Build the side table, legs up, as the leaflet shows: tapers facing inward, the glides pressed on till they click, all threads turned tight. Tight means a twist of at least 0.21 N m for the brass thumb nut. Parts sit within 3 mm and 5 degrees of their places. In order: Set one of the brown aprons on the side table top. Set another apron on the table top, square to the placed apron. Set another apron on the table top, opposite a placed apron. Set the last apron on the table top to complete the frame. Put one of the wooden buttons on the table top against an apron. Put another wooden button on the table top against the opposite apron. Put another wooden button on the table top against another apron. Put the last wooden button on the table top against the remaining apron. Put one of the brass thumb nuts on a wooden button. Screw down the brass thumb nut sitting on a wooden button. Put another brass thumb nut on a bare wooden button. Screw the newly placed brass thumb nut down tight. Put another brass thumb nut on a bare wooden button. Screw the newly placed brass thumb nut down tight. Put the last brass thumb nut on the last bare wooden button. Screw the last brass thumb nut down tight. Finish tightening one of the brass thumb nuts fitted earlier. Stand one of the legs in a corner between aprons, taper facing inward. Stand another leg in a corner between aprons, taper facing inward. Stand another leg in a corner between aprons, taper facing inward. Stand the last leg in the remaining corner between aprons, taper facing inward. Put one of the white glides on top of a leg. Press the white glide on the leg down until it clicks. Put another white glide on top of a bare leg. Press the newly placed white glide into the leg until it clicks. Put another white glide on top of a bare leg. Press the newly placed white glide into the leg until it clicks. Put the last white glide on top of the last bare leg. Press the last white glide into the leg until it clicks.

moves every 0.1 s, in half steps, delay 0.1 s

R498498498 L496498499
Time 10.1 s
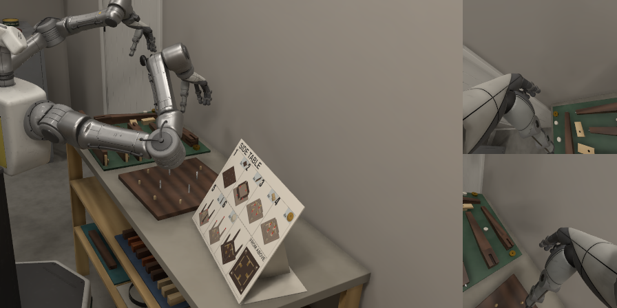C525 R481670707500600500559500580104t509490633i525612635m507613635r489613631e465672616 L423647804500600500441500420104t509510633i525388635m506387635r489387631e327632802

R498494498 L496494499
R496484499e500488502 L498486498e504490499
R496472499e500476502 L498474498e504476499
R496462499e500464502 L496462499e504464499
R496452499e501456504 L496452501e503458497
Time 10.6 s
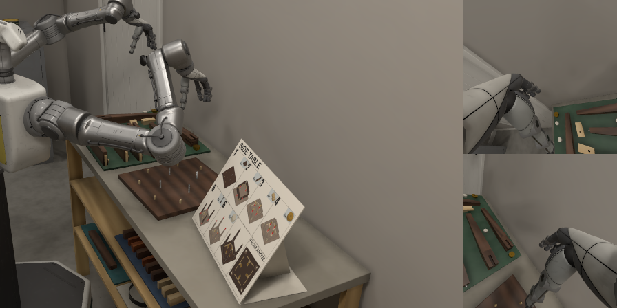C525 R481666707500600500559500580104t509490633i525612635m507613635r489613631e465669616 L424644804500600500440500420104t509510633i525388635m506387635r489387631e327629802

R498442498e501448506 L496442501e505454495
R498448498e501454504 L496448499e505458497
R496452501e501458504 L496454499e505458497
R496458501e501462504 L498460498e504462499
R498460498e500462502 L498458498e504462499
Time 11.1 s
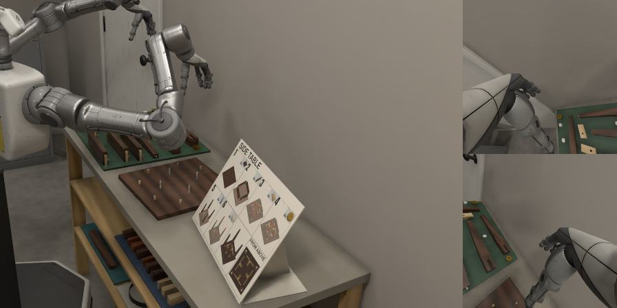C525 R481651707500600500560500580104t509490633i525612635m507613635r489613631e465654616 L424629804500600500441500420104t509510633i525388635m506387635r489387631e327615801

R498458498e500460500 L496458499e504460499
R496456499e500460502 L496456499e504460499
R496454499e501458504 L496454499e504460499
R496456499e500460502 L496456499e504460499
R498458498e500460502 L496458499e504460499
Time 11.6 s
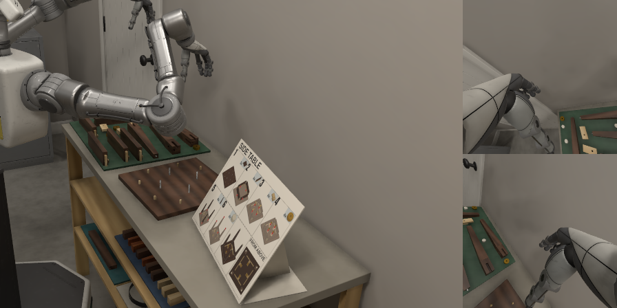C525 R481641707500600500560500580104t509490633i525612635m507613635r489613631e465645616 L423619804500600500441500420104t509510633i525388635m506387635r489387631e327605801

R498456498e501460504 L496456501e504460499
R496454499e501458504 L496456501e504458499
R496456499e500460502 L496458499e504460499
R496464499e500466500 L496466499e504466501
R496476499e500478500 L498476498e504476501
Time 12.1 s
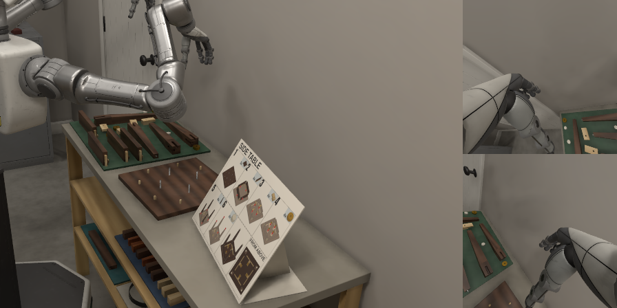C525 R481629707500600500559500580104t509490633i525612635m507613635r489613631e465632616 L423607804500600500440500420104t509510633i525388635m506387635r489387631e327592802

hold
hold
R498498500
hold
hold
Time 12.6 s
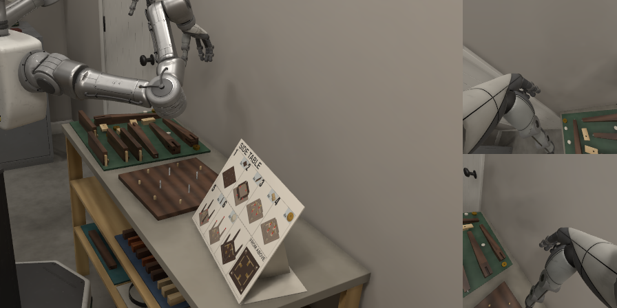C525 R481628707500600500559500580104t509490633i525612635m507613635r489613631e465631616 L424606804500600500441500420104t509510633i525388635m506387635r489387631e327590802

hold
Lr500502500
Lr499521500
Li501500500r499555485
Lr500564458
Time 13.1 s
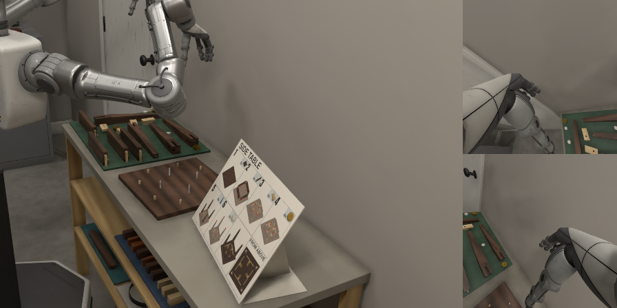C525 R481628707500600500559500580104t509490633i525612635m507613635r489613631e465631616 L424606804500600500441500420104t509510633i525388635m506387635r488411630e327590802

Lr501546444
Lr502517456
hold
Lr501500493
L496498499t501496501i500502501m500502500
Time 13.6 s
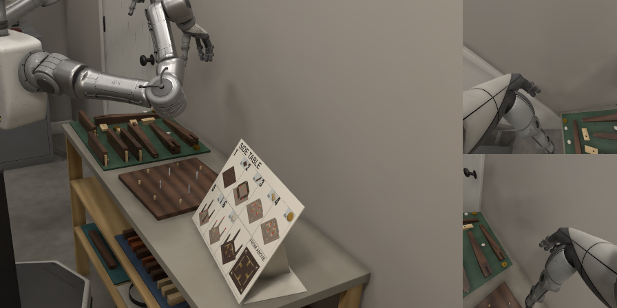C525 R481628707500600500559500580104t509490633i525612635m507613635r489613631e465631616 L424606804500600500441500420104t509510633i526388635m506387635r490457573e327590802

R492502492500498500500 L494504493t501493501i500506501m500505500r500500499
R488506482500496500500 L495512485500502500500t502490501i500509501m500509500
R479516468500490500500 L496526472500506500500t502490500i500509500m500510500
R469526454500486500500e482540463 L497540458500508500500t502491500i500503498m500511500
R462536441500480500500e473550451 L496556444500510500500t502491500m500511500
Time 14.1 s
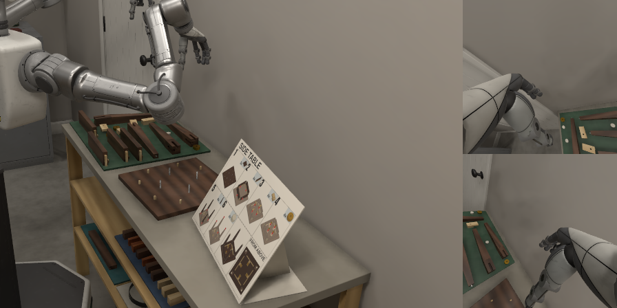C525 R477632701500600500554500584104t509490633i525612635m507613635r489613631e463637611 L423612799500600500438500422081t511497634i525401637m506399635r490457572e327594803

R456540432500478500500e465556444 L494568434500510500500t502490500i500502498m500511500
R459536435498480500500e463546445 L495574429500512500500t502490500i500506500m500511500
R466530446498482500500e465530452 L494578428498512500500t502490500i500510500m500511500
R474522465498488500500e473516463 L495580429498512498500t502491500i500511500m500511500
R483512479498494500500e485506479 L497584429500512500500t501491500i500511500m500511500
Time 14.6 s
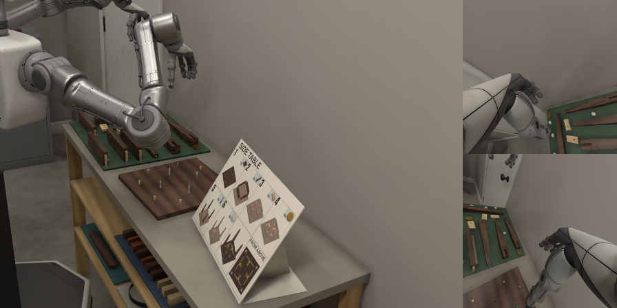C525 R468641687500600501540499592104t509490633i525612635m507613635r489613631e455648599 L423630782500600500431500428057t513484634i525408636m506415635r490457572e328602805

R492504492498496500500e494498489 L497582431500512500500t501491500i500511500m500507500
R495500497 L497582431498512500500t501492500i500511500m500505500
L496582433498512500500t500498500i500510500m500504500
L496584433500512500500t500498500i500505500
L496584433500510500500t500497499e525548490
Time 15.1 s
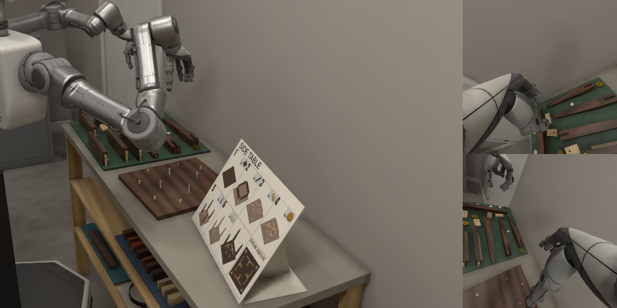C525 R467642685500600500538500593104t509490633i525612635m507613635r489613631e452649596 L422656761500600501422500437032t515474634i525425635m506426635r490457572e335618804

L496586433498510500500t501486497i499505499m500507498r500500497
L496586435498512500500t499500500i500501500m501500500r499500500
L496586437500512498500t500493499i500505499m500504499r500500499
L494586438500510498500t499506501i501499500m500496501r500500501
L494586438500510500500t499504501e527552474
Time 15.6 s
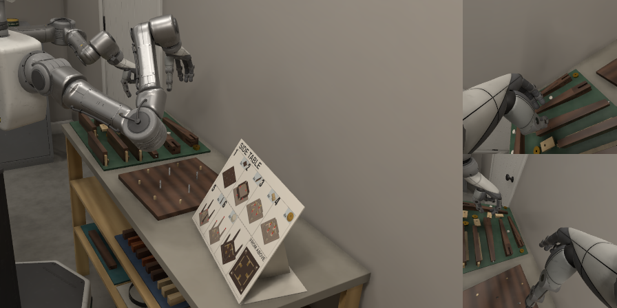C525 R467642685500600500538500593104t509490633i525612635m507613635r489613631e452649596 L422680744501600500416501445022t516467633i525429635m507429635r489457571e342634799

L495586442500510500500r500500501
L497582447500510500500
L496574456498508498500
L497562468500506498500
L496548480e505530487
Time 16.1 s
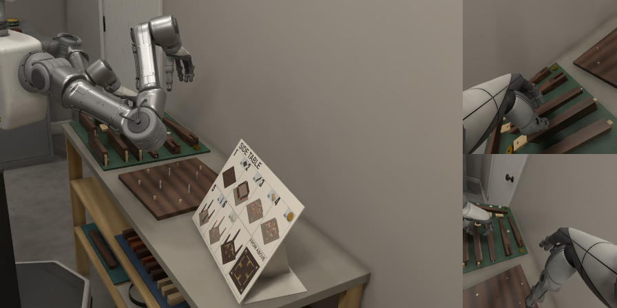C525 R467642685500600500538500593104t509490633i525612635m507613635r489613631e452649596 L421701731501600500412501452030t515472634i526427635m507426635r489457571e347647792

L496534491e503514493
L497520497e501510496
L498510498
hold
hold
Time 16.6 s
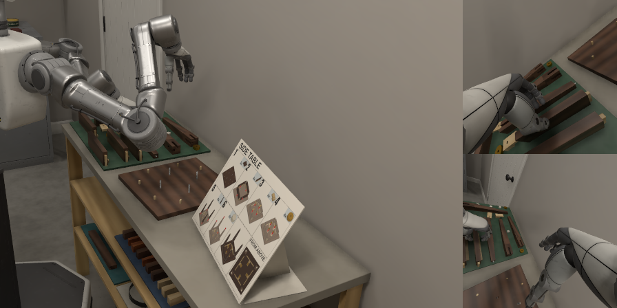C525 R467642685500600500538500593104t509490633i525612635m507613635r489613631e452649596 L421707729501600500412501453030t515472634i526427635m507426635r489457571e347650791

hold
hold
hold
R494496499 L496496499
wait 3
L496506501
L496516501498500500500
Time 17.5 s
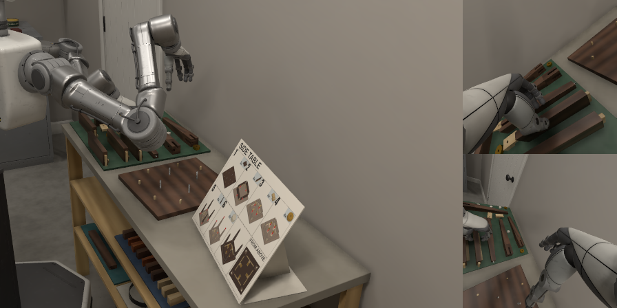C525 R467642685500600500538500593104t509490633i525612635m507613635r489613631e452649596 L421707729501600500412501453030t515472634i526427635m507426635r489457571e347650791

L496530501
L497542503
L498540502
L498532500500500500500
L498516498
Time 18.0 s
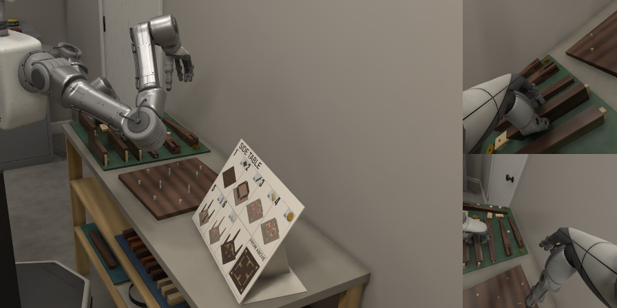C525 R467642685500600500538500593104t509490633i525612635m507613635r489613631e452649596 L421716730500600499412500453030t515472634i526427635m507426635r489457571e345657790

hold
hold
L496498501
hold
hold
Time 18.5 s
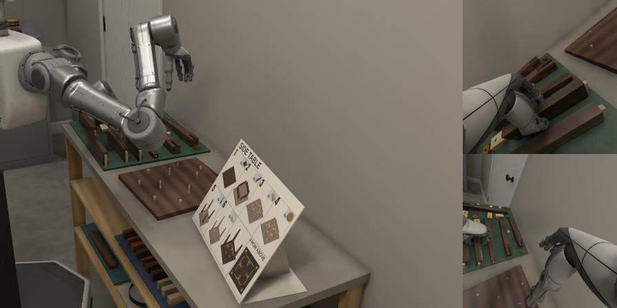C525 R467642685500600500538500593104t509490633i525612635m507613635r489613631e452649596 L421717730500600499412500453030t515472634i526427635m507426635r489457571e345657790

L498500500t501495500i500502500m500503500
L500502500t501494500i500504500m500505500
Lt501494500
Lt501495500i500504500m500505500
Lt500501500i500504501m500505500
Lm500505500
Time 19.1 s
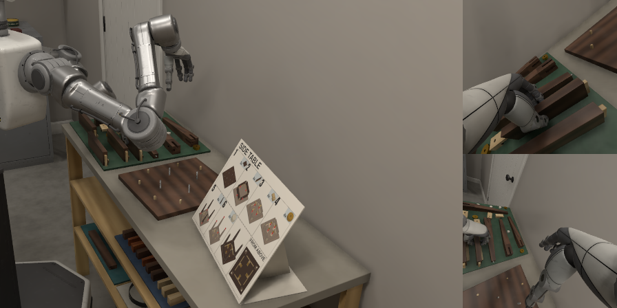C525 R467642685500600500538500593104t509490633i525612635m507613635r489613631e452649596 L421718730500600499412500453018t516466635i526431635m506432635r489457571e345657790

Li500505500m500502500
Li500507500m500499500
Li500507500
L496496499t501495499i499502499m500502499
L496484499t501486496i498504497m500507497r500500498e506484501
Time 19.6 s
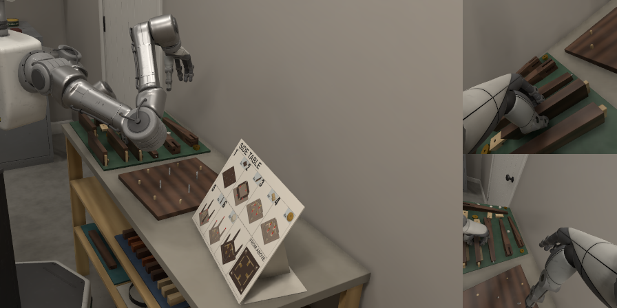C525 R467642685500600500538500593104t509490633i525612635m507613635r489613631e452649596 L421718730500600499412500453018t515469635i526438637m507433636r489457571e345657790

L496468499t502478493i498507496m500511496r500500497
L498446500t502478493i498510496m500510496r500500497
L498428500t502480493i498511496r500500497
L498424498t501480494r500500497e510452508
L498432498t501480493r500500497
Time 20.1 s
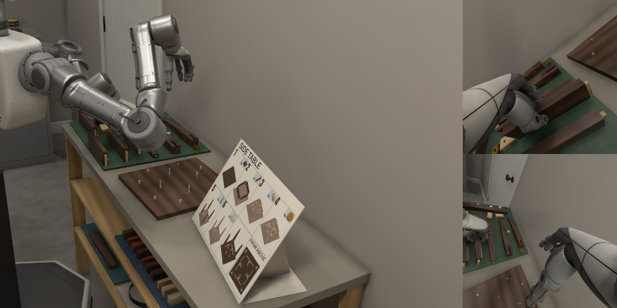C525 R467642685500600500538500593104t509490633i525612635m507613635r489613631e452649596 L421705730500600499412500452013t516466634i525437635m507436635r489457568e347648792

L498458500t501480493r500500497
Lt501480493r500499497
Lt501480493r500499497
Lt501480493r500499497
Lt501480493
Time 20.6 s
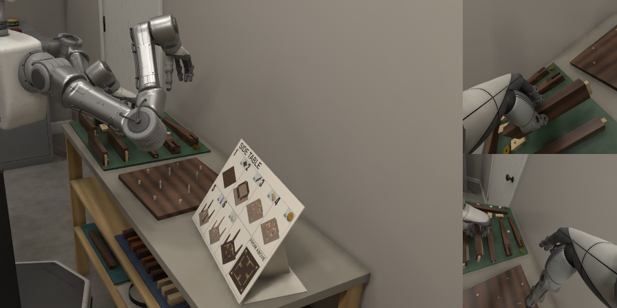C525 R467642685500600500538500593104t509490633i525612635m507613635r489613631e452649596 L421699730500600499412500453013t516465634i525437635m507436635r489456563e347645792

Lt501480493r500499498 B496495498
Lt501480493 B490487496
Lt501481493r500498499 B483477493
Lt501481493i499510496 B477469490
Lt501481493 B471462488
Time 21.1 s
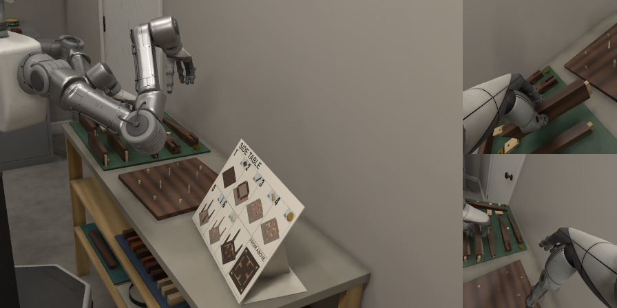C525 R469641675500600500539500592104t509490633i525612635m507613635r489613631e453649588 L424699721500600499411500454013t516465634i525437635m507436635r489454560e351645785

Lt501480494 B466456486
Lt501480494i498509497 B463452484
Lt501480494m499510495 B461449484
Lt501480493 B460448483
Lt501480493 B460449483
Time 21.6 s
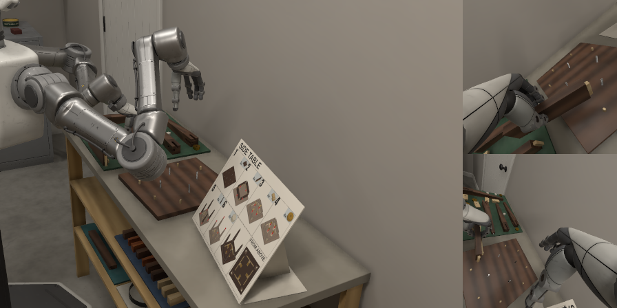C525 R479642630500600500545500589104t509490633i525612635m507613635r489613631e457649542 L436699679500600499409500460013t516466634i526437635m507436635r489453560e368645746

Lt501480493 B463452484
Lt501480493 B466456486
R495496505 Lt501480493 B471462488
Lt501481493 B476469490
Lt501481493 B483478492
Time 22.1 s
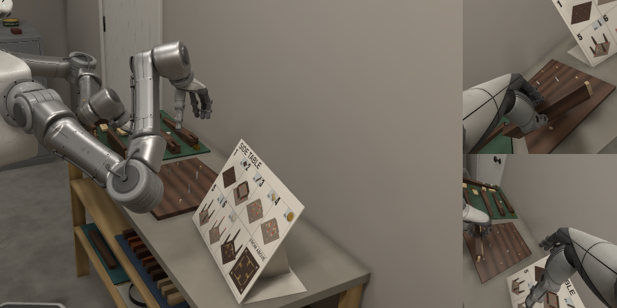C525 R484642594500600500549500587104t509490633i525612635m507613635r489613631e458648508 L444699645500600500407500464013t516465634i526437635m507436635r489453560e379645717

Lt500481493 B490487495
Lt500480494
Lt500480494
Lt500480494
Lt500480493
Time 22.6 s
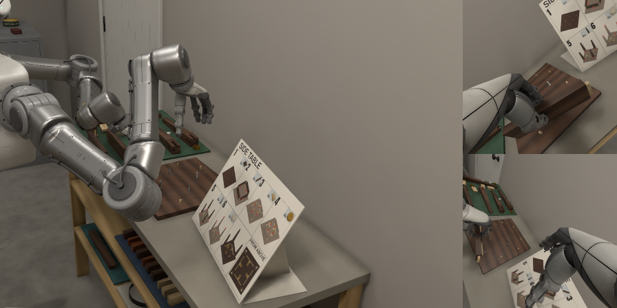C525 R484641591500600500550500587104t509490633i525612635m507613635r489613631e458648503 L445699641500600499406500465013t516466634i526437635m507436635r489453560e380645712

Lt500480493
Lt500480493
Lt500480493
Lt500480493
Lt500480493i498509497
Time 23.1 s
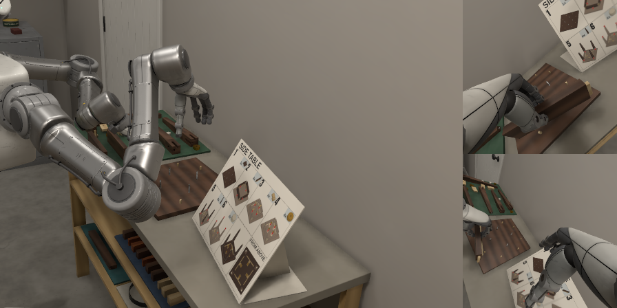C525 R484642590500600500550500587104t509490633i525612635m507613635r489613631e458648503 L445699640500600500406500465013t516466634i526437635m507436635r489453560e381645712

Lt500480493
Lt500480493
L498494500500496500500t500480493
L501492504500492500500t500480493m498511495
L504494509500486500500t500480493
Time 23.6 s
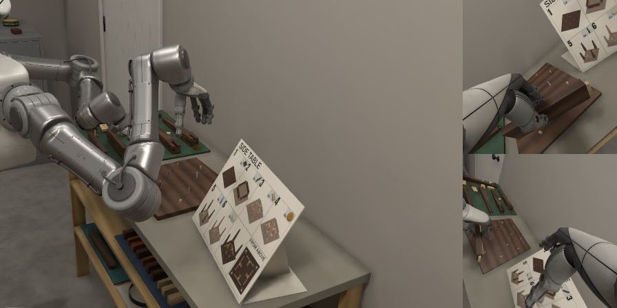C525 R484642590500600500550500587104t509490633i525612635m507613635r489613631e458648503 L445698641500600499407500462013t516465634i526437635m507436635r489453560e381645712

L506498511500482500500t500480493
L506506511502482500500t500480493m500510495
L506514509502482500500t500480493
L504524507500486500500t500481493
L501532506500490500500t500481493
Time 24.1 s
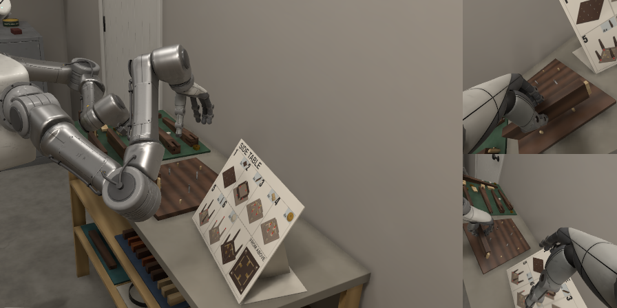C525 R484642590500600500550500587104t509490633i525612635m507613635r489613631e458648503 L448701643500600500414500448013t516466634i526437635m507436634r489453560e382648709

L498534502t500481493
L498530500t499480493e499512496
L496524499t499480494
L496518499t499480494
L496512501t499480493
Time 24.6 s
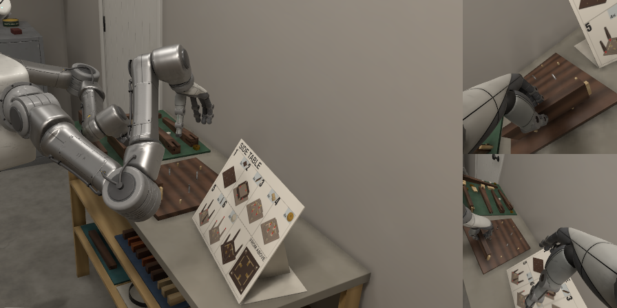C525 R484642590500600500550500587104t509490633i525612635m507613635r489613631e458648503 L448710644500600500415500447013t516466634i526437635m507437634r489453560e382653708

L498504500t499480493
L498500500t499480493
Lt499480493
Lt499480493
Lt499480493i499508497
Lt499480493
L496498501502498498500t499480493
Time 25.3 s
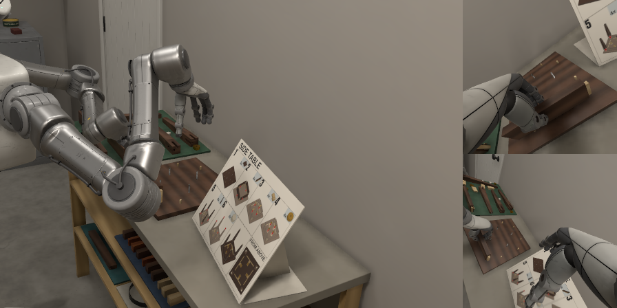C525 R484642590500600500550500587104t509490633i525612635m507613635r489613631e458648503 L448711644500600500415500447013t516466634i526437635m507437634r489453560e381653708

L495502503501496496500t499480493
L495508503t498480493
L497512503502498498500t498480493
L498518500t498480493
L498520498500498500500t498480493
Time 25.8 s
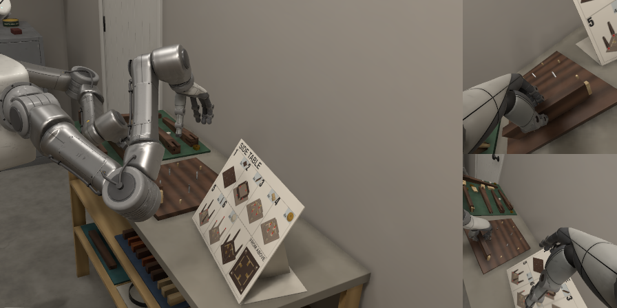C525 R484642590500600500550500587104t509490633i525612635m507613635r489613631e458648503 L448713644502600501417502445013t516466634i526437635m507437634r489453560e381655707

Lt498480493
L496500501t498480493
Lt498480493
Lt498481493
Lt498487496i499505498m499507497
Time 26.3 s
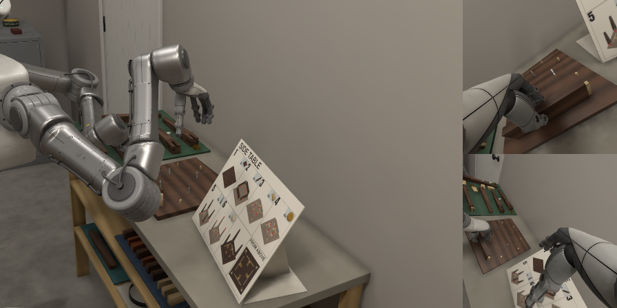C525 R484642590500600500550500587104t509490633i525612635m507613635r489613631e458648503 L448715644502600501417502444013t516466634i526437635m506436634r489453560e381657707

Lt500497499i500501499m500502499
L498498498t500501500i500499500m500499500
hold
L498498500i500499500m500499500
Lt500501500i500499500m500499500
L498496500t499503500i500496500m500496500
L498492500t499507500i500492500m500492500r500502504
L496482501t499505500r500501506
L495468503t500502500m500495501r500501506e504476507
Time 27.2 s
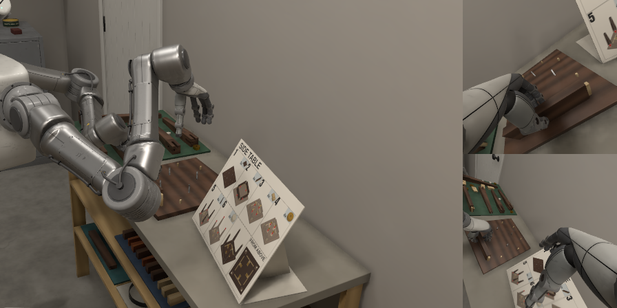C525 R484642590500600500550500587104t509490633i525612635m507613635r489613631e458648503 L448714644502600501417502444029t515473634i526429635m507428635r489455564e381656707

L492456508i499498500r500501506
L486448521500502500500r500501505
L478448538r500501504
L468458558r500501502
L459468575500502502500e448474563
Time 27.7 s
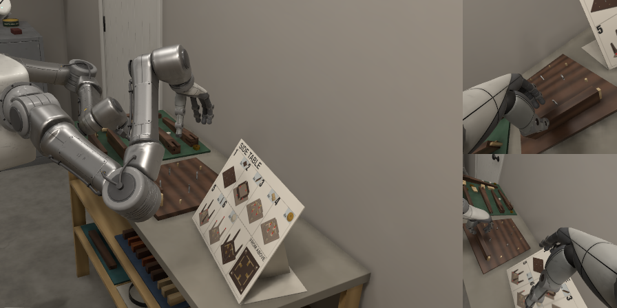C525 R484642590500600500550500587104t509490633i525612635m507613635r489613631e458648503 L444701653502600501417502445030t515473634i525427635m507426635r489456571e376649716

L454476588e432474572
L451482595500504500500e420474573
L449488595
L447492596500502502500
L448494598500504502500
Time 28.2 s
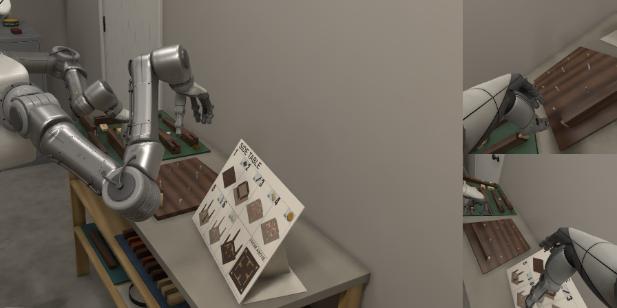C525 R484642590500600500550500587104t509490633i525612635m507613635r489613631e457649503 L431697678502600501415502447030t515473634i525427635m507426635r489457571e354643735

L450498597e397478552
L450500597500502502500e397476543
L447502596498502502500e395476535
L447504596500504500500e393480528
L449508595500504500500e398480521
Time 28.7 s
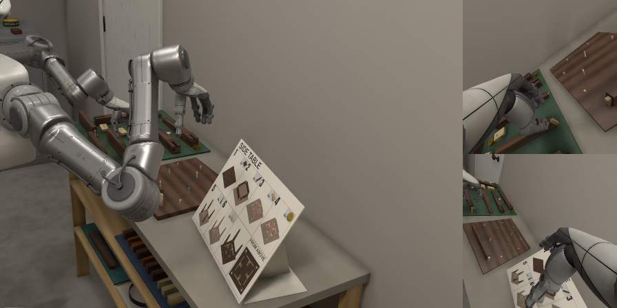C525 R484642590500600500550500587104t509490633i525612635m507613635r489613631e457649503 L418698705501600500413501450030t515473634i525427635m507426635r489457571e325637747

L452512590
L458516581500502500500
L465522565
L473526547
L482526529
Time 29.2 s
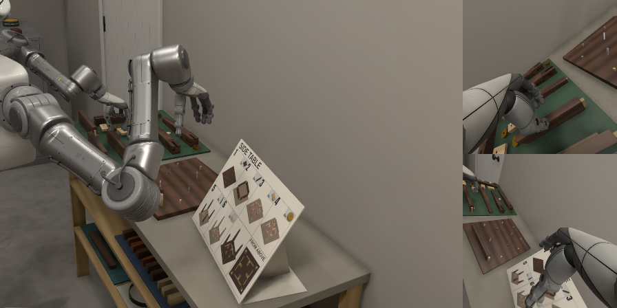C525 R484642590500600500550500587104t509490633i525612635m507613635r489613631e458649503 L409702724500600500412500452030t515473634i525427635m507426635r489457571e307635749

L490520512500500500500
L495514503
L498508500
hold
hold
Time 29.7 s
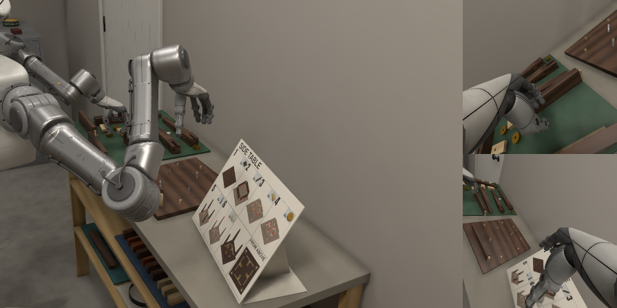C525 R484642590500600500550500587104t509490633i525612635m507613635r489613631e458649503 L408707726500600500412500452030t515473634i525427635m507426635r489457571e304638749

L506498499
L518498500
L535496502500498500500e543500499
L550496503500496500500e557502498
L558498502500496500500e561504497
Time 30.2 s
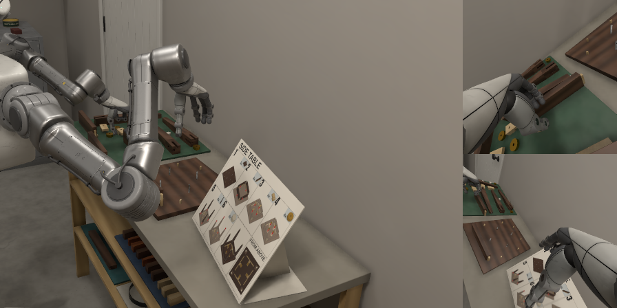C525 R484641590500600500550500586104t509490633i525612635m507613635r489613631e457649503 L415706727500600500413500451030t515473634i525427635m507426635r489457571e312638748

L553500500500496500500e556506496
L539498502
L523500501
L508498500
L500498500
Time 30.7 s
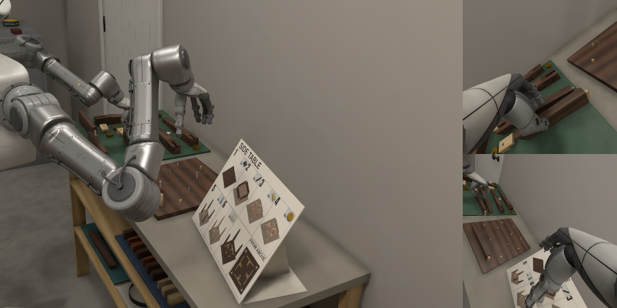C525 R484642590500600500550500587104t509490633i525612635m507613635r489613631e457649503 L425707727500600499414499449030t515473634i525427635m507426635r489457571e321639747

hold
hold
L498506500502498500500
L498516500
L498530500
L498542500500500498500
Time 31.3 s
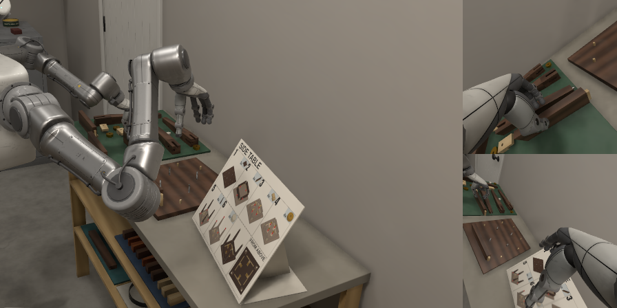C525 R484642590500600500550500587104t509490633i525612635m507613635r489613631e457649503 L425709727500600500414500448030t515473634i525427635m507426635r489457571e322640747

L496540501
L496530501
L498514498
L498504498
hold
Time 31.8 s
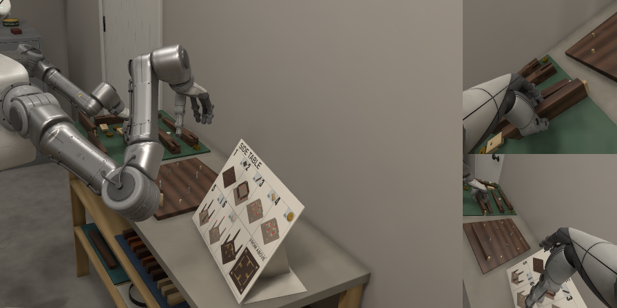C525 R484642590500600500550500587104t509490633i525612635m507613635r489613631e457649503 L425718727500600500414500448030t515473634i525427635m507426635r489457571e321647746

hold
Lt500499500i500501500m500502500
L498500500t501495500i500504500m500505500
Lm500505500
Li500504500m500505500
Lt501497500i500504500m500505500
Lt500497500i500504500m500505500
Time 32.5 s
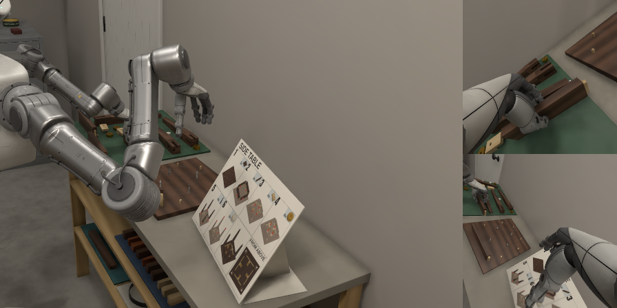C525 R484642590500600500550500587104t509490633i525612635m507613635r489613631e457649503 L425718727501600500414501448020t516468634i525431635m507432636r489457571e321647746

Lt501497500i500504500m500505500
Lt500501500i500504500m500501499
Li500505500m500500499
Lt500498500i501500500m500502499
Lt501489497i500502498m500506498r500500499
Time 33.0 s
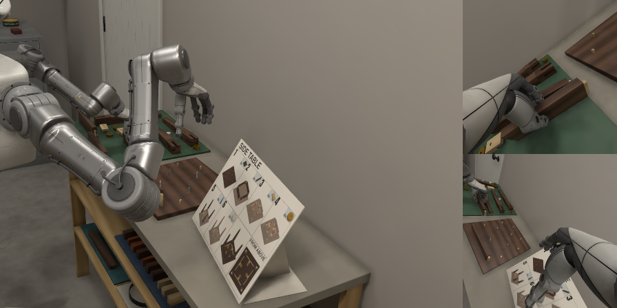C525 R484642590500600500550500587104t509490633i525612635m507613635r489613631e457649503 L425718727501600500414501448017t515468634i526436636m507435635r489457571e321647746

Lt502480495i499505498m500509497r500500497
L496490501t502477492i498509496m499511495
L498480500t502479493i498509497r500500497
L498464498t502480493i498510497m499512495r500500497e503470505
L498450498t502480493r500500497
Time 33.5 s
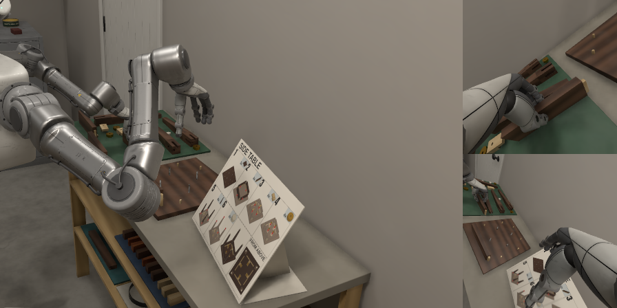C525 R484642590500600500550500587104t509490633i525612635m507613635r489613631e457649503 L425715727501600500414501448013t516465634i525435635m506436635r489457568e321644746

L498436498t502480493r500500497
L499428496500504500500t502480493r500499497
L504432491500510500500t502480493r500499497
L509442486500516500500t502479493r500499497
L516456478500524500500t502479493r500499498
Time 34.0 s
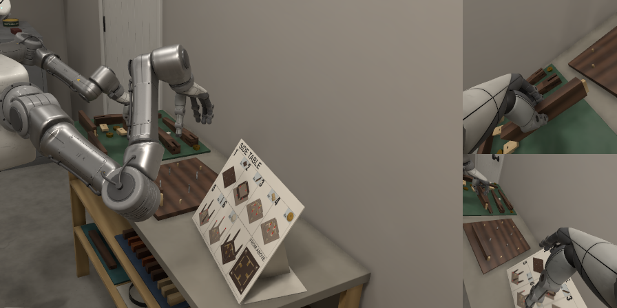C525 R484642590500600500550500587104t509490633i525612635m507613635r489613631e457649503 L426699726501600500412501453013t516465634i525436635m507436635r489456563e321633748

L520470471500530500500t502480493e516472498
L524480468500534500500t502479493r500499499e520476498
L523484466500538500500t502479493r500498499e522476497
L523488464500538500500t502479493
L525486466500538500500t502479493
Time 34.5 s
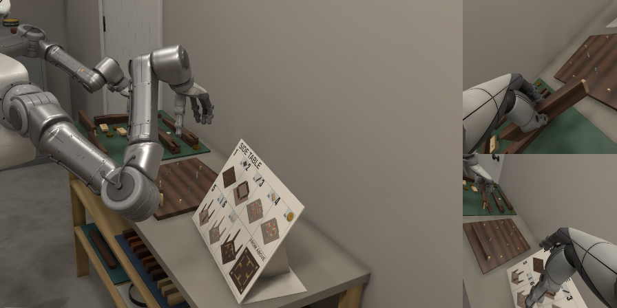C525 R484642590500600500550500587104t509490633i525612635m507613635r489613631e457649503 L433693717500600501402501482013t516465634i525436635m507436635r489454560e327627747

L525490466500538500500t502480493
L525492464500538498500t502480493
L523494464500538498500t502480493
L523496466498538500500t502479493
L525496466498538500500t502479493
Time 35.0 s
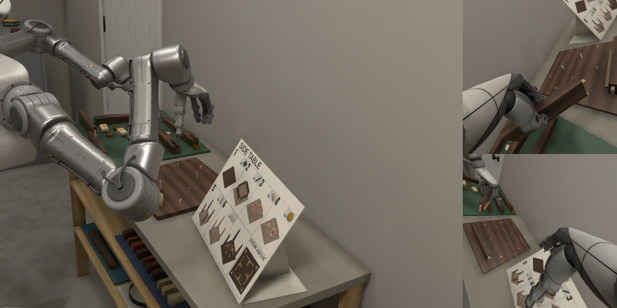C525 R484642590500600500550500587104t509490633i525612635m507613635r489613631e457649503 L440691708501600501402500518013t516465634i525436635m507436635r489453560e335622745

L525498464500538500500t501480493
L523498464500536500500t501480493
L525500464500536500500t501480493e547488481
L525504466500538500500t501480493e551498479
L525504466500538498500t501480493e549512479
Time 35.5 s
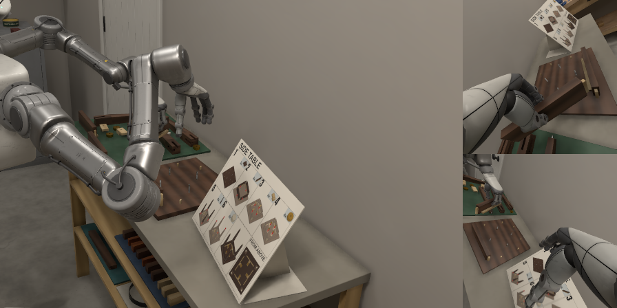C525 R484642590500600500550500587104t509490633i525612635m507613635r489613631e457649503 L447692699500600500412500548013t516465634i525436635m507436635r489453560e345618741

L523506464500538498500t501480493e549526479
L523508466500538500500t501480493
L522514469502536500500t501480493
L518516471502532500500t501480493m499512494
L513518477500524500500t501480493
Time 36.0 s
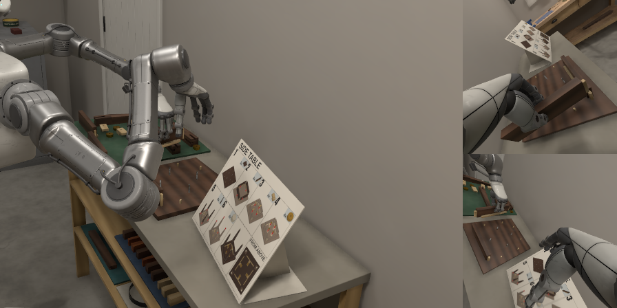C525 R484642590500600500550500587104t509490633i525612635m507613635r489613631e457648503 L455695689500600500437500577013t516465634i525436635m507436635r489453560e359626734

L509524484500518500500t501480493
L504530491500510500500t501480493
L501532496500504500500t501480493
L498534498t501480493
L498532500t501480493
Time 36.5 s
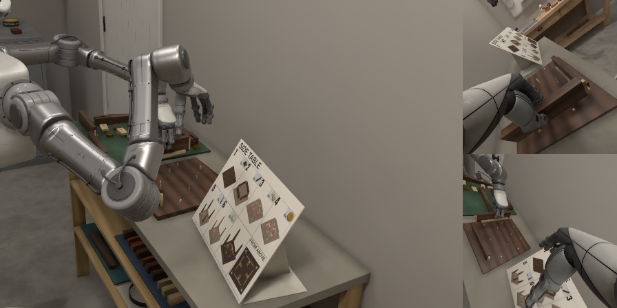C525 R484642590500600500550500587104t509490633i525612635m507613635r489613631e457648503 L457704685500600500446500584013t516465634i525436635m506437635r489453560e364633730

L496526501t501480493e509516494
L496520501t501480493e503508497
L498512500t501480493
L498506498t501480493
Lt501480493
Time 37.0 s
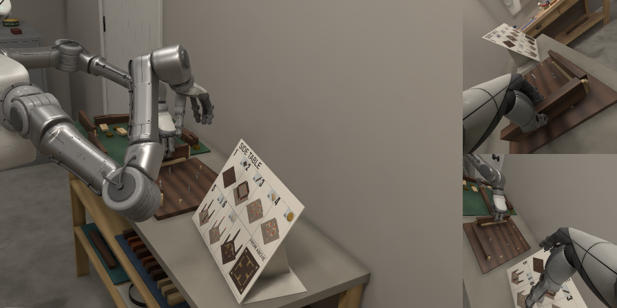C525 R484642590500600500550500587104t509490633i525612635m507613635r489613631e458649503 L457710686500600500446500584013t516465634i525436635m506437635r489453560e364636730

Lt501480493
Lt501480493
L496498501t501480493
Lt501480493
Lt501480493
L498498500500502498500t500480493
L498500500498504498500t500480493
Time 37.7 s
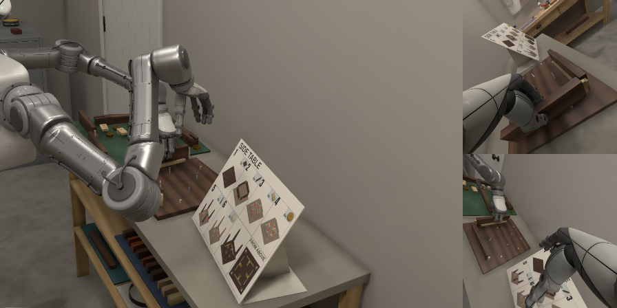C525 R484642590500600500550500587104t509490633i525612635m507613635r489613631e458649503 L457711686500600500446500584013t516465634i525436635m506437635r489453560e364636730

L498502498496504499500t500480493
L498506498496504499500t500480493
L498510500498504500500t500480493
L498514500t500480493
L498516500t500480493
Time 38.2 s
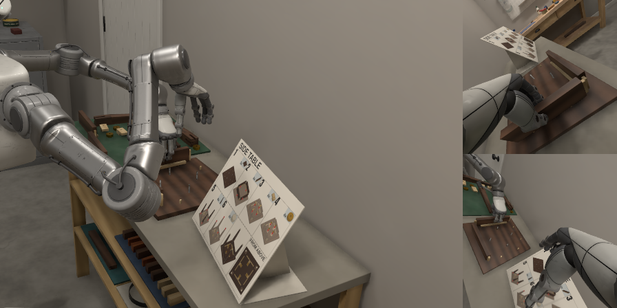C525 R484642590500600500550500587104t509490633i525612635m507613635r489613631e458649503 L457713686500600497449503586013t516465634i525436635m506437635r489453560e364640729

L496514501t500480493
L496506499t500480493
Lt500480493
L498500500t500480493
L498500500t500480493
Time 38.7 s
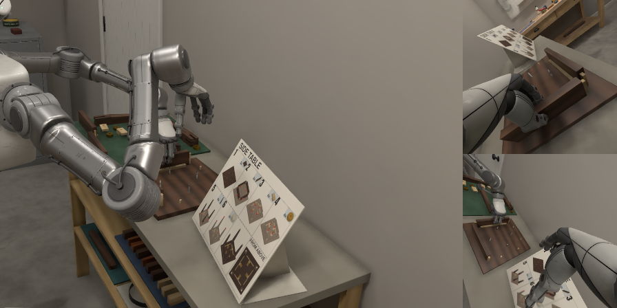C525 R484642590500600500550500587104t509490633i525612635m507613635r489613631e458649503 L457716686500600497449502586013t516465634i525436635m506437635r489453560e365642728

Lt500480493
Lt500490497i499505498m500506497
Lt500499500i500500501m500501500
Lt500501500i500499500m500499500
L496498501i500499500
Lt500501500m500499500
Li500499500m500499500
L498494498t499504500i500495500m500495500
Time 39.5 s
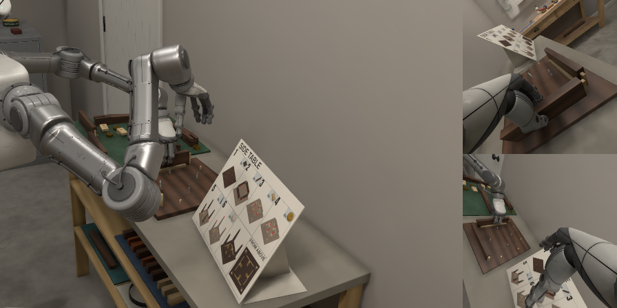C525 R484642590500600500550500587104t509490633i525612635m507613635r489613631e458649503 L457716686500600497449502586017t516468634i525434636m506435635r489453560e365642728

L498488498t499506500i500491500m500491500r500502505
L496476501i500493500
L494462501500502498500t500502500m500496500r500501506
L488450509500506498500r500501506e492470510
L476446522500510500500r500501505
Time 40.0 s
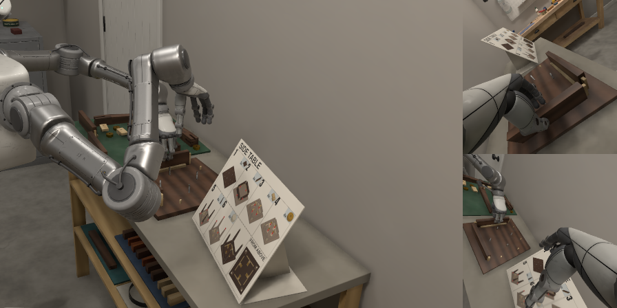C525 R484642590500600500550500587104t509490633i525612635m507613635r489613631e458649503 L456708687501600497451503587030t515473634i525426636m506426635r489455567e363637730

L461452535500518500500r500502504
L445462549500526500500r500501502
L433472560500532502500
L425480568500536502500e465496520
L422486573500538500500e465494520
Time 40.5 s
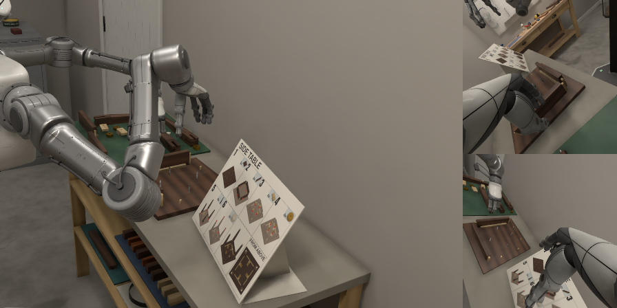C525 R484642590500600500550500587104t509490633i525612635m507613635r489613631e458649503 L442699701501600498474502597030t515473634i525426636m506426635r489457571e353634737

L420490573500540500500e469496517
L420492573500540502500
L420492573500540502500
L420494573500540502500
L420496575500540502500e475494510
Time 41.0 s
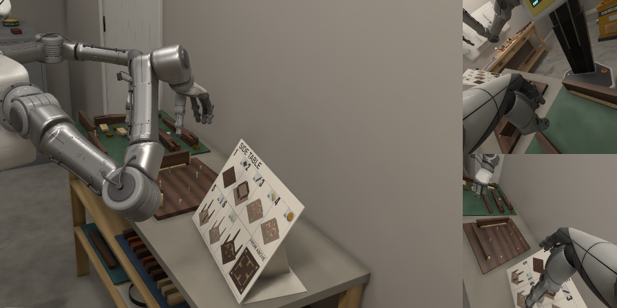C525 R484642590500600500550500587104t509490633i525612635m507613635r489613631e458649503 L422697721501600498511502599030t515473634i525426636m506426635r489457571e342633742

L420498573500540502500e477488509
L420498573502540502500
L418500575502538502500
L420502575502538502500
L420504575502540502500e479492507
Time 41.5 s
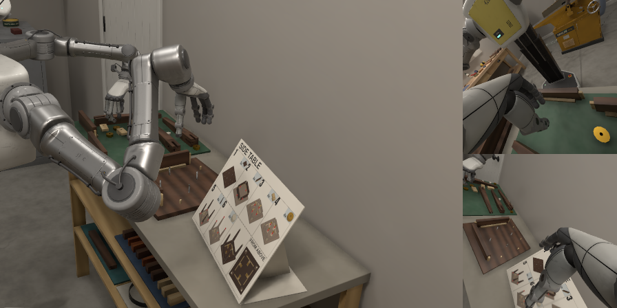C525 R484642590500600500550500587104t509490633i525612635m507613635r489613631e458649503 L401696741501600499545501589030t515473634i525426636m506426635r489457571e333632746

L420506573500540502500e479472507
L420506573502540502500e480462504
L420508573502540502500e479472505
L420510573502538502500e479478505
L423514570502536502500e476486503
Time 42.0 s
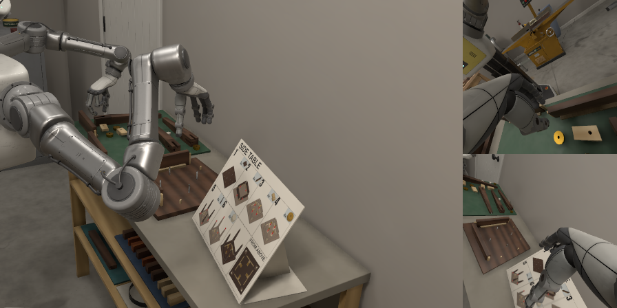C525 R484642590500600500550500587104t509490633i525612635m507613635r489613631e457649503 L381699761501600499574500567030t515473634i525426636m506426635r489457571e325624747

L432518562502532502500e478496503
L445522549502526502500e482504502
L460526533502520500500
L476526520502512500500
L488522509
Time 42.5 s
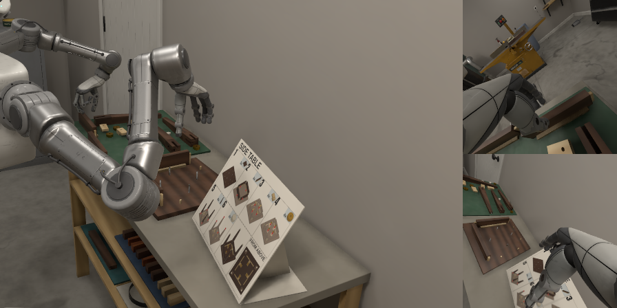C525 R484642590500600500550500587104t509490633i525612635m507613635r489613631e457649503 L369705773501600499587500549030t515472634i525426636m506426635r489457571e319624748

L495514503
L496508501
L498504500500502500500
L498500498
L498498498
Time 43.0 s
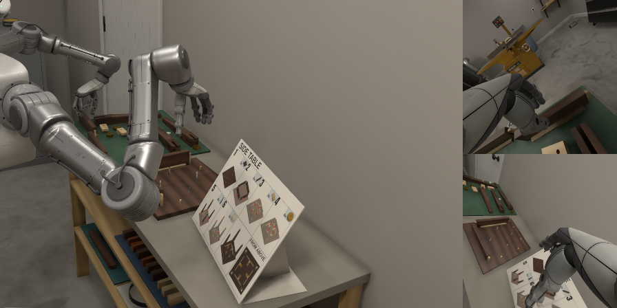C525 R484642590500600500550500587104t509490633i525612635m507613635r489613631e457649503 L368707773500600500588500548030t515472634i525426636m506426635r489457571e320626748

hold
L498502498
L498510498
L498522498
L497536497
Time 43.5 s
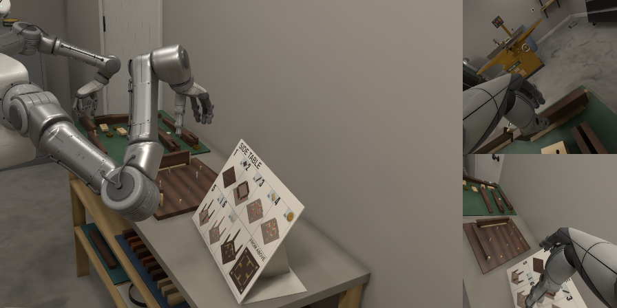C525 R484642590500600500550500587104t509490633i525612635m507613635r489613631e457649503 L368710773500600500587500548030t515472634i525426636m506426635r489457571e320627748

L497542497
L498534498502500500500
L498520498
L498508498
hold
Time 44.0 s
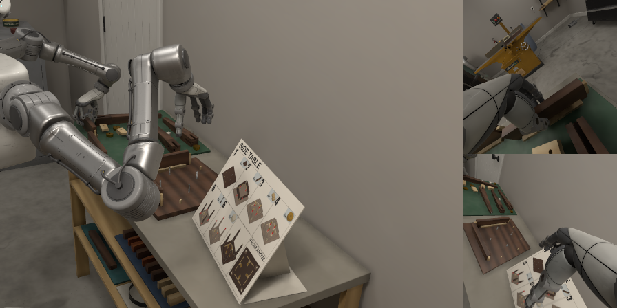C525 R484642590500600500550500587104t509490633i525612635m507613635r489613631e457649503 L368717773500600500587500548030t515472634i525426636m506426635r489457571e321632748

hold
hold
hold
L498500498
L500500498
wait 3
L498492498
L498482498
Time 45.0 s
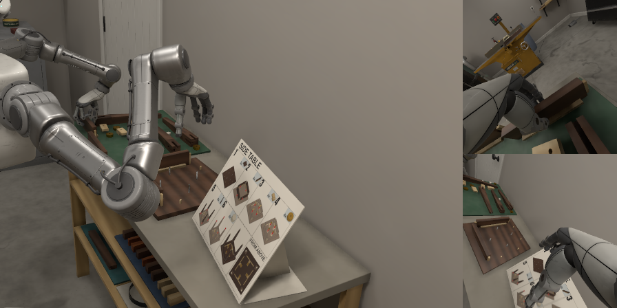C525 R484642590500600500550500587104t509490633i525612635m507613635r489613631e457649503 L368717773500600500588500548030t515472634i525426636m506426635r489457571e321632748

L496468501
L496456501500498500500e500474502
L498448498500494500500e498470500
L498448498500488500500e500474502
L498458500498480500500
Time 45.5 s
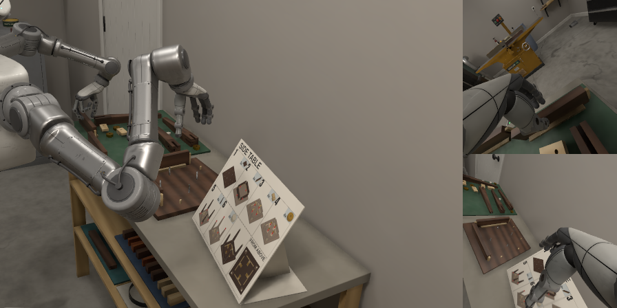C525 R484641590500600500550500587104t509490633i525612635m507613635r489613631e457649503 L369707773500600501586499551030t515472634i525426636m506426635r489457571e319625748

L496474499498474500500
L498484500500468500500
L498494500500464500500
L498498500500462500500
L496500501500462500500
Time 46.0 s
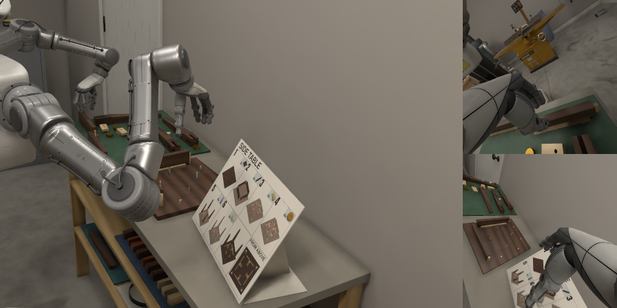C525 R484642590500600500550500587104t509490633i525612635m507613635r489613631e458649503 L368702773500600500571500571030t515472634i525426636m506426635r489457571e318624748

L496498499500462498500
L498498498500462498500e494498501
L498498498500462500500
L498498498500462500500
L498500498500462498500
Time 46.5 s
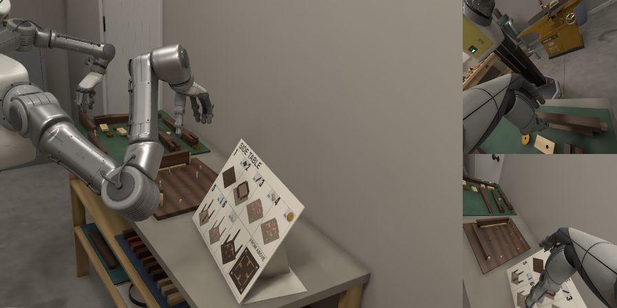C525 R484642590500600500550500587104t509490633i525612635m507613635r489613631e457649503 L368702773499600501538500593030t515472634i525426636m506426635r489457571e314624749

L496498501500462498500
L498496500500462498500
L498498498500462500500e484492500
L496498499500462500500
L498498498500462498500
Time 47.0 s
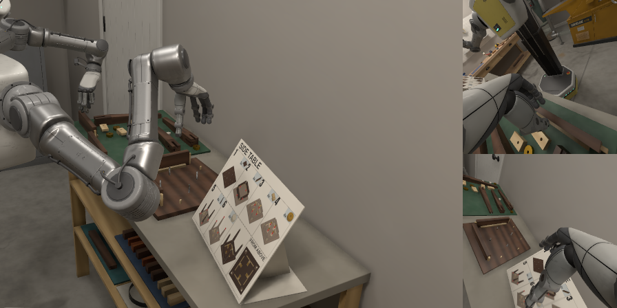C525 R484641590500600500550500587104t509490633i525612635m507613635r489613631e457649503 L368702773499600501502499600030t515472634i525426636m506426635r489457571e308622749

L498498498500462498500
L498498500500462498500
L498498500500462498500
L498498498500462498500
L498498498500462500500e472488496
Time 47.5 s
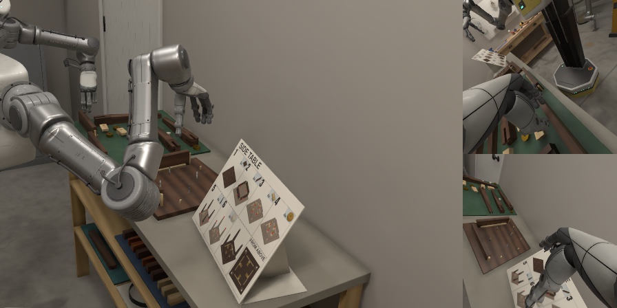C525 R484642590500600500550500587104t509490633i525612635m507613635r489613631e457649503 L368702773500600500466500594030t515472634i525426636m506426635r489457571e299621749

L498498498500462500500
L498496498500462498500
L496496499500462498500
L498498498500462498500
L498500498500462500500
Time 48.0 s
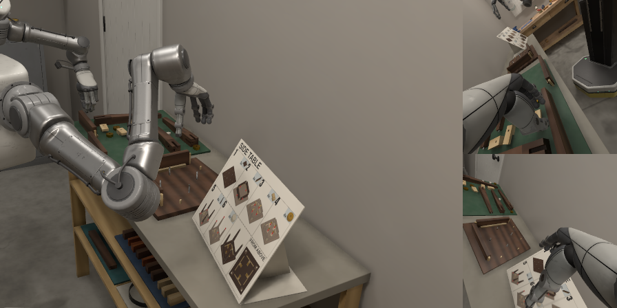C525 R484641590500600500550500587104t509490633i525612635m507613635r489613631e457649503 L368701773500600500435500576030t515472634i525426636m506426635r489457571e289618747

L498498498500462500500e474482492
L498496500502462498500
L498496498502462498500
L498498498500462500500
L500498498500464500500
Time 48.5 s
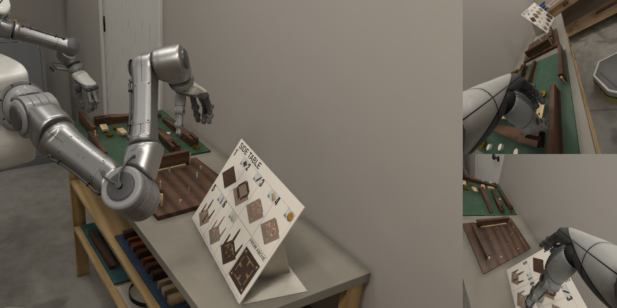C525 R484642590500600500550500587104t509490633i525612635m507613635r489613631e457649503 L368701773500600500412500548030t515472634i525426636m506426635r489457571e282613745

L500498498500464498500e484478491
L498498498502462498500
L498498498502462500500
L498498498500462500500
L498498500500462500500
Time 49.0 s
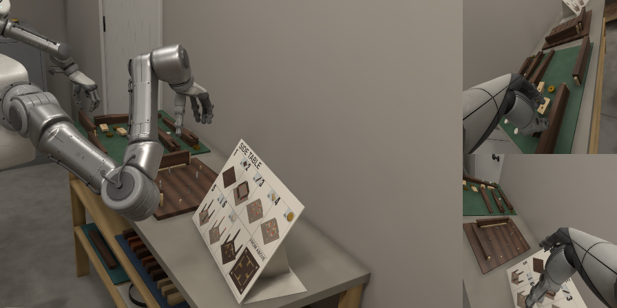C525 R484641590500600500550500587104t509490633i525612635m507613635r489613631e457649503 L368701773500600500401500514030t515472634i525426636m506426635r489457571e277607742

L498498500502462500500
L498498498502460500500
L499498496500462500500e489496494
L499498496500462498500
L498500498500462498500
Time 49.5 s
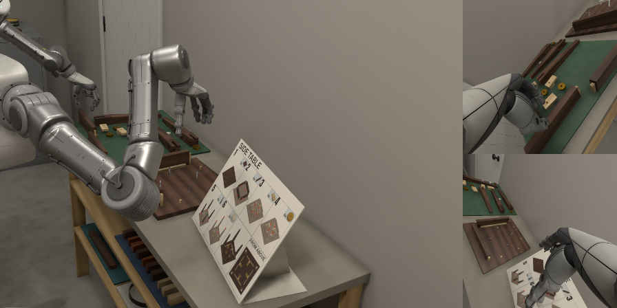C525 R484642590500600500550500587104t509490633i525612635m507613635r489613631e457649503 L368701773499600500402499478030t515472634i525426636m506426635r489457571e274604740

L498504500502466498500
L498510500502472498500
L498516500502478498500
L498518500500486500500
L498518498500492500500
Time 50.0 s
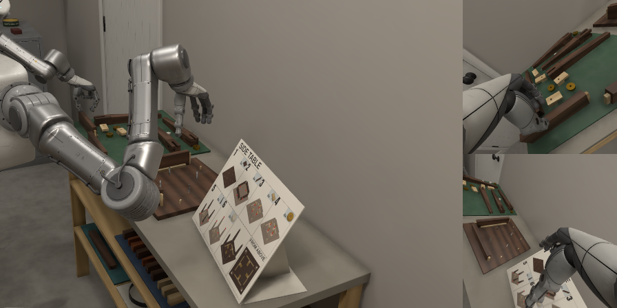C525 R484641590500600500550500587104t509490633i525612635m507613635r489613631e457649503 L368704773500600500412500453030t515472634i525426636m506426635r489457571e270612741

L498514498
L498510498
hold
hold
hold
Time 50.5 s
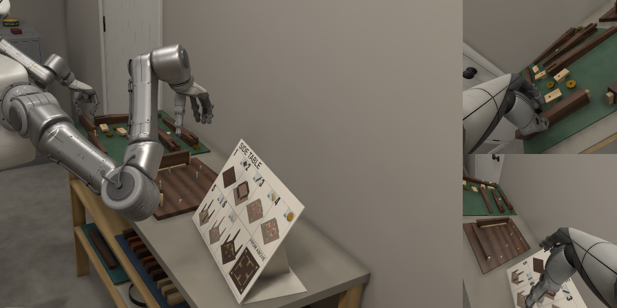C525 R484641590500600500550500587104t509490633i525612635m507613635r489613631e457649503 L368707773500600500413500451030t515472634i525426636m506426635r489457571e270614741

L498492500
L498488500500502500500
L500484498500508500500
L500482498500514500500
L498482498500522500500
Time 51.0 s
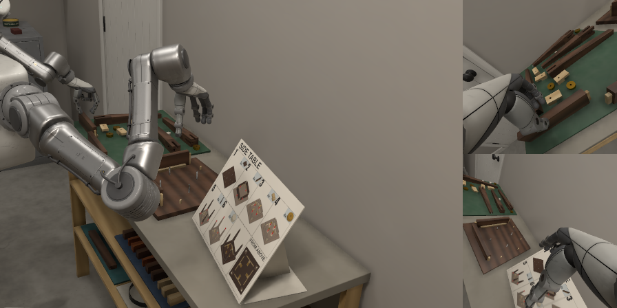C525 R484641590500600500550500587104t509490633i525612635m507613635r489613631e457649503 L368704773500600500410500456030t515472634i525426636m506426635r489457571e271611741

L498486498500530500500
L500490498500534500500
L500494500500536500500
L498496502500538502500e536472506
L498498498500538502500
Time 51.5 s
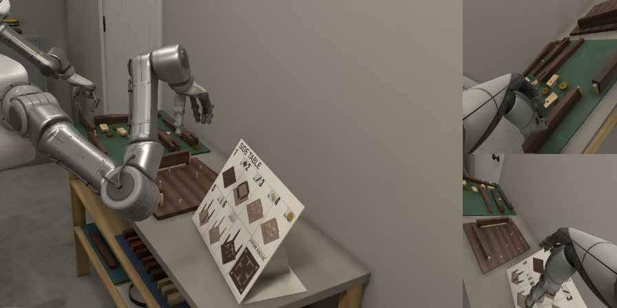C525 R484642590500600500550500587104t509490633i525612635m507613635r489613631e457649503 L368702774500600500401500486030t515473634i525426636m506426635r489457571e277602741

L499498494500540500500
L497496497500540500500
L498498498498540500500
L500498498498540500500
L499498496500540500500
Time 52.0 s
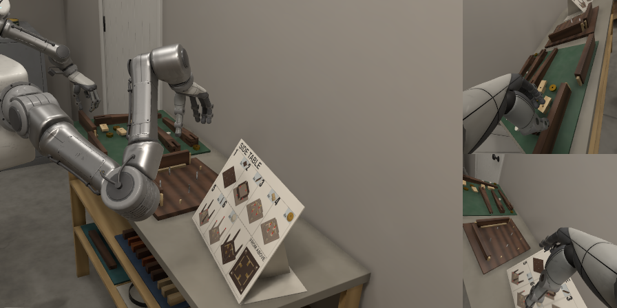C525 R484641590500600500550500587104t509490633i525612635m507613635r489613631e457649503 L368702773501600500403501523030t515473634i525426636m506426635r489457571e278610743

L500498498500538500500
L498498498500538502500e532518513
L498498498500540502500
L500498500500540500500
L500500500500538500500
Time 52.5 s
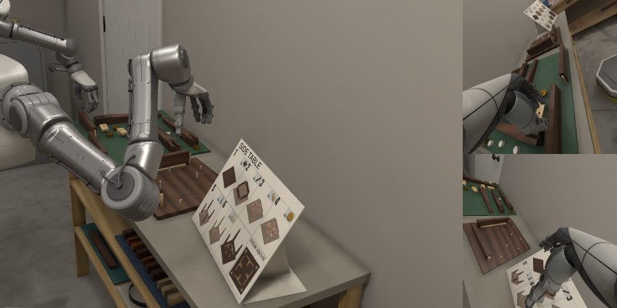C525 R484642590500600500550500587104t509490633i525612635m507613635r489613631e457649503 L368702773501600500418500557030t515472634i525426636m506426635r489457571e284615746

L498498498500538500500
L498496498500538502500e539512510
L498498498500538502500
L500498500500538500500
L498500500500538500500
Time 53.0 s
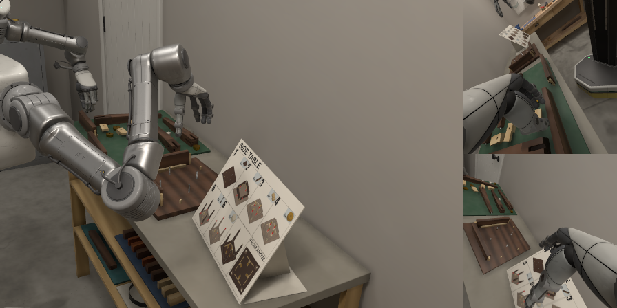C525 R484642590500600500550500587104t509490633i525612635m507613635r489613631e457649503 L368702773501600500444500583030t515472634i525426636m506426635r489457571e293619748

L498500498500538502500
L498498498500538502500e544510507
L500498498500538502500
L500498498500538500500
L498498498500538500500
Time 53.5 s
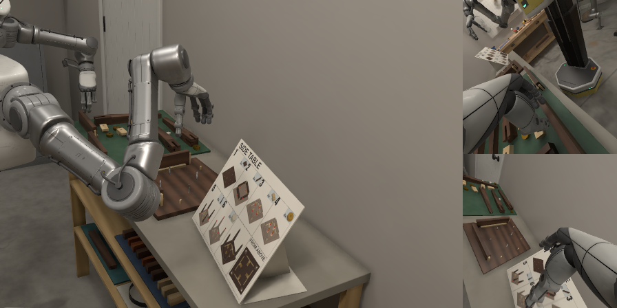C525 R484642590500600500550500587104t509490633i525612635m507613635r489613631e458649503 L368702773501600500477500597030t515472634i525426636m506426635r489457571e302622749

L498498498500538502500
L500498500500540502500e545504500
L500498500500540500500
L500498498500538500500e539500500
L498498498500538502500
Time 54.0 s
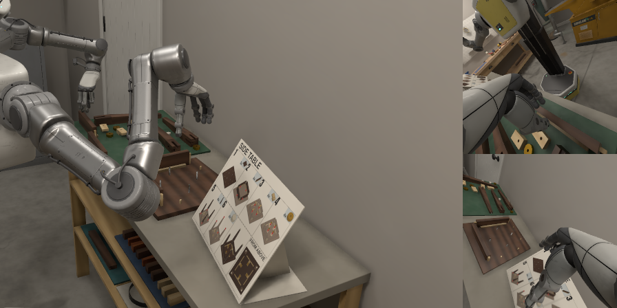C525 R484642590500600500550500587104t509490633i525612635m507613635r489613631e457649503 L368702773501600499514500599030t515472634i525426636m506426635r489457571e311623749

L498496498502538502500
L498498498502538500500e529498500
L498500498500538500500
L498498498500538500500
L500498498500538500500
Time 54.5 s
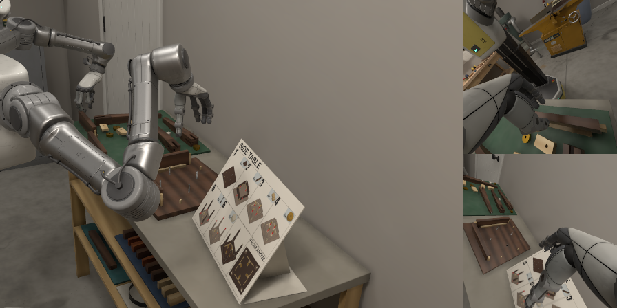C525 R484642590500600500550500587104t509490633i525612635m507613635r489613631e457649503 L368701773501600500548500588030t515472634i525426636m506426635r489457571e316622749

L500498498500538502500
L498498498500538502500
L498498498502538500500
L498500498502538500500e512496499
L498504498500534500500
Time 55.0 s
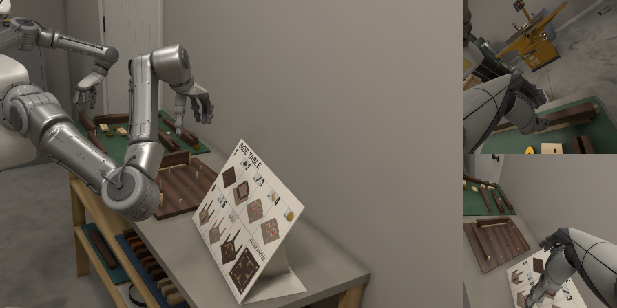C525 R484641590500600500550500587104t509490633i525612635m507613635r489613631e457649503 L368701773500600500576500565030t515472634i525426636m506426635r489457571e319622748

L498508498500530500500
L498516498500522500500
L498520498500514500500
L498520498500508500500
L498518498
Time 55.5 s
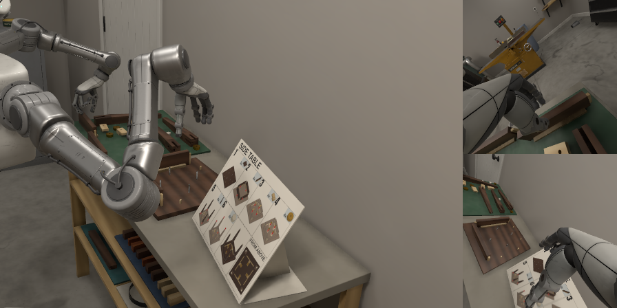C525 R484642590500600500550500587104t509490633i525612635m507613635r489613631e457649503 L368706773500600500587500549030t515472634i525426636m506426635r489457571e320624748

L498510498
hold
hold
L496506499
L496516499
L498532498502500500500
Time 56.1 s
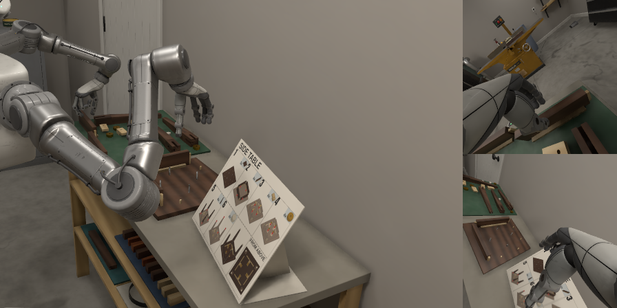C525 R484642590500600500550500587104t509490633i525612635m507613635r489613631e457649503 L368708773500600500587500549030t515472634i525426636m506426635r489457571e320626748

L500540500
L498538498
L498530498e512516497
L498514498e514506499
L498502498
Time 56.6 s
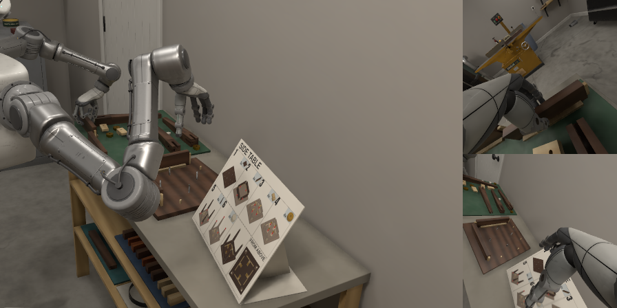C525 R484642590500600500550500587104t509490633i525612635m507613635r489613631e457649503 L368717773500600501587500549030t515472634i525426636m506426635r489457571e322631748

hold
hold
L498498500
Le496518499
Le492536500
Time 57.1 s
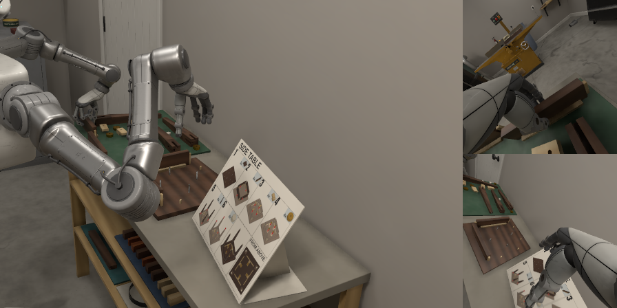C525 R484642590500600500550500587104t509490633i525612635m507613635r489613631e457649503 L368717773500600501587499549030t515472634i525426636m506426635r489457571e322632748

Le485544497
Le489546496
hold
Le502518498
hold
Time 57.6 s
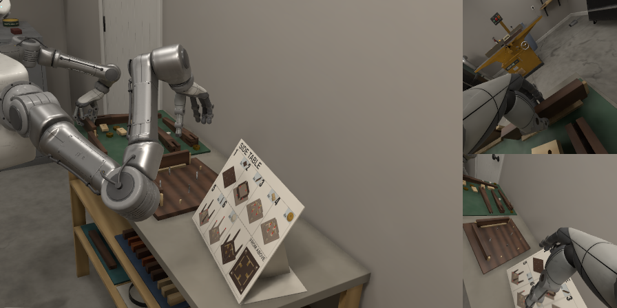C525 R484642590500600500550500587104t509490633i525612635m507613635r489613631e457649503 L368717773500600501587500549030t515472634i525426636m506426635r489457571e318640748

hold
hold
L498486498e504484501
L498472498e505464503
L498454500e509444504
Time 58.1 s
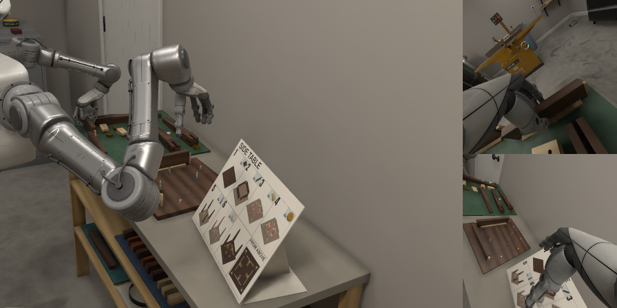C525 R484642590500600500550500587104t509490633i525612635m507613635r489613631e457649503 L368717773500600501587500549030t515472634i525426636m506426635r489457571e318639748

L498446500e507446503
L498460498
hold
hold
hold
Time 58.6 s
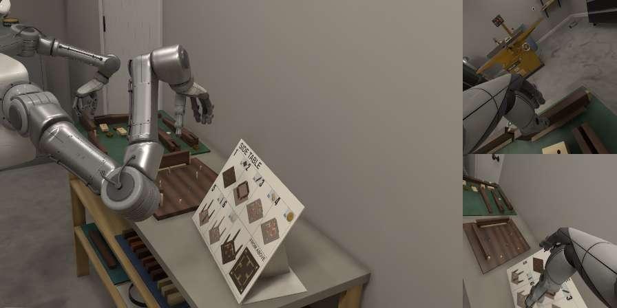C525 R484642590500600500550500587104t509490633i525612635m507613635r489613631e457649503 L368707773500600501587499549030t515472634i525426636m506426635r489457571e318629748

hold
B503505506
B509513516
B515523527
B520533538
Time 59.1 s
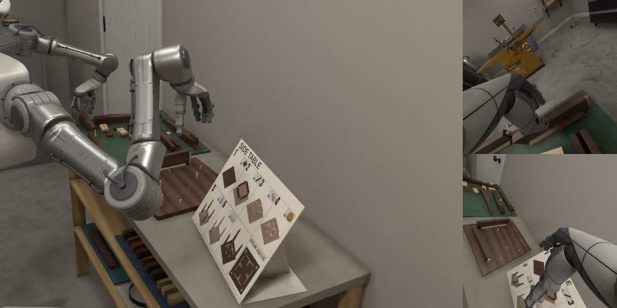C525 R484642594500600501548499588104t509490633i525612635m507613635r489613631e459649508 L364706775500600501586499551030t515472634i525426636m506426635r489457571e314629751

B524541548
B527547555
B530552561
B532556565
B533557567
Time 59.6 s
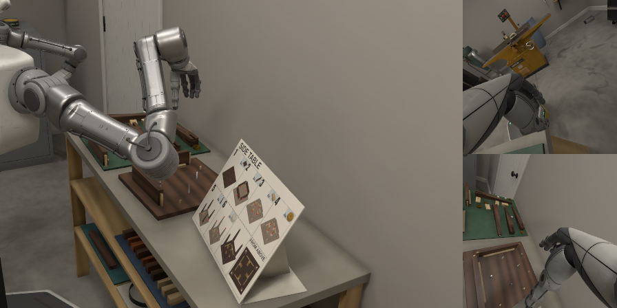C525 R471642656500600500529500596104t509490633i525612635m507613635r489613631e465649572 L316707807500600501573500568030t515472634i525426636m506426635r489457571e267629774

B533557567
B532555565
B529552560
B527546554
B523539546
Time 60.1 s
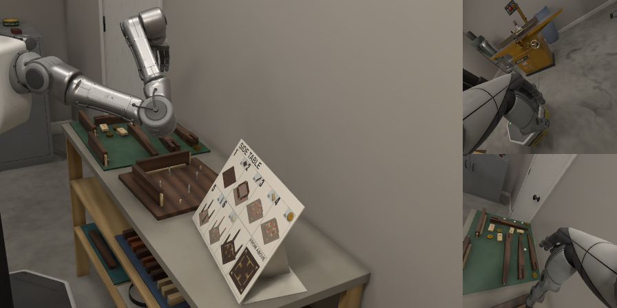C525 R441642720500600500505500600104t509490633i525612635m507613635r489613631e456649634 L254708830500600500555500583030t515472634i525426636m506426635r489457571e217629785

B518531537
B513522526
B508512514
hold
hold
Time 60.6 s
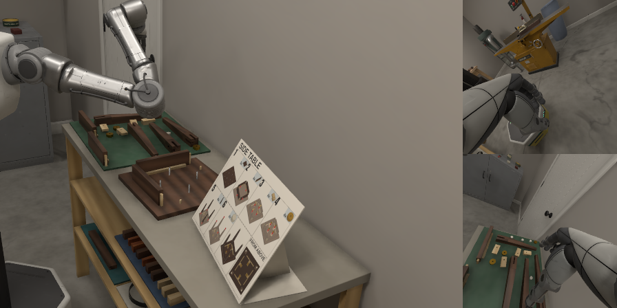C525 R423641744501600500495500600104t509490633i525612635m507613635r489613631e449649656 L226708834500600501546499589030t515472634i525426636m506426635r489457571e198629786

hold
hold
hold
hold
hold
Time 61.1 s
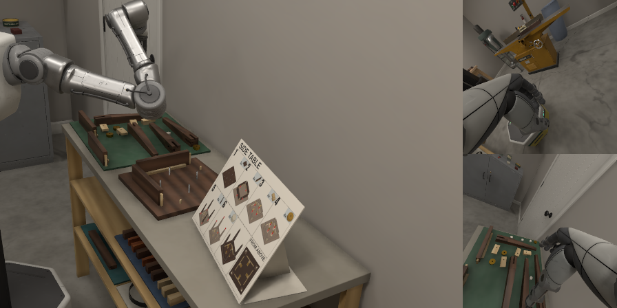C525 R424642744500600500495500600104t509490633i525612635m507613635r489613631e449649656 L227708834500600501546500589030t515472634i525426636m506426635r489457571e199629786

hold
L505496495500498500500
L511494494500494500500
L524492489500486500500
L537492482500480500500
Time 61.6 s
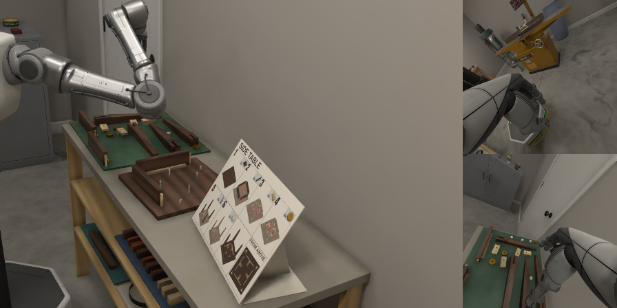C525 R424642743500600500495500600104t509490633i525612635m507613635r489613631e449649656 L229707833500600501543500590030t515472634i525426636m506426635r489457571e199629787

L552490474500472500500
L563488472500466498500
L569490470500464498500e514494507
L573492468500462498500
L575490467500460498500
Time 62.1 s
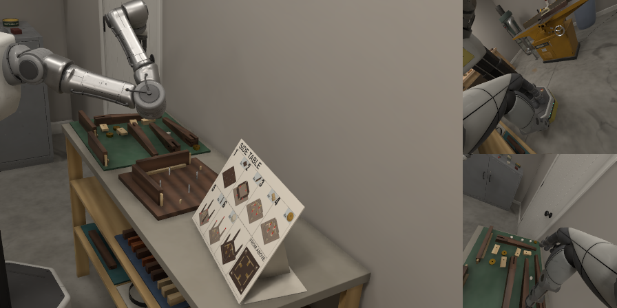C525 R424642743500600500495500600104t509490633i525612635m507613635r489613631e449649656 L245705826499600501516499599030t515472634i525426636m506426635r489457571e201628788

L575490467500460498500
L573492468500462498500
L572494466500462498500e509496504
L574494465500460498500
L573494468500460498500
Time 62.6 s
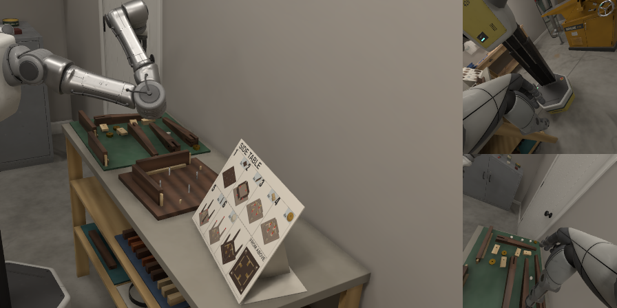C525 R424641744500600500495500600104t509490633i525612635m507613635r489613631e449649656 L266703817499600501479499598030t515472634i525426636m506426635r489457571e203627788

L573496468499460496500
L573496468501460496500
L573498468502460498500e509494504
L573498468500462498500
L575496467500462498500
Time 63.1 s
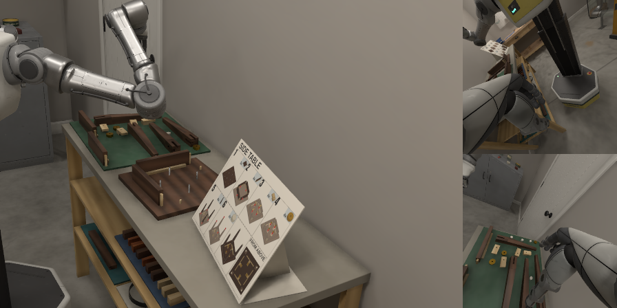C525 R424642743500600500495500600104t509490633i525612635m507613635r489613631e449649656 L284702809499600501448499585030t515472634i525426636m506426635r489457571e204626789

L575498467502460498500
L572500466502460498500e516494509
L572498466501462496500e523486509
L573498468501462496500
L573502468502460498500
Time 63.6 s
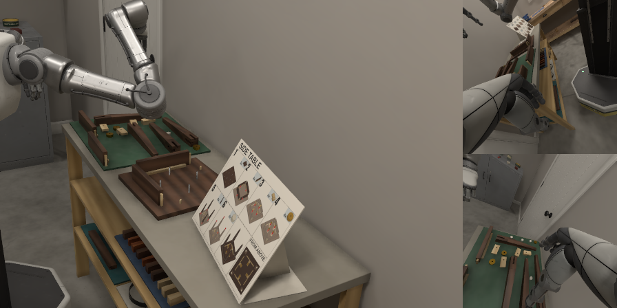C525 R424641743500600500495500600104t509490633i525612635m507613635r489613631e449649656 L306702800499600500419499559030t515472634i525426636m506426635r489457571e211623791

L573502468502460498500
L575502467502460498500
L573502468502462498500
L572502466502462498500
L574502465502462498500
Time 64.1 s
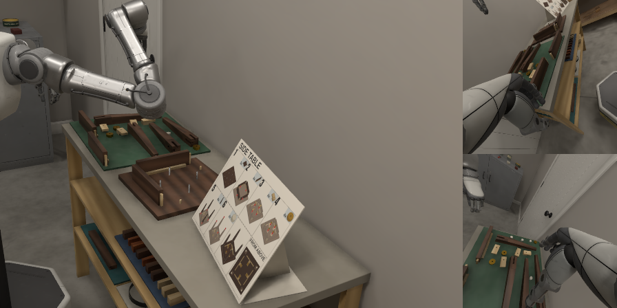C525 R425642743500600500495500600104t509490633i525612635m507613635r489613631e449649656 L326703791498600500403498525030t515472634i525426636m506426635r489457571e223621794

L574504465501462496500
L574506465501460496500
L573506468502460498500
L575504467503460497500e571568499
L575504467503462497500
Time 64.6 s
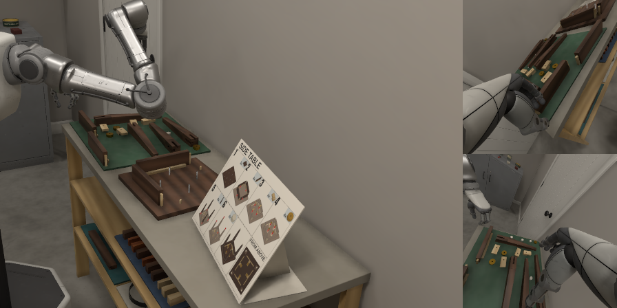C525 R424642744500600500495500600104t509490633i525612635m507613635r489613631e449648656 L344704783499600499400499493030t515472634i525426636m506426635r489457571e234635796

L573506468502462498500
L569508468502462498500
L559508473502468500500
L547504479502476500500
L531502485504482499500
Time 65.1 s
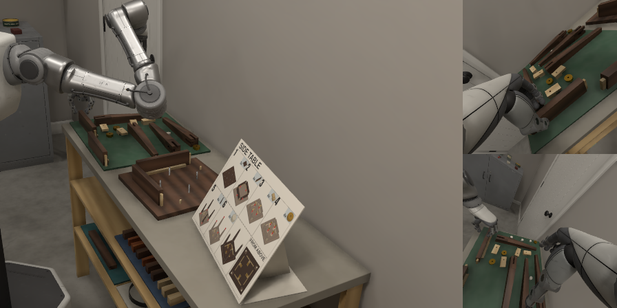C525 R425642743500600500495500600104t509490633i525612635m507613635r489613631e449648656 L365706774499600499409499458030t515472634i525426636m506426635r489457571e258650792

L518502490502488498500
hold
hold
hold
hold
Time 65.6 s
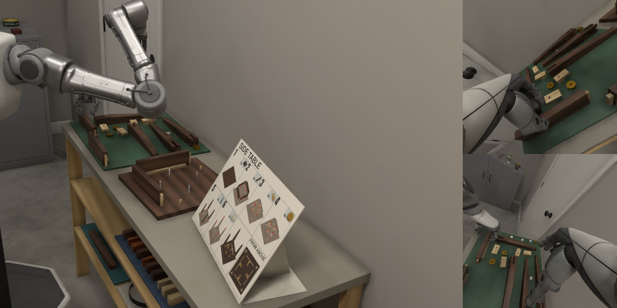C525 R424642744500600500495500600104t509490633i525612635m507613635r489613631e449648656 L368707773500600500413500451030t515472634i525426636m506426635r489457571e261652790

L499498496
Le502528491
Le497566478
Le497586468
Le502586463
L498500498e507582457
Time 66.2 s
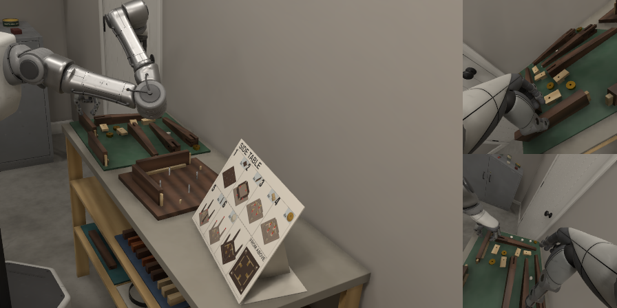C525 R424642743500600500495500600104t509490633i525612635m507613635r489613631e449648656 L369707773500600499413500451030t515472634i525426636m506426635r489457571e261668784

Le509562465
hold
hold
hold
hold
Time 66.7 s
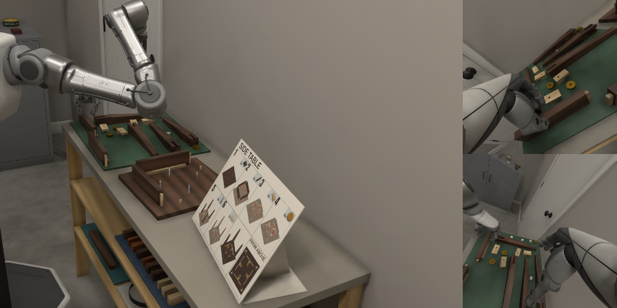C525 R424642743500600500495500600104t509490633i525612635m507613635r489613631e449648656 L369707773500600500413500451030t515472634i525426636m506426635r489457571e261676780

B501502496
B504506486
B507511473
B511516460
B514521448
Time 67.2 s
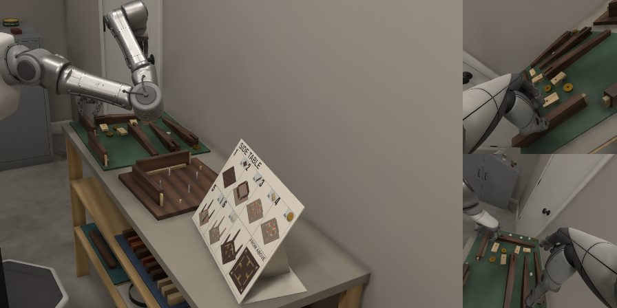C525 R426642737500600500503500600104t509490633i525612635m507613635r489613631e444648648 L373707770500600500409500458030t515472634i525426636m506426635r489457571e266676786

B517525439
B519528432
B520529427
B521530425
B521529427
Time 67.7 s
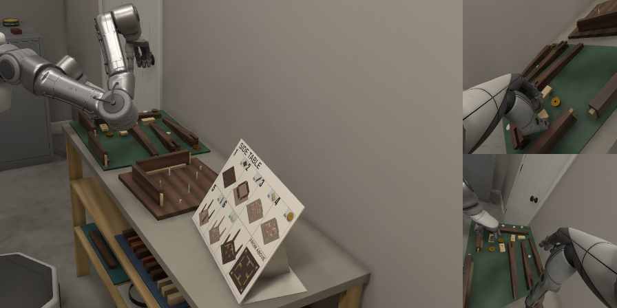C525 R428642715500600500528500596104t509490633i525612635m507613635r489613631e423648624 L385707761500600500402500483030t515472634i525426636m506426635r489457571e286676803

B519527431
B517525438
L498498498 B515522447
B511517458
B508512470
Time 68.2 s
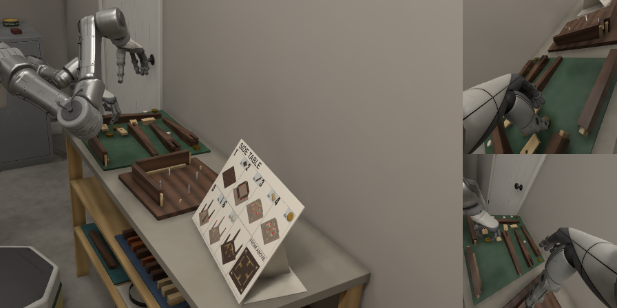C525 R425642696500600500548500588104t509490633i525612635m507613635r489613631e400649609 L393707751500600500400500505030t515472634i525426636m506426635r489457571e306676813

B504506484
hold
hold
hold
hold
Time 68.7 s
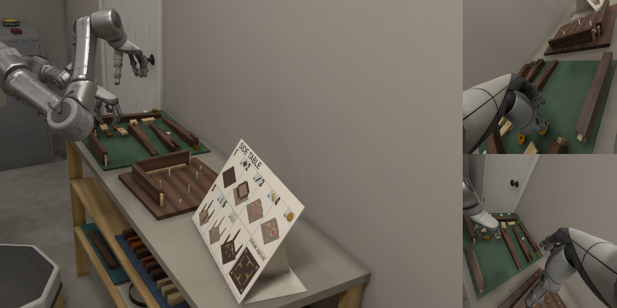C525 R425642693500600500551500586104t509490633i525612635m507613635r489613631e397649607 L395707748500600500400500507030t515472634i525426636m506426635r489457571e309676814

hold
L496498501500504500500
L494498501500508500500
L493496504500514500500
L490496508500520500500
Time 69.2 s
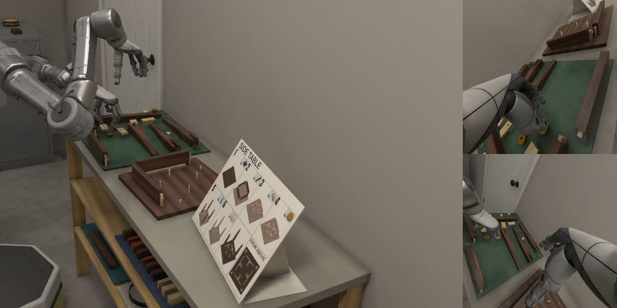C525 R425642694500600500551500586104t509490633i525612635m507613635r489613631e398648607 L394707749500600500401500512030t515472634i525426636m506426635r489457571e308675815

L486494511500528498500
L484494512500534498500
L484494512500536500500
L484496512500538500500
L484496512500540500500
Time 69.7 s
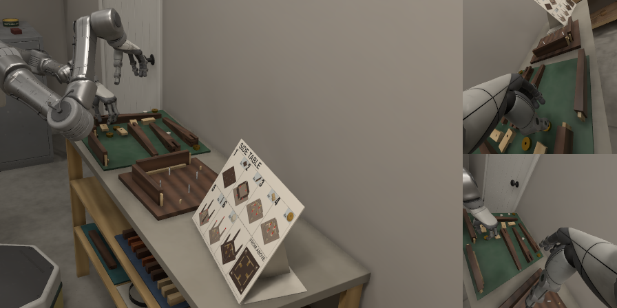C525 R425642694500600500551500586104t509490633i525612635m507613635r489613631e398648607 L391706752500600500408500540030t515472634i525426636m506426635r489457571e305671822

L485496514498538500500
L485496514498538500500
L483496514500538500500
L483496514500538502500
L484496512500538502500
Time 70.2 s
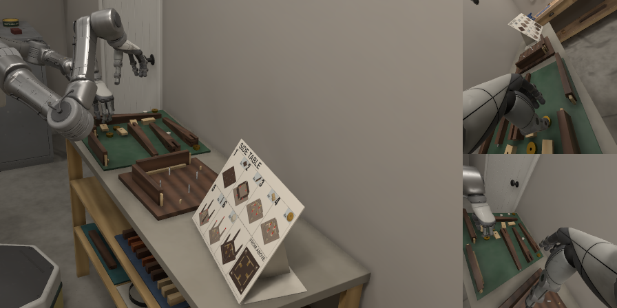C525 R425642694500600500551500586104t509490633i525612635m507613635r489613631e398648607 L387706756501600500429500570030t515472634i525426636m506426635r489457571e302662829

L484496512500538500500
L483496514500538500500
L483498514500538500500
L485498514500538500500
L484498512500538502500
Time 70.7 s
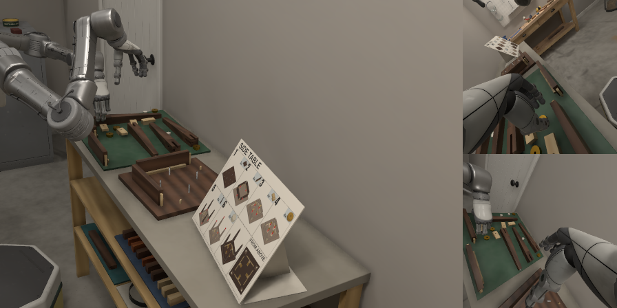C525 R425642694500600500551500586104t509490633i525612635m507613635r489613631e398649607 L383705759501600500462500592030t515472634i525426636m506426635r489457571e303653832

L484498512500540502500
L484498512500540500500
L482498512500538500500
L482498512500538500500
L484498512500538502500
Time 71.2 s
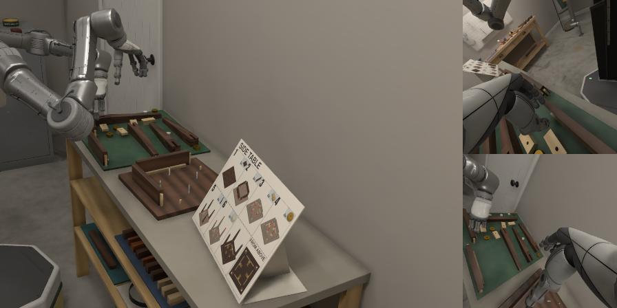C525 R425642694500600500551500586104t509490633i525612635m507613635r489613631e397649607 L379705763501600500497500600030t515472634i525426636m506426635r489457571e306652831

L485498514500538502500
L485500514500538500500
L484500512500538500500
L482500512502538500500
L482500512502538500500
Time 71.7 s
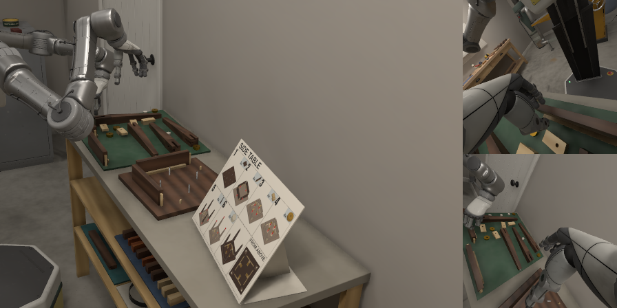C525 R425642694500600500551500586104t509490633i525612635m507613635r489613631e397648607 L375706766501600499533500594030t515472634i525426636m506426635r489457571e309651828

L484500512502538502500
L484500512502540502500e525486482
L485502514500538500500e523486485
L484502512500538500500
L482500512502538500500
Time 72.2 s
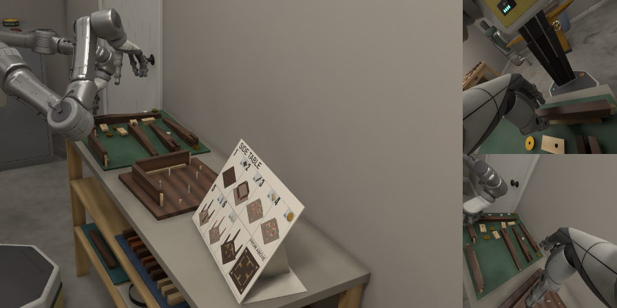C525 R425642694500600500551500586104t509490633i525612635m507613635r489613631e398648607 L372706770501600499565500576030t515472634i525426636m506426635r489457571e314648825

L482500512502538502500
L484500512500536502500
L488502509500530500500
L489502506502524500500e511482494
L491500506502516500500e513472495
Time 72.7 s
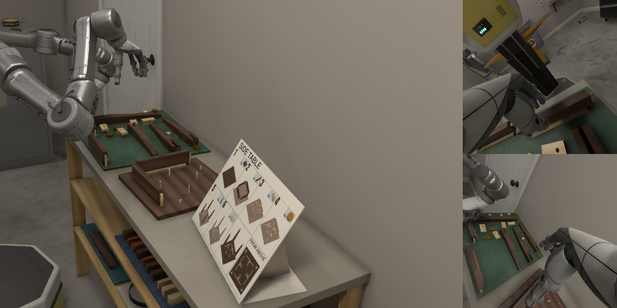C525 R425642694500600500551500586104t509490633i525612635m507613635r489613631e398648607 L369707773500600500585500553030t515472634i525426636m506426635r489457571e317646822

L493498504500510500500e511478495
Le507488496
hold
L498498500
hold
hold
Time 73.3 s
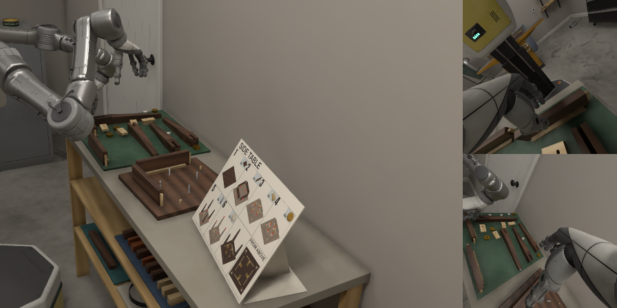C525 R425642694500600500551500586104t509490633i525612635m507613635r489613631e398648607 L368707773500600500587500549030t515472634i525426636m506426635r489457571e317643823

L496506499
L498516498
L498530498
L498540498502500500500
L498538498
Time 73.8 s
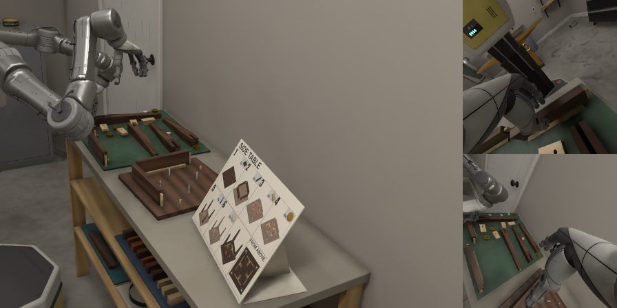C525 R425642694500600500551500586104t509490633i525612635m507613635r489613631e398648607 L368713773500600500587500549030t515472634i525426636m506426635r489457571e318647821

L498528500
L496514501
hold
L498498498
hold
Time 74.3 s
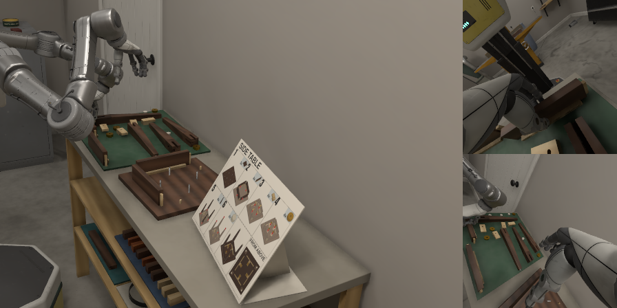C525 R425642694500600500551500586104t509490633i525612635m507613635r489613631e398648607 L368718773500600501587500549030t515472634i525426636m506426635r489457571e318649820

Lt500497500i500502500m500502500
L496500499t501494500i500506500m500505500
hold
L498500498t501495500i500506500m500505500
Lt501495500i500506500m500505500
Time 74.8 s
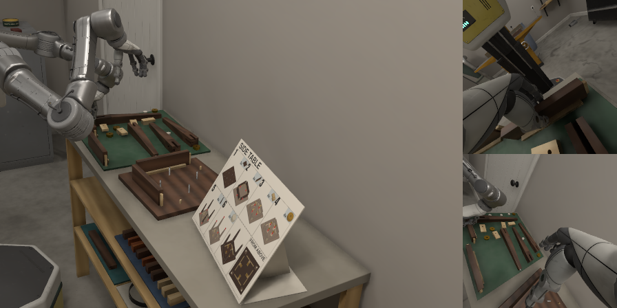C525 R425642694500600500551500586104t509490633i525612635m507613635r489613631e398648607 L368718773500600501587500549019t516467634i525432636m506431635r489457571e318649820

Li500506500m500505500
Lt500500499i500501500m500505500
Lt501494499i500503499m500502499
Lt502485495i499506497m500505497r500500498
Lt502477492i498510496m500507495r500500497
L496496501t502477492i498511496m500509495r500500497
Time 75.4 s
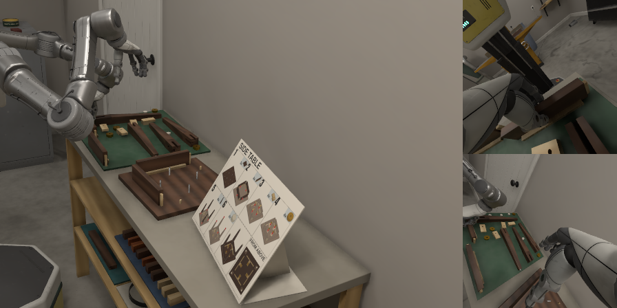C525 R425642694500600500551500586104t509490633i525612635m507613635r489613631e398648607 L368718773500600501587500549014t516465634i526435635m507435635r489457570e318649820

L496486501t502479493m499510496r500500497
L496472501t502480493m499510496r500500497
L498452500t502480493r500500497
L498436500t502479493r500500497
L498428498t502479493r500499497e504456507
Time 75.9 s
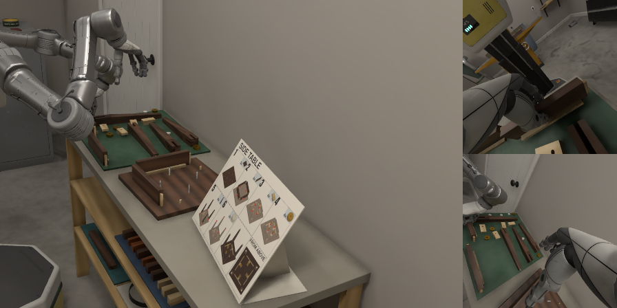C525 R425642694500600500551500586104t509490633i525612635m507613635r489613631e398648607 L368710773500600501587499549013t516464634i526435635m506435635r489457565e318645822

L496430499t502479493r500499497e507454505
L498446498t502479493i498512496e508462500
L498468500t502480493r500499498e508468498
L498484500t502479493
Lt502479492r500499499
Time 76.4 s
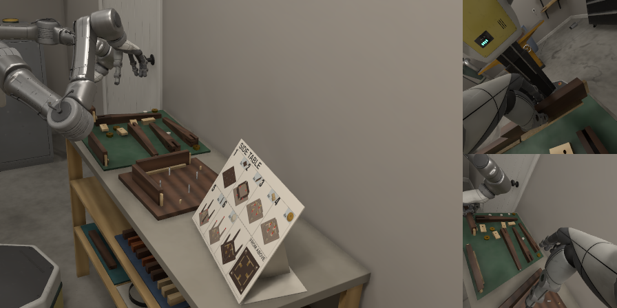C525 R425642694500600500551500586104t509490633i525612635m507613635r489613631e398648607 L368697773500600501587499549013t516464634i526435635m506435635r489455561e318635823

Lt502479492r499498499
Lt502479493
Lt502480493
Lt502480493 B499496498
Lt502479493 B499489495
Lt502479493 B498481492
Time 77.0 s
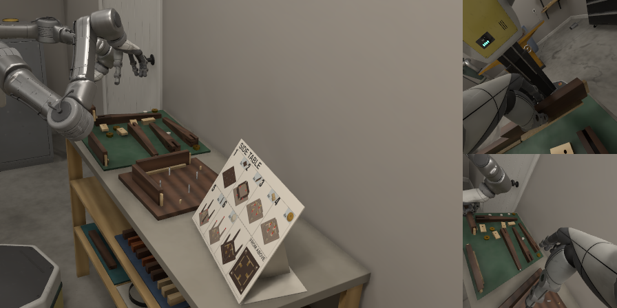C525 R425641693500600500551500586104t509490633i525612635m507613635r489613631e398649604 L369697772500600500587500549013t516464634i526435635m506435635r488453560e320635821

Lt502479493 B496473489
Lt502479492 B495465487
Lt501479492 B494459484
Lt501479492 B493454481
Lt501480493 B493449479
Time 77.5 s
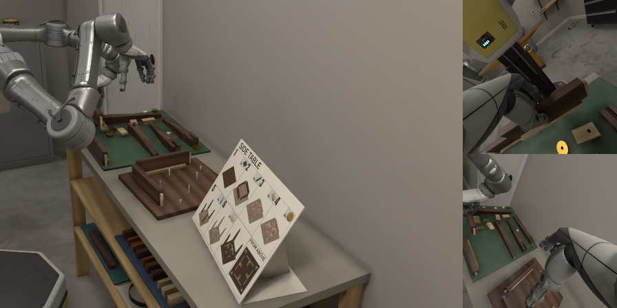C525 R436642670500600500555500583104t509490633i525612635m507613635r489613631e404649582 L383697752500600501590500544013t516464634i526435636m506435635r488453560e339635802

Lt501480493 B492445478
Lt501480493 B491442476
Lt501479493 B491440476
Lt501479493 B491439475
Lt501479493 B491440475
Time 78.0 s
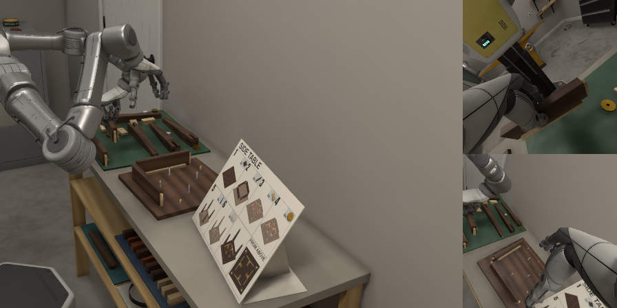C525 R449642635500600500562500579104t509490633i525612635m507613635r489613631e410649553 L403697721500600501593500537013t516464634i526435636m506435635r488453560e360635777

Lt501479492 B491441476
Lt501479492 B492443477
Lt501479492 B492446478
Lt501480493 B493451480
Lt501480493 B494456482
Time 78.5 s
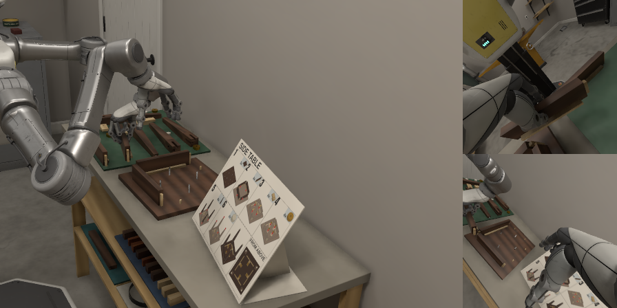C525 R461642593500600500568500573104t509490633i525612635m507613635r489613631e415648515 L423697683500600501596500529013t516464634i526435636m506435635r488453560e385635744

Lt501479493 B494462484
Lt501479493 B495469487
Lt501479493 B497476491
Lt501479492 B498484494
Lt501479492 B499492497
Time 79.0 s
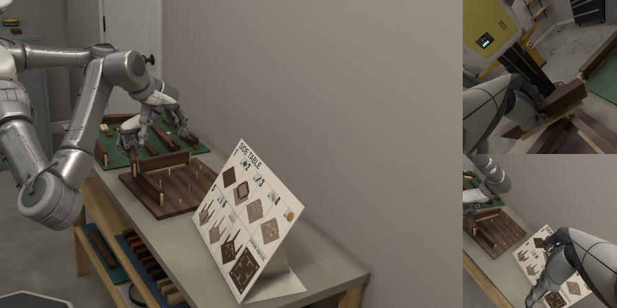C525 R467642566500600500572500569104t509490633i525612635m507613635r489613631e417648490 L434697658500600501597500523013t516464634i526435635m506435635r488453560e400635720

Lt501479492
Lt501480493
Lt501480493
Lt501479493
Lt501479493
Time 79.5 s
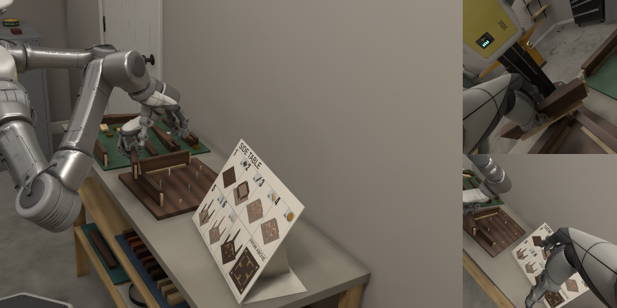C525 R467641566500600500573500569104t509490633i525612635m507613635r489613631e416648490 L434697657500600500597500523013t516464634i526435636m506435635r488453560e400635719

Lt501479492
Lt501479492
Lt501479492
Lt501480493
Lt501480493
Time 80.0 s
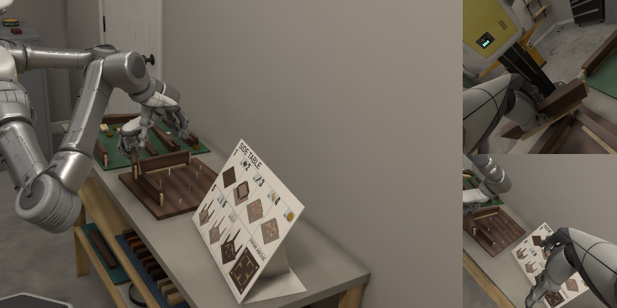C525 R467642565500600500573500569104t509490633i525612635m507613635r489613631e417648489 L434697657500600501597500523013t516464634i526435636m506435635r488453560e400635719

L500496498500498500500t501480493
L502496498500494500500t501479493
L507494496500490500500t501479493
L515492495500484500500t501479492
L523488491500474498500t501479492
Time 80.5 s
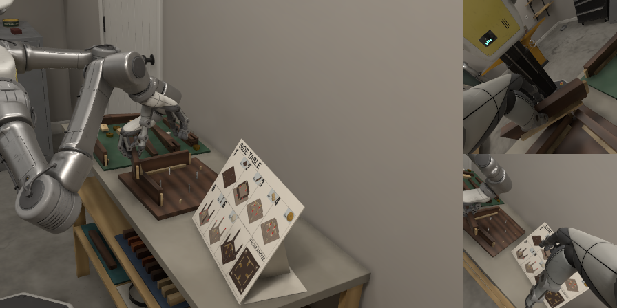C525 R467642565500600500573500569104t509490633i525612635m507613635r489613631e416648489 L436696656500600501596500528013t516464634i526435635m506435635r488453560e401635718

L528486490500468498500t501479492
L532486489500464500500t500480493
L536486486500462500500t500480493
L535488484500462498500t500480493e508490488
L533490484500462498500t500479493
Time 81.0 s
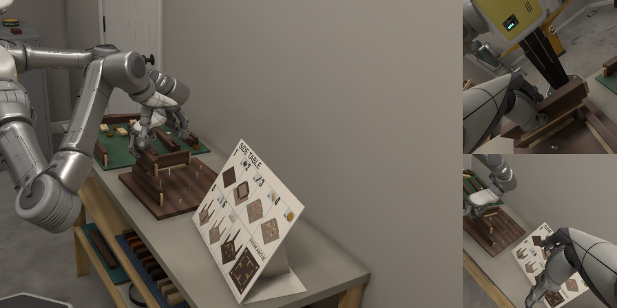C525 R467642565500600500573500569104t509490633i525612635m507613635r489613631e416648489 L445694652499600501582500557013t516464634i526435635m506435635r488453560e402634717

L534490486500462498500t500479493
L534492486500462498500t500479492
L534492486498462498500t500479492m500509496
L536494486498462498500t500479492
L536494486500462498500t500480493
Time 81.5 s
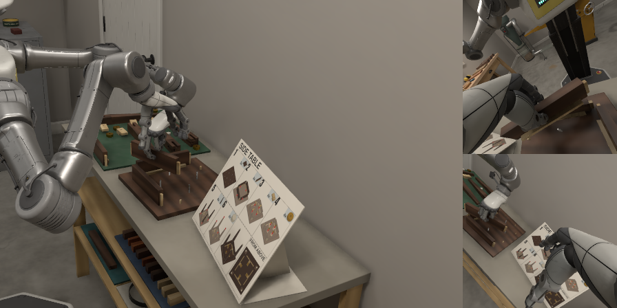C525 R467642565500600500573500569104t509490633i525612635m507613635r489613631e416648489 L456692648499600500557500582013t516464634i526435635m507435635r488453560e402633715

L536496486500462498500t500480493e503494493
L534496486500462498500t500480493e505490493
L534498486500462498500t500479492
L536500486500462498500t500479492
L536500486500462498500t500479493
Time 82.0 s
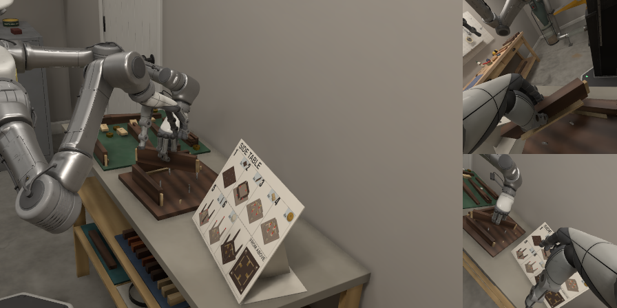C525 R467642565500600500573500569104t509490633i525612635m507613635r489613631e417648489 L466692644499600500524500597013t516464634i526435635m507435635r488453560e403632714

L533500484500462498500t500480493
L533502484500464498500t500480493
L533504484500464498500t500479492
L536506486500462498500t500479492e507492484
L536506486500462498500t500479492e508488482
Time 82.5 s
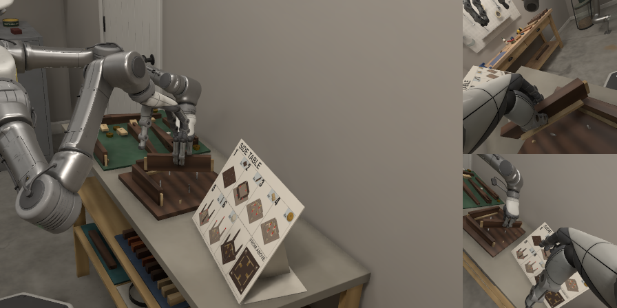C525 R467642565500600500573500569104t509490633i525612635m507613635r489613631e416648489 L477693639499600500489500599013t516464634i526435635m507435635r488453560e404631711

L534506486500462498500t500479493
L531510485500462498500t500479493
L532512487502464498500t500480493
L526516488502470498500t500479492
L518520490500476498500t500479492
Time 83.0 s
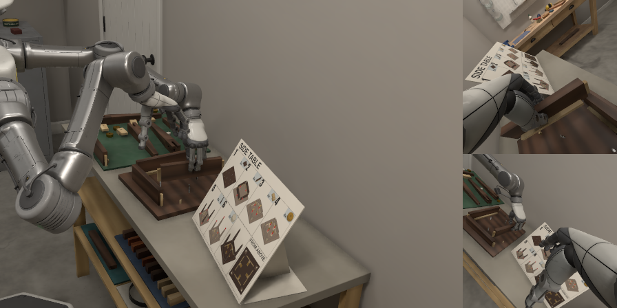C525 R467642565500600500573500569104t509490633i525612635m507613635r489613631e416648489 L487696635499600500456499590013t516464634i526435635m507435635r488453560e406629706

L511526494500484498500t500479492i498511496
L506530499502492498500t500479493
L500532500t500479493e503516485
L496532499500498498500t500480493
L496528501t500479492
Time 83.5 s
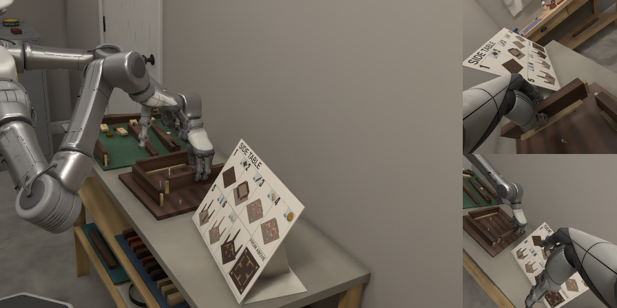C525 R467642565500600500573500569104t509490633i525612635m507613635r489613631e416648489 L490704634500600500447499585013t516464634i526435635m507435635r488453560e407632704

L496524501t500479492
L496518501t500479492
L496510501t500479492
Lt500479493
L496498501t500480493
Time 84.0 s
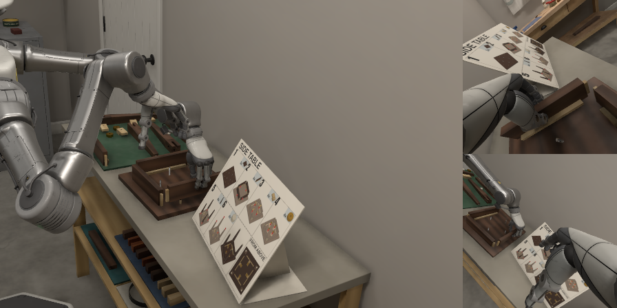C525 R467642565500600500573500569104t509490633i525612635m507613635r489613631e416648489 L490711634500600500446500584013t516464634i526435635m507435635r488453560e407636703

Lt500479493
Lt500479492
Lt500479492
Lt500479492
Lt500479493
L494496501t500480493
Lt500479493
Lt500479492
Lt500479492
Lt500479492
Lt500479493
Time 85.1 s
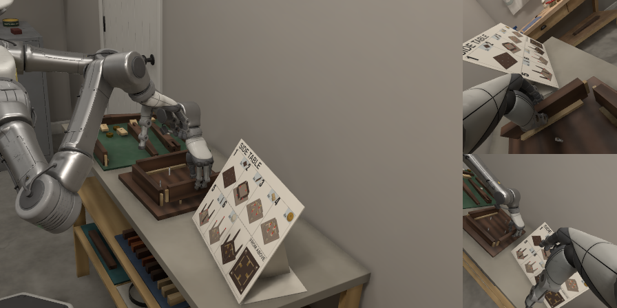C525 R467642565500600500573500569104t509490633i525612635m507613635r489613631e416648489 L490711634500600500446500584013t516464634i526435635m507435635r488453560e407636703

L496498501t500480493
L498500502498500502500t500480493
L498506502t500479492
L498510502498498500500t501479492
L496512501498498500500t501479492
L496512501t500479493
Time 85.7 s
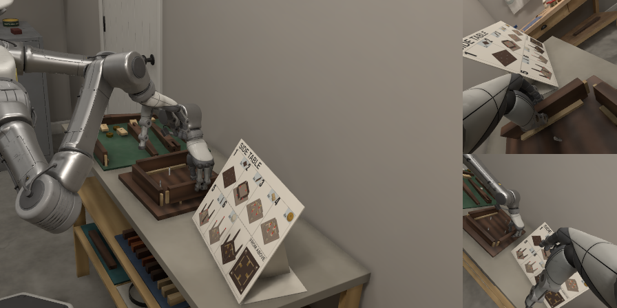C525 R467642565500600500573500569104t509490633i525612635m507613635r489613631e416648489 L490713635498600499445500584013t516464634i526435635m507435635r488453560e407638702

L496512501t500480493
L496510501t500480493
L496506501t501479492
Lt501479492
Lt501479492
Lt501479492
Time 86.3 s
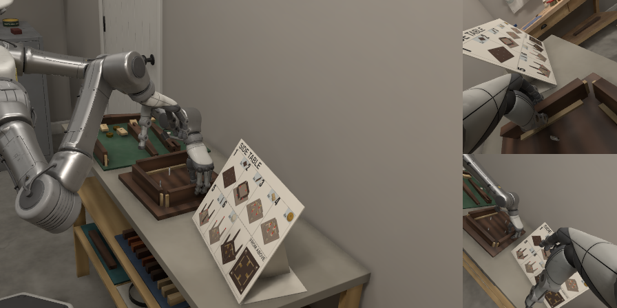C525 R467642565500600500573500569104t509490633i525612635m507613635r489613631e416648489 L490716635499600498445500584013t516464634i526435635m507435635r488453560e406640702

Lt500485496i499508498m499506498
L498498500t500496499i500502499m500502499
Lt500501500i500499500m500499500
hold
L496498501i500499500m500499500
Lt500500499i500499500m500499500
L496496501t500503500i500496500m500496500
L496490501t499507500i500493500m500493500r500502504
L496480501m500494500r500501505
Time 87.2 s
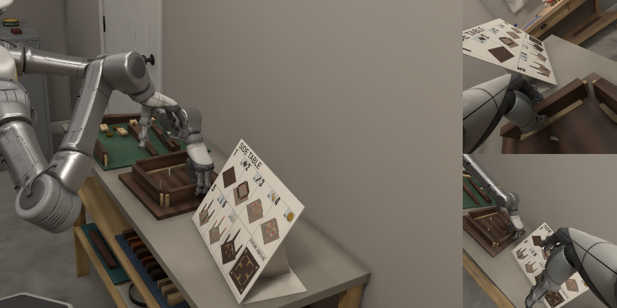C525 R467642565500600500573500569104t509490633i525612635m507613635r489613631e416648489 L490716635498600499445500584020t516467634i526431636m507431635r488453560e407640702

L495466503500502500500t499504500r500501506
L491454506500504500500r501501506e502470508
L478446513500508500500r501501505
L465446526500514500500r501502504
L447456540500524500500
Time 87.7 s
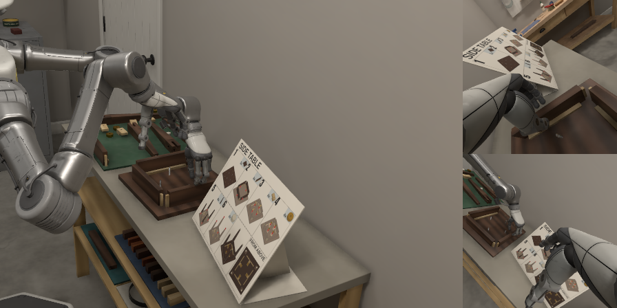C525 R467642565500600500573500569104t509490633i525612635m507613635r489613631e417648489 L486704638499600499451500587030t515473634i526426636m507426635r489456570e405632709

L434468552500530500500
L423476560498534500500r500500501e468498569
L418484563498538502500
L414488566500540502500
L414490566500540502500
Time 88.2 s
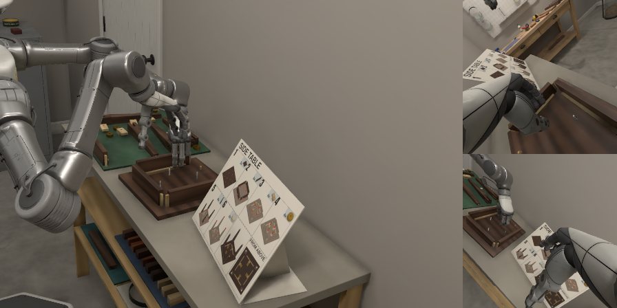C525 R467642565500600500573500569104t509490633i525612635m507613635r489613631e416649489 L467698654500600499481501598030t515473634i526426636m507426635r490456571e395631729

L414492566500540502500e457504557
L414494566500540502500e456502553
L414494566500540502500e459502546
L414494566498540502500
L414498566498540502500
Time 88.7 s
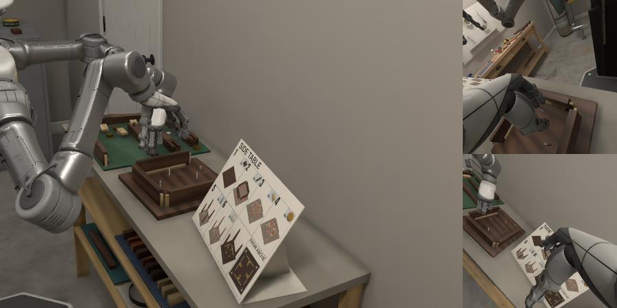C525 R467642565500600500573500569104t509490633i525612635m507613635r489613631e416649489 L445696672500600499517501598030t515473634i526426636m507426635r490456571e382631745

L414500566500540502500
L414502566501540504500e455498537
L414502566500540502500e454490535
L414504566500540502500
L415504568502540502500
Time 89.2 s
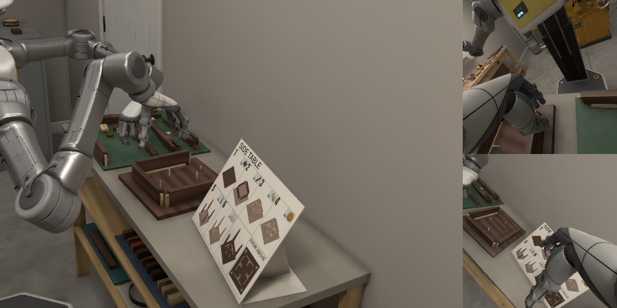C525 R467642565500600500573500569104t509490633i525612635m507613635r489613631e416649489 L423697689501600499552500586030t515473634i526426636m507426635r490456571e368631756

L415506568502540502500
L414508566500540502500
L414510566500540502500e448490526
L418512563500538502500
L426516555500534502500
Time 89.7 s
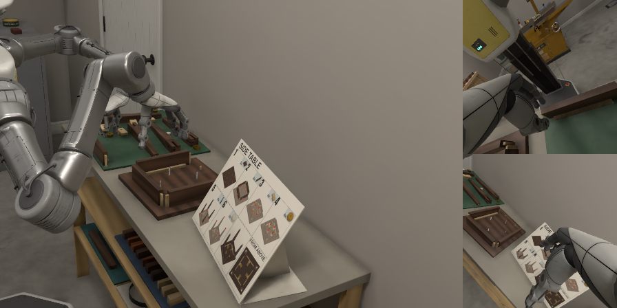C525 R467642565500600500573500569104t509490633i525612635m507613635r489613631e416649489 L401699707501600500579499562030t515473634i526426636m507426635r490456571e352629765

L439520546500528502500
L455524537502520502500
L468528523502514502500
L484524512500508502500
L493520504
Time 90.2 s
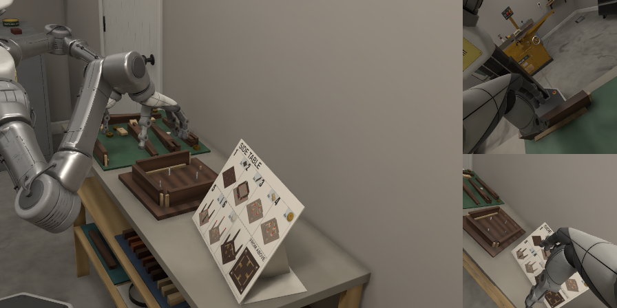C525 R467642565500600500573500569104t509490633i525612635m507613635r489613631e417649489 L391705716500600500588500547030t515473634i526426636m507426635r490456571e345631767

hold
L498502500
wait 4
L498500500
hold
L498500500
hold
hold
L498506500
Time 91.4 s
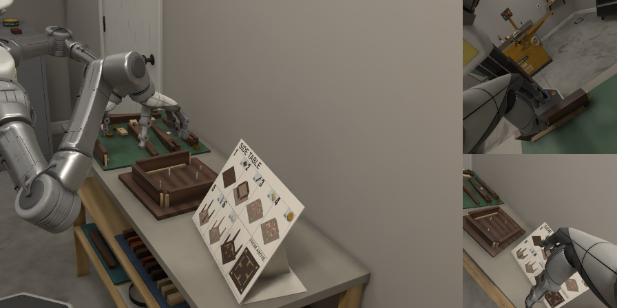C525 R467642565500600500573500569104t509490633i525612635m507613635r489613631e417649489 L391707716500600500588500547030t515473634i526426636m507426635r490456571e345633767

L498516500
L498530498
L496542499
L496540501e505516497
L498528500502500498500e505510497
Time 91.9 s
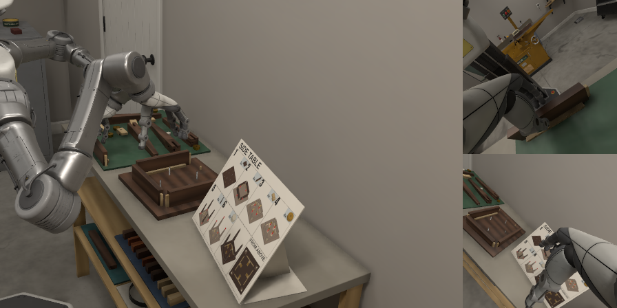C525 R467642565500600500573500569104t509490633i525612635m507613635r489613631e416649489 L391716716500600500588501547030t515473634i526426636m507426635r490456571e346637767

L498514500
hold
hold
hold
L498500500t500497500i500504500m500503500
Lt501496500i500506500m500505500
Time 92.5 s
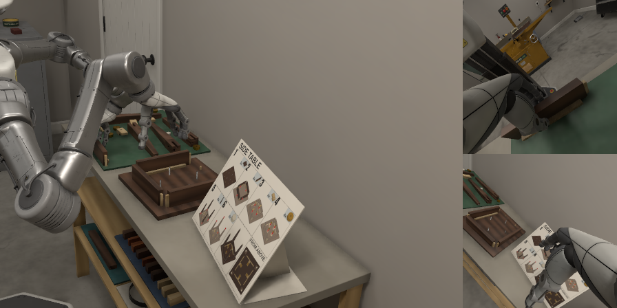C525 R467642565500600500573500569104t509490633i525612635m507613635r489613631e416649489 L391718716500600500588499547029t515472634i526427636m507427635r490456571e346638766

Lt501496500
Lt501496500i500506500m500505500
Li500506500m500505500
Lt500497500i500506500m500505500
Lt500497500i499501499m500505500
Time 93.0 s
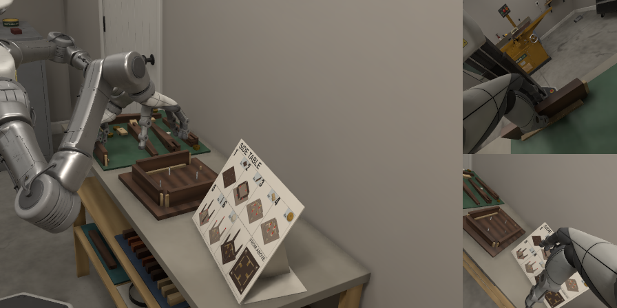C525 R467642565500600500573500569104t509490633i525612635m507613635r489613631e416649489 L391718716500600500588499547016t516467634i526435636m507435635r490456571e346638766

Lt500501500m500505500
Lt500496499i499504499m500502499
L496500501t501488496i499509498m499505497r500500498
Lt502479494i499512497m499507496r500500497
L498498500t502477493m499508496r500500497
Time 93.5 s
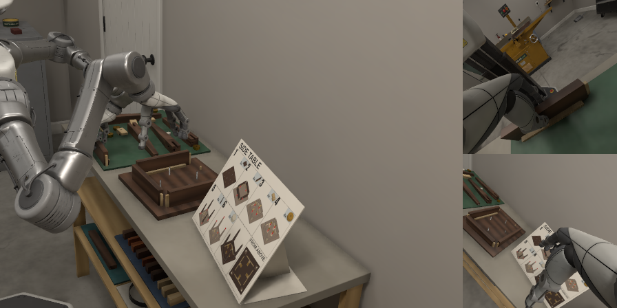C525 R467642565500600500573500569104t509490633i525612635m507613635r489613631e416649489 L391718716500600500588499547014t516467634i526438635m507437635r490456571e346638766

L498492500t502478493i498511496r500500497
L498482500t502479493m499509496r500500497
L498464500t502479493i497512496r500500497
L498450500t502479493r500500497
L500438498500498500500t502479493m500509496r500500497
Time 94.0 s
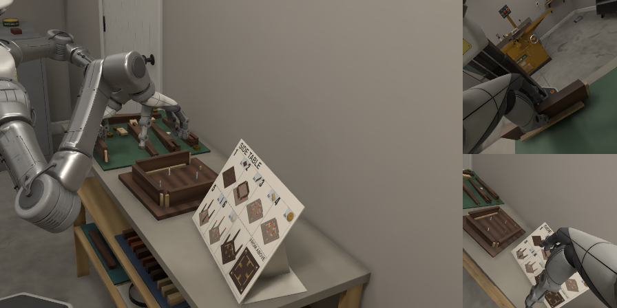C525 R467642565500600500573500569104t509490633i525612635m507613635r489613631e416649489 L391711716501600500588499547013t516466634i526437636m506437635r490456565e345634767

L503432497500496500500t502479493r500499497
L509438496500488500500t502479493r500499497
L519448494500482500500t502479493
L529462492498474502500t502479493r499499498
L536476488498468500500t502479493i498512495e516488497
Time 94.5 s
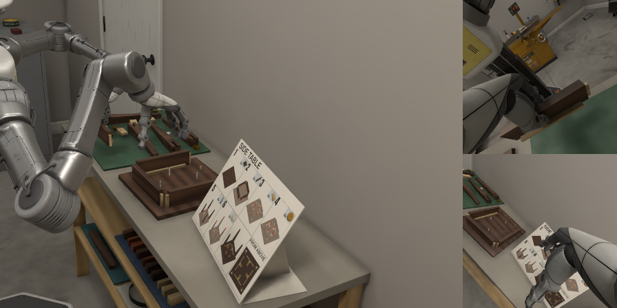C525 R467642565500600500573500569104t509490633i525612635m507613635r489613631e416649489 L395696714500600501581500559013t516466634i526438636m507437635r489455561e346627767

L540484485500464500500t502479493m499508496r499498499e518492496
L542486485500462500500t502479493e515498495
L542488485500462498500t502479493e514500497
L542490487500462498500t502479493e511496495
L542490487500462498500t502479493
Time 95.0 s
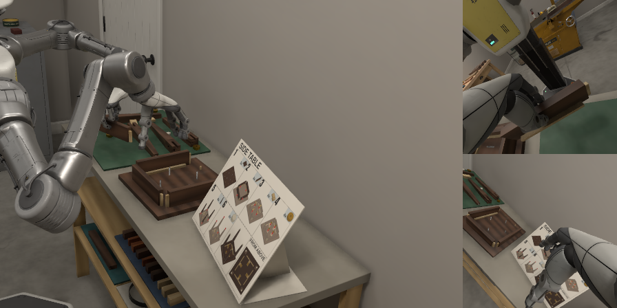C525 R467642565500600500573500569104t509490633i525612635m507613635r489613631e416649489 L406693710500600501559500581013t516466634i526438635m506437635r488453560e349626766

L542490485500462498500t502479493
L542492485500462498500t502479493
L542492485500462498500t502479493
L542492485500462498500t502479493
L542492487500460498500t501479493
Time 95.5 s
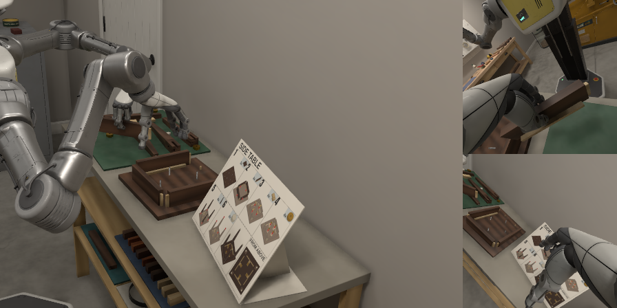C525 R467642565500600500573500569104t509490633i525612635m507613635r489613631e416649489 L420691705499600501523500597013t516466634i526438635m506437635r488453560e352625765

L542492485500460498500t501479493m500508497e509494496
L542492485500462498500t501479493e513494495
L542494485500462498500t501479493e515496495
L542496485500462498500t501479493i497513495e515494495
L542494485502462498500t501479493e515488493
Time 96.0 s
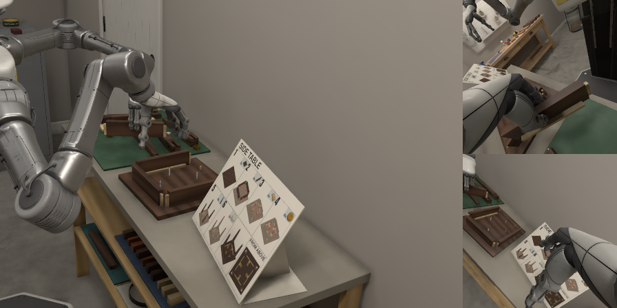C525 R467642565500600500573500569104t509490633i525612635m507613635r489613631e416649489 L431690701499600500490500599013t516466634i526438635m507437635r488453560e355624764

L540496485502462498500t501479493
L540496485500462498500t501479493
L542494485499462496500t501479493
L542498485502462498500t501479493
L542498485502460498500t501479493
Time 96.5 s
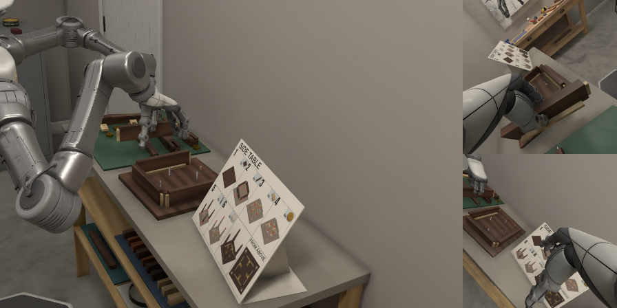C525 R467642565500600500573500569104t509490633i525612635m507613635r489613631e417649489 L444689696499600500452499588013t516466634i525438635m507437635r488453560e360620761

L542498485500460498500t501479493
L542500485500462498500t501479493
L542500485502462498500t501479493
L542500485502462498500t501479493
L542500485502462498500t501479493
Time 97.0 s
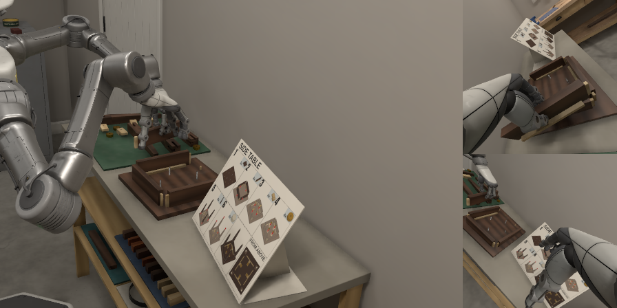C525 R467642565500600500573500569104t509490633i525612635m507613635r489613631e417649489 L455690692499600500426499567013t516466634i525438635m507437635r488453560e365619758

L542502485500462498500t501479493
L542502485500462498500t501479493
L542502485502460498500t501479493
L542504485502460498500t501479493
L542504485502462498500t501479493e542522468
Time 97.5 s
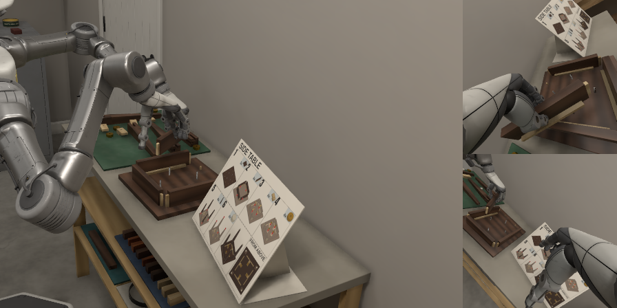C525 R467642565500600500573500569104t509490633i525612635m507613635r489613631e417649489 L469691687499600499406499533013t516466634i525438635m507437635r488453560e376626751

L542504485502462498500t501479493
L542504485502462498500t501479493
L542504485502462498500t501479493
L542506485502460498500t501479493
L542506485502460500500t501479493m500507497
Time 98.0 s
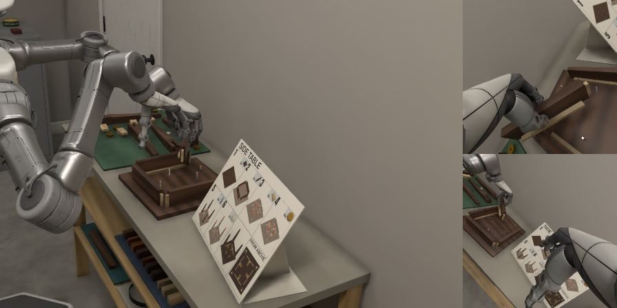C525 R467642565500600500573500569104t509490633i525612635m507613635r489613631e417649489 L481693683499600499400499497013t516466634i525438635m507437635r488453560e387631740

L542508485502462500500t501479493
L542508485502462498500t501479493
L542508485502462498500t501479493e543514435
L540508485502462500500t501479493e540508432
L536512486502466500500t501479493e540512430
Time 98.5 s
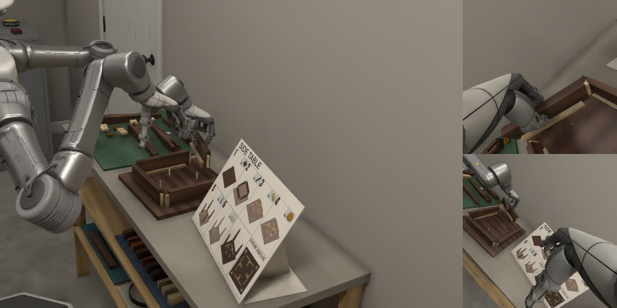C525 R467641565500600500573500569104t509490633i525612635m507613635r489613631e416648489 L493695679499600499407499462013t516466634i525438635m507437635r488453560e398635724

L528518490502472500500t501479493e533518437
L523520493502478498500t501479493e522518450
L513526495502486498500t501479493
L503530497502492498500t501479493
L498532498t501479493
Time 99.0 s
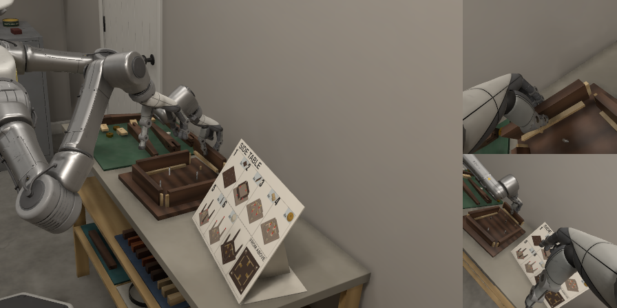C525 R467642565500600500573500569104t509490633i525612635m507613635r489613631e417648489 L499703676500600500416500446013t516466634i525438635m507437635r488453560e403640713

L498532500t501479493
L498528500t501479493
L498520500t501479493
L496514501t501479493
L496508501t501479493
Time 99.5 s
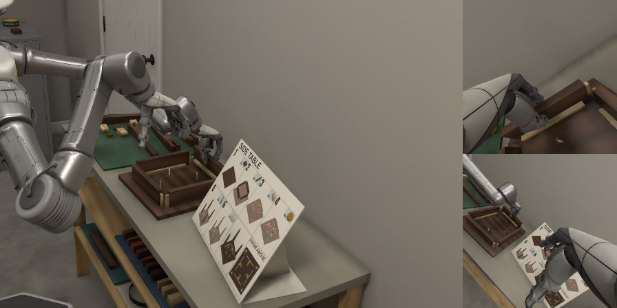C525 R467642565500600500573500569104t509490633i525612635m507613635r489613631e416649489 L499710676500600500416500446013t516466634i525438635m507437635r488453560e403644711

Lt501479493
Lt501479493
Lt501479493
Lt501479493
L496496501t501479493
Lt501479493
Lt501479493
L497500503500496500500t501479493
L497504505t501479493
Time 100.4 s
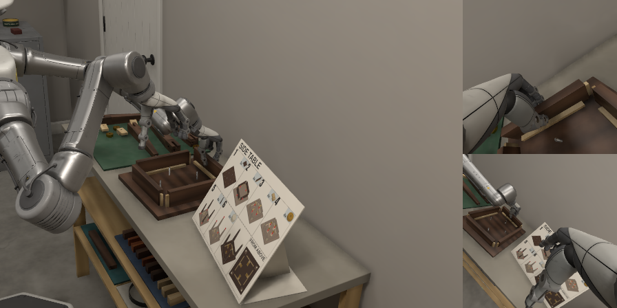C525 R467642565500600500573500569104t509490633i525612635m507613635r489613631e416649489 L499711676500600500416500445013t516466634i525438635m507437635r488453560e402645711

L497508505500496498500t501479493
L497512503t501479493
L496520501t501479493
L496518501t501479493
Lt501480493
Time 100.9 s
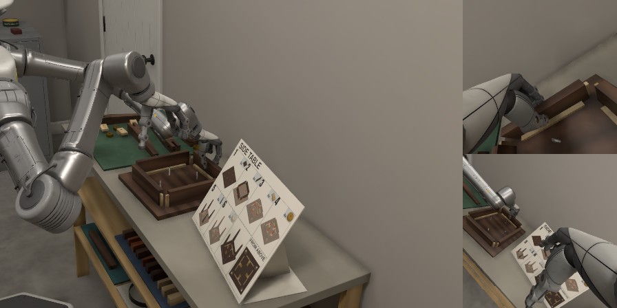C525 R467642565500600500573500569104t509490633i525612635m507613635r489613631e416649489 L499716677501600500417501444013t516466634i525438635m507437635r488453560e402648710

L498500500t501479493
Lt501479493i497514495
Lt501480493
L496500501t500490497i499507497m499504498
L496498501t500499500i501500500m500500501e505492495
Lt500501500i501499500m500499500e503494495
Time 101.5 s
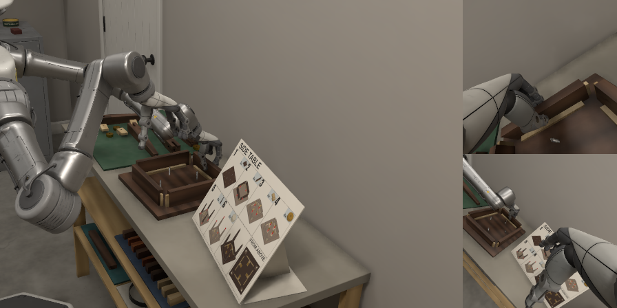C525 R467642565500600500573500569104t509490633i525612635m507613635r489613631e416648489 L499715677501600500417501444013t516467634i525438636m507437635r488453560e402648710

Li500499500
Li500499500m500499500
Lt500501500i499499500m500499500
L498494500t499504500i499495500m500494500
L498488500t499508500i500490500m500490500r500502505
L496476501t498510500i500487500m500488500r500501505
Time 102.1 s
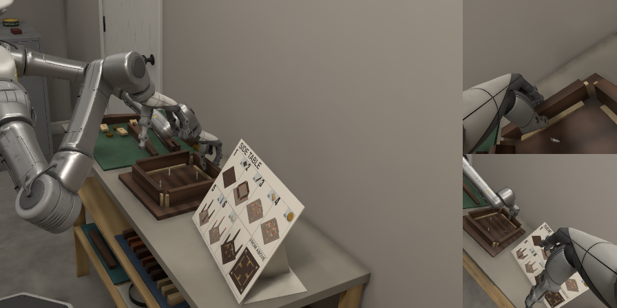C525 R467642565500600500573500569104t509490633i525612635m507613635r489613631e416648489 L499715677501600500417501444021t515471634i525433636m507432636r488453560e402647710

L495462503t499506500r501501506
L489452506500506500500t500502500r501501506
L482448512500512500500t500499500
L474456520500518500500r500502504
L466468530500526500500r500501502e471472562
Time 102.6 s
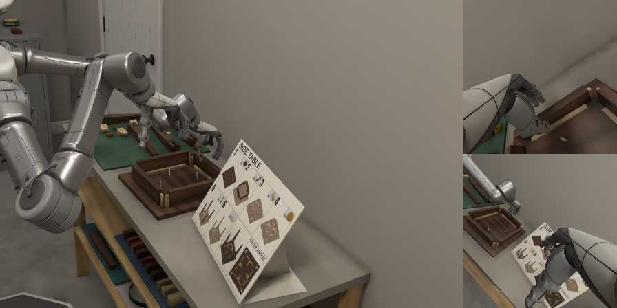C525 R467642565500600500573500569104t509490633i525612635m507613635r489613631e416649489 L497704679501600500414501449039t514477634i525422636m507422636r489456569e400641719

L459478536498532500500
L453484537498536502500
L449490540500540502500
L450492542500540500500
L450492542498540500500
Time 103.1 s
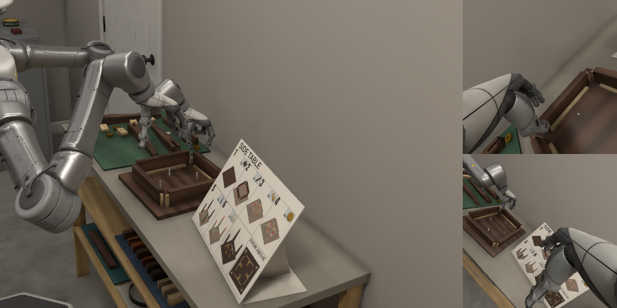C525 R467642565500600500573500569104t509490633i525612635m507613635r489613631e416649490 L486700689501600501402501479039t514477634i525422636m507422636r489457571e387636739

L451492539498538500500e450478554
L451494539500538500500
L450494542500540502500
L450494542498540502500
L452494541498538500500
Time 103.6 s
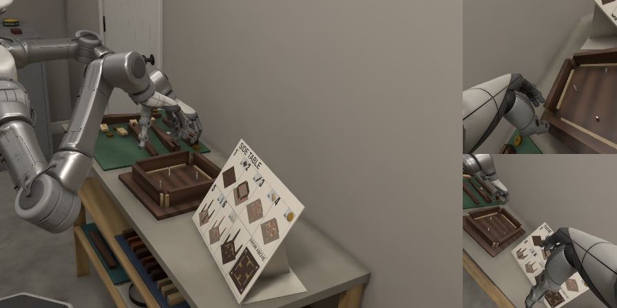C525 R467642565500600500573500569104t509490633i525612635m507613635r489613631e416649489 L473698699501600500401501516039t514477634i525422636m507422636r489457571e373629753

L452496541498538500500
L449496540500538500500
L451494539500538502500
L452496541500540502500
L452496541498540502500
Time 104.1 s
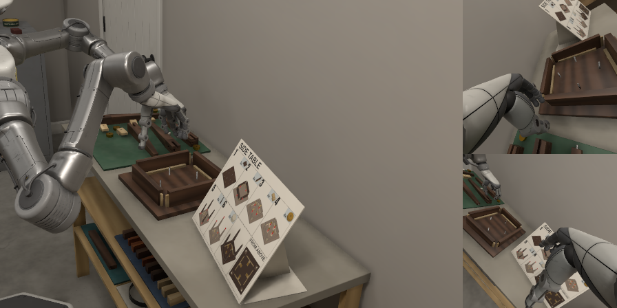C525 R467642565500600500573500569104t509490633i525612635m507613635r489613631e416649489 L461697710501600500413501550039t514477634i525422636m507422636r489457571e362620760

L450498542498538502500
L451498539500538502500
L449498540500540502500
L449498540498540500500
L451500539498540500500
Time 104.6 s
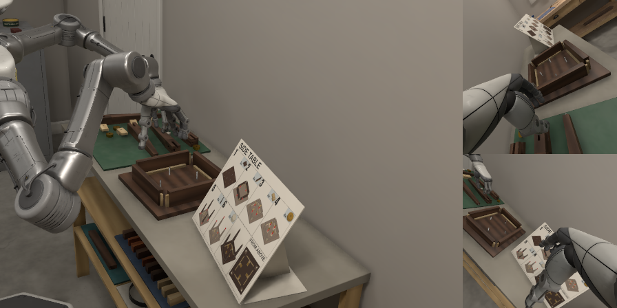C525 R467642565500600500573500569104t509490633i525612635m507613635r489613631e416649489 L450697720501600500434501575039t514477634i525422636m507422636r489457571e354620764

L452500541500538502500e487516507
L451502539500538502500e489512505
L451502539500540502500e493514504
L450502542501540504500e497514503
L450502542500538502500e495510503
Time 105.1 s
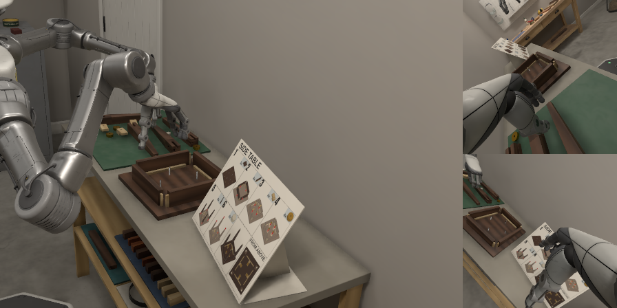C525 R467642565500600500573500569104t509490633i525612635m507613635r489613631e416649489 L436698732501600499469501595039t514477634i525422636m507422636r489457571e347625767

L451504539500538502500
L451504539500540502500
L450504542500540502500
L450506542501538504500
L451506539501538504500
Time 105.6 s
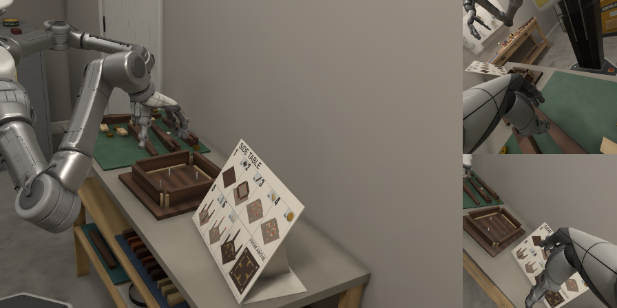C525 R467642565500600500573500569104t509490633i525612635m507613635r489613631e416649489 L423699743501600499505501600039t514477634i525422636m507422636r489457571e344627768

L451506539500540502500e502502500
L449506540500540502500e502496500
L449506540500540502500e498504500
L451508539502540502500e498506500
L452508541502538502500
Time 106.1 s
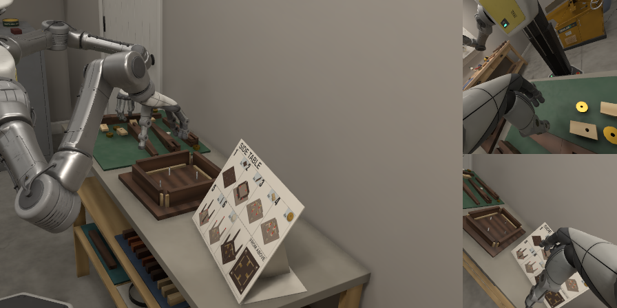C525 R467642565500600500573500569104t509490633i525612635m507613635r489613631e416649489 L410701754501600499541501591039t514477634i525422636m507422636r489457571e341627769

L452508541500538502500
L449510540500540502500
L449510540502540502500
L451510539502538502500
L451510539502538502500
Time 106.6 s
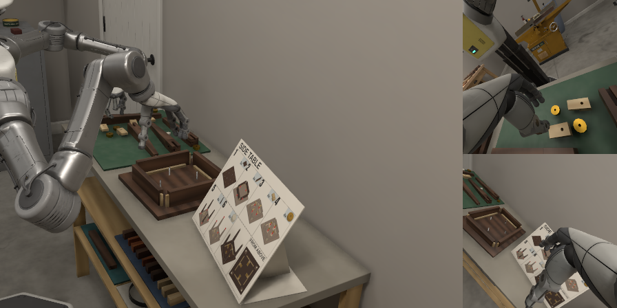C525 R467642565500600500573500569104t509490633i525612635m507613635r489613631e416649489 L398703765501600499571500570039t514477634i525422636m507422636r489457571e336628770

L451512537502538502500e486498503
L453512537500538502500
L458514534500532502500
L467522526502526502500
L475524518502518500500
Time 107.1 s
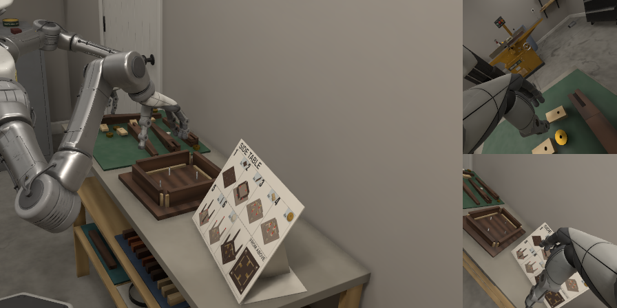C525 R467642565500600500573500569104t509490633i525612635m507613635r489613631e416649489 L386707775500600499590500543039t514477634i525422636m507422636r489457571e331629771

L484522510500510500500
L491518504
L496514501502502500500
hold
hold
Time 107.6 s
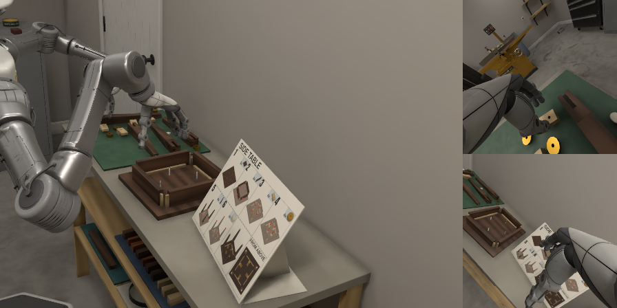C525 R467642565500600500573500569104t509490633i525612635m507613635r489613631e416649489 L384712777500600500593500536039t514477634i525422636m507422636r489457571e330631771

L498500500
L498500500
hold
L500502498
L500510498
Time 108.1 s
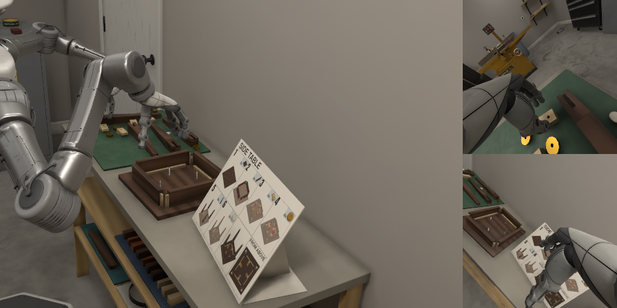C525 R467642565500600500573500569104t509490633i525612635m507613635r489613631e416649490 L384713777500600500593500537039t514477634i525422636m507422636r489457571e330631771

L500522498
L500536498
L500542498
L498536498
L498524498
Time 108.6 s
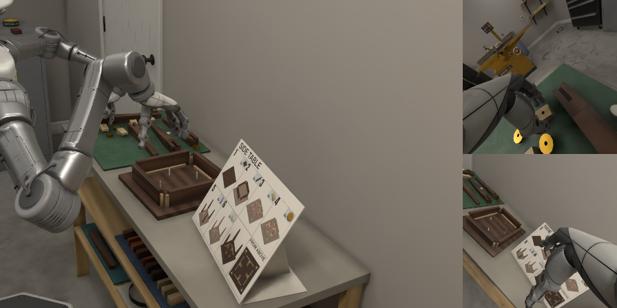C525 R467642565500600500573500569104t509490633i525612635m507613635r489613631e416649489 L384721777500600500593500537039t514477634i525422636m507422636r489457571e332635770

hold
hold
hold
hold
L498500500t500498500i500503500m499503500
L498502500t501494500i500506500m499506500
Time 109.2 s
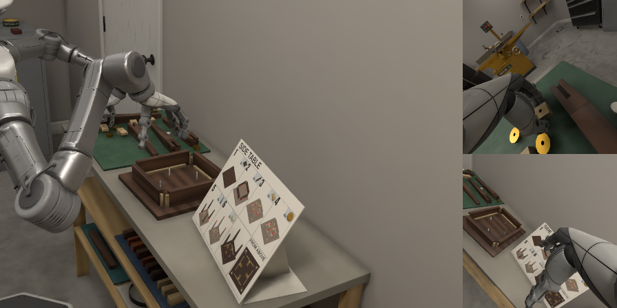C525 R467642565500600500573500569104t509490633i525612635m507613635r489613631e416649489 L384723777500600500593500537039t514477634i525422636m507422636r489457571e332637770

Li500506500
Lt501495500i500506500m500506500
Lt501495500i500506500m500506500
Li500506500m500506500
Lt500497499i500502499m500502499
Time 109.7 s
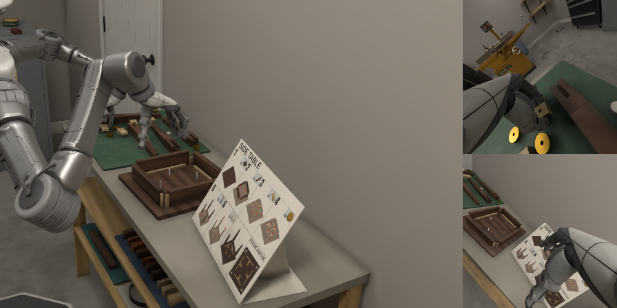C525 R467642565500600500573500569104t509490633i525612635m507613635r489613631e416649490 L384724777500600500593500537025t515471635i525430636m507430636r489457571e332637770

Lt501491497i500504498m500503497r500500498
Lt501485496i499506498m500505497r500500497
L498498500t501484496m500506497r500500497
L498490500t501485496i499507498m500507498r500500497
L498480498500498500500t501486497i499508498r500500497e506486501
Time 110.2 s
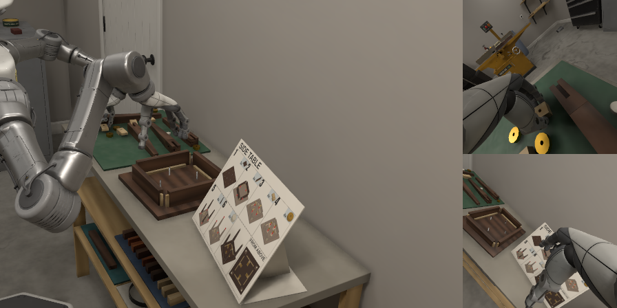C525 R467642565500600500573500569104t509490633i525612635m507613635r489613631e416649489 L384723777500600500593500537023t515470634i525430636m507430635r489457568e332637770

L499468496t501486497r500500497
L505456493500498500500t501486497r500500497
L515448482500492500500t501486496r500499497
L526444472500486500500t501486496r500499497
L541448456500478500500t501486496
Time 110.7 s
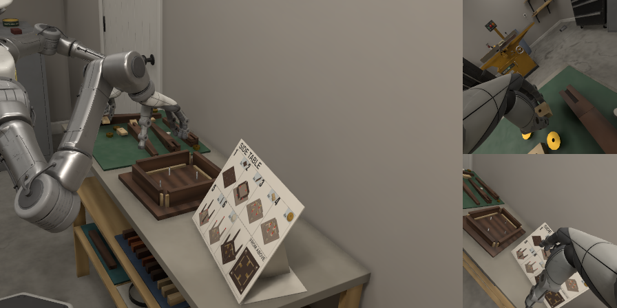C525 R467641565500600500573500569104t509490633i525612635m507613635r489613631e416649489 L388711773500600500591500542023t515470634i526431636m507430635r489456563e333631771

L555456443498472500500t501486496r500499498
L565462432498468500500t501486496e547494490
L570468427500466500500t501486496r500499499e552494486
L573472424500464500500t501486496r499498499e554494486
L573476424498464498500t501486496e552496484
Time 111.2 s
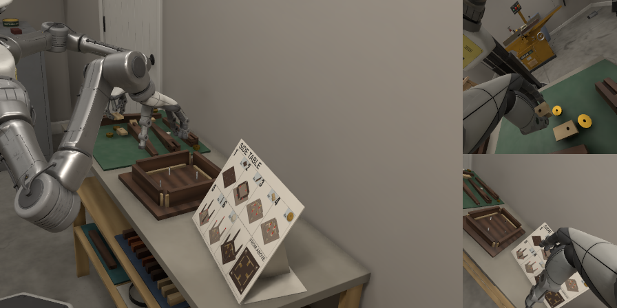C525 R467641565500600500573500569104t509490633i525612635m507613635r489613631e416649490 L405701755499600501574500567023t515470634i526431636m507430635r489454561e344628768

L571480423498464498500t501486496e549502483
L573478424500464498500t501486496e551500481
L573482422500464498500t501486496e553506478
Re500498498 L575484422498462498500t501486496e550504477
L575488422498462498500e548500477
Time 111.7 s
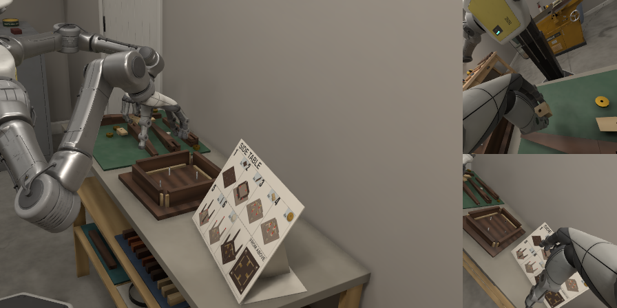C525 R467642565500600500573500569104t509490633i525612635m507613635r489613631e416649489 L425696734499600500547500588023t515470634i526431636m507430635r488453560e358628762

L573492424500464498500
L573492422500464498500
L575494422500462498500
L575498424499462496500e548502469
L575502424499462496500e548498467
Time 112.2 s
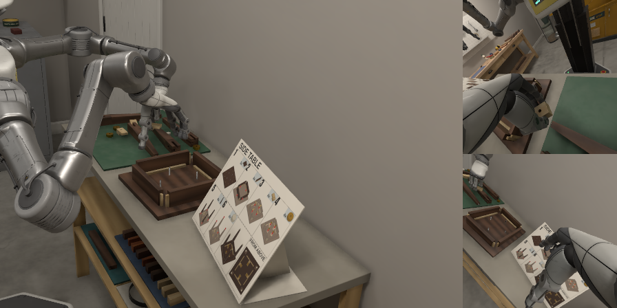C525 R467642565500600500573500569104t509490633i525612635m507613635r489613631e416649489 L446695713499600500514500599023t515470634i526431636m507430635r488453560e371628755

L575504422499462496500
L575506422500462498500
L573508424500464498500
L573512424501464496500e551502452
L573514424501462496500e552498448
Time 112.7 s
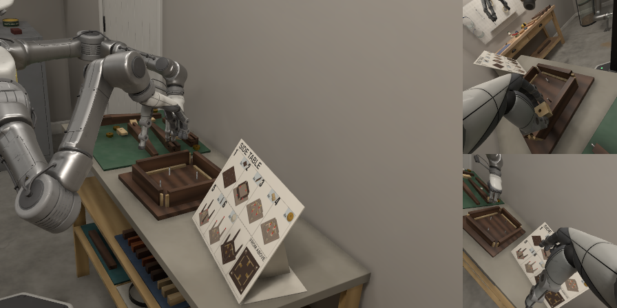C525 R467642565500600500573500569104t509490633i525612635m507613635r489613631e416648489 L466697691498600500480500598023t515470634i526431636m507430635r488453560e384629743

L573514424499462496500e551502444
L568520428499466496500e550506440
L563522435501468496500
L552526448501474496500
L538530461502480498500
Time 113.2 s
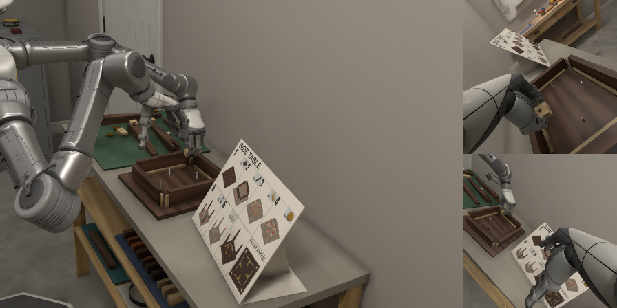C525 R467642565500600500573500569104t509490633i525612635m507613635r489613631e416648489 L483702674499600500453500588023t515470634i526431636m507430635r488453560e394629730

L521532477502488498500
L510532490501494496500
L502530498
L498524500
L496516501
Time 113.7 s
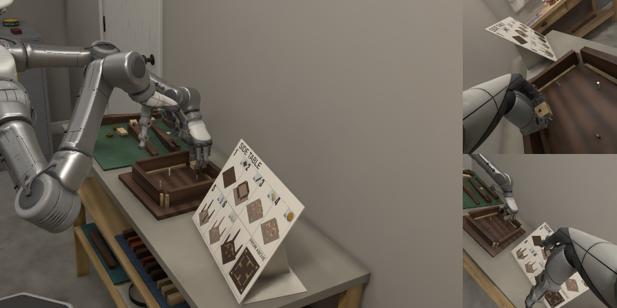C525 R467642565500600500573500569104t509490633i525612635m507613635r489613631e416648489 L488711669500600500446500584023t515470634i526431636m507430635r488453560e398635723

L498508500
hold
hold
L496498501
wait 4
L494496499
hold
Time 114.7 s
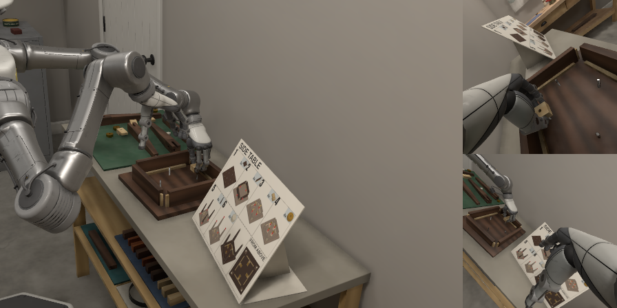C525 R467642565500600500573500569104t509490633i525612635m507613635r489613631e416648489 L488712669500600500446500584023t515470634i526431636m507430635r488453560e398636723

L496496501
hold
L498498500
hold
L498500502500498500500
L498504502
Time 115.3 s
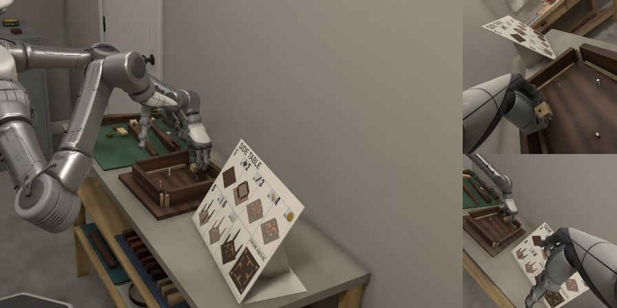C525 R467642565500600500573500569104t509490633i525612635m507613635r489613631e416648489 L488712669500600500446500584023t515470634i526431636m507430635r488453560e398636723

L498508502500498500500
L498512502e508508488
L498516502500498500500
L498522500
L496528501
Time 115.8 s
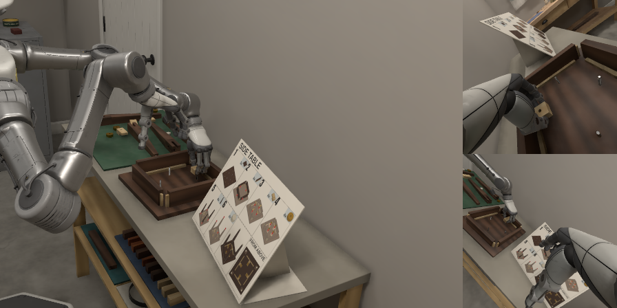C525 R467642565500600500573500569104t509490633i525612635m507613635r489613631e416648489 L488716670500600500445500583023t515470634i526431636m507430635r488453560e399638721

L496526501
L496518501
L496510501
L496504501
hold
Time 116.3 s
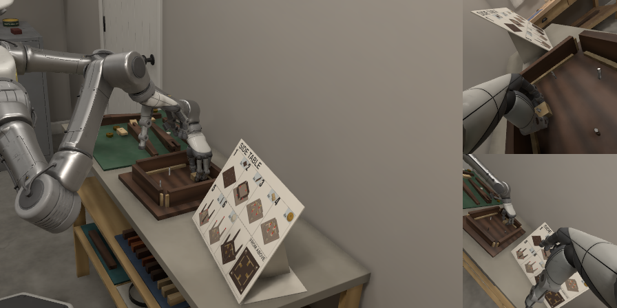C525 R467642565500600500573500569104t509490633i525612635m507613635r489613631e416648489 L488722670500600500445500583023t515470634i526431636m507430635r488453560e399641720

hold
L498498500t502489497i499506498m499505498
Lt501496499i500502499m500502499
L496496501t500501500i500499500m500499500
L496496501
Li500499500m500499500
Lt500501500i500499500m500499500
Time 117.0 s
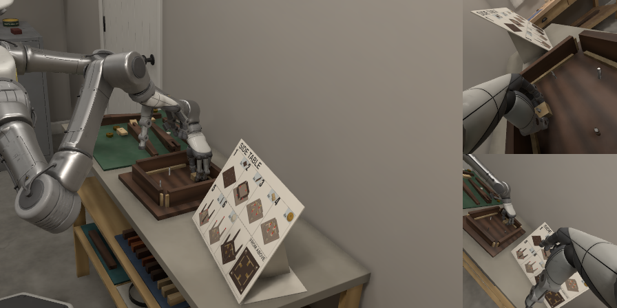C525 R467642565500600500573500569104t509490633i525612635m507613635r489613631e416648489 L488721670500600500445500583026t515472634i526429636m507429636r488453560e399641720

L496486501t500503500i500497500m500497500
L496472501t499507500i500492500m500493500r500501503
L496448499t499505500i500493500r501503507e501468506
L498428498t500502500i500496500m500496500r501503507e500456508
L498422500r501502507e498452509
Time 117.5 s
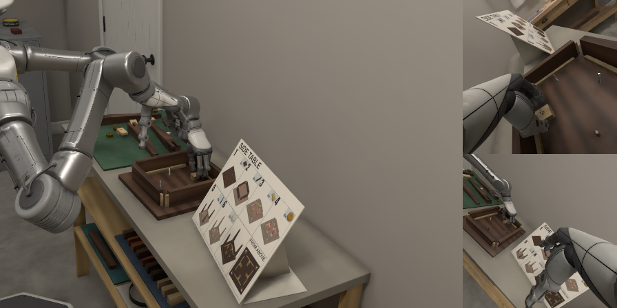C525 R467642565500600500573500569104t509490633i525612635m507613635r489613631e416648489 L488714670500600500445500583039t514477634i526422636m507422636r489455565e399634723

L496430501r500501505e499464506
L496456501e498480502
Le503498495
hold
hold
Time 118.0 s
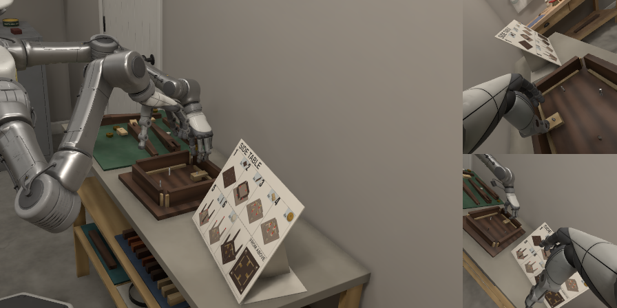C525 R467642565500600500573500569104t509490633i525612635m507613635r489613631e416648489 L488702669500600500445499583038t514476634i526422636m507422636r489457571e398629724

hold
B499507495
B497519488
L495496503 B496532479
B495543472
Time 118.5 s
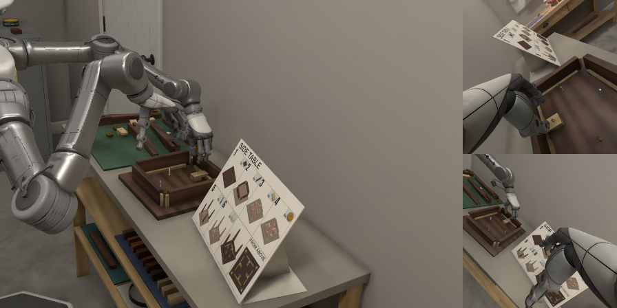C525 R465642564500600500574500568104t509490633i525612635m507613635r489613631e412648491 L488703669499600501446499584038t514476634i526422636m507422636r489457571e398629726

B494552466
B493558463
B493561460
B493562460
B494559462
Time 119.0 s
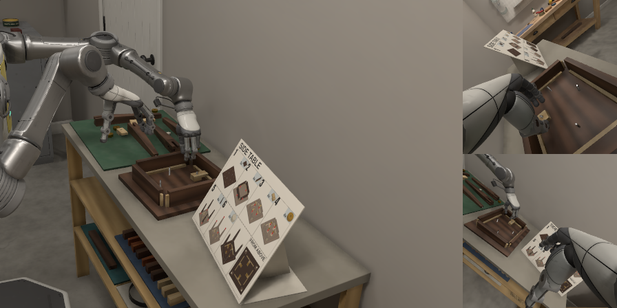C525 R438641573500600500583500556104t509490633i525612635m507613635r489613631e372648508 L476702672500600500459500591038t514476634i526422636m507422636r489457571e395629742

B494552465
B495544471
B496533478
B497520486
B499508495
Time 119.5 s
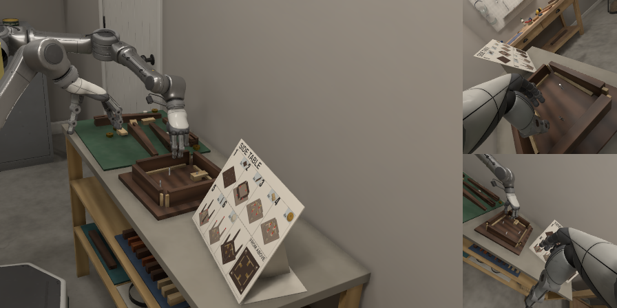C525 R419641581500600500588500547104t509490633i525612635m507613635r489613631e349649521 L467702676500600500469500595038t514476634i526422636m507422636r489457571e396629752

hold
hold
hold
hold
hold
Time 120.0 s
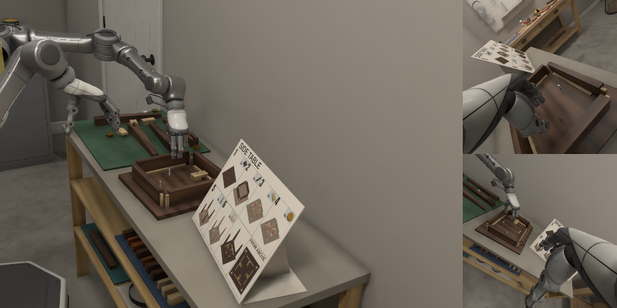C525 R419642580500600500589500546104t509490633i525612635m507613635r489613631e349648521 L468703675499600501469499595038t514476634i526422636m507422636r489457571e396629752

hold
hold
L496498501
L494496510500504500500
L488494521500508500500
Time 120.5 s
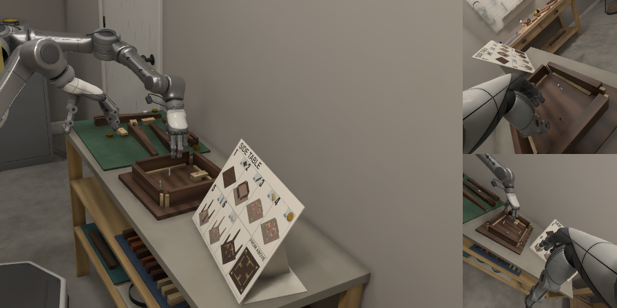C525 R419642580500600500589500547104t509490633i525612635m507613635r489613631e349648521 L467702675500600501470499595038t514476634i526422636m507422636r489457571e395629753

L480492539500514500500
L471488556500520500500
L463486572500528500500
L455484586500534500500e478502556
L451486595498538502500e474504557
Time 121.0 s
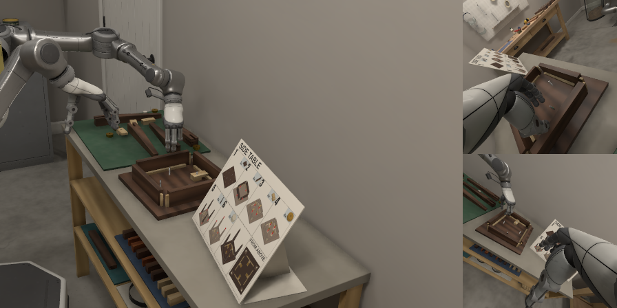C525 R419642581500600500588500547104t509490633i525612635m507613635r489613631e349648521 L461700689500600501488499599038t514476634i526422636m507422636r489457571e391630767

L452486599500540502500e474506551
L452490599500540502500e473508547
L452490599500540502500e475506542
L450496599500538502500e474506541
L450496599500538502500e474502539
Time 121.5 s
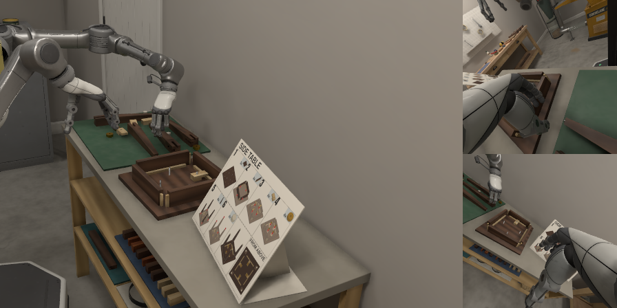C525 R418642581500600500589500547104t509490633i525612635m507613635r489613631e349649521 L449697716501600500524500597038t514476634i526422636m507422636r489457571e382630782

L450498599500540502500e478504531
L450502597500540502500e476504530
L452502597500540502500e475500528
L450506599503540503500e477502526
L450510599503540503500e479504523
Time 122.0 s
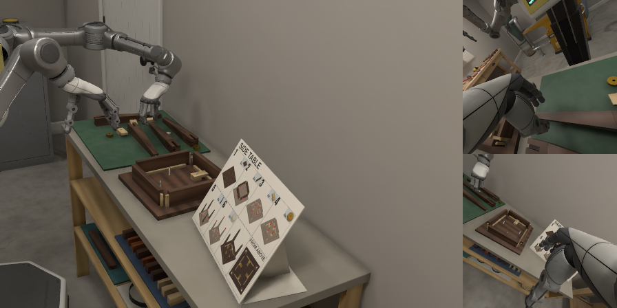C525 R418642581500600500589500547104t509490633i525612635m507613635r489613631e349649521 L436698742501600499557500582038t514476634i526422636m507422636r489457571e374631793

L452510599502540502500e479502523
L452512599500538502500e477500524
L450516599500538502500
L451518601502540502500
L452522597502538502500
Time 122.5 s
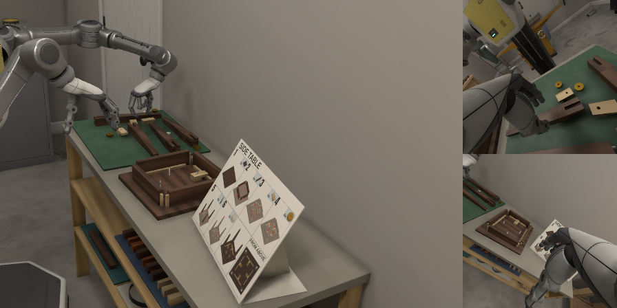C525 R419642581500600500589500547104t509490633i525612635m507613635r489613631e349649521 L424701769500600499583500556038t514476634i526422636m507422636r489457571e365631801

L458524587502534500500
L463528574502530500500e483504514
L471530556502524502500e491506506
L480530539502516502500
L488528521
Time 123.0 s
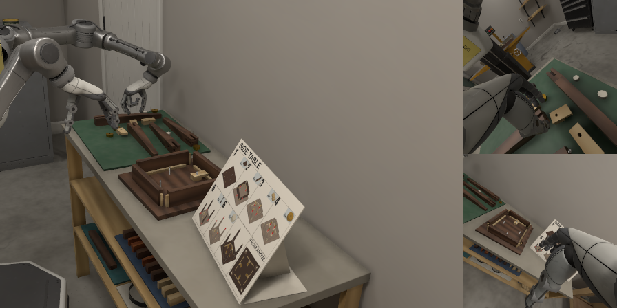C525 R418642581500600500589500547104t509490633i525612635m507613635r489613631e349649521 L415709788500600500595500531038t514476634i526422636m507422636r489457571e360634806

L493520508500502500500
L496510501
hold
hold
hold
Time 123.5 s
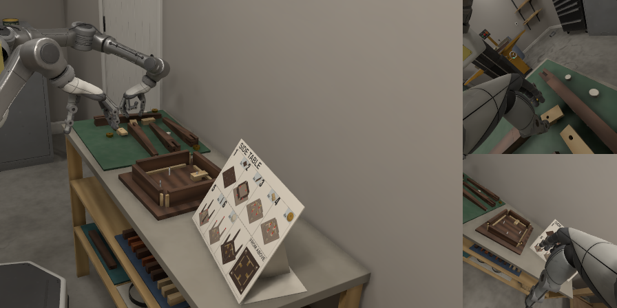C525 R418642581500600500589500547104t509490633i525612635m507613635r489613631e349649521 L414713790500600500596500529038t514476634i526422636m507422636r489457571e359635806

L500508500
L500518500502502500500
L498530498
L498540498
L498538500
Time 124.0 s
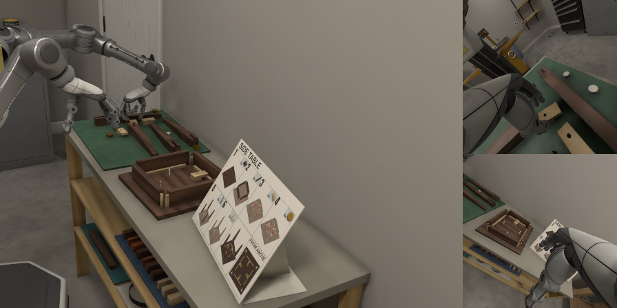C525 R419642581500600500589500547104t509490633i525612635m507613635r489613631e349649521 L414719790500600501596500529038t514476634i526422636m507422636r489457571e360639804

L498530500
L496516501
hold
hold
hold
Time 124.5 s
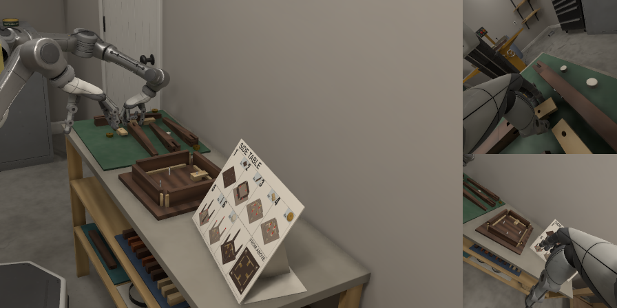C525 R418642581500600500589500547104t509490633i525612635m507613635r489613631e349649521 L414723790500600501596500529038t514476634i526422636m507422636r489457571e361642803

Lt500497500i500505500m500504500
L498500500t501496501i500506500m500506500
Li500506500
Lt501496500i500506500m500506500
Lt501494500i500506500m500506500
Lt501494500i500506500m500506500
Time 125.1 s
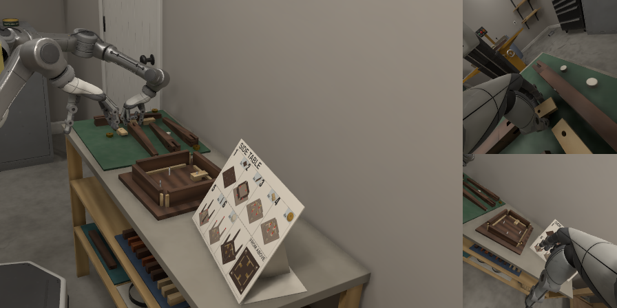C525 R419642581500600500589500547104t509490633i525612635m507613635r489613631e349649521 L414724790500600501596500529027t515472635i526429636m507429636r489457571e361642803

Lt500497499i500502499m500502499
Lt501491497i499504498m499503498r500500499
Lt501486496i499506498m499505497r500500497
Lt501484496i499507498m499507497
L498490500t501485496i499508498r500500497
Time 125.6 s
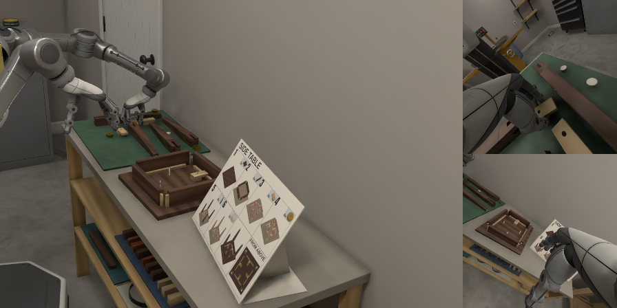C525 R419642581500600500589500547104t509490633i525612635m507613635r489613631e349649521 L414724790500600501596500529024t515470634i526431636m507430635r489457569e361642803

L498480500t501485496r500500497
L500466498t501485496r500500497
L501456494500496498500t501485496r500500497
L503446479500490500500t501485496r500499497e504470501
L508444463500486500500t501485496r500499497e513466495
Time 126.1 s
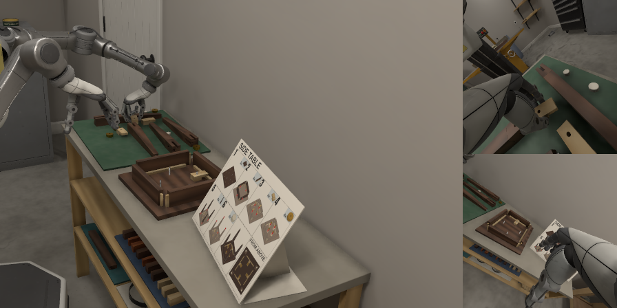C525 R419642581500600500589500547104t509490633i525612635m507613635r489613631e349649521 L415716789501600501595499531023t515470634i526431636m506431635r489457565e360636805

L518446443500478500500t501485496r500499497e514476491
L522454425500470500500t501485496r500499498e521486485
L525464410498466500500t501485496e528494479
L530468403498464500500t501485496r500498499e528492477
L531472401498462500500t500485496e529496475
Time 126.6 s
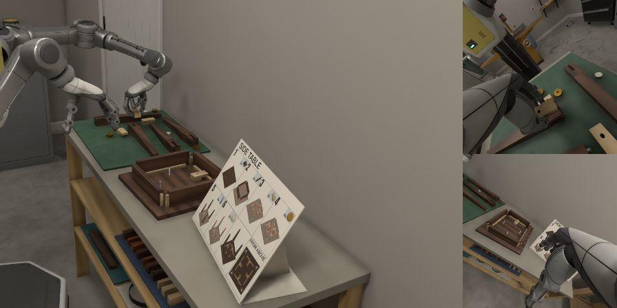C525 R419642581500600500589500547104t509490633i525612635m507613635r489613631e349649521 L421703769500600501585499553023t515470634i526431636m506431635r489455561e365631801

L531474399498462498500t500486496e527496476
L531478399498462498500t500486496e525494476
L531480401498460498500t500485496
L531482401498460498500t500485497i498509498
L531486399498462498500t500485497
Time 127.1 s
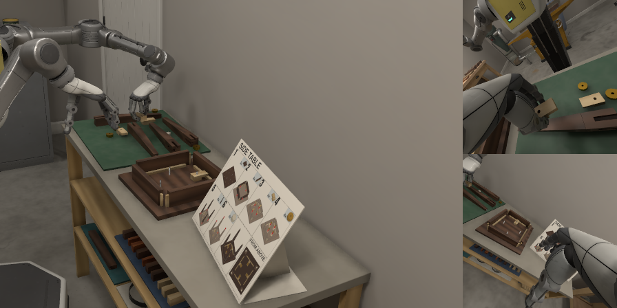C525 R418642581500600500589500547104t509490633i525612635m507613635r489613631e349649521 L429698745500600502563499578023t515470634i526431636m506431635r489454560e371630796

L531488399498462498500t500485496e528500469
L531490399498462498500t500485496e530492467
L531492401498460498500t500485496e528494467
L531496401498460498500t500485496e527498465
L531498399497462497500t500485496e530496461
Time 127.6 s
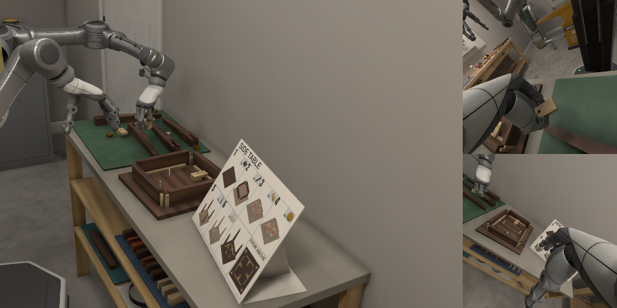C525 R419642581500600500589500547104t509490633i525612635m507613635r489613631e349648521 L438695715499600501528499596023t515470634i525431636m506431635r489454560e380628785

L531502399499462496500t500485496
L531502401500462498500t500485496
L531502401498462498500t499485496
L529510401497460497500t499485496e536488439
L531512401499460496500t499485496m500506498e534482431
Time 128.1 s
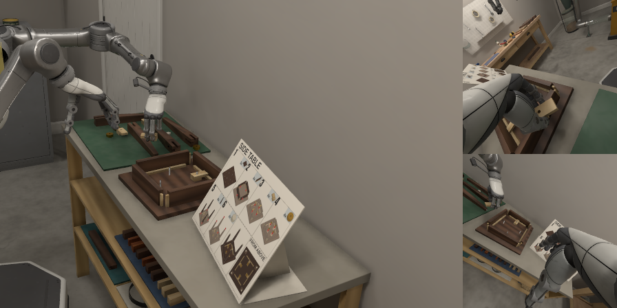C525 R419642581500600500589500547104t509490633i525612635m507613635r489613631e350649521 L447696687498600501493499600023t515470634i525431636m506431635r489454560e389626771

L531512399499462496500t499485496e536484420
L529516399499462496500t499485496
L528520406499464496500t499485496
L526522414499466496500t499485496
L521526430499472496500t499485496
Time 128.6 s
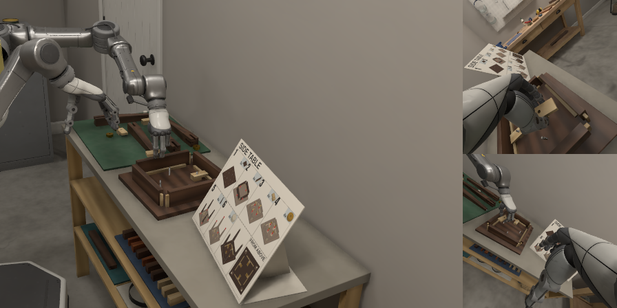C525 R419642580500600500589500547104t509490633i525612635m507613635r489613631e349648521 L455700661499600501459499591023t515470634i525431636m507431635r489454560e396623749

L517528447499480496500t499485496
L510532469499488496500t499485496e507528459
L503534487499494496500t498485496e505526474
L501528496t498485496e501524485
L500522500t498485496e500520490
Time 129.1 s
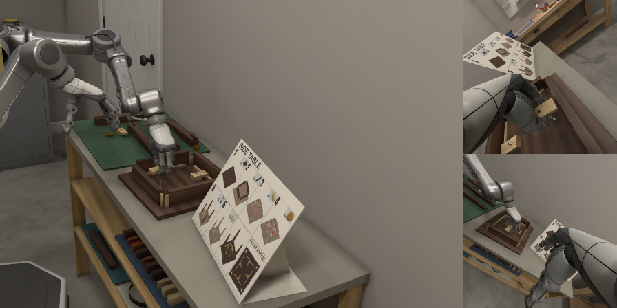C525 R419642581500600500588500547104t509490633i525612635m507613635r489613631e350648521 L458708650500600501447499585023t515470634i525431636m507431635r489454560e398628741

L496516501t498485496e500514492
L496510501t498485496
Lt498485496m500506498
L497500503500498500500t498485496
Lt498485496
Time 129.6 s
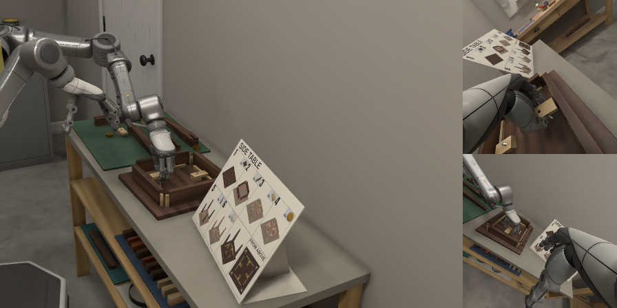C525 R419642581500600500589500547104t509490633i525612635m507613635r489613631e349648521 L459712650500600500447500584023t515470634i525431636m507431635r489454560e398631740

Lt498485496
Lt498485496
L496498499t498485496
L494500499t497485496
L492504500500498500500t497485496
L492510500500496500500t497485496
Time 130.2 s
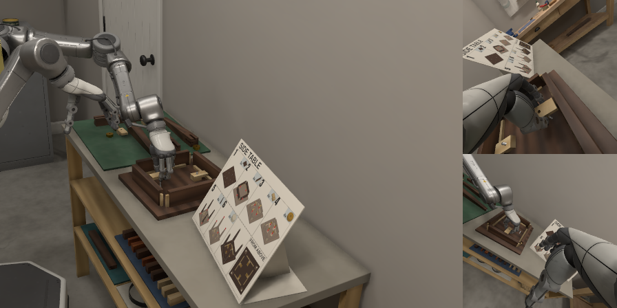C525 R419642581500600500589500547104t509490633i525612635m507613635r489613631e349648521 L458713650500600500446500584023t515470634i525431636m507431635r489454560e398631740

L492514502t497485496
L494518501t497485496
L496524501t497485496
L498530500t497485496
L498526502t497485496
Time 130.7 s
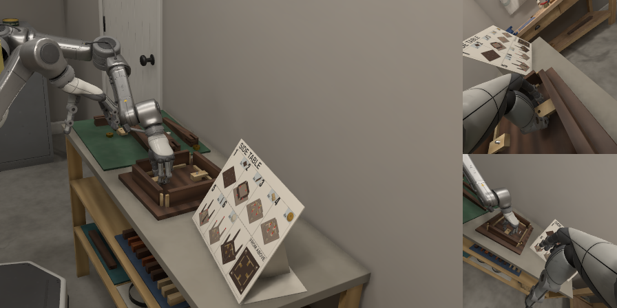C525 R419642581500600500589500547104t509490633i525612635m507613635r489613631e349648521 L457718650500600501445500583023t515470634i525431636m507431635r489454560e397636739

L497518503t497485496
Lt497485496
L496500501t497485496
Lt497485496
Lt497485495i499508497
Lt496485495
Lt496485495e495534503
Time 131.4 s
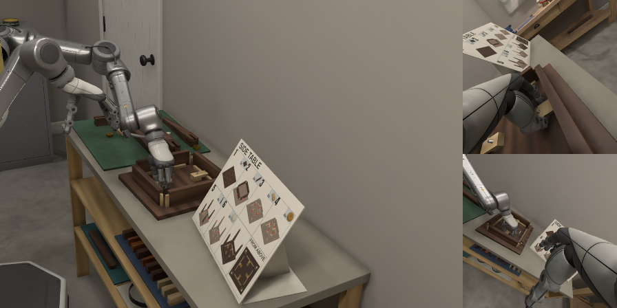C525 R418642581500600500589500547104t509490633i525612635m507613635r489613631e349648521 L457722650500600500444500583023t515470634i525431636m507431635r489454560e397638739

Lt496485496e488564511
Lt496485496e482580510
Lt496485496e478588501
Lt496485496e474586493
Lt496485496e472582486
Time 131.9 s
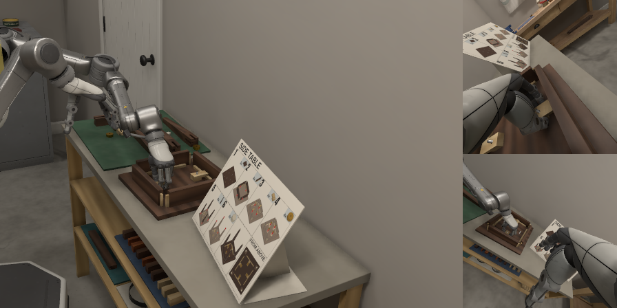C525 R419642581500600500589500547104t509490633i525612635m507613635r489613631e349648521 L457722650500600500445500583023t515470634i525431635m507431635r489454560e392658741

Lt496485496e472578475
Lt496485496e471570472
Lt496485496
L498500502t496485496
Lt496485496
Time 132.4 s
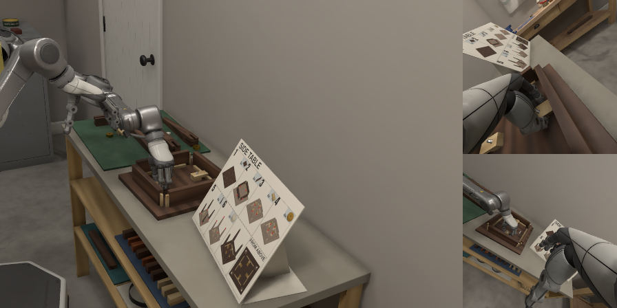C525 R418642581500600500589500547104t509490633i525612635m507613635r489613631e349648521 L457722650500600500445500583023t515470634i525431635m507431635r489454560e387671738

Lt496485496
Lt496485496
Lt497491498i500505499m500503499
L498498502t499499500i500501500m500501500
L498496502t500501500i500499500m500499500
hold
Lt500501500i500499500m500499500
Li500499500m500499500
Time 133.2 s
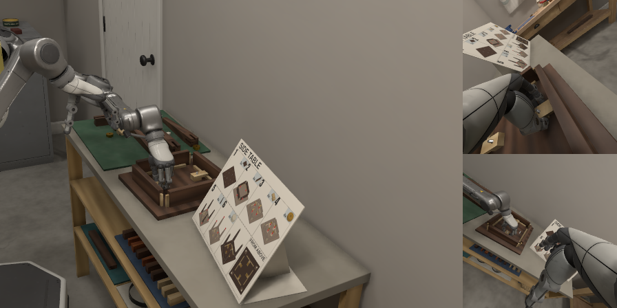C525 R419642581500600500589500547104t509490633i525612635m507613635r489613631e349648521 L457722650500600501444500583027t515473634i526430636m507429636r489454560e387671738

L496496501t499504500i500496500m500496500
L496490501t499506500i500492500m500493500r500502504
L498478500t499504500i500493500r500501506
L498462500t500501500i500496500r500501506
L497448505r500501506
L494436511r500501505
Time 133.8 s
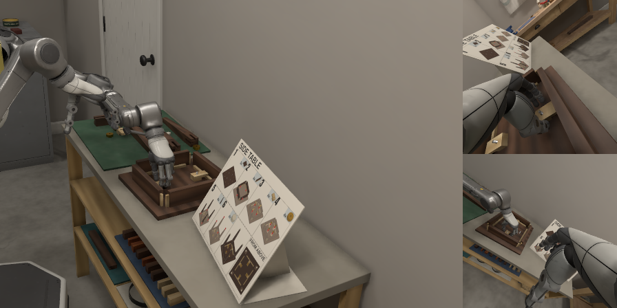C525 R419642581500600500589500547104t509490633i525612635m507613635r489613631e349648521 L457716650500600500444500583039t514477634i526422636m507422636r489455566e388668739

L492434526r500501504
L488442546
L484454565
L478468585
L475478600498502502500
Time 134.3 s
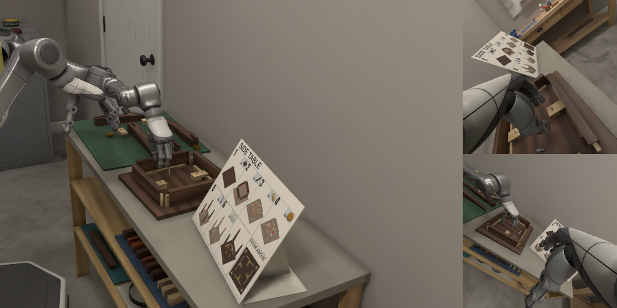C525 R419642581500600500588500547104t509490633i525612635m507613635r489613631e349648521 L455701661501600500444500583038t514477634i526422636m507422636r489456571e387664754

L475486608
L475490610500502500500
L473492610
L473492610500502502500
L474494612
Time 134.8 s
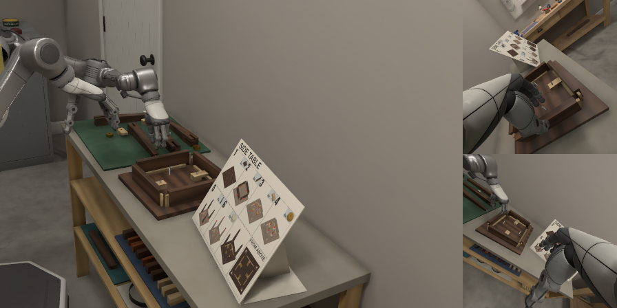C525 R419642581500600500589500547104t509490633i525612635m507613635r489613631e349648521 L449698690501600500446501584038t514477634i526422636m507422636r489456571e376664778

L473496610500502502500
L473498610
L474500612
L474502612500502502500
L473502610
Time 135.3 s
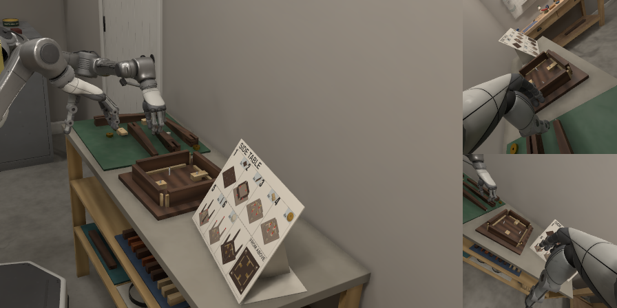C525 R419642581500600500589500547104t509490633i525612635m507613635r489613631e349649521 L443697720501600500447501585038t514477634i526422636m507422636r489456571e361660797

L473502610
L473504610
L473508610500502500500
L475508608
L475508608
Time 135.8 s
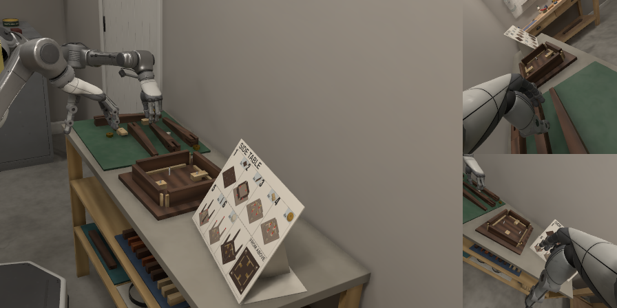C525 R418642581500600500589500547104t509490633i525612635m507613635r489613631e349649521 L436699750501600499448501585038t514477634i526422636m507422636r489456571e345656810

L475510608502502502500
L475512610
L475514608
L472516606
L475516602500502500500
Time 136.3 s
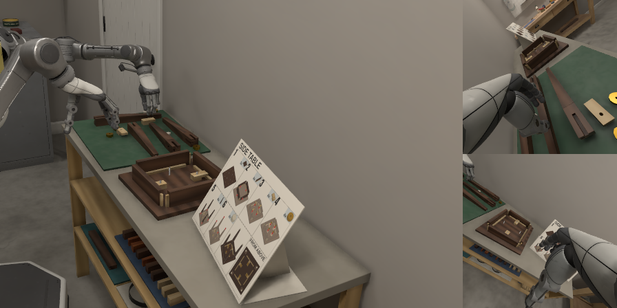C525 R418642581500600500589500547104t509490633i525612635m507613635r489613631e349649521 L431702776500600500449500586038t514477634i526422636m507422636r489456571e335653816

L477522591
L481526574
L487526552
L493522532
L495520513
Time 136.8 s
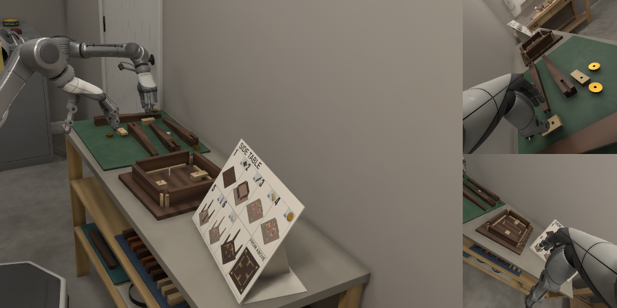C525 R418641581500600500589500547104t509490633i525612635m507613635r489613631e349649521 L426709799500600499450501586038t514477634i526422636m507422636r489456571e329654817

L495516503
hold
L498500500
hold
hold
hold
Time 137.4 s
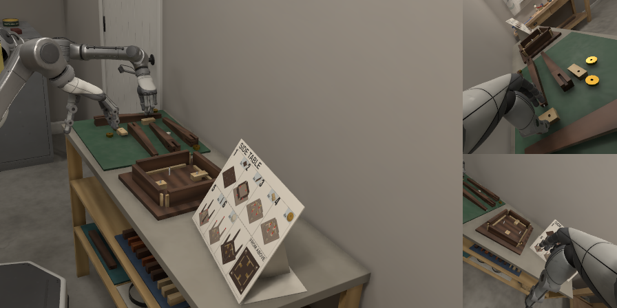C525 R418642581500600500589500547104t509490633i525612635m507613635r489613631e349648521 L426712801500600500450500586038t514477634i526422636m507422636r489456571e329655817

hold
L500498498
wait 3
L498506498
L500516498e507504496
L500532498500502500500e511510494
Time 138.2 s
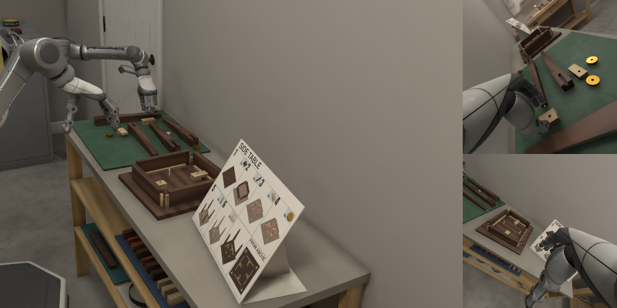C525 R418641581500600500589500547104t509490633i525612635m507613635r489613631e349648521 L426712800500600500450500586038t514477634i526422636m507422636r489456571e330655817

L500540498
L497540497
L498530498
L498516500
hold
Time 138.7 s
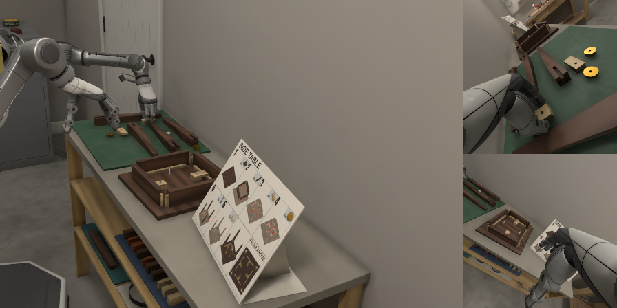C525 R419641581500600500589500547104t509490633i525612635m507613635r489613631e349648521 L426722800500600500450500587038t514477634i526422636m507423635r489456571e331659815

hold
Lm500497501
Lt500498500i500503500m500500501
Lt501495500i500506500m500504501
L498504498
Lt501495500i500506500m500505500
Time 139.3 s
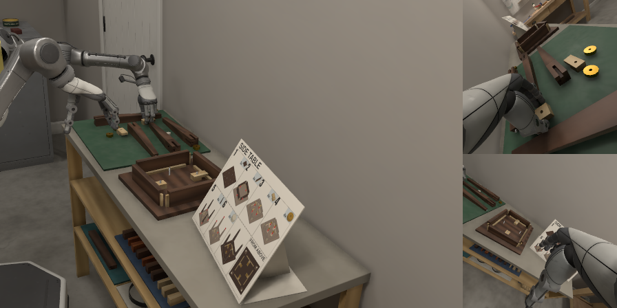C525 R418642581500600500589500547104t509490633i525612635m507613635r489613631e349648521 L426722800501600499450501587032t515474634i526426636m507426635r489456571e331660815

L496506501t501496500i500506500m500505500
Lt501496500i500506500m500505500
L496504501t500498500i500502500m500501500
Lt501492498i499503499m500501499r500500499
Lt501486496i499505498m500503498r500500497
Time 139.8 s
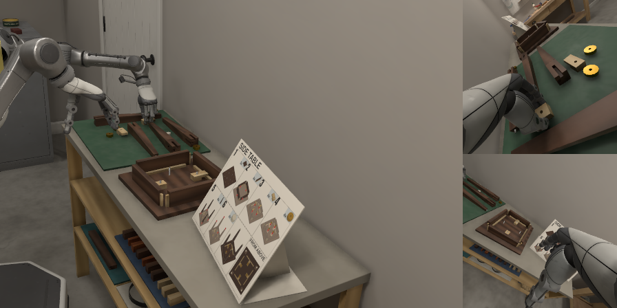C525 R418642581500600500589500547104t509490633i525612635m507613635r489613631e349648521 L426723800500600500450501587025t515472635i526431636m507431635r489456571e331660815

Lt502484496i499506498m499505498
L498498498t501484496i499508498m499506498r500500497
L498492498t501485496r500500497
L500482498t501485496r500500497
L499464496t501485496r500500497
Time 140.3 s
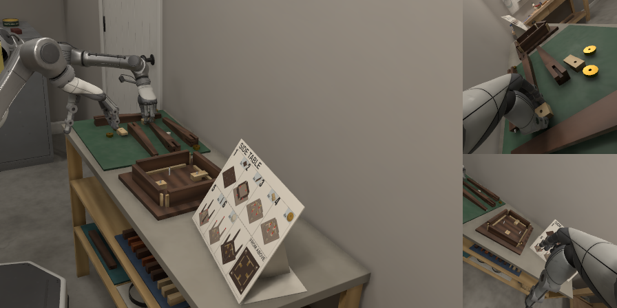C525 R419642581500600500589500547104t509490633i525612635m507613635r489613631e349648521 L426721800500600500450500587023t515470634i526431636m506431635r489456566e331659815

L500452492500496500500t501485496r500499497
L505444476500490500500t501485496r500499497
L511442459500486500500t501485496r500499497
L517444439500478500500t501485496
L524452421500470500500t501485496r500499498
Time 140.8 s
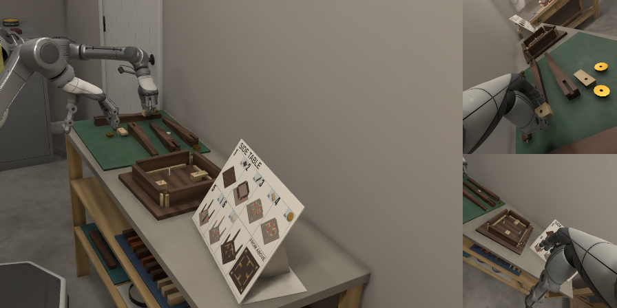C525 R418641581500600500589500547104t509490633i525612635m507613635r489613631e349648521 L429707791500600500441500581023t515470634i526431636m506430635r489455562e329654817

L527460408500466500500t501485496m500507498
L529466401498464500500t501485496r500499499
L530472397498462498500t501485496
L530474395500462498500t501485496
L530476395500462498500t501485496
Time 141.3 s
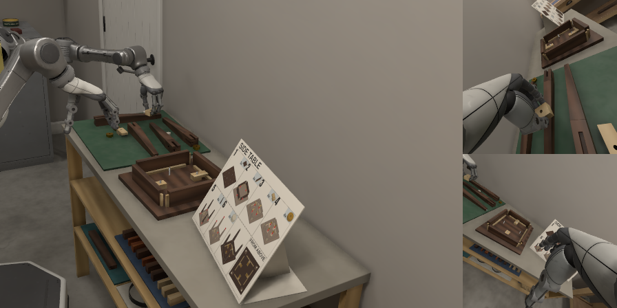C525 R418642581500600500589500547104t509490633i525612635m507613635r489613631e349648521 L437699764499600501417499556023t515470634i526431636m507431635r489454560e337656814

L530480397500460498500t500485496
L532484397498460498500t500485496
L532486395498462500500t500485496
L530490395500462500500t500485496
L530492397502460498500t500485496
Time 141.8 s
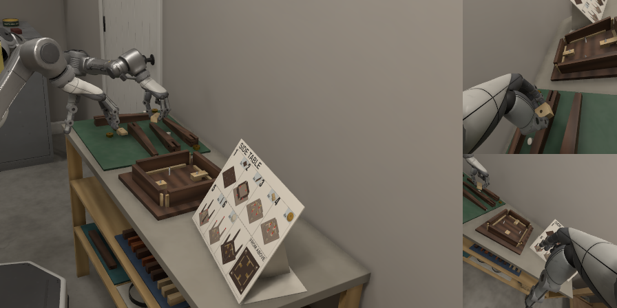C525 R419642581500600500589500547104t509490633i525612635m507613635r489613631e349648521 L446695736499600500403499523023t515470634i526431636m507431635r489454560e356666799

L530496397500460498500t500485496
L530500397500462500500t500485496e581518402
L530504397500462500500t500485496e577512395
L530508397502462500500t500485496e570510388
L530512397502462500500t500485496e562508380
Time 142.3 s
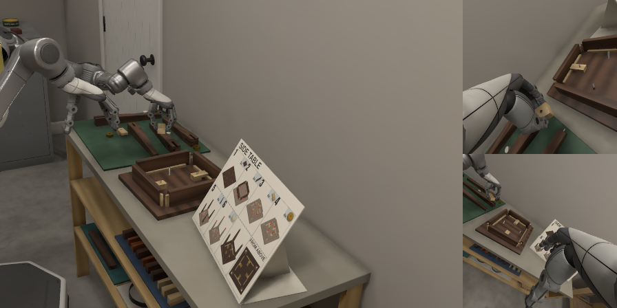C525 R419642581500600500589500547104t509490633i525612635m507613635r489613631e349648521 L454695707499600500401499486023t515470634i526431636m507431635r489454560e376671771

L531514399500462498500t500485496e554504375
L529518399500462498500t500485496e547496377
L528522404500464500500t500485496e547472387
L525526419500470500500t500485496e541454409
L519528438500476498500t500485496e528466424
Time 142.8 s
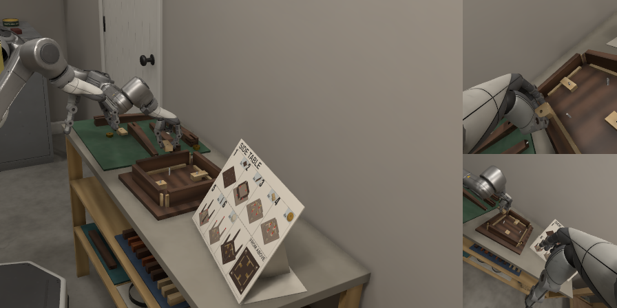C525 R419642580500600500589500547104t509490633i525612635m507613635r489613631e349648521 L462701680499600500411499454023t515470634i526431636m507431635r489454560e389666741

L512530461500482498500t500485496e511490440
L505532476500490498500t500485496e501506459
L502530489500496498500t500485496
L498528498t500485496
L497522503t500485496
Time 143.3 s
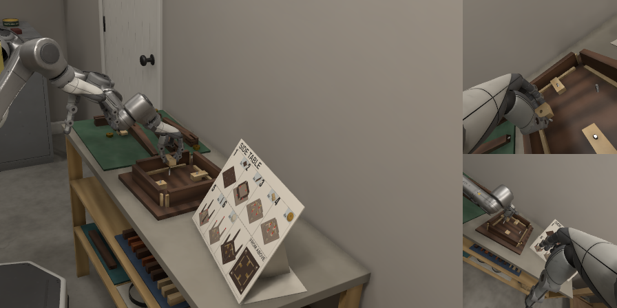C525 R419642581500600500589500547104t509490633i525612635m507613635r489613631e349648521 L465710674500600500416500446023t515470634i526431636m507431635r489454560e389667732

L497516503t500485496i499509497
Lt500485496
L498500500t500485496
Lt500485496
Lt500485496i498508498
Lt500485496
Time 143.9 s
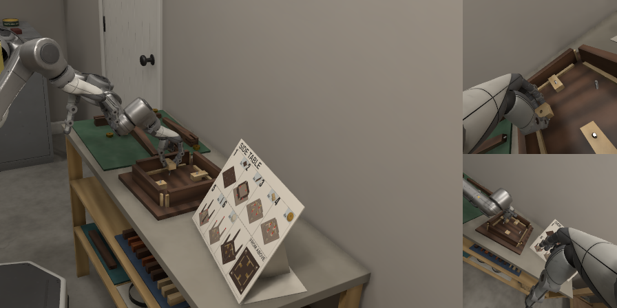C525 R419642581500600500589500547104t509490633i525612635m507613635r489613631e349648521 L465712673500600500416500446023t515470634i526431636m507431635r489454560e389668732

Lt500485496
L497496503t499485496
L497496505t499485496
Lt499485496
Lt499485496
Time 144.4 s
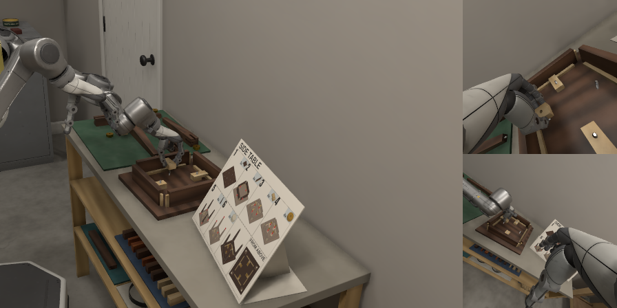C525 R419642581500600500589500547104t509490633i525612635m507613635r489613631e349648521 L465712674500600500416500446023t515470634i525431636m507431635r489454560e389668732

Lt499485496
Lt499485496
L497498503t499485496
L495498503t499485496
L493500506t499485496
L493502508500502500500t499485496
L493508508t499485496
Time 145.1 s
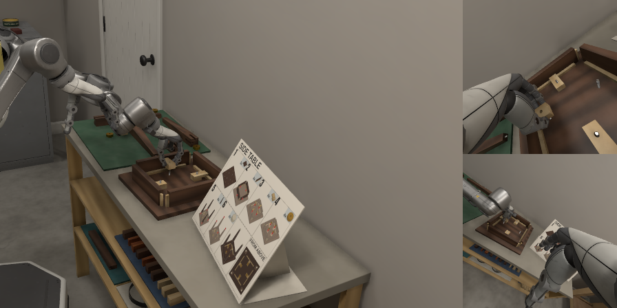C525 R419642581500600500589500547104t509490633i525612635m507613635r489613631e349648521 L464712675500600500415500447023t515470634i525431636m507431635r489454560e388669733

L495514503t499485496
L496522501t499485496
L498528500t499486496
L496528501t499486496
L496522501t498485496
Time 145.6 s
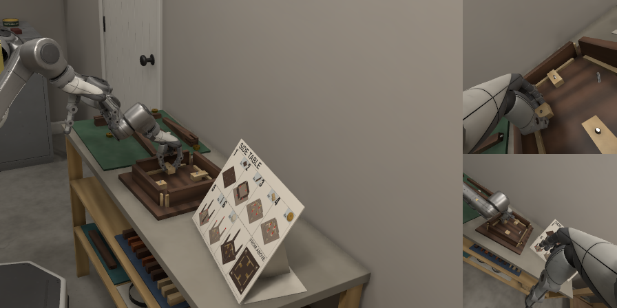C525 R419642581500600500589500547104t509490633i525612635m507613635r489613631e349648521 L464719675500600500415500447023t515470634i525431636m507431635r489454560e387672733

L496512501t498486496m500507497
Lt498486496
Lt498486496
Lt498486496
Lt498486496
L497498503t499479494i499512496m499510496
L493498508t499478493
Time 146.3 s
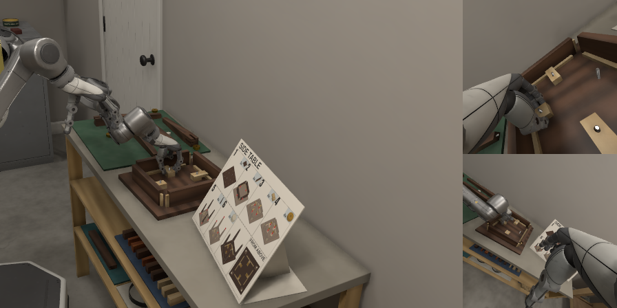C525 R419642581500600500589500547104t509490633i525612635m507613635r489613631e349648521 L464720675500600500415501447023t515470634i526431636m507431635r489454560e387672733

L489498515t499477493
L483498524t499478493i498512496m500511496e497500525
L480496529t499478493
L482496529t499478493
L488498519t499478493
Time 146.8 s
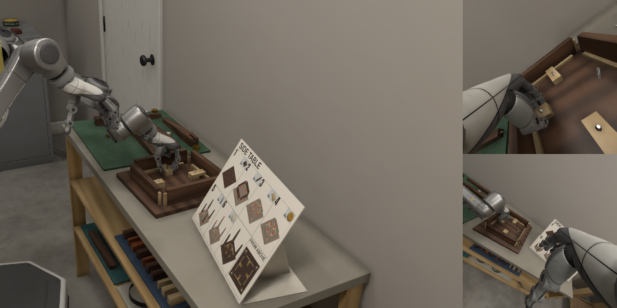C525 R418642581500600500589500547104t509490633i525612635m507613635r489613631e349648521 L460720680501600500415500447023t515470634i526431635m508431635r489454560e385673739

Lt499477493
Lt499477493
Lt499477493
Lt499477493
L497496505t499488497i499506498m499505498
Lt500499500i500499500m500500501
Lt500501500m500499500
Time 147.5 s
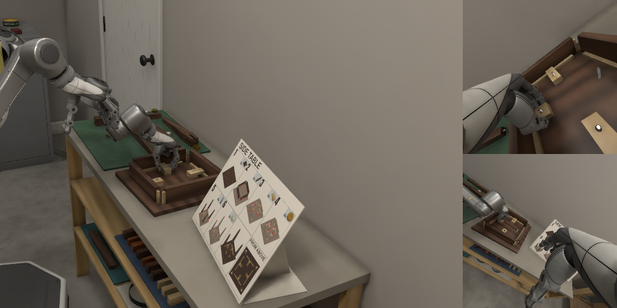C525 R419642581500600500589500547104t509490633i525612635m507613635r489613631e349648521 L460720681500600500415500447024t515471634i526430635m507430635r489454560e385674740

L498496502i500499500
L498496502t500500499m500499499
Lt500501500i500499500
L498494500t499504500i500495500m500495500r500500501
L498488500t499507500i500492500m500493500r500502505
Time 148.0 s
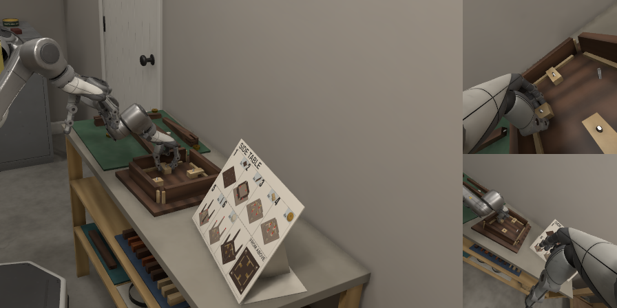C525 R419642581500600500589500547104t509490633i525612635m507613635r489613631e349648521 L460720681500600500415500447029t515473634i526428636m508428635r489454560e385673740

L496476501t499505500m499494500r500501506
L497460503t500501500i499497500r500501506
L495446507t500499500r500501506
L489436515e519456522
L479436527r500501503e516450544
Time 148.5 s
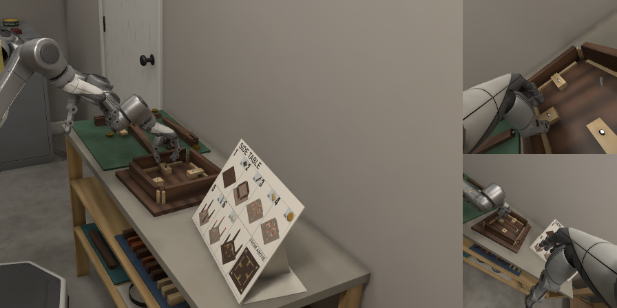C525 R419642581500600500589500547104t509490633i525612635m507613635r489613631e349648521 L459709682501600500415501447039t514477634i525422636m507422635r489456570e388668743

L469444546e504468554
L457458563r500500501e488490564
L446470580e474504577
L440480589e464508586
L439488593e458504589
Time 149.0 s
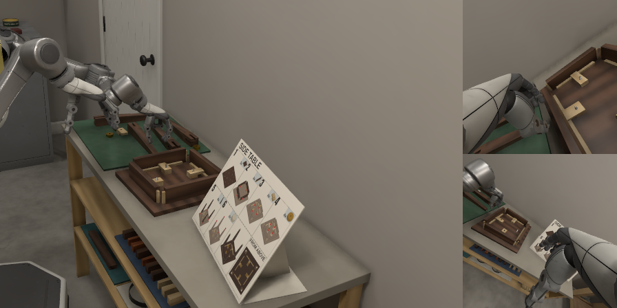C525 R419642581500600500588500547104t509490633i525612635m507613635r489613631e349648521 L449699697501600500415501447039t514477634i525422636m507422635r489456571e385665758

L437492596e458474599
L437494596e456450608
L435498596e448456600
L435502594e434480590
L435504594e426488582
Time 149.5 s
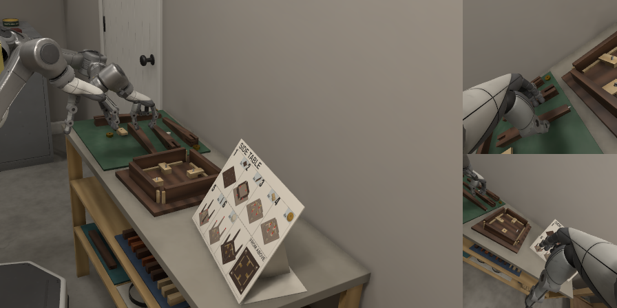C525 R419642581500600500589500547104t509490633i525612635m507613635r489613631e349649521 L434697723501600500415501447039t514477634i525422636m507422635r489456571e373659786

L437508594500498502500e419490577
L437512596e412488575
L437514594e405486570
L438518591e400480565
L440520591e396486556
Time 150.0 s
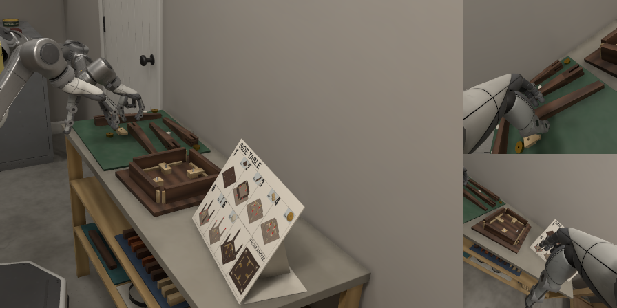C525 R419641581500600500589500547104t509490633i525612635m507613635r489613631e349648521 L416701751501600500416501446039t514477634i525422636m507422635r489456571e344654811

L445524584e399492545
L450528572e411488534
L463528555
L474526539
L484520522
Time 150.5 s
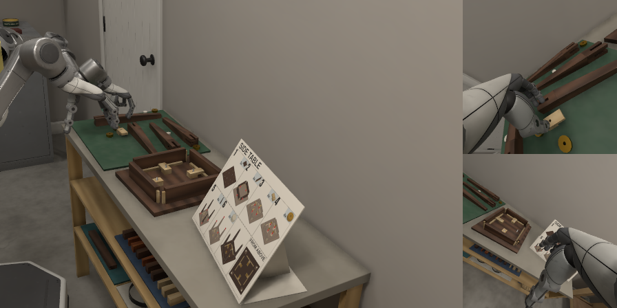C525 R418641581500600500589500547104t509490633i525612635m507613635r489613631e349648521 L405708768500600500416500446039t514477634i525422636m507422635r489456571e322651820

L494514510
L498506502
hold
hold
hold
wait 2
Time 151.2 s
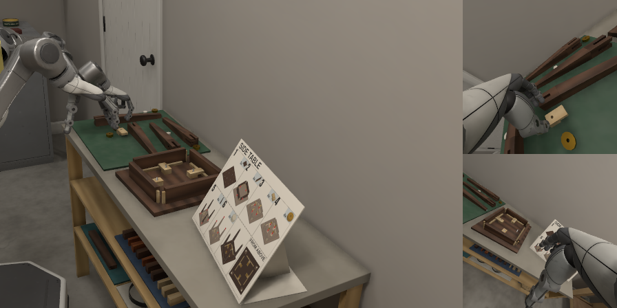C525 R418642581500600500589500547104t509490633i525612635m507613635r489613631e349648521 L404710769500600500416500446039t514477634i525422636m507422635r489456571e321652820

L498500498
hold
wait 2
L498504500t501496500i500504500m500503500
L498510500t501495500i500505500m500505500
L498512500t501495500i500505500
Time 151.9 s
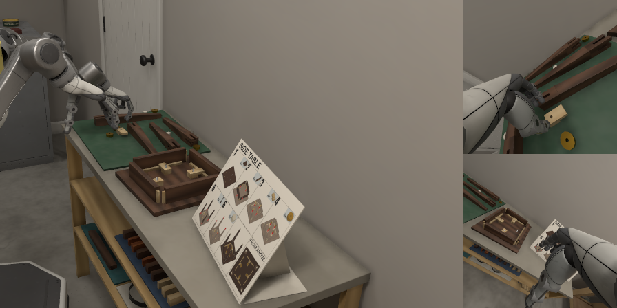C525 R418642581500600500589500547104t509490633i525612635m507613635r489613631e349648521 L404711769500600500416500446033t515474634i525425636m507424635r489456571e321653820

L498512500t501496500i500506500m500505500
L498512498t501496500i500505500m500505500
L500510498i500506500
L500510500t501496500i500506500m500505500
L498510500t501496500i500506500m500505500
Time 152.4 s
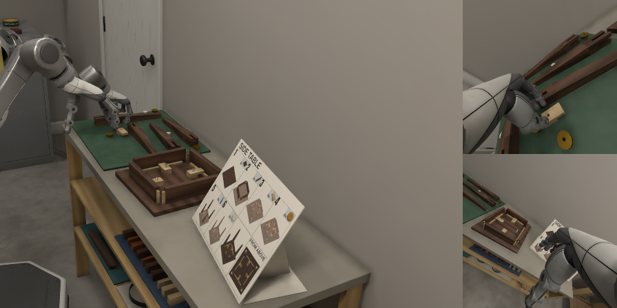C525 R418642581500600500589500547104t509490633i525612635m507613635r489613631e349648521 L404715769500600500416500446020t515468634i525433636m507431635r489456571e321655819

L498510500i500506500
L498508500t501496500i500506500m500505500
L498508500t501496500i500506499m500505500
L498508500i500506499m500505500
L498508500t501496500i500505500m500505500
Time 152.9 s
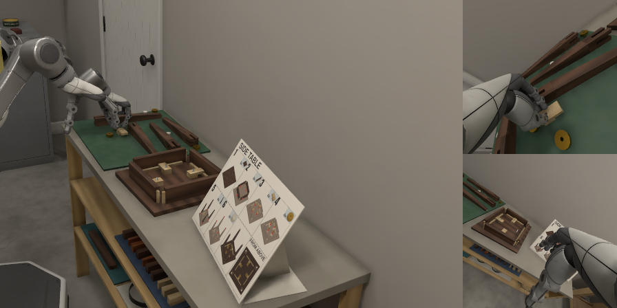C525 R418642581500600500589500547104t509490633i525612635m507613635r489613631e349648521 L404717769500600500416500446005t516463634i525443635m507439635r489456571e321657819

L498506500t501496500m500505500
L498506500m500505500
L498504498t501496500
L498506498t501496501
L498508500
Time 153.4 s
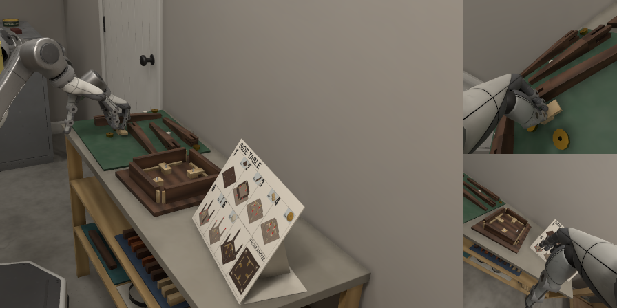C525 R418642581500600500589500547104t509490633i525612635m507613635r489613631e349648521 L404719768500600500416500446000t517458634i526445636m507445635r489456571e321658819

L494508499498506500500t500499500
L488510501500514500500t501493497i499504498m500504498r500500499
L480510500500524500500t501489496i498507497m499506497r500500497e477478509
L473508498500530502500t503473487i496515493m499513492
L475508497500528502500t503474488r500500497
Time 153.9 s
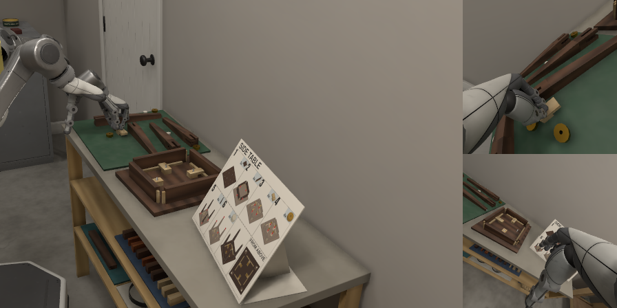C525 R419642581500600500589500547104t509490633i525612635m507613635r489613631e349648521 L402719768501600500409501458000t518454634i526445635m506447635r489456569e317655820

L479508498498522502500t503475488m500510494r500500497
L486508501498512502500t502478489m501503499r500500497
Lt502479490i494513494r500500497
Lt502481491m500501500r500499497
Lt502479490m500501499r500499497
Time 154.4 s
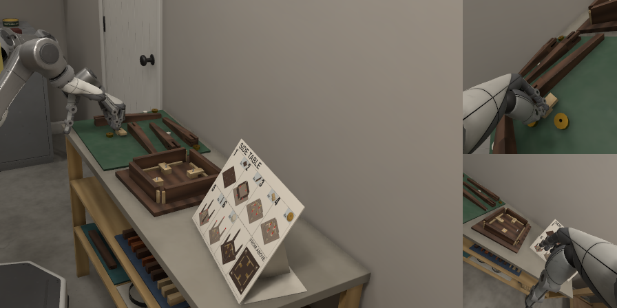C525 R418642581500600500589500547104t509490633i525612635m507613635r489613631e349648521 L399719767500600500405500470000t519449632i527444636m505456630r489456564e313651822

Lt502480490
L497502503t500490495i497506497m501493502r500501501
L497494503t498512500i500491500m501482504r500501506
L497492503t495527502i501481501m501470506r500500507
L496492501t495529502i501481501m501474505r500501506
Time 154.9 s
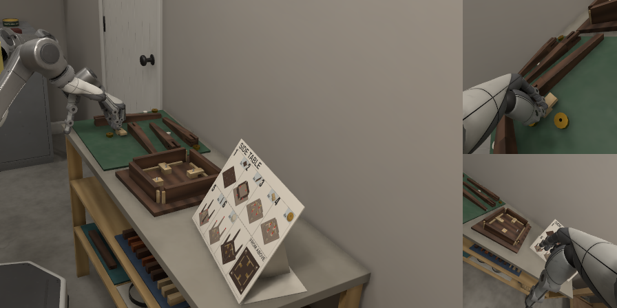C525 R419642581500600500589500547104t509490633i525612635m507613635r489613631e349648521 L399718768500600500405500470002t518457632i527436636m506441633r489456568e313650822

L497494497i499485500m500480503r500500504
L497496497t499508500
L497496497
Lm500499500
L497496497t500499501i500500499
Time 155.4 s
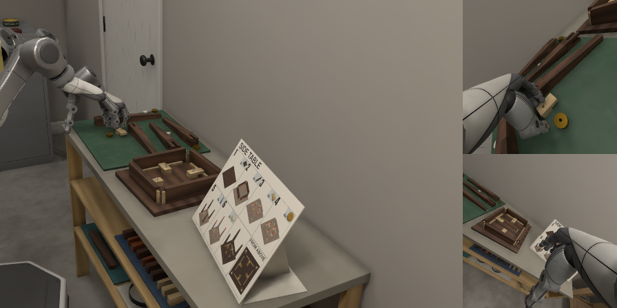C525 R418642581500600500589500547104t509490633i525612635m507613635r489613631e349648521 L399717767500600500405500470040t514478634i526421636m506422636r489456571e313650822

hold
Lt500499500
hold
L498498500
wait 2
L498492500
L498484500
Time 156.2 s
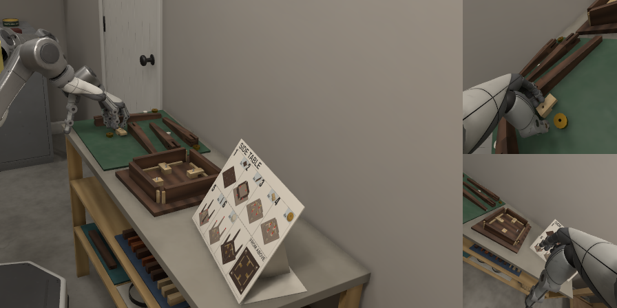C525 R418642581500600500589500547104t509490633i525612635m507613635r489613631e349648521 L399717766500600500405500470039t514477634i526421635m507422635r489456571e313649822

L500478502500494500500
L505476503500488500500
L509476504500482500500
L511480506500476500500
L513486505500474500500
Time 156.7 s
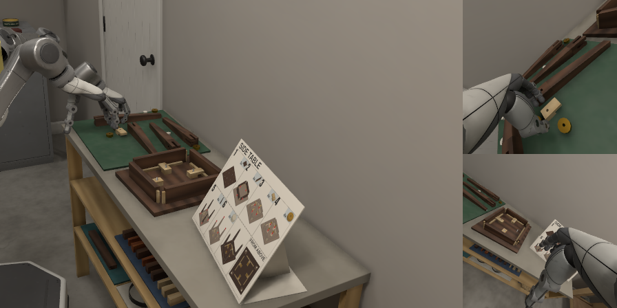C525 R418642581500600500589500547104t509490633i525612635m507613635r489613631e349648521 L400711767500600500408500460039t514477634i526421635m507422635r489456571e317649822

L511494506502476500500
L507498505502482500500
L505498503500488500500e516504497
hold
hold
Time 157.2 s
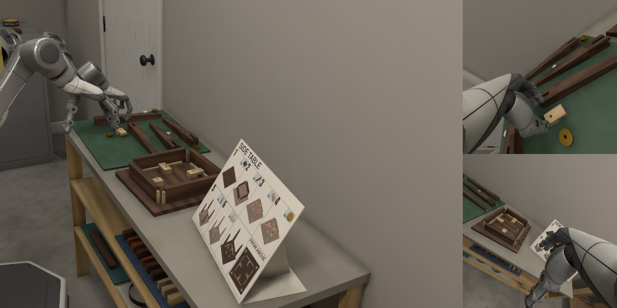C525 R419642581500600500589500547104t509490633i525612635m507613635r489613631e349648521 L403710768500600500417500445039t514477634i526421635m507422635r489456571e321651820

hold
L498504500502500498500t500499500m500502500
L498510500t501496500i500504500m500505500
L498514500m500505500
L498512500t501496501m500505500
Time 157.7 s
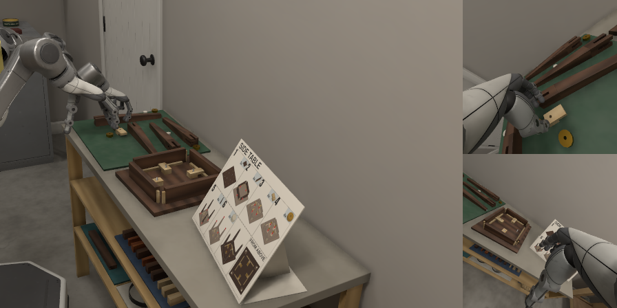C525 R418642581500600500589500547104t509490633i525612635m507613635r489613631e349648521 L403712768501600501417501445033t515474634i526424635m507426635r489456571e321653820

L498512500t501497501i500504501m500505500
L498512502t501496500m500505500
L498510502t501494500i500504500m500505500
L498510500t501494500i500506500m500505500
L500510500i500507500m500505500
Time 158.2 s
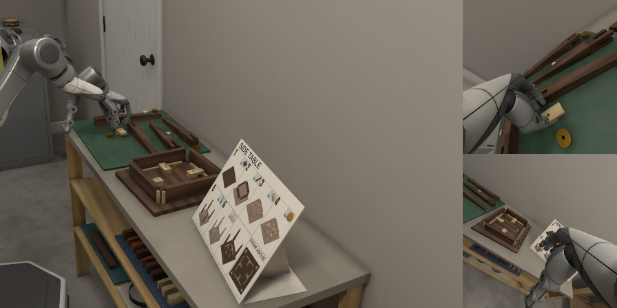C525 R418642581500600500589500547104t509490633i525612635m507613635r489613631e349648521 L403715768500600501417501445020t516467635i526430636m507433636r489456571e321655819

L500510500t501495500m500505500
L498508500t501495500i499507500m500505500
L496508501t501495500i500507500m500505500
L498508500t501495500i500507500m500506500
L498506500t501495500i500507500m500506500
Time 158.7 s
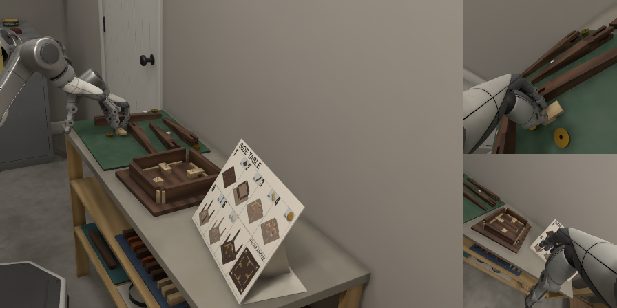C525 R418642581500600500589500547104t509490633i525612635m507613635r489613631e349648521 L403718768500600500417501445003t517460635i526440636m507441636r489456571e321657819

L498504502t501495500
L498504502t500498500i499503499m500501500
L498506500t501492498i499506498m500504498r500500499
L498508500t501486495i498508497m500507497r500500497
L494510501500506500500t503474488i497513494m499512493
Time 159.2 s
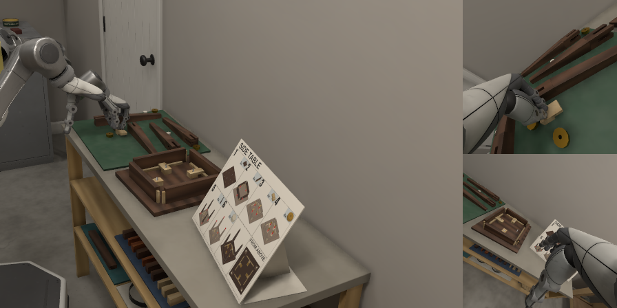C525 R418641581500600500589500547104t509490633i525612635m507613635r489613631e349648521 L403719769501600501417501445000t518456634i526446636m507447635r489456570e320657819

L492510502500514500500t502478490i497510495m499509495r500500497
L486508503500524500500t502479491i497510495r500500497
L479508505500532500500t503475488i495513494m499510494r500500497e467466516
L477508505500528502500t503475488r500500497
L482508504498520502500t503476488r500500497
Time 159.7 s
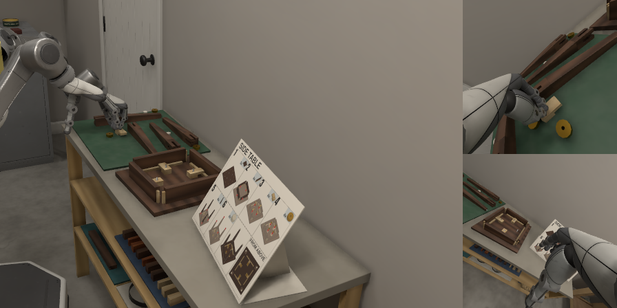C525 R418642581500600500589500547104t509490633i525612635m507613635r489613631e349648521 L400719769501600501407502464000t518451633i526444636m504455630r489456566e314651822

L490508502t502477489m501502499r500499497
Lt502478489r500499497
Lt502478489
L494508501t502478489m500502499r500499498
Lt502479489
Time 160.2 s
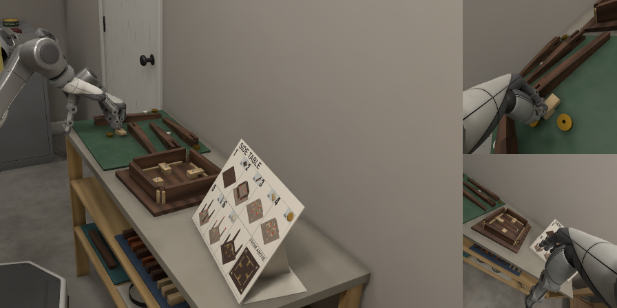C525 R418642581500600500589500547104t509490633i525612635m507613635r489613631e349648521 L400719769501600500405501467000t519450633i525443636m506455630r489455562e313649822

L496502501t501486494i498510496m500496501r500500501
L496496501t499507499i501493500m501482504r500501506
L496492501t496525501i501486499m501474504r500503507
L498492498t495529501i501478501m501472504r500502507
L497494497t496523502i500483500m501480503r500500505
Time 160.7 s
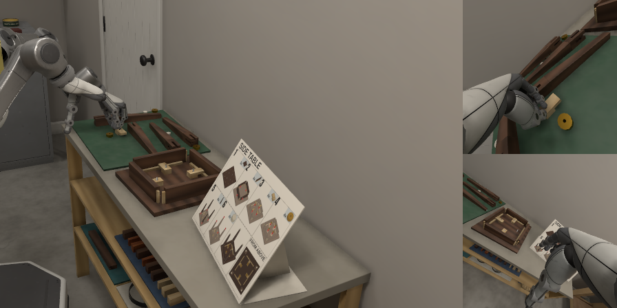C525 R419641581500600500589500547104t509490633i525612635m507613635r489613631e349648521 L399718769501600500405501467021t516468633i526430636m506432634r489457568e313649822

L497496497
L497496497
L497496497t500500501m500499500r500500501
L497496497t500499500
L497496497i500501499
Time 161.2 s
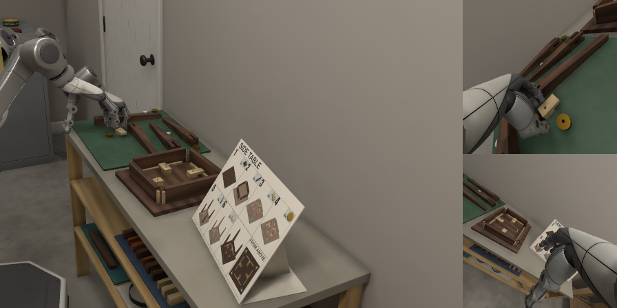C525 R418641581500600500589500547104t509490633i525612635m507613635r489613631e349648521 L399717768500600500405500467040t514478634i526421636m507422635r489457571e313649822

L498496498t500499500
Li500501500
hold
hold
L498492500
L498486500
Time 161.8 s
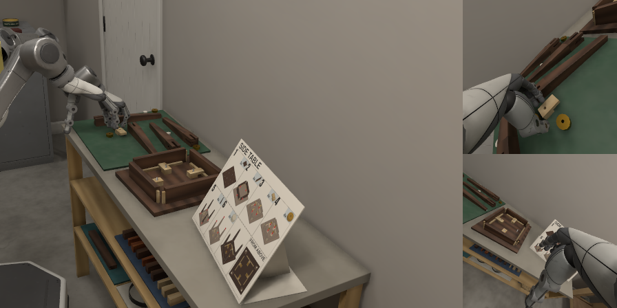C525 R418642581500600500589500547104t509490633i525612635m507613635r489613631e349648521 L399716768501600500405501467039t514477634i526422636m507422635r489457571e313648822

L500480500500496500500
L502476502500488500500
L507474503500482500500
L511478502500478500500
L511488502500476500500
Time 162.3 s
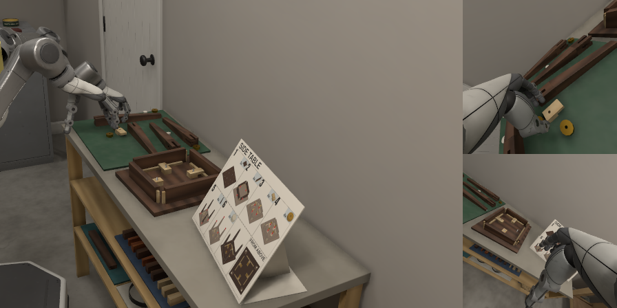C525 R418642581500600500589500547104t509490633i525612635m507613635r489613631e349648521 L401711768501600500410500456039t514477634i526422636m507422635r489457571e317648822

L509496502500478502500
L505498503500484502500
L502498502500490500500
hold
hold
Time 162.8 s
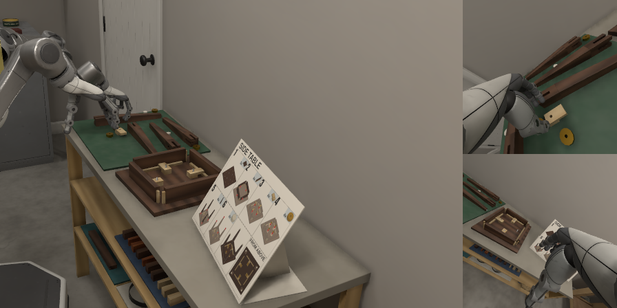C525 R418642581500600500589500547104t509490633i525612635m507613635r489613631e349648521 L403710768500600500417500445039t514477634i526422636m507422635r489457571e321651820

hold
L498506502502498500500t501496500i500504500m500504500
L498512502502496498500t501495500i500506500m500505500
L498514500t501495500m500505500
L498514500t501496500i500506500m500505500
L498514500t501496500i500506500m500505500e503504497
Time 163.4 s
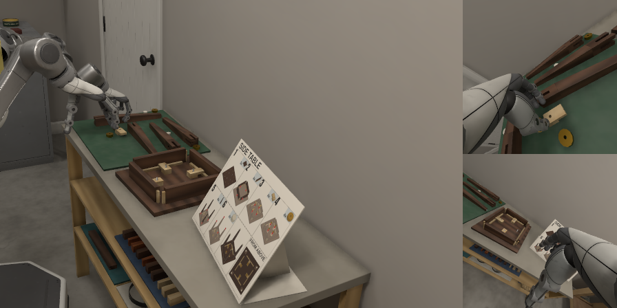C525 R418642581500600500589500547104t509490633i525612635m507613635r489613631e349648521 L403713769501600500418501443029t515472634i526428636m507427635r489457571e321654820

L498512500t501496500i500506500m500505500
L500510500t501496500i500506500m500505500
L498512500t501496500i500506500m500505500
L498510500t501496500i500506500m500505500
L498510500t501496500i499506500m500505500
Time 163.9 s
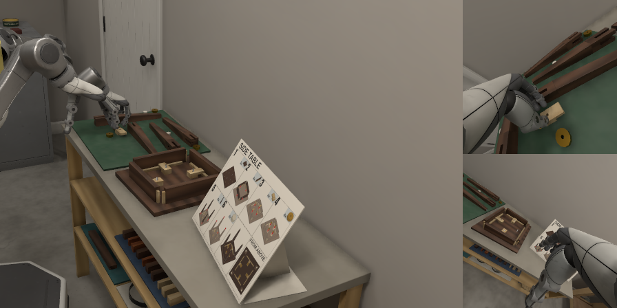C525 R419642581500600500589500547104t509490633i525612635m507613635r489613631e349648521 L403716769501600500418501443014t516466634i526437636m507435636r489457571e321655819

L498508500t501496500i499506500m500505500
L498508500t501496500i500506499m500505499
L498506500t501496500m500506499
L498506500t501496500m500505500
L498508500t501496500
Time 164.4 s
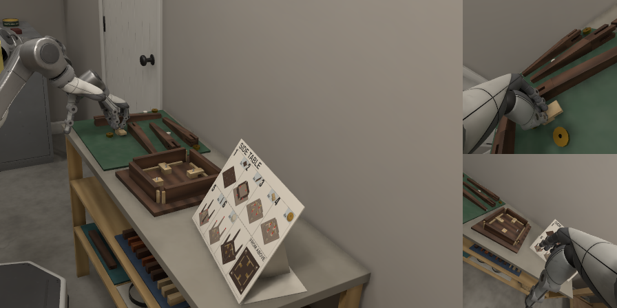C525 R418642581500600500589500547104t509490633i525612635m507613635r489613631e349648521 L403719769501600500417501444000t517460634i526445635m507443635r489457571e321656819

L498508500500498500500t501496500
L499510496500494500500t501495500
L500510492500486500500t500498500i499499501
L503510485500476500500t501493498i499503499m500504498r500500499
L503508479500470500500t502484493i497510496m499509495r500500497
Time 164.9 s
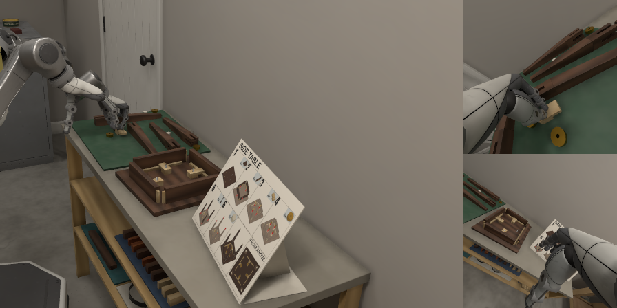C525 R418641581500600500589500547104t509490633i525612635m507613635r489613631e349648521 L403719768501600500420501439000t517456634i526444636m507445635r489457571e322658818

L502510479500472502500t503474488i496514494m499512493e541534474
L500508484500478502500t503474488m499511494r500500497
L498508490500488500500t503476488r500500497
L495508495500496500500t503476489i497514494r500500497
L494506501t502477489m500505497r500500497
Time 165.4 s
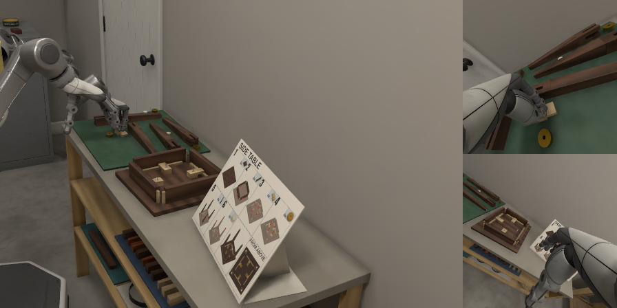C525 R419642580500600500589500547104t509490633i525612635m507613635r489613631e349648521 L404719763501600501435501424000t518452633i524444636m505454631r489456567e331666813

Lt502478489i497516493r500500497
Lt502478489
L495500503t501487494i499509496m501497501r499500500
L495494503t498507499i502491500m502482504r500500504
L496492501t496523501i502482499m502469505r500501506
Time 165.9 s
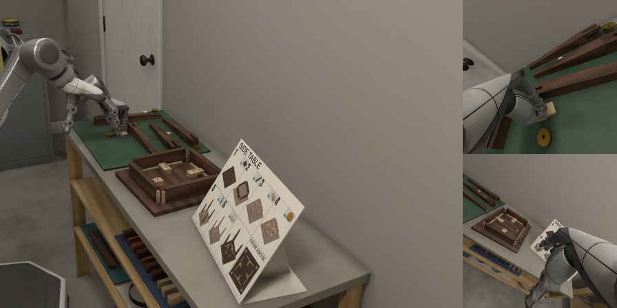C525 R419642581500600500589500547104t509490633i525612635m507613635r489613631e349648521 L404719763501600501435501424000t518451632i524442636m505454630r489456564e330665813

L500492500t496526502i501482500m500472504r500500506
L500494500i501486500m501481502r500500504
L500494500
hold
L500496500
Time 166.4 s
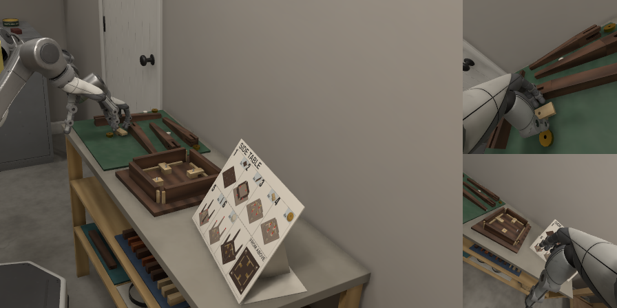C525 R418642581500600500589500547104t509490633i525612635m507613635r489613631e349648521 L404718763501600501435501424038t514477634i526423636m507422635r489457571e331665813

hold
L500496500
hold
hold
hold
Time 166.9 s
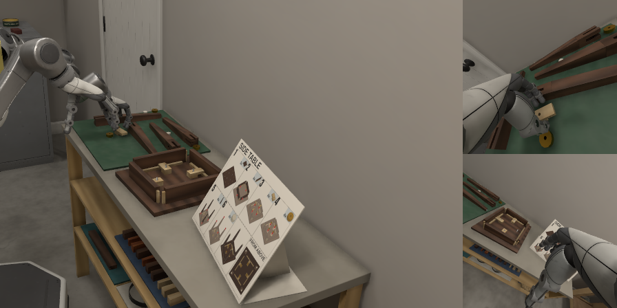C525 R418642581500600500589500547104t509490633i525612635m507613635r489613631e349648521 L405717763501600501435501424039t514477634i526422636m507421635r489457571e332665813

L498492500
L498482500
L498468500
L496456501500502500500
L496450501500508500500
L498450502500512500500e501460514
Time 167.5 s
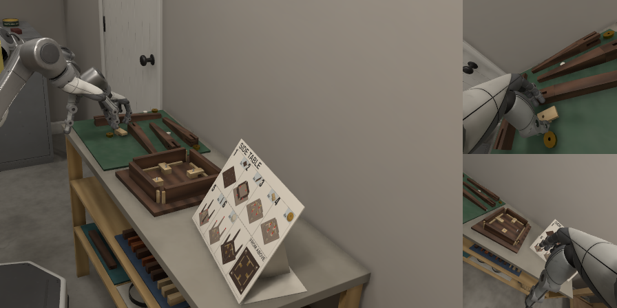C525 R419642581500600500589500547104t509490633i525612635m507613635r489613631e349648521 L405711763501600501435501424039t514477634i526422636m507421635r489457571e332662813

L498460502500520500500
L497472503500528500500
L497484503500534500500
L497494503500536500500
L497498503498538500500
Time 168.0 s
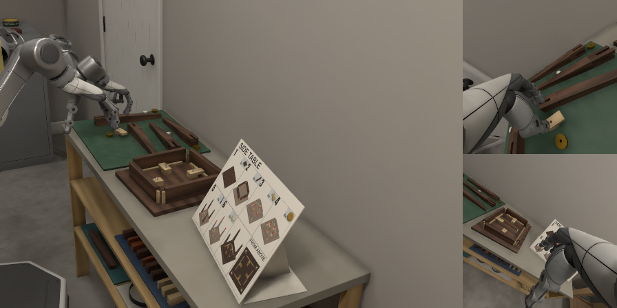C525 R418642581500600500589500547104t509490633i525612635m507613635r489613631e349648521 L404702763501600501418501443039t514477634i526422636m507421635r489457571e326651819

L497498503498540500500
L497498503500540500500
L497498503500538500500
L498500502498538498500
L499500504498538498500
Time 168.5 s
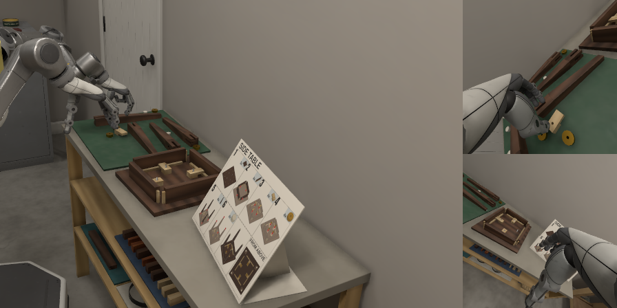C525 R418642581500600500589500547104t509490633i525612635m507613635r489613631e349648521 L404702764500600501403501476039t514477634i526422636m507421635r489457571e317643823

L497498505500538500500e474462510
L497498503500538500500
L496500501498538500500
L497500503498538500500
L499498504500538498500
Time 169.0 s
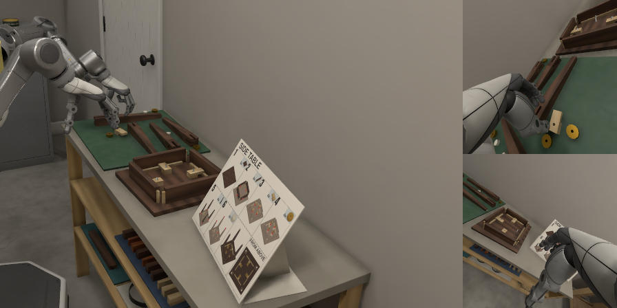C525 R418642581500600500589500547104t509490633i525612635m507613635r489613631e349648521 L404702764500600501401500513039t514477634i526422636m507421635r489457571e311634825

L498498502500538498500
L497500503500538500500
L497498503498538500500
L497498503498538500500
L498498502500540500500
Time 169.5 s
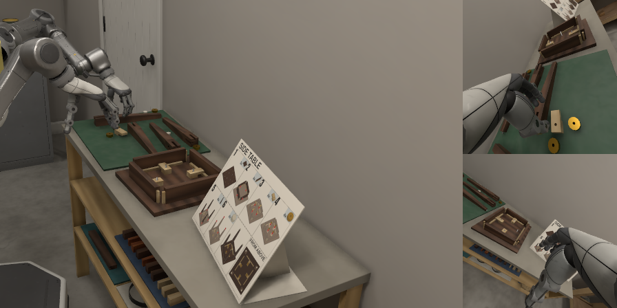C525 R418642581500600500589500547104t509490633i525612635m507613635r489613631e349648521 L404702765501600500412501547039t514477634i526422636m507421635r489457571e311626825

L498500500500540500500
L497500503500538502500
L497500503502538502500
L498500502500538500500
L497500503500540500500
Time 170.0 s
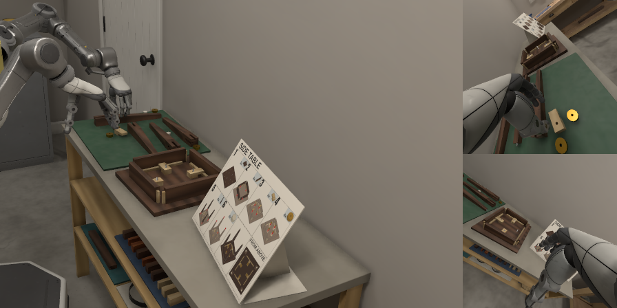C525 R418642581500600500589500547104t509490633i525612635m507613635r489613631e349648521 L404702766501600500435500576039t514477634i526422636m507421635r489457571e316622824

L496500501500540500500
L498500500500540502500
L498502500500538502500
L498500500500538500500
L497502503500540500500e531508493
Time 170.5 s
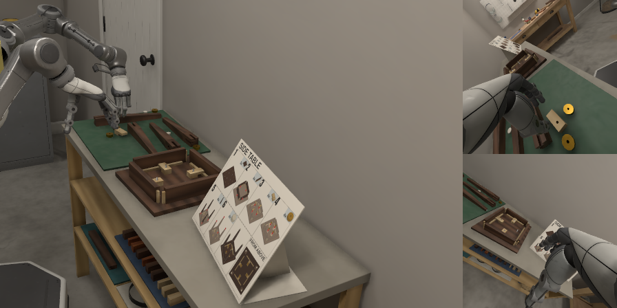C525 R419642581500600500589500547104t509490633i525612635m507613635r489613631e349648521 L404703766501600500466500594039t514477634i526422636m507421635r489457571e322624823

L497502503500540500500
L498502502500538502500
L498502502502538502500
L498502502502538500500
L498502502500538500500
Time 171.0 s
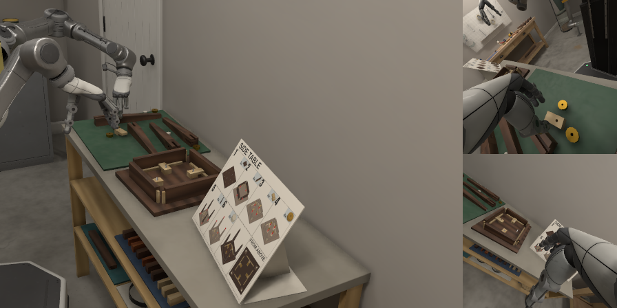C525 R418642581500600500589500547104t509490633i525612635m507613635r489613631e349648521 L403704767500600500499500600039t514477634i526422636m507421635r489457571e329627821

L497502503500538502500
L496502501500538502500
L498502502500538500500
L498502502502538500500
L498504500502538500500e539508483
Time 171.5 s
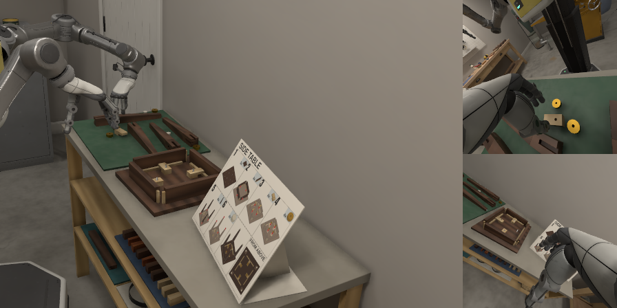C525 R419642581500600500589500547104t509490633i525612635m507613635r489613631e349648521 L403704767500600499538501592039t514477634i526422636m507421635r489457571e339631818

L498504502500538500500
L497504503500538502500
L497508503502534502500
L498512500502530500500
L496518501500522500500
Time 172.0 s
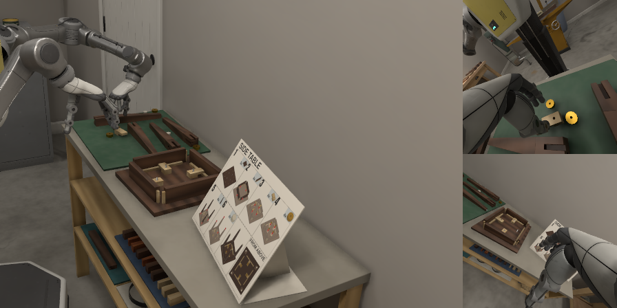C525 R419642581500600500589500547104t509490633i525612635m507613635r489613631e349648521 L403706768500600500567500574039t514477634i526422636m507421635r489457571e346634814

L497520503500516500500
L497522503
L498520502
L498512502
hold
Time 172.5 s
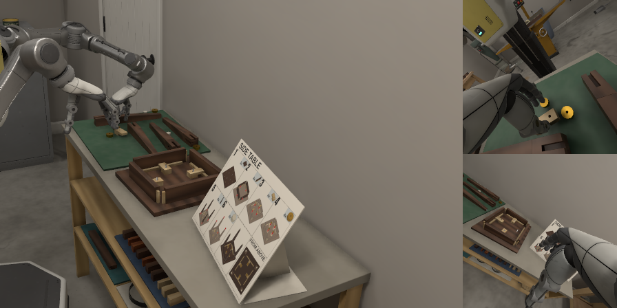C525 R419642581500600500589500547104t509490633i525612635m507613635r489613631e349648521 L403712768500600500574500567039t514477634i526422636m507421635r489457571e348637813

hold
hold
L496506501
L498516498500502500500
L498530498e509512494
L498540500
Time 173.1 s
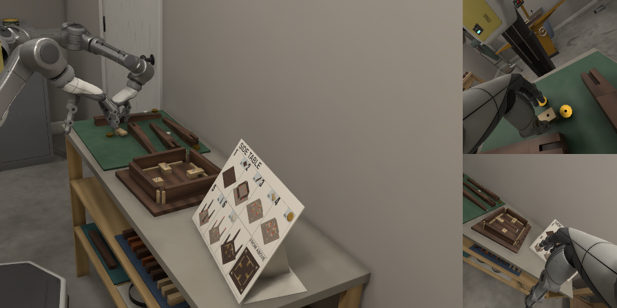C525 R418642581500600500589500547104t509490633i525612635m507613635r489613631e349649521 L403715768500600500575500566039t514477634i526422636m507421635r489457571e349639812

L498538500502500498500
L496528501
L496514501
L498504500500500500500
hold
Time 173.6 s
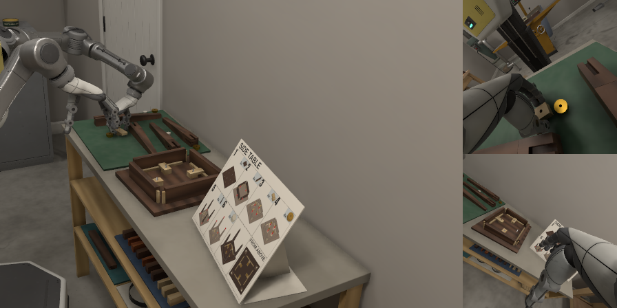C525 R418641581500600500589500547104t509490633i525612635m507613635r489613631e349649521 L403722768501600501575499566038t514477634i526422636m507423635r489457571e349642811

Lm500499501
hold
L498500500t501496500i500505500m500502501
L498502500t501495500i500506499m500504500
L500502502i500506499m500504500
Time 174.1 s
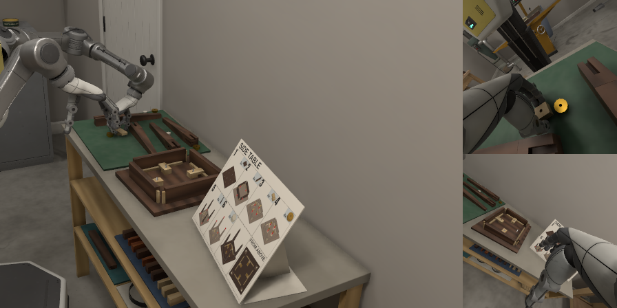C525 R418642581500600500589500547104t509490633i525612635m507613635r489613631e349649521 L403722768500600500575500566034t514475634i526425636m507424635r489457571e349642811

Lt501496500i500506500m500505500
Lt501497500m500504500
Lt501497500i500504500m500504500
Lt500498500i499501500m500501500
Lt501492498i499503499m500502499r500500498
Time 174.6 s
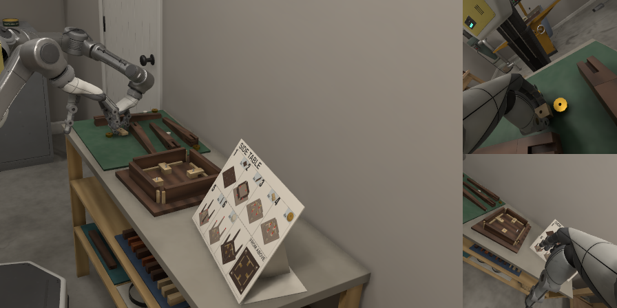C525 R418642581500600500589500547104t509490633i525612635m507613635r489613631e349649521 L403723768500600501575499566026t515472634i526431636m507430635r489457571e349642811

Lt501487497i499505498m500505498r500500497
Lt501485496i499506498r500500497
L496492499t501486497i499508498m500507498r500500497
L496482499t501486496r500500497
L498464500t501487497r500500497
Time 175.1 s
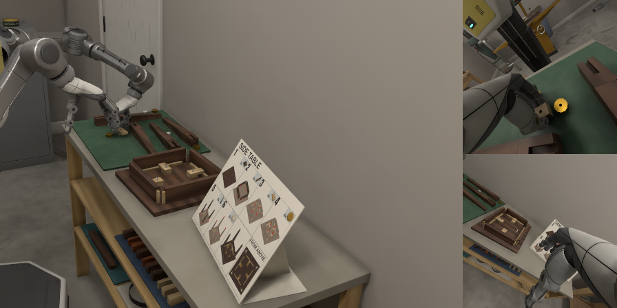C525 R419642581500600500589500547104t509490633i525612635m507613635r489613631e349649521 L403722768500600501575499566023t515470634i526431635m507430635r489457567e349642811

L498448502t501486497r500500497
L498446502t501486497m499507497r500499497
L498460500t501486496r500499497
L498476500t501486496
L498490500t501486496r500499498
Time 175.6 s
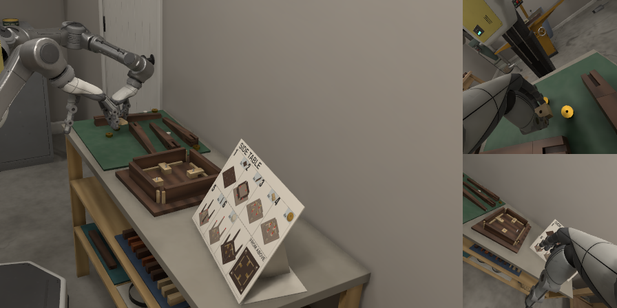C525 R418642581500600500589500547104t509490633i525612635m507613635r489613631e349649521 L403710768501600501575499566023t515470634i526431636m507430635r489456562e348636813

Lt501486497
Lt501486497r500499499
Lt501486497r500498499
Lt501486496 B500498501
Lt501486496 B501491503
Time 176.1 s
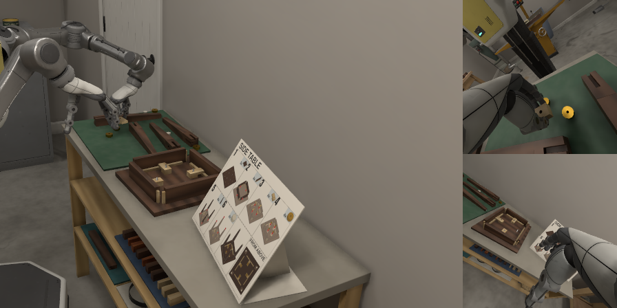C525 R419642581500600500589500547104t509490633i525612635m507613635r489613631e349649521 L403710768500600501575499566023t515470634i526431635m507430635r489454561e348636813

Lt501486496 B503482507
Lt500486496 B504472511
Lt500486496 B506463515
Lt500486496m500506498 B507455518
Lt500486496 B508449520
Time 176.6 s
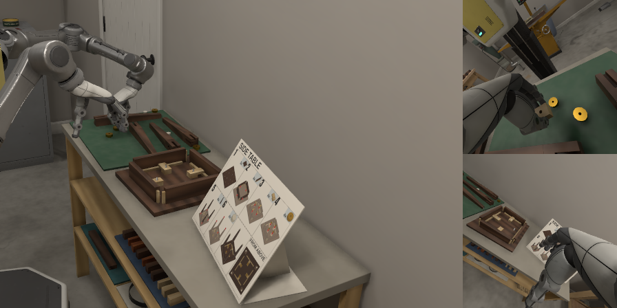C525 R429641571500600500586500551104t509490633i525612635m507613635r489613631e363649509 L405710758500600500572499570023t515470634i526431635m507430635r489453560e348636800

Lt500486496 B509443522
Lt500486497 B510438524
Lt500486497 B510435526
Lt500486497 B511433526
Lt500486496 B511432526
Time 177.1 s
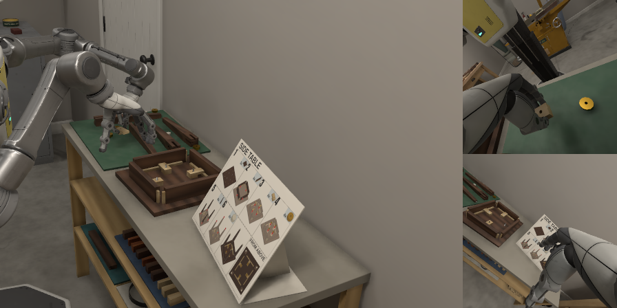C525 R451641553500600500581500558104t509490633i525612635m507613635r489613631e391648484 L410710736500600501565499576023t515470634i526431635m507430635r489453560e349636773

Lt500486496 B511434526
Lt500486496i499507498 B510437525
Lt500486496 B510440524
Lt500486496 B509445522
Lt500486496 B508452519
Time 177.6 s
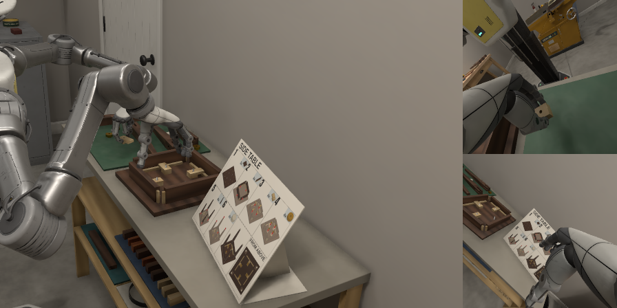C525 R475642536500600500575500566104t509490633i525612635m507613635r489613631e421648463 L417710715500600501558499582023t515470634i526431635m507430635r489453560e353636746

Lt500486497 B506460516
Lt500486497 B505468513
Lt500486497 B503476509
Lt500486496 B502486505
Lt500486496
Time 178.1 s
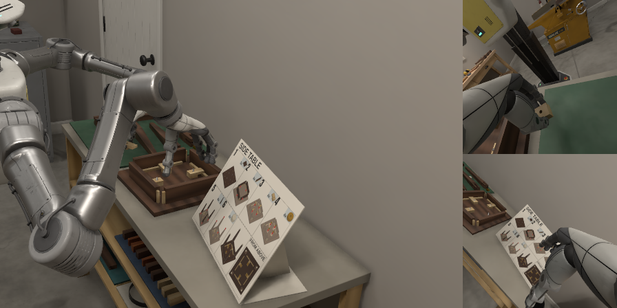C525 R486642529500600500573500569104t509490633i525612635m507613635r489613631e436648454 L421710705500600501554499584023t515470634i526431635m507430635r489453560e355636734

Lt500486496
Lt500486496
Lt500486496
Lt500486496
Lt500486496
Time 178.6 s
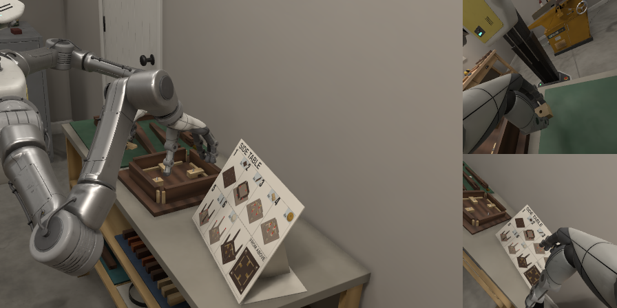C525 R486641530500600500573500569104t509490633i525612635m507613635r489613631e436649454 L421710706500600501554499584023t515470634i526431635m507430635r489453560e355636734

Lt500486496
Lt500486497
Lt500486497
Lt499486497
L500498498t500486496
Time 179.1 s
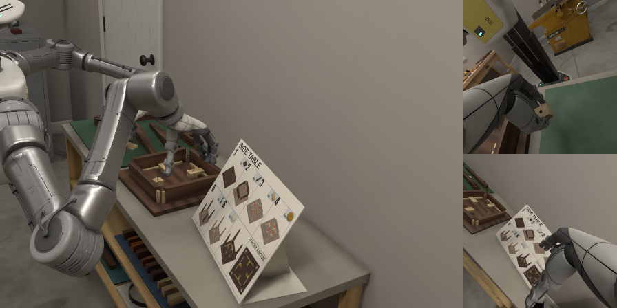C525 R486642530500600500573500569104t509490633i525612635m507613635r489613631e436649454 L421710706500600501554499584023t515470634i526431635m507430635r489453560e355636734

L505494493500502500500t499486496
L513486487t499486496
L525478476500506500500t499486496
L539470463500510500500t499486496
L552464450500512500500t499486496
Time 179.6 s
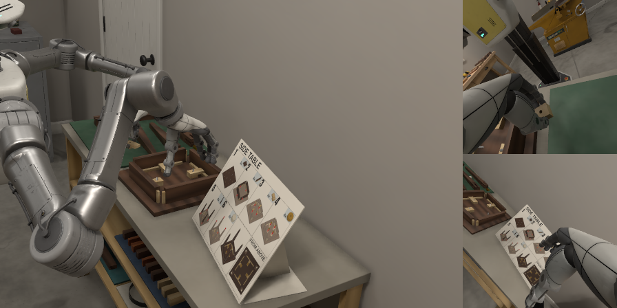C525 R486641530500600500573500569104t509490633i525612635m507613635r489613631e436649454 L427706700500600501558500582023t515470634i526431635m507430635r489453560e362636732

L563462441500512500500t499486496
L570462435500514500500t499486496e585490467
L573466433500516500500t499486496e595494456
L575474430500516498500t499486496e594496451
L576482428500516498500t499486496
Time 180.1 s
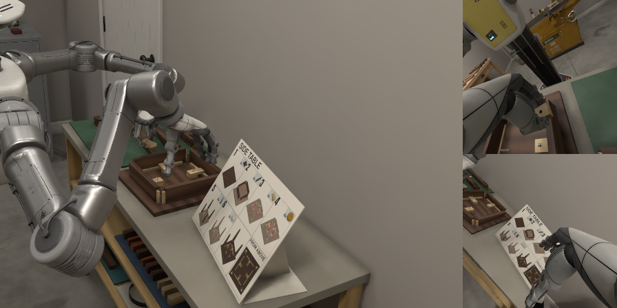C525 R486642530500600500573500569104t509490633i525612635m507613635r489613631e436648454 L446697683500600500568500573023t515470634i526431635m507430635r489453560e385634722

L576490428500516498500t499486497
L577496430500516498500t499486497
L575506430500516498500t499486496
L573512431500516498500t499486496e584506410
L568520436500516498500t499486496e577506405
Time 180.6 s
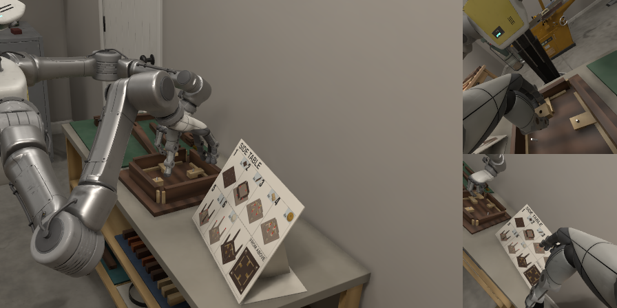C525 R486642530500600500573500569104t509490633i525612635m507613635r489613631e436648454 L467697663499600500579501562023t515470634i526431635m507430635r489453560e408636701

L561526443502514498500t499486496
L548532457502510498500t499486496
L534532468500508498500t499486496
L517534484t499486496
L505534495t499486496
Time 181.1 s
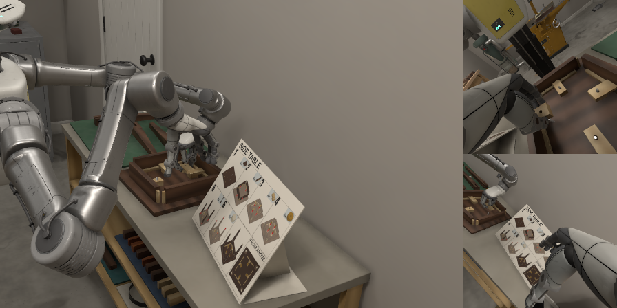C525 R486642530500600500573500569104t509490633i525612635m507613635r489613631e436648454 L479706651499600500584501554023t515470634i526431635m507430635r489453560e420641681

L500528500t499486496
L498520500t499486496
L496512501t499486496
L496506501t499486497
L496502501t499486497
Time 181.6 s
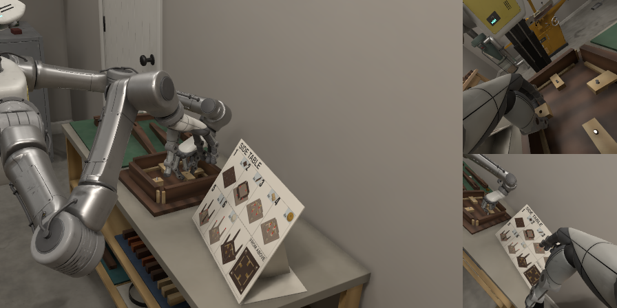C525 R486642530500600500573500569104t509490633i525612635m507613635r489613631e436648454 L480711651500600500584500554023t515470634i526431635m507430635r489453560e421644679

Lt499486496
Lt499486496
Lt499486496
Lt499486496
Lt499486496
Lt499486496
L494496501t498486496
Lt498486496
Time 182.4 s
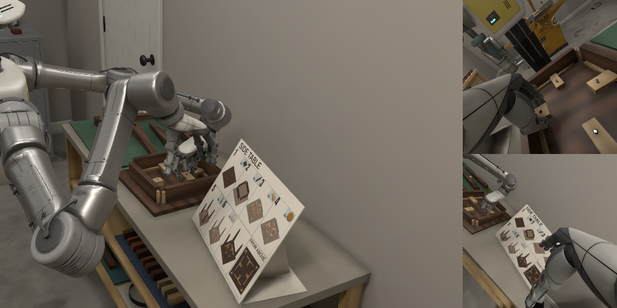C525 R486642530500600500573500569104t509490633i525612635m507613635r489613631e436648454 L480711651500600500584500554023t515470634i526431635m507430635r489453560e420644679

L496498501t498486496
Lt498486496
Lt498486496
L496498499t498486496
L495500497500496500500t498486496
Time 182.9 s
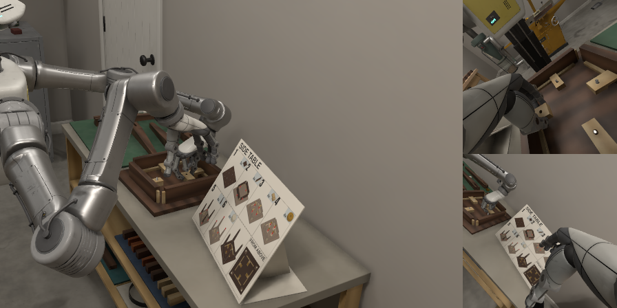C525 R486642530500600500573500569104t509490633i525612635m507613635r489613631e436648454 L480711651500600500584500554023t515470634i526431635m507430635r489453560e420644679

L493504497500492500500t498486496
L493508497500492500500t498486496
L495512497t498486496
L497516497500498500500t498486496
L496526499t498486496i499506498e503508485
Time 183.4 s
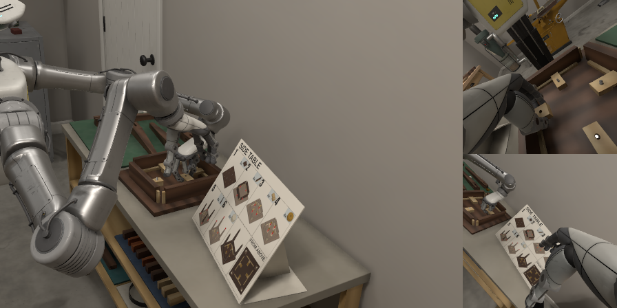C525 R486641530500600500573500569104t509490633i525612635m507613635r489613631e436648454 L479713651500600500581500558023t515470634i526432635m507430635r489453560e420645680

L498534500t498486496
L498526500t498486497
L496520501t498487497
L494510501t498487497
Lt498486496
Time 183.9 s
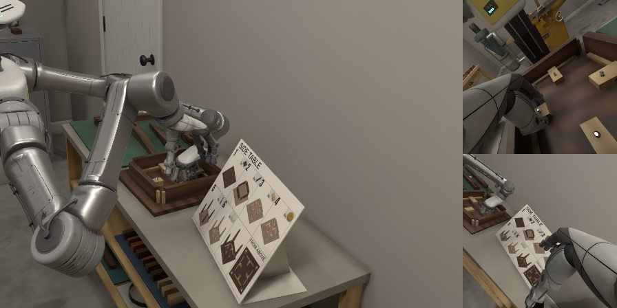C525 R486642530500600500573500569104t509490633i525612635m507613635r489613631e436648454 L479721650499600500581501559023t515470634i526431635m507430635r489453560e420649677

Lt498486496
Lt498486497
Lt498488497i500506499
Lt499494499i500503499m500503499
L496496501t500500499i499500500m500499500
Lt500501500i499499500
Li500499500m500499500
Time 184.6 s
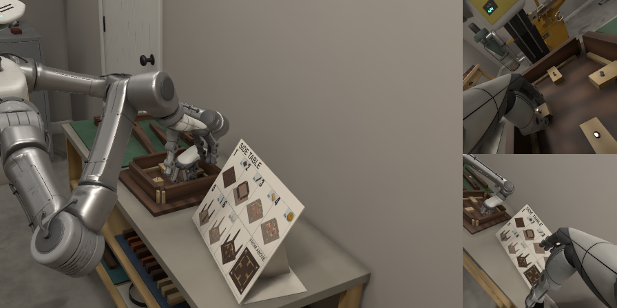C525 R486642530500600500573500569104t509490633i525612635m507613635r489613631e436648454 L479721650500600500581500559026t515472634i525430635m507429635r489453560e420648678

Lt500501500i500499500m500499500
Lt500501500i500498500m500498500
L498492500t499505500i500493500m500494500r500501502
L498486500i500493500m500494500r500502505
L496474501t499503500r500503507
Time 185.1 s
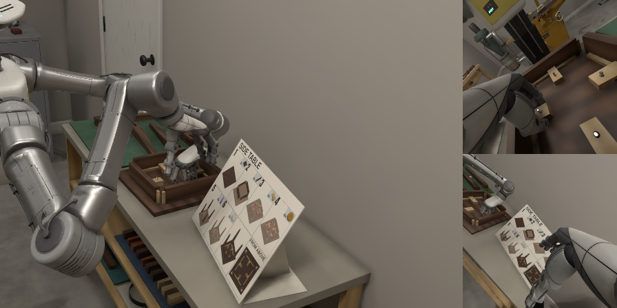C525 R486642530500600500573500569104t509490633i525612635m507613635r489613631e436648454 L479719650500600500581500559036t514476634i526424635m507424635r489454562e420648678

L494458501r500502507
L497444503500498500500r500501506
L497434505500494500500
L496440511500488500500e493466522
L497452521500480500500r500500501e490470527
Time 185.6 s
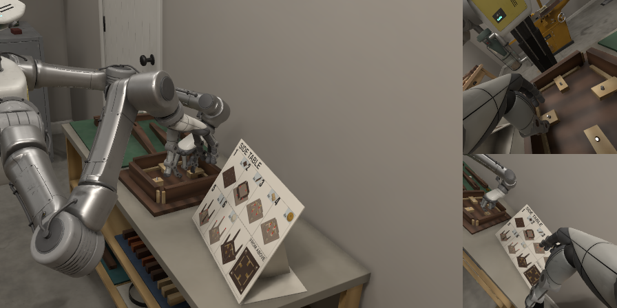C525 R486642530500600500573500569104t509490633i525612635m507613635r489613631e436648454 L479705652500600501578500562038t514477634i526422635m507422635r489456571e419641684

L498466527498474500500
L499478533498468500500
L498488537500462500500
L498490537500462500500
L498490539500462498500
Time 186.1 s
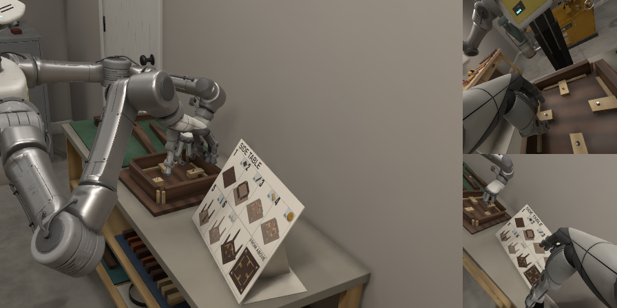C525 R486642530500600500573500569104t509490633i525612635m507613635r489613631e436648454 L480700660500600500555500583038t514477634i526422635m507422635r489456571e413638695

L498492539500462498500
L498494537498462500500e472496533
L498494537498462500500e472492533
L498494539500462500500
L498494539500460498500
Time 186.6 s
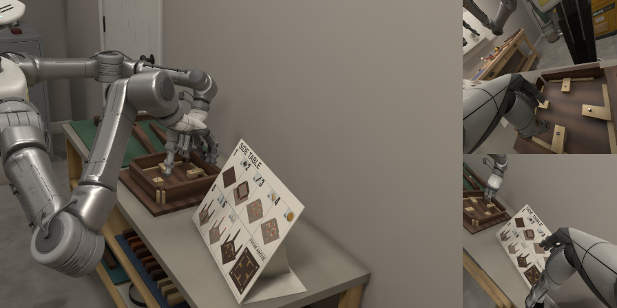C525 R486642530500600500573500569104t509490633i525612635m507613635r489613631e436649454 L480699670500600500526500597038t514477634i526422635m507422635r489456571e406637703

L500494539500460498500
L498496539500462500500
L498496537500462500500
L498496537500462498500
L498496537500462498500
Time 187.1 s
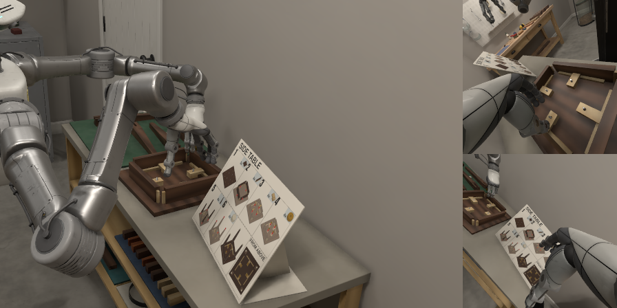C525 R486642530500600500573500569104t509490633i525612635m507613635r489613631e436649454 L481698681500600500485500599038t514477634i526422635m507422635r489456571e395636715

L498498539500462500500e472492523
L498498539500462500500e472490521
L500498537500462498500e470490521
L500500537500462498500e471496519
L498500537500462498500e473496518
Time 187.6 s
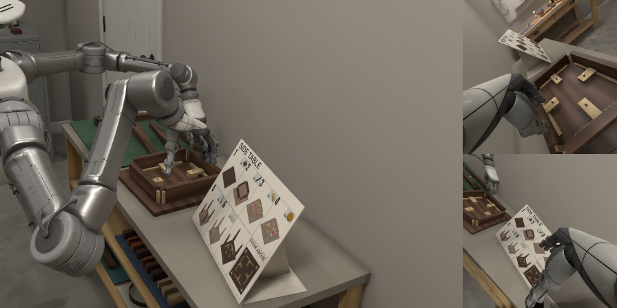C525 R486642530500600500573500569104t509490633i525612635m507613635r489613631e436649454 L482698691500600500451500587038t514477634i526422635m507422635r489456571e386634721

L498498539500462498500
L498502539500462500500
L498500537500462500500
L498502537502462500500
L498502537502462498500
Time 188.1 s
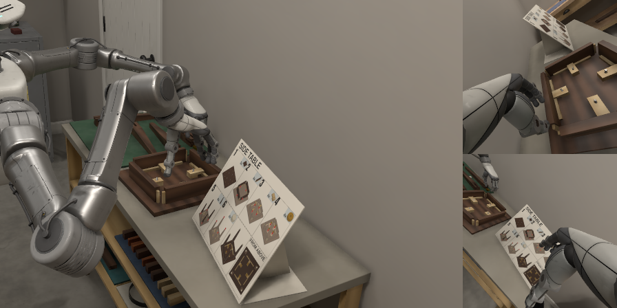C525 R486642530500600500573500569104t509490633i525612635m507613635r489613631e436649454 L482698702499600500423500564038t514477634i526422635m507422635r489456571e379631726

L498504539500462498500
L500504539500460500500
L500504537500460500500e489486505
L500504537500462498500
L498506537502462498500
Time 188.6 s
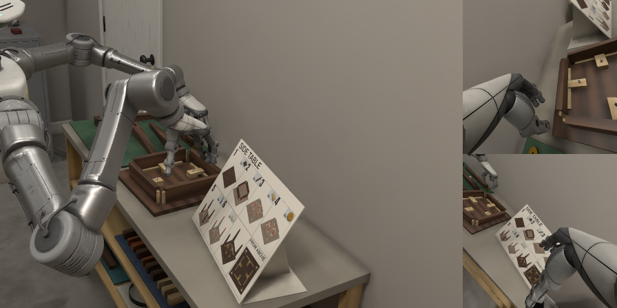C525 R486641530500600500573500569104t509490633i525612635m507613635r489613631e436648454 L483699711500600499406500535038t514477634i526422635m507422635r489456571e375629728

L498508537502462500500
L500506537500462500500
L498508539500462500500
L498510539500460500500
L500508537502460498500
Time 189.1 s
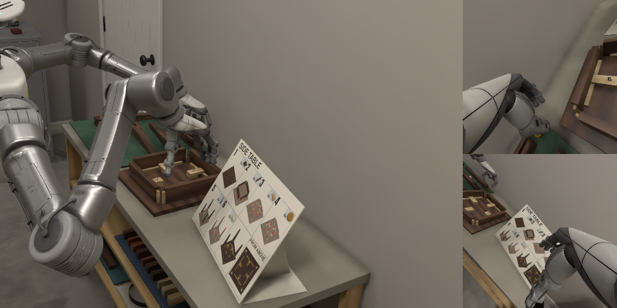C525 R486642530500600500573500569104t509490633i525612635m507613635r489613631e435648454 L484702723499600499400499496038t514477634i526422635m507422635r489456571e372631729

L500508537502462498500
L498510537500462500500e507514496
L500510537500462500500e515512495
L500510537502462500500
L500512535502464500500
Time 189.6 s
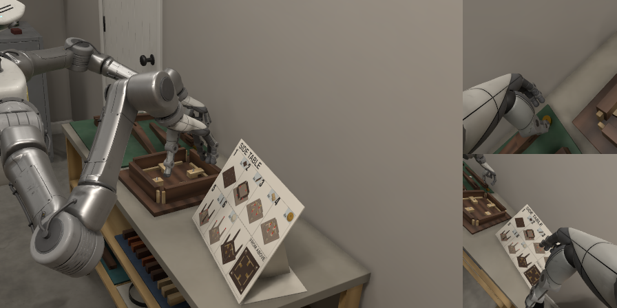C525 R486642530500600500573500569104t509490633i525612635m507613635r489613631e436649454 L485705733500600500408500461038t514477634i526422635m507422635r489456571e373635728

L498518529500470500500
L498522521500478500500
L499526515502486500500
L497526507502492500500
L497518503
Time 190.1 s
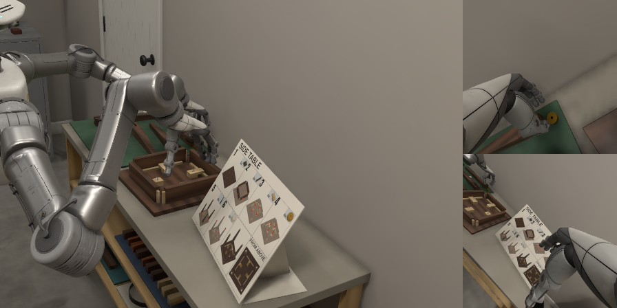C525 R486642530500600500573500569104t509490633i525612635m507613635r489613631e436649454 L485712738500600500417500444038t514477634i526422635m507422635r489456571e376640726

L496510501
hold
L498502498
hold
hold
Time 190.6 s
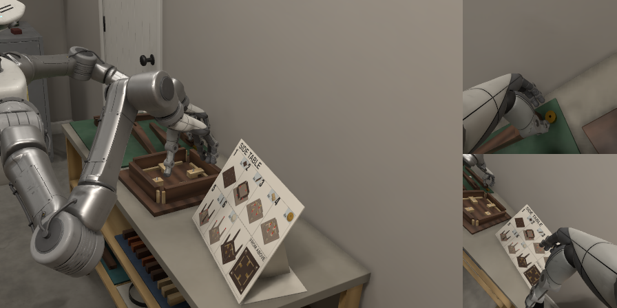C525 R486642530500600500573500569104t509490633i525612635m507613635r489613631e436649454 L485713738500600500417500444038t514477634i526422635m507422635r489456571e376642726

L496506501
L496516501
L498530498500500498500
L498538498
L498536498
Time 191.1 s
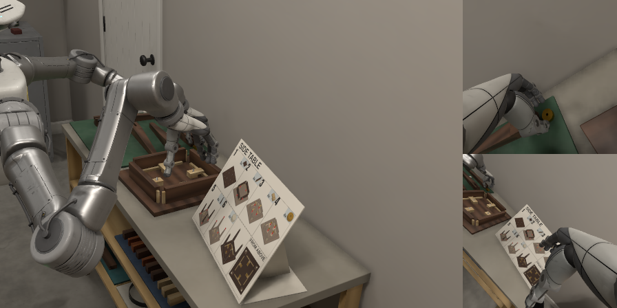C525 R486642530500600500573500569104t509490633i525612635m507613635r489613631e436649454 L485719738500600500417500444038t514477634i526422635m507422635r489456571e376646725

L496528501
L498514500
L498504498
Le505496497
hold
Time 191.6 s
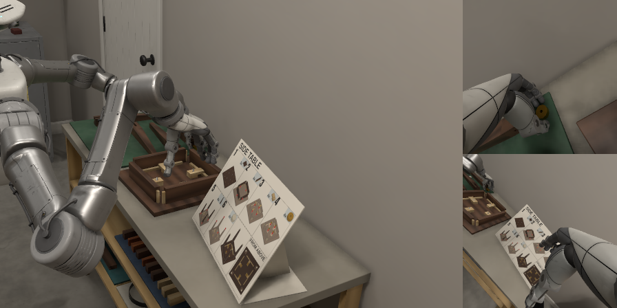C525 R486642530500600500573500569104t509490633i525612635m507613635r489613631e436649454 L485724738500600500417501444038t514477634i526422635m507422635r489456571e377648724

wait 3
L498498500
hold
hold
L500500500t501497500i500504500m500504500
Lt501495500i500505500m500505500
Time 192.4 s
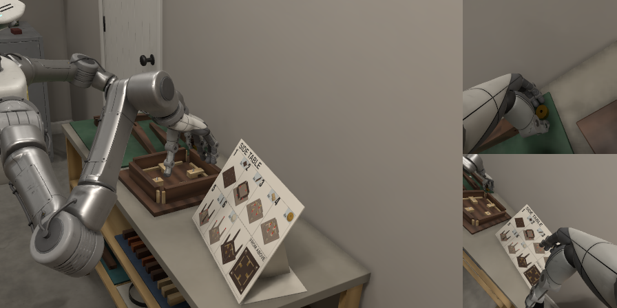C525 R486642530500600500573500569104t509490633i525612635m507613635r489613631e436649454 L485724738501600500417501444037t514476634i526423635m507423635r489456571e377648724

L498500500i500505500m500505500
Lt501496500i500505500m500505500
Lt501496500i500505500m500505500
Li500505500m500505500
Lt500501500i500506500m500503500
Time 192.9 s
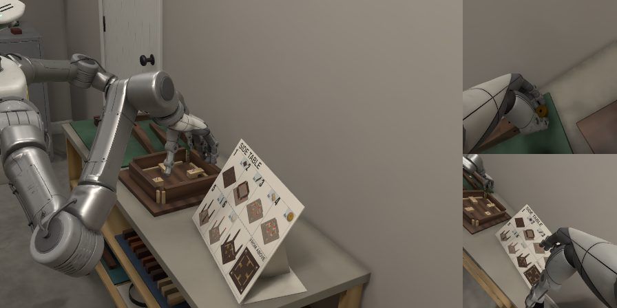C525 R486642530500600500573500569104t509490633i525612635m507613635r489613631e436649454 L485724738501600500417501444024t515471634i526431636m507430636r489456571e377648724

Lt500499500i500501500m500501500
Lt501492498i499503499m499503498r500500499
Lt502484496i499504498m499506497r500500497
L496490501t501486496
L496480499t501487497i499506498r500500497
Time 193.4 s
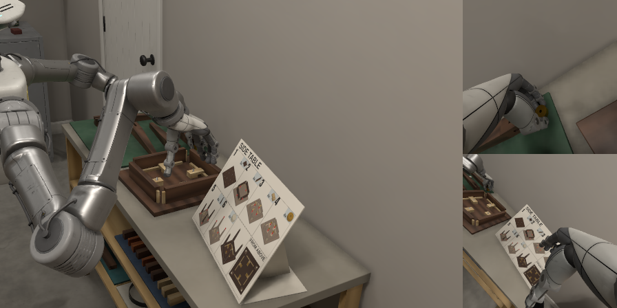C525 R486642530500600500573500569104t509490633i525612635m507613635r489613631e436649454 L485724738500600500417500444022t515470634i525432635m506431635r489456569e377648724

L497464497500498500500t501488497r500500497
L496452491498496500500t501489497r500500497
L491438479500492500500t501488497r500500497
L484434463500486500500t501487497m500507498r500499497e494464510
L477438444500478500500t501486496i499507498r500499497
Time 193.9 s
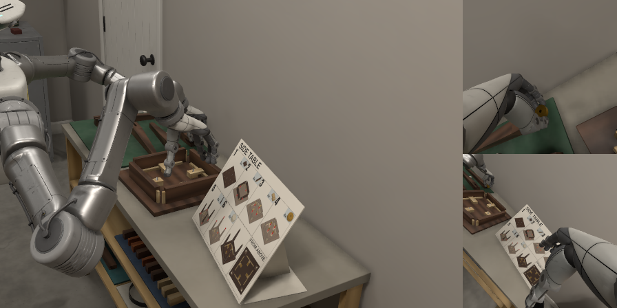C525 R486642530500600500573500569104t509490633i525612635m507613635r489613631e436649454 L483710733501600500421501439022t515470634i525432635m506431635r489456564e375641727

L473444426500472500500t501484496i499508498m500508497r500499497
L468454411498468500500t501483496m500509497
L464460403498464502500t501483496r500499498
L463468400498462502500t501484495e533492484
L463474396500462502500t500484495r500498499e544494478
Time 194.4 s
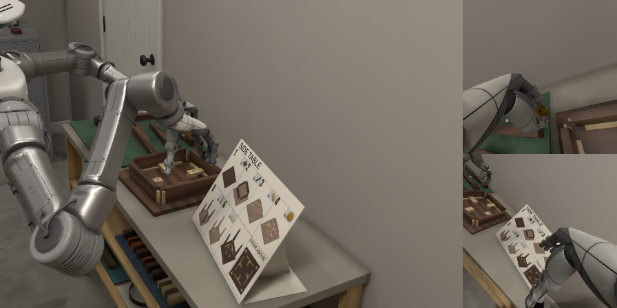C525 R486642530500600500573500569104t509490633i525612635m507613635r489613631e436649454 L476699713501600500441501420021t515469634i526433635m507431636r489455561e376637727

L463482396500462502500t500484495
L463488396498462502500t500484495
L462496394498462502500t500484495e563506459
L462504394499462504500t500484495e572478453
L462510394499460504500t500484495e578458446
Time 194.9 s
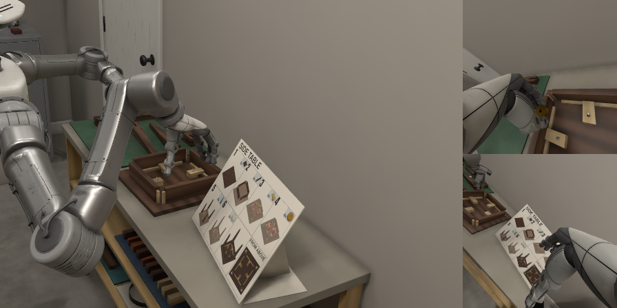C525 R486642530500600500573500569104t509490633i525612635m507613635r489613631e436648454 L465696682501600500476500403021t515469634i526433635m507431636r489453560e392637717

L463516396498462502500t500484495e577456440
L465524407500466502500t500484495e574456435
Re500496500 L470530419500470502500t500484495e565456434
L476534438498476502500t500484495e553468443
L482534457498482502500t500484496e540484456
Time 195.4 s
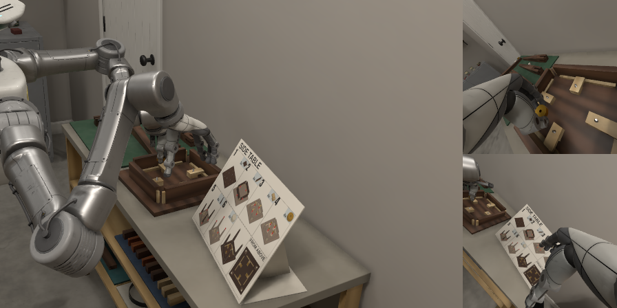C525 R486642530500600500573500569104t509490633i525612635m507613635r489613631e436648454 L457704659501600501505500400021t515469634i526433635m507431636r489453560e409626701

L489532478498490502500t500484496e521502473
L494528491t500484496
L495524497t500486497i499507498m500508497
L498518498t499489497i499505498m500507497
Lt499489497
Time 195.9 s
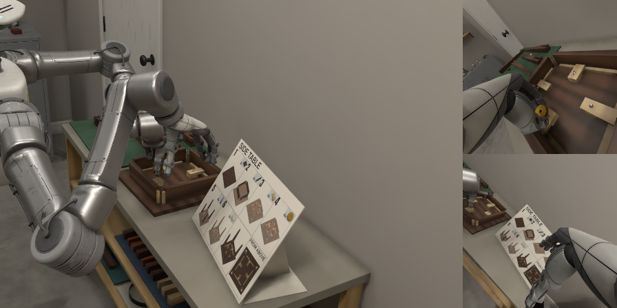C525 R486642530500600500573500569104t509490633i525612635m507613635r489613631e436648454 L455711655500600500510500400021t515470634i526433635m507431636r489453560e412628697

Lt499488497
Lt499488497m499506498
Lt499488497
L497500503t499488497
Lt499488497
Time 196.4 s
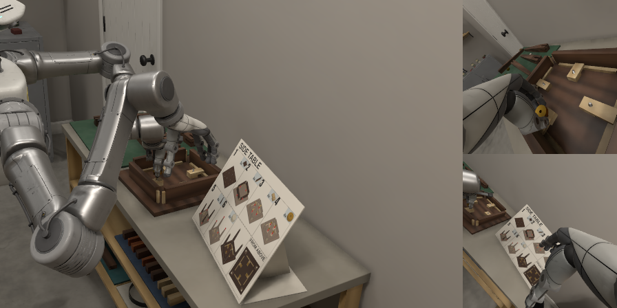C525 R486642530500600500573500569104t509490633i525612635m507613635r489613631e436648454 L455711655500600500510500400022t515470634i526433635m507431636r489453560e412629697

L496502501t499488497
L496506501t499488497
L494510501t499488497e497518503
L494512501t499488497
L496512501t499488497
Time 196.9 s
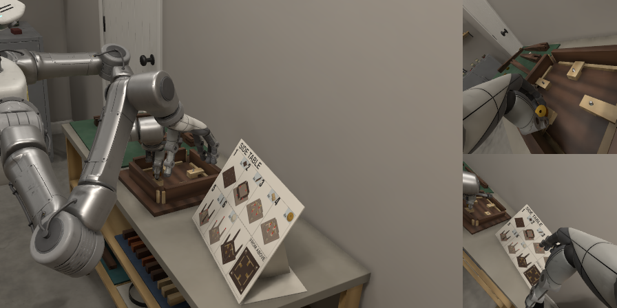C525 R486641530500600500573500569104t509490633i525612635m507613635r489613631e436648454 L455714656500600500510500400022t515470634i526433635m507431636r489453560e412631697

L498512500t499488497
L498508500t499488497
L498504500t499488497
Lt499487497
Lt499485496i499506499m500507497
Lt499483495m500508497
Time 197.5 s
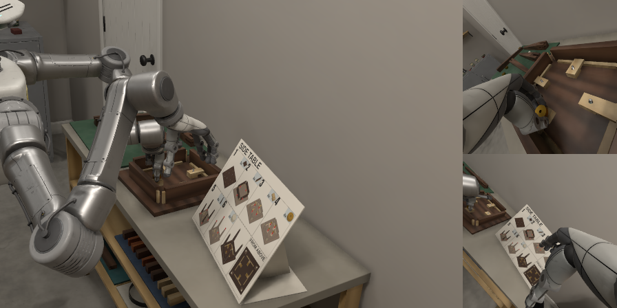C525 R486642530500600500573500569104t509490633i525612635m507613635r489613631e436648454 L455716656500600500510500400021t515470634i525433635m507432635r489453560e412633697

L498500500500506500500t499482495i499507498
L498500500500546498500t499483495
L498502500500588498500t499483495
L496500501500608500500t499483495e465466545
L497500503500612500500t499483495e454458553
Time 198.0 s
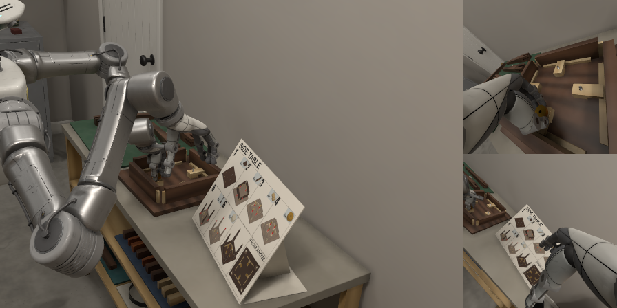C525 R486642530500600500573500569104t509490633i525612635m507613635r489613631e436648454 L455716655500600500458500409021t515470634i526434635m507432635r489453560e407628703

L498500502500612500500t499483495
L498500502500612498500t499482495i499506498e435468557
L497500503498612498500t499482495
L497500503498612498500t499482495i499505499e431466550
L499500504498614498500t499482495
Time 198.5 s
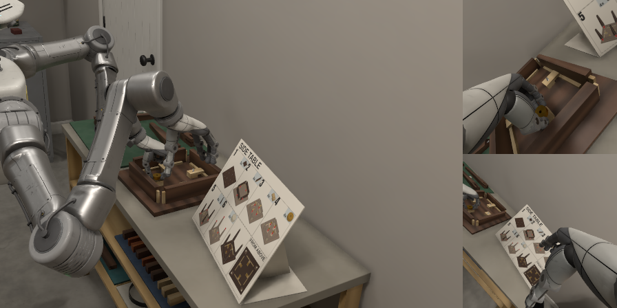C525 R486642530500600500573500569104t509490633i525612635m507613635r489613631e436648454 L455716655500600500400500490021t515471634i525434635m507433635r489453560e391618718

L499500504500614500500t499482495
L499500504500612498500t499482495m500506498
L499500504498612498500t499482495
L501500504498612500500t499482495
L501500504500612500500t498482495e561476450
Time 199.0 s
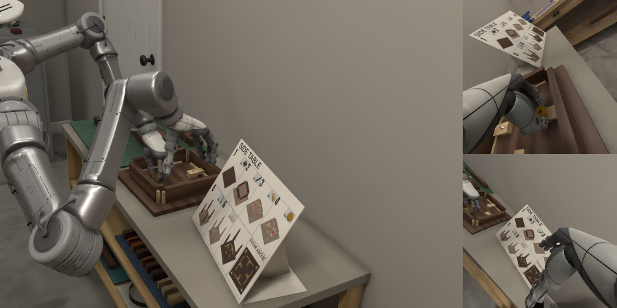C525 R486641530500600500573500569104t509490633i525612635m507613635r489613631e436648454 L454716655501600500442500582021t515470634i525434635m507432635r489453560e391607716

L503500503500612500500t498482495
L501500504500604502500t498482495i499506498m499507497e559526454
L501498504500566502500t498483495
L501500504t498482495
Lt498483495m500508497
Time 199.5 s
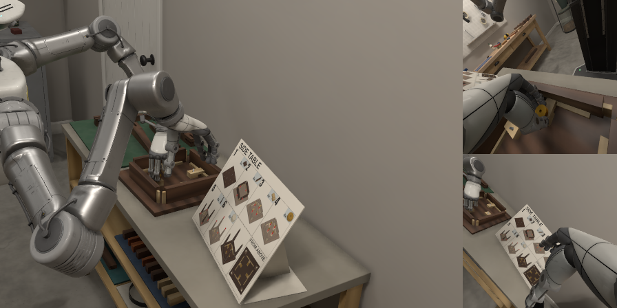C525 R486642530500600500573500569104t509490633i525612635m507613635r489613631e436648454 L455716656500600500509500600021t515469634i526433635m507431635r489453560e402609707

Lt498484495
Lt498488497i499506498m500507498
L502498502t499496499i500502499m500502499e500510502
L502498502500494500500t500501500i500499500m499500500e492512510
L502498502500454500500m499499500e470506529
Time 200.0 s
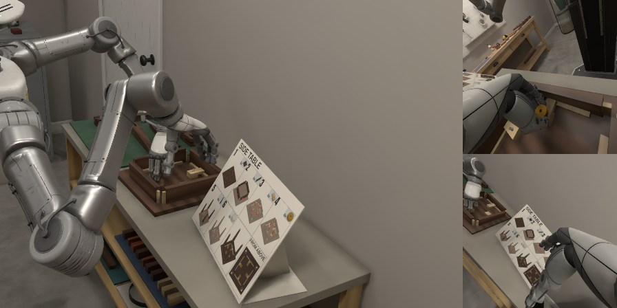C525 R486642530500600500573500569104t509490633i525612635m507613635r489613631e436648454 L455716656500600500508500600022t515470634i526432635m507430635r489453560e402610708

L502498502500412498500t500501500i500499500
L498496502500392498500i499500500m500499500
L496496501500388498500t500503500i499498500m500497500
L498496500500388498500t499504500i499494500m500495500r500501503
L498498500500390498500t499504500r500503506
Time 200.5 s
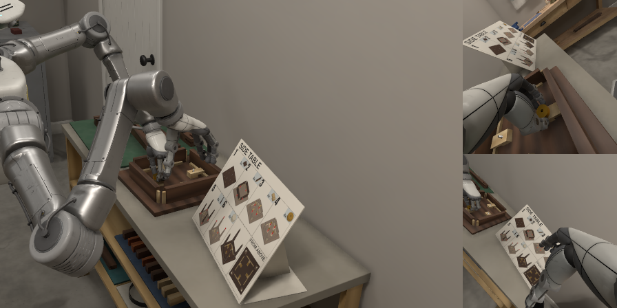C525 R486641530500600500573500569104t509490633i525612635m507613635r489613631e436648454 L455716656500600500424500565030t515474634i526428636m506427636r489453561e389608718

L496500501502388500500i500496500r500503507
L496500501502388500500t500501500i500499500m501499500r500502507
L496498501502390498500t500499500r500501505e546528469
L496498499502390498500e563524453
L498498498502388500500r500500502
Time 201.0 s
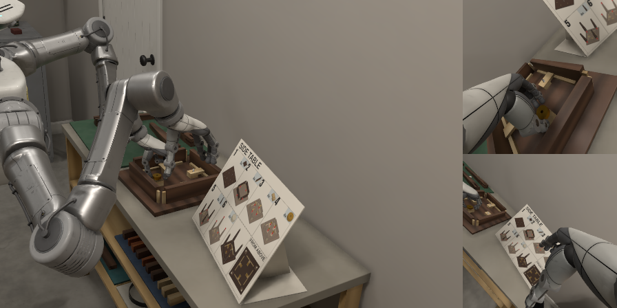C525 R486642530500600500573500569104t509490633i525612635m507613635r489613631e436648454 L455716656500600499406500467034t514475634i525424636m507425636r489457570e397614713

L498498498502388502500e573528433
L496498499502388502500e567524434
L496498499504392501500
L496500499504410501500e543528452
L498500498502430502500
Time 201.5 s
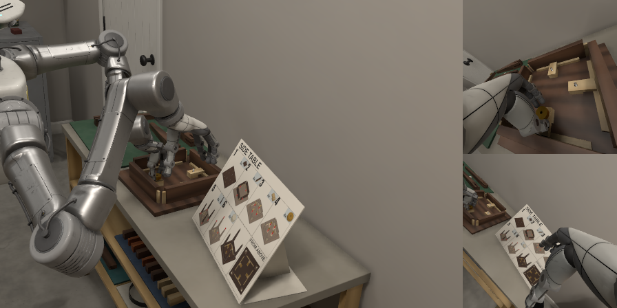C525 R486642530500600500573500569104t509490633i525612635m507613635r489613631e436648454 L455716656500600499468499405034t514475634i525424636m507425636r489457571e409620701

L500496498500438500500
L498498498500448500500e500570498
L496500499502472502500e492570508
hold
L498500500
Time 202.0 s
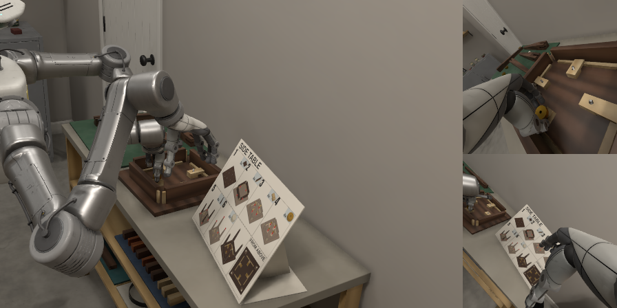C525 R486642530500600500573500569104t509490633i525612635m507613635r489613631e435648454 L455716656500600500510500401034t514475634i525424636m507425636r489457571e412632697

hold
L498498498t500497500i500504500m500503500
L496500499t501495500i500506500m500506500
Li500506500e497514503
L496500499t501496500i500506500m500506500
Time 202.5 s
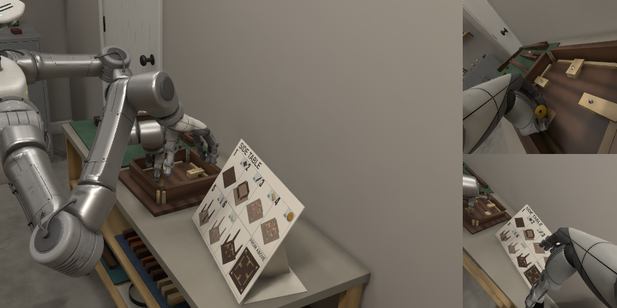C525 R486642530500600500573500569104t509490633i525612635m507613635r489613631e436648454 L455716656500600500510500401026t515471634i525429636m507429636r489457571e412633697

Lt500501500i500506500m500503500
Li500506500m500501500
L496500501500518498500t500495499i500503499m499504498
L498500500500560498500t501488497i499506497m499507497r500500497
L498498500500596500500t502482495i498508496m499509496e473462537
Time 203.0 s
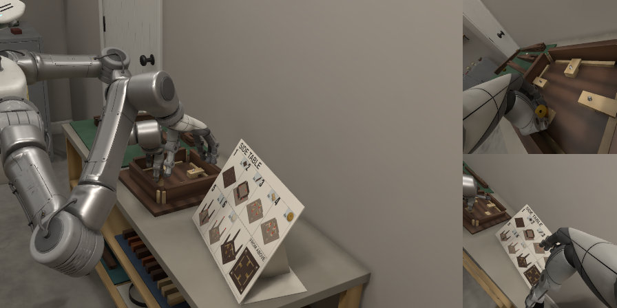C525 R486642530500600500573500569104t509490633i525612635m507613635r489613631e436648454 L455716656500600500490500400022t515471634i526433636m507431635r489457571e410633699

L496498501500608500500t501482495r500500497
Re502498502 L496498501500610500500t501483496r500500497e449462556
L497496503498612500500t501484496i499508498r500500497
L497496503498614500500t501484496r500500497e429464561
L497496503498612498500t501483495r500500497e429462557
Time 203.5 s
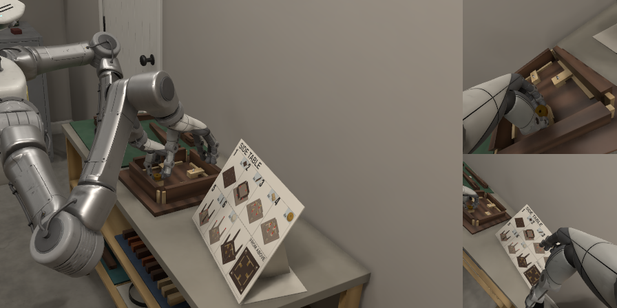C525 R486642530500600500573500569104t509490633i525612635m507613635r489613631e436648454 L455716655499600501410499457021t515470634i526433635m506432635r489456566e397622714

L497496503498612498500t501483495r500499497
L497498503498612498500t500483495r500499497e446464534
L497498505498612498500t500484495
L499496504498612498500t500484495r500499498
L499496504498612498500t500484495
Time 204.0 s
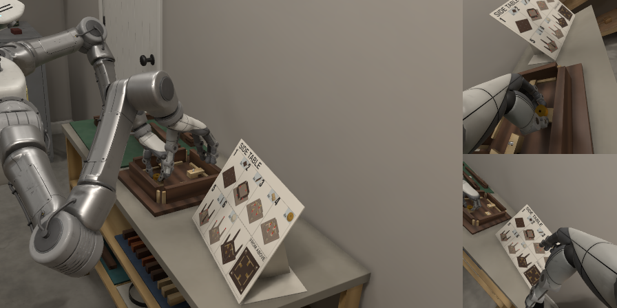C525 R486642530500600500573500569104t509490633i525612635m507613635r489613631e436648454 L455716655500600501418500557021t515470634i526434635m506432635r489455562e387612720

L500496502498612500500t500484495r500499499
L500496502500612500500t500484495r500498499e566476445
L500496502500612500500t500483495e566506446
L501496504500594502500t500482496e553528460
L501496504500550502500t500483496
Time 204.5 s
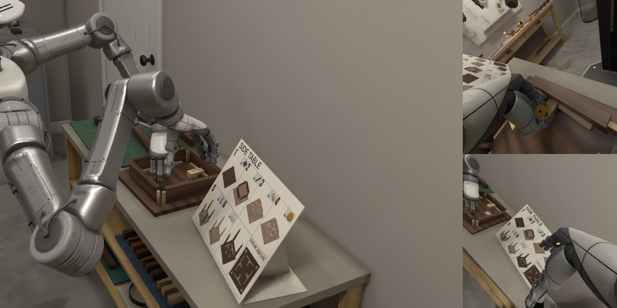C525 R486642530500600500573500569104t509490633i525612635m507613635r489613631e436648454 L454716655501600500503500600021t515470634i526434635m506432635r489453560e401609708

Lt499483495
L500496502500502500500t499484495
Lt499484495
Lt499484495
Lt499490497i499505498m500505498
L502494502t500498500i500501500m500501500
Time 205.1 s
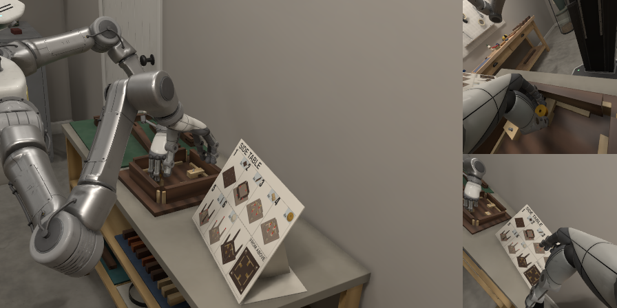C525 R486642530500600500573500569104t509490633i525612635m507613635r489613631e436648454 L454716655500600500509500600021t515469634i526433635m506431635r489453560e402609707

L502494502500482500500t500501500i500499500m500499500e487512515
L502494502500440500500
L500494502500404498500t500501500i500499500m500499500
L498496502500390498500m500499500
L498496500500388498500t499504500i499497500m500496500
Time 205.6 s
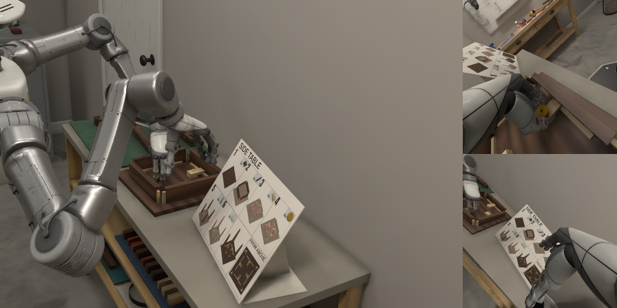C525 R486641530500600500573500569104t509490633i525612635m507613635r489613631e436648454 L455716655500600500451500587025t515472634i526430636m506430635r489453560e392608716

L498498500500388498500t499504500i499493499m500495500r500502504
L498498500500388498500t499504500i499494500r500501505
L497500503500388500500t500501500r500501506
L496500501502388500500t500499500r500501506e536524480
L496500501502388500500r500501505
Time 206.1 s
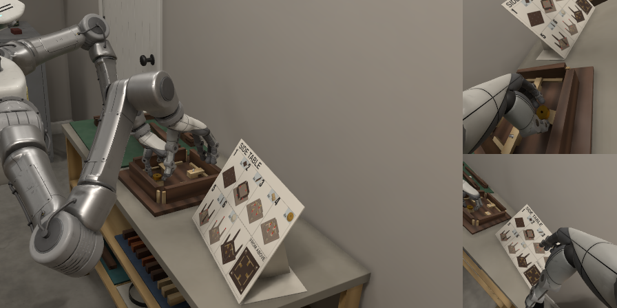C525 R486641530500600500573500569104t509490633i525612635m507613635r489613631e436648454 L455716656499600499400499502035t514476634i525424636m506425635r489455567e392612717

L496498499502388500500r500502504e566530448
L496498501502388500500e573522439
L498498500504388499500r500501502
L498500498504388501500e567530432
L496500499502396502500
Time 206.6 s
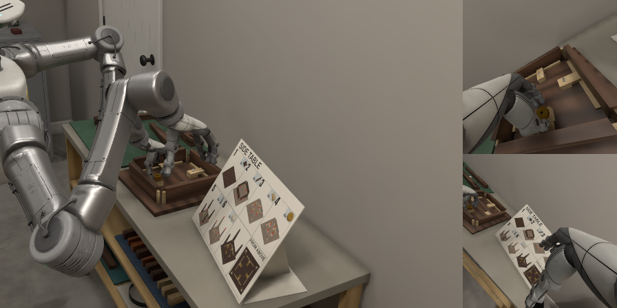C525 R486642530500600500573500569104t509490633i525612635m507613635r489613631e436648454 L455716656500600499448499414034t514475634i525424636m506425635r489457571e408619702

L498498498502416502500
L496498499502432502500e529520463
L498498498502440502500e514544480
L498498498502456500500e500572498
L497500503500478500500
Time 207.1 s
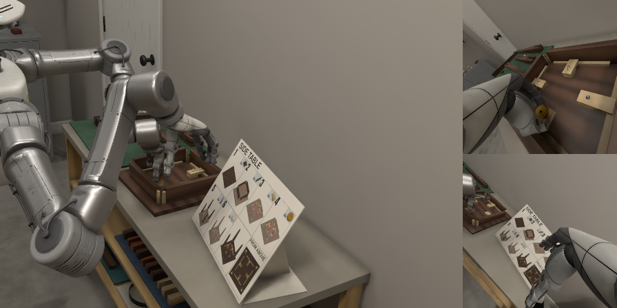C525 R486642530500600500573500569104t509490633i525612635m507613635r489613631e436648454 L455715655500600500508500400034t514475634i525424636m506425635r489457572e412630697

hold
hold
Lt500499500i500502500m500501500
L498500498t501496500i500505500m500504500e502508498
L496502499t501495500i500507500m500505500e498516500
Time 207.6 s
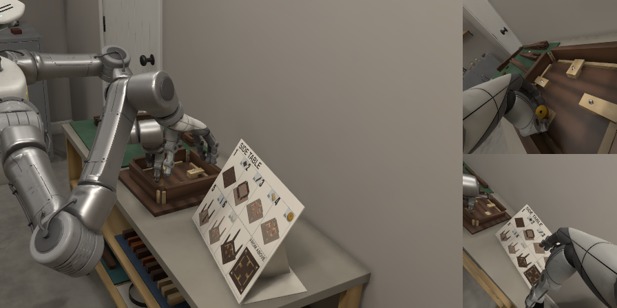C525 R486642530500600500573500569104t509490633i525612635m507613635r489613631e436648454 L455716656500600500510500401031t515473634i525426636m506426635r489457572e412632697

Lt501495500i500507500m500505500
Lt501496500i500507500m500505500
Lt500501500m500505500
L498498500500508500500t500496499i500504499m500502499
L498498500500546500500t501489497i499506497m500504497r500500497
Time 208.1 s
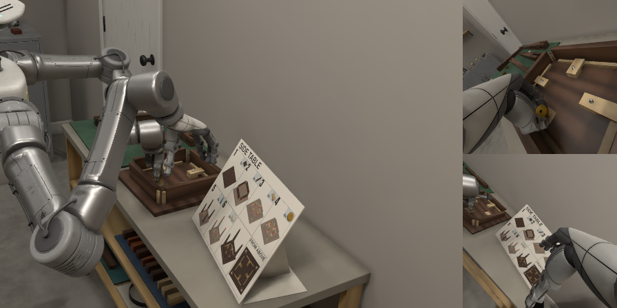C525 R486642530500600500573500569104t509490633i525612635m507613635r489613631e436648454 L455716656500600500510500400024t515471635i526432637m506431636r489457572e412634697

L498498498500588500500t502482495i499508497m500506497e475470534
L496498501500608500500t502482495i499508497m500507497r500500497
L496498501500612498500t501483495i499509497m500508497r500500497e453462555
L497496503500612498500t501483495r500500497
L497496503500612498500t501483495r500500497e432462562
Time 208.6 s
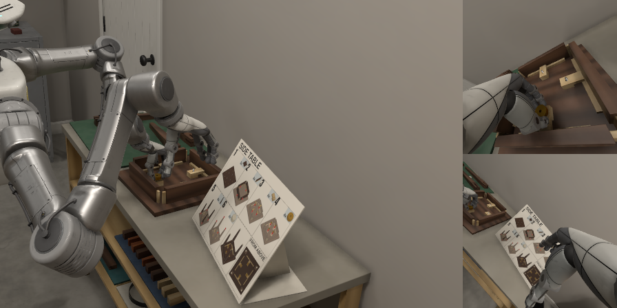C525 R486642530500600500573500569104t509490633i525612635m507613635r489613631e436648454 L455716655500600501424500435021t515469634i526433635m507431635r489456567e401625710

L498498502498610498500t501483495r500500497
L498496502498612500500t501483495r500499497e431466550
L498496502498612498500t501483495r500499497e448460532
L498498502498612498500t501483495r500499497
L498496502498612500500t502483496i498508498r500499498
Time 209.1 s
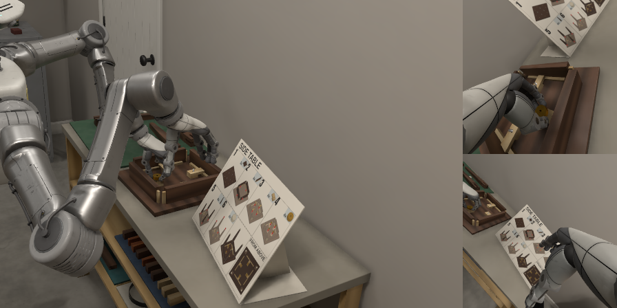C525 R486641530500600500573500569104t509490633i525612635m507613635r489613631e436648454 L455716655500600501405499533021t515469634i526434635m507431635r489455562e387614720

L498496502498612500500t502483495
L498496502498610498500t502483495r500498499
L500496502498610500500t502482495e559476450
L500496502498612500500t502483495
L500496502500604500500t502483495e561522452
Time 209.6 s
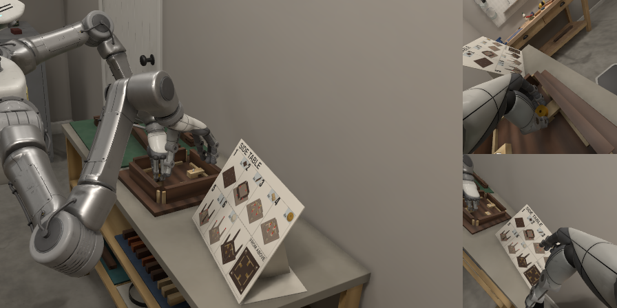C525 R486642530500600500573500569104t509490633i525612635m507613635r489613631e436648454 L454716655501600500480500598021t515469634i526434636m507431635r489453560e398606710

L500496502500566502500t502483495
Lt502483495e516516488
Lt502483495
L500496502500500500500t502483495
Lt502483495
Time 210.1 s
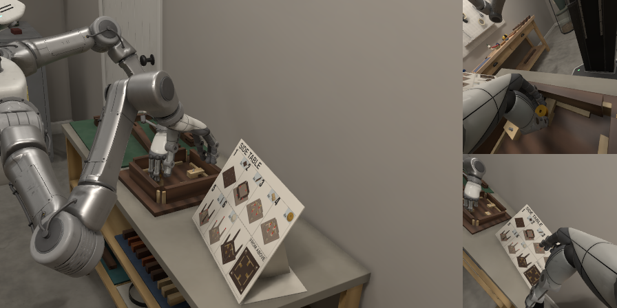C525 R486641530500600500573500569104t509490633i525612635m507613635r489613631e436648454 L455716655500600500509500600021t515469634i526433636m507431635r489453560e402609707

Lt501487497i499507498m500506498
Lt500496499i500502499m500502499
L502494502500492500500t500501500i500499500m500499500e492510510
L502494502500454498500e468508532
L500494502500412498500t500501500
L498496502500392498500i499500500m500499500
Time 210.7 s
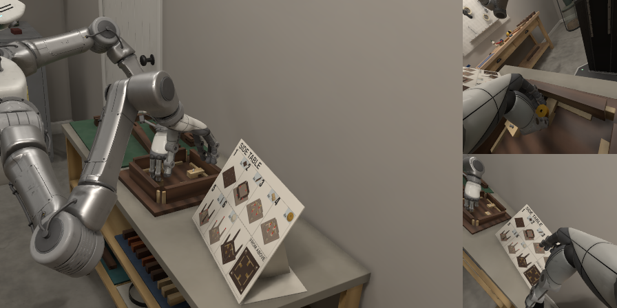C525 R487642530500600500573500569104t509490633i525612635m507613635r489613631e436648454 L455716655500600500486500599025t515471634i526430636m507430635r489453560e396609713

L498496500500388498500t500503500i499498500m500497500
L498498500500388498500t499505500i499494499m500495500r500501503
L498498500500388498500t499505500i500493499r500501506
L496498501500388498500i500496499
L496500501500390500500t500499500m500499500r500501506
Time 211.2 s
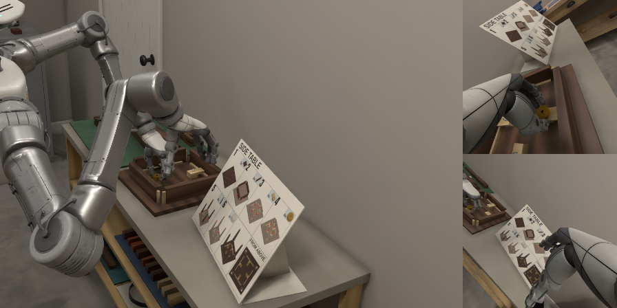C525 R486642530500600500573500569104t509490633i525612635m507613635r489613631e436648454 L455715656500600500407500538035t514476634i525424635m507425635r489454565e389610718

L496500501502390500500r500502505e550526468
L496500499502388500500r500502504e567524450
L498498498502388500500
L498500498502390500500r500500501e572528435
L498500498502390500500r500500501
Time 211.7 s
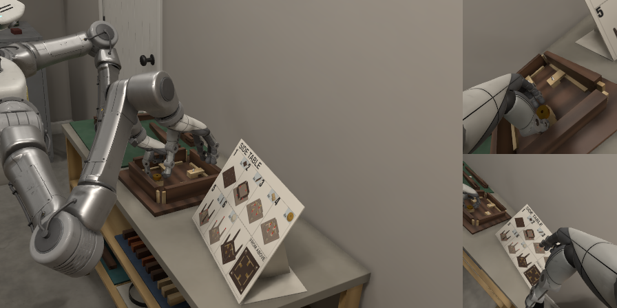C525 R486642530500600500573500569104t509490633i525612635m507613635r489613631e436648454 L455715656500600498421499439034t514474634i525424635m507425635r489457571e404617707

L497500497502392502500e559530436
L497500497502408502500
L499498496502428502500
L499498496502436502500e521538473
L498498498500450502500e500570498
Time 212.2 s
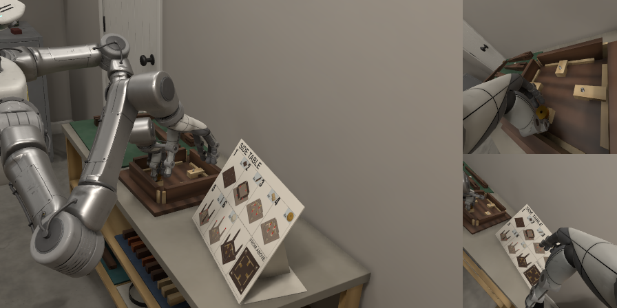C525 R486642530500600500573500569104t509490633i525612635m507613635r489613631e436648454 L455715656501600500493500400034t514474634i525424635m507424635r489456571e413625696

L498500500500476500500
L497502503
hold
L498498498500500500500
hold
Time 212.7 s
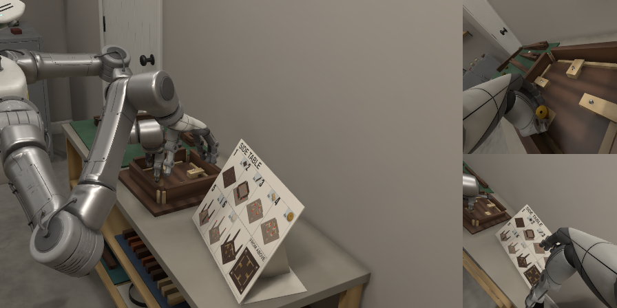C525 R486642530500600500573500569104t509490633i525612635m507613635r489613631e436648454 L455716656500600500510500400034t514474634i525424635m507425635r489456571e412632697

hold
L496500501t500497500i500502500m500503500e497512503
L496502499t501495500i500504500m500505500e497516503
hold
Lt501496500i500504500m500505500
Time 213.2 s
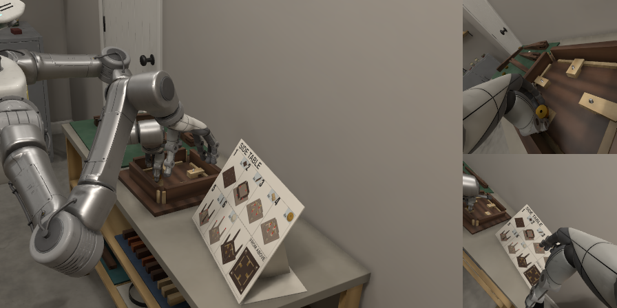C525 R486642530500600500573500569104t509490633i525612635m507613635r489613631e436648454 L455716655500600500510500400030t515472634i525426635m507427635r489456571e412633697

Lt500501500i500504500m500505500
L496498501500508500500m500500499
L498498500500546500500i500504500m500500499
L498498500500586500500t500497499i500501500m500503499
L496498501500606498500t501490498i500503499m500506499r500500498e465460545
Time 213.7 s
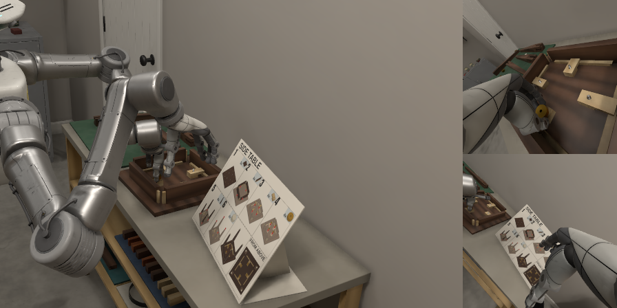C525 R486642530500600500573500569104t509490633i525612635m507613635r489613631e436648454 L455716655500600500487500401025t515472634i526431635m507429635r489456571e409631701

L496498501500612498500t501484496i499506498m500509498r500500497
L496498501500612500500t501483495i499508497m500509497r500500497e442466560
L496498501500612500500t501483496r500500497e434464562
L498498500498612498500t501484496i499508498r500500497
L498496500498612498500t501484496r500500497e430464552
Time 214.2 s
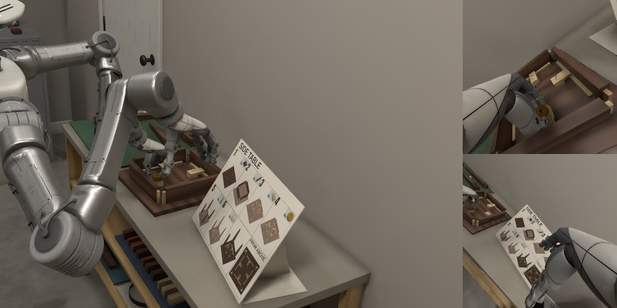C525 R486642530500600500573500569104t509490633i525612635m507613635r489613631e436648454 L455716655499600501408500461021t515469634i526431635m507432635r489456568e394621716

L497496503498612498500t501483495r500500497
L498498500498612500500t501483495r500499497
L498498500498612500500t501484496r500499497
L498498502496612501500t501484496r500499497
L498498502496612501500t501483496
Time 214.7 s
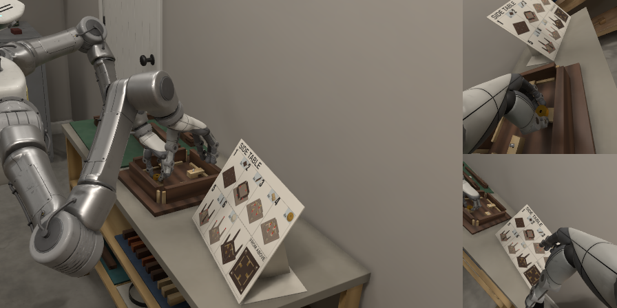C525 R486641530500600500573500569104t509490633i525612635m507613635r489613631e436648454 L455716655500600501420499560021t515469634i526432635m507432635r489455563e389609718

L498498500498610500500t501483495r500499498e562474447
L500496500500610500500t501483495
L498496502500604502500t501483495i499506498r499498499e558522454
L498496502500564502500t501483495
L498498502500522502500t501483495
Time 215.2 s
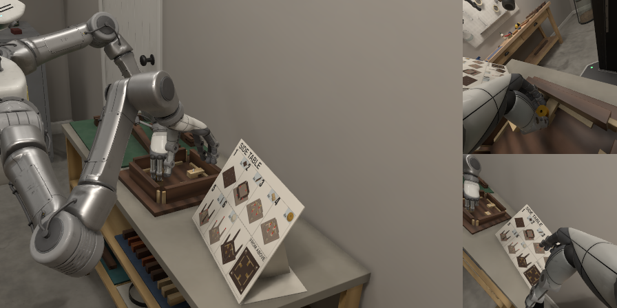C525 R487642530500600500573500569104t509490633i525612635m507613635r489613631e436648454 L455716655501600500505500600021t515469634i526432635m507432635r489454560e401608707

Lt501484495i498508497
Lt500489497i499505498m500506497
Lt500492498i499504499m500505498
L500496500t500497500i500502500m500502500e500510502
L500494502500494500500t500501500i500500501m500500501e490514512
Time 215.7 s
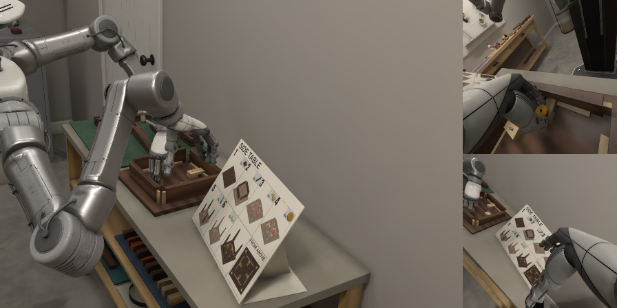C525 R486642530500600500573500569104t509490633i525612635m507613635r489613631e436648454 L455716655500600500509500600022t515469634i526431635m507431635r488453560e402609707

L500494502500454500500i500499500m500499500e468508532
L498496500500412498500
L496498501500392498500t500501499i500499499m500499499
L496498501498388498500t500502500i500497500m500497500
L498498500500388498500t499504500i500495500m500494500r500501503
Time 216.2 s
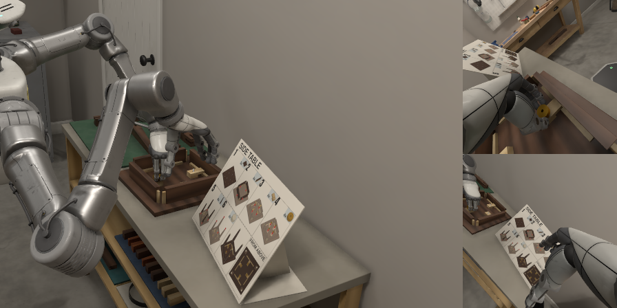C525 R486641530500600500573500569104t509490633i525612635m507613635r489613631e436648454 L455716656500600500448499585026t515472634i526429635m507430635r488453560e391608717

L496498501500388498500r501503507e483516514
L496498501500388498500r501503507
L494500501500388500500r501502507e528526486
L494500501502388500500t500499500
L496500499502388500500r500500503e565526453
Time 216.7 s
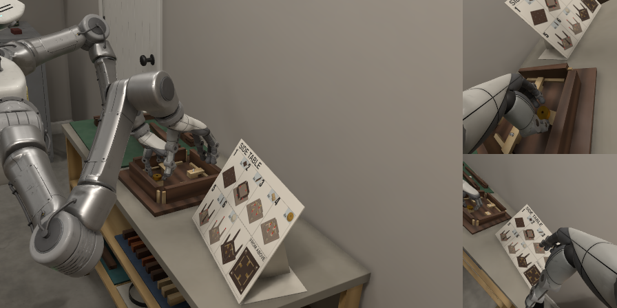C525 R486641530500600500573500569104t509490633i525612635m507613635r489613631e436648454 L455715656500600499400500497035t514475634i526424635m507424635r490456569e393613715

L496500499502388500500
L496500501504390501500r500500501e573528433
L496500501504390501500
L496498499502392502500e558532436
L494498499502408502500
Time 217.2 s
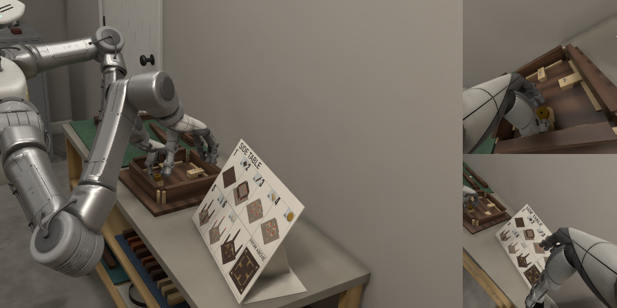C525 R486642530500600500573500569104t509490633i525612635m507613635r489613631e436648454 L455716656501600499451499413034t514475634i526424635m507424635r490456571e409621701

L496498499502428502500e531520462
L498500498502436502500e521536473
L496500499502450502500e501574496
L496500501500474502500
hold
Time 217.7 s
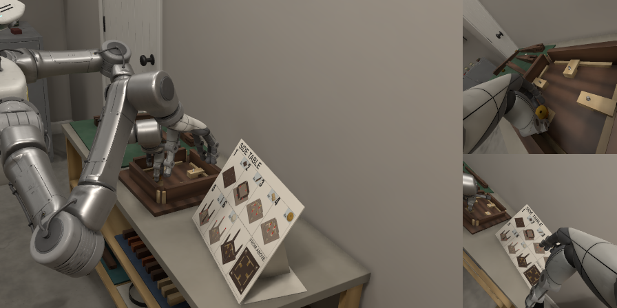C525 R486642530500600500573500569104t509490633i525612635m507613635r489613631e436648454 L455715655500600500509500400034t514475634i526424635m507424635r490456571e412632697

hold
L496498499
Lt501497500i499503500m500504500
L496500501t501495500i499505500m500505500e500508500
L494502501i500505500m500505500e497514503
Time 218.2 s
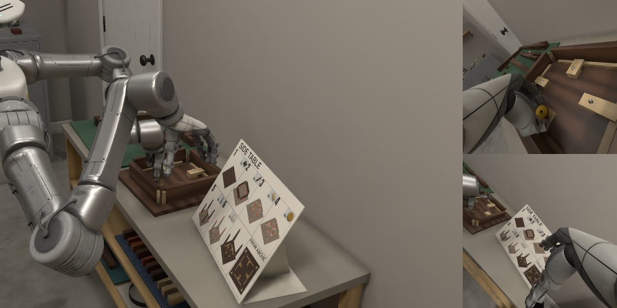C525 R486642529500600500573500569104t509490633i525612635m507613635r489613631e436648454 L455715655500600500510500401033t514474634i526425635m507425635r490456571e412632697

Lt501496500i500505500m500506500
Lt500501500i500505500m500505500
Li500505500m500506500
L498498500500522500500t500497499i500501499m500502499
L498498500500564500500t501489498i499503499m500504498r500500499
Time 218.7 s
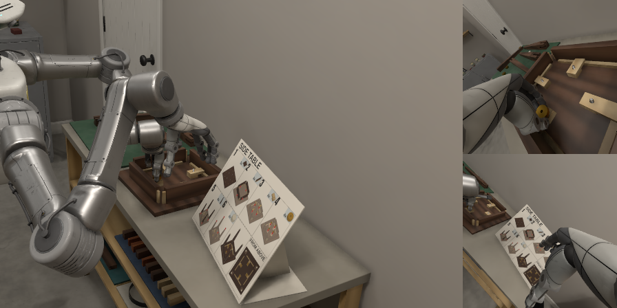C525 R486642530500600500573500569104t509490633i525612635m507613635r489613631e436648454 L455716656500600500508500400024t515472634i526432636m507432636r490456571e411633698

L498498500500598498500t502483496i499506498m499507497r500500497e470466539
L498498500500610498500t501482495i499509497m499508496
L498498500500610498500t501483495m499509496r500500497e449462556
L498498500500610498500t501483495i499510497r500500497
L498496500498612500500t501483496m500508497r500500497e431464558
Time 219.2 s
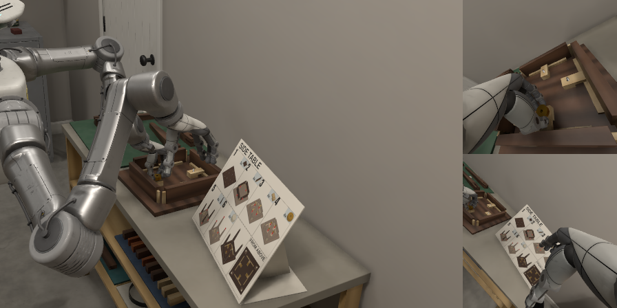C525 R486642530500600500573500569104t509490633i525612635m507613635r489613631e436649454 L455716656500600501426500433020t515469634i526432635m506433635r490456567e400624711

L498496500498612500500t501483496r500500497e430460554
L498498500498612498500t501483495r500499497
L498498500498610498500t501483495r500499497e450464532
L498498500498610498500t501483495r500499497
L498498500498612500500t500483495
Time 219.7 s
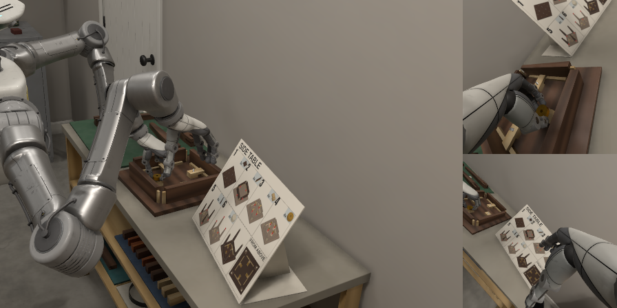C525 R486642530500600500573500569104t509490633i525612635m507613635r489613631e436648454 L455716656500600501405500530020t515469634i526432635m506433635r490455563e387613720

L498496500498612500500t500483495r499499498
L498496500498610500500t500483495
L498496500498610502500t500483495r499498499e566482445
L498496500498610502500t500483495e566508446
L496496501500590502500t500483495r500499500e549526463
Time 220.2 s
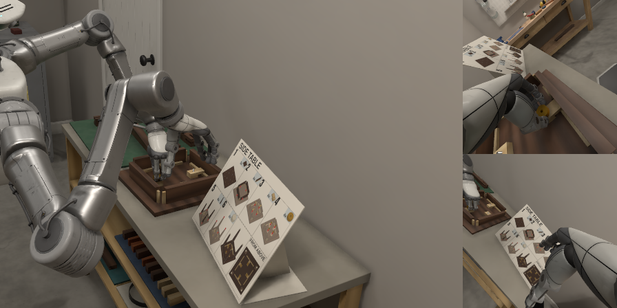C525 R486642530500600500573500569104t509490633i525612635m507613635r489613631e436648454 L455716655501600500469500595020t515469634i526432635m506433635r489454560e396606712

L496498501500546502500t500483495
Lt500483495
Lt500483495
Lt500483495
L497496503t500491498i499505499m500504499
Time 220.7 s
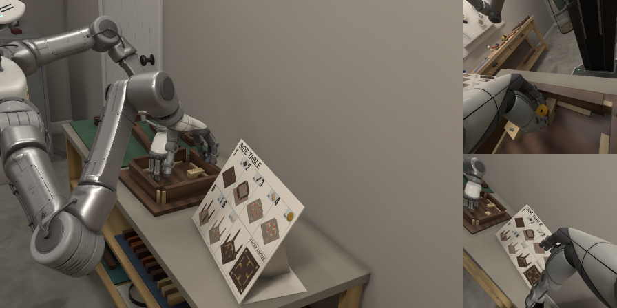C525 R486642530500600500573500569104t509490633i525612635m507613635r489613631e436648454 L455716655500600500510500599020t515469634i526432635m506433635r489453560e402609707

L498494502t500499500i500501500m500501500
L498494502500478500500t500501500i500499500m500500499e483510518
L498496500500434500500t500501500m500500499
L498496502500400498500t500501499i500499499m500500499
L498496500500388498500t500501500m500499500
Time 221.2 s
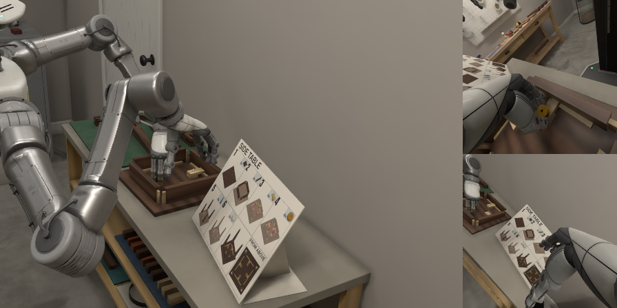C525 R486642530500600500573500569104t509490633i525612635m507613635r489613631e436648454 L455716656500600501469499595025t515471634i527430635m506430636r489453560e394608714

L498496500498386498500t499504500i500496500m500497500
L500498500498386498500i499494500m500493499r500502505
L498500500500386498500t500502500i499495500m500494499r501503507
L497500503500386500500i499498500m500497500r501503507
L497498503502386500500r500501506e538526477
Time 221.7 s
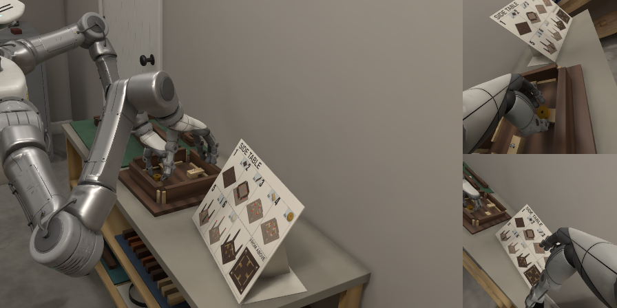C525 R486642530500600500573500569104t509490633i525612635m507613635r489613631e436648454 L455715656499600499402500521034t514474634i526424635m506424635r489456567e389611718

L496498501502386500500r500500504e559522460
L496498499502386500500r500500503
L496498501502386500500e572530437
L496500501504386499500
L496498501504386501500e564530437
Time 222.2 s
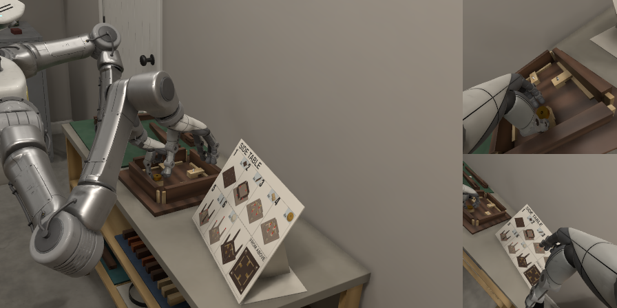C525 R486642530500600500573500569104t509490633i525612635m507613635r489613631e436648454 L455716656500600498433499426034t514474634i525424635m506424635r489457571e405618706

L494498499502396502500
L494498499502416502500e539522453
L494498501502432502500
L496496501502438502500e513558483
L494498501502458502500e498574500
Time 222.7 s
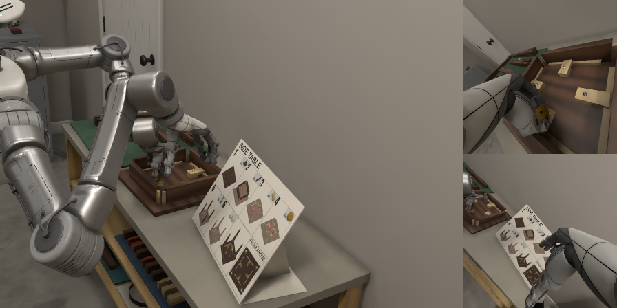C525 R486642530500600500573500569104t509490633i525612635m507613635r489613631e436648454 L455715656501600499497499400034t514474634i525424635m506424635r489457571e412623697

L495500503502482502500
hold
hold
hold
hold
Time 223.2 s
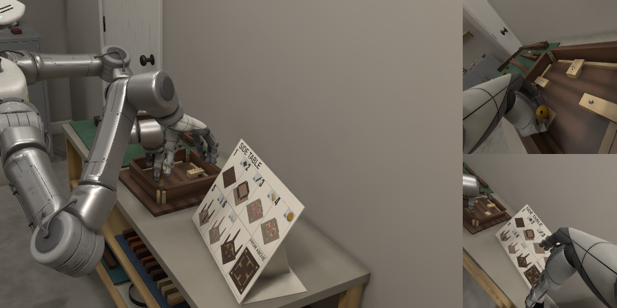C525 R486642530500600500573500569104t509490633i525612635m507613635r489613631e436648454 L455715656500600500510500401034t514474634i525424635m506424635r489457571e412632697

L496500501t500497500i500502500m500503500e498512500
L494502501t501495500i500504500m500505500e497518503
L494502499i500504500m500505500
Lt500501500i500504500m500505500
Lt500501500i500504500m500505500
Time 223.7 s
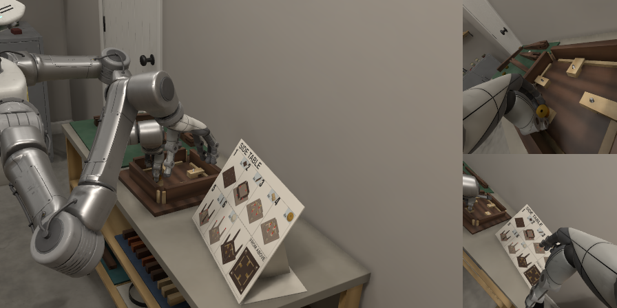C525 R486642530500600500573500569104t509490633i525612635m507613635r489613631e436648454 L455716655500600500510500401026t515471634i525428635m506429636r489457571e412634697

L498498502500508498500i500504500m501505500
L498498502500546498500i500505500m500501500
L498498500500588500500t500498500i500501500m500501499e476468532
L498498500500606500500t501492498i500503499m500504498r500500499
Re500500500 L496498499500610500500t501485497i499506498m500507497r500500497e452462554
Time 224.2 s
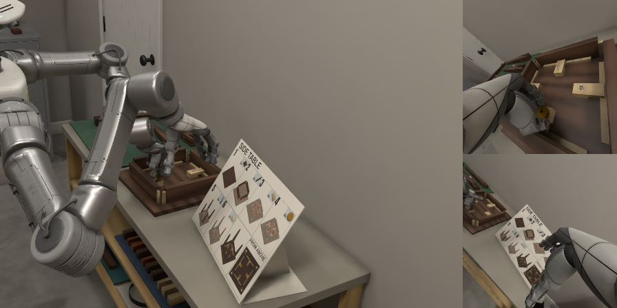C525 R486641530500600500573500569104t509490633i525612635m507613635r489613631e436648454 L455716656500600500457500410024t515471634i526431636m506432635r489457571e407629704

L496500499498612498500t501482495i499508497m500509496
L496498499498612498500t501484496r500500497e431468560
L496498501498610498500t501485496r500500497
L496498501498610500500t501485496m500509497r500500497e433466548
L496498501498612500500t501485496r500500497e448460532
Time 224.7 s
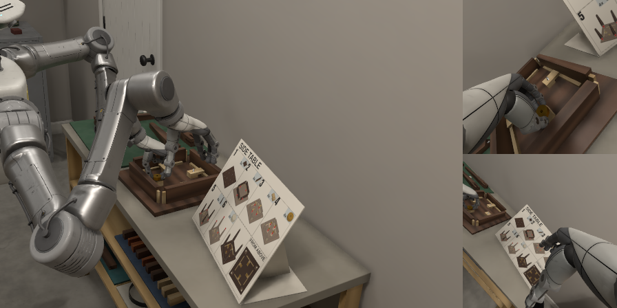C525 R486642530500600500573500569104t509490633i525612635m507613635r489613631e436649454 L455716656500600501400500491021t515469634i526432635m507432635r489456566e390619718

L496498499498612498500t501486496r500499497
L496498501496610499500t501486496r500499497
L496498501496610501500t501486496m500510496r500499497
L498498500498610500500t501486496
L498498500498610502500t500486496r500499498e562472447
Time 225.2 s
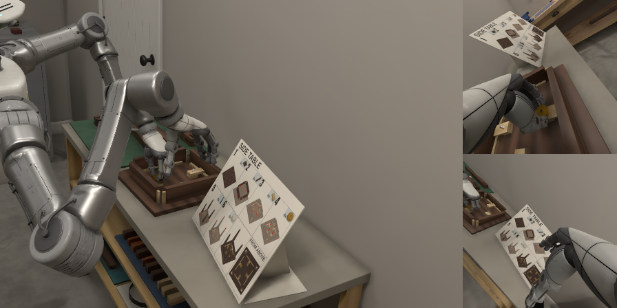C525 R486642530500600500573500569104t509490633i525612635m507613635r489613631e435648454 L455716655501600501443500582021t515469634i526432635m507432635r489455561e391607716

L496496501500610502500t501485496
L496496501500602502500t501485496r499498499e559518452
L496498501498564502500t501485496
Lt501485496
L497496503500502502500t501485496
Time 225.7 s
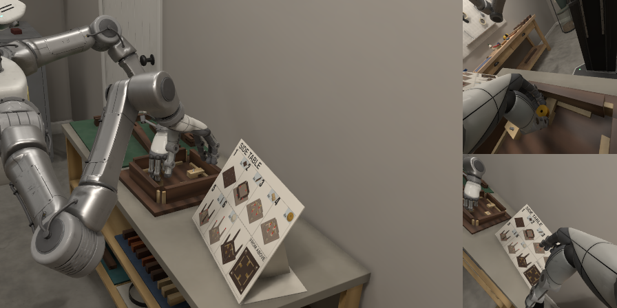C525 R487642530500600500573500569104t509490633i525612635m507613635r489613631e436648454 L455716655501600500510500600021t515469634i526432635m507432635r489453560e402608707

Lt501485496
L496498501t501485496
Lt500489497i499505499m500507497
L498496500t500496499i500502499m500502499e497510505
L498494500500492500500t500501500i500499500m500499500e487514515
L498496500500452500500e468508532
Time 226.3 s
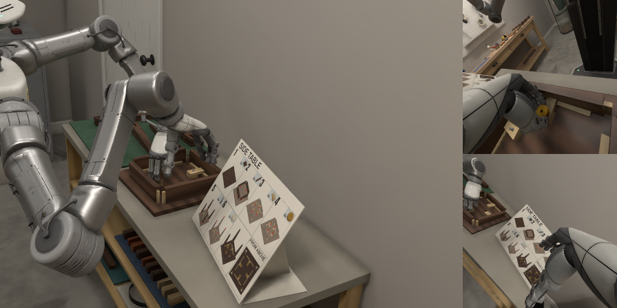C525 R486642530500600500573500569104t509490633i525612635m507613635r489613631e436648454 L455716656500600500510500600022t515469634i526431635m507431635r488453560e402609707

L498496500500410498500t500501500i500499500
L498496500500392498500t500501500m500499500
L498496500498388498500t500503500i500497500m500497500
L498496500498386498500t499504500i499496500m500493500r500501503
L498498500500386498500i499496500r501503507
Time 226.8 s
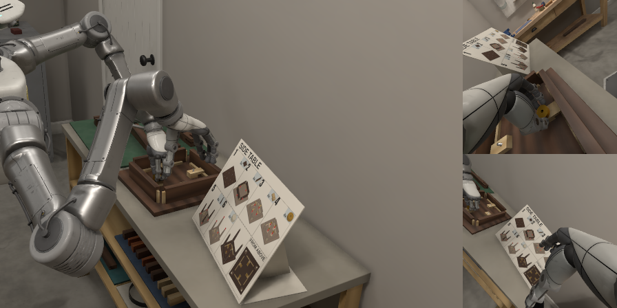C525 R486641530500600500573500569104t509490633i525612635m507613635r489613631e436648454 L455716656500600500432500573028t515473634i527428635m507429636r488453560e389608718

L498500500500386500500t500501500i499497500m500497500r501503507
L496500501500388500500r501502507
L496498501502386500500r500501505e547530471
L496498501502386500500e563532453
L496498499504388499500e571530443
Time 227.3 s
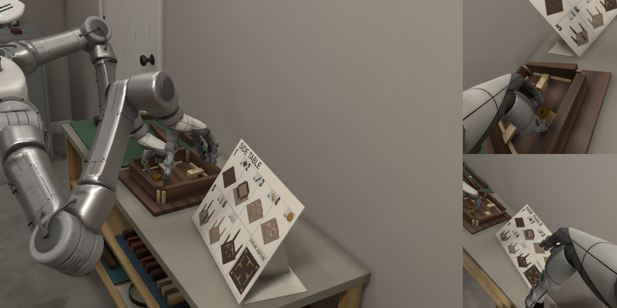C525 R486642530500600500573500569104t509490633i525612635m507613635r489613631e436648454 L455715656499600499401499488034t514474634i525425635m507424636r490457569e393613716

L494500499504388499500e574528435
L494500499502388500500
L496500501502390502500e556530440
L494498499502408502500
L496496499502428502500
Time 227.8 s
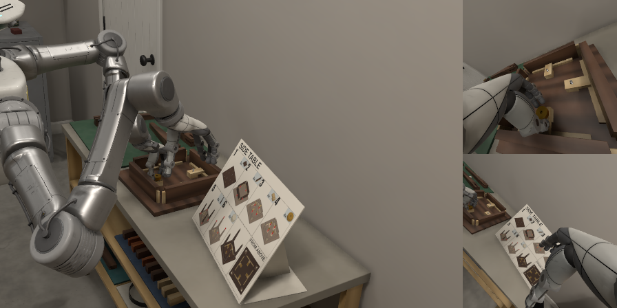C525 R486642530500600500573500569104t509490633i525612635m507613635r489613631e436648454 L455716656501600499468499405034t514474634i525424635m507424636r489457571e411622699

L496498499502436502500e519538475
L496498501502448502500e501570496
L496500501502474502500
hold
hold
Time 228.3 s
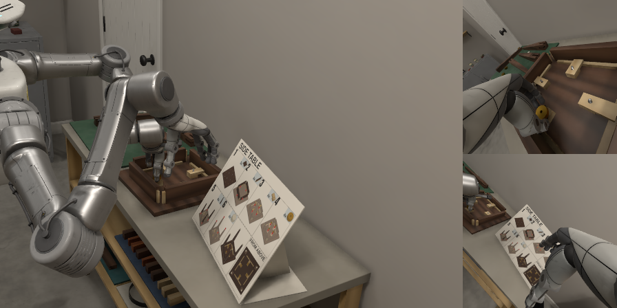C525 R486642530500600500573500569104t509490633i525612635m507613635r489613631e436648454 L455716656500600500510500400034t514474634i525424635m507424636r489457571e412632697

L496498499500500500500
Lt500497500i500502500m500504499e497510503
L496500501t501496500i500504500m500506499
L494502501t501496500m500505500
Lt501496500i500504500m500504500
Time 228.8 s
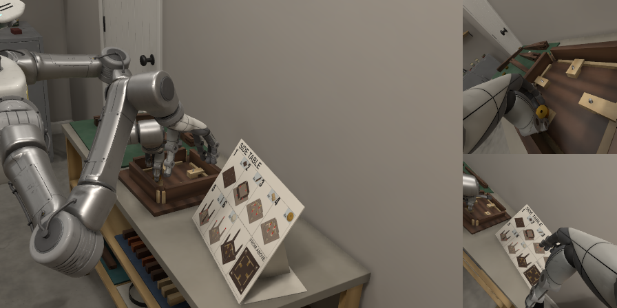C525 R486642530500600500573500569104t509490633i525612635m507613635r489613631e436648454 L455716656500600500510500400027t515471634i525427635m507429635r489457571e412634697

Li500504500m500504500
Lt500501500i500504500m500505500
L498500500500520500500t500499500i500501500m500501500
L498500500500564500500t501492498i500503499m500503498r500499499
L498498500500598498500t501484496i499505498m500505497r500500497
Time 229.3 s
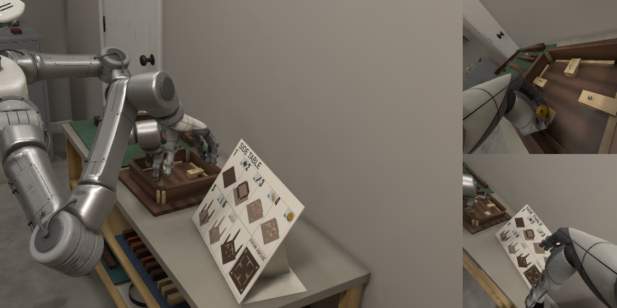C525 R486642530500600500573500569104t509490633i525612635m507613635r489613631e436648454 L455716656500600500488500401023t515470634i526430635m507431635r489457571e410632700

L498498500500610498500t502482495i499507498m500507497e458460550
L498498500498610500500t501483495i499508498r500500497
L498498500498610500500t501484496m499507498r500500497e438462561
L498498500498612498500t501484496r500500497
L498496500498610498500t501484496r500500497e428468555
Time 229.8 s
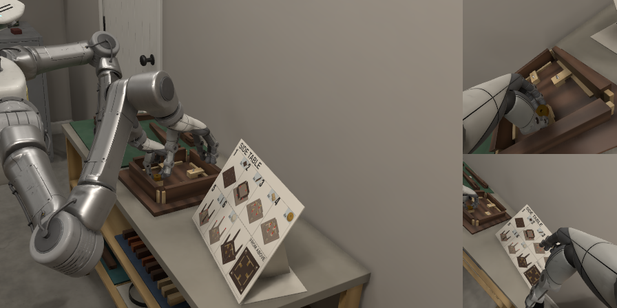C525 R486642530500600500573500569104t509490633i525612635m507613635r489613631e436649454 L455716656499600501409500459021t515468634i526431635m506432635r489457566e396622715

L498498500498610498500t501484495r500499497
L498498500498612498500t501484495r500499497e451462529
L498498500498612500500t501484495r500499497
L500498500498610500500t501484495m501507497r500499498
L500496500496610501500t501484496
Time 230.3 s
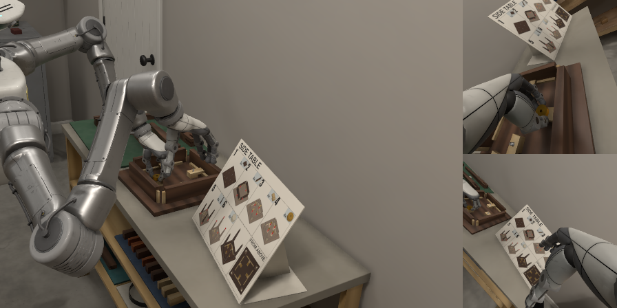C525 R486642530500600500573500569104t509490633i525612635m507613635r489613631e436648454 L455716656500600501419500559021t515468634i526431635m506432635r489455561e387611720

L498496500498610500500t501484495r500498499
L498498498498610502500t501484495e568482444
L500496498498610502500t501484495e568510446
L498496500500588502500t501483495e549526463
L498496500500546502500t501483496
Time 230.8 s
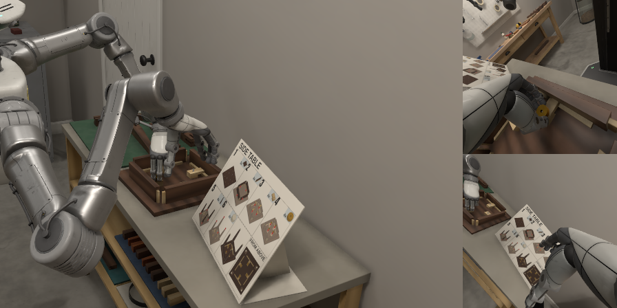C525 R487642530500600500573500569104t509490633i525612635m507613635r489613631e436648454 L455716656501600500504500600021t515469634i526431635m507432635r489453560e401608708

Lt501484495
Lt500487496i498506498m500506498
Lt500489497i498505498m500505498
Lt500494499i499503499m500503499
L498496500t500499500i501501500m500501500
L498494500500478500500t500501500i501500500m500499500e480510521
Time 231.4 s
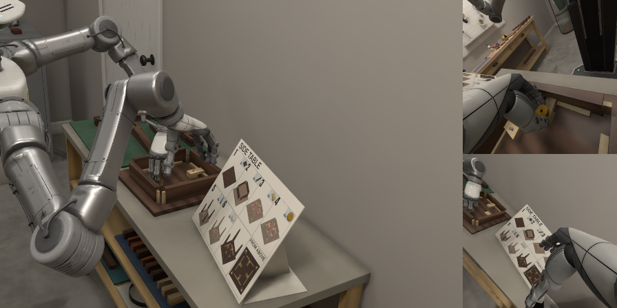C525 R486642530500600500573500569104t509490633i525612635m507613635r489613631e436648454 L455716656500600500509500600023t515469634i526430635m507431635r489453560e402609707

L498496500500436500500
L498496502500402498500i500499500m500499500
L496496501500390498500t500500499i500498500m500498500
L496498499500388498500t500503500i500495500m500495500
L498498500500388498500t499504500m500495500r500502505
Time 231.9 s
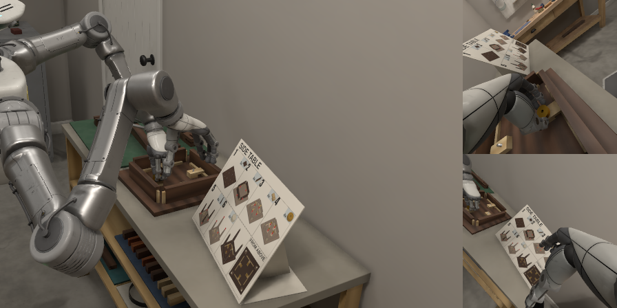C525 R486641530500600500573500569104t509490633i525612635m507613635r489613631e436648454 L455716656500600500433500574027t515472634i527428635m507428635r489453560e390608717

L498498500500388498500t499504500i499497500m500496500
L496500501500388500500t500502500r500501506
L496500501502388500500t500499500r500501506
L496500501502388500500t500499500r500501505e555530463
L496500501502388500500r500501504e570528446
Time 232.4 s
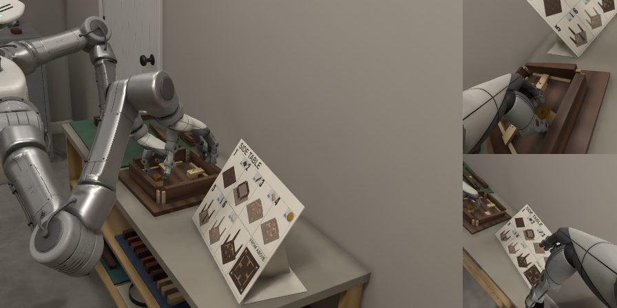C525 R486642530500600500573500569104t509490633i525612635m507613635r489613631e436648454 L455716656500600498402499479034t514474634i526425635m507424635r489456569e394614715

L496500499504390499500e574524438
L496500499504390501500
L496498499502388502500e565530432
L496498499502398502500
L496498499504416501500
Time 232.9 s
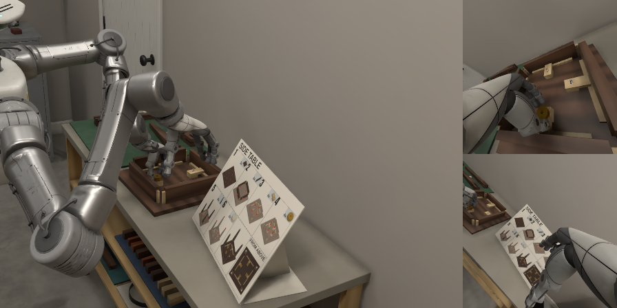C525 R486642530500600500573500569104t509490633i525612635m507613635r489613631e436648454 L455715656501600499466499406033t515474634i526425635m507424635r489456571e410621700

L496500501502430502500e528522461
L498500498500438502500e509562486
L498498498500462502500e495572503
L495500503502486502500
hold
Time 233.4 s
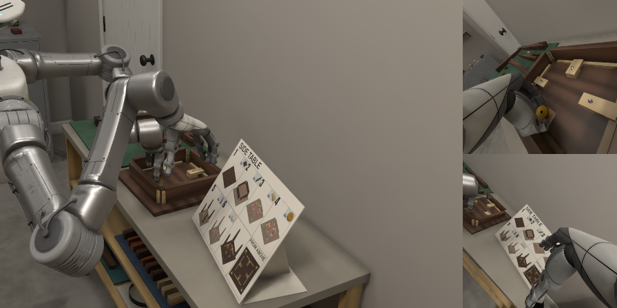C525 R486642530500600500573500569104t509490633i525612635m507613635r489613631e435648454 L455716656500600500510500400033t515474634i526425635m507424635r489456571e412633697

L498498498500500500500
Lt500499500i500501500m500502500
L498500498t501496500i500505500m500505500
L496502501m500505500e500510500
L496502501t501496500i500505500m500505500e498516500
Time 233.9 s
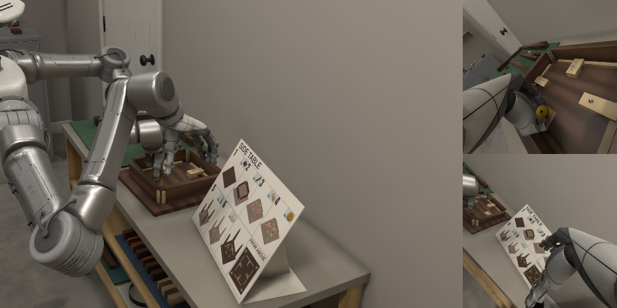C525 R486642530500600500573500569104t509490633i525612635m507613635r489613631e436648454 L455716656500600500510500400027t515471634i526428635m507428635r489456571e412633697

L496500501t500499500i500505500m500505500e502508498
Lt500501500i500505500m500505500
L496500501500504500500t500499500i500501500m500501500
L498498500500538500500t501489498i499504499m500504498r500500499
L498498500500580498500t502478494i498509497m499509496r500500497
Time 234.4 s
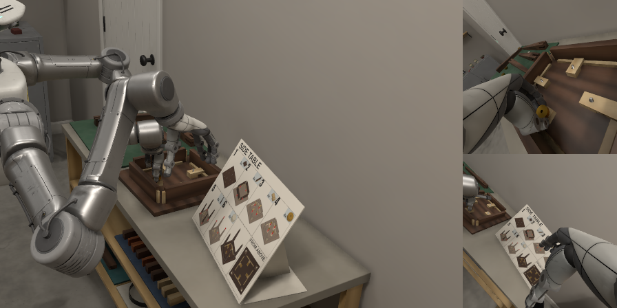C525 R486642530500600500573500569104t509490633i525612635m507613635r489613631e436648454 L455716656500600500505500400024t515472634i526431636m507432636r489456571e411634698

L498498500500600498500t503472490i498514495m499513494e466464542
L496498501500604500500t502473490r500500497
L498498500500604500500t502473490i498516494m500514494r500500497e450464554
L498498500498604498500t502473490r500500497e439466557
L498498500498604498500t502473491r500500497e436466553
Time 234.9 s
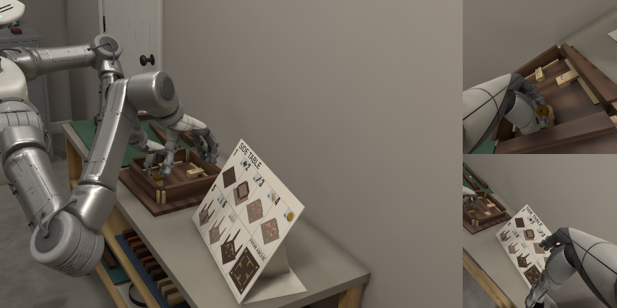C525 R486641530500600500573500569104t509490633i525612635m507613635r489613631e436648454 L455716656499600501423500436020t515468634i526432635m506433635r489456567e402626709

L498496500498606498500t502473490i498515495r500499497
L498498498498606500500t502473490r500499497e440468542
L496498499498604500500t502472490r500499497
L498498498498604498500t502473490e476460511
L498498498498604498500t502473490i497515495r500499498
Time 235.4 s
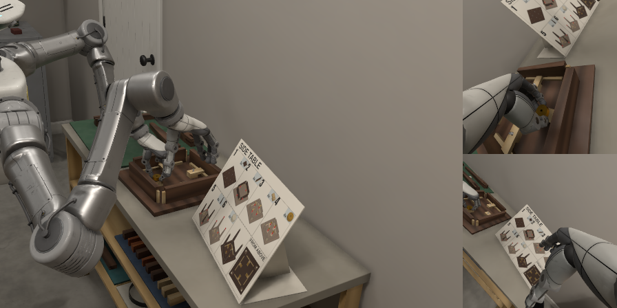C525 R486642530500600500573500569104t509490633i525612635m507613635r489613631e436648454 L455716656500600501408500538020t515469634i526432635m507433635r489455562e387614721

L496498499498604500500t502472490m499513494
L496496499498604502500t502472490r500498499
L496498499498604502500t502472490
L496498501498598502500t502473490
L496496501498564502500t502472490m500512495
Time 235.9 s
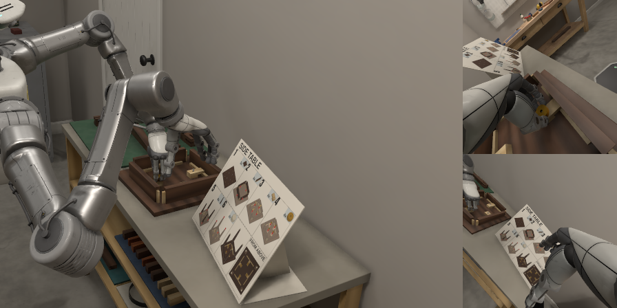C525 R486642530500600500573500569104t509490633i525612635m507613635r489613631e436648454 L455716656501600500471500596020t515469634i526432635m506434635r489453560e395606713

Lt501473490
Lt501473490
L496496501500500500500t501473490
Lt501473490
L496498501500502500500t501473490
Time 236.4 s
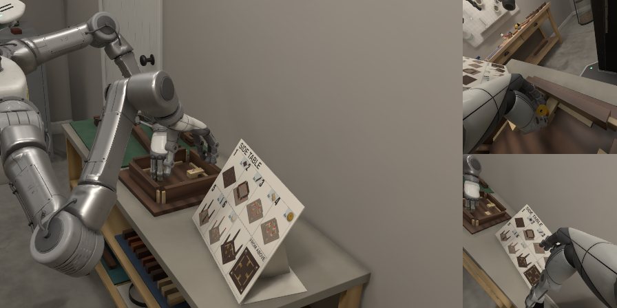C525 R486642530500600500573500569104t509490633i525612635m507613635r489613631e436648454 L455716656500600500491500600020t515468634i526432635m506433635r489453560e400606708

L496496499500518500500t501473490e507514496
L496496499500536500500t501473490e515528493
L496498501500528500500t501473490
L496498501500512500500t501473490
Lt500473490i497516494
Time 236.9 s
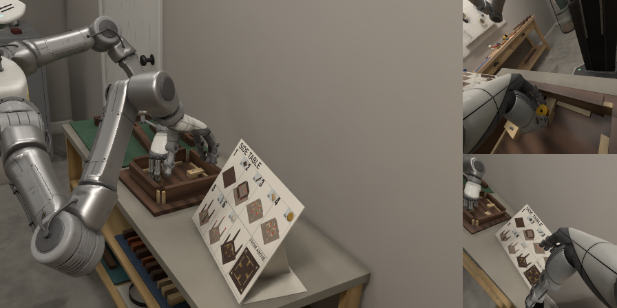C525 R486642530500600500573500569104t509490633i525612635m507613635r489613631e436648454 L455716656501600500510500600020t515468634i526432635m506433635r489453560e402609707

Lt500473490
Lt500478493i498513496m500510496
L498496500t500491498i499505499m500504499e502506500
L498494500t500501500i501500500m500499500e499512504
Li500499500
hold
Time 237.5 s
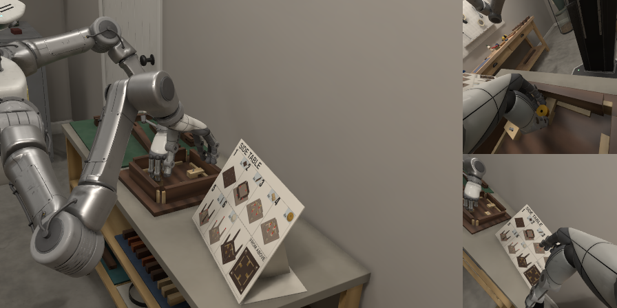C525 R486642530500600500573500569104t509490633i525612635m507613635r489613631e436648454 L455716656500600500510500600023t515470634i526430636m506432636r489453560e401610708

Lt500500499i500499500m500500499
L498496500500494500500t500502500i500498500m500498500
L498498500500458500500t499506500i500494500m500492500r500501503
L498498500500416500500i499495500m501493500r500501505
L494498501500394500500t500502500r500501506
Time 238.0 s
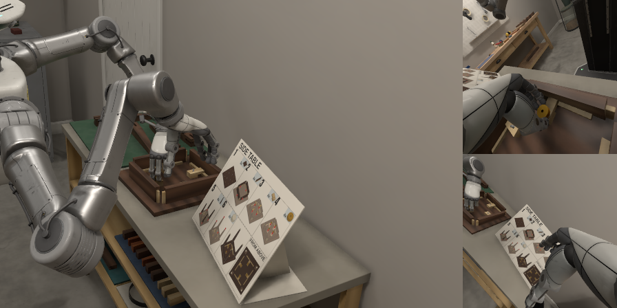C525 R487642530500600500573500569104t509490633i525612635m507613635r489613631e436648454 L455716656500600500488500599031t515474634i526426636m506427636r489454562e396609712

L494496501500388498500r500501506
L498498500500388498500r500501505
L498498500500388498500r500502504
L496500501500388498500r500502503
L496500501500388498500e524526489
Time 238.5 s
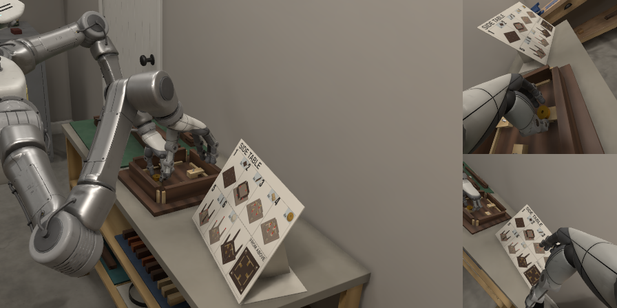C525 R486642530500600500573500569104t509490633i525612635m507613635r489613631e436648454 L455716656499600500409500540034t514474634i525424636m507424635r489456570e388610719

L496500501502388500500
L498498500502390500500e563526453
L496498499502390500500
L496500499502394500500e570526437
L493500497504430501500
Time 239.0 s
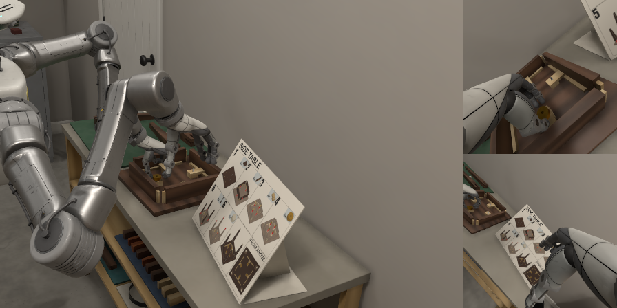C525 R486642530500600500573500569104t509490633i525612635m507613635r489613631e436648454 L455716656500600498418499442033t515473634i525424636m507424635r489457571e403617708

Lt500501501
Lt500502501
L496500499502498500500
hold
L496500499500500500500
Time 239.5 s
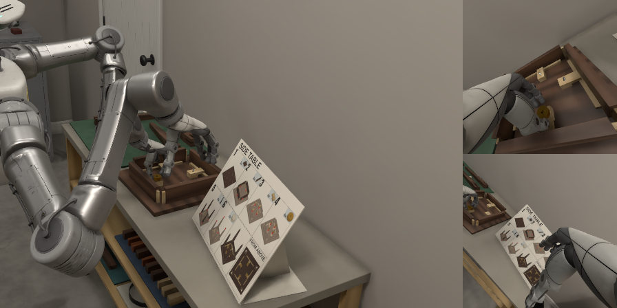C525 R486642530500600500573500569104t509490633i525612635m507613635r489613631e436648454 L455716656500600500433500426033t515473634i525424636m507424635r489457571e406617705

Lt500499500i500503500m500502500
L496500499t501495500i500507500m500505500
L496502499t501495500m500505500
Lt500500499i500507500m500505500
L498500500t500501500m500505500
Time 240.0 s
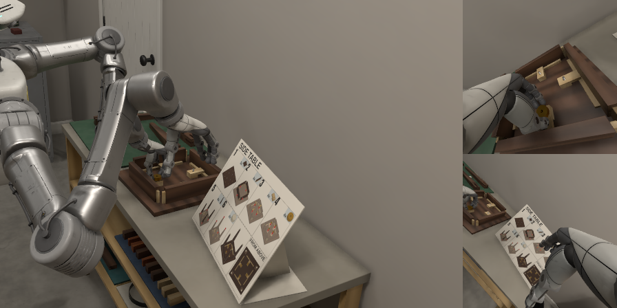C525 R486642530500600500573500569104t509490633i525612635m507613635r489613631e436648454 L454716655500600500433500426025t515470635i526429636m507428635r489457571e406618705

Li500502499m500505500
L498500498500506500500t500501500m500502500
L496500499500540500500t501490498i499508498m500504498r500500499
L496500499500576500500t502479494i498513497m500508496r500500497e456484542
L494498501500562498500t503471490i497517495m500513494
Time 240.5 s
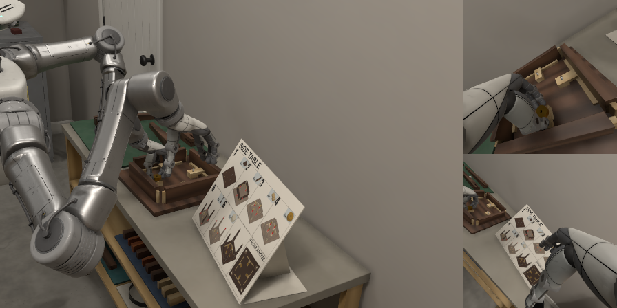C525 R486642530500600500573500569104t509490633i525612635m507613635r489613631e436648454 L455716655499600500419500441022t515470634i526432636m506431635r489457571e401616709

L494498501500526498500t503472490r500500497
Lt503473490i497519493m499514494r500500497
L498498498t502473490r500500497
L498498498498506500500t502473490r500500497
L498498500498542500500t502473490i497518494r500499497e477486517
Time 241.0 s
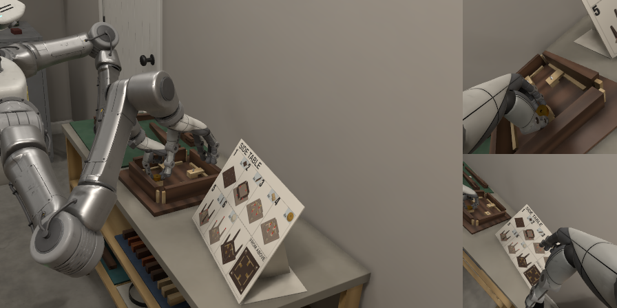C525 R486642530500600500573500569104t509490633i525612635m507613635r489613631e436648454 L455716655500600501409500458020t515468634i526432636m506432635r489457566e399616711

L498498500500576500500t502473490m500513495r500499497
L496498501500562500500t502473490m500512495r500499497
Lt502472490r500499498
Lt502473490r500499498
Lt502473490r500499499
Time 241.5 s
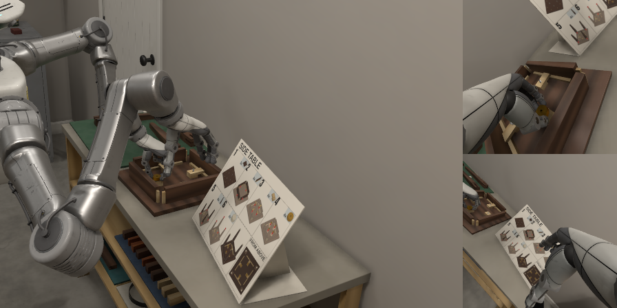C525 R486642530500600500573500569104t509490633i525612635m507613635r489613631e435648454 L455716656500600500400500497020t515468634i526432636m506433635r489455562e392613716

L496498499500506498500t502473490r500498499
L498498498500542500500t502473490e484492510
L498498500500584500500t502473490e474480514
L498498500500606500500t502473490
L496498501500604500500t502472490
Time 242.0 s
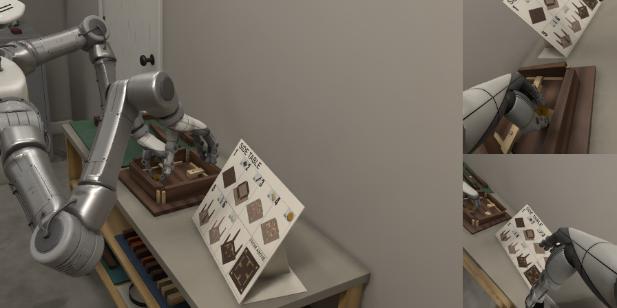C525 R486641530500600500573500569104t509490633i525612635m507613635r489613631e436648454 L455716655500600501407500537020t515468634i526432636m506433635r489453560e388610719

L496498501498568500500t502473490
L498498500498528500500t501473491
Lt501473490
L496498499t501473490
L496498499500506500500t501473490
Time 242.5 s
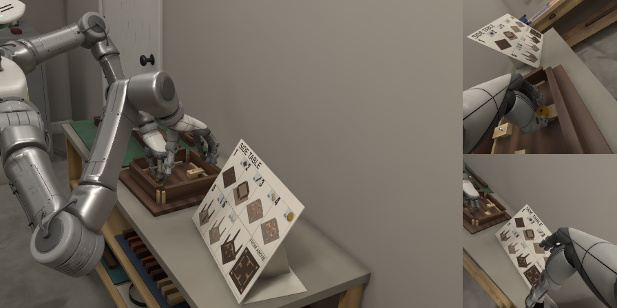C525 R486642530500600500573500569104t509490633i525612635m507613635r489613631e436648454 L455716656501600500430500571019t516468634i526432636m505434635r489453560e389609718

L498498498500540500500t501473490
L497498497500578500500t501473490i497519493
L496498499500564502500t501473490
L496498499500528502500t501473490m501510495
L495498497t501473490
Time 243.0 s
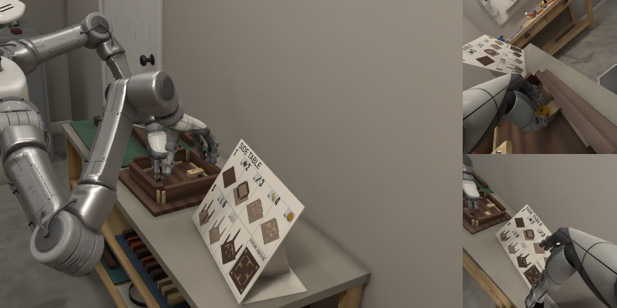C525 R487642530500600500573500569104t509490633i525612635m507613635r489613631e436648454 L455716656500600500462500592019t515468634i526432636m505434635r489453560e393608715

Lt500473490
L495498497500506500500t500473490
L495498497500530500500t500473490e516512490
L495498497500556500500t500473490
L495498497500546500500t500473490
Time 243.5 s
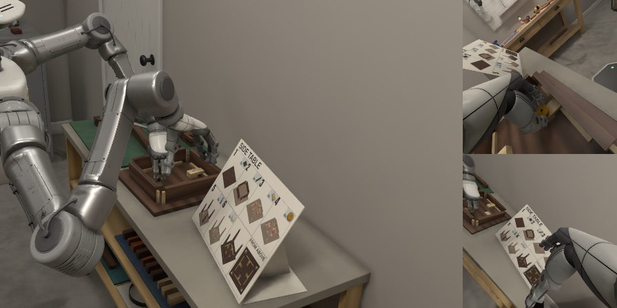C525 R486642530500600500573500569104t509490633i525612635m507613635r489613631e436648454 L455716656501600500475500597019t516468634i526431636m505435634r489453560e396610713

L493498497500520502500t500474490i497521492m501506497
Lt500474490m501504498
L494498499500502500500t500474490
Lt499474490
Lt499474490
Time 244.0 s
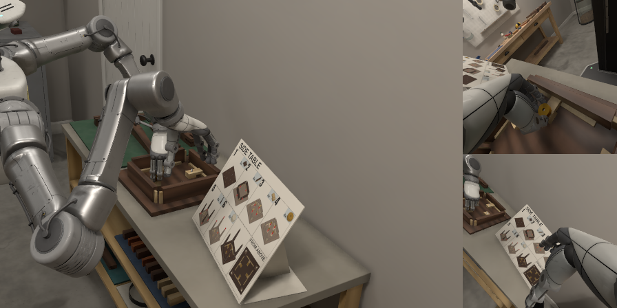C525 R486642530500600500573500569104t509490633i525612635m507613635r489613631e436648454 L455716655500600500490500600016t516467633i528431636m506438634r489453560e398610711

Lt499474490i495521492e497514505
Lt499474490e485534518
Lt499474490m500503498e479552525
Lt499474490e477560526
Lt499474490e475566524
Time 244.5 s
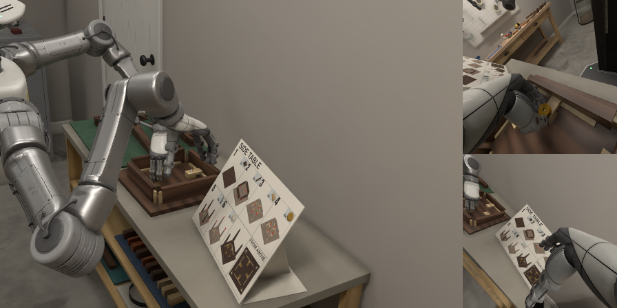C525 R486641530500600500573500569104t509490633i525612635m507613635r489613631e435648454 L454716655500600500490500600016t516467633i527431636m506438634r489453560e393619716

Re505500503 Lt499474491i495522492m500503499e476568520
Lt499475491e475568516
Lt499474491e476574511
Lt499474491e477576507
Lt499474491e480582500
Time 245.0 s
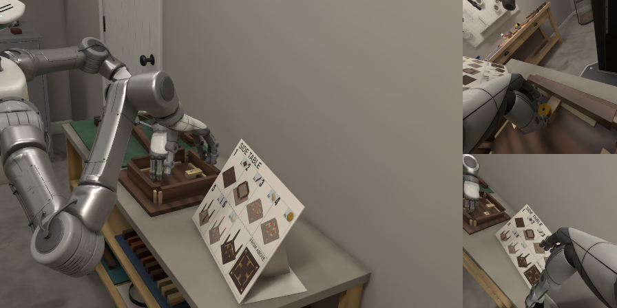C525 R486642530500600500573500569104t509490633i525612635m507613635r489613631e436649454 L454716655500600500490500600017t516467633i526431636m506438634r489453560e386638721

Lt499474491e477584497
Lt499474490e481584490
Lt499474490e484586483
Lt499475490e485586477
Lt499475490e489588468
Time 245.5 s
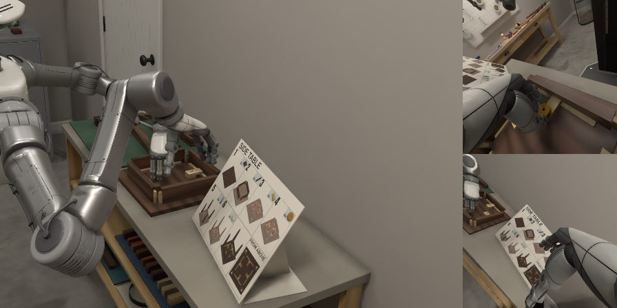C525 R486642530500600500573500569104t509490633i525612635m507613635r489613631e436649454 L454716655500600500490500600017t516467634i526430636m506437634r489453560e380661718

Lt499475490e491588461
Lt499475491e494586454
Lt499475491e500562461
Lt499475491
Lt499475491
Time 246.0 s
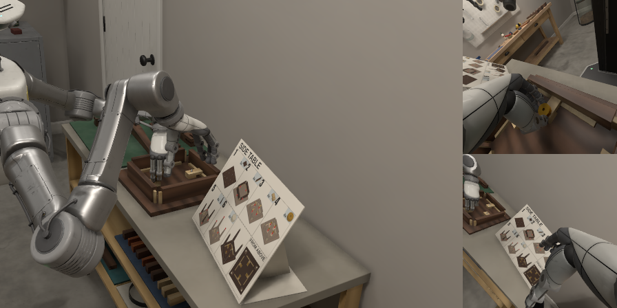C525 R486642530500600500573500569104t509490633i525612635m507613635r489613631e436649454 L454716655500600500490500599017t516467633i526431636m506437634r489453560e378679710

Lt499475491m501502499
Lt499475491
Lt499481493i497518494m500502499
L498496500t499493498i499506498m500501499
Lt500501500i500499500m499500500
L498496500m500499500
Lt500501500i499499500m500499500
Lm500498500
L498496500t500502500i499498500m500496500
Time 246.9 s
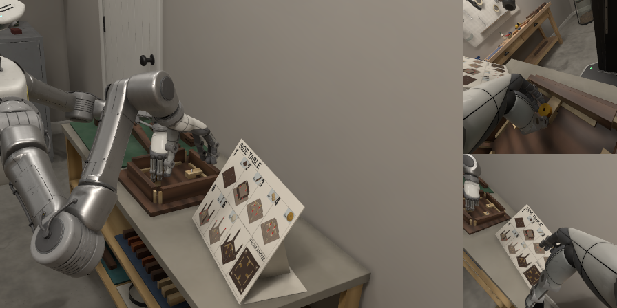C525 R486642530500600500573500569104t509490633i525612635m507613635r489613631e436649454 L455716655500600500490500600021t515469634i526428637m506436634r489453560e378678710

L496492501t499507500i500494499m500489500r500501503
L496484501t498510500i500491499m500486501r500503506
L497470503t499507500i500495499m500490501r500503507
L493456508t500502501r500502507
L486448520500498500500r500501505
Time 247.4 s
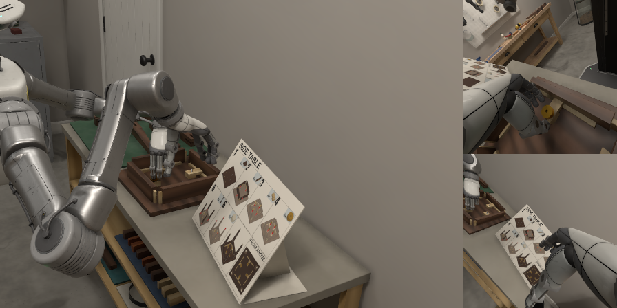C525 R486642530500600500573500569104t509490633i525612635m507613635r489613631e436649454 L454710656500600500490500600040t514478634i526421635m506422635r489456568e378675711

L475446536500496500500t500499500i500501500m501500500
L463454555500494500500r500500502
L454466572498494500500
L447478585498494500500e436488535
L443484593500492500500e429490532
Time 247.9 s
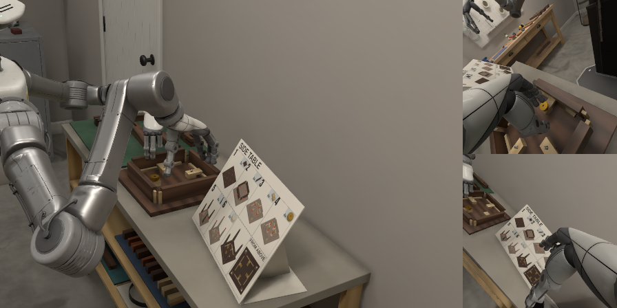C525 R486642530500600500573500569104t509490633i525612635m507613635r489613631e436649454 L445699672501600500485500599039t514477634i526422635m507422635r489457571e366670721

L441488593500492502500
L441492593500492502500
L441494595500492500500
L440498597500492500500
L439500595502492502500
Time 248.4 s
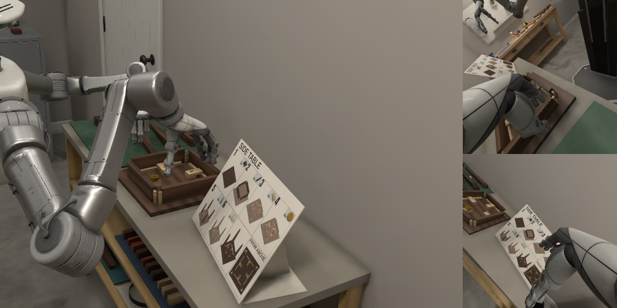C525 R486642530500600500573500569104t509490633i525612635m507613635r489613631e436649454 L429698698501600499478501597039t514477634i526422635m507422635r489457571e345665729

L441502593502492502500
L441504593500490502500e444486508
L441506595500490500500
L443512593500492500500
L443514593502492502500
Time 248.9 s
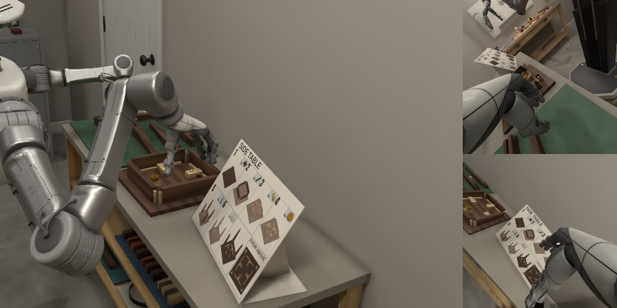C525 R486641530500600500573500569104t509490633i525612635m507613635r489613631e436649454 L414699724501600499469501595039t514477634i526422635m507422635r489457571e329660731

L443516593502492502500
L443518593502492502500
L444520590502492502500
L445524586502492500500
L454528572500494500500
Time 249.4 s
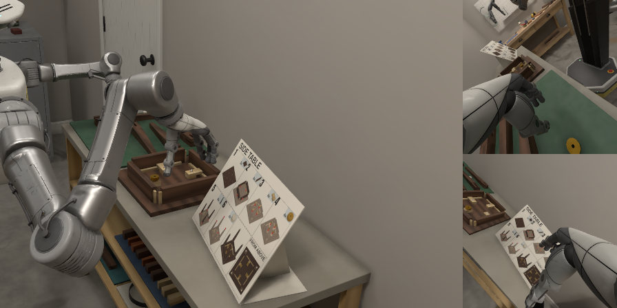C525 R486641530500600500573500569104t509490633i525612635m507613635r489613631e436649454 L399705750501600499462501592039t514477634i526422635m507422635r489457571e321656732

L464530557500496502500
L476530538502496502500
L486528521
L492520508
L498512500
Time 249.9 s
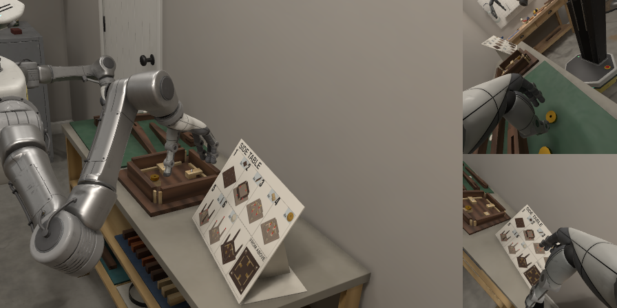C525 R486641530500600500573500569104t509490633i525612635m507613635r489613631e436649454 L393712760500600499459501591039t514477634i526422635m507422635r489457571e322657732

L500506498
hold
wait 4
L499498496
hold
hold
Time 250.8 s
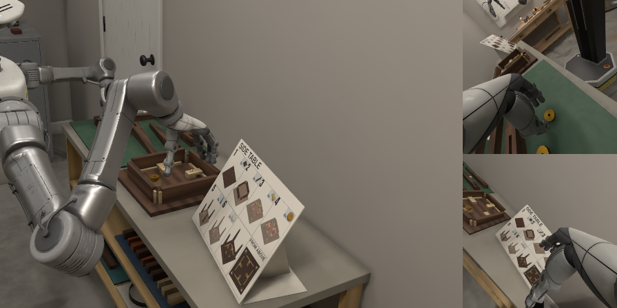C525 R486641530500600500573500569104t509490633i525612635m507613635r489613631e436649454 L393713759500600500459500591039t514477634i526422635m507422635r489457571e322658732

hold
L500506498
L499516496
L501528494
L501538496
L499538496
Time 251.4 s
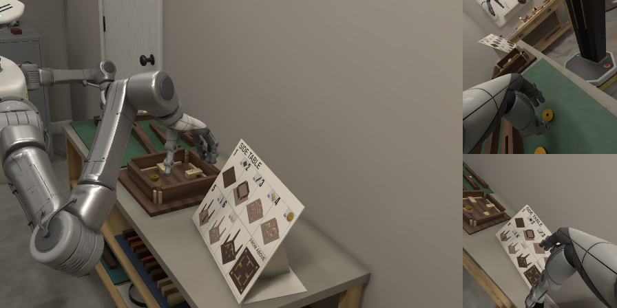C525 R486641530500600500573500569104t509490633i525612635m507613635r489613631e436649454 L394718759500600500460500591039t514477634i526422635m507422635r489457571e323661731

L499528496
L498514498
hold
hold
hold
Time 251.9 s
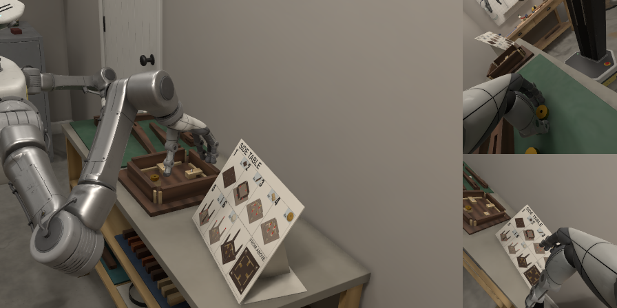C525 R486641530500600500573500569104t509490633i525612635m507613635r489613631e436649454 L394724759500600500459500591039t514477634i526422635m507422635r489457571e324663730

Lt500497500i500504500m500503500
L498500500t501496500i500505500m500505500
Li500505500
Lt501496500i500505500m500505500
Li500505500m500505500
Lt500497500i500505500m500505500
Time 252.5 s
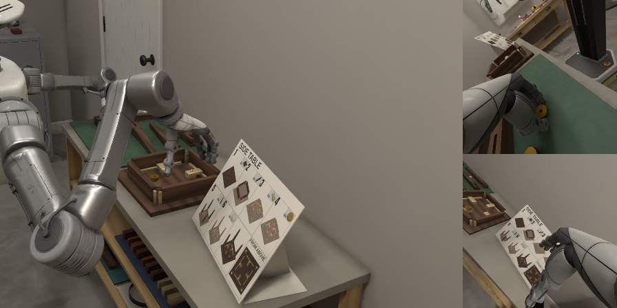C525 R486641530500600500573500569104t509490633i525612635m507613635r489613631e436649454 L394724759500600500459500591028t515472634i526428636m507428635r489457571e324663730

Lt501497500i500506500m500505500
Lt500501500i500506500m499500500
Lt500499500i499501500m500501500
Lt501492499i499502499m500503499r500500499
L500490498t502484497i499504498m500507498r500500497e506506499
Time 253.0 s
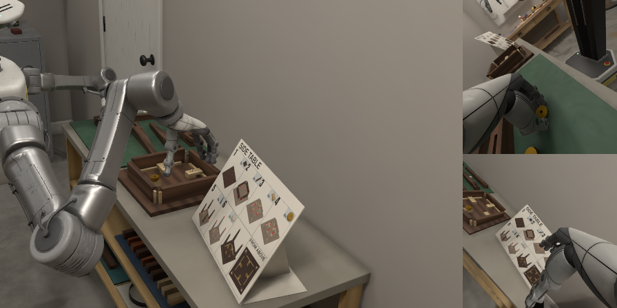C525 R486641530500600500573500569104t509490633i525612635m507613635r489613631e436649454 L394724759500600500459500591025t515473634i526433636m507431636r489457571e324663730

L499480496t501486497m499506498e502500502
L501466494500498500500t501487497i499508498m499508497r500500497
L504454491500496500500t501488497r500500497
L514442480500492500500t501487497r500500497
L526438468500486500500t501485496i499508498m500509497r500500497
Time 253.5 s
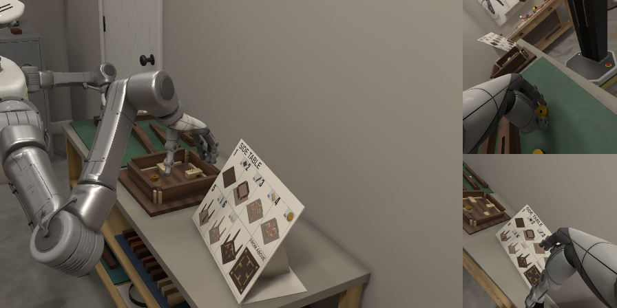C525 R486641530500600500573500569104t509490633i525612635m507613635r489613631e436649454 L395716757500600500458500591021t515471634i526434636m506432636r489457567e321660731

L541440452500478500500t501482495r500499497
L552448437500472500500t501482495i498509497m500509496r500499497
L559454425500468498500t501482495r500499497
L564460420498464498500t501482495e497508497
L566468418498462498500t501482494r500499498
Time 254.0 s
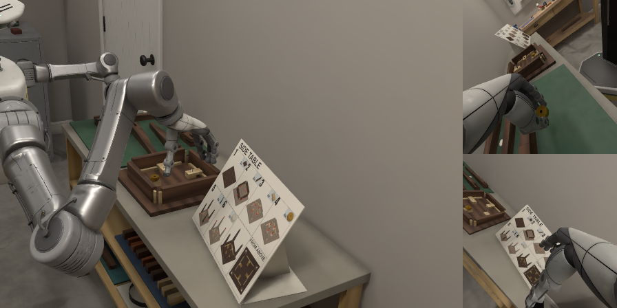C525 R486641530500600500573500569104t509490633i525612635m507613635r489613631e436649454 L408702742499600501437499578021t515470634i526434636m507432635r489455562e318657731

L568472417500462498500t501482495
L569476415500462498500t501482495r500499499
L571482413499462496500t501482495i499508497r499499499
L571488413499462496500t501482495
L571494415500462498500t501482495e553514500
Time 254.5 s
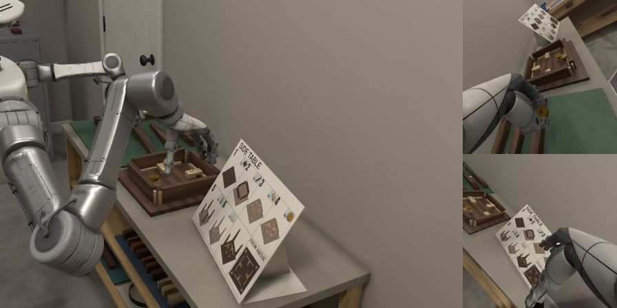C525 R486641530500600500573500569104t509490633i525612635m507613635r489613631e436649454 L426696719499600501414499551021t515470634i526434635m507433635r489454560e324657732

L571500415500462498500t501482495
L571502415499466496500t501482495e574534490
L556502430501476496500t501482495e581614449
L532504460500482498500t501482495e572658417
L518508478498484500500t501482495e558628420
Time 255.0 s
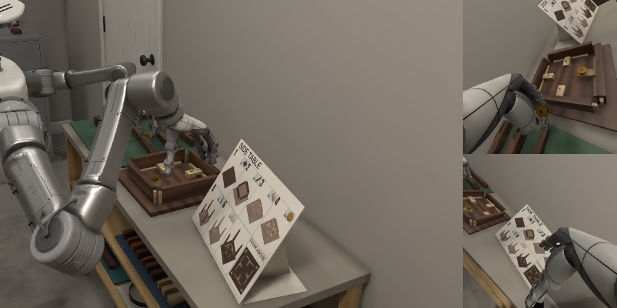C525 R486642530500600500573500569104t509490633i525612635m507613635r489613631e436649454 L444696698500600500403500524021t515470634i526434635m507432635r488454560e343678722

L517508476500486500500t501482495e556590428
L521506473502488500500t501482495e556574430
L524506470502486500500t501482495e559566423
L537516453502480502500t501482495e575574395
L548526440500474502500t501482495e585578366
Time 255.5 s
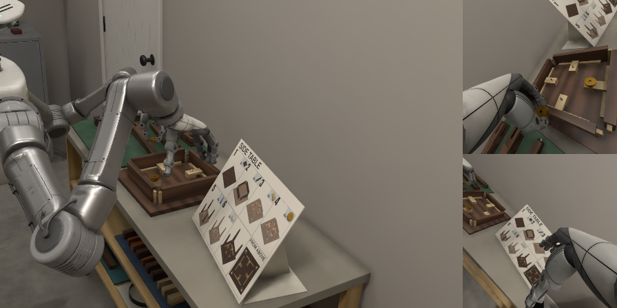C525 R486642530500600500573500569104t509490633i525612635m507613635r489613631e436649454 L449698692501600499401501512021t515470634i526434635m507432635r488454560e354695707

L545530443500476500500t501482495e565562377
L533532456502482500500t501482495e537540408
L517534476502490500500t501482495e514524444
L506532489502496500500t501482495
L499526496t501482495
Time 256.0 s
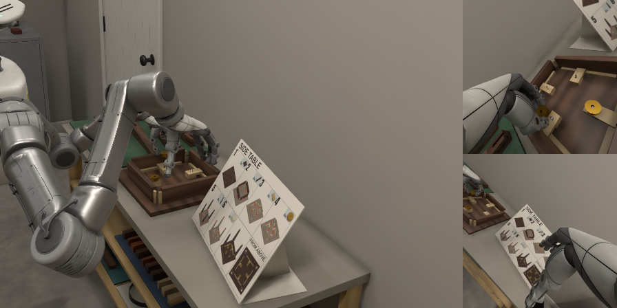C525 R486642529500600500573500569104t509490633i525612635m507613635r489613631e436649454 L459706680500600499400500493021t515470634i526434635m507432635r488454560e367710680

L498520498t501482495
Lt501482495
L498502500t501482495
Lt501482495
Lt501482495
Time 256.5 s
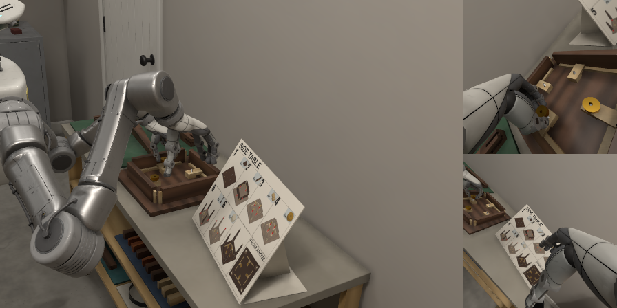C525 R486642530500600500573500569104t509490633i525612635m507613635r489613631e436649454 L459711679500600500400500493021t515470634i526434635m507432635r488454560e365711678

Lt501482495
Lt501482495
L496498501t501482495
L497498503t501482495
Lt501481495
Lt501481495
Lt501482495
Lt500482495
L496500501t500482495
L496502501t500482495
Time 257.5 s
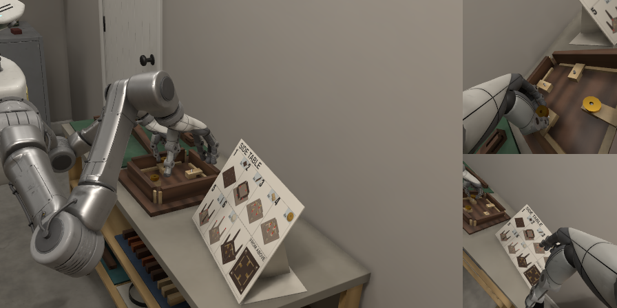C525 R486642530500600500573500569104t509490633i525612635m507613635r489613631e436649454 L459711679500600500400500493021t515470634i526434635m507432635r488454560e365711678

L496504501t500481495
L498508500t500481495
L498512502t500482495
L497512503t500482495
L496512501t500481495
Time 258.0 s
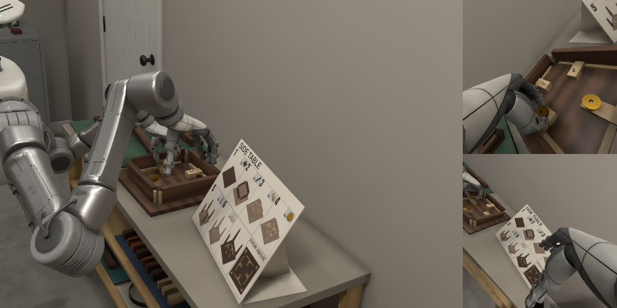C525 R486642530500600500573500569104t509490633i525612635m507613635r489613631e436649454 L459714680500600500400500493021t515470634i526434635m507432635r488454560e364712678

L498510500t500481495i499507498
L498508500t500481495
Lt500482495
Lt500482495
Lt500482495
Lt500482495
L498502500500524500500t500482495
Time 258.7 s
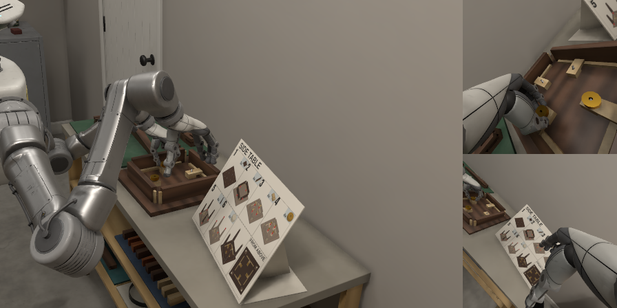C525 R486642530500600500573500569104t509490633i525612635m507613635r489613631e436649454 L459716680500600500400500493021t515470634i526434635m507432635r488454560e362713677

L498502498500568500500t500482495
L496502501500600500500t500482495
L496502501498610500500t500482495i498507498
L498502500498612500500t500482495e550446548
L498500500498612500500t500482495
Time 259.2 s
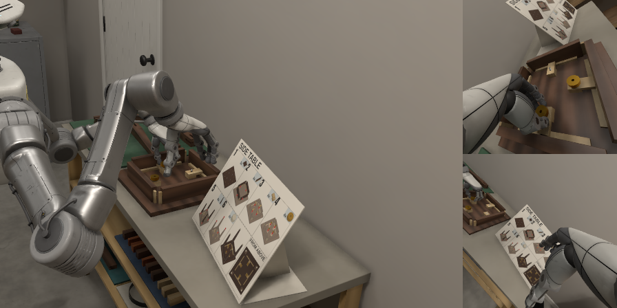C525 R486642530500600500573500569104t509490633i525612635m507613635r489613631e436649454 L459716680500600501416500554021t515470634i526434635m507432635r488454560e365705689

L500500500500612500500t500482495e564420556
L500500500500614500500t500482495m500509497e565396570
L498500500498612500500t500481495m500507498e571382560
L500500502498610500500t500481494e580380538
L500500502498610500500t500481494e585384514
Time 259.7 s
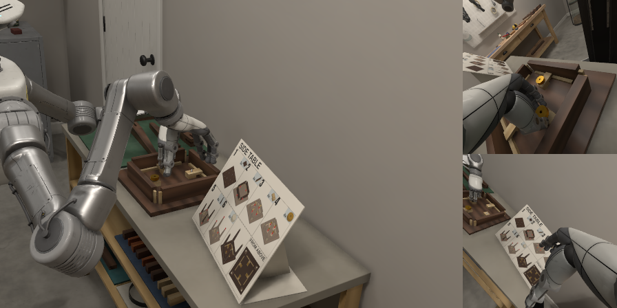C525 R486641530500600500573500569104t509490633i525612635m507613635r489613631e436649454 L459716679500600500515499599021t515471634i526435635m507433635r488454560e386676705

L500500500500612500500t500481494e587388497
L502500500500612500500t500481495m499508497e584394481
L502500500500610500500t500481495e577402471
L502500498500612500500t500482495e566402467
L502500498502612500500t500482495e558400467
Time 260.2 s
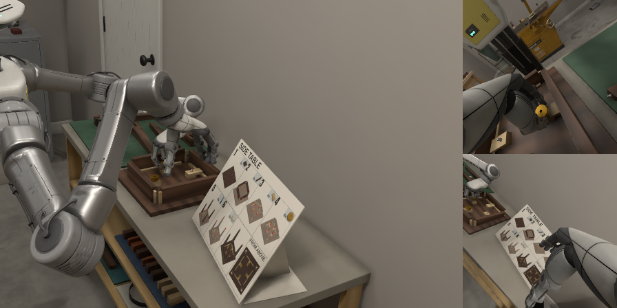C525 R486641530500600500573500569104t509490633i525612635m507613635r489613631e436649454 L459716680501600500588500547021t515470634i526433636m507432635r488454560e402654703

L500498498502586500500t500483495i498509497e540422475
L498500498500544502500t500483495m500510496
L498500498t499483495
Lt499483495
Lt499483495
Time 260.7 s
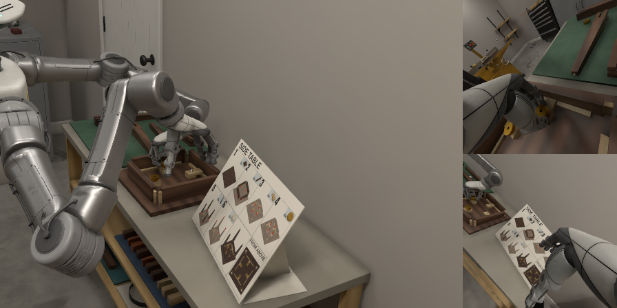C525 R486642530500600500573500569104t509490633i525612635m507613635r489613631e436649454 L459716680499600500599501488021t515469634i526433636m507432635r488454560e410638699

Lt500491498i499504499m500505499
L499498496t500499500i500499500m499500500e507492492
L499496496500478498500t500501500m500499500e503490497
L499498496500438498500
L500498498500410498500t500501500i499500500m500500499
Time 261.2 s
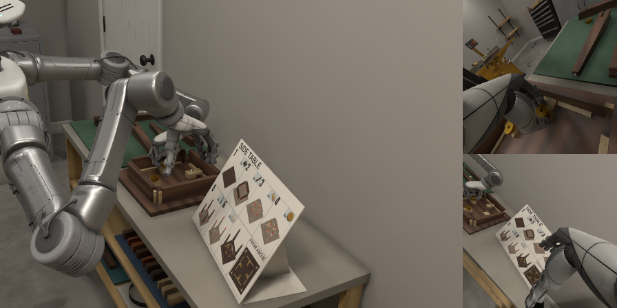C525 R486642530500600500573500569104t509490633i525612635m507613635r489613631e436649454 L459716680500600501600500501025t515471634i526430636m507429636r488454560e409638699

L498498500498400498500t500501500i499500500m500500499
L498500500498398498500t499505500i499496500m500495500r500500501
L496500501498400500500i500494499m500494500r500502505
L496498501498402500500t499503500i500494499r501503507
L496498501500400498500t500499500i500497499m500498500r501503507
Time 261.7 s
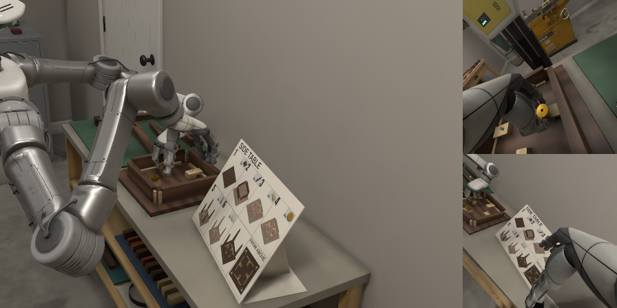C525 R486642530500600500573500569104t509490633i525612635m507613635r489613631e436649454 L459716679499600500559500581034t514475634i526425636m507425635r488455563e396645712

L496498501500400498500t500499500r501501506e417502559
L496498501500400498500i500501500r500500504
L496498501500400498500m500501500
L496498501499400496500r500500502
L496498501499402496500r500500501
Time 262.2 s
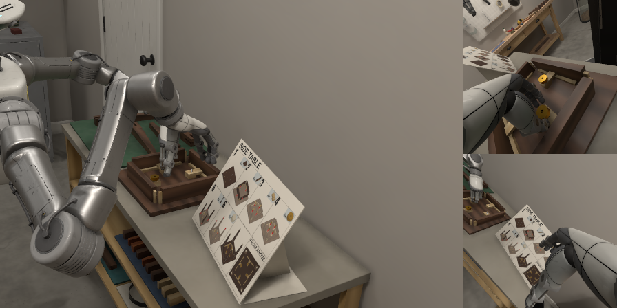C525 R486642530500600500573500569104t509490633i525612635m507613635r489613631e436649454 L459716679499600501468499595034t514474634i526424635m507424635r489457570e374642727

L496498501499406496500
L498498498499420496500e494422510
L495498497500446498500e516418498
Re502498500 L496498499500466498500e525430490
L498500498500474500500e531436485
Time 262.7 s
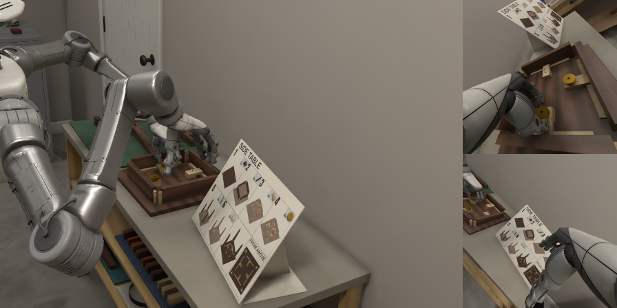C525 R486642530500600500573500569104t509490633i525612635m507613635r489613631e436649454 L459716679500600500414500552034t514475634i526424635m507425635r489457571e372623729

L498498492498478500500e549420471
L496498493498478500500e574392447
L496498501502476500500
L497496507504474499500
L495498507502478500500
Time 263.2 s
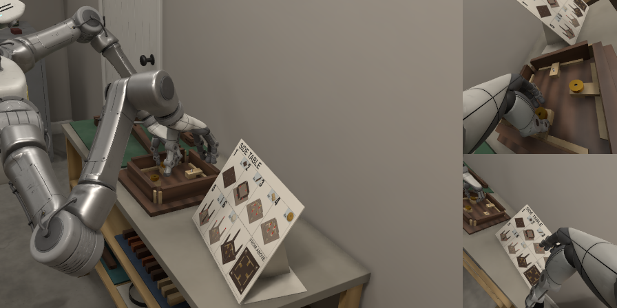C525 R486642530500600500573500569104t509490633i525612635m507613635r489613631e436648454 L459716679500600499405501531034t514475634i526424635m507425635r489457571e390597714

L495500507
hold
hold
hold
hold
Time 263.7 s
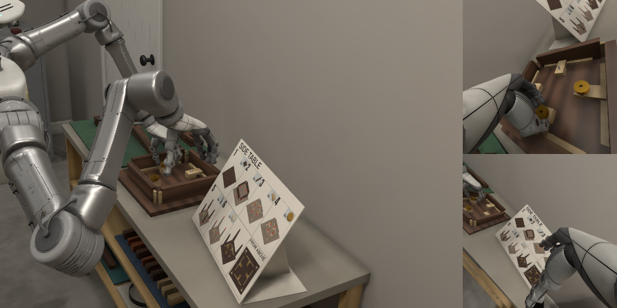C525 R486641530500600500573500569104t509490633i525612635m507613635r489613631e436648454 L459716680501600500403501524034t514475634i526424635m507425635r489457571e392595711

hold
L497498497500498500500
hold
L498500498500500500500
hold
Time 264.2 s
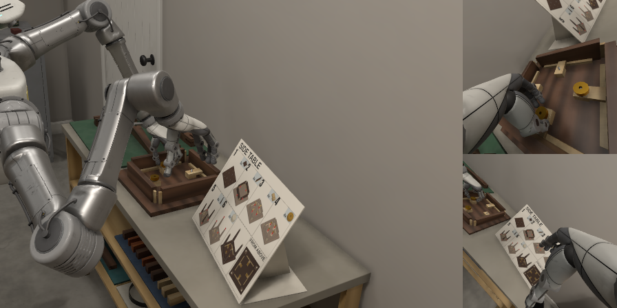C525 R486642530500600500573500569104t509490633i525612635m507613635r489613631e436648454 L459716679500600500403500523034t514475634i526424635m507425635r489457571e393594710

hold
L497500503t500499500m500501500
L495500503t501496500i500504500m500505500e492510510
Lt501495500e492510510
Li500504500m500505500
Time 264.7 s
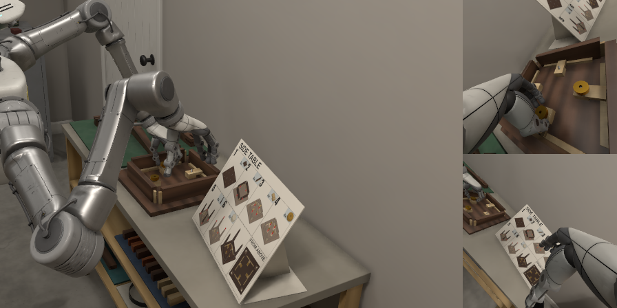C525 R486642530500600500573500569104t509490633i525612635m507613635r489613631e436649454 L459716679500600500403500523030t515473634i526426635m507427635r489457571e392595711

Lt501496500i500504500m500505500
L498498498500504500500t500501500i500504500m500501500
L499500496500526500500i500504500
L498502498500550500500i500505500e404626595
L496498509500560500500i500504500
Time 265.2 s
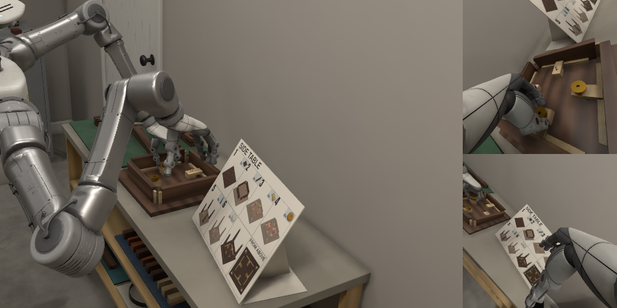C525 R486642529500600500573500569104t509490633i525612635m507613635r489613631e436649454 L459716678500600501407499536026t515473634i526432635m507430636r489457571e383607722

L496496509498576498500i500505500
L497498505500592498500i500505500
L498498502498600498500t501493499i499504499m500503499
L498498500498600500500t501487497i498507497m500506497r500500497
L498500500498600500500t502481495i498509496m499509496e571532460
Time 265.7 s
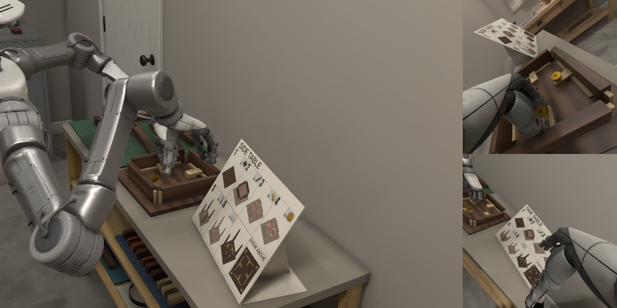C525 R486641530500600500573500569104t509490633i525612635m507613635r489613631e436649454 L459716679500600501452499588024t515472634i527434636m507430635r489457571e375632728

L498500500500602500500t501483495m499508497r500500497
L500498498500602500500t501483496i498510497r500500497
L500498498500602502500t501484496r500500497
L500498498502602502500t501484496r500500497
L500498498502602500500t501484496r500499497
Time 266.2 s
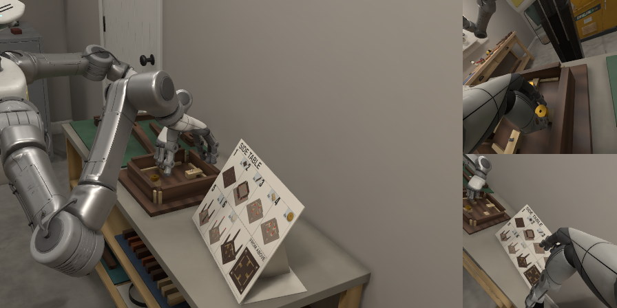C525 R486642530500600500573500569104t509490633i525612635m507613635r489613631e436649454 L458716680501600499542500591021t515470634i526434636m506432635r489457566e395637715

L500498498502602500500t501484496r500499497
L500498498502602502500t500484495r500499497
L499496496502602502500t500484495r500499497
L499496496502598502500t500484495m500508497
L499498496502568502500t500484495r500499499
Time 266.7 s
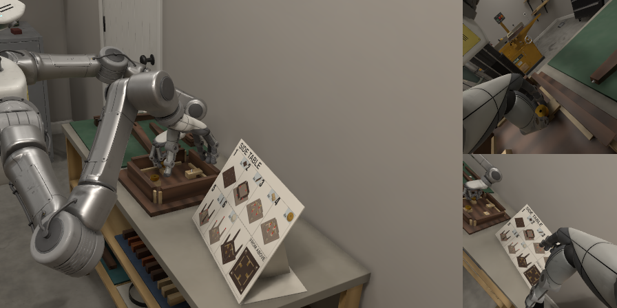C525 R486642530500600500573500569104t509490633i525612635m507613635r489613631e436649454 L459716680501600499600500510021t515470634i526433636m506432635r489455561e411632698

Lt500484496r500498499
L499496496500506500500t500484496
Lt500485496
Lt500487497i499509497m500507498
Lt500495499i499504499m500503499
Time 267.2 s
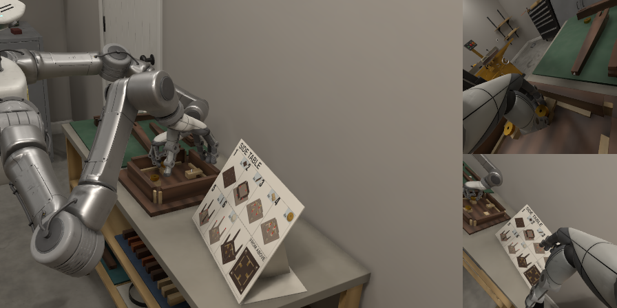C525 R486642530500600500573500569104t509490633i525612635m507613635r489613631e436649454 L459716680500600500599500489021t515469634i526433636m507431635r489453560e412630697

L499494494t500501500i499500500m500500499
L499494494500468498500i499499500m500500499
L499496494500426498500t500501500m500500499
L500498498500404500500t500501500i500501499m500499500e475526526
L498500500500400500500t500502499i500500499m500497500
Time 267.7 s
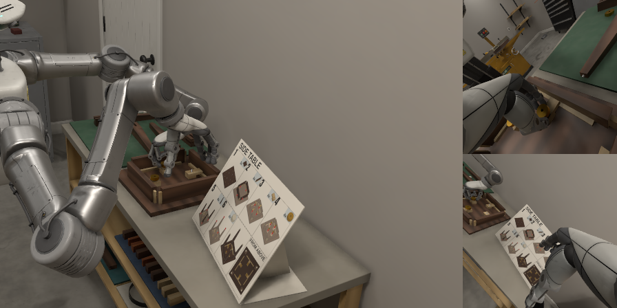C525 R486642529500600500573500569104t509490633i525612635m507613635r489613631e436649454 L459716679500600500599500515025t515471634i526429637m507430635r489453560e410633699

L496500501500400498500t499505500i499496499m500494501r500501502
L496498501498400498500t499504500i499493499r500502505
L496498501498400498500i499494499r500501506
L496498501498400498500t500499500i500498500r500501506
L496498501498400498500r500501506
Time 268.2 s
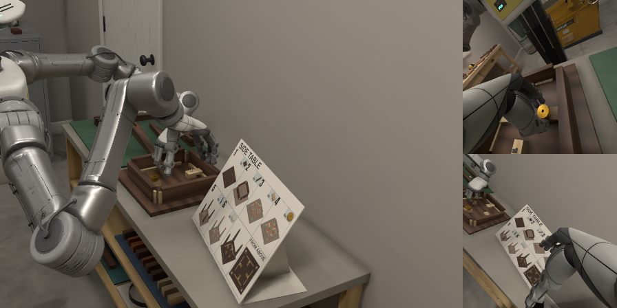C525 R486642530500600500573500569104t509490633i525612635m507613635r489613631e436649454 L459716679500600501537499593036t514476634i525423635m507424635r489455565e392637717

L496498501500402498500
L496498501500400498500r500501503
L496498501499400496500
L494500501499400496500
Re502496500 L496498499500402498500e487414507
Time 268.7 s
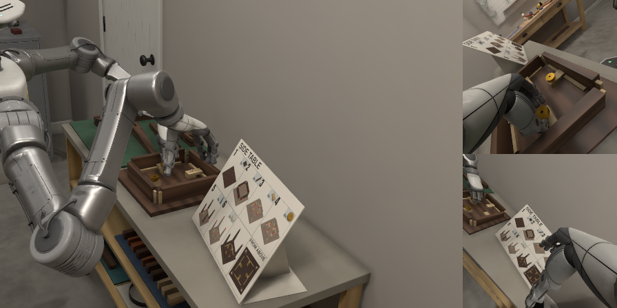C525 R486642530500600500573500569104t509490633i525612635m507613635r489613631e436649454 L459716679499600501446499584034t515474634i525424635m507424636r489456571e374629728

L497498497500414498500
L497498495500428498500
L496498493500438498500
L497494503502456498500e584394418
L498494509504480499500
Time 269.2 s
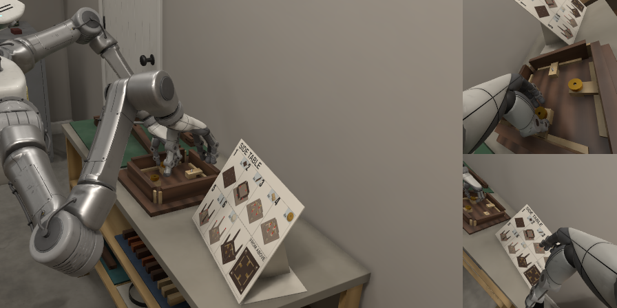C525 R486642530500600500573500569104t509490633i525612635m507613635r489613631e436648454 L459716678500600499404501528034t514475634i525424635m507424636r489456571e390597714

hold
hold
hold
hold
L496498499t500499500i500502500m500503500
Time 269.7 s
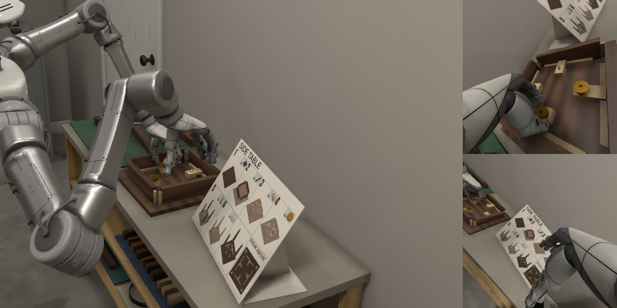C525 R486641530500600500573500569104t509490633i525612635m507613635r489613631e436648454 L459716680500600500403500523034t514474634i525424635m507424636r489456571e391596712

L495500503t501496500i500505500m500505500e492510510
Li500505500m500505500e492512510
Lt501496500i500505500m500506500
Lt500497501i500505500m500506500
L497500497500506500500t500500501i500505500m500501500
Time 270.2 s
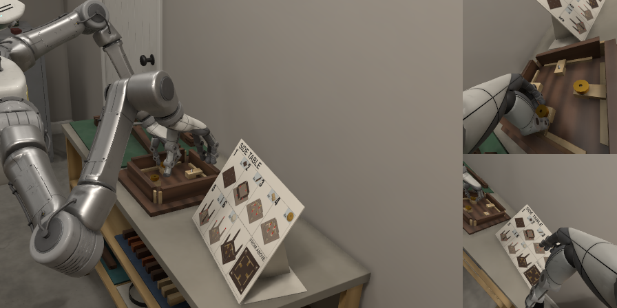C525 R486642530500600500573500569104t509490633i525612635m507613635r489613631e436648454 L459716680500600500403500524025t515471634i526430636m507430636r489456571e390596713

L497502495500534500500t500499500i500501500m500502499
L498500498500564500500t501492498i500502499m500504498r500500499e403630591
L497496513500580500500t501485496i499504498m500508497r500500497
L498496509498592498500t502482495i499507498m499509497
L501496506498598498500t501484495m499510496r500500497
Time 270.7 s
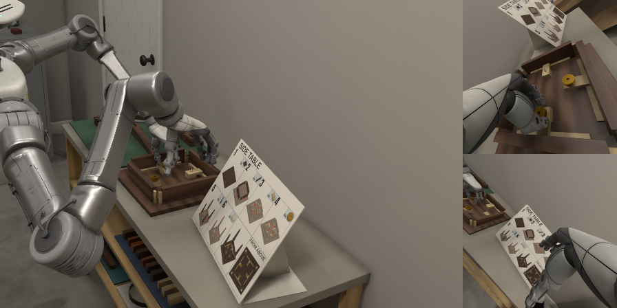C525 R486641530500600500573500569104t509490633i525612635m507613635r489613631e436648454 L458716679499600501426498567021t515469634i525434635m507430636r489456569e375624728

L503496503498600498500t501484495i499507498m499512495r500500497
L505496503498602498500t501485496r500500497
L502496502500602498500t501484496r500500497
L502496500500600500500t501484496r500499497
L502494500502600500500t501484495r500499497
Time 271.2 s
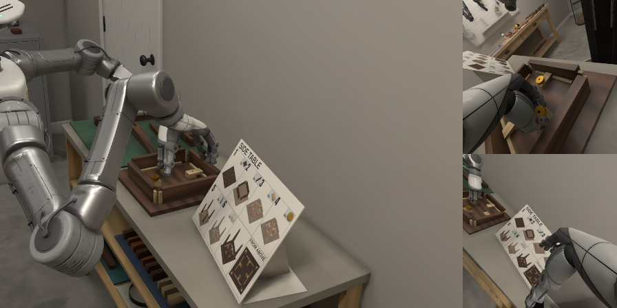C525 R486642530500600500573500569104t509490633i525612635m507613635r489613631e436648454 L458716680500600500501500600020t515469634i525435635m507431636r489456565e385635722

L503494497502602500500t501484495r500499497
L503496495502602500500t501483495
L503494495502602502500t501483495r500499498e576482426
L501494494502602502500t501483495
L501494494502602502500t501483495m500511496r499498499
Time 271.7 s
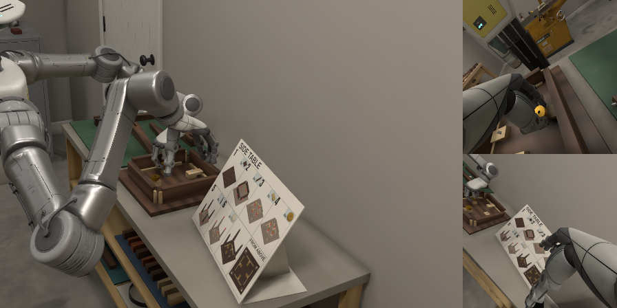C525 R486642530500600500573500569104t509490633i525612635m507613635r489613631e436648454 L458716681501600499581500559020t515470634i525435635m507432635r489455561e405635706

L499494494502602500500t500483495e544466449
L499494496500580500500t500483495
L497494497500540502500t500483496m499511496
Lt500483495
Lt500483495
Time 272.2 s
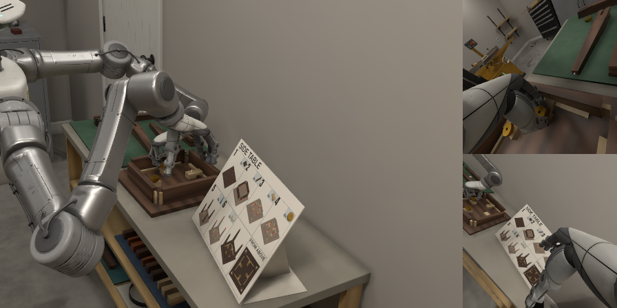C525 R486642530500600500573500569104t509490633i525612635m507613635r489613631e436648454 L459716680500600500599500488020t515470634i525435635m507432636r488453560e413628696

Lt500483495
L497494497t500491498i500502499m500506498
L499492496t500500501i501500500m501500500
L499492496500478498500t500501500i500499500m500499500
L497494497500436498500
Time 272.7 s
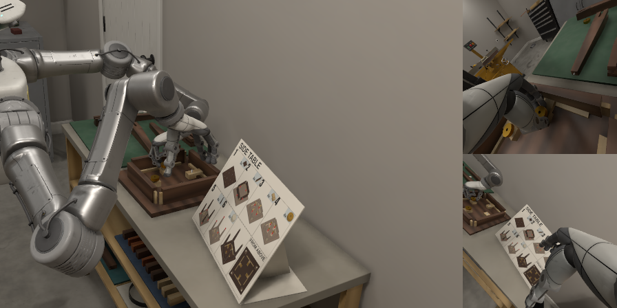C525 R486642530500600500573500569104t509490633i525612635m507613635r489613631e436648454 L459716680500600500600500495023t515471635i526434635m508430637r488453560e413628696

L498496498500406498500t500501499i499499499m499500499
L498500500500396500500m500500499
L498500500498396500500t499505500i499495500m500496499
L498498500498398498500t499504500i500492501m500494499r500502505e441510558
L498498500500396498500t500502500i500491501m499494499r501503507
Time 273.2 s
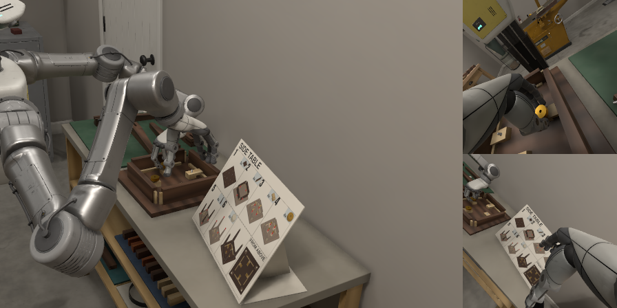C525 R486642530500600500573500569104t509490633i525612635m507613635r489613631e435648454 L459716679500600500564500577032t514475634i525428635m507426635r488453561e401634709

L496498501500396498500m500498500r500501507
L495498503498396498500i500499500r500501506
L495498503498398498500m500502500r500501504
L496498501500398498500i500502500r501501503
L496498499499396496500
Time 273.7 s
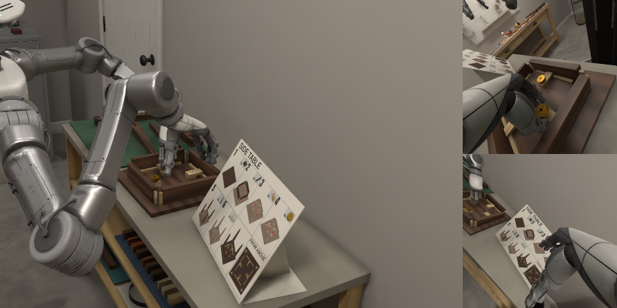C525 R486642530500600500573500569104t509490633i525612635m507613635r489613631e435648454 L459716680499600501472499596034t515474634i526424635m507424635r489456570e381631725

L496498499499396496500r500500501
L496500499500396498500
L497500497500404498500
L497498495500418498500
L497494497500428498500e590378415
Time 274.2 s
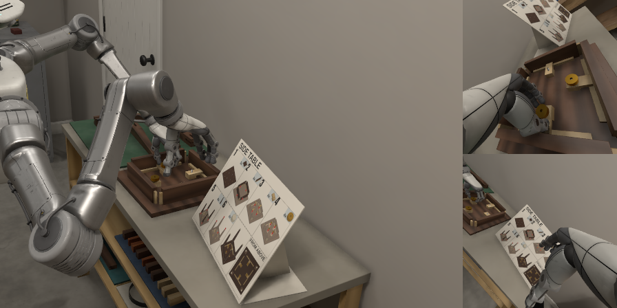C525 R486641530500600500573500569104t509490633i525612635m507613635r489613631e435648454 L459716679499600498407500536033t515474634i526424635m507424635r489456571e384605721

L497494505503448497500e559426436
L492500512506476501500
hold
hold
hold
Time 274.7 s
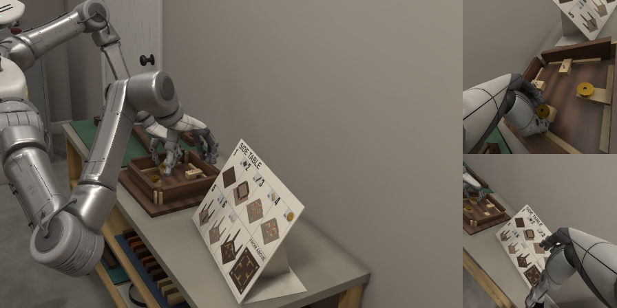C525 R486641530500600500573500569104t509490633i525612635m507613635r489613631e436648454 L459716680500600499401500513034t514474634i526424635m507424635r489456571e391595712

hold
Lt500499500i500502500m500502500
L496500499t501496500i500505500m500505500e495510507
Le495510507
Lt501496500i500505500m500505500
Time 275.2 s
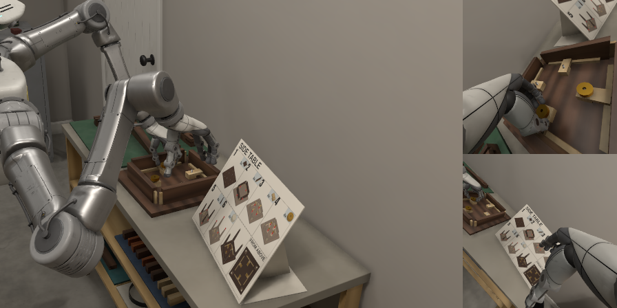C525 R486642530500600500573500569104t509490633i525612635m507613635r489613631e436648454 L459716679500600500401500513027t515471634i526428635m507428635r489456571e391596713

Lt501497500i500501500m500505500
L498500498500508498500t501497500i500500499m500505500
L497500495498544498500t500501500i500502500m500501500
L497500497498582500500t500494499i499505499m500502499r500500499
L495500507502600500500t501485496i499508498m500505497r500500497
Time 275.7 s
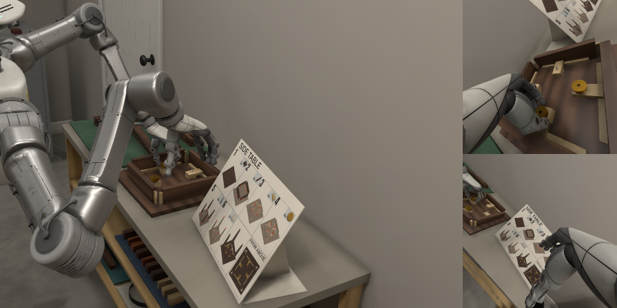C525 R486642529500600500573500569104t509490633i525612635m507613635r489613631e436648454 L459716678500600500406500535026t515472634i526429635m507430636r489456571e386601718

L497498513502602498500t502481495i499508498m500507497
L499496506498604500500t501484495m500508496r500500497
L501496504498604500500t501486496i499509498m499512496r500500497
L500498502498604500500t501487496r500500497
L500496500498604500500t501487496r500500497
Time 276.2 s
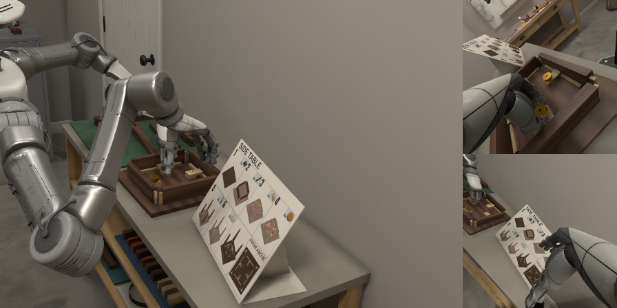C525 R486642530500600500573500569104t509490633i525612635m507613635r489613631e436648454 L458716679500600500486500599020t516467634i526431635m506429636r489456566e383631724

L500496500500602500500t501487496r500499497e589510439
L500496500502604500500t501487496r500499497
L500496500502604500500t501486496r500499497
L500496500502604502500t501486496
L500496498502604502500t501486496r500499498e571484425
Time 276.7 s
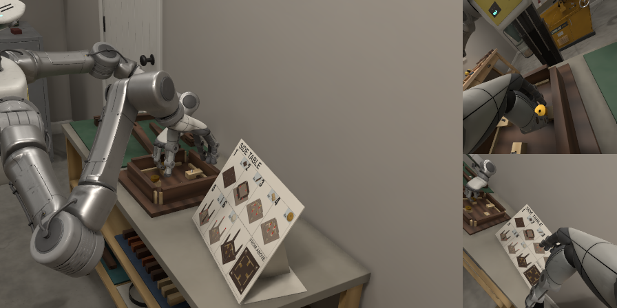C525 R486642530500600500573500569104t509490633i525612635m507613635r489613631e436648454 L459716680501600499574500568020t516468634i526433635m506430636r489455562e403633707

L498496498502604500500t501485496
L498496498502604500500t501485496r500498499
L498496498504598501500t501484495i499505498m501509496
L498496498504562501500t501484495
L496496499502522500500t501483495
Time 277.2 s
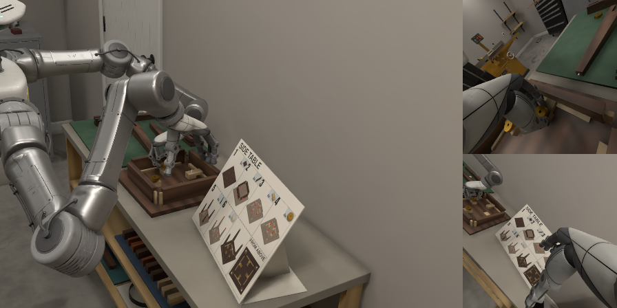C525 R486642529500600500573500569104t509490633i525612635m507613635r489613631e436648454 L459716680500600500599500490020t515469634i526434635m507431635r489453560e414626695

Lt501483495
L496496499500500500500t501483495
Lt501483496
Lt501487496i499503499m499506497
L498494498t500496499i500501500m500502499
L498494498500492500500t500501500i500499500m500499500
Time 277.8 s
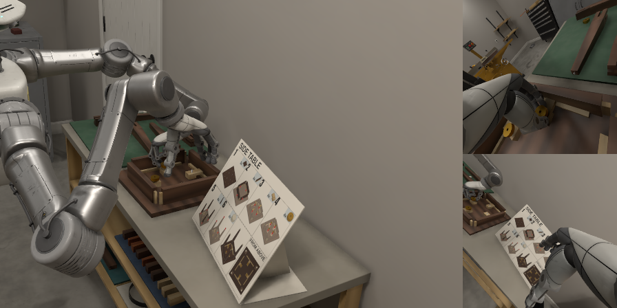C525 R486642530500600500573500569104t509490633i525612635m507613635r489613631e436648454 L459716680500600500599500488021t515470634i526434635m507431635r489453560e414626695

L497494497500456498500
L497494497500418498500i500499500m500499500e483524524
L498498500500400500500t500501500i500499500
L498500502500396500500t500502500i500498500m500497500
L498500500500396498500t499505500i499494500m500494500r500502503
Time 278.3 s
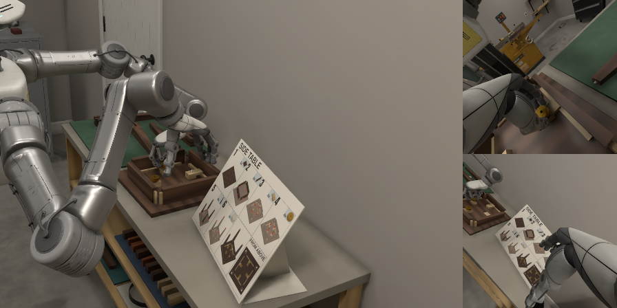C525 R486642530500600500573500569104t509490633i525612635m507613635r489613631e436648454 L459715679500600501588500547026t515472634i526431635m507429636r489453560e407631703

L496498501498396498500t499503500i499493500m500495500r500503507
L496498501498396498500t500501500m500498500r500503507
L496498501500396498500r500502507e420490563
L496498499499396496500i500500501
L496498499497396497500r500500503
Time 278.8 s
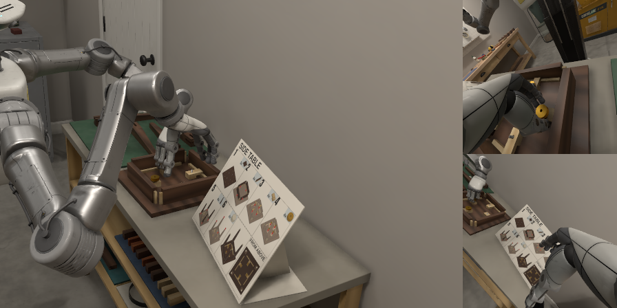C525 R486641530500600500573500569104t509490633i525612635m507613635r489613631e435648454 L459715679499600501510499599034t514474634i525424635m507424636r489457569e388629721

L498498500497396497500i500501500
L498498500500396498500r500500501
L496498499500398498500r500500501
L497498495499398496500
L498498492499398496500
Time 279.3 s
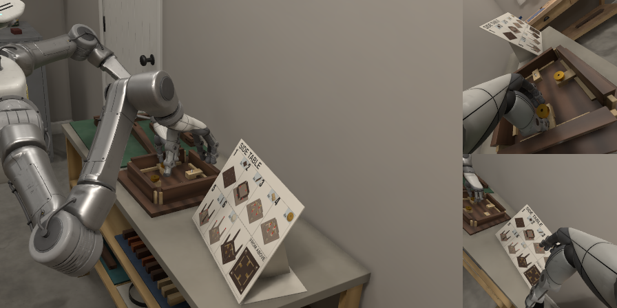C525 R486642530500600500573500569104t509490633i525612635m507613635r489613631e435648454 L459716679499600500423499564033t515474634i525425635m507424636r489457571e378614726

L497496497500404498500e592370414
L497494505504438499500
L494498510
hold
hold
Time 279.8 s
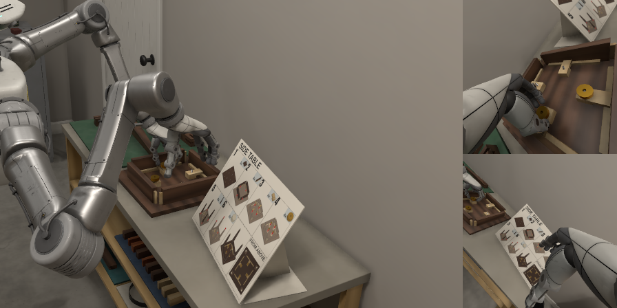C525 R486642529500600500573500569104t509490633i525612635m507613635r489613631e436648454 L459715679500600500401500513034t514474634i525425635m507424636r489457571e390596713

hold
hold
L498498498t501496500i500503500m500504500
L496500501t501494500i500504500m500506500e492510510
Li500504500e492512510
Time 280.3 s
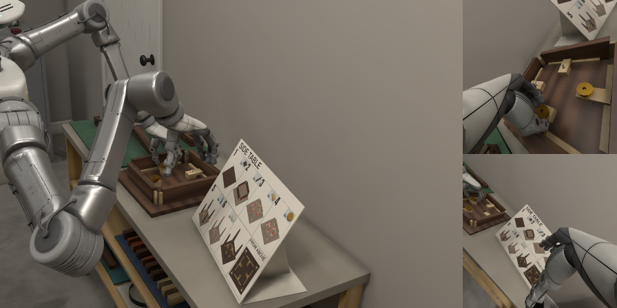C525 R486642529500600500573500569104t509490633i525612635m507613635r489613631e436648454 L459715679500600500401500514030t515473634i525426635m507426636r489457571e390596714

Lt501495500i500505500m500506500
Lt500501500i500505500m500501500
L498498500500506498500t500497499i500501500m500503499
L497500497498542498500t501490497i499503498m499505497r500500498
L497500497498582500500t502482495i499505498m499507497r500500497
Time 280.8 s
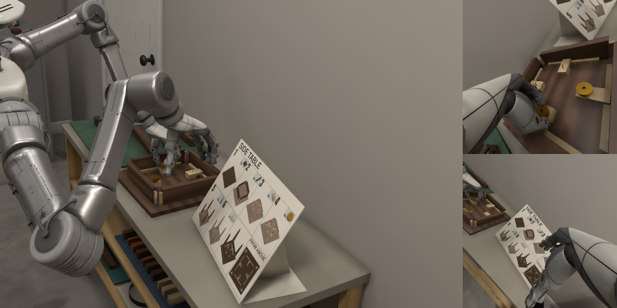C525 R486642529500600500573500569104t509490633i525612635m507613635r489613631e436648454 L459716679500600500401500515025t515471635i526430636m507430636r489457571e389597715

L495500507500600500500t502480494i499506498m500507497r500500497
L496498509500604500500t502481495r500500497
L499498506500604500500t501483495i499507498m500508497r500500497
L500498502498604500500t501486496r500500497
L500498500498604500500t501486496i499509498r500500497
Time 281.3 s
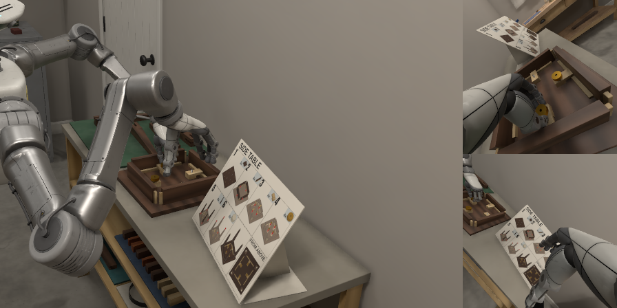C525 R486642530500600500573500569104t509490633i525612635m507613635r489613631e436648454 L459716679500600501457499590021t516467634i525429635m507430635r489456566e380627725

L498498500500606500500t501486496r500499497
L498498500500606500500t501486496r500499497
L498498500500604500500t501486496r500499497
L498498500502604502500t500485496
L498498498502604502500t500485496r500499498
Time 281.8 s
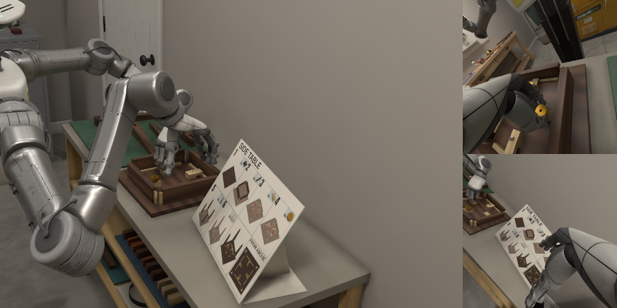C525 R486642530500600500573500569104t509490633i525612635m507613635r489613631e436648454 L459716679501600499542500591021t516468634i526430635m506430635r489455562e396632714

L496498499502604502500t500485496e575482424
L496498501502604502500t501484495r500498499
L496498501502606500500t501483495
L496498501502598500500t501483495i499506498
L496498501502560502500t501483495
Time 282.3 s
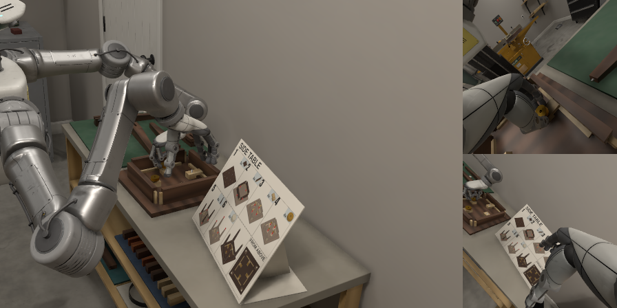C525 R486642529500600500573500569104t509490633i525612635m507613635r489613631e436648454 L459716679501600499600499506021t515469634i526431635m506431635r489453560e413625696

L496498501502522502500t501483495m500507498
Lt501483495
Lt501483495
Lt500487497i499505499m500505498
L496496501t500495499i500502499m500502499
L496494499500490500500t500501500i500499500m500499500
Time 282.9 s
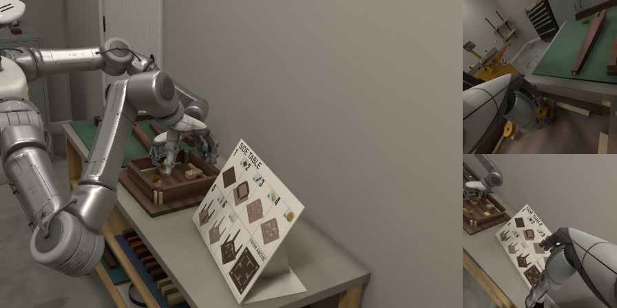C525 R486642530500600500573500569104t509490633i525612635m507613635r489613631e436648454 L459716679500600500599500487022t515469634i525431635m506431635r489453560e414625694

L496496499500452498500
L496496499500412498500i500499500m500499500
L496498501500392500500t500500499i500499500m500499500e468530542
L497500503500388500500t500502500i500497500m500497500
L498498500500388498500t499504499i500495500m500494499r500501503
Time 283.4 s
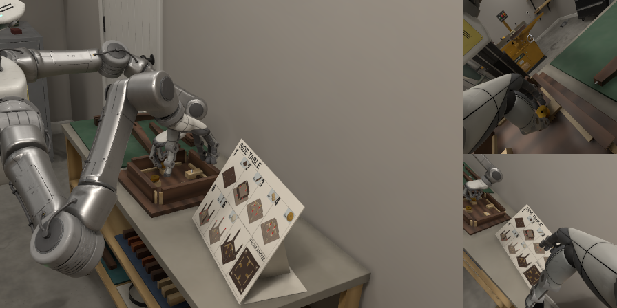C525 R486642530500600500573500569104t509490633i525612635m507613635r489613631e436648454 L459715679500600501591500540025t515471634i526430635m506429636r489453560e410629700

L498498500498386498500t499503500r500503506
L498498500498386498500m500497500r500503507
L496498501498386498500r500502507e417492568
L496496501497388497500r500501505
L498496500497388497500i500499501
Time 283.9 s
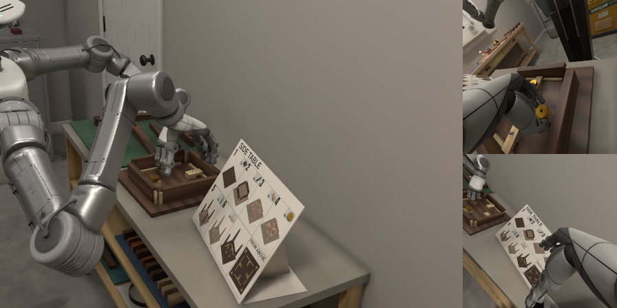C525 R486642530500600500573500569104t509490633i525612635m507613635r489613631e436649454 L459716679499600501501499600034t514475634i526425635m506424635r489457568e386627722

L498496500497386497500r500500502
L498498498498386498500
L497498497498388498500
L499496494497388497500
L501494496499390496500e588372417
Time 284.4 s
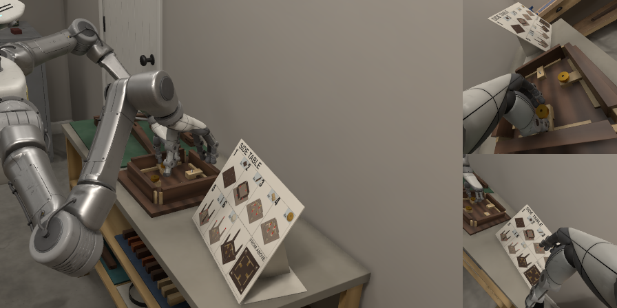C525 R486641530500600500573500569104t509490633i525612635m507613635r489613631e436648454 L459716679499600500414499551034t515474634i526424636m506424635r489457571e382607722

L500492502502396498500e580408419
L494498511504430501500m501500500
Lt500499500
hold
hold
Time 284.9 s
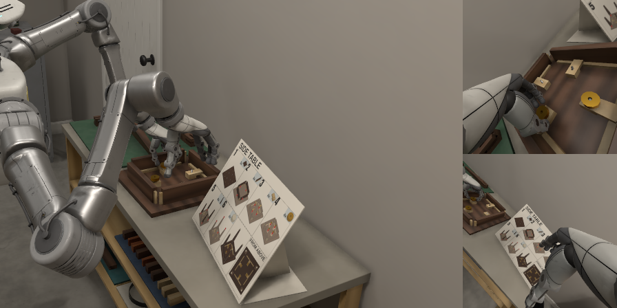C525 R486642530500600500573500569104t509490633i525612635m507613635r489613631e436648454 L459715679500600499400500493034t514475634i526424636m507424635r489457571e393594711

hold
L498498498
Lt500497500i500505500m500503500
L497500503t501495500i500506500m500505500
L495502503i500507500m500505500e494510510
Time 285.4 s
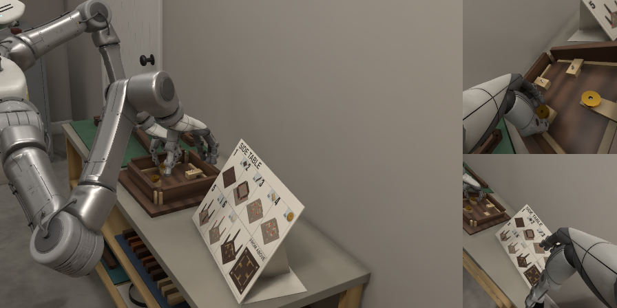C525 R486642529500600500573500569104t509490633i525612635m507613635r489613631e436648454 L459715679500600500400500493031t515473634i526426636m507425635r489457571e393594710

Lt501496500i500507500m500505500
Lt500501500i500502499m500505500
Lm500505500
L498500498500520498500t500497499i499505498m500501499
L499500496500564498500t501489498i499509499m499504498r500500498
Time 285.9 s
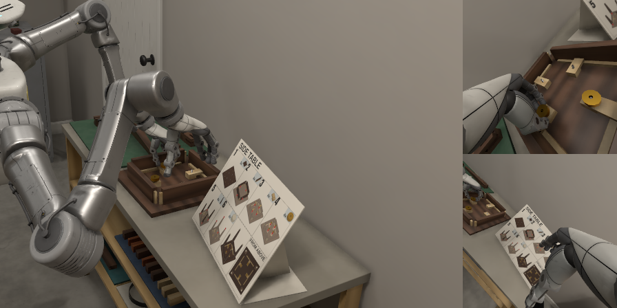C525 R486642530500600500573500569104t509490633i525612635m507613635r489613631e436648454 L459716679500600500400500495025t515472634i526430635m507431636r489457571e391597713

L496498499498598500500t502483496i499511498m499506497r500500497
L495498505500610500500t502481495m499508497r500500497
L495500507500610500500t502481495m500509497r500500497
L497498507500610500500t501482495i498509497r500500497
L499498506498612500500t501483495r500500497
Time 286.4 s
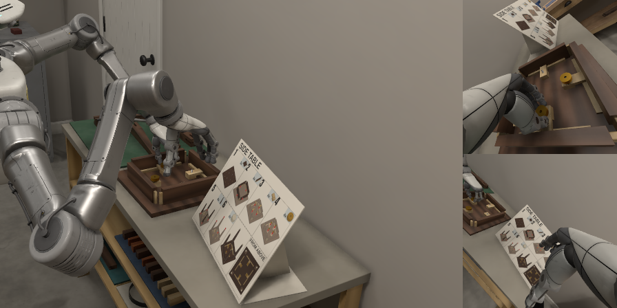C525 R486641530500600500573500569104t509490633i525612635m507613635r489613631e435648454 L459716679500600501435499576020t515468634i527433636m506431635r489457567e379619726

L499500504498612500500t501484495m500510496r500499497
L498500502498610500500t501484496i497511497r500499497
L498498502500610500500t501485496r500499497
L498498502502612500500t501485496r500499497
L498500502502612502500t501484495
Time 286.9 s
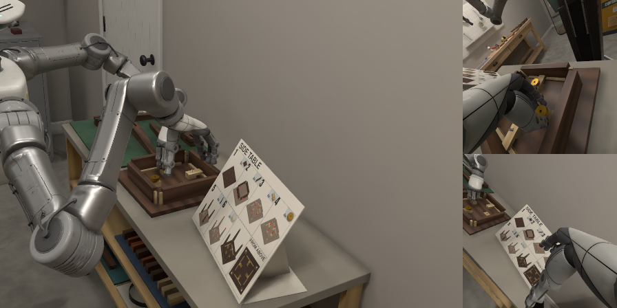C525 R486642530500600500573500569104t509490633i525612635m507613635r489613631e436648454 L458716679501600499533500595020t515468634i526433636m506431636r489455563e397629714

L498498500502612502500t500484495r500499498e584498418
L498498500502612502500t500484495r500498499
L498498500502612502500t500483495m500509496
L498498500502612500500t500483495m500508497
L498498500502590500500t500482495i498509497
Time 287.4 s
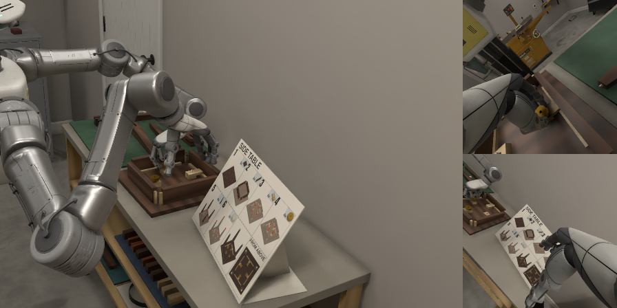C525 R486642530500600500573500569104t509490633i525612635m507613635r489613631e436648454 L459716679501600499598500519021t515470634i526434636m506432635r489453560e413625696

L498498500502546502500t500482495
L496498499502514502500t500482495
Lt500482495
Lt500482495
L498496498t500490498i499505499m500504499
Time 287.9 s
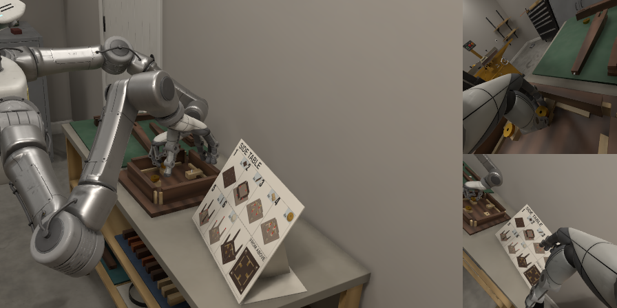C525 R486642530500600500573500569104t509490633i525612635m507613635r489613631e436648454 L459716679500600500599500488021t515470634i526434636m506432635r489453560e415623693

Lt500499500i500501500m500501500
L498496498500478498500t500501500i500499500m500499500
L498496498500436498500
L498496498500402500500t500501499i499500499m500499499
L496498501498390500500t500501500i499500500e464528549
L497500503498388498500t499504500i500496500m500495500
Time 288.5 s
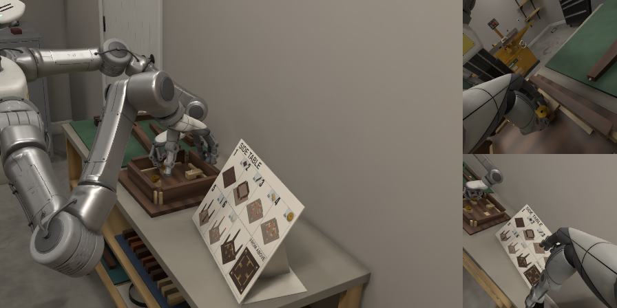C525 R486642530500600500573500569104t509490633i525612635m507613635r489613631e436648454 L459715679500600501592500539025t515472634i526431636m506430635r489453560e409628701

L498498500500388498500i500491499m500493500r500502505
L498498500498388498500t500502500i500491499m501494500r500503507
L496498501498388498500i500495499m501498500r500503507
L496498501498388498500t500499500i500499500r500501506
Re502496502 L496496501497388497500i500502500m500501500e418476555
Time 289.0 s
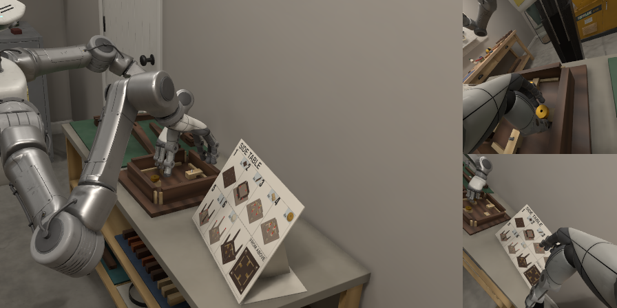C525 R486642530500600500573500569104t509490633i525612635m507613635r489613631e436649454 L459716679499600501513499599036t514475634i526422635m507423635r489456567e389627720

L496498501499388496500r500500503
L496498501500388498500
L498498498498390498500
L497498497499390496500
L499496494499388496500
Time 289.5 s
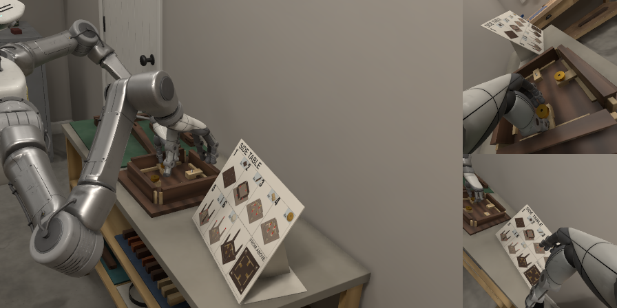C525 R486642530500600500573500569104t509490633i525612635m507613635r489613631e436649454 L459716679499600500428499569034t514474634i526424635m507424635r489456571e378616726

L499492496499388496500e576400428
L497494505502408500500e557444444
L490502510504452501500
hold
hold
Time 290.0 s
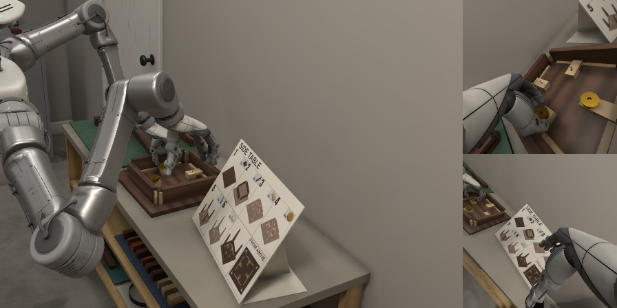C525 R486642529500600500573500569104t509490633i525612635m507613635r489613631e436648454 L459715679500600499400500492034t514475634i526424635m507424635r489456571e390597714

hold
L498498498t501496500i500503500m500503500
L498500500t501494500i500504500m500505500
L497502503i500505500m500505500
Lt501495500i500505500m500505500
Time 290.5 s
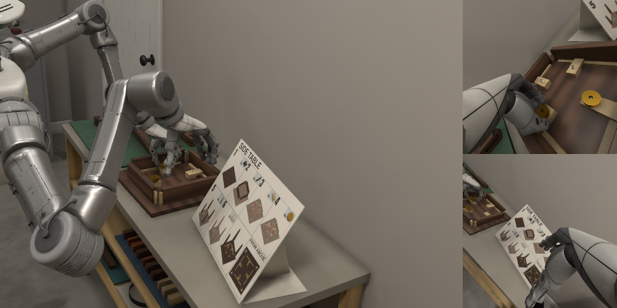C525 R486642529500600500573500569104t509490633i525612635m507613635r489613631e436648454 L459716679500600500400500493029t515472634i526426635m507426635r489456571e391597713

Lt500501500i500505500m500505500
L498498500500506500500t500501500i499500500m500505500
L500498498500546500500i500499500m500502500
L499498496500588500500t501491498i499504499m500502499
L495500503500608500500t502484496i499507498m500504497r500500497
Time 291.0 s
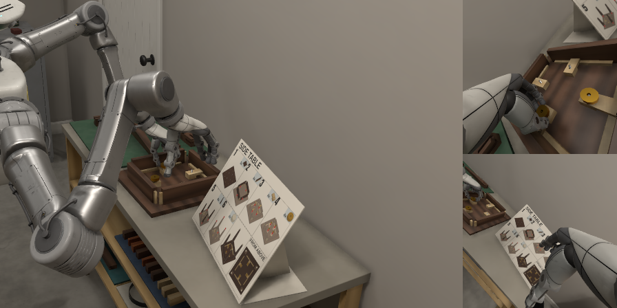C525 R486642529500600500573500569104t509490633i525612635m507613635r489613631e436648454 L459716679500600500401500516025t515472635i526429636m507432636r489456571e385602719

L493500506500612500500t502479494i499510497m500508496
L495498505498610500500t502481495r500500497
L497498505498610500500t501483495m500510496r500500497
L497498503498612500500t501484495r500500497
L497498503498612500500t501484495r500500497
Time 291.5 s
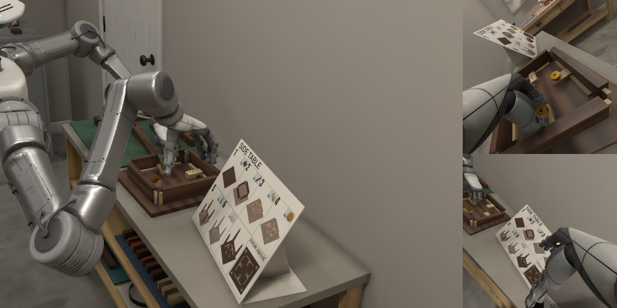C525 R486642530500600500573500569104t509490633i525612635m507613635r489613631e436649454 L459716679500600501463500593021t516467634i526430635m507430635r489456567e383623723

L497498503500612500500t501484495r500499497e588528444
L496498501500610502500t501484495r500499497
L496498501502610502500t501484495r500499497
L497498503502610502500t501484495r500499497
L494498501502610502500t501484495
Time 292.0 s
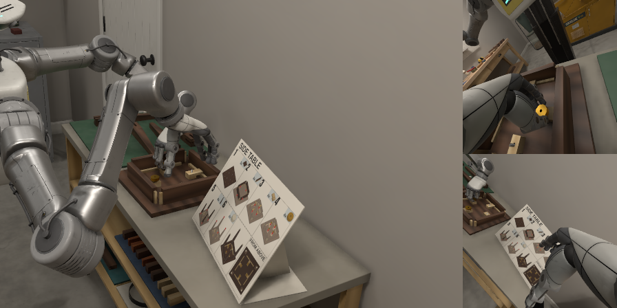C525 R486642530500600500573500569104t509490633i525612635m507613635r489613631e436648454 L459716679501600499562500578021t516468634i526431635m507430635r489455562e405628706

L494498501502610502500t501484495r500499499e562488427
L497498503502610500500t501483495r500499499
L497496503502604500500t501482495m500509497
L497496503502564502500t501483495
L497498503502522502500t501482495
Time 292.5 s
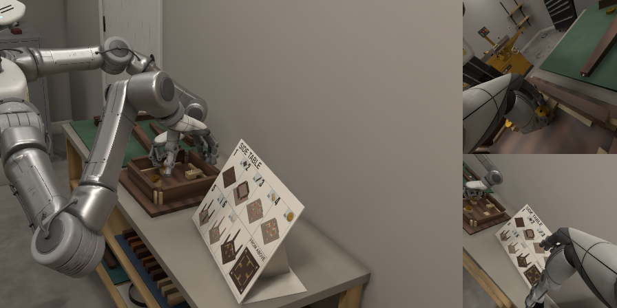C525 R486642529500600500573500569104t509490633i525612635m507613635r489613631e436648454 L459716679501600500600499492021t515469634i526432635m507431635r489454560e415622693

Lt501482495
Lt501482495
Lt501486497i499505499m500506498
L496496501t500495499i500502500m500502499
L498494500500490498500t500500499i500499500m500499500
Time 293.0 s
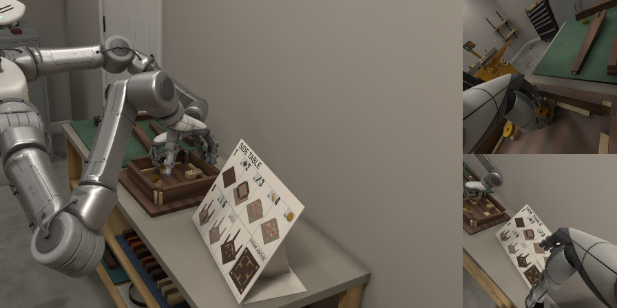C525 R486642530500600500573500569104t509490633i525612635m507613635r489613631e436648454 L459716679500600501599500487022t515470635i526432635m507431635r489454560e415622692

L498496500500452498500t500500499
L496496501498410498500t500501500i500499500m500499500
L496498501498390498500i500499499e466528549
L498498500498386498500t500502500i500497500m500497500
L498498498498386498500t499503500i500495500m500494500r500501503
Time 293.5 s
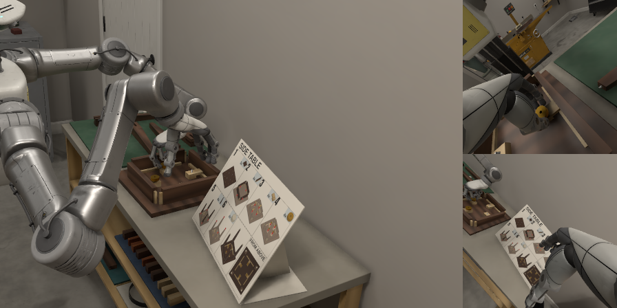C525 R486642530500600500573500569104t509490633i525612635m507613635r489613631e436648454 L459716680500600501581499558027t515472634i526430634m507428636r489454560e408626702

L498498498498386498500m500495499r500501506
L498498498498384498500i500497501m500497500r500501507
L498498500496384499500r500501506
Re500498500 L498494500495386497500i499499500m500501500r500501505e417480559
L498496500497386497500r500502504
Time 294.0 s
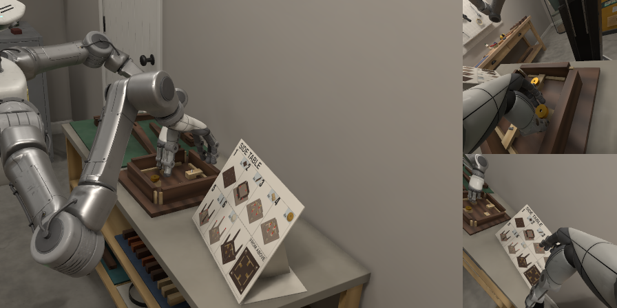C525 R486642530500600500573500569104t509490633i525612635m507613635r489613631e436649454 L459716679500600501491499600034t514475634i526425636m507423636r489456568e388624721

L498496498498384498500
L498496498496384499500
L500496498497386497500
L500496498497386497500
L500494498497386497500e559408444
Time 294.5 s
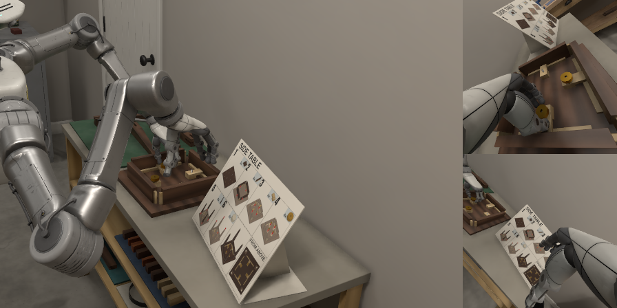C525 R486641530500600500573500569104t509490633i525612635m507613635r489613631e436648454 L459716679499600500410499543034t514474634i525425635m507424635r489457571e382606722

L498494502499392496500e559438444
L495498507502430500500
L493500508502472502500
L495500505
hold
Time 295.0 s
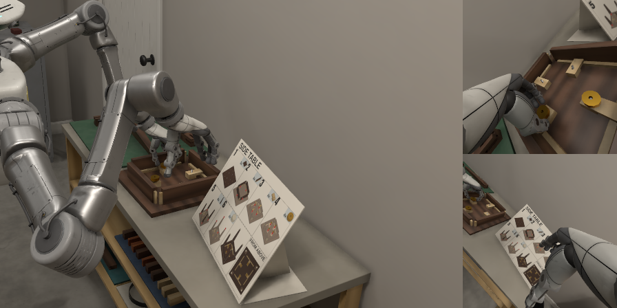C525 R486642530500600500573500569104t509490633i525612635m507613635r489613631e436648454 L459716679500600500400500493034t514474634i525425635m507424635r489457571e390597714

hold
hold
Lt501496500i500502500m500503500e494512510
L497500503t501494500i500504500m500505500
L495502505m500505500
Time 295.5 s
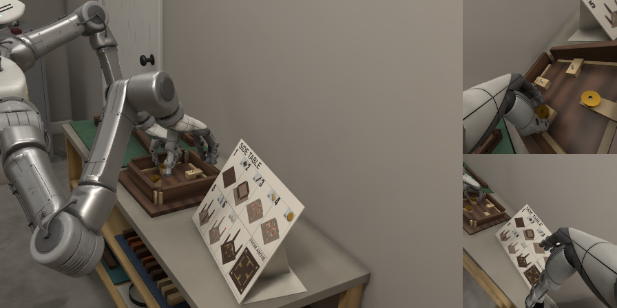C525 R486642529500600500573500569104t509490633i525612635m507613635r489613631e436649454 L459716679500600500400500493031t515473634i525426635m507426635r489457571e390598714

Lt501495500i500504500m500505500
Lt501496500i500501500m500505500
L498498500500508498500t500501500i500499500m500505500
L500498498500546498500t500498500i500501500m500501500
L500500498500588500500t501487497i500506499m500504498r500499499
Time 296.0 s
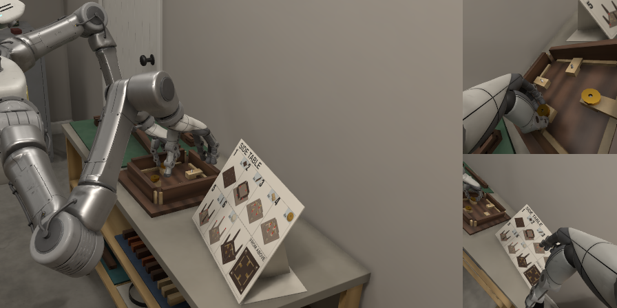C525 R486642529500600500573500569104t509490633i525612635m507613635r489613631e436649454 L459716679500600500400500507024t515470635i525428635m507432636r489457571e386601718

L496500501500606500500t503476493i499510498m500508496r500500497
L495500503498610500500t504468488i498513496m500512494
L497500503498612500500t503470488r500500497
L497498503498612500500t503471489i498515495m499515494r500500497
L496498501498612500500t503472489r500500497
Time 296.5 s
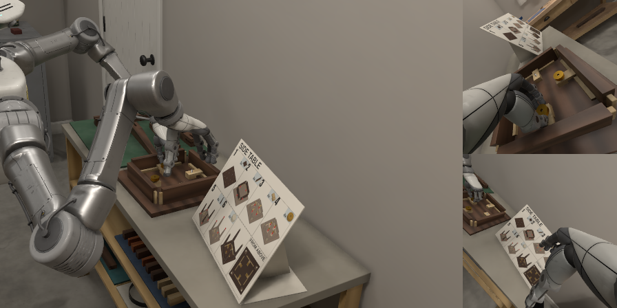C525 R486642530500600500573500569104t509490633i525612635m507613635r489613631e436649454 L459716679500600500454500589020t516466634i526429635m507431635r489457567e381619724

L496498501500612500500t503473490r500500497
L496498501500610502500t503472489r500499497
L496498499500610502500t503473489r500499497
L496498499502610502500t503473489r500499497
L494498501502610502500t503472489r500499498
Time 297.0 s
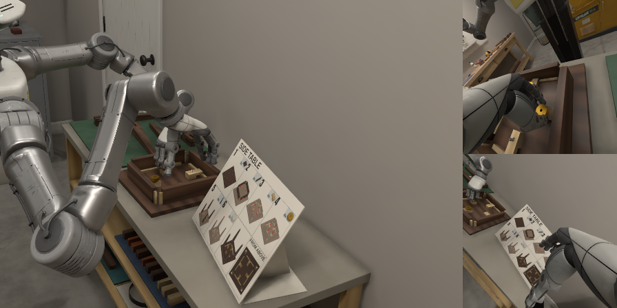C525 R487642530500600500573500569104t509490633i525612635m507613635r489613631e436648454 L459716679501600499554500584019t516466634i526430635m506431635r489456562e401626710

L494498501502610502500t503472489e573498420
L494498501502610502500t503472490r500498499
L494498501502612500500t503471490
L494498501502604500500t503471489
L495498503502564502500t503471489i498513496
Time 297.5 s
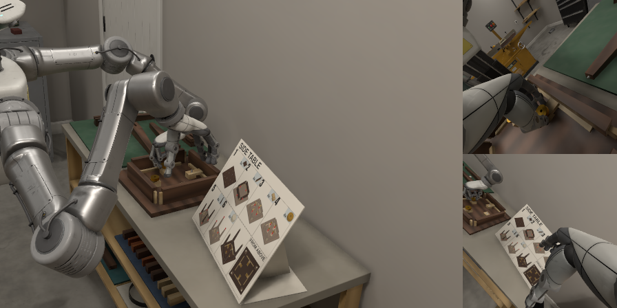C525 R486642529500600500573500569104t509490633i525612635m507613635r489613631e436648454 L459716679501600499600499498019t515468635i526432635m506433635r489453560e415622693

L497498503502522502500t503470489m501513494
Lt503470488
Lt503470489
Lt502477492i498509497m500510496
L497496503t500492498i499503499m499504499
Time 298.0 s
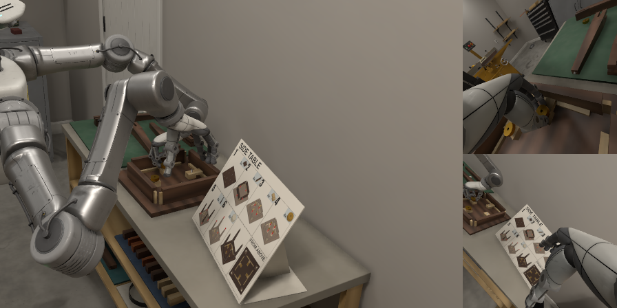C525 R486642530500600500573500569104t509490633i525612635m507613635r489613631e436648454 L459716679500600500599500487021t515468635i526431635m507432636r489453560e416621691

Lt500501500i500499500m499500500
L497496503m500499500
Li500499500
L498496500t500500499i500499500m501499500
L498498500500490498500t500501499i500497500m500497499
L498498498500452498500t499505499i500493500m500493499r500501503
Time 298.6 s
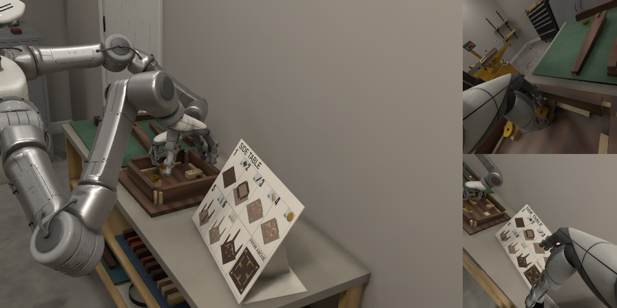C525 R486642530500600500573500569104t509490633i525612635m507613635r489613631e436648454 L459716679500600501599500490026t515471634i526429635m507429636r489453560e416621692

L498498498498410498500i500494500m500493499r500501506
L496500501498392498500t499503500i499497500m500496500e466528549
L497500503498388498500r500501506
L496498501498386500500t500499500m500501500r500502505
L498496498498386498500r500502504
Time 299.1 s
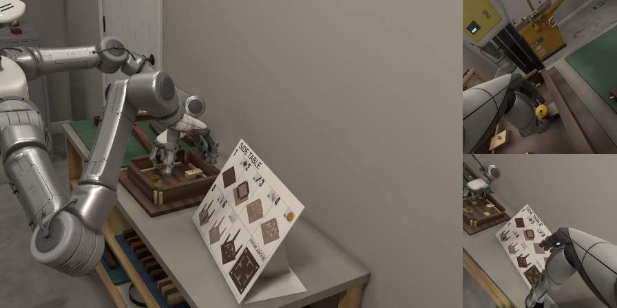C525 R486642530500600500573500569104t509490633i525612635m507613635r489613631e436648454 L459716679500600501567499574035t514475634i526424635m506423635r489456569e405626706

L498496498498386498500
L496498501498388498500r500500501e417486568
L498498500498388498500
L498496500497386497500
L498494500497386497500
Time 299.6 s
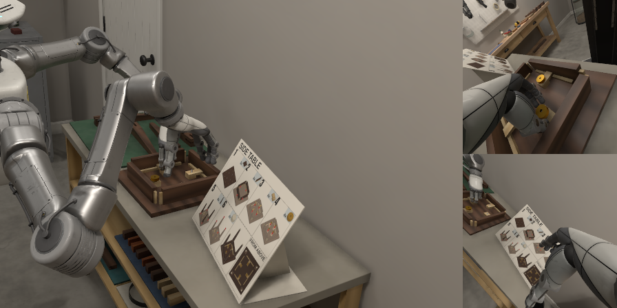C525 R486642530500600500573500569104t509490633i525612635m507613635r489613631e436649454 L459716679499600501470499595033t515474634i525424635m506424635r489456571e384621723

L496496501497386497500
L496498499498386498500
L498496498498388498500
L500494498499388496500e553422451
L500496500502394498500e552452456
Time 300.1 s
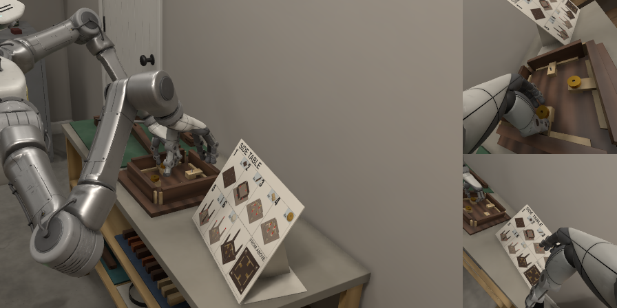C525 R486641530500600500573500569104t509490633i525612635m507613635r489613631e436649454 L459716679499600499405500533034t515474634i525424635m507424635r489456571e382606722

L493500506502432500500
hold
hold
hold
hold
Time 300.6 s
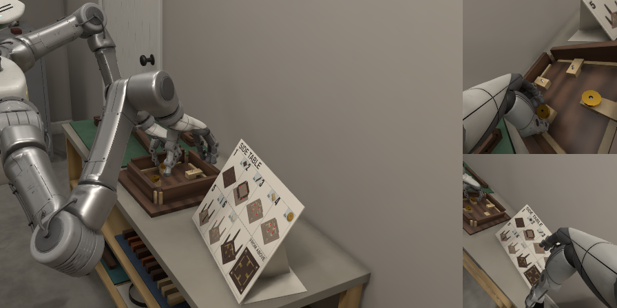C525 R486641530500600500573500569104t509490633i525612635m507613635r489613631e436648454 L459716679500600499400500493034t514475634i525424635m507424635r489456571e388600717

hold
L498500500t500497500i500502500m500503500
L497502503t501496500i500504500m500504500e500510502
Lm500504500e497508505
L496500501t501496500i500504500m500504500
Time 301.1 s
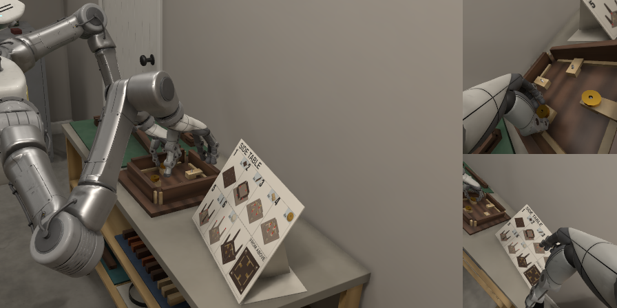C525 R486642530500600500573500569104t509490633i525612635m507613635r489613631e436648454 L459716679500600500400500493027t515471634i525428635m506427635r489456571e387601717

Li500504500m500504500
L498498498500504500500t500497500i500504500m500504500
L500498498500534500500t500502500i500499500m500504500
L498498500500568500500t500499500i500501500m501500500
L497498503500584500500t501488497i499505499m500504498r500500499
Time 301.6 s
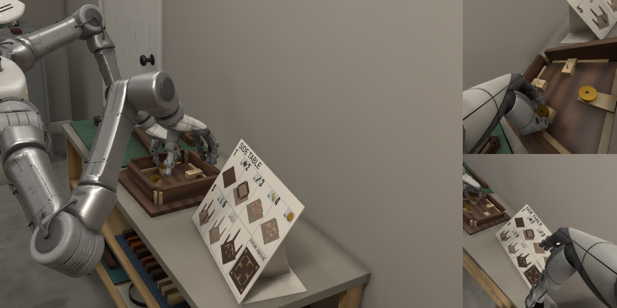C525 R486642530500600500573500569104t509490633i525612635m507613635r489613631e436649454 L459716679500600500402500518025t515472634i526429635m507432635r489456571e384604720

L495500503500586500500t502476493i499511497m500508496r500500497
L496500501498586500500t503472490i498514495m499513494
L496498501498580500500t502474490r500500497
L496498501498550498500t502474491i497515496m500513495r500500497
Lt502475491i498515495r500500497
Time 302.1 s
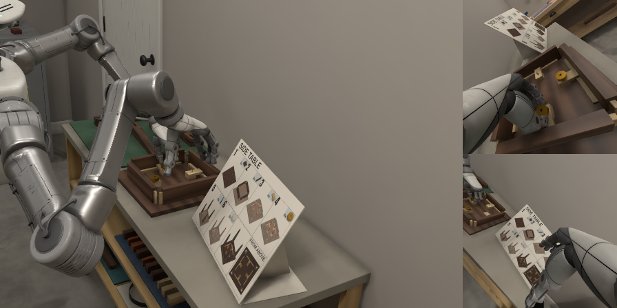C525 R487642530500600500573500569104t509490633i525612635m507613635r489613631e436649454 L459716679500600500436500577020t516467633i526430635m506432635r489456567e380614725

L496498501500502500500t501478493i498514496m500512496r500500497
L496498501t502476492m499513495r500499497
L496498501500506500500t502475491i497515495m499514494r500499497
L496498501500544500500t502474491r500499497
L498498500500576500500t502475491
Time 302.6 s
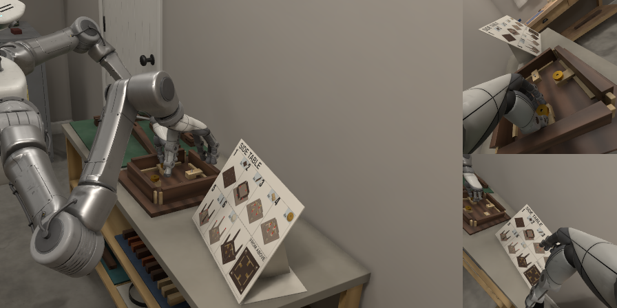C525 R486642530500600500573500569104t509490633i525612635m507613635r489613631e436649454 L459716679501600500449500586020t516467634i526431635m506432635r489455562e381616724

L498498500500558502500t502475491r500499498
L496498501500522502500t502475491
Lt501475491r500498499
Lt500482494i498511496m501509496
L496498501500506500500t501479493i498513496m501511496
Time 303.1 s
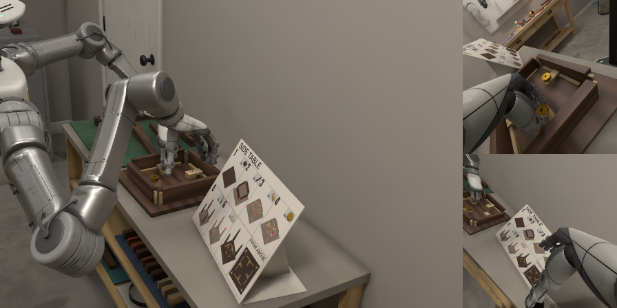C525 R486642530500600500573500569104t509490633i525612635m507613635r489613631e436649454 L459716679500600500473500596020t516467634i526431635m506432635r489453560e385619722

L496498501500544500500t501476492i497514496m500512495
L496498501500576500500t501475491i497515495m500514494
L496498499500558500500t501475491
Lt501475491
L494498501t501478492i498513495m499512495
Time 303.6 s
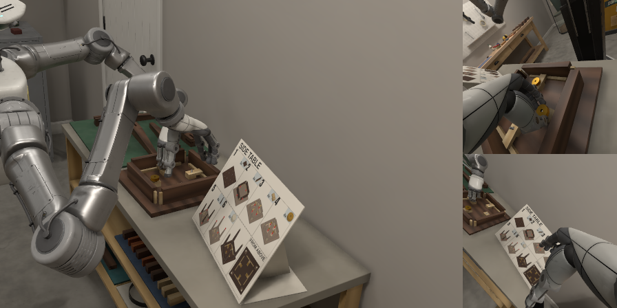C525 R487642530500600500573500569104t509490633i525612635m507613635r489613631e436649454 L459716679501600500512500599020t516467634i526431635m507432635r489453560e393622717

Lt500481494i498512496m499510496
L494498501500508502500t501477492i498513496m500512495
L496498501502546500500t501474490i497515495m500513494
L496500501502586500500t501474490
L496498501500604502500t500478492i498513496m500512495
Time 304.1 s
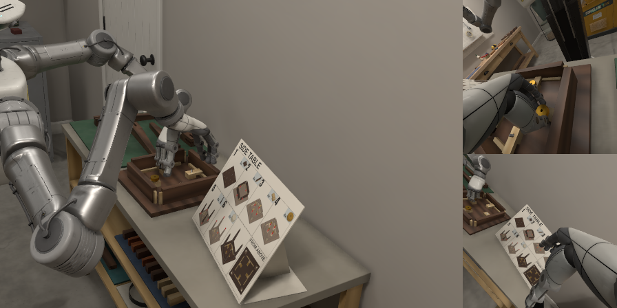C525 R486642530500600500573500569104t509490633i525612635m507613635r489613631e436649454 L459716679501600500544500590020t516467634i526431635m506432635r489453560e400624711

L496498501500600502500t500481494i498511496m500510496
L496498501502564500500t500479493i498513496m500511496
Lt500476492i497514496m500512495
Lt500477492i498513496m500511495
Lt500475491i498514495m500512495
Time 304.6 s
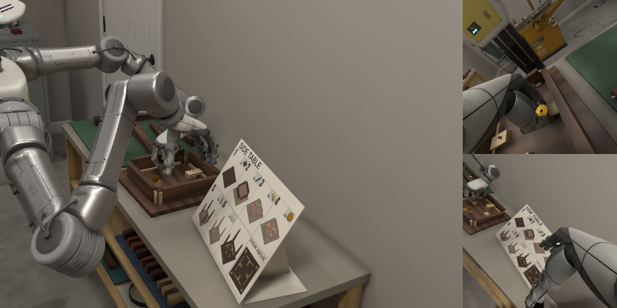C525 R486642530500600500573500569104t509490633i525612635m507613635r489613631e436648454 L459716679501600500581500559020t516468634i525431635m506432635r489453560e409625702

L497498503500506502500t500474491
L497498503500540500500t500474491
L497498503502578500500t500474491e538486451
L497498503502596500500t500474491
L497498503502592500500t500474491
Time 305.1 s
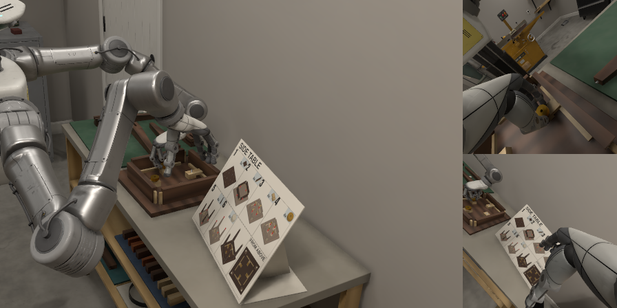C525 R486642529500600500573500569104t509490633i525612635m507613635r489613631e436648454 L459716679500600500599500514020t516468634i526432635m506432635r489453560e414622694

L497498503500556500500t500474491
L497498503500520500500t500474491
Lt500473491
Lt500473491
Lt500480493i498510497m500509496
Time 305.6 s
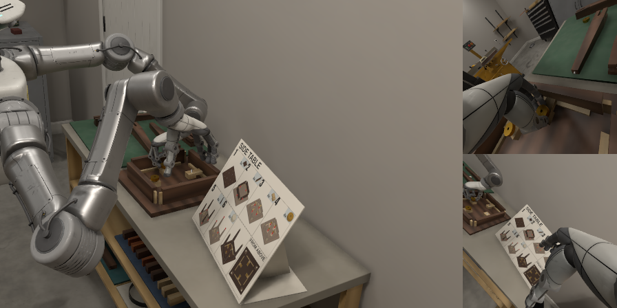C525 R486642530500600500573500569104t509490633i525612635m507613635r489613631e436648454 L459716679500600499599500488020t515468634i526432635m506433635r489453560e416620691

L498496502t500493498i499503499m500503499
L498494500t500501500i500499500m500499500
hold
Lt500501500
Li500499500m500499500
L498498500500492500500t500502500i500497500m500498500
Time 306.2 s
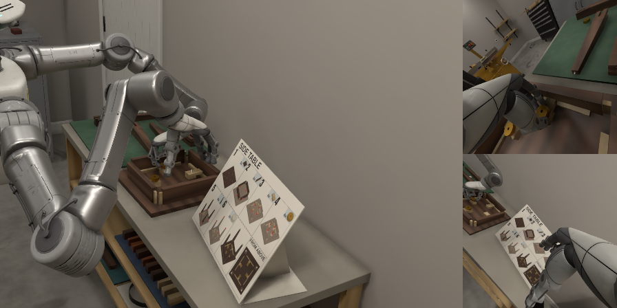C525 R486642530500600500573500569104t509490633i525612635m507613635r489613631e436648454 L459716679500600500599500488024t515470634i526430635m506430635r489453560e416619691

L498498500500454500500t499505500i500494500m500494500r500501503
L496500501500412500500t499504500m501494499r500503506
L496500501500392500500i500497500m501496500r500503507e468528548
L497500503500388498500i499500500r500502507
L496498501498388498500r500501505
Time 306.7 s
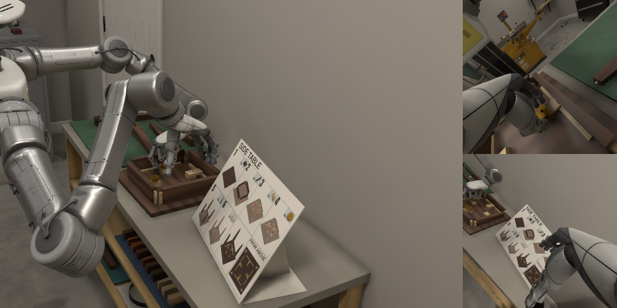C525 R486642530500600500573500569104t509490633i525612635m507613635r489613631e436648454 L459716679500600501591500541034t514474634i526424635m506424635r489456565e412624697

L496498499498388498500
L496498499498388498500r500500502
L496498501498396498500e424484564
L498496500498434498500
hold
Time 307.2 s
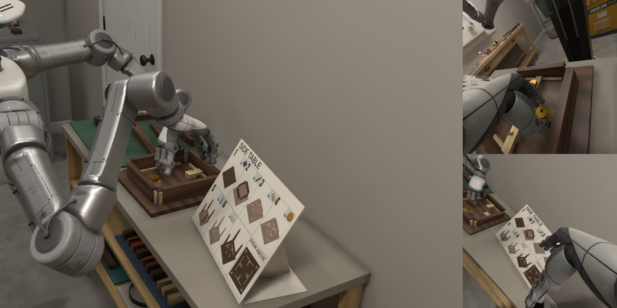C525 R486641530500600500573500569104t509490633i525612635m507613635r489613631e435648454 L459716679499600501508499600034t514475634i525425635m507424635r489457571e392621717

L498500498498496498500
hold
Lt500498500i500501500m500502500
L496500499t501495500i500504500m500505500
L495502497m500505500
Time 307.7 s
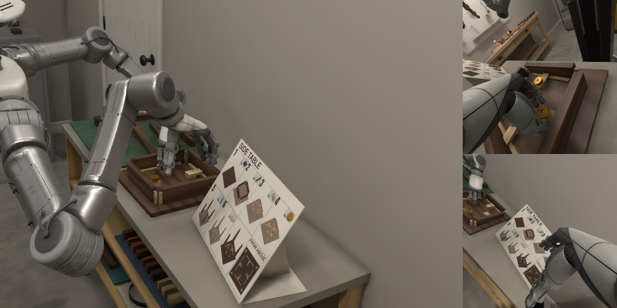C525 R486642530500600500573500569104t509490633i525612635m507613635r489613631e435648454 L459716679500600500503500600033t515474634i525425635m507425635r489457571e391622718

L497500497t501496500i500504500m500505500
Lt500501500i500504500m500505500
Li500504500m500505500
L498498498500508500500i500504500m500505500
L498500498500544500500i500505500m500501500
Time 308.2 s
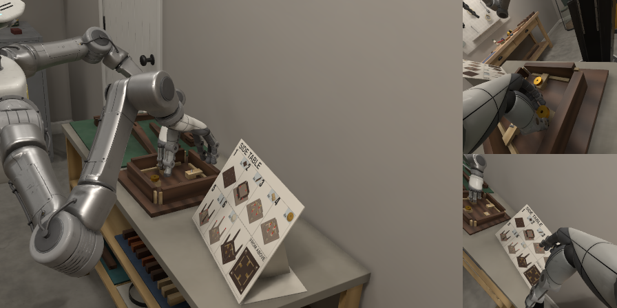C525 R486642530500600500573500569104t509490633i525612635m507613635r489613631e435648454 L459716679500600500504500600025t515473634i525431635m507432636r489457571e392622717

L498500500500576500500t501493499i500502500m500502499
L498498500500558500500t502482496i499506498m500507497r500500498
Lt503472492i498510496m499512495r500500497
L496498501500504500500t503471490i498513495m499513494r500500497
Lt503470490i498515495m499514494r500500497
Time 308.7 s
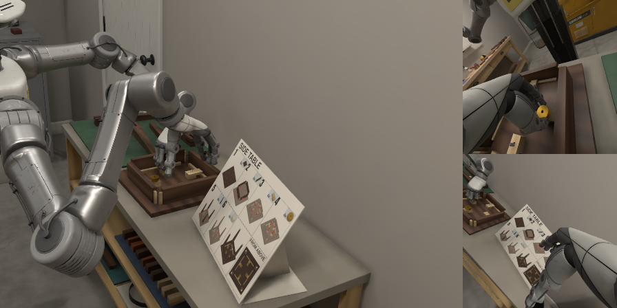C525 R487642530500600500573500569104t509490633i525612635m507613635r489613631e435648454 L459716679500600500542500591021t515470634i525432635m506435635r489456569e400624711

Lt502474492i498513496m500512495r500500497
L498498498502508500500t503471490i498514495m500513494r500500497
L498498500502546500500t502474491i498512496m500511495r500500497
L498498500500586500500t502477493i498511496m500509496r500499497
L498498500500606500500t502478493r500499497
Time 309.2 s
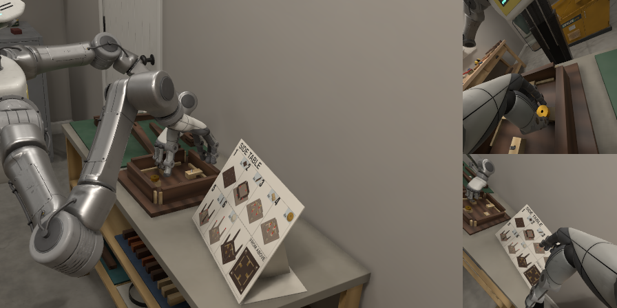C525 R486641530500600500573500569104t509490633i525612635m507613635r489613631e435648454 L459716679501600500562500579020t515470634i526433635m506435635r489456564e406625705

L498498498502602500500t502475492i497513496m500511496r500499497e557492432
L498498498502564502500t502473491i497515495m500513495r500499498
L498498500502524502500t502472490i497516495m500513494
L498498500t502472490r500498499
Lt502472490
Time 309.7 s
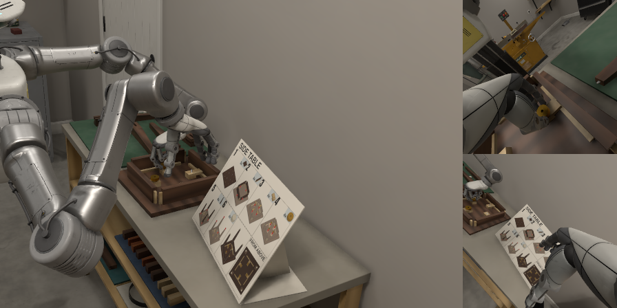C525 R486642530500600500573500569104t509490633i525612635m507613635r489613631e435648454 L459716679500600500595500532020t515469634i526432636m506435636r489455561e413624696

L498498500500508500500t502472490
L498498498500546498500t502472490
L498498498500578498500t502472490
L498498500500560500500t502472490
Lt502473490i498517494
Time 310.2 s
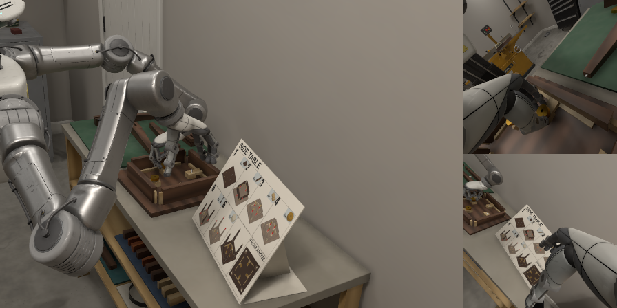C525 R486642530500600500573500569104t509490633i525612635m507613635r489613631e435648454 L459716679500600500600500497020t515469634i526432636m506435635r489453560e416621691

L498498500t502472490
Lt502473490
Lt501479494i497513496m500510496
L500496498t500493499i499504499m500504499
Lt500501500i500499500m500499500
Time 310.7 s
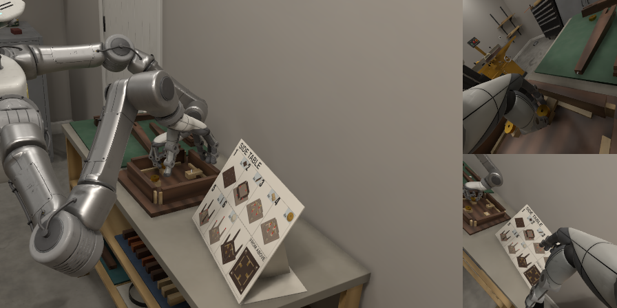C525 R486642530500600500573500569104t509490633i525612635m507613635r489613631e435648454 L459716679500600500600500493020t515469634i527432636m506435635r489453560e416621691

L500496498
Lt500501499i500500499m500500499
Lt500501500i499500500m500500499
L498498500500494500500t500503500i499499500m500498500
L498498500500454500500t499506500i499494499m500492499r500501503
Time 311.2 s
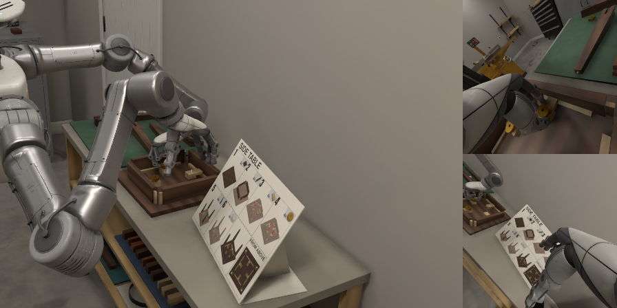C525 R486642530500600500573500569104t509490633i525612635m507613635r489613631e435648454 L459716678500600500600500492024t515471634i527428636m506432636r489453560e416620691

L496498501500412498500t499504500i499494499m501490499r500501506
Re502498502 L495498503500394498500t500501500i499496499m501494500e462524551
L495498503500390500500i499500500r500501506
L496500501498388500500i500502500r500502505
L496500501498388498500m500501500r500502504
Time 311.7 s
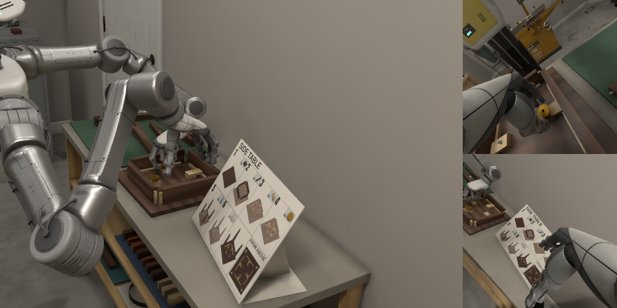C525 R486642530500600500573500569104t509490633i525612635m507613635r489613631e435648454 L459716678500600501572499569035t514475634i525423635m507423635r489455568e405625706

L496498501498390498500r500501503
L496496501498396498500e424482564
L496496501498434498500
L496498499498476498500
L498500498
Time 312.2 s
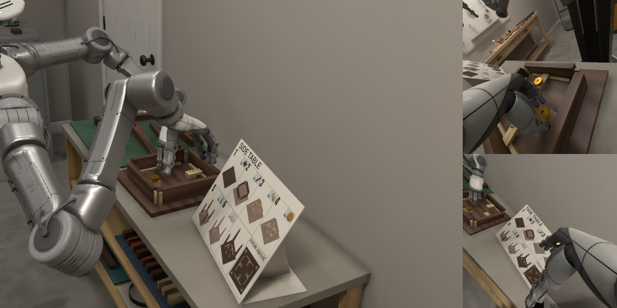C525 R486641530500600500573500569104t509490633i525612635m507613635r489613631e435648454 L459716678499600500500500600034t514475634i526424635m507424635r489456571e391622718

hold
hold
hold
L494498501
L495498503
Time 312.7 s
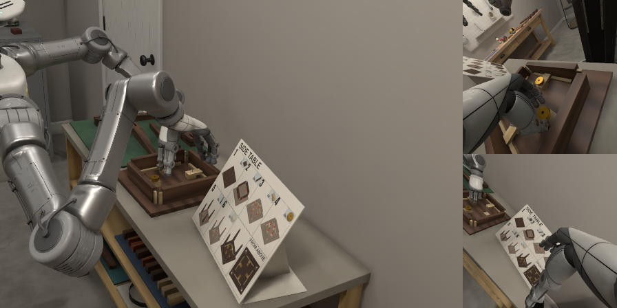C525 R486642530500600500573500569104t509490633i525612635m507613635r489613631e435648454 L459716678500600500499500600034t514475634i526424635m507424635r489456571e391622719

hold
hold
hold
L497500503t500497500i500503500m500504500
L497502505t501496500i500505500m500505500
L497502505m500505500
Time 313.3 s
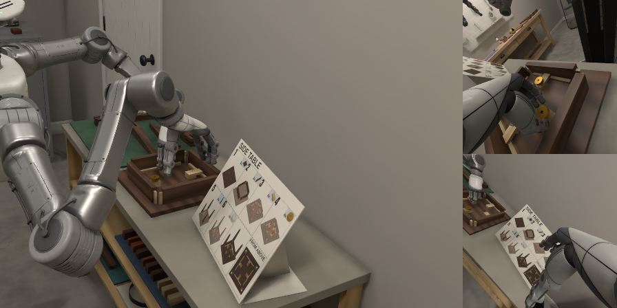C525 R486642530500600500573500569104t509490633i525612635m507613635r489613631e435648454 L459716679500600500499500600029t515472634i526427635m507427635r489456571e390622719

Lt501496500i500505500m500505500
Li500505500m500505500
L496498501500508500500t501497500i500505500m500500499
L496498501500544500500t500496499i499502499m500503498
L498498502500576500500t501485496i499506498m500508497r500500497
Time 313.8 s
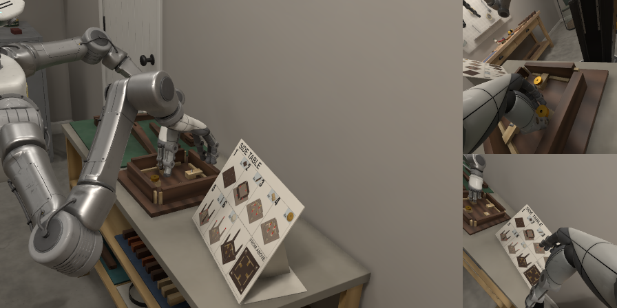C525 R486641530500600500573500569104t509490633i525612635m507613635r489613631e435648454 L458716679500600500513500599023t515470634i526432636m507429635r489456571e393623717

L500498500500558500500t502476492i498510496m500514495
L500498498500524500500t503473490i498513495m500514494r500500497
Lt503473490i498515495r500500497
Lt502473490m499513495r500500497
L496498501502508500500t502473490r500500497
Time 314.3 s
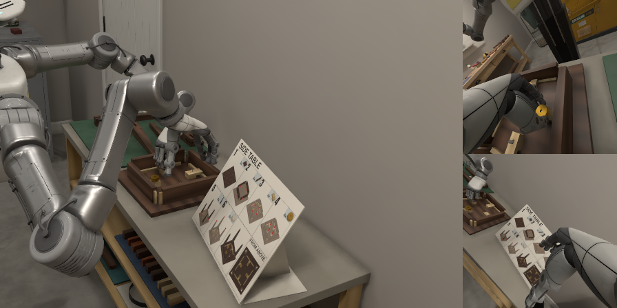C525 R486642530500600500573500569104t509490633i525612635m507613635r489613631e435648454 L459716679500600499538501592020t516468634i526432635m507432635r489456567e398625712

L496498501502546500500t502473490r500500497
L496498501500588500500t502473490r500499497
L496498501500606500500t502474490r500499497
L496498501502602502500t502474491m501511496r500499497
Re502498500 L494498501502564502500t502474491m501510496r500499498e539490453
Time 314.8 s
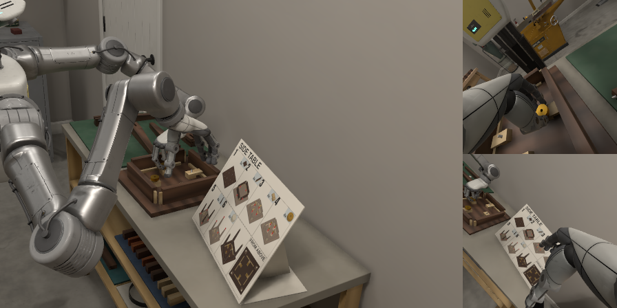C525 R487642529500600500573500569104t509490633i525612635m507613635r489613631e435648454 L459716679500600499590500544019t516467633i527431635m505434635r489455562e411626699

L493498504502524502500t502474491i497516495
Lt502474491m501509496r500498499
Lt502474490
Lt502474490i497517494
Lt501474490
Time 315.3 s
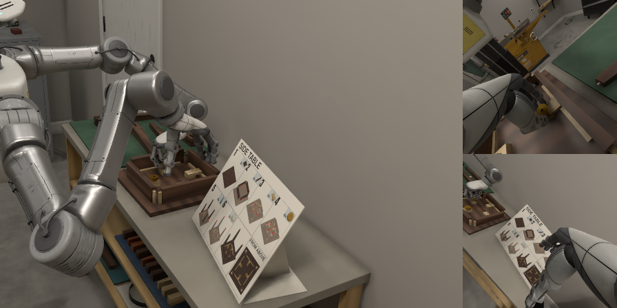C525 R486642530500600500573500569104t509490633i525612635m507613635r489613631e435648454 L459716679500600500594500535019t516467634i526430636m505434635r489453560e412624697

L496498501500506498500t501474491
L496498499500542498500t501474491
L496498499500578500500t501475491
L496498501502564500500t501473490i496520493m501508497
L499498504502526500500t501477492i497520494m501504499
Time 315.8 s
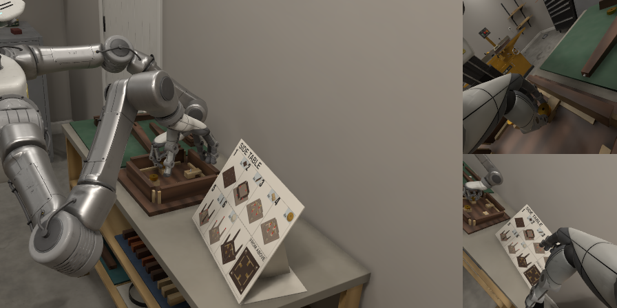C525 R486642529500600500573500569104t509490633i525612635m507613635r489613631e435648454 L458716679500600500600500498015t516465633i526429636m506439633r489453560e416621692

Lt501475491i497523493m501504499
L497498505t501475490
Lt500475491
Lt500475490m500503498
Lt500475490
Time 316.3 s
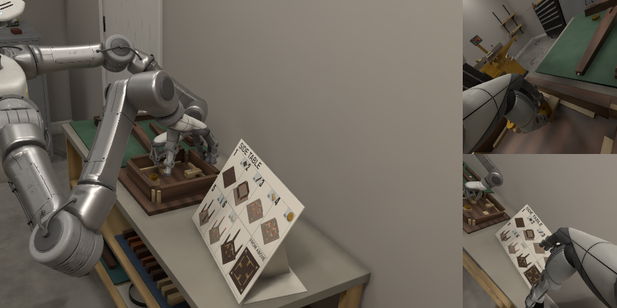C525 R486642530500600500573500569104t509490633i525612635m507613635r489613631e435648454 L458716679499600500600501496015t516465633i527429636m507439634r489453560e416621692

Lt500477492i496520493m500502499
L498496500t500489497i498509497m500501499
L498496498500502498500t500501500i501500500m501500500
L498496498i501500500m500499500
Lt500501500i500499500
Lt500501500m500499500
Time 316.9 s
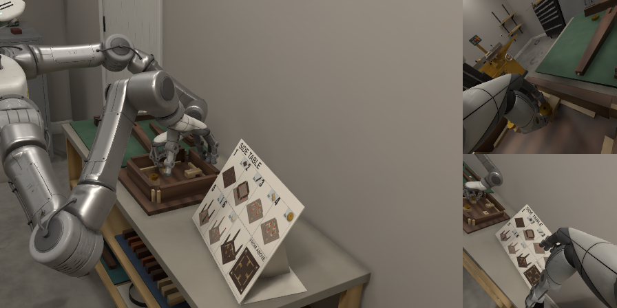C525 R486642530500600500573500569104t509490633i525612635m507613635r489613631e435648454 L459716679500600500600500495019t516467634i527427637m507438634r489453560e416620692

L498498500500498500500t500502500i499499500m500498500
L498498500500466500500t499505500i499496499m500492500r500501502
L496498501500424500500t499507500i499495499m500485500r500502505
L497500503498398498500i499497499m500488501r500501506
L497500503498390498500i500501500m500494501r500501506e454520559
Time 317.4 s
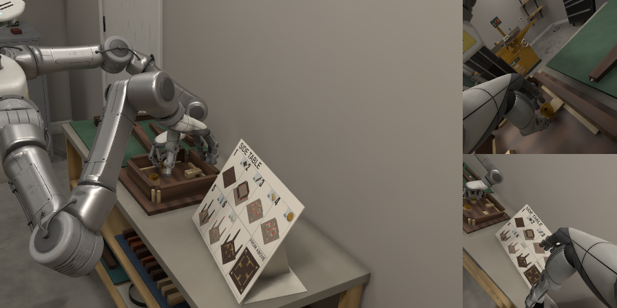C525 R486642530500600500573500569104t509490633i525612635m507613635r489613631e435648454 L459716679500600501591500541034t515474634i526422636m507425635r489455565e411625698

L494498501498388498500r500501505
L496498499498388498500i500502500r500502504
L496498499498388498500r500501503
L496498501498390498500t500499501
L494498501498422498500t501497500r500500501
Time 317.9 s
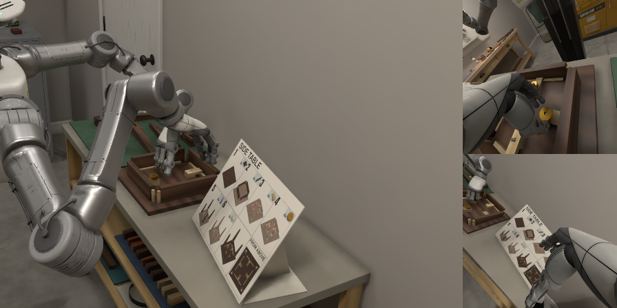C525 R486642530500600500573500569104t509490633i525612635m507613635r489613631e435648454 L459716679500600501511499599038t514478634i526424636m507424635r489456571e393623717

L494496499498466498500t501495500
Lt501495500
Lt501494500
Lt501495499i500501500
L495500503t501497499i500505500m500504500
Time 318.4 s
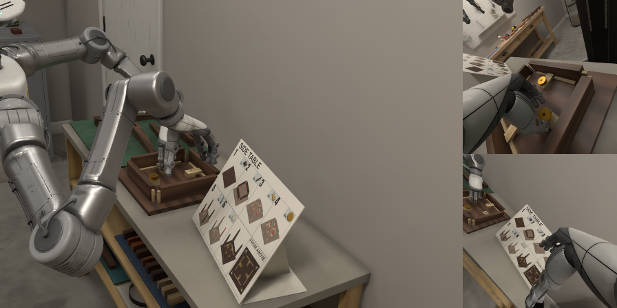C525 R486642530500600500573500569104t509490633i525612635m507613635r489613631e435648454 L459716679500600500496500600037t514477635i526424636m507424635r489456571e389622720

L492502510m500505500
L492502510i500506500m500505500
L493502506i500506500m500505500
Li500506500m500505500
Li500506500m500505500
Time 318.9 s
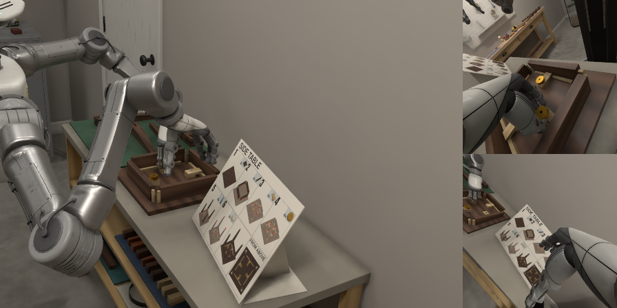C525 R486642530500600500573500569104t509490633i525612635m507613635r489613631e435648454 L458716681500600500496500600026t514475634i526432636m507431635r489456571e388623720

L498498500500532500500t500499500i500502500m500501500
L498498502500574500500t501488498i499506498m500505498r500500499
L498498502500568500500t502474492i497513494m500511494r500500497
L498498500t504463485i496520491m499518490
Lt504465486m499517491r500500497
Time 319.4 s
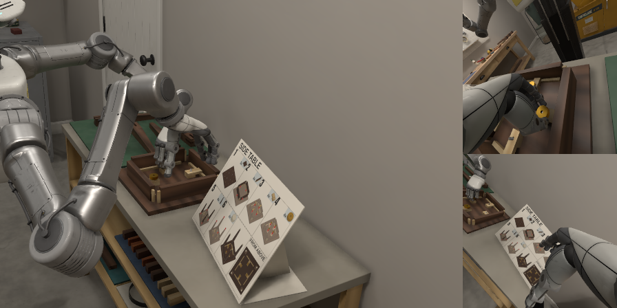C525 R487642530500600500573500569104t509490633i525612635m507613635r489613631e435648454 L458716681500600500535500594020t515470633i525434635m506434635r489456569e396626714

L496496501500502500500t503466486r500500497
Lt503467486m500516492r500500497
Lt503467486r500500497
Lt503467486r500499497
Lt502467486r500499497
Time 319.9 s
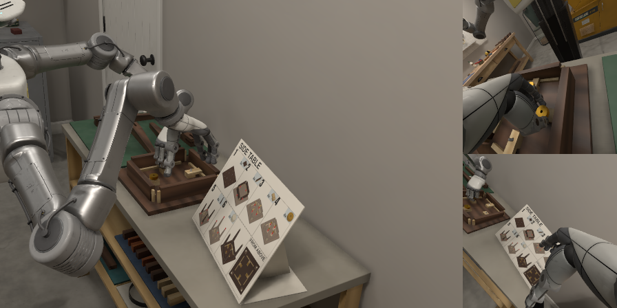C525 R486642530500600500573500569104t509490633i525612635m507613635r489613631e435648454 L458716681500600500535500594019t515470633i525434635m505434634r489456564e397626714

L496496499500514500500t502467486r500499497
L496498499502556500500t502467486
L498498498502592500500t502467486r500499498
L500496498500608500500t502467486
L501496496500598502500t502467487r500498499
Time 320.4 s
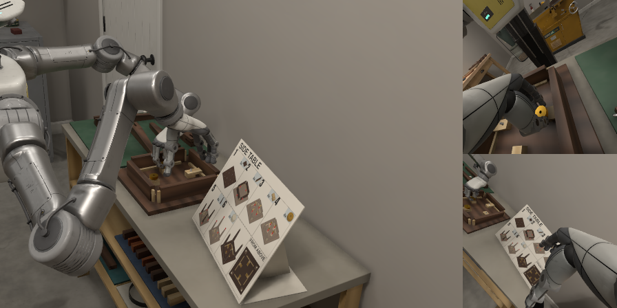C525 R486641530500600500573500569104t509490633i525612635m507613635r489613631e435648454 L458716682501600500573500568020t515470633i524434635m505434634r489455561e403627708

L498498498502558502500t501467487i498521492m501514493
Lt501467487i498523491m501511494
Lt501467487m501510495
Lt501467487m500510495
L495496505t500478493i498516495m500507497
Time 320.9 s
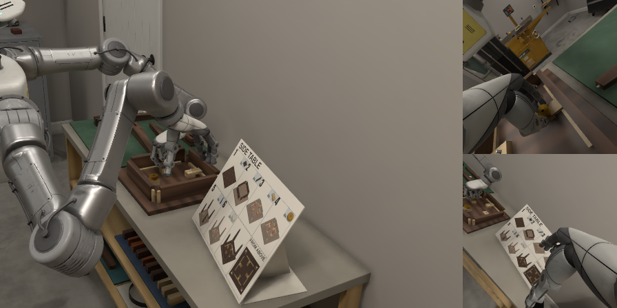C525 R486642530500600500573500569104t509490633i525612635m507613635r489613631e435648454 L458716681500600500592500539019t515469633i526432636m506437634r489453560e411626699

Lt500495499i499504499m500502499
L496494501t500501500i499500500m500500499
Li500499500m500499500
Li500499500
Lt500500499i500499500m500499500
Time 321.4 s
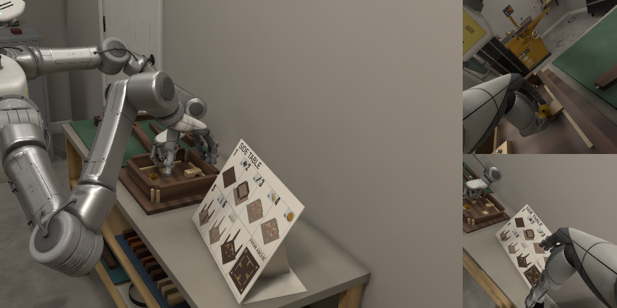C525 R486642530500600500573500569104t509490633i525612635m507613635r489613631e435648454 L458716681500600500592500538023t515472633i525429636m506436634r489453560e410626699

L496496501t500502499i500496499m500496499
L496492501t499506500i500492499m500488500r500502504
L496482501t499507501m500485501r500503507
L496466501t499504501m500490501r500503507
L495454505500498500500t500500501i500499500m500496501r500501506
L489448515500492500500r500501504e487464513
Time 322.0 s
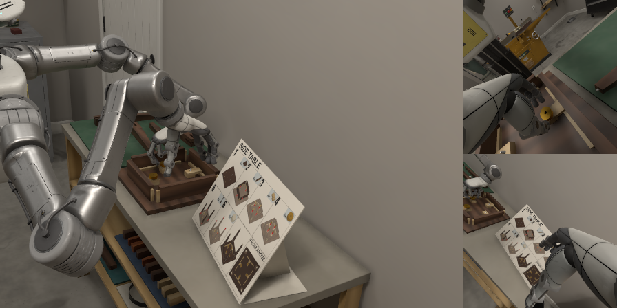C525 R486642530500600500573500569104t509490633i525612635m507613635r489613631e435648454 L458711681500600500592500538041t514479634i525421635m506421635r489456567e409621701

L481450525500484500500r500500503e477466524
L474458539500476500500r500500502e467474534
L468470548498470500500e458482540
L463480555498466500500
L460486558500462500500
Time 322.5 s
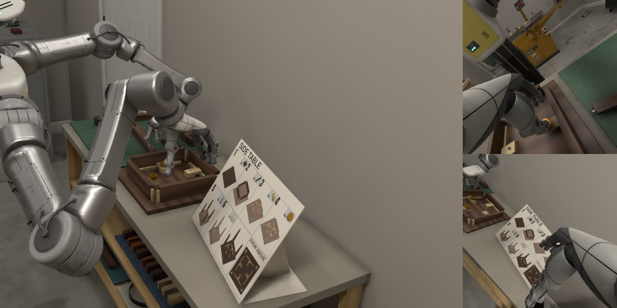C525 R486642530500600500573500569104t509490633i525612635m507613635r489613631e435648454 L452700691501600500583500556039t514477634i525422635m506421635r489456571e399613711

L458488560500460500500
L458492560500462500500
L458492560500462500500
L458494560500462500500
L460494560500462500500
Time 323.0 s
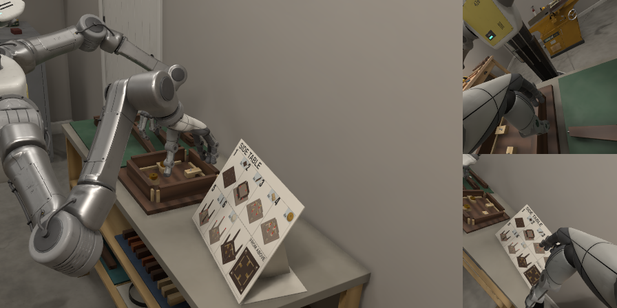C525 R486642530500600500573500569104t509490633i525612635m507613635r489613631e435648454 L442698707500600500557499582039t514477634i525422635m506421635r489456571e382611723

L460496560498462500500
L458496560498462500500
L460498560500462500500
L460500558500462500500e449496518
L460500558502462500500
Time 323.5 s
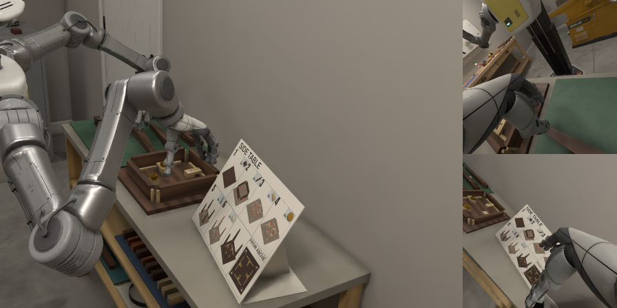C525 R486642530500600500573500569104t509490633i525612635m507613635r489613631e435648454 L432697724500600499524501597039t514477634i525422635m506421635r489456571e366611731

L460500558502462500500
L460502558500462500500
L458504560500462500500
L460506560500462500500
L460508560500462500500
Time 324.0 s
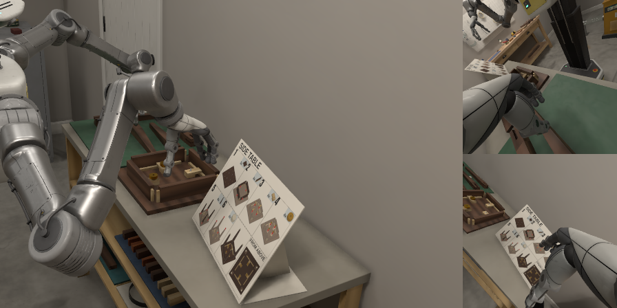C525 R486642530500600500573500569104t509490633i525612635m507613635r489613631e435648454 L421698740500600500488500599039t514477634i525422635m506421635r489456571e351612734

L460506558502462500500
L460508558502462500500
L460510558500462498500
L460512558500462498500
L460512558502460500500
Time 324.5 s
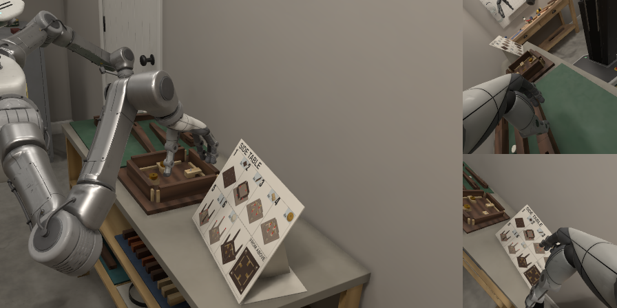C525 R486641530500600500573500569104t509490633i525612635m507613635r489613631e435648454 L411701757500600499453501588039t514477634i525422635m506421635r489456571e339615736

L462514558502462500500e474508502
L462514558502462500500e476510501
L463518553500464500500e480514500
L466520549500468500500
L472524539502474500500
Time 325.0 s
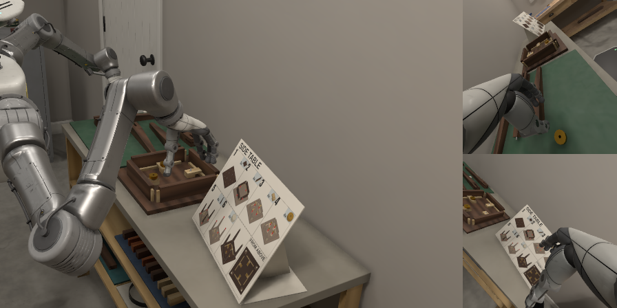C525 R486641530500600500573500569104t509490633i525612635m507613635r489613631e435648454 L401706772500600499425501566039t514477634i525422635m506421635r489456571e333618737

L478526529502480500500
L487526515502488500500
L493522508502494500500
L498514500
L498508498
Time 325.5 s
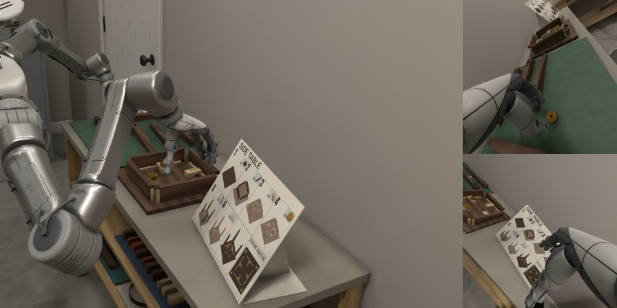C525 R486641530500600500573500569104t509490633i525612635m507613635r489613631e435648454 L398713779500600500417500556039t514477634i525422635m506421635r489456571e332623737

hold
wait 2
L500498498
hold
L503498495
hold
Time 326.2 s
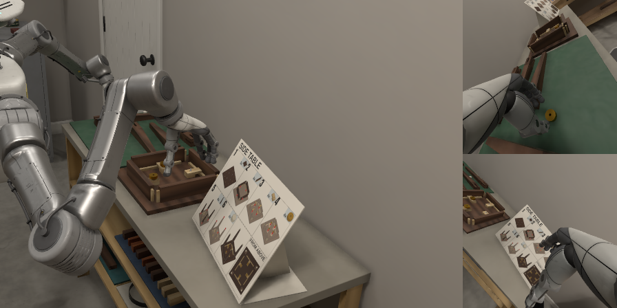C525 R486641530500600500573500569104t509490633i525612635m507613635r489613631e435648454 L398714778500600500417500556039t514477634i525422635m506421635r489456571e332623737

hold
hold
L497504497
L499514496
L499530494500498500500
L499540494
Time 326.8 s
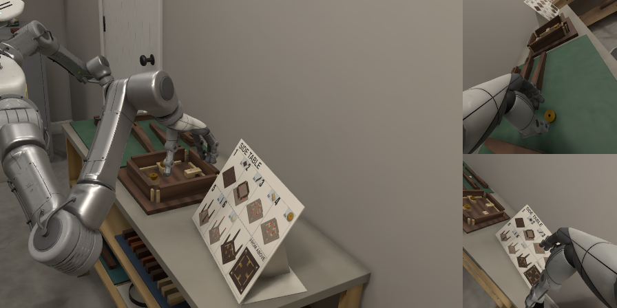C525 R486641530500600500573500569104t509490633i525612635m507613635r489613631e435648454 L398716778500600500417500556039t514477634i525422635m506421635r489456571e332625737

L499538496
L500526498
L500512498
hold
hold
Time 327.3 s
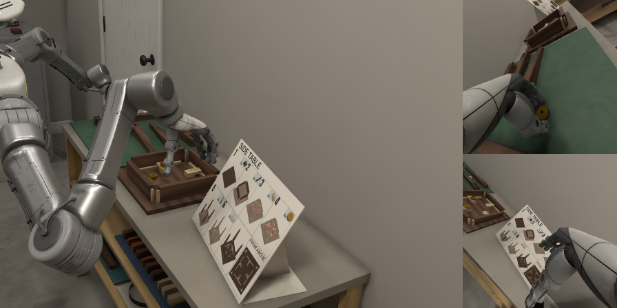C525 R486641530500600500573500569104t509490633i525612635m507613635r489613631e435648454 L398724777500600500416500555039t514477634i525422635m506421635r489456571e334629737

hold
hold
L496500499t500499500i500501500m500501500
L496500501t501495500i500504500m500504500
L496500501
Li500504500m500504500
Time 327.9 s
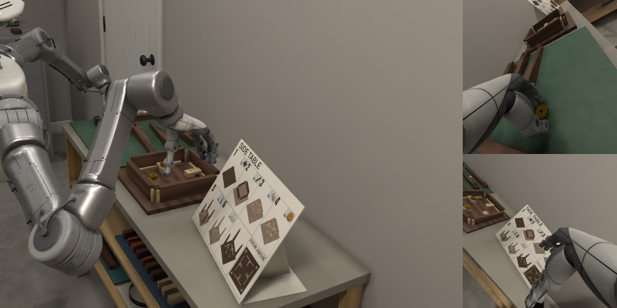C525 R486641530500600500573500569104t509490633i525612635m507613635r489613631e435648454 L398724778500600500417500555033t515473634i525425635m506424635r489456571e334630737

Lt501497500i500504500m501504500
Lt501497500i500504500m501504500
Lt501497500i500504500m500504500
Lt501496500i500504500m500505500
Lt500501500i500504500m500505500
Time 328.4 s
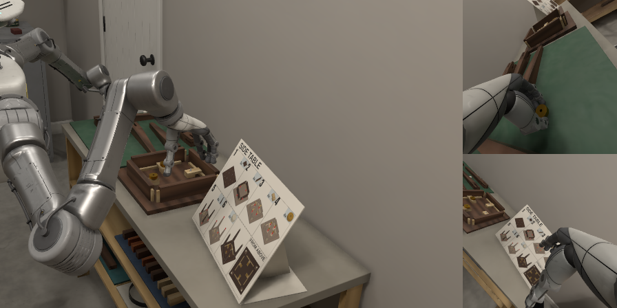C525 R486641530500600500573500569104t509490633i525612635m507613635r489613631e435648454 L398724778500600500417500555024t515470634i525430635m507430635r489456571e333630737

Li500499500m500502500
Lt501493498i500502499m500502499r500500499
L500496498t502485496i499505498m499503498r500500497
L500486498t501486497
L501472496t501489498m500505498r500500497
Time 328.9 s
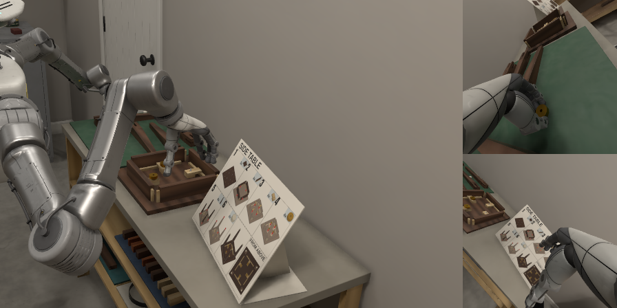C525 R486641530500600500573500569104t509490633i525612635m507613635r489613631e435648454 L398723778500600500417500555022t515469633i525430635m506431635r489456569e333629737

L499454496t501489498r500500497
L498442498t501489497i499507498r500500497
L496448499t501489497r500500497
L498464498t501487496m499506497r500499497
L498482498t501485496i499508498m499507497r500499497
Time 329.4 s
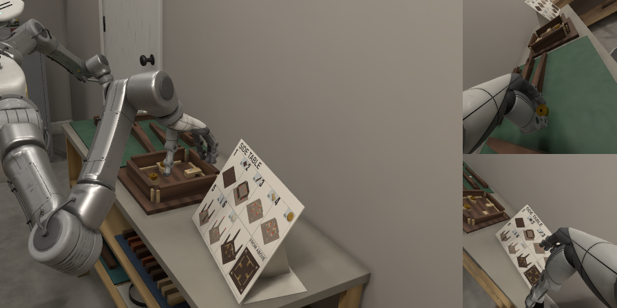C525 R486641530500600500573500569104t509490633i525612635m507613635r489613631e435648454 L398711777500600500416500555021t515468634i525430635m507431635r489456564e330621737

Lt501485496r500499497
Lt501485496i499509498
Lt501485496r500499498
Lt501485496 B500499499
L500498498t501485496r499499499 B501492492
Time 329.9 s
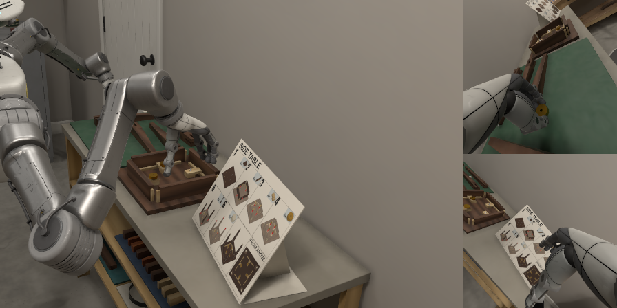C525 R486641530500600500573500569104t509490633i525612635m507613635r489613631e435648454 L398711778500600500417500555021t515468634i525431635m506432635r489454561e330621737

Lt501485496 B503478478
L505494493500500502500t500485496 B505463463
Lt500485495m500506498r500499500 B505451452
Lt500485495 B505445446
Lt500485495 B506444445
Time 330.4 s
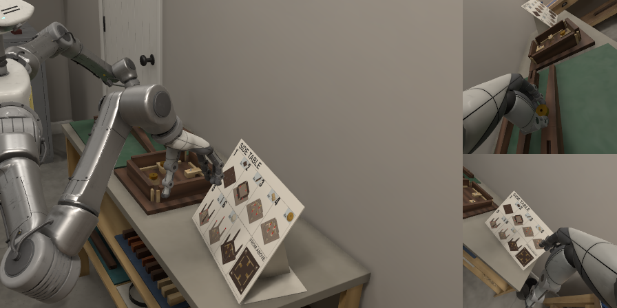C525 R490642492500600500582500558104t509490633i525612635m507613635r489613631e428649425 L438711750499600500425500566021t516468634i525431635m506432635r489453560e364621720

Lt500485496 B506449449
Lt500485496 B504458458
Lt500485496i499509497 B503471470
Lt500485496 B502486485
Lt500485496
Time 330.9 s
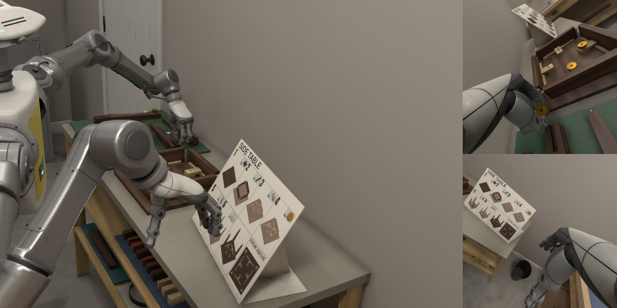C525 R487642456500600500589500546104t509490633i525612635m507613635r489613631e417648398 L471710719499600501435499576021t515468634i526431635m506432635r489453560e394621699

Lt500485496
Lt500485496
Lt500484496
Lt500484496
Lt500484496
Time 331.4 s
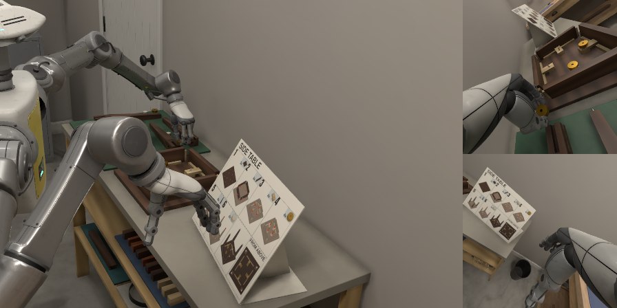C525 R487641458500600500589500546104t509490633i525612635m507613635r489613631e417648398 L470711720500600500435500576021t515468634i526431635m506432635r489453560e394621699

Lt500485496
Lt500485496
Lt500484495
Lt500484495
L500492492t500484495
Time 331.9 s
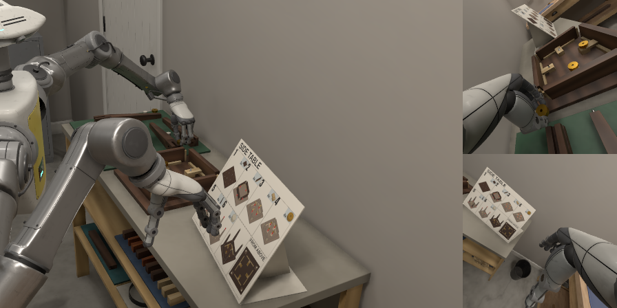C525 R487641458500600500589500546104t509490633i525612635m507613635r489613631e417648398 L470711720500600500435500576021t515468634i526431635m506432635r489453560e394621699

L503486485500498500500t500485496
L506476472500494500500t500485496
L509466457500490500500t500485496
L515458437500486500500t500485495
L520456422500484498500t499485495
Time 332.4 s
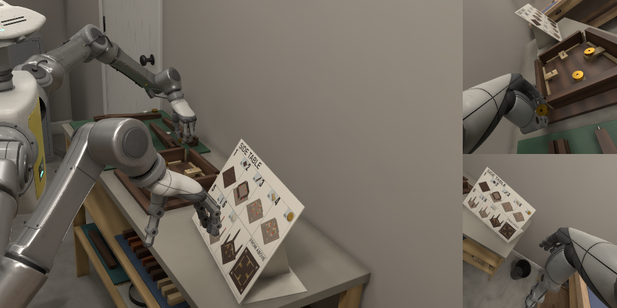C525 R487641458500600500589500546104t509490633i525612635m507613635r489613631e417648398 L473705711499600500430499571021t515468634i526431635m506432635r489453560e389613700

L523462409500482498500t499485495
L524474403500480500500t499485496
L525490402500480500500t499485496
L525504408498480498500t499485496
L519518420498482498500t499485496
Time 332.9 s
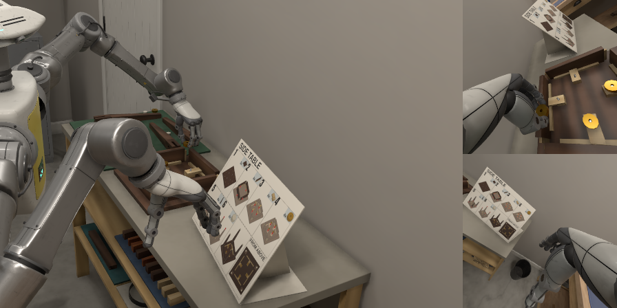C525 R487641458500600500589500546104t509490633i525612635m507613635r489613631e417648398 L480700685500600500418499557021t515469634i526431635m506432635r489453560e387606699

L515528437500486498500t499485496
L509532457500492498500t499485495
L505534474500496500500t499485495
L501530487t499485495
L499524496t499485496
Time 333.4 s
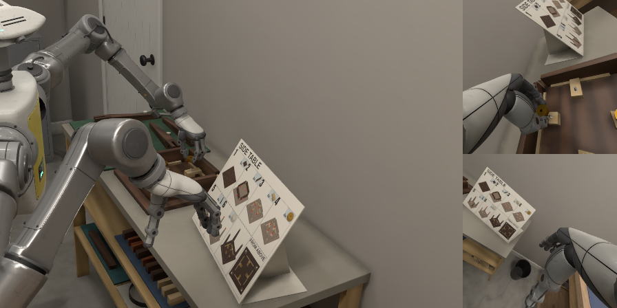C525 R487641458500600500589500546104t509490633i525612635m507613635r489613631e417648398 L482709675500600501414499550021t515468633i526431635m506432635r489453560e392609698

L498516500t499485496
L496510501t499485496
Lt499485496
Lt499485496
Lt499485496
Lt499485496
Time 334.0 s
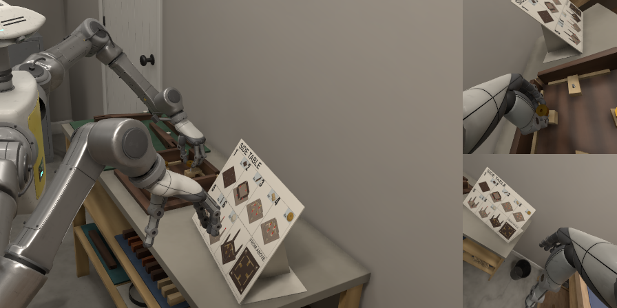C525 R487642458500600500589500546104t509490633i525612635m507613635r489613631e417648398 L482711675500600500414500550021t515469634i526431635m506432635r489453560e392611699

Lt499485496
L498500500t499485496
L498502500t499485496
L500506502t499485495
L500510502t499485495m500505498
L498514502t499485495
L498516502t499485496
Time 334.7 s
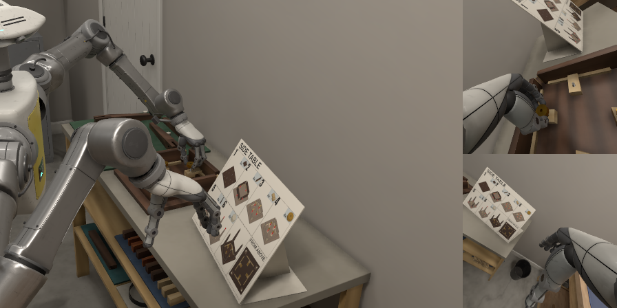C525 R487641458500600500589500546104t509490633i525612635m507613635r489613631e417648398 L482714675500600500414500551021t515468633i526431635m507432635r489453560e393613699

L498512500t499485496i498509497
Lt498485496
Lt499485496
Lt499485496
L498498498500502500500t498485496
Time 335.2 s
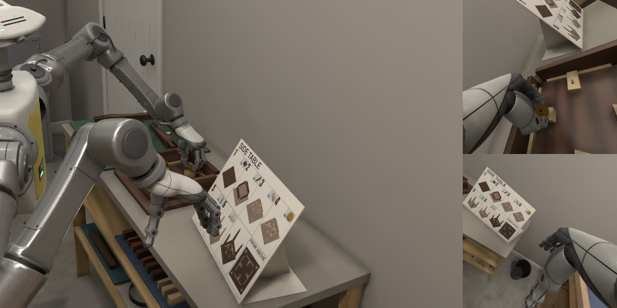C525 R487642458500600500589500546104t509490633i525612635m507613635r489613631e417648398 L483716676500600500414500550021t515469634i525431635m507432635r489453560e393614699

L498498498500536500500t498485496e516514498
L498500498500582500500t498485496
L498500498500606500500t498485495
L498500500500610500500t498484496e583536476
L498500498500610502500t498485496
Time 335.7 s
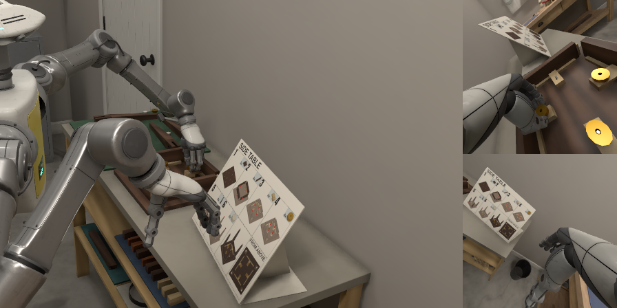C525 R487642458500600500589500546104t509490633i525612635m507613635r489613631e417648399 L483716676501600500468500595021t515468634i525431635m506432635r489453560e405621696

L498498498500610502500t498485496
L498498500500610502500t498484496
L496500501502612502500t498484496e600514445
L496500499504612501500t498485496
L498498498505610503500t498484496
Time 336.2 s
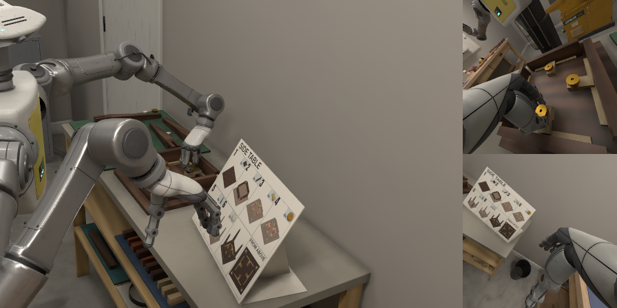C525 R487642457500600500589500546104t509490633i525612635m507613635r489613631e417648398 L483716675502600499565500576021t515469634i525431635m506432635r489453560e428625684

L498498500503610503500t498484495
L496498501502612502500t498484495
L496498501502612502500t498484495
L498498500502612502500t498484495e530456469
L498498500502612500500t498483495i499508498
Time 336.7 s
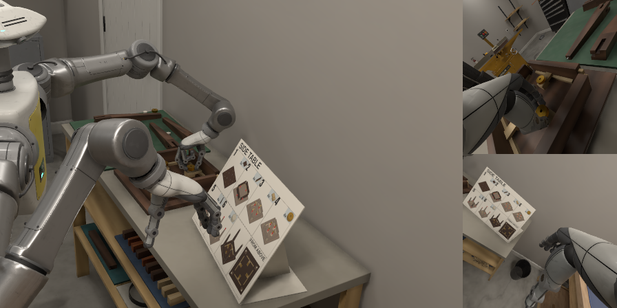C525 R487642457500600500589500546104t509490633i525612635m507613635r489613631e417648398 L482716675500600499598500482021t515469634i525431635m506433634r489453560e439618674

L498498500502612500500t497484495
L497498503502612500500t497484495
L496498501502612500500t497484496
L498498500502610498500t497484496e471466519
L498498500500608498500t497484496m500504499
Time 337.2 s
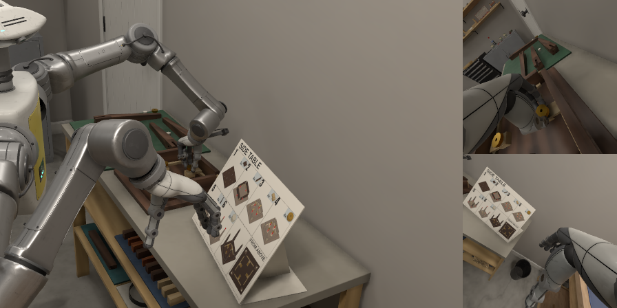C525 R487642457500600500589500546104t509490633i525612635m507613635r489613631e417648398 L482716675500600500534500406021t515469634i525431635m507432635r489453560e435606675

L498498500500574498500t497484495
L498498500500530500500t497484495
L498498500500506500500t497484495
Lt497484495
Lt497487496i499508498
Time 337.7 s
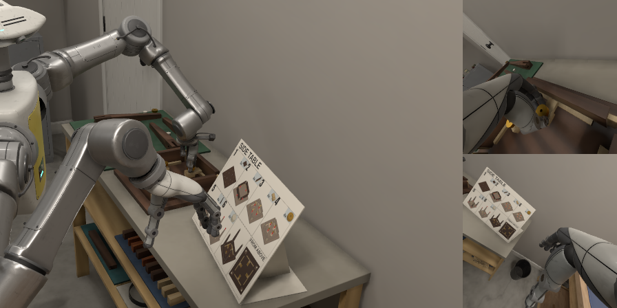C525 R487642457500600500589500546104t509490633i525612635m507613635r489613631e417648398 L482716675500600500502500400021t515469634i525431635m507432635r489453560e431602678

Lt499494498i500503499m500502499
L496496501500498498500t500501500i500499500m500499500
L496496501500464498500
L496496501500418500500m500499500
L498498500500394500500t500500499i500499500m500499500
L500500500500388500500t500501500i500497500m500497500
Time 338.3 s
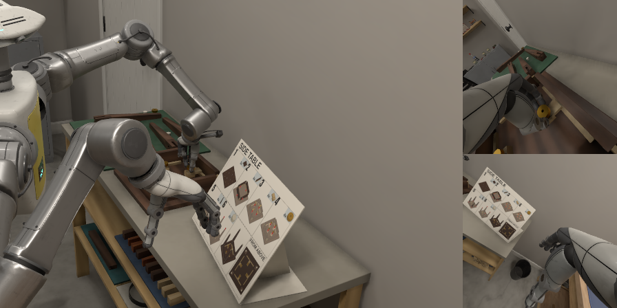C525 R487642457500600500589500546104t509490633i525612635m507613635r489613631e417648398 L482715675500600500540500408025t515472634i525429635m507431635r489453560e434605677

L498502500498388500500t500503500i500495500m500496500e526550486
L498500500498390500500t499504500i500496500m500496500
L498498500500390498500t500502500i500499500
L496500501500388498500m500498500r500501503
L497500503500388498500i501500500m500498500r500501505
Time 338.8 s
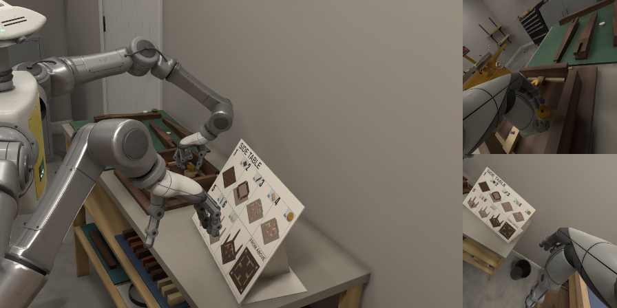C525 R487642457500600500589500546104t509490633i525612635m507613635r489613631e417648398 L482715675500600501600500499033t514475634i525425635m507426635r489453561e437621676

L498500502498390498500i500499500r500501506
L498500500498390498500i500499500r500501506
L496500501500388498500r500502505
L497498503500388498500e432504546
L497498503498388498500
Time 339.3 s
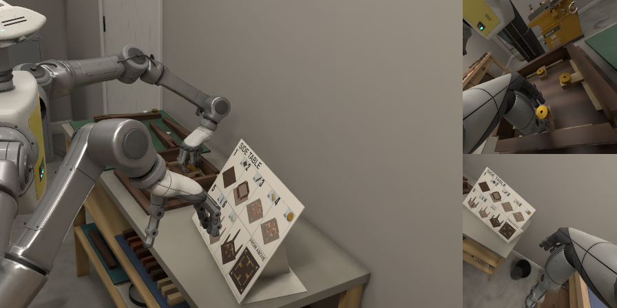C525 R487641458500600500589500546104t509490633i525612635m507613635r489613631e417648398 L482716675499600501552499586034t514474634i525425635m507424635r489456570e424627686

L498498500498388498500
L496498501500388498500r501500501
L498496500499388496500
L498496500499388496500e412466530
L498498500499388496500r500500501
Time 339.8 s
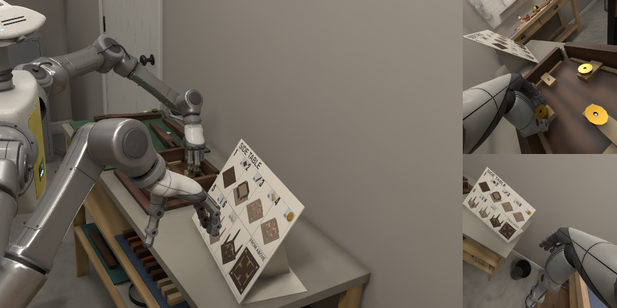C525 R487641458500600500589500546104t509490633i525612635m507613635r489613631e417648398 L482716675499600501452499588034t514474634i525425635m507424635r490456571e401621697

L498498498499390496500
L498496498499426496500
L496496499499470496500
hold
hold
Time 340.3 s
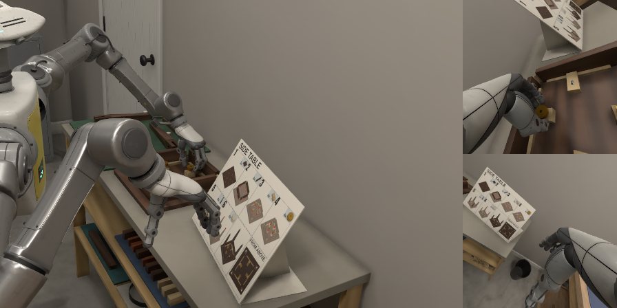C525 R487642457500600500589500546104t509490633i525612635m507613635r489613631e418648398 L482715675500600500413500550034t514474634i525425635m507424635r489456571e392615699

L500500500t500499500m500501500
L502500500t501496500i500504500m500504500
Lm500505500
Lt501496500i500504500m500505500
Lt500501500i500505500m500505500
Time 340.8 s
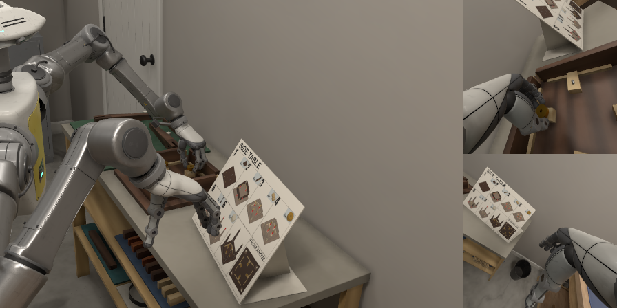C525 R487641458500600500589500546104t509490633i525612635m507613635r489613631e418648398 L483716675500600500414501550027t515472634i525428635m507429635r489456571e392616699

L500498500500508502500m500505500
L500498500502546502500i500505500m501500500
L498500500502588500500t500496499i500501499m500501499
L496500499500608500500t501489498i499504499m500504498r500500498
L498500500498610500500t501484496i499507497m499507497r500500497
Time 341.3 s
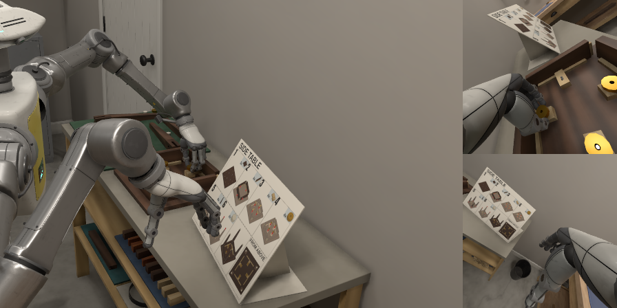C525 R487641458500600500589500546104t509490633i525612635m507613635r489613631e418648398 L483716675501600501452500588023t515471634i526431635m507431635r489456571e400622698

L498498500500610502500t501484496i499508497m500508497r500500497
L498498498500612502500t501485496i499509497r500500497e604524452
L498498498500612502500t501485496m500508497r500500497
L498498500502612502500t501485496r500500497
L498498500502610502500t501485496r500500497
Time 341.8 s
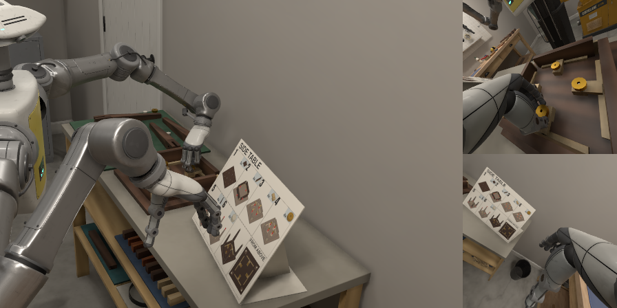C525 R487642458500600500589500546104t509490633i525612635m507613635r489613631e417648398 L483716675501600499543500590021t515469634i526431635m507432635r490456566e420627689

L498498500502610502500t501485496r500499497
L498498500504612501500t501485496r500499497
L498498500504612501500t500485496r500499497e550466458
L498498500502612502500t500485496
L498496500502612502500t500485496r499499498
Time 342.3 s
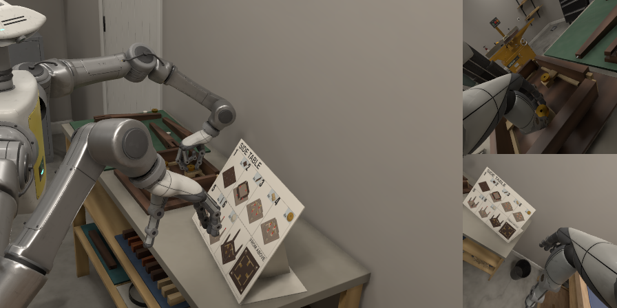C525 R487642457500600500589500546104t509490633i525612635m507613635r489613631e417648398 L482716675500600499600500499021t515469634i526431635m507432635r489455562e437622676

L500496500502612500500t500485496
L500498500502612500500t500485496r500499499
L500496500502612500500t500485496
L500496500502612500500t500485496e488448501
L500498500502612500500t500485496
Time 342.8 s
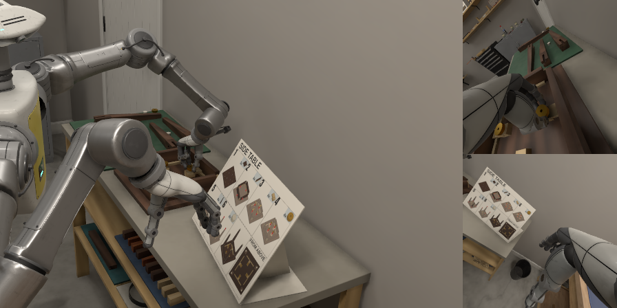C525 R487642457500600500589500546104t509490633i525612635m507613635r489613631e417648398 L482716675500600500549500413021t515469634i526431635m507432635r489454560e436609676

L500496500500604500500t500485496
L500496498500564498500t500485496
L500498498500522498500t500485496
Lt500486496
L500496498t500485496
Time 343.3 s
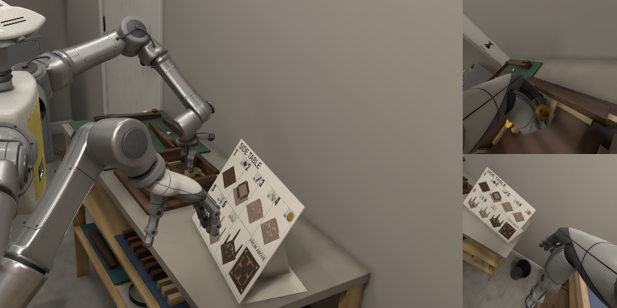C525 R487641458500600500589500546104t509490633i525612635m507613635r489613631e417648398 L482716675500600500501500400021t515469634i526431635m507432635r489454560e431603678

Lt500489497i499507498m500506498
L498496498t500496499i500502499m500502499
L498494498500492498500t500501500i500499500m500499500
L498494498500452500500
L498496500500410500500t500501500
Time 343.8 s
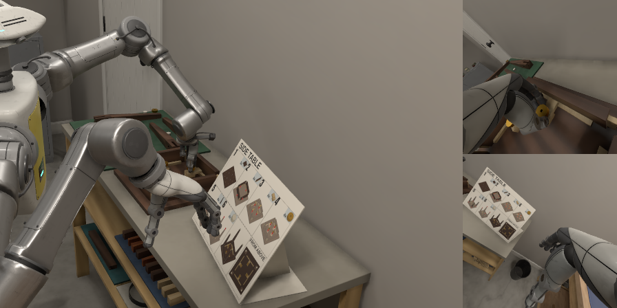C525 R487641458500600500589500546104t509490633i525612635m507613635r489613631e417648398 L482716675500600500507500400024t515470634i526430635m507430635r489454560e431603678

L498500498500392500500t500501500i500499500m500499500e535542480
L498500500500388500500t500503500i500497500m500497500
L498500500500388500500t499504500i500496500m500496500
L496500501500388500500t500502500m500497499
L496500501500388498500t500501500m500497500r500501503
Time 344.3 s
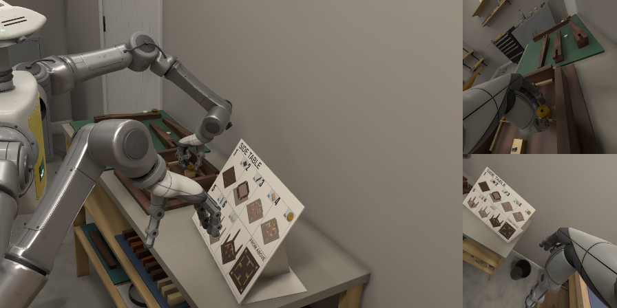C525 R487642457500600500589500546104t509490633i525612635m507613635r489613631e417648398 L483715675500600501588500453031t515474634i526426635m507427635r489454560e438614675

L496500501498390498500r500502506
L496500501498390498500i499499500r500503507
L497500503500390498500r500502507e475534526
L497500503500390498500
L496500501498388498500r500500503
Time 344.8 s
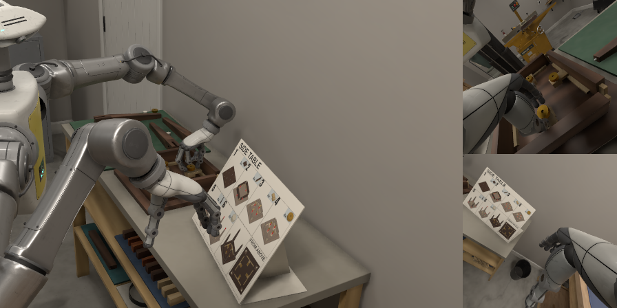C525 R487642457500600500589500546104t509490633i525612635m507613635r489613631e417648398 L483715675500600501579499561033t515474634i525425635m507424635r489457569e431627681

L497500503498388498500
L497498503500388498500
L496498501500388498500
L496498501500388498500r500500501e406474545
L496498501499388496500
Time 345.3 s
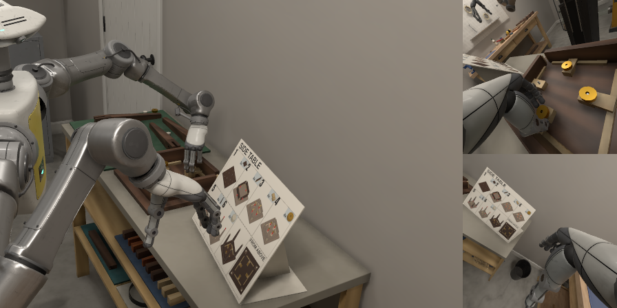C525 R487641458500600500589500546104t509490633i525612635m507613635r489613631e417648398 L483716675499600501487499599033t515474634i525425635m507424635r489457571e409625694

L496498499499388496500
L496498499499388496500
L498496498499396496500
L498496498499436496500
L497496497499478496500
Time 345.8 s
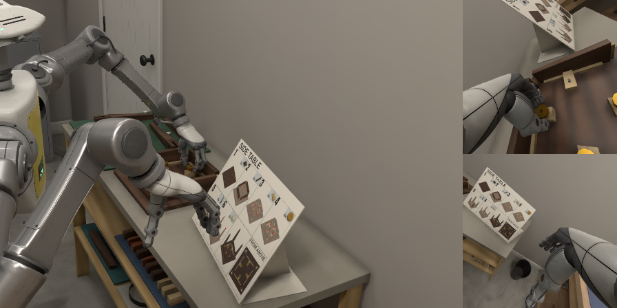C525 R487641457500600500589500546104t509490633i525612635m507613635r489613631e417648398 L482715675499600500414500552033t515474634i525425635m507424635r489457571e393616699

L498498498500496498500
hold
hold
hold
L498498498
Lt500498500i500503500m500503500
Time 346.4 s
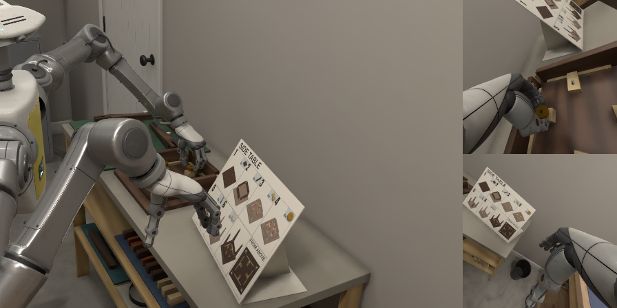C525 R487641458500600500589500546104t509490633i525612635m507613635r489613631e417648398 L482715675500600500413500550033t515474634i525425635m507424635r489457571e392616699

L500500500t501496500i500504500m500505500
L500502500m500505500
Lt501497500i500504500m500505500
Lt500502500i500504500m500505500
Li500504500m500505500
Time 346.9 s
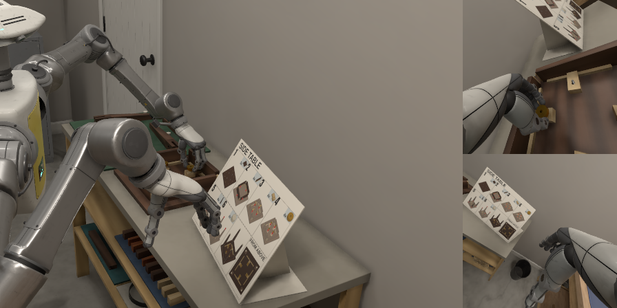C525 R487641458500600500589500546104t509490633i525612635m507613635r489613631e417648398 L483716675500600500414500550025t515471634i525430635m507431636r489457571e392616699

L498498500500526500500i500504500m500500499
L498498500500570502500t500496500i500501500m500502499
L496500501500600500500t501490498i500503499m500504498r500499498e561536487
L498500500500608500500t501484496i499506497m500508497r500500497
L498498498500610500500t501484496i499509497m500509497r500500497
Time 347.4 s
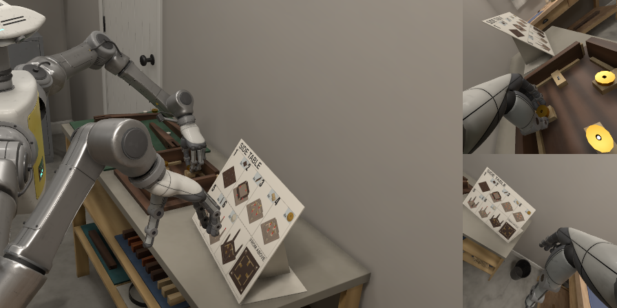C525 R487642458500600500589500546104t509490633i525612635m507613635r489613631e417648398 L483716675501600500462500592022t515469634i526431635m507432635r489456570e402623697

L498498498500610502500t501485496m500509497r500500497
L498498498502612502500t501485496r500500497
L498498498502612502500t501485496r500500497
L498498500502610502500t501485496r500500497
L498498500502610502500t501485496r500499497e584496445
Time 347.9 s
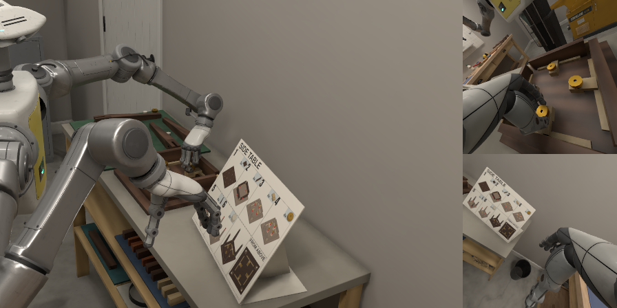C525 R487642458500600500589500546104t509490633i525612635m507613635r489613631e417648398 L483716675501600499560500580021t515469634i526432635m507433635r489456565e425629685

L498498500504612501500t501485496r500499497
L498498500504612501500t501485496r500499497
L498498500502612502500t501485496r500499498
L500498500502612502500t501485496r500499498
L500498500504610499500t501484496r500499499
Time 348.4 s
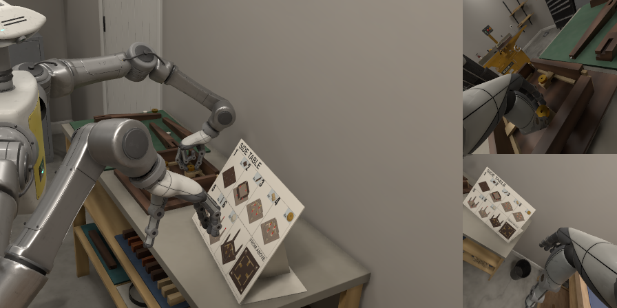C525 R487642457500600500589500546104t509490633i525612635m507613635r489613631e417648398 L482716675500600499599500488021t515469634i526432635m507433635r489455561e437621676

L500498500504612499500t501485496r500499499e509446486
L500498500502612500500t501485496
L500498500500612500500t501485496
L500498500500612500500t501485496
L500498500502612498500t501485496
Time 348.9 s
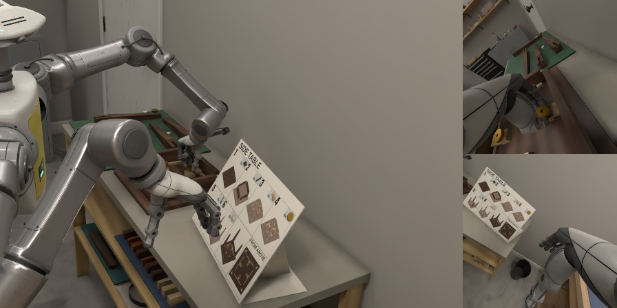C525 R487642457500600500589500546104t509490633i525612635m507613635r489613631e417648398 L482716676499600500540500408021t515469634i526432635m507433635r489454560e435608676

L500498498500586498500t501485496
L500496498500542498500t501485496
Lt501485496m500509496
Lt500487497i498507498m500508497
Lt501486496i498508498m500509496
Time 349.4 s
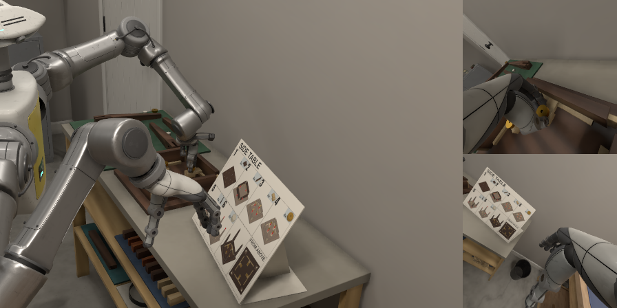C525 R487642458500600500589500546104t509490633i525612635m507613635r489613631e417648398 L482716676500600500501500400021t515469634i526431635m507433635r489454560e430604679

Lt500493498i499504499m500504498
L497496497t500499500i501500500m499500500
L497494497500474500500t500501500m500499500e516504488
L498496498500430500500i500500499
L500498498500398500500t500501500i499500500m500499500
L498500498500388500500t500501500i499499500
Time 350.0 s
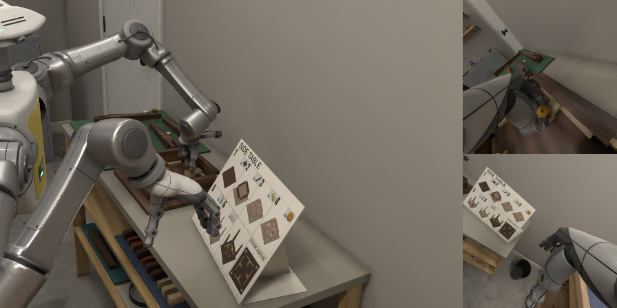C525 R487642457500600500589500546104t509490633i525612635m507613635r489613631e417648398 L482715675500600501544501410025t515471634i526430635m507430636r489454560e435608676

L498500500498390500500t499505499i500495500m500496499r500500501
L496500501498390498500t499504500i500494500m500494499r500502505e513550495
L496500501500390498500t500502500r500501506
L498498500500390500500i499498500m500497500r500501506
L498500500500390500500r500501506
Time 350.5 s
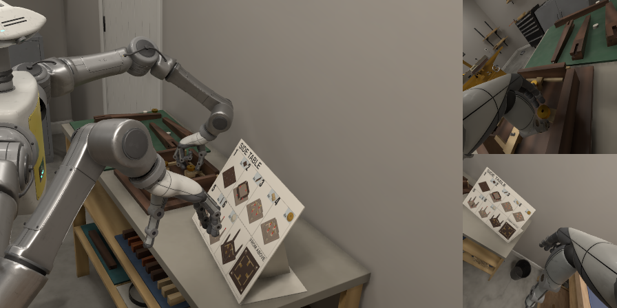C525 R487642457500600500589500546104t509490633i525612635m507613635r489613631e417648398 L482715675500600501600500493035t514475634i526423635m507423635r489455566e437621676

L497500503500390498500i500501500m500501500r500501505
L495500505500390498500
L495500505500390498500e453518537
L497500503500390498500
L496500501500390498500
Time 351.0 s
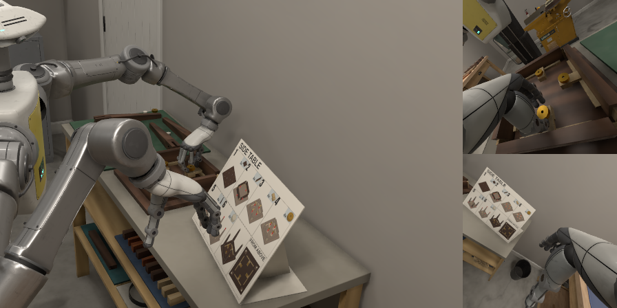C525 R487641458500600500589500546104t509490633i525612635m507613635r489613631e417648398 L483715675499600501556500583033t515474634i526424635m507424635r489456571e426627685

L496500501499390496500
L496498501499390496500
L494498501499388496500
L496498501499388496500
L496498499499390496500e417466524
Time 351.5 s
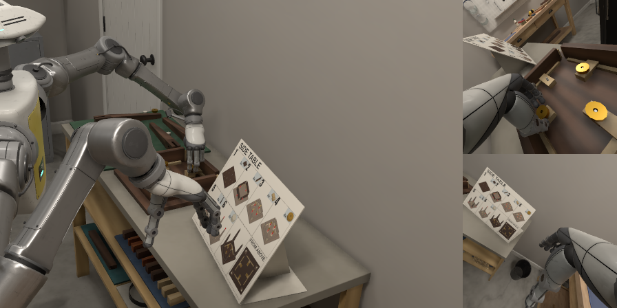C525 R487641458500600500589500546104t509490633i525612635m507613635r489613631e417648398 L483715675499600501457499590033t515474634i526424635m507424635r489456571e401623697

L498498498499390496500
L496496499499414496500
L495496497501458496500
L497498497502490498500
hold
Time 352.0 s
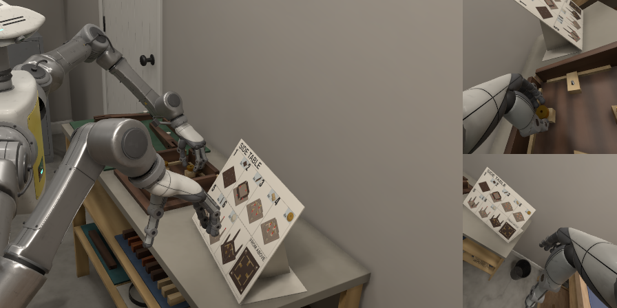C525 R487641457500600500589500546104t509490633i525612635m507613635r489613631e417648398 L482715675500600500413500550033t515474634i526424635m507424635r489456571e392616699

hold
hold
hold
L496498499
hold
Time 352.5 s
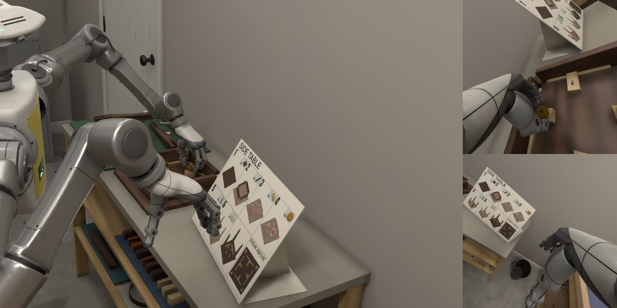C525 R487641458500600500589500546104t509490633i525612635m507613635r489613631e417648398 L482715675500600500414500550033t515474634i526424635m507424635r489456571e392616699

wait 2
L500500500t500498500i500504500m500503500
Lt501496500i500505500m500504500
L498500500i500505500m500504500
L498500500t501497500i500505500m500504500
Lt500497500i500505500m500504500
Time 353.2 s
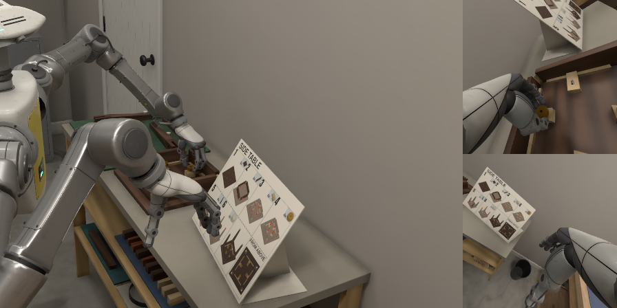C525 R487641458500600500589500546104t509490633i525612635m507613635r489613631e417648398 L482716675500600500414500550026t515471634i526429635m507428635r489456571e392616699

L498498500500508500500t500502500i500501500m500505500
L498498500500546500500t500498500i499502500m500501500
L498500500500586500500t501491498i499505498m500503498r500500498
L498500500500606500500t501485496i498509497m500506497r500500497
L498500500500610502500t501484496i499509497m500507497r500500497e589534474
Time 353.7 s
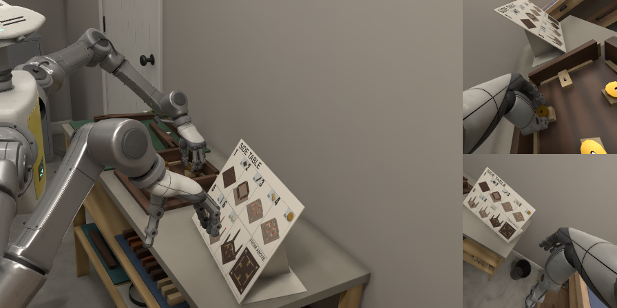C525 R487641458500600500589500546104t509490633i525612635m507613635r489613631e417648398 L482716675500600500443500582022t515469634i526431636m507431635r489456570e399623698

L498498498500612502500t501484496i498510497m500508497r500500497
L498498498500612502500t501485496r500500497
L498498498502612502500t501485496r500500497
L498498498502612502500t501485496r500499497e598510443
L498498498502610502500t501484496m500507498r500499497
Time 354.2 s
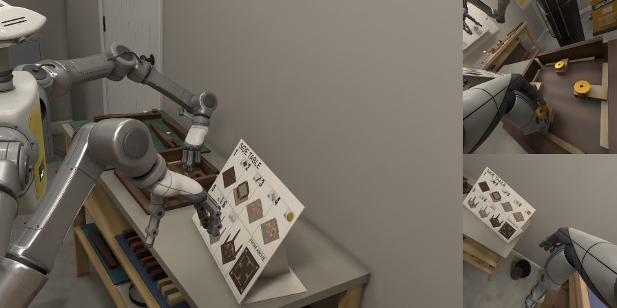C525 R487642458500600500589500546104t509490633i525612635m507613635r489613631e417648398 L482716675501600499543500590021t515469634i526431635m507432635r489456565e423629687

L498498498502610502500t501484496r500499497
L498498498502612502500t501484496m500506498r500499497
L498498498504612501500t501483495
L498498498504612501500t501483495r500499498e538460467
L498498498502612502500t501483495
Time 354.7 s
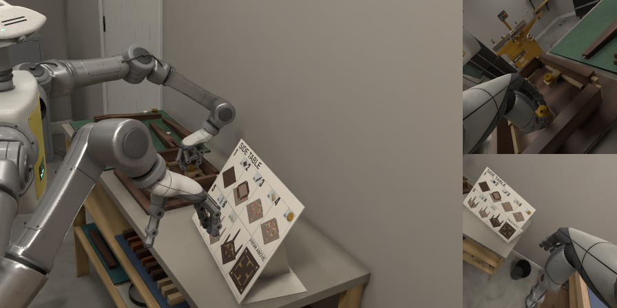C525 R487642458500600500589500546104t509490633i525612635m507613635r489613631e417648398 L482716675501600499600499509021t515470634i525432635m507432635r489454561e436622677

L498498498502612502500t501483495i499509498
L498498498502612500500t501483495
L498498498502612500500t501483495
L496498499502612500500t500484495e486450503
L498498498500612500500t500484495i498509497
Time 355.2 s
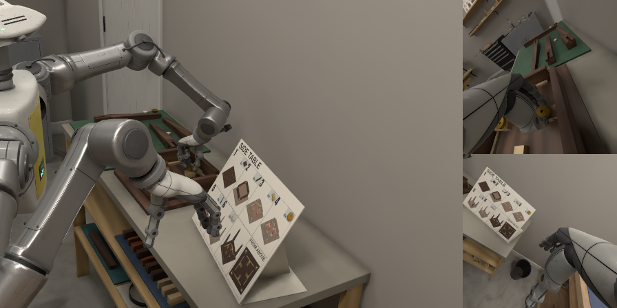C525 R487642457500600500589500546104t509490633i525612635m507613635r489613631e417648398 L483716675500600500558500419021t515469634i526432636m507432635r489454560e435609676

L498498498500604500500t500484495
L496498499500566498500t500484495
Lt500484495
Lt500485496i498510497
Lt500485495
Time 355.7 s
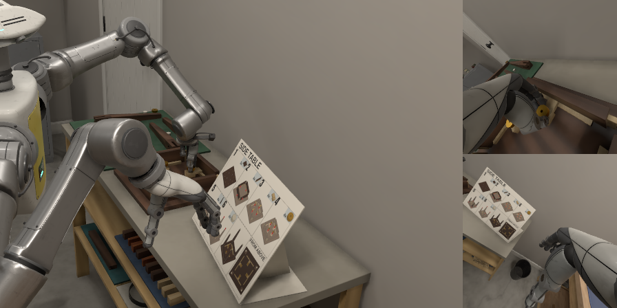C525 R487641457500600500589500546104t509490633i525612635m507613635r489613631e417648398 L483716675500600500502500400021t515469634i526431636m507432635r489454560e430604679

Lt500488497i499507498m500505498
L496496499t500496499i500503499m500502499
L496494499500494500500t500501500i500499500m500499500
L496496499500454500500
L496496499500412500500t500501500i499499500m500499500e533532481
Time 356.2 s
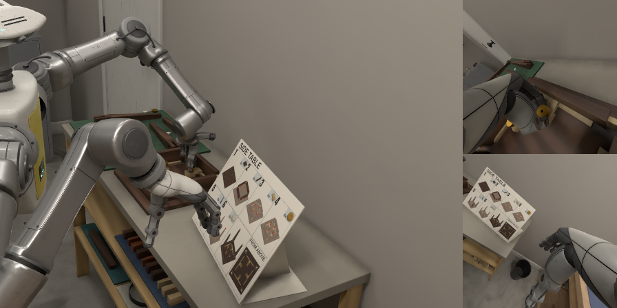C525 R487641457500600500589500546104t509490633i525612635m507613635r489613631e417648398 L482715675500600501516501401024t515470634i526430636m507431635r489454560e432605678

L498498500500394500500
L500500500500390498500t500502500i500497500m500497500
L498500500500388498500t499504500i500494500m500495500r500501503
L496500501498388500500i500494499m500495500r500501506e513552495
L498500502498390500500t500502500i500497499r500501506
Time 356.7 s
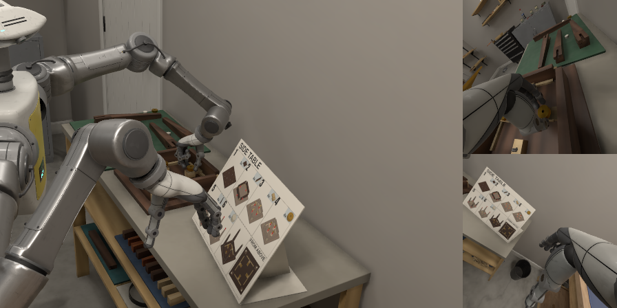C525 R487642457500600500589500546104t509490633i525612635m507613635r489613631e417648398 L482715675500600500593501463033t514474634i526424636m507426635r489455563e437617675

L498500502500390498500r500501506
L498500500500390498500i500501500r500501505
L497500503500388498500r500501505
L497500503500388498500r500501503
L497500503500390498500e446516541
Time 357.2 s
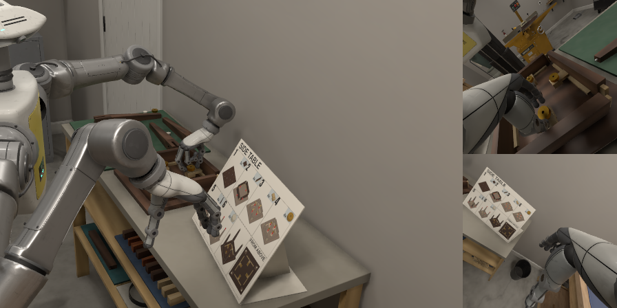C525 R487642457500600500589500546104t509490633i525612635m507613635r489613631e417648398 L482715675499600501579500561034t514474634i526424635m507425635r489456571e430628682

L497498503500390498500
L497498503500388498500
L496498501499388496500
L496498501499388496500e403476544
L498498500499388496500
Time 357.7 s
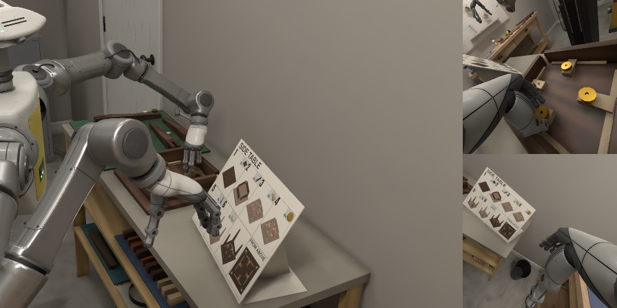C525 R487641458500600500589500546104t509490633i525612635m507613635r489613631e417648398 L482715675499600501488499599034t514474634i526424635m507425635r489457571e408625695

L498498500499388496500
L498498498499388496500
L498496498499396496500
L498496498499436496500
L498496498502476498500
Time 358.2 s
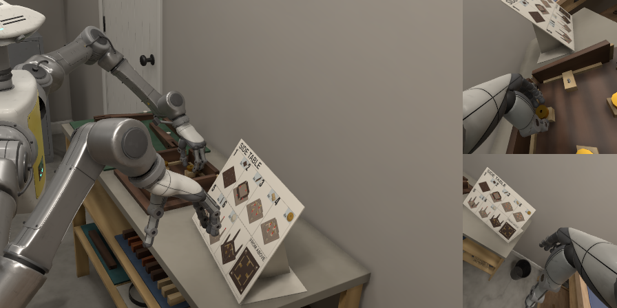C525 R487641457500600500589500546104t509490633i525612635m507613635r489613631e417648398 L482715675500600500414500552034t514474634i526424635m507424635r489457571e392616699

L498498500502496498500
L498498500
hold
L498498498500500500500t500499500i500501500m500502500
L500500500t501496500i500504500m500505500
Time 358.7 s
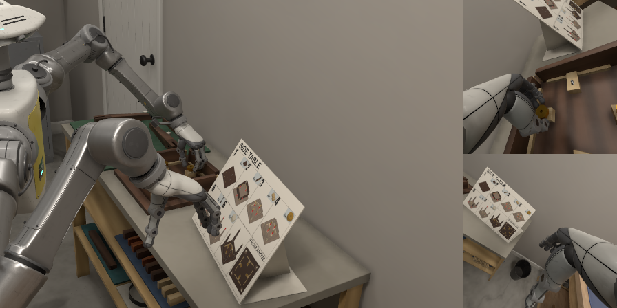C525 R487641458500600500589500546104t509490633i525612635m507613635r489613631e417648398 L482715675500600500413500550034t514474634i526424635m507425635r489457571e391616700

L502502502
Lt501496500i500504500m500505500
Lt500497500i500504500m500505500
Lt500502500i500504500m500505500
L498498498500508500500i500504500m500501500
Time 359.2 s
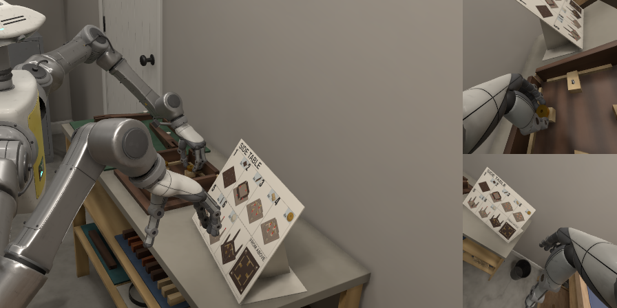C525 R487641458500600500589500546104t509490633i525612635m507613635r489613631e417648398 L483716676500600500413500550024t515471634i526430635m507431636r489457571e392617699

L498500498500546500500t500499500i499500500m500501499
L496500501500588500500t501492499i499502499m500504498r500500499
L496500501500608500500t501485497i499505498m500507497r500500497e570538482
L498500500500610502500t501483495i499509497m500509496
L498498498500610502500t501485496r500500497
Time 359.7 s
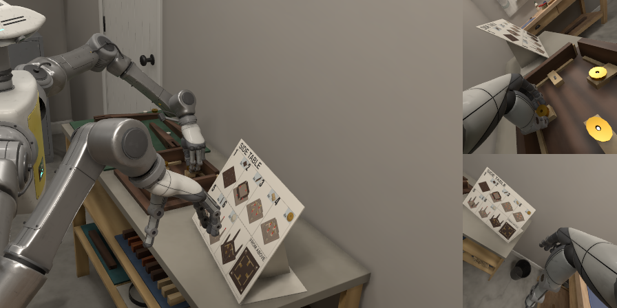C525 R487642458500600500589500546104t509490633i525612635m507613635r489613631e417648398 L483716676501600500471500596021t515469634i526430635m507432635r489457569e404625696

L498498498500610502500t501485496m500510497r500500497
L498498498502612502500t501485496r500500497
L496498499502612502500t501485496r500500497
L496498501502610502500t501484495r500499497
L498498500502612502500t501484495m499508496r500499497e578490446
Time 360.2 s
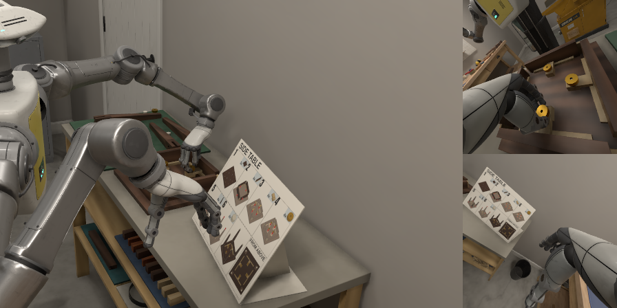C525 R487642457500600500589500546104t509490633i525612635m507613635r489613631e417648398 L483716675501600499568500573021t515469634i526431635m507433635r489456564e427630684

L498498500504612501500t501484495r500499497
L498498500504612501500t501484495
L498496500502610502500t501484495m500508497r500499498
L498496500502610502500t501484495
L498498500502612500500t501484495r500498499e513450485
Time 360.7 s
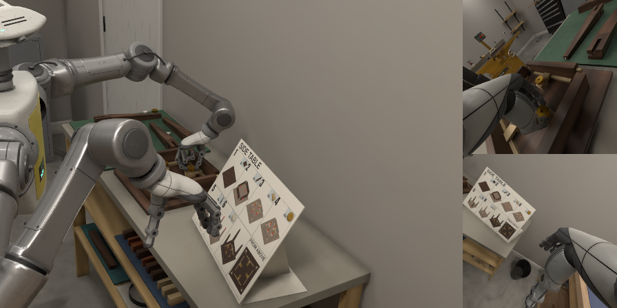C525 R487642457500600500589500546104t509490633i525612635m507613635r489613631e417648398 L482716675500600499599500489021t515469634i526431635m506433635r489455561e436623677

L498496500502612500500t501484496
L498496500502612500500t501484496
L498496500502612500500t501484496
L498496500500610498500t501484495
L498496500500602498500t501484495e470458515
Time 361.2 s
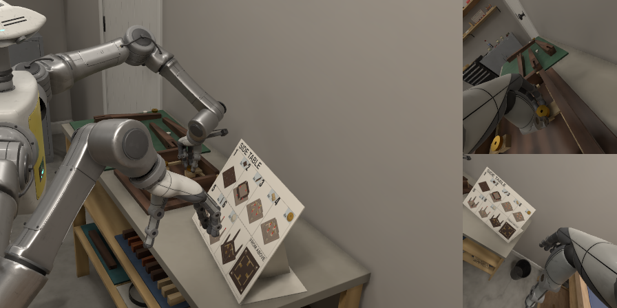C525 R487642457500600500589500546104t509490633i525612635m507613635r489613631e417648398 L482716676500600500539500408021t515469634i526431635m506433635r489453560e435610677

L498496498500564500500t501484495
L498496498500522500500t501484496
Lt500484496
Lt500490498i499505499m500506498
Lt500490497
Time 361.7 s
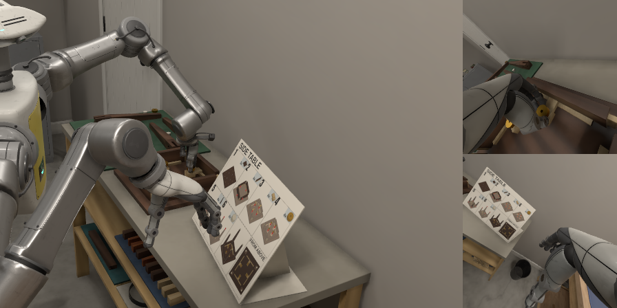C525 R487642457500600500589500546104t509490633i525612635m507613635r489613631e417648398 L482716675500600500501500400021t515469634i526431635m506433635r489453560e430604679

Lt500489497
Lt500489497
L500496500t500489497
Lt500490497
Lt500489497
Lt500487497i499507499m500507497
Lt500486496i499507498m500508496
L498496500t500493498i499504499m500504498
L498494498t500501500i500500499m500500501
L496494499500476500500i500499500m500499500
L496494499500432500500t500501500i500499500m500499500
L498498500500400500500t500501500i500499500m500499499
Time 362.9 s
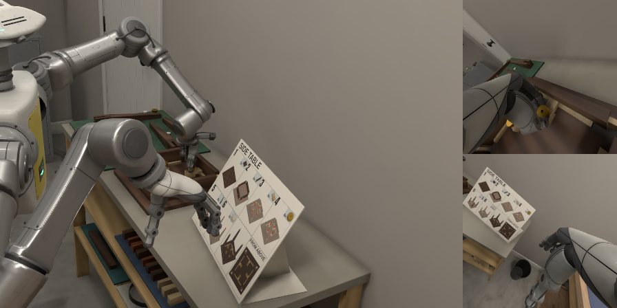C525 R487641457500600500589500546104t509490633i525612635m507613635r489613631e417648398 L482715675500600500516500401024t515471634i526429635m506431636r489453560e433606678

L500500500500390500500t500501500i500498500
L498502500500388500500t499505500i500495500m500495500
L496500501500390500500t499504500m500493499r500502505
L496500501498390500500t500502500m500495500r500503507e511550495
L497500503498390500500r500502508
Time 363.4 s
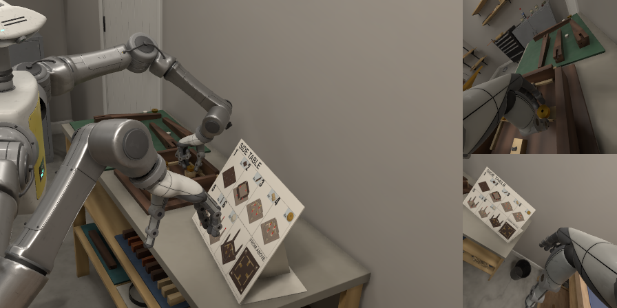C525 R487642457500600500589500546104t509490633i525612635m507613635r489613631e417648398 L482715675500600501593500463034t514475634i526425635m506424635r489455563e437619676

L497500503500390498500r500501506
L497500503500392498500
L497500503500390498500r500501502
L495500503500390498500r500500501
L495500503500390498500r500500501
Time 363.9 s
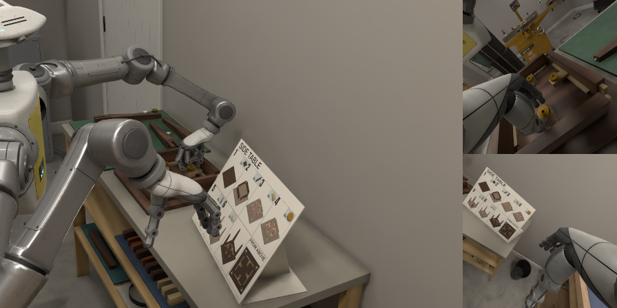C525 R487642457500600500589500546104t509490633i525612635m507613635r489613631e417648398 L483715675500600501579500561034t515474634i526424635m506424636r489457570e429628683

L497498503498390498500e428498547
L496498501498390498500
L496498501500390498500
L496500501499388496500
L496498501499388496500
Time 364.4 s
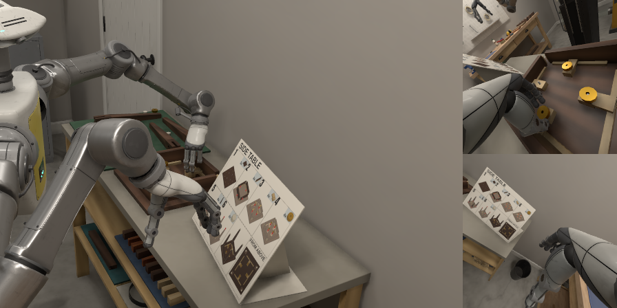C525 R487641458500600500589500546104t509490633i525612635m507613635r489613631e417648398 L483715675498600501498499600034t515474634i526424635m506424636r489456571e412626693

L496498499501390496500
L496498499502390498500
L496496499499414496500
L495496497499458496500
hold
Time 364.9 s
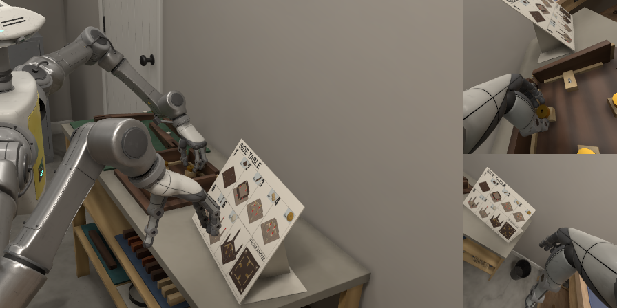C525 R487641458500600500589500546104t509490633i525612635m507613635r489613631e417648398 L482715676499600500416499554034t515474634i526424635m506424636r489456571e392617699

hold
hold
hold
L500500500t500499500i500502500m500502500
L500502500t501496500i500505500m500506500
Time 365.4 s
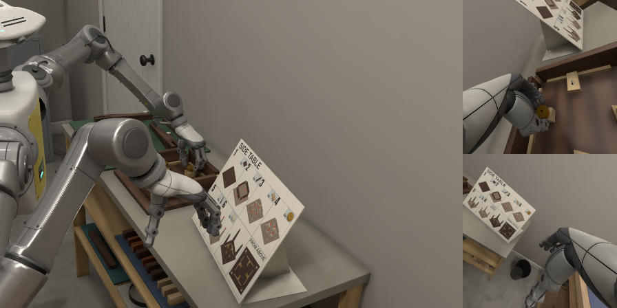C525 R487641458500600500589500546104t509490633i525612635m507613635r489613631e418648398 L482715675500600500414500550034t515474634i526424635m506424636r489456571e391617700

L500502500i500505500
Lt501496500i500505500m500506500
Lt500501500i500505500m500506500
L498498498502508500500i500505500m500506500
L498500498502546500500t500499500i500501500m500501499
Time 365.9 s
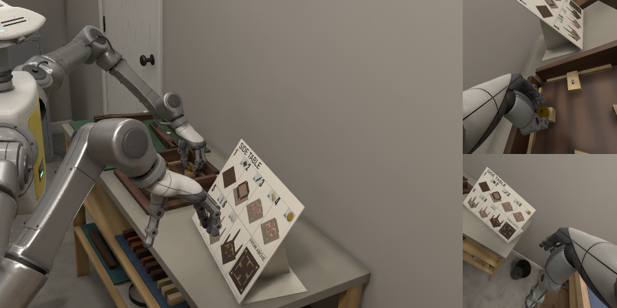C525 R487641458500600500589500546104t509490633i525612635m507613635r489613631e418648398 L483716676500600500414500551024t515472634i526431636m506431636r489456571e392617699

L498500500500588500500t501492499i499503499m500503498r500500499e543536492
L496500501498608500500t501485497i499506498m500506497r500500497
L498498500500610500500t501483495i498509497m500509496
L498498498500610502500t501484495r500500497
L498498498500610502500t501484496i498511497m500510497r500500497
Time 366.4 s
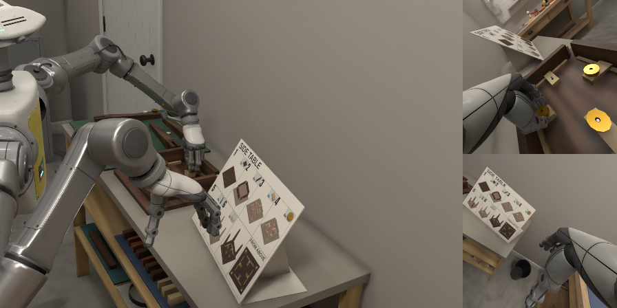C525 R487641458500600500589500546104t509490633i525612635m507613635r489613631e417648398 L483716676501600500482500598021t515468634i526431636m506432635r489456568e409627695

L498498498502610502500t501484496m500509497r500500497
L498498500502612502500t501484496r500500497
L498498500502612502500t501483495i499510497r500499497e592502443
L498498500504610501500t501483495r500499497
L498498500504612501500t501483495r500499497
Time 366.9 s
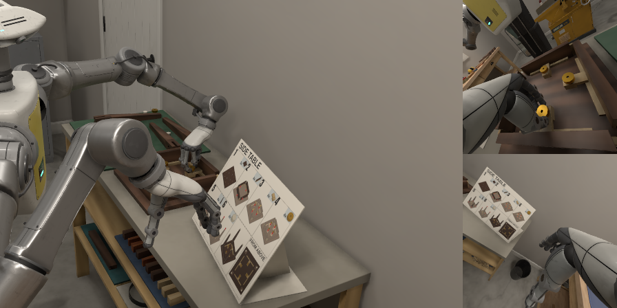C525 R487642457500600500589500546104t509490633i525612635m507613635r489613631e417648398 L483716675501600499575500566020t515469634i526432636m506433635r489456564e430628682

L498498502502612502500t501483495
L498498502502612502500t501483495r500499498
L498498502504612499500t501483495e524454478
L498496502504612499500t501483495r499498499
L498496502502612500500t501483495
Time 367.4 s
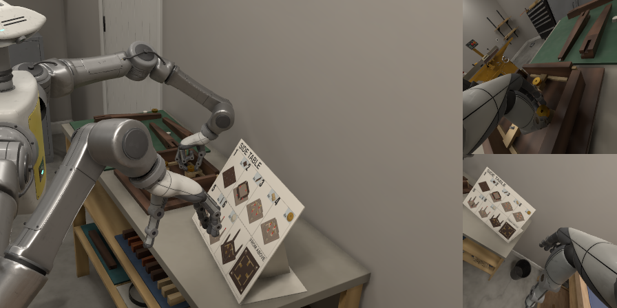C525 R487642457500600500589500546104t509490633i525612635m507613635r489613631e417648398 L482716675500600499595500468020t515469634i526432636m506433635r489454561e437618676

L500498502502610500500t501483495
L500498502502610500500t501483495e486450503
L500496502500610500500t501483495
L500496500500602500500t501483495
L500498500500564500500t501483495
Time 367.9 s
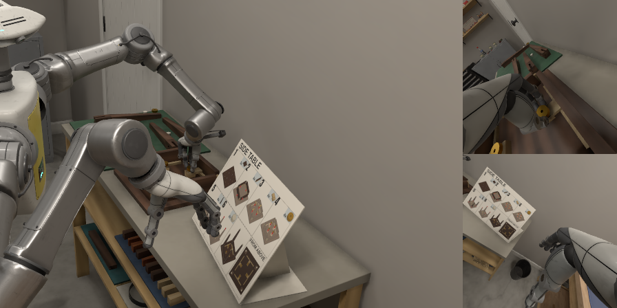C525 R487642457500600500589500546104t509490633i525612635m507613635r489613631e417648398 L482716676499600500520500402020t515469634i526432636m506433635r488453560e431605679

L500496498500522498500t501483495
Lt501483495
Lt500483495
Lt500487496i499507498m500506497
Lt500496499i500502499m500502499
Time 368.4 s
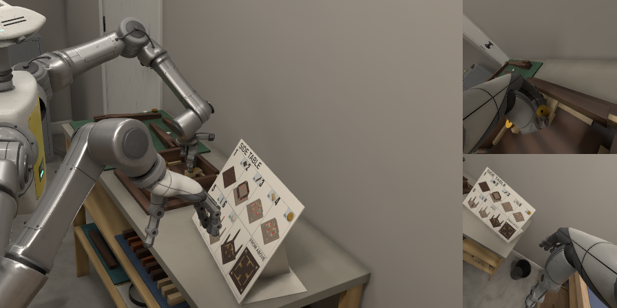C525 R487641458500600500589500546104t509490633i525612635m507613635r489613631e417648398 L482716676500600500501500400021t515469634i526432636m506433636r488453560e430604680

L498494498500492500500t500501500i500499500m500499500
L498494498500452500500
L498496500500410498500t500501500i500499500
L498500500500392500500m500500499
L498500498498388500500t500502500i500497500m500498500e535548480
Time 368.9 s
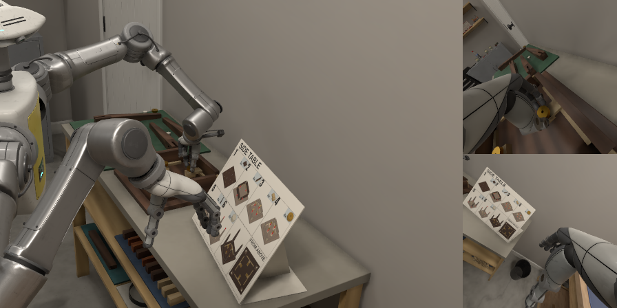C525 R487642457500600500589500546104t509490633i525612635m507613635r489613631e417648398 L482715676500600501552500415025t515471634i526430636m507430636r488453560e435610677

L498500498498388500500t499505500i500494500m500493499r500501503
L498498500500390500500t499504500i499495500r501503507
L496500501500390500500t500502500r501503507
L496500501500390498500t500499500m500499500r501502507
L496500501500390498500t500499500
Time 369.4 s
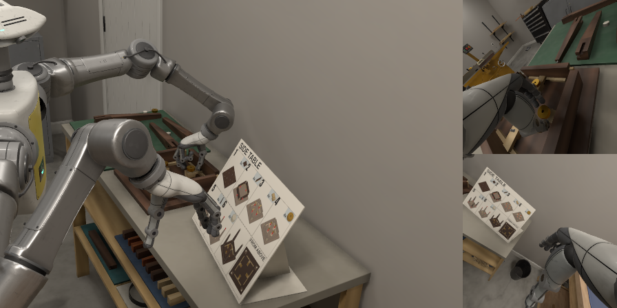C525 R487642457500600500589500546104t509490633i525612635m507613635r489613631e417648398 L483715675500600501600500502035t514475634i525424636m507423635r489456568e436623677

L497500503498390498500r500500503
L497500503498388498500
L497500503500390498500e447518540
L497500503500390498500r500500501
L497500503498388498500t500502500
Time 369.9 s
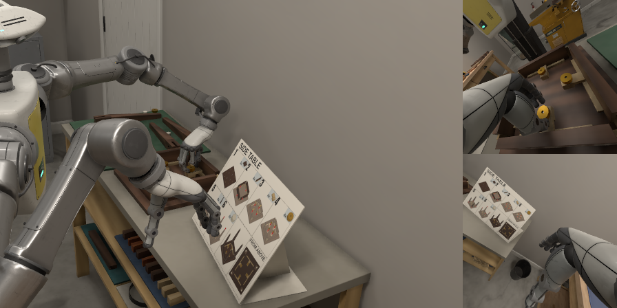C525 R487642457500600500589500546104t509490633i525612635m507613635r489613631e417648398 L483715675500600501558499581033t515473634i525424636m507424635r489456571e427629684

L496498501498388498500t500501500
L496498501500388498500e405478544
L496498499499390496500
L496496499499396496500
L496496499497434497500
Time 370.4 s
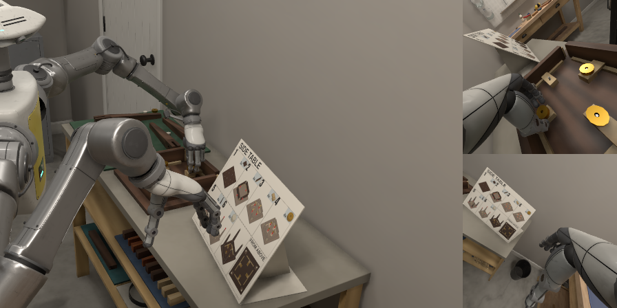C525 R487641458500600500589500546104t509490633i525612635m507613635r489613631e417648398 L482716675499600501452498588034t514475634i525424636m507424635r489456571e400623698

L498496498497476497500
hold
L498500500
hold
hold
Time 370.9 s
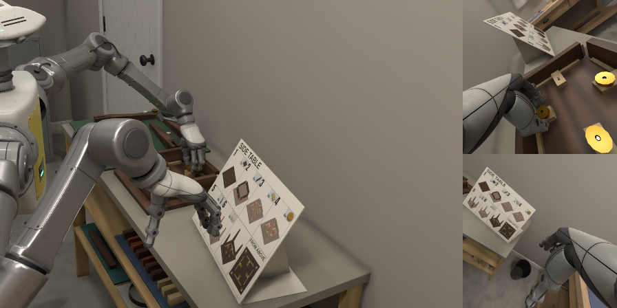C525 R487642458500600500589500546104t509490633i525612635m507613635r489613631e417648398 L482715675500600500443500582034t514475634i525424636m507424635r489456571e397622699

hold
L498500498
hold
hold
L498498500
hold
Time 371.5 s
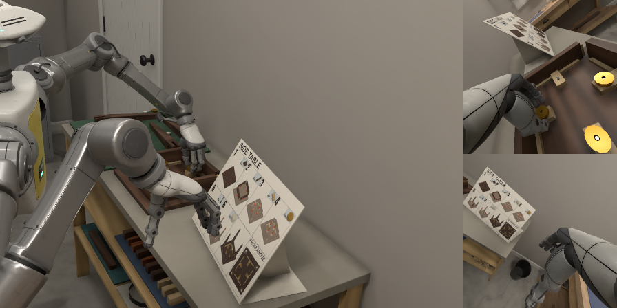C525 R487641458500600500589500546104t509490633i525612635m507613635r489613631e417648398 L482716675500600500443500582034t514475634i525424636m507424635r490456571e397623699

Lt501497500i500505500m500503500
L500500500t501495500i500506500m500505500
L500502500i500506500
Lt501496500i500506499m500505500
Lt501496500i500502499m500505500
Lt500501500m500505500
L498498500500520500500t501488497i499507498m500505498r500500499
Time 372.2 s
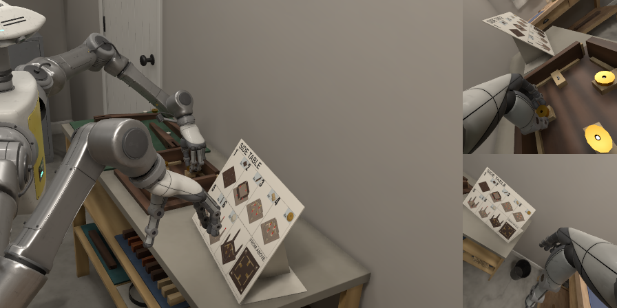C525 R487641458500600500589500546104t509490633i525612635m507613635r489613631e417648398 L483716675500600500443500582024t515470634i526430635m507430636r489456571e397623699

L498500500500556500500t502477492i498513496m500509495r500500497
L498500500500580500500t503474491i498514496m500511494
L500498500502588502500t502474491m500512495r500500497e585518469
L500498498502590502500t503472489i498515495m499514494r500500497
L498498498500590500500t503469487i497517494m499516493r500500497
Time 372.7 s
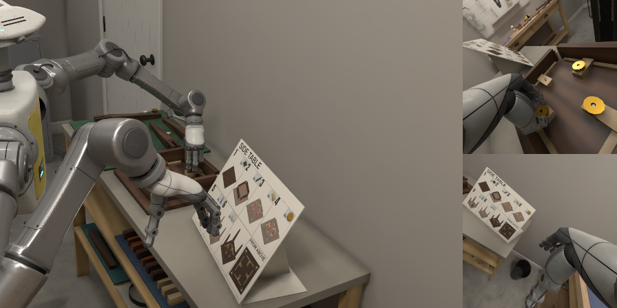C525 R487641458500600500589500546104t509490633i525612635m507613635r489613631e417648398 L483716676500600500500500600020t516468634i526432635m507431635r490456568e413628693

L498498498500590502500t503467486i497517494r500500497
L498498498502590502500t503467486r500500497
L498498498502570502500t503467486r500499497
L498498498502534502500t503467486r500499497
Lt503467486
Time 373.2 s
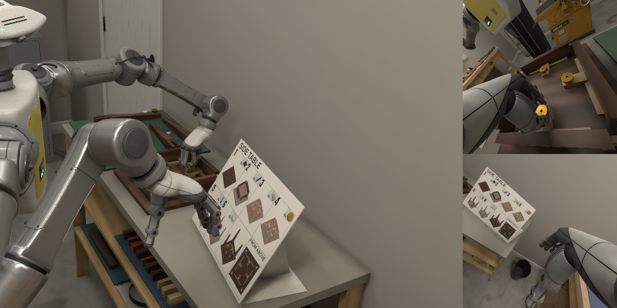C525 R487642457500600500589500546104t509490633i525612635m507613635r489613631e417648398 L483716676500600500566500575019t516467634i526433635m506431635r490456563e427630684

Lt503470488i497515495m500514494r500499498
Lt502476491i497513496m500511495
L498498498500524500500t502470488i497515495m500514494r499499499
L498498498500568500500t502472489m500513494r499499499
L498498498500574500500t502470488
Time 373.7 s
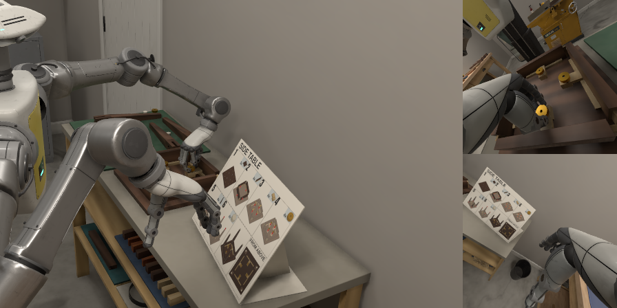C525 R487641458500600500589500546104t509490633i525612635m507613635r489613631e417648398 L483716676500600500577500564020t516468634i526433635m506431635r489454561e431629681

L498498498500540500500t503467486i497517494m500515493
Lt503467486
Lt503467486
Lt503467486
L496498499500524500500t503467486
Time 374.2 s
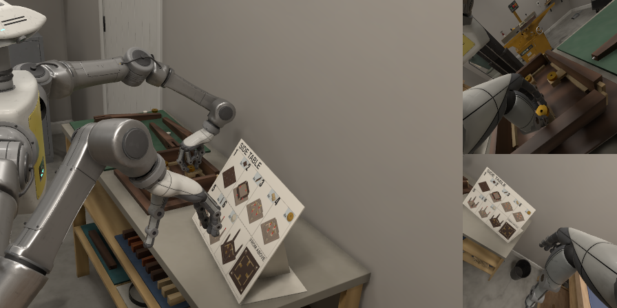C525 R487641458500600500589500546104t509490633i525612635m507613635r489613631e417648398 L483716676500600500591500542019t516468634i527433635m506431635r489454560e433628680

L496498499500566500500t503467486e528478479
L498498498500574500500t503467486
L498496498502540500500t503467486
L496498501502512500500t503467486
L496498501500502500500t503467486
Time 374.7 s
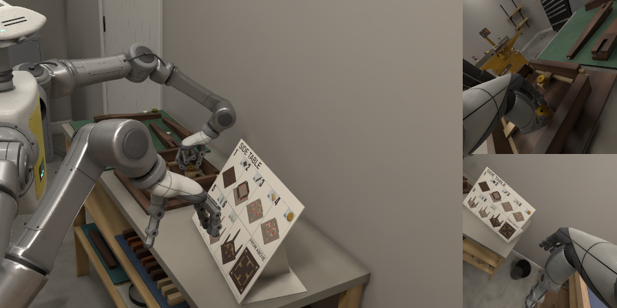C525 R487642457500600500589500546104t509490633i525612635m507613635r489613631e417648398 L483716675500600500600500504019t516468634i527433635m506431635r489454560e436624677

Lt503467486
L496498501500524500500t503467486
L496498501500568500500t503467486
L496498501500574500500t503467486
L498498498500540500500t503467486
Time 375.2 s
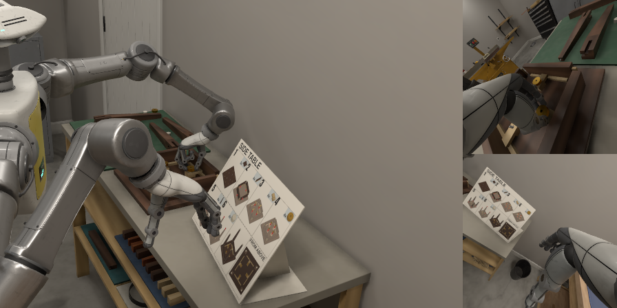C525 R487642457500600500589500546104t509490633i525612635m507613635r489613631e417648398 L483716675500600500596500473019t516468634i527433635m506431635r489454560e437620676

Lt503467486
L496498501t503467486
Lt503467486
L496498501500526500500t503467486
L496498501500570500500t503467486
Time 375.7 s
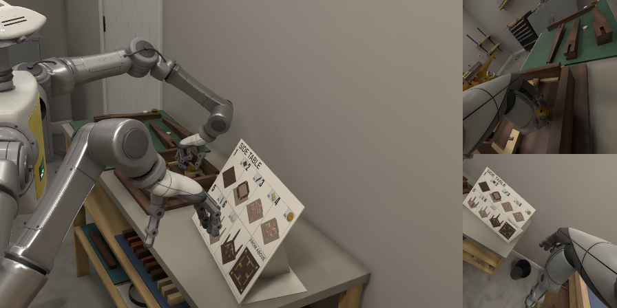C525 R487642457500600500589500546104t509490633i525612635m507613635r489613631e417648398 L483716676500600500593500462019t516468634i526433635m506431635r489454560e437618676

L496498499500600500500t503467486e496456499
L496498499500608500500t503467486
L493496497500586500500t503467486
L491496498500544500500t503468486
L494498501500514500500t502469486i497511495m500519491
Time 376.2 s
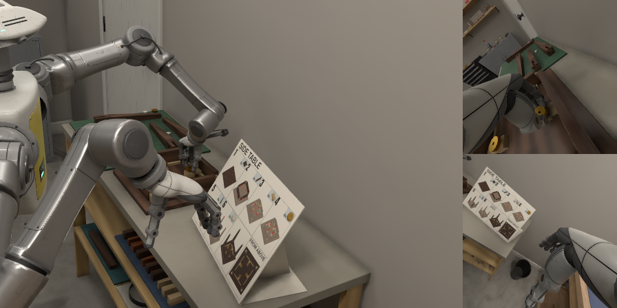C525 R487642457500600500589500546104t509490633i525612635m507613635r489613631e417648398 L483716675500600500540500408017t516466633i526437634m505429635r489454560e434609677

Lt502469487i497511496
Lt502469487m501520491
L496496501t501478492i499507497m501514494
Lt500493498i500503499m501504499
Lt500501500i500500499m499500500
L498494500
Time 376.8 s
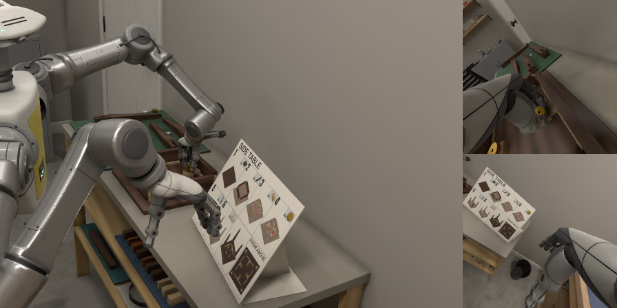C525 R487642457500600500589500546104t509490633i525612635m507613635r489613631e417648398 L482716675500600500538500408018t516467633i526436634m504428635r489454560e434609677

Li500499500m500499500
Lt500500499i500499500
L496494501t500502499i500496500m501497499
L496486501t499507500i500489501m501493499r500501504
L498474500t498509501i500487502m502492500r501503507
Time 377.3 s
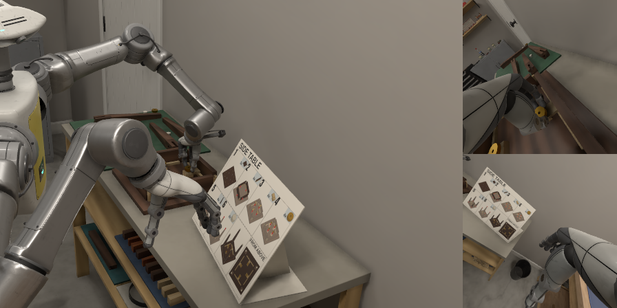C525 R487642457500600500589500546104t509490633i525612635m507613635r489613631e417648398 L482716675500600500538500407023t515469633i526435634m504426635r489454560e434608677

L498452500t499507501i500491501m502496500r501502508
L498440500t499503501m501500501r500501506
L498448500i500499500m501503500r500500504
L498466502t500499500m500502500r500500503
L498484502
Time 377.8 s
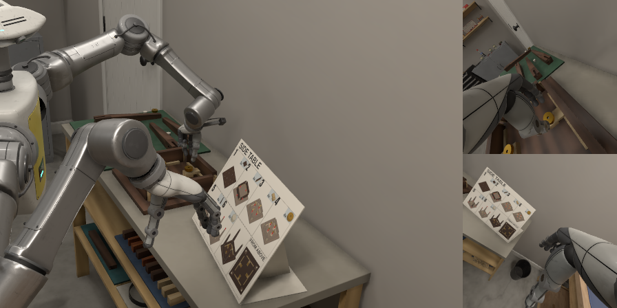C525 R487642457500600500589500546104t509490633i525612635m507613635r489613631e417648398 L482704675500600500537500407040t514477634i526423635m507420636r489456569e430601679

hold
hold
hold
hold
hold
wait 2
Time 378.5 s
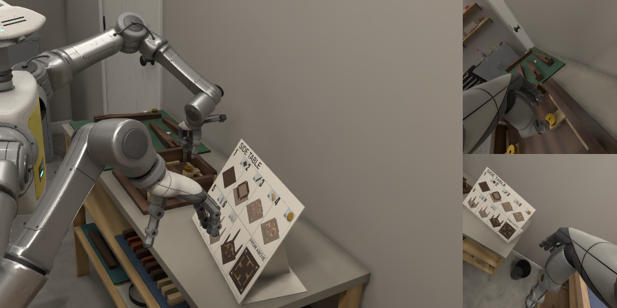C525 R487642457500600500589500546104t509490633i525612635m507613635r489613631e417648398 L483702675500600500537500407039t514476634i526422635m507421635r489456571e429600679

hold
B499504500
B497510500
L497500503 B495517500
B493524500
B491530500
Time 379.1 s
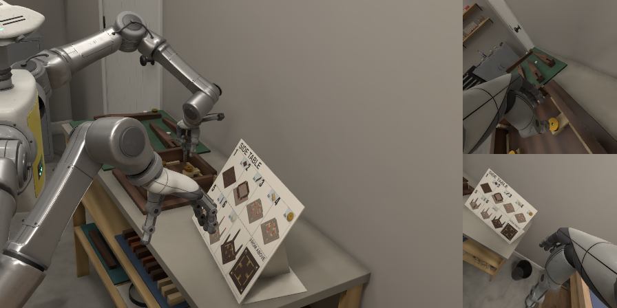C525 R484642463500600500589500546104t509490633i525612635m507613635r489613631e414648405 L479702681500600500537500407039t514476634i526422635m507421635r489456571e426600685

B490536500
B488542500
B487547500
B485552500
B484556500
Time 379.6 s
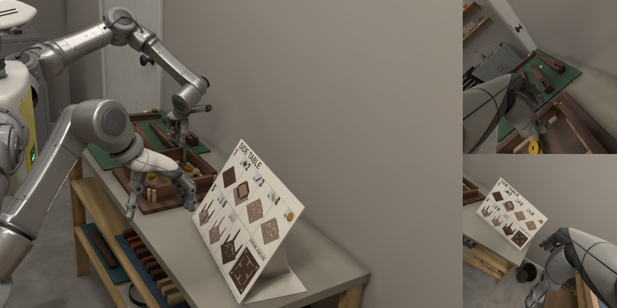C525 R474642482500600500589500546104t509490633i525612635m507613635r489613631e405648421 L469702700500600500537500407039t514476634i526422635m507421635r489456571e417600701

B483560501
B482563501
B481566500
B481567500
B480569500
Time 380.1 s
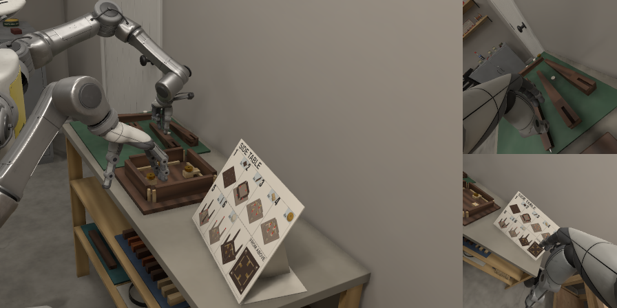C525 R454642517500600500589500546104t509490633i525612635m507613635r489613631e385648458 L449702735500600500538500407039t514476634i526422635m507421635r489456571e396600738

B480570500
B480570501
B480569501
B481567500
B482565500
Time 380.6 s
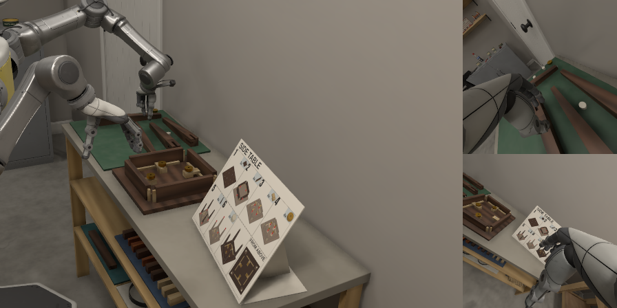C525 R435641551500600500589500546104t509490633i525612635m507613635r489613631e366648492 L430702769500600500538500407038t514476634i526422635m507421635r489456571e377600772

B482562500
B483559500
B484555500
B485551501
B486546501
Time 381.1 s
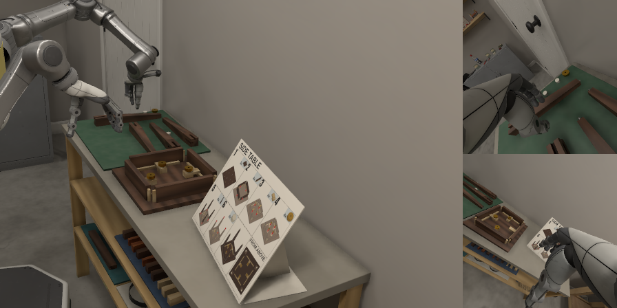C525 R419641580500600500589500547104t509490633i525612635m507613635r489613631e350648520 L414702798500600500538500407038t514476634i526422635m507421635r489456571e361600801

B488541500
B490535500
B492529500
B494522500
B496515500
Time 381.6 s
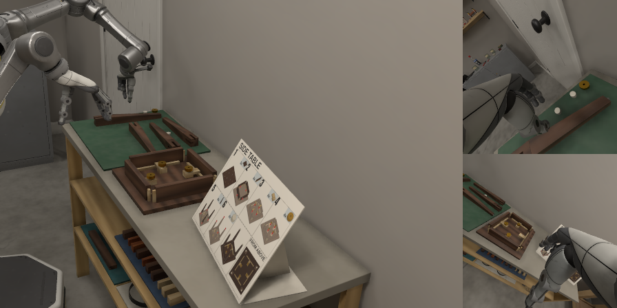C525 R410641597500600500589500547104t509490633i525612635m507613635r489613631e341648537 L405702814500600500538500407038t514476634i526422635m507421635r489456571e352600817

B498509500
hold
hold
hold
hold
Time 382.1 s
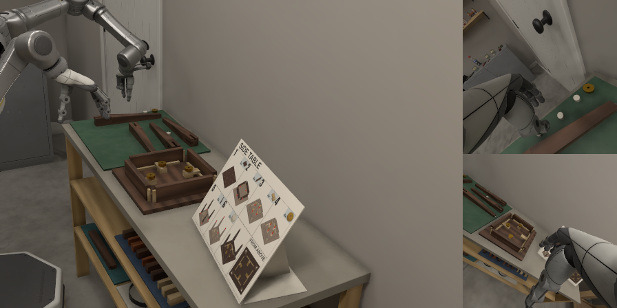C525 R409642598500600500589500547104t509490633i525612635m507613635r489613631e340648539 L404702816500600500538500407038t514476634i526422635m507421635r489456571e351600819

hold
hold
hold
hold
L505496505
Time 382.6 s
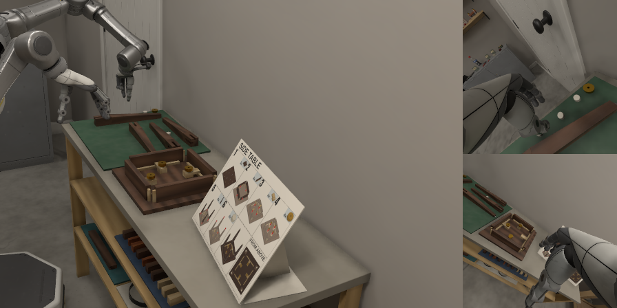C525 R409642598500600500588500547104t509490633i525612635m507613635r489613631e340648539 L404702816500600500538500407038t514476634i526422635m507421635r489456571e350600819

L513494512500502500500
L528494523500504500500
L542494534500506500500
L557498545500508498500
L567506553500510498500
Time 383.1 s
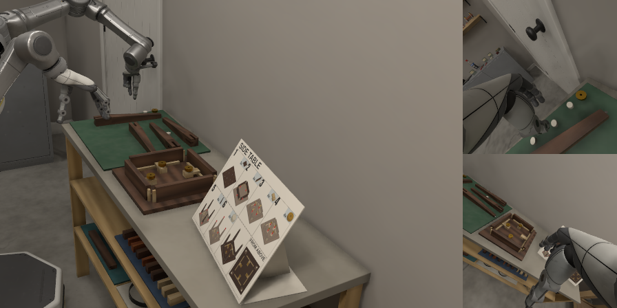C525 R409642598500600500589500547104t509490633i525612635m507613635r489613631e340648539 L414701823500600500534500406038t514476634i526422635m507421635r489456571e353603818

L570516556502510498500
L567526551502508498500
L554532541502508498500
L538536531502506498500
L520534518
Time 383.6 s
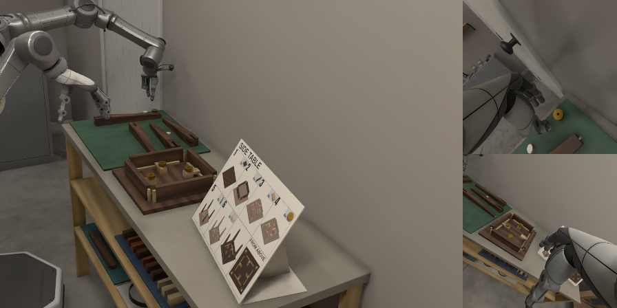C525 R409642598500600500588500547104t509490633i525612635m507613635r489613631e340648539 L430708835499600500527500404038t514476634i526422635m507421635r489456571e362614813

L508526508502502498500
L501518504
L498510502
hold
hold
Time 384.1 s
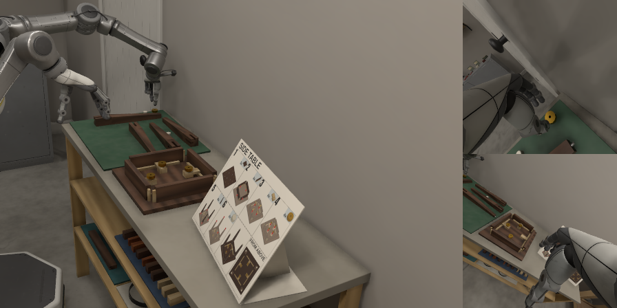C525 R409642598500600500589500547104t509490633i525612635m507613635r489613631e340648539 L432713836500600500526500403038t514476634i526422635m507421635r489456571e363618811

hold
L496506501
L496516501
L498532498
L500540498
L498538500
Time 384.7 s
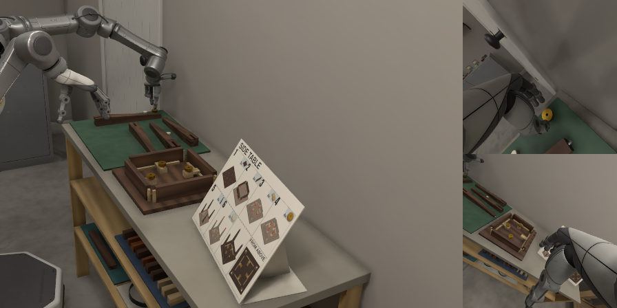C525 R409642598500600500589500547104t509490633i525612635m507613635r489613631e340648539 L432718836500600500526500403038t514476634i526422635m507421635r489456571e364621811

L496530501
L496516501
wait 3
L498498500
Lt500498500i500504500m500503500
L498500500t501496500i500505500m500505500
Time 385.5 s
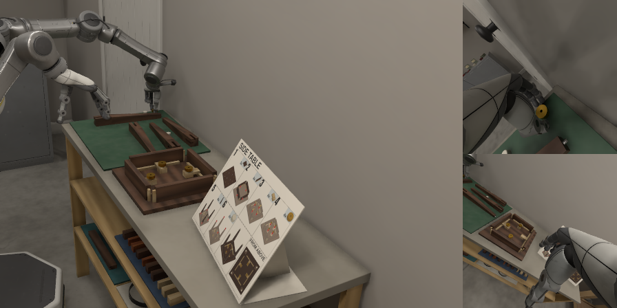C525 R409642598500600500589500547104t509490633i525612635m507613635r489613631e340648539 L432724836500600500526500403038t514476634i526422635m507422635r489456571e365626810

Li500505500
L498500500t501497500i500505500m500505500
Lt500497500i500505500m500505500
Lt500497500i500505500m500505500
Lt500497500i500505500m500505500
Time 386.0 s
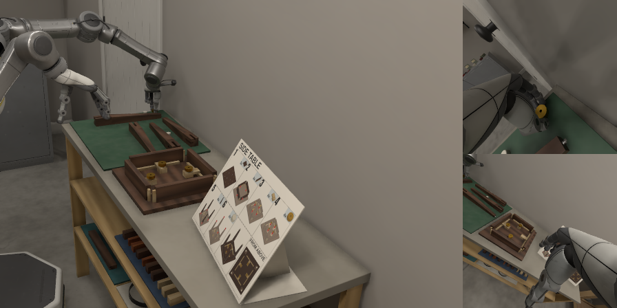C525 R409642598500600500589500547104t509490633i525612635m507613635r489613631e340648539 L432724836500600500526500403026t515472634i526430636m507429635r489456571e365626810

Lt500501500i500506500m500501500
Lt500499500i500501500
Lt501492498i499503498m500503498r500500499
L498492500t502484497i499504498m500506498r500500497
L498480500t501489498i499503499m500504499
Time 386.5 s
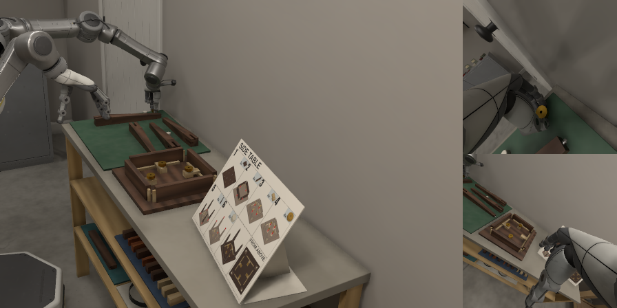C525 R409642598500600500589500547104t509490633i525612635m507613635r489613631e340648539 L432724836500600500526500403024t515472634i526433636m507431635r489456571e365626810

L496462501t501489498i499505499m500505499r500500497
L496444501t501490497i499506498m500507497r500500497
L498442500t501489497i499507498r500500497
L498456500t501487497i499507498m500508497r500500497
L498474498t501484496i499507498r500499497
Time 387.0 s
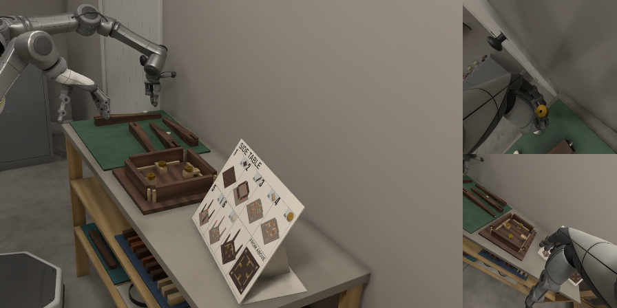C525 R409642598500600500589500547104t509490633i525612635m507613635r489613631e340648539 L432712836501600500526500403022t515470634i526433635m507432635r489456566e363617812

Lt501484496m499508497r500499497
Lt501484496r500499497
Lt501484496
Lt501484496r500499498
Lt501485496 B501498500
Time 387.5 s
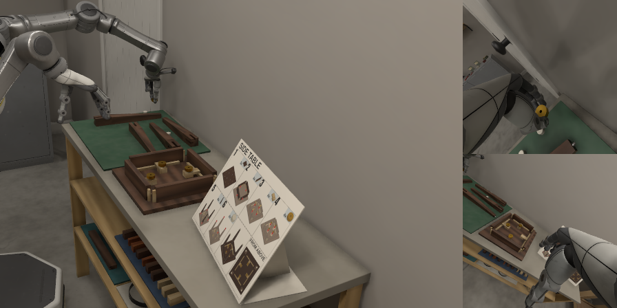C525 R409642598500600500589500547104t509490633i525612635m507613635r489613631e340648539 L432711836500600500526500403021t515470634i526433635m506431635r489455561e362616812

Lt501485496r500499499 B502491500
Lt501485496 B505482500
L501496496t501485496 B508472500
Lt501485496 B511464500
Lt501485496 B513456500
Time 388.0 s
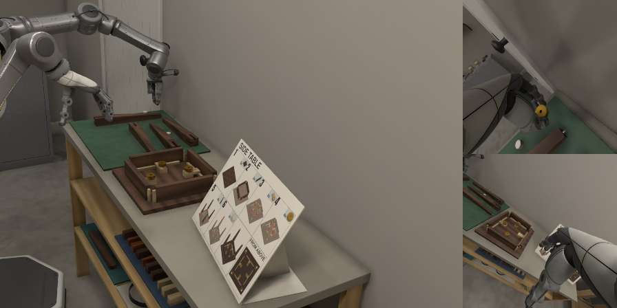C525 R415641588500600500589500547104t509490633i525612635m507613635r489613631e345648528 L437711826500600500526500403021t515470634i526433635m506431635r489454560e369617801

Lt501485496 B514449500
Lt501484496 B516443500
Lt501484496 B517439500
Lt500485496 B518436500
Lt500485496 B519435500
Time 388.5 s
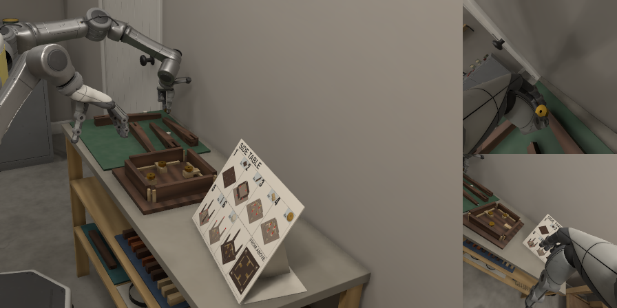C525 R431641560500600500588500547104t509490633i525612635m507613635r489613631e361648500 L453711797500600500526500403021t515470634i526433635m506431635r489454560e384617773

Lt500485496 B519434499
Lt500484496 B518436499
Lt500484496 B518439500
Lt500484496 B517443500
Lt500484495 B515449500
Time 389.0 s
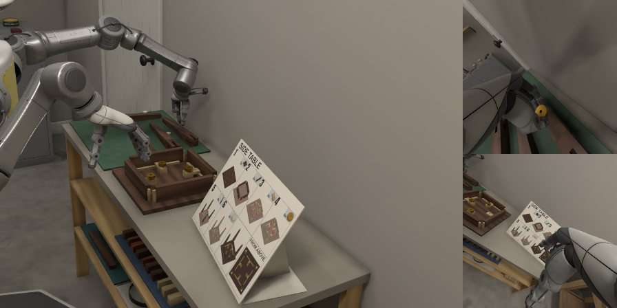C525 R448642528500600500589500546104t509490633i525612635m507613635r489613631e379648469 L471710766500600500526500403021t515470634i526433635m506431635r489454560e402616742

Lt500484495 B512455500
Lt500484495 B510463500
Lt500485496 B508471500
Lt500485496 B506481500
Lt500485496 B503490500
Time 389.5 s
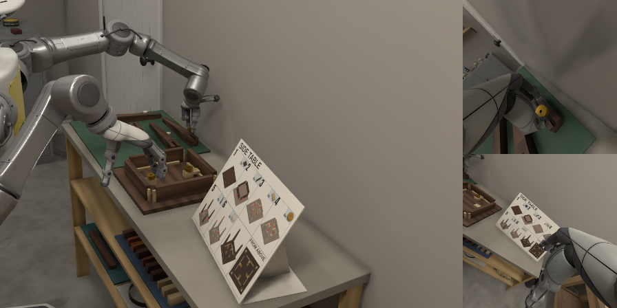C525 R457642512500600500589500546104t509490633i525612635m507613635r489613631e387648454 L480710750500600500526500403021t515469634i526433635m506431635r489454560e410616727

Lt500485496
Lt500485496
Lt500485496
Lt500485496
Lt500485496
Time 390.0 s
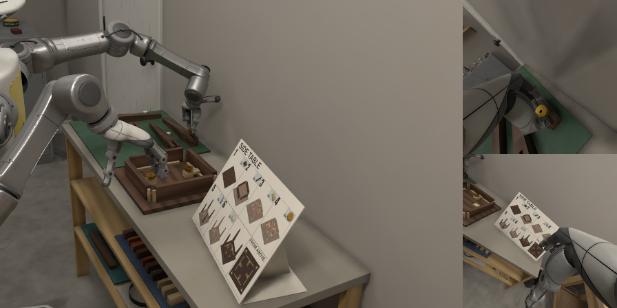C525 R458641511500600500589500546104t509490633i525612635m507613635r489613631e388648452 L481711749500600500526500403021t515469634i526433635m506431635r489454560e411616725

Lt500485496
Lt500485496
Lt500485496
Lt499485496m500508497
Lt499485496
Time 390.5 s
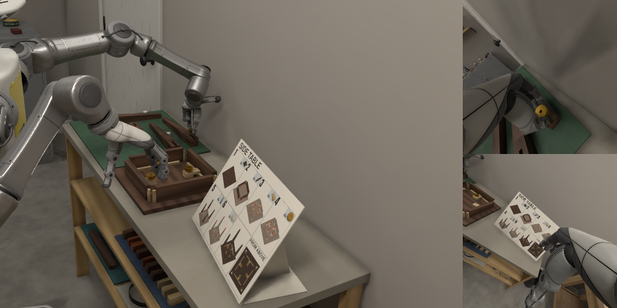C525 R458642511500600500589500546104t509490633i525612635m507613635r489613631e388648452 L481711749500600500526500403021t515469634i526433635m506431635r489454560e412617725

L497496497500498500500t499485496
L496494493500494500500t499485496
L497490484500490500500t499484496
L496484474500482500500t499484496
L496480462500474500500t499484495
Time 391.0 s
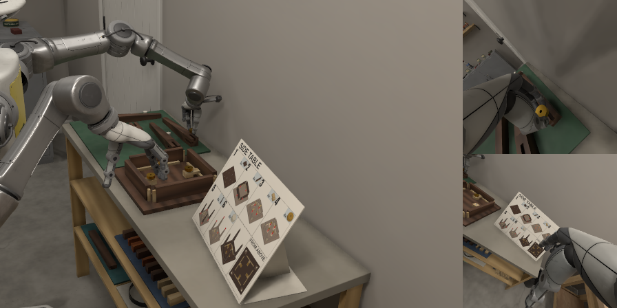C525 R458642511500600500589500546104t509490633i525612635m507613635r489613631e388648452 L480709745500600500534500406021t515470634i526433635m506431635r489454560e413616724

L495476452500468500500t499484495
L494474446500464500500t499484495
L494474446500462500500t499485496
L494476444498462500500t499485496
L494478444498460500500t499485496
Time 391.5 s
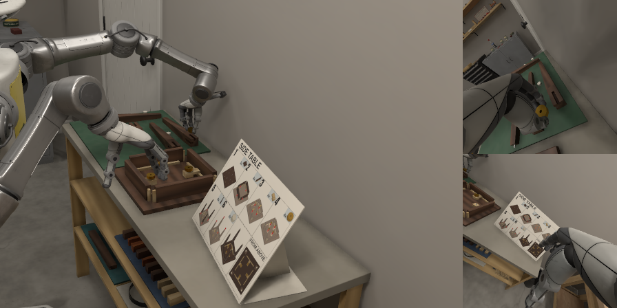C525 R458642511500600500589500546104t509490633i525612635m507613635r489613631e388648452 L479702731501600500563500422021t515470634i526433635m506431635r489454560e418615718

L494480444498460502500t499484496
L494482444500462500500t499484496
L494484444500462500500t499484495
L492484446498462500500t499484495
L494486444498460500500t499484495
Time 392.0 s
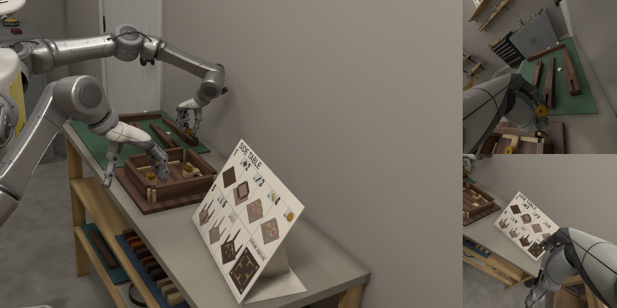C525 R458642511500600500589500546104t509490633i525612635m507613635r489613631e388648452 L478698716501600501587500450021t515469634i526433635m506431635r489454560e422617712

L494488444498460500500t499485496
L494490444498462500500t499485496
L492492446498462500500t499485496
L492494446500462500500t499484496
L492496446500462500500t499484496
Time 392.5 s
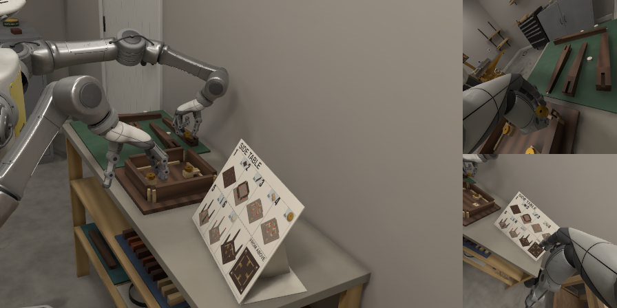C525 R458642511500600500589500546104t509490633i525612635m507613635r489613631e388648452 L477695702500600501598500481021t515470634i526433635m506431635r489454560e424619709

L494496444498462500500t499484495
L494498444498462500500t499484495
L492500446498460500500t499484495
L492500446498460498500t498485496
L494502446498462498500t498485496
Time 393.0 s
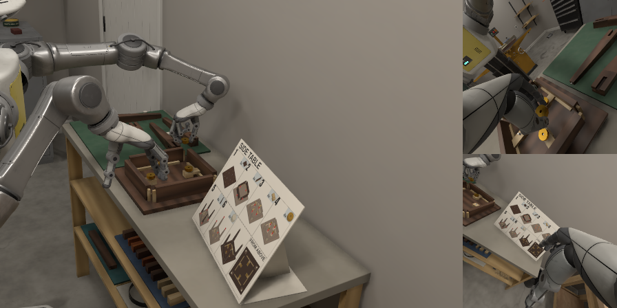C525 R458642511500600500589500546104t509490633i525612635m507613635r489613631e388648452 L476695685500600501598500522021t515469634i526433635m506431635r489454560e424624709

L494504446498462500500t498485496
Re502500500 L494506446498462500500t498484495e498510502
L492508446500462498500t498484495
L492510446500460498500t498484496
L492510446498460498500t498485496
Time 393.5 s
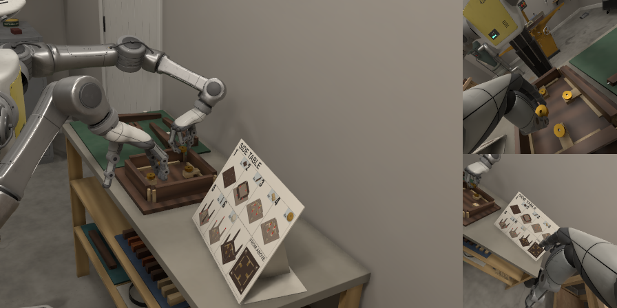C525 R458642511500600500589500546104t509490633i525612635m507613635r489613631e388648452 L475697669500600501584500555021t515469634i526433635m506431635r489454560e423626710

L494512446498462498500t498485496
L494514446498462498500t498484495
L495518448498464498500t498484495
L494520454498468498500t498484495
L494524464498474498500t498485496
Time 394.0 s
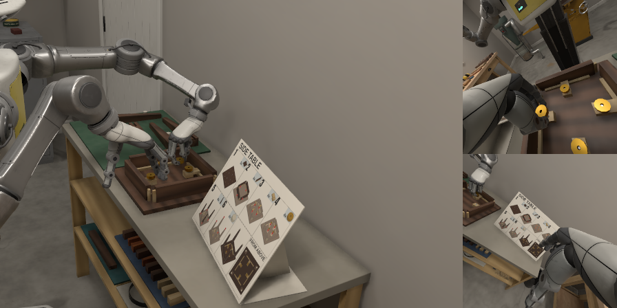C525 R458642511500600500589500546104t509490633i525612635m507613635r489613631e388648452 L473702655499600501560500580021t515469634i526433635m506431635r489454560e422630713

L497528476500480498500t498485496
L497530486500488498500t498485496
L497530495t498484496
L498526498498498498500t498484496
L498520500t498484495
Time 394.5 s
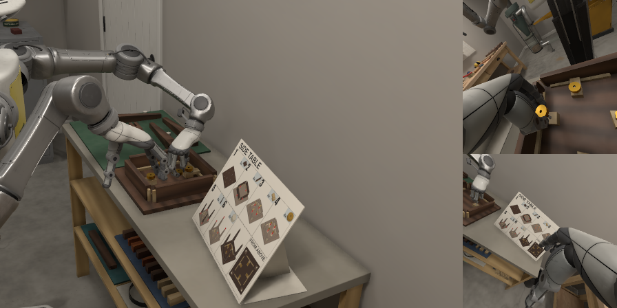C525 R458642511500600500589500546104t509490633i525612635m507613635r489613631e388648452 L473710651499600500552500586021t515470634i526433635m506431635r489454560e421634713

L497512503500500498500t498484495
Lt498484495
Lt498485496
Lt498485496
L498498500t498485496
Lt498484495
L498500500t498484495
L498504500t498484495
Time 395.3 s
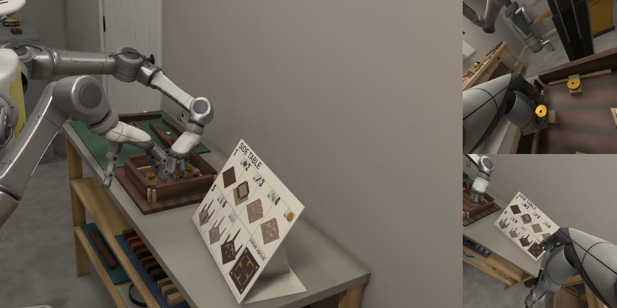C525 R458642511500600500589500546104t509490633i525612635m507613635r489613631e388648452 L473712651500600500552500586021t515469634i526433635m506431635r489454560e421636713

L498508500t497485496
L498512500t497485496
L498512500t497485496
L496512501t497484495
L496510501t497484495
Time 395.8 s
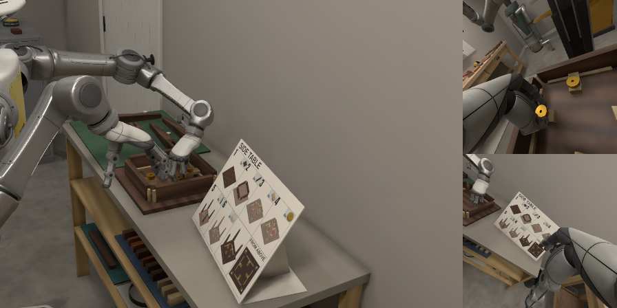C525 R458642511500600500589500546104t509490633i525612635m507613635r489613631e388648452 L473715650500600500552500586021t515470634i526433635m506431635r489454560e421638712

Lt497484495
L498500500t497484496m500508497
Lt497484496
Lt497484495
Lt497484495
L498500502500528500500t497484495
L498500502500574500500t497484495
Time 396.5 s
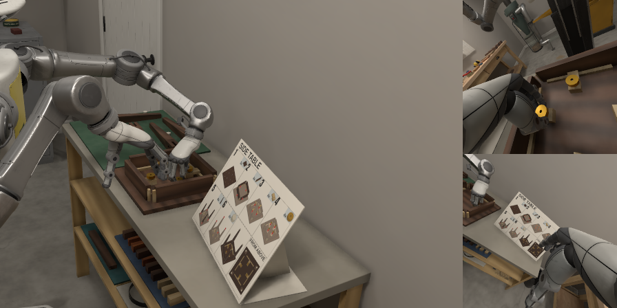C525 R458642511500600500589500546104t509490633i525612635m507613635r489613631e388648452 L473716651500600500554500584021t515469634i526433635m507431635r489454560e423638710

L498500500502604500500t497485496
L498500498502610500500t497485496
L498500500502612500500t497485496
L498500500502614500500t497485495
L498500500502612500500t497485495e527464428
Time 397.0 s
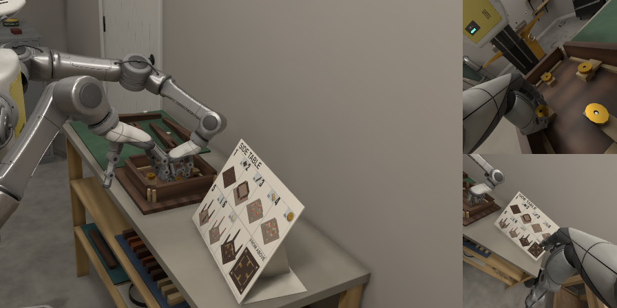C525 R458642511500600500589500546104t509490633i525612635m507613635r489613631e388648452 L473716651500600499600500505021t515470634i526433635m507431635r489454560e433635688

L498500498502612500500t497485496
L498500498502612500500t497485496
L496498499502612500500t497485496
L496498499502612500500t497485496
L496500501502612500500t497485496
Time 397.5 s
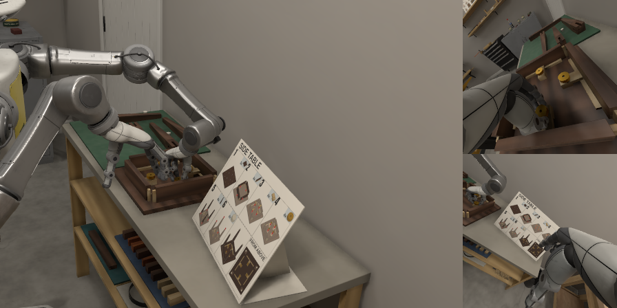C525 R458642511500600500589500546104t509490633i525612635m507613635r489613631e388648452 L473716651500600500555500416021t515470634i526433635m507431635r489454560e436621680

L496500499500614500500t497485496
L496498499500614500500t497485496
L496500501500612500500t497485496
L496500501500612500500t497485496e483448533
L496498501500612500500t497485496
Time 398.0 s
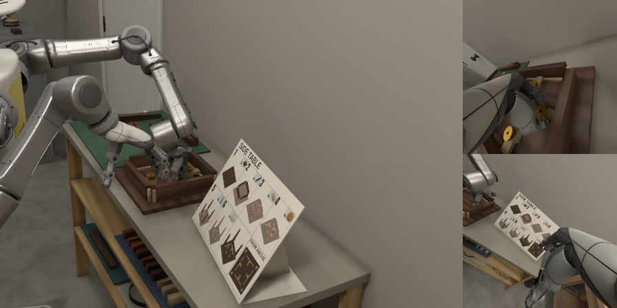C525 R458642511500600500589500546104t509490633i525612635m507613635r489613631e388648452 L474716651500600500455500411021t515469634i526433635m507431635r489454560e433607686

L494498501500612500500t497485495
L494500501498612500500t497484495e469464556
L494500501498612500500t497485496
L494498501498584498500t497485496
L495498503498538498500t497485496
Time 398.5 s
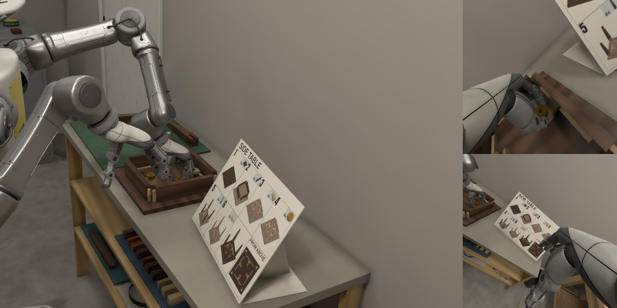C525 R458642511500600500589500546104t509490633i525612635m507613635r489613631e388648452 L474716650500600501400500492021t515469633i526433635m507431635r489454560e426597699

L495498503500510500500t496485496
Lt496485496
Lt497486496m500508497
Lt498493498i499503499m500504498
L495496503t500501500i500499500m500501500
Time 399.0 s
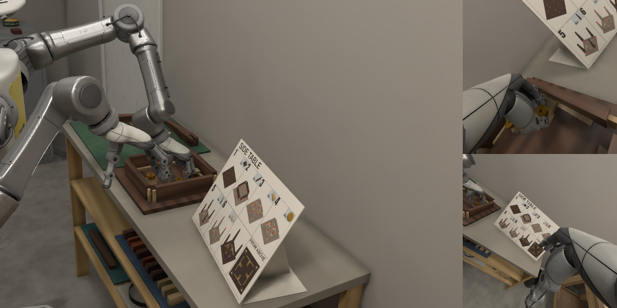C525 R458642511500600500589500546104t509490633i525612635m507613635r489613631e388648452 L474716650500600501400500501021t515469634i526433635m507431635r489454560e425597699

L495496503498470500500m500499500e508504488
L497498503498426500500t500501500
L497498503500398500500t500501500i500500499e533532446
L496498501500390500500t500502500i500499500m500499500
L496500501500390500500t499505500i499497500m500496500
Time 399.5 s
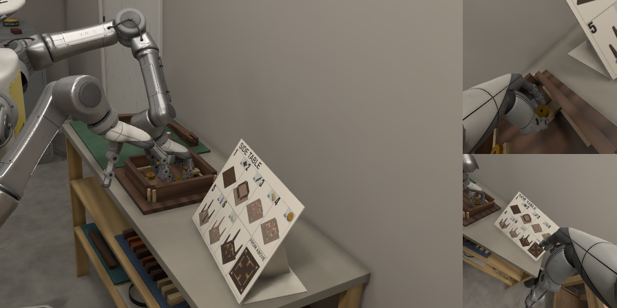C525 R458642511500600500589500546104t509490633i525612635m507613635r489613631e388648452 L473716651500600499415500447025t515471634i526430635m507430635r489454560e430602691

L496500501500390502500t499504500
L498500500500388502500t500502500r500500501
L498500500502388500500i500497500m500498500r500502505
L498500500500390500500t500499500r500501506
L498500500500390500500r500501506
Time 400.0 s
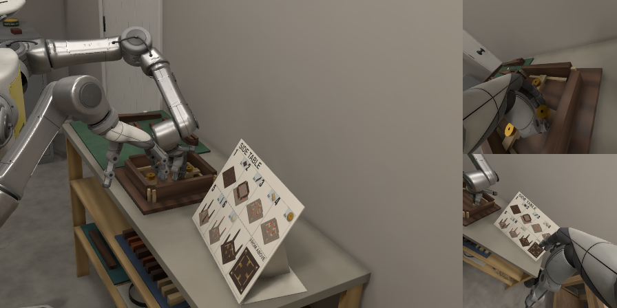C525 R458642511500600500589500546104t509490633i525612635m507613635r489613631e388648452 L473716651500600500493500400033t514475634i526427636m507425635r489454562e435613682

L498500500500390500500r500501506
L498500502500390500500
L498500502498390500500e495550507
L498500502498392498500
L498498502500392498500
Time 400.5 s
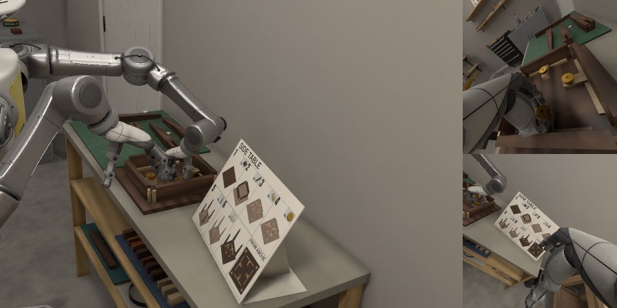C525 R458642511500600500589500546104t509490633i525612635m507613635r489613631e388648452 L473716650500600500583500444033t515474634i526425636m507424636r489456570e435628681

L497500505500390498500
L497500505498390498500r500500501
L497500503498390498500
L497500503498390498500
L497500503498390498500
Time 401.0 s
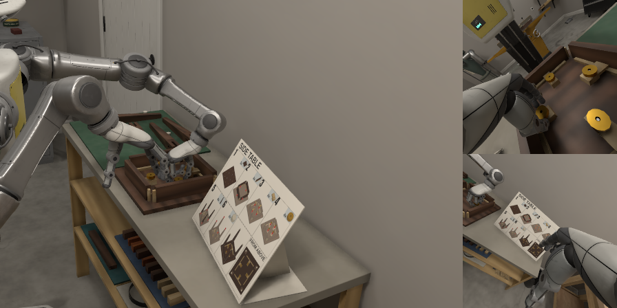C525 R458642511500600500589500546104t509490633i525612635m507613635r489613631e388648452 L473716651500600501585500552033t515474634i526425636m507424636r489456571e427638702

L498498502498418498500
L498496502498462498500
hold
hold
hold
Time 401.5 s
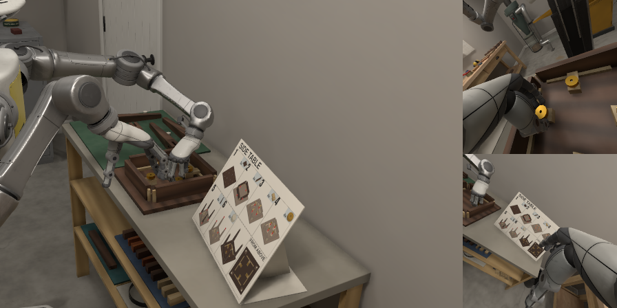C525 R458642511500600500589500546104t509490633i525612635m507613635r489613631e388648452 L473716651499600500552500586033t515474634i526425636m507424636r489456571e421639712

L497500503
hold
L495500505
hold
hold
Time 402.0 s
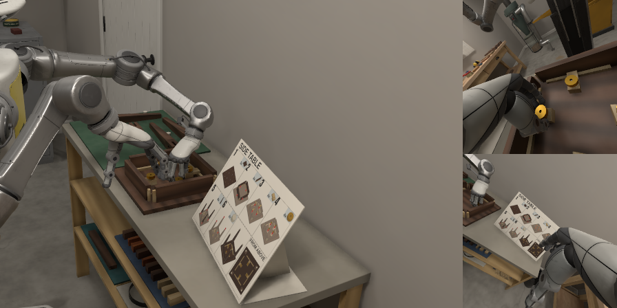C525 R458642511500600500589500546104t509490633i525612635m507613635r489613631e388648452 L473716651500600500552500585033t515474634i526425636m507424636r489456571e421639712

Lt500501501i500501500m500501500
L500500500t500498501i500505500m500504500
L500500498t501496501i500506500m500505500
Lt501494500i500506500m500505500
L498500500t501494500i500506500m500506500
Lt501497500i500506500m500506500
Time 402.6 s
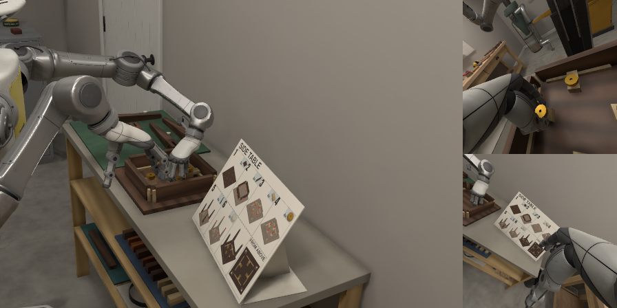C525 R458642511500600500589500546104t509490633i525612635m507613635r489613631e388648452 L473716651500600500552500585024t515471635i526431636m507429636r489456571e421639712

L498498500500508500500t500496499i500503499m500502499
L498500502500546500500t501489497i499505498m500504497r500500498
L498500502500588500500t502483495i498507497m499507496r500500497
L498498500502608500500t502482494i498508497m499509496r500500497
L498498498502612500500t502482495i498509497r500500497
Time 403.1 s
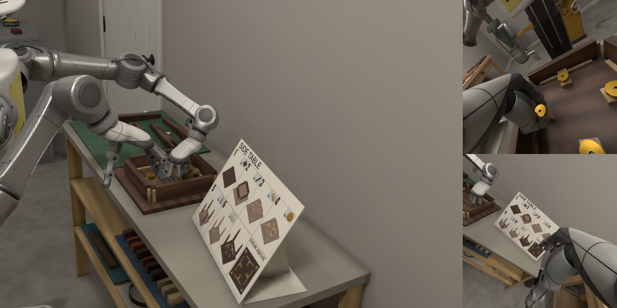C525 R458641511500600500589500546104t509490633i525612635m507613635r489613631e388648452 L473716651500600499577500563021t515469634i526433636m507430635r489456570e426639703

L498496498502612500500t501483495r500500497
L496496499502612500500t501483495m500509497r500500497
L496496499502612500500t501482495r500500497e522460440
L496496499502612500500t501482495r500499497
L496496499502612500500t501482495r500499497
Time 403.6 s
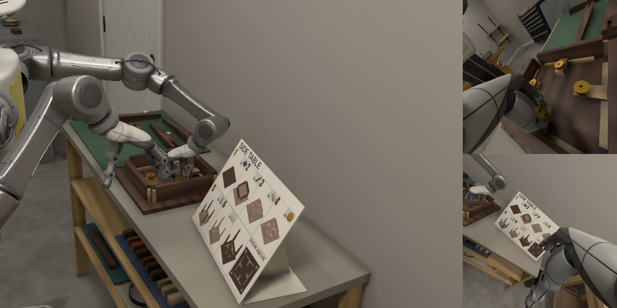C525 R458642511500600500589500546104t509490633i525612635m507613635r489613631e388648452 L474716651501600499590499456020t515469634i525433635m506431635r489456565e435629682

L496496499502612502500t501482495m500508497r500499497
L494496499502612502500t501482495r500499498
L494496501500612500500t501482495e498440500
L494496501500612500500t501482495r500499499
L494496501502612500500t501482495
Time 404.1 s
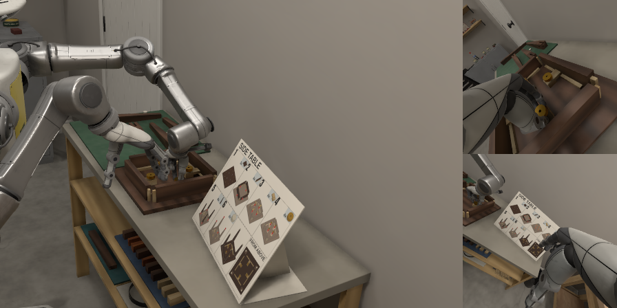C525 R458642511500600500589500546104t509490633i525612635m507613635r489613631e388648452 L474716651500600499507499400021t515469634i525433635m507431635r489454561e435614681

L494496501502612500500t501482495
L495496503500612500500t501482495i499508498
L495496503500612500500t501482495
L495496503500612500500t501482495e472458549
L495496505500612500500t500482494
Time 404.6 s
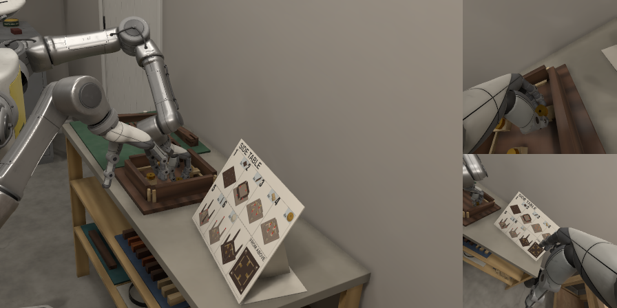C525 R458642511500600500589500546104t509490633i525612635m507613635r489613631e388648452 L474716650500600500417500443021t515469634i526433635m507431635r489454560e430601692

L495496505500604500500t500482494
L495496505498566500500t500482494
Lt500482495
L497496505500504498500t500482495
Lt500483495i498509497
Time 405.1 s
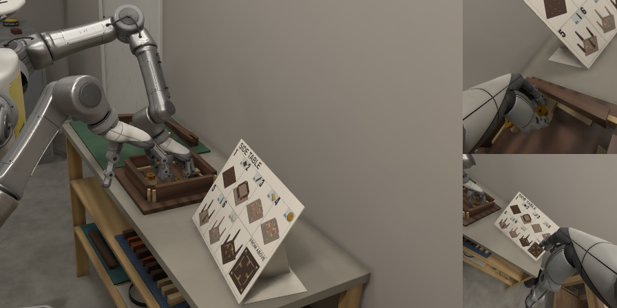C525 R458642511500600500589500546104t509490633i525612635m507613635r489613631e388648452 L473716650500600500400500501020t515469634i526433636m507431635r489454560e425597699

Lt500482495
Lt500487497i499507498m500507498
L495496507t500495499i500502499m500502499
L495494507500492500500t500501500i500499500m500499500
L497494507500454500500e513506477
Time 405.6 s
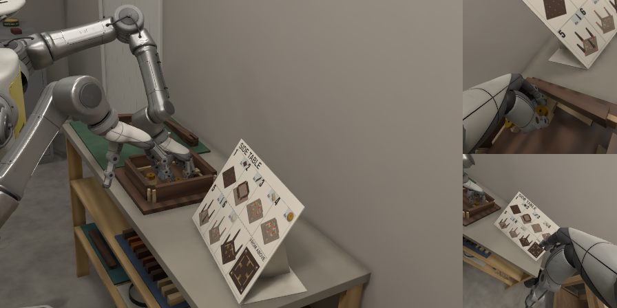C525 R458642511500600500589500546104t509490633i525612635m507613635r489613631e388648452 L473716650500600500400500499023t515469634i527432636m507429636r489454560e425598700

L497496505498412500500t500501500i499500500
L497498503500392500500i499500500m500499500e533532446
L496500501500390502500t500502500i499498500m500497500
L498498498500390502500t499505499i500493499m500495500r500501503
L498498498500388500500t499505499r500501506
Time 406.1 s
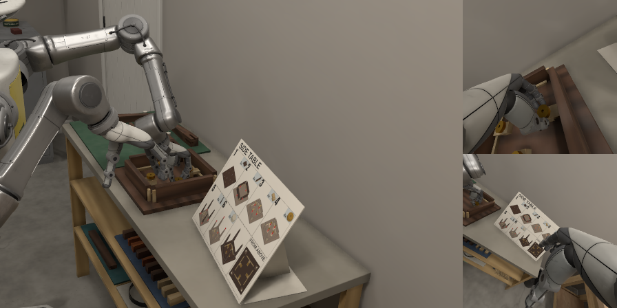C525 R458642511500600500589500546104t509490633i525612635m507613635r489613631e388648452 L473716651500600499442499419030t515474634i526428636m507427635r489454561e432606688

L498500500502388500500i500496500r500501506
L496500501500390502500t500499500i500499500r500501506
L496500501500390500500r500501505
L498500500500390500500r500501504
L498500500500390500500
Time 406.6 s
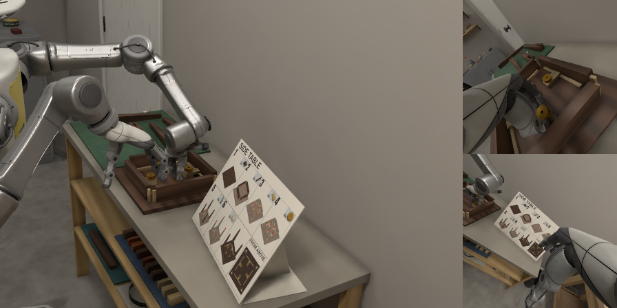C525 R458642511500600500589500546104t509490633i525612635m507613635r489613631e388648452 L473716651500600500542500409034t515474634i526424635m507424635r489456570e436621681

L498500502500390500500e500556498
L498500502498390498500
L498500502498390498500
L497500503500390500500
L497500503500390500500
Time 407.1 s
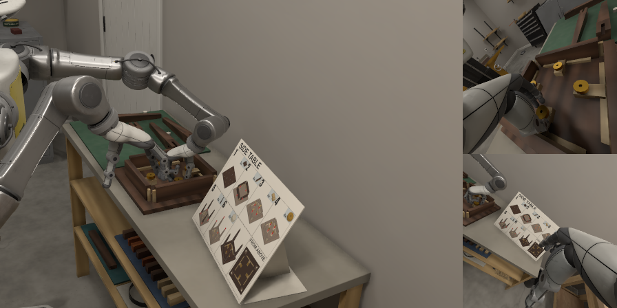C525 R458642511500600500589500546104t509490633i525612635m507613635r489613631e388648452 L473716651500600501600501491034t515474634i526424635m507424635r489456571e434635686

L497500505498392498500
L497500505497390497500
L497498503500390498500e451508593
L497498503498396498500
L498498500498436498500
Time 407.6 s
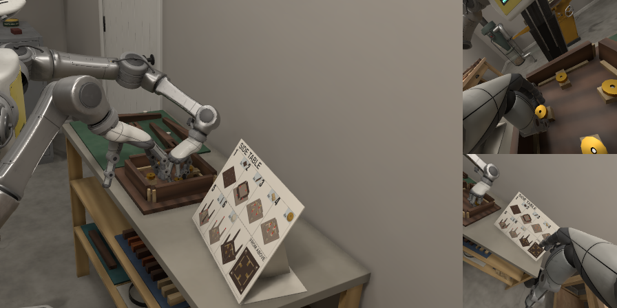C525 R458642511500600500589500546104t509490633i525612635m507613635r489613631e388648452 L473716651499600501560500580034t515474634i526424635m507424635r489456571e423638709

L498498500498478498500
hold
hold
hold
hold
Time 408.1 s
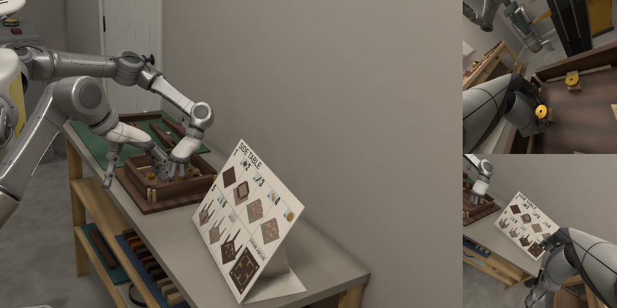C525 R458642511500600500589500546104t509490633i525612635m507613635r489613631e388648452 L473716651499600500552500585034t515474634i526424635m507424635r489456571e421639712

L498500502t500498500i500503500m500504500
L500502500t501496500i500505500m500505500
Lm500505500
Lt501497500i500505500m500506500
Lt500497500i500505500m500501499
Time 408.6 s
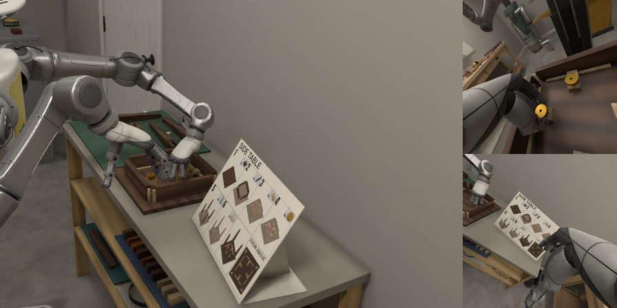C525 R458642511500600500589500546104t509490633i525612635m507613635r489613631e388648452 L474716651500600500552500585025t515471634i526429635m507429636r489456571e421639711

L497498503500506498500t500502500i500505500
L497498503500546498500t499500500i500501500m500503499
L498498500500588500500t500494499i499502499m500507499r500500499
L500498498502608500500t501487497i499505498m500509498r500500497
L500498498502612500500t501483495i498508497m500509496
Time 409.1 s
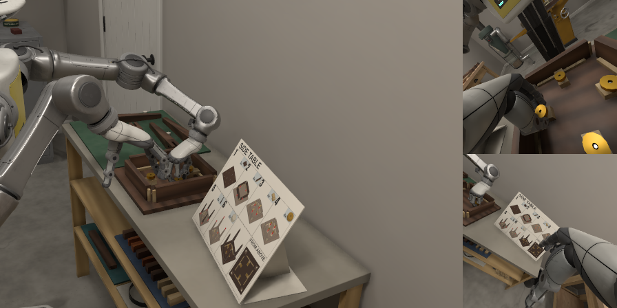C525 R458642511500600500589500546104t509490633i525612635m507613635r489613631e388648452 L473716651501600499589500546023t515470634i526431635m507431635r489456570e429639698

L498496500502612502500t501484496m499508497r500500497
L496496501502612502500t501484496i499509498m499509497r500500497
L496496501502612500500t501484496r500500497
L496496501502612500500t501483495i499508498r500500497
L498496500502612500500t501483495r500499497e513448464
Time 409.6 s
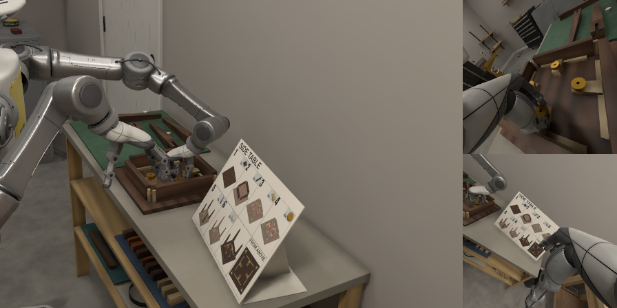C525 R458642511500600500589500546104t509490633i525612635m507613635r489613631e388648452 L473716651500600499585499447021t515470634i526433635m506433635r489456565e435630682

L498496500502612500500t501483495r500499497
L496496501502612500500t501483495r500499497
L497496503502612500500t501483495
L498496502502612500500t501483496r500499498
L498496502500612500500t501483496
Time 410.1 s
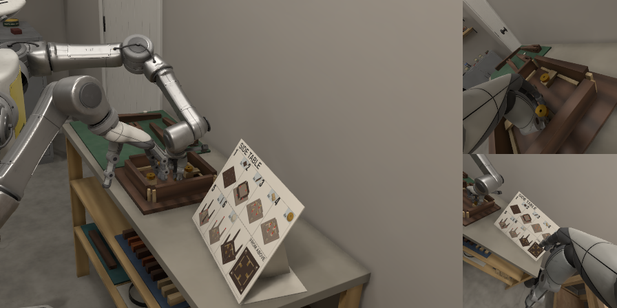C525 R458642511500600500589500546104t509490633i525612635m507613635r489613631e388648452 L474716651500600500496500400021t515470634i525432635m506433635r489455561e435615682

L497496503500612500500t501483496r499498499
L497496503500610500500t500483495e481450535
L498496502500610500500t500483495
L497496503500610500500t500483495
L497496503500610498500t500483495e469464554
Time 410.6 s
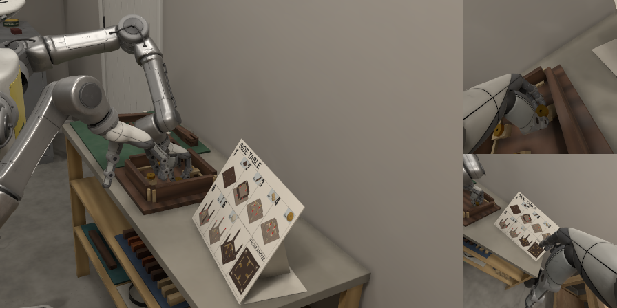C525 R458642511500600500589500546104t509490633i525612635m507613635r489613631e388648452 L474716651499600501412500453021t515470634i525432635m506433635r488453560e429602693

L497496503498602498500t500483495
L497496503498564500500t500483495
L497496503500524500500t500484495
Lt500484495i499509497
Lt499485495
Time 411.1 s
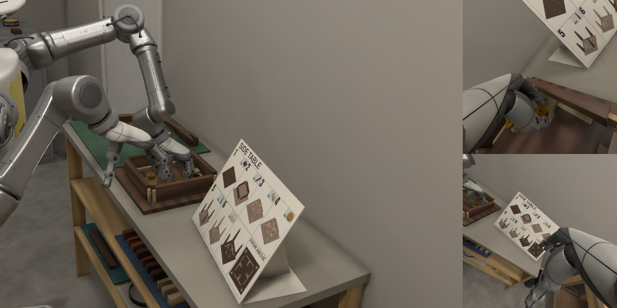C525 R458642511500600500589500546104t509490633i525612635m507613635r489613631e388648452 L473716651500600501400500502021t515469634i526431636m506432636r488453560e425597700

Lt499488497i499507498m500506497
Lt500496499i499502499m500502499
L497494503498490500500t500501500i500499500m500499500
L497494503498452500500
L498496502500412498500t500501500i500499500e527524457
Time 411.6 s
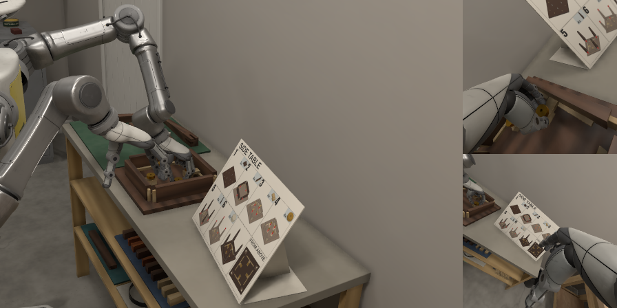C525 R458641511500600500589500546104t509490633i525612635m507613635r489613631e388648452 L473716651500600500401500487024t515471634i526430636m506431636r488453560e426598699

L498498500500392500500m500499500
L498500498500388500500t500502500i499497500m500497500
L498500500502388500500t499505500i500495500m500493500r500502503
L497500503502388502500r500501505
L496500501500388502500r500501506
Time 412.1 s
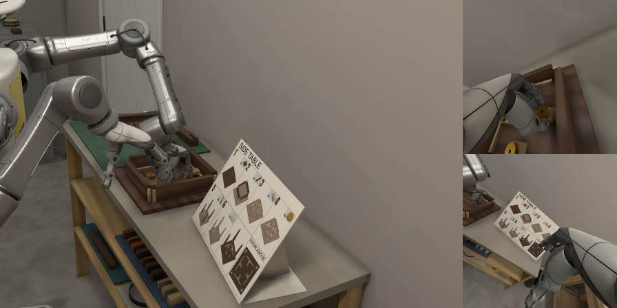C525 R458642511500600500589500546104t509490633i525612635m507613635r489613631e388648452 L474716651501600500451500413032t514475634i526426636m506426636r488454561e432607688

L496500501500388500500t500499500r501501506e517556464
L496500501500388500500r501501505
L498498500500390500500r501502504
L498500500500390500500m501500500r500501503
L496500501498390500500
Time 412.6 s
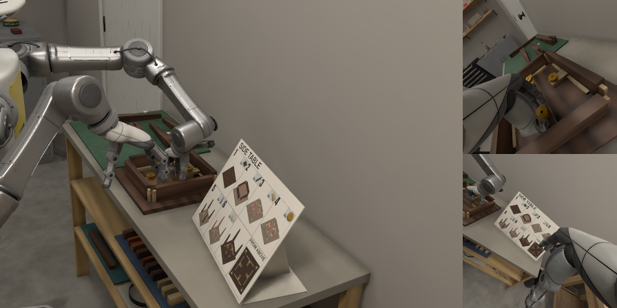C525 R458642511500600500589500546104t509490633i525612635m507613635r489613631e388648452 L473715651501600500551500414034t514474634i526424636m506424636r490456570e436621681

L497500503498390500500
L497500505500390500500
L497500503500390500500
L496500501498390498500
L498500502498390498500
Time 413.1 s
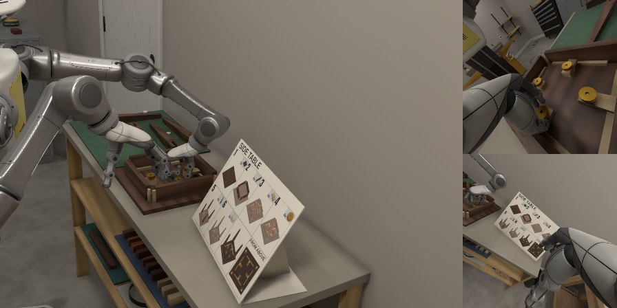C525 R458642511500600500589500546104t509490633i525612635m507613635r489613631e388648452 L473716651500600501599500511034t514474634i526424636m507424636r489456571e432637690

L499498504498390498500e461518582
L497498503498390498500
L497498503498398498500
L497498503498436498500
L496498501498476498500
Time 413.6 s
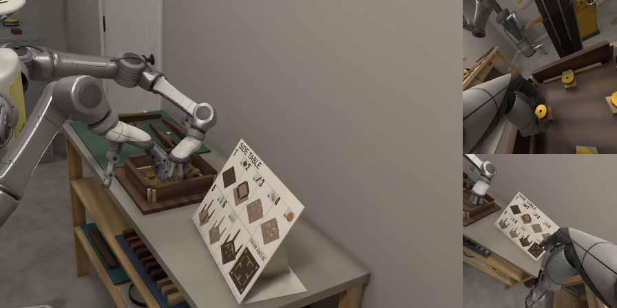C525 R458641511500600500589500546104t509490633i525612635m507613635r489613631e388648452 L473716651500600501554500584034t514474634i526424636m507424636r489456571e422639711

L498500498
hold
hold
hold
hold
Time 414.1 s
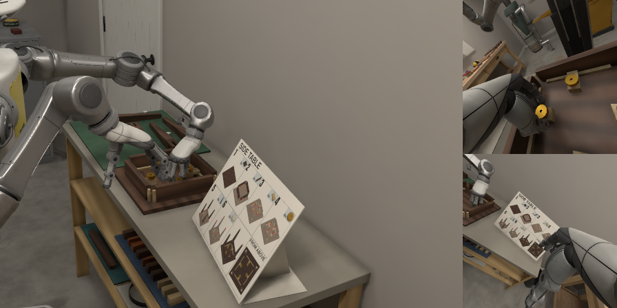C525 R458642511500600500589500546104t509490633i525612635m507613635r489613631e388648452 L473716651500600500552500585034t514474634i526424636m507424636r489456571e421639712

L498496500
hold
hold
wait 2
L498500500t500497500i500504500m500504500
L498500498t501495500i500506500m500506500
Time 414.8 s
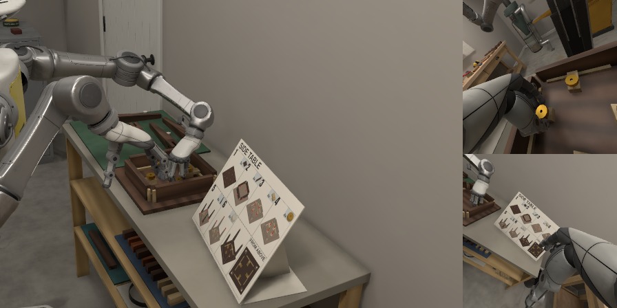C525 R458642511500600500589500546104t509490633i525612635m507613635r489613631e388648452 L473715651500600500552500585034t514474634i526424636m507424636r489456571e421639712

L498500498m500506500
Lt501496500i500506500m500506500
Lt500501500i500506500m500506500
L496498501500508500500i500506500m500501500
L498500502500546500500t500495499i499502499m499503498
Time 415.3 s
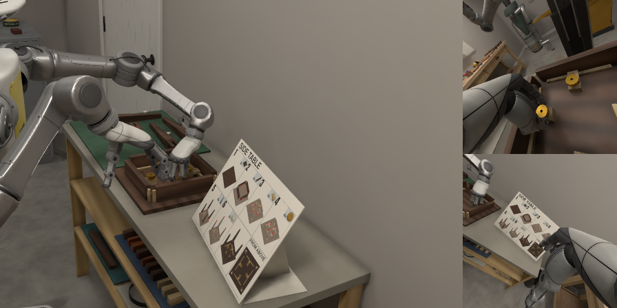C525 R458642511500600500589500546104t509490633i525612635m507613635r489613631e388648452 L473716650500600500552500585024t515471634i526431636m507431636r489456571e421639711

L498500502500588500500t501487497i499504498m499505497r500500498
L498500500502608500500t502482495i498508496m499509496r500500497
L498498500502610500500t501482495i498510497r500500497
L498496500502612500500t501483496r500500497
L496496501502612500500t501484496r500500497
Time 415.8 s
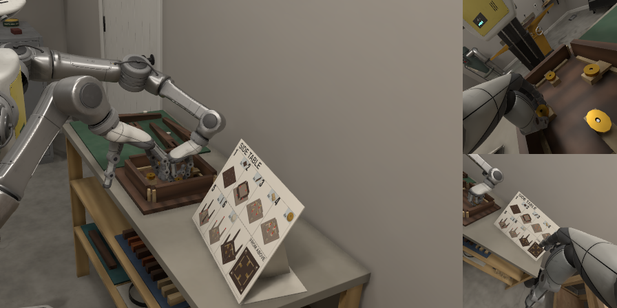C525 R458642511500600500589500546104t509490633i525612635m507613635r489613631e388648452 L474716650500600499599500517021t515469634i526432635m506432635r489456568e432637690

L496496501502612500500t501484496r500500497
L498498500502612500500t500484496r500500497e518452451
L498498500502612500500t500484496r500499497
L498496500502612500500t500484496r500499497
L498496500502612500500t500484495r500499497
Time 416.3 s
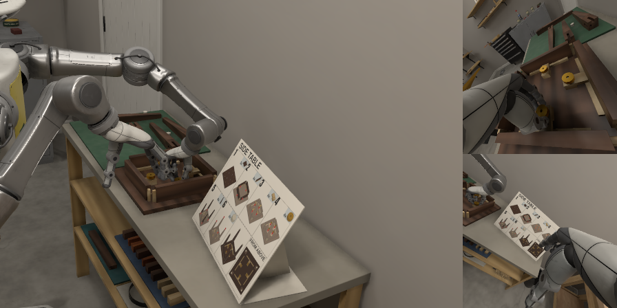C525 R458642511500600500589500546104t509490633i525612635m507613635r489613631e388648452 L473716650500600499564499423021t515469634i525432636m506433635r489456563e436624680

L498496500502612500500t500484495r500499498
L498496500502612500500t500484495
L498496502500612500500t499484495r500498499
L498496500500612500500t499484496
L498496500500610500500t499484496
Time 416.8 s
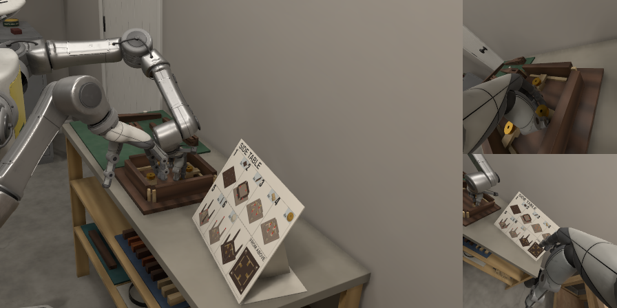C525 R458642511500600500589500546104t509490633i525612635m507613635r489613631e388648452 L473716651500600500475500403021t515469634i525432636m506432635r489454561e434612683

L498496500500610500500t499484496e475454546
L498496500500610498500t499484496
L498496500498610498500t499483495
L496496501498602500500t498483495m501507498e468468550
L496496501500562500500t498483495
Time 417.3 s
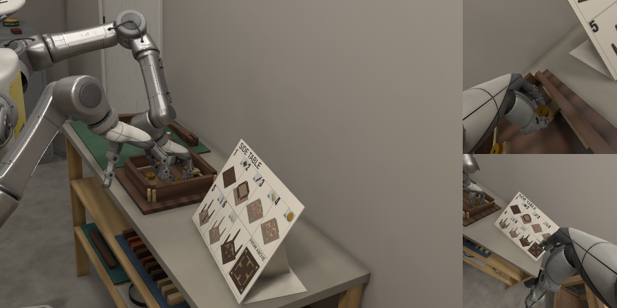C525 R458642511500600500589500546104t509490633i525612635m507613635r489613631e388648452 L474716651500600500404500473021t515470634i525432636m506433635r489453560e427600697

Lt498484495
L498496500498502500500t498484495
Lt498484495
Lt498484495
Lt498490497i499507498m500505498
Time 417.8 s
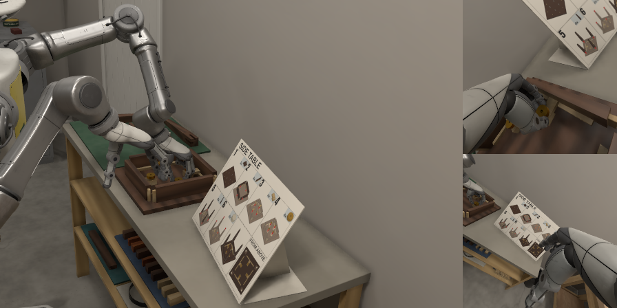C525 R458642511500600500589500546104t509490633i525612635m507613635r489613631e388648452 L474716651500600500400500501021t515470634i526432636m507432636r489453560e425597700

L496496501t499497499i500502499m500502499
L496494501500492500500t500501500i500499500m500499500
L496494501500454500500
L497496503500412500500i500499500m500499500e527526457
L498498500500392500500t500501500
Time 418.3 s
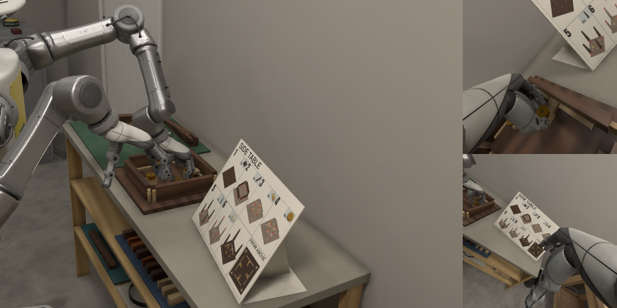C525 R458642511500600500589500546104t509490633i525612635m507613635r489613631e388648452 L473715651500600500401500487025t515472634i526430636m507430636r489453560e426598699

L498500500502388500500t500503500i500497500m500498500
L496500501502388500500t499505500i499493500m500493499r500501503
L495500503500388500500i499494500m500494499r500503507
L497500503500388500500t500502500i500497499r500503507
L496500501500388502500t500499500r500502507
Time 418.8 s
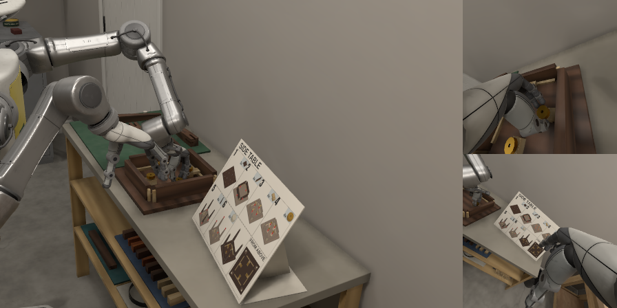C525 R458642511500600500589500546104t509490633i525612635m507613635r489613631e389648452 L473715651501600499469499405036t514476634i525424636m507424635r489455565e434612684

L496500501500388502500m499500500
L498500500500388502500r500500503
L498500500500390500500r500500502
L498500502500390500500m500501500
L497500503500390500500
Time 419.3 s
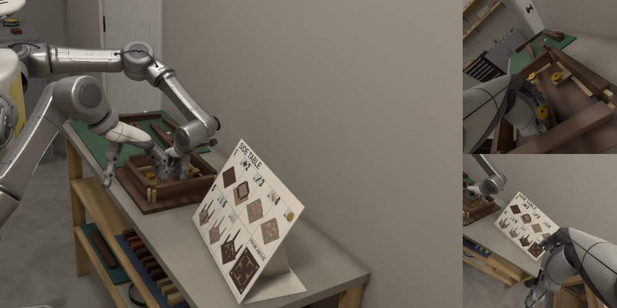C525 R458642511500600500589500546104t509490633i525612635m507613635r489613631e388648452 L473715650500600500568500426034t514474634i526424635m506424635r489456571e435628681

L497500503500390500500e490546521
L497500505500390498500
L497500503498390498500
L497500503498390498500
L497500505498390498500
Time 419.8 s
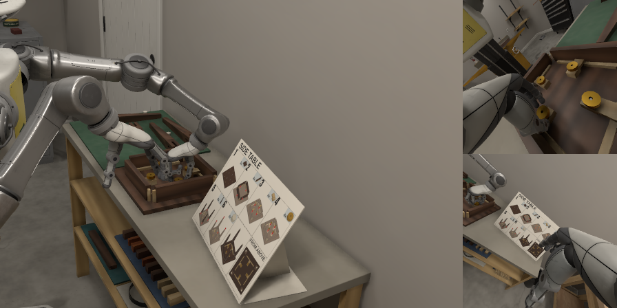C525 R458642511500600500589500546104t509490633i525612635m507613635r489613631e388648452 L473715650500600501598500521034t514474634i526424635m507425635r489456571e430638694

L497498505498390498500
L497498503498398498500
L496498501498436498500
L498498500498476498500
hold
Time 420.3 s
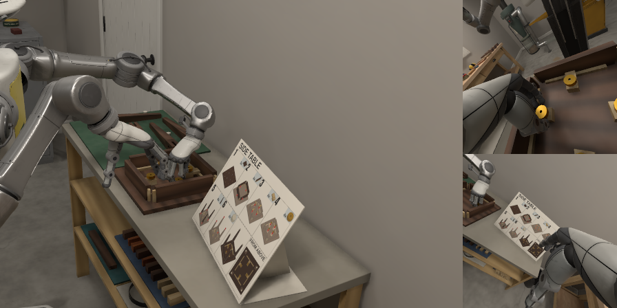C525 R458641511500600500589500546104t509490633i525612635m507613635r489613631e388648452 L473715651500600500552500585034t514474634i526424635m507425635r489456571e421640712

hold
hold
hold
L496498501t500497500i500502500m500503500
L498500498t501495500i500504500m500505500
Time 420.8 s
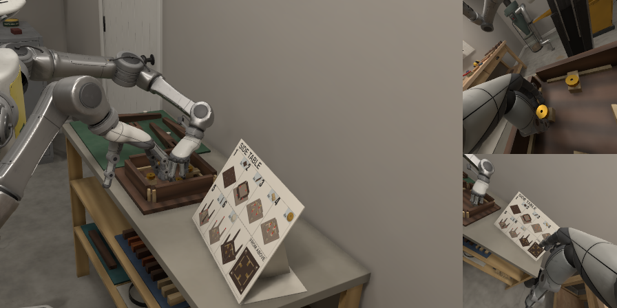C525 R458642511500600500589500546104t509490633i525612635m507613635r489613631e388648452 L473715651500600500552500585034t514474634i526424635m507425635r489456571e421640712

hold
L498500500t501496500i500503500m500505500
Lt500501500i500503500m500505500
L496498501500508500500i500503500m500505500
L498500500500546500500i500504501m500499500
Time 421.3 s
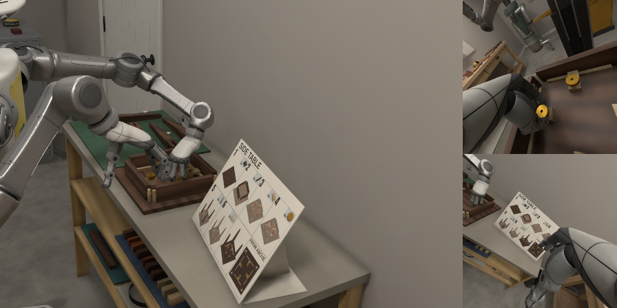C525 R458642511500600500589500546104t509490633i525612635m507613635r489613631e388648452 L473716650500600500552500585025t515471634i526429635m507430636r489456571e421640712

L498500500500588500500
L498498500500608500500i500504500m500499499
L498498500502612500500t500495499i499502499m500504499
L498498500502612500500t501489498i499506498m500507498r500500498
L498496502502612500500t501483496i498508497m500509497r500500497e530464424
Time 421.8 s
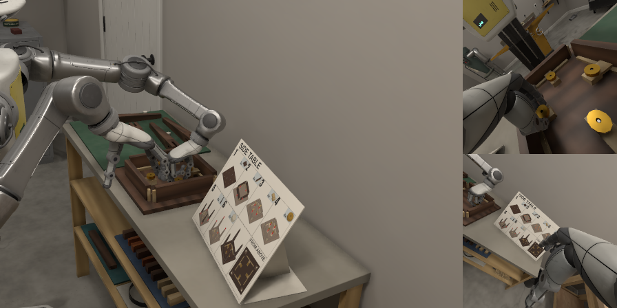C525 R458642511500600500589500546104t509490633i525612635m507613635r489613631e388648452 L473716650500600499596500527025t515472634i526431636m507431635r489456571e431639694

L498496502502612500500t501483495i499509497m500508497r500500497
L498496500502612500500t501483495i499510497m500509497r500500497
L498496502502612500500t501484496r500500497
L498496502502612500500t501484496r500500497
L498496502502610498500t501484496r500500497
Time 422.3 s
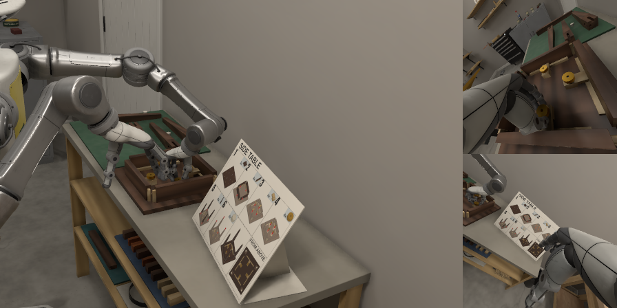C525 R458642511500600500589500546104t509490633i525612635m507613635r489613631e388648452 L473716650500600499572500430021t515469634i526432636m507432635r489456567e436627681

L498496502502610498500t501484495r500499497
L500496500502612500500t501483495r500499497
L500496500500612500500t501483495r500499497
L500496500500610500500t501483495r500499498e485442526
L500496500500610500500t501483495r500499498
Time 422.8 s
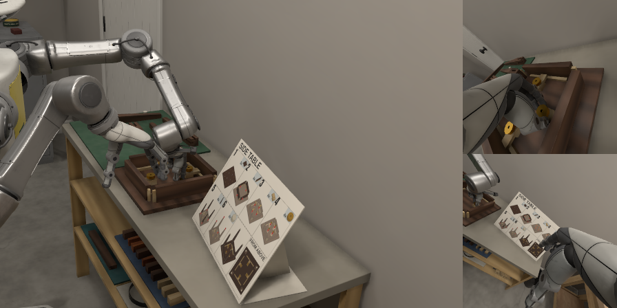C525 R458642511500600500589500547104t509490633i525612635m507613635r489613631e388648452 L473716651500600500465500406021t515470634i526432635m507432635r489455562e433609685

L500496500500610498500t501483495i498509497r500499499
L498496498498610498500t501483495m499509496r500499499
L498496498498610500500t501483495
L498496498500602500500t501483495e470468548
L496494499500564498500t501483495
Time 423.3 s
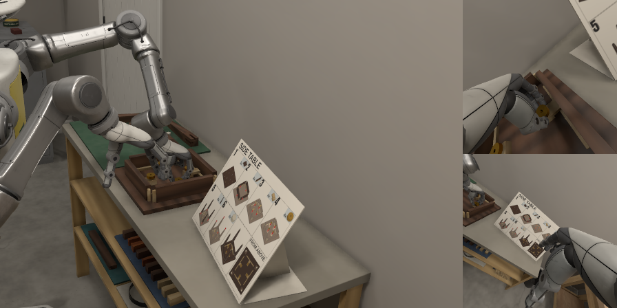C525 R458642511500600500589500546104t509490633i525612635m507613635r489613631e388648452 L474716651500600501402500482021t515470634i526432635m506433635r489454560e426599699

Lt501483496i499508498
L498496498498502500500t501483496
Lt501483495
Lt500483495
Lt500487496i499506498m500507497
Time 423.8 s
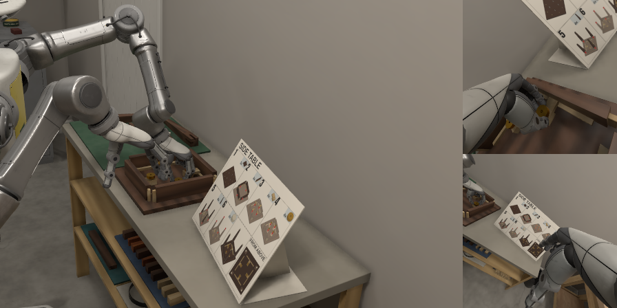C525 R458642511500600500589500546104t509490633i525612635m507613635r489613631e388648452 L474716651500600501400500502021t515470634i526432636m506432635r489454560e425598701

L496494499t500496499i500502499m500502499
L496494501498490500500t500501500i500499500m500499500
L498494500498452500500
L498494500500410500500t500501500e529524455
L496498501500390500500t500501500i500499500m500500499
L496500501500386500500t500503500i500497500m500498499
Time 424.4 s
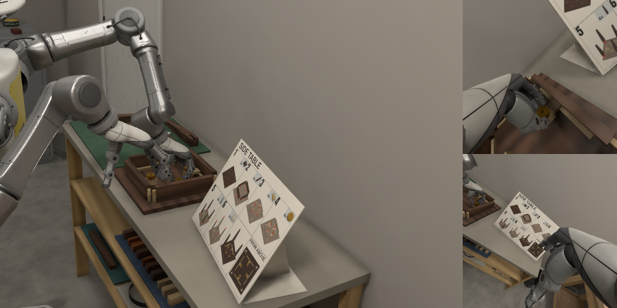C525 R458641511500600500589500546104t509490633i525612635m507613635r489613631e388648452 L474715650500600499408500460025t515471634i526430636m506430636r489454560e429602694

L497502503500386502500t499505500i500493500m500493500r500501503
L495502503502384502500t499503500r500502506
L494500501502386502500t500501500i500497500m500496500r500503507
L494500499500386500500t500499500r500502507
L496500501500386500500r500501505
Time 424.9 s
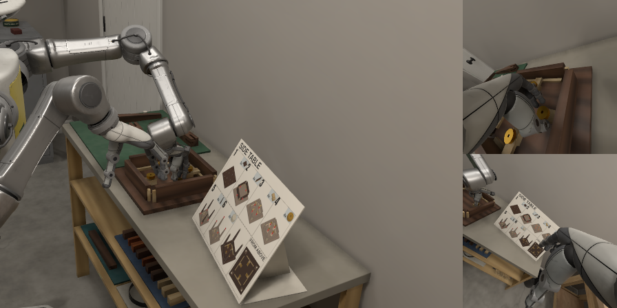C525 R458642511500600500589500546104t509490633i525612635m507613635r489613631e388648452 L474715651500600500490500401035t514475634i526424636m506424635r489456566e435616683

L496500501500388502500m501500500
L496500501500390502500r500500502
L496500501500390500500
L496500501500390500500
L497498503498390500500e491544523
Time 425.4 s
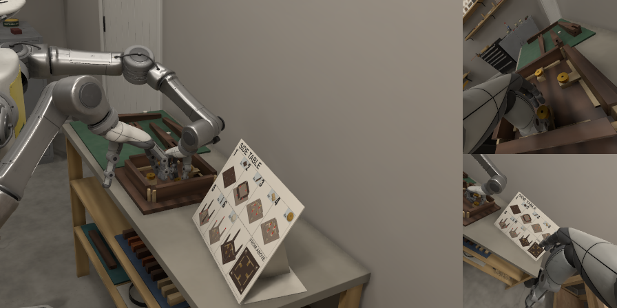C525 R458642511500600500589500546104t509490633i525612635m507613635r489613631e388648452 L473715650500600501581500442034t515474634i526424636m507424635r489457571e435631682

L497498503498390498500
L497500503500390498500
L497500503498390500500
L497498503498388500500
L497498503498388498500
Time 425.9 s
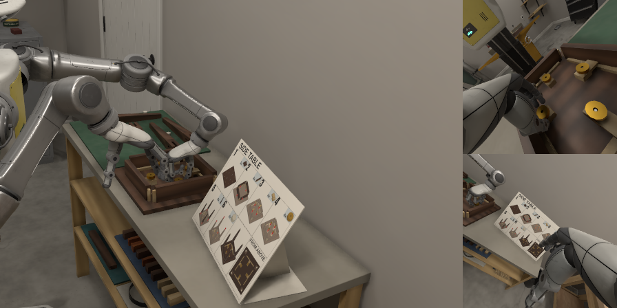C525 R458642511500600500589500546104t509490633i525612635m507613635r489613631e388648452 L473715650500600501591500541034t514474634i526424636m507424635r489457571e428639699

L496498501498398498500
L496498501498436498500
L496496501498476498500
hold
hold
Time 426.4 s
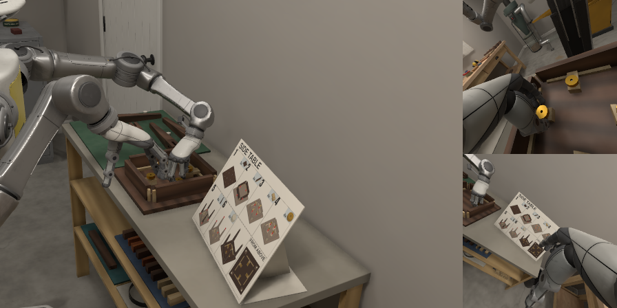C525 R458641511500600500589500546104t509490633i525612635m507613635r489613631e388648452 L473715651500600501552500586034t514474634i526424636m507424635r489457571e421640712

hold
hold
L496502501t501496500i500505500m500503500
L498504498t501495500i500507500m500505500
hold
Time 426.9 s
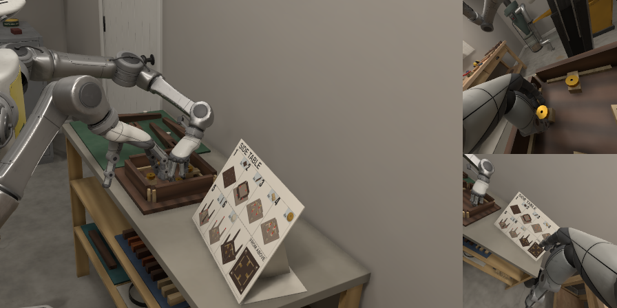C525 R458642511500600500589500546104t509490633i525612635m507613635r489613631e388648452 L473716651500600500552500585030t515473634i526427636m507425635r489457571e421640712

Lt500499500i499507499m500505500
Lt500501500i499507500m500505500
L498498500500508500500i500502500m500505500
L498500502500546500500t500496499i500502499m500501499
L498500502500588500500t501489498i499504498m499502499r500499498
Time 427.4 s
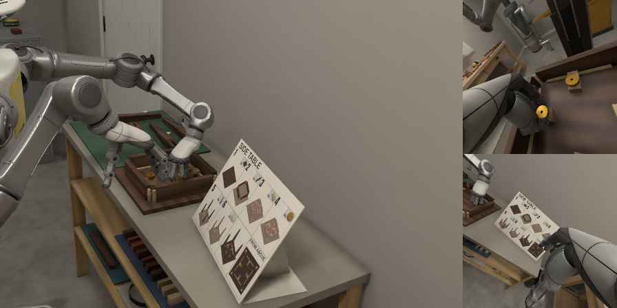C525 R458641511500600500589500546104t509490633i525612635m507613635r489613631e388648452 L473716650500600500558500582024t515472634i526433636m507431636r489457571e423640708

L500500500500608500500t502483495i498508497m499505497r500500497
L500498498502612500500t502482495i498509497m499507497r500500497
L498496498502612500500t501483496i498510497m500508497r500500497
L496496499502612500500t501484496i499511497r500500497
L496498499502612500500t501484496r500500497
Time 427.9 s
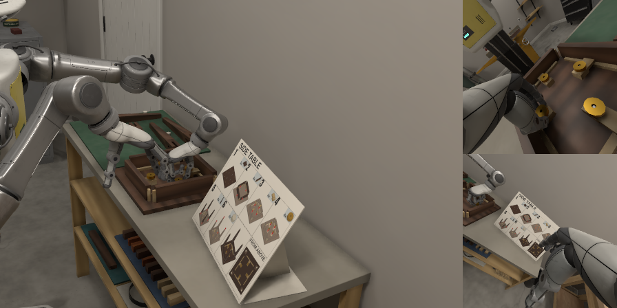C525 R458642511500600500589500547104t509490633i525612635m507613635r489613631e388648452 L474716651500600499600500496021t515469634i525433636m506431635r489456567e433636687

L498498498502612500500t501484495r500500497e518452451
L498496498502612500500t501483495r500499497
L496496499502612500500t501484495r500499497
L496498499500612502500t501484496r500499497
L498498498500612502500t501484496r500499498
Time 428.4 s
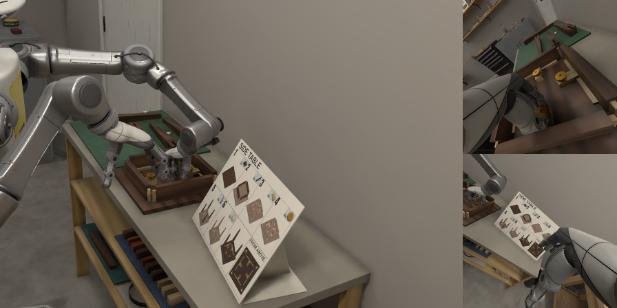C525 R458642511500600500589500546104t509490633i525612635m507613635r489613631e388648452 L474716651500600500547500412021t515469634i527433636m507431635r489456563e436621681

L496496499500612500500t501484496
L496496501500612498500t501484495r500498499
L496498501500612500500t501484495
L496496499500612500500t501484495
L496496501500612500500t501484495
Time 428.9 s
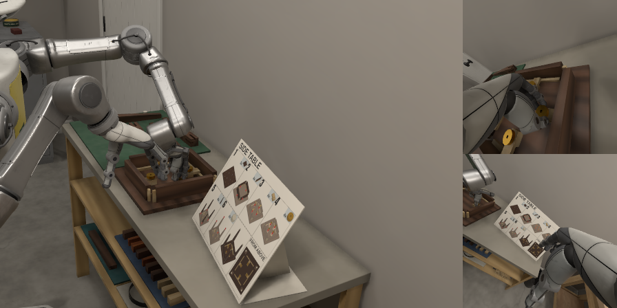C525 R458642511500600500589500546104t509490633i525612635m507613635r489613631e388648452 L474716650500600500447500415021t515469634i527433636m507431635r489453560e432607688

L496496501500612500500t501484496e470456552
L496496501500612500500t501483495
L496496501498604498500t501483495
L496496501498564498500t501483495
L496496501498524500500t501483495
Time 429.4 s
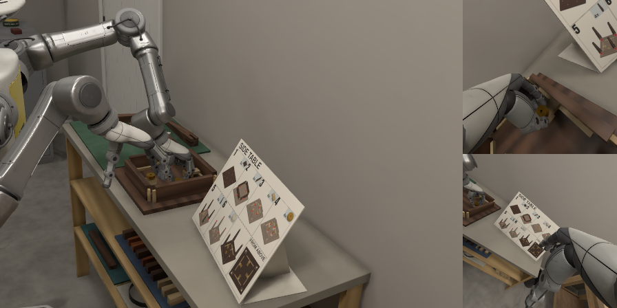C525 R458642511500600500589500546104t509490633i525612635m507613635r489613631e388648452 L474716650500600501400500491021t515470634i526434636m507431635r489453560e426599700

Lt501484495
Lt501484495
Lt501483495
Lt500486496i498508497m500506497
L496496501t500493499i499504499m500503499
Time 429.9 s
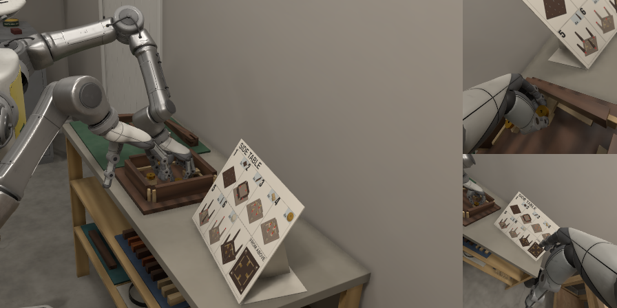C525 R458642511500600500589500546104t509490633i525612635m507613635r489613631e388648452 L474716650500600500400500501021t515469634i527433636m507431635r489453560e425599701

L497494503t500501500i500501500m500501500
L497494503500474500500i501500500m499500500e509500484
L497496503500430500500i500500499m500499500
L496496501500400500500t500501500i499499500
L496498501502392500500i499499500m500499500
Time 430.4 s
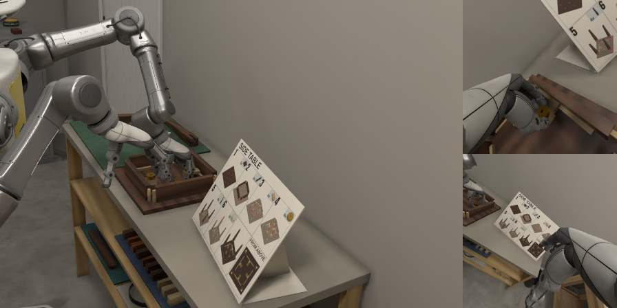C525 R458642511500600500589500546104t509490633i525612635m507613635r489613631e388648452 L473716651500600499405499468024t515471634i527431636m507429636r489453560e428602696

L497500503502390500500t499505500i499496500m500495500e533540437
L496502501502390500500i499493499r500502505
L498500500500390502500r500503507
L498500500500390502500t500501500r500502508
L496500501500390500500t500499500i500499500r500501506
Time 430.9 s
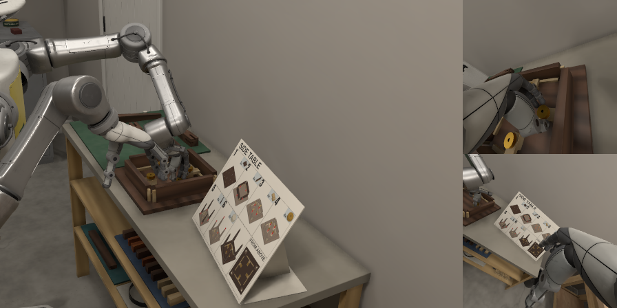C525 R458642511500600500589500546104t509490633i525612635m507613635r489613631e388648452 L473715651500600500479500402035t514476634i526424635m507424636r489456566e434614683

L496500501500390500500
L498500500500390500500i500501500r500501502
L498500500500390500500r500500501
L498500500500392500500r500500501
L498500502498392500500
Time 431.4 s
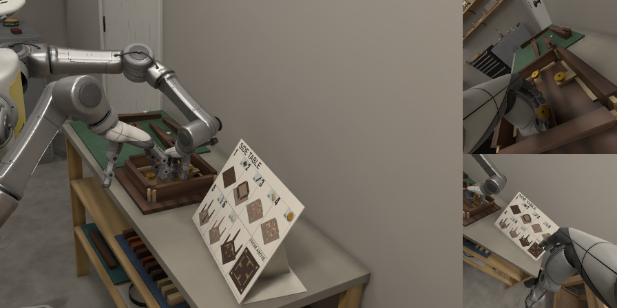C525 R458642511500600500589500546104t509490633i525612635m507613635r489613631e388648452 L473715650500600500574500433033t515473634i526424635m507424636r489457571e435629682

L499500504498390498500
L499502504500390498500
L497502505500390500500
L497500503498390498500
L498498502498416498500
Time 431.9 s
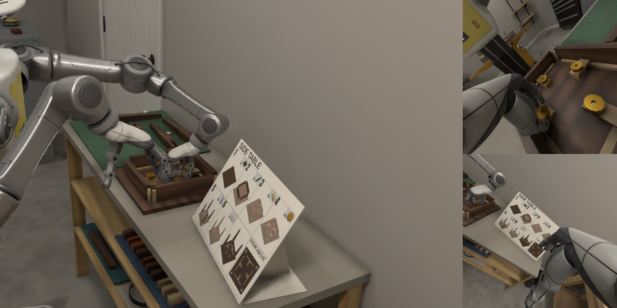C525 R458642511500600500589500546104t509490633i525612635m507613635r489613631e388648452 L473716650499600501596500529034t514474634i526424635m507424636r489456571e429639696

L498498502498460498500
hold
hold
hold
L497500503500500500500
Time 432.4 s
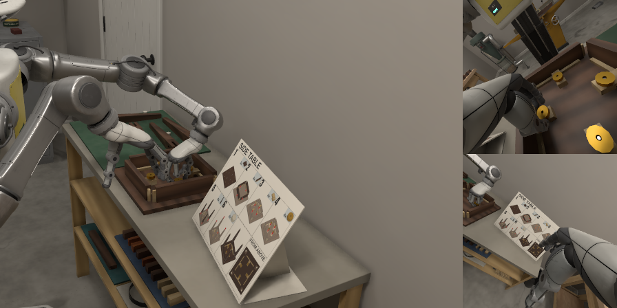C525 R458642511500600500589500546104t509490633i525612635m507613635r489613631e388648452 L473716650500600500584500555034t514474634i526424635m507424636r489456571e427640700

Lt500499500i500501500m500502500
Lt501495500i500504500m500506500
L498502500
Li500504500m500506500
Lt500501500i500504500m500506500
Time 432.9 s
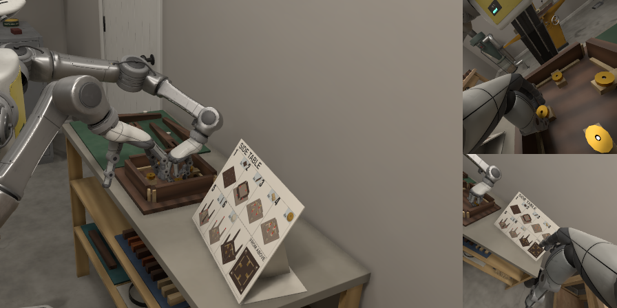C525 R458642511500600500589500546104t509490633i525612635m507613635r489613631e388648452 L473716650500600500584500555026t515471634i526428635m507429636r489456571e427641700

Li500504500m500506500
L496498501500506498500i500504500m500501499
L498498500500536498500i500505500
L498500502500570500500t500498500i500501500m500503499
L500500502500586500500t501485497i499506498m500509497r500500499e533482427
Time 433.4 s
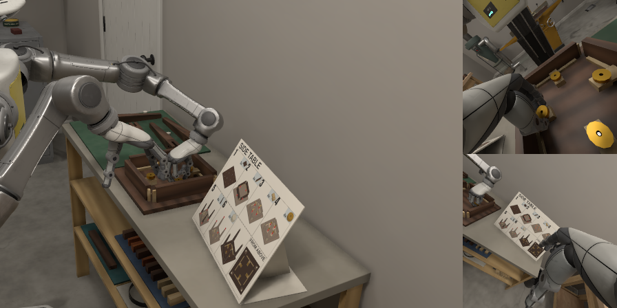C525 R458641511500600500589500546104t509490633i525612635m507613635r489613631e388648452 L473716650500600499592500538024t515473634i526432636m507432635r489456571e430640694

L500498502502590500500t503472491i498513495m499515494r500500497
L498496502502590500500t504464486i497519493m499519491
L498496502502590500500t503466486r500500497
L498496502502590500500t503466486i496520493m499519491r500500497
L498496502502584500500t503466486r500500497
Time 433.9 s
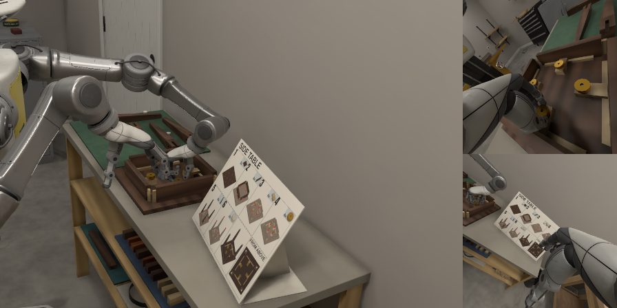C525 R458642511500600500589500546104t509490633i525612635m507613635r489613631e388648452 L473716650500600499594500465019t515468634i527432635m507435635r489456568e434633684

L498496502502552500500t503466486r500500497
Lt503466486r500499497
L498496500500504500500t503469488i497518493m502516493r500499497
Lt501476492i498515495m502513495r500499497
Lt501475491m501514494r500499497
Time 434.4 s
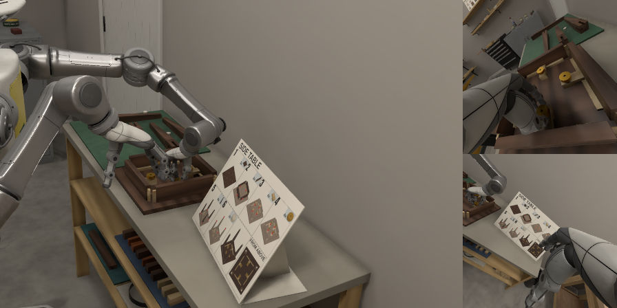C525 R458642511500600500589500546104t509490633i525612635m507613635r489613631e388648452 L473716650499600500572500431019t515469634i525431636m506435636r489455563e436628681

L500498502500506498500t502469488i497518493m499517491
L500498502500544498500t503466486i497520492m499519490r500499499
L498496502500576498500t502466486r500499499
L498496500500558500500t502466486
L500496500500524500500t502466486
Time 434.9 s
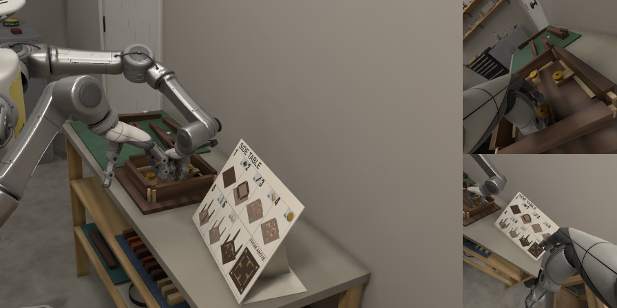C525 R458642511500600500589500546104t509490633i525612635m507613635r489613631e388648452 L473716650500600500544500410018t515468634i527432635m506435635r489454560e436623681

Lt502466486
Lt502466486
L500496500500506500500t502466486i495518493
L500496500500544498500t502466486
L500496500500578498500t502466486
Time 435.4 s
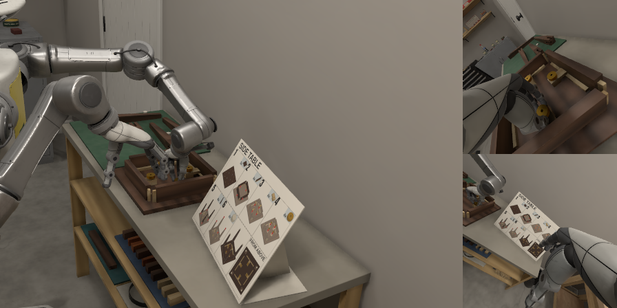C525 R458642511500600500589500546104t509490633i525612635m507613635r489613631e388648452 L473716650499600500534500406019t515468634i527432635m506435635r489454560e435621681

L498496500500560500500t502466486
Lt502466486i497519493
Lt501469488i497518494m500517492
Lt501468487i497518493m500518491
L500496500500508498500t502466486i496519493m500519491
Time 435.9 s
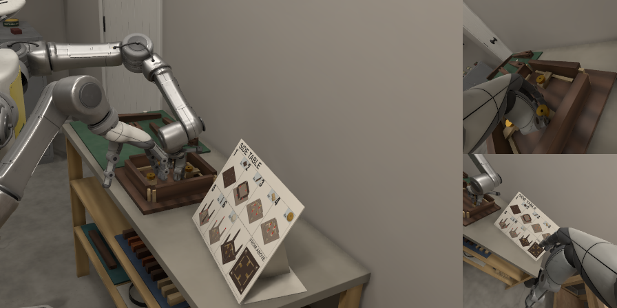C525 R458642511500600500589500546104t509490633i525612635m507613635r489613631e388648452 L473716651499600500501500400019t515469634i527432635m505435635r489454560e435617682

L500496500500544498500t502466486e498474500
L500496500500578498500t501466486
L498496498500560500500t501466486
Lt501466486
L500496498498504500500t501467486
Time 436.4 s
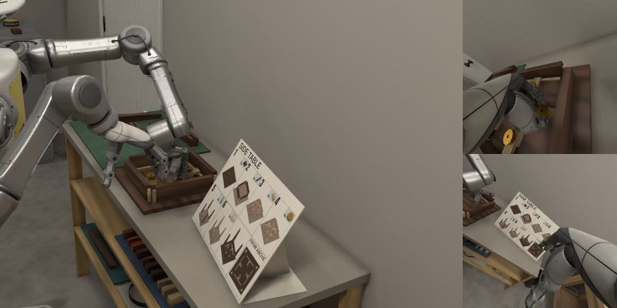C525 R458642511500600500589500546104t509490633i525612635m507613635r489613631e388648452 L473716651500600501462501407019t515468634i526432636m505435636r489454560e434611685

Lt501467486
Lt501467486m500519490
L498496498500506498500t501467486
L500496500500544498500t500467486
L498496500500578500500t500467486m502519490
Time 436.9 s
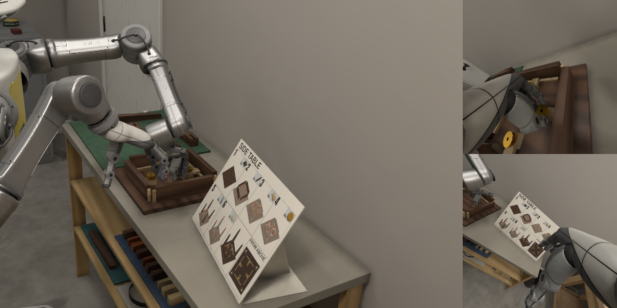C525 R458642511500600500589500546104t509490633i525612635m507613635r489613631e388648452 L473716650500600500456500410018t516468634i526432636m503436635r489454560e433609686

L496496501500560500500t500467486m503519490
Lt500467486
Lt499467486i497520492
Lt499467486m501518490
L500496498498506500500t499467486m501518491
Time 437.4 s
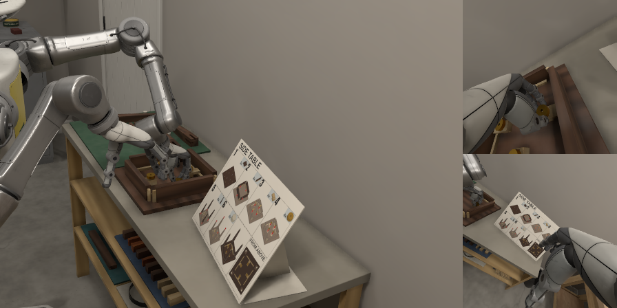C525 R458642511500600500589500546104t509490633i525612635m507613635r489613631e388648452 L473716651500600501429501430018t515468634i527433635m505436635r489454560e431606690

L500496498498544500500t499467486i495519493
L498496498498576500500t499467486i495518493
L496496499500558500500t499466486m498517491
L496496499500524498500t499469488i495517494m498516493
Lt499467487i496518493m498516492
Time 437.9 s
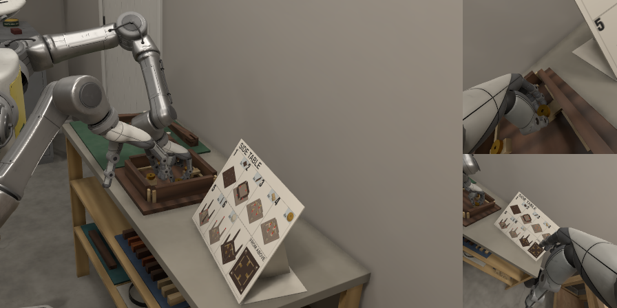C525 R458642511500600500589500546104t509490633i525612635m507613635r489613631e388648452 L473716650500600501407500463019t515469634i527433635m507435635r489454560e428602696

Lt499466486i496519493m499518491
L498496500498506500500t499466486
L498496502498542500500t499466486e487484517
L498496502500572500500t498469488i496517493
L497496503500556500500t499468487i496518493
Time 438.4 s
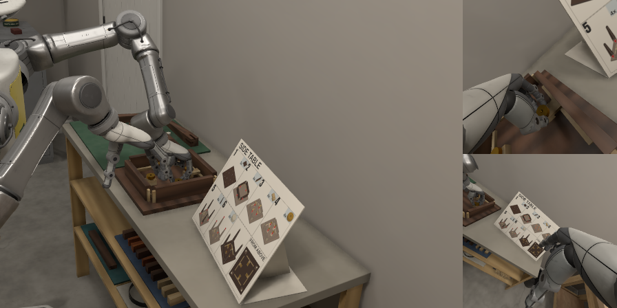C525 R458642511500600500589500546104t509490633i525612635m507613635r489613631e388648452 L474716650500600500401500484018t515469634i526433635m504437635r489454560e426599700

L497496503500522500500t499466486i496519492m502518490
L497496503t499466486
Lt498466486m501518491
Lt498466486m498517492
Lt499465486m497516493
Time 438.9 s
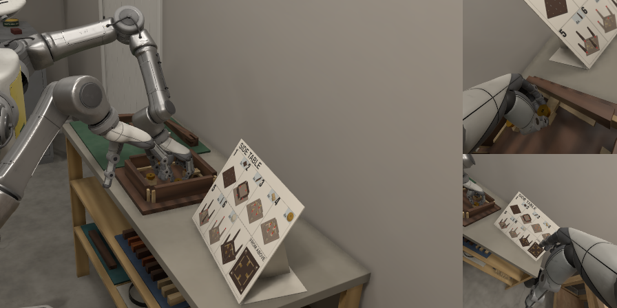C525 R458642511500600500589500546104t509490633i525612635m507613635r489613631e388648452 L474716651500600500400500500019t515470634i526432635m509436635r489454560e425599701

Lt498473491i498515495m499512495
L497494503t499491498i499505499m500504498
Lt500501500i500499500m501500500
L497494503m501499500
Lt500501500
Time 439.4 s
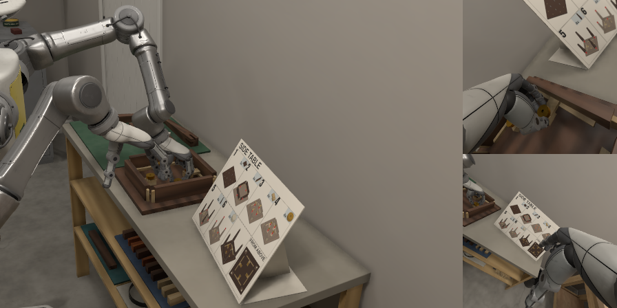C525 R458642511500600500589500546104t509490633i525612635m507613635r489613631e388648452 L473716651500600500400500500023t515472634i526430636m507435636r489454560e425598701

Li500500499m501499499
L498498500500494500500t500502500i500498500m501498499
L498498500500454500500t499505500i500494500m501491499r500501503
L498498500500412500500t499506499i500494500m500488499r500501506
L496500501500394500500t500502500i500497500m499492500r500501506e535534443
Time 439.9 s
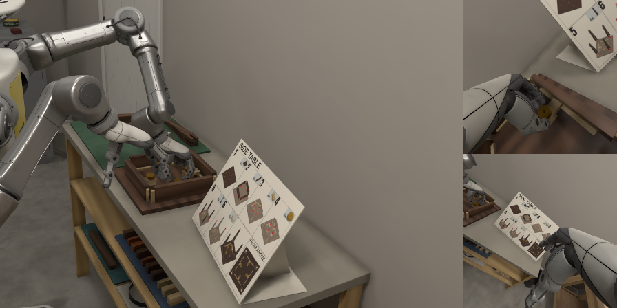C525 R458642511500600500589500546104t509490633i525612635m507613635r489613631e388648452 L473716651500600500405500468034t514476634i526425636m509426635r489455562e427601698

L496500501500390500500t500499500m498498500r500501506
L498500500502388500500r500501505
L496500501502388500500t500498500r500501505
L496500501500390500500r500501503
L496498501500398502500
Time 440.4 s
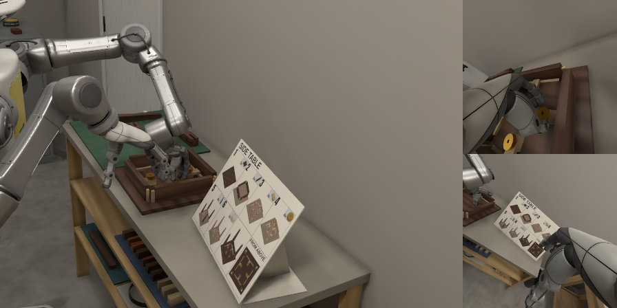C525 R458642511500600500589500546104t509490633i525612635m507613635r489613631e388648452 L473716651501600500469500405035t514476634i526424636m507424635r489456570e433610686

L496498501500436502500t500498500
L498500500500476500500t500499500
hold
hold
L496500499t500499500i500503500m500501501
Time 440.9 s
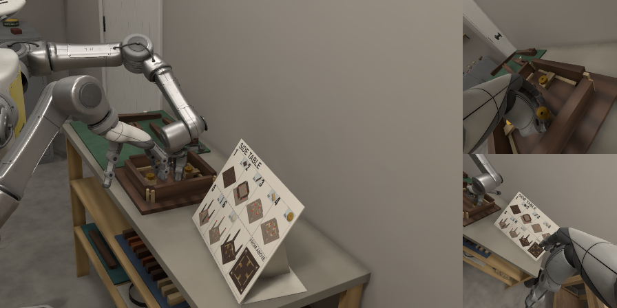C525 R458642511500600500589500546104t509490633i525612635m507613635r489613631e388648452 L473716651500600500508500400034t514475634i526424636m507424635r489457571e435618682

L497502497t501495500i500506500m500504500
Li500506500
Lt501496500i500506500m500505500
Lt500501500i500506500m500505500
L498498502500508500500i500504500
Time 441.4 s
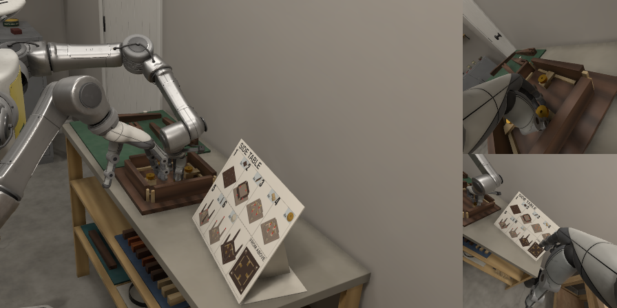C525 R458642511500600500589500546104t509490633i525612635m507613635r489613631e388648452 L473716650500600500508500400025t515471634i526431636m507430635r489457571e435618682

L498498500500544500500i500501499m500502500
L498498500500576500500t501485497i499507498m500505498r500500499
L496496501500558500500t503472491i498513495m500511495r500500497
L496496501500522500500t504463485i497519493m499516492
Lt504465485r500500497
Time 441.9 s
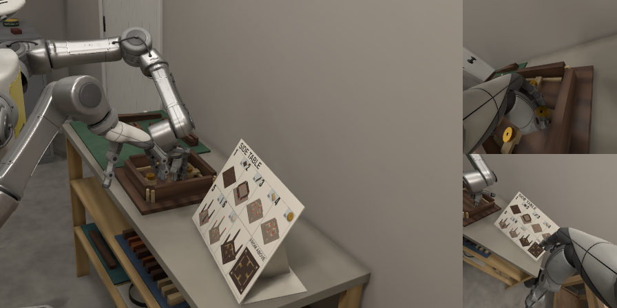C525 R458642511500600500589500546104t509490633i525612635m507613635r489613631e388648452 L473716650500600500468500405020t515469634i526434635m506432635r489456569e434613684

Lt504465486i496520493m499517493r500500497
L497496503500508498500t504465486r500500497
L497498505500544498500t503465486r500500497
L495498505500576500500t504465485i497520492r500499497
L497498503500560500500t504464485m501515493r500499497e490472519
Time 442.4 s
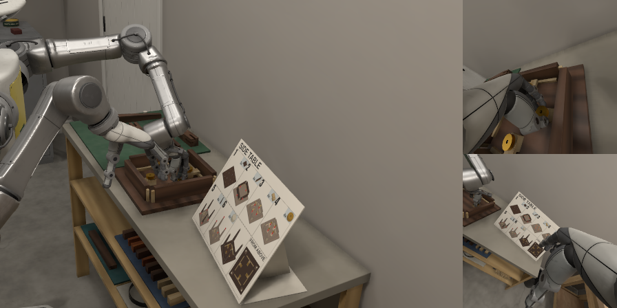C525 R458642511500600500589500547104t509490633i525612635m507613635r489613631e389648452 L473716650500600500442500418019t515469634i525433636m505435634r489456564e432609688

Lt503465485i497522491m501512494r500499497
Lt503465485m501510494
L500498498500502500500t503464486r500499498
L500498500500510500500t503465485
L500498500500546500500t503465486r500498499
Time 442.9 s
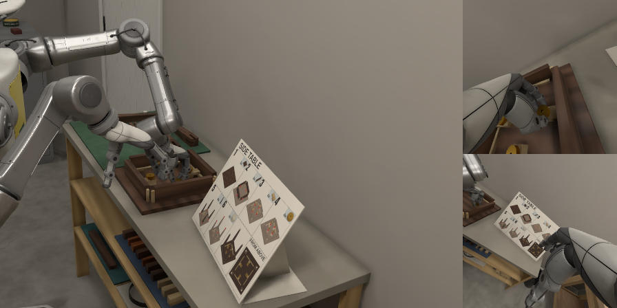C525 R458642511500600500589500546104t509490633i525612635m507613635r489613631e388648452 L473716650500600500432500426018t515469634i528433636m507435634r489455561e432606689

L500496500500578500500t503465486
L500496500498560500500t503465486
Lt503465486m500511495
L502496498500506498500t503465485
Lt503465485
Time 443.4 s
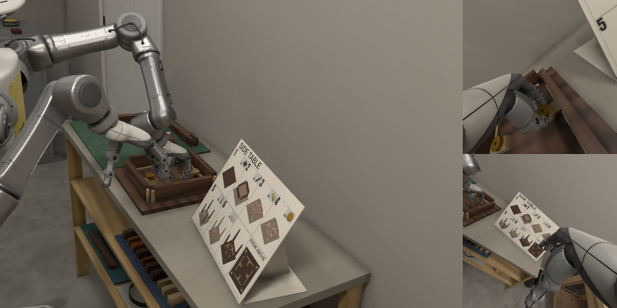C525 R458642511500600500589500546104t509490633i525612635m507613635r489613631e388648452 L473716650500600500410500456018t515469634i528433636m506435634r489453560e429603695

Lt503465485
L500496500t503466485i494523490
L500496502498526500500t503466486
L500496502500568500500t503466486
L498496502500574500500t503466486i496525490
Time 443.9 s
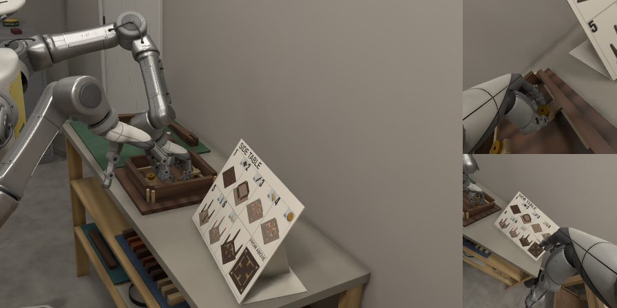C525 R458642511500600500589500546104t509490633i525612635m507613635r489613631e388648452 L473716650500600501403500478017t516468634i526431636m506437634r489453560e427601698

L498496500498542500500t503467486i496526489m500507496
Lt502468487i496527489m500506497
L497496497t502468486m500504498
Lt502468487
Lt502471488i494525490m500503499
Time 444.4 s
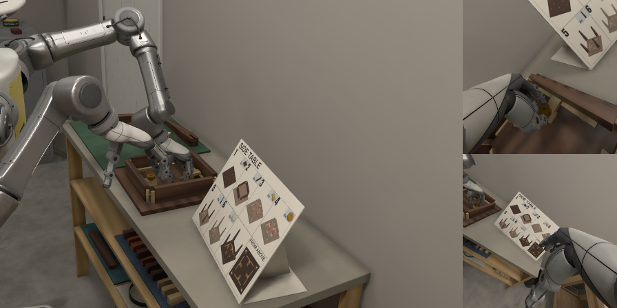C525 R458642511500600500589500546104t509490633i525612635m507613635r489613631e388648452 L473716650500600500400500496015t516466633i529431636m506440633r489453560e425600701

Lt500486496i496511497m500501500
L498494500t500501500i499500500m500499500
Li499499500
Lm500499500
Lt500500499i500500499m500499500
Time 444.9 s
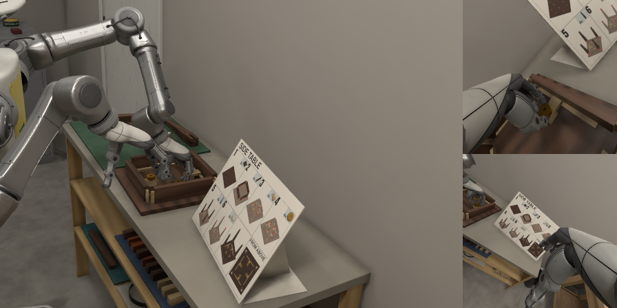C525 R458642511500600500589500546104t509490633i525612635m507613635r489613631e388648452 L473716650500600500400500496019t515469634i528429637m506439633r489453560e425600701

Lt500501500i500499500m500497500
L498494500t499505500i500494499m500492500r500501502
L498488500t499508500i499493499m500486501r500502505
L497474503t499506500i498496499m500487501r500503507e496476493
L497460503t500502501m501493502r500502507
L494450501500496500500i498502500r500501506
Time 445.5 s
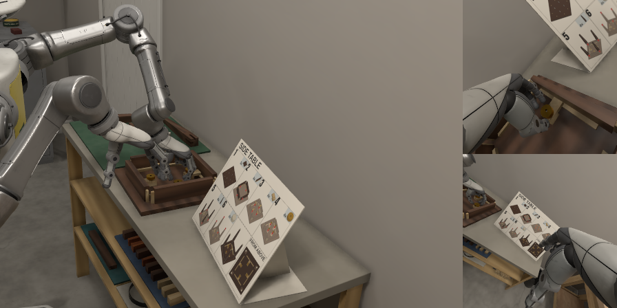C525 R458642511500600500589500546104t509490633i525612635m507613635r489613631e388648452 L473712650500600500400500496036t514476633i527423635m506424634r489456566e424594701

L492446502500490500500
L493452504500484500500t500499500
L489464505500478500500r500500501
L487478505500470500500
L487488505500464500500
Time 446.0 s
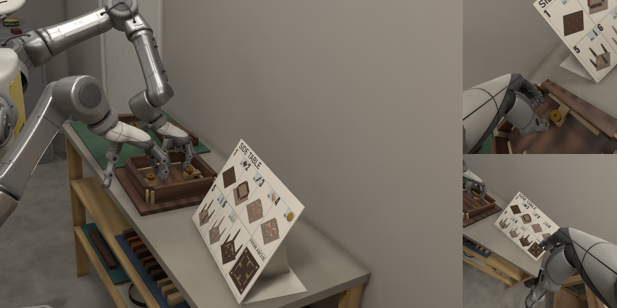C525 R458642511500600500589500546104t509490633i525612635m507613635r489613631e388648452 L472701650500600500401500484034t514475634i525424635m507424635r489456571e421587701

L484494503500462500500
L482498504500462502500e514502472
L482498504502462502500
L483496506502462500500
L483496506500464500500
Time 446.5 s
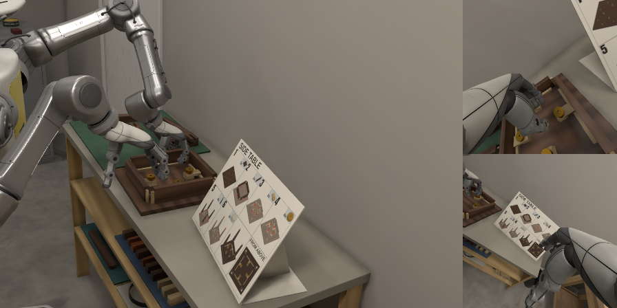C525 R458642511500600500589500546104t509490633i525612635m507613635r489613631e388648452 L468699651500600500415500448034t514474634i525424635m507424635r489456571e424587694

L483498506500464500500
L483498506500462500500
L484498503500462500500
L484496503500462500500
L483496506500462500500
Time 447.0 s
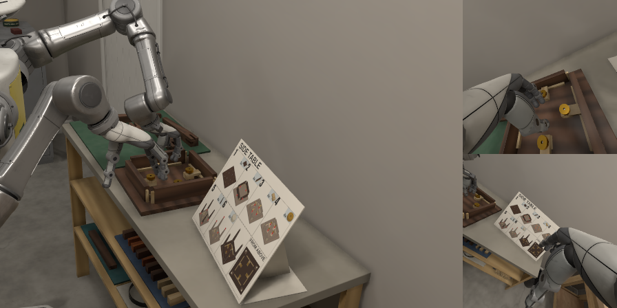C525 R458642511500600500589500546104t509490633i525612635m507613635r489613631e388648452 L464699653500600500438500421034t514474634i525424635m507424635r489456571e426590691

L483498506500462502500
L485500505500462502500
L483500506500462500500
L483498506500462500500
L483498506500464500500
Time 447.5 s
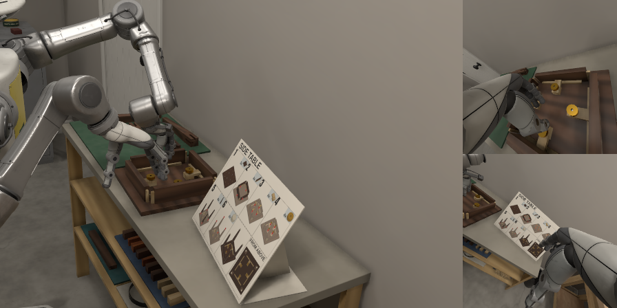C525 R458642511500600500589500546104t509490633i525612635m507613635r489613631e388648452 L460699654500600500471500404034t514474634i525424635m507424635r489456571e428593689

L485498505500464500500e506510490
L483500506500462500500
L483498506500462500500
L483500506500462500500
L485500505500462502500
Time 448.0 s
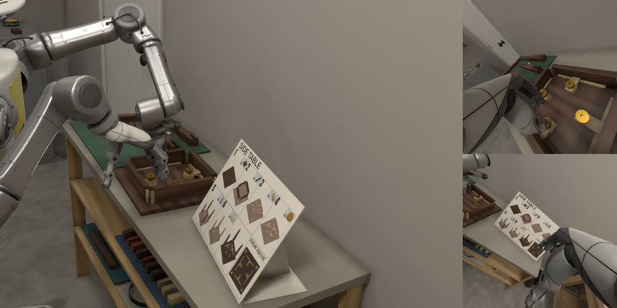C525 R458642511500600500589500546104t509490633i525612635m507613635r489613631e388648452 L456698655501600500506500400034t514474634i525424635m507424635r489456571e429596689

L485500505500462502500
L483500506500462500500
L483500506500462500500
L483500506500462500500
L485502505500464500500
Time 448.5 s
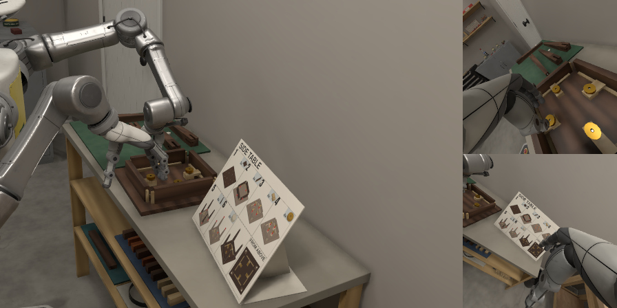C525 R458642511500600500589500546104t509490633i525612635m507613635r489613631e388648452 L452699656500600500541501409034t514474634i525424635m507424635r489456571e429600691

L485506505500466500500
L486510503498472500500
L491516504498478500500
L493520504500486500500
L494520501500492500500
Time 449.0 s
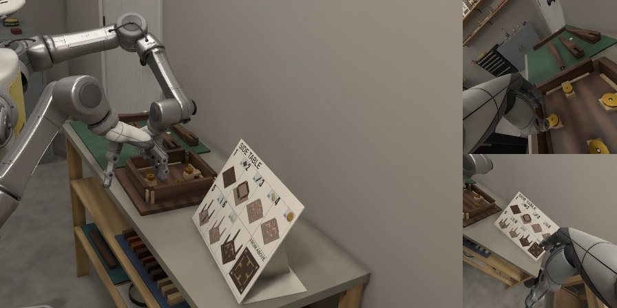C525 R458642511500600500589500546104t509490633i525612635m507613635r489613631e388648452 L449702657500600500564500423034t514474634i525424635m507424635r489456571e429605694

L496516501
L498512502
L498506502
hold
hold
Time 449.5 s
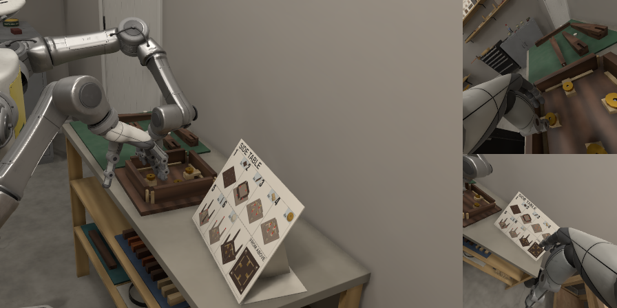C525 R458642511500600500589500546104t509490633i525612635m507613635r489613631e388648452 L449705657499600500566500425034t514474634i525424635m507424635r489456571e430607694

hold
hold
L498498500
hold
L498498500
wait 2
L498506498500500498500
L498516498
L498530498e509518486
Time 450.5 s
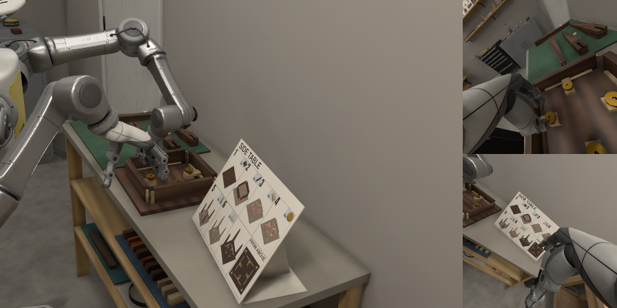C525 R458642511500600500589500546104t509490633i525612635m507613635r489613631e388648452 L449707656500600500566500425034t514474634i525424635m507424635r489456571e430608693

L497540497
L497538497500498498500
L498530500
L498516502
hold
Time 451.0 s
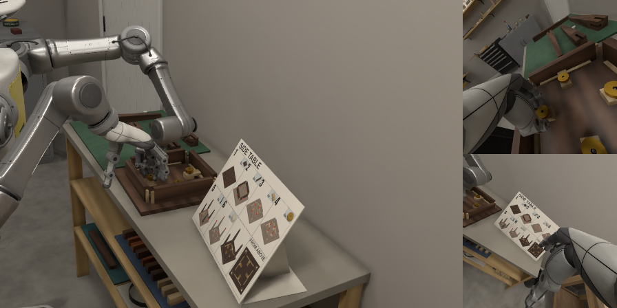C525 R458642511500600500589500546104t509490633i525612635m507613635r489613631e388648452 L449716656501600500566499425034t514474634i525424635m507424635r489456571e432613691

hold
L496498501
Lt500498500i500501500m500502500
L496500501t501495500i500504500m500505500
hold
L497500503t501495500i500505500m500505500
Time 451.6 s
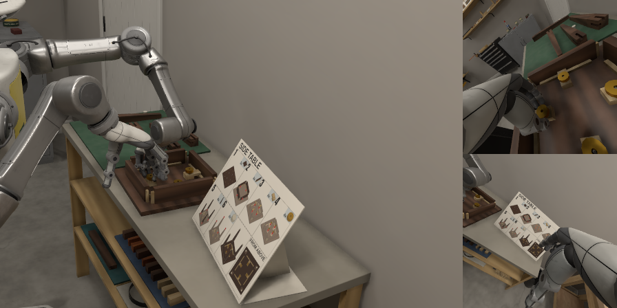C525 R458642511500600500589500546104t509490633i525612635m507613635r489613631e388648452 L449716656501600500566499425027t515471634i525427635m507428635r489456571e432614691

Lt501496500i500505500m500505500
Lt500501500m500505500
L496500501500508500500t500499500i500501500m500501500
L498500500500546500500t501485496i499506498m499506497r500500499
L498498500500578500500t503470490i498512496m499511495r500500497
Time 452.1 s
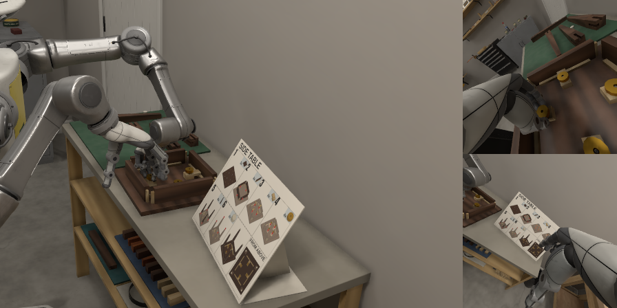C525 R458642511500600500589500546104t509490633i525612635m507613635r489613631e388648452 L449716656501600500555499416023t515470635i525431635m507432635r489456571e432612690

L498498500502558500500t505461483i497518493m499516492
L498498500502522500500t504463484r500500497
Lt504465485i498519493r500500497
Lt503466485i498520493r500500497
L497496505500508500500t503466485r500500497
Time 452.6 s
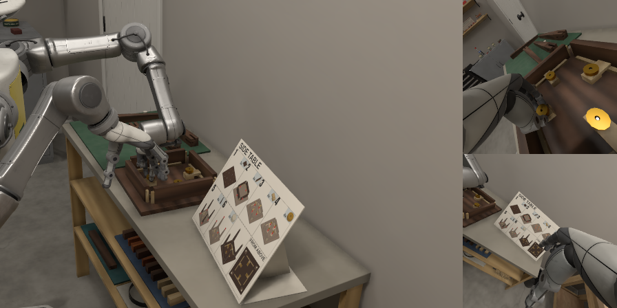C525 R458642511500600500589500546104t509490633i525612635m507613635r489613631e388648452 L449716655500600500532500405019t516467634i526431635m506433635r489456566e433610687

L499496504500546500500t503465485r500499497
L499498504500578498500t503465485r500499497
L497496503500562498500t503466485r500499497
L500496502t503466485i496521492m501513494
Lt503467485m500510495r500499498
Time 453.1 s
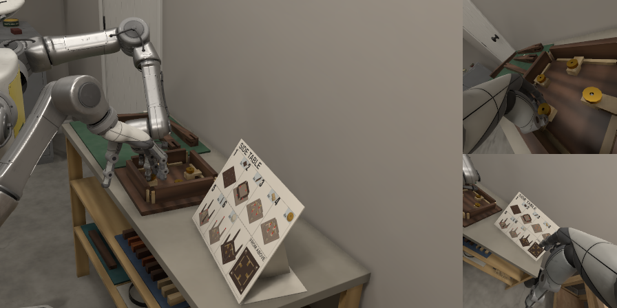C525 R458641511500600500589500546104t509490633i525612635m507613635r489613631e388648452 L448716656501600500493500400016t516466634i526430636m506436633r489455562e432605686

Lt503467485
Lt502467485r499498499
L500496500t502467485e499510506
Lt502468485i497523491e494542538
Lt502468486e488570558
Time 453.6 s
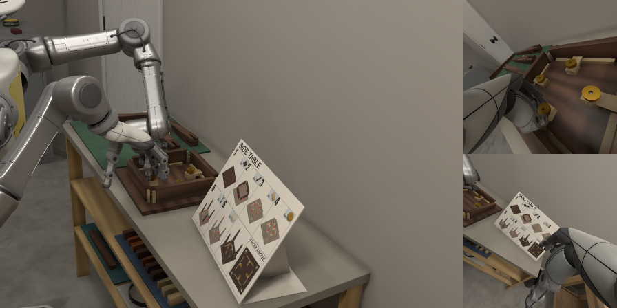C525 R458642511500600500589500546104t509490633i525612635m507613635r489613631e388648452 L449716656501600500492500400016t516465633i526429636m506436634r488453560e432609690

Lt502468486e484582559
Lt502468486e483584553
Lt502468485e479582546
Lt502468485e478582538
Lt502468486i495523491m500509496e474588532
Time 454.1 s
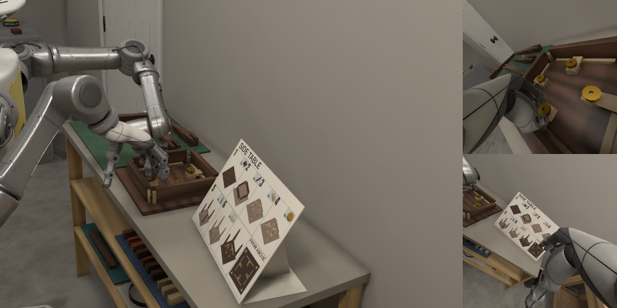C525 R458642511500600500589500546104t509490633i525612635m507613635r489613631e388648452 L449716656500600500493500400016t516465633i527429635m506437634r488453560e427631704

Lt501468486e482562518
Lt501468486
Lt501468486
Lt501468486i496524491
Lt501468486
Lt500476491i497518494m500507497
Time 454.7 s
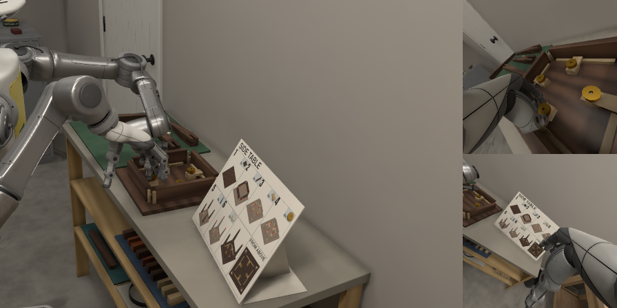C525 R458642511500600500589500546104t509490633i525612635m507613635r489613631e388648452 L449716656501600500493500400016t516465633i526429636m506437634r488453560e424639706

Lt500491497i499506498m500502499
L496494501t500501500i500499500m500499500e503488497
Le505486495
Lm500499500
L498496502t500500499i500499500
Lt500502500i500498500m500497500
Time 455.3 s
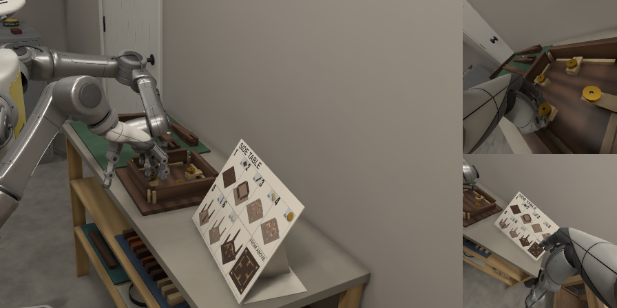C525 R458642511500600500589500546104t509490633i525612635m507613635r489613631e388648452 L449716656501600500492500400021t516467633i526426636m506435634r488453560e425637706

L498492502t499508500i500494500m500491500r500501503
L498484500t498512500i499492499m501485500r501503507e505480495
L497470503t498509501i499494500m501488501r501503507e508454492
L497456505502498500500i499498500m501494501r501502507e509440494
Re502502500 L495450513502492500500i500501500e505430495
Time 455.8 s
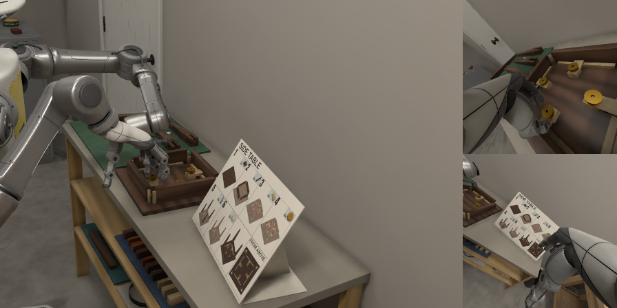C525 R458642511500600500589500546104t509490633i525612635m507613635r489613631e388648452 L449710656501600500493500400043t514478634i525418636m506420635r489456568e426628705

L493450522502486500500i500502500r500500503e500422500
L489456535503478497500e495430503
L486468548505472497500e490444508
L485480554505468497500r500500501e488450509
L484484559507464496500e486454511
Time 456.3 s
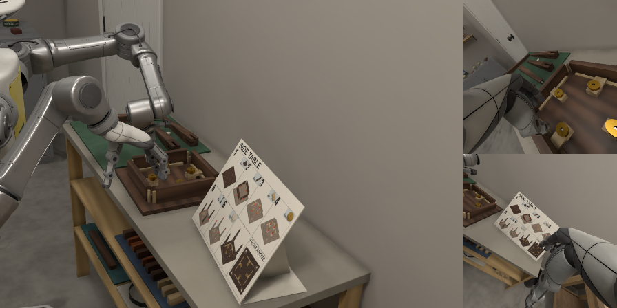C525 R458642511500600500589500546104t509490633i525612635m507613635r489613631e388648452 L447701665503600504511503401042t514478634i525420636m507420635r489456571e425613707

L485488561507462496500e483474518
L485490561507462496500e480494529
L483492561507462496500e481492525
L483494561507462496500e482482520
L484494559507462496500e482486520
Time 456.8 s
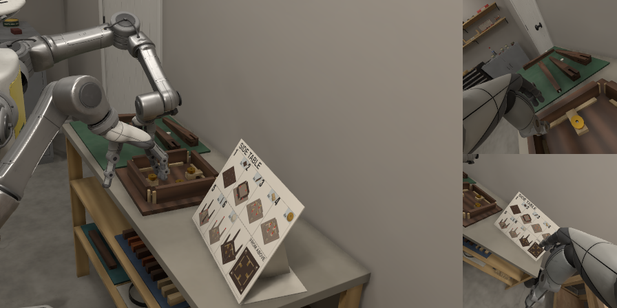C525 R458642511500600500589500546104t509490633i525612635m507613635r489613631e388648452 L443698683505599513549509413042t514478634i525420636m507420635r490456571e418605714

L484496559507462496500e477492528
L485498561507462494500
L485498563507462494500
L483498561507462496500
L483500561507464496500
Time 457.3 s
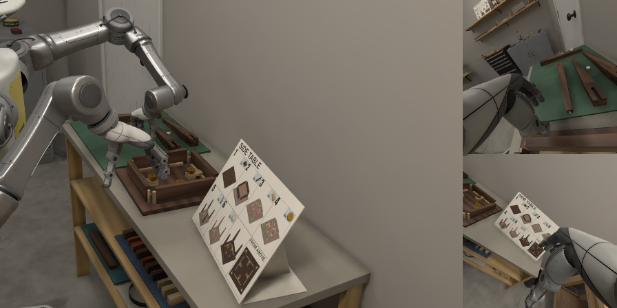C525 R458642511500600500589500546104t509490633i525612635m507613635r489613631e388648452 L440697700503598520577511437042t514478634i525420636m507420635r490456571e411605723

L484502559507464494500
L485504561507462494500
L485504561507462496500
L485506561507462496500
L485508561507462494500
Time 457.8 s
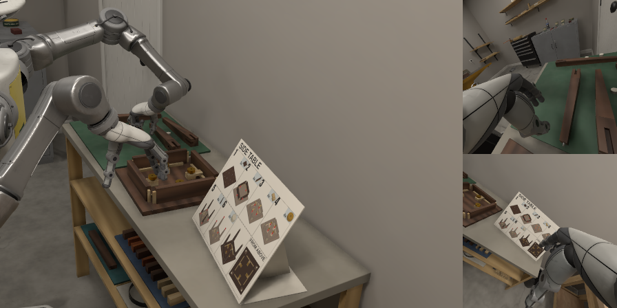C525 R458642511500600500589500546104t509490633i525612635m507613635r489613631e388648452 L436698716499596527594510469042t514478634i525420636m507420635r490456571e404607731

L485508561507464494500
L485508561507464494500
L485510561507462494500
L485512561507462494500
L485512561507464496500
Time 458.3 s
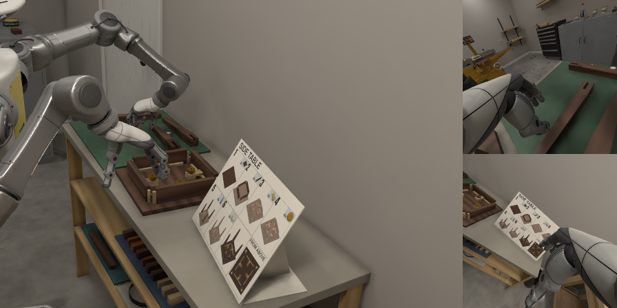C525 R458642511500600500589500546104t509490633i525612635m507613635r489613631e388649452 L433701733492595532600506505042t514478634i525420636m507420635r490456571e396611737

L487514560507464494500e486514511
L486516558507464494500
L487518552507468494500
L490522545505474497500
L491526533503480497500
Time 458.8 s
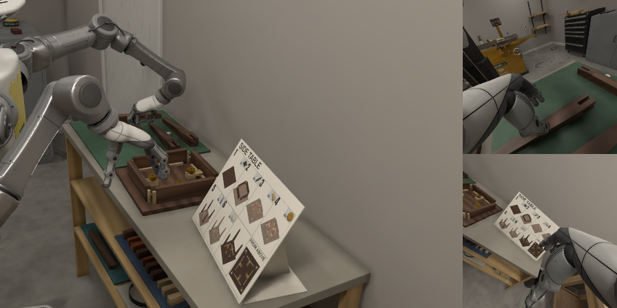C525 R458641511500600500589500546104t509490633i525612635m507613635r489613631e388648452 L430706748485593534593502536042t514478634i525420636m507420635r490456571e393616740

L494526520503486497500
L496522511
L498518502
L500510498
hold
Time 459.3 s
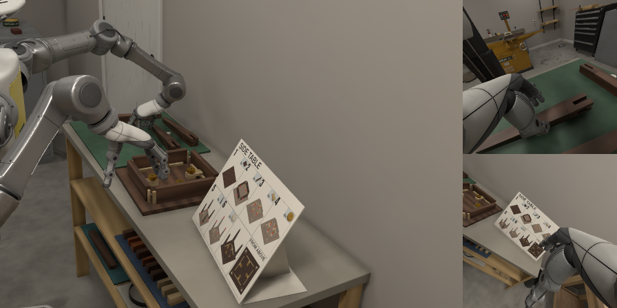C525 R458642511500600500589500546104t509490633i525612635m507613635r489613631e388648452 L429712751484593534591500541042t514478634i525420636m507420635r490456571e393620740

hold
L496498501
hold
L498506500
L498516498500498500500
L498530498
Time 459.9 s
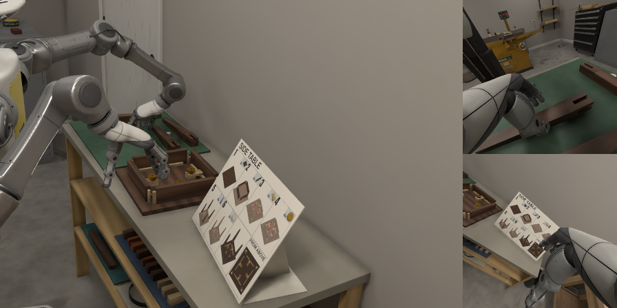C525 R458641511500600500589500546104t509490633i525612635m507613635r489613631e388648452 L429713751484593534591500541042t514478634i525420636m507420635r490456571e393621740

L498540498
L498538498500500498500
L496528499
L496514501
hold
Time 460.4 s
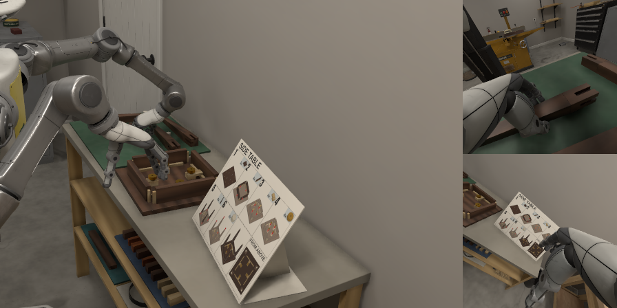C525 R458641511500600500589500546104t509490633i525612635m507613635r489613631e388648452 L429722751484593534591500542042t514478634i525420636m507420635r490456571e395627739

hold
hold
L500500498t501496500i500504500m500503500
Lt501494500i500505500m500505500
Li500506500
L498500500t501495500i500506500m500505500
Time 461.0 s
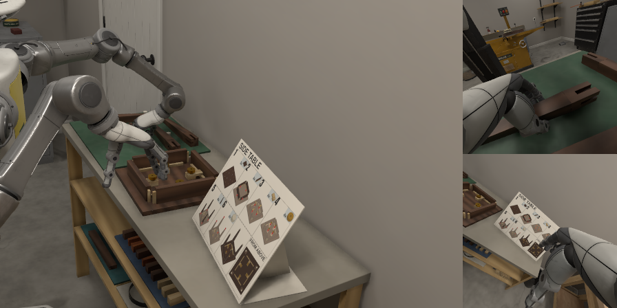C525 R458642511500600500589500546104t509490633i525612635m507613635r489613631e388648452 L429723750485593534591500542034t514474634i525424636m507424635r490456571e395627739

Lt501495500i500506500m500505500
Lt500500499i500501500m500505500
Lt500498499i500502499m500500499
Lt501487497i499507498m500504498r500500498
Lt502476494i499512497m500508497r500500497
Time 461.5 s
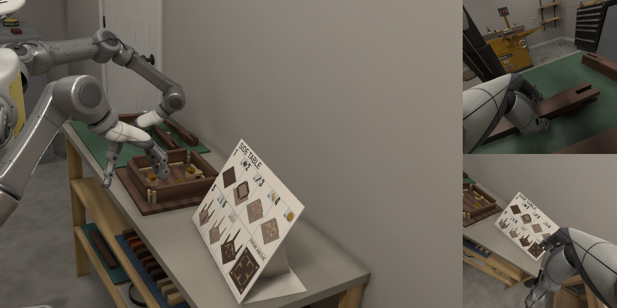C525 R458642511500600500589500546104t509490633i525612635m507613635r489613631e388648452 L429723750485593534591500542030t515474634i526427636m507428635r490456571e395627739

Lt503470490i498515495m500512495r500500497
Lt503472490m499513495r500500497
L498496500t503472490i498516495r500500497
L498488500t503472490r500500497
L498480498t503472490r500500497
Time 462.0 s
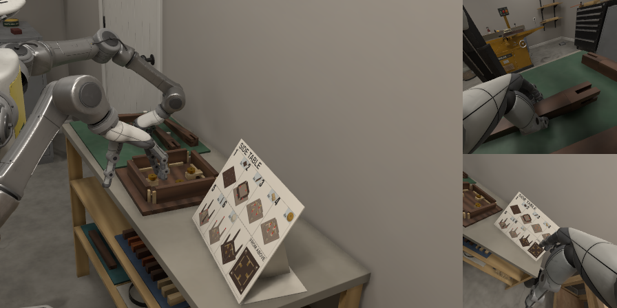C525 R458641511500600500589500546104t509490633i525612635m507613635r489613631e388648452 L429723751485593534591500542026t515470634i526428635m506428635r490456566e395627739

L497464497t503472490r500499497
L497448495t503472490r500499497
L501434485495500497500t503472490r500499497
L502426473491500496500t503472490
L507422456486500493500t502472490r499499498e481452506
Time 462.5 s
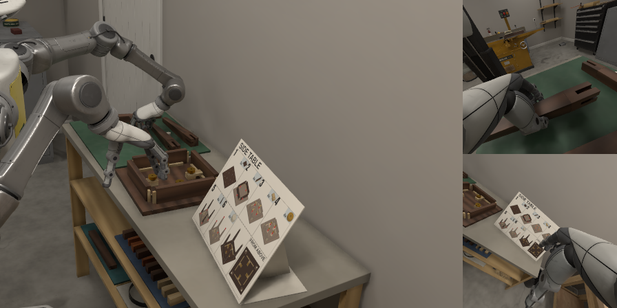C525 R458641511500600500589500546104t509490633i525612635m507613635r489613631e388648452 L429710748486594532591499542026t515470634i526428635m506428635r489455562e391617742

L507422441479500490500t502472490e481456506
L509426428475500489500t502472490r500498499e475464508
L511430420473500488500t502472490e480468504
L512432415472500486500t502472490e482474504
L514436415470500486500t502472490
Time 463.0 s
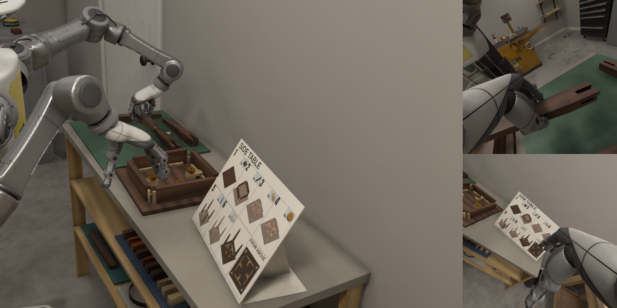C525 R458642511500600500589500546104t509490633i525612635m507613635r489613631e388648452 L432691729496599512591498542026t515470634i526428635m506428635r489453560e383606744

L514440413468500487500t502472490
L513444411468500487500t502472490
L513448409468500485500t502472490
L514452407467500483500t502472490
L513456403466500483500t502472490e500498500
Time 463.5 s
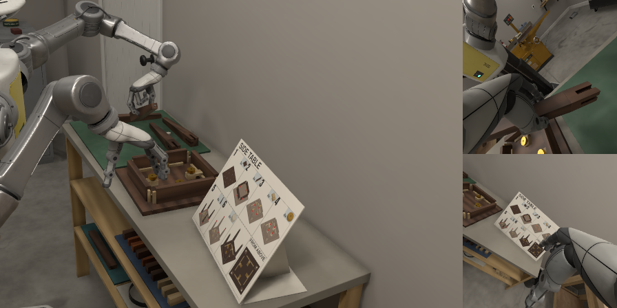C525 R458642511500600500589500546104t509490633i525612635m507613635r489613631e388648452 L437675704510598485591498542026t515470634i526428635m506428635r489453560e380604745

L513462403466500485500t502472490e504502499
L515468400466500483500t502472490e508508498
L516472398466500483500t502472490
L516478398464500483500t502472490
L514484398463500482500t502472490
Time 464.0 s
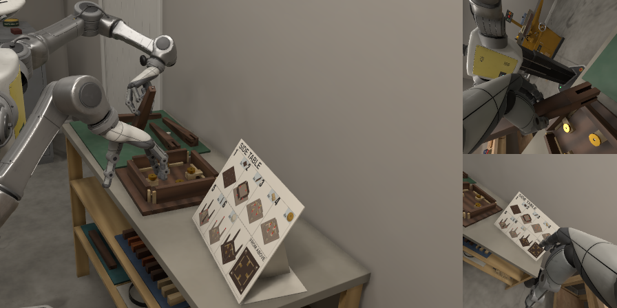C525 R458642511500600500589500546104t509490633i525612635m507613635r489613631e388648452 L441666676523587456591497542026t515470634i526428635m506428635r489453560e382606745

L516492396463500482500t502472490
L516498396463500482500t502472490
L516504396463500482500t502472490e531548491
L516510396463500482500t502472490
L516518398465500481500t502472490
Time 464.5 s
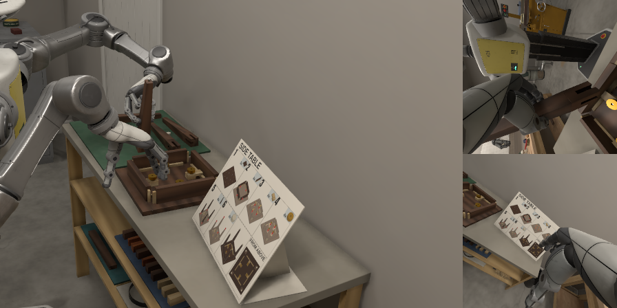C525 R458642511500600500589500546104t509490633i525612635m507613635r489613631e389648452 L446664646535564431590497543026t515470634i526428635m506428635r489453560e389618742

L516522404466500483500t502472490
L511528420470498486500t502472490
L509532439477498489500t502472490
L505534460486500491500t502472490i497516495
L503532477492500493500t502472490
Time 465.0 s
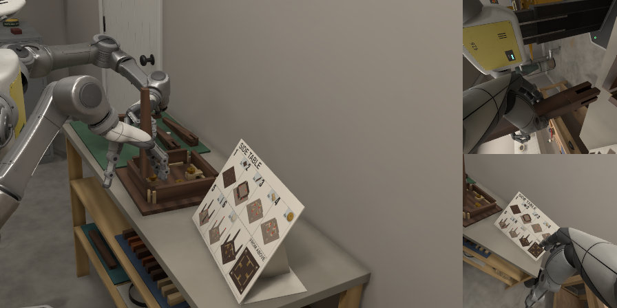C525 R458642511500600500589500546104t509490633i525612635m507613635r489613631e389648452 L450670624541540418590497543026t515470634i526428635m506428635r489453560e397636737

L500526490t502472490
L498520498t502472490
L498510500t502472490
Lt502472490
Lt502472490
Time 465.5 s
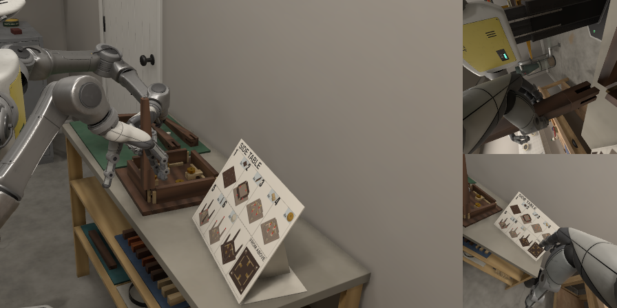C525 R458642511500600500589500546104t509490633i525612635m507613635r489613631e389648452 L450676622542538417590496543026t515470634i525428635m506428635r489453560e398640736

L497498503t502472490
Lt501472490
Lt501472490
L498502502t501472490
L501508504498498500500t501472490
L501514506t501472490
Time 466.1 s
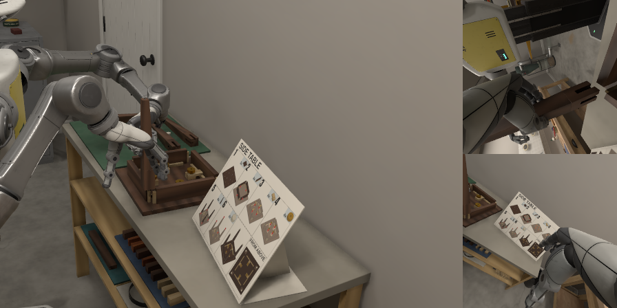C525 R458642511500600500589500546104t509490633i525612635m507613635r489613631e389648452 L451677622542538417590496544026t515470634i525428635m506428635r489453560e397641736

L504518509t501472490
L505516511t501472490
L502512510t501473490
L499514506t501473490
L497520503t501473490
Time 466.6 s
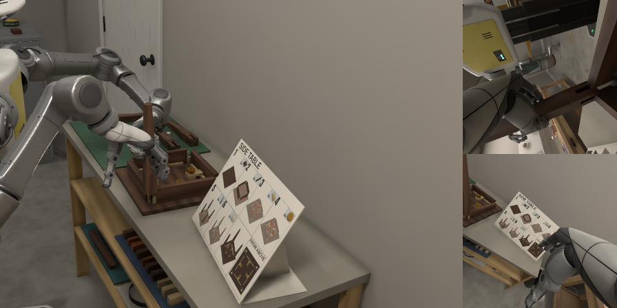C525 R458642511500600500589500546104t509490633i525612635m507613635r489613631e389648452 L452682624542537417590497544026t515470634i525428635m506428635r489453560e397644736

L496528501t501473490
L498534500t501473491e505514493
L498536500t501473491
L496536501t500473491
L497528503t500472491
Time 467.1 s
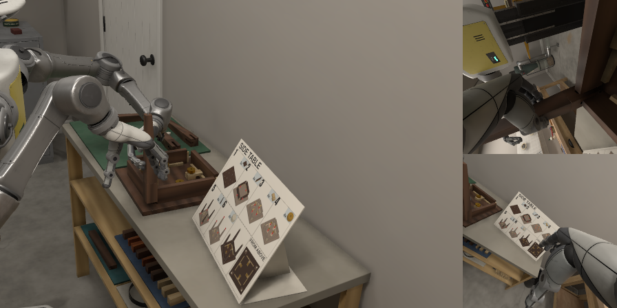C525 R458642511500600500589500546104t509490633i525612635m507613635r489613631e388648452 L452691624542537417590497544026t515470634i525428635m506428635r489453560e397649735

Lt500472491
Lt500472491
Lt500472490
L498502502t500472490
Lt500486496i499508498m500506498
L498500502t500500501i500501500m500501500
Lt500501500i500499500m500499500
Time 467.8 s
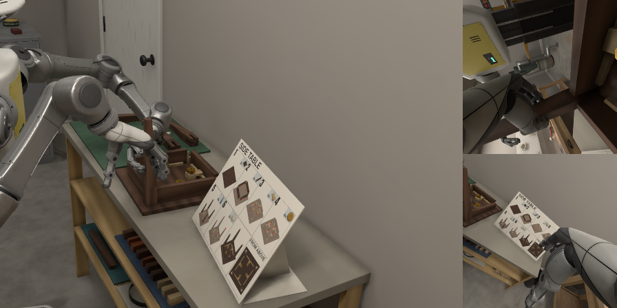C525 R458642511500600500589500546104t509490633i525612635m507613635r489613631e389648452 L452693624542537417590496544027t515472634i525428635m506428635r489453560e397650734

hold
Lt500500499i500499500m500499500
L496498501i500499500m500499500
L495496505t499504500i500495500m500495500
L492494512t499507500i500493500m500492500r500502505
L486488521t499505500i500495500m500494500
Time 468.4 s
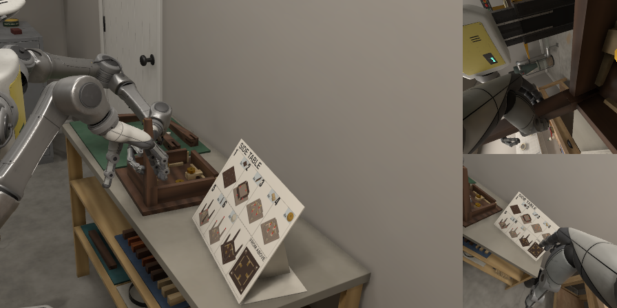C525 R458642511500600500589500546104t509490633i525612635m507613635r489613631e389648452 L452693624542537418590497544035t514475634i525424636m506424635r489453560e396649735

L481478533500498502500m501498500r500501506
L477476544499496504500r500501506
L478478550495492507500r500501505
L485484552492484512500r500502504
L491492553490478519500t500499500r500501502
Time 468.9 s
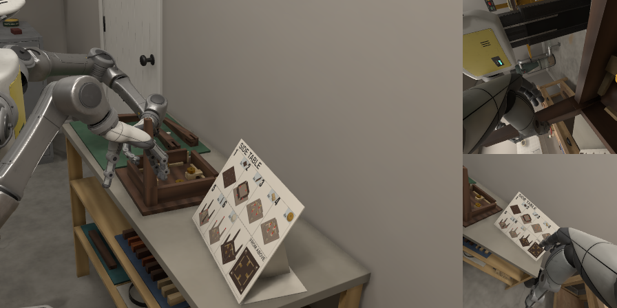C525 R458642511500600500589500546104t509490633i525612635m507613635r489613631e389648452 L448688635545538419587501549043t514479634i525420636m507420635r489456570e385645743

L495498550487476523500
L497500550487474523500
L497500550487472523500
L497500552487472523500
L497500552487472523500
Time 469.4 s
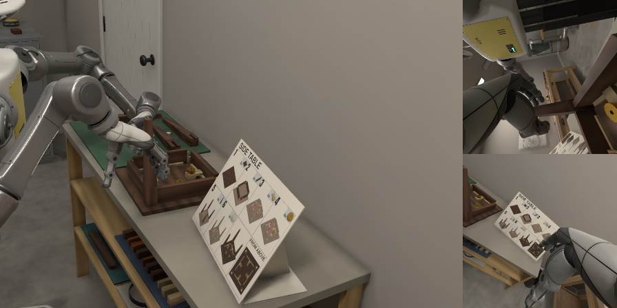C525 R458642511500600500589500546104t509490633i525612635m507613635r489613631e389648452 L448687649555541427570525567042t514478634i525420636m507420635r489457571e370647749

L497500550487472523500e450494515
L497502550487472523500
L497502550487472523500
L497502550487472523500
L499502549486472521500
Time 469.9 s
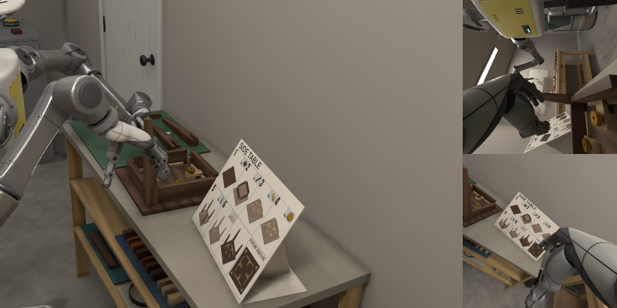C525 R458642511500600500589500546104t509490633i525612635m507613635r489613631e389648452 L448688662562546436545545577042t514478634i525420636m507420635r489457571e359645752

L499502549486472521500
L497502550489472523500
L497502550489472523500
L499502549487472523500
L499504549487472523500
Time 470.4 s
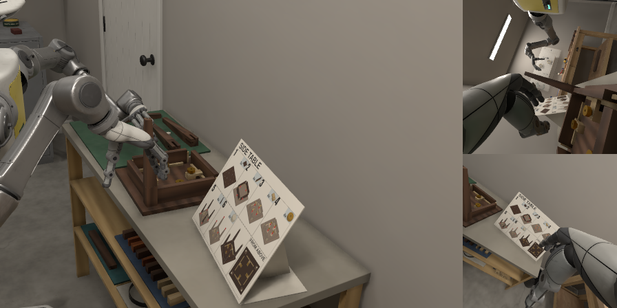C525 R458641511500600500589500546104t509490633i525612635m507613635r489613631e389648452 L448689678566555449509562578042t514478634i525420636m507420635r489457571e345643754

L499504549489472523500
L499504549487472523500
L499504549487472523500
L501504549489472523500e476482501
L501504549489472523500
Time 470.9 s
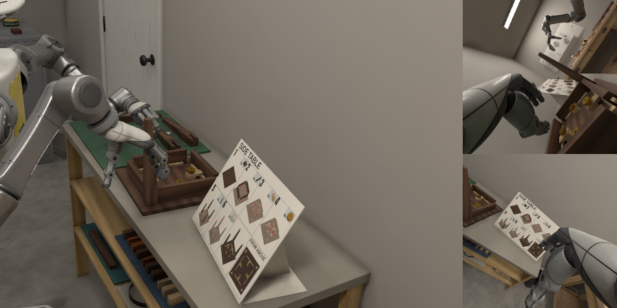C525 R458641511500600500589500546104t509490633i525612635m507613635r489613631e389648452 L449691692564564458475569568042t514478634i525420636m507420635r489457571e337638755

L499506549489472523500
L499506549489472523500
L501506551487472523500
L501506551487472523500
L501506551489472523500
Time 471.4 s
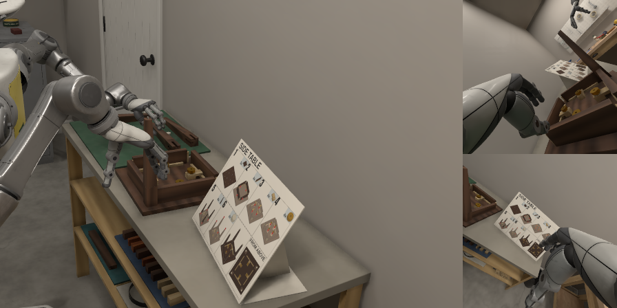C525 R458641511500600500589500546104t509490633i525612635m507613635r489613631e389648452 L449694706558574466443567549042t514478634i525420636m507420635r489457571e330635755

L501506551489472523500
L501506551489472523500
L503508551489472525500
L501508551489472525500
L501508553489472523500
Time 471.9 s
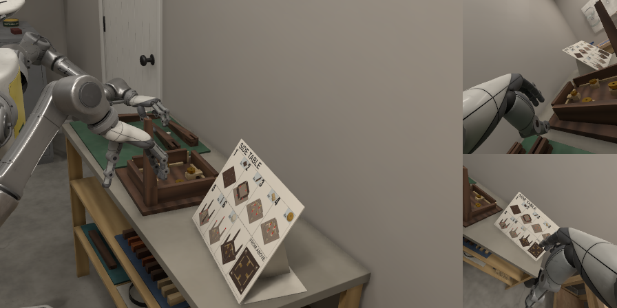C525 R458641511500600500589500546104t509490633i525612635m507613635r489613631e389648452 L450697720548583471420555524042t514478634i525420636m507420635r489457571e323642753

L500510555489472523500
L502510555489472523500
L503510553489472523500
L503510553489472525500
L501510551489472525500
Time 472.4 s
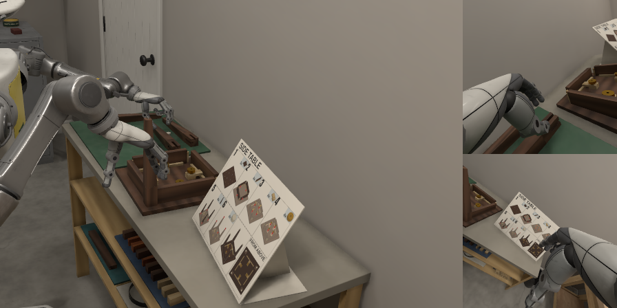C525 R458641511500600500589500546104t509490633i525612635m507613635r489613631e389648452 L450700734535589471407535496042t514478634i525420636m507420635r489457571e322650752

L501510553489472523500e516518498
L501512553489472523500e520514500
L501514551489472525500e527506502
L501516549491474523500e528498504
L501518543492476520500e525502503
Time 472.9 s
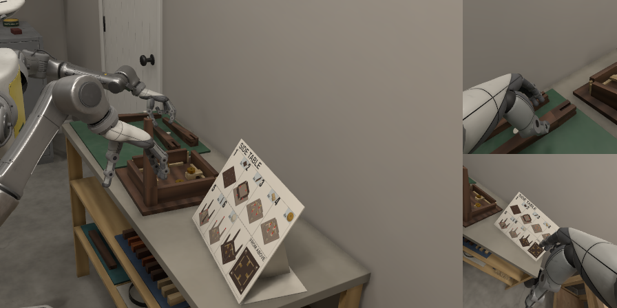C525 R458641511500600500589500546104t509490633i525612635m507613635r489613631e389648452 L450704748522592468406511468042t514478634i525420636m507420635r489457571e328652752

L501520534493482516500
L501526522496490509500
L500526510499494504500
L498520502
L498512500
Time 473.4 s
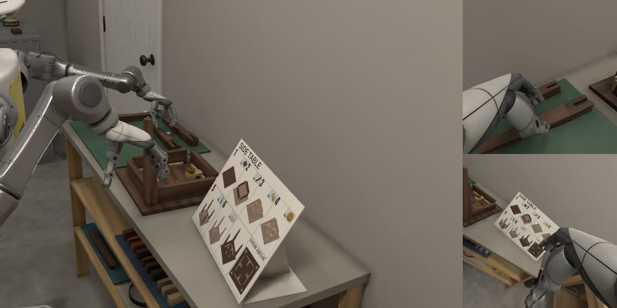C525 R458641511500600500589500546104t509490633i525612635m507613635r489613631e389648452 L451711755516593466410500457042t514478634i525420636m507420635r489457571e332655752

hold
hold
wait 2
L498498498
L497498497
hold
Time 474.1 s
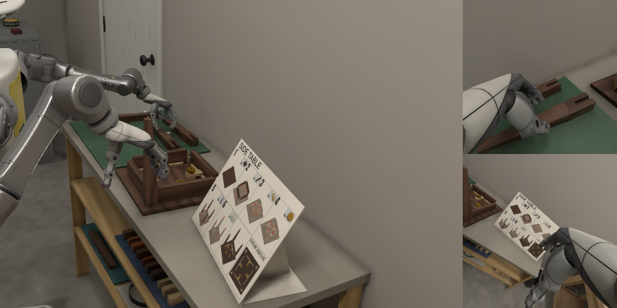C525 R458641511500600500589500546104t509490633i525612635m507613635r489613631e389648452 L451712755516593466410500457042t514478634i525420636m507420635r489457571e332655751

hold
hold
L500506498
L499516496
L499530496
L497540497
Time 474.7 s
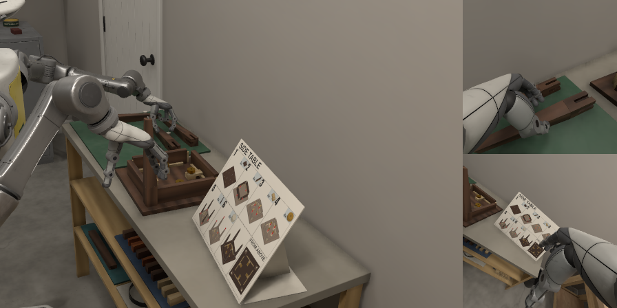C525 R458641511500600500589500546104t509490633i525612635m507613635r489613631e389648452 L451715754516593466410500457042t514478634i525420636m507420635r489457571e332657751

L498538498
L498530498
L498516498
hold
hold
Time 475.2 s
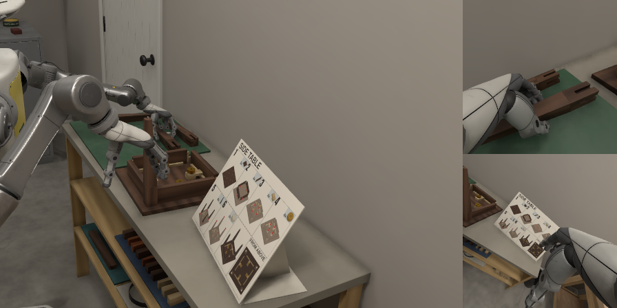C525 R458641511500600500589500546104t509490633i525612635m507613635r489613631e389648452 L451723754516593466410500457042t514478634i525420636m507420635r489457571e332662749

hold
L500498500t500497500i500504500m500503500
L500500502t501496500i500505500m500504500
Lt501496500i500505500m500504500
Lt501496500i500505500m500504500
Lt501497500i500505500m500504500
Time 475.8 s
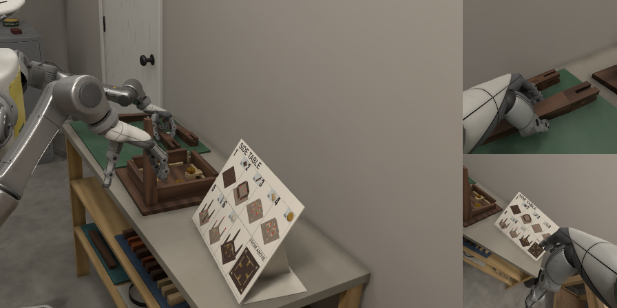C525 R458641511500600500589500546104t509490633i525612635m507613635r489613631e389648452 L451723754516593466410500457032t515474634i525426636m507425635r489457571e333663749

Lt501497500i500505500m500504500
Lt500501500i500501500m500504500
Lm500505500
Lt500494499i500504499m500502499
Lt502482496i499510498m499505498r500500498
Lt503472492i499514496m499509496r500500497
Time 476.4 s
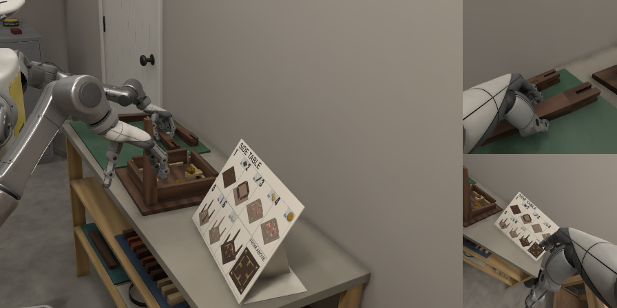C525 R458641511500600500589500546104t509490633i525612635m507613635r489613631e389648452 L451723754516593466410500457029t515474634i525429636m507429635r489457571e333662749

Lt503470490i498515495m499512495r500500497
L498490498t503471490i498516495m500513495r500500497
L498478498t503472491r500500497
L499462496t503472491r500500497
L501448494502502498500t503472491r500500497
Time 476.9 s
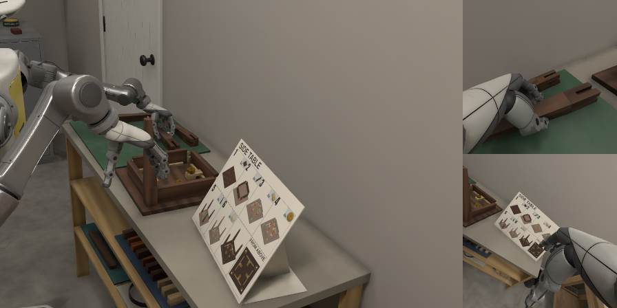C525 R458641511500600500589500546104t509490633i525612635m507613635r489613631e389648452 L451720754516593466410500457026t515472634i526429636m508429635r489457566e332660750

L504434489505504497500t503471490r500499497
L509424477510508498500t503471490r500499497
L518420463516512497500t503471490
L526424449519516494500t503471490r500499498
L531426438525520490500t503472490
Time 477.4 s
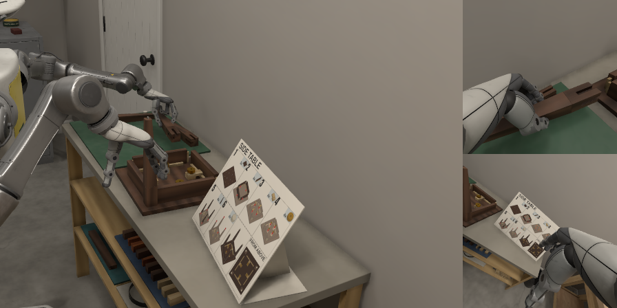C525 R458641511500600500589500546104t509490633i525612635m507613635r489613631e389648452 L454702748517595474407507463026t515471634i526429636m508429635r489456562e334653752

L533432429528522490500t503472490r500499499
L535436427529522492500t503472491r499498499
L535438429529524492500t503472491
L533442429528524490500t503472491
L533448429528522490500t503472490
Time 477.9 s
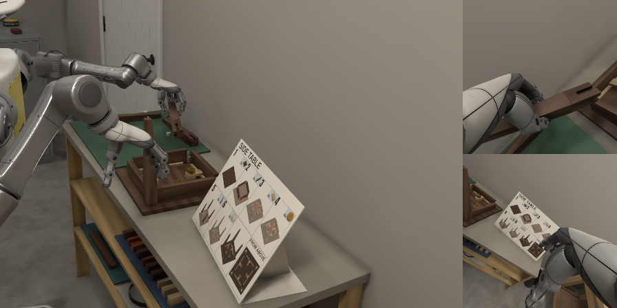C525 R458641511500600500589500546104t509490633i525612635m507613635r489613631e389648452 L464685730522597497403522487026t515472634i526429636m508429635r489453560e344653752

L533452429528522490500t503472490
L533454429528524490500t503472490
L533460429531524491500t503472491
L533462429531524491500t503472491
L533466429528522490500t503472491
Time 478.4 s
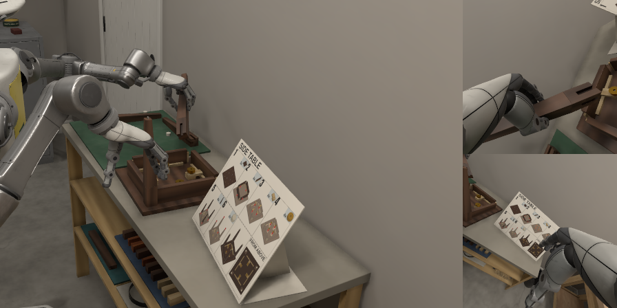C525 R458641511500600500589500546104t509490633i525612635m507613635r489613631e389648452 L474673712533593518406530516026t515471634i526429636m508429635r488453560e361654749

L532470430526522490500t503472491
L532474430528524490500t503472490
L532476431528524490500t503471490
L532482431528522490500t503471491
L532486431528522490500t503472491
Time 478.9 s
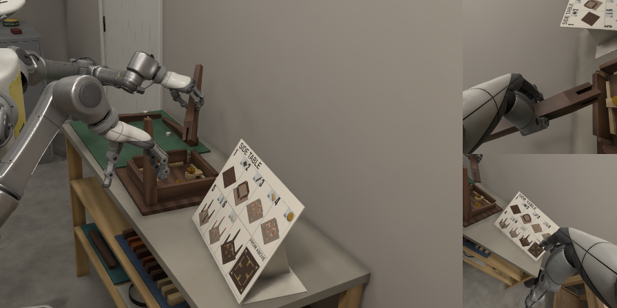C525 R458642511500600500589500546104t509490633i525612635m507613635r489613631e388648452 L483666695545583533414531541026t515471634i526429636m508429635r488453560e375656745

L532488431528524490500t503472491
L532492431529524492500t503472490e557494471
L530496434531522491500t503471490e557494469
L530500434528522490500t503471490e552498468
L532504433528524490500t503472491e548504467
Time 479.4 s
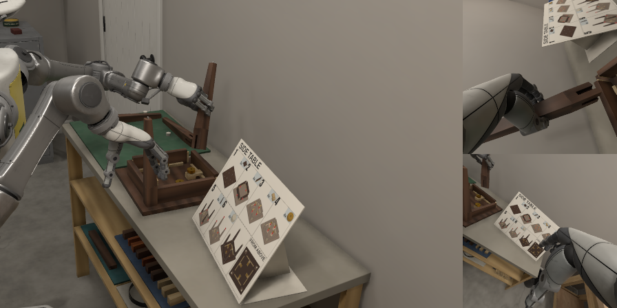C525 R458642511500600500589500546104t509490633i525612635m507613635r489613631e388648452 L494664675562565544429521568026t515471634i526429636m508429635r488453560e393656735

L531506436528524490500t503472491e546502465
L531510436528524490500t503472491
L531514436529522492500t503472491
L528518441527520492500t503472491
L524520450523520491500t503472491
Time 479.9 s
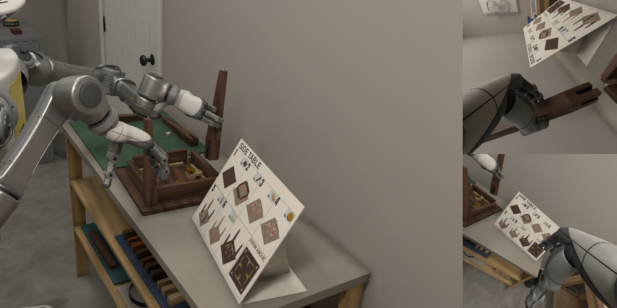C525 R458642511500600500589500546104t509490633i525612635m507613635r489613631e388648452 L504666656576547545447505585026t515471634i526429636m508429635r488453560e405657725

L518526463517516494500t504472491
L513528475511510495500t504472491
L505528487505506497500t504472491
L501524496t504472491
L498518500t504472491
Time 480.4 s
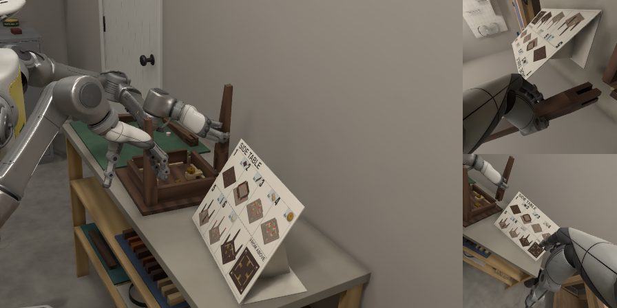C525 R458642511500600500589500546104t509490633i525612635m507613635r489613631e388648452 L509673648583538542456497590026t515471634i526429636m508429635r488453560e407660721

L498512500500500500500t504472491
Lt504472491
Lt504472491
L497498503t504472491
Lt504472491i497516495
Lt504472491
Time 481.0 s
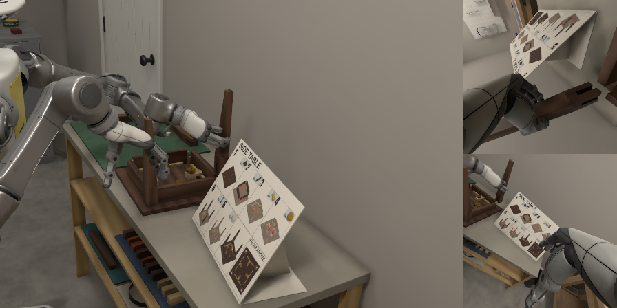C525 R458642511500600500589500546104t509490633i525612635m507613635r489613631e388648452 L509676648583538542456497590026t515471634i526429636m508429635r488453560e407662720

Lt504472491
L497496503t504472490
Lt504472490
L497496503t504472491
Lt504472491
Lt504472491
Lt504472491
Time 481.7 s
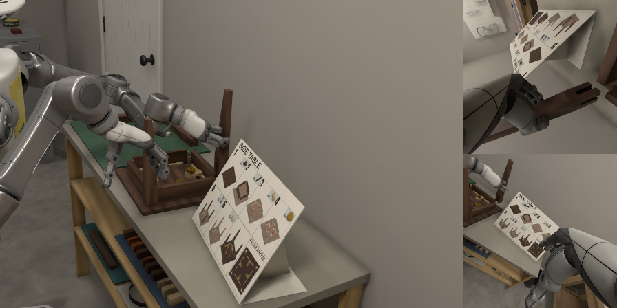C525 R458642511500600500589500546104t509490633i525612635m507613635r489613631e388648452 L509676648583538542456497590026t515471634i525429636m508429635r488453560e406662720

L496502501t504472491
L497510503t504472491
L495516503t504472491
L491518504t504472491
L489516505t504472491
L489510505t504472491
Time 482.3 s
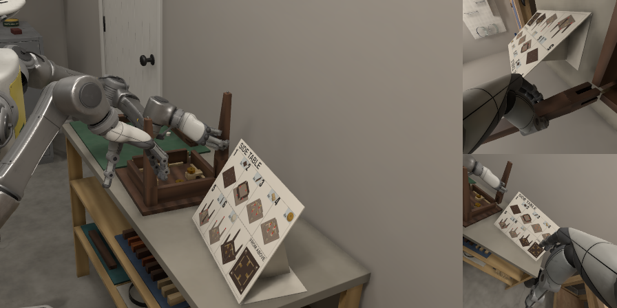C525 R458642511500600500589500546104t509490633i525612635m507613635r489613631e388648452 L508680649583538542456497590026t515471634i525429636m508429635r488453560e405665720

L490514502t504472491
L494522501t504472490
L498528502t504472490
L500534502t504472490
L498538500t504472491
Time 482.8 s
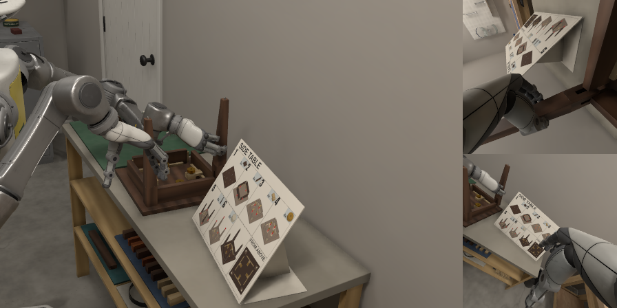C525 R458642511500600500589500546104t509490633i525612635m507613635r489613631e388648452 L507686649583538542456497590026t515471634i525429636m508429635r488453560e402670719

L498536500t503472491e494518493
L496526501t503472491
Lt503472491
Lt503472490
Lt503472490
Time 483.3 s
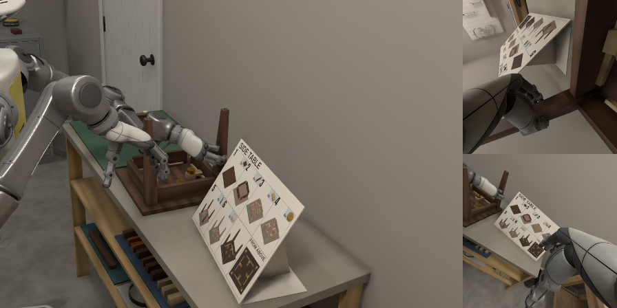C525 R458642511500600500589500546104t509490633i525612635m507613635r489613631e389648452 L507693649583537542456497590026t515471634i525429636m507429635r488453560e401673718

Lt503472490
Lt502485497i499508498m499506498
Lt500500501i500501500m500501500
Lt500501500i500499500m500499500
hold
L498498502t500500499i500499500m500499500
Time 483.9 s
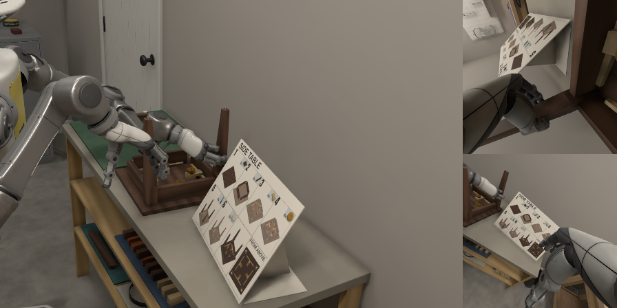C525 R458642511500600500589500546104t509490633i525612635m507613635r489613631e389648452 L507693649583537542456497590030t514474635i525428636m507428635r488453560e401673718

Li500499500m500499500
L494496501t499504500i500495500m500495500
L489494498t499506500i500492500m500492500r500502505
L482490494t499505500i500494500m500494500r500501505
L475484491t500502500r501501506
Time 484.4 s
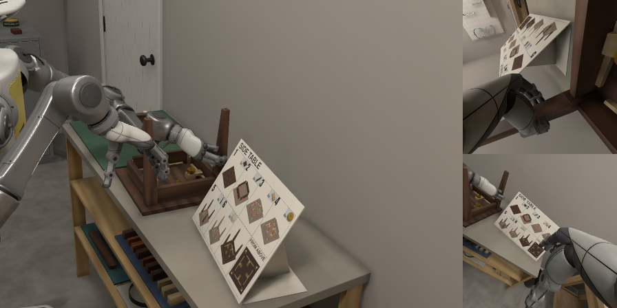C525 R458642511500600500589500546104t509490633i525612635m507613635r489613631e389648452 L505692648583538542456497590042t514479634i525420636m507421635r488455564e401673719

L466480493498496498500r501501506
L457480501495492497500t500499500i501500499
L454482514493486495500r500502504
L453486529489480494500
L456492542486476493500
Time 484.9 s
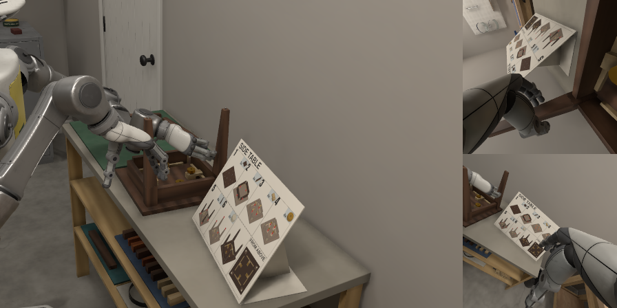C525 R458642511500600500589500546104t509490633i525612635m507613635r489613631e389648452 L496688650580538546449502586042t514479634i526420635m507420635r489456570e397676720

L457496557483472489500r500500501
L459498564481468490500e452536505
L457500567481466490500e454534504
L457500567481466490500e453534500
L459500564483466489500e454534498
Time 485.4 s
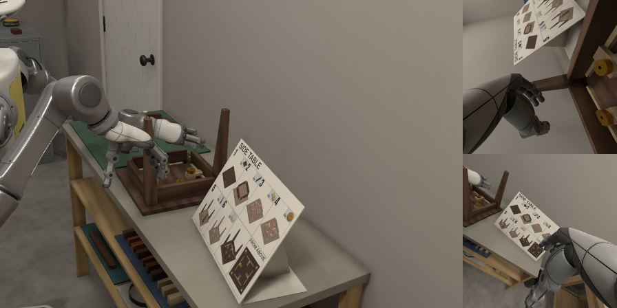C525 R458642511500600500589500546104t509490633i525612635m507613635r489613631e389648452 L483687668567542561427522565042t514478634i526420635m507420635r489457571e382687723

L459502566483466489500e456530497
L459502566481466490500e459528499
L459502566481466490500
L459502566483466489500
L457502567483466489500
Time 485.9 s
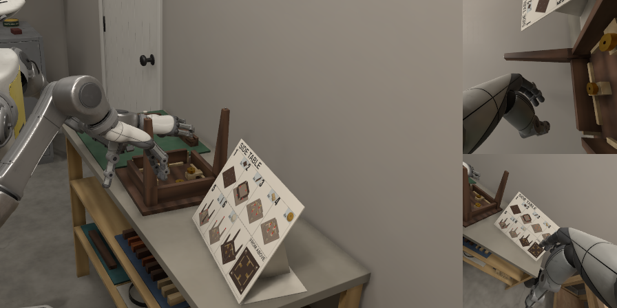C525 R458642511500600500589500546104t509490633i525612635m507613635r489613631e389648452 L472688686551548571415538535042t514478634i526420635m507420635r489457571e370694722

L458502569481468490500e463518498
L460502568481468490500e467514499
L460502568483466489500e470514494
L460504568483466489500e470514492
L460504568481466490500e472514494
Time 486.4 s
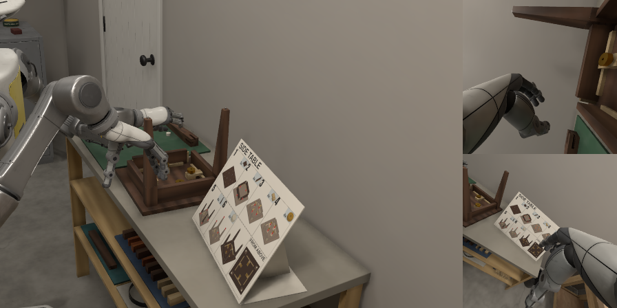C525 R458642511500600500589500546104t509490633i525612635m507613635r489613631e388648452 L461689704534557575413550501042t514478634i526420635m507420635r489457571e360698722

L458504569481466490500e474514493
L458506569481466490500e474512493
L460506568481468490500e476510495
L460506570482468492500e480510494
L458506571482466492500e482510492
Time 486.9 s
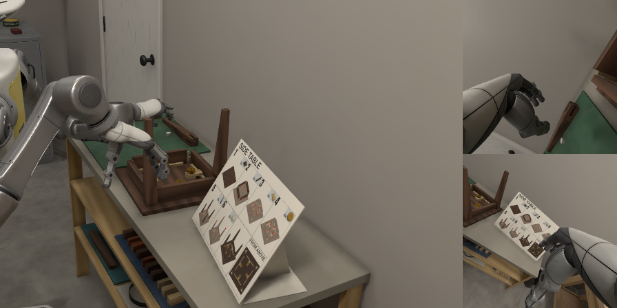C525 R458642511500600500589500546104t509490633i525612635m507613635r489613631e389648452 L451691721519568571422554470042t514478634i526420635m507420635r489457571e353701721

L458504569481466490500e484508491
L458506569481466490500e484508493
L460508570482468492500e487506495
L460508570484468491500e489506494
L458508571483466489500e491506496
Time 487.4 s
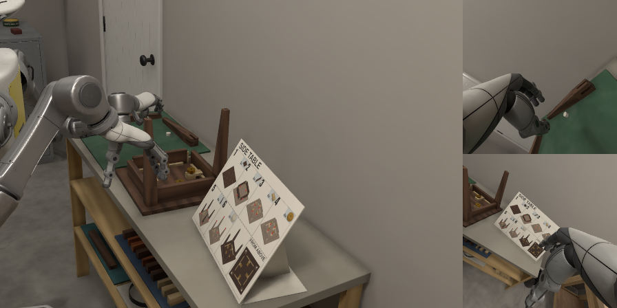C525 R458642511500600500589500546104t509490633i525612635m507613635r489613631e389648452 L439694741504580561443551436042t514478634i526420635m507420635r489457571e347703720

L458508571481466490500
L458508571481468490500
L458510571482468492500
L456510571482468492500
L456508571481468490500e503496503
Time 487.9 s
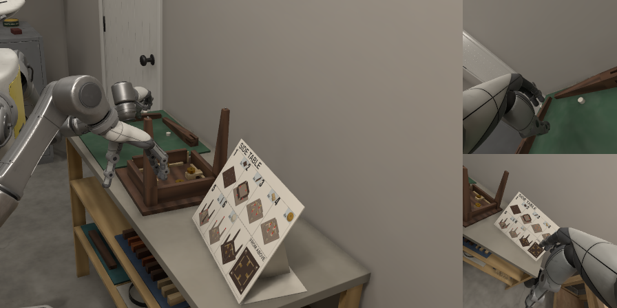C525 R458642511500600500589500546104t509490633i525612635m507613635r489613631e389648452 L427697760495589545470542414042t514478634i526420635m507420635r489457571e345704718

L458510571481468490500e506494507
L459510573481468490500e511494506
L457512573481468490500e513494505
L456512571481468490500e516492507
L456512571482468492500e519490510
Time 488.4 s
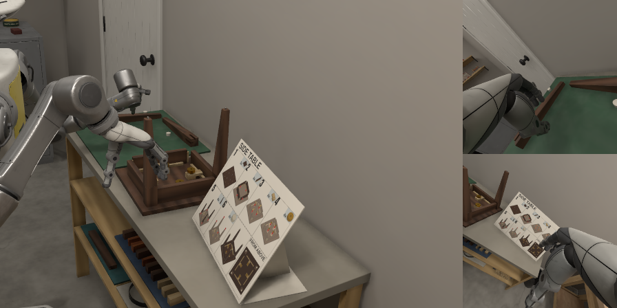C525 R458642511500600500589500546104t509490633i525612635m507613635r489613631e389648452 L416700778493596526501526403042t514478634i526420635m507420635r489457571e347703720

L456512571482468492500e519486512
L456514571481468490500e520484516
L458516569483468489500e520482518
L459516566484470491500
L464518557486474493500
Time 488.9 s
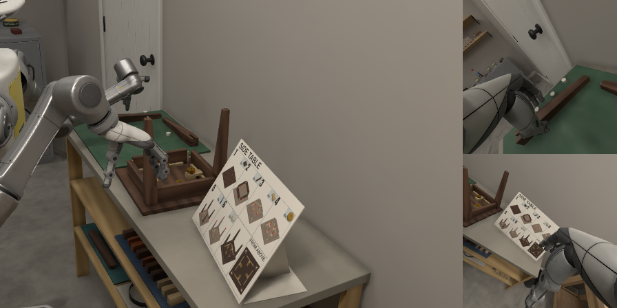C525 R458641511500600500589500546104t509490633i525612635m507613635r489613631e389648452 L405704796497600507531507405042t514478634i526420635m507420635r489457571e352699724

L473524545489480494500
L482526531493486495500
L489524517497492497500
L493518508
L498512502
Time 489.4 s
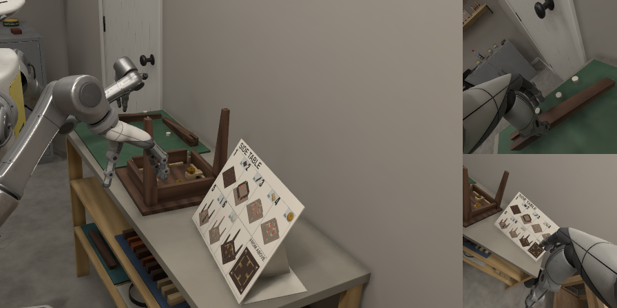C525 R458641511500600500589500546104t509490633i525612635m507613635r489613631e389648452 L401710804500600500542500409042t514478634i526420635m507420635r489457571e354697725

L500508500
hold
L498500498
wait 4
L500500498
L499500496
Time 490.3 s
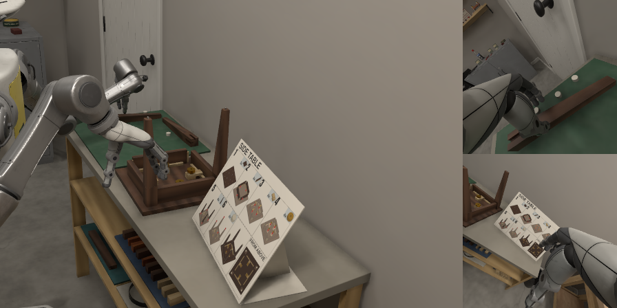C525 R458641511500600500589500546104t509490633i525612635m507613635r489613631e389648452 L401712804500600500542500409042t514478634i526420635m507420635r489457571e353698725

hold
hold
L498498500
L498500500
L498506500
L500516498
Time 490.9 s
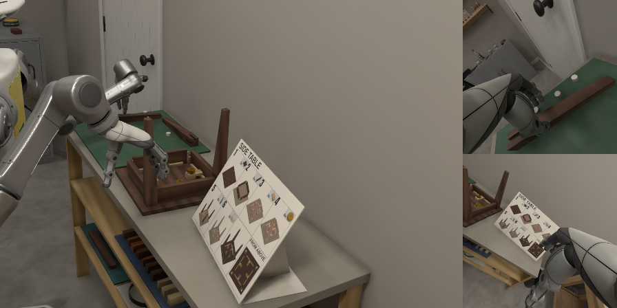C525 R458641511500600500589500546104t509490633i525612635m507613635r489613631e389648452 L401713803500600500542500409042t514478634i526420635m507420635r489457571e353698724

L500530498
L498540498
L498536498
L498528498
L498514498
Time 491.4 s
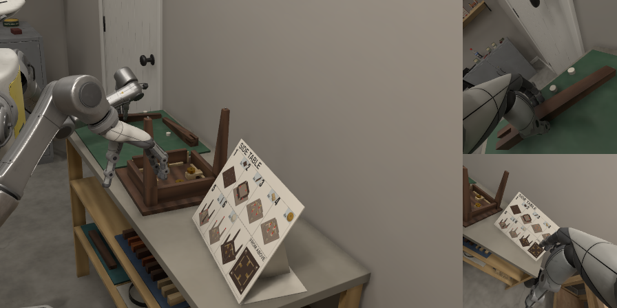C525 R458641511500600500589500546104t509490633i525612635m507613635r489613631e389648452 L401722803500600500542500409042t514478634i526420635m507420635r489457571e352701721

L500504500
L500498500
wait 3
L498500500t501497500i500503500m499504500
Lt501495500i500504500m499505500
L498500500m500505500
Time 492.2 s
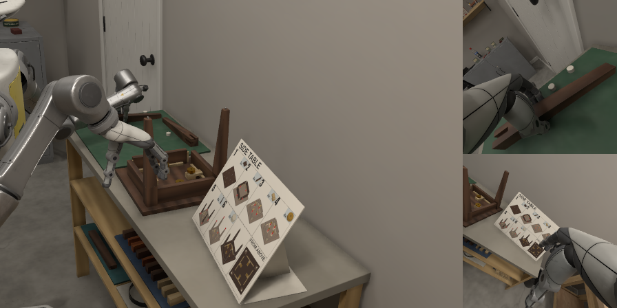C525 R458641511500600500589500546104t509490633i525612635m507613635r489613631e389648452 L401723803500600500542500409039t514477634i526421635m507422635r489457571e352701721

Lt501496500i500504500m500505500
Lt501496500i500504500m500505500
Lm500502500
Lt500501500i500504500m500500499
Li500504500
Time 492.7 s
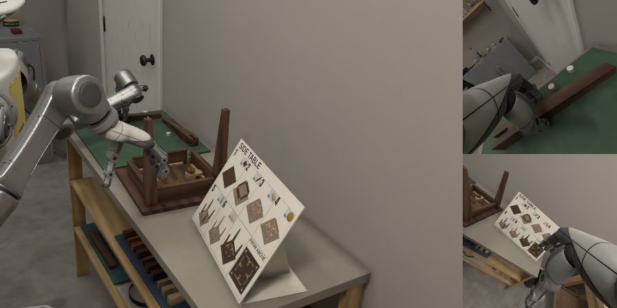C525 R458641511500600500589500546104t509490633i525612635m507613635r489613631e389648452 L401723803500600500542500409030t515473634i526427635m507426636r489457571e352701721

Lt500494499i499501500m500504499
Lt502482496i499505499m500509498r500500497
Lt503471491i498509497m499513496
L498498500t503471490i498512496m499514495r500500497
L498490500t503472490i498513496m499515494r500500497
L498480498t502473491r500500497e500492510
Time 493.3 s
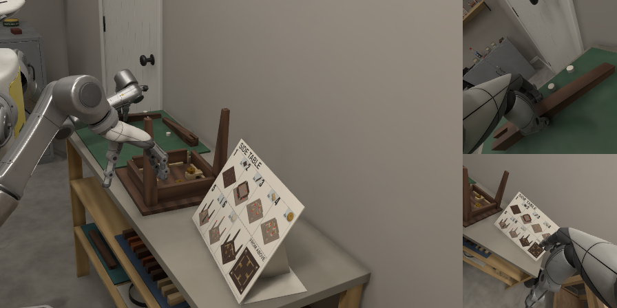C525 R458641511500600500589500546104t509490633i525612635m507613635r489613631e389648452 L401723803500600500542500409026t515470634i525428635m506428635r489456568e352701721

L498464498t502473491r500500497e503486514
L498450498t502473491r500500497e507484515
L499434496500500498500t502473491r500499497e510482518
L499426494497502495500t502473491r500499497
L499428488496508491500t502473491r500499497
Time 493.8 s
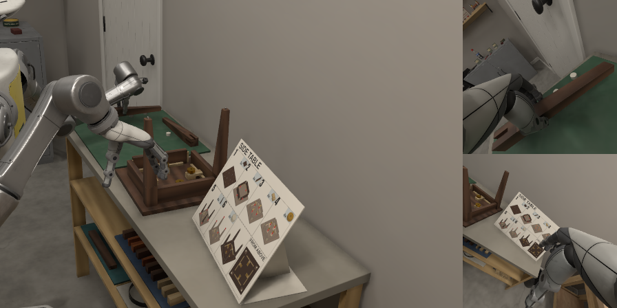C525 R458642511500600500589500546104t509490633i525612635m507613635r489613631e389648452 L401710803501600500542500409026t515470634i525428635m506428635r489456563e353697725

L500436480493512485500t502473491r500499498
L500444471491516479500t502473491i499513496
L501452467490520475500t502473491r500498499
L502458463488522474500t502473491
L502460463488524472500t501473491
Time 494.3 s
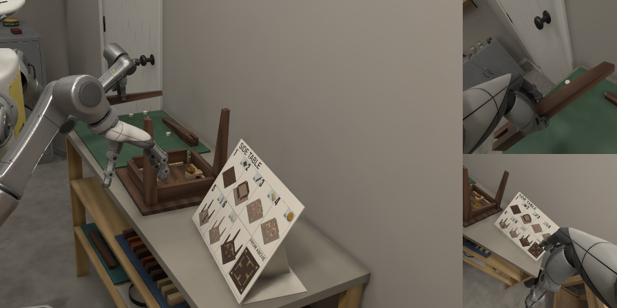C525 R458641511500600500589500546104t509490633i525612635m507613635r489613631e389648452 L402695796518598491527487405026t515470634i526428635m507428635r489454561e354697725

L504460460490526474500t501473491e495504495
L504462460490526474500t501473491e467498507
L502464461488528474500t501473491e456496514
L502464461489528476500t501473491e463496510
L503464458490530475500t501473491m500516494e475498506
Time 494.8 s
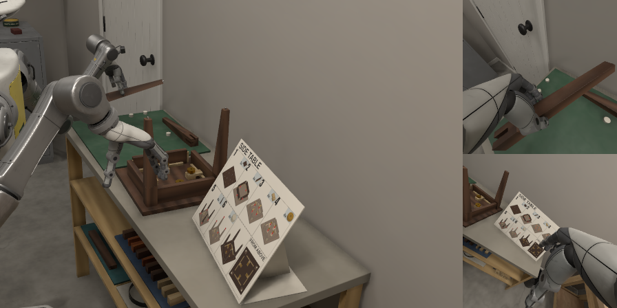C525 R458642511500600500589500546104t509490633i525612635m507613635r489613631e389648452 L405685784537589475498474404026t515470634i526428635m507428635r489453560e347698726

L505464458492530475500t501473491e470498505
L507466457493530477500t501473491e459494509
L505468458491532477500t501473491e451490511
L505470458491532479500t501473491e447486512
L507470457493532479500t501473491e446484514
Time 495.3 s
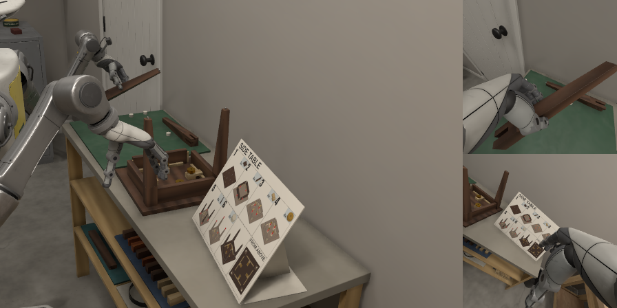C525 R458641511500600500589500546104t509490633i525612635m507613635r489613631e389648452 L407676772545578457465471411026t515471634i526429635m508428635r489453560e336696728

L509470455493534479500t501473491e446480514
L509472455492534481500t501473491e446476516
L509472455492534483500t501473491e449472518
L510474455494536483500t501473491e451468519
L510476453495536485500t501473491e465472516
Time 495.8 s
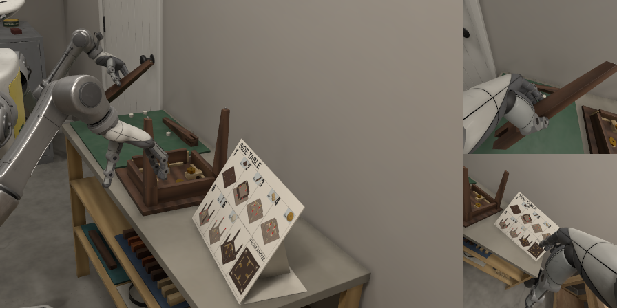C525 R458641511500600500589500546104t509490633i525612635m507613635r489613631e389648452 L409668758540568439434475429026t515471634i526429635m508428635r489453560e322689732

L510478453493536485500t501473491i498512497e494484510
L512478452493536487500t501473491
L514480452494536489500t501473491m498516493
L513482450494538489500t501473491e506482517
L513484450492538492500t501473491e502474520
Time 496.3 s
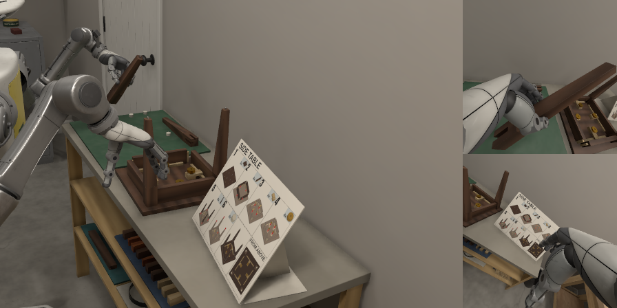C525 R458642511500600500589500546104t509490633i525612635m507613635r489613631e389648452 L412663744523561424412481457026t515471634i525428635m507428635r489453560e323686735

L512484450492536493500t501473491
L513486450492536493500t501473491
L515490449493538495500t501473491e521476520
L515490448491538498500t501473491e517470523
L513492448491536498500t500473491
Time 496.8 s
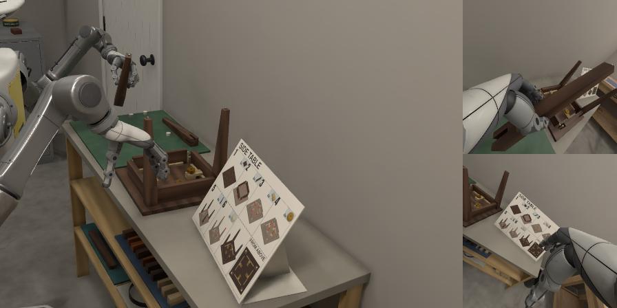C525 R458642511500600500589500546104t509490633i525612635m507613635r489613631e389648452 L415659730498556417401485492026t515471634i525428635m506428635r489453560e328680740

L515494448489536498500t500473491
L517496447490538500500t500473491e536476517
L515498448490538502500t500473491e535472519
L513500448488536503500t500473491e540480514
L515502446486534503500t500473491e541480511
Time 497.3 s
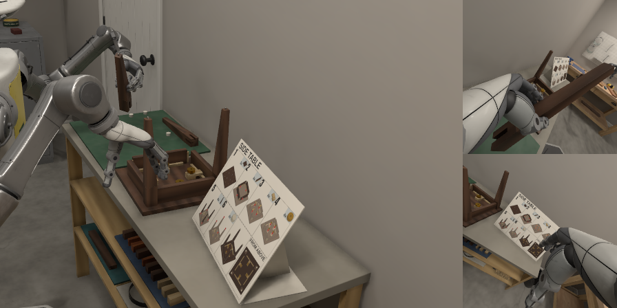C525 R458642511500600500589500546104t509490633i525612635m507613635r489613631e389648452 L418658715468548418405485529026t515471634i525428635m506428635r489453560e339675744

L515504446485534505500t500473491e548488504
L513508448485534507500t500473491
L515510446485532507500t500473491
L515510446483532506500t500473491
L513512446481532508500t499473491e557508487
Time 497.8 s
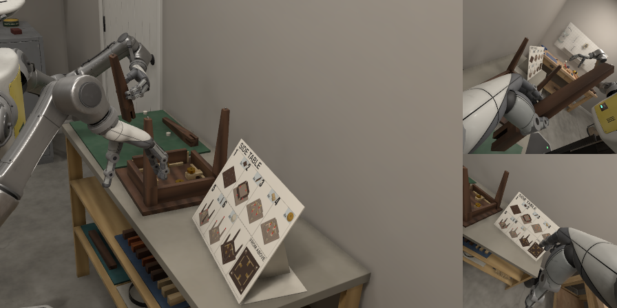C525 R458642511500600500589500546104t509490633i525612635m507613635r489613631e389648452 L421660701440534428421487560026t515471634i525428635m506428635r489453560e354676741

L511514448479530509500t499473491e551504489
L512514450477528509500t499473491
L511516448478528511500t499473491i499512496
L511520448478526511500t499473491
L510522453480524511500t499473491
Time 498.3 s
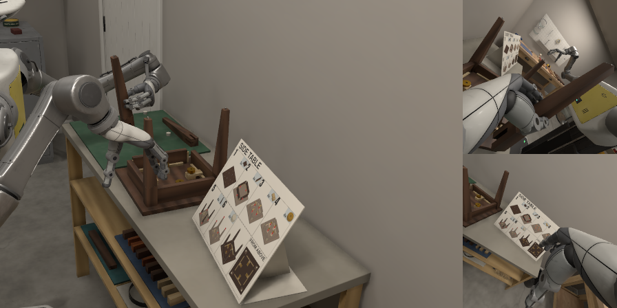C525 R458641511500600500589500546104t509490633i525612635m507613635r489613631e389648452 L423664687419513443442495582026t515471634i525428635m506428635r489453560e368682734

L506524462481520508500t499473491
L504526471485516505500t499473491
L502530481491510504500t499473491
L500532490495504503500t499473491
L500530498t499473491
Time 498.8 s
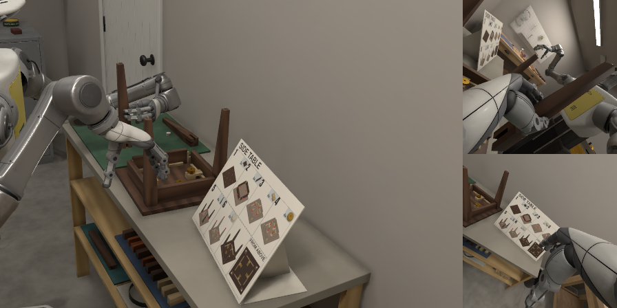C525 R458642511500600500589500546104t509490633i525612635m507613635r489613631e389648452 L425671679410500455456503590026t515471634i526429635m506428635r489453560e374689726

L498526500t498473491e502496502
L498520500t498473491e502488508
L498512502t498473491e504490507
Lt498473491e505494505
L496500501t498473491
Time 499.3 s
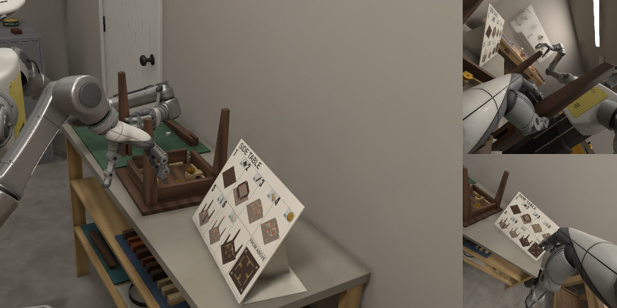C525 R458642511500600500589500546104t509490633i525612635m507613635r489613631e388648452 L425677679410500456456503590026t515471634i526429635m506428635r489453560e373688727

Lt498473491
L498498500500502500500t498473491
Lt498473491
Lt498473491
L496500501t498473491
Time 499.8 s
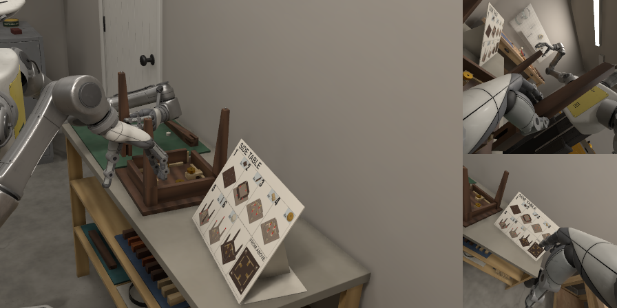C525 R458642511500600500589500546104t509490633i525612635m507613635r489613631e388648452 L425677679410500456456503590026t515471634i526429635m506428635r489453560e374687727

L496506499500500498500t498473491
L498514498498500498500t497473491
L502518498498500498500t497473491
L503520497498500498500t497473491
L505516497498500498500t497473491e507500496
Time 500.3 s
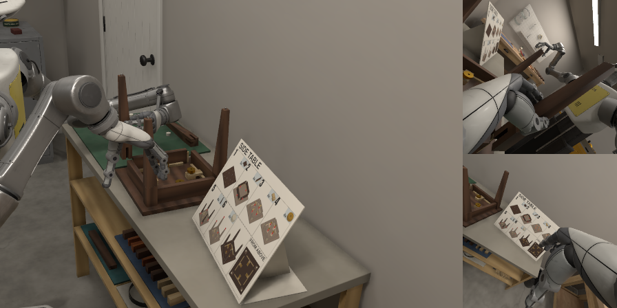C525 R458642511500600500589500546104t509490633i525612635m507613635r489613631e388648452 L426680679410500456456505590026t515471634i526429635m506428635r489453560e374689725

L503512497t497473491e509492502
L502514500t497473491e505490505
L498524500t497473491e502494502
L496532501t497473491e501504496
L496536501t497473491e502508491
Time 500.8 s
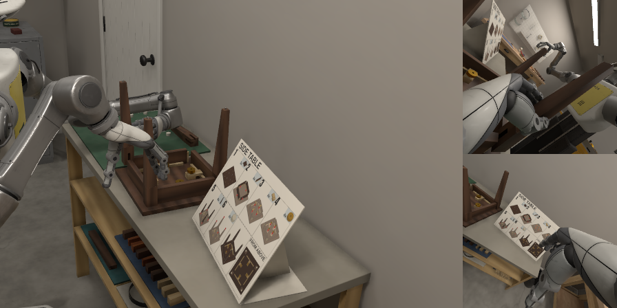C525 R458641511500600500589500546104t509490633i525612635m507613635r489613631e388648452 L427686678410500456456506590026t515471634i526429635m506429635r489453560e375688726

L496538501t497473491e503500497
L496534501t497473491e507492505
L498520500t497473491e505492505
Lt496473491
Lt496473491
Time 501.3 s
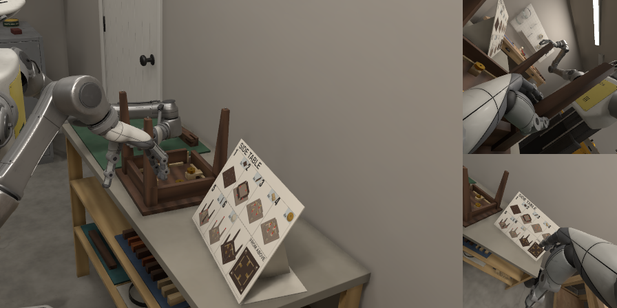C525 R458642511500600500589500546104t509490633i525612635m507613635r489613631e389648452 L427694678410500456456506590026t515471634i526429635m506428635r489453560e375687726

Lt496473491
Lt497480494i499509498m500512495
Lt499493499i500503500m500504499
Lt500501500i500499500m499500500
L498500500m499499500
Li500499500
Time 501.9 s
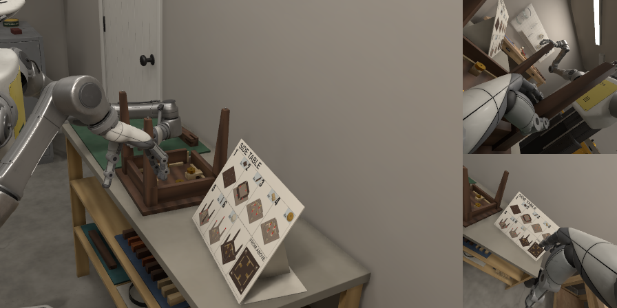C525 R458642511500600500589500546104t509490633i525612635m507613635r489613631e389648452 L427694678410500456456506590030t515473634i526427635m506427635r489453560e376688726

L496498501t500500499i500499500m500499500
Lt500502500i500497500m500497500
L505498503t499506500i500494500m501493500r500501503
L514498509t499506500r500501505
L528496516500498500500t499504500m501497500r500501506
L539492526502496500500t500501500r500501506e544466503
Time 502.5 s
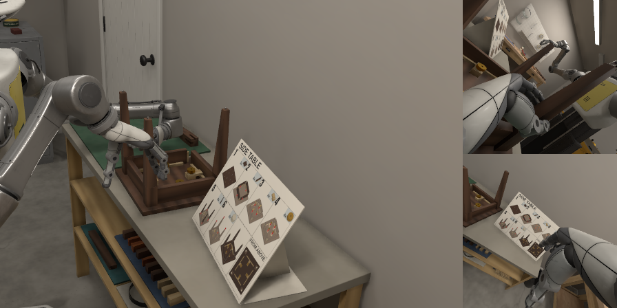C525 R458642511500600500589500546104t509490633i525612635m507613635r489613631e389648452 L429694680410500456456506590042t514479634i526421635m507420635r489454564e379686725

L540490540505492497500r500501505e538456512
L534490552511484495500t500499500r500502504e522462518
L526492560516476497500e501468524
L517494568520472496500r500501502
L514494571520470496500
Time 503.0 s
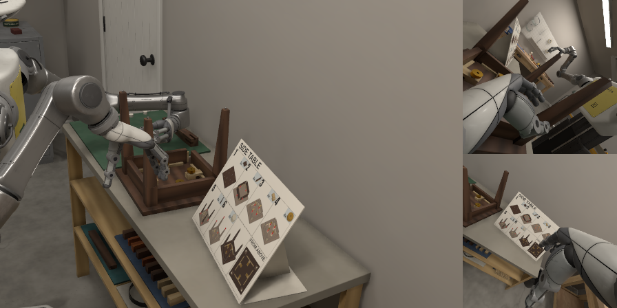C525 R458642511500600500589500546104t509490633i525612635m507613635r489613631e388648452 L439692692418507444443499582042t514478634i526421635m507421635r489456570e382676731

L514496571520468496500
L514496571521468493500
L513498569521468493500
L513498569521468495500
L513498569521468495500
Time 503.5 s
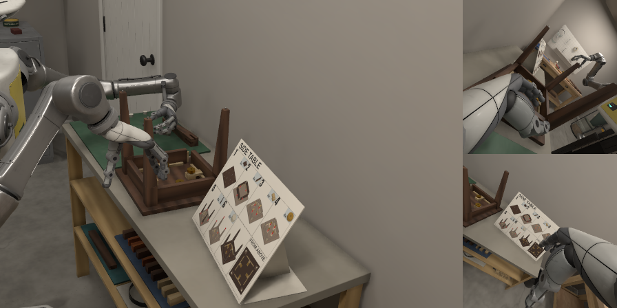C525 R458642511500600500589500546104t509490633i525612635m507613635r489613631e388648452 L445692710439523425421488561041t514478634i526421635m507421635r489457571e374669740

L513500567521468495500
L512502565521468495500
L512504565521468495500e470476521
L515504566521468493500e471476519
L514504564521466493500
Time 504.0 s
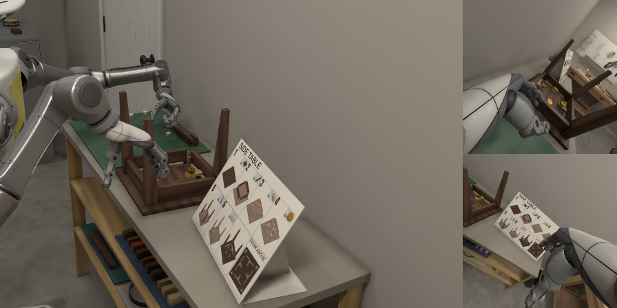C525 R458642511500600500589500546104t509490633i525612635m507613635r489613631e388648452 L451694729464541416407483531041t514478634i526421635m507421635r489457571e365662746

L512506565521466495500
L512508563521468495500
L514510562521468495500
L514510562521468495500
L514512562521466495500
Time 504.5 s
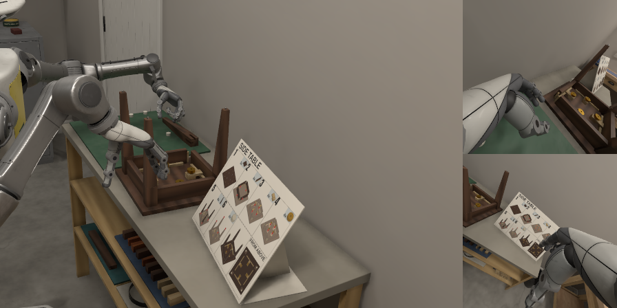C525 R458641511500600500589500546104t509490633i525612635m507613635r489613631e388648452 L457697747492559420401485498041t514478634i526421635m507421635r489457571e357659749

L513514561521466493500
L515514560521468493500
L515516560521468495500
L515518558520468496500e482492504
L513522550517470494500
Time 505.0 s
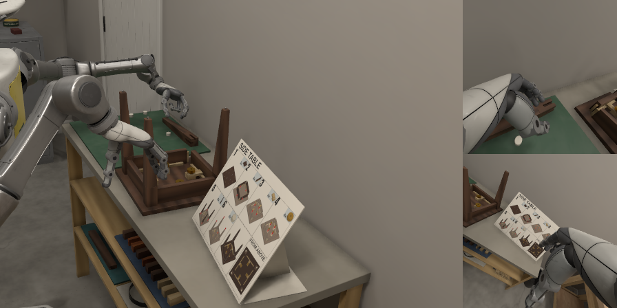C525 R458641511500600500589500546104t509490633i525612635m507613635r489613631e389648452 L462702765518573434406493467041t514478634i526421635m507421635r489457571e351657750

L511526543517474494500
L508530527512482497500
L503534514506490499500
L501528504
L500518500
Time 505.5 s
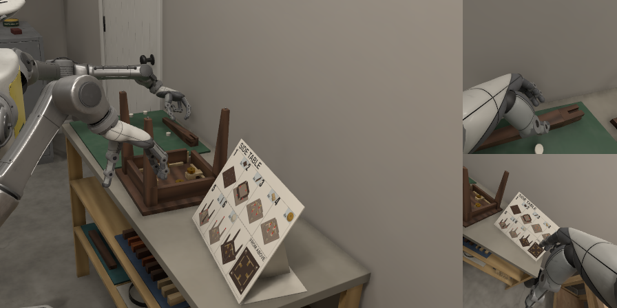C525 R458641511500600500589500546104t509490633i525612635m507613635r489613631e389648452 L465710774530578446413500451041t514478634i526421635m507421635r489457571e350660750

L498508498
hold
hold
hold
L500504498
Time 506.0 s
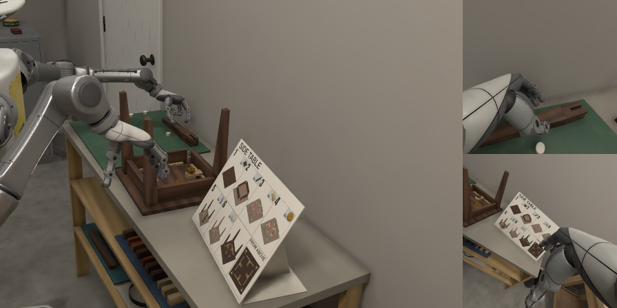C525 R458641511500600500589500546104t509490633i525612635m507613635r489613631e389648452 L465711774530579446413500451041t514478634i526421635m507421635r489457571e350661749

L500514498
L499530496502500500500
L499540496
L497536497
L498526498
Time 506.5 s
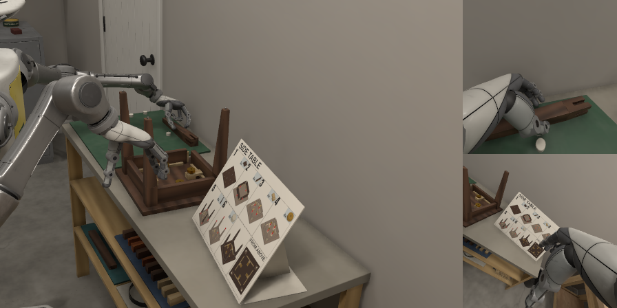C525 R458641511500600500589500546104t509490633i525612635m507613635r489613631e389648452 L466719774530579447413500451041t514478634i526421635m507421635r489457571e352665747

L498512498
hold
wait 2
L498500500t501497500i499504500m500503500
Lt501495500i499505500m500505500
Li500505500
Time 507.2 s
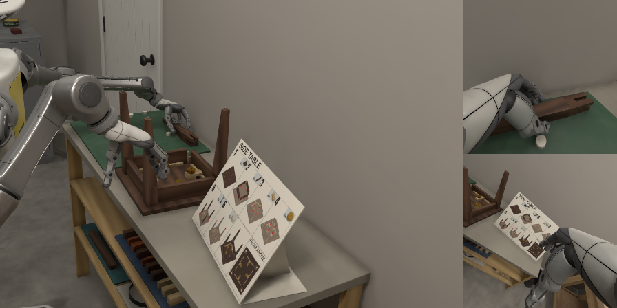C525 R458641511500600500589500546104t509490633i525612635m507613635r489613631e389648452 L465721774530579447413500451039t514477634i526422635m507422635r489457571e352666747

Lt501496500i500505500m500505500
Lt501496500i500505500m500505500
Li500505500m500505500
Lt499500500i500501500m500501500
Lt501489497i499505498m499504498r500500498
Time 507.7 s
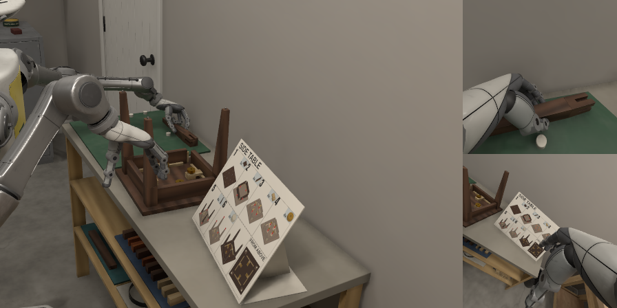C525 R458641511500600500589500546104t509490633i525612635m507613635r489613631e389648452 L465721774530579447413500451029t515474634i526428636m507428636r489457571e352666747

Lt502478494i498510497m499509496r500500497
Lt503471491i498514496m499512495r500500497
Lt502473491r500500497
Lt502472491i499515496m500513495r500500497
L500490498t502473491r500500497
L500480498t502473491r500500497
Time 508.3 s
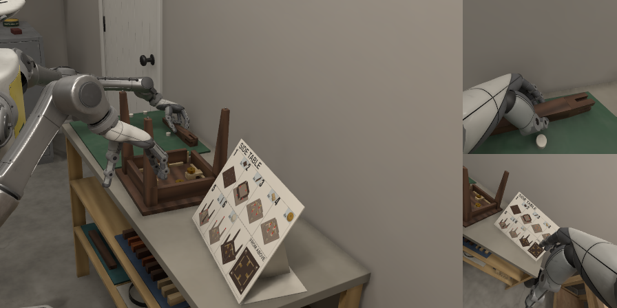C525 R458641511500600500589500546104t509490633i525612635m507613635r489613631e389648452 L465721774530579447413500451026t515471634i526429635m507429635r489456566e352666747

L500462498t502472490m499513495r500499497
L499446494502500502500t502472490r500499497
L501426485509500504500t502472490r500499497
L505414474514500507500t502472491
L509408459519502512500t502472491r500499498
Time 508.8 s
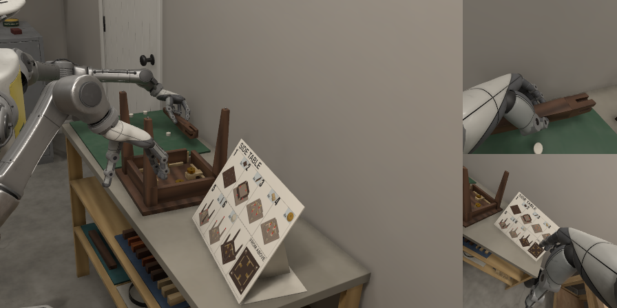C525 R458641511500600500589500546104t509490633i525612635m507613635r489613631e389648452 L466706771528583452413500451026t515471634i526429636m507429635r489455562e348657751

L513408448526502515500t502472491
L516412441530502516500t502472490r500499499
L518416435533502517500t502472490r500499499
L518422435533502519500t502472490
L516428435533502519500t502472490
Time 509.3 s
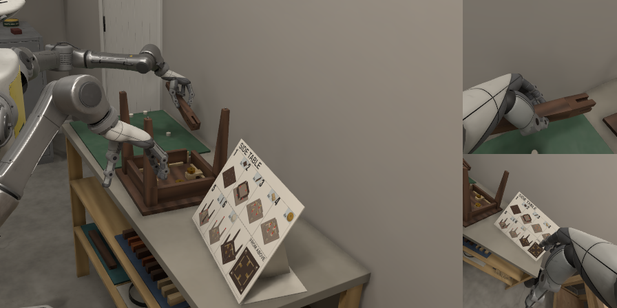C525 R458641511500600500589500546104t509490633i525612635m507613635r489613631e389648452 L470684757513597478412501452026t515471634i526429636m507429635r489454560e352643754

L516436435531502520500t502472490i497514495
L518442435531504520500t502472491
L518450435533504519500t502472491
L518458433533502519500t502473491
L518464433533502519500t502472491
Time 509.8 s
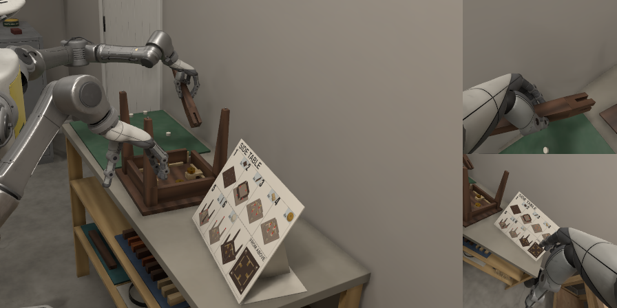C525 R458641511500600500589500546104t509490633i525612635m507613635r489613631e389648452 L474670740496600509412500453026t515471634i525429635m507429635r489454560e370638750

L518470433533504521500t502472491e591484468
L516478433533504521500t502472491
L516484433533502519500t502472491
L516492435533502519500t502472491
L516498435533502521500t502472491
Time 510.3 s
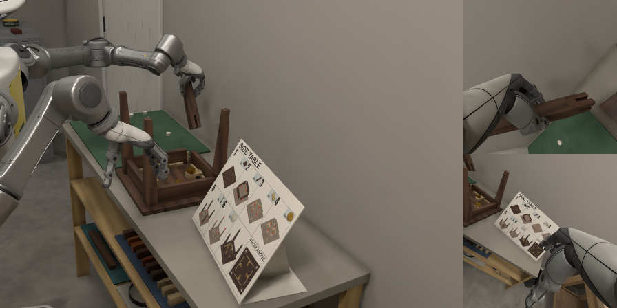C525 R458642511500600500589500546104t509490633i525612635m507613635r489613631e388648452 L478664724479589540411499455026t515471634i525429635m507429635r489454560e392635740

L516504433533502521500t502472490e581474447
L516510435533502519500t502472490e574460447
L514514442531502518500t502472490e569466444
L511522448526502517500t502472491e563476443
L510528461520502514500t502473491e547480453
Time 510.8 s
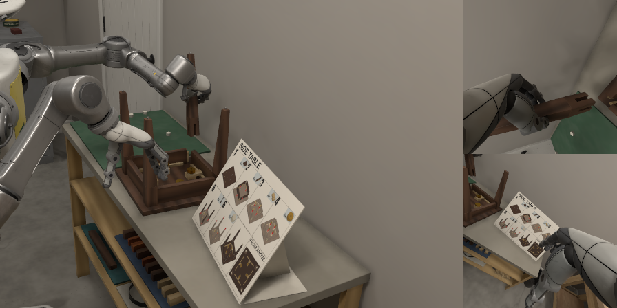C525 R458642511500600500589500546104t509490633i525612635m507613635r489613631e388648452 L482667708466568565410497456026t515471634i525429635m507429635r489454560e411628726

L506530472514502509500t502473491e538486461
L501528485509500504500t502473491e525494474
L499526494t502472491e515494484
L498520498t502472491e507492492
L498510500t502472491e507492496
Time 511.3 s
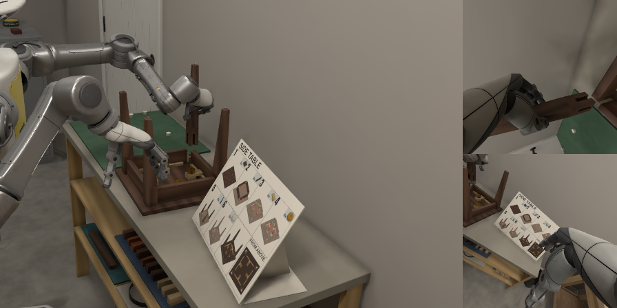C525 R458641511500600500589500546104t509490633i525612635m507613635r489613631e388648452 L483674704463561570410497456026t515471634i525429635m507429635r489454560e416626720

Lt502472490
Lt502472490
Lt502472490
L497500503t502472491
Lt502473491
Lt501473491
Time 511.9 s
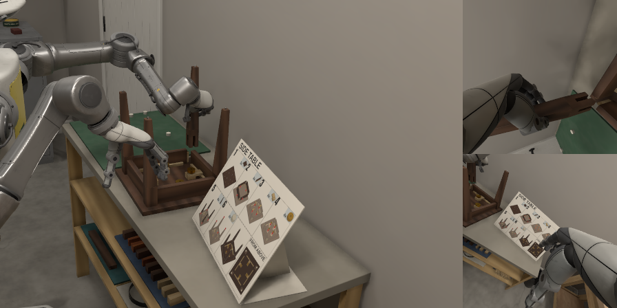C525 R458642511500600500589500546104t509490633i525612635m507613635r489613631e388648452 L483675704464562570410497456026t515471634i525429635m507429635r489454560e417625720

Lt501472490
L497498503t501472490
Lt501472490
Lt501473491
Lt501473491
Lt501473491
L496502501502500502500t501473490
L496508499t501473490e509496494
L495514495502500500500t501473490e508494490
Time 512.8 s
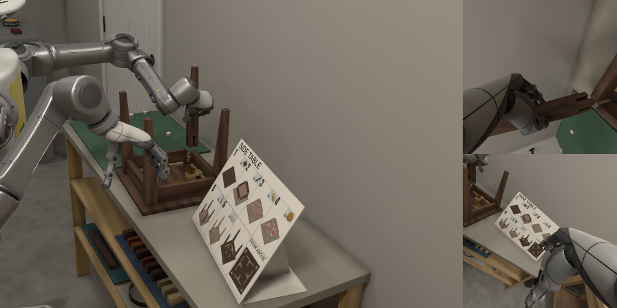C525 R458642511500600500589500546104t509490633i525612635m507613635r489613631e388648452 L483676705463561570410497456026t515471634i525429635m507429635r489454560e417625719

L494516493502500500500t501473491e510490488
L494514493t501473491e510490488
L494512493t501473491e508494490
L495514495t501473491e508492490
L498522498500500500500t501473491e510488488
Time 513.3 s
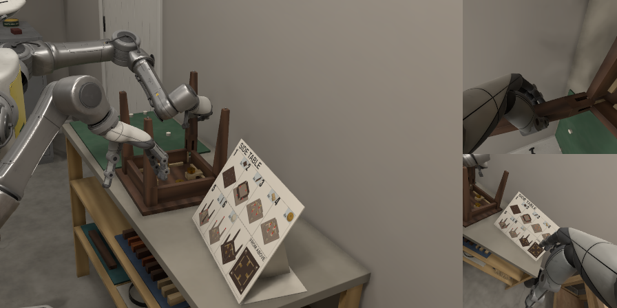C525 R458642511500600500589500546104t509490633i525612635m507613635r489613631e388648452 L482681703463560571410497456026t515471634i525429635m507429635r489454560e419622717

L498530502t501473491e510488488
L497536503t501473491e511494485
L498534502t501473491i499514496e511490483
L496534501t501473491e513496483
L496524501t501473491
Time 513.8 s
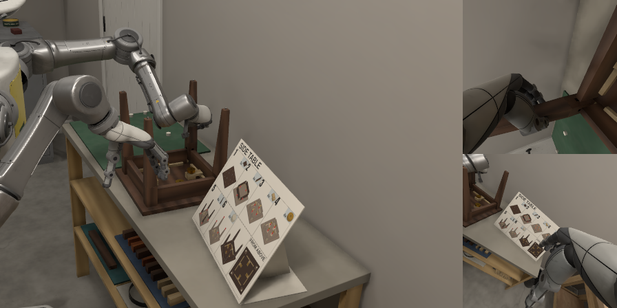C525 R458642511500600500589500546104t509490633i525612635m507613635r489613631e388649452 L482690703463560571410497456026t515471634i526429635m507429635r489454560e421620713

Lt501473491
Lt501473491
Lt500473491
Lt500473491
Lt500486496i499507498m499507498
Lt500499500i500500501m500501500
L496498501t500501500i500499500m500499500
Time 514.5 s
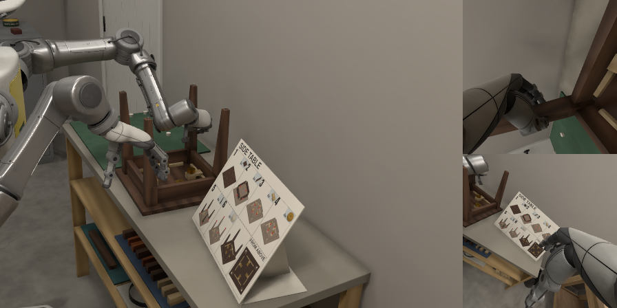C525 R458642511500600500589500546104t509490633i525612635m507613635r489613631e388648452 L482692703463560571410497456027t515472634i526428636m507429635r489454560e421620713

hold
Lt500500499i500500499m500499499
Lt500501500i500499500
L500496498t499505500i500495500m500495500r500500501
L502490491t499506500i499492500m500492500r500502505
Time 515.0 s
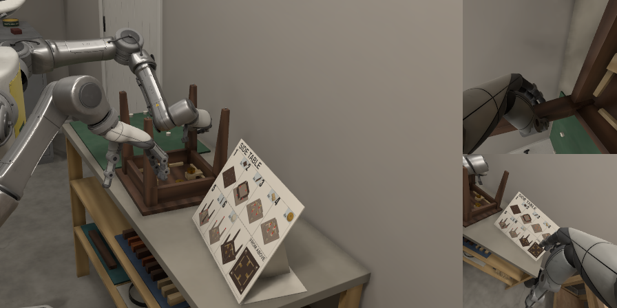C525 R458642511500600500589500546104t509490633i525612635m507613635r489613631e388648452 L482692703463560571410497456033t515474634i526425636m507426635r489454560e422620713

L508478482i499494499m500494500r500503507
L514464470t500502500i499498500r500503507e519468467
L515450468r500501506e518446463
L513436475m500501500r500500504e513436466
L507426484e505432474
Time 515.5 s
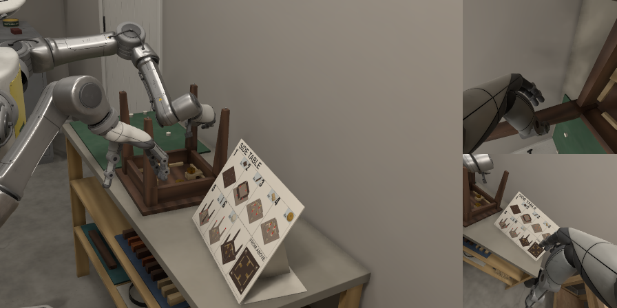C525 R458642511500600500589500546104t509490633i525612635m507613635r489613631e388648452 L486681696463560571410497456043t514479634i525420636m507420635r489457570e425610706

L501418494r500500502e496424480
L496412501r500500501e488422484
L497410503e484432491
L498412502500500500500e483434487
L498412500e484430481
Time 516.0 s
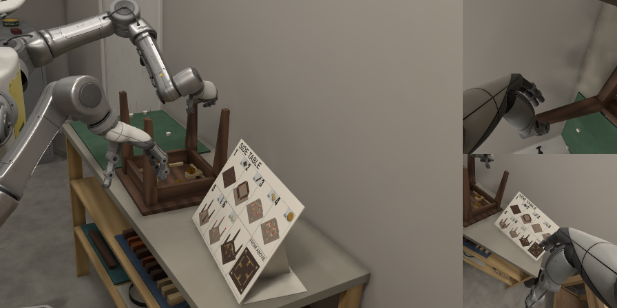C525 R458642511500600500589500546104t509490633i525612635m507613635r489613631e388648452 L486658695463560571410497456042t514479634i525420636m507421635r489457571e421589703

L498410500e482442485
L497412503e482454492
L497418503e482462494
L497426503e486468493
L497448503
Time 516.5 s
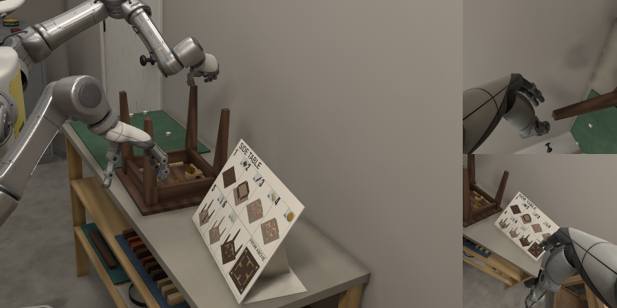C525 R458642511500600500589500546104t509490633i525612635m507613635r489613631e388648452 L486636695463560571410497456042t514479634i525420636m507421635r489457571e415576701

L498476500
hold
L498500502
hold
B498503503
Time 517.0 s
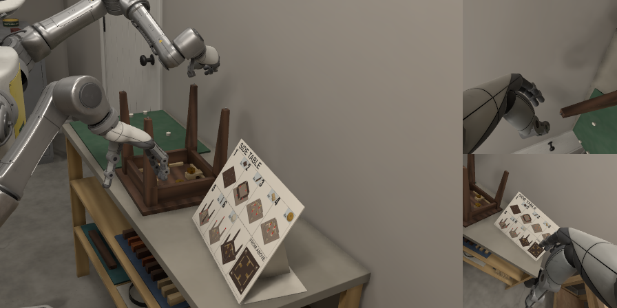C525 R458642511500600500589500546104t509490633i525612635m507613635r489613631e388648452 L487633695463560571410497456042t514479634i525420636m507421635r489457571e415575701

B492512513
B483523526
B475534538
B469542547
B466546552
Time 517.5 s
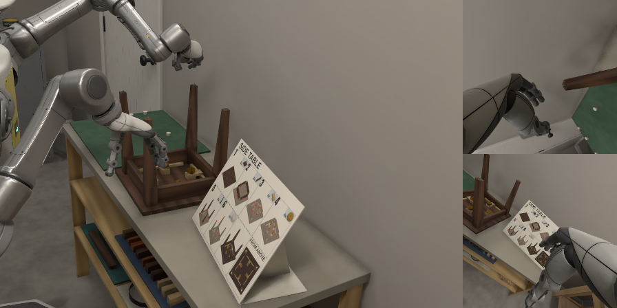C525 R453642536500600500583500556104t509490633i525612635m507613635r489613631e390648470 L462633722455560567416497446042t514479634i525420636m507421635r489457571e389574721

B465545552
B468541548
B474535540
B482525529
B490513515
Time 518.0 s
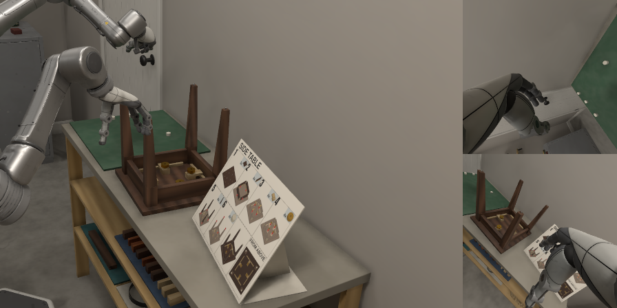C525 R440641572500600500573500568104t509490633i525612635m507613635r489613631e390648496 L418633757446560559425497434042t514479634i525420636m507421635r489457571e349575743

hold
hold
hold
hold
hold
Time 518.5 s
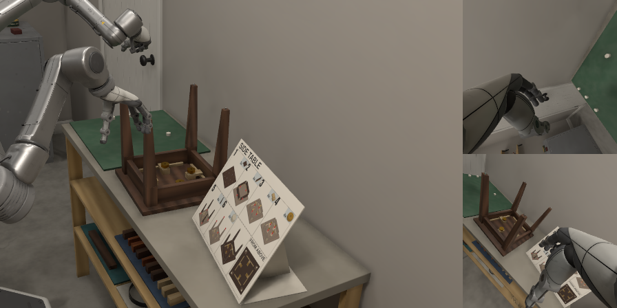C525 R442642572500600500572500569104t509490633i525612635m507613635r489613631e390648497 L418633757445559558426497433042t514479634i525420636m507421635r489457571e347575744

hold
hold
hold
hold
hold
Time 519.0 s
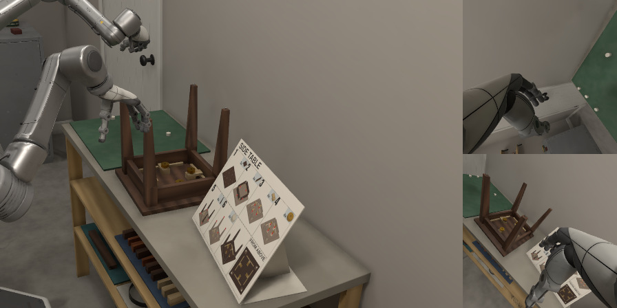C525 R441642573500600500572500569104t509490633i525612635m507613635r489613631e390648497 L418633758445560558426497433042t514479634i525420636m507421635r489457571e347575744

L497494503498502498500
L501490506494504499500
L508486507489508498500
L516484509485514495500
L523482511478518495500
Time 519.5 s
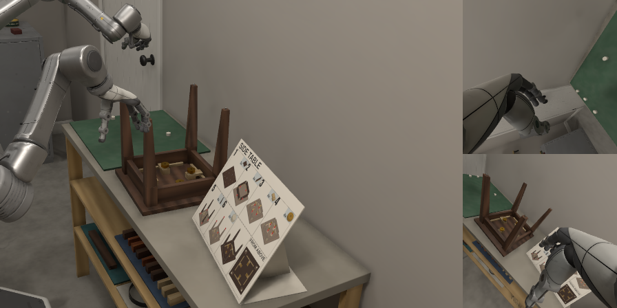C525 R441642573500600500572500569104t509490633i525612635m507613635r489613631e390648497 L420631758448564557423494437042t514479634i525420636m507421635r489457571e345574745

L526484515474522495500
L528492516472524494500
L531500518470526492500
L531512518469526490500
L531524518471526490500
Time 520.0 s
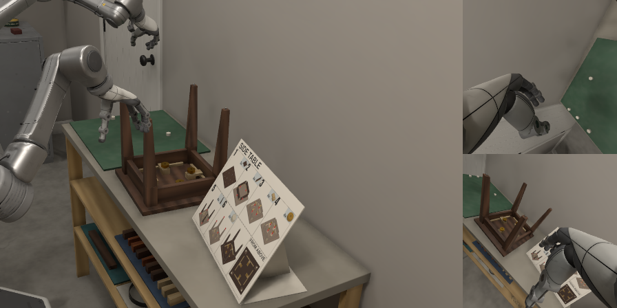C525 R441642573500600500572500569104t509490633i525612635m507613635r489613631e390648497 L430631762465581547410484460042t514479634i525420636m507421635r489457571e338577752

L531538518473526490500
L531550518471526490500e493540526
L531562518471526490500e497546525
L529572518473526490500e500558527
L529584518473526490500e503566524
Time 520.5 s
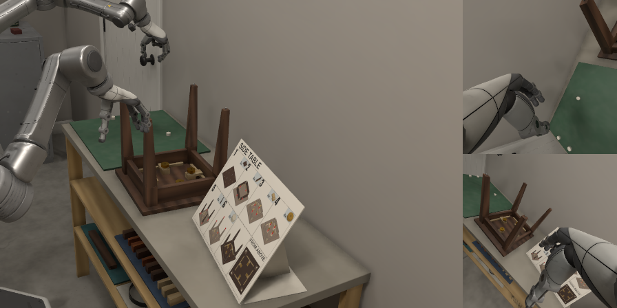C525 R441642573500600500572500569104t509490633i525612635m507613635r489613631e389648497 L440646766481593531402484487042t514479634i525420636m507421635r489457571e336589760

L529592518473526490500e509572521
L530598516475524489500e514576515
L528604516477524489500e519582510
L524608515477522489500e522588505
L523606513479520490500e526592496
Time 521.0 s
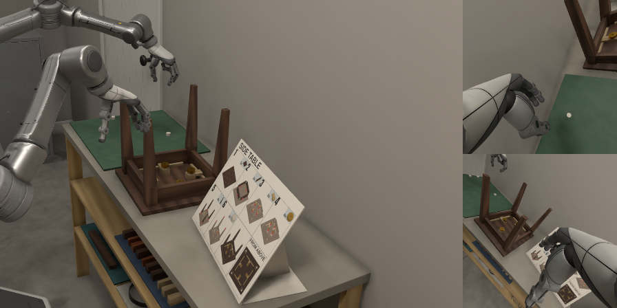C525 R441642573500600500572500569104t509490633i525612635m507613635r489613631e389648497 L449673769494599512401492513042t514479634i525420636m507421635r489457571e340609763

L519598512484516491500e528584490
L514592507486514493500
L509578504490510494500
L503566503493506495500
L500554502
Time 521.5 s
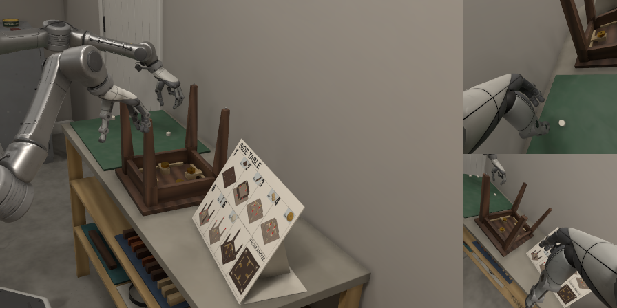C525 R441642573500600500572500569104t509490633i525612635m507613635r489613631e389648497 L454696771500600500403500525042t514479634i525420636m507421635r489457571e346628760

L496548501
L496544499
L498542500
L498540500e517524484
L496534499
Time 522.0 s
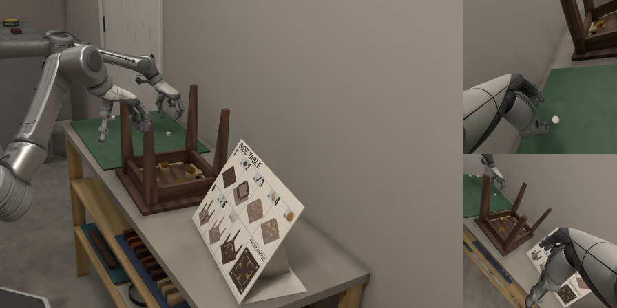C525 R441642573500600500572500569104t509490633i525612635m507613635r489613631e389648497 L454709771500600500403500525042t514479634i525420636m507421635r489457571e348636758

L496524499
L496518499
hold
hold
hold
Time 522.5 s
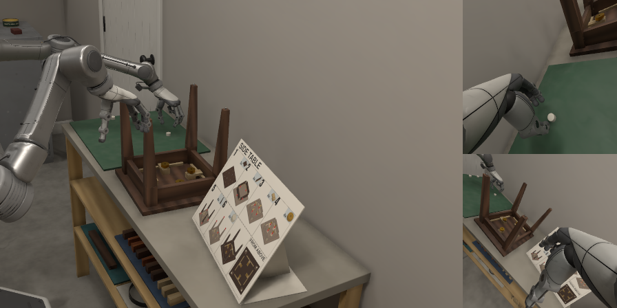C525 R441642573500600500572500569104t509490633i525612635m507613635r489613631e390648497 L454713771500600500403500525042t514479634i525420636m507421635r489457571e349638757

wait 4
L496504499t500497501i500504500m500503501
L496514499t501496501i500505500m500504501
L496530499t501496500i500505500m500505500
L496540499i500501500m500501500
L495538497t501491498i500504499m499505498r500500499
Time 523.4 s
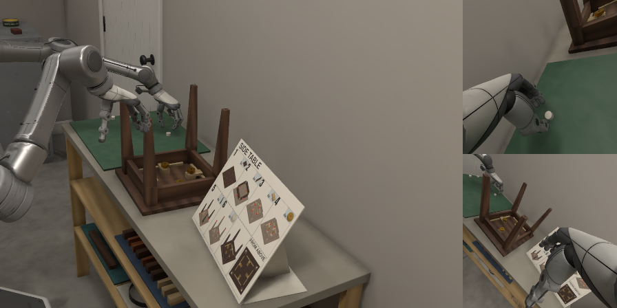C525 R441642573500600500572500569104t509490633i525612635m507613635r489613631e390648497 L454719771500600500403500525033t514474634i525425636m507425635r489457571e350642755

L496528499t500499500i500501500m500501500r500500501
L496514499t500497500i500502500m500502500r500499500e507516494
Lt500491498i500506499m500505499r500500498
Lt500501500i501500500m500499500r500500499
Li500498500r500501500
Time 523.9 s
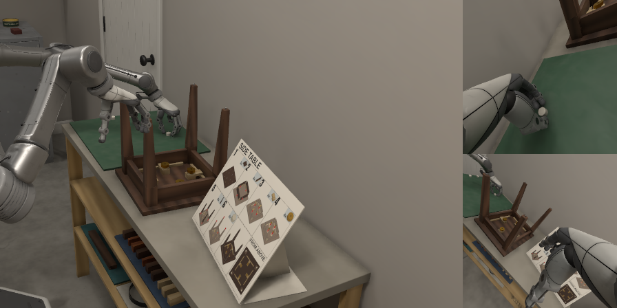C525 R441641573500600500572500569104t509490633i525612635m507613635r489613631e390649497 L454723771500600500403500525020t516466633i525430635m507430634r489456570e350645754

Lt499505502i500498501m500498501
Lt500498501i500504500m500504500r500500501
L498500500
Lt501494500i500505500m500505500
Lt501495500i500505500m500504500
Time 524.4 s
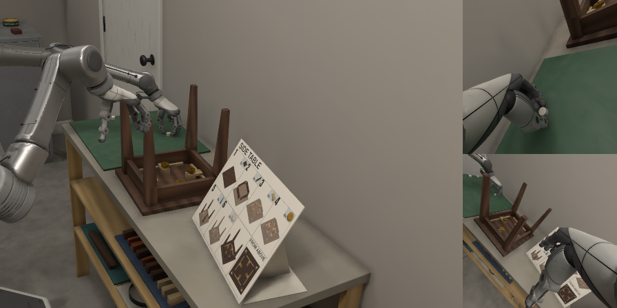C525 R441642573500600500572500569104t509490633i525612635m507613635r489613631e390649497 L454724771500600500403500525020t516468634i526432635m507431635r489457571e351646754

Lt501495500m500504500
Lt501495500i500505500m500505500
Lt500501500i500501500m500504500
Lt500498499i500501499m499500500
Lt501492498i499503499m500501499r500500499
Lt502486496i499505498m500503498r500500497
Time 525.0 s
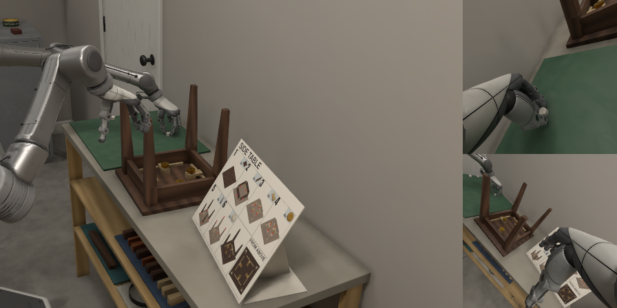C525 R441642573500600500572500569104t509490633i525612635m507613635r489613631e390649497 L454724771500600500403500525014t516466635i526435635m506435635r489457571e351646754

L496492499t501488497
L496484499t501490497i499507498m500505498r500500497
L496470499t501490497r500500497
L496456499t501490497r500500497
L495438495t501489497r500500497
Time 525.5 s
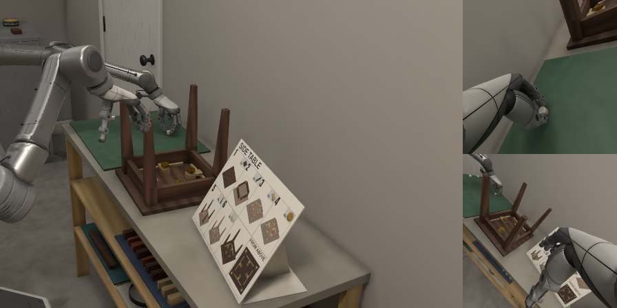C525 R441642573500600500572500569104t509490633i525612635m507613635r489613631e390649497 L454720771500600500403500525011t516463634i526435636m507435635r489457567e349642756

L493422487500502500500t501489497r500499497
L489410480500504500500t501488497i498507498m499505498r500499497
L487404470500506500500t501487496m499506498r500499497e478440519
L483404461500508500500t501486495i498508497m500506497e480436519
L481402453498510500500t501486495r500499498e478440513
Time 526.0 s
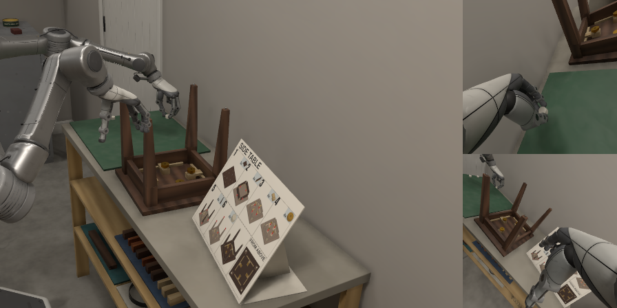C525 R441642573500600500572500569104t509490633i525612635m507613635r489613631e390649497 L452700767500600501404500527011t516463634i526435636m506436635r489456563e344630762

L480404447498512500500t501487495e484446510
L480402447498514500500t501486496r500498499e485446505
L477406444498514500500t501486496e488448503
L478406439498512500500t501486496
L478406437498514502500t501486496
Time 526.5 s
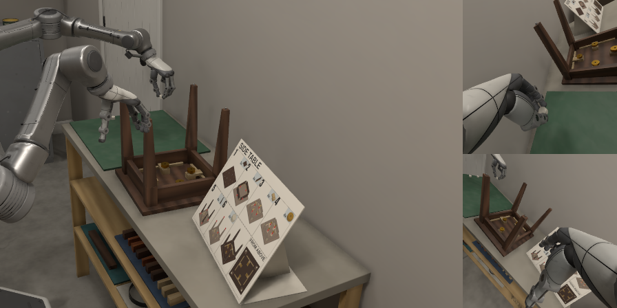C525 R441642573500600500572500569104t509490633i525612635m507613635r489613631e390649497 L447672751501600501408500539011t516463634i526436635m507436634r489453560e336611766

L476410436498514502500t501486496
L476414429498516500500t501486496
L476418428498516500500t501486495e498458490
L473422424498518500500t500486495e501458487
L472428418498518500500t500486495
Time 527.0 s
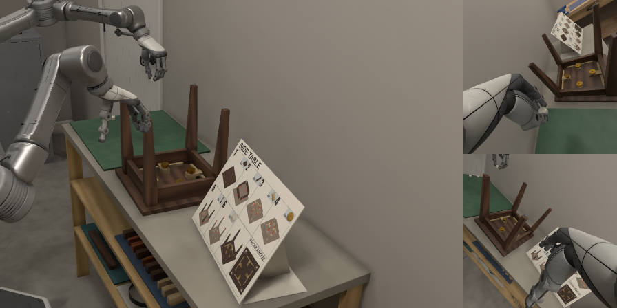C525 R441642573500600500572500569104t509490633i525612635m507613635r489613631e390649497 L441649732500600500414500551011t516463634i526435635m507436634r489453560e334599764

L470436412500518500500t500486496
L469444408500520500500t500486496
L467458405498522502500t500486496
L466470401498522502500t500486496e518480482
L466484401498522500500t500486496e518482482
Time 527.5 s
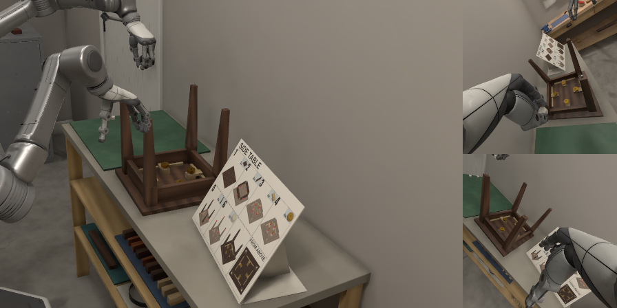C525 R441642573500600500572500569104t509490633i525612635m507613635r489613631e390649497 L433634708500600501425500566011t516463634i526436635m507436634r489453560e335591760

L465498399498522500500t500486495
L467512407498520500500t500486495
L472524420498518500500t500486495m499505498
L476530440498514500500t500486496
L483528459498510500500t500486496
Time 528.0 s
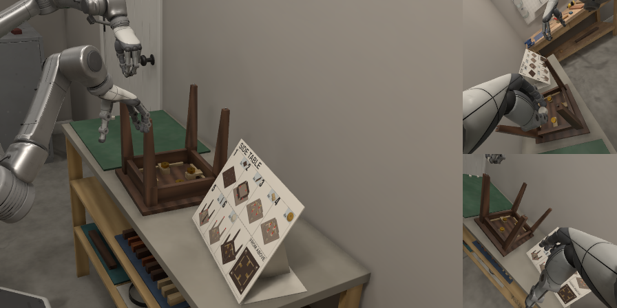C525 R441642573500600500572500569104t509490633i525612635m507613635r489613631e390648497 L425637683500600500438500579011t516463634i526435635m507436634r489453560e341591757

L487522478t500486496
L492514492500502500500t500486496
L496508499t500486496
Lt500486496
Lt500486495
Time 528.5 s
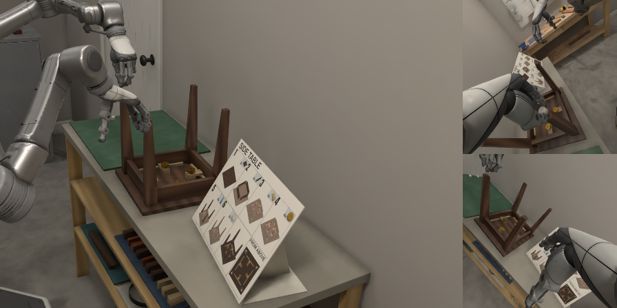C525 R441642573500600500572500569104t509490633i525612635m507613635r489613631e390648497 L423642679500600500441500581011t516463634i526435635m506436634r489453560e342593756

Lt499486495
Lt499486495
L496500501t499487496
L497502503t499487496
L497506503t499487496e502500500
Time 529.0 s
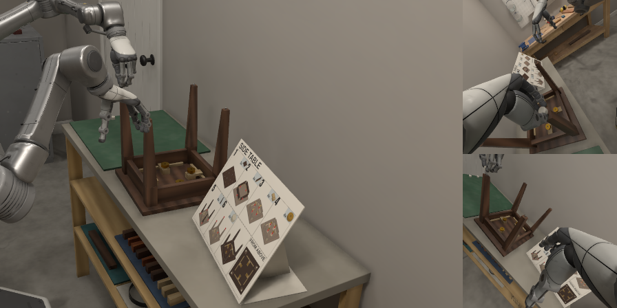C525 R441642573500600500572500569104t509490633i525612635m507613635r489613631e390648497 L423642679500600500441500581011t516463634i526435635m506436634r489453560e342593757

L497508503t499487495e502500500
L498510500t499487495
L498514500t499487495
L496512501t499487496
L497510503t499487496
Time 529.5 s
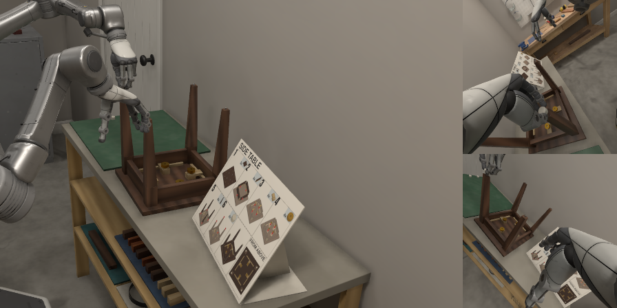C525 R441642573500600500572500569104t509490633i525612635m507613635r489613631e390648497 L423645679500600500441500581011t516463634i526435635m506436634r489453560e342593757

L497506503t498487496
Lt498487496
Lt498487496
Lt498487496
Lt498487496
Lt498487496
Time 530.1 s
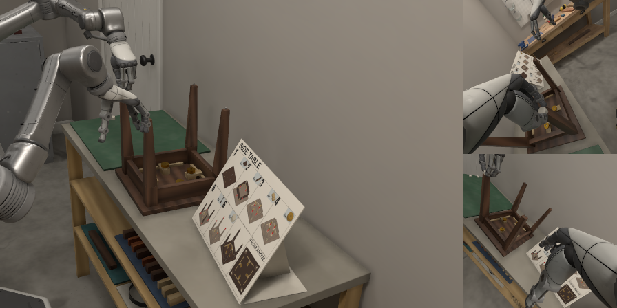C525 R441642573500600500572500569104t509490633i525612635m507613635r489613631e390648497 L423646679500600500441500581011t516463634i526435635m506436634r489453560e342594757

Lt498487496
L498500500t498487496
Lt498487496
Lt498487496
Lt498487496
Lt497487496
Lt498491498i499506499m500503499
L496498501t499497500i500502500m500501500
Lt500501500i500499500m500499500
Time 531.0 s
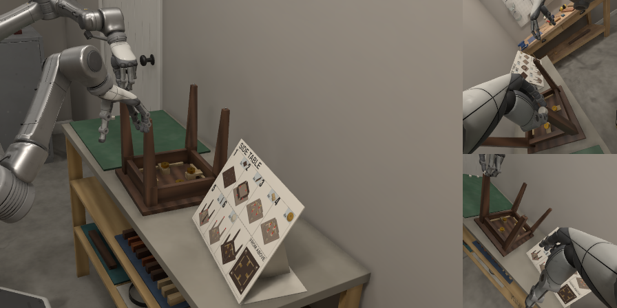C525 R441642573500600500572500569104t509490633i525612635m507613635r489613631e390648497 L423647679500600500441500581011t516463634i526436636m506436634r489453560e342594757

hold
Lt500500499i500499499m500499499
Lt500501500i500499500m500499500
L496496501t500503500i500496500m500496500
L498490498t499506500i500493500m500493501r500502503
L500484498t499505500i500495500m500494501r500503507
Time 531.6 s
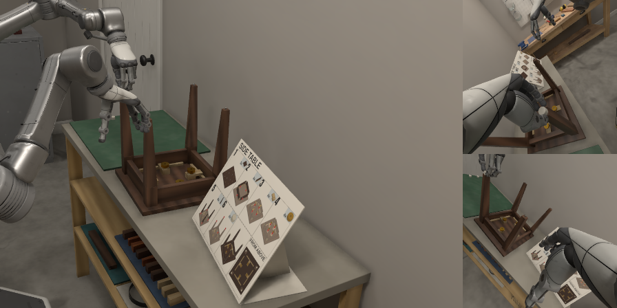C525 R441642573500600500572500569104t509490633i525612635m507613635r489613631e390648497 L423646679500600500441500581021t516468634i526431635m506431635r489454561e342594757

L498482498r500503507
L498484500m501499500r500501506
L496490501r500500504
L496496501r500500503
Lr500500502
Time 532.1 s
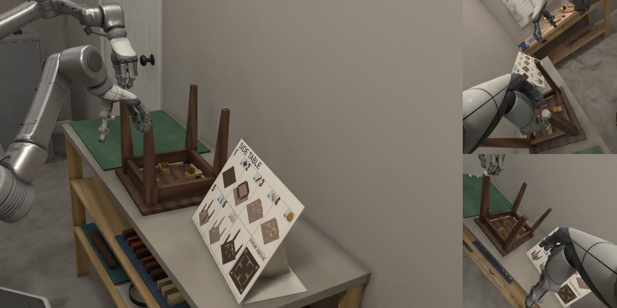C525 R441642573500600500572500569104t509490633i525612635m507613635r489613631e390648497 L424643679500600500441500581027t515471634i526428635m507428635r489456570e343593756

hold
Lt500498500i500502500m500502500r500500501
L496500501t501495500i500505500m500505500
hold
L496500501t501496500i500505500m500505500
Lt501496500i500505500m500505500
Li500505500m500505500
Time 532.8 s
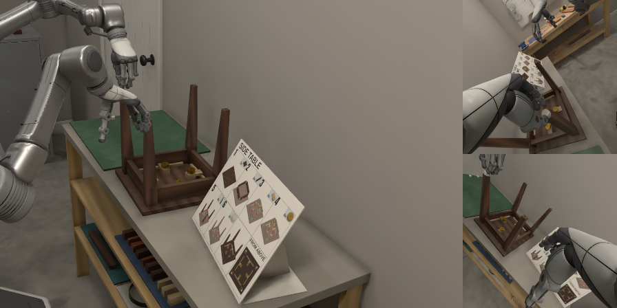C525 R441642573500600500572500569104t509490633i525612635m507613635r489613631e390648497 L424643679500600500441500581017t516466634i526433635m507433635r489457571e343593756

Lt501496500i499505500m500505500
Lt501496500i499505500m500505500
L496500501i500505500m500505500
L496506501t501496500i500505500m500505500
L498510500t501496500i500505500m500505500
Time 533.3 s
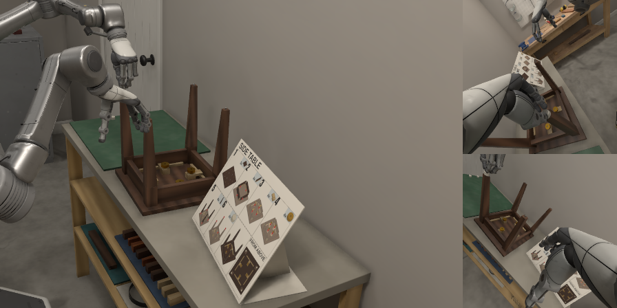C525 R441642573500600500572500569104t509490633i525612635m507613635r489613631e390648497 L424644679500600500441500581003t517460634i526441636m507441635r489457571e343593757

L498514500
L496518501t500495499i499503499m500501500
L497522503t500494498i499503498r500500498
L497526505t501493497i499503498m500499500r500500497
L497532503t501492497i499504498r500500497
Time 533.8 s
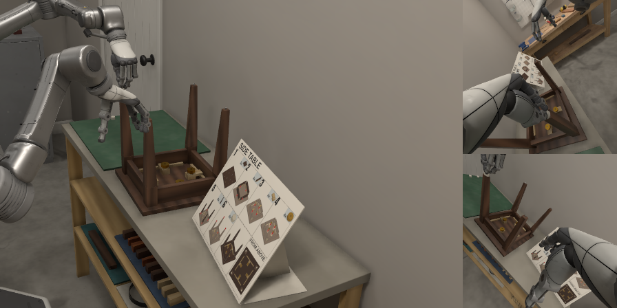C525 R440641573500600500572500569104t509490633i525612635m507613635r489613631e390648497 L424645679501600500441500581000t517458634i525444635m507447633r489457571e343594757

L497536503t501491497m500501500r500500497e502512502
L498536502t501490497i499506498m500501500r500499497
L498536502t501489497m500502500
Lt501488496r500499498
Lt501487495i498507497
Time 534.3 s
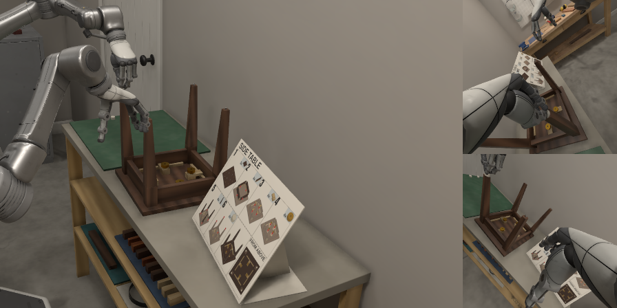C525 R440641573500600500572500569104t509490633i525612635m507613635r489613631e390648497 L424645679501600501441500581000t517457633i526444635m507447632r489456566e343594756

Lt501486495m499503499r500500498
Lt501485495i497508497
L497534503t501485495r500500499
L497522503t500493497i499502498m500496501r500500502
L498510502t498506500i500491500m501486503r500501505
L498498502t498514501i501485500m501481503r500501506
L496488501t497516502i501485500m501480504r500501505
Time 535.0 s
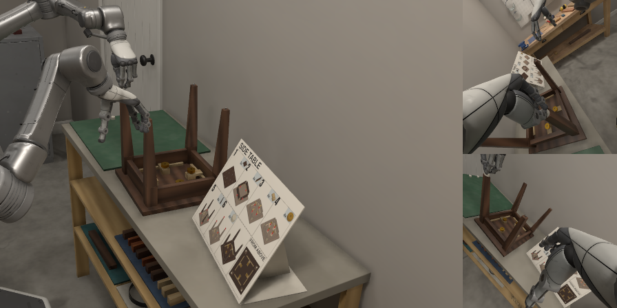C525 R441642573500600500572500569104t509490633i525612635m507613635r489613631e390648497 L424645679500600500441499581000t518457632i526440635m506444632r489456567e343594756

L494488499t498514501i500488500m500482503
L494492499t499505501i499496500m500489502
Lt500501500i499500500m500499500
Lt500499500m500503500
hold
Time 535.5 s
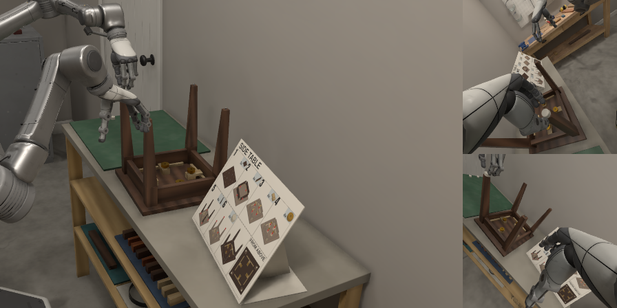C525 R441641573500600500572500569104t509490633i525612635m507613635r489613631e390648497 L424643679500600500441500581030t515472634i526427635m507424636r489457571e343593756

Lm500502500
L496502501
L496504501
L496510501
L496514501
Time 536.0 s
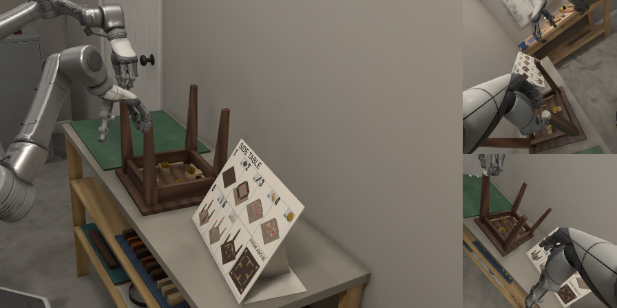C525 R441641573500600500572500569104t509490633i525612635m507613635r489613631e390648497 L424644679500600500441500581028t515471634i526427635m507427635r489457571e343594757

L496514501
L498510500
hold
hold
L496498501
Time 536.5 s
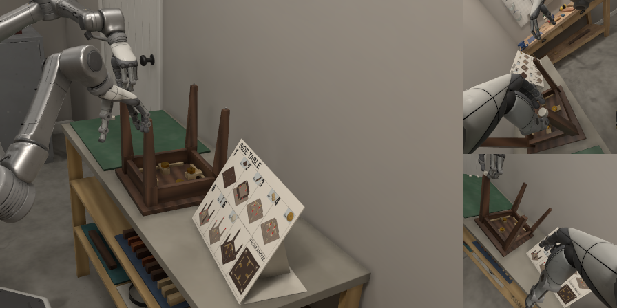C525 R441642573500600500572500569104t509490633i525612635m507613635r489613631e390648497 L424647679500600500441500581028t515471634i526427635m507427635r489457571e343595757

Lt500498500i500502500m500503500
L496500501t501496500i500504500m500505500
Lm500505500
Lt501496500i500504500m500505500
L496500501i500504500m500505500
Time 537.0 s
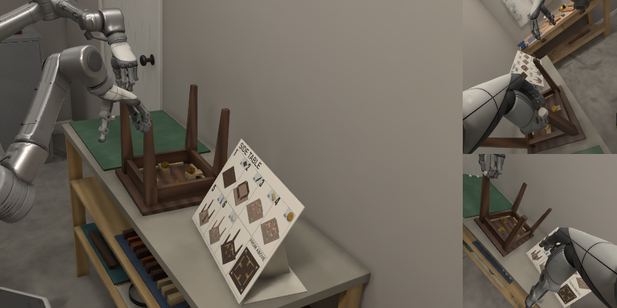C525 R441642573500600500572500569104t509490633i525612635m507613635r489613631e390648497 L424647679500600500441500581020t516468634i526431635m507432635r489457571e343595757

Lt500497500i500504500m500505500
Lt500499500i500504500m500506499
Lt500501500i500504500m500500499
Li500504500
Li500505500
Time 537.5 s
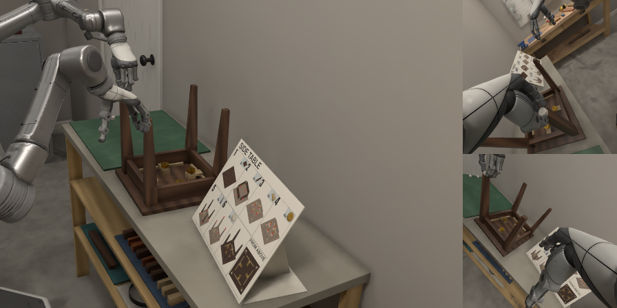C525 R441642573500600500572500569104t509490633i525612635m507613635r489613631e390648497 L424647679500600500441500581015t515468634i526437635m507436635r489457571e343595757

L496498501t500498500i499500500m500501500
L496492501t501493498i499501499m500503499r500500499
L498488500r500500497
L498488500t501493499i500503499m500503499
L496488501t500494499i500504499r500500497
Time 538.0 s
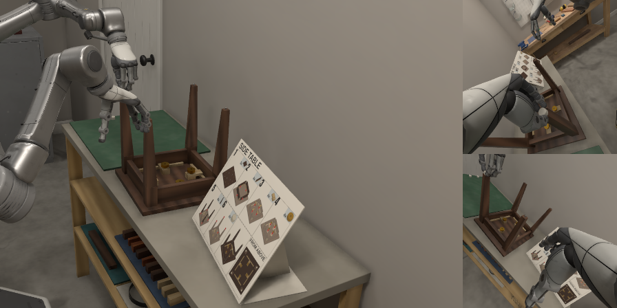C525 R441642573500600500572500569104t509490633i525612635m507613635r489613631e390648497 L424646679500600500441500581013t516466634i525437635m507436635r489457569e343595757

L496486501t500493499i499505499m500504499r500500497
L496486501t500493498r500500497
Lt500492497i499505498m499505498r500500497e502494498
Lt500490497r500499497
Lt501489497i499506498r500499497
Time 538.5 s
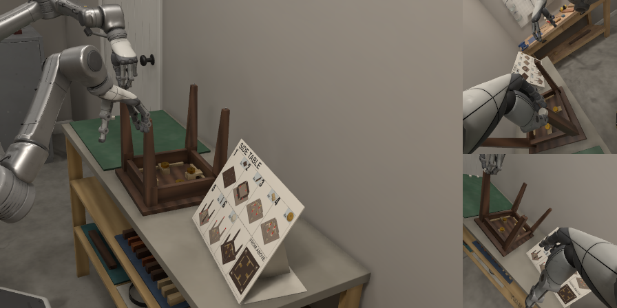C525 R441641573500600500572500569104t509490633i525612635m507613635r489613631e390648497 L424644679500600500441500581012t516466634i526438635m507437635r489457565e342593756

Lt500489497i499505498r500499497
L496500501t500489497m500505498r500499498
L496506501t500490497i499506498
L498510500t500490497r500498499
L498510500t500490497
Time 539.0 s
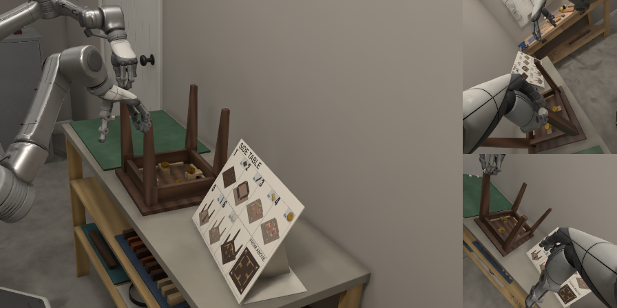C525 R441642573500600500572500569104t509490633i525612635m507613635r489613631e390648497 L424646679500600500441500581012t516466634i526438635m506438635r489455561e343594757

L496508501t500490497
L496504501t500490497
L496502501t500490497
Lt500490497
Lt500489497
Lt500489497
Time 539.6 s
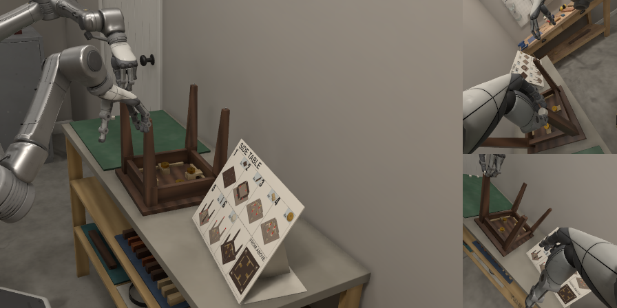C525 R441642573500600500572500569104t509490633i525612635m507613635r489613631e390648497 L424647679500600500441500581012t516466634i526438635m506438635r489453561e343595757

Lt500489497
Lt500494499i499503499m500503499
Lt500499500i500501500m500501500
L498498500t500501500i500499500m500499500
hold
Li500499500m500498500
Lt500501500i500498500
L496496501t499504500i500496500m500495500
L496490501t499508500i500490500m500491500r500502504
L496480501t499506500r500503507
L495466503t500503500r500503507
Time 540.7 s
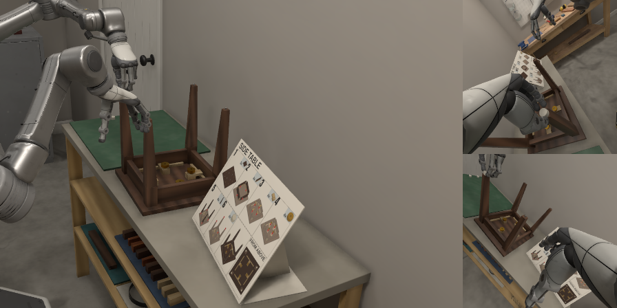C525 R441642573500600500572500569104t509490633i525612635m507613635r489613631e390648497 L424646679500600500441500581026t515473634i526430635m506430635r489455562e343594757

L494452510500498500500t500499500r500501506e493476495
L492444520500492502500t500498500m500499500r500500504e487468495
L487444534501486506500r500500503
L483452551504480509500
L480462566505474511500
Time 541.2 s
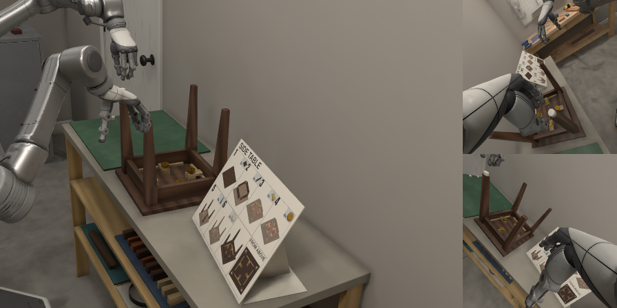C525 R441642573500600500572500569104t509490633i525612635m507613635r489613631e390648497 L422633684497600501435497576030t515473634i526426635m506426635r489457571e337586757

L478474577505468511500
L475482583507466513500e458478513
L474490586507464513500e457478511
L474494586506464511500e458486513
L474500586506464509500e458492513
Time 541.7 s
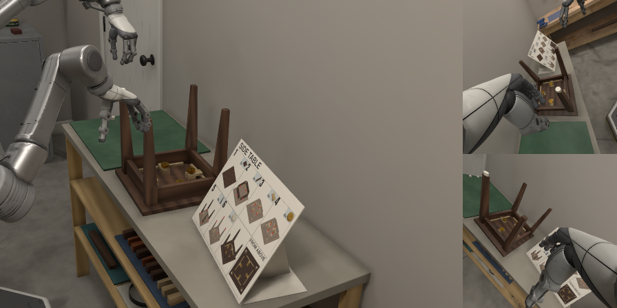C525 R441642573500600500572500569104t509490633i525612635m507613635r489613631e390649497 L416628706485599503416486552030t515473634i526426635m506426635r489457571e325581761

L474504588506464509500
L474510588506462507500
L472516586507462505500
L472520586507464505500
L472524586507464503500e464506512
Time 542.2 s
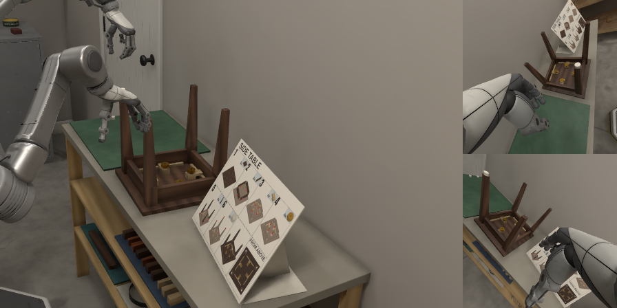C525 R441642573500600500572500569104t509490633i525612635m507613635r489613631e390649497 L410631730478598501404478519030t515473634i526426635m506426635r489457571e313582766

L472530586507462503500e464506512
L472536586506462501500e466512514
L472542586506462499500e467518516
L472546586506464499500e469522515
L472550586505464497500e470526515
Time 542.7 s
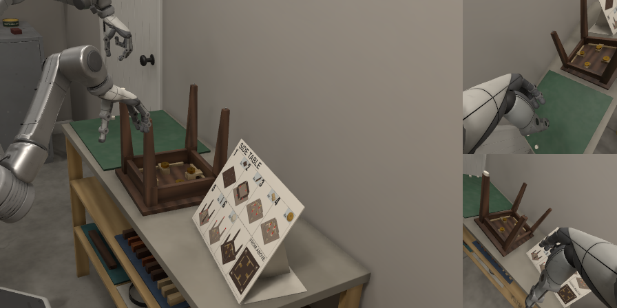C525 R441642573500600500572500569104t509490633i525612635m507613635r489613631e390649497 L403640753477597497404477483030t515473634i526426635m506426635r489457571e302585770

L472554586507464496500e470524513
L472558584507464494500
L473562582507464492500
L473568580507464492500
L472572578507466492500
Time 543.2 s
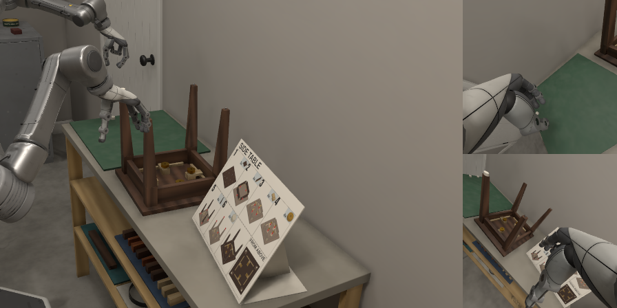C525 R441642573500600500572500569104t509490633i525612635m507613635r489613631e390649497 L397656776483598495415482451030t515473634i526426635m506426635r489457571e294593774

L474574577506468490500
L476576575508468490500
L475576573508470488500e492536510
L476578569508472488500e496536509
L477578562506474489500e498538509
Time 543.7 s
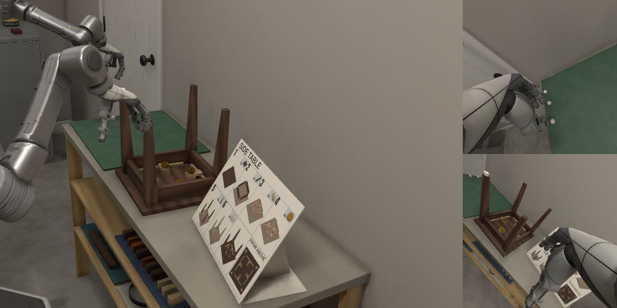C525 R441641573500600500572500569104t509490633i525612635m507613635r489613631e390649497 L391677797492600497432492427030t515473634i526426635m506426635r489457571e290603777

L479574554506476490500
L485568542504482491500
L490562529503488493500
L493554516503494497500
L497548507
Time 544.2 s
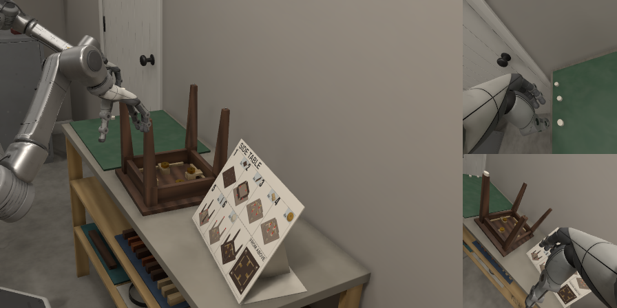C525 R440641573500600500572500569104t509490633i525612635m507613635r489613631e390649497 L388696809499600499446499416030t515473634i526426635m506426635r489457571e291613779

L498544502502498498500
L498542500
L498542498e515518501
L498538498e515516501
L498530498
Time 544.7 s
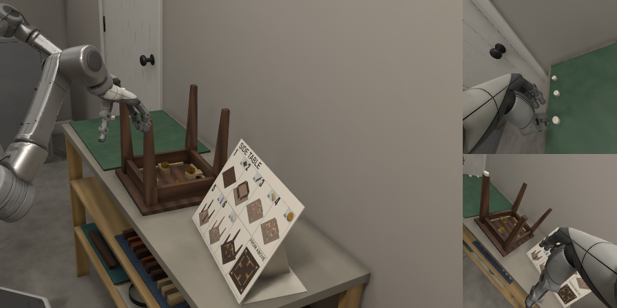C525 R440642573500600500572500569104t509490633i525612635m507613635r489613631e390649497 L388707810500600500447500416030t515473634i526426635m506426635r489457571e293618779

L498524498
L500516500
L498508500
hold
hold
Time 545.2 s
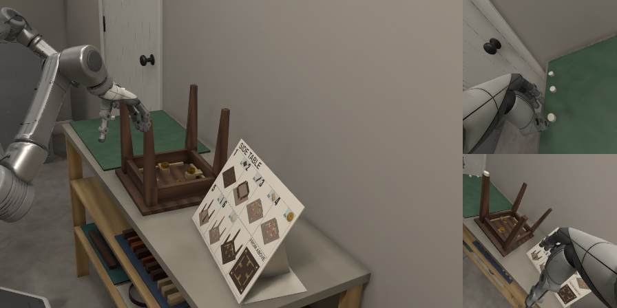C525 R441642573500600500572500569104t509490633i525612635m507613635r489613631e390649497 L388714810500600500446500416030t515473634i526426635m506426635r489457571e294621779

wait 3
L500498498
hold
L500496498
hold
hold
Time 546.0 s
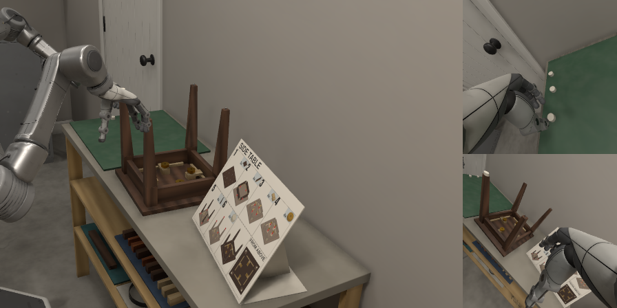C525 R441641573500600500572500569104t509490633i525612635m507613635r489613631e390649497 L388713810500600500446500416030t515473634i526426635m506426635r489457571e295621779

hold
L498506498
L498516498
L498532498
L500540498
L498540498
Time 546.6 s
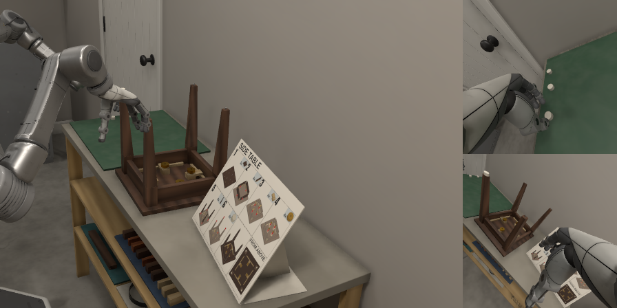C525 R440641573500600500572500569104t509490633i525612635m507613635r489613631e390649497 L388719810500600500447500416030t515473634i526426635m506426635r489457571e295624779

L498528500500500500500
L498514498
L498502498
hold
hold
L498500500t500499500i500502500m500501500
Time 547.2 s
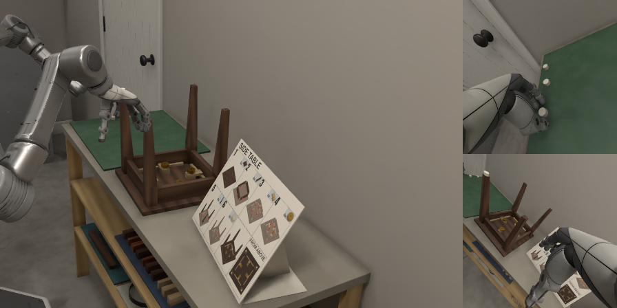C525 R440641573500600500572500569104t509490633i525612635m507613635r489613631e390649497 L388724810500600500446500416030t515473634i526426635m506426635r489457571e297628779

Lt501495500i500505500m500504500
L498500498
Li500505500m500504500
Lt501496500i499505500m500504500
Li500505500m500504500
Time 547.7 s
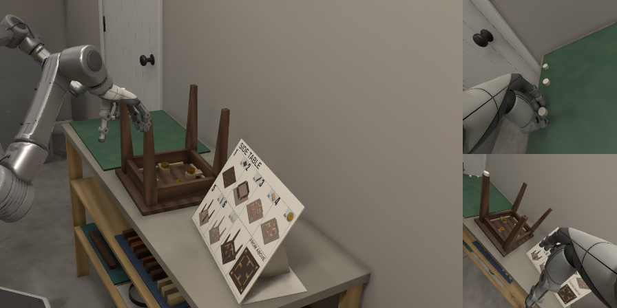C525 R440641573500600500572500569104t509490633i525612635m507613635r489613631e390649497 L388724810500600500446500416019t516468634i526433635m506431635r489457571e297628779

Lt501496500i500505500m500504500
Lt501496500i500505500m500504500
Lt500501500i500501500m500504500
Lt500501500m500505500
Lt501496499i499503499m500501500
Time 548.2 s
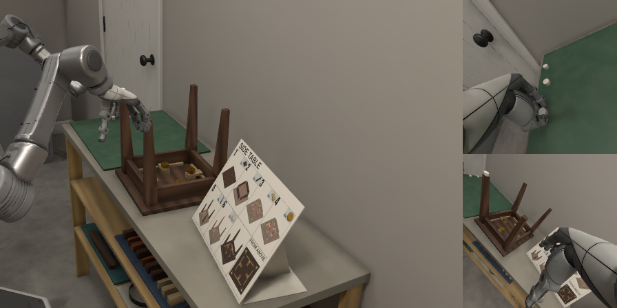C525 R441642573500600500572500569104t509490633i525612635m507613635r489613631e390649497 L388724810500600500446500416014t516467635i526436636m506437636r489457571e297628779

Lt501489497i499506498m500501498r500500498
L498492500t502486496i499507498m500502498r500500497
L498480500t501488497r500500497
L500464500t501489497m500504498r500500497
L500450498t501490498i498507498r500500497e496466499
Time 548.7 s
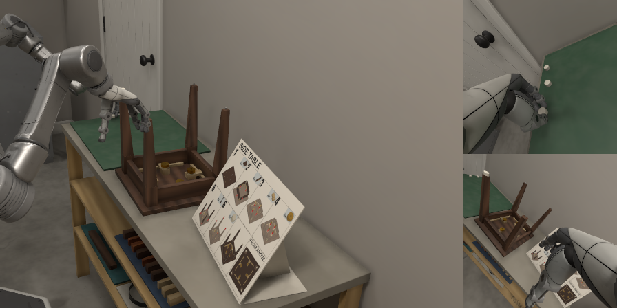C525 R441641573500600500572500569104t509490633i525612635m507613635r489613631e390649497 L388720810500600500446500416011t516464634i527437636m507436635r489457568e296626779

L503434493500502500500t501490497r500500497e496458499
L508420488t501489497r500500497e491454498
L517412482t501487496i498508497m500505498r500499497
L523414472500502500500t501487496r500499497
L535410462500504500500t501486496i498509497
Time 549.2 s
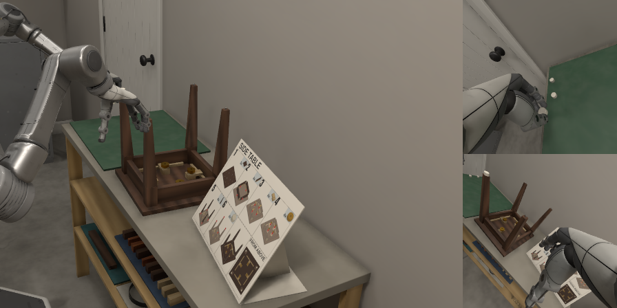C525 R440642573500600500572500569104t509490633i525612635m507613635r489613631e390649497 L391702807501600500446500416011t516464634i526437636m507436634r489456563e294616779

L541412454498506502500t501486496r500499498
L545414451498506502500t501486496e531458491
L546414449500506500500t501486496r500499499e537460490
L550416446500506500500t501486496r499498499e539466489
L549418444500506500500t501486496e540466487
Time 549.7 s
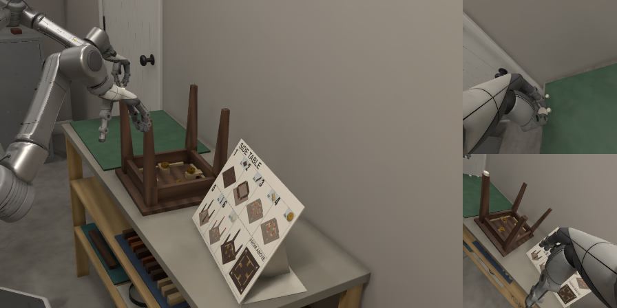C525 R441642573500600500572500569104t509490633i525612635m507613635r489613631e390649497 L404676792500600500441500419011t516464634i526437636m507436634r489454561e301604776

L551420444500506500500t501486496
L553422441500506500500t501486496
L553424441500506500500t501486496
L555426441500506500500t501486496
L556430438500508500500t501486496e559466473
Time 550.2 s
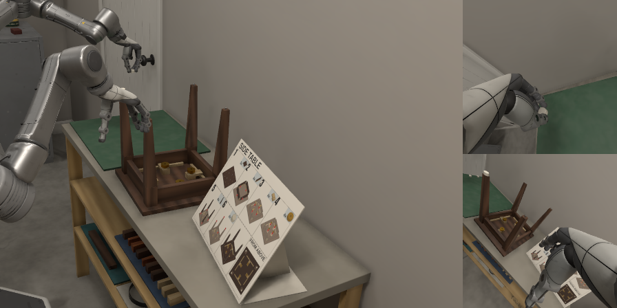C525 R441642573500600500572500569104t509490633i525612635m507613635r489613631e390649497 L418656776500600500436500423011t516464634i526437636m507436634r488453560e313595772

L558432436500508500500t501486496
L559436434500506500500t501486496
L561442433500506500500t501486496
L563446431500508498500t501486496
L564452428500508498500t501486496e572476453
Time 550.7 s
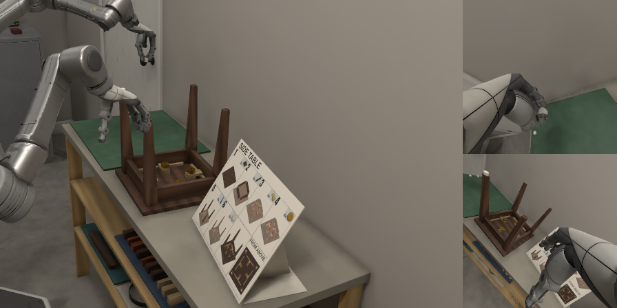C525 R441642573500600500572500569104t509490633i525612635m507613635r489613631e390649497 L435639758500600500431500427011t516464634i526437636m507436634r488453560e330588762

L566458426500508498500t501486496
L568462426502508498500t501486496
L569470425500508500500t501486496m500505499
L571478425500508500500t501486496
L571488423500508498500t501486495e577500430
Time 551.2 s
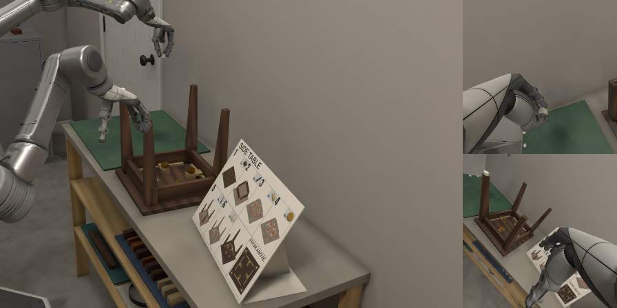C525 R441642573500600500572500569104t509490633i525612635m507613635r489613631e390648497 L455631737499600500426499433011t516464634i526437636m507436635r488453560e349585747

L569494421502508498500t501486496
L569500421502510498500t501486496
L569510423500510498500t500486496
L564520430500508498500t501486495m499505497
L556526438502506498500t501486495e555530424
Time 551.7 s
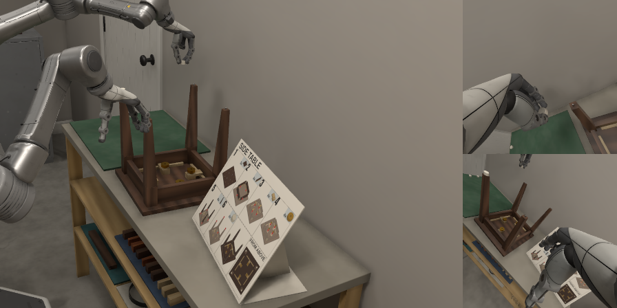C525 R441642573500600500572500569104t509490633i525612635m507613635r489613631e390648497 L474632715499600500421499439011t516464634i526437636m507436635r488453560e367589726

L543528454502504498500t500486496e541528438
L528528467500504498500t500487496m500505498e531528456
L513528483t500487496
L503522495t500486496
L498514500t500486496
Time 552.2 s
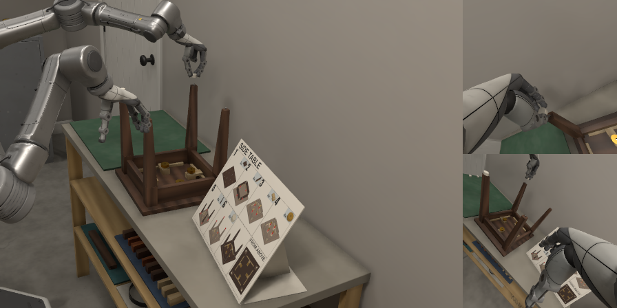C525 R441642573500600500572500569104t509490633i525612635m507613635r489613631e390648497 L482640707499600500419500441011t516464634i526437636m506436635r488453560e374594717

L494510501t500486496
Lt500486496
Lt500486495
Lt500486495
L496498501t500486496
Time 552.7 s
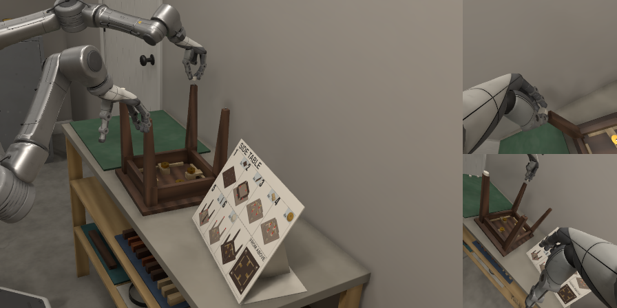C525 R441642573500600500572500569104t509490633i525612635m507613635r489613631e390648497 L482641707500600500419500441011t516464634i526437636m506436635r488453560e374595718

Lt500487496
L496500501t500487496
L496504501t500486496
L494508501t500486496
L494510501t500487496
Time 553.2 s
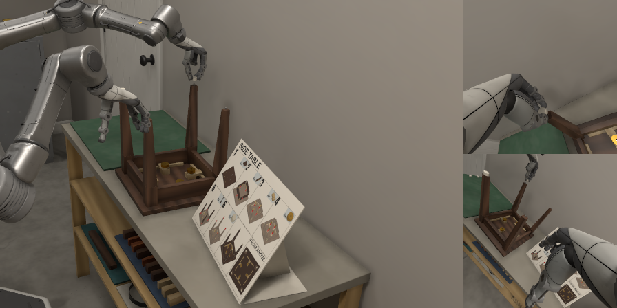C525 R441642573500600500572500569104t509490633i525612635m507613635r489613631e390648497 L482643707500600500419500441011t516464634i526437636m506436635r488453560e374596718

L494510501t500487496
L496510501t500487496
L496512501t500486496
L496512501t500487496
Lt499487496m500504499
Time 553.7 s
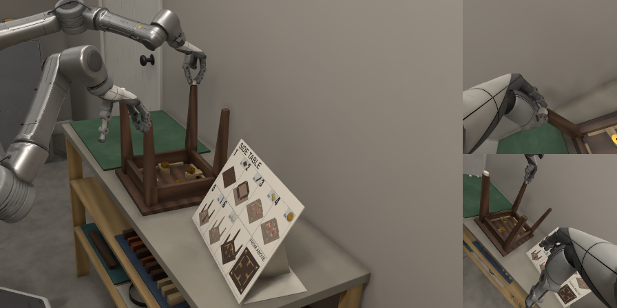C525 R441642573500600500572500569104t509490633i525612635m507613635r489613631e390648497 L482646707500600500419500441011t516464634i526437636m506436635r488453560e374597719

Lt499487496
Lt499487496
Lt499487496m500505498
Lt499487496
Lt499487496
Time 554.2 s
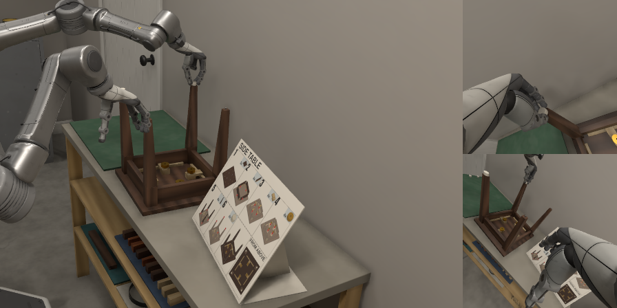C525 R441642573500600500572500569104t509490633i525612635m507613635r489613631e390648497 L482646707500600500419500441011t516464634i526437636m506436635r488453560e374597719

L494500501t499487496
Lt499487496i498510496
L494500501t499487496
Lt499487496
Lt499486496m500504498
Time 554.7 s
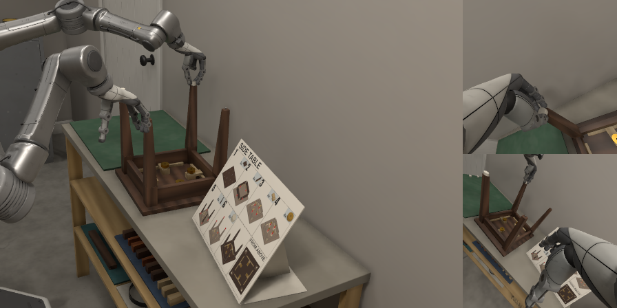C525 R441642573500600500572500569104t509490633i525612635m507613635r489613631e390648497 L481647707500600500419500441011t516464634i526438635m506437635r488453560e374597719

Lt499486496i498509497
Lt499493498i499504499m500502499
L496498501t500499500i500500501m500500501
Lt500501500i500499500m500499500
L496498501
Lt500501500i500499499m500499500
Lm500498500
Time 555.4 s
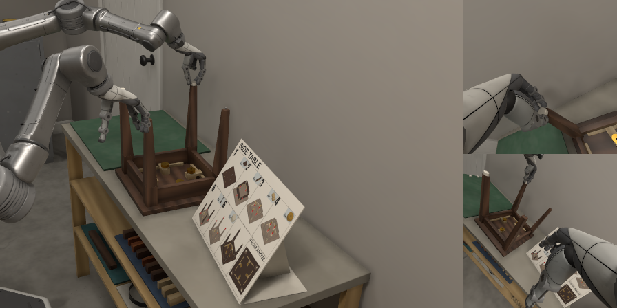C525 R441642573500600500572500569104t509490633i525612635m507613635r489613631e390648497 L482646707500600500419500441014t516466635i526436636m507435635r488453560e374597719

L496494501t499505500i500495500m500494500
L495486503t499506500i500491500m500492500r500502505
L495482503t499505500m500494500r500501505
L494482501t500501500i500496500r501501506
L496486501r501501506
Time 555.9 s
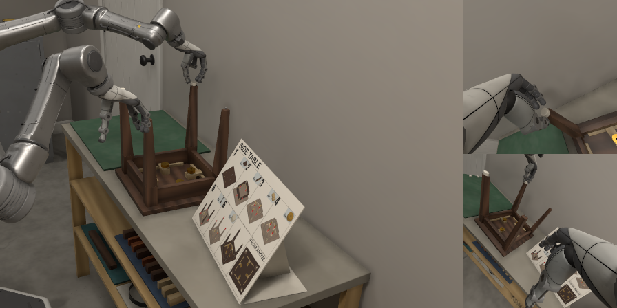C525 R441642573500600500572500569104t509490633i525612635m507613635r489613631e390648497 L481644708500600500419500441028t515472635i526427636m507427635r488455565e373596719

L496490501
Lr500502504
L496498501
hold
Lt501495500i500504500m500503500r500500501
L496500501t501494500i500506500m500505500
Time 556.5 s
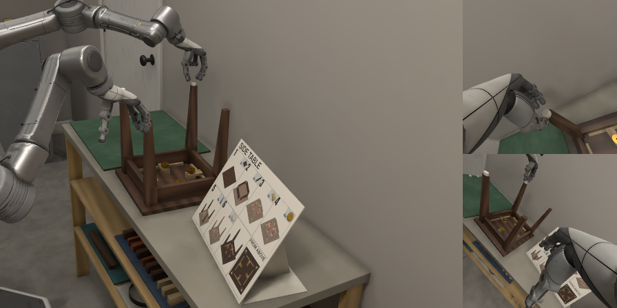C525 R441642573500600500572500569104t509490633i525612635m507613635r489613631e390648497 L482643708500600500419500441027t515471635i526427636m507427635r489457571e373596719

Lt501494500i500506500
Lt501495500i499506500m500505500
Lt501495500i500506500m500505500
Lt501495500i500506500m500505500
Lt501495500i500506500m500505500
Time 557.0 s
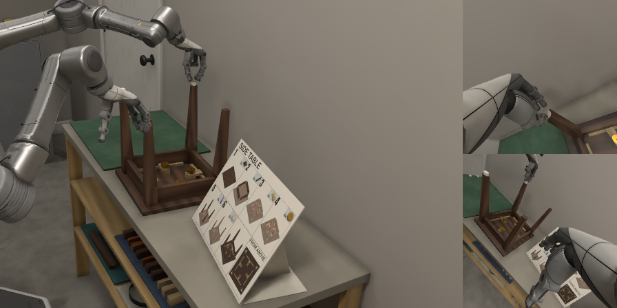C525 R441642573500600500572500569104t509490633i525612635m507613635r489613631e390648497 L482643708500600500419500441010t516462635i526437636m507435635r489457571e373596719

Lt501495500i500506500m500505500
L496502501t501495500i500506500m500505500
L496508501t501495500m500505500
L494512499t500498500i499503499m500503500
L494514499t501493497i498505498m500503498r500500499
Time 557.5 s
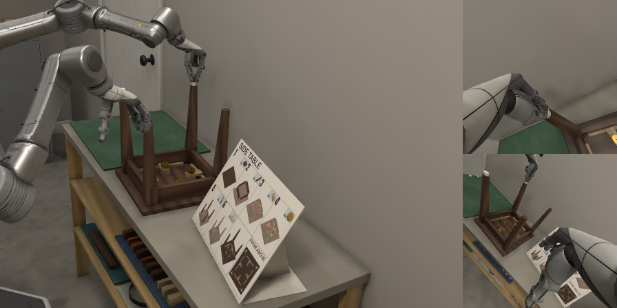C525 R441642573500600500572500569104t509490633i525612635m507613635r489613631e390648497 L482644708500600500419500441000t517456635i526444636m507442636r489457571e373596719

L496520501t501491497i498505498m500503498r500500497
L498526500t501490496i499506498
L498530500t501489496m500504498r500500497e505512495
L498536498t501488495i498507497m500505498r500499497
L498538498t501487495m500506498
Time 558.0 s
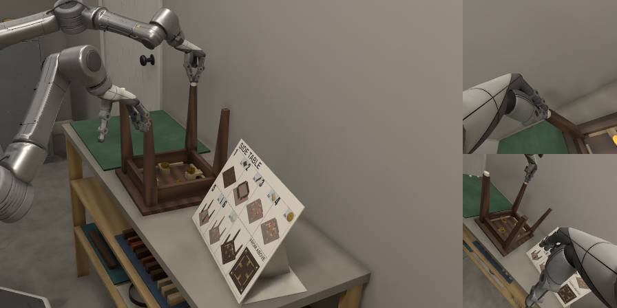C525 R440641573500600500572500569104t509490633i525612635m507613635r489613631e390648497 L481644708501600500419501441000t517456634i526445636m507441634r489457568e373597719

Lt501485495i497508497r500499498
Lt502484495m499507498r500499498
Lt502483494i497509496m499507497
Lt502482493i497510496m499508497
Lt502482493m500508497r500500499
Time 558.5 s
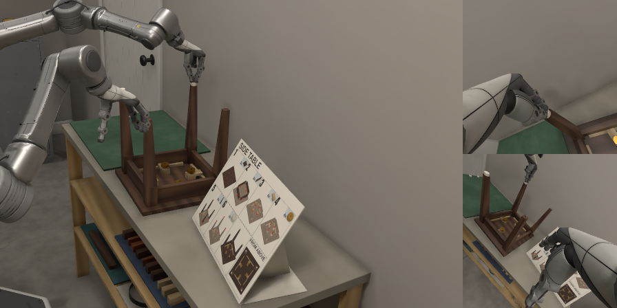C525 R440641573500600500572500569104t509490633i525612635m507613635r489613631e390648497 L481645708501600500419501441000t518456634i526444636m506442634r489455565e374597719

Lt502481492i497512495
L498530500t501484493i498509496m500506497
L498518498t500496497i499498499m501498499r500501503
L498506498t498510500i501489500m501489501r500501506
L496494499t497515501i501485501m501485502r500501507
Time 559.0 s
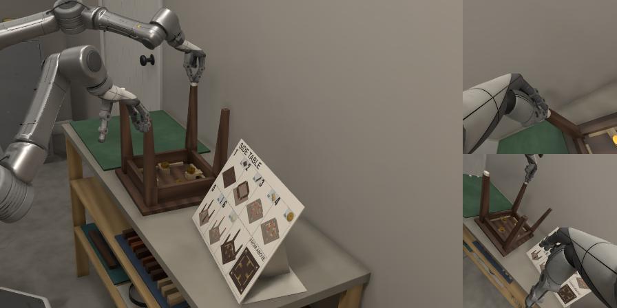C525 R441642573500600500572500569104t509490633i525612635m507613635r489613631e391648497 L482645708500600500419500441000t518456633i526441635m507441633r489456567e374597719

L494488499t497518501i501484500m500485503
L494488499t498510500i500488499m500489501
Lt500503500i498496499m500497500
Li499501500m500501500
hold
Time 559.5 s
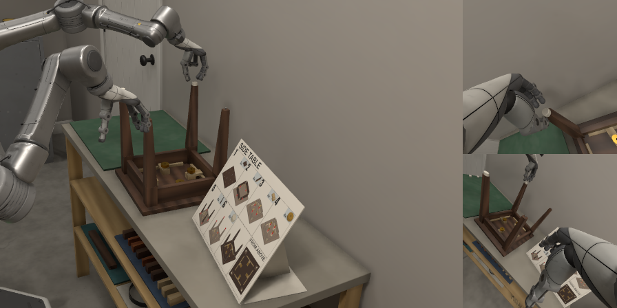C525 R440641573500600500572500569104t509490633i525612635m507613635r489613631e390648497 L481643708500600500419500441030t515472634i526426635m507426635r489456571e373596719

Lm500502500
L496500501
L494502501
L494506501
L496512501
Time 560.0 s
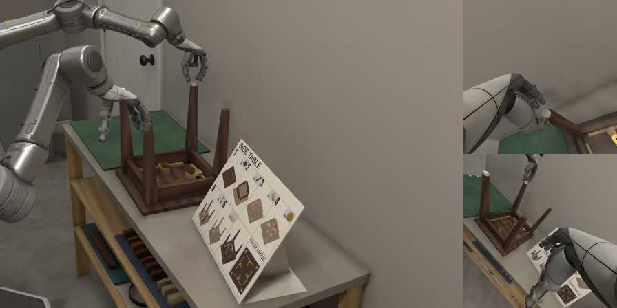C525 R441642573500600500572500569104t509490633i525612635m507613635r489613631e390648497 L481644708500600500419500441028t515471634i526428635m507428635r489456571e373596719

L496514501
L496512501
L496508501
hold
hold
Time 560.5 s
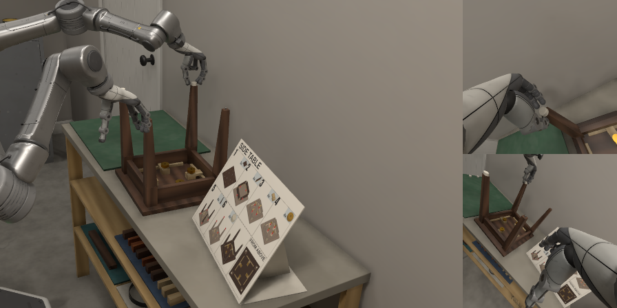C525 R441642573500600500572500569104t509490633i525612635m507613635r489613631e390648497 L481647708500600500419500441028t515471634i526428635m507428635r489456571e374598720

hold
Lt501496500i500504500m500504500
L496500501t501495500i500505500m500505500
Lt501495500i500505500m500505500
Lt501496500i500505500m500505500
Lt501496500i500505500m500505500
Lt501496500i500505500m500505500
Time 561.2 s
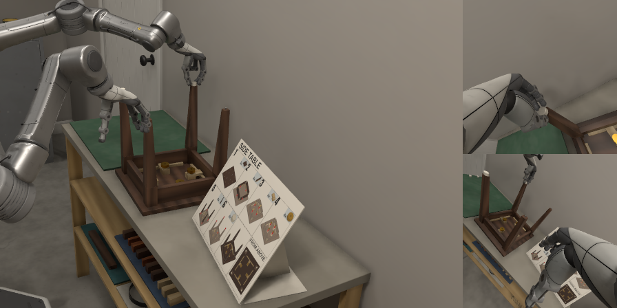C525 R441642573500600500572500569104t509490633i525612635m507613635r489613631e390648497 L482647708500600500419500441017t516466634i526433636m507433635r489456571e374598720

Lt500499500i500501500m500501500
Lt501494498i499502499m500502498r500500499
Lt501490496i499504498m500504497r500500497
Lt501488496i499506498m499506497
L496494501t501489497r500500497
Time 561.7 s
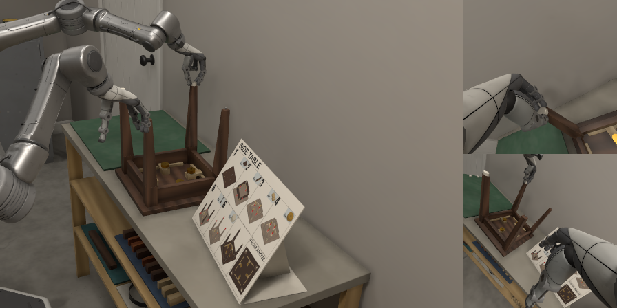C525 R441642573500600500572500569104t509490633i525612635m507613635r489613631e390648497 L482647708500600500419500441013t516465634i526435635m507435635r489456570e374598720

L496488501t501489497r500500497
L496486501t501489497r500500497
L494486501t500493498i499504499m500505498r500500497
L494486501t500493498r500499497
L494486501t500492498r500499497
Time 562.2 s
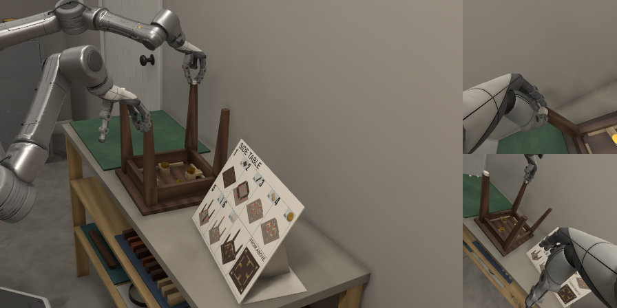C525 R441642573500600500572500569104t509490633i525612635m507613635r489613631e390648497 L482645708500600500419500441013t516465634i526435636m506435635r489456565e373597719

Lt500491498i499505498r500499497
Lt500490497m500506498r500499497
Lt500489497
Lt500489497r500499499
L496496499t500489497
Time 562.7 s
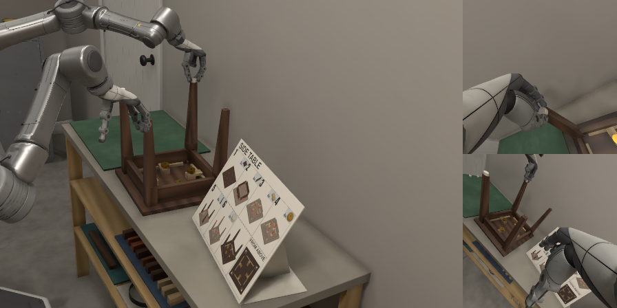C525 R441642573500600500572500569104t509490633i525612635m507613635r489613631e390648497 L481644708500600500419500441013t516465634i526436635m507435636r489454561e373596719

Lt500489497m500506497
L496502499500506500500t500489497
L496508501500512500500t500489497
L494512501500510498500t500489497e501504506
L494510501t500489497
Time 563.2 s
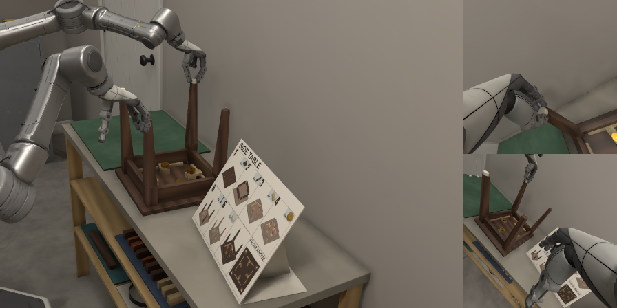C525 R441642573500600500572500569104t509490633i525612635m507613635r489613631e390648497 L482645708500600500416500446013t516465634i526436635m507435636r489454561e373597721

L496506501t500489497
Lt500489497
Lt500489497
Lt500489497
Lt500489497
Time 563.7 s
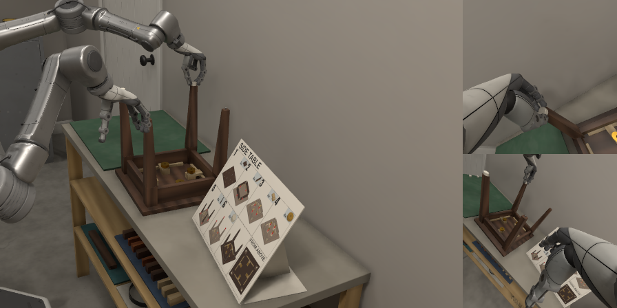C525 R441642573500600500572500569104t509490633i525612635m507613635r489613631e390648497 L482647708500600500416500446013t516465634i526436635m507435636r489454561e373597721

Lt500489497
Lt500490497
Lt500495499i499502500m500503499
Lt500501500i500499500m500499500
hold
Lt500501500m500499500
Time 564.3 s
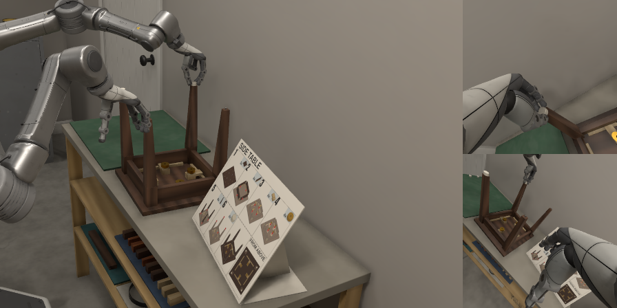C525 R441642573500600500572500569104t509490633i525612635m507613635r489613631e390648497 L482647708500600500416500446015t516466634i526434636m507435636r489454561e373597721

Lt500501500i500499500m500498500
Lt500501500i500498500m500498500
L493500506t499505500i500495500m500494500r500500501
L488502513500498500500t499506500i500493500m500493500r500502505
L481508527500496500500r500501506
L475514544500496500500r500501506
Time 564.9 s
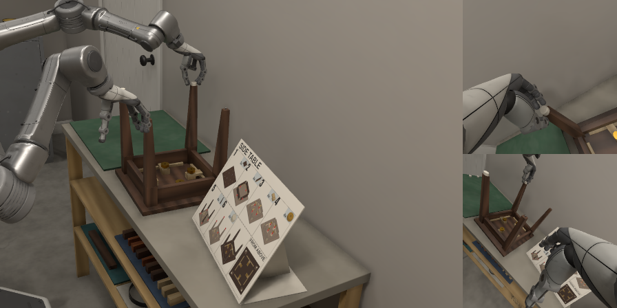C525 R441642573500600500572500569104t509490633i525612635m507613635r489613631e390648497 L480648710500600500416500445028t515472634i526428635m507427636r489455565e371597724

L465520563500494500500r500501506
L456524579500492500500
L450530591500490500500r500501503e464508559
L449534593498490500500e463506555
L449536593498490500500
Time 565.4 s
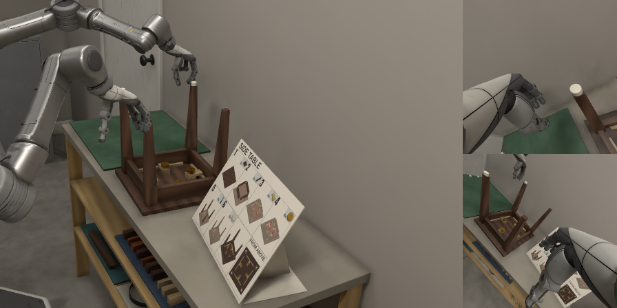C525 R441642573500600500572500569104t509490633i525612635m507613635r489613631e390648497 L470656732501600500421500439030t515473634i526427635m507426636r489457571e361599741

L451536593500488500500
L451536593500490500500
L451538593500490500500
L451540593500490500500e464520539
L450540591500490500500e465518534
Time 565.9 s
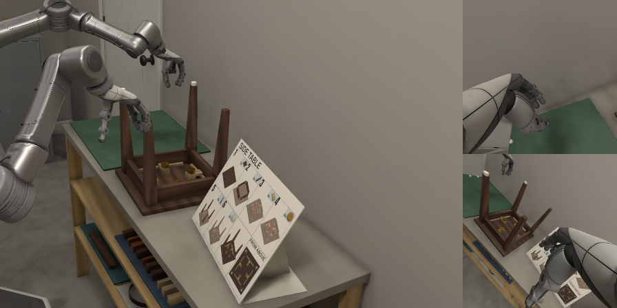C525 R441642573500600500572500569104t509490633i525612635m507613635r489613631e390649497 L457667757501600500427500431030t515473634i526427635m507426636r489457571e349604755

L450540591500490500500e464520533
L450544591500490500500
L450544591500490500500
L450546591500490500500
L452546590500488500500
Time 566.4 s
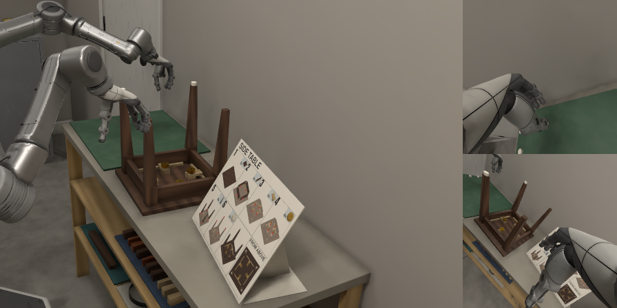C525 R441642573500600500572500569104t509490633i525612635m507613635r489613631e390649497 L445679782500600500434500425030t515473634i526427635m507426636r489457571e339611764

L452546590500488500500e479530517
L454546588502490500500e483528514
L452548588502490500500e480530513
L452550587500490500500e488538511
L453550586500490500500e491536506
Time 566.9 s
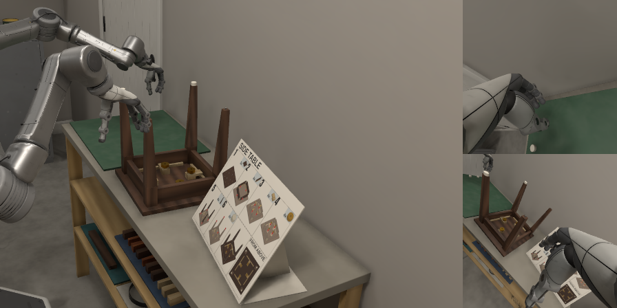C525 R441642573500600500572500569104t509490633i525612635m507613635r489613631e390649497 L433692807500600500442499419030t515473634i526427635m507426636r489457571e332619769

L453550586502490500500
L455552584502492500500
L461550572500492498500
L467550556500492498500
L478544540
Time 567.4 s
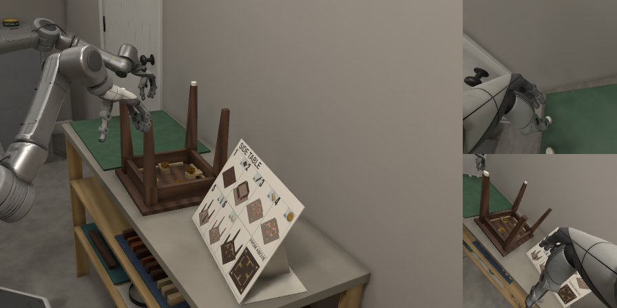C525 R441641573500600500572500569104t509490633i525612635m507613635r489613631e390649497 L423707827500600499449499414030t515473634i526427635m507426636r489457571e331630769

L485536524502498500500
L490526512
L495516503
L498508498
hold
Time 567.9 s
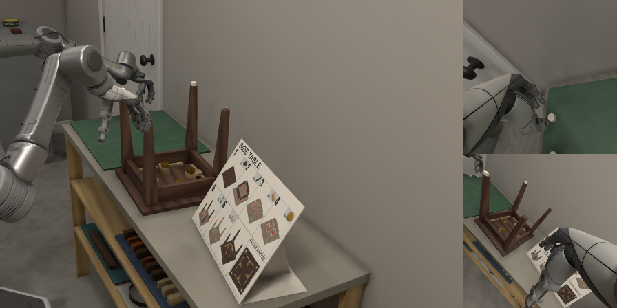C525 R441642573500600500572500569104t509490633i525612635m507613635r489613631e390649497 L421714831500600500449500414030t515473634i526427635m507426636r489457571e333635768

hold
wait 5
L497504497
L497514497
L497530497500498500500e518520488
L499540496
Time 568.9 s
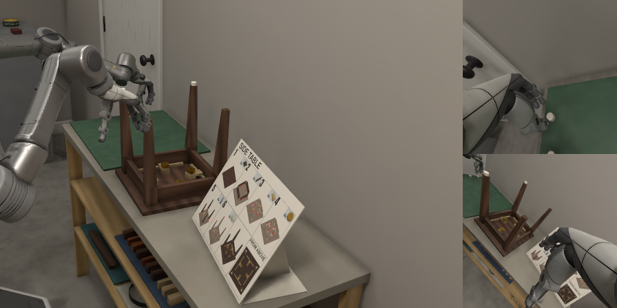C525 R441642573500600500572500569104t509490633i525612635m507613635r489613631e390649497 L421716831500600500450500414030t515473634i526427635m507426636r489457571e334637767

L499536496502500500500
L497526497
L495514497
hold
hold
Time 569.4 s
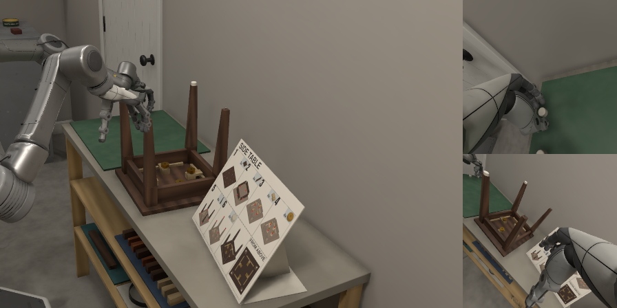C525 R441642573500600500572500569104t509490633i525612635m507613635r489613631e390649497 L421724830500600500450500413030t515473634i526427635m507426636r489457571e335642766

hold
L498498500t501496500i500504500m500504500
L498500500t501494500i500505500m500506500
Li500505500
Lt501495500i500506500m500506500
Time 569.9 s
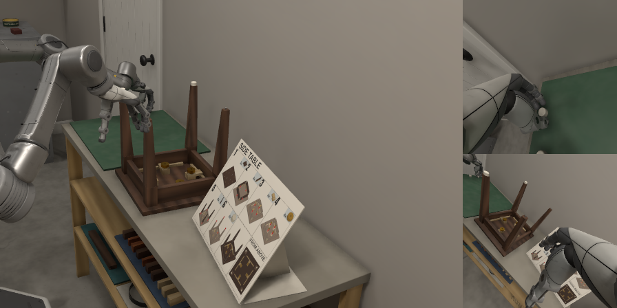C525 R441642573500600500572500569104t509490633i525612635m507613635r489613631e390649497 L422724831500600500450500414020t516468634i526431636m507431636r489457571e336642766

Lt501496500i500506500m500506500
L496498499t501496500i500506500m500506500
Lt500501500i500506500m500501500
Lt500497499i499502499m500502499
Lt501491497i499503498m500504497r500500499
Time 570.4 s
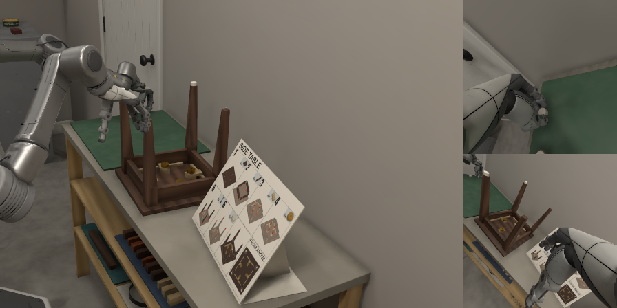C525 R441642573500600500572500569104t509490633i525612635m507613635r489613631e390649497 L421724831500600500450500414014t516467635i526438636m507436636r489457571e336642766

L498496498t502485496i498504498m500507497r500500497
L498490498t501488497i499504499m500505498
L497478497t501489497r500500497
L495464497t501490497i499505498r500500497
L496448499t501491498m499506498r500500497
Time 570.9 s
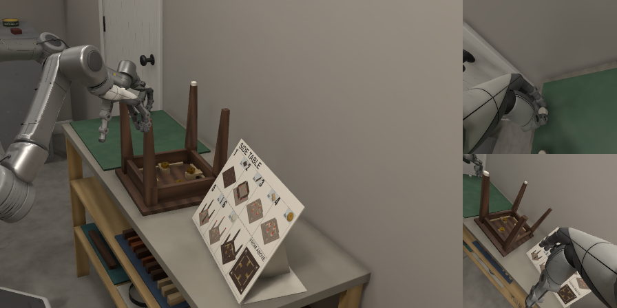C525 R441642573500600500572500569104t509490633i525612635m507613635r489613631e390649497 L421720830500600501450501414012t516464634i526436636m507436636r489456567e334639767

L498436490498502500500t501491497r500500497
L500424482498504500500t501490498r500499497e486444511
L501420467500508500500t501489497r500499497
L505418450500514500500t501488496i499506498m500506497r500499497
L508422435498518500500t501486496m500507497r500499498
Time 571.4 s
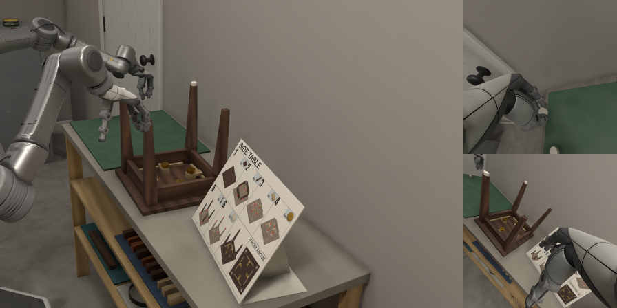C525 R441642573500600500572500569104t509490633i525612635m507613635r489613631e390649497 L422703825500600501446501416012t516464634i526437635m506436636r489456563e329627771

L510424424498522500500t501486496i499507498r500499498
L510428416498524500500t501486496r500499499e480448504
L511430412498524500500t501486496r500499499e482448500
L511432412498524500500t501486496
L513432411498524500500t500486496
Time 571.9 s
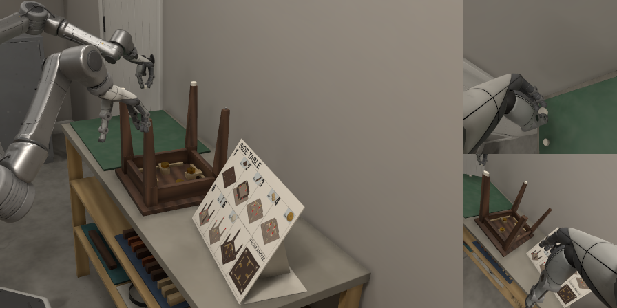C525 R441642573500600500572500569104t509490633i525612635m507613635r489613631e390649497 L425681801501600501428501430011t516464634i526437635m507436636r489454560e319610773

L513434411498524500500t500486496
L513436409498526502500t500486496
L512436407498526500500t500486496e506464490
L512440405498526500500t500486496e508462488
L514442405498526500500t500486496e511462485
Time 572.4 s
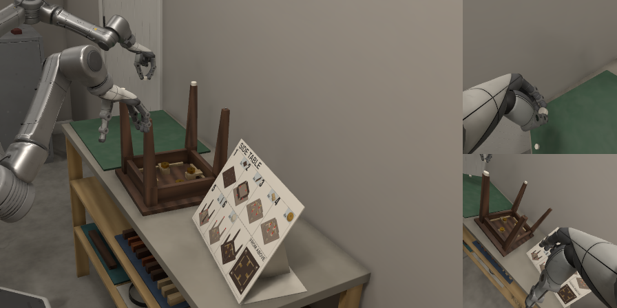C525 R441642573500600500572500569104t509490633i525612635m507613635r489613631e390649497 L429664776500600501414501449011t516464634i526437635m507436636r489454560e318600771

L514442405498526500500t500486495e517470486
L513444403500526500500t500486495e519474485
L513448403500528500500t500486495e523474483
L513450401498528500500t500486496e526472480
L513452401498528500500t500486496
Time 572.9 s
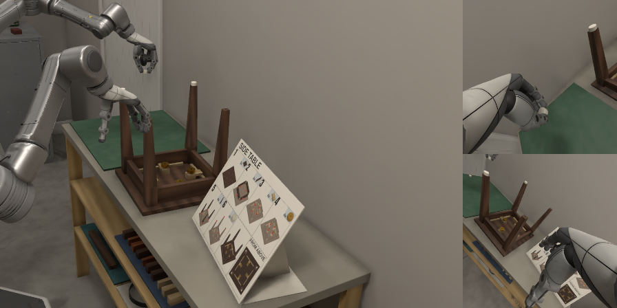C525 R441642573500600500572500569104t509490633i525612635m507613635r489613631e390649497 L433650750500600501404501472011t516464634i526437635m507436636r489454560e322591767

L513454401498526500500t500486496
L514458398498528500500t500486496
L512462399500528500500t500486496
L514462398500528500500t500486496e541478471
L514466397498528500500t500486496e544478466
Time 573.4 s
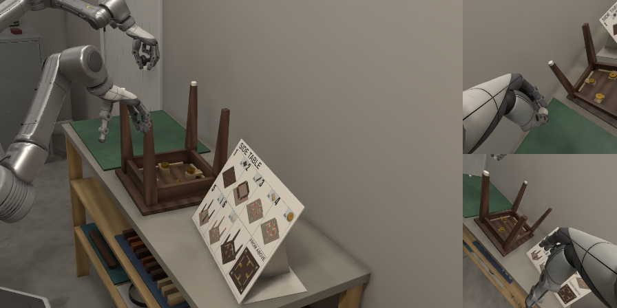C525 R441642573500600500572500569104t509490633i525612635m507613635r489613631e390649497 L437640725500600501400500495011t516464634i526437635m507436636r489454560e328587762

L514468395498528500500t500486496e546482465
L514472395500528500500t500486496e548490465
L514474397500530498500t500486496e549490461
L514482395498530498500t500486496e550494458
L513482393498530500500t500486495e554496455
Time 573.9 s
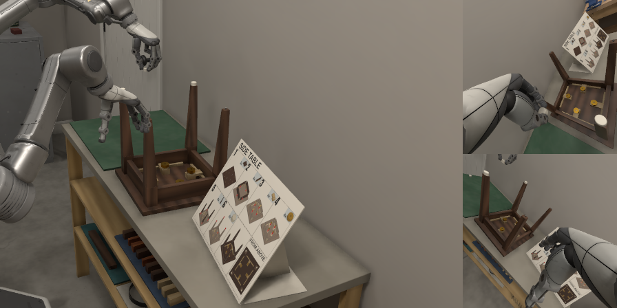C525 R441642573500600500572500569104t509490633i525612635m507613635r489613631e390649497 L441632693500600501403500525011t516464634i526437635m507436636r489454560e343581750

L513486393500530500500t500486495e557500451
L513490393500530498500t499486495e556502449
L515494392498528498500t499486496e557506444
L515496392498528500500t499486496
L513500393500530500500t499486496
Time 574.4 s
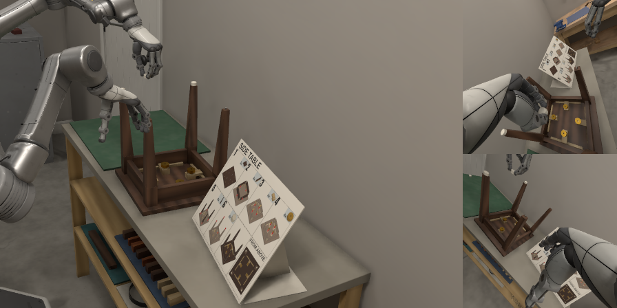C525 R441642573500600500572500569104t509490633i525612635m507613635r489613631e390648497 L446630663500600500414499551011t516464634i526437635m507436636r489454560e358581735

L513502393500530498500t499486496
L513508393498530498500t499486496e554520429
L514512395498528498500t499486496e553522423
L512514399500528498500t499486496e549528424
L510520408500526498500t499486495e545532425
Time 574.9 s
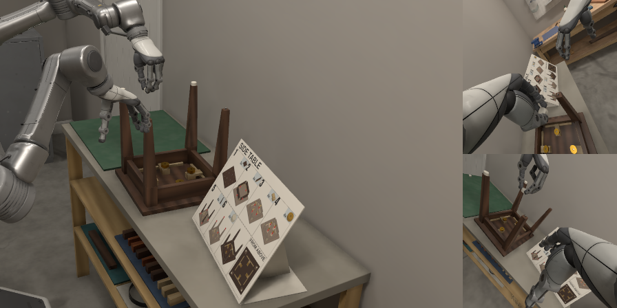C525 R441642573500600500572500569104t509490633i525612635m507613635r489613631e390648497 L450633634500600501431499573011t516464634i526437635m507436636r489454560e371587715

L508524426498520498500t499486495e537532436
L504526446498514500500t499486495e526530451
L501524467500510498500t499486496
L497520484t499486496
L497514497t499486496
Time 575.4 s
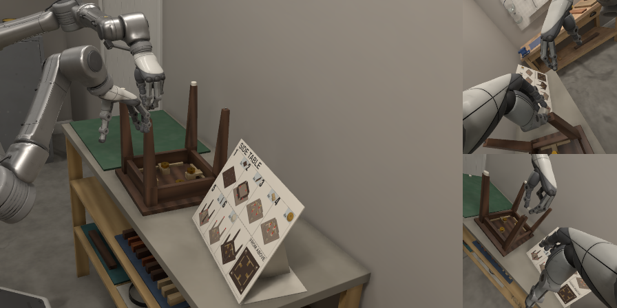C525 R441642573500600500572500569104t509490633i525612635m507613635r489613631e391648497 L452640620500600501441500581011t516464634i526437635m507436636r489454560e377593705

L496510501t499486496
Lt499486496
Lt499486496
Lt499486496
Lt499486495
Lt499486495
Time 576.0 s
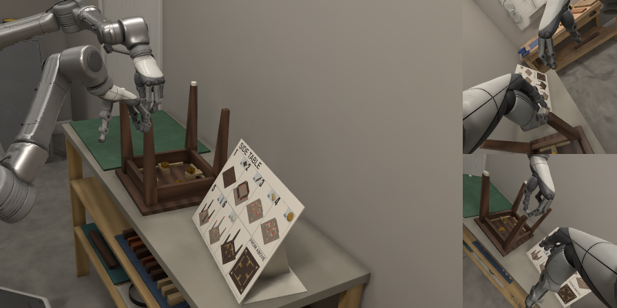C525 R441642573500600500572500569104t509490633i525612635m507613635r489613631e390648497 L452641620500600500441500581011t516464634i526437635m507436636r489454560e377594705

Lt499486495
L497498503t498486496
Lt498487496
L495498503t498487496
Lt498486496
Lt498486496
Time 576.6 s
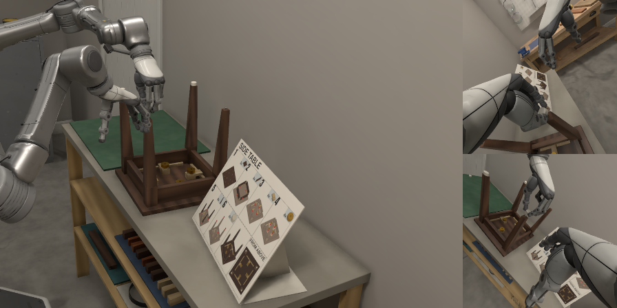C525 R441642573500600500572500569104t509490633i525612635m507613635r489613631e390648497 L452641620500600500441500581011t516464634i526437635m507437636r489454560e377594706

Lt498486496
L498500500t498486496
L496502501t498486495
L497504503t498486495
L497508505t498486495
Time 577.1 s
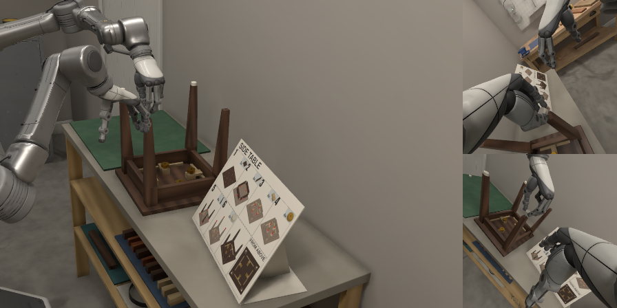C525 R441642573500600500572500569104t509490633i525612635m507613635r489613631e390648497 L452642620500600500441500581011t516464634i526437635m507436636r489454560e377594706

L497510503t498486496
L497512503t498486496
L496512501t498486496
L496512501t498486496
L496510501t498486496
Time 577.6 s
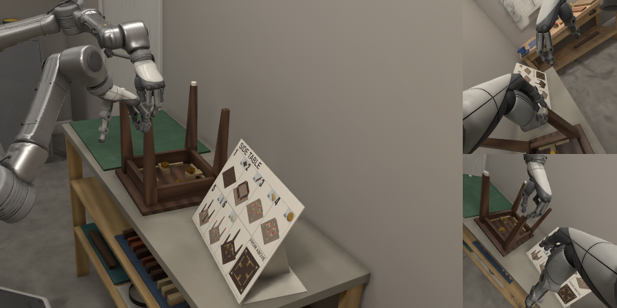C525 R441642573500600500572500569104t509490633i525612635m507613635r489613631e390648497 L452646621500600500441500581011t516464634i526437635m507436636r489454560e377596707

Lt498486496
Lt498486495i499506498
Lt498486495
Lt498486495
Lt499493498i499503499m500503499
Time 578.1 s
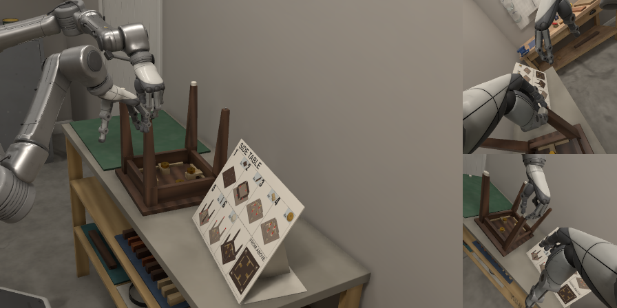C525 R441642573500600500572500569104t509490633i525612635m507613635r489613631e390648497 L452647621501600500441500581011t516464634i526437635m507436636r489454560e378596707

L496498501t500500501i499500500m500501500
Lt500501500i500499500m500499500
Li500499500
Lt500500499i500499500m500499500
Lt500501500i500499500m500499500
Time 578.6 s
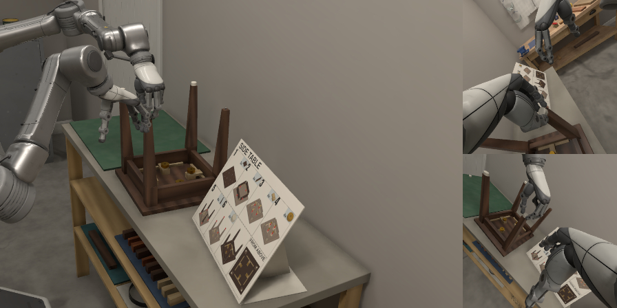C525 R441642573500600500572500569104t509490633i525612635m507613635r489613631e390648497 L452647621500600500441500581015t516466634i526435636m507435636r489454560e378596707

L498494500t499505500i500494500m500494500r500500501
L500486500t499507500i500492500m500491499r500502505
L500482500t499505500m500493500r500501506
L498482500t500501500i500497500m500497500r500501506
L496486501r500501506
L496492501m500501500r500501505
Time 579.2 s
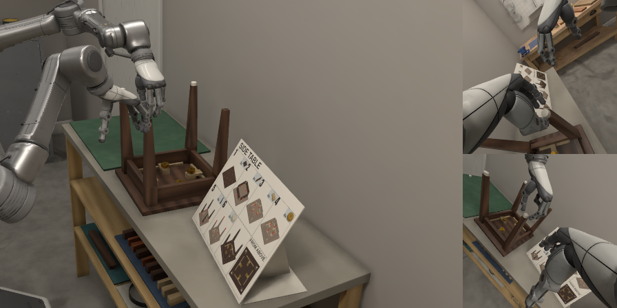C525 R441642573500600500572500569104t509490633i525612635m507613635r489613631e390648497 L453643621500600500441500581028t515472634i526427636m507427636r489455567e377595706

L496496501
hold
hold
Lt501497500i500504500m500504500
L496500501t501495500i500506500m500505500
Lm500506500
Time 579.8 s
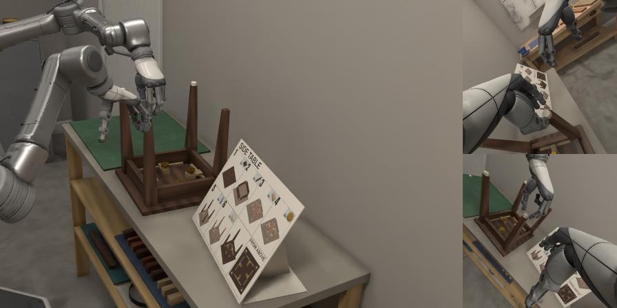C525 R441642573500600500572500569104t509490633i525612635m507613635r489613631e390648497 L452643621500600500441500581024t515470634i526429636m507429636r489456571e377595706

Lt501496500i499506500m500506500
Lt501496500i500506500m500506500
Li500506500m500506500
Lt501496501i500506500m500506500
L496500501t501496501i500506500m500506500
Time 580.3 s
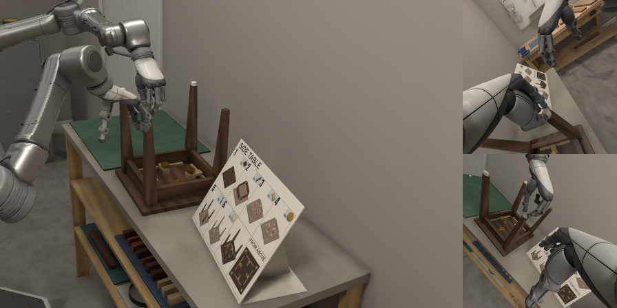C525 R441642573500600500572500569104t509490633i525612635m507613635r489613631e390648497 L452643621500600500441500581007t516463634i526439636m507439636r489456571e377595706

L496504501t501496500i500506500m500506500
L496510501t501494499e503504495
L496514501t501496499m500501499e503504495
L496516501t501488496i498506497m499505497r500500499
L496522501t502479492i496511495m499511494r500500497
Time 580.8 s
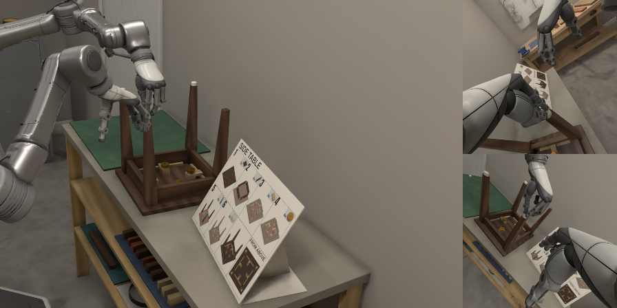C525 R440641573500600500572500569104t509490633i525612635m507613635r489613631e390648497 L452644621501600500441501581000t517458634i526444636m507443636r489456571e378595706

L497526503t503472487i496515493m499514492
L497530503500502502500t503473488r500500497
L498536500t503473488r500500497
L498538500t503473488i493513495r500500497
Lt503473488r500500497
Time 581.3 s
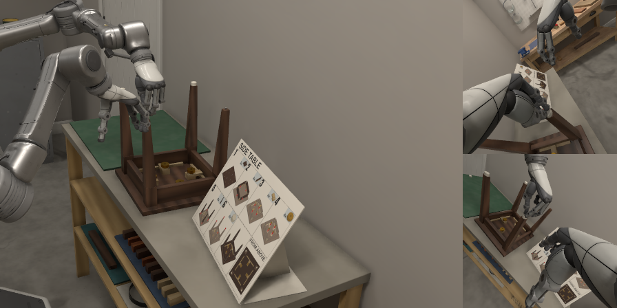C525 R440641573500600500572500569104t509490633i525612635m507613635r489613631e390648497 L452645620501600500441501581000t517457634i529445635m509445635r489456566e378596706

Lt503473488i493513494r500499497
Lt503473488r500499497
Lt503473488r500499497
Lt503473488
L497536503t503474488r500499498
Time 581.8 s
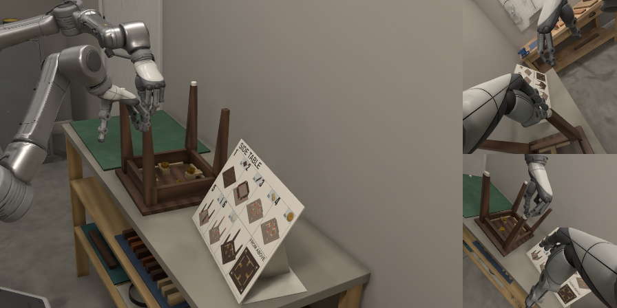C525 R440641573500600500572500569104t509490633i525612635m507613635r489613631e390648497 L452645620501600499441502581000t517456634i527444636m508445635r489455561e378596706

L497524503t501483492i497508496m498506495r500500501
L498512502t499501498i500493500m500494499r500501506
L498500502t498513500i500486500m499484500r500504508
L496490501t497516501i500486500m500481503r500502507
L494486501t497517502i501484500m500486502r500500505
Lt499506501i499491500m499495501r500499503
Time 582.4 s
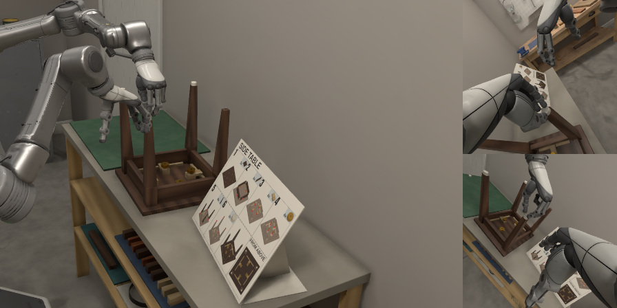C525 R441642573500600500572500569104t509490633i525612635m507613635r489613631e390648497 L453644620500600500442500581021t516468634i526431636m507430635r489458569e378595706

Li499498500
Li499502500
Lt500499500
hold
L496500501
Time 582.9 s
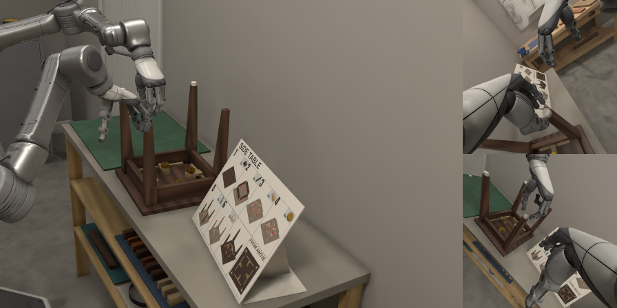C525 R441642573500600500572500569104t509490633i525612635m507613635r489613631e390648497 L453643621500600500442500581028t515471634i525427635m506428636r489457571e378595706

L496504501
L496510501
L496514501
L496514501
L496510501
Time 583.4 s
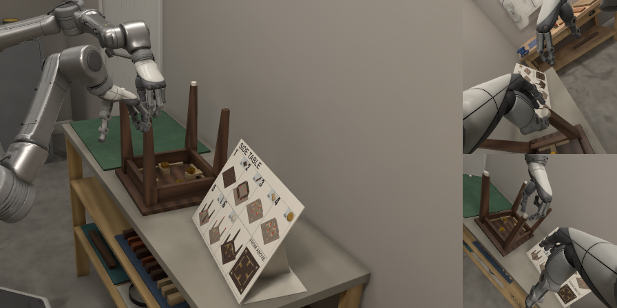C525 R441642573500600500572500569104t509490633i525612635m507613635r489613631e390648497 L453645621500600500441500581028t515471634i525427635m506428636r489457571e378596706

hold
hold
hold
L496500501t501496500i500503500m500504500
L496502501t501495500i500504500m500506500
Lt501495500i500504500
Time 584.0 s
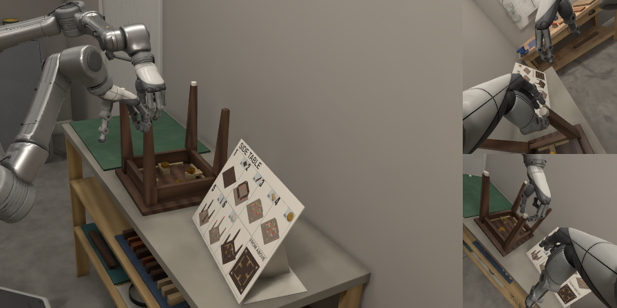C525 R441642573500600500572500569104t509490633i525612635m507613635r489613631e390648497 L452647621500600500441500581024t515470634i526429635m506429636r489457571e378597706

Lt501495500i500505500m500506499
Lt501496500i500505500m500506499
Lt501496500i500505500
Lt500501500i500505500m501500500
Lt501494498i500501499m500502499
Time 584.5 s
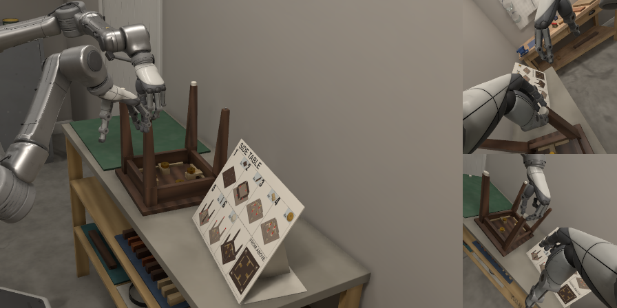C525 R441642573500600500572500569104t509490633i525612635m507613635r489613631e390648497 L452647621500600500442500581015t516466635i526435636m506436636r489457571e378597706

Lt501490497i499502499m500504498r500500498
L496498501t502485495i499503498m500505497r500500497
L496494501t501487496m500506497r500500497
L496490501t501488496i499505498r500500497e500492492
L496486501t501489497m499507497r500500497
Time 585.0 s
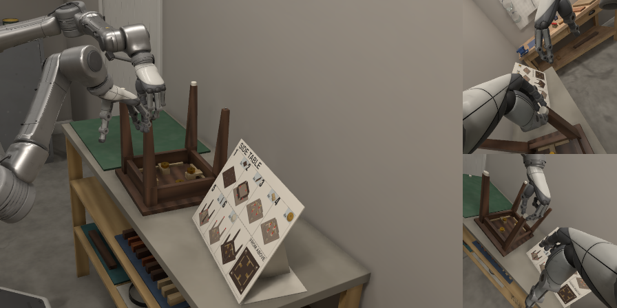C525 R441642573500600500572500569104t509490633i525612635m507613635r489613631e390648497 L452647621500600500442500581013t516464634i526434635m507434636r489457569e378597706

L496486501t501489497r500500497
L496486501t501489497r500500497
L496486501t501489497m500507497r500499497
L496490501t501489497r500499497
Lt501489497r500499497
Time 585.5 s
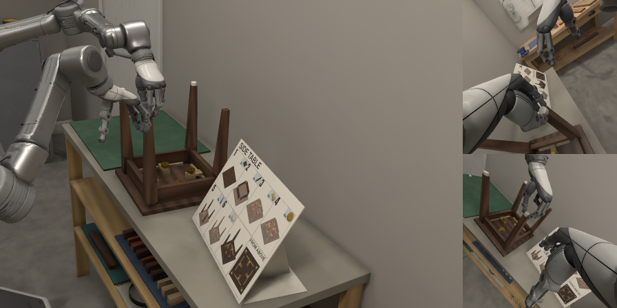C525 R441642573500600500572500569104t509490633i525612635m507613635r489613631e390648497 L453644621500600500442500581013t516464634i525434635m507435635r489456564e378595706

Lt501489497r500499498
L496496501t501489497
Lt501489497r500498499
Lt500489497
L496492501t500489497
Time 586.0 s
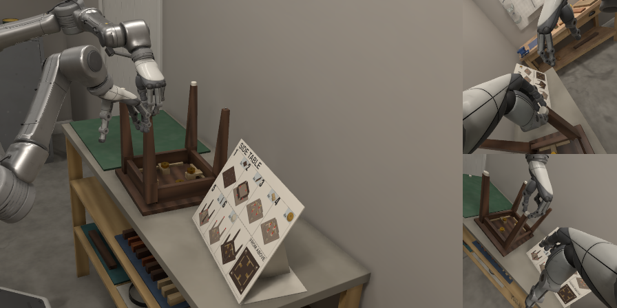C525 R441642573500600500572500569104t509490633i525612635m507613635r489613631e390648497 L453644621500600500442500581013t516464634i525434635m507435635r489454561e378595706

L496488501t500489497
L494488501t500489497
Lt500489497
L496496501t500489497
Lt500489497
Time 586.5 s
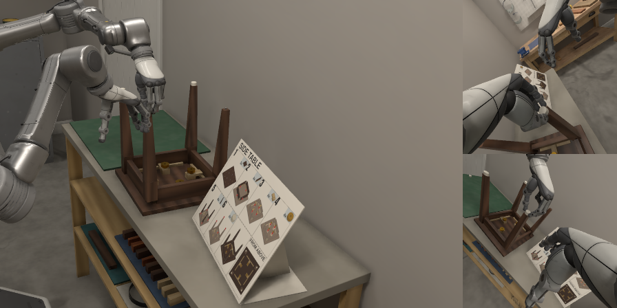C525 R441642573500600500572500569104t509490633i525612635m507613635r489613631e390648497 L452642621500600500442500581013t516464634i525434635m507435635r489453560e377594706

Lt500489497
Lt500489497
Lt500489497
Lt500489497
Lt500489497
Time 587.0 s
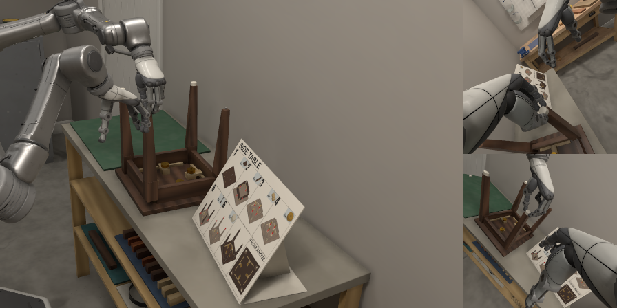C525 R441642573500600500572500569104t509490633i525612635m507613635r489613631e390648497 L452642621500600500442500581013t516464634i525434635m507435635r489453560e377594706

Lt500489497
Lt500489497
Lt500489497
L496500501500502500500t500489497
L496504501500510500500t500489497
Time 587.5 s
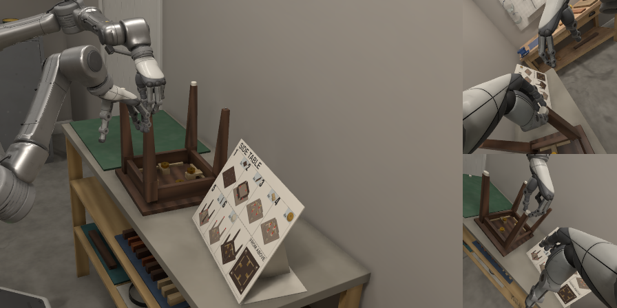C525 R441642573500600500572500569104t509490633i525612635m507613635r489613631e390648497 L452642621500600500442500581013t516464634i525434635m507435635r489453560e377595706

L497510503500512500500t500489497
L496512501t500489497
L496512501500502500500t500489497
L496510501t500489497
L494506501t500489497
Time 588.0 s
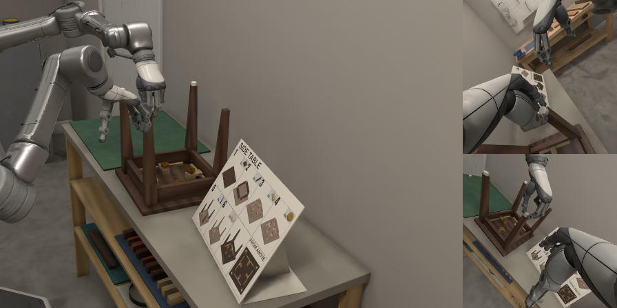C525 R441642573500600500572500569104t509490633i525612635m507613635r489613631e390648497 L453646621500600500447500585013t516464634i525434635m507435635r489453560e378598706

L494502501t500489497
L496500501t500489497
Lt500489497
Lt500489497
Lt500489497
Lt499489497
Lt500494498i500503499m500504498
L496496501t500499500i500501500m500501500
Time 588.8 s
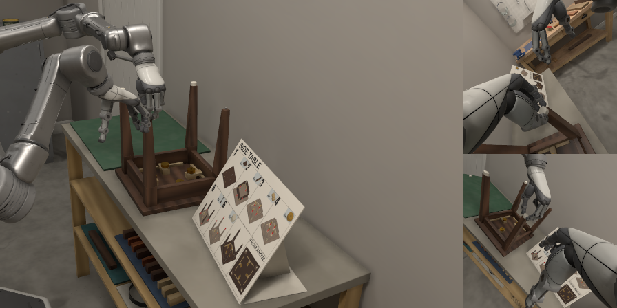C525 R441642573500600500572500569104t509490633i525612635m507613635r489613631e390648497 L453647621500600500447500585013t516464634i525434635m507435635r489453560e379598706

Lt500501500i500499500m500499500
hold
Lt500501500i500499500m500498500
Li500499500m500498500
L496494501t499504500i500496500m500495500
L496488501t499506500i500493500m500493500r500502505
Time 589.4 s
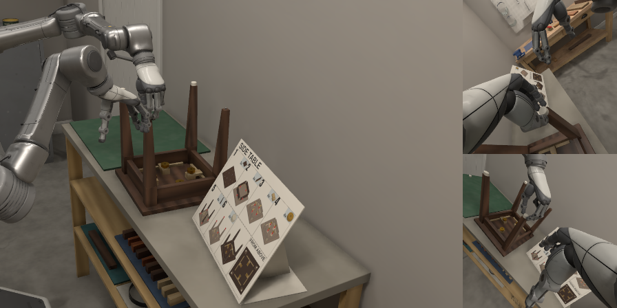C525 R441642573500600500572500569104t509490633i525612635m507613635r489613631e390648497 L452647621500600500447500585018t516467635i526433635m507433635r489453560e379598706

L496478501
L496466501i500497500r500501506
L496462501r500501506
L496470501r500501505
L496480501r500501504e498490490
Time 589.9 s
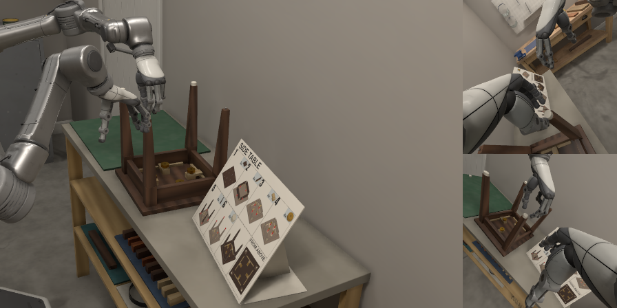C525 R441642573500600500572500569104t509490633i525612635m507613635r489613631e390648497 L452640621500600500447500585030t515472635i526426635m507426636r489456568e378595705

hold
hold
hold
Le507518496
Le516554498
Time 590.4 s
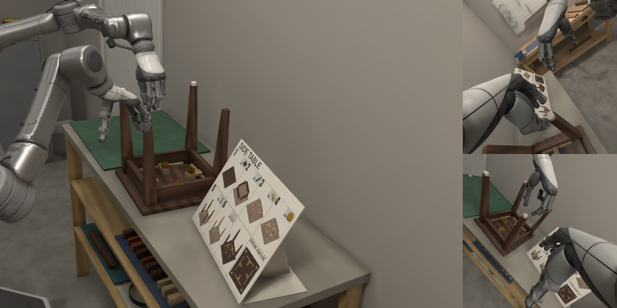C525 R441642573500600500572500569104t509490633i525612635m507613635r489613631e390648497 L452638621500600500447500585030t515472635i526426635m507426636r489456571e378595705

Le520578498
Le520586489
Le517586482
Le516586470
Le514582460
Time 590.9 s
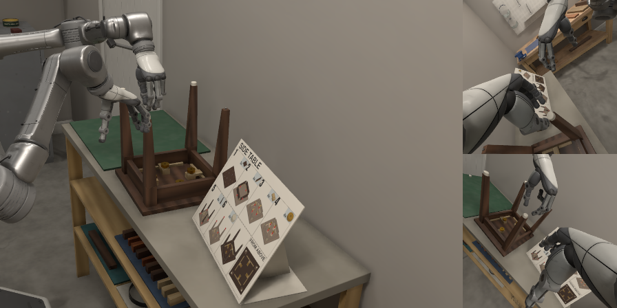C525 R441642573500600500572500569104t509490633i525612635m507613635r489613631e390648497 L453638621500600500447500585030t515472635i526426635m507426636r489456571e382617702

Le510558463
hold
hold
hold
hold
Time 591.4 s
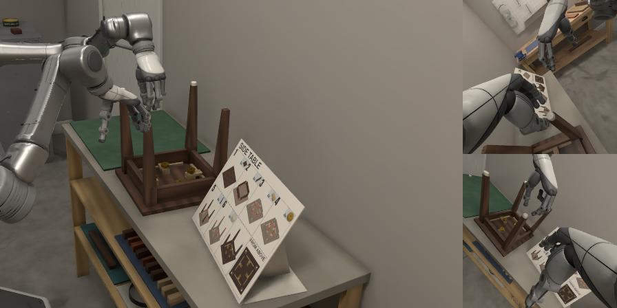C525 R441642573500600500572500569104t509490633i525612635m507613635r489613631e391648497 L452638621500600500447500585030t515472635i526426635m507426636r489456571e383625699

L494500510
L493504522500496498500
L486508540500492498500
L482512559500490500500
L479516580500488500500e478514575
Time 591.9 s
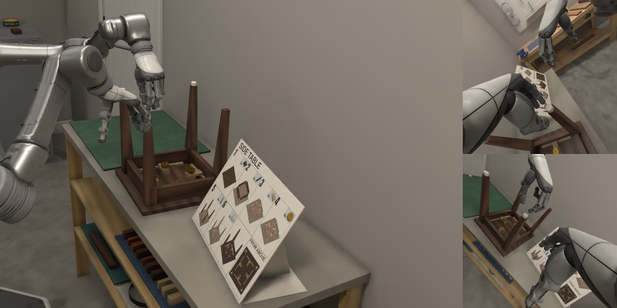C525 R441642573500600500572500569104t509490633i525612635m507613635r489613631e391648497 L451641629501600500442500582030t515472635i526426635m507426636r489456571e382629707

L474522594500484500500e469512591
L471526601500482502500e465534582
L472526605498482502500e463548572
L472526605500482502500
L472528605500482502500
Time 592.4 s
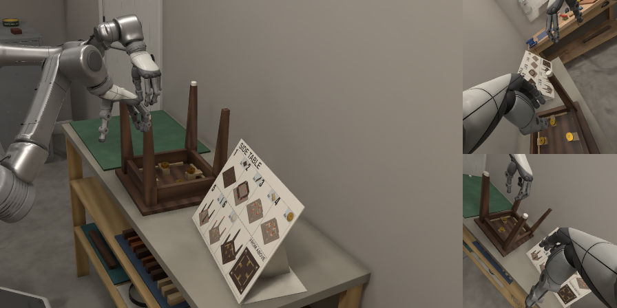C525 R441642573500600500572500569104t509490633i525612635m507613635r489613631e390648497 L444648656501600500430501571030t515472635i526426635m507426636r489456571e372637730

L472528605500482502500
L472528605500482500500
L472528605500482500500
L471530603500482502500
L471532603502482502500
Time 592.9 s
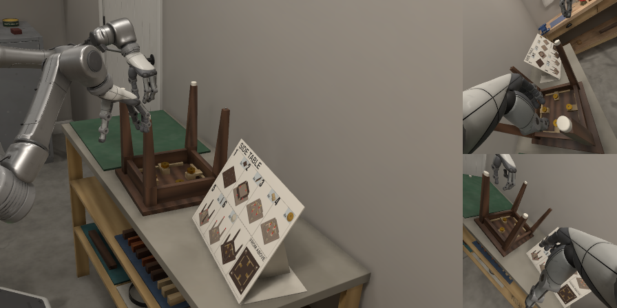C525 R441642573500600500572500569104t509490633i525612635m507613635r489613631e390649497 L438656684501600499419501558030t515472635i526426635m507426636r489456571e356646748

L472530605502482500500
L471530603500484500500
L473532602500484502500
L473532602500482502500
L473534602500482500500
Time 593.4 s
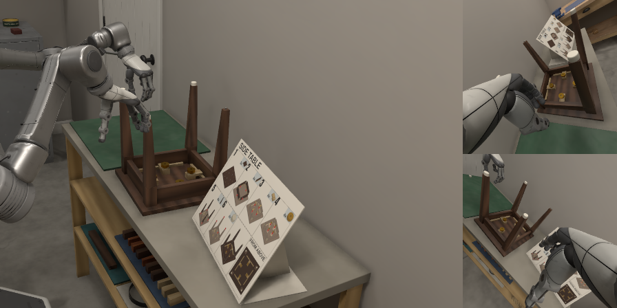C525 R441642573500600500572500569104t509490633i525612635m507613635r489613631e390649497 L431665713500600500410500544030t515472635i526426635m507426636r489456571e338652761

L471534603500482500500
L471534603502482500500
L473534602502482500500
L473536600500482500500
L473536600500482500500
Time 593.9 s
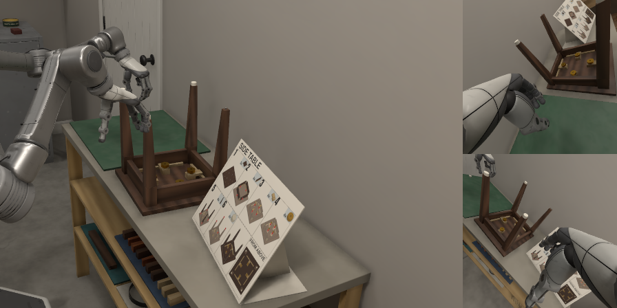C525 R441642573500600500572500569104t509490633i525612635m507613635r489613631e390649497 L425675740501600499404501528030t515472635i526426635m507426636r489456571e322657769

L471536603502482500500
L471536603502482500500
L473538600500482500500
L473538600500482500500
L473538600502482500500
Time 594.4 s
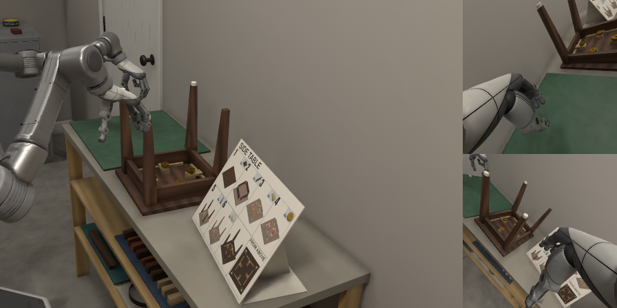C525 R441642573500600500572500569104t509490633i525612635m507613635r489613631e390649497 L419686768500600499401500511030t515472635i526426635m507426636r489456571e309659772

L473540600502482500500
L475540600500482500500
L473540600500482500500
L473538598502484500500
L475540598502484500500
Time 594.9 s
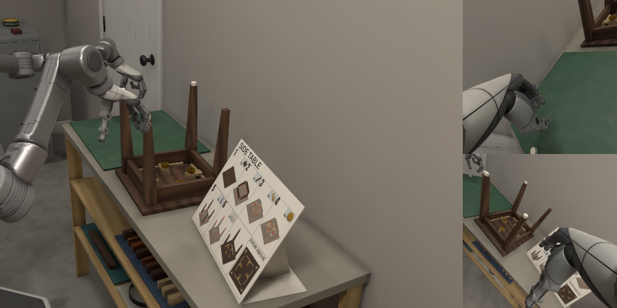C525 R441642573500600500572500569104t509490633i525612635m507613635r489613631e390649497 L412697796500600499400500495030t515472635i526426635m507426636r489456571e304660772

L476542595502482500500
L478542585502484500500
L481540572502486500500
L485538552502490500500
L489534535502494500500
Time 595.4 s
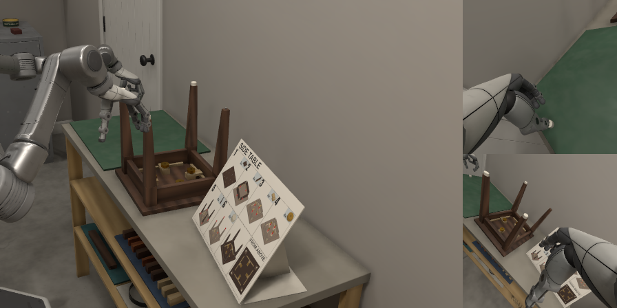C525 R441641573500600500572500569104t509490633i525612635m507613635r489613631e390649497 L407709818500600499402500482030t515472635i526426635m507426636r489456571e306662771

L496528517502496500500
L499520504
hold
hold
L498498498
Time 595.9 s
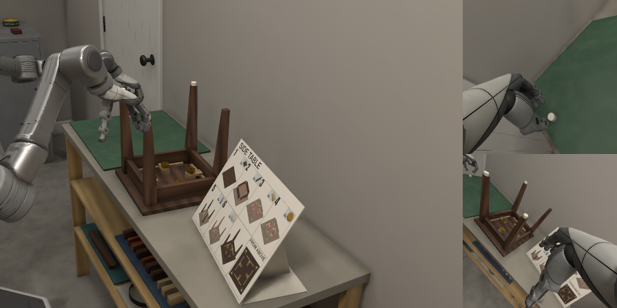C525 R441642573500600500572500569104t509490633i525612635m507613635r489613631e390649497 L407713820500600500402500480030t515472635i526426635m507426636r489456571e307663770

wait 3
L500498498
L501498496
hold
L498498498
hold
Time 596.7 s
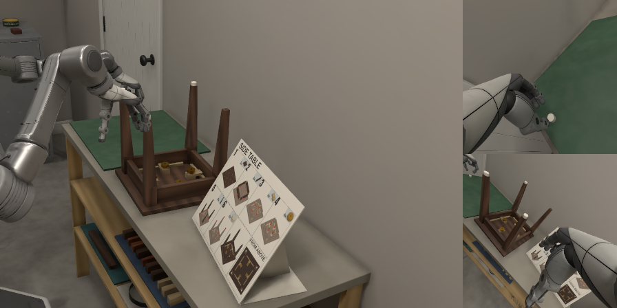C525 R441642573500600500572500569104t509490633i525612635m507613635r489613631e390649497 L407713820500600500402500480030t515472635i526426635m507426636r489456571e307664770

hold
L498506498
L498516498
L498530498
L496540499
L496538499
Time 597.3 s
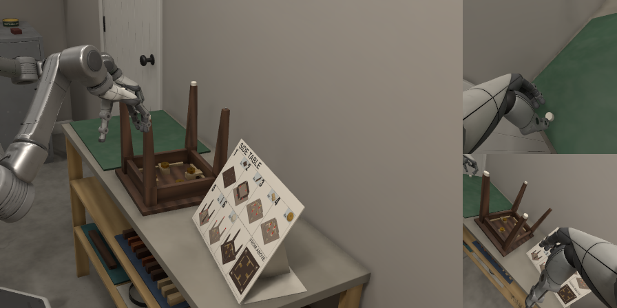C525 R441642573500600500572500569104t509490633i525612635m507613635r489613631e390649497 L407718820500600500402500480030t515472635i526426635m507426636r489456571e308666769

L498528498
hold
L498502498
hold
hold
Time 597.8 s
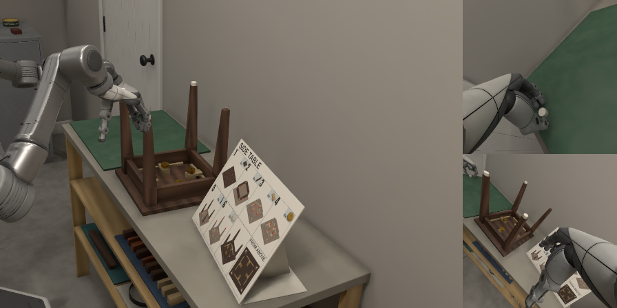C525 R441642573500600500572500569104t509490633i525612635m507613635r489613631e390649497 L407724819500600500402500480030t515472635i526426635m507426636r489456571e309668768

L498498500t501497500i500501500m500502500
L498500500500500502500t501494500i500504500m500506500
Lt501494500i500504500
Lt501495500i500505500m500506500
Lt501495500i500505500m500506500
Lt501495500i500505500m500506500
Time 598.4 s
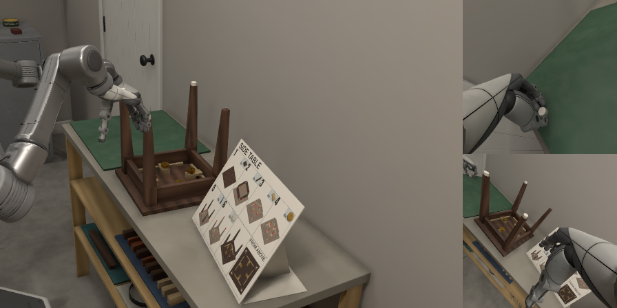C525 R441642573500600500572500569104t509490633i525612635m507613635r489613631e390649497 L407724820499600500402499480018t516466635i526431635m507433636r489456571e309668768

Lt501495500i500505500m500506500
Lt500499499i500505500m500500499
Lt501496499i500501500m500503499
L498498498t501490497i499502499m499505498r500500499
L498486498t502485496i499504498m499508497r500500497
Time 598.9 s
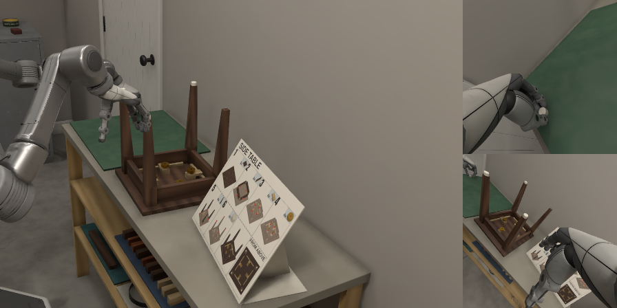C525 R441642573500600500572500569104t509490633i525612635m507613635r489613631e390649497 L407724820499600500402499480013t516465635i526435636m507436636r489456571e309668768

L498470498t501487496m499507497
L498446498t501488497r500500497
L498426498t501489497r500500497
L498414500t501489497r500500497
L498414500t501489496r500500497
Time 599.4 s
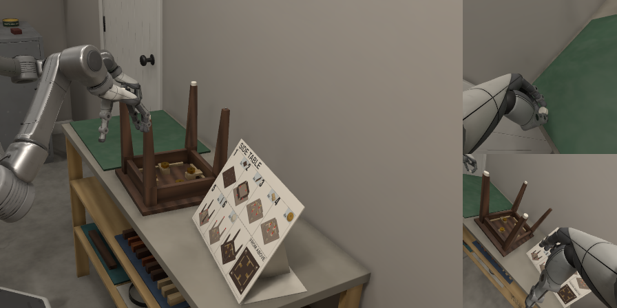C525 R441641573500600500572500569104t509490633i525612635m507613635r489613631e390649497 L407711820500600500402500480011t516463635i526435635m506437636r489456567e307664770

L498414500t501489496r500499497
L498420498t501489497r500499497
L498438500t501489497r500499497e502468508
L498460498t500489497e506476507
L498482500t500489497r500499498
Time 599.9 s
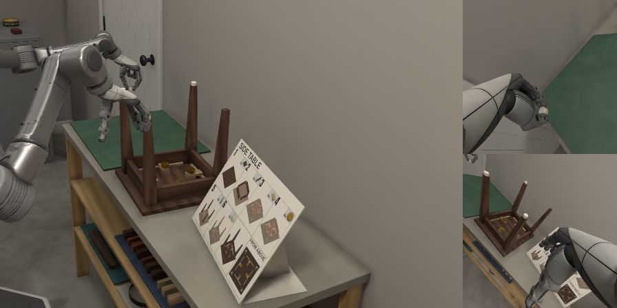C525 R440642573500600500572500569104t509490633i525612635m507613635r489613631e390649497 L407691820499600500402500480011t516463634i526435635m506437636r489455562e306653774

L498494500t500489497
Lt500489497r499498499
Lt500489497
Lt500489497 B500499499
L498498498t500489497 B501492492
Lt500489497 B503478478
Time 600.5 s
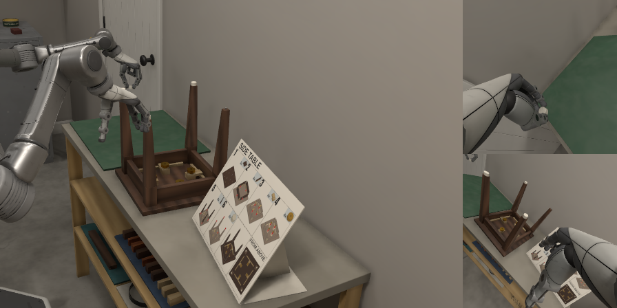C525 R440641573500600500573500569104t509490633i525612635m507613635r489613631e390649495 L407691819499600500402499481011t516464634i526435635m506437636r488453560e308653773

Lt500489497 B504463464
Lt500488497i499505498 B505451453
Lt500488497 B506445446
L497494495502500500500t500488496 B506444445
Lt500488496 B505449449
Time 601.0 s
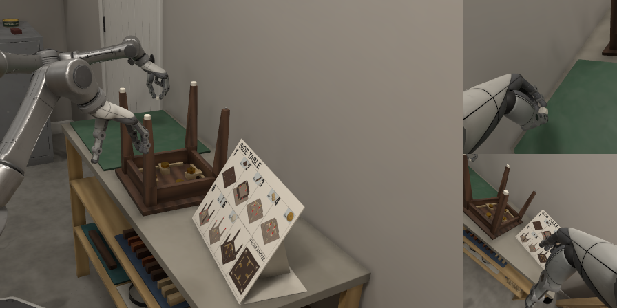C525 R445642530500600500583500556104t509490633i525612635m507613635r489613631e380649459 L452690778499600500400499497011t516463635i526435635m506437636r488453560e349653747

Lt500488496 B504459459
Lt500489497 B503472472
Lt499489497i498506498 B501487487
Lt499489497
Lt499488496
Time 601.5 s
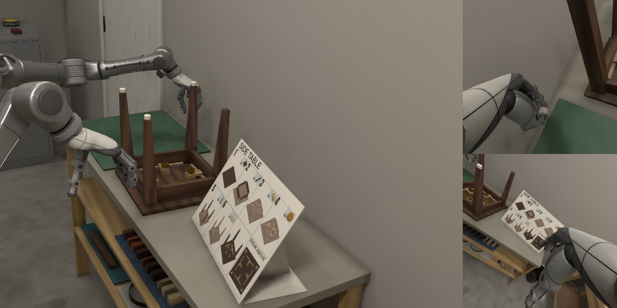C525 R442642501500600500588500547104t509490633i525612635m507613635r489613631e373648442 L476690747499600501400499508011t516464635i526435635m506437636r488453560e366653732

Lt499489497i499505499m500505498
Lt499489497
Lt499489497
Lt499489497
Lt499489497
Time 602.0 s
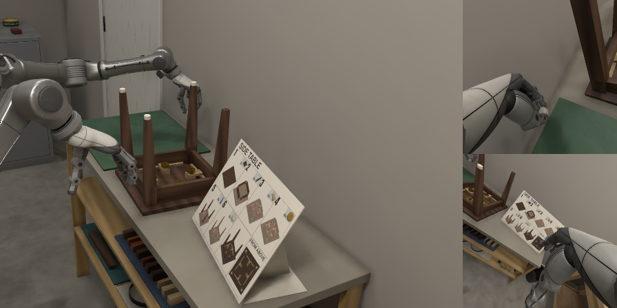C525 R442642501500600500588500547104t509490633i525612635m507613635r489613631e373649442 L476690748500600501400500508011t516464635i525435635m506437636r488453560e367653732

Lt499489497
Lt499489497
L498498498t498489497
L499490494t498489497
L502480489500502500500t498489497
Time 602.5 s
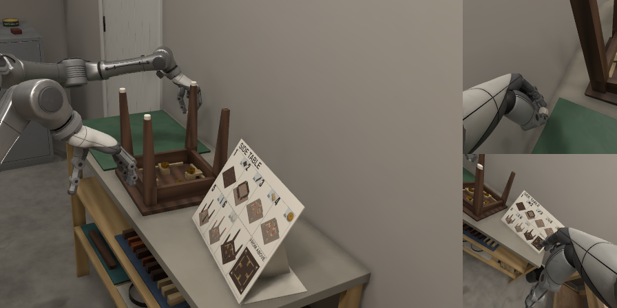C525 R442642502500600500588500547104t509490633i525612635m507613635r489613631e373649442 L476690748500600500400500507012t516464635i525435635m506437636r488453560e366653732

L504464481500506500500t498489497
L508448472500508500500t498489497
L514428460500510500500t498489497
L516416451500512500500t498489497
L518408443500514500500t498489497
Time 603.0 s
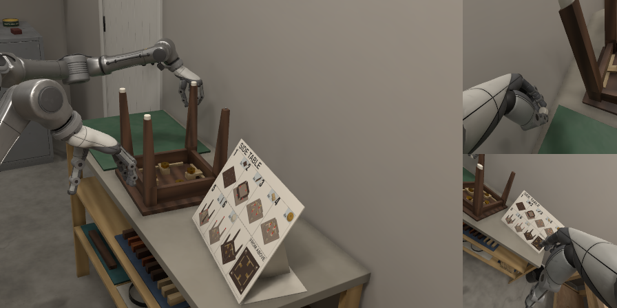C525 R442641502500600500588500547104t509490633i525612635m507613635r489613631e373649442 L478679742500600500401500513012t516464635i525435635m506437636r488453560e369649732

L520408440500516500500t498489497
L521408438500516500500t498489497
L521410436498516500500t497489497
L522414434498516500500t497489497
L524416431500518500500t497489497
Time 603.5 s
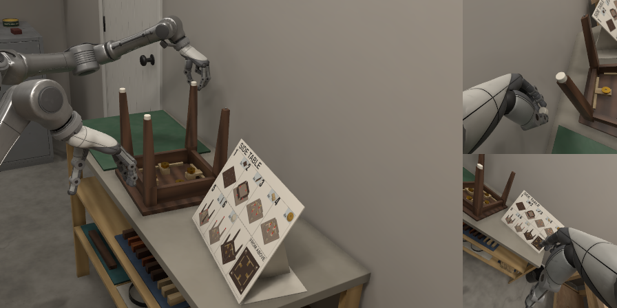C525 R442642502500600500588500547104t509490633i525612635m507613635r489613631e373649442 L484653724500600500404500528012t516464635i525435635m506437636r488453560e382635726

L525420427500518500500t497489497
L526424423498520498500t497489496
L527432418498522498500t497489496
L528438414500522500500t497489497
L529448410500522500500t497489497i499506498
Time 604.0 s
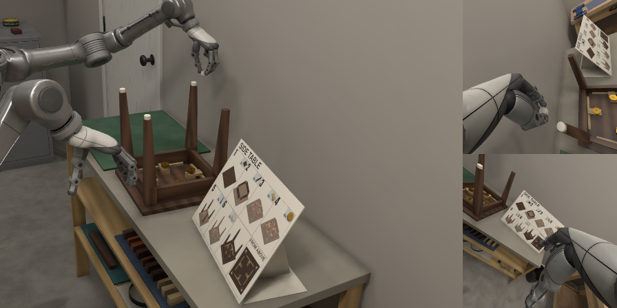C525 R442642502500600500588500547104t509490633i525612635m507613635r489613631e373649442 L492633703500600500411500546011t516464634i525435635m506437636r488453560e396623714

L531458407500522500500t497489497
L532470405500524500500t497489497
L534482402500526498500t497489497e546468430
L533498400500526498500t497488496e544476429
L534512402500524498500t497487496i499506498m500506498e543484425
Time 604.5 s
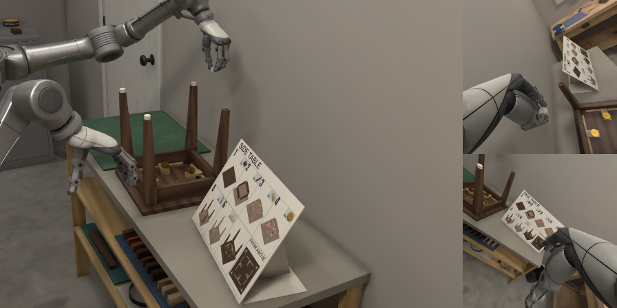C525 R442642502500600500588500547104t509490633i525612635m507613635r489613631e373649442 L501625676500600500424500565011t516464635i525435635m506437636r488453560e408614696

L531526407500524500500t497485495i499507497m500507497
L528534414500522500500t497485495
L523540429500518498500t497485495
L515542448500514498500t497485495
L508540470t496488496i499506498m500506497
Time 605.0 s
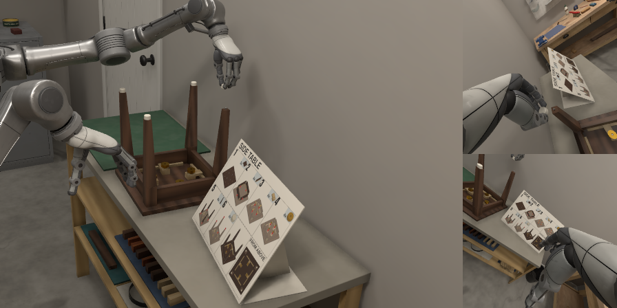C525 R442642501500600500588500547104t509490633i525612635m507613635r489613631e373649442 L510634653500600501439499579011t516463634i526435635m507437636r488453560e416615680

L502536483498504498500t497490497m500505498
L497528495t497490497i499505499
L496518499t497489497
L496510501500500500500t497489497
L496502501t497489497
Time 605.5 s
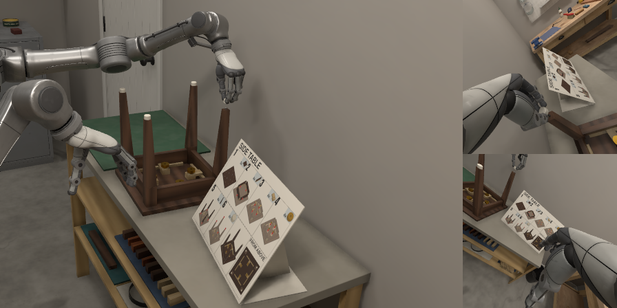C525 R442642502500600500588500547104t509490633i525612635m507613635r489613631e373649442 L511642649500600500441500581011t516464635i526435635m507437636r488453560e416619679

Lt497489497
Lt497489497
Lt497489497
Lt497489496
L494498501t497489496
L492498502t497489496
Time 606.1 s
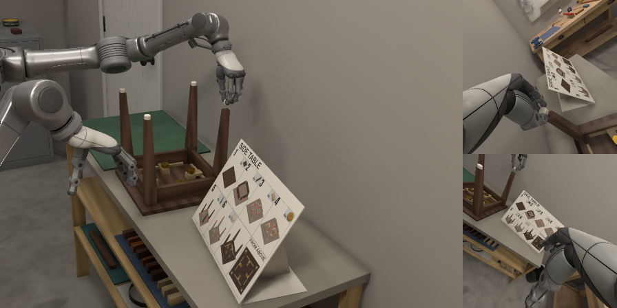C525 R442642502500600500588500547104t509490633i525612635m507613635r489613631e373649442 L511642649500600500441500581011t516464635i526435635m507437636r488453560e416619679

Lt497489497
L495498503t497489497
Lt497489497
Lt497489497
Lt497489497
L496502501t497489497
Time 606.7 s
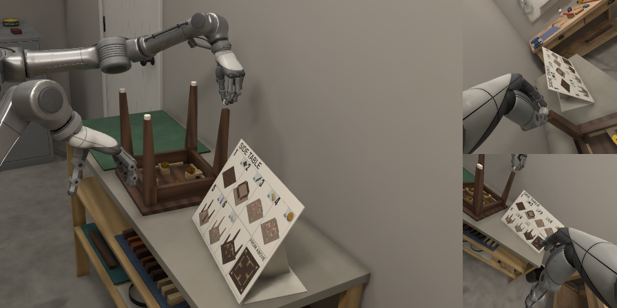C525 R442642502500600500588500547104t509490633i525612635m507613635r489613631e373649442 L511642649500600500441500581011t516464634i526435635m507437636r488453560e416620680

L494506501t497489497
L495508503t497489497i499506498
L495510503t497489497
L497514503t497489497
L496514501t497489497i499505498
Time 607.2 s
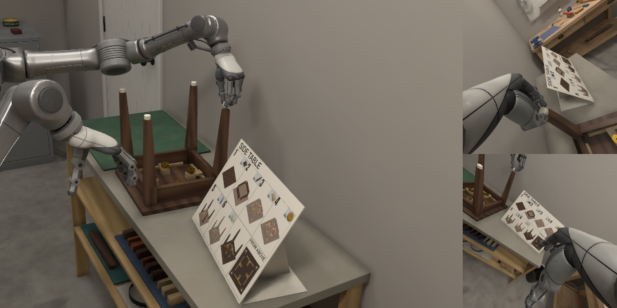C525 R442642502500600500588500547104t509490633i525612635m507613635r489613631e373649442 L510645650500600500441500581011t516464635i526436635m507437636r488453560e416622681

L496510501t497489496
L494506501t497489496
L494502501t497489497
Lt497489497
Lt497489497
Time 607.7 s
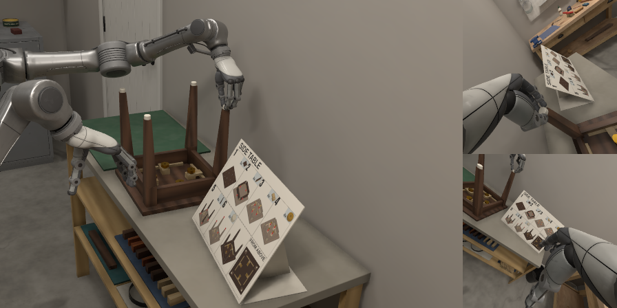C525 R442642502500600500588500547104t509490633i525612635m507613635r489613631e373649442 L510646650500600500441500581011t516464634i526436635m507437636r488453560e416623681

Lt497489497
Lt498494498i499503499m500503499
L496498501t500499500i500501500m500501500
Lt500501500i500499500m500499500
hold
Lt500501500i500499500m500498500
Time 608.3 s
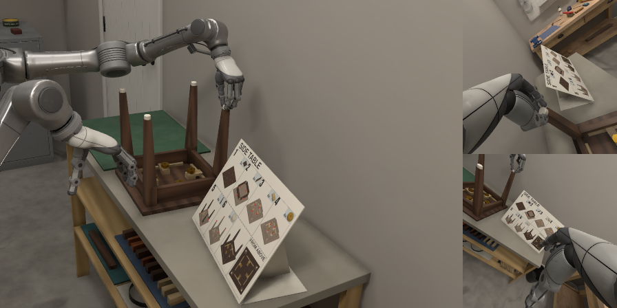C525 R442642502500600500588500547104t509490633i525612635m507613635r489613631e373649442 L510646649500600500441500581014t516466635i526435635m507436636r488453560e416623681

Li500498500
L496494501t499504500i500495500m500495500
L496488501t499506499i500493500m500492499r500502505
L496482501t499504499r501503507
L496480501i500498501m500496500r501503507
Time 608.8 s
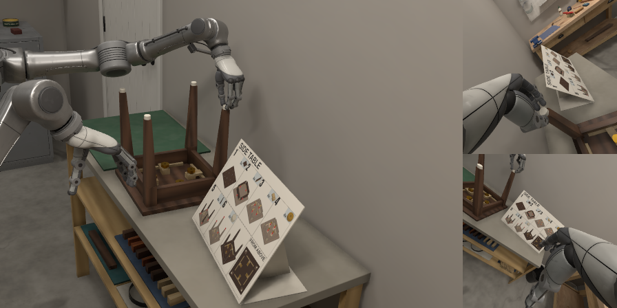C525 R442642502500600500588500547104t509490633i525612635m507613635r489613631e373649442 L511645649500600500441500581025t515470634i526429635m507430635r489454563e416622680

L496484501r500501506
Li500501500
Lr500500503
hold
hold
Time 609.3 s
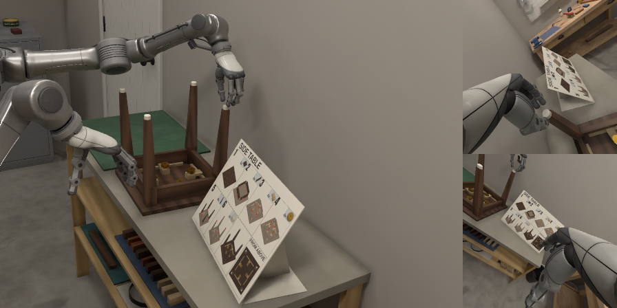C525 R442642502500600500588500547104t509490633i525612635m507613635r489613631e373649442 L511643649500600500441500581027t515471634i526428635m507427635r489456571e416620680

L494500501t500498500i500503500m500504500
Lt501496500i500505500m500505500
Lm500505500
L496500501t500497501i500505500m500506500
Lt500497501i500505500m500505500
Lt501497500i500505500m500506500
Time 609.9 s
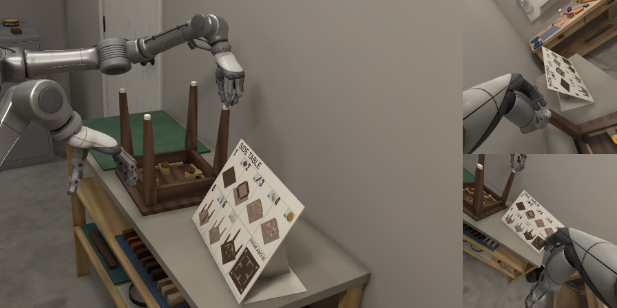C525 R442642502500600500588500547104t509490633i525612635m507613635r489613631e373649442 L511643649500600500441500581018t516467634i526433635m507433636r489456571e416621680

Lt501494500i500505500m500506500
Lt501494500i500505500m500506500
L494504501i500505500m500506500
L494510501t501495500i499506500m500505500
L497512503t501495500
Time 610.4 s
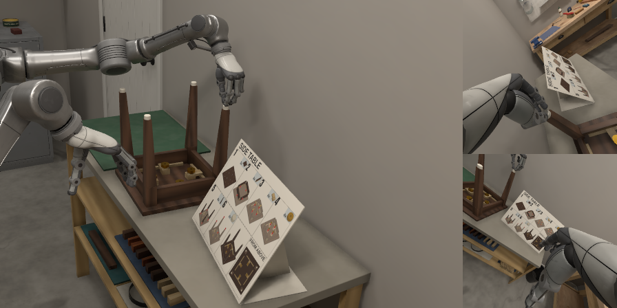C525 R442642502500600500588500547104t509490633i525612635m507613635r489613631e373649442 L510644649500600500441500581001t517460635i526442636m507444635r489456571e416622680

L497516503t501495500
L497522503t501494498i499504499m500501500
L497526505t501492497i499504498m500501499r500500498
L497532505t501491496i499505498m500502499r500500497
L499536504t501490497r500500497
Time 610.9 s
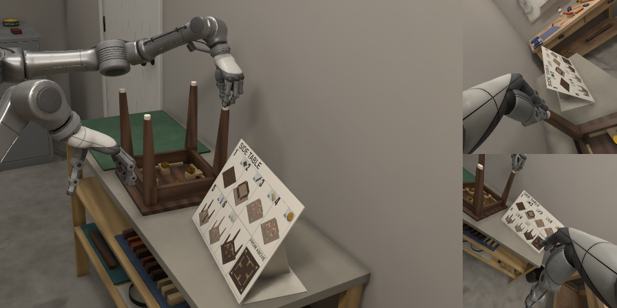C525 R441641501500600500588500547104t509490633i525612635m507613635r489613631e373648442 L510645649501600500441501581000t517457634i525445636m506448633r489456570e416623681

L499536504t501490497i499506498m500503500r500500497
Lt501489496i498506497r500499498
Lt501488495i498507497m500503499r500499498
Lt501486495m499503499r500499498
Lt501485495i498508497m499504499
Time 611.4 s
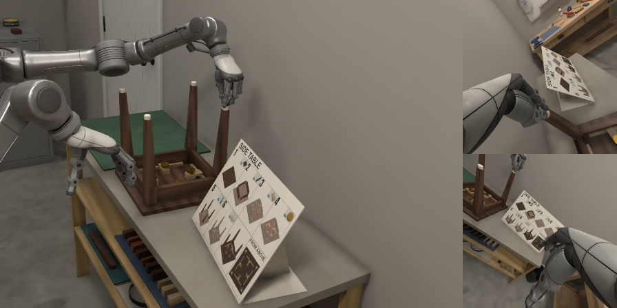C525 R441642501500600500588500547104t509490633i525612635m507613635r489613631e373648442 L510645649501600500441501581000t517457634i526444635m507449633r489455566e416623680

Lt501484495i497509497
L499532504t501485495r500500499
L501522504t500492496i498503498m501497500r500500501
L501510504t499505499i500492499m501487502r500501504
L498498502t498514501i502486500m501479503r500501506
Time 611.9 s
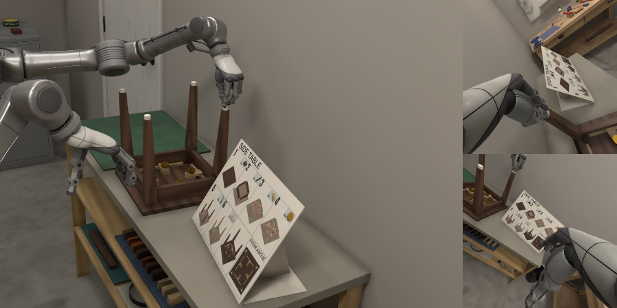C525 R442642502500600500588500547104t509490633i525612635m507613635r489613631e373648442 L510645649500600500441500581000t518456633i526443636m506448632r489455565e416622680

L497488503t497516501i501484500m500479503r500501505
L494486501t498514501i500487500m500481503
Lt499505500i499494499m500490501
Li499500500m500499500r500500501
Lm500504500
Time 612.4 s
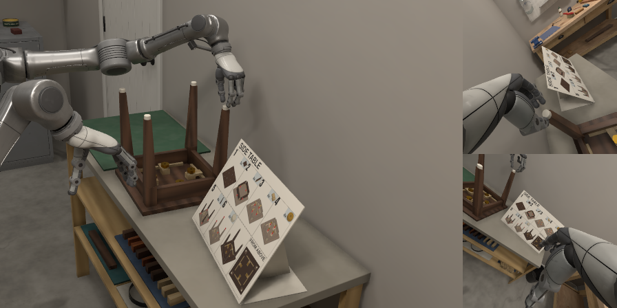C525 R442641502500600500588500547104t509490633i525612635m507613635r489613631e373649442 L510643649500600500441500581031t515472634i526426635m507423636r489456571e416621680

L497498503
hold
L494500501
L494504501
L496510501
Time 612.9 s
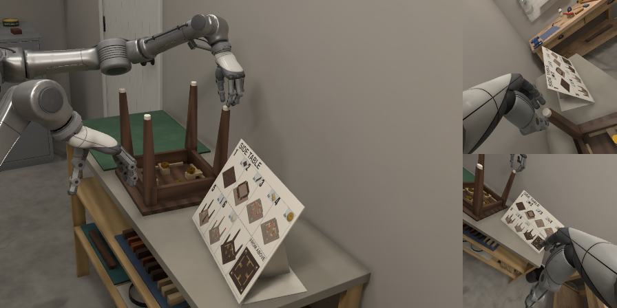C525 R442642502500600500588500547104t509490633i525612635m507613635r489613631e373649442 L510643649500600500441500581027t515471634i526428635m507428635r489456571e416621680

L496514501
L496514501
L496510501
hold
hold
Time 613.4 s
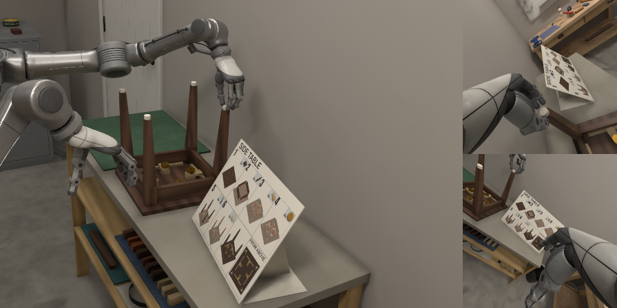C525 R442642502500600500588500547104t509490633i525612635m507613635r489613631e373649442 L511647649500600500441500581027t515471634i526428635m507428635r489456571e416624681

hold
L495500503t500497500i500504500m500504500
L497502503t501496500i500505500m500505500
Li500505500m500505500
Lt501496500i500505500m500505500
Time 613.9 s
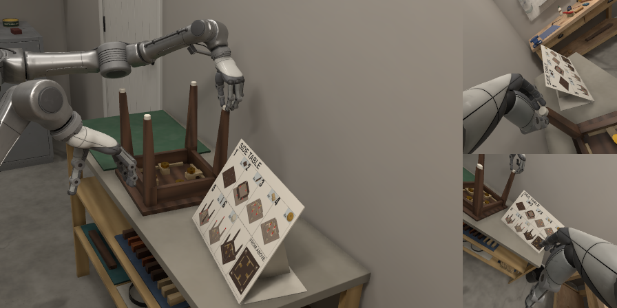C525 R442642502500600500588500547104t509490633i525612635m507613635r489613631e373649442 L511647649500600500441500581020t516468634i526432636m507432636r489456571e416624681

Lt501497500i500505500m500505500
L494498501t501497500i500505500m500505500
Lt500501500i500501500m500506500
Lt500496499i500502499m500502499r500500499
Lt501491498i499503499m500503498r500500497
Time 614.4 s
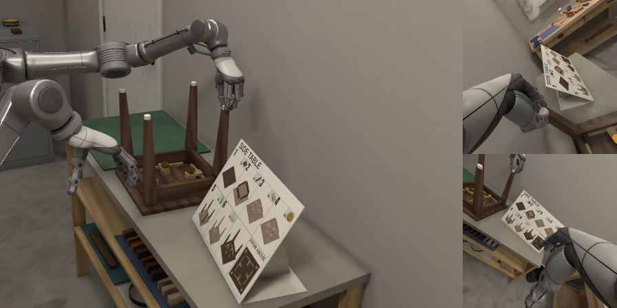C525 R442642502500600500588500547104t509490633i525612635m507613635r489613631e373649442 L510647649500600500441500581015t515468634i526436636m507437636r489456571e416624681

Lt501486496i499506498m500503497
L496494501t501488497m500505497r500500497
L496490501t501488497i499507498m500507497r500500497
L494486501t501489497r500500497
L494486501t501489497i498508498r500500497
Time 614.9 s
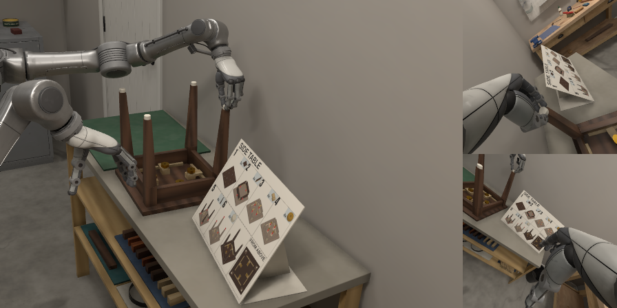C525 R442642502500600500588500547104t509490633i525612635m507613635r489613631e373649442 L511646649500600500441500581011t516465634i526436636m507439635r489456566e416623681

L496486501t501491498i498507498m499502499r500499497
L496486501t500493498i499506498r500499497
Lt501491497r500499497
Lt501490497i499507497m500502499r500499497
Lt501488496
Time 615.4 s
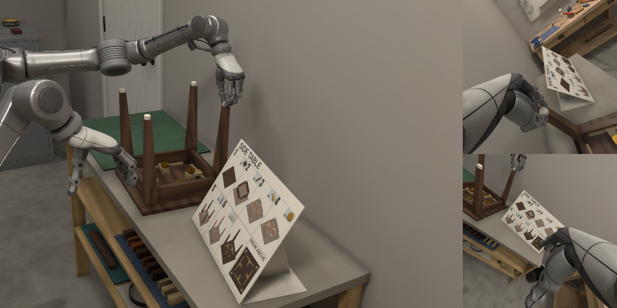C525 R442642502500600500588500547104t509490633i525612635m507613635r489613631e373649442 L511644649500600500441500581011t516465634i526436636m506439635r489455562e416622680

Lt501489497i498508497m500503499r500499498
Lt501489497r500499499
L494502501500506500500t501489497
L494508501500510500500t501489497m500502499
L494512499500508500500t501489497
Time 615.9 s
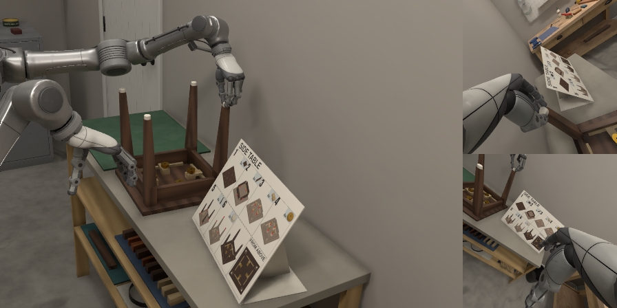C525 R442642502500600500588500547104t509490633i525612635m507613635r489613631e373649442 L511645649500600500444500583011t516465634i526436635m506439635r489454560e416621679

L494510501t500489497
L495506503t500489497
Lt500489497
Lt500489497
Lt500489497
L496498501t500489497
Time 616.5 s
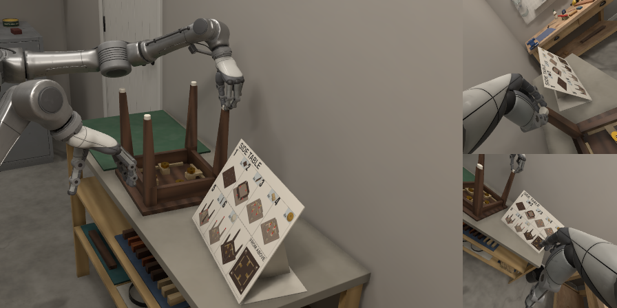C525 R442642502500600500588500547104t509490633i525612635m507613635r489613631e373649442 L510647650500600500445500584011t516465634i526436635m506439635r489454560e416622679

Lt500489497
Lt500492498i499506499
Lt500497499i500502499m500501500
Lt500501500i500499500m500499500
L494496501
Lt500501500i500499500m500499500
Li500499500m500499500
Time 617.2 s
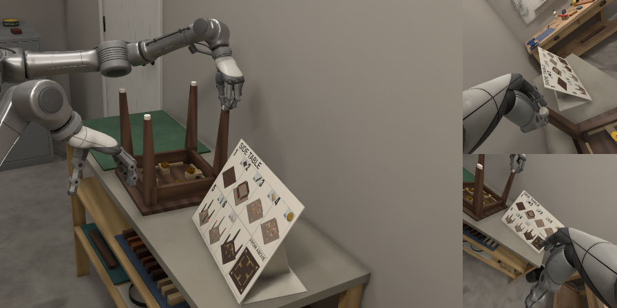C525 R442642502500600500588500547104t509490633i525612635m507613635r489613631e373649442 L510647649500600500445500584015t516467634i526434636m506437635r489454560e416622679

Lt500503500i500497500m500497500
L496494501t499506500i500493500m500491500r500501503
L494488501t499506500m500490500r500501506
L491476498t499503500r500501506e499478496
L487466497r500501506
L473456490i499499500r500501505
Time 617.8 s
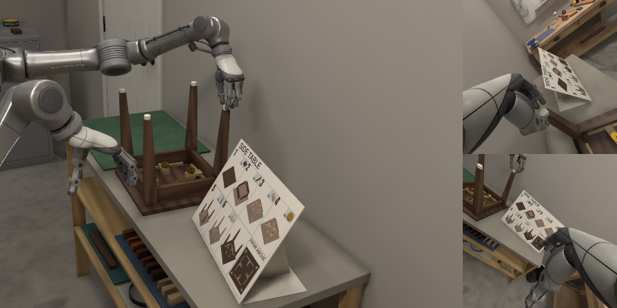C525 R442642502500600500588500547104t509490633i525612635m507613635r489613631e373649442 L510643649500600500445500584029t515472634i526427636m506427635r489455566e416619680

L456452479r500501504
L438456469r500501503
L422462460
L412466454
L407470449
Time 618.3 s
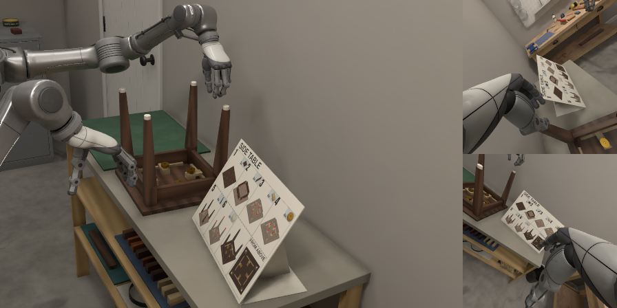C525 R442642502500600500588500547104t509490633i525612635m507613635r489613631e373649442 L495632641501600500445500584030t515472634i525426636m506426635r489457571e411624692

L404476447
L404480445
L402484446
L402488446
L400492446
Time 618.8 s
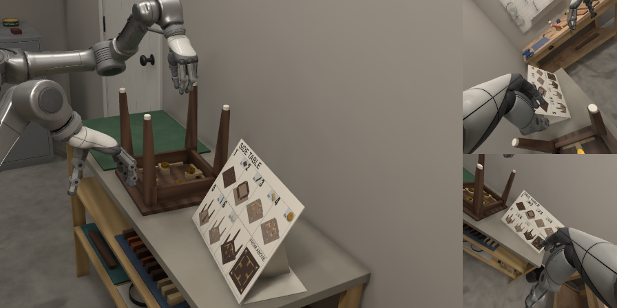C525 R442642502500600500588500547104t509490633i525612635m507613635r489613631e373649442 L470627627501600501445500584030t515472634i525426636m506426635r489457571e407628699

L400494446
L402494446
L402494444
L402494444
L402494446
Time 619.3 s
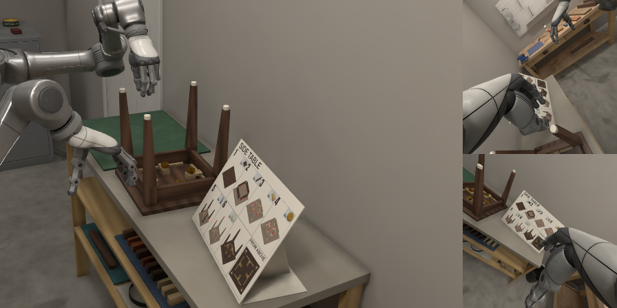C525 R442642502500600500588500547104t509490633i525612635m507613635r489613631e373649442 L444625612501600500445500584030t515472634i525426636m506426635r489457571e407628699

L412494452
L423494458
L442496468
L458498478
L475498491
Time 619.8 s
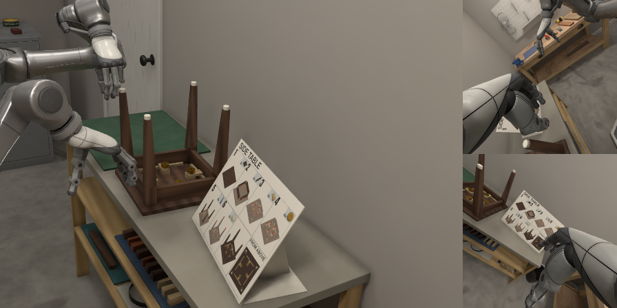C525 R442642502500600500588500547104t509490633i525612635m507613635r489613631e373648442 L424625601500600500445500584030t515472634i525426636m506426635r489457571e409624695

L489496498
hold
hold
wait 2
L498500500
hold
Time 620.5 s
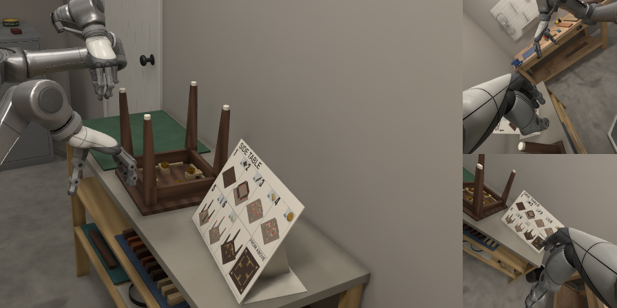C525 R442642502500600500588500547104t509490633i525612635m507613635r489613631e373648442 L422624600500600500445500584030t515472634i525426636m506426635r489457571e410624695

hold
hold
hold
hold
hold
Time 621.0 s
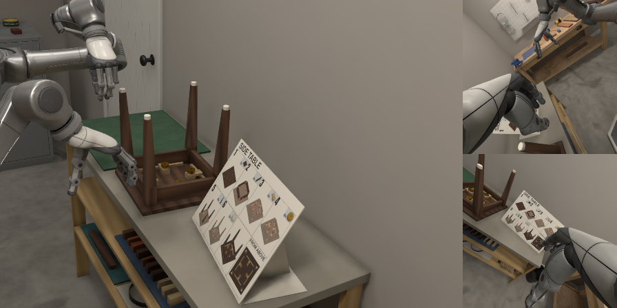C525 R442642502500600500588500547104t509490633i525612635m507613635r489613631e373648442 L422625600500600500445500584030t515472634i525426636m506426635r489457571e410624695

hold
hold
hold
hold
hold
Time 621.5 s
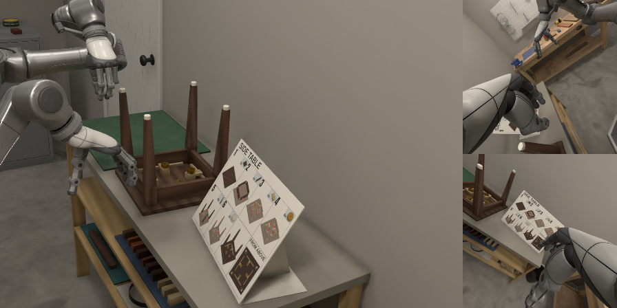C525 R442642502500600500588500547104t509490633i525612635m507613635r489613631e373648442 L422625600500600500445500584030t515472634i525426636m506426635r489457571e410624695

done
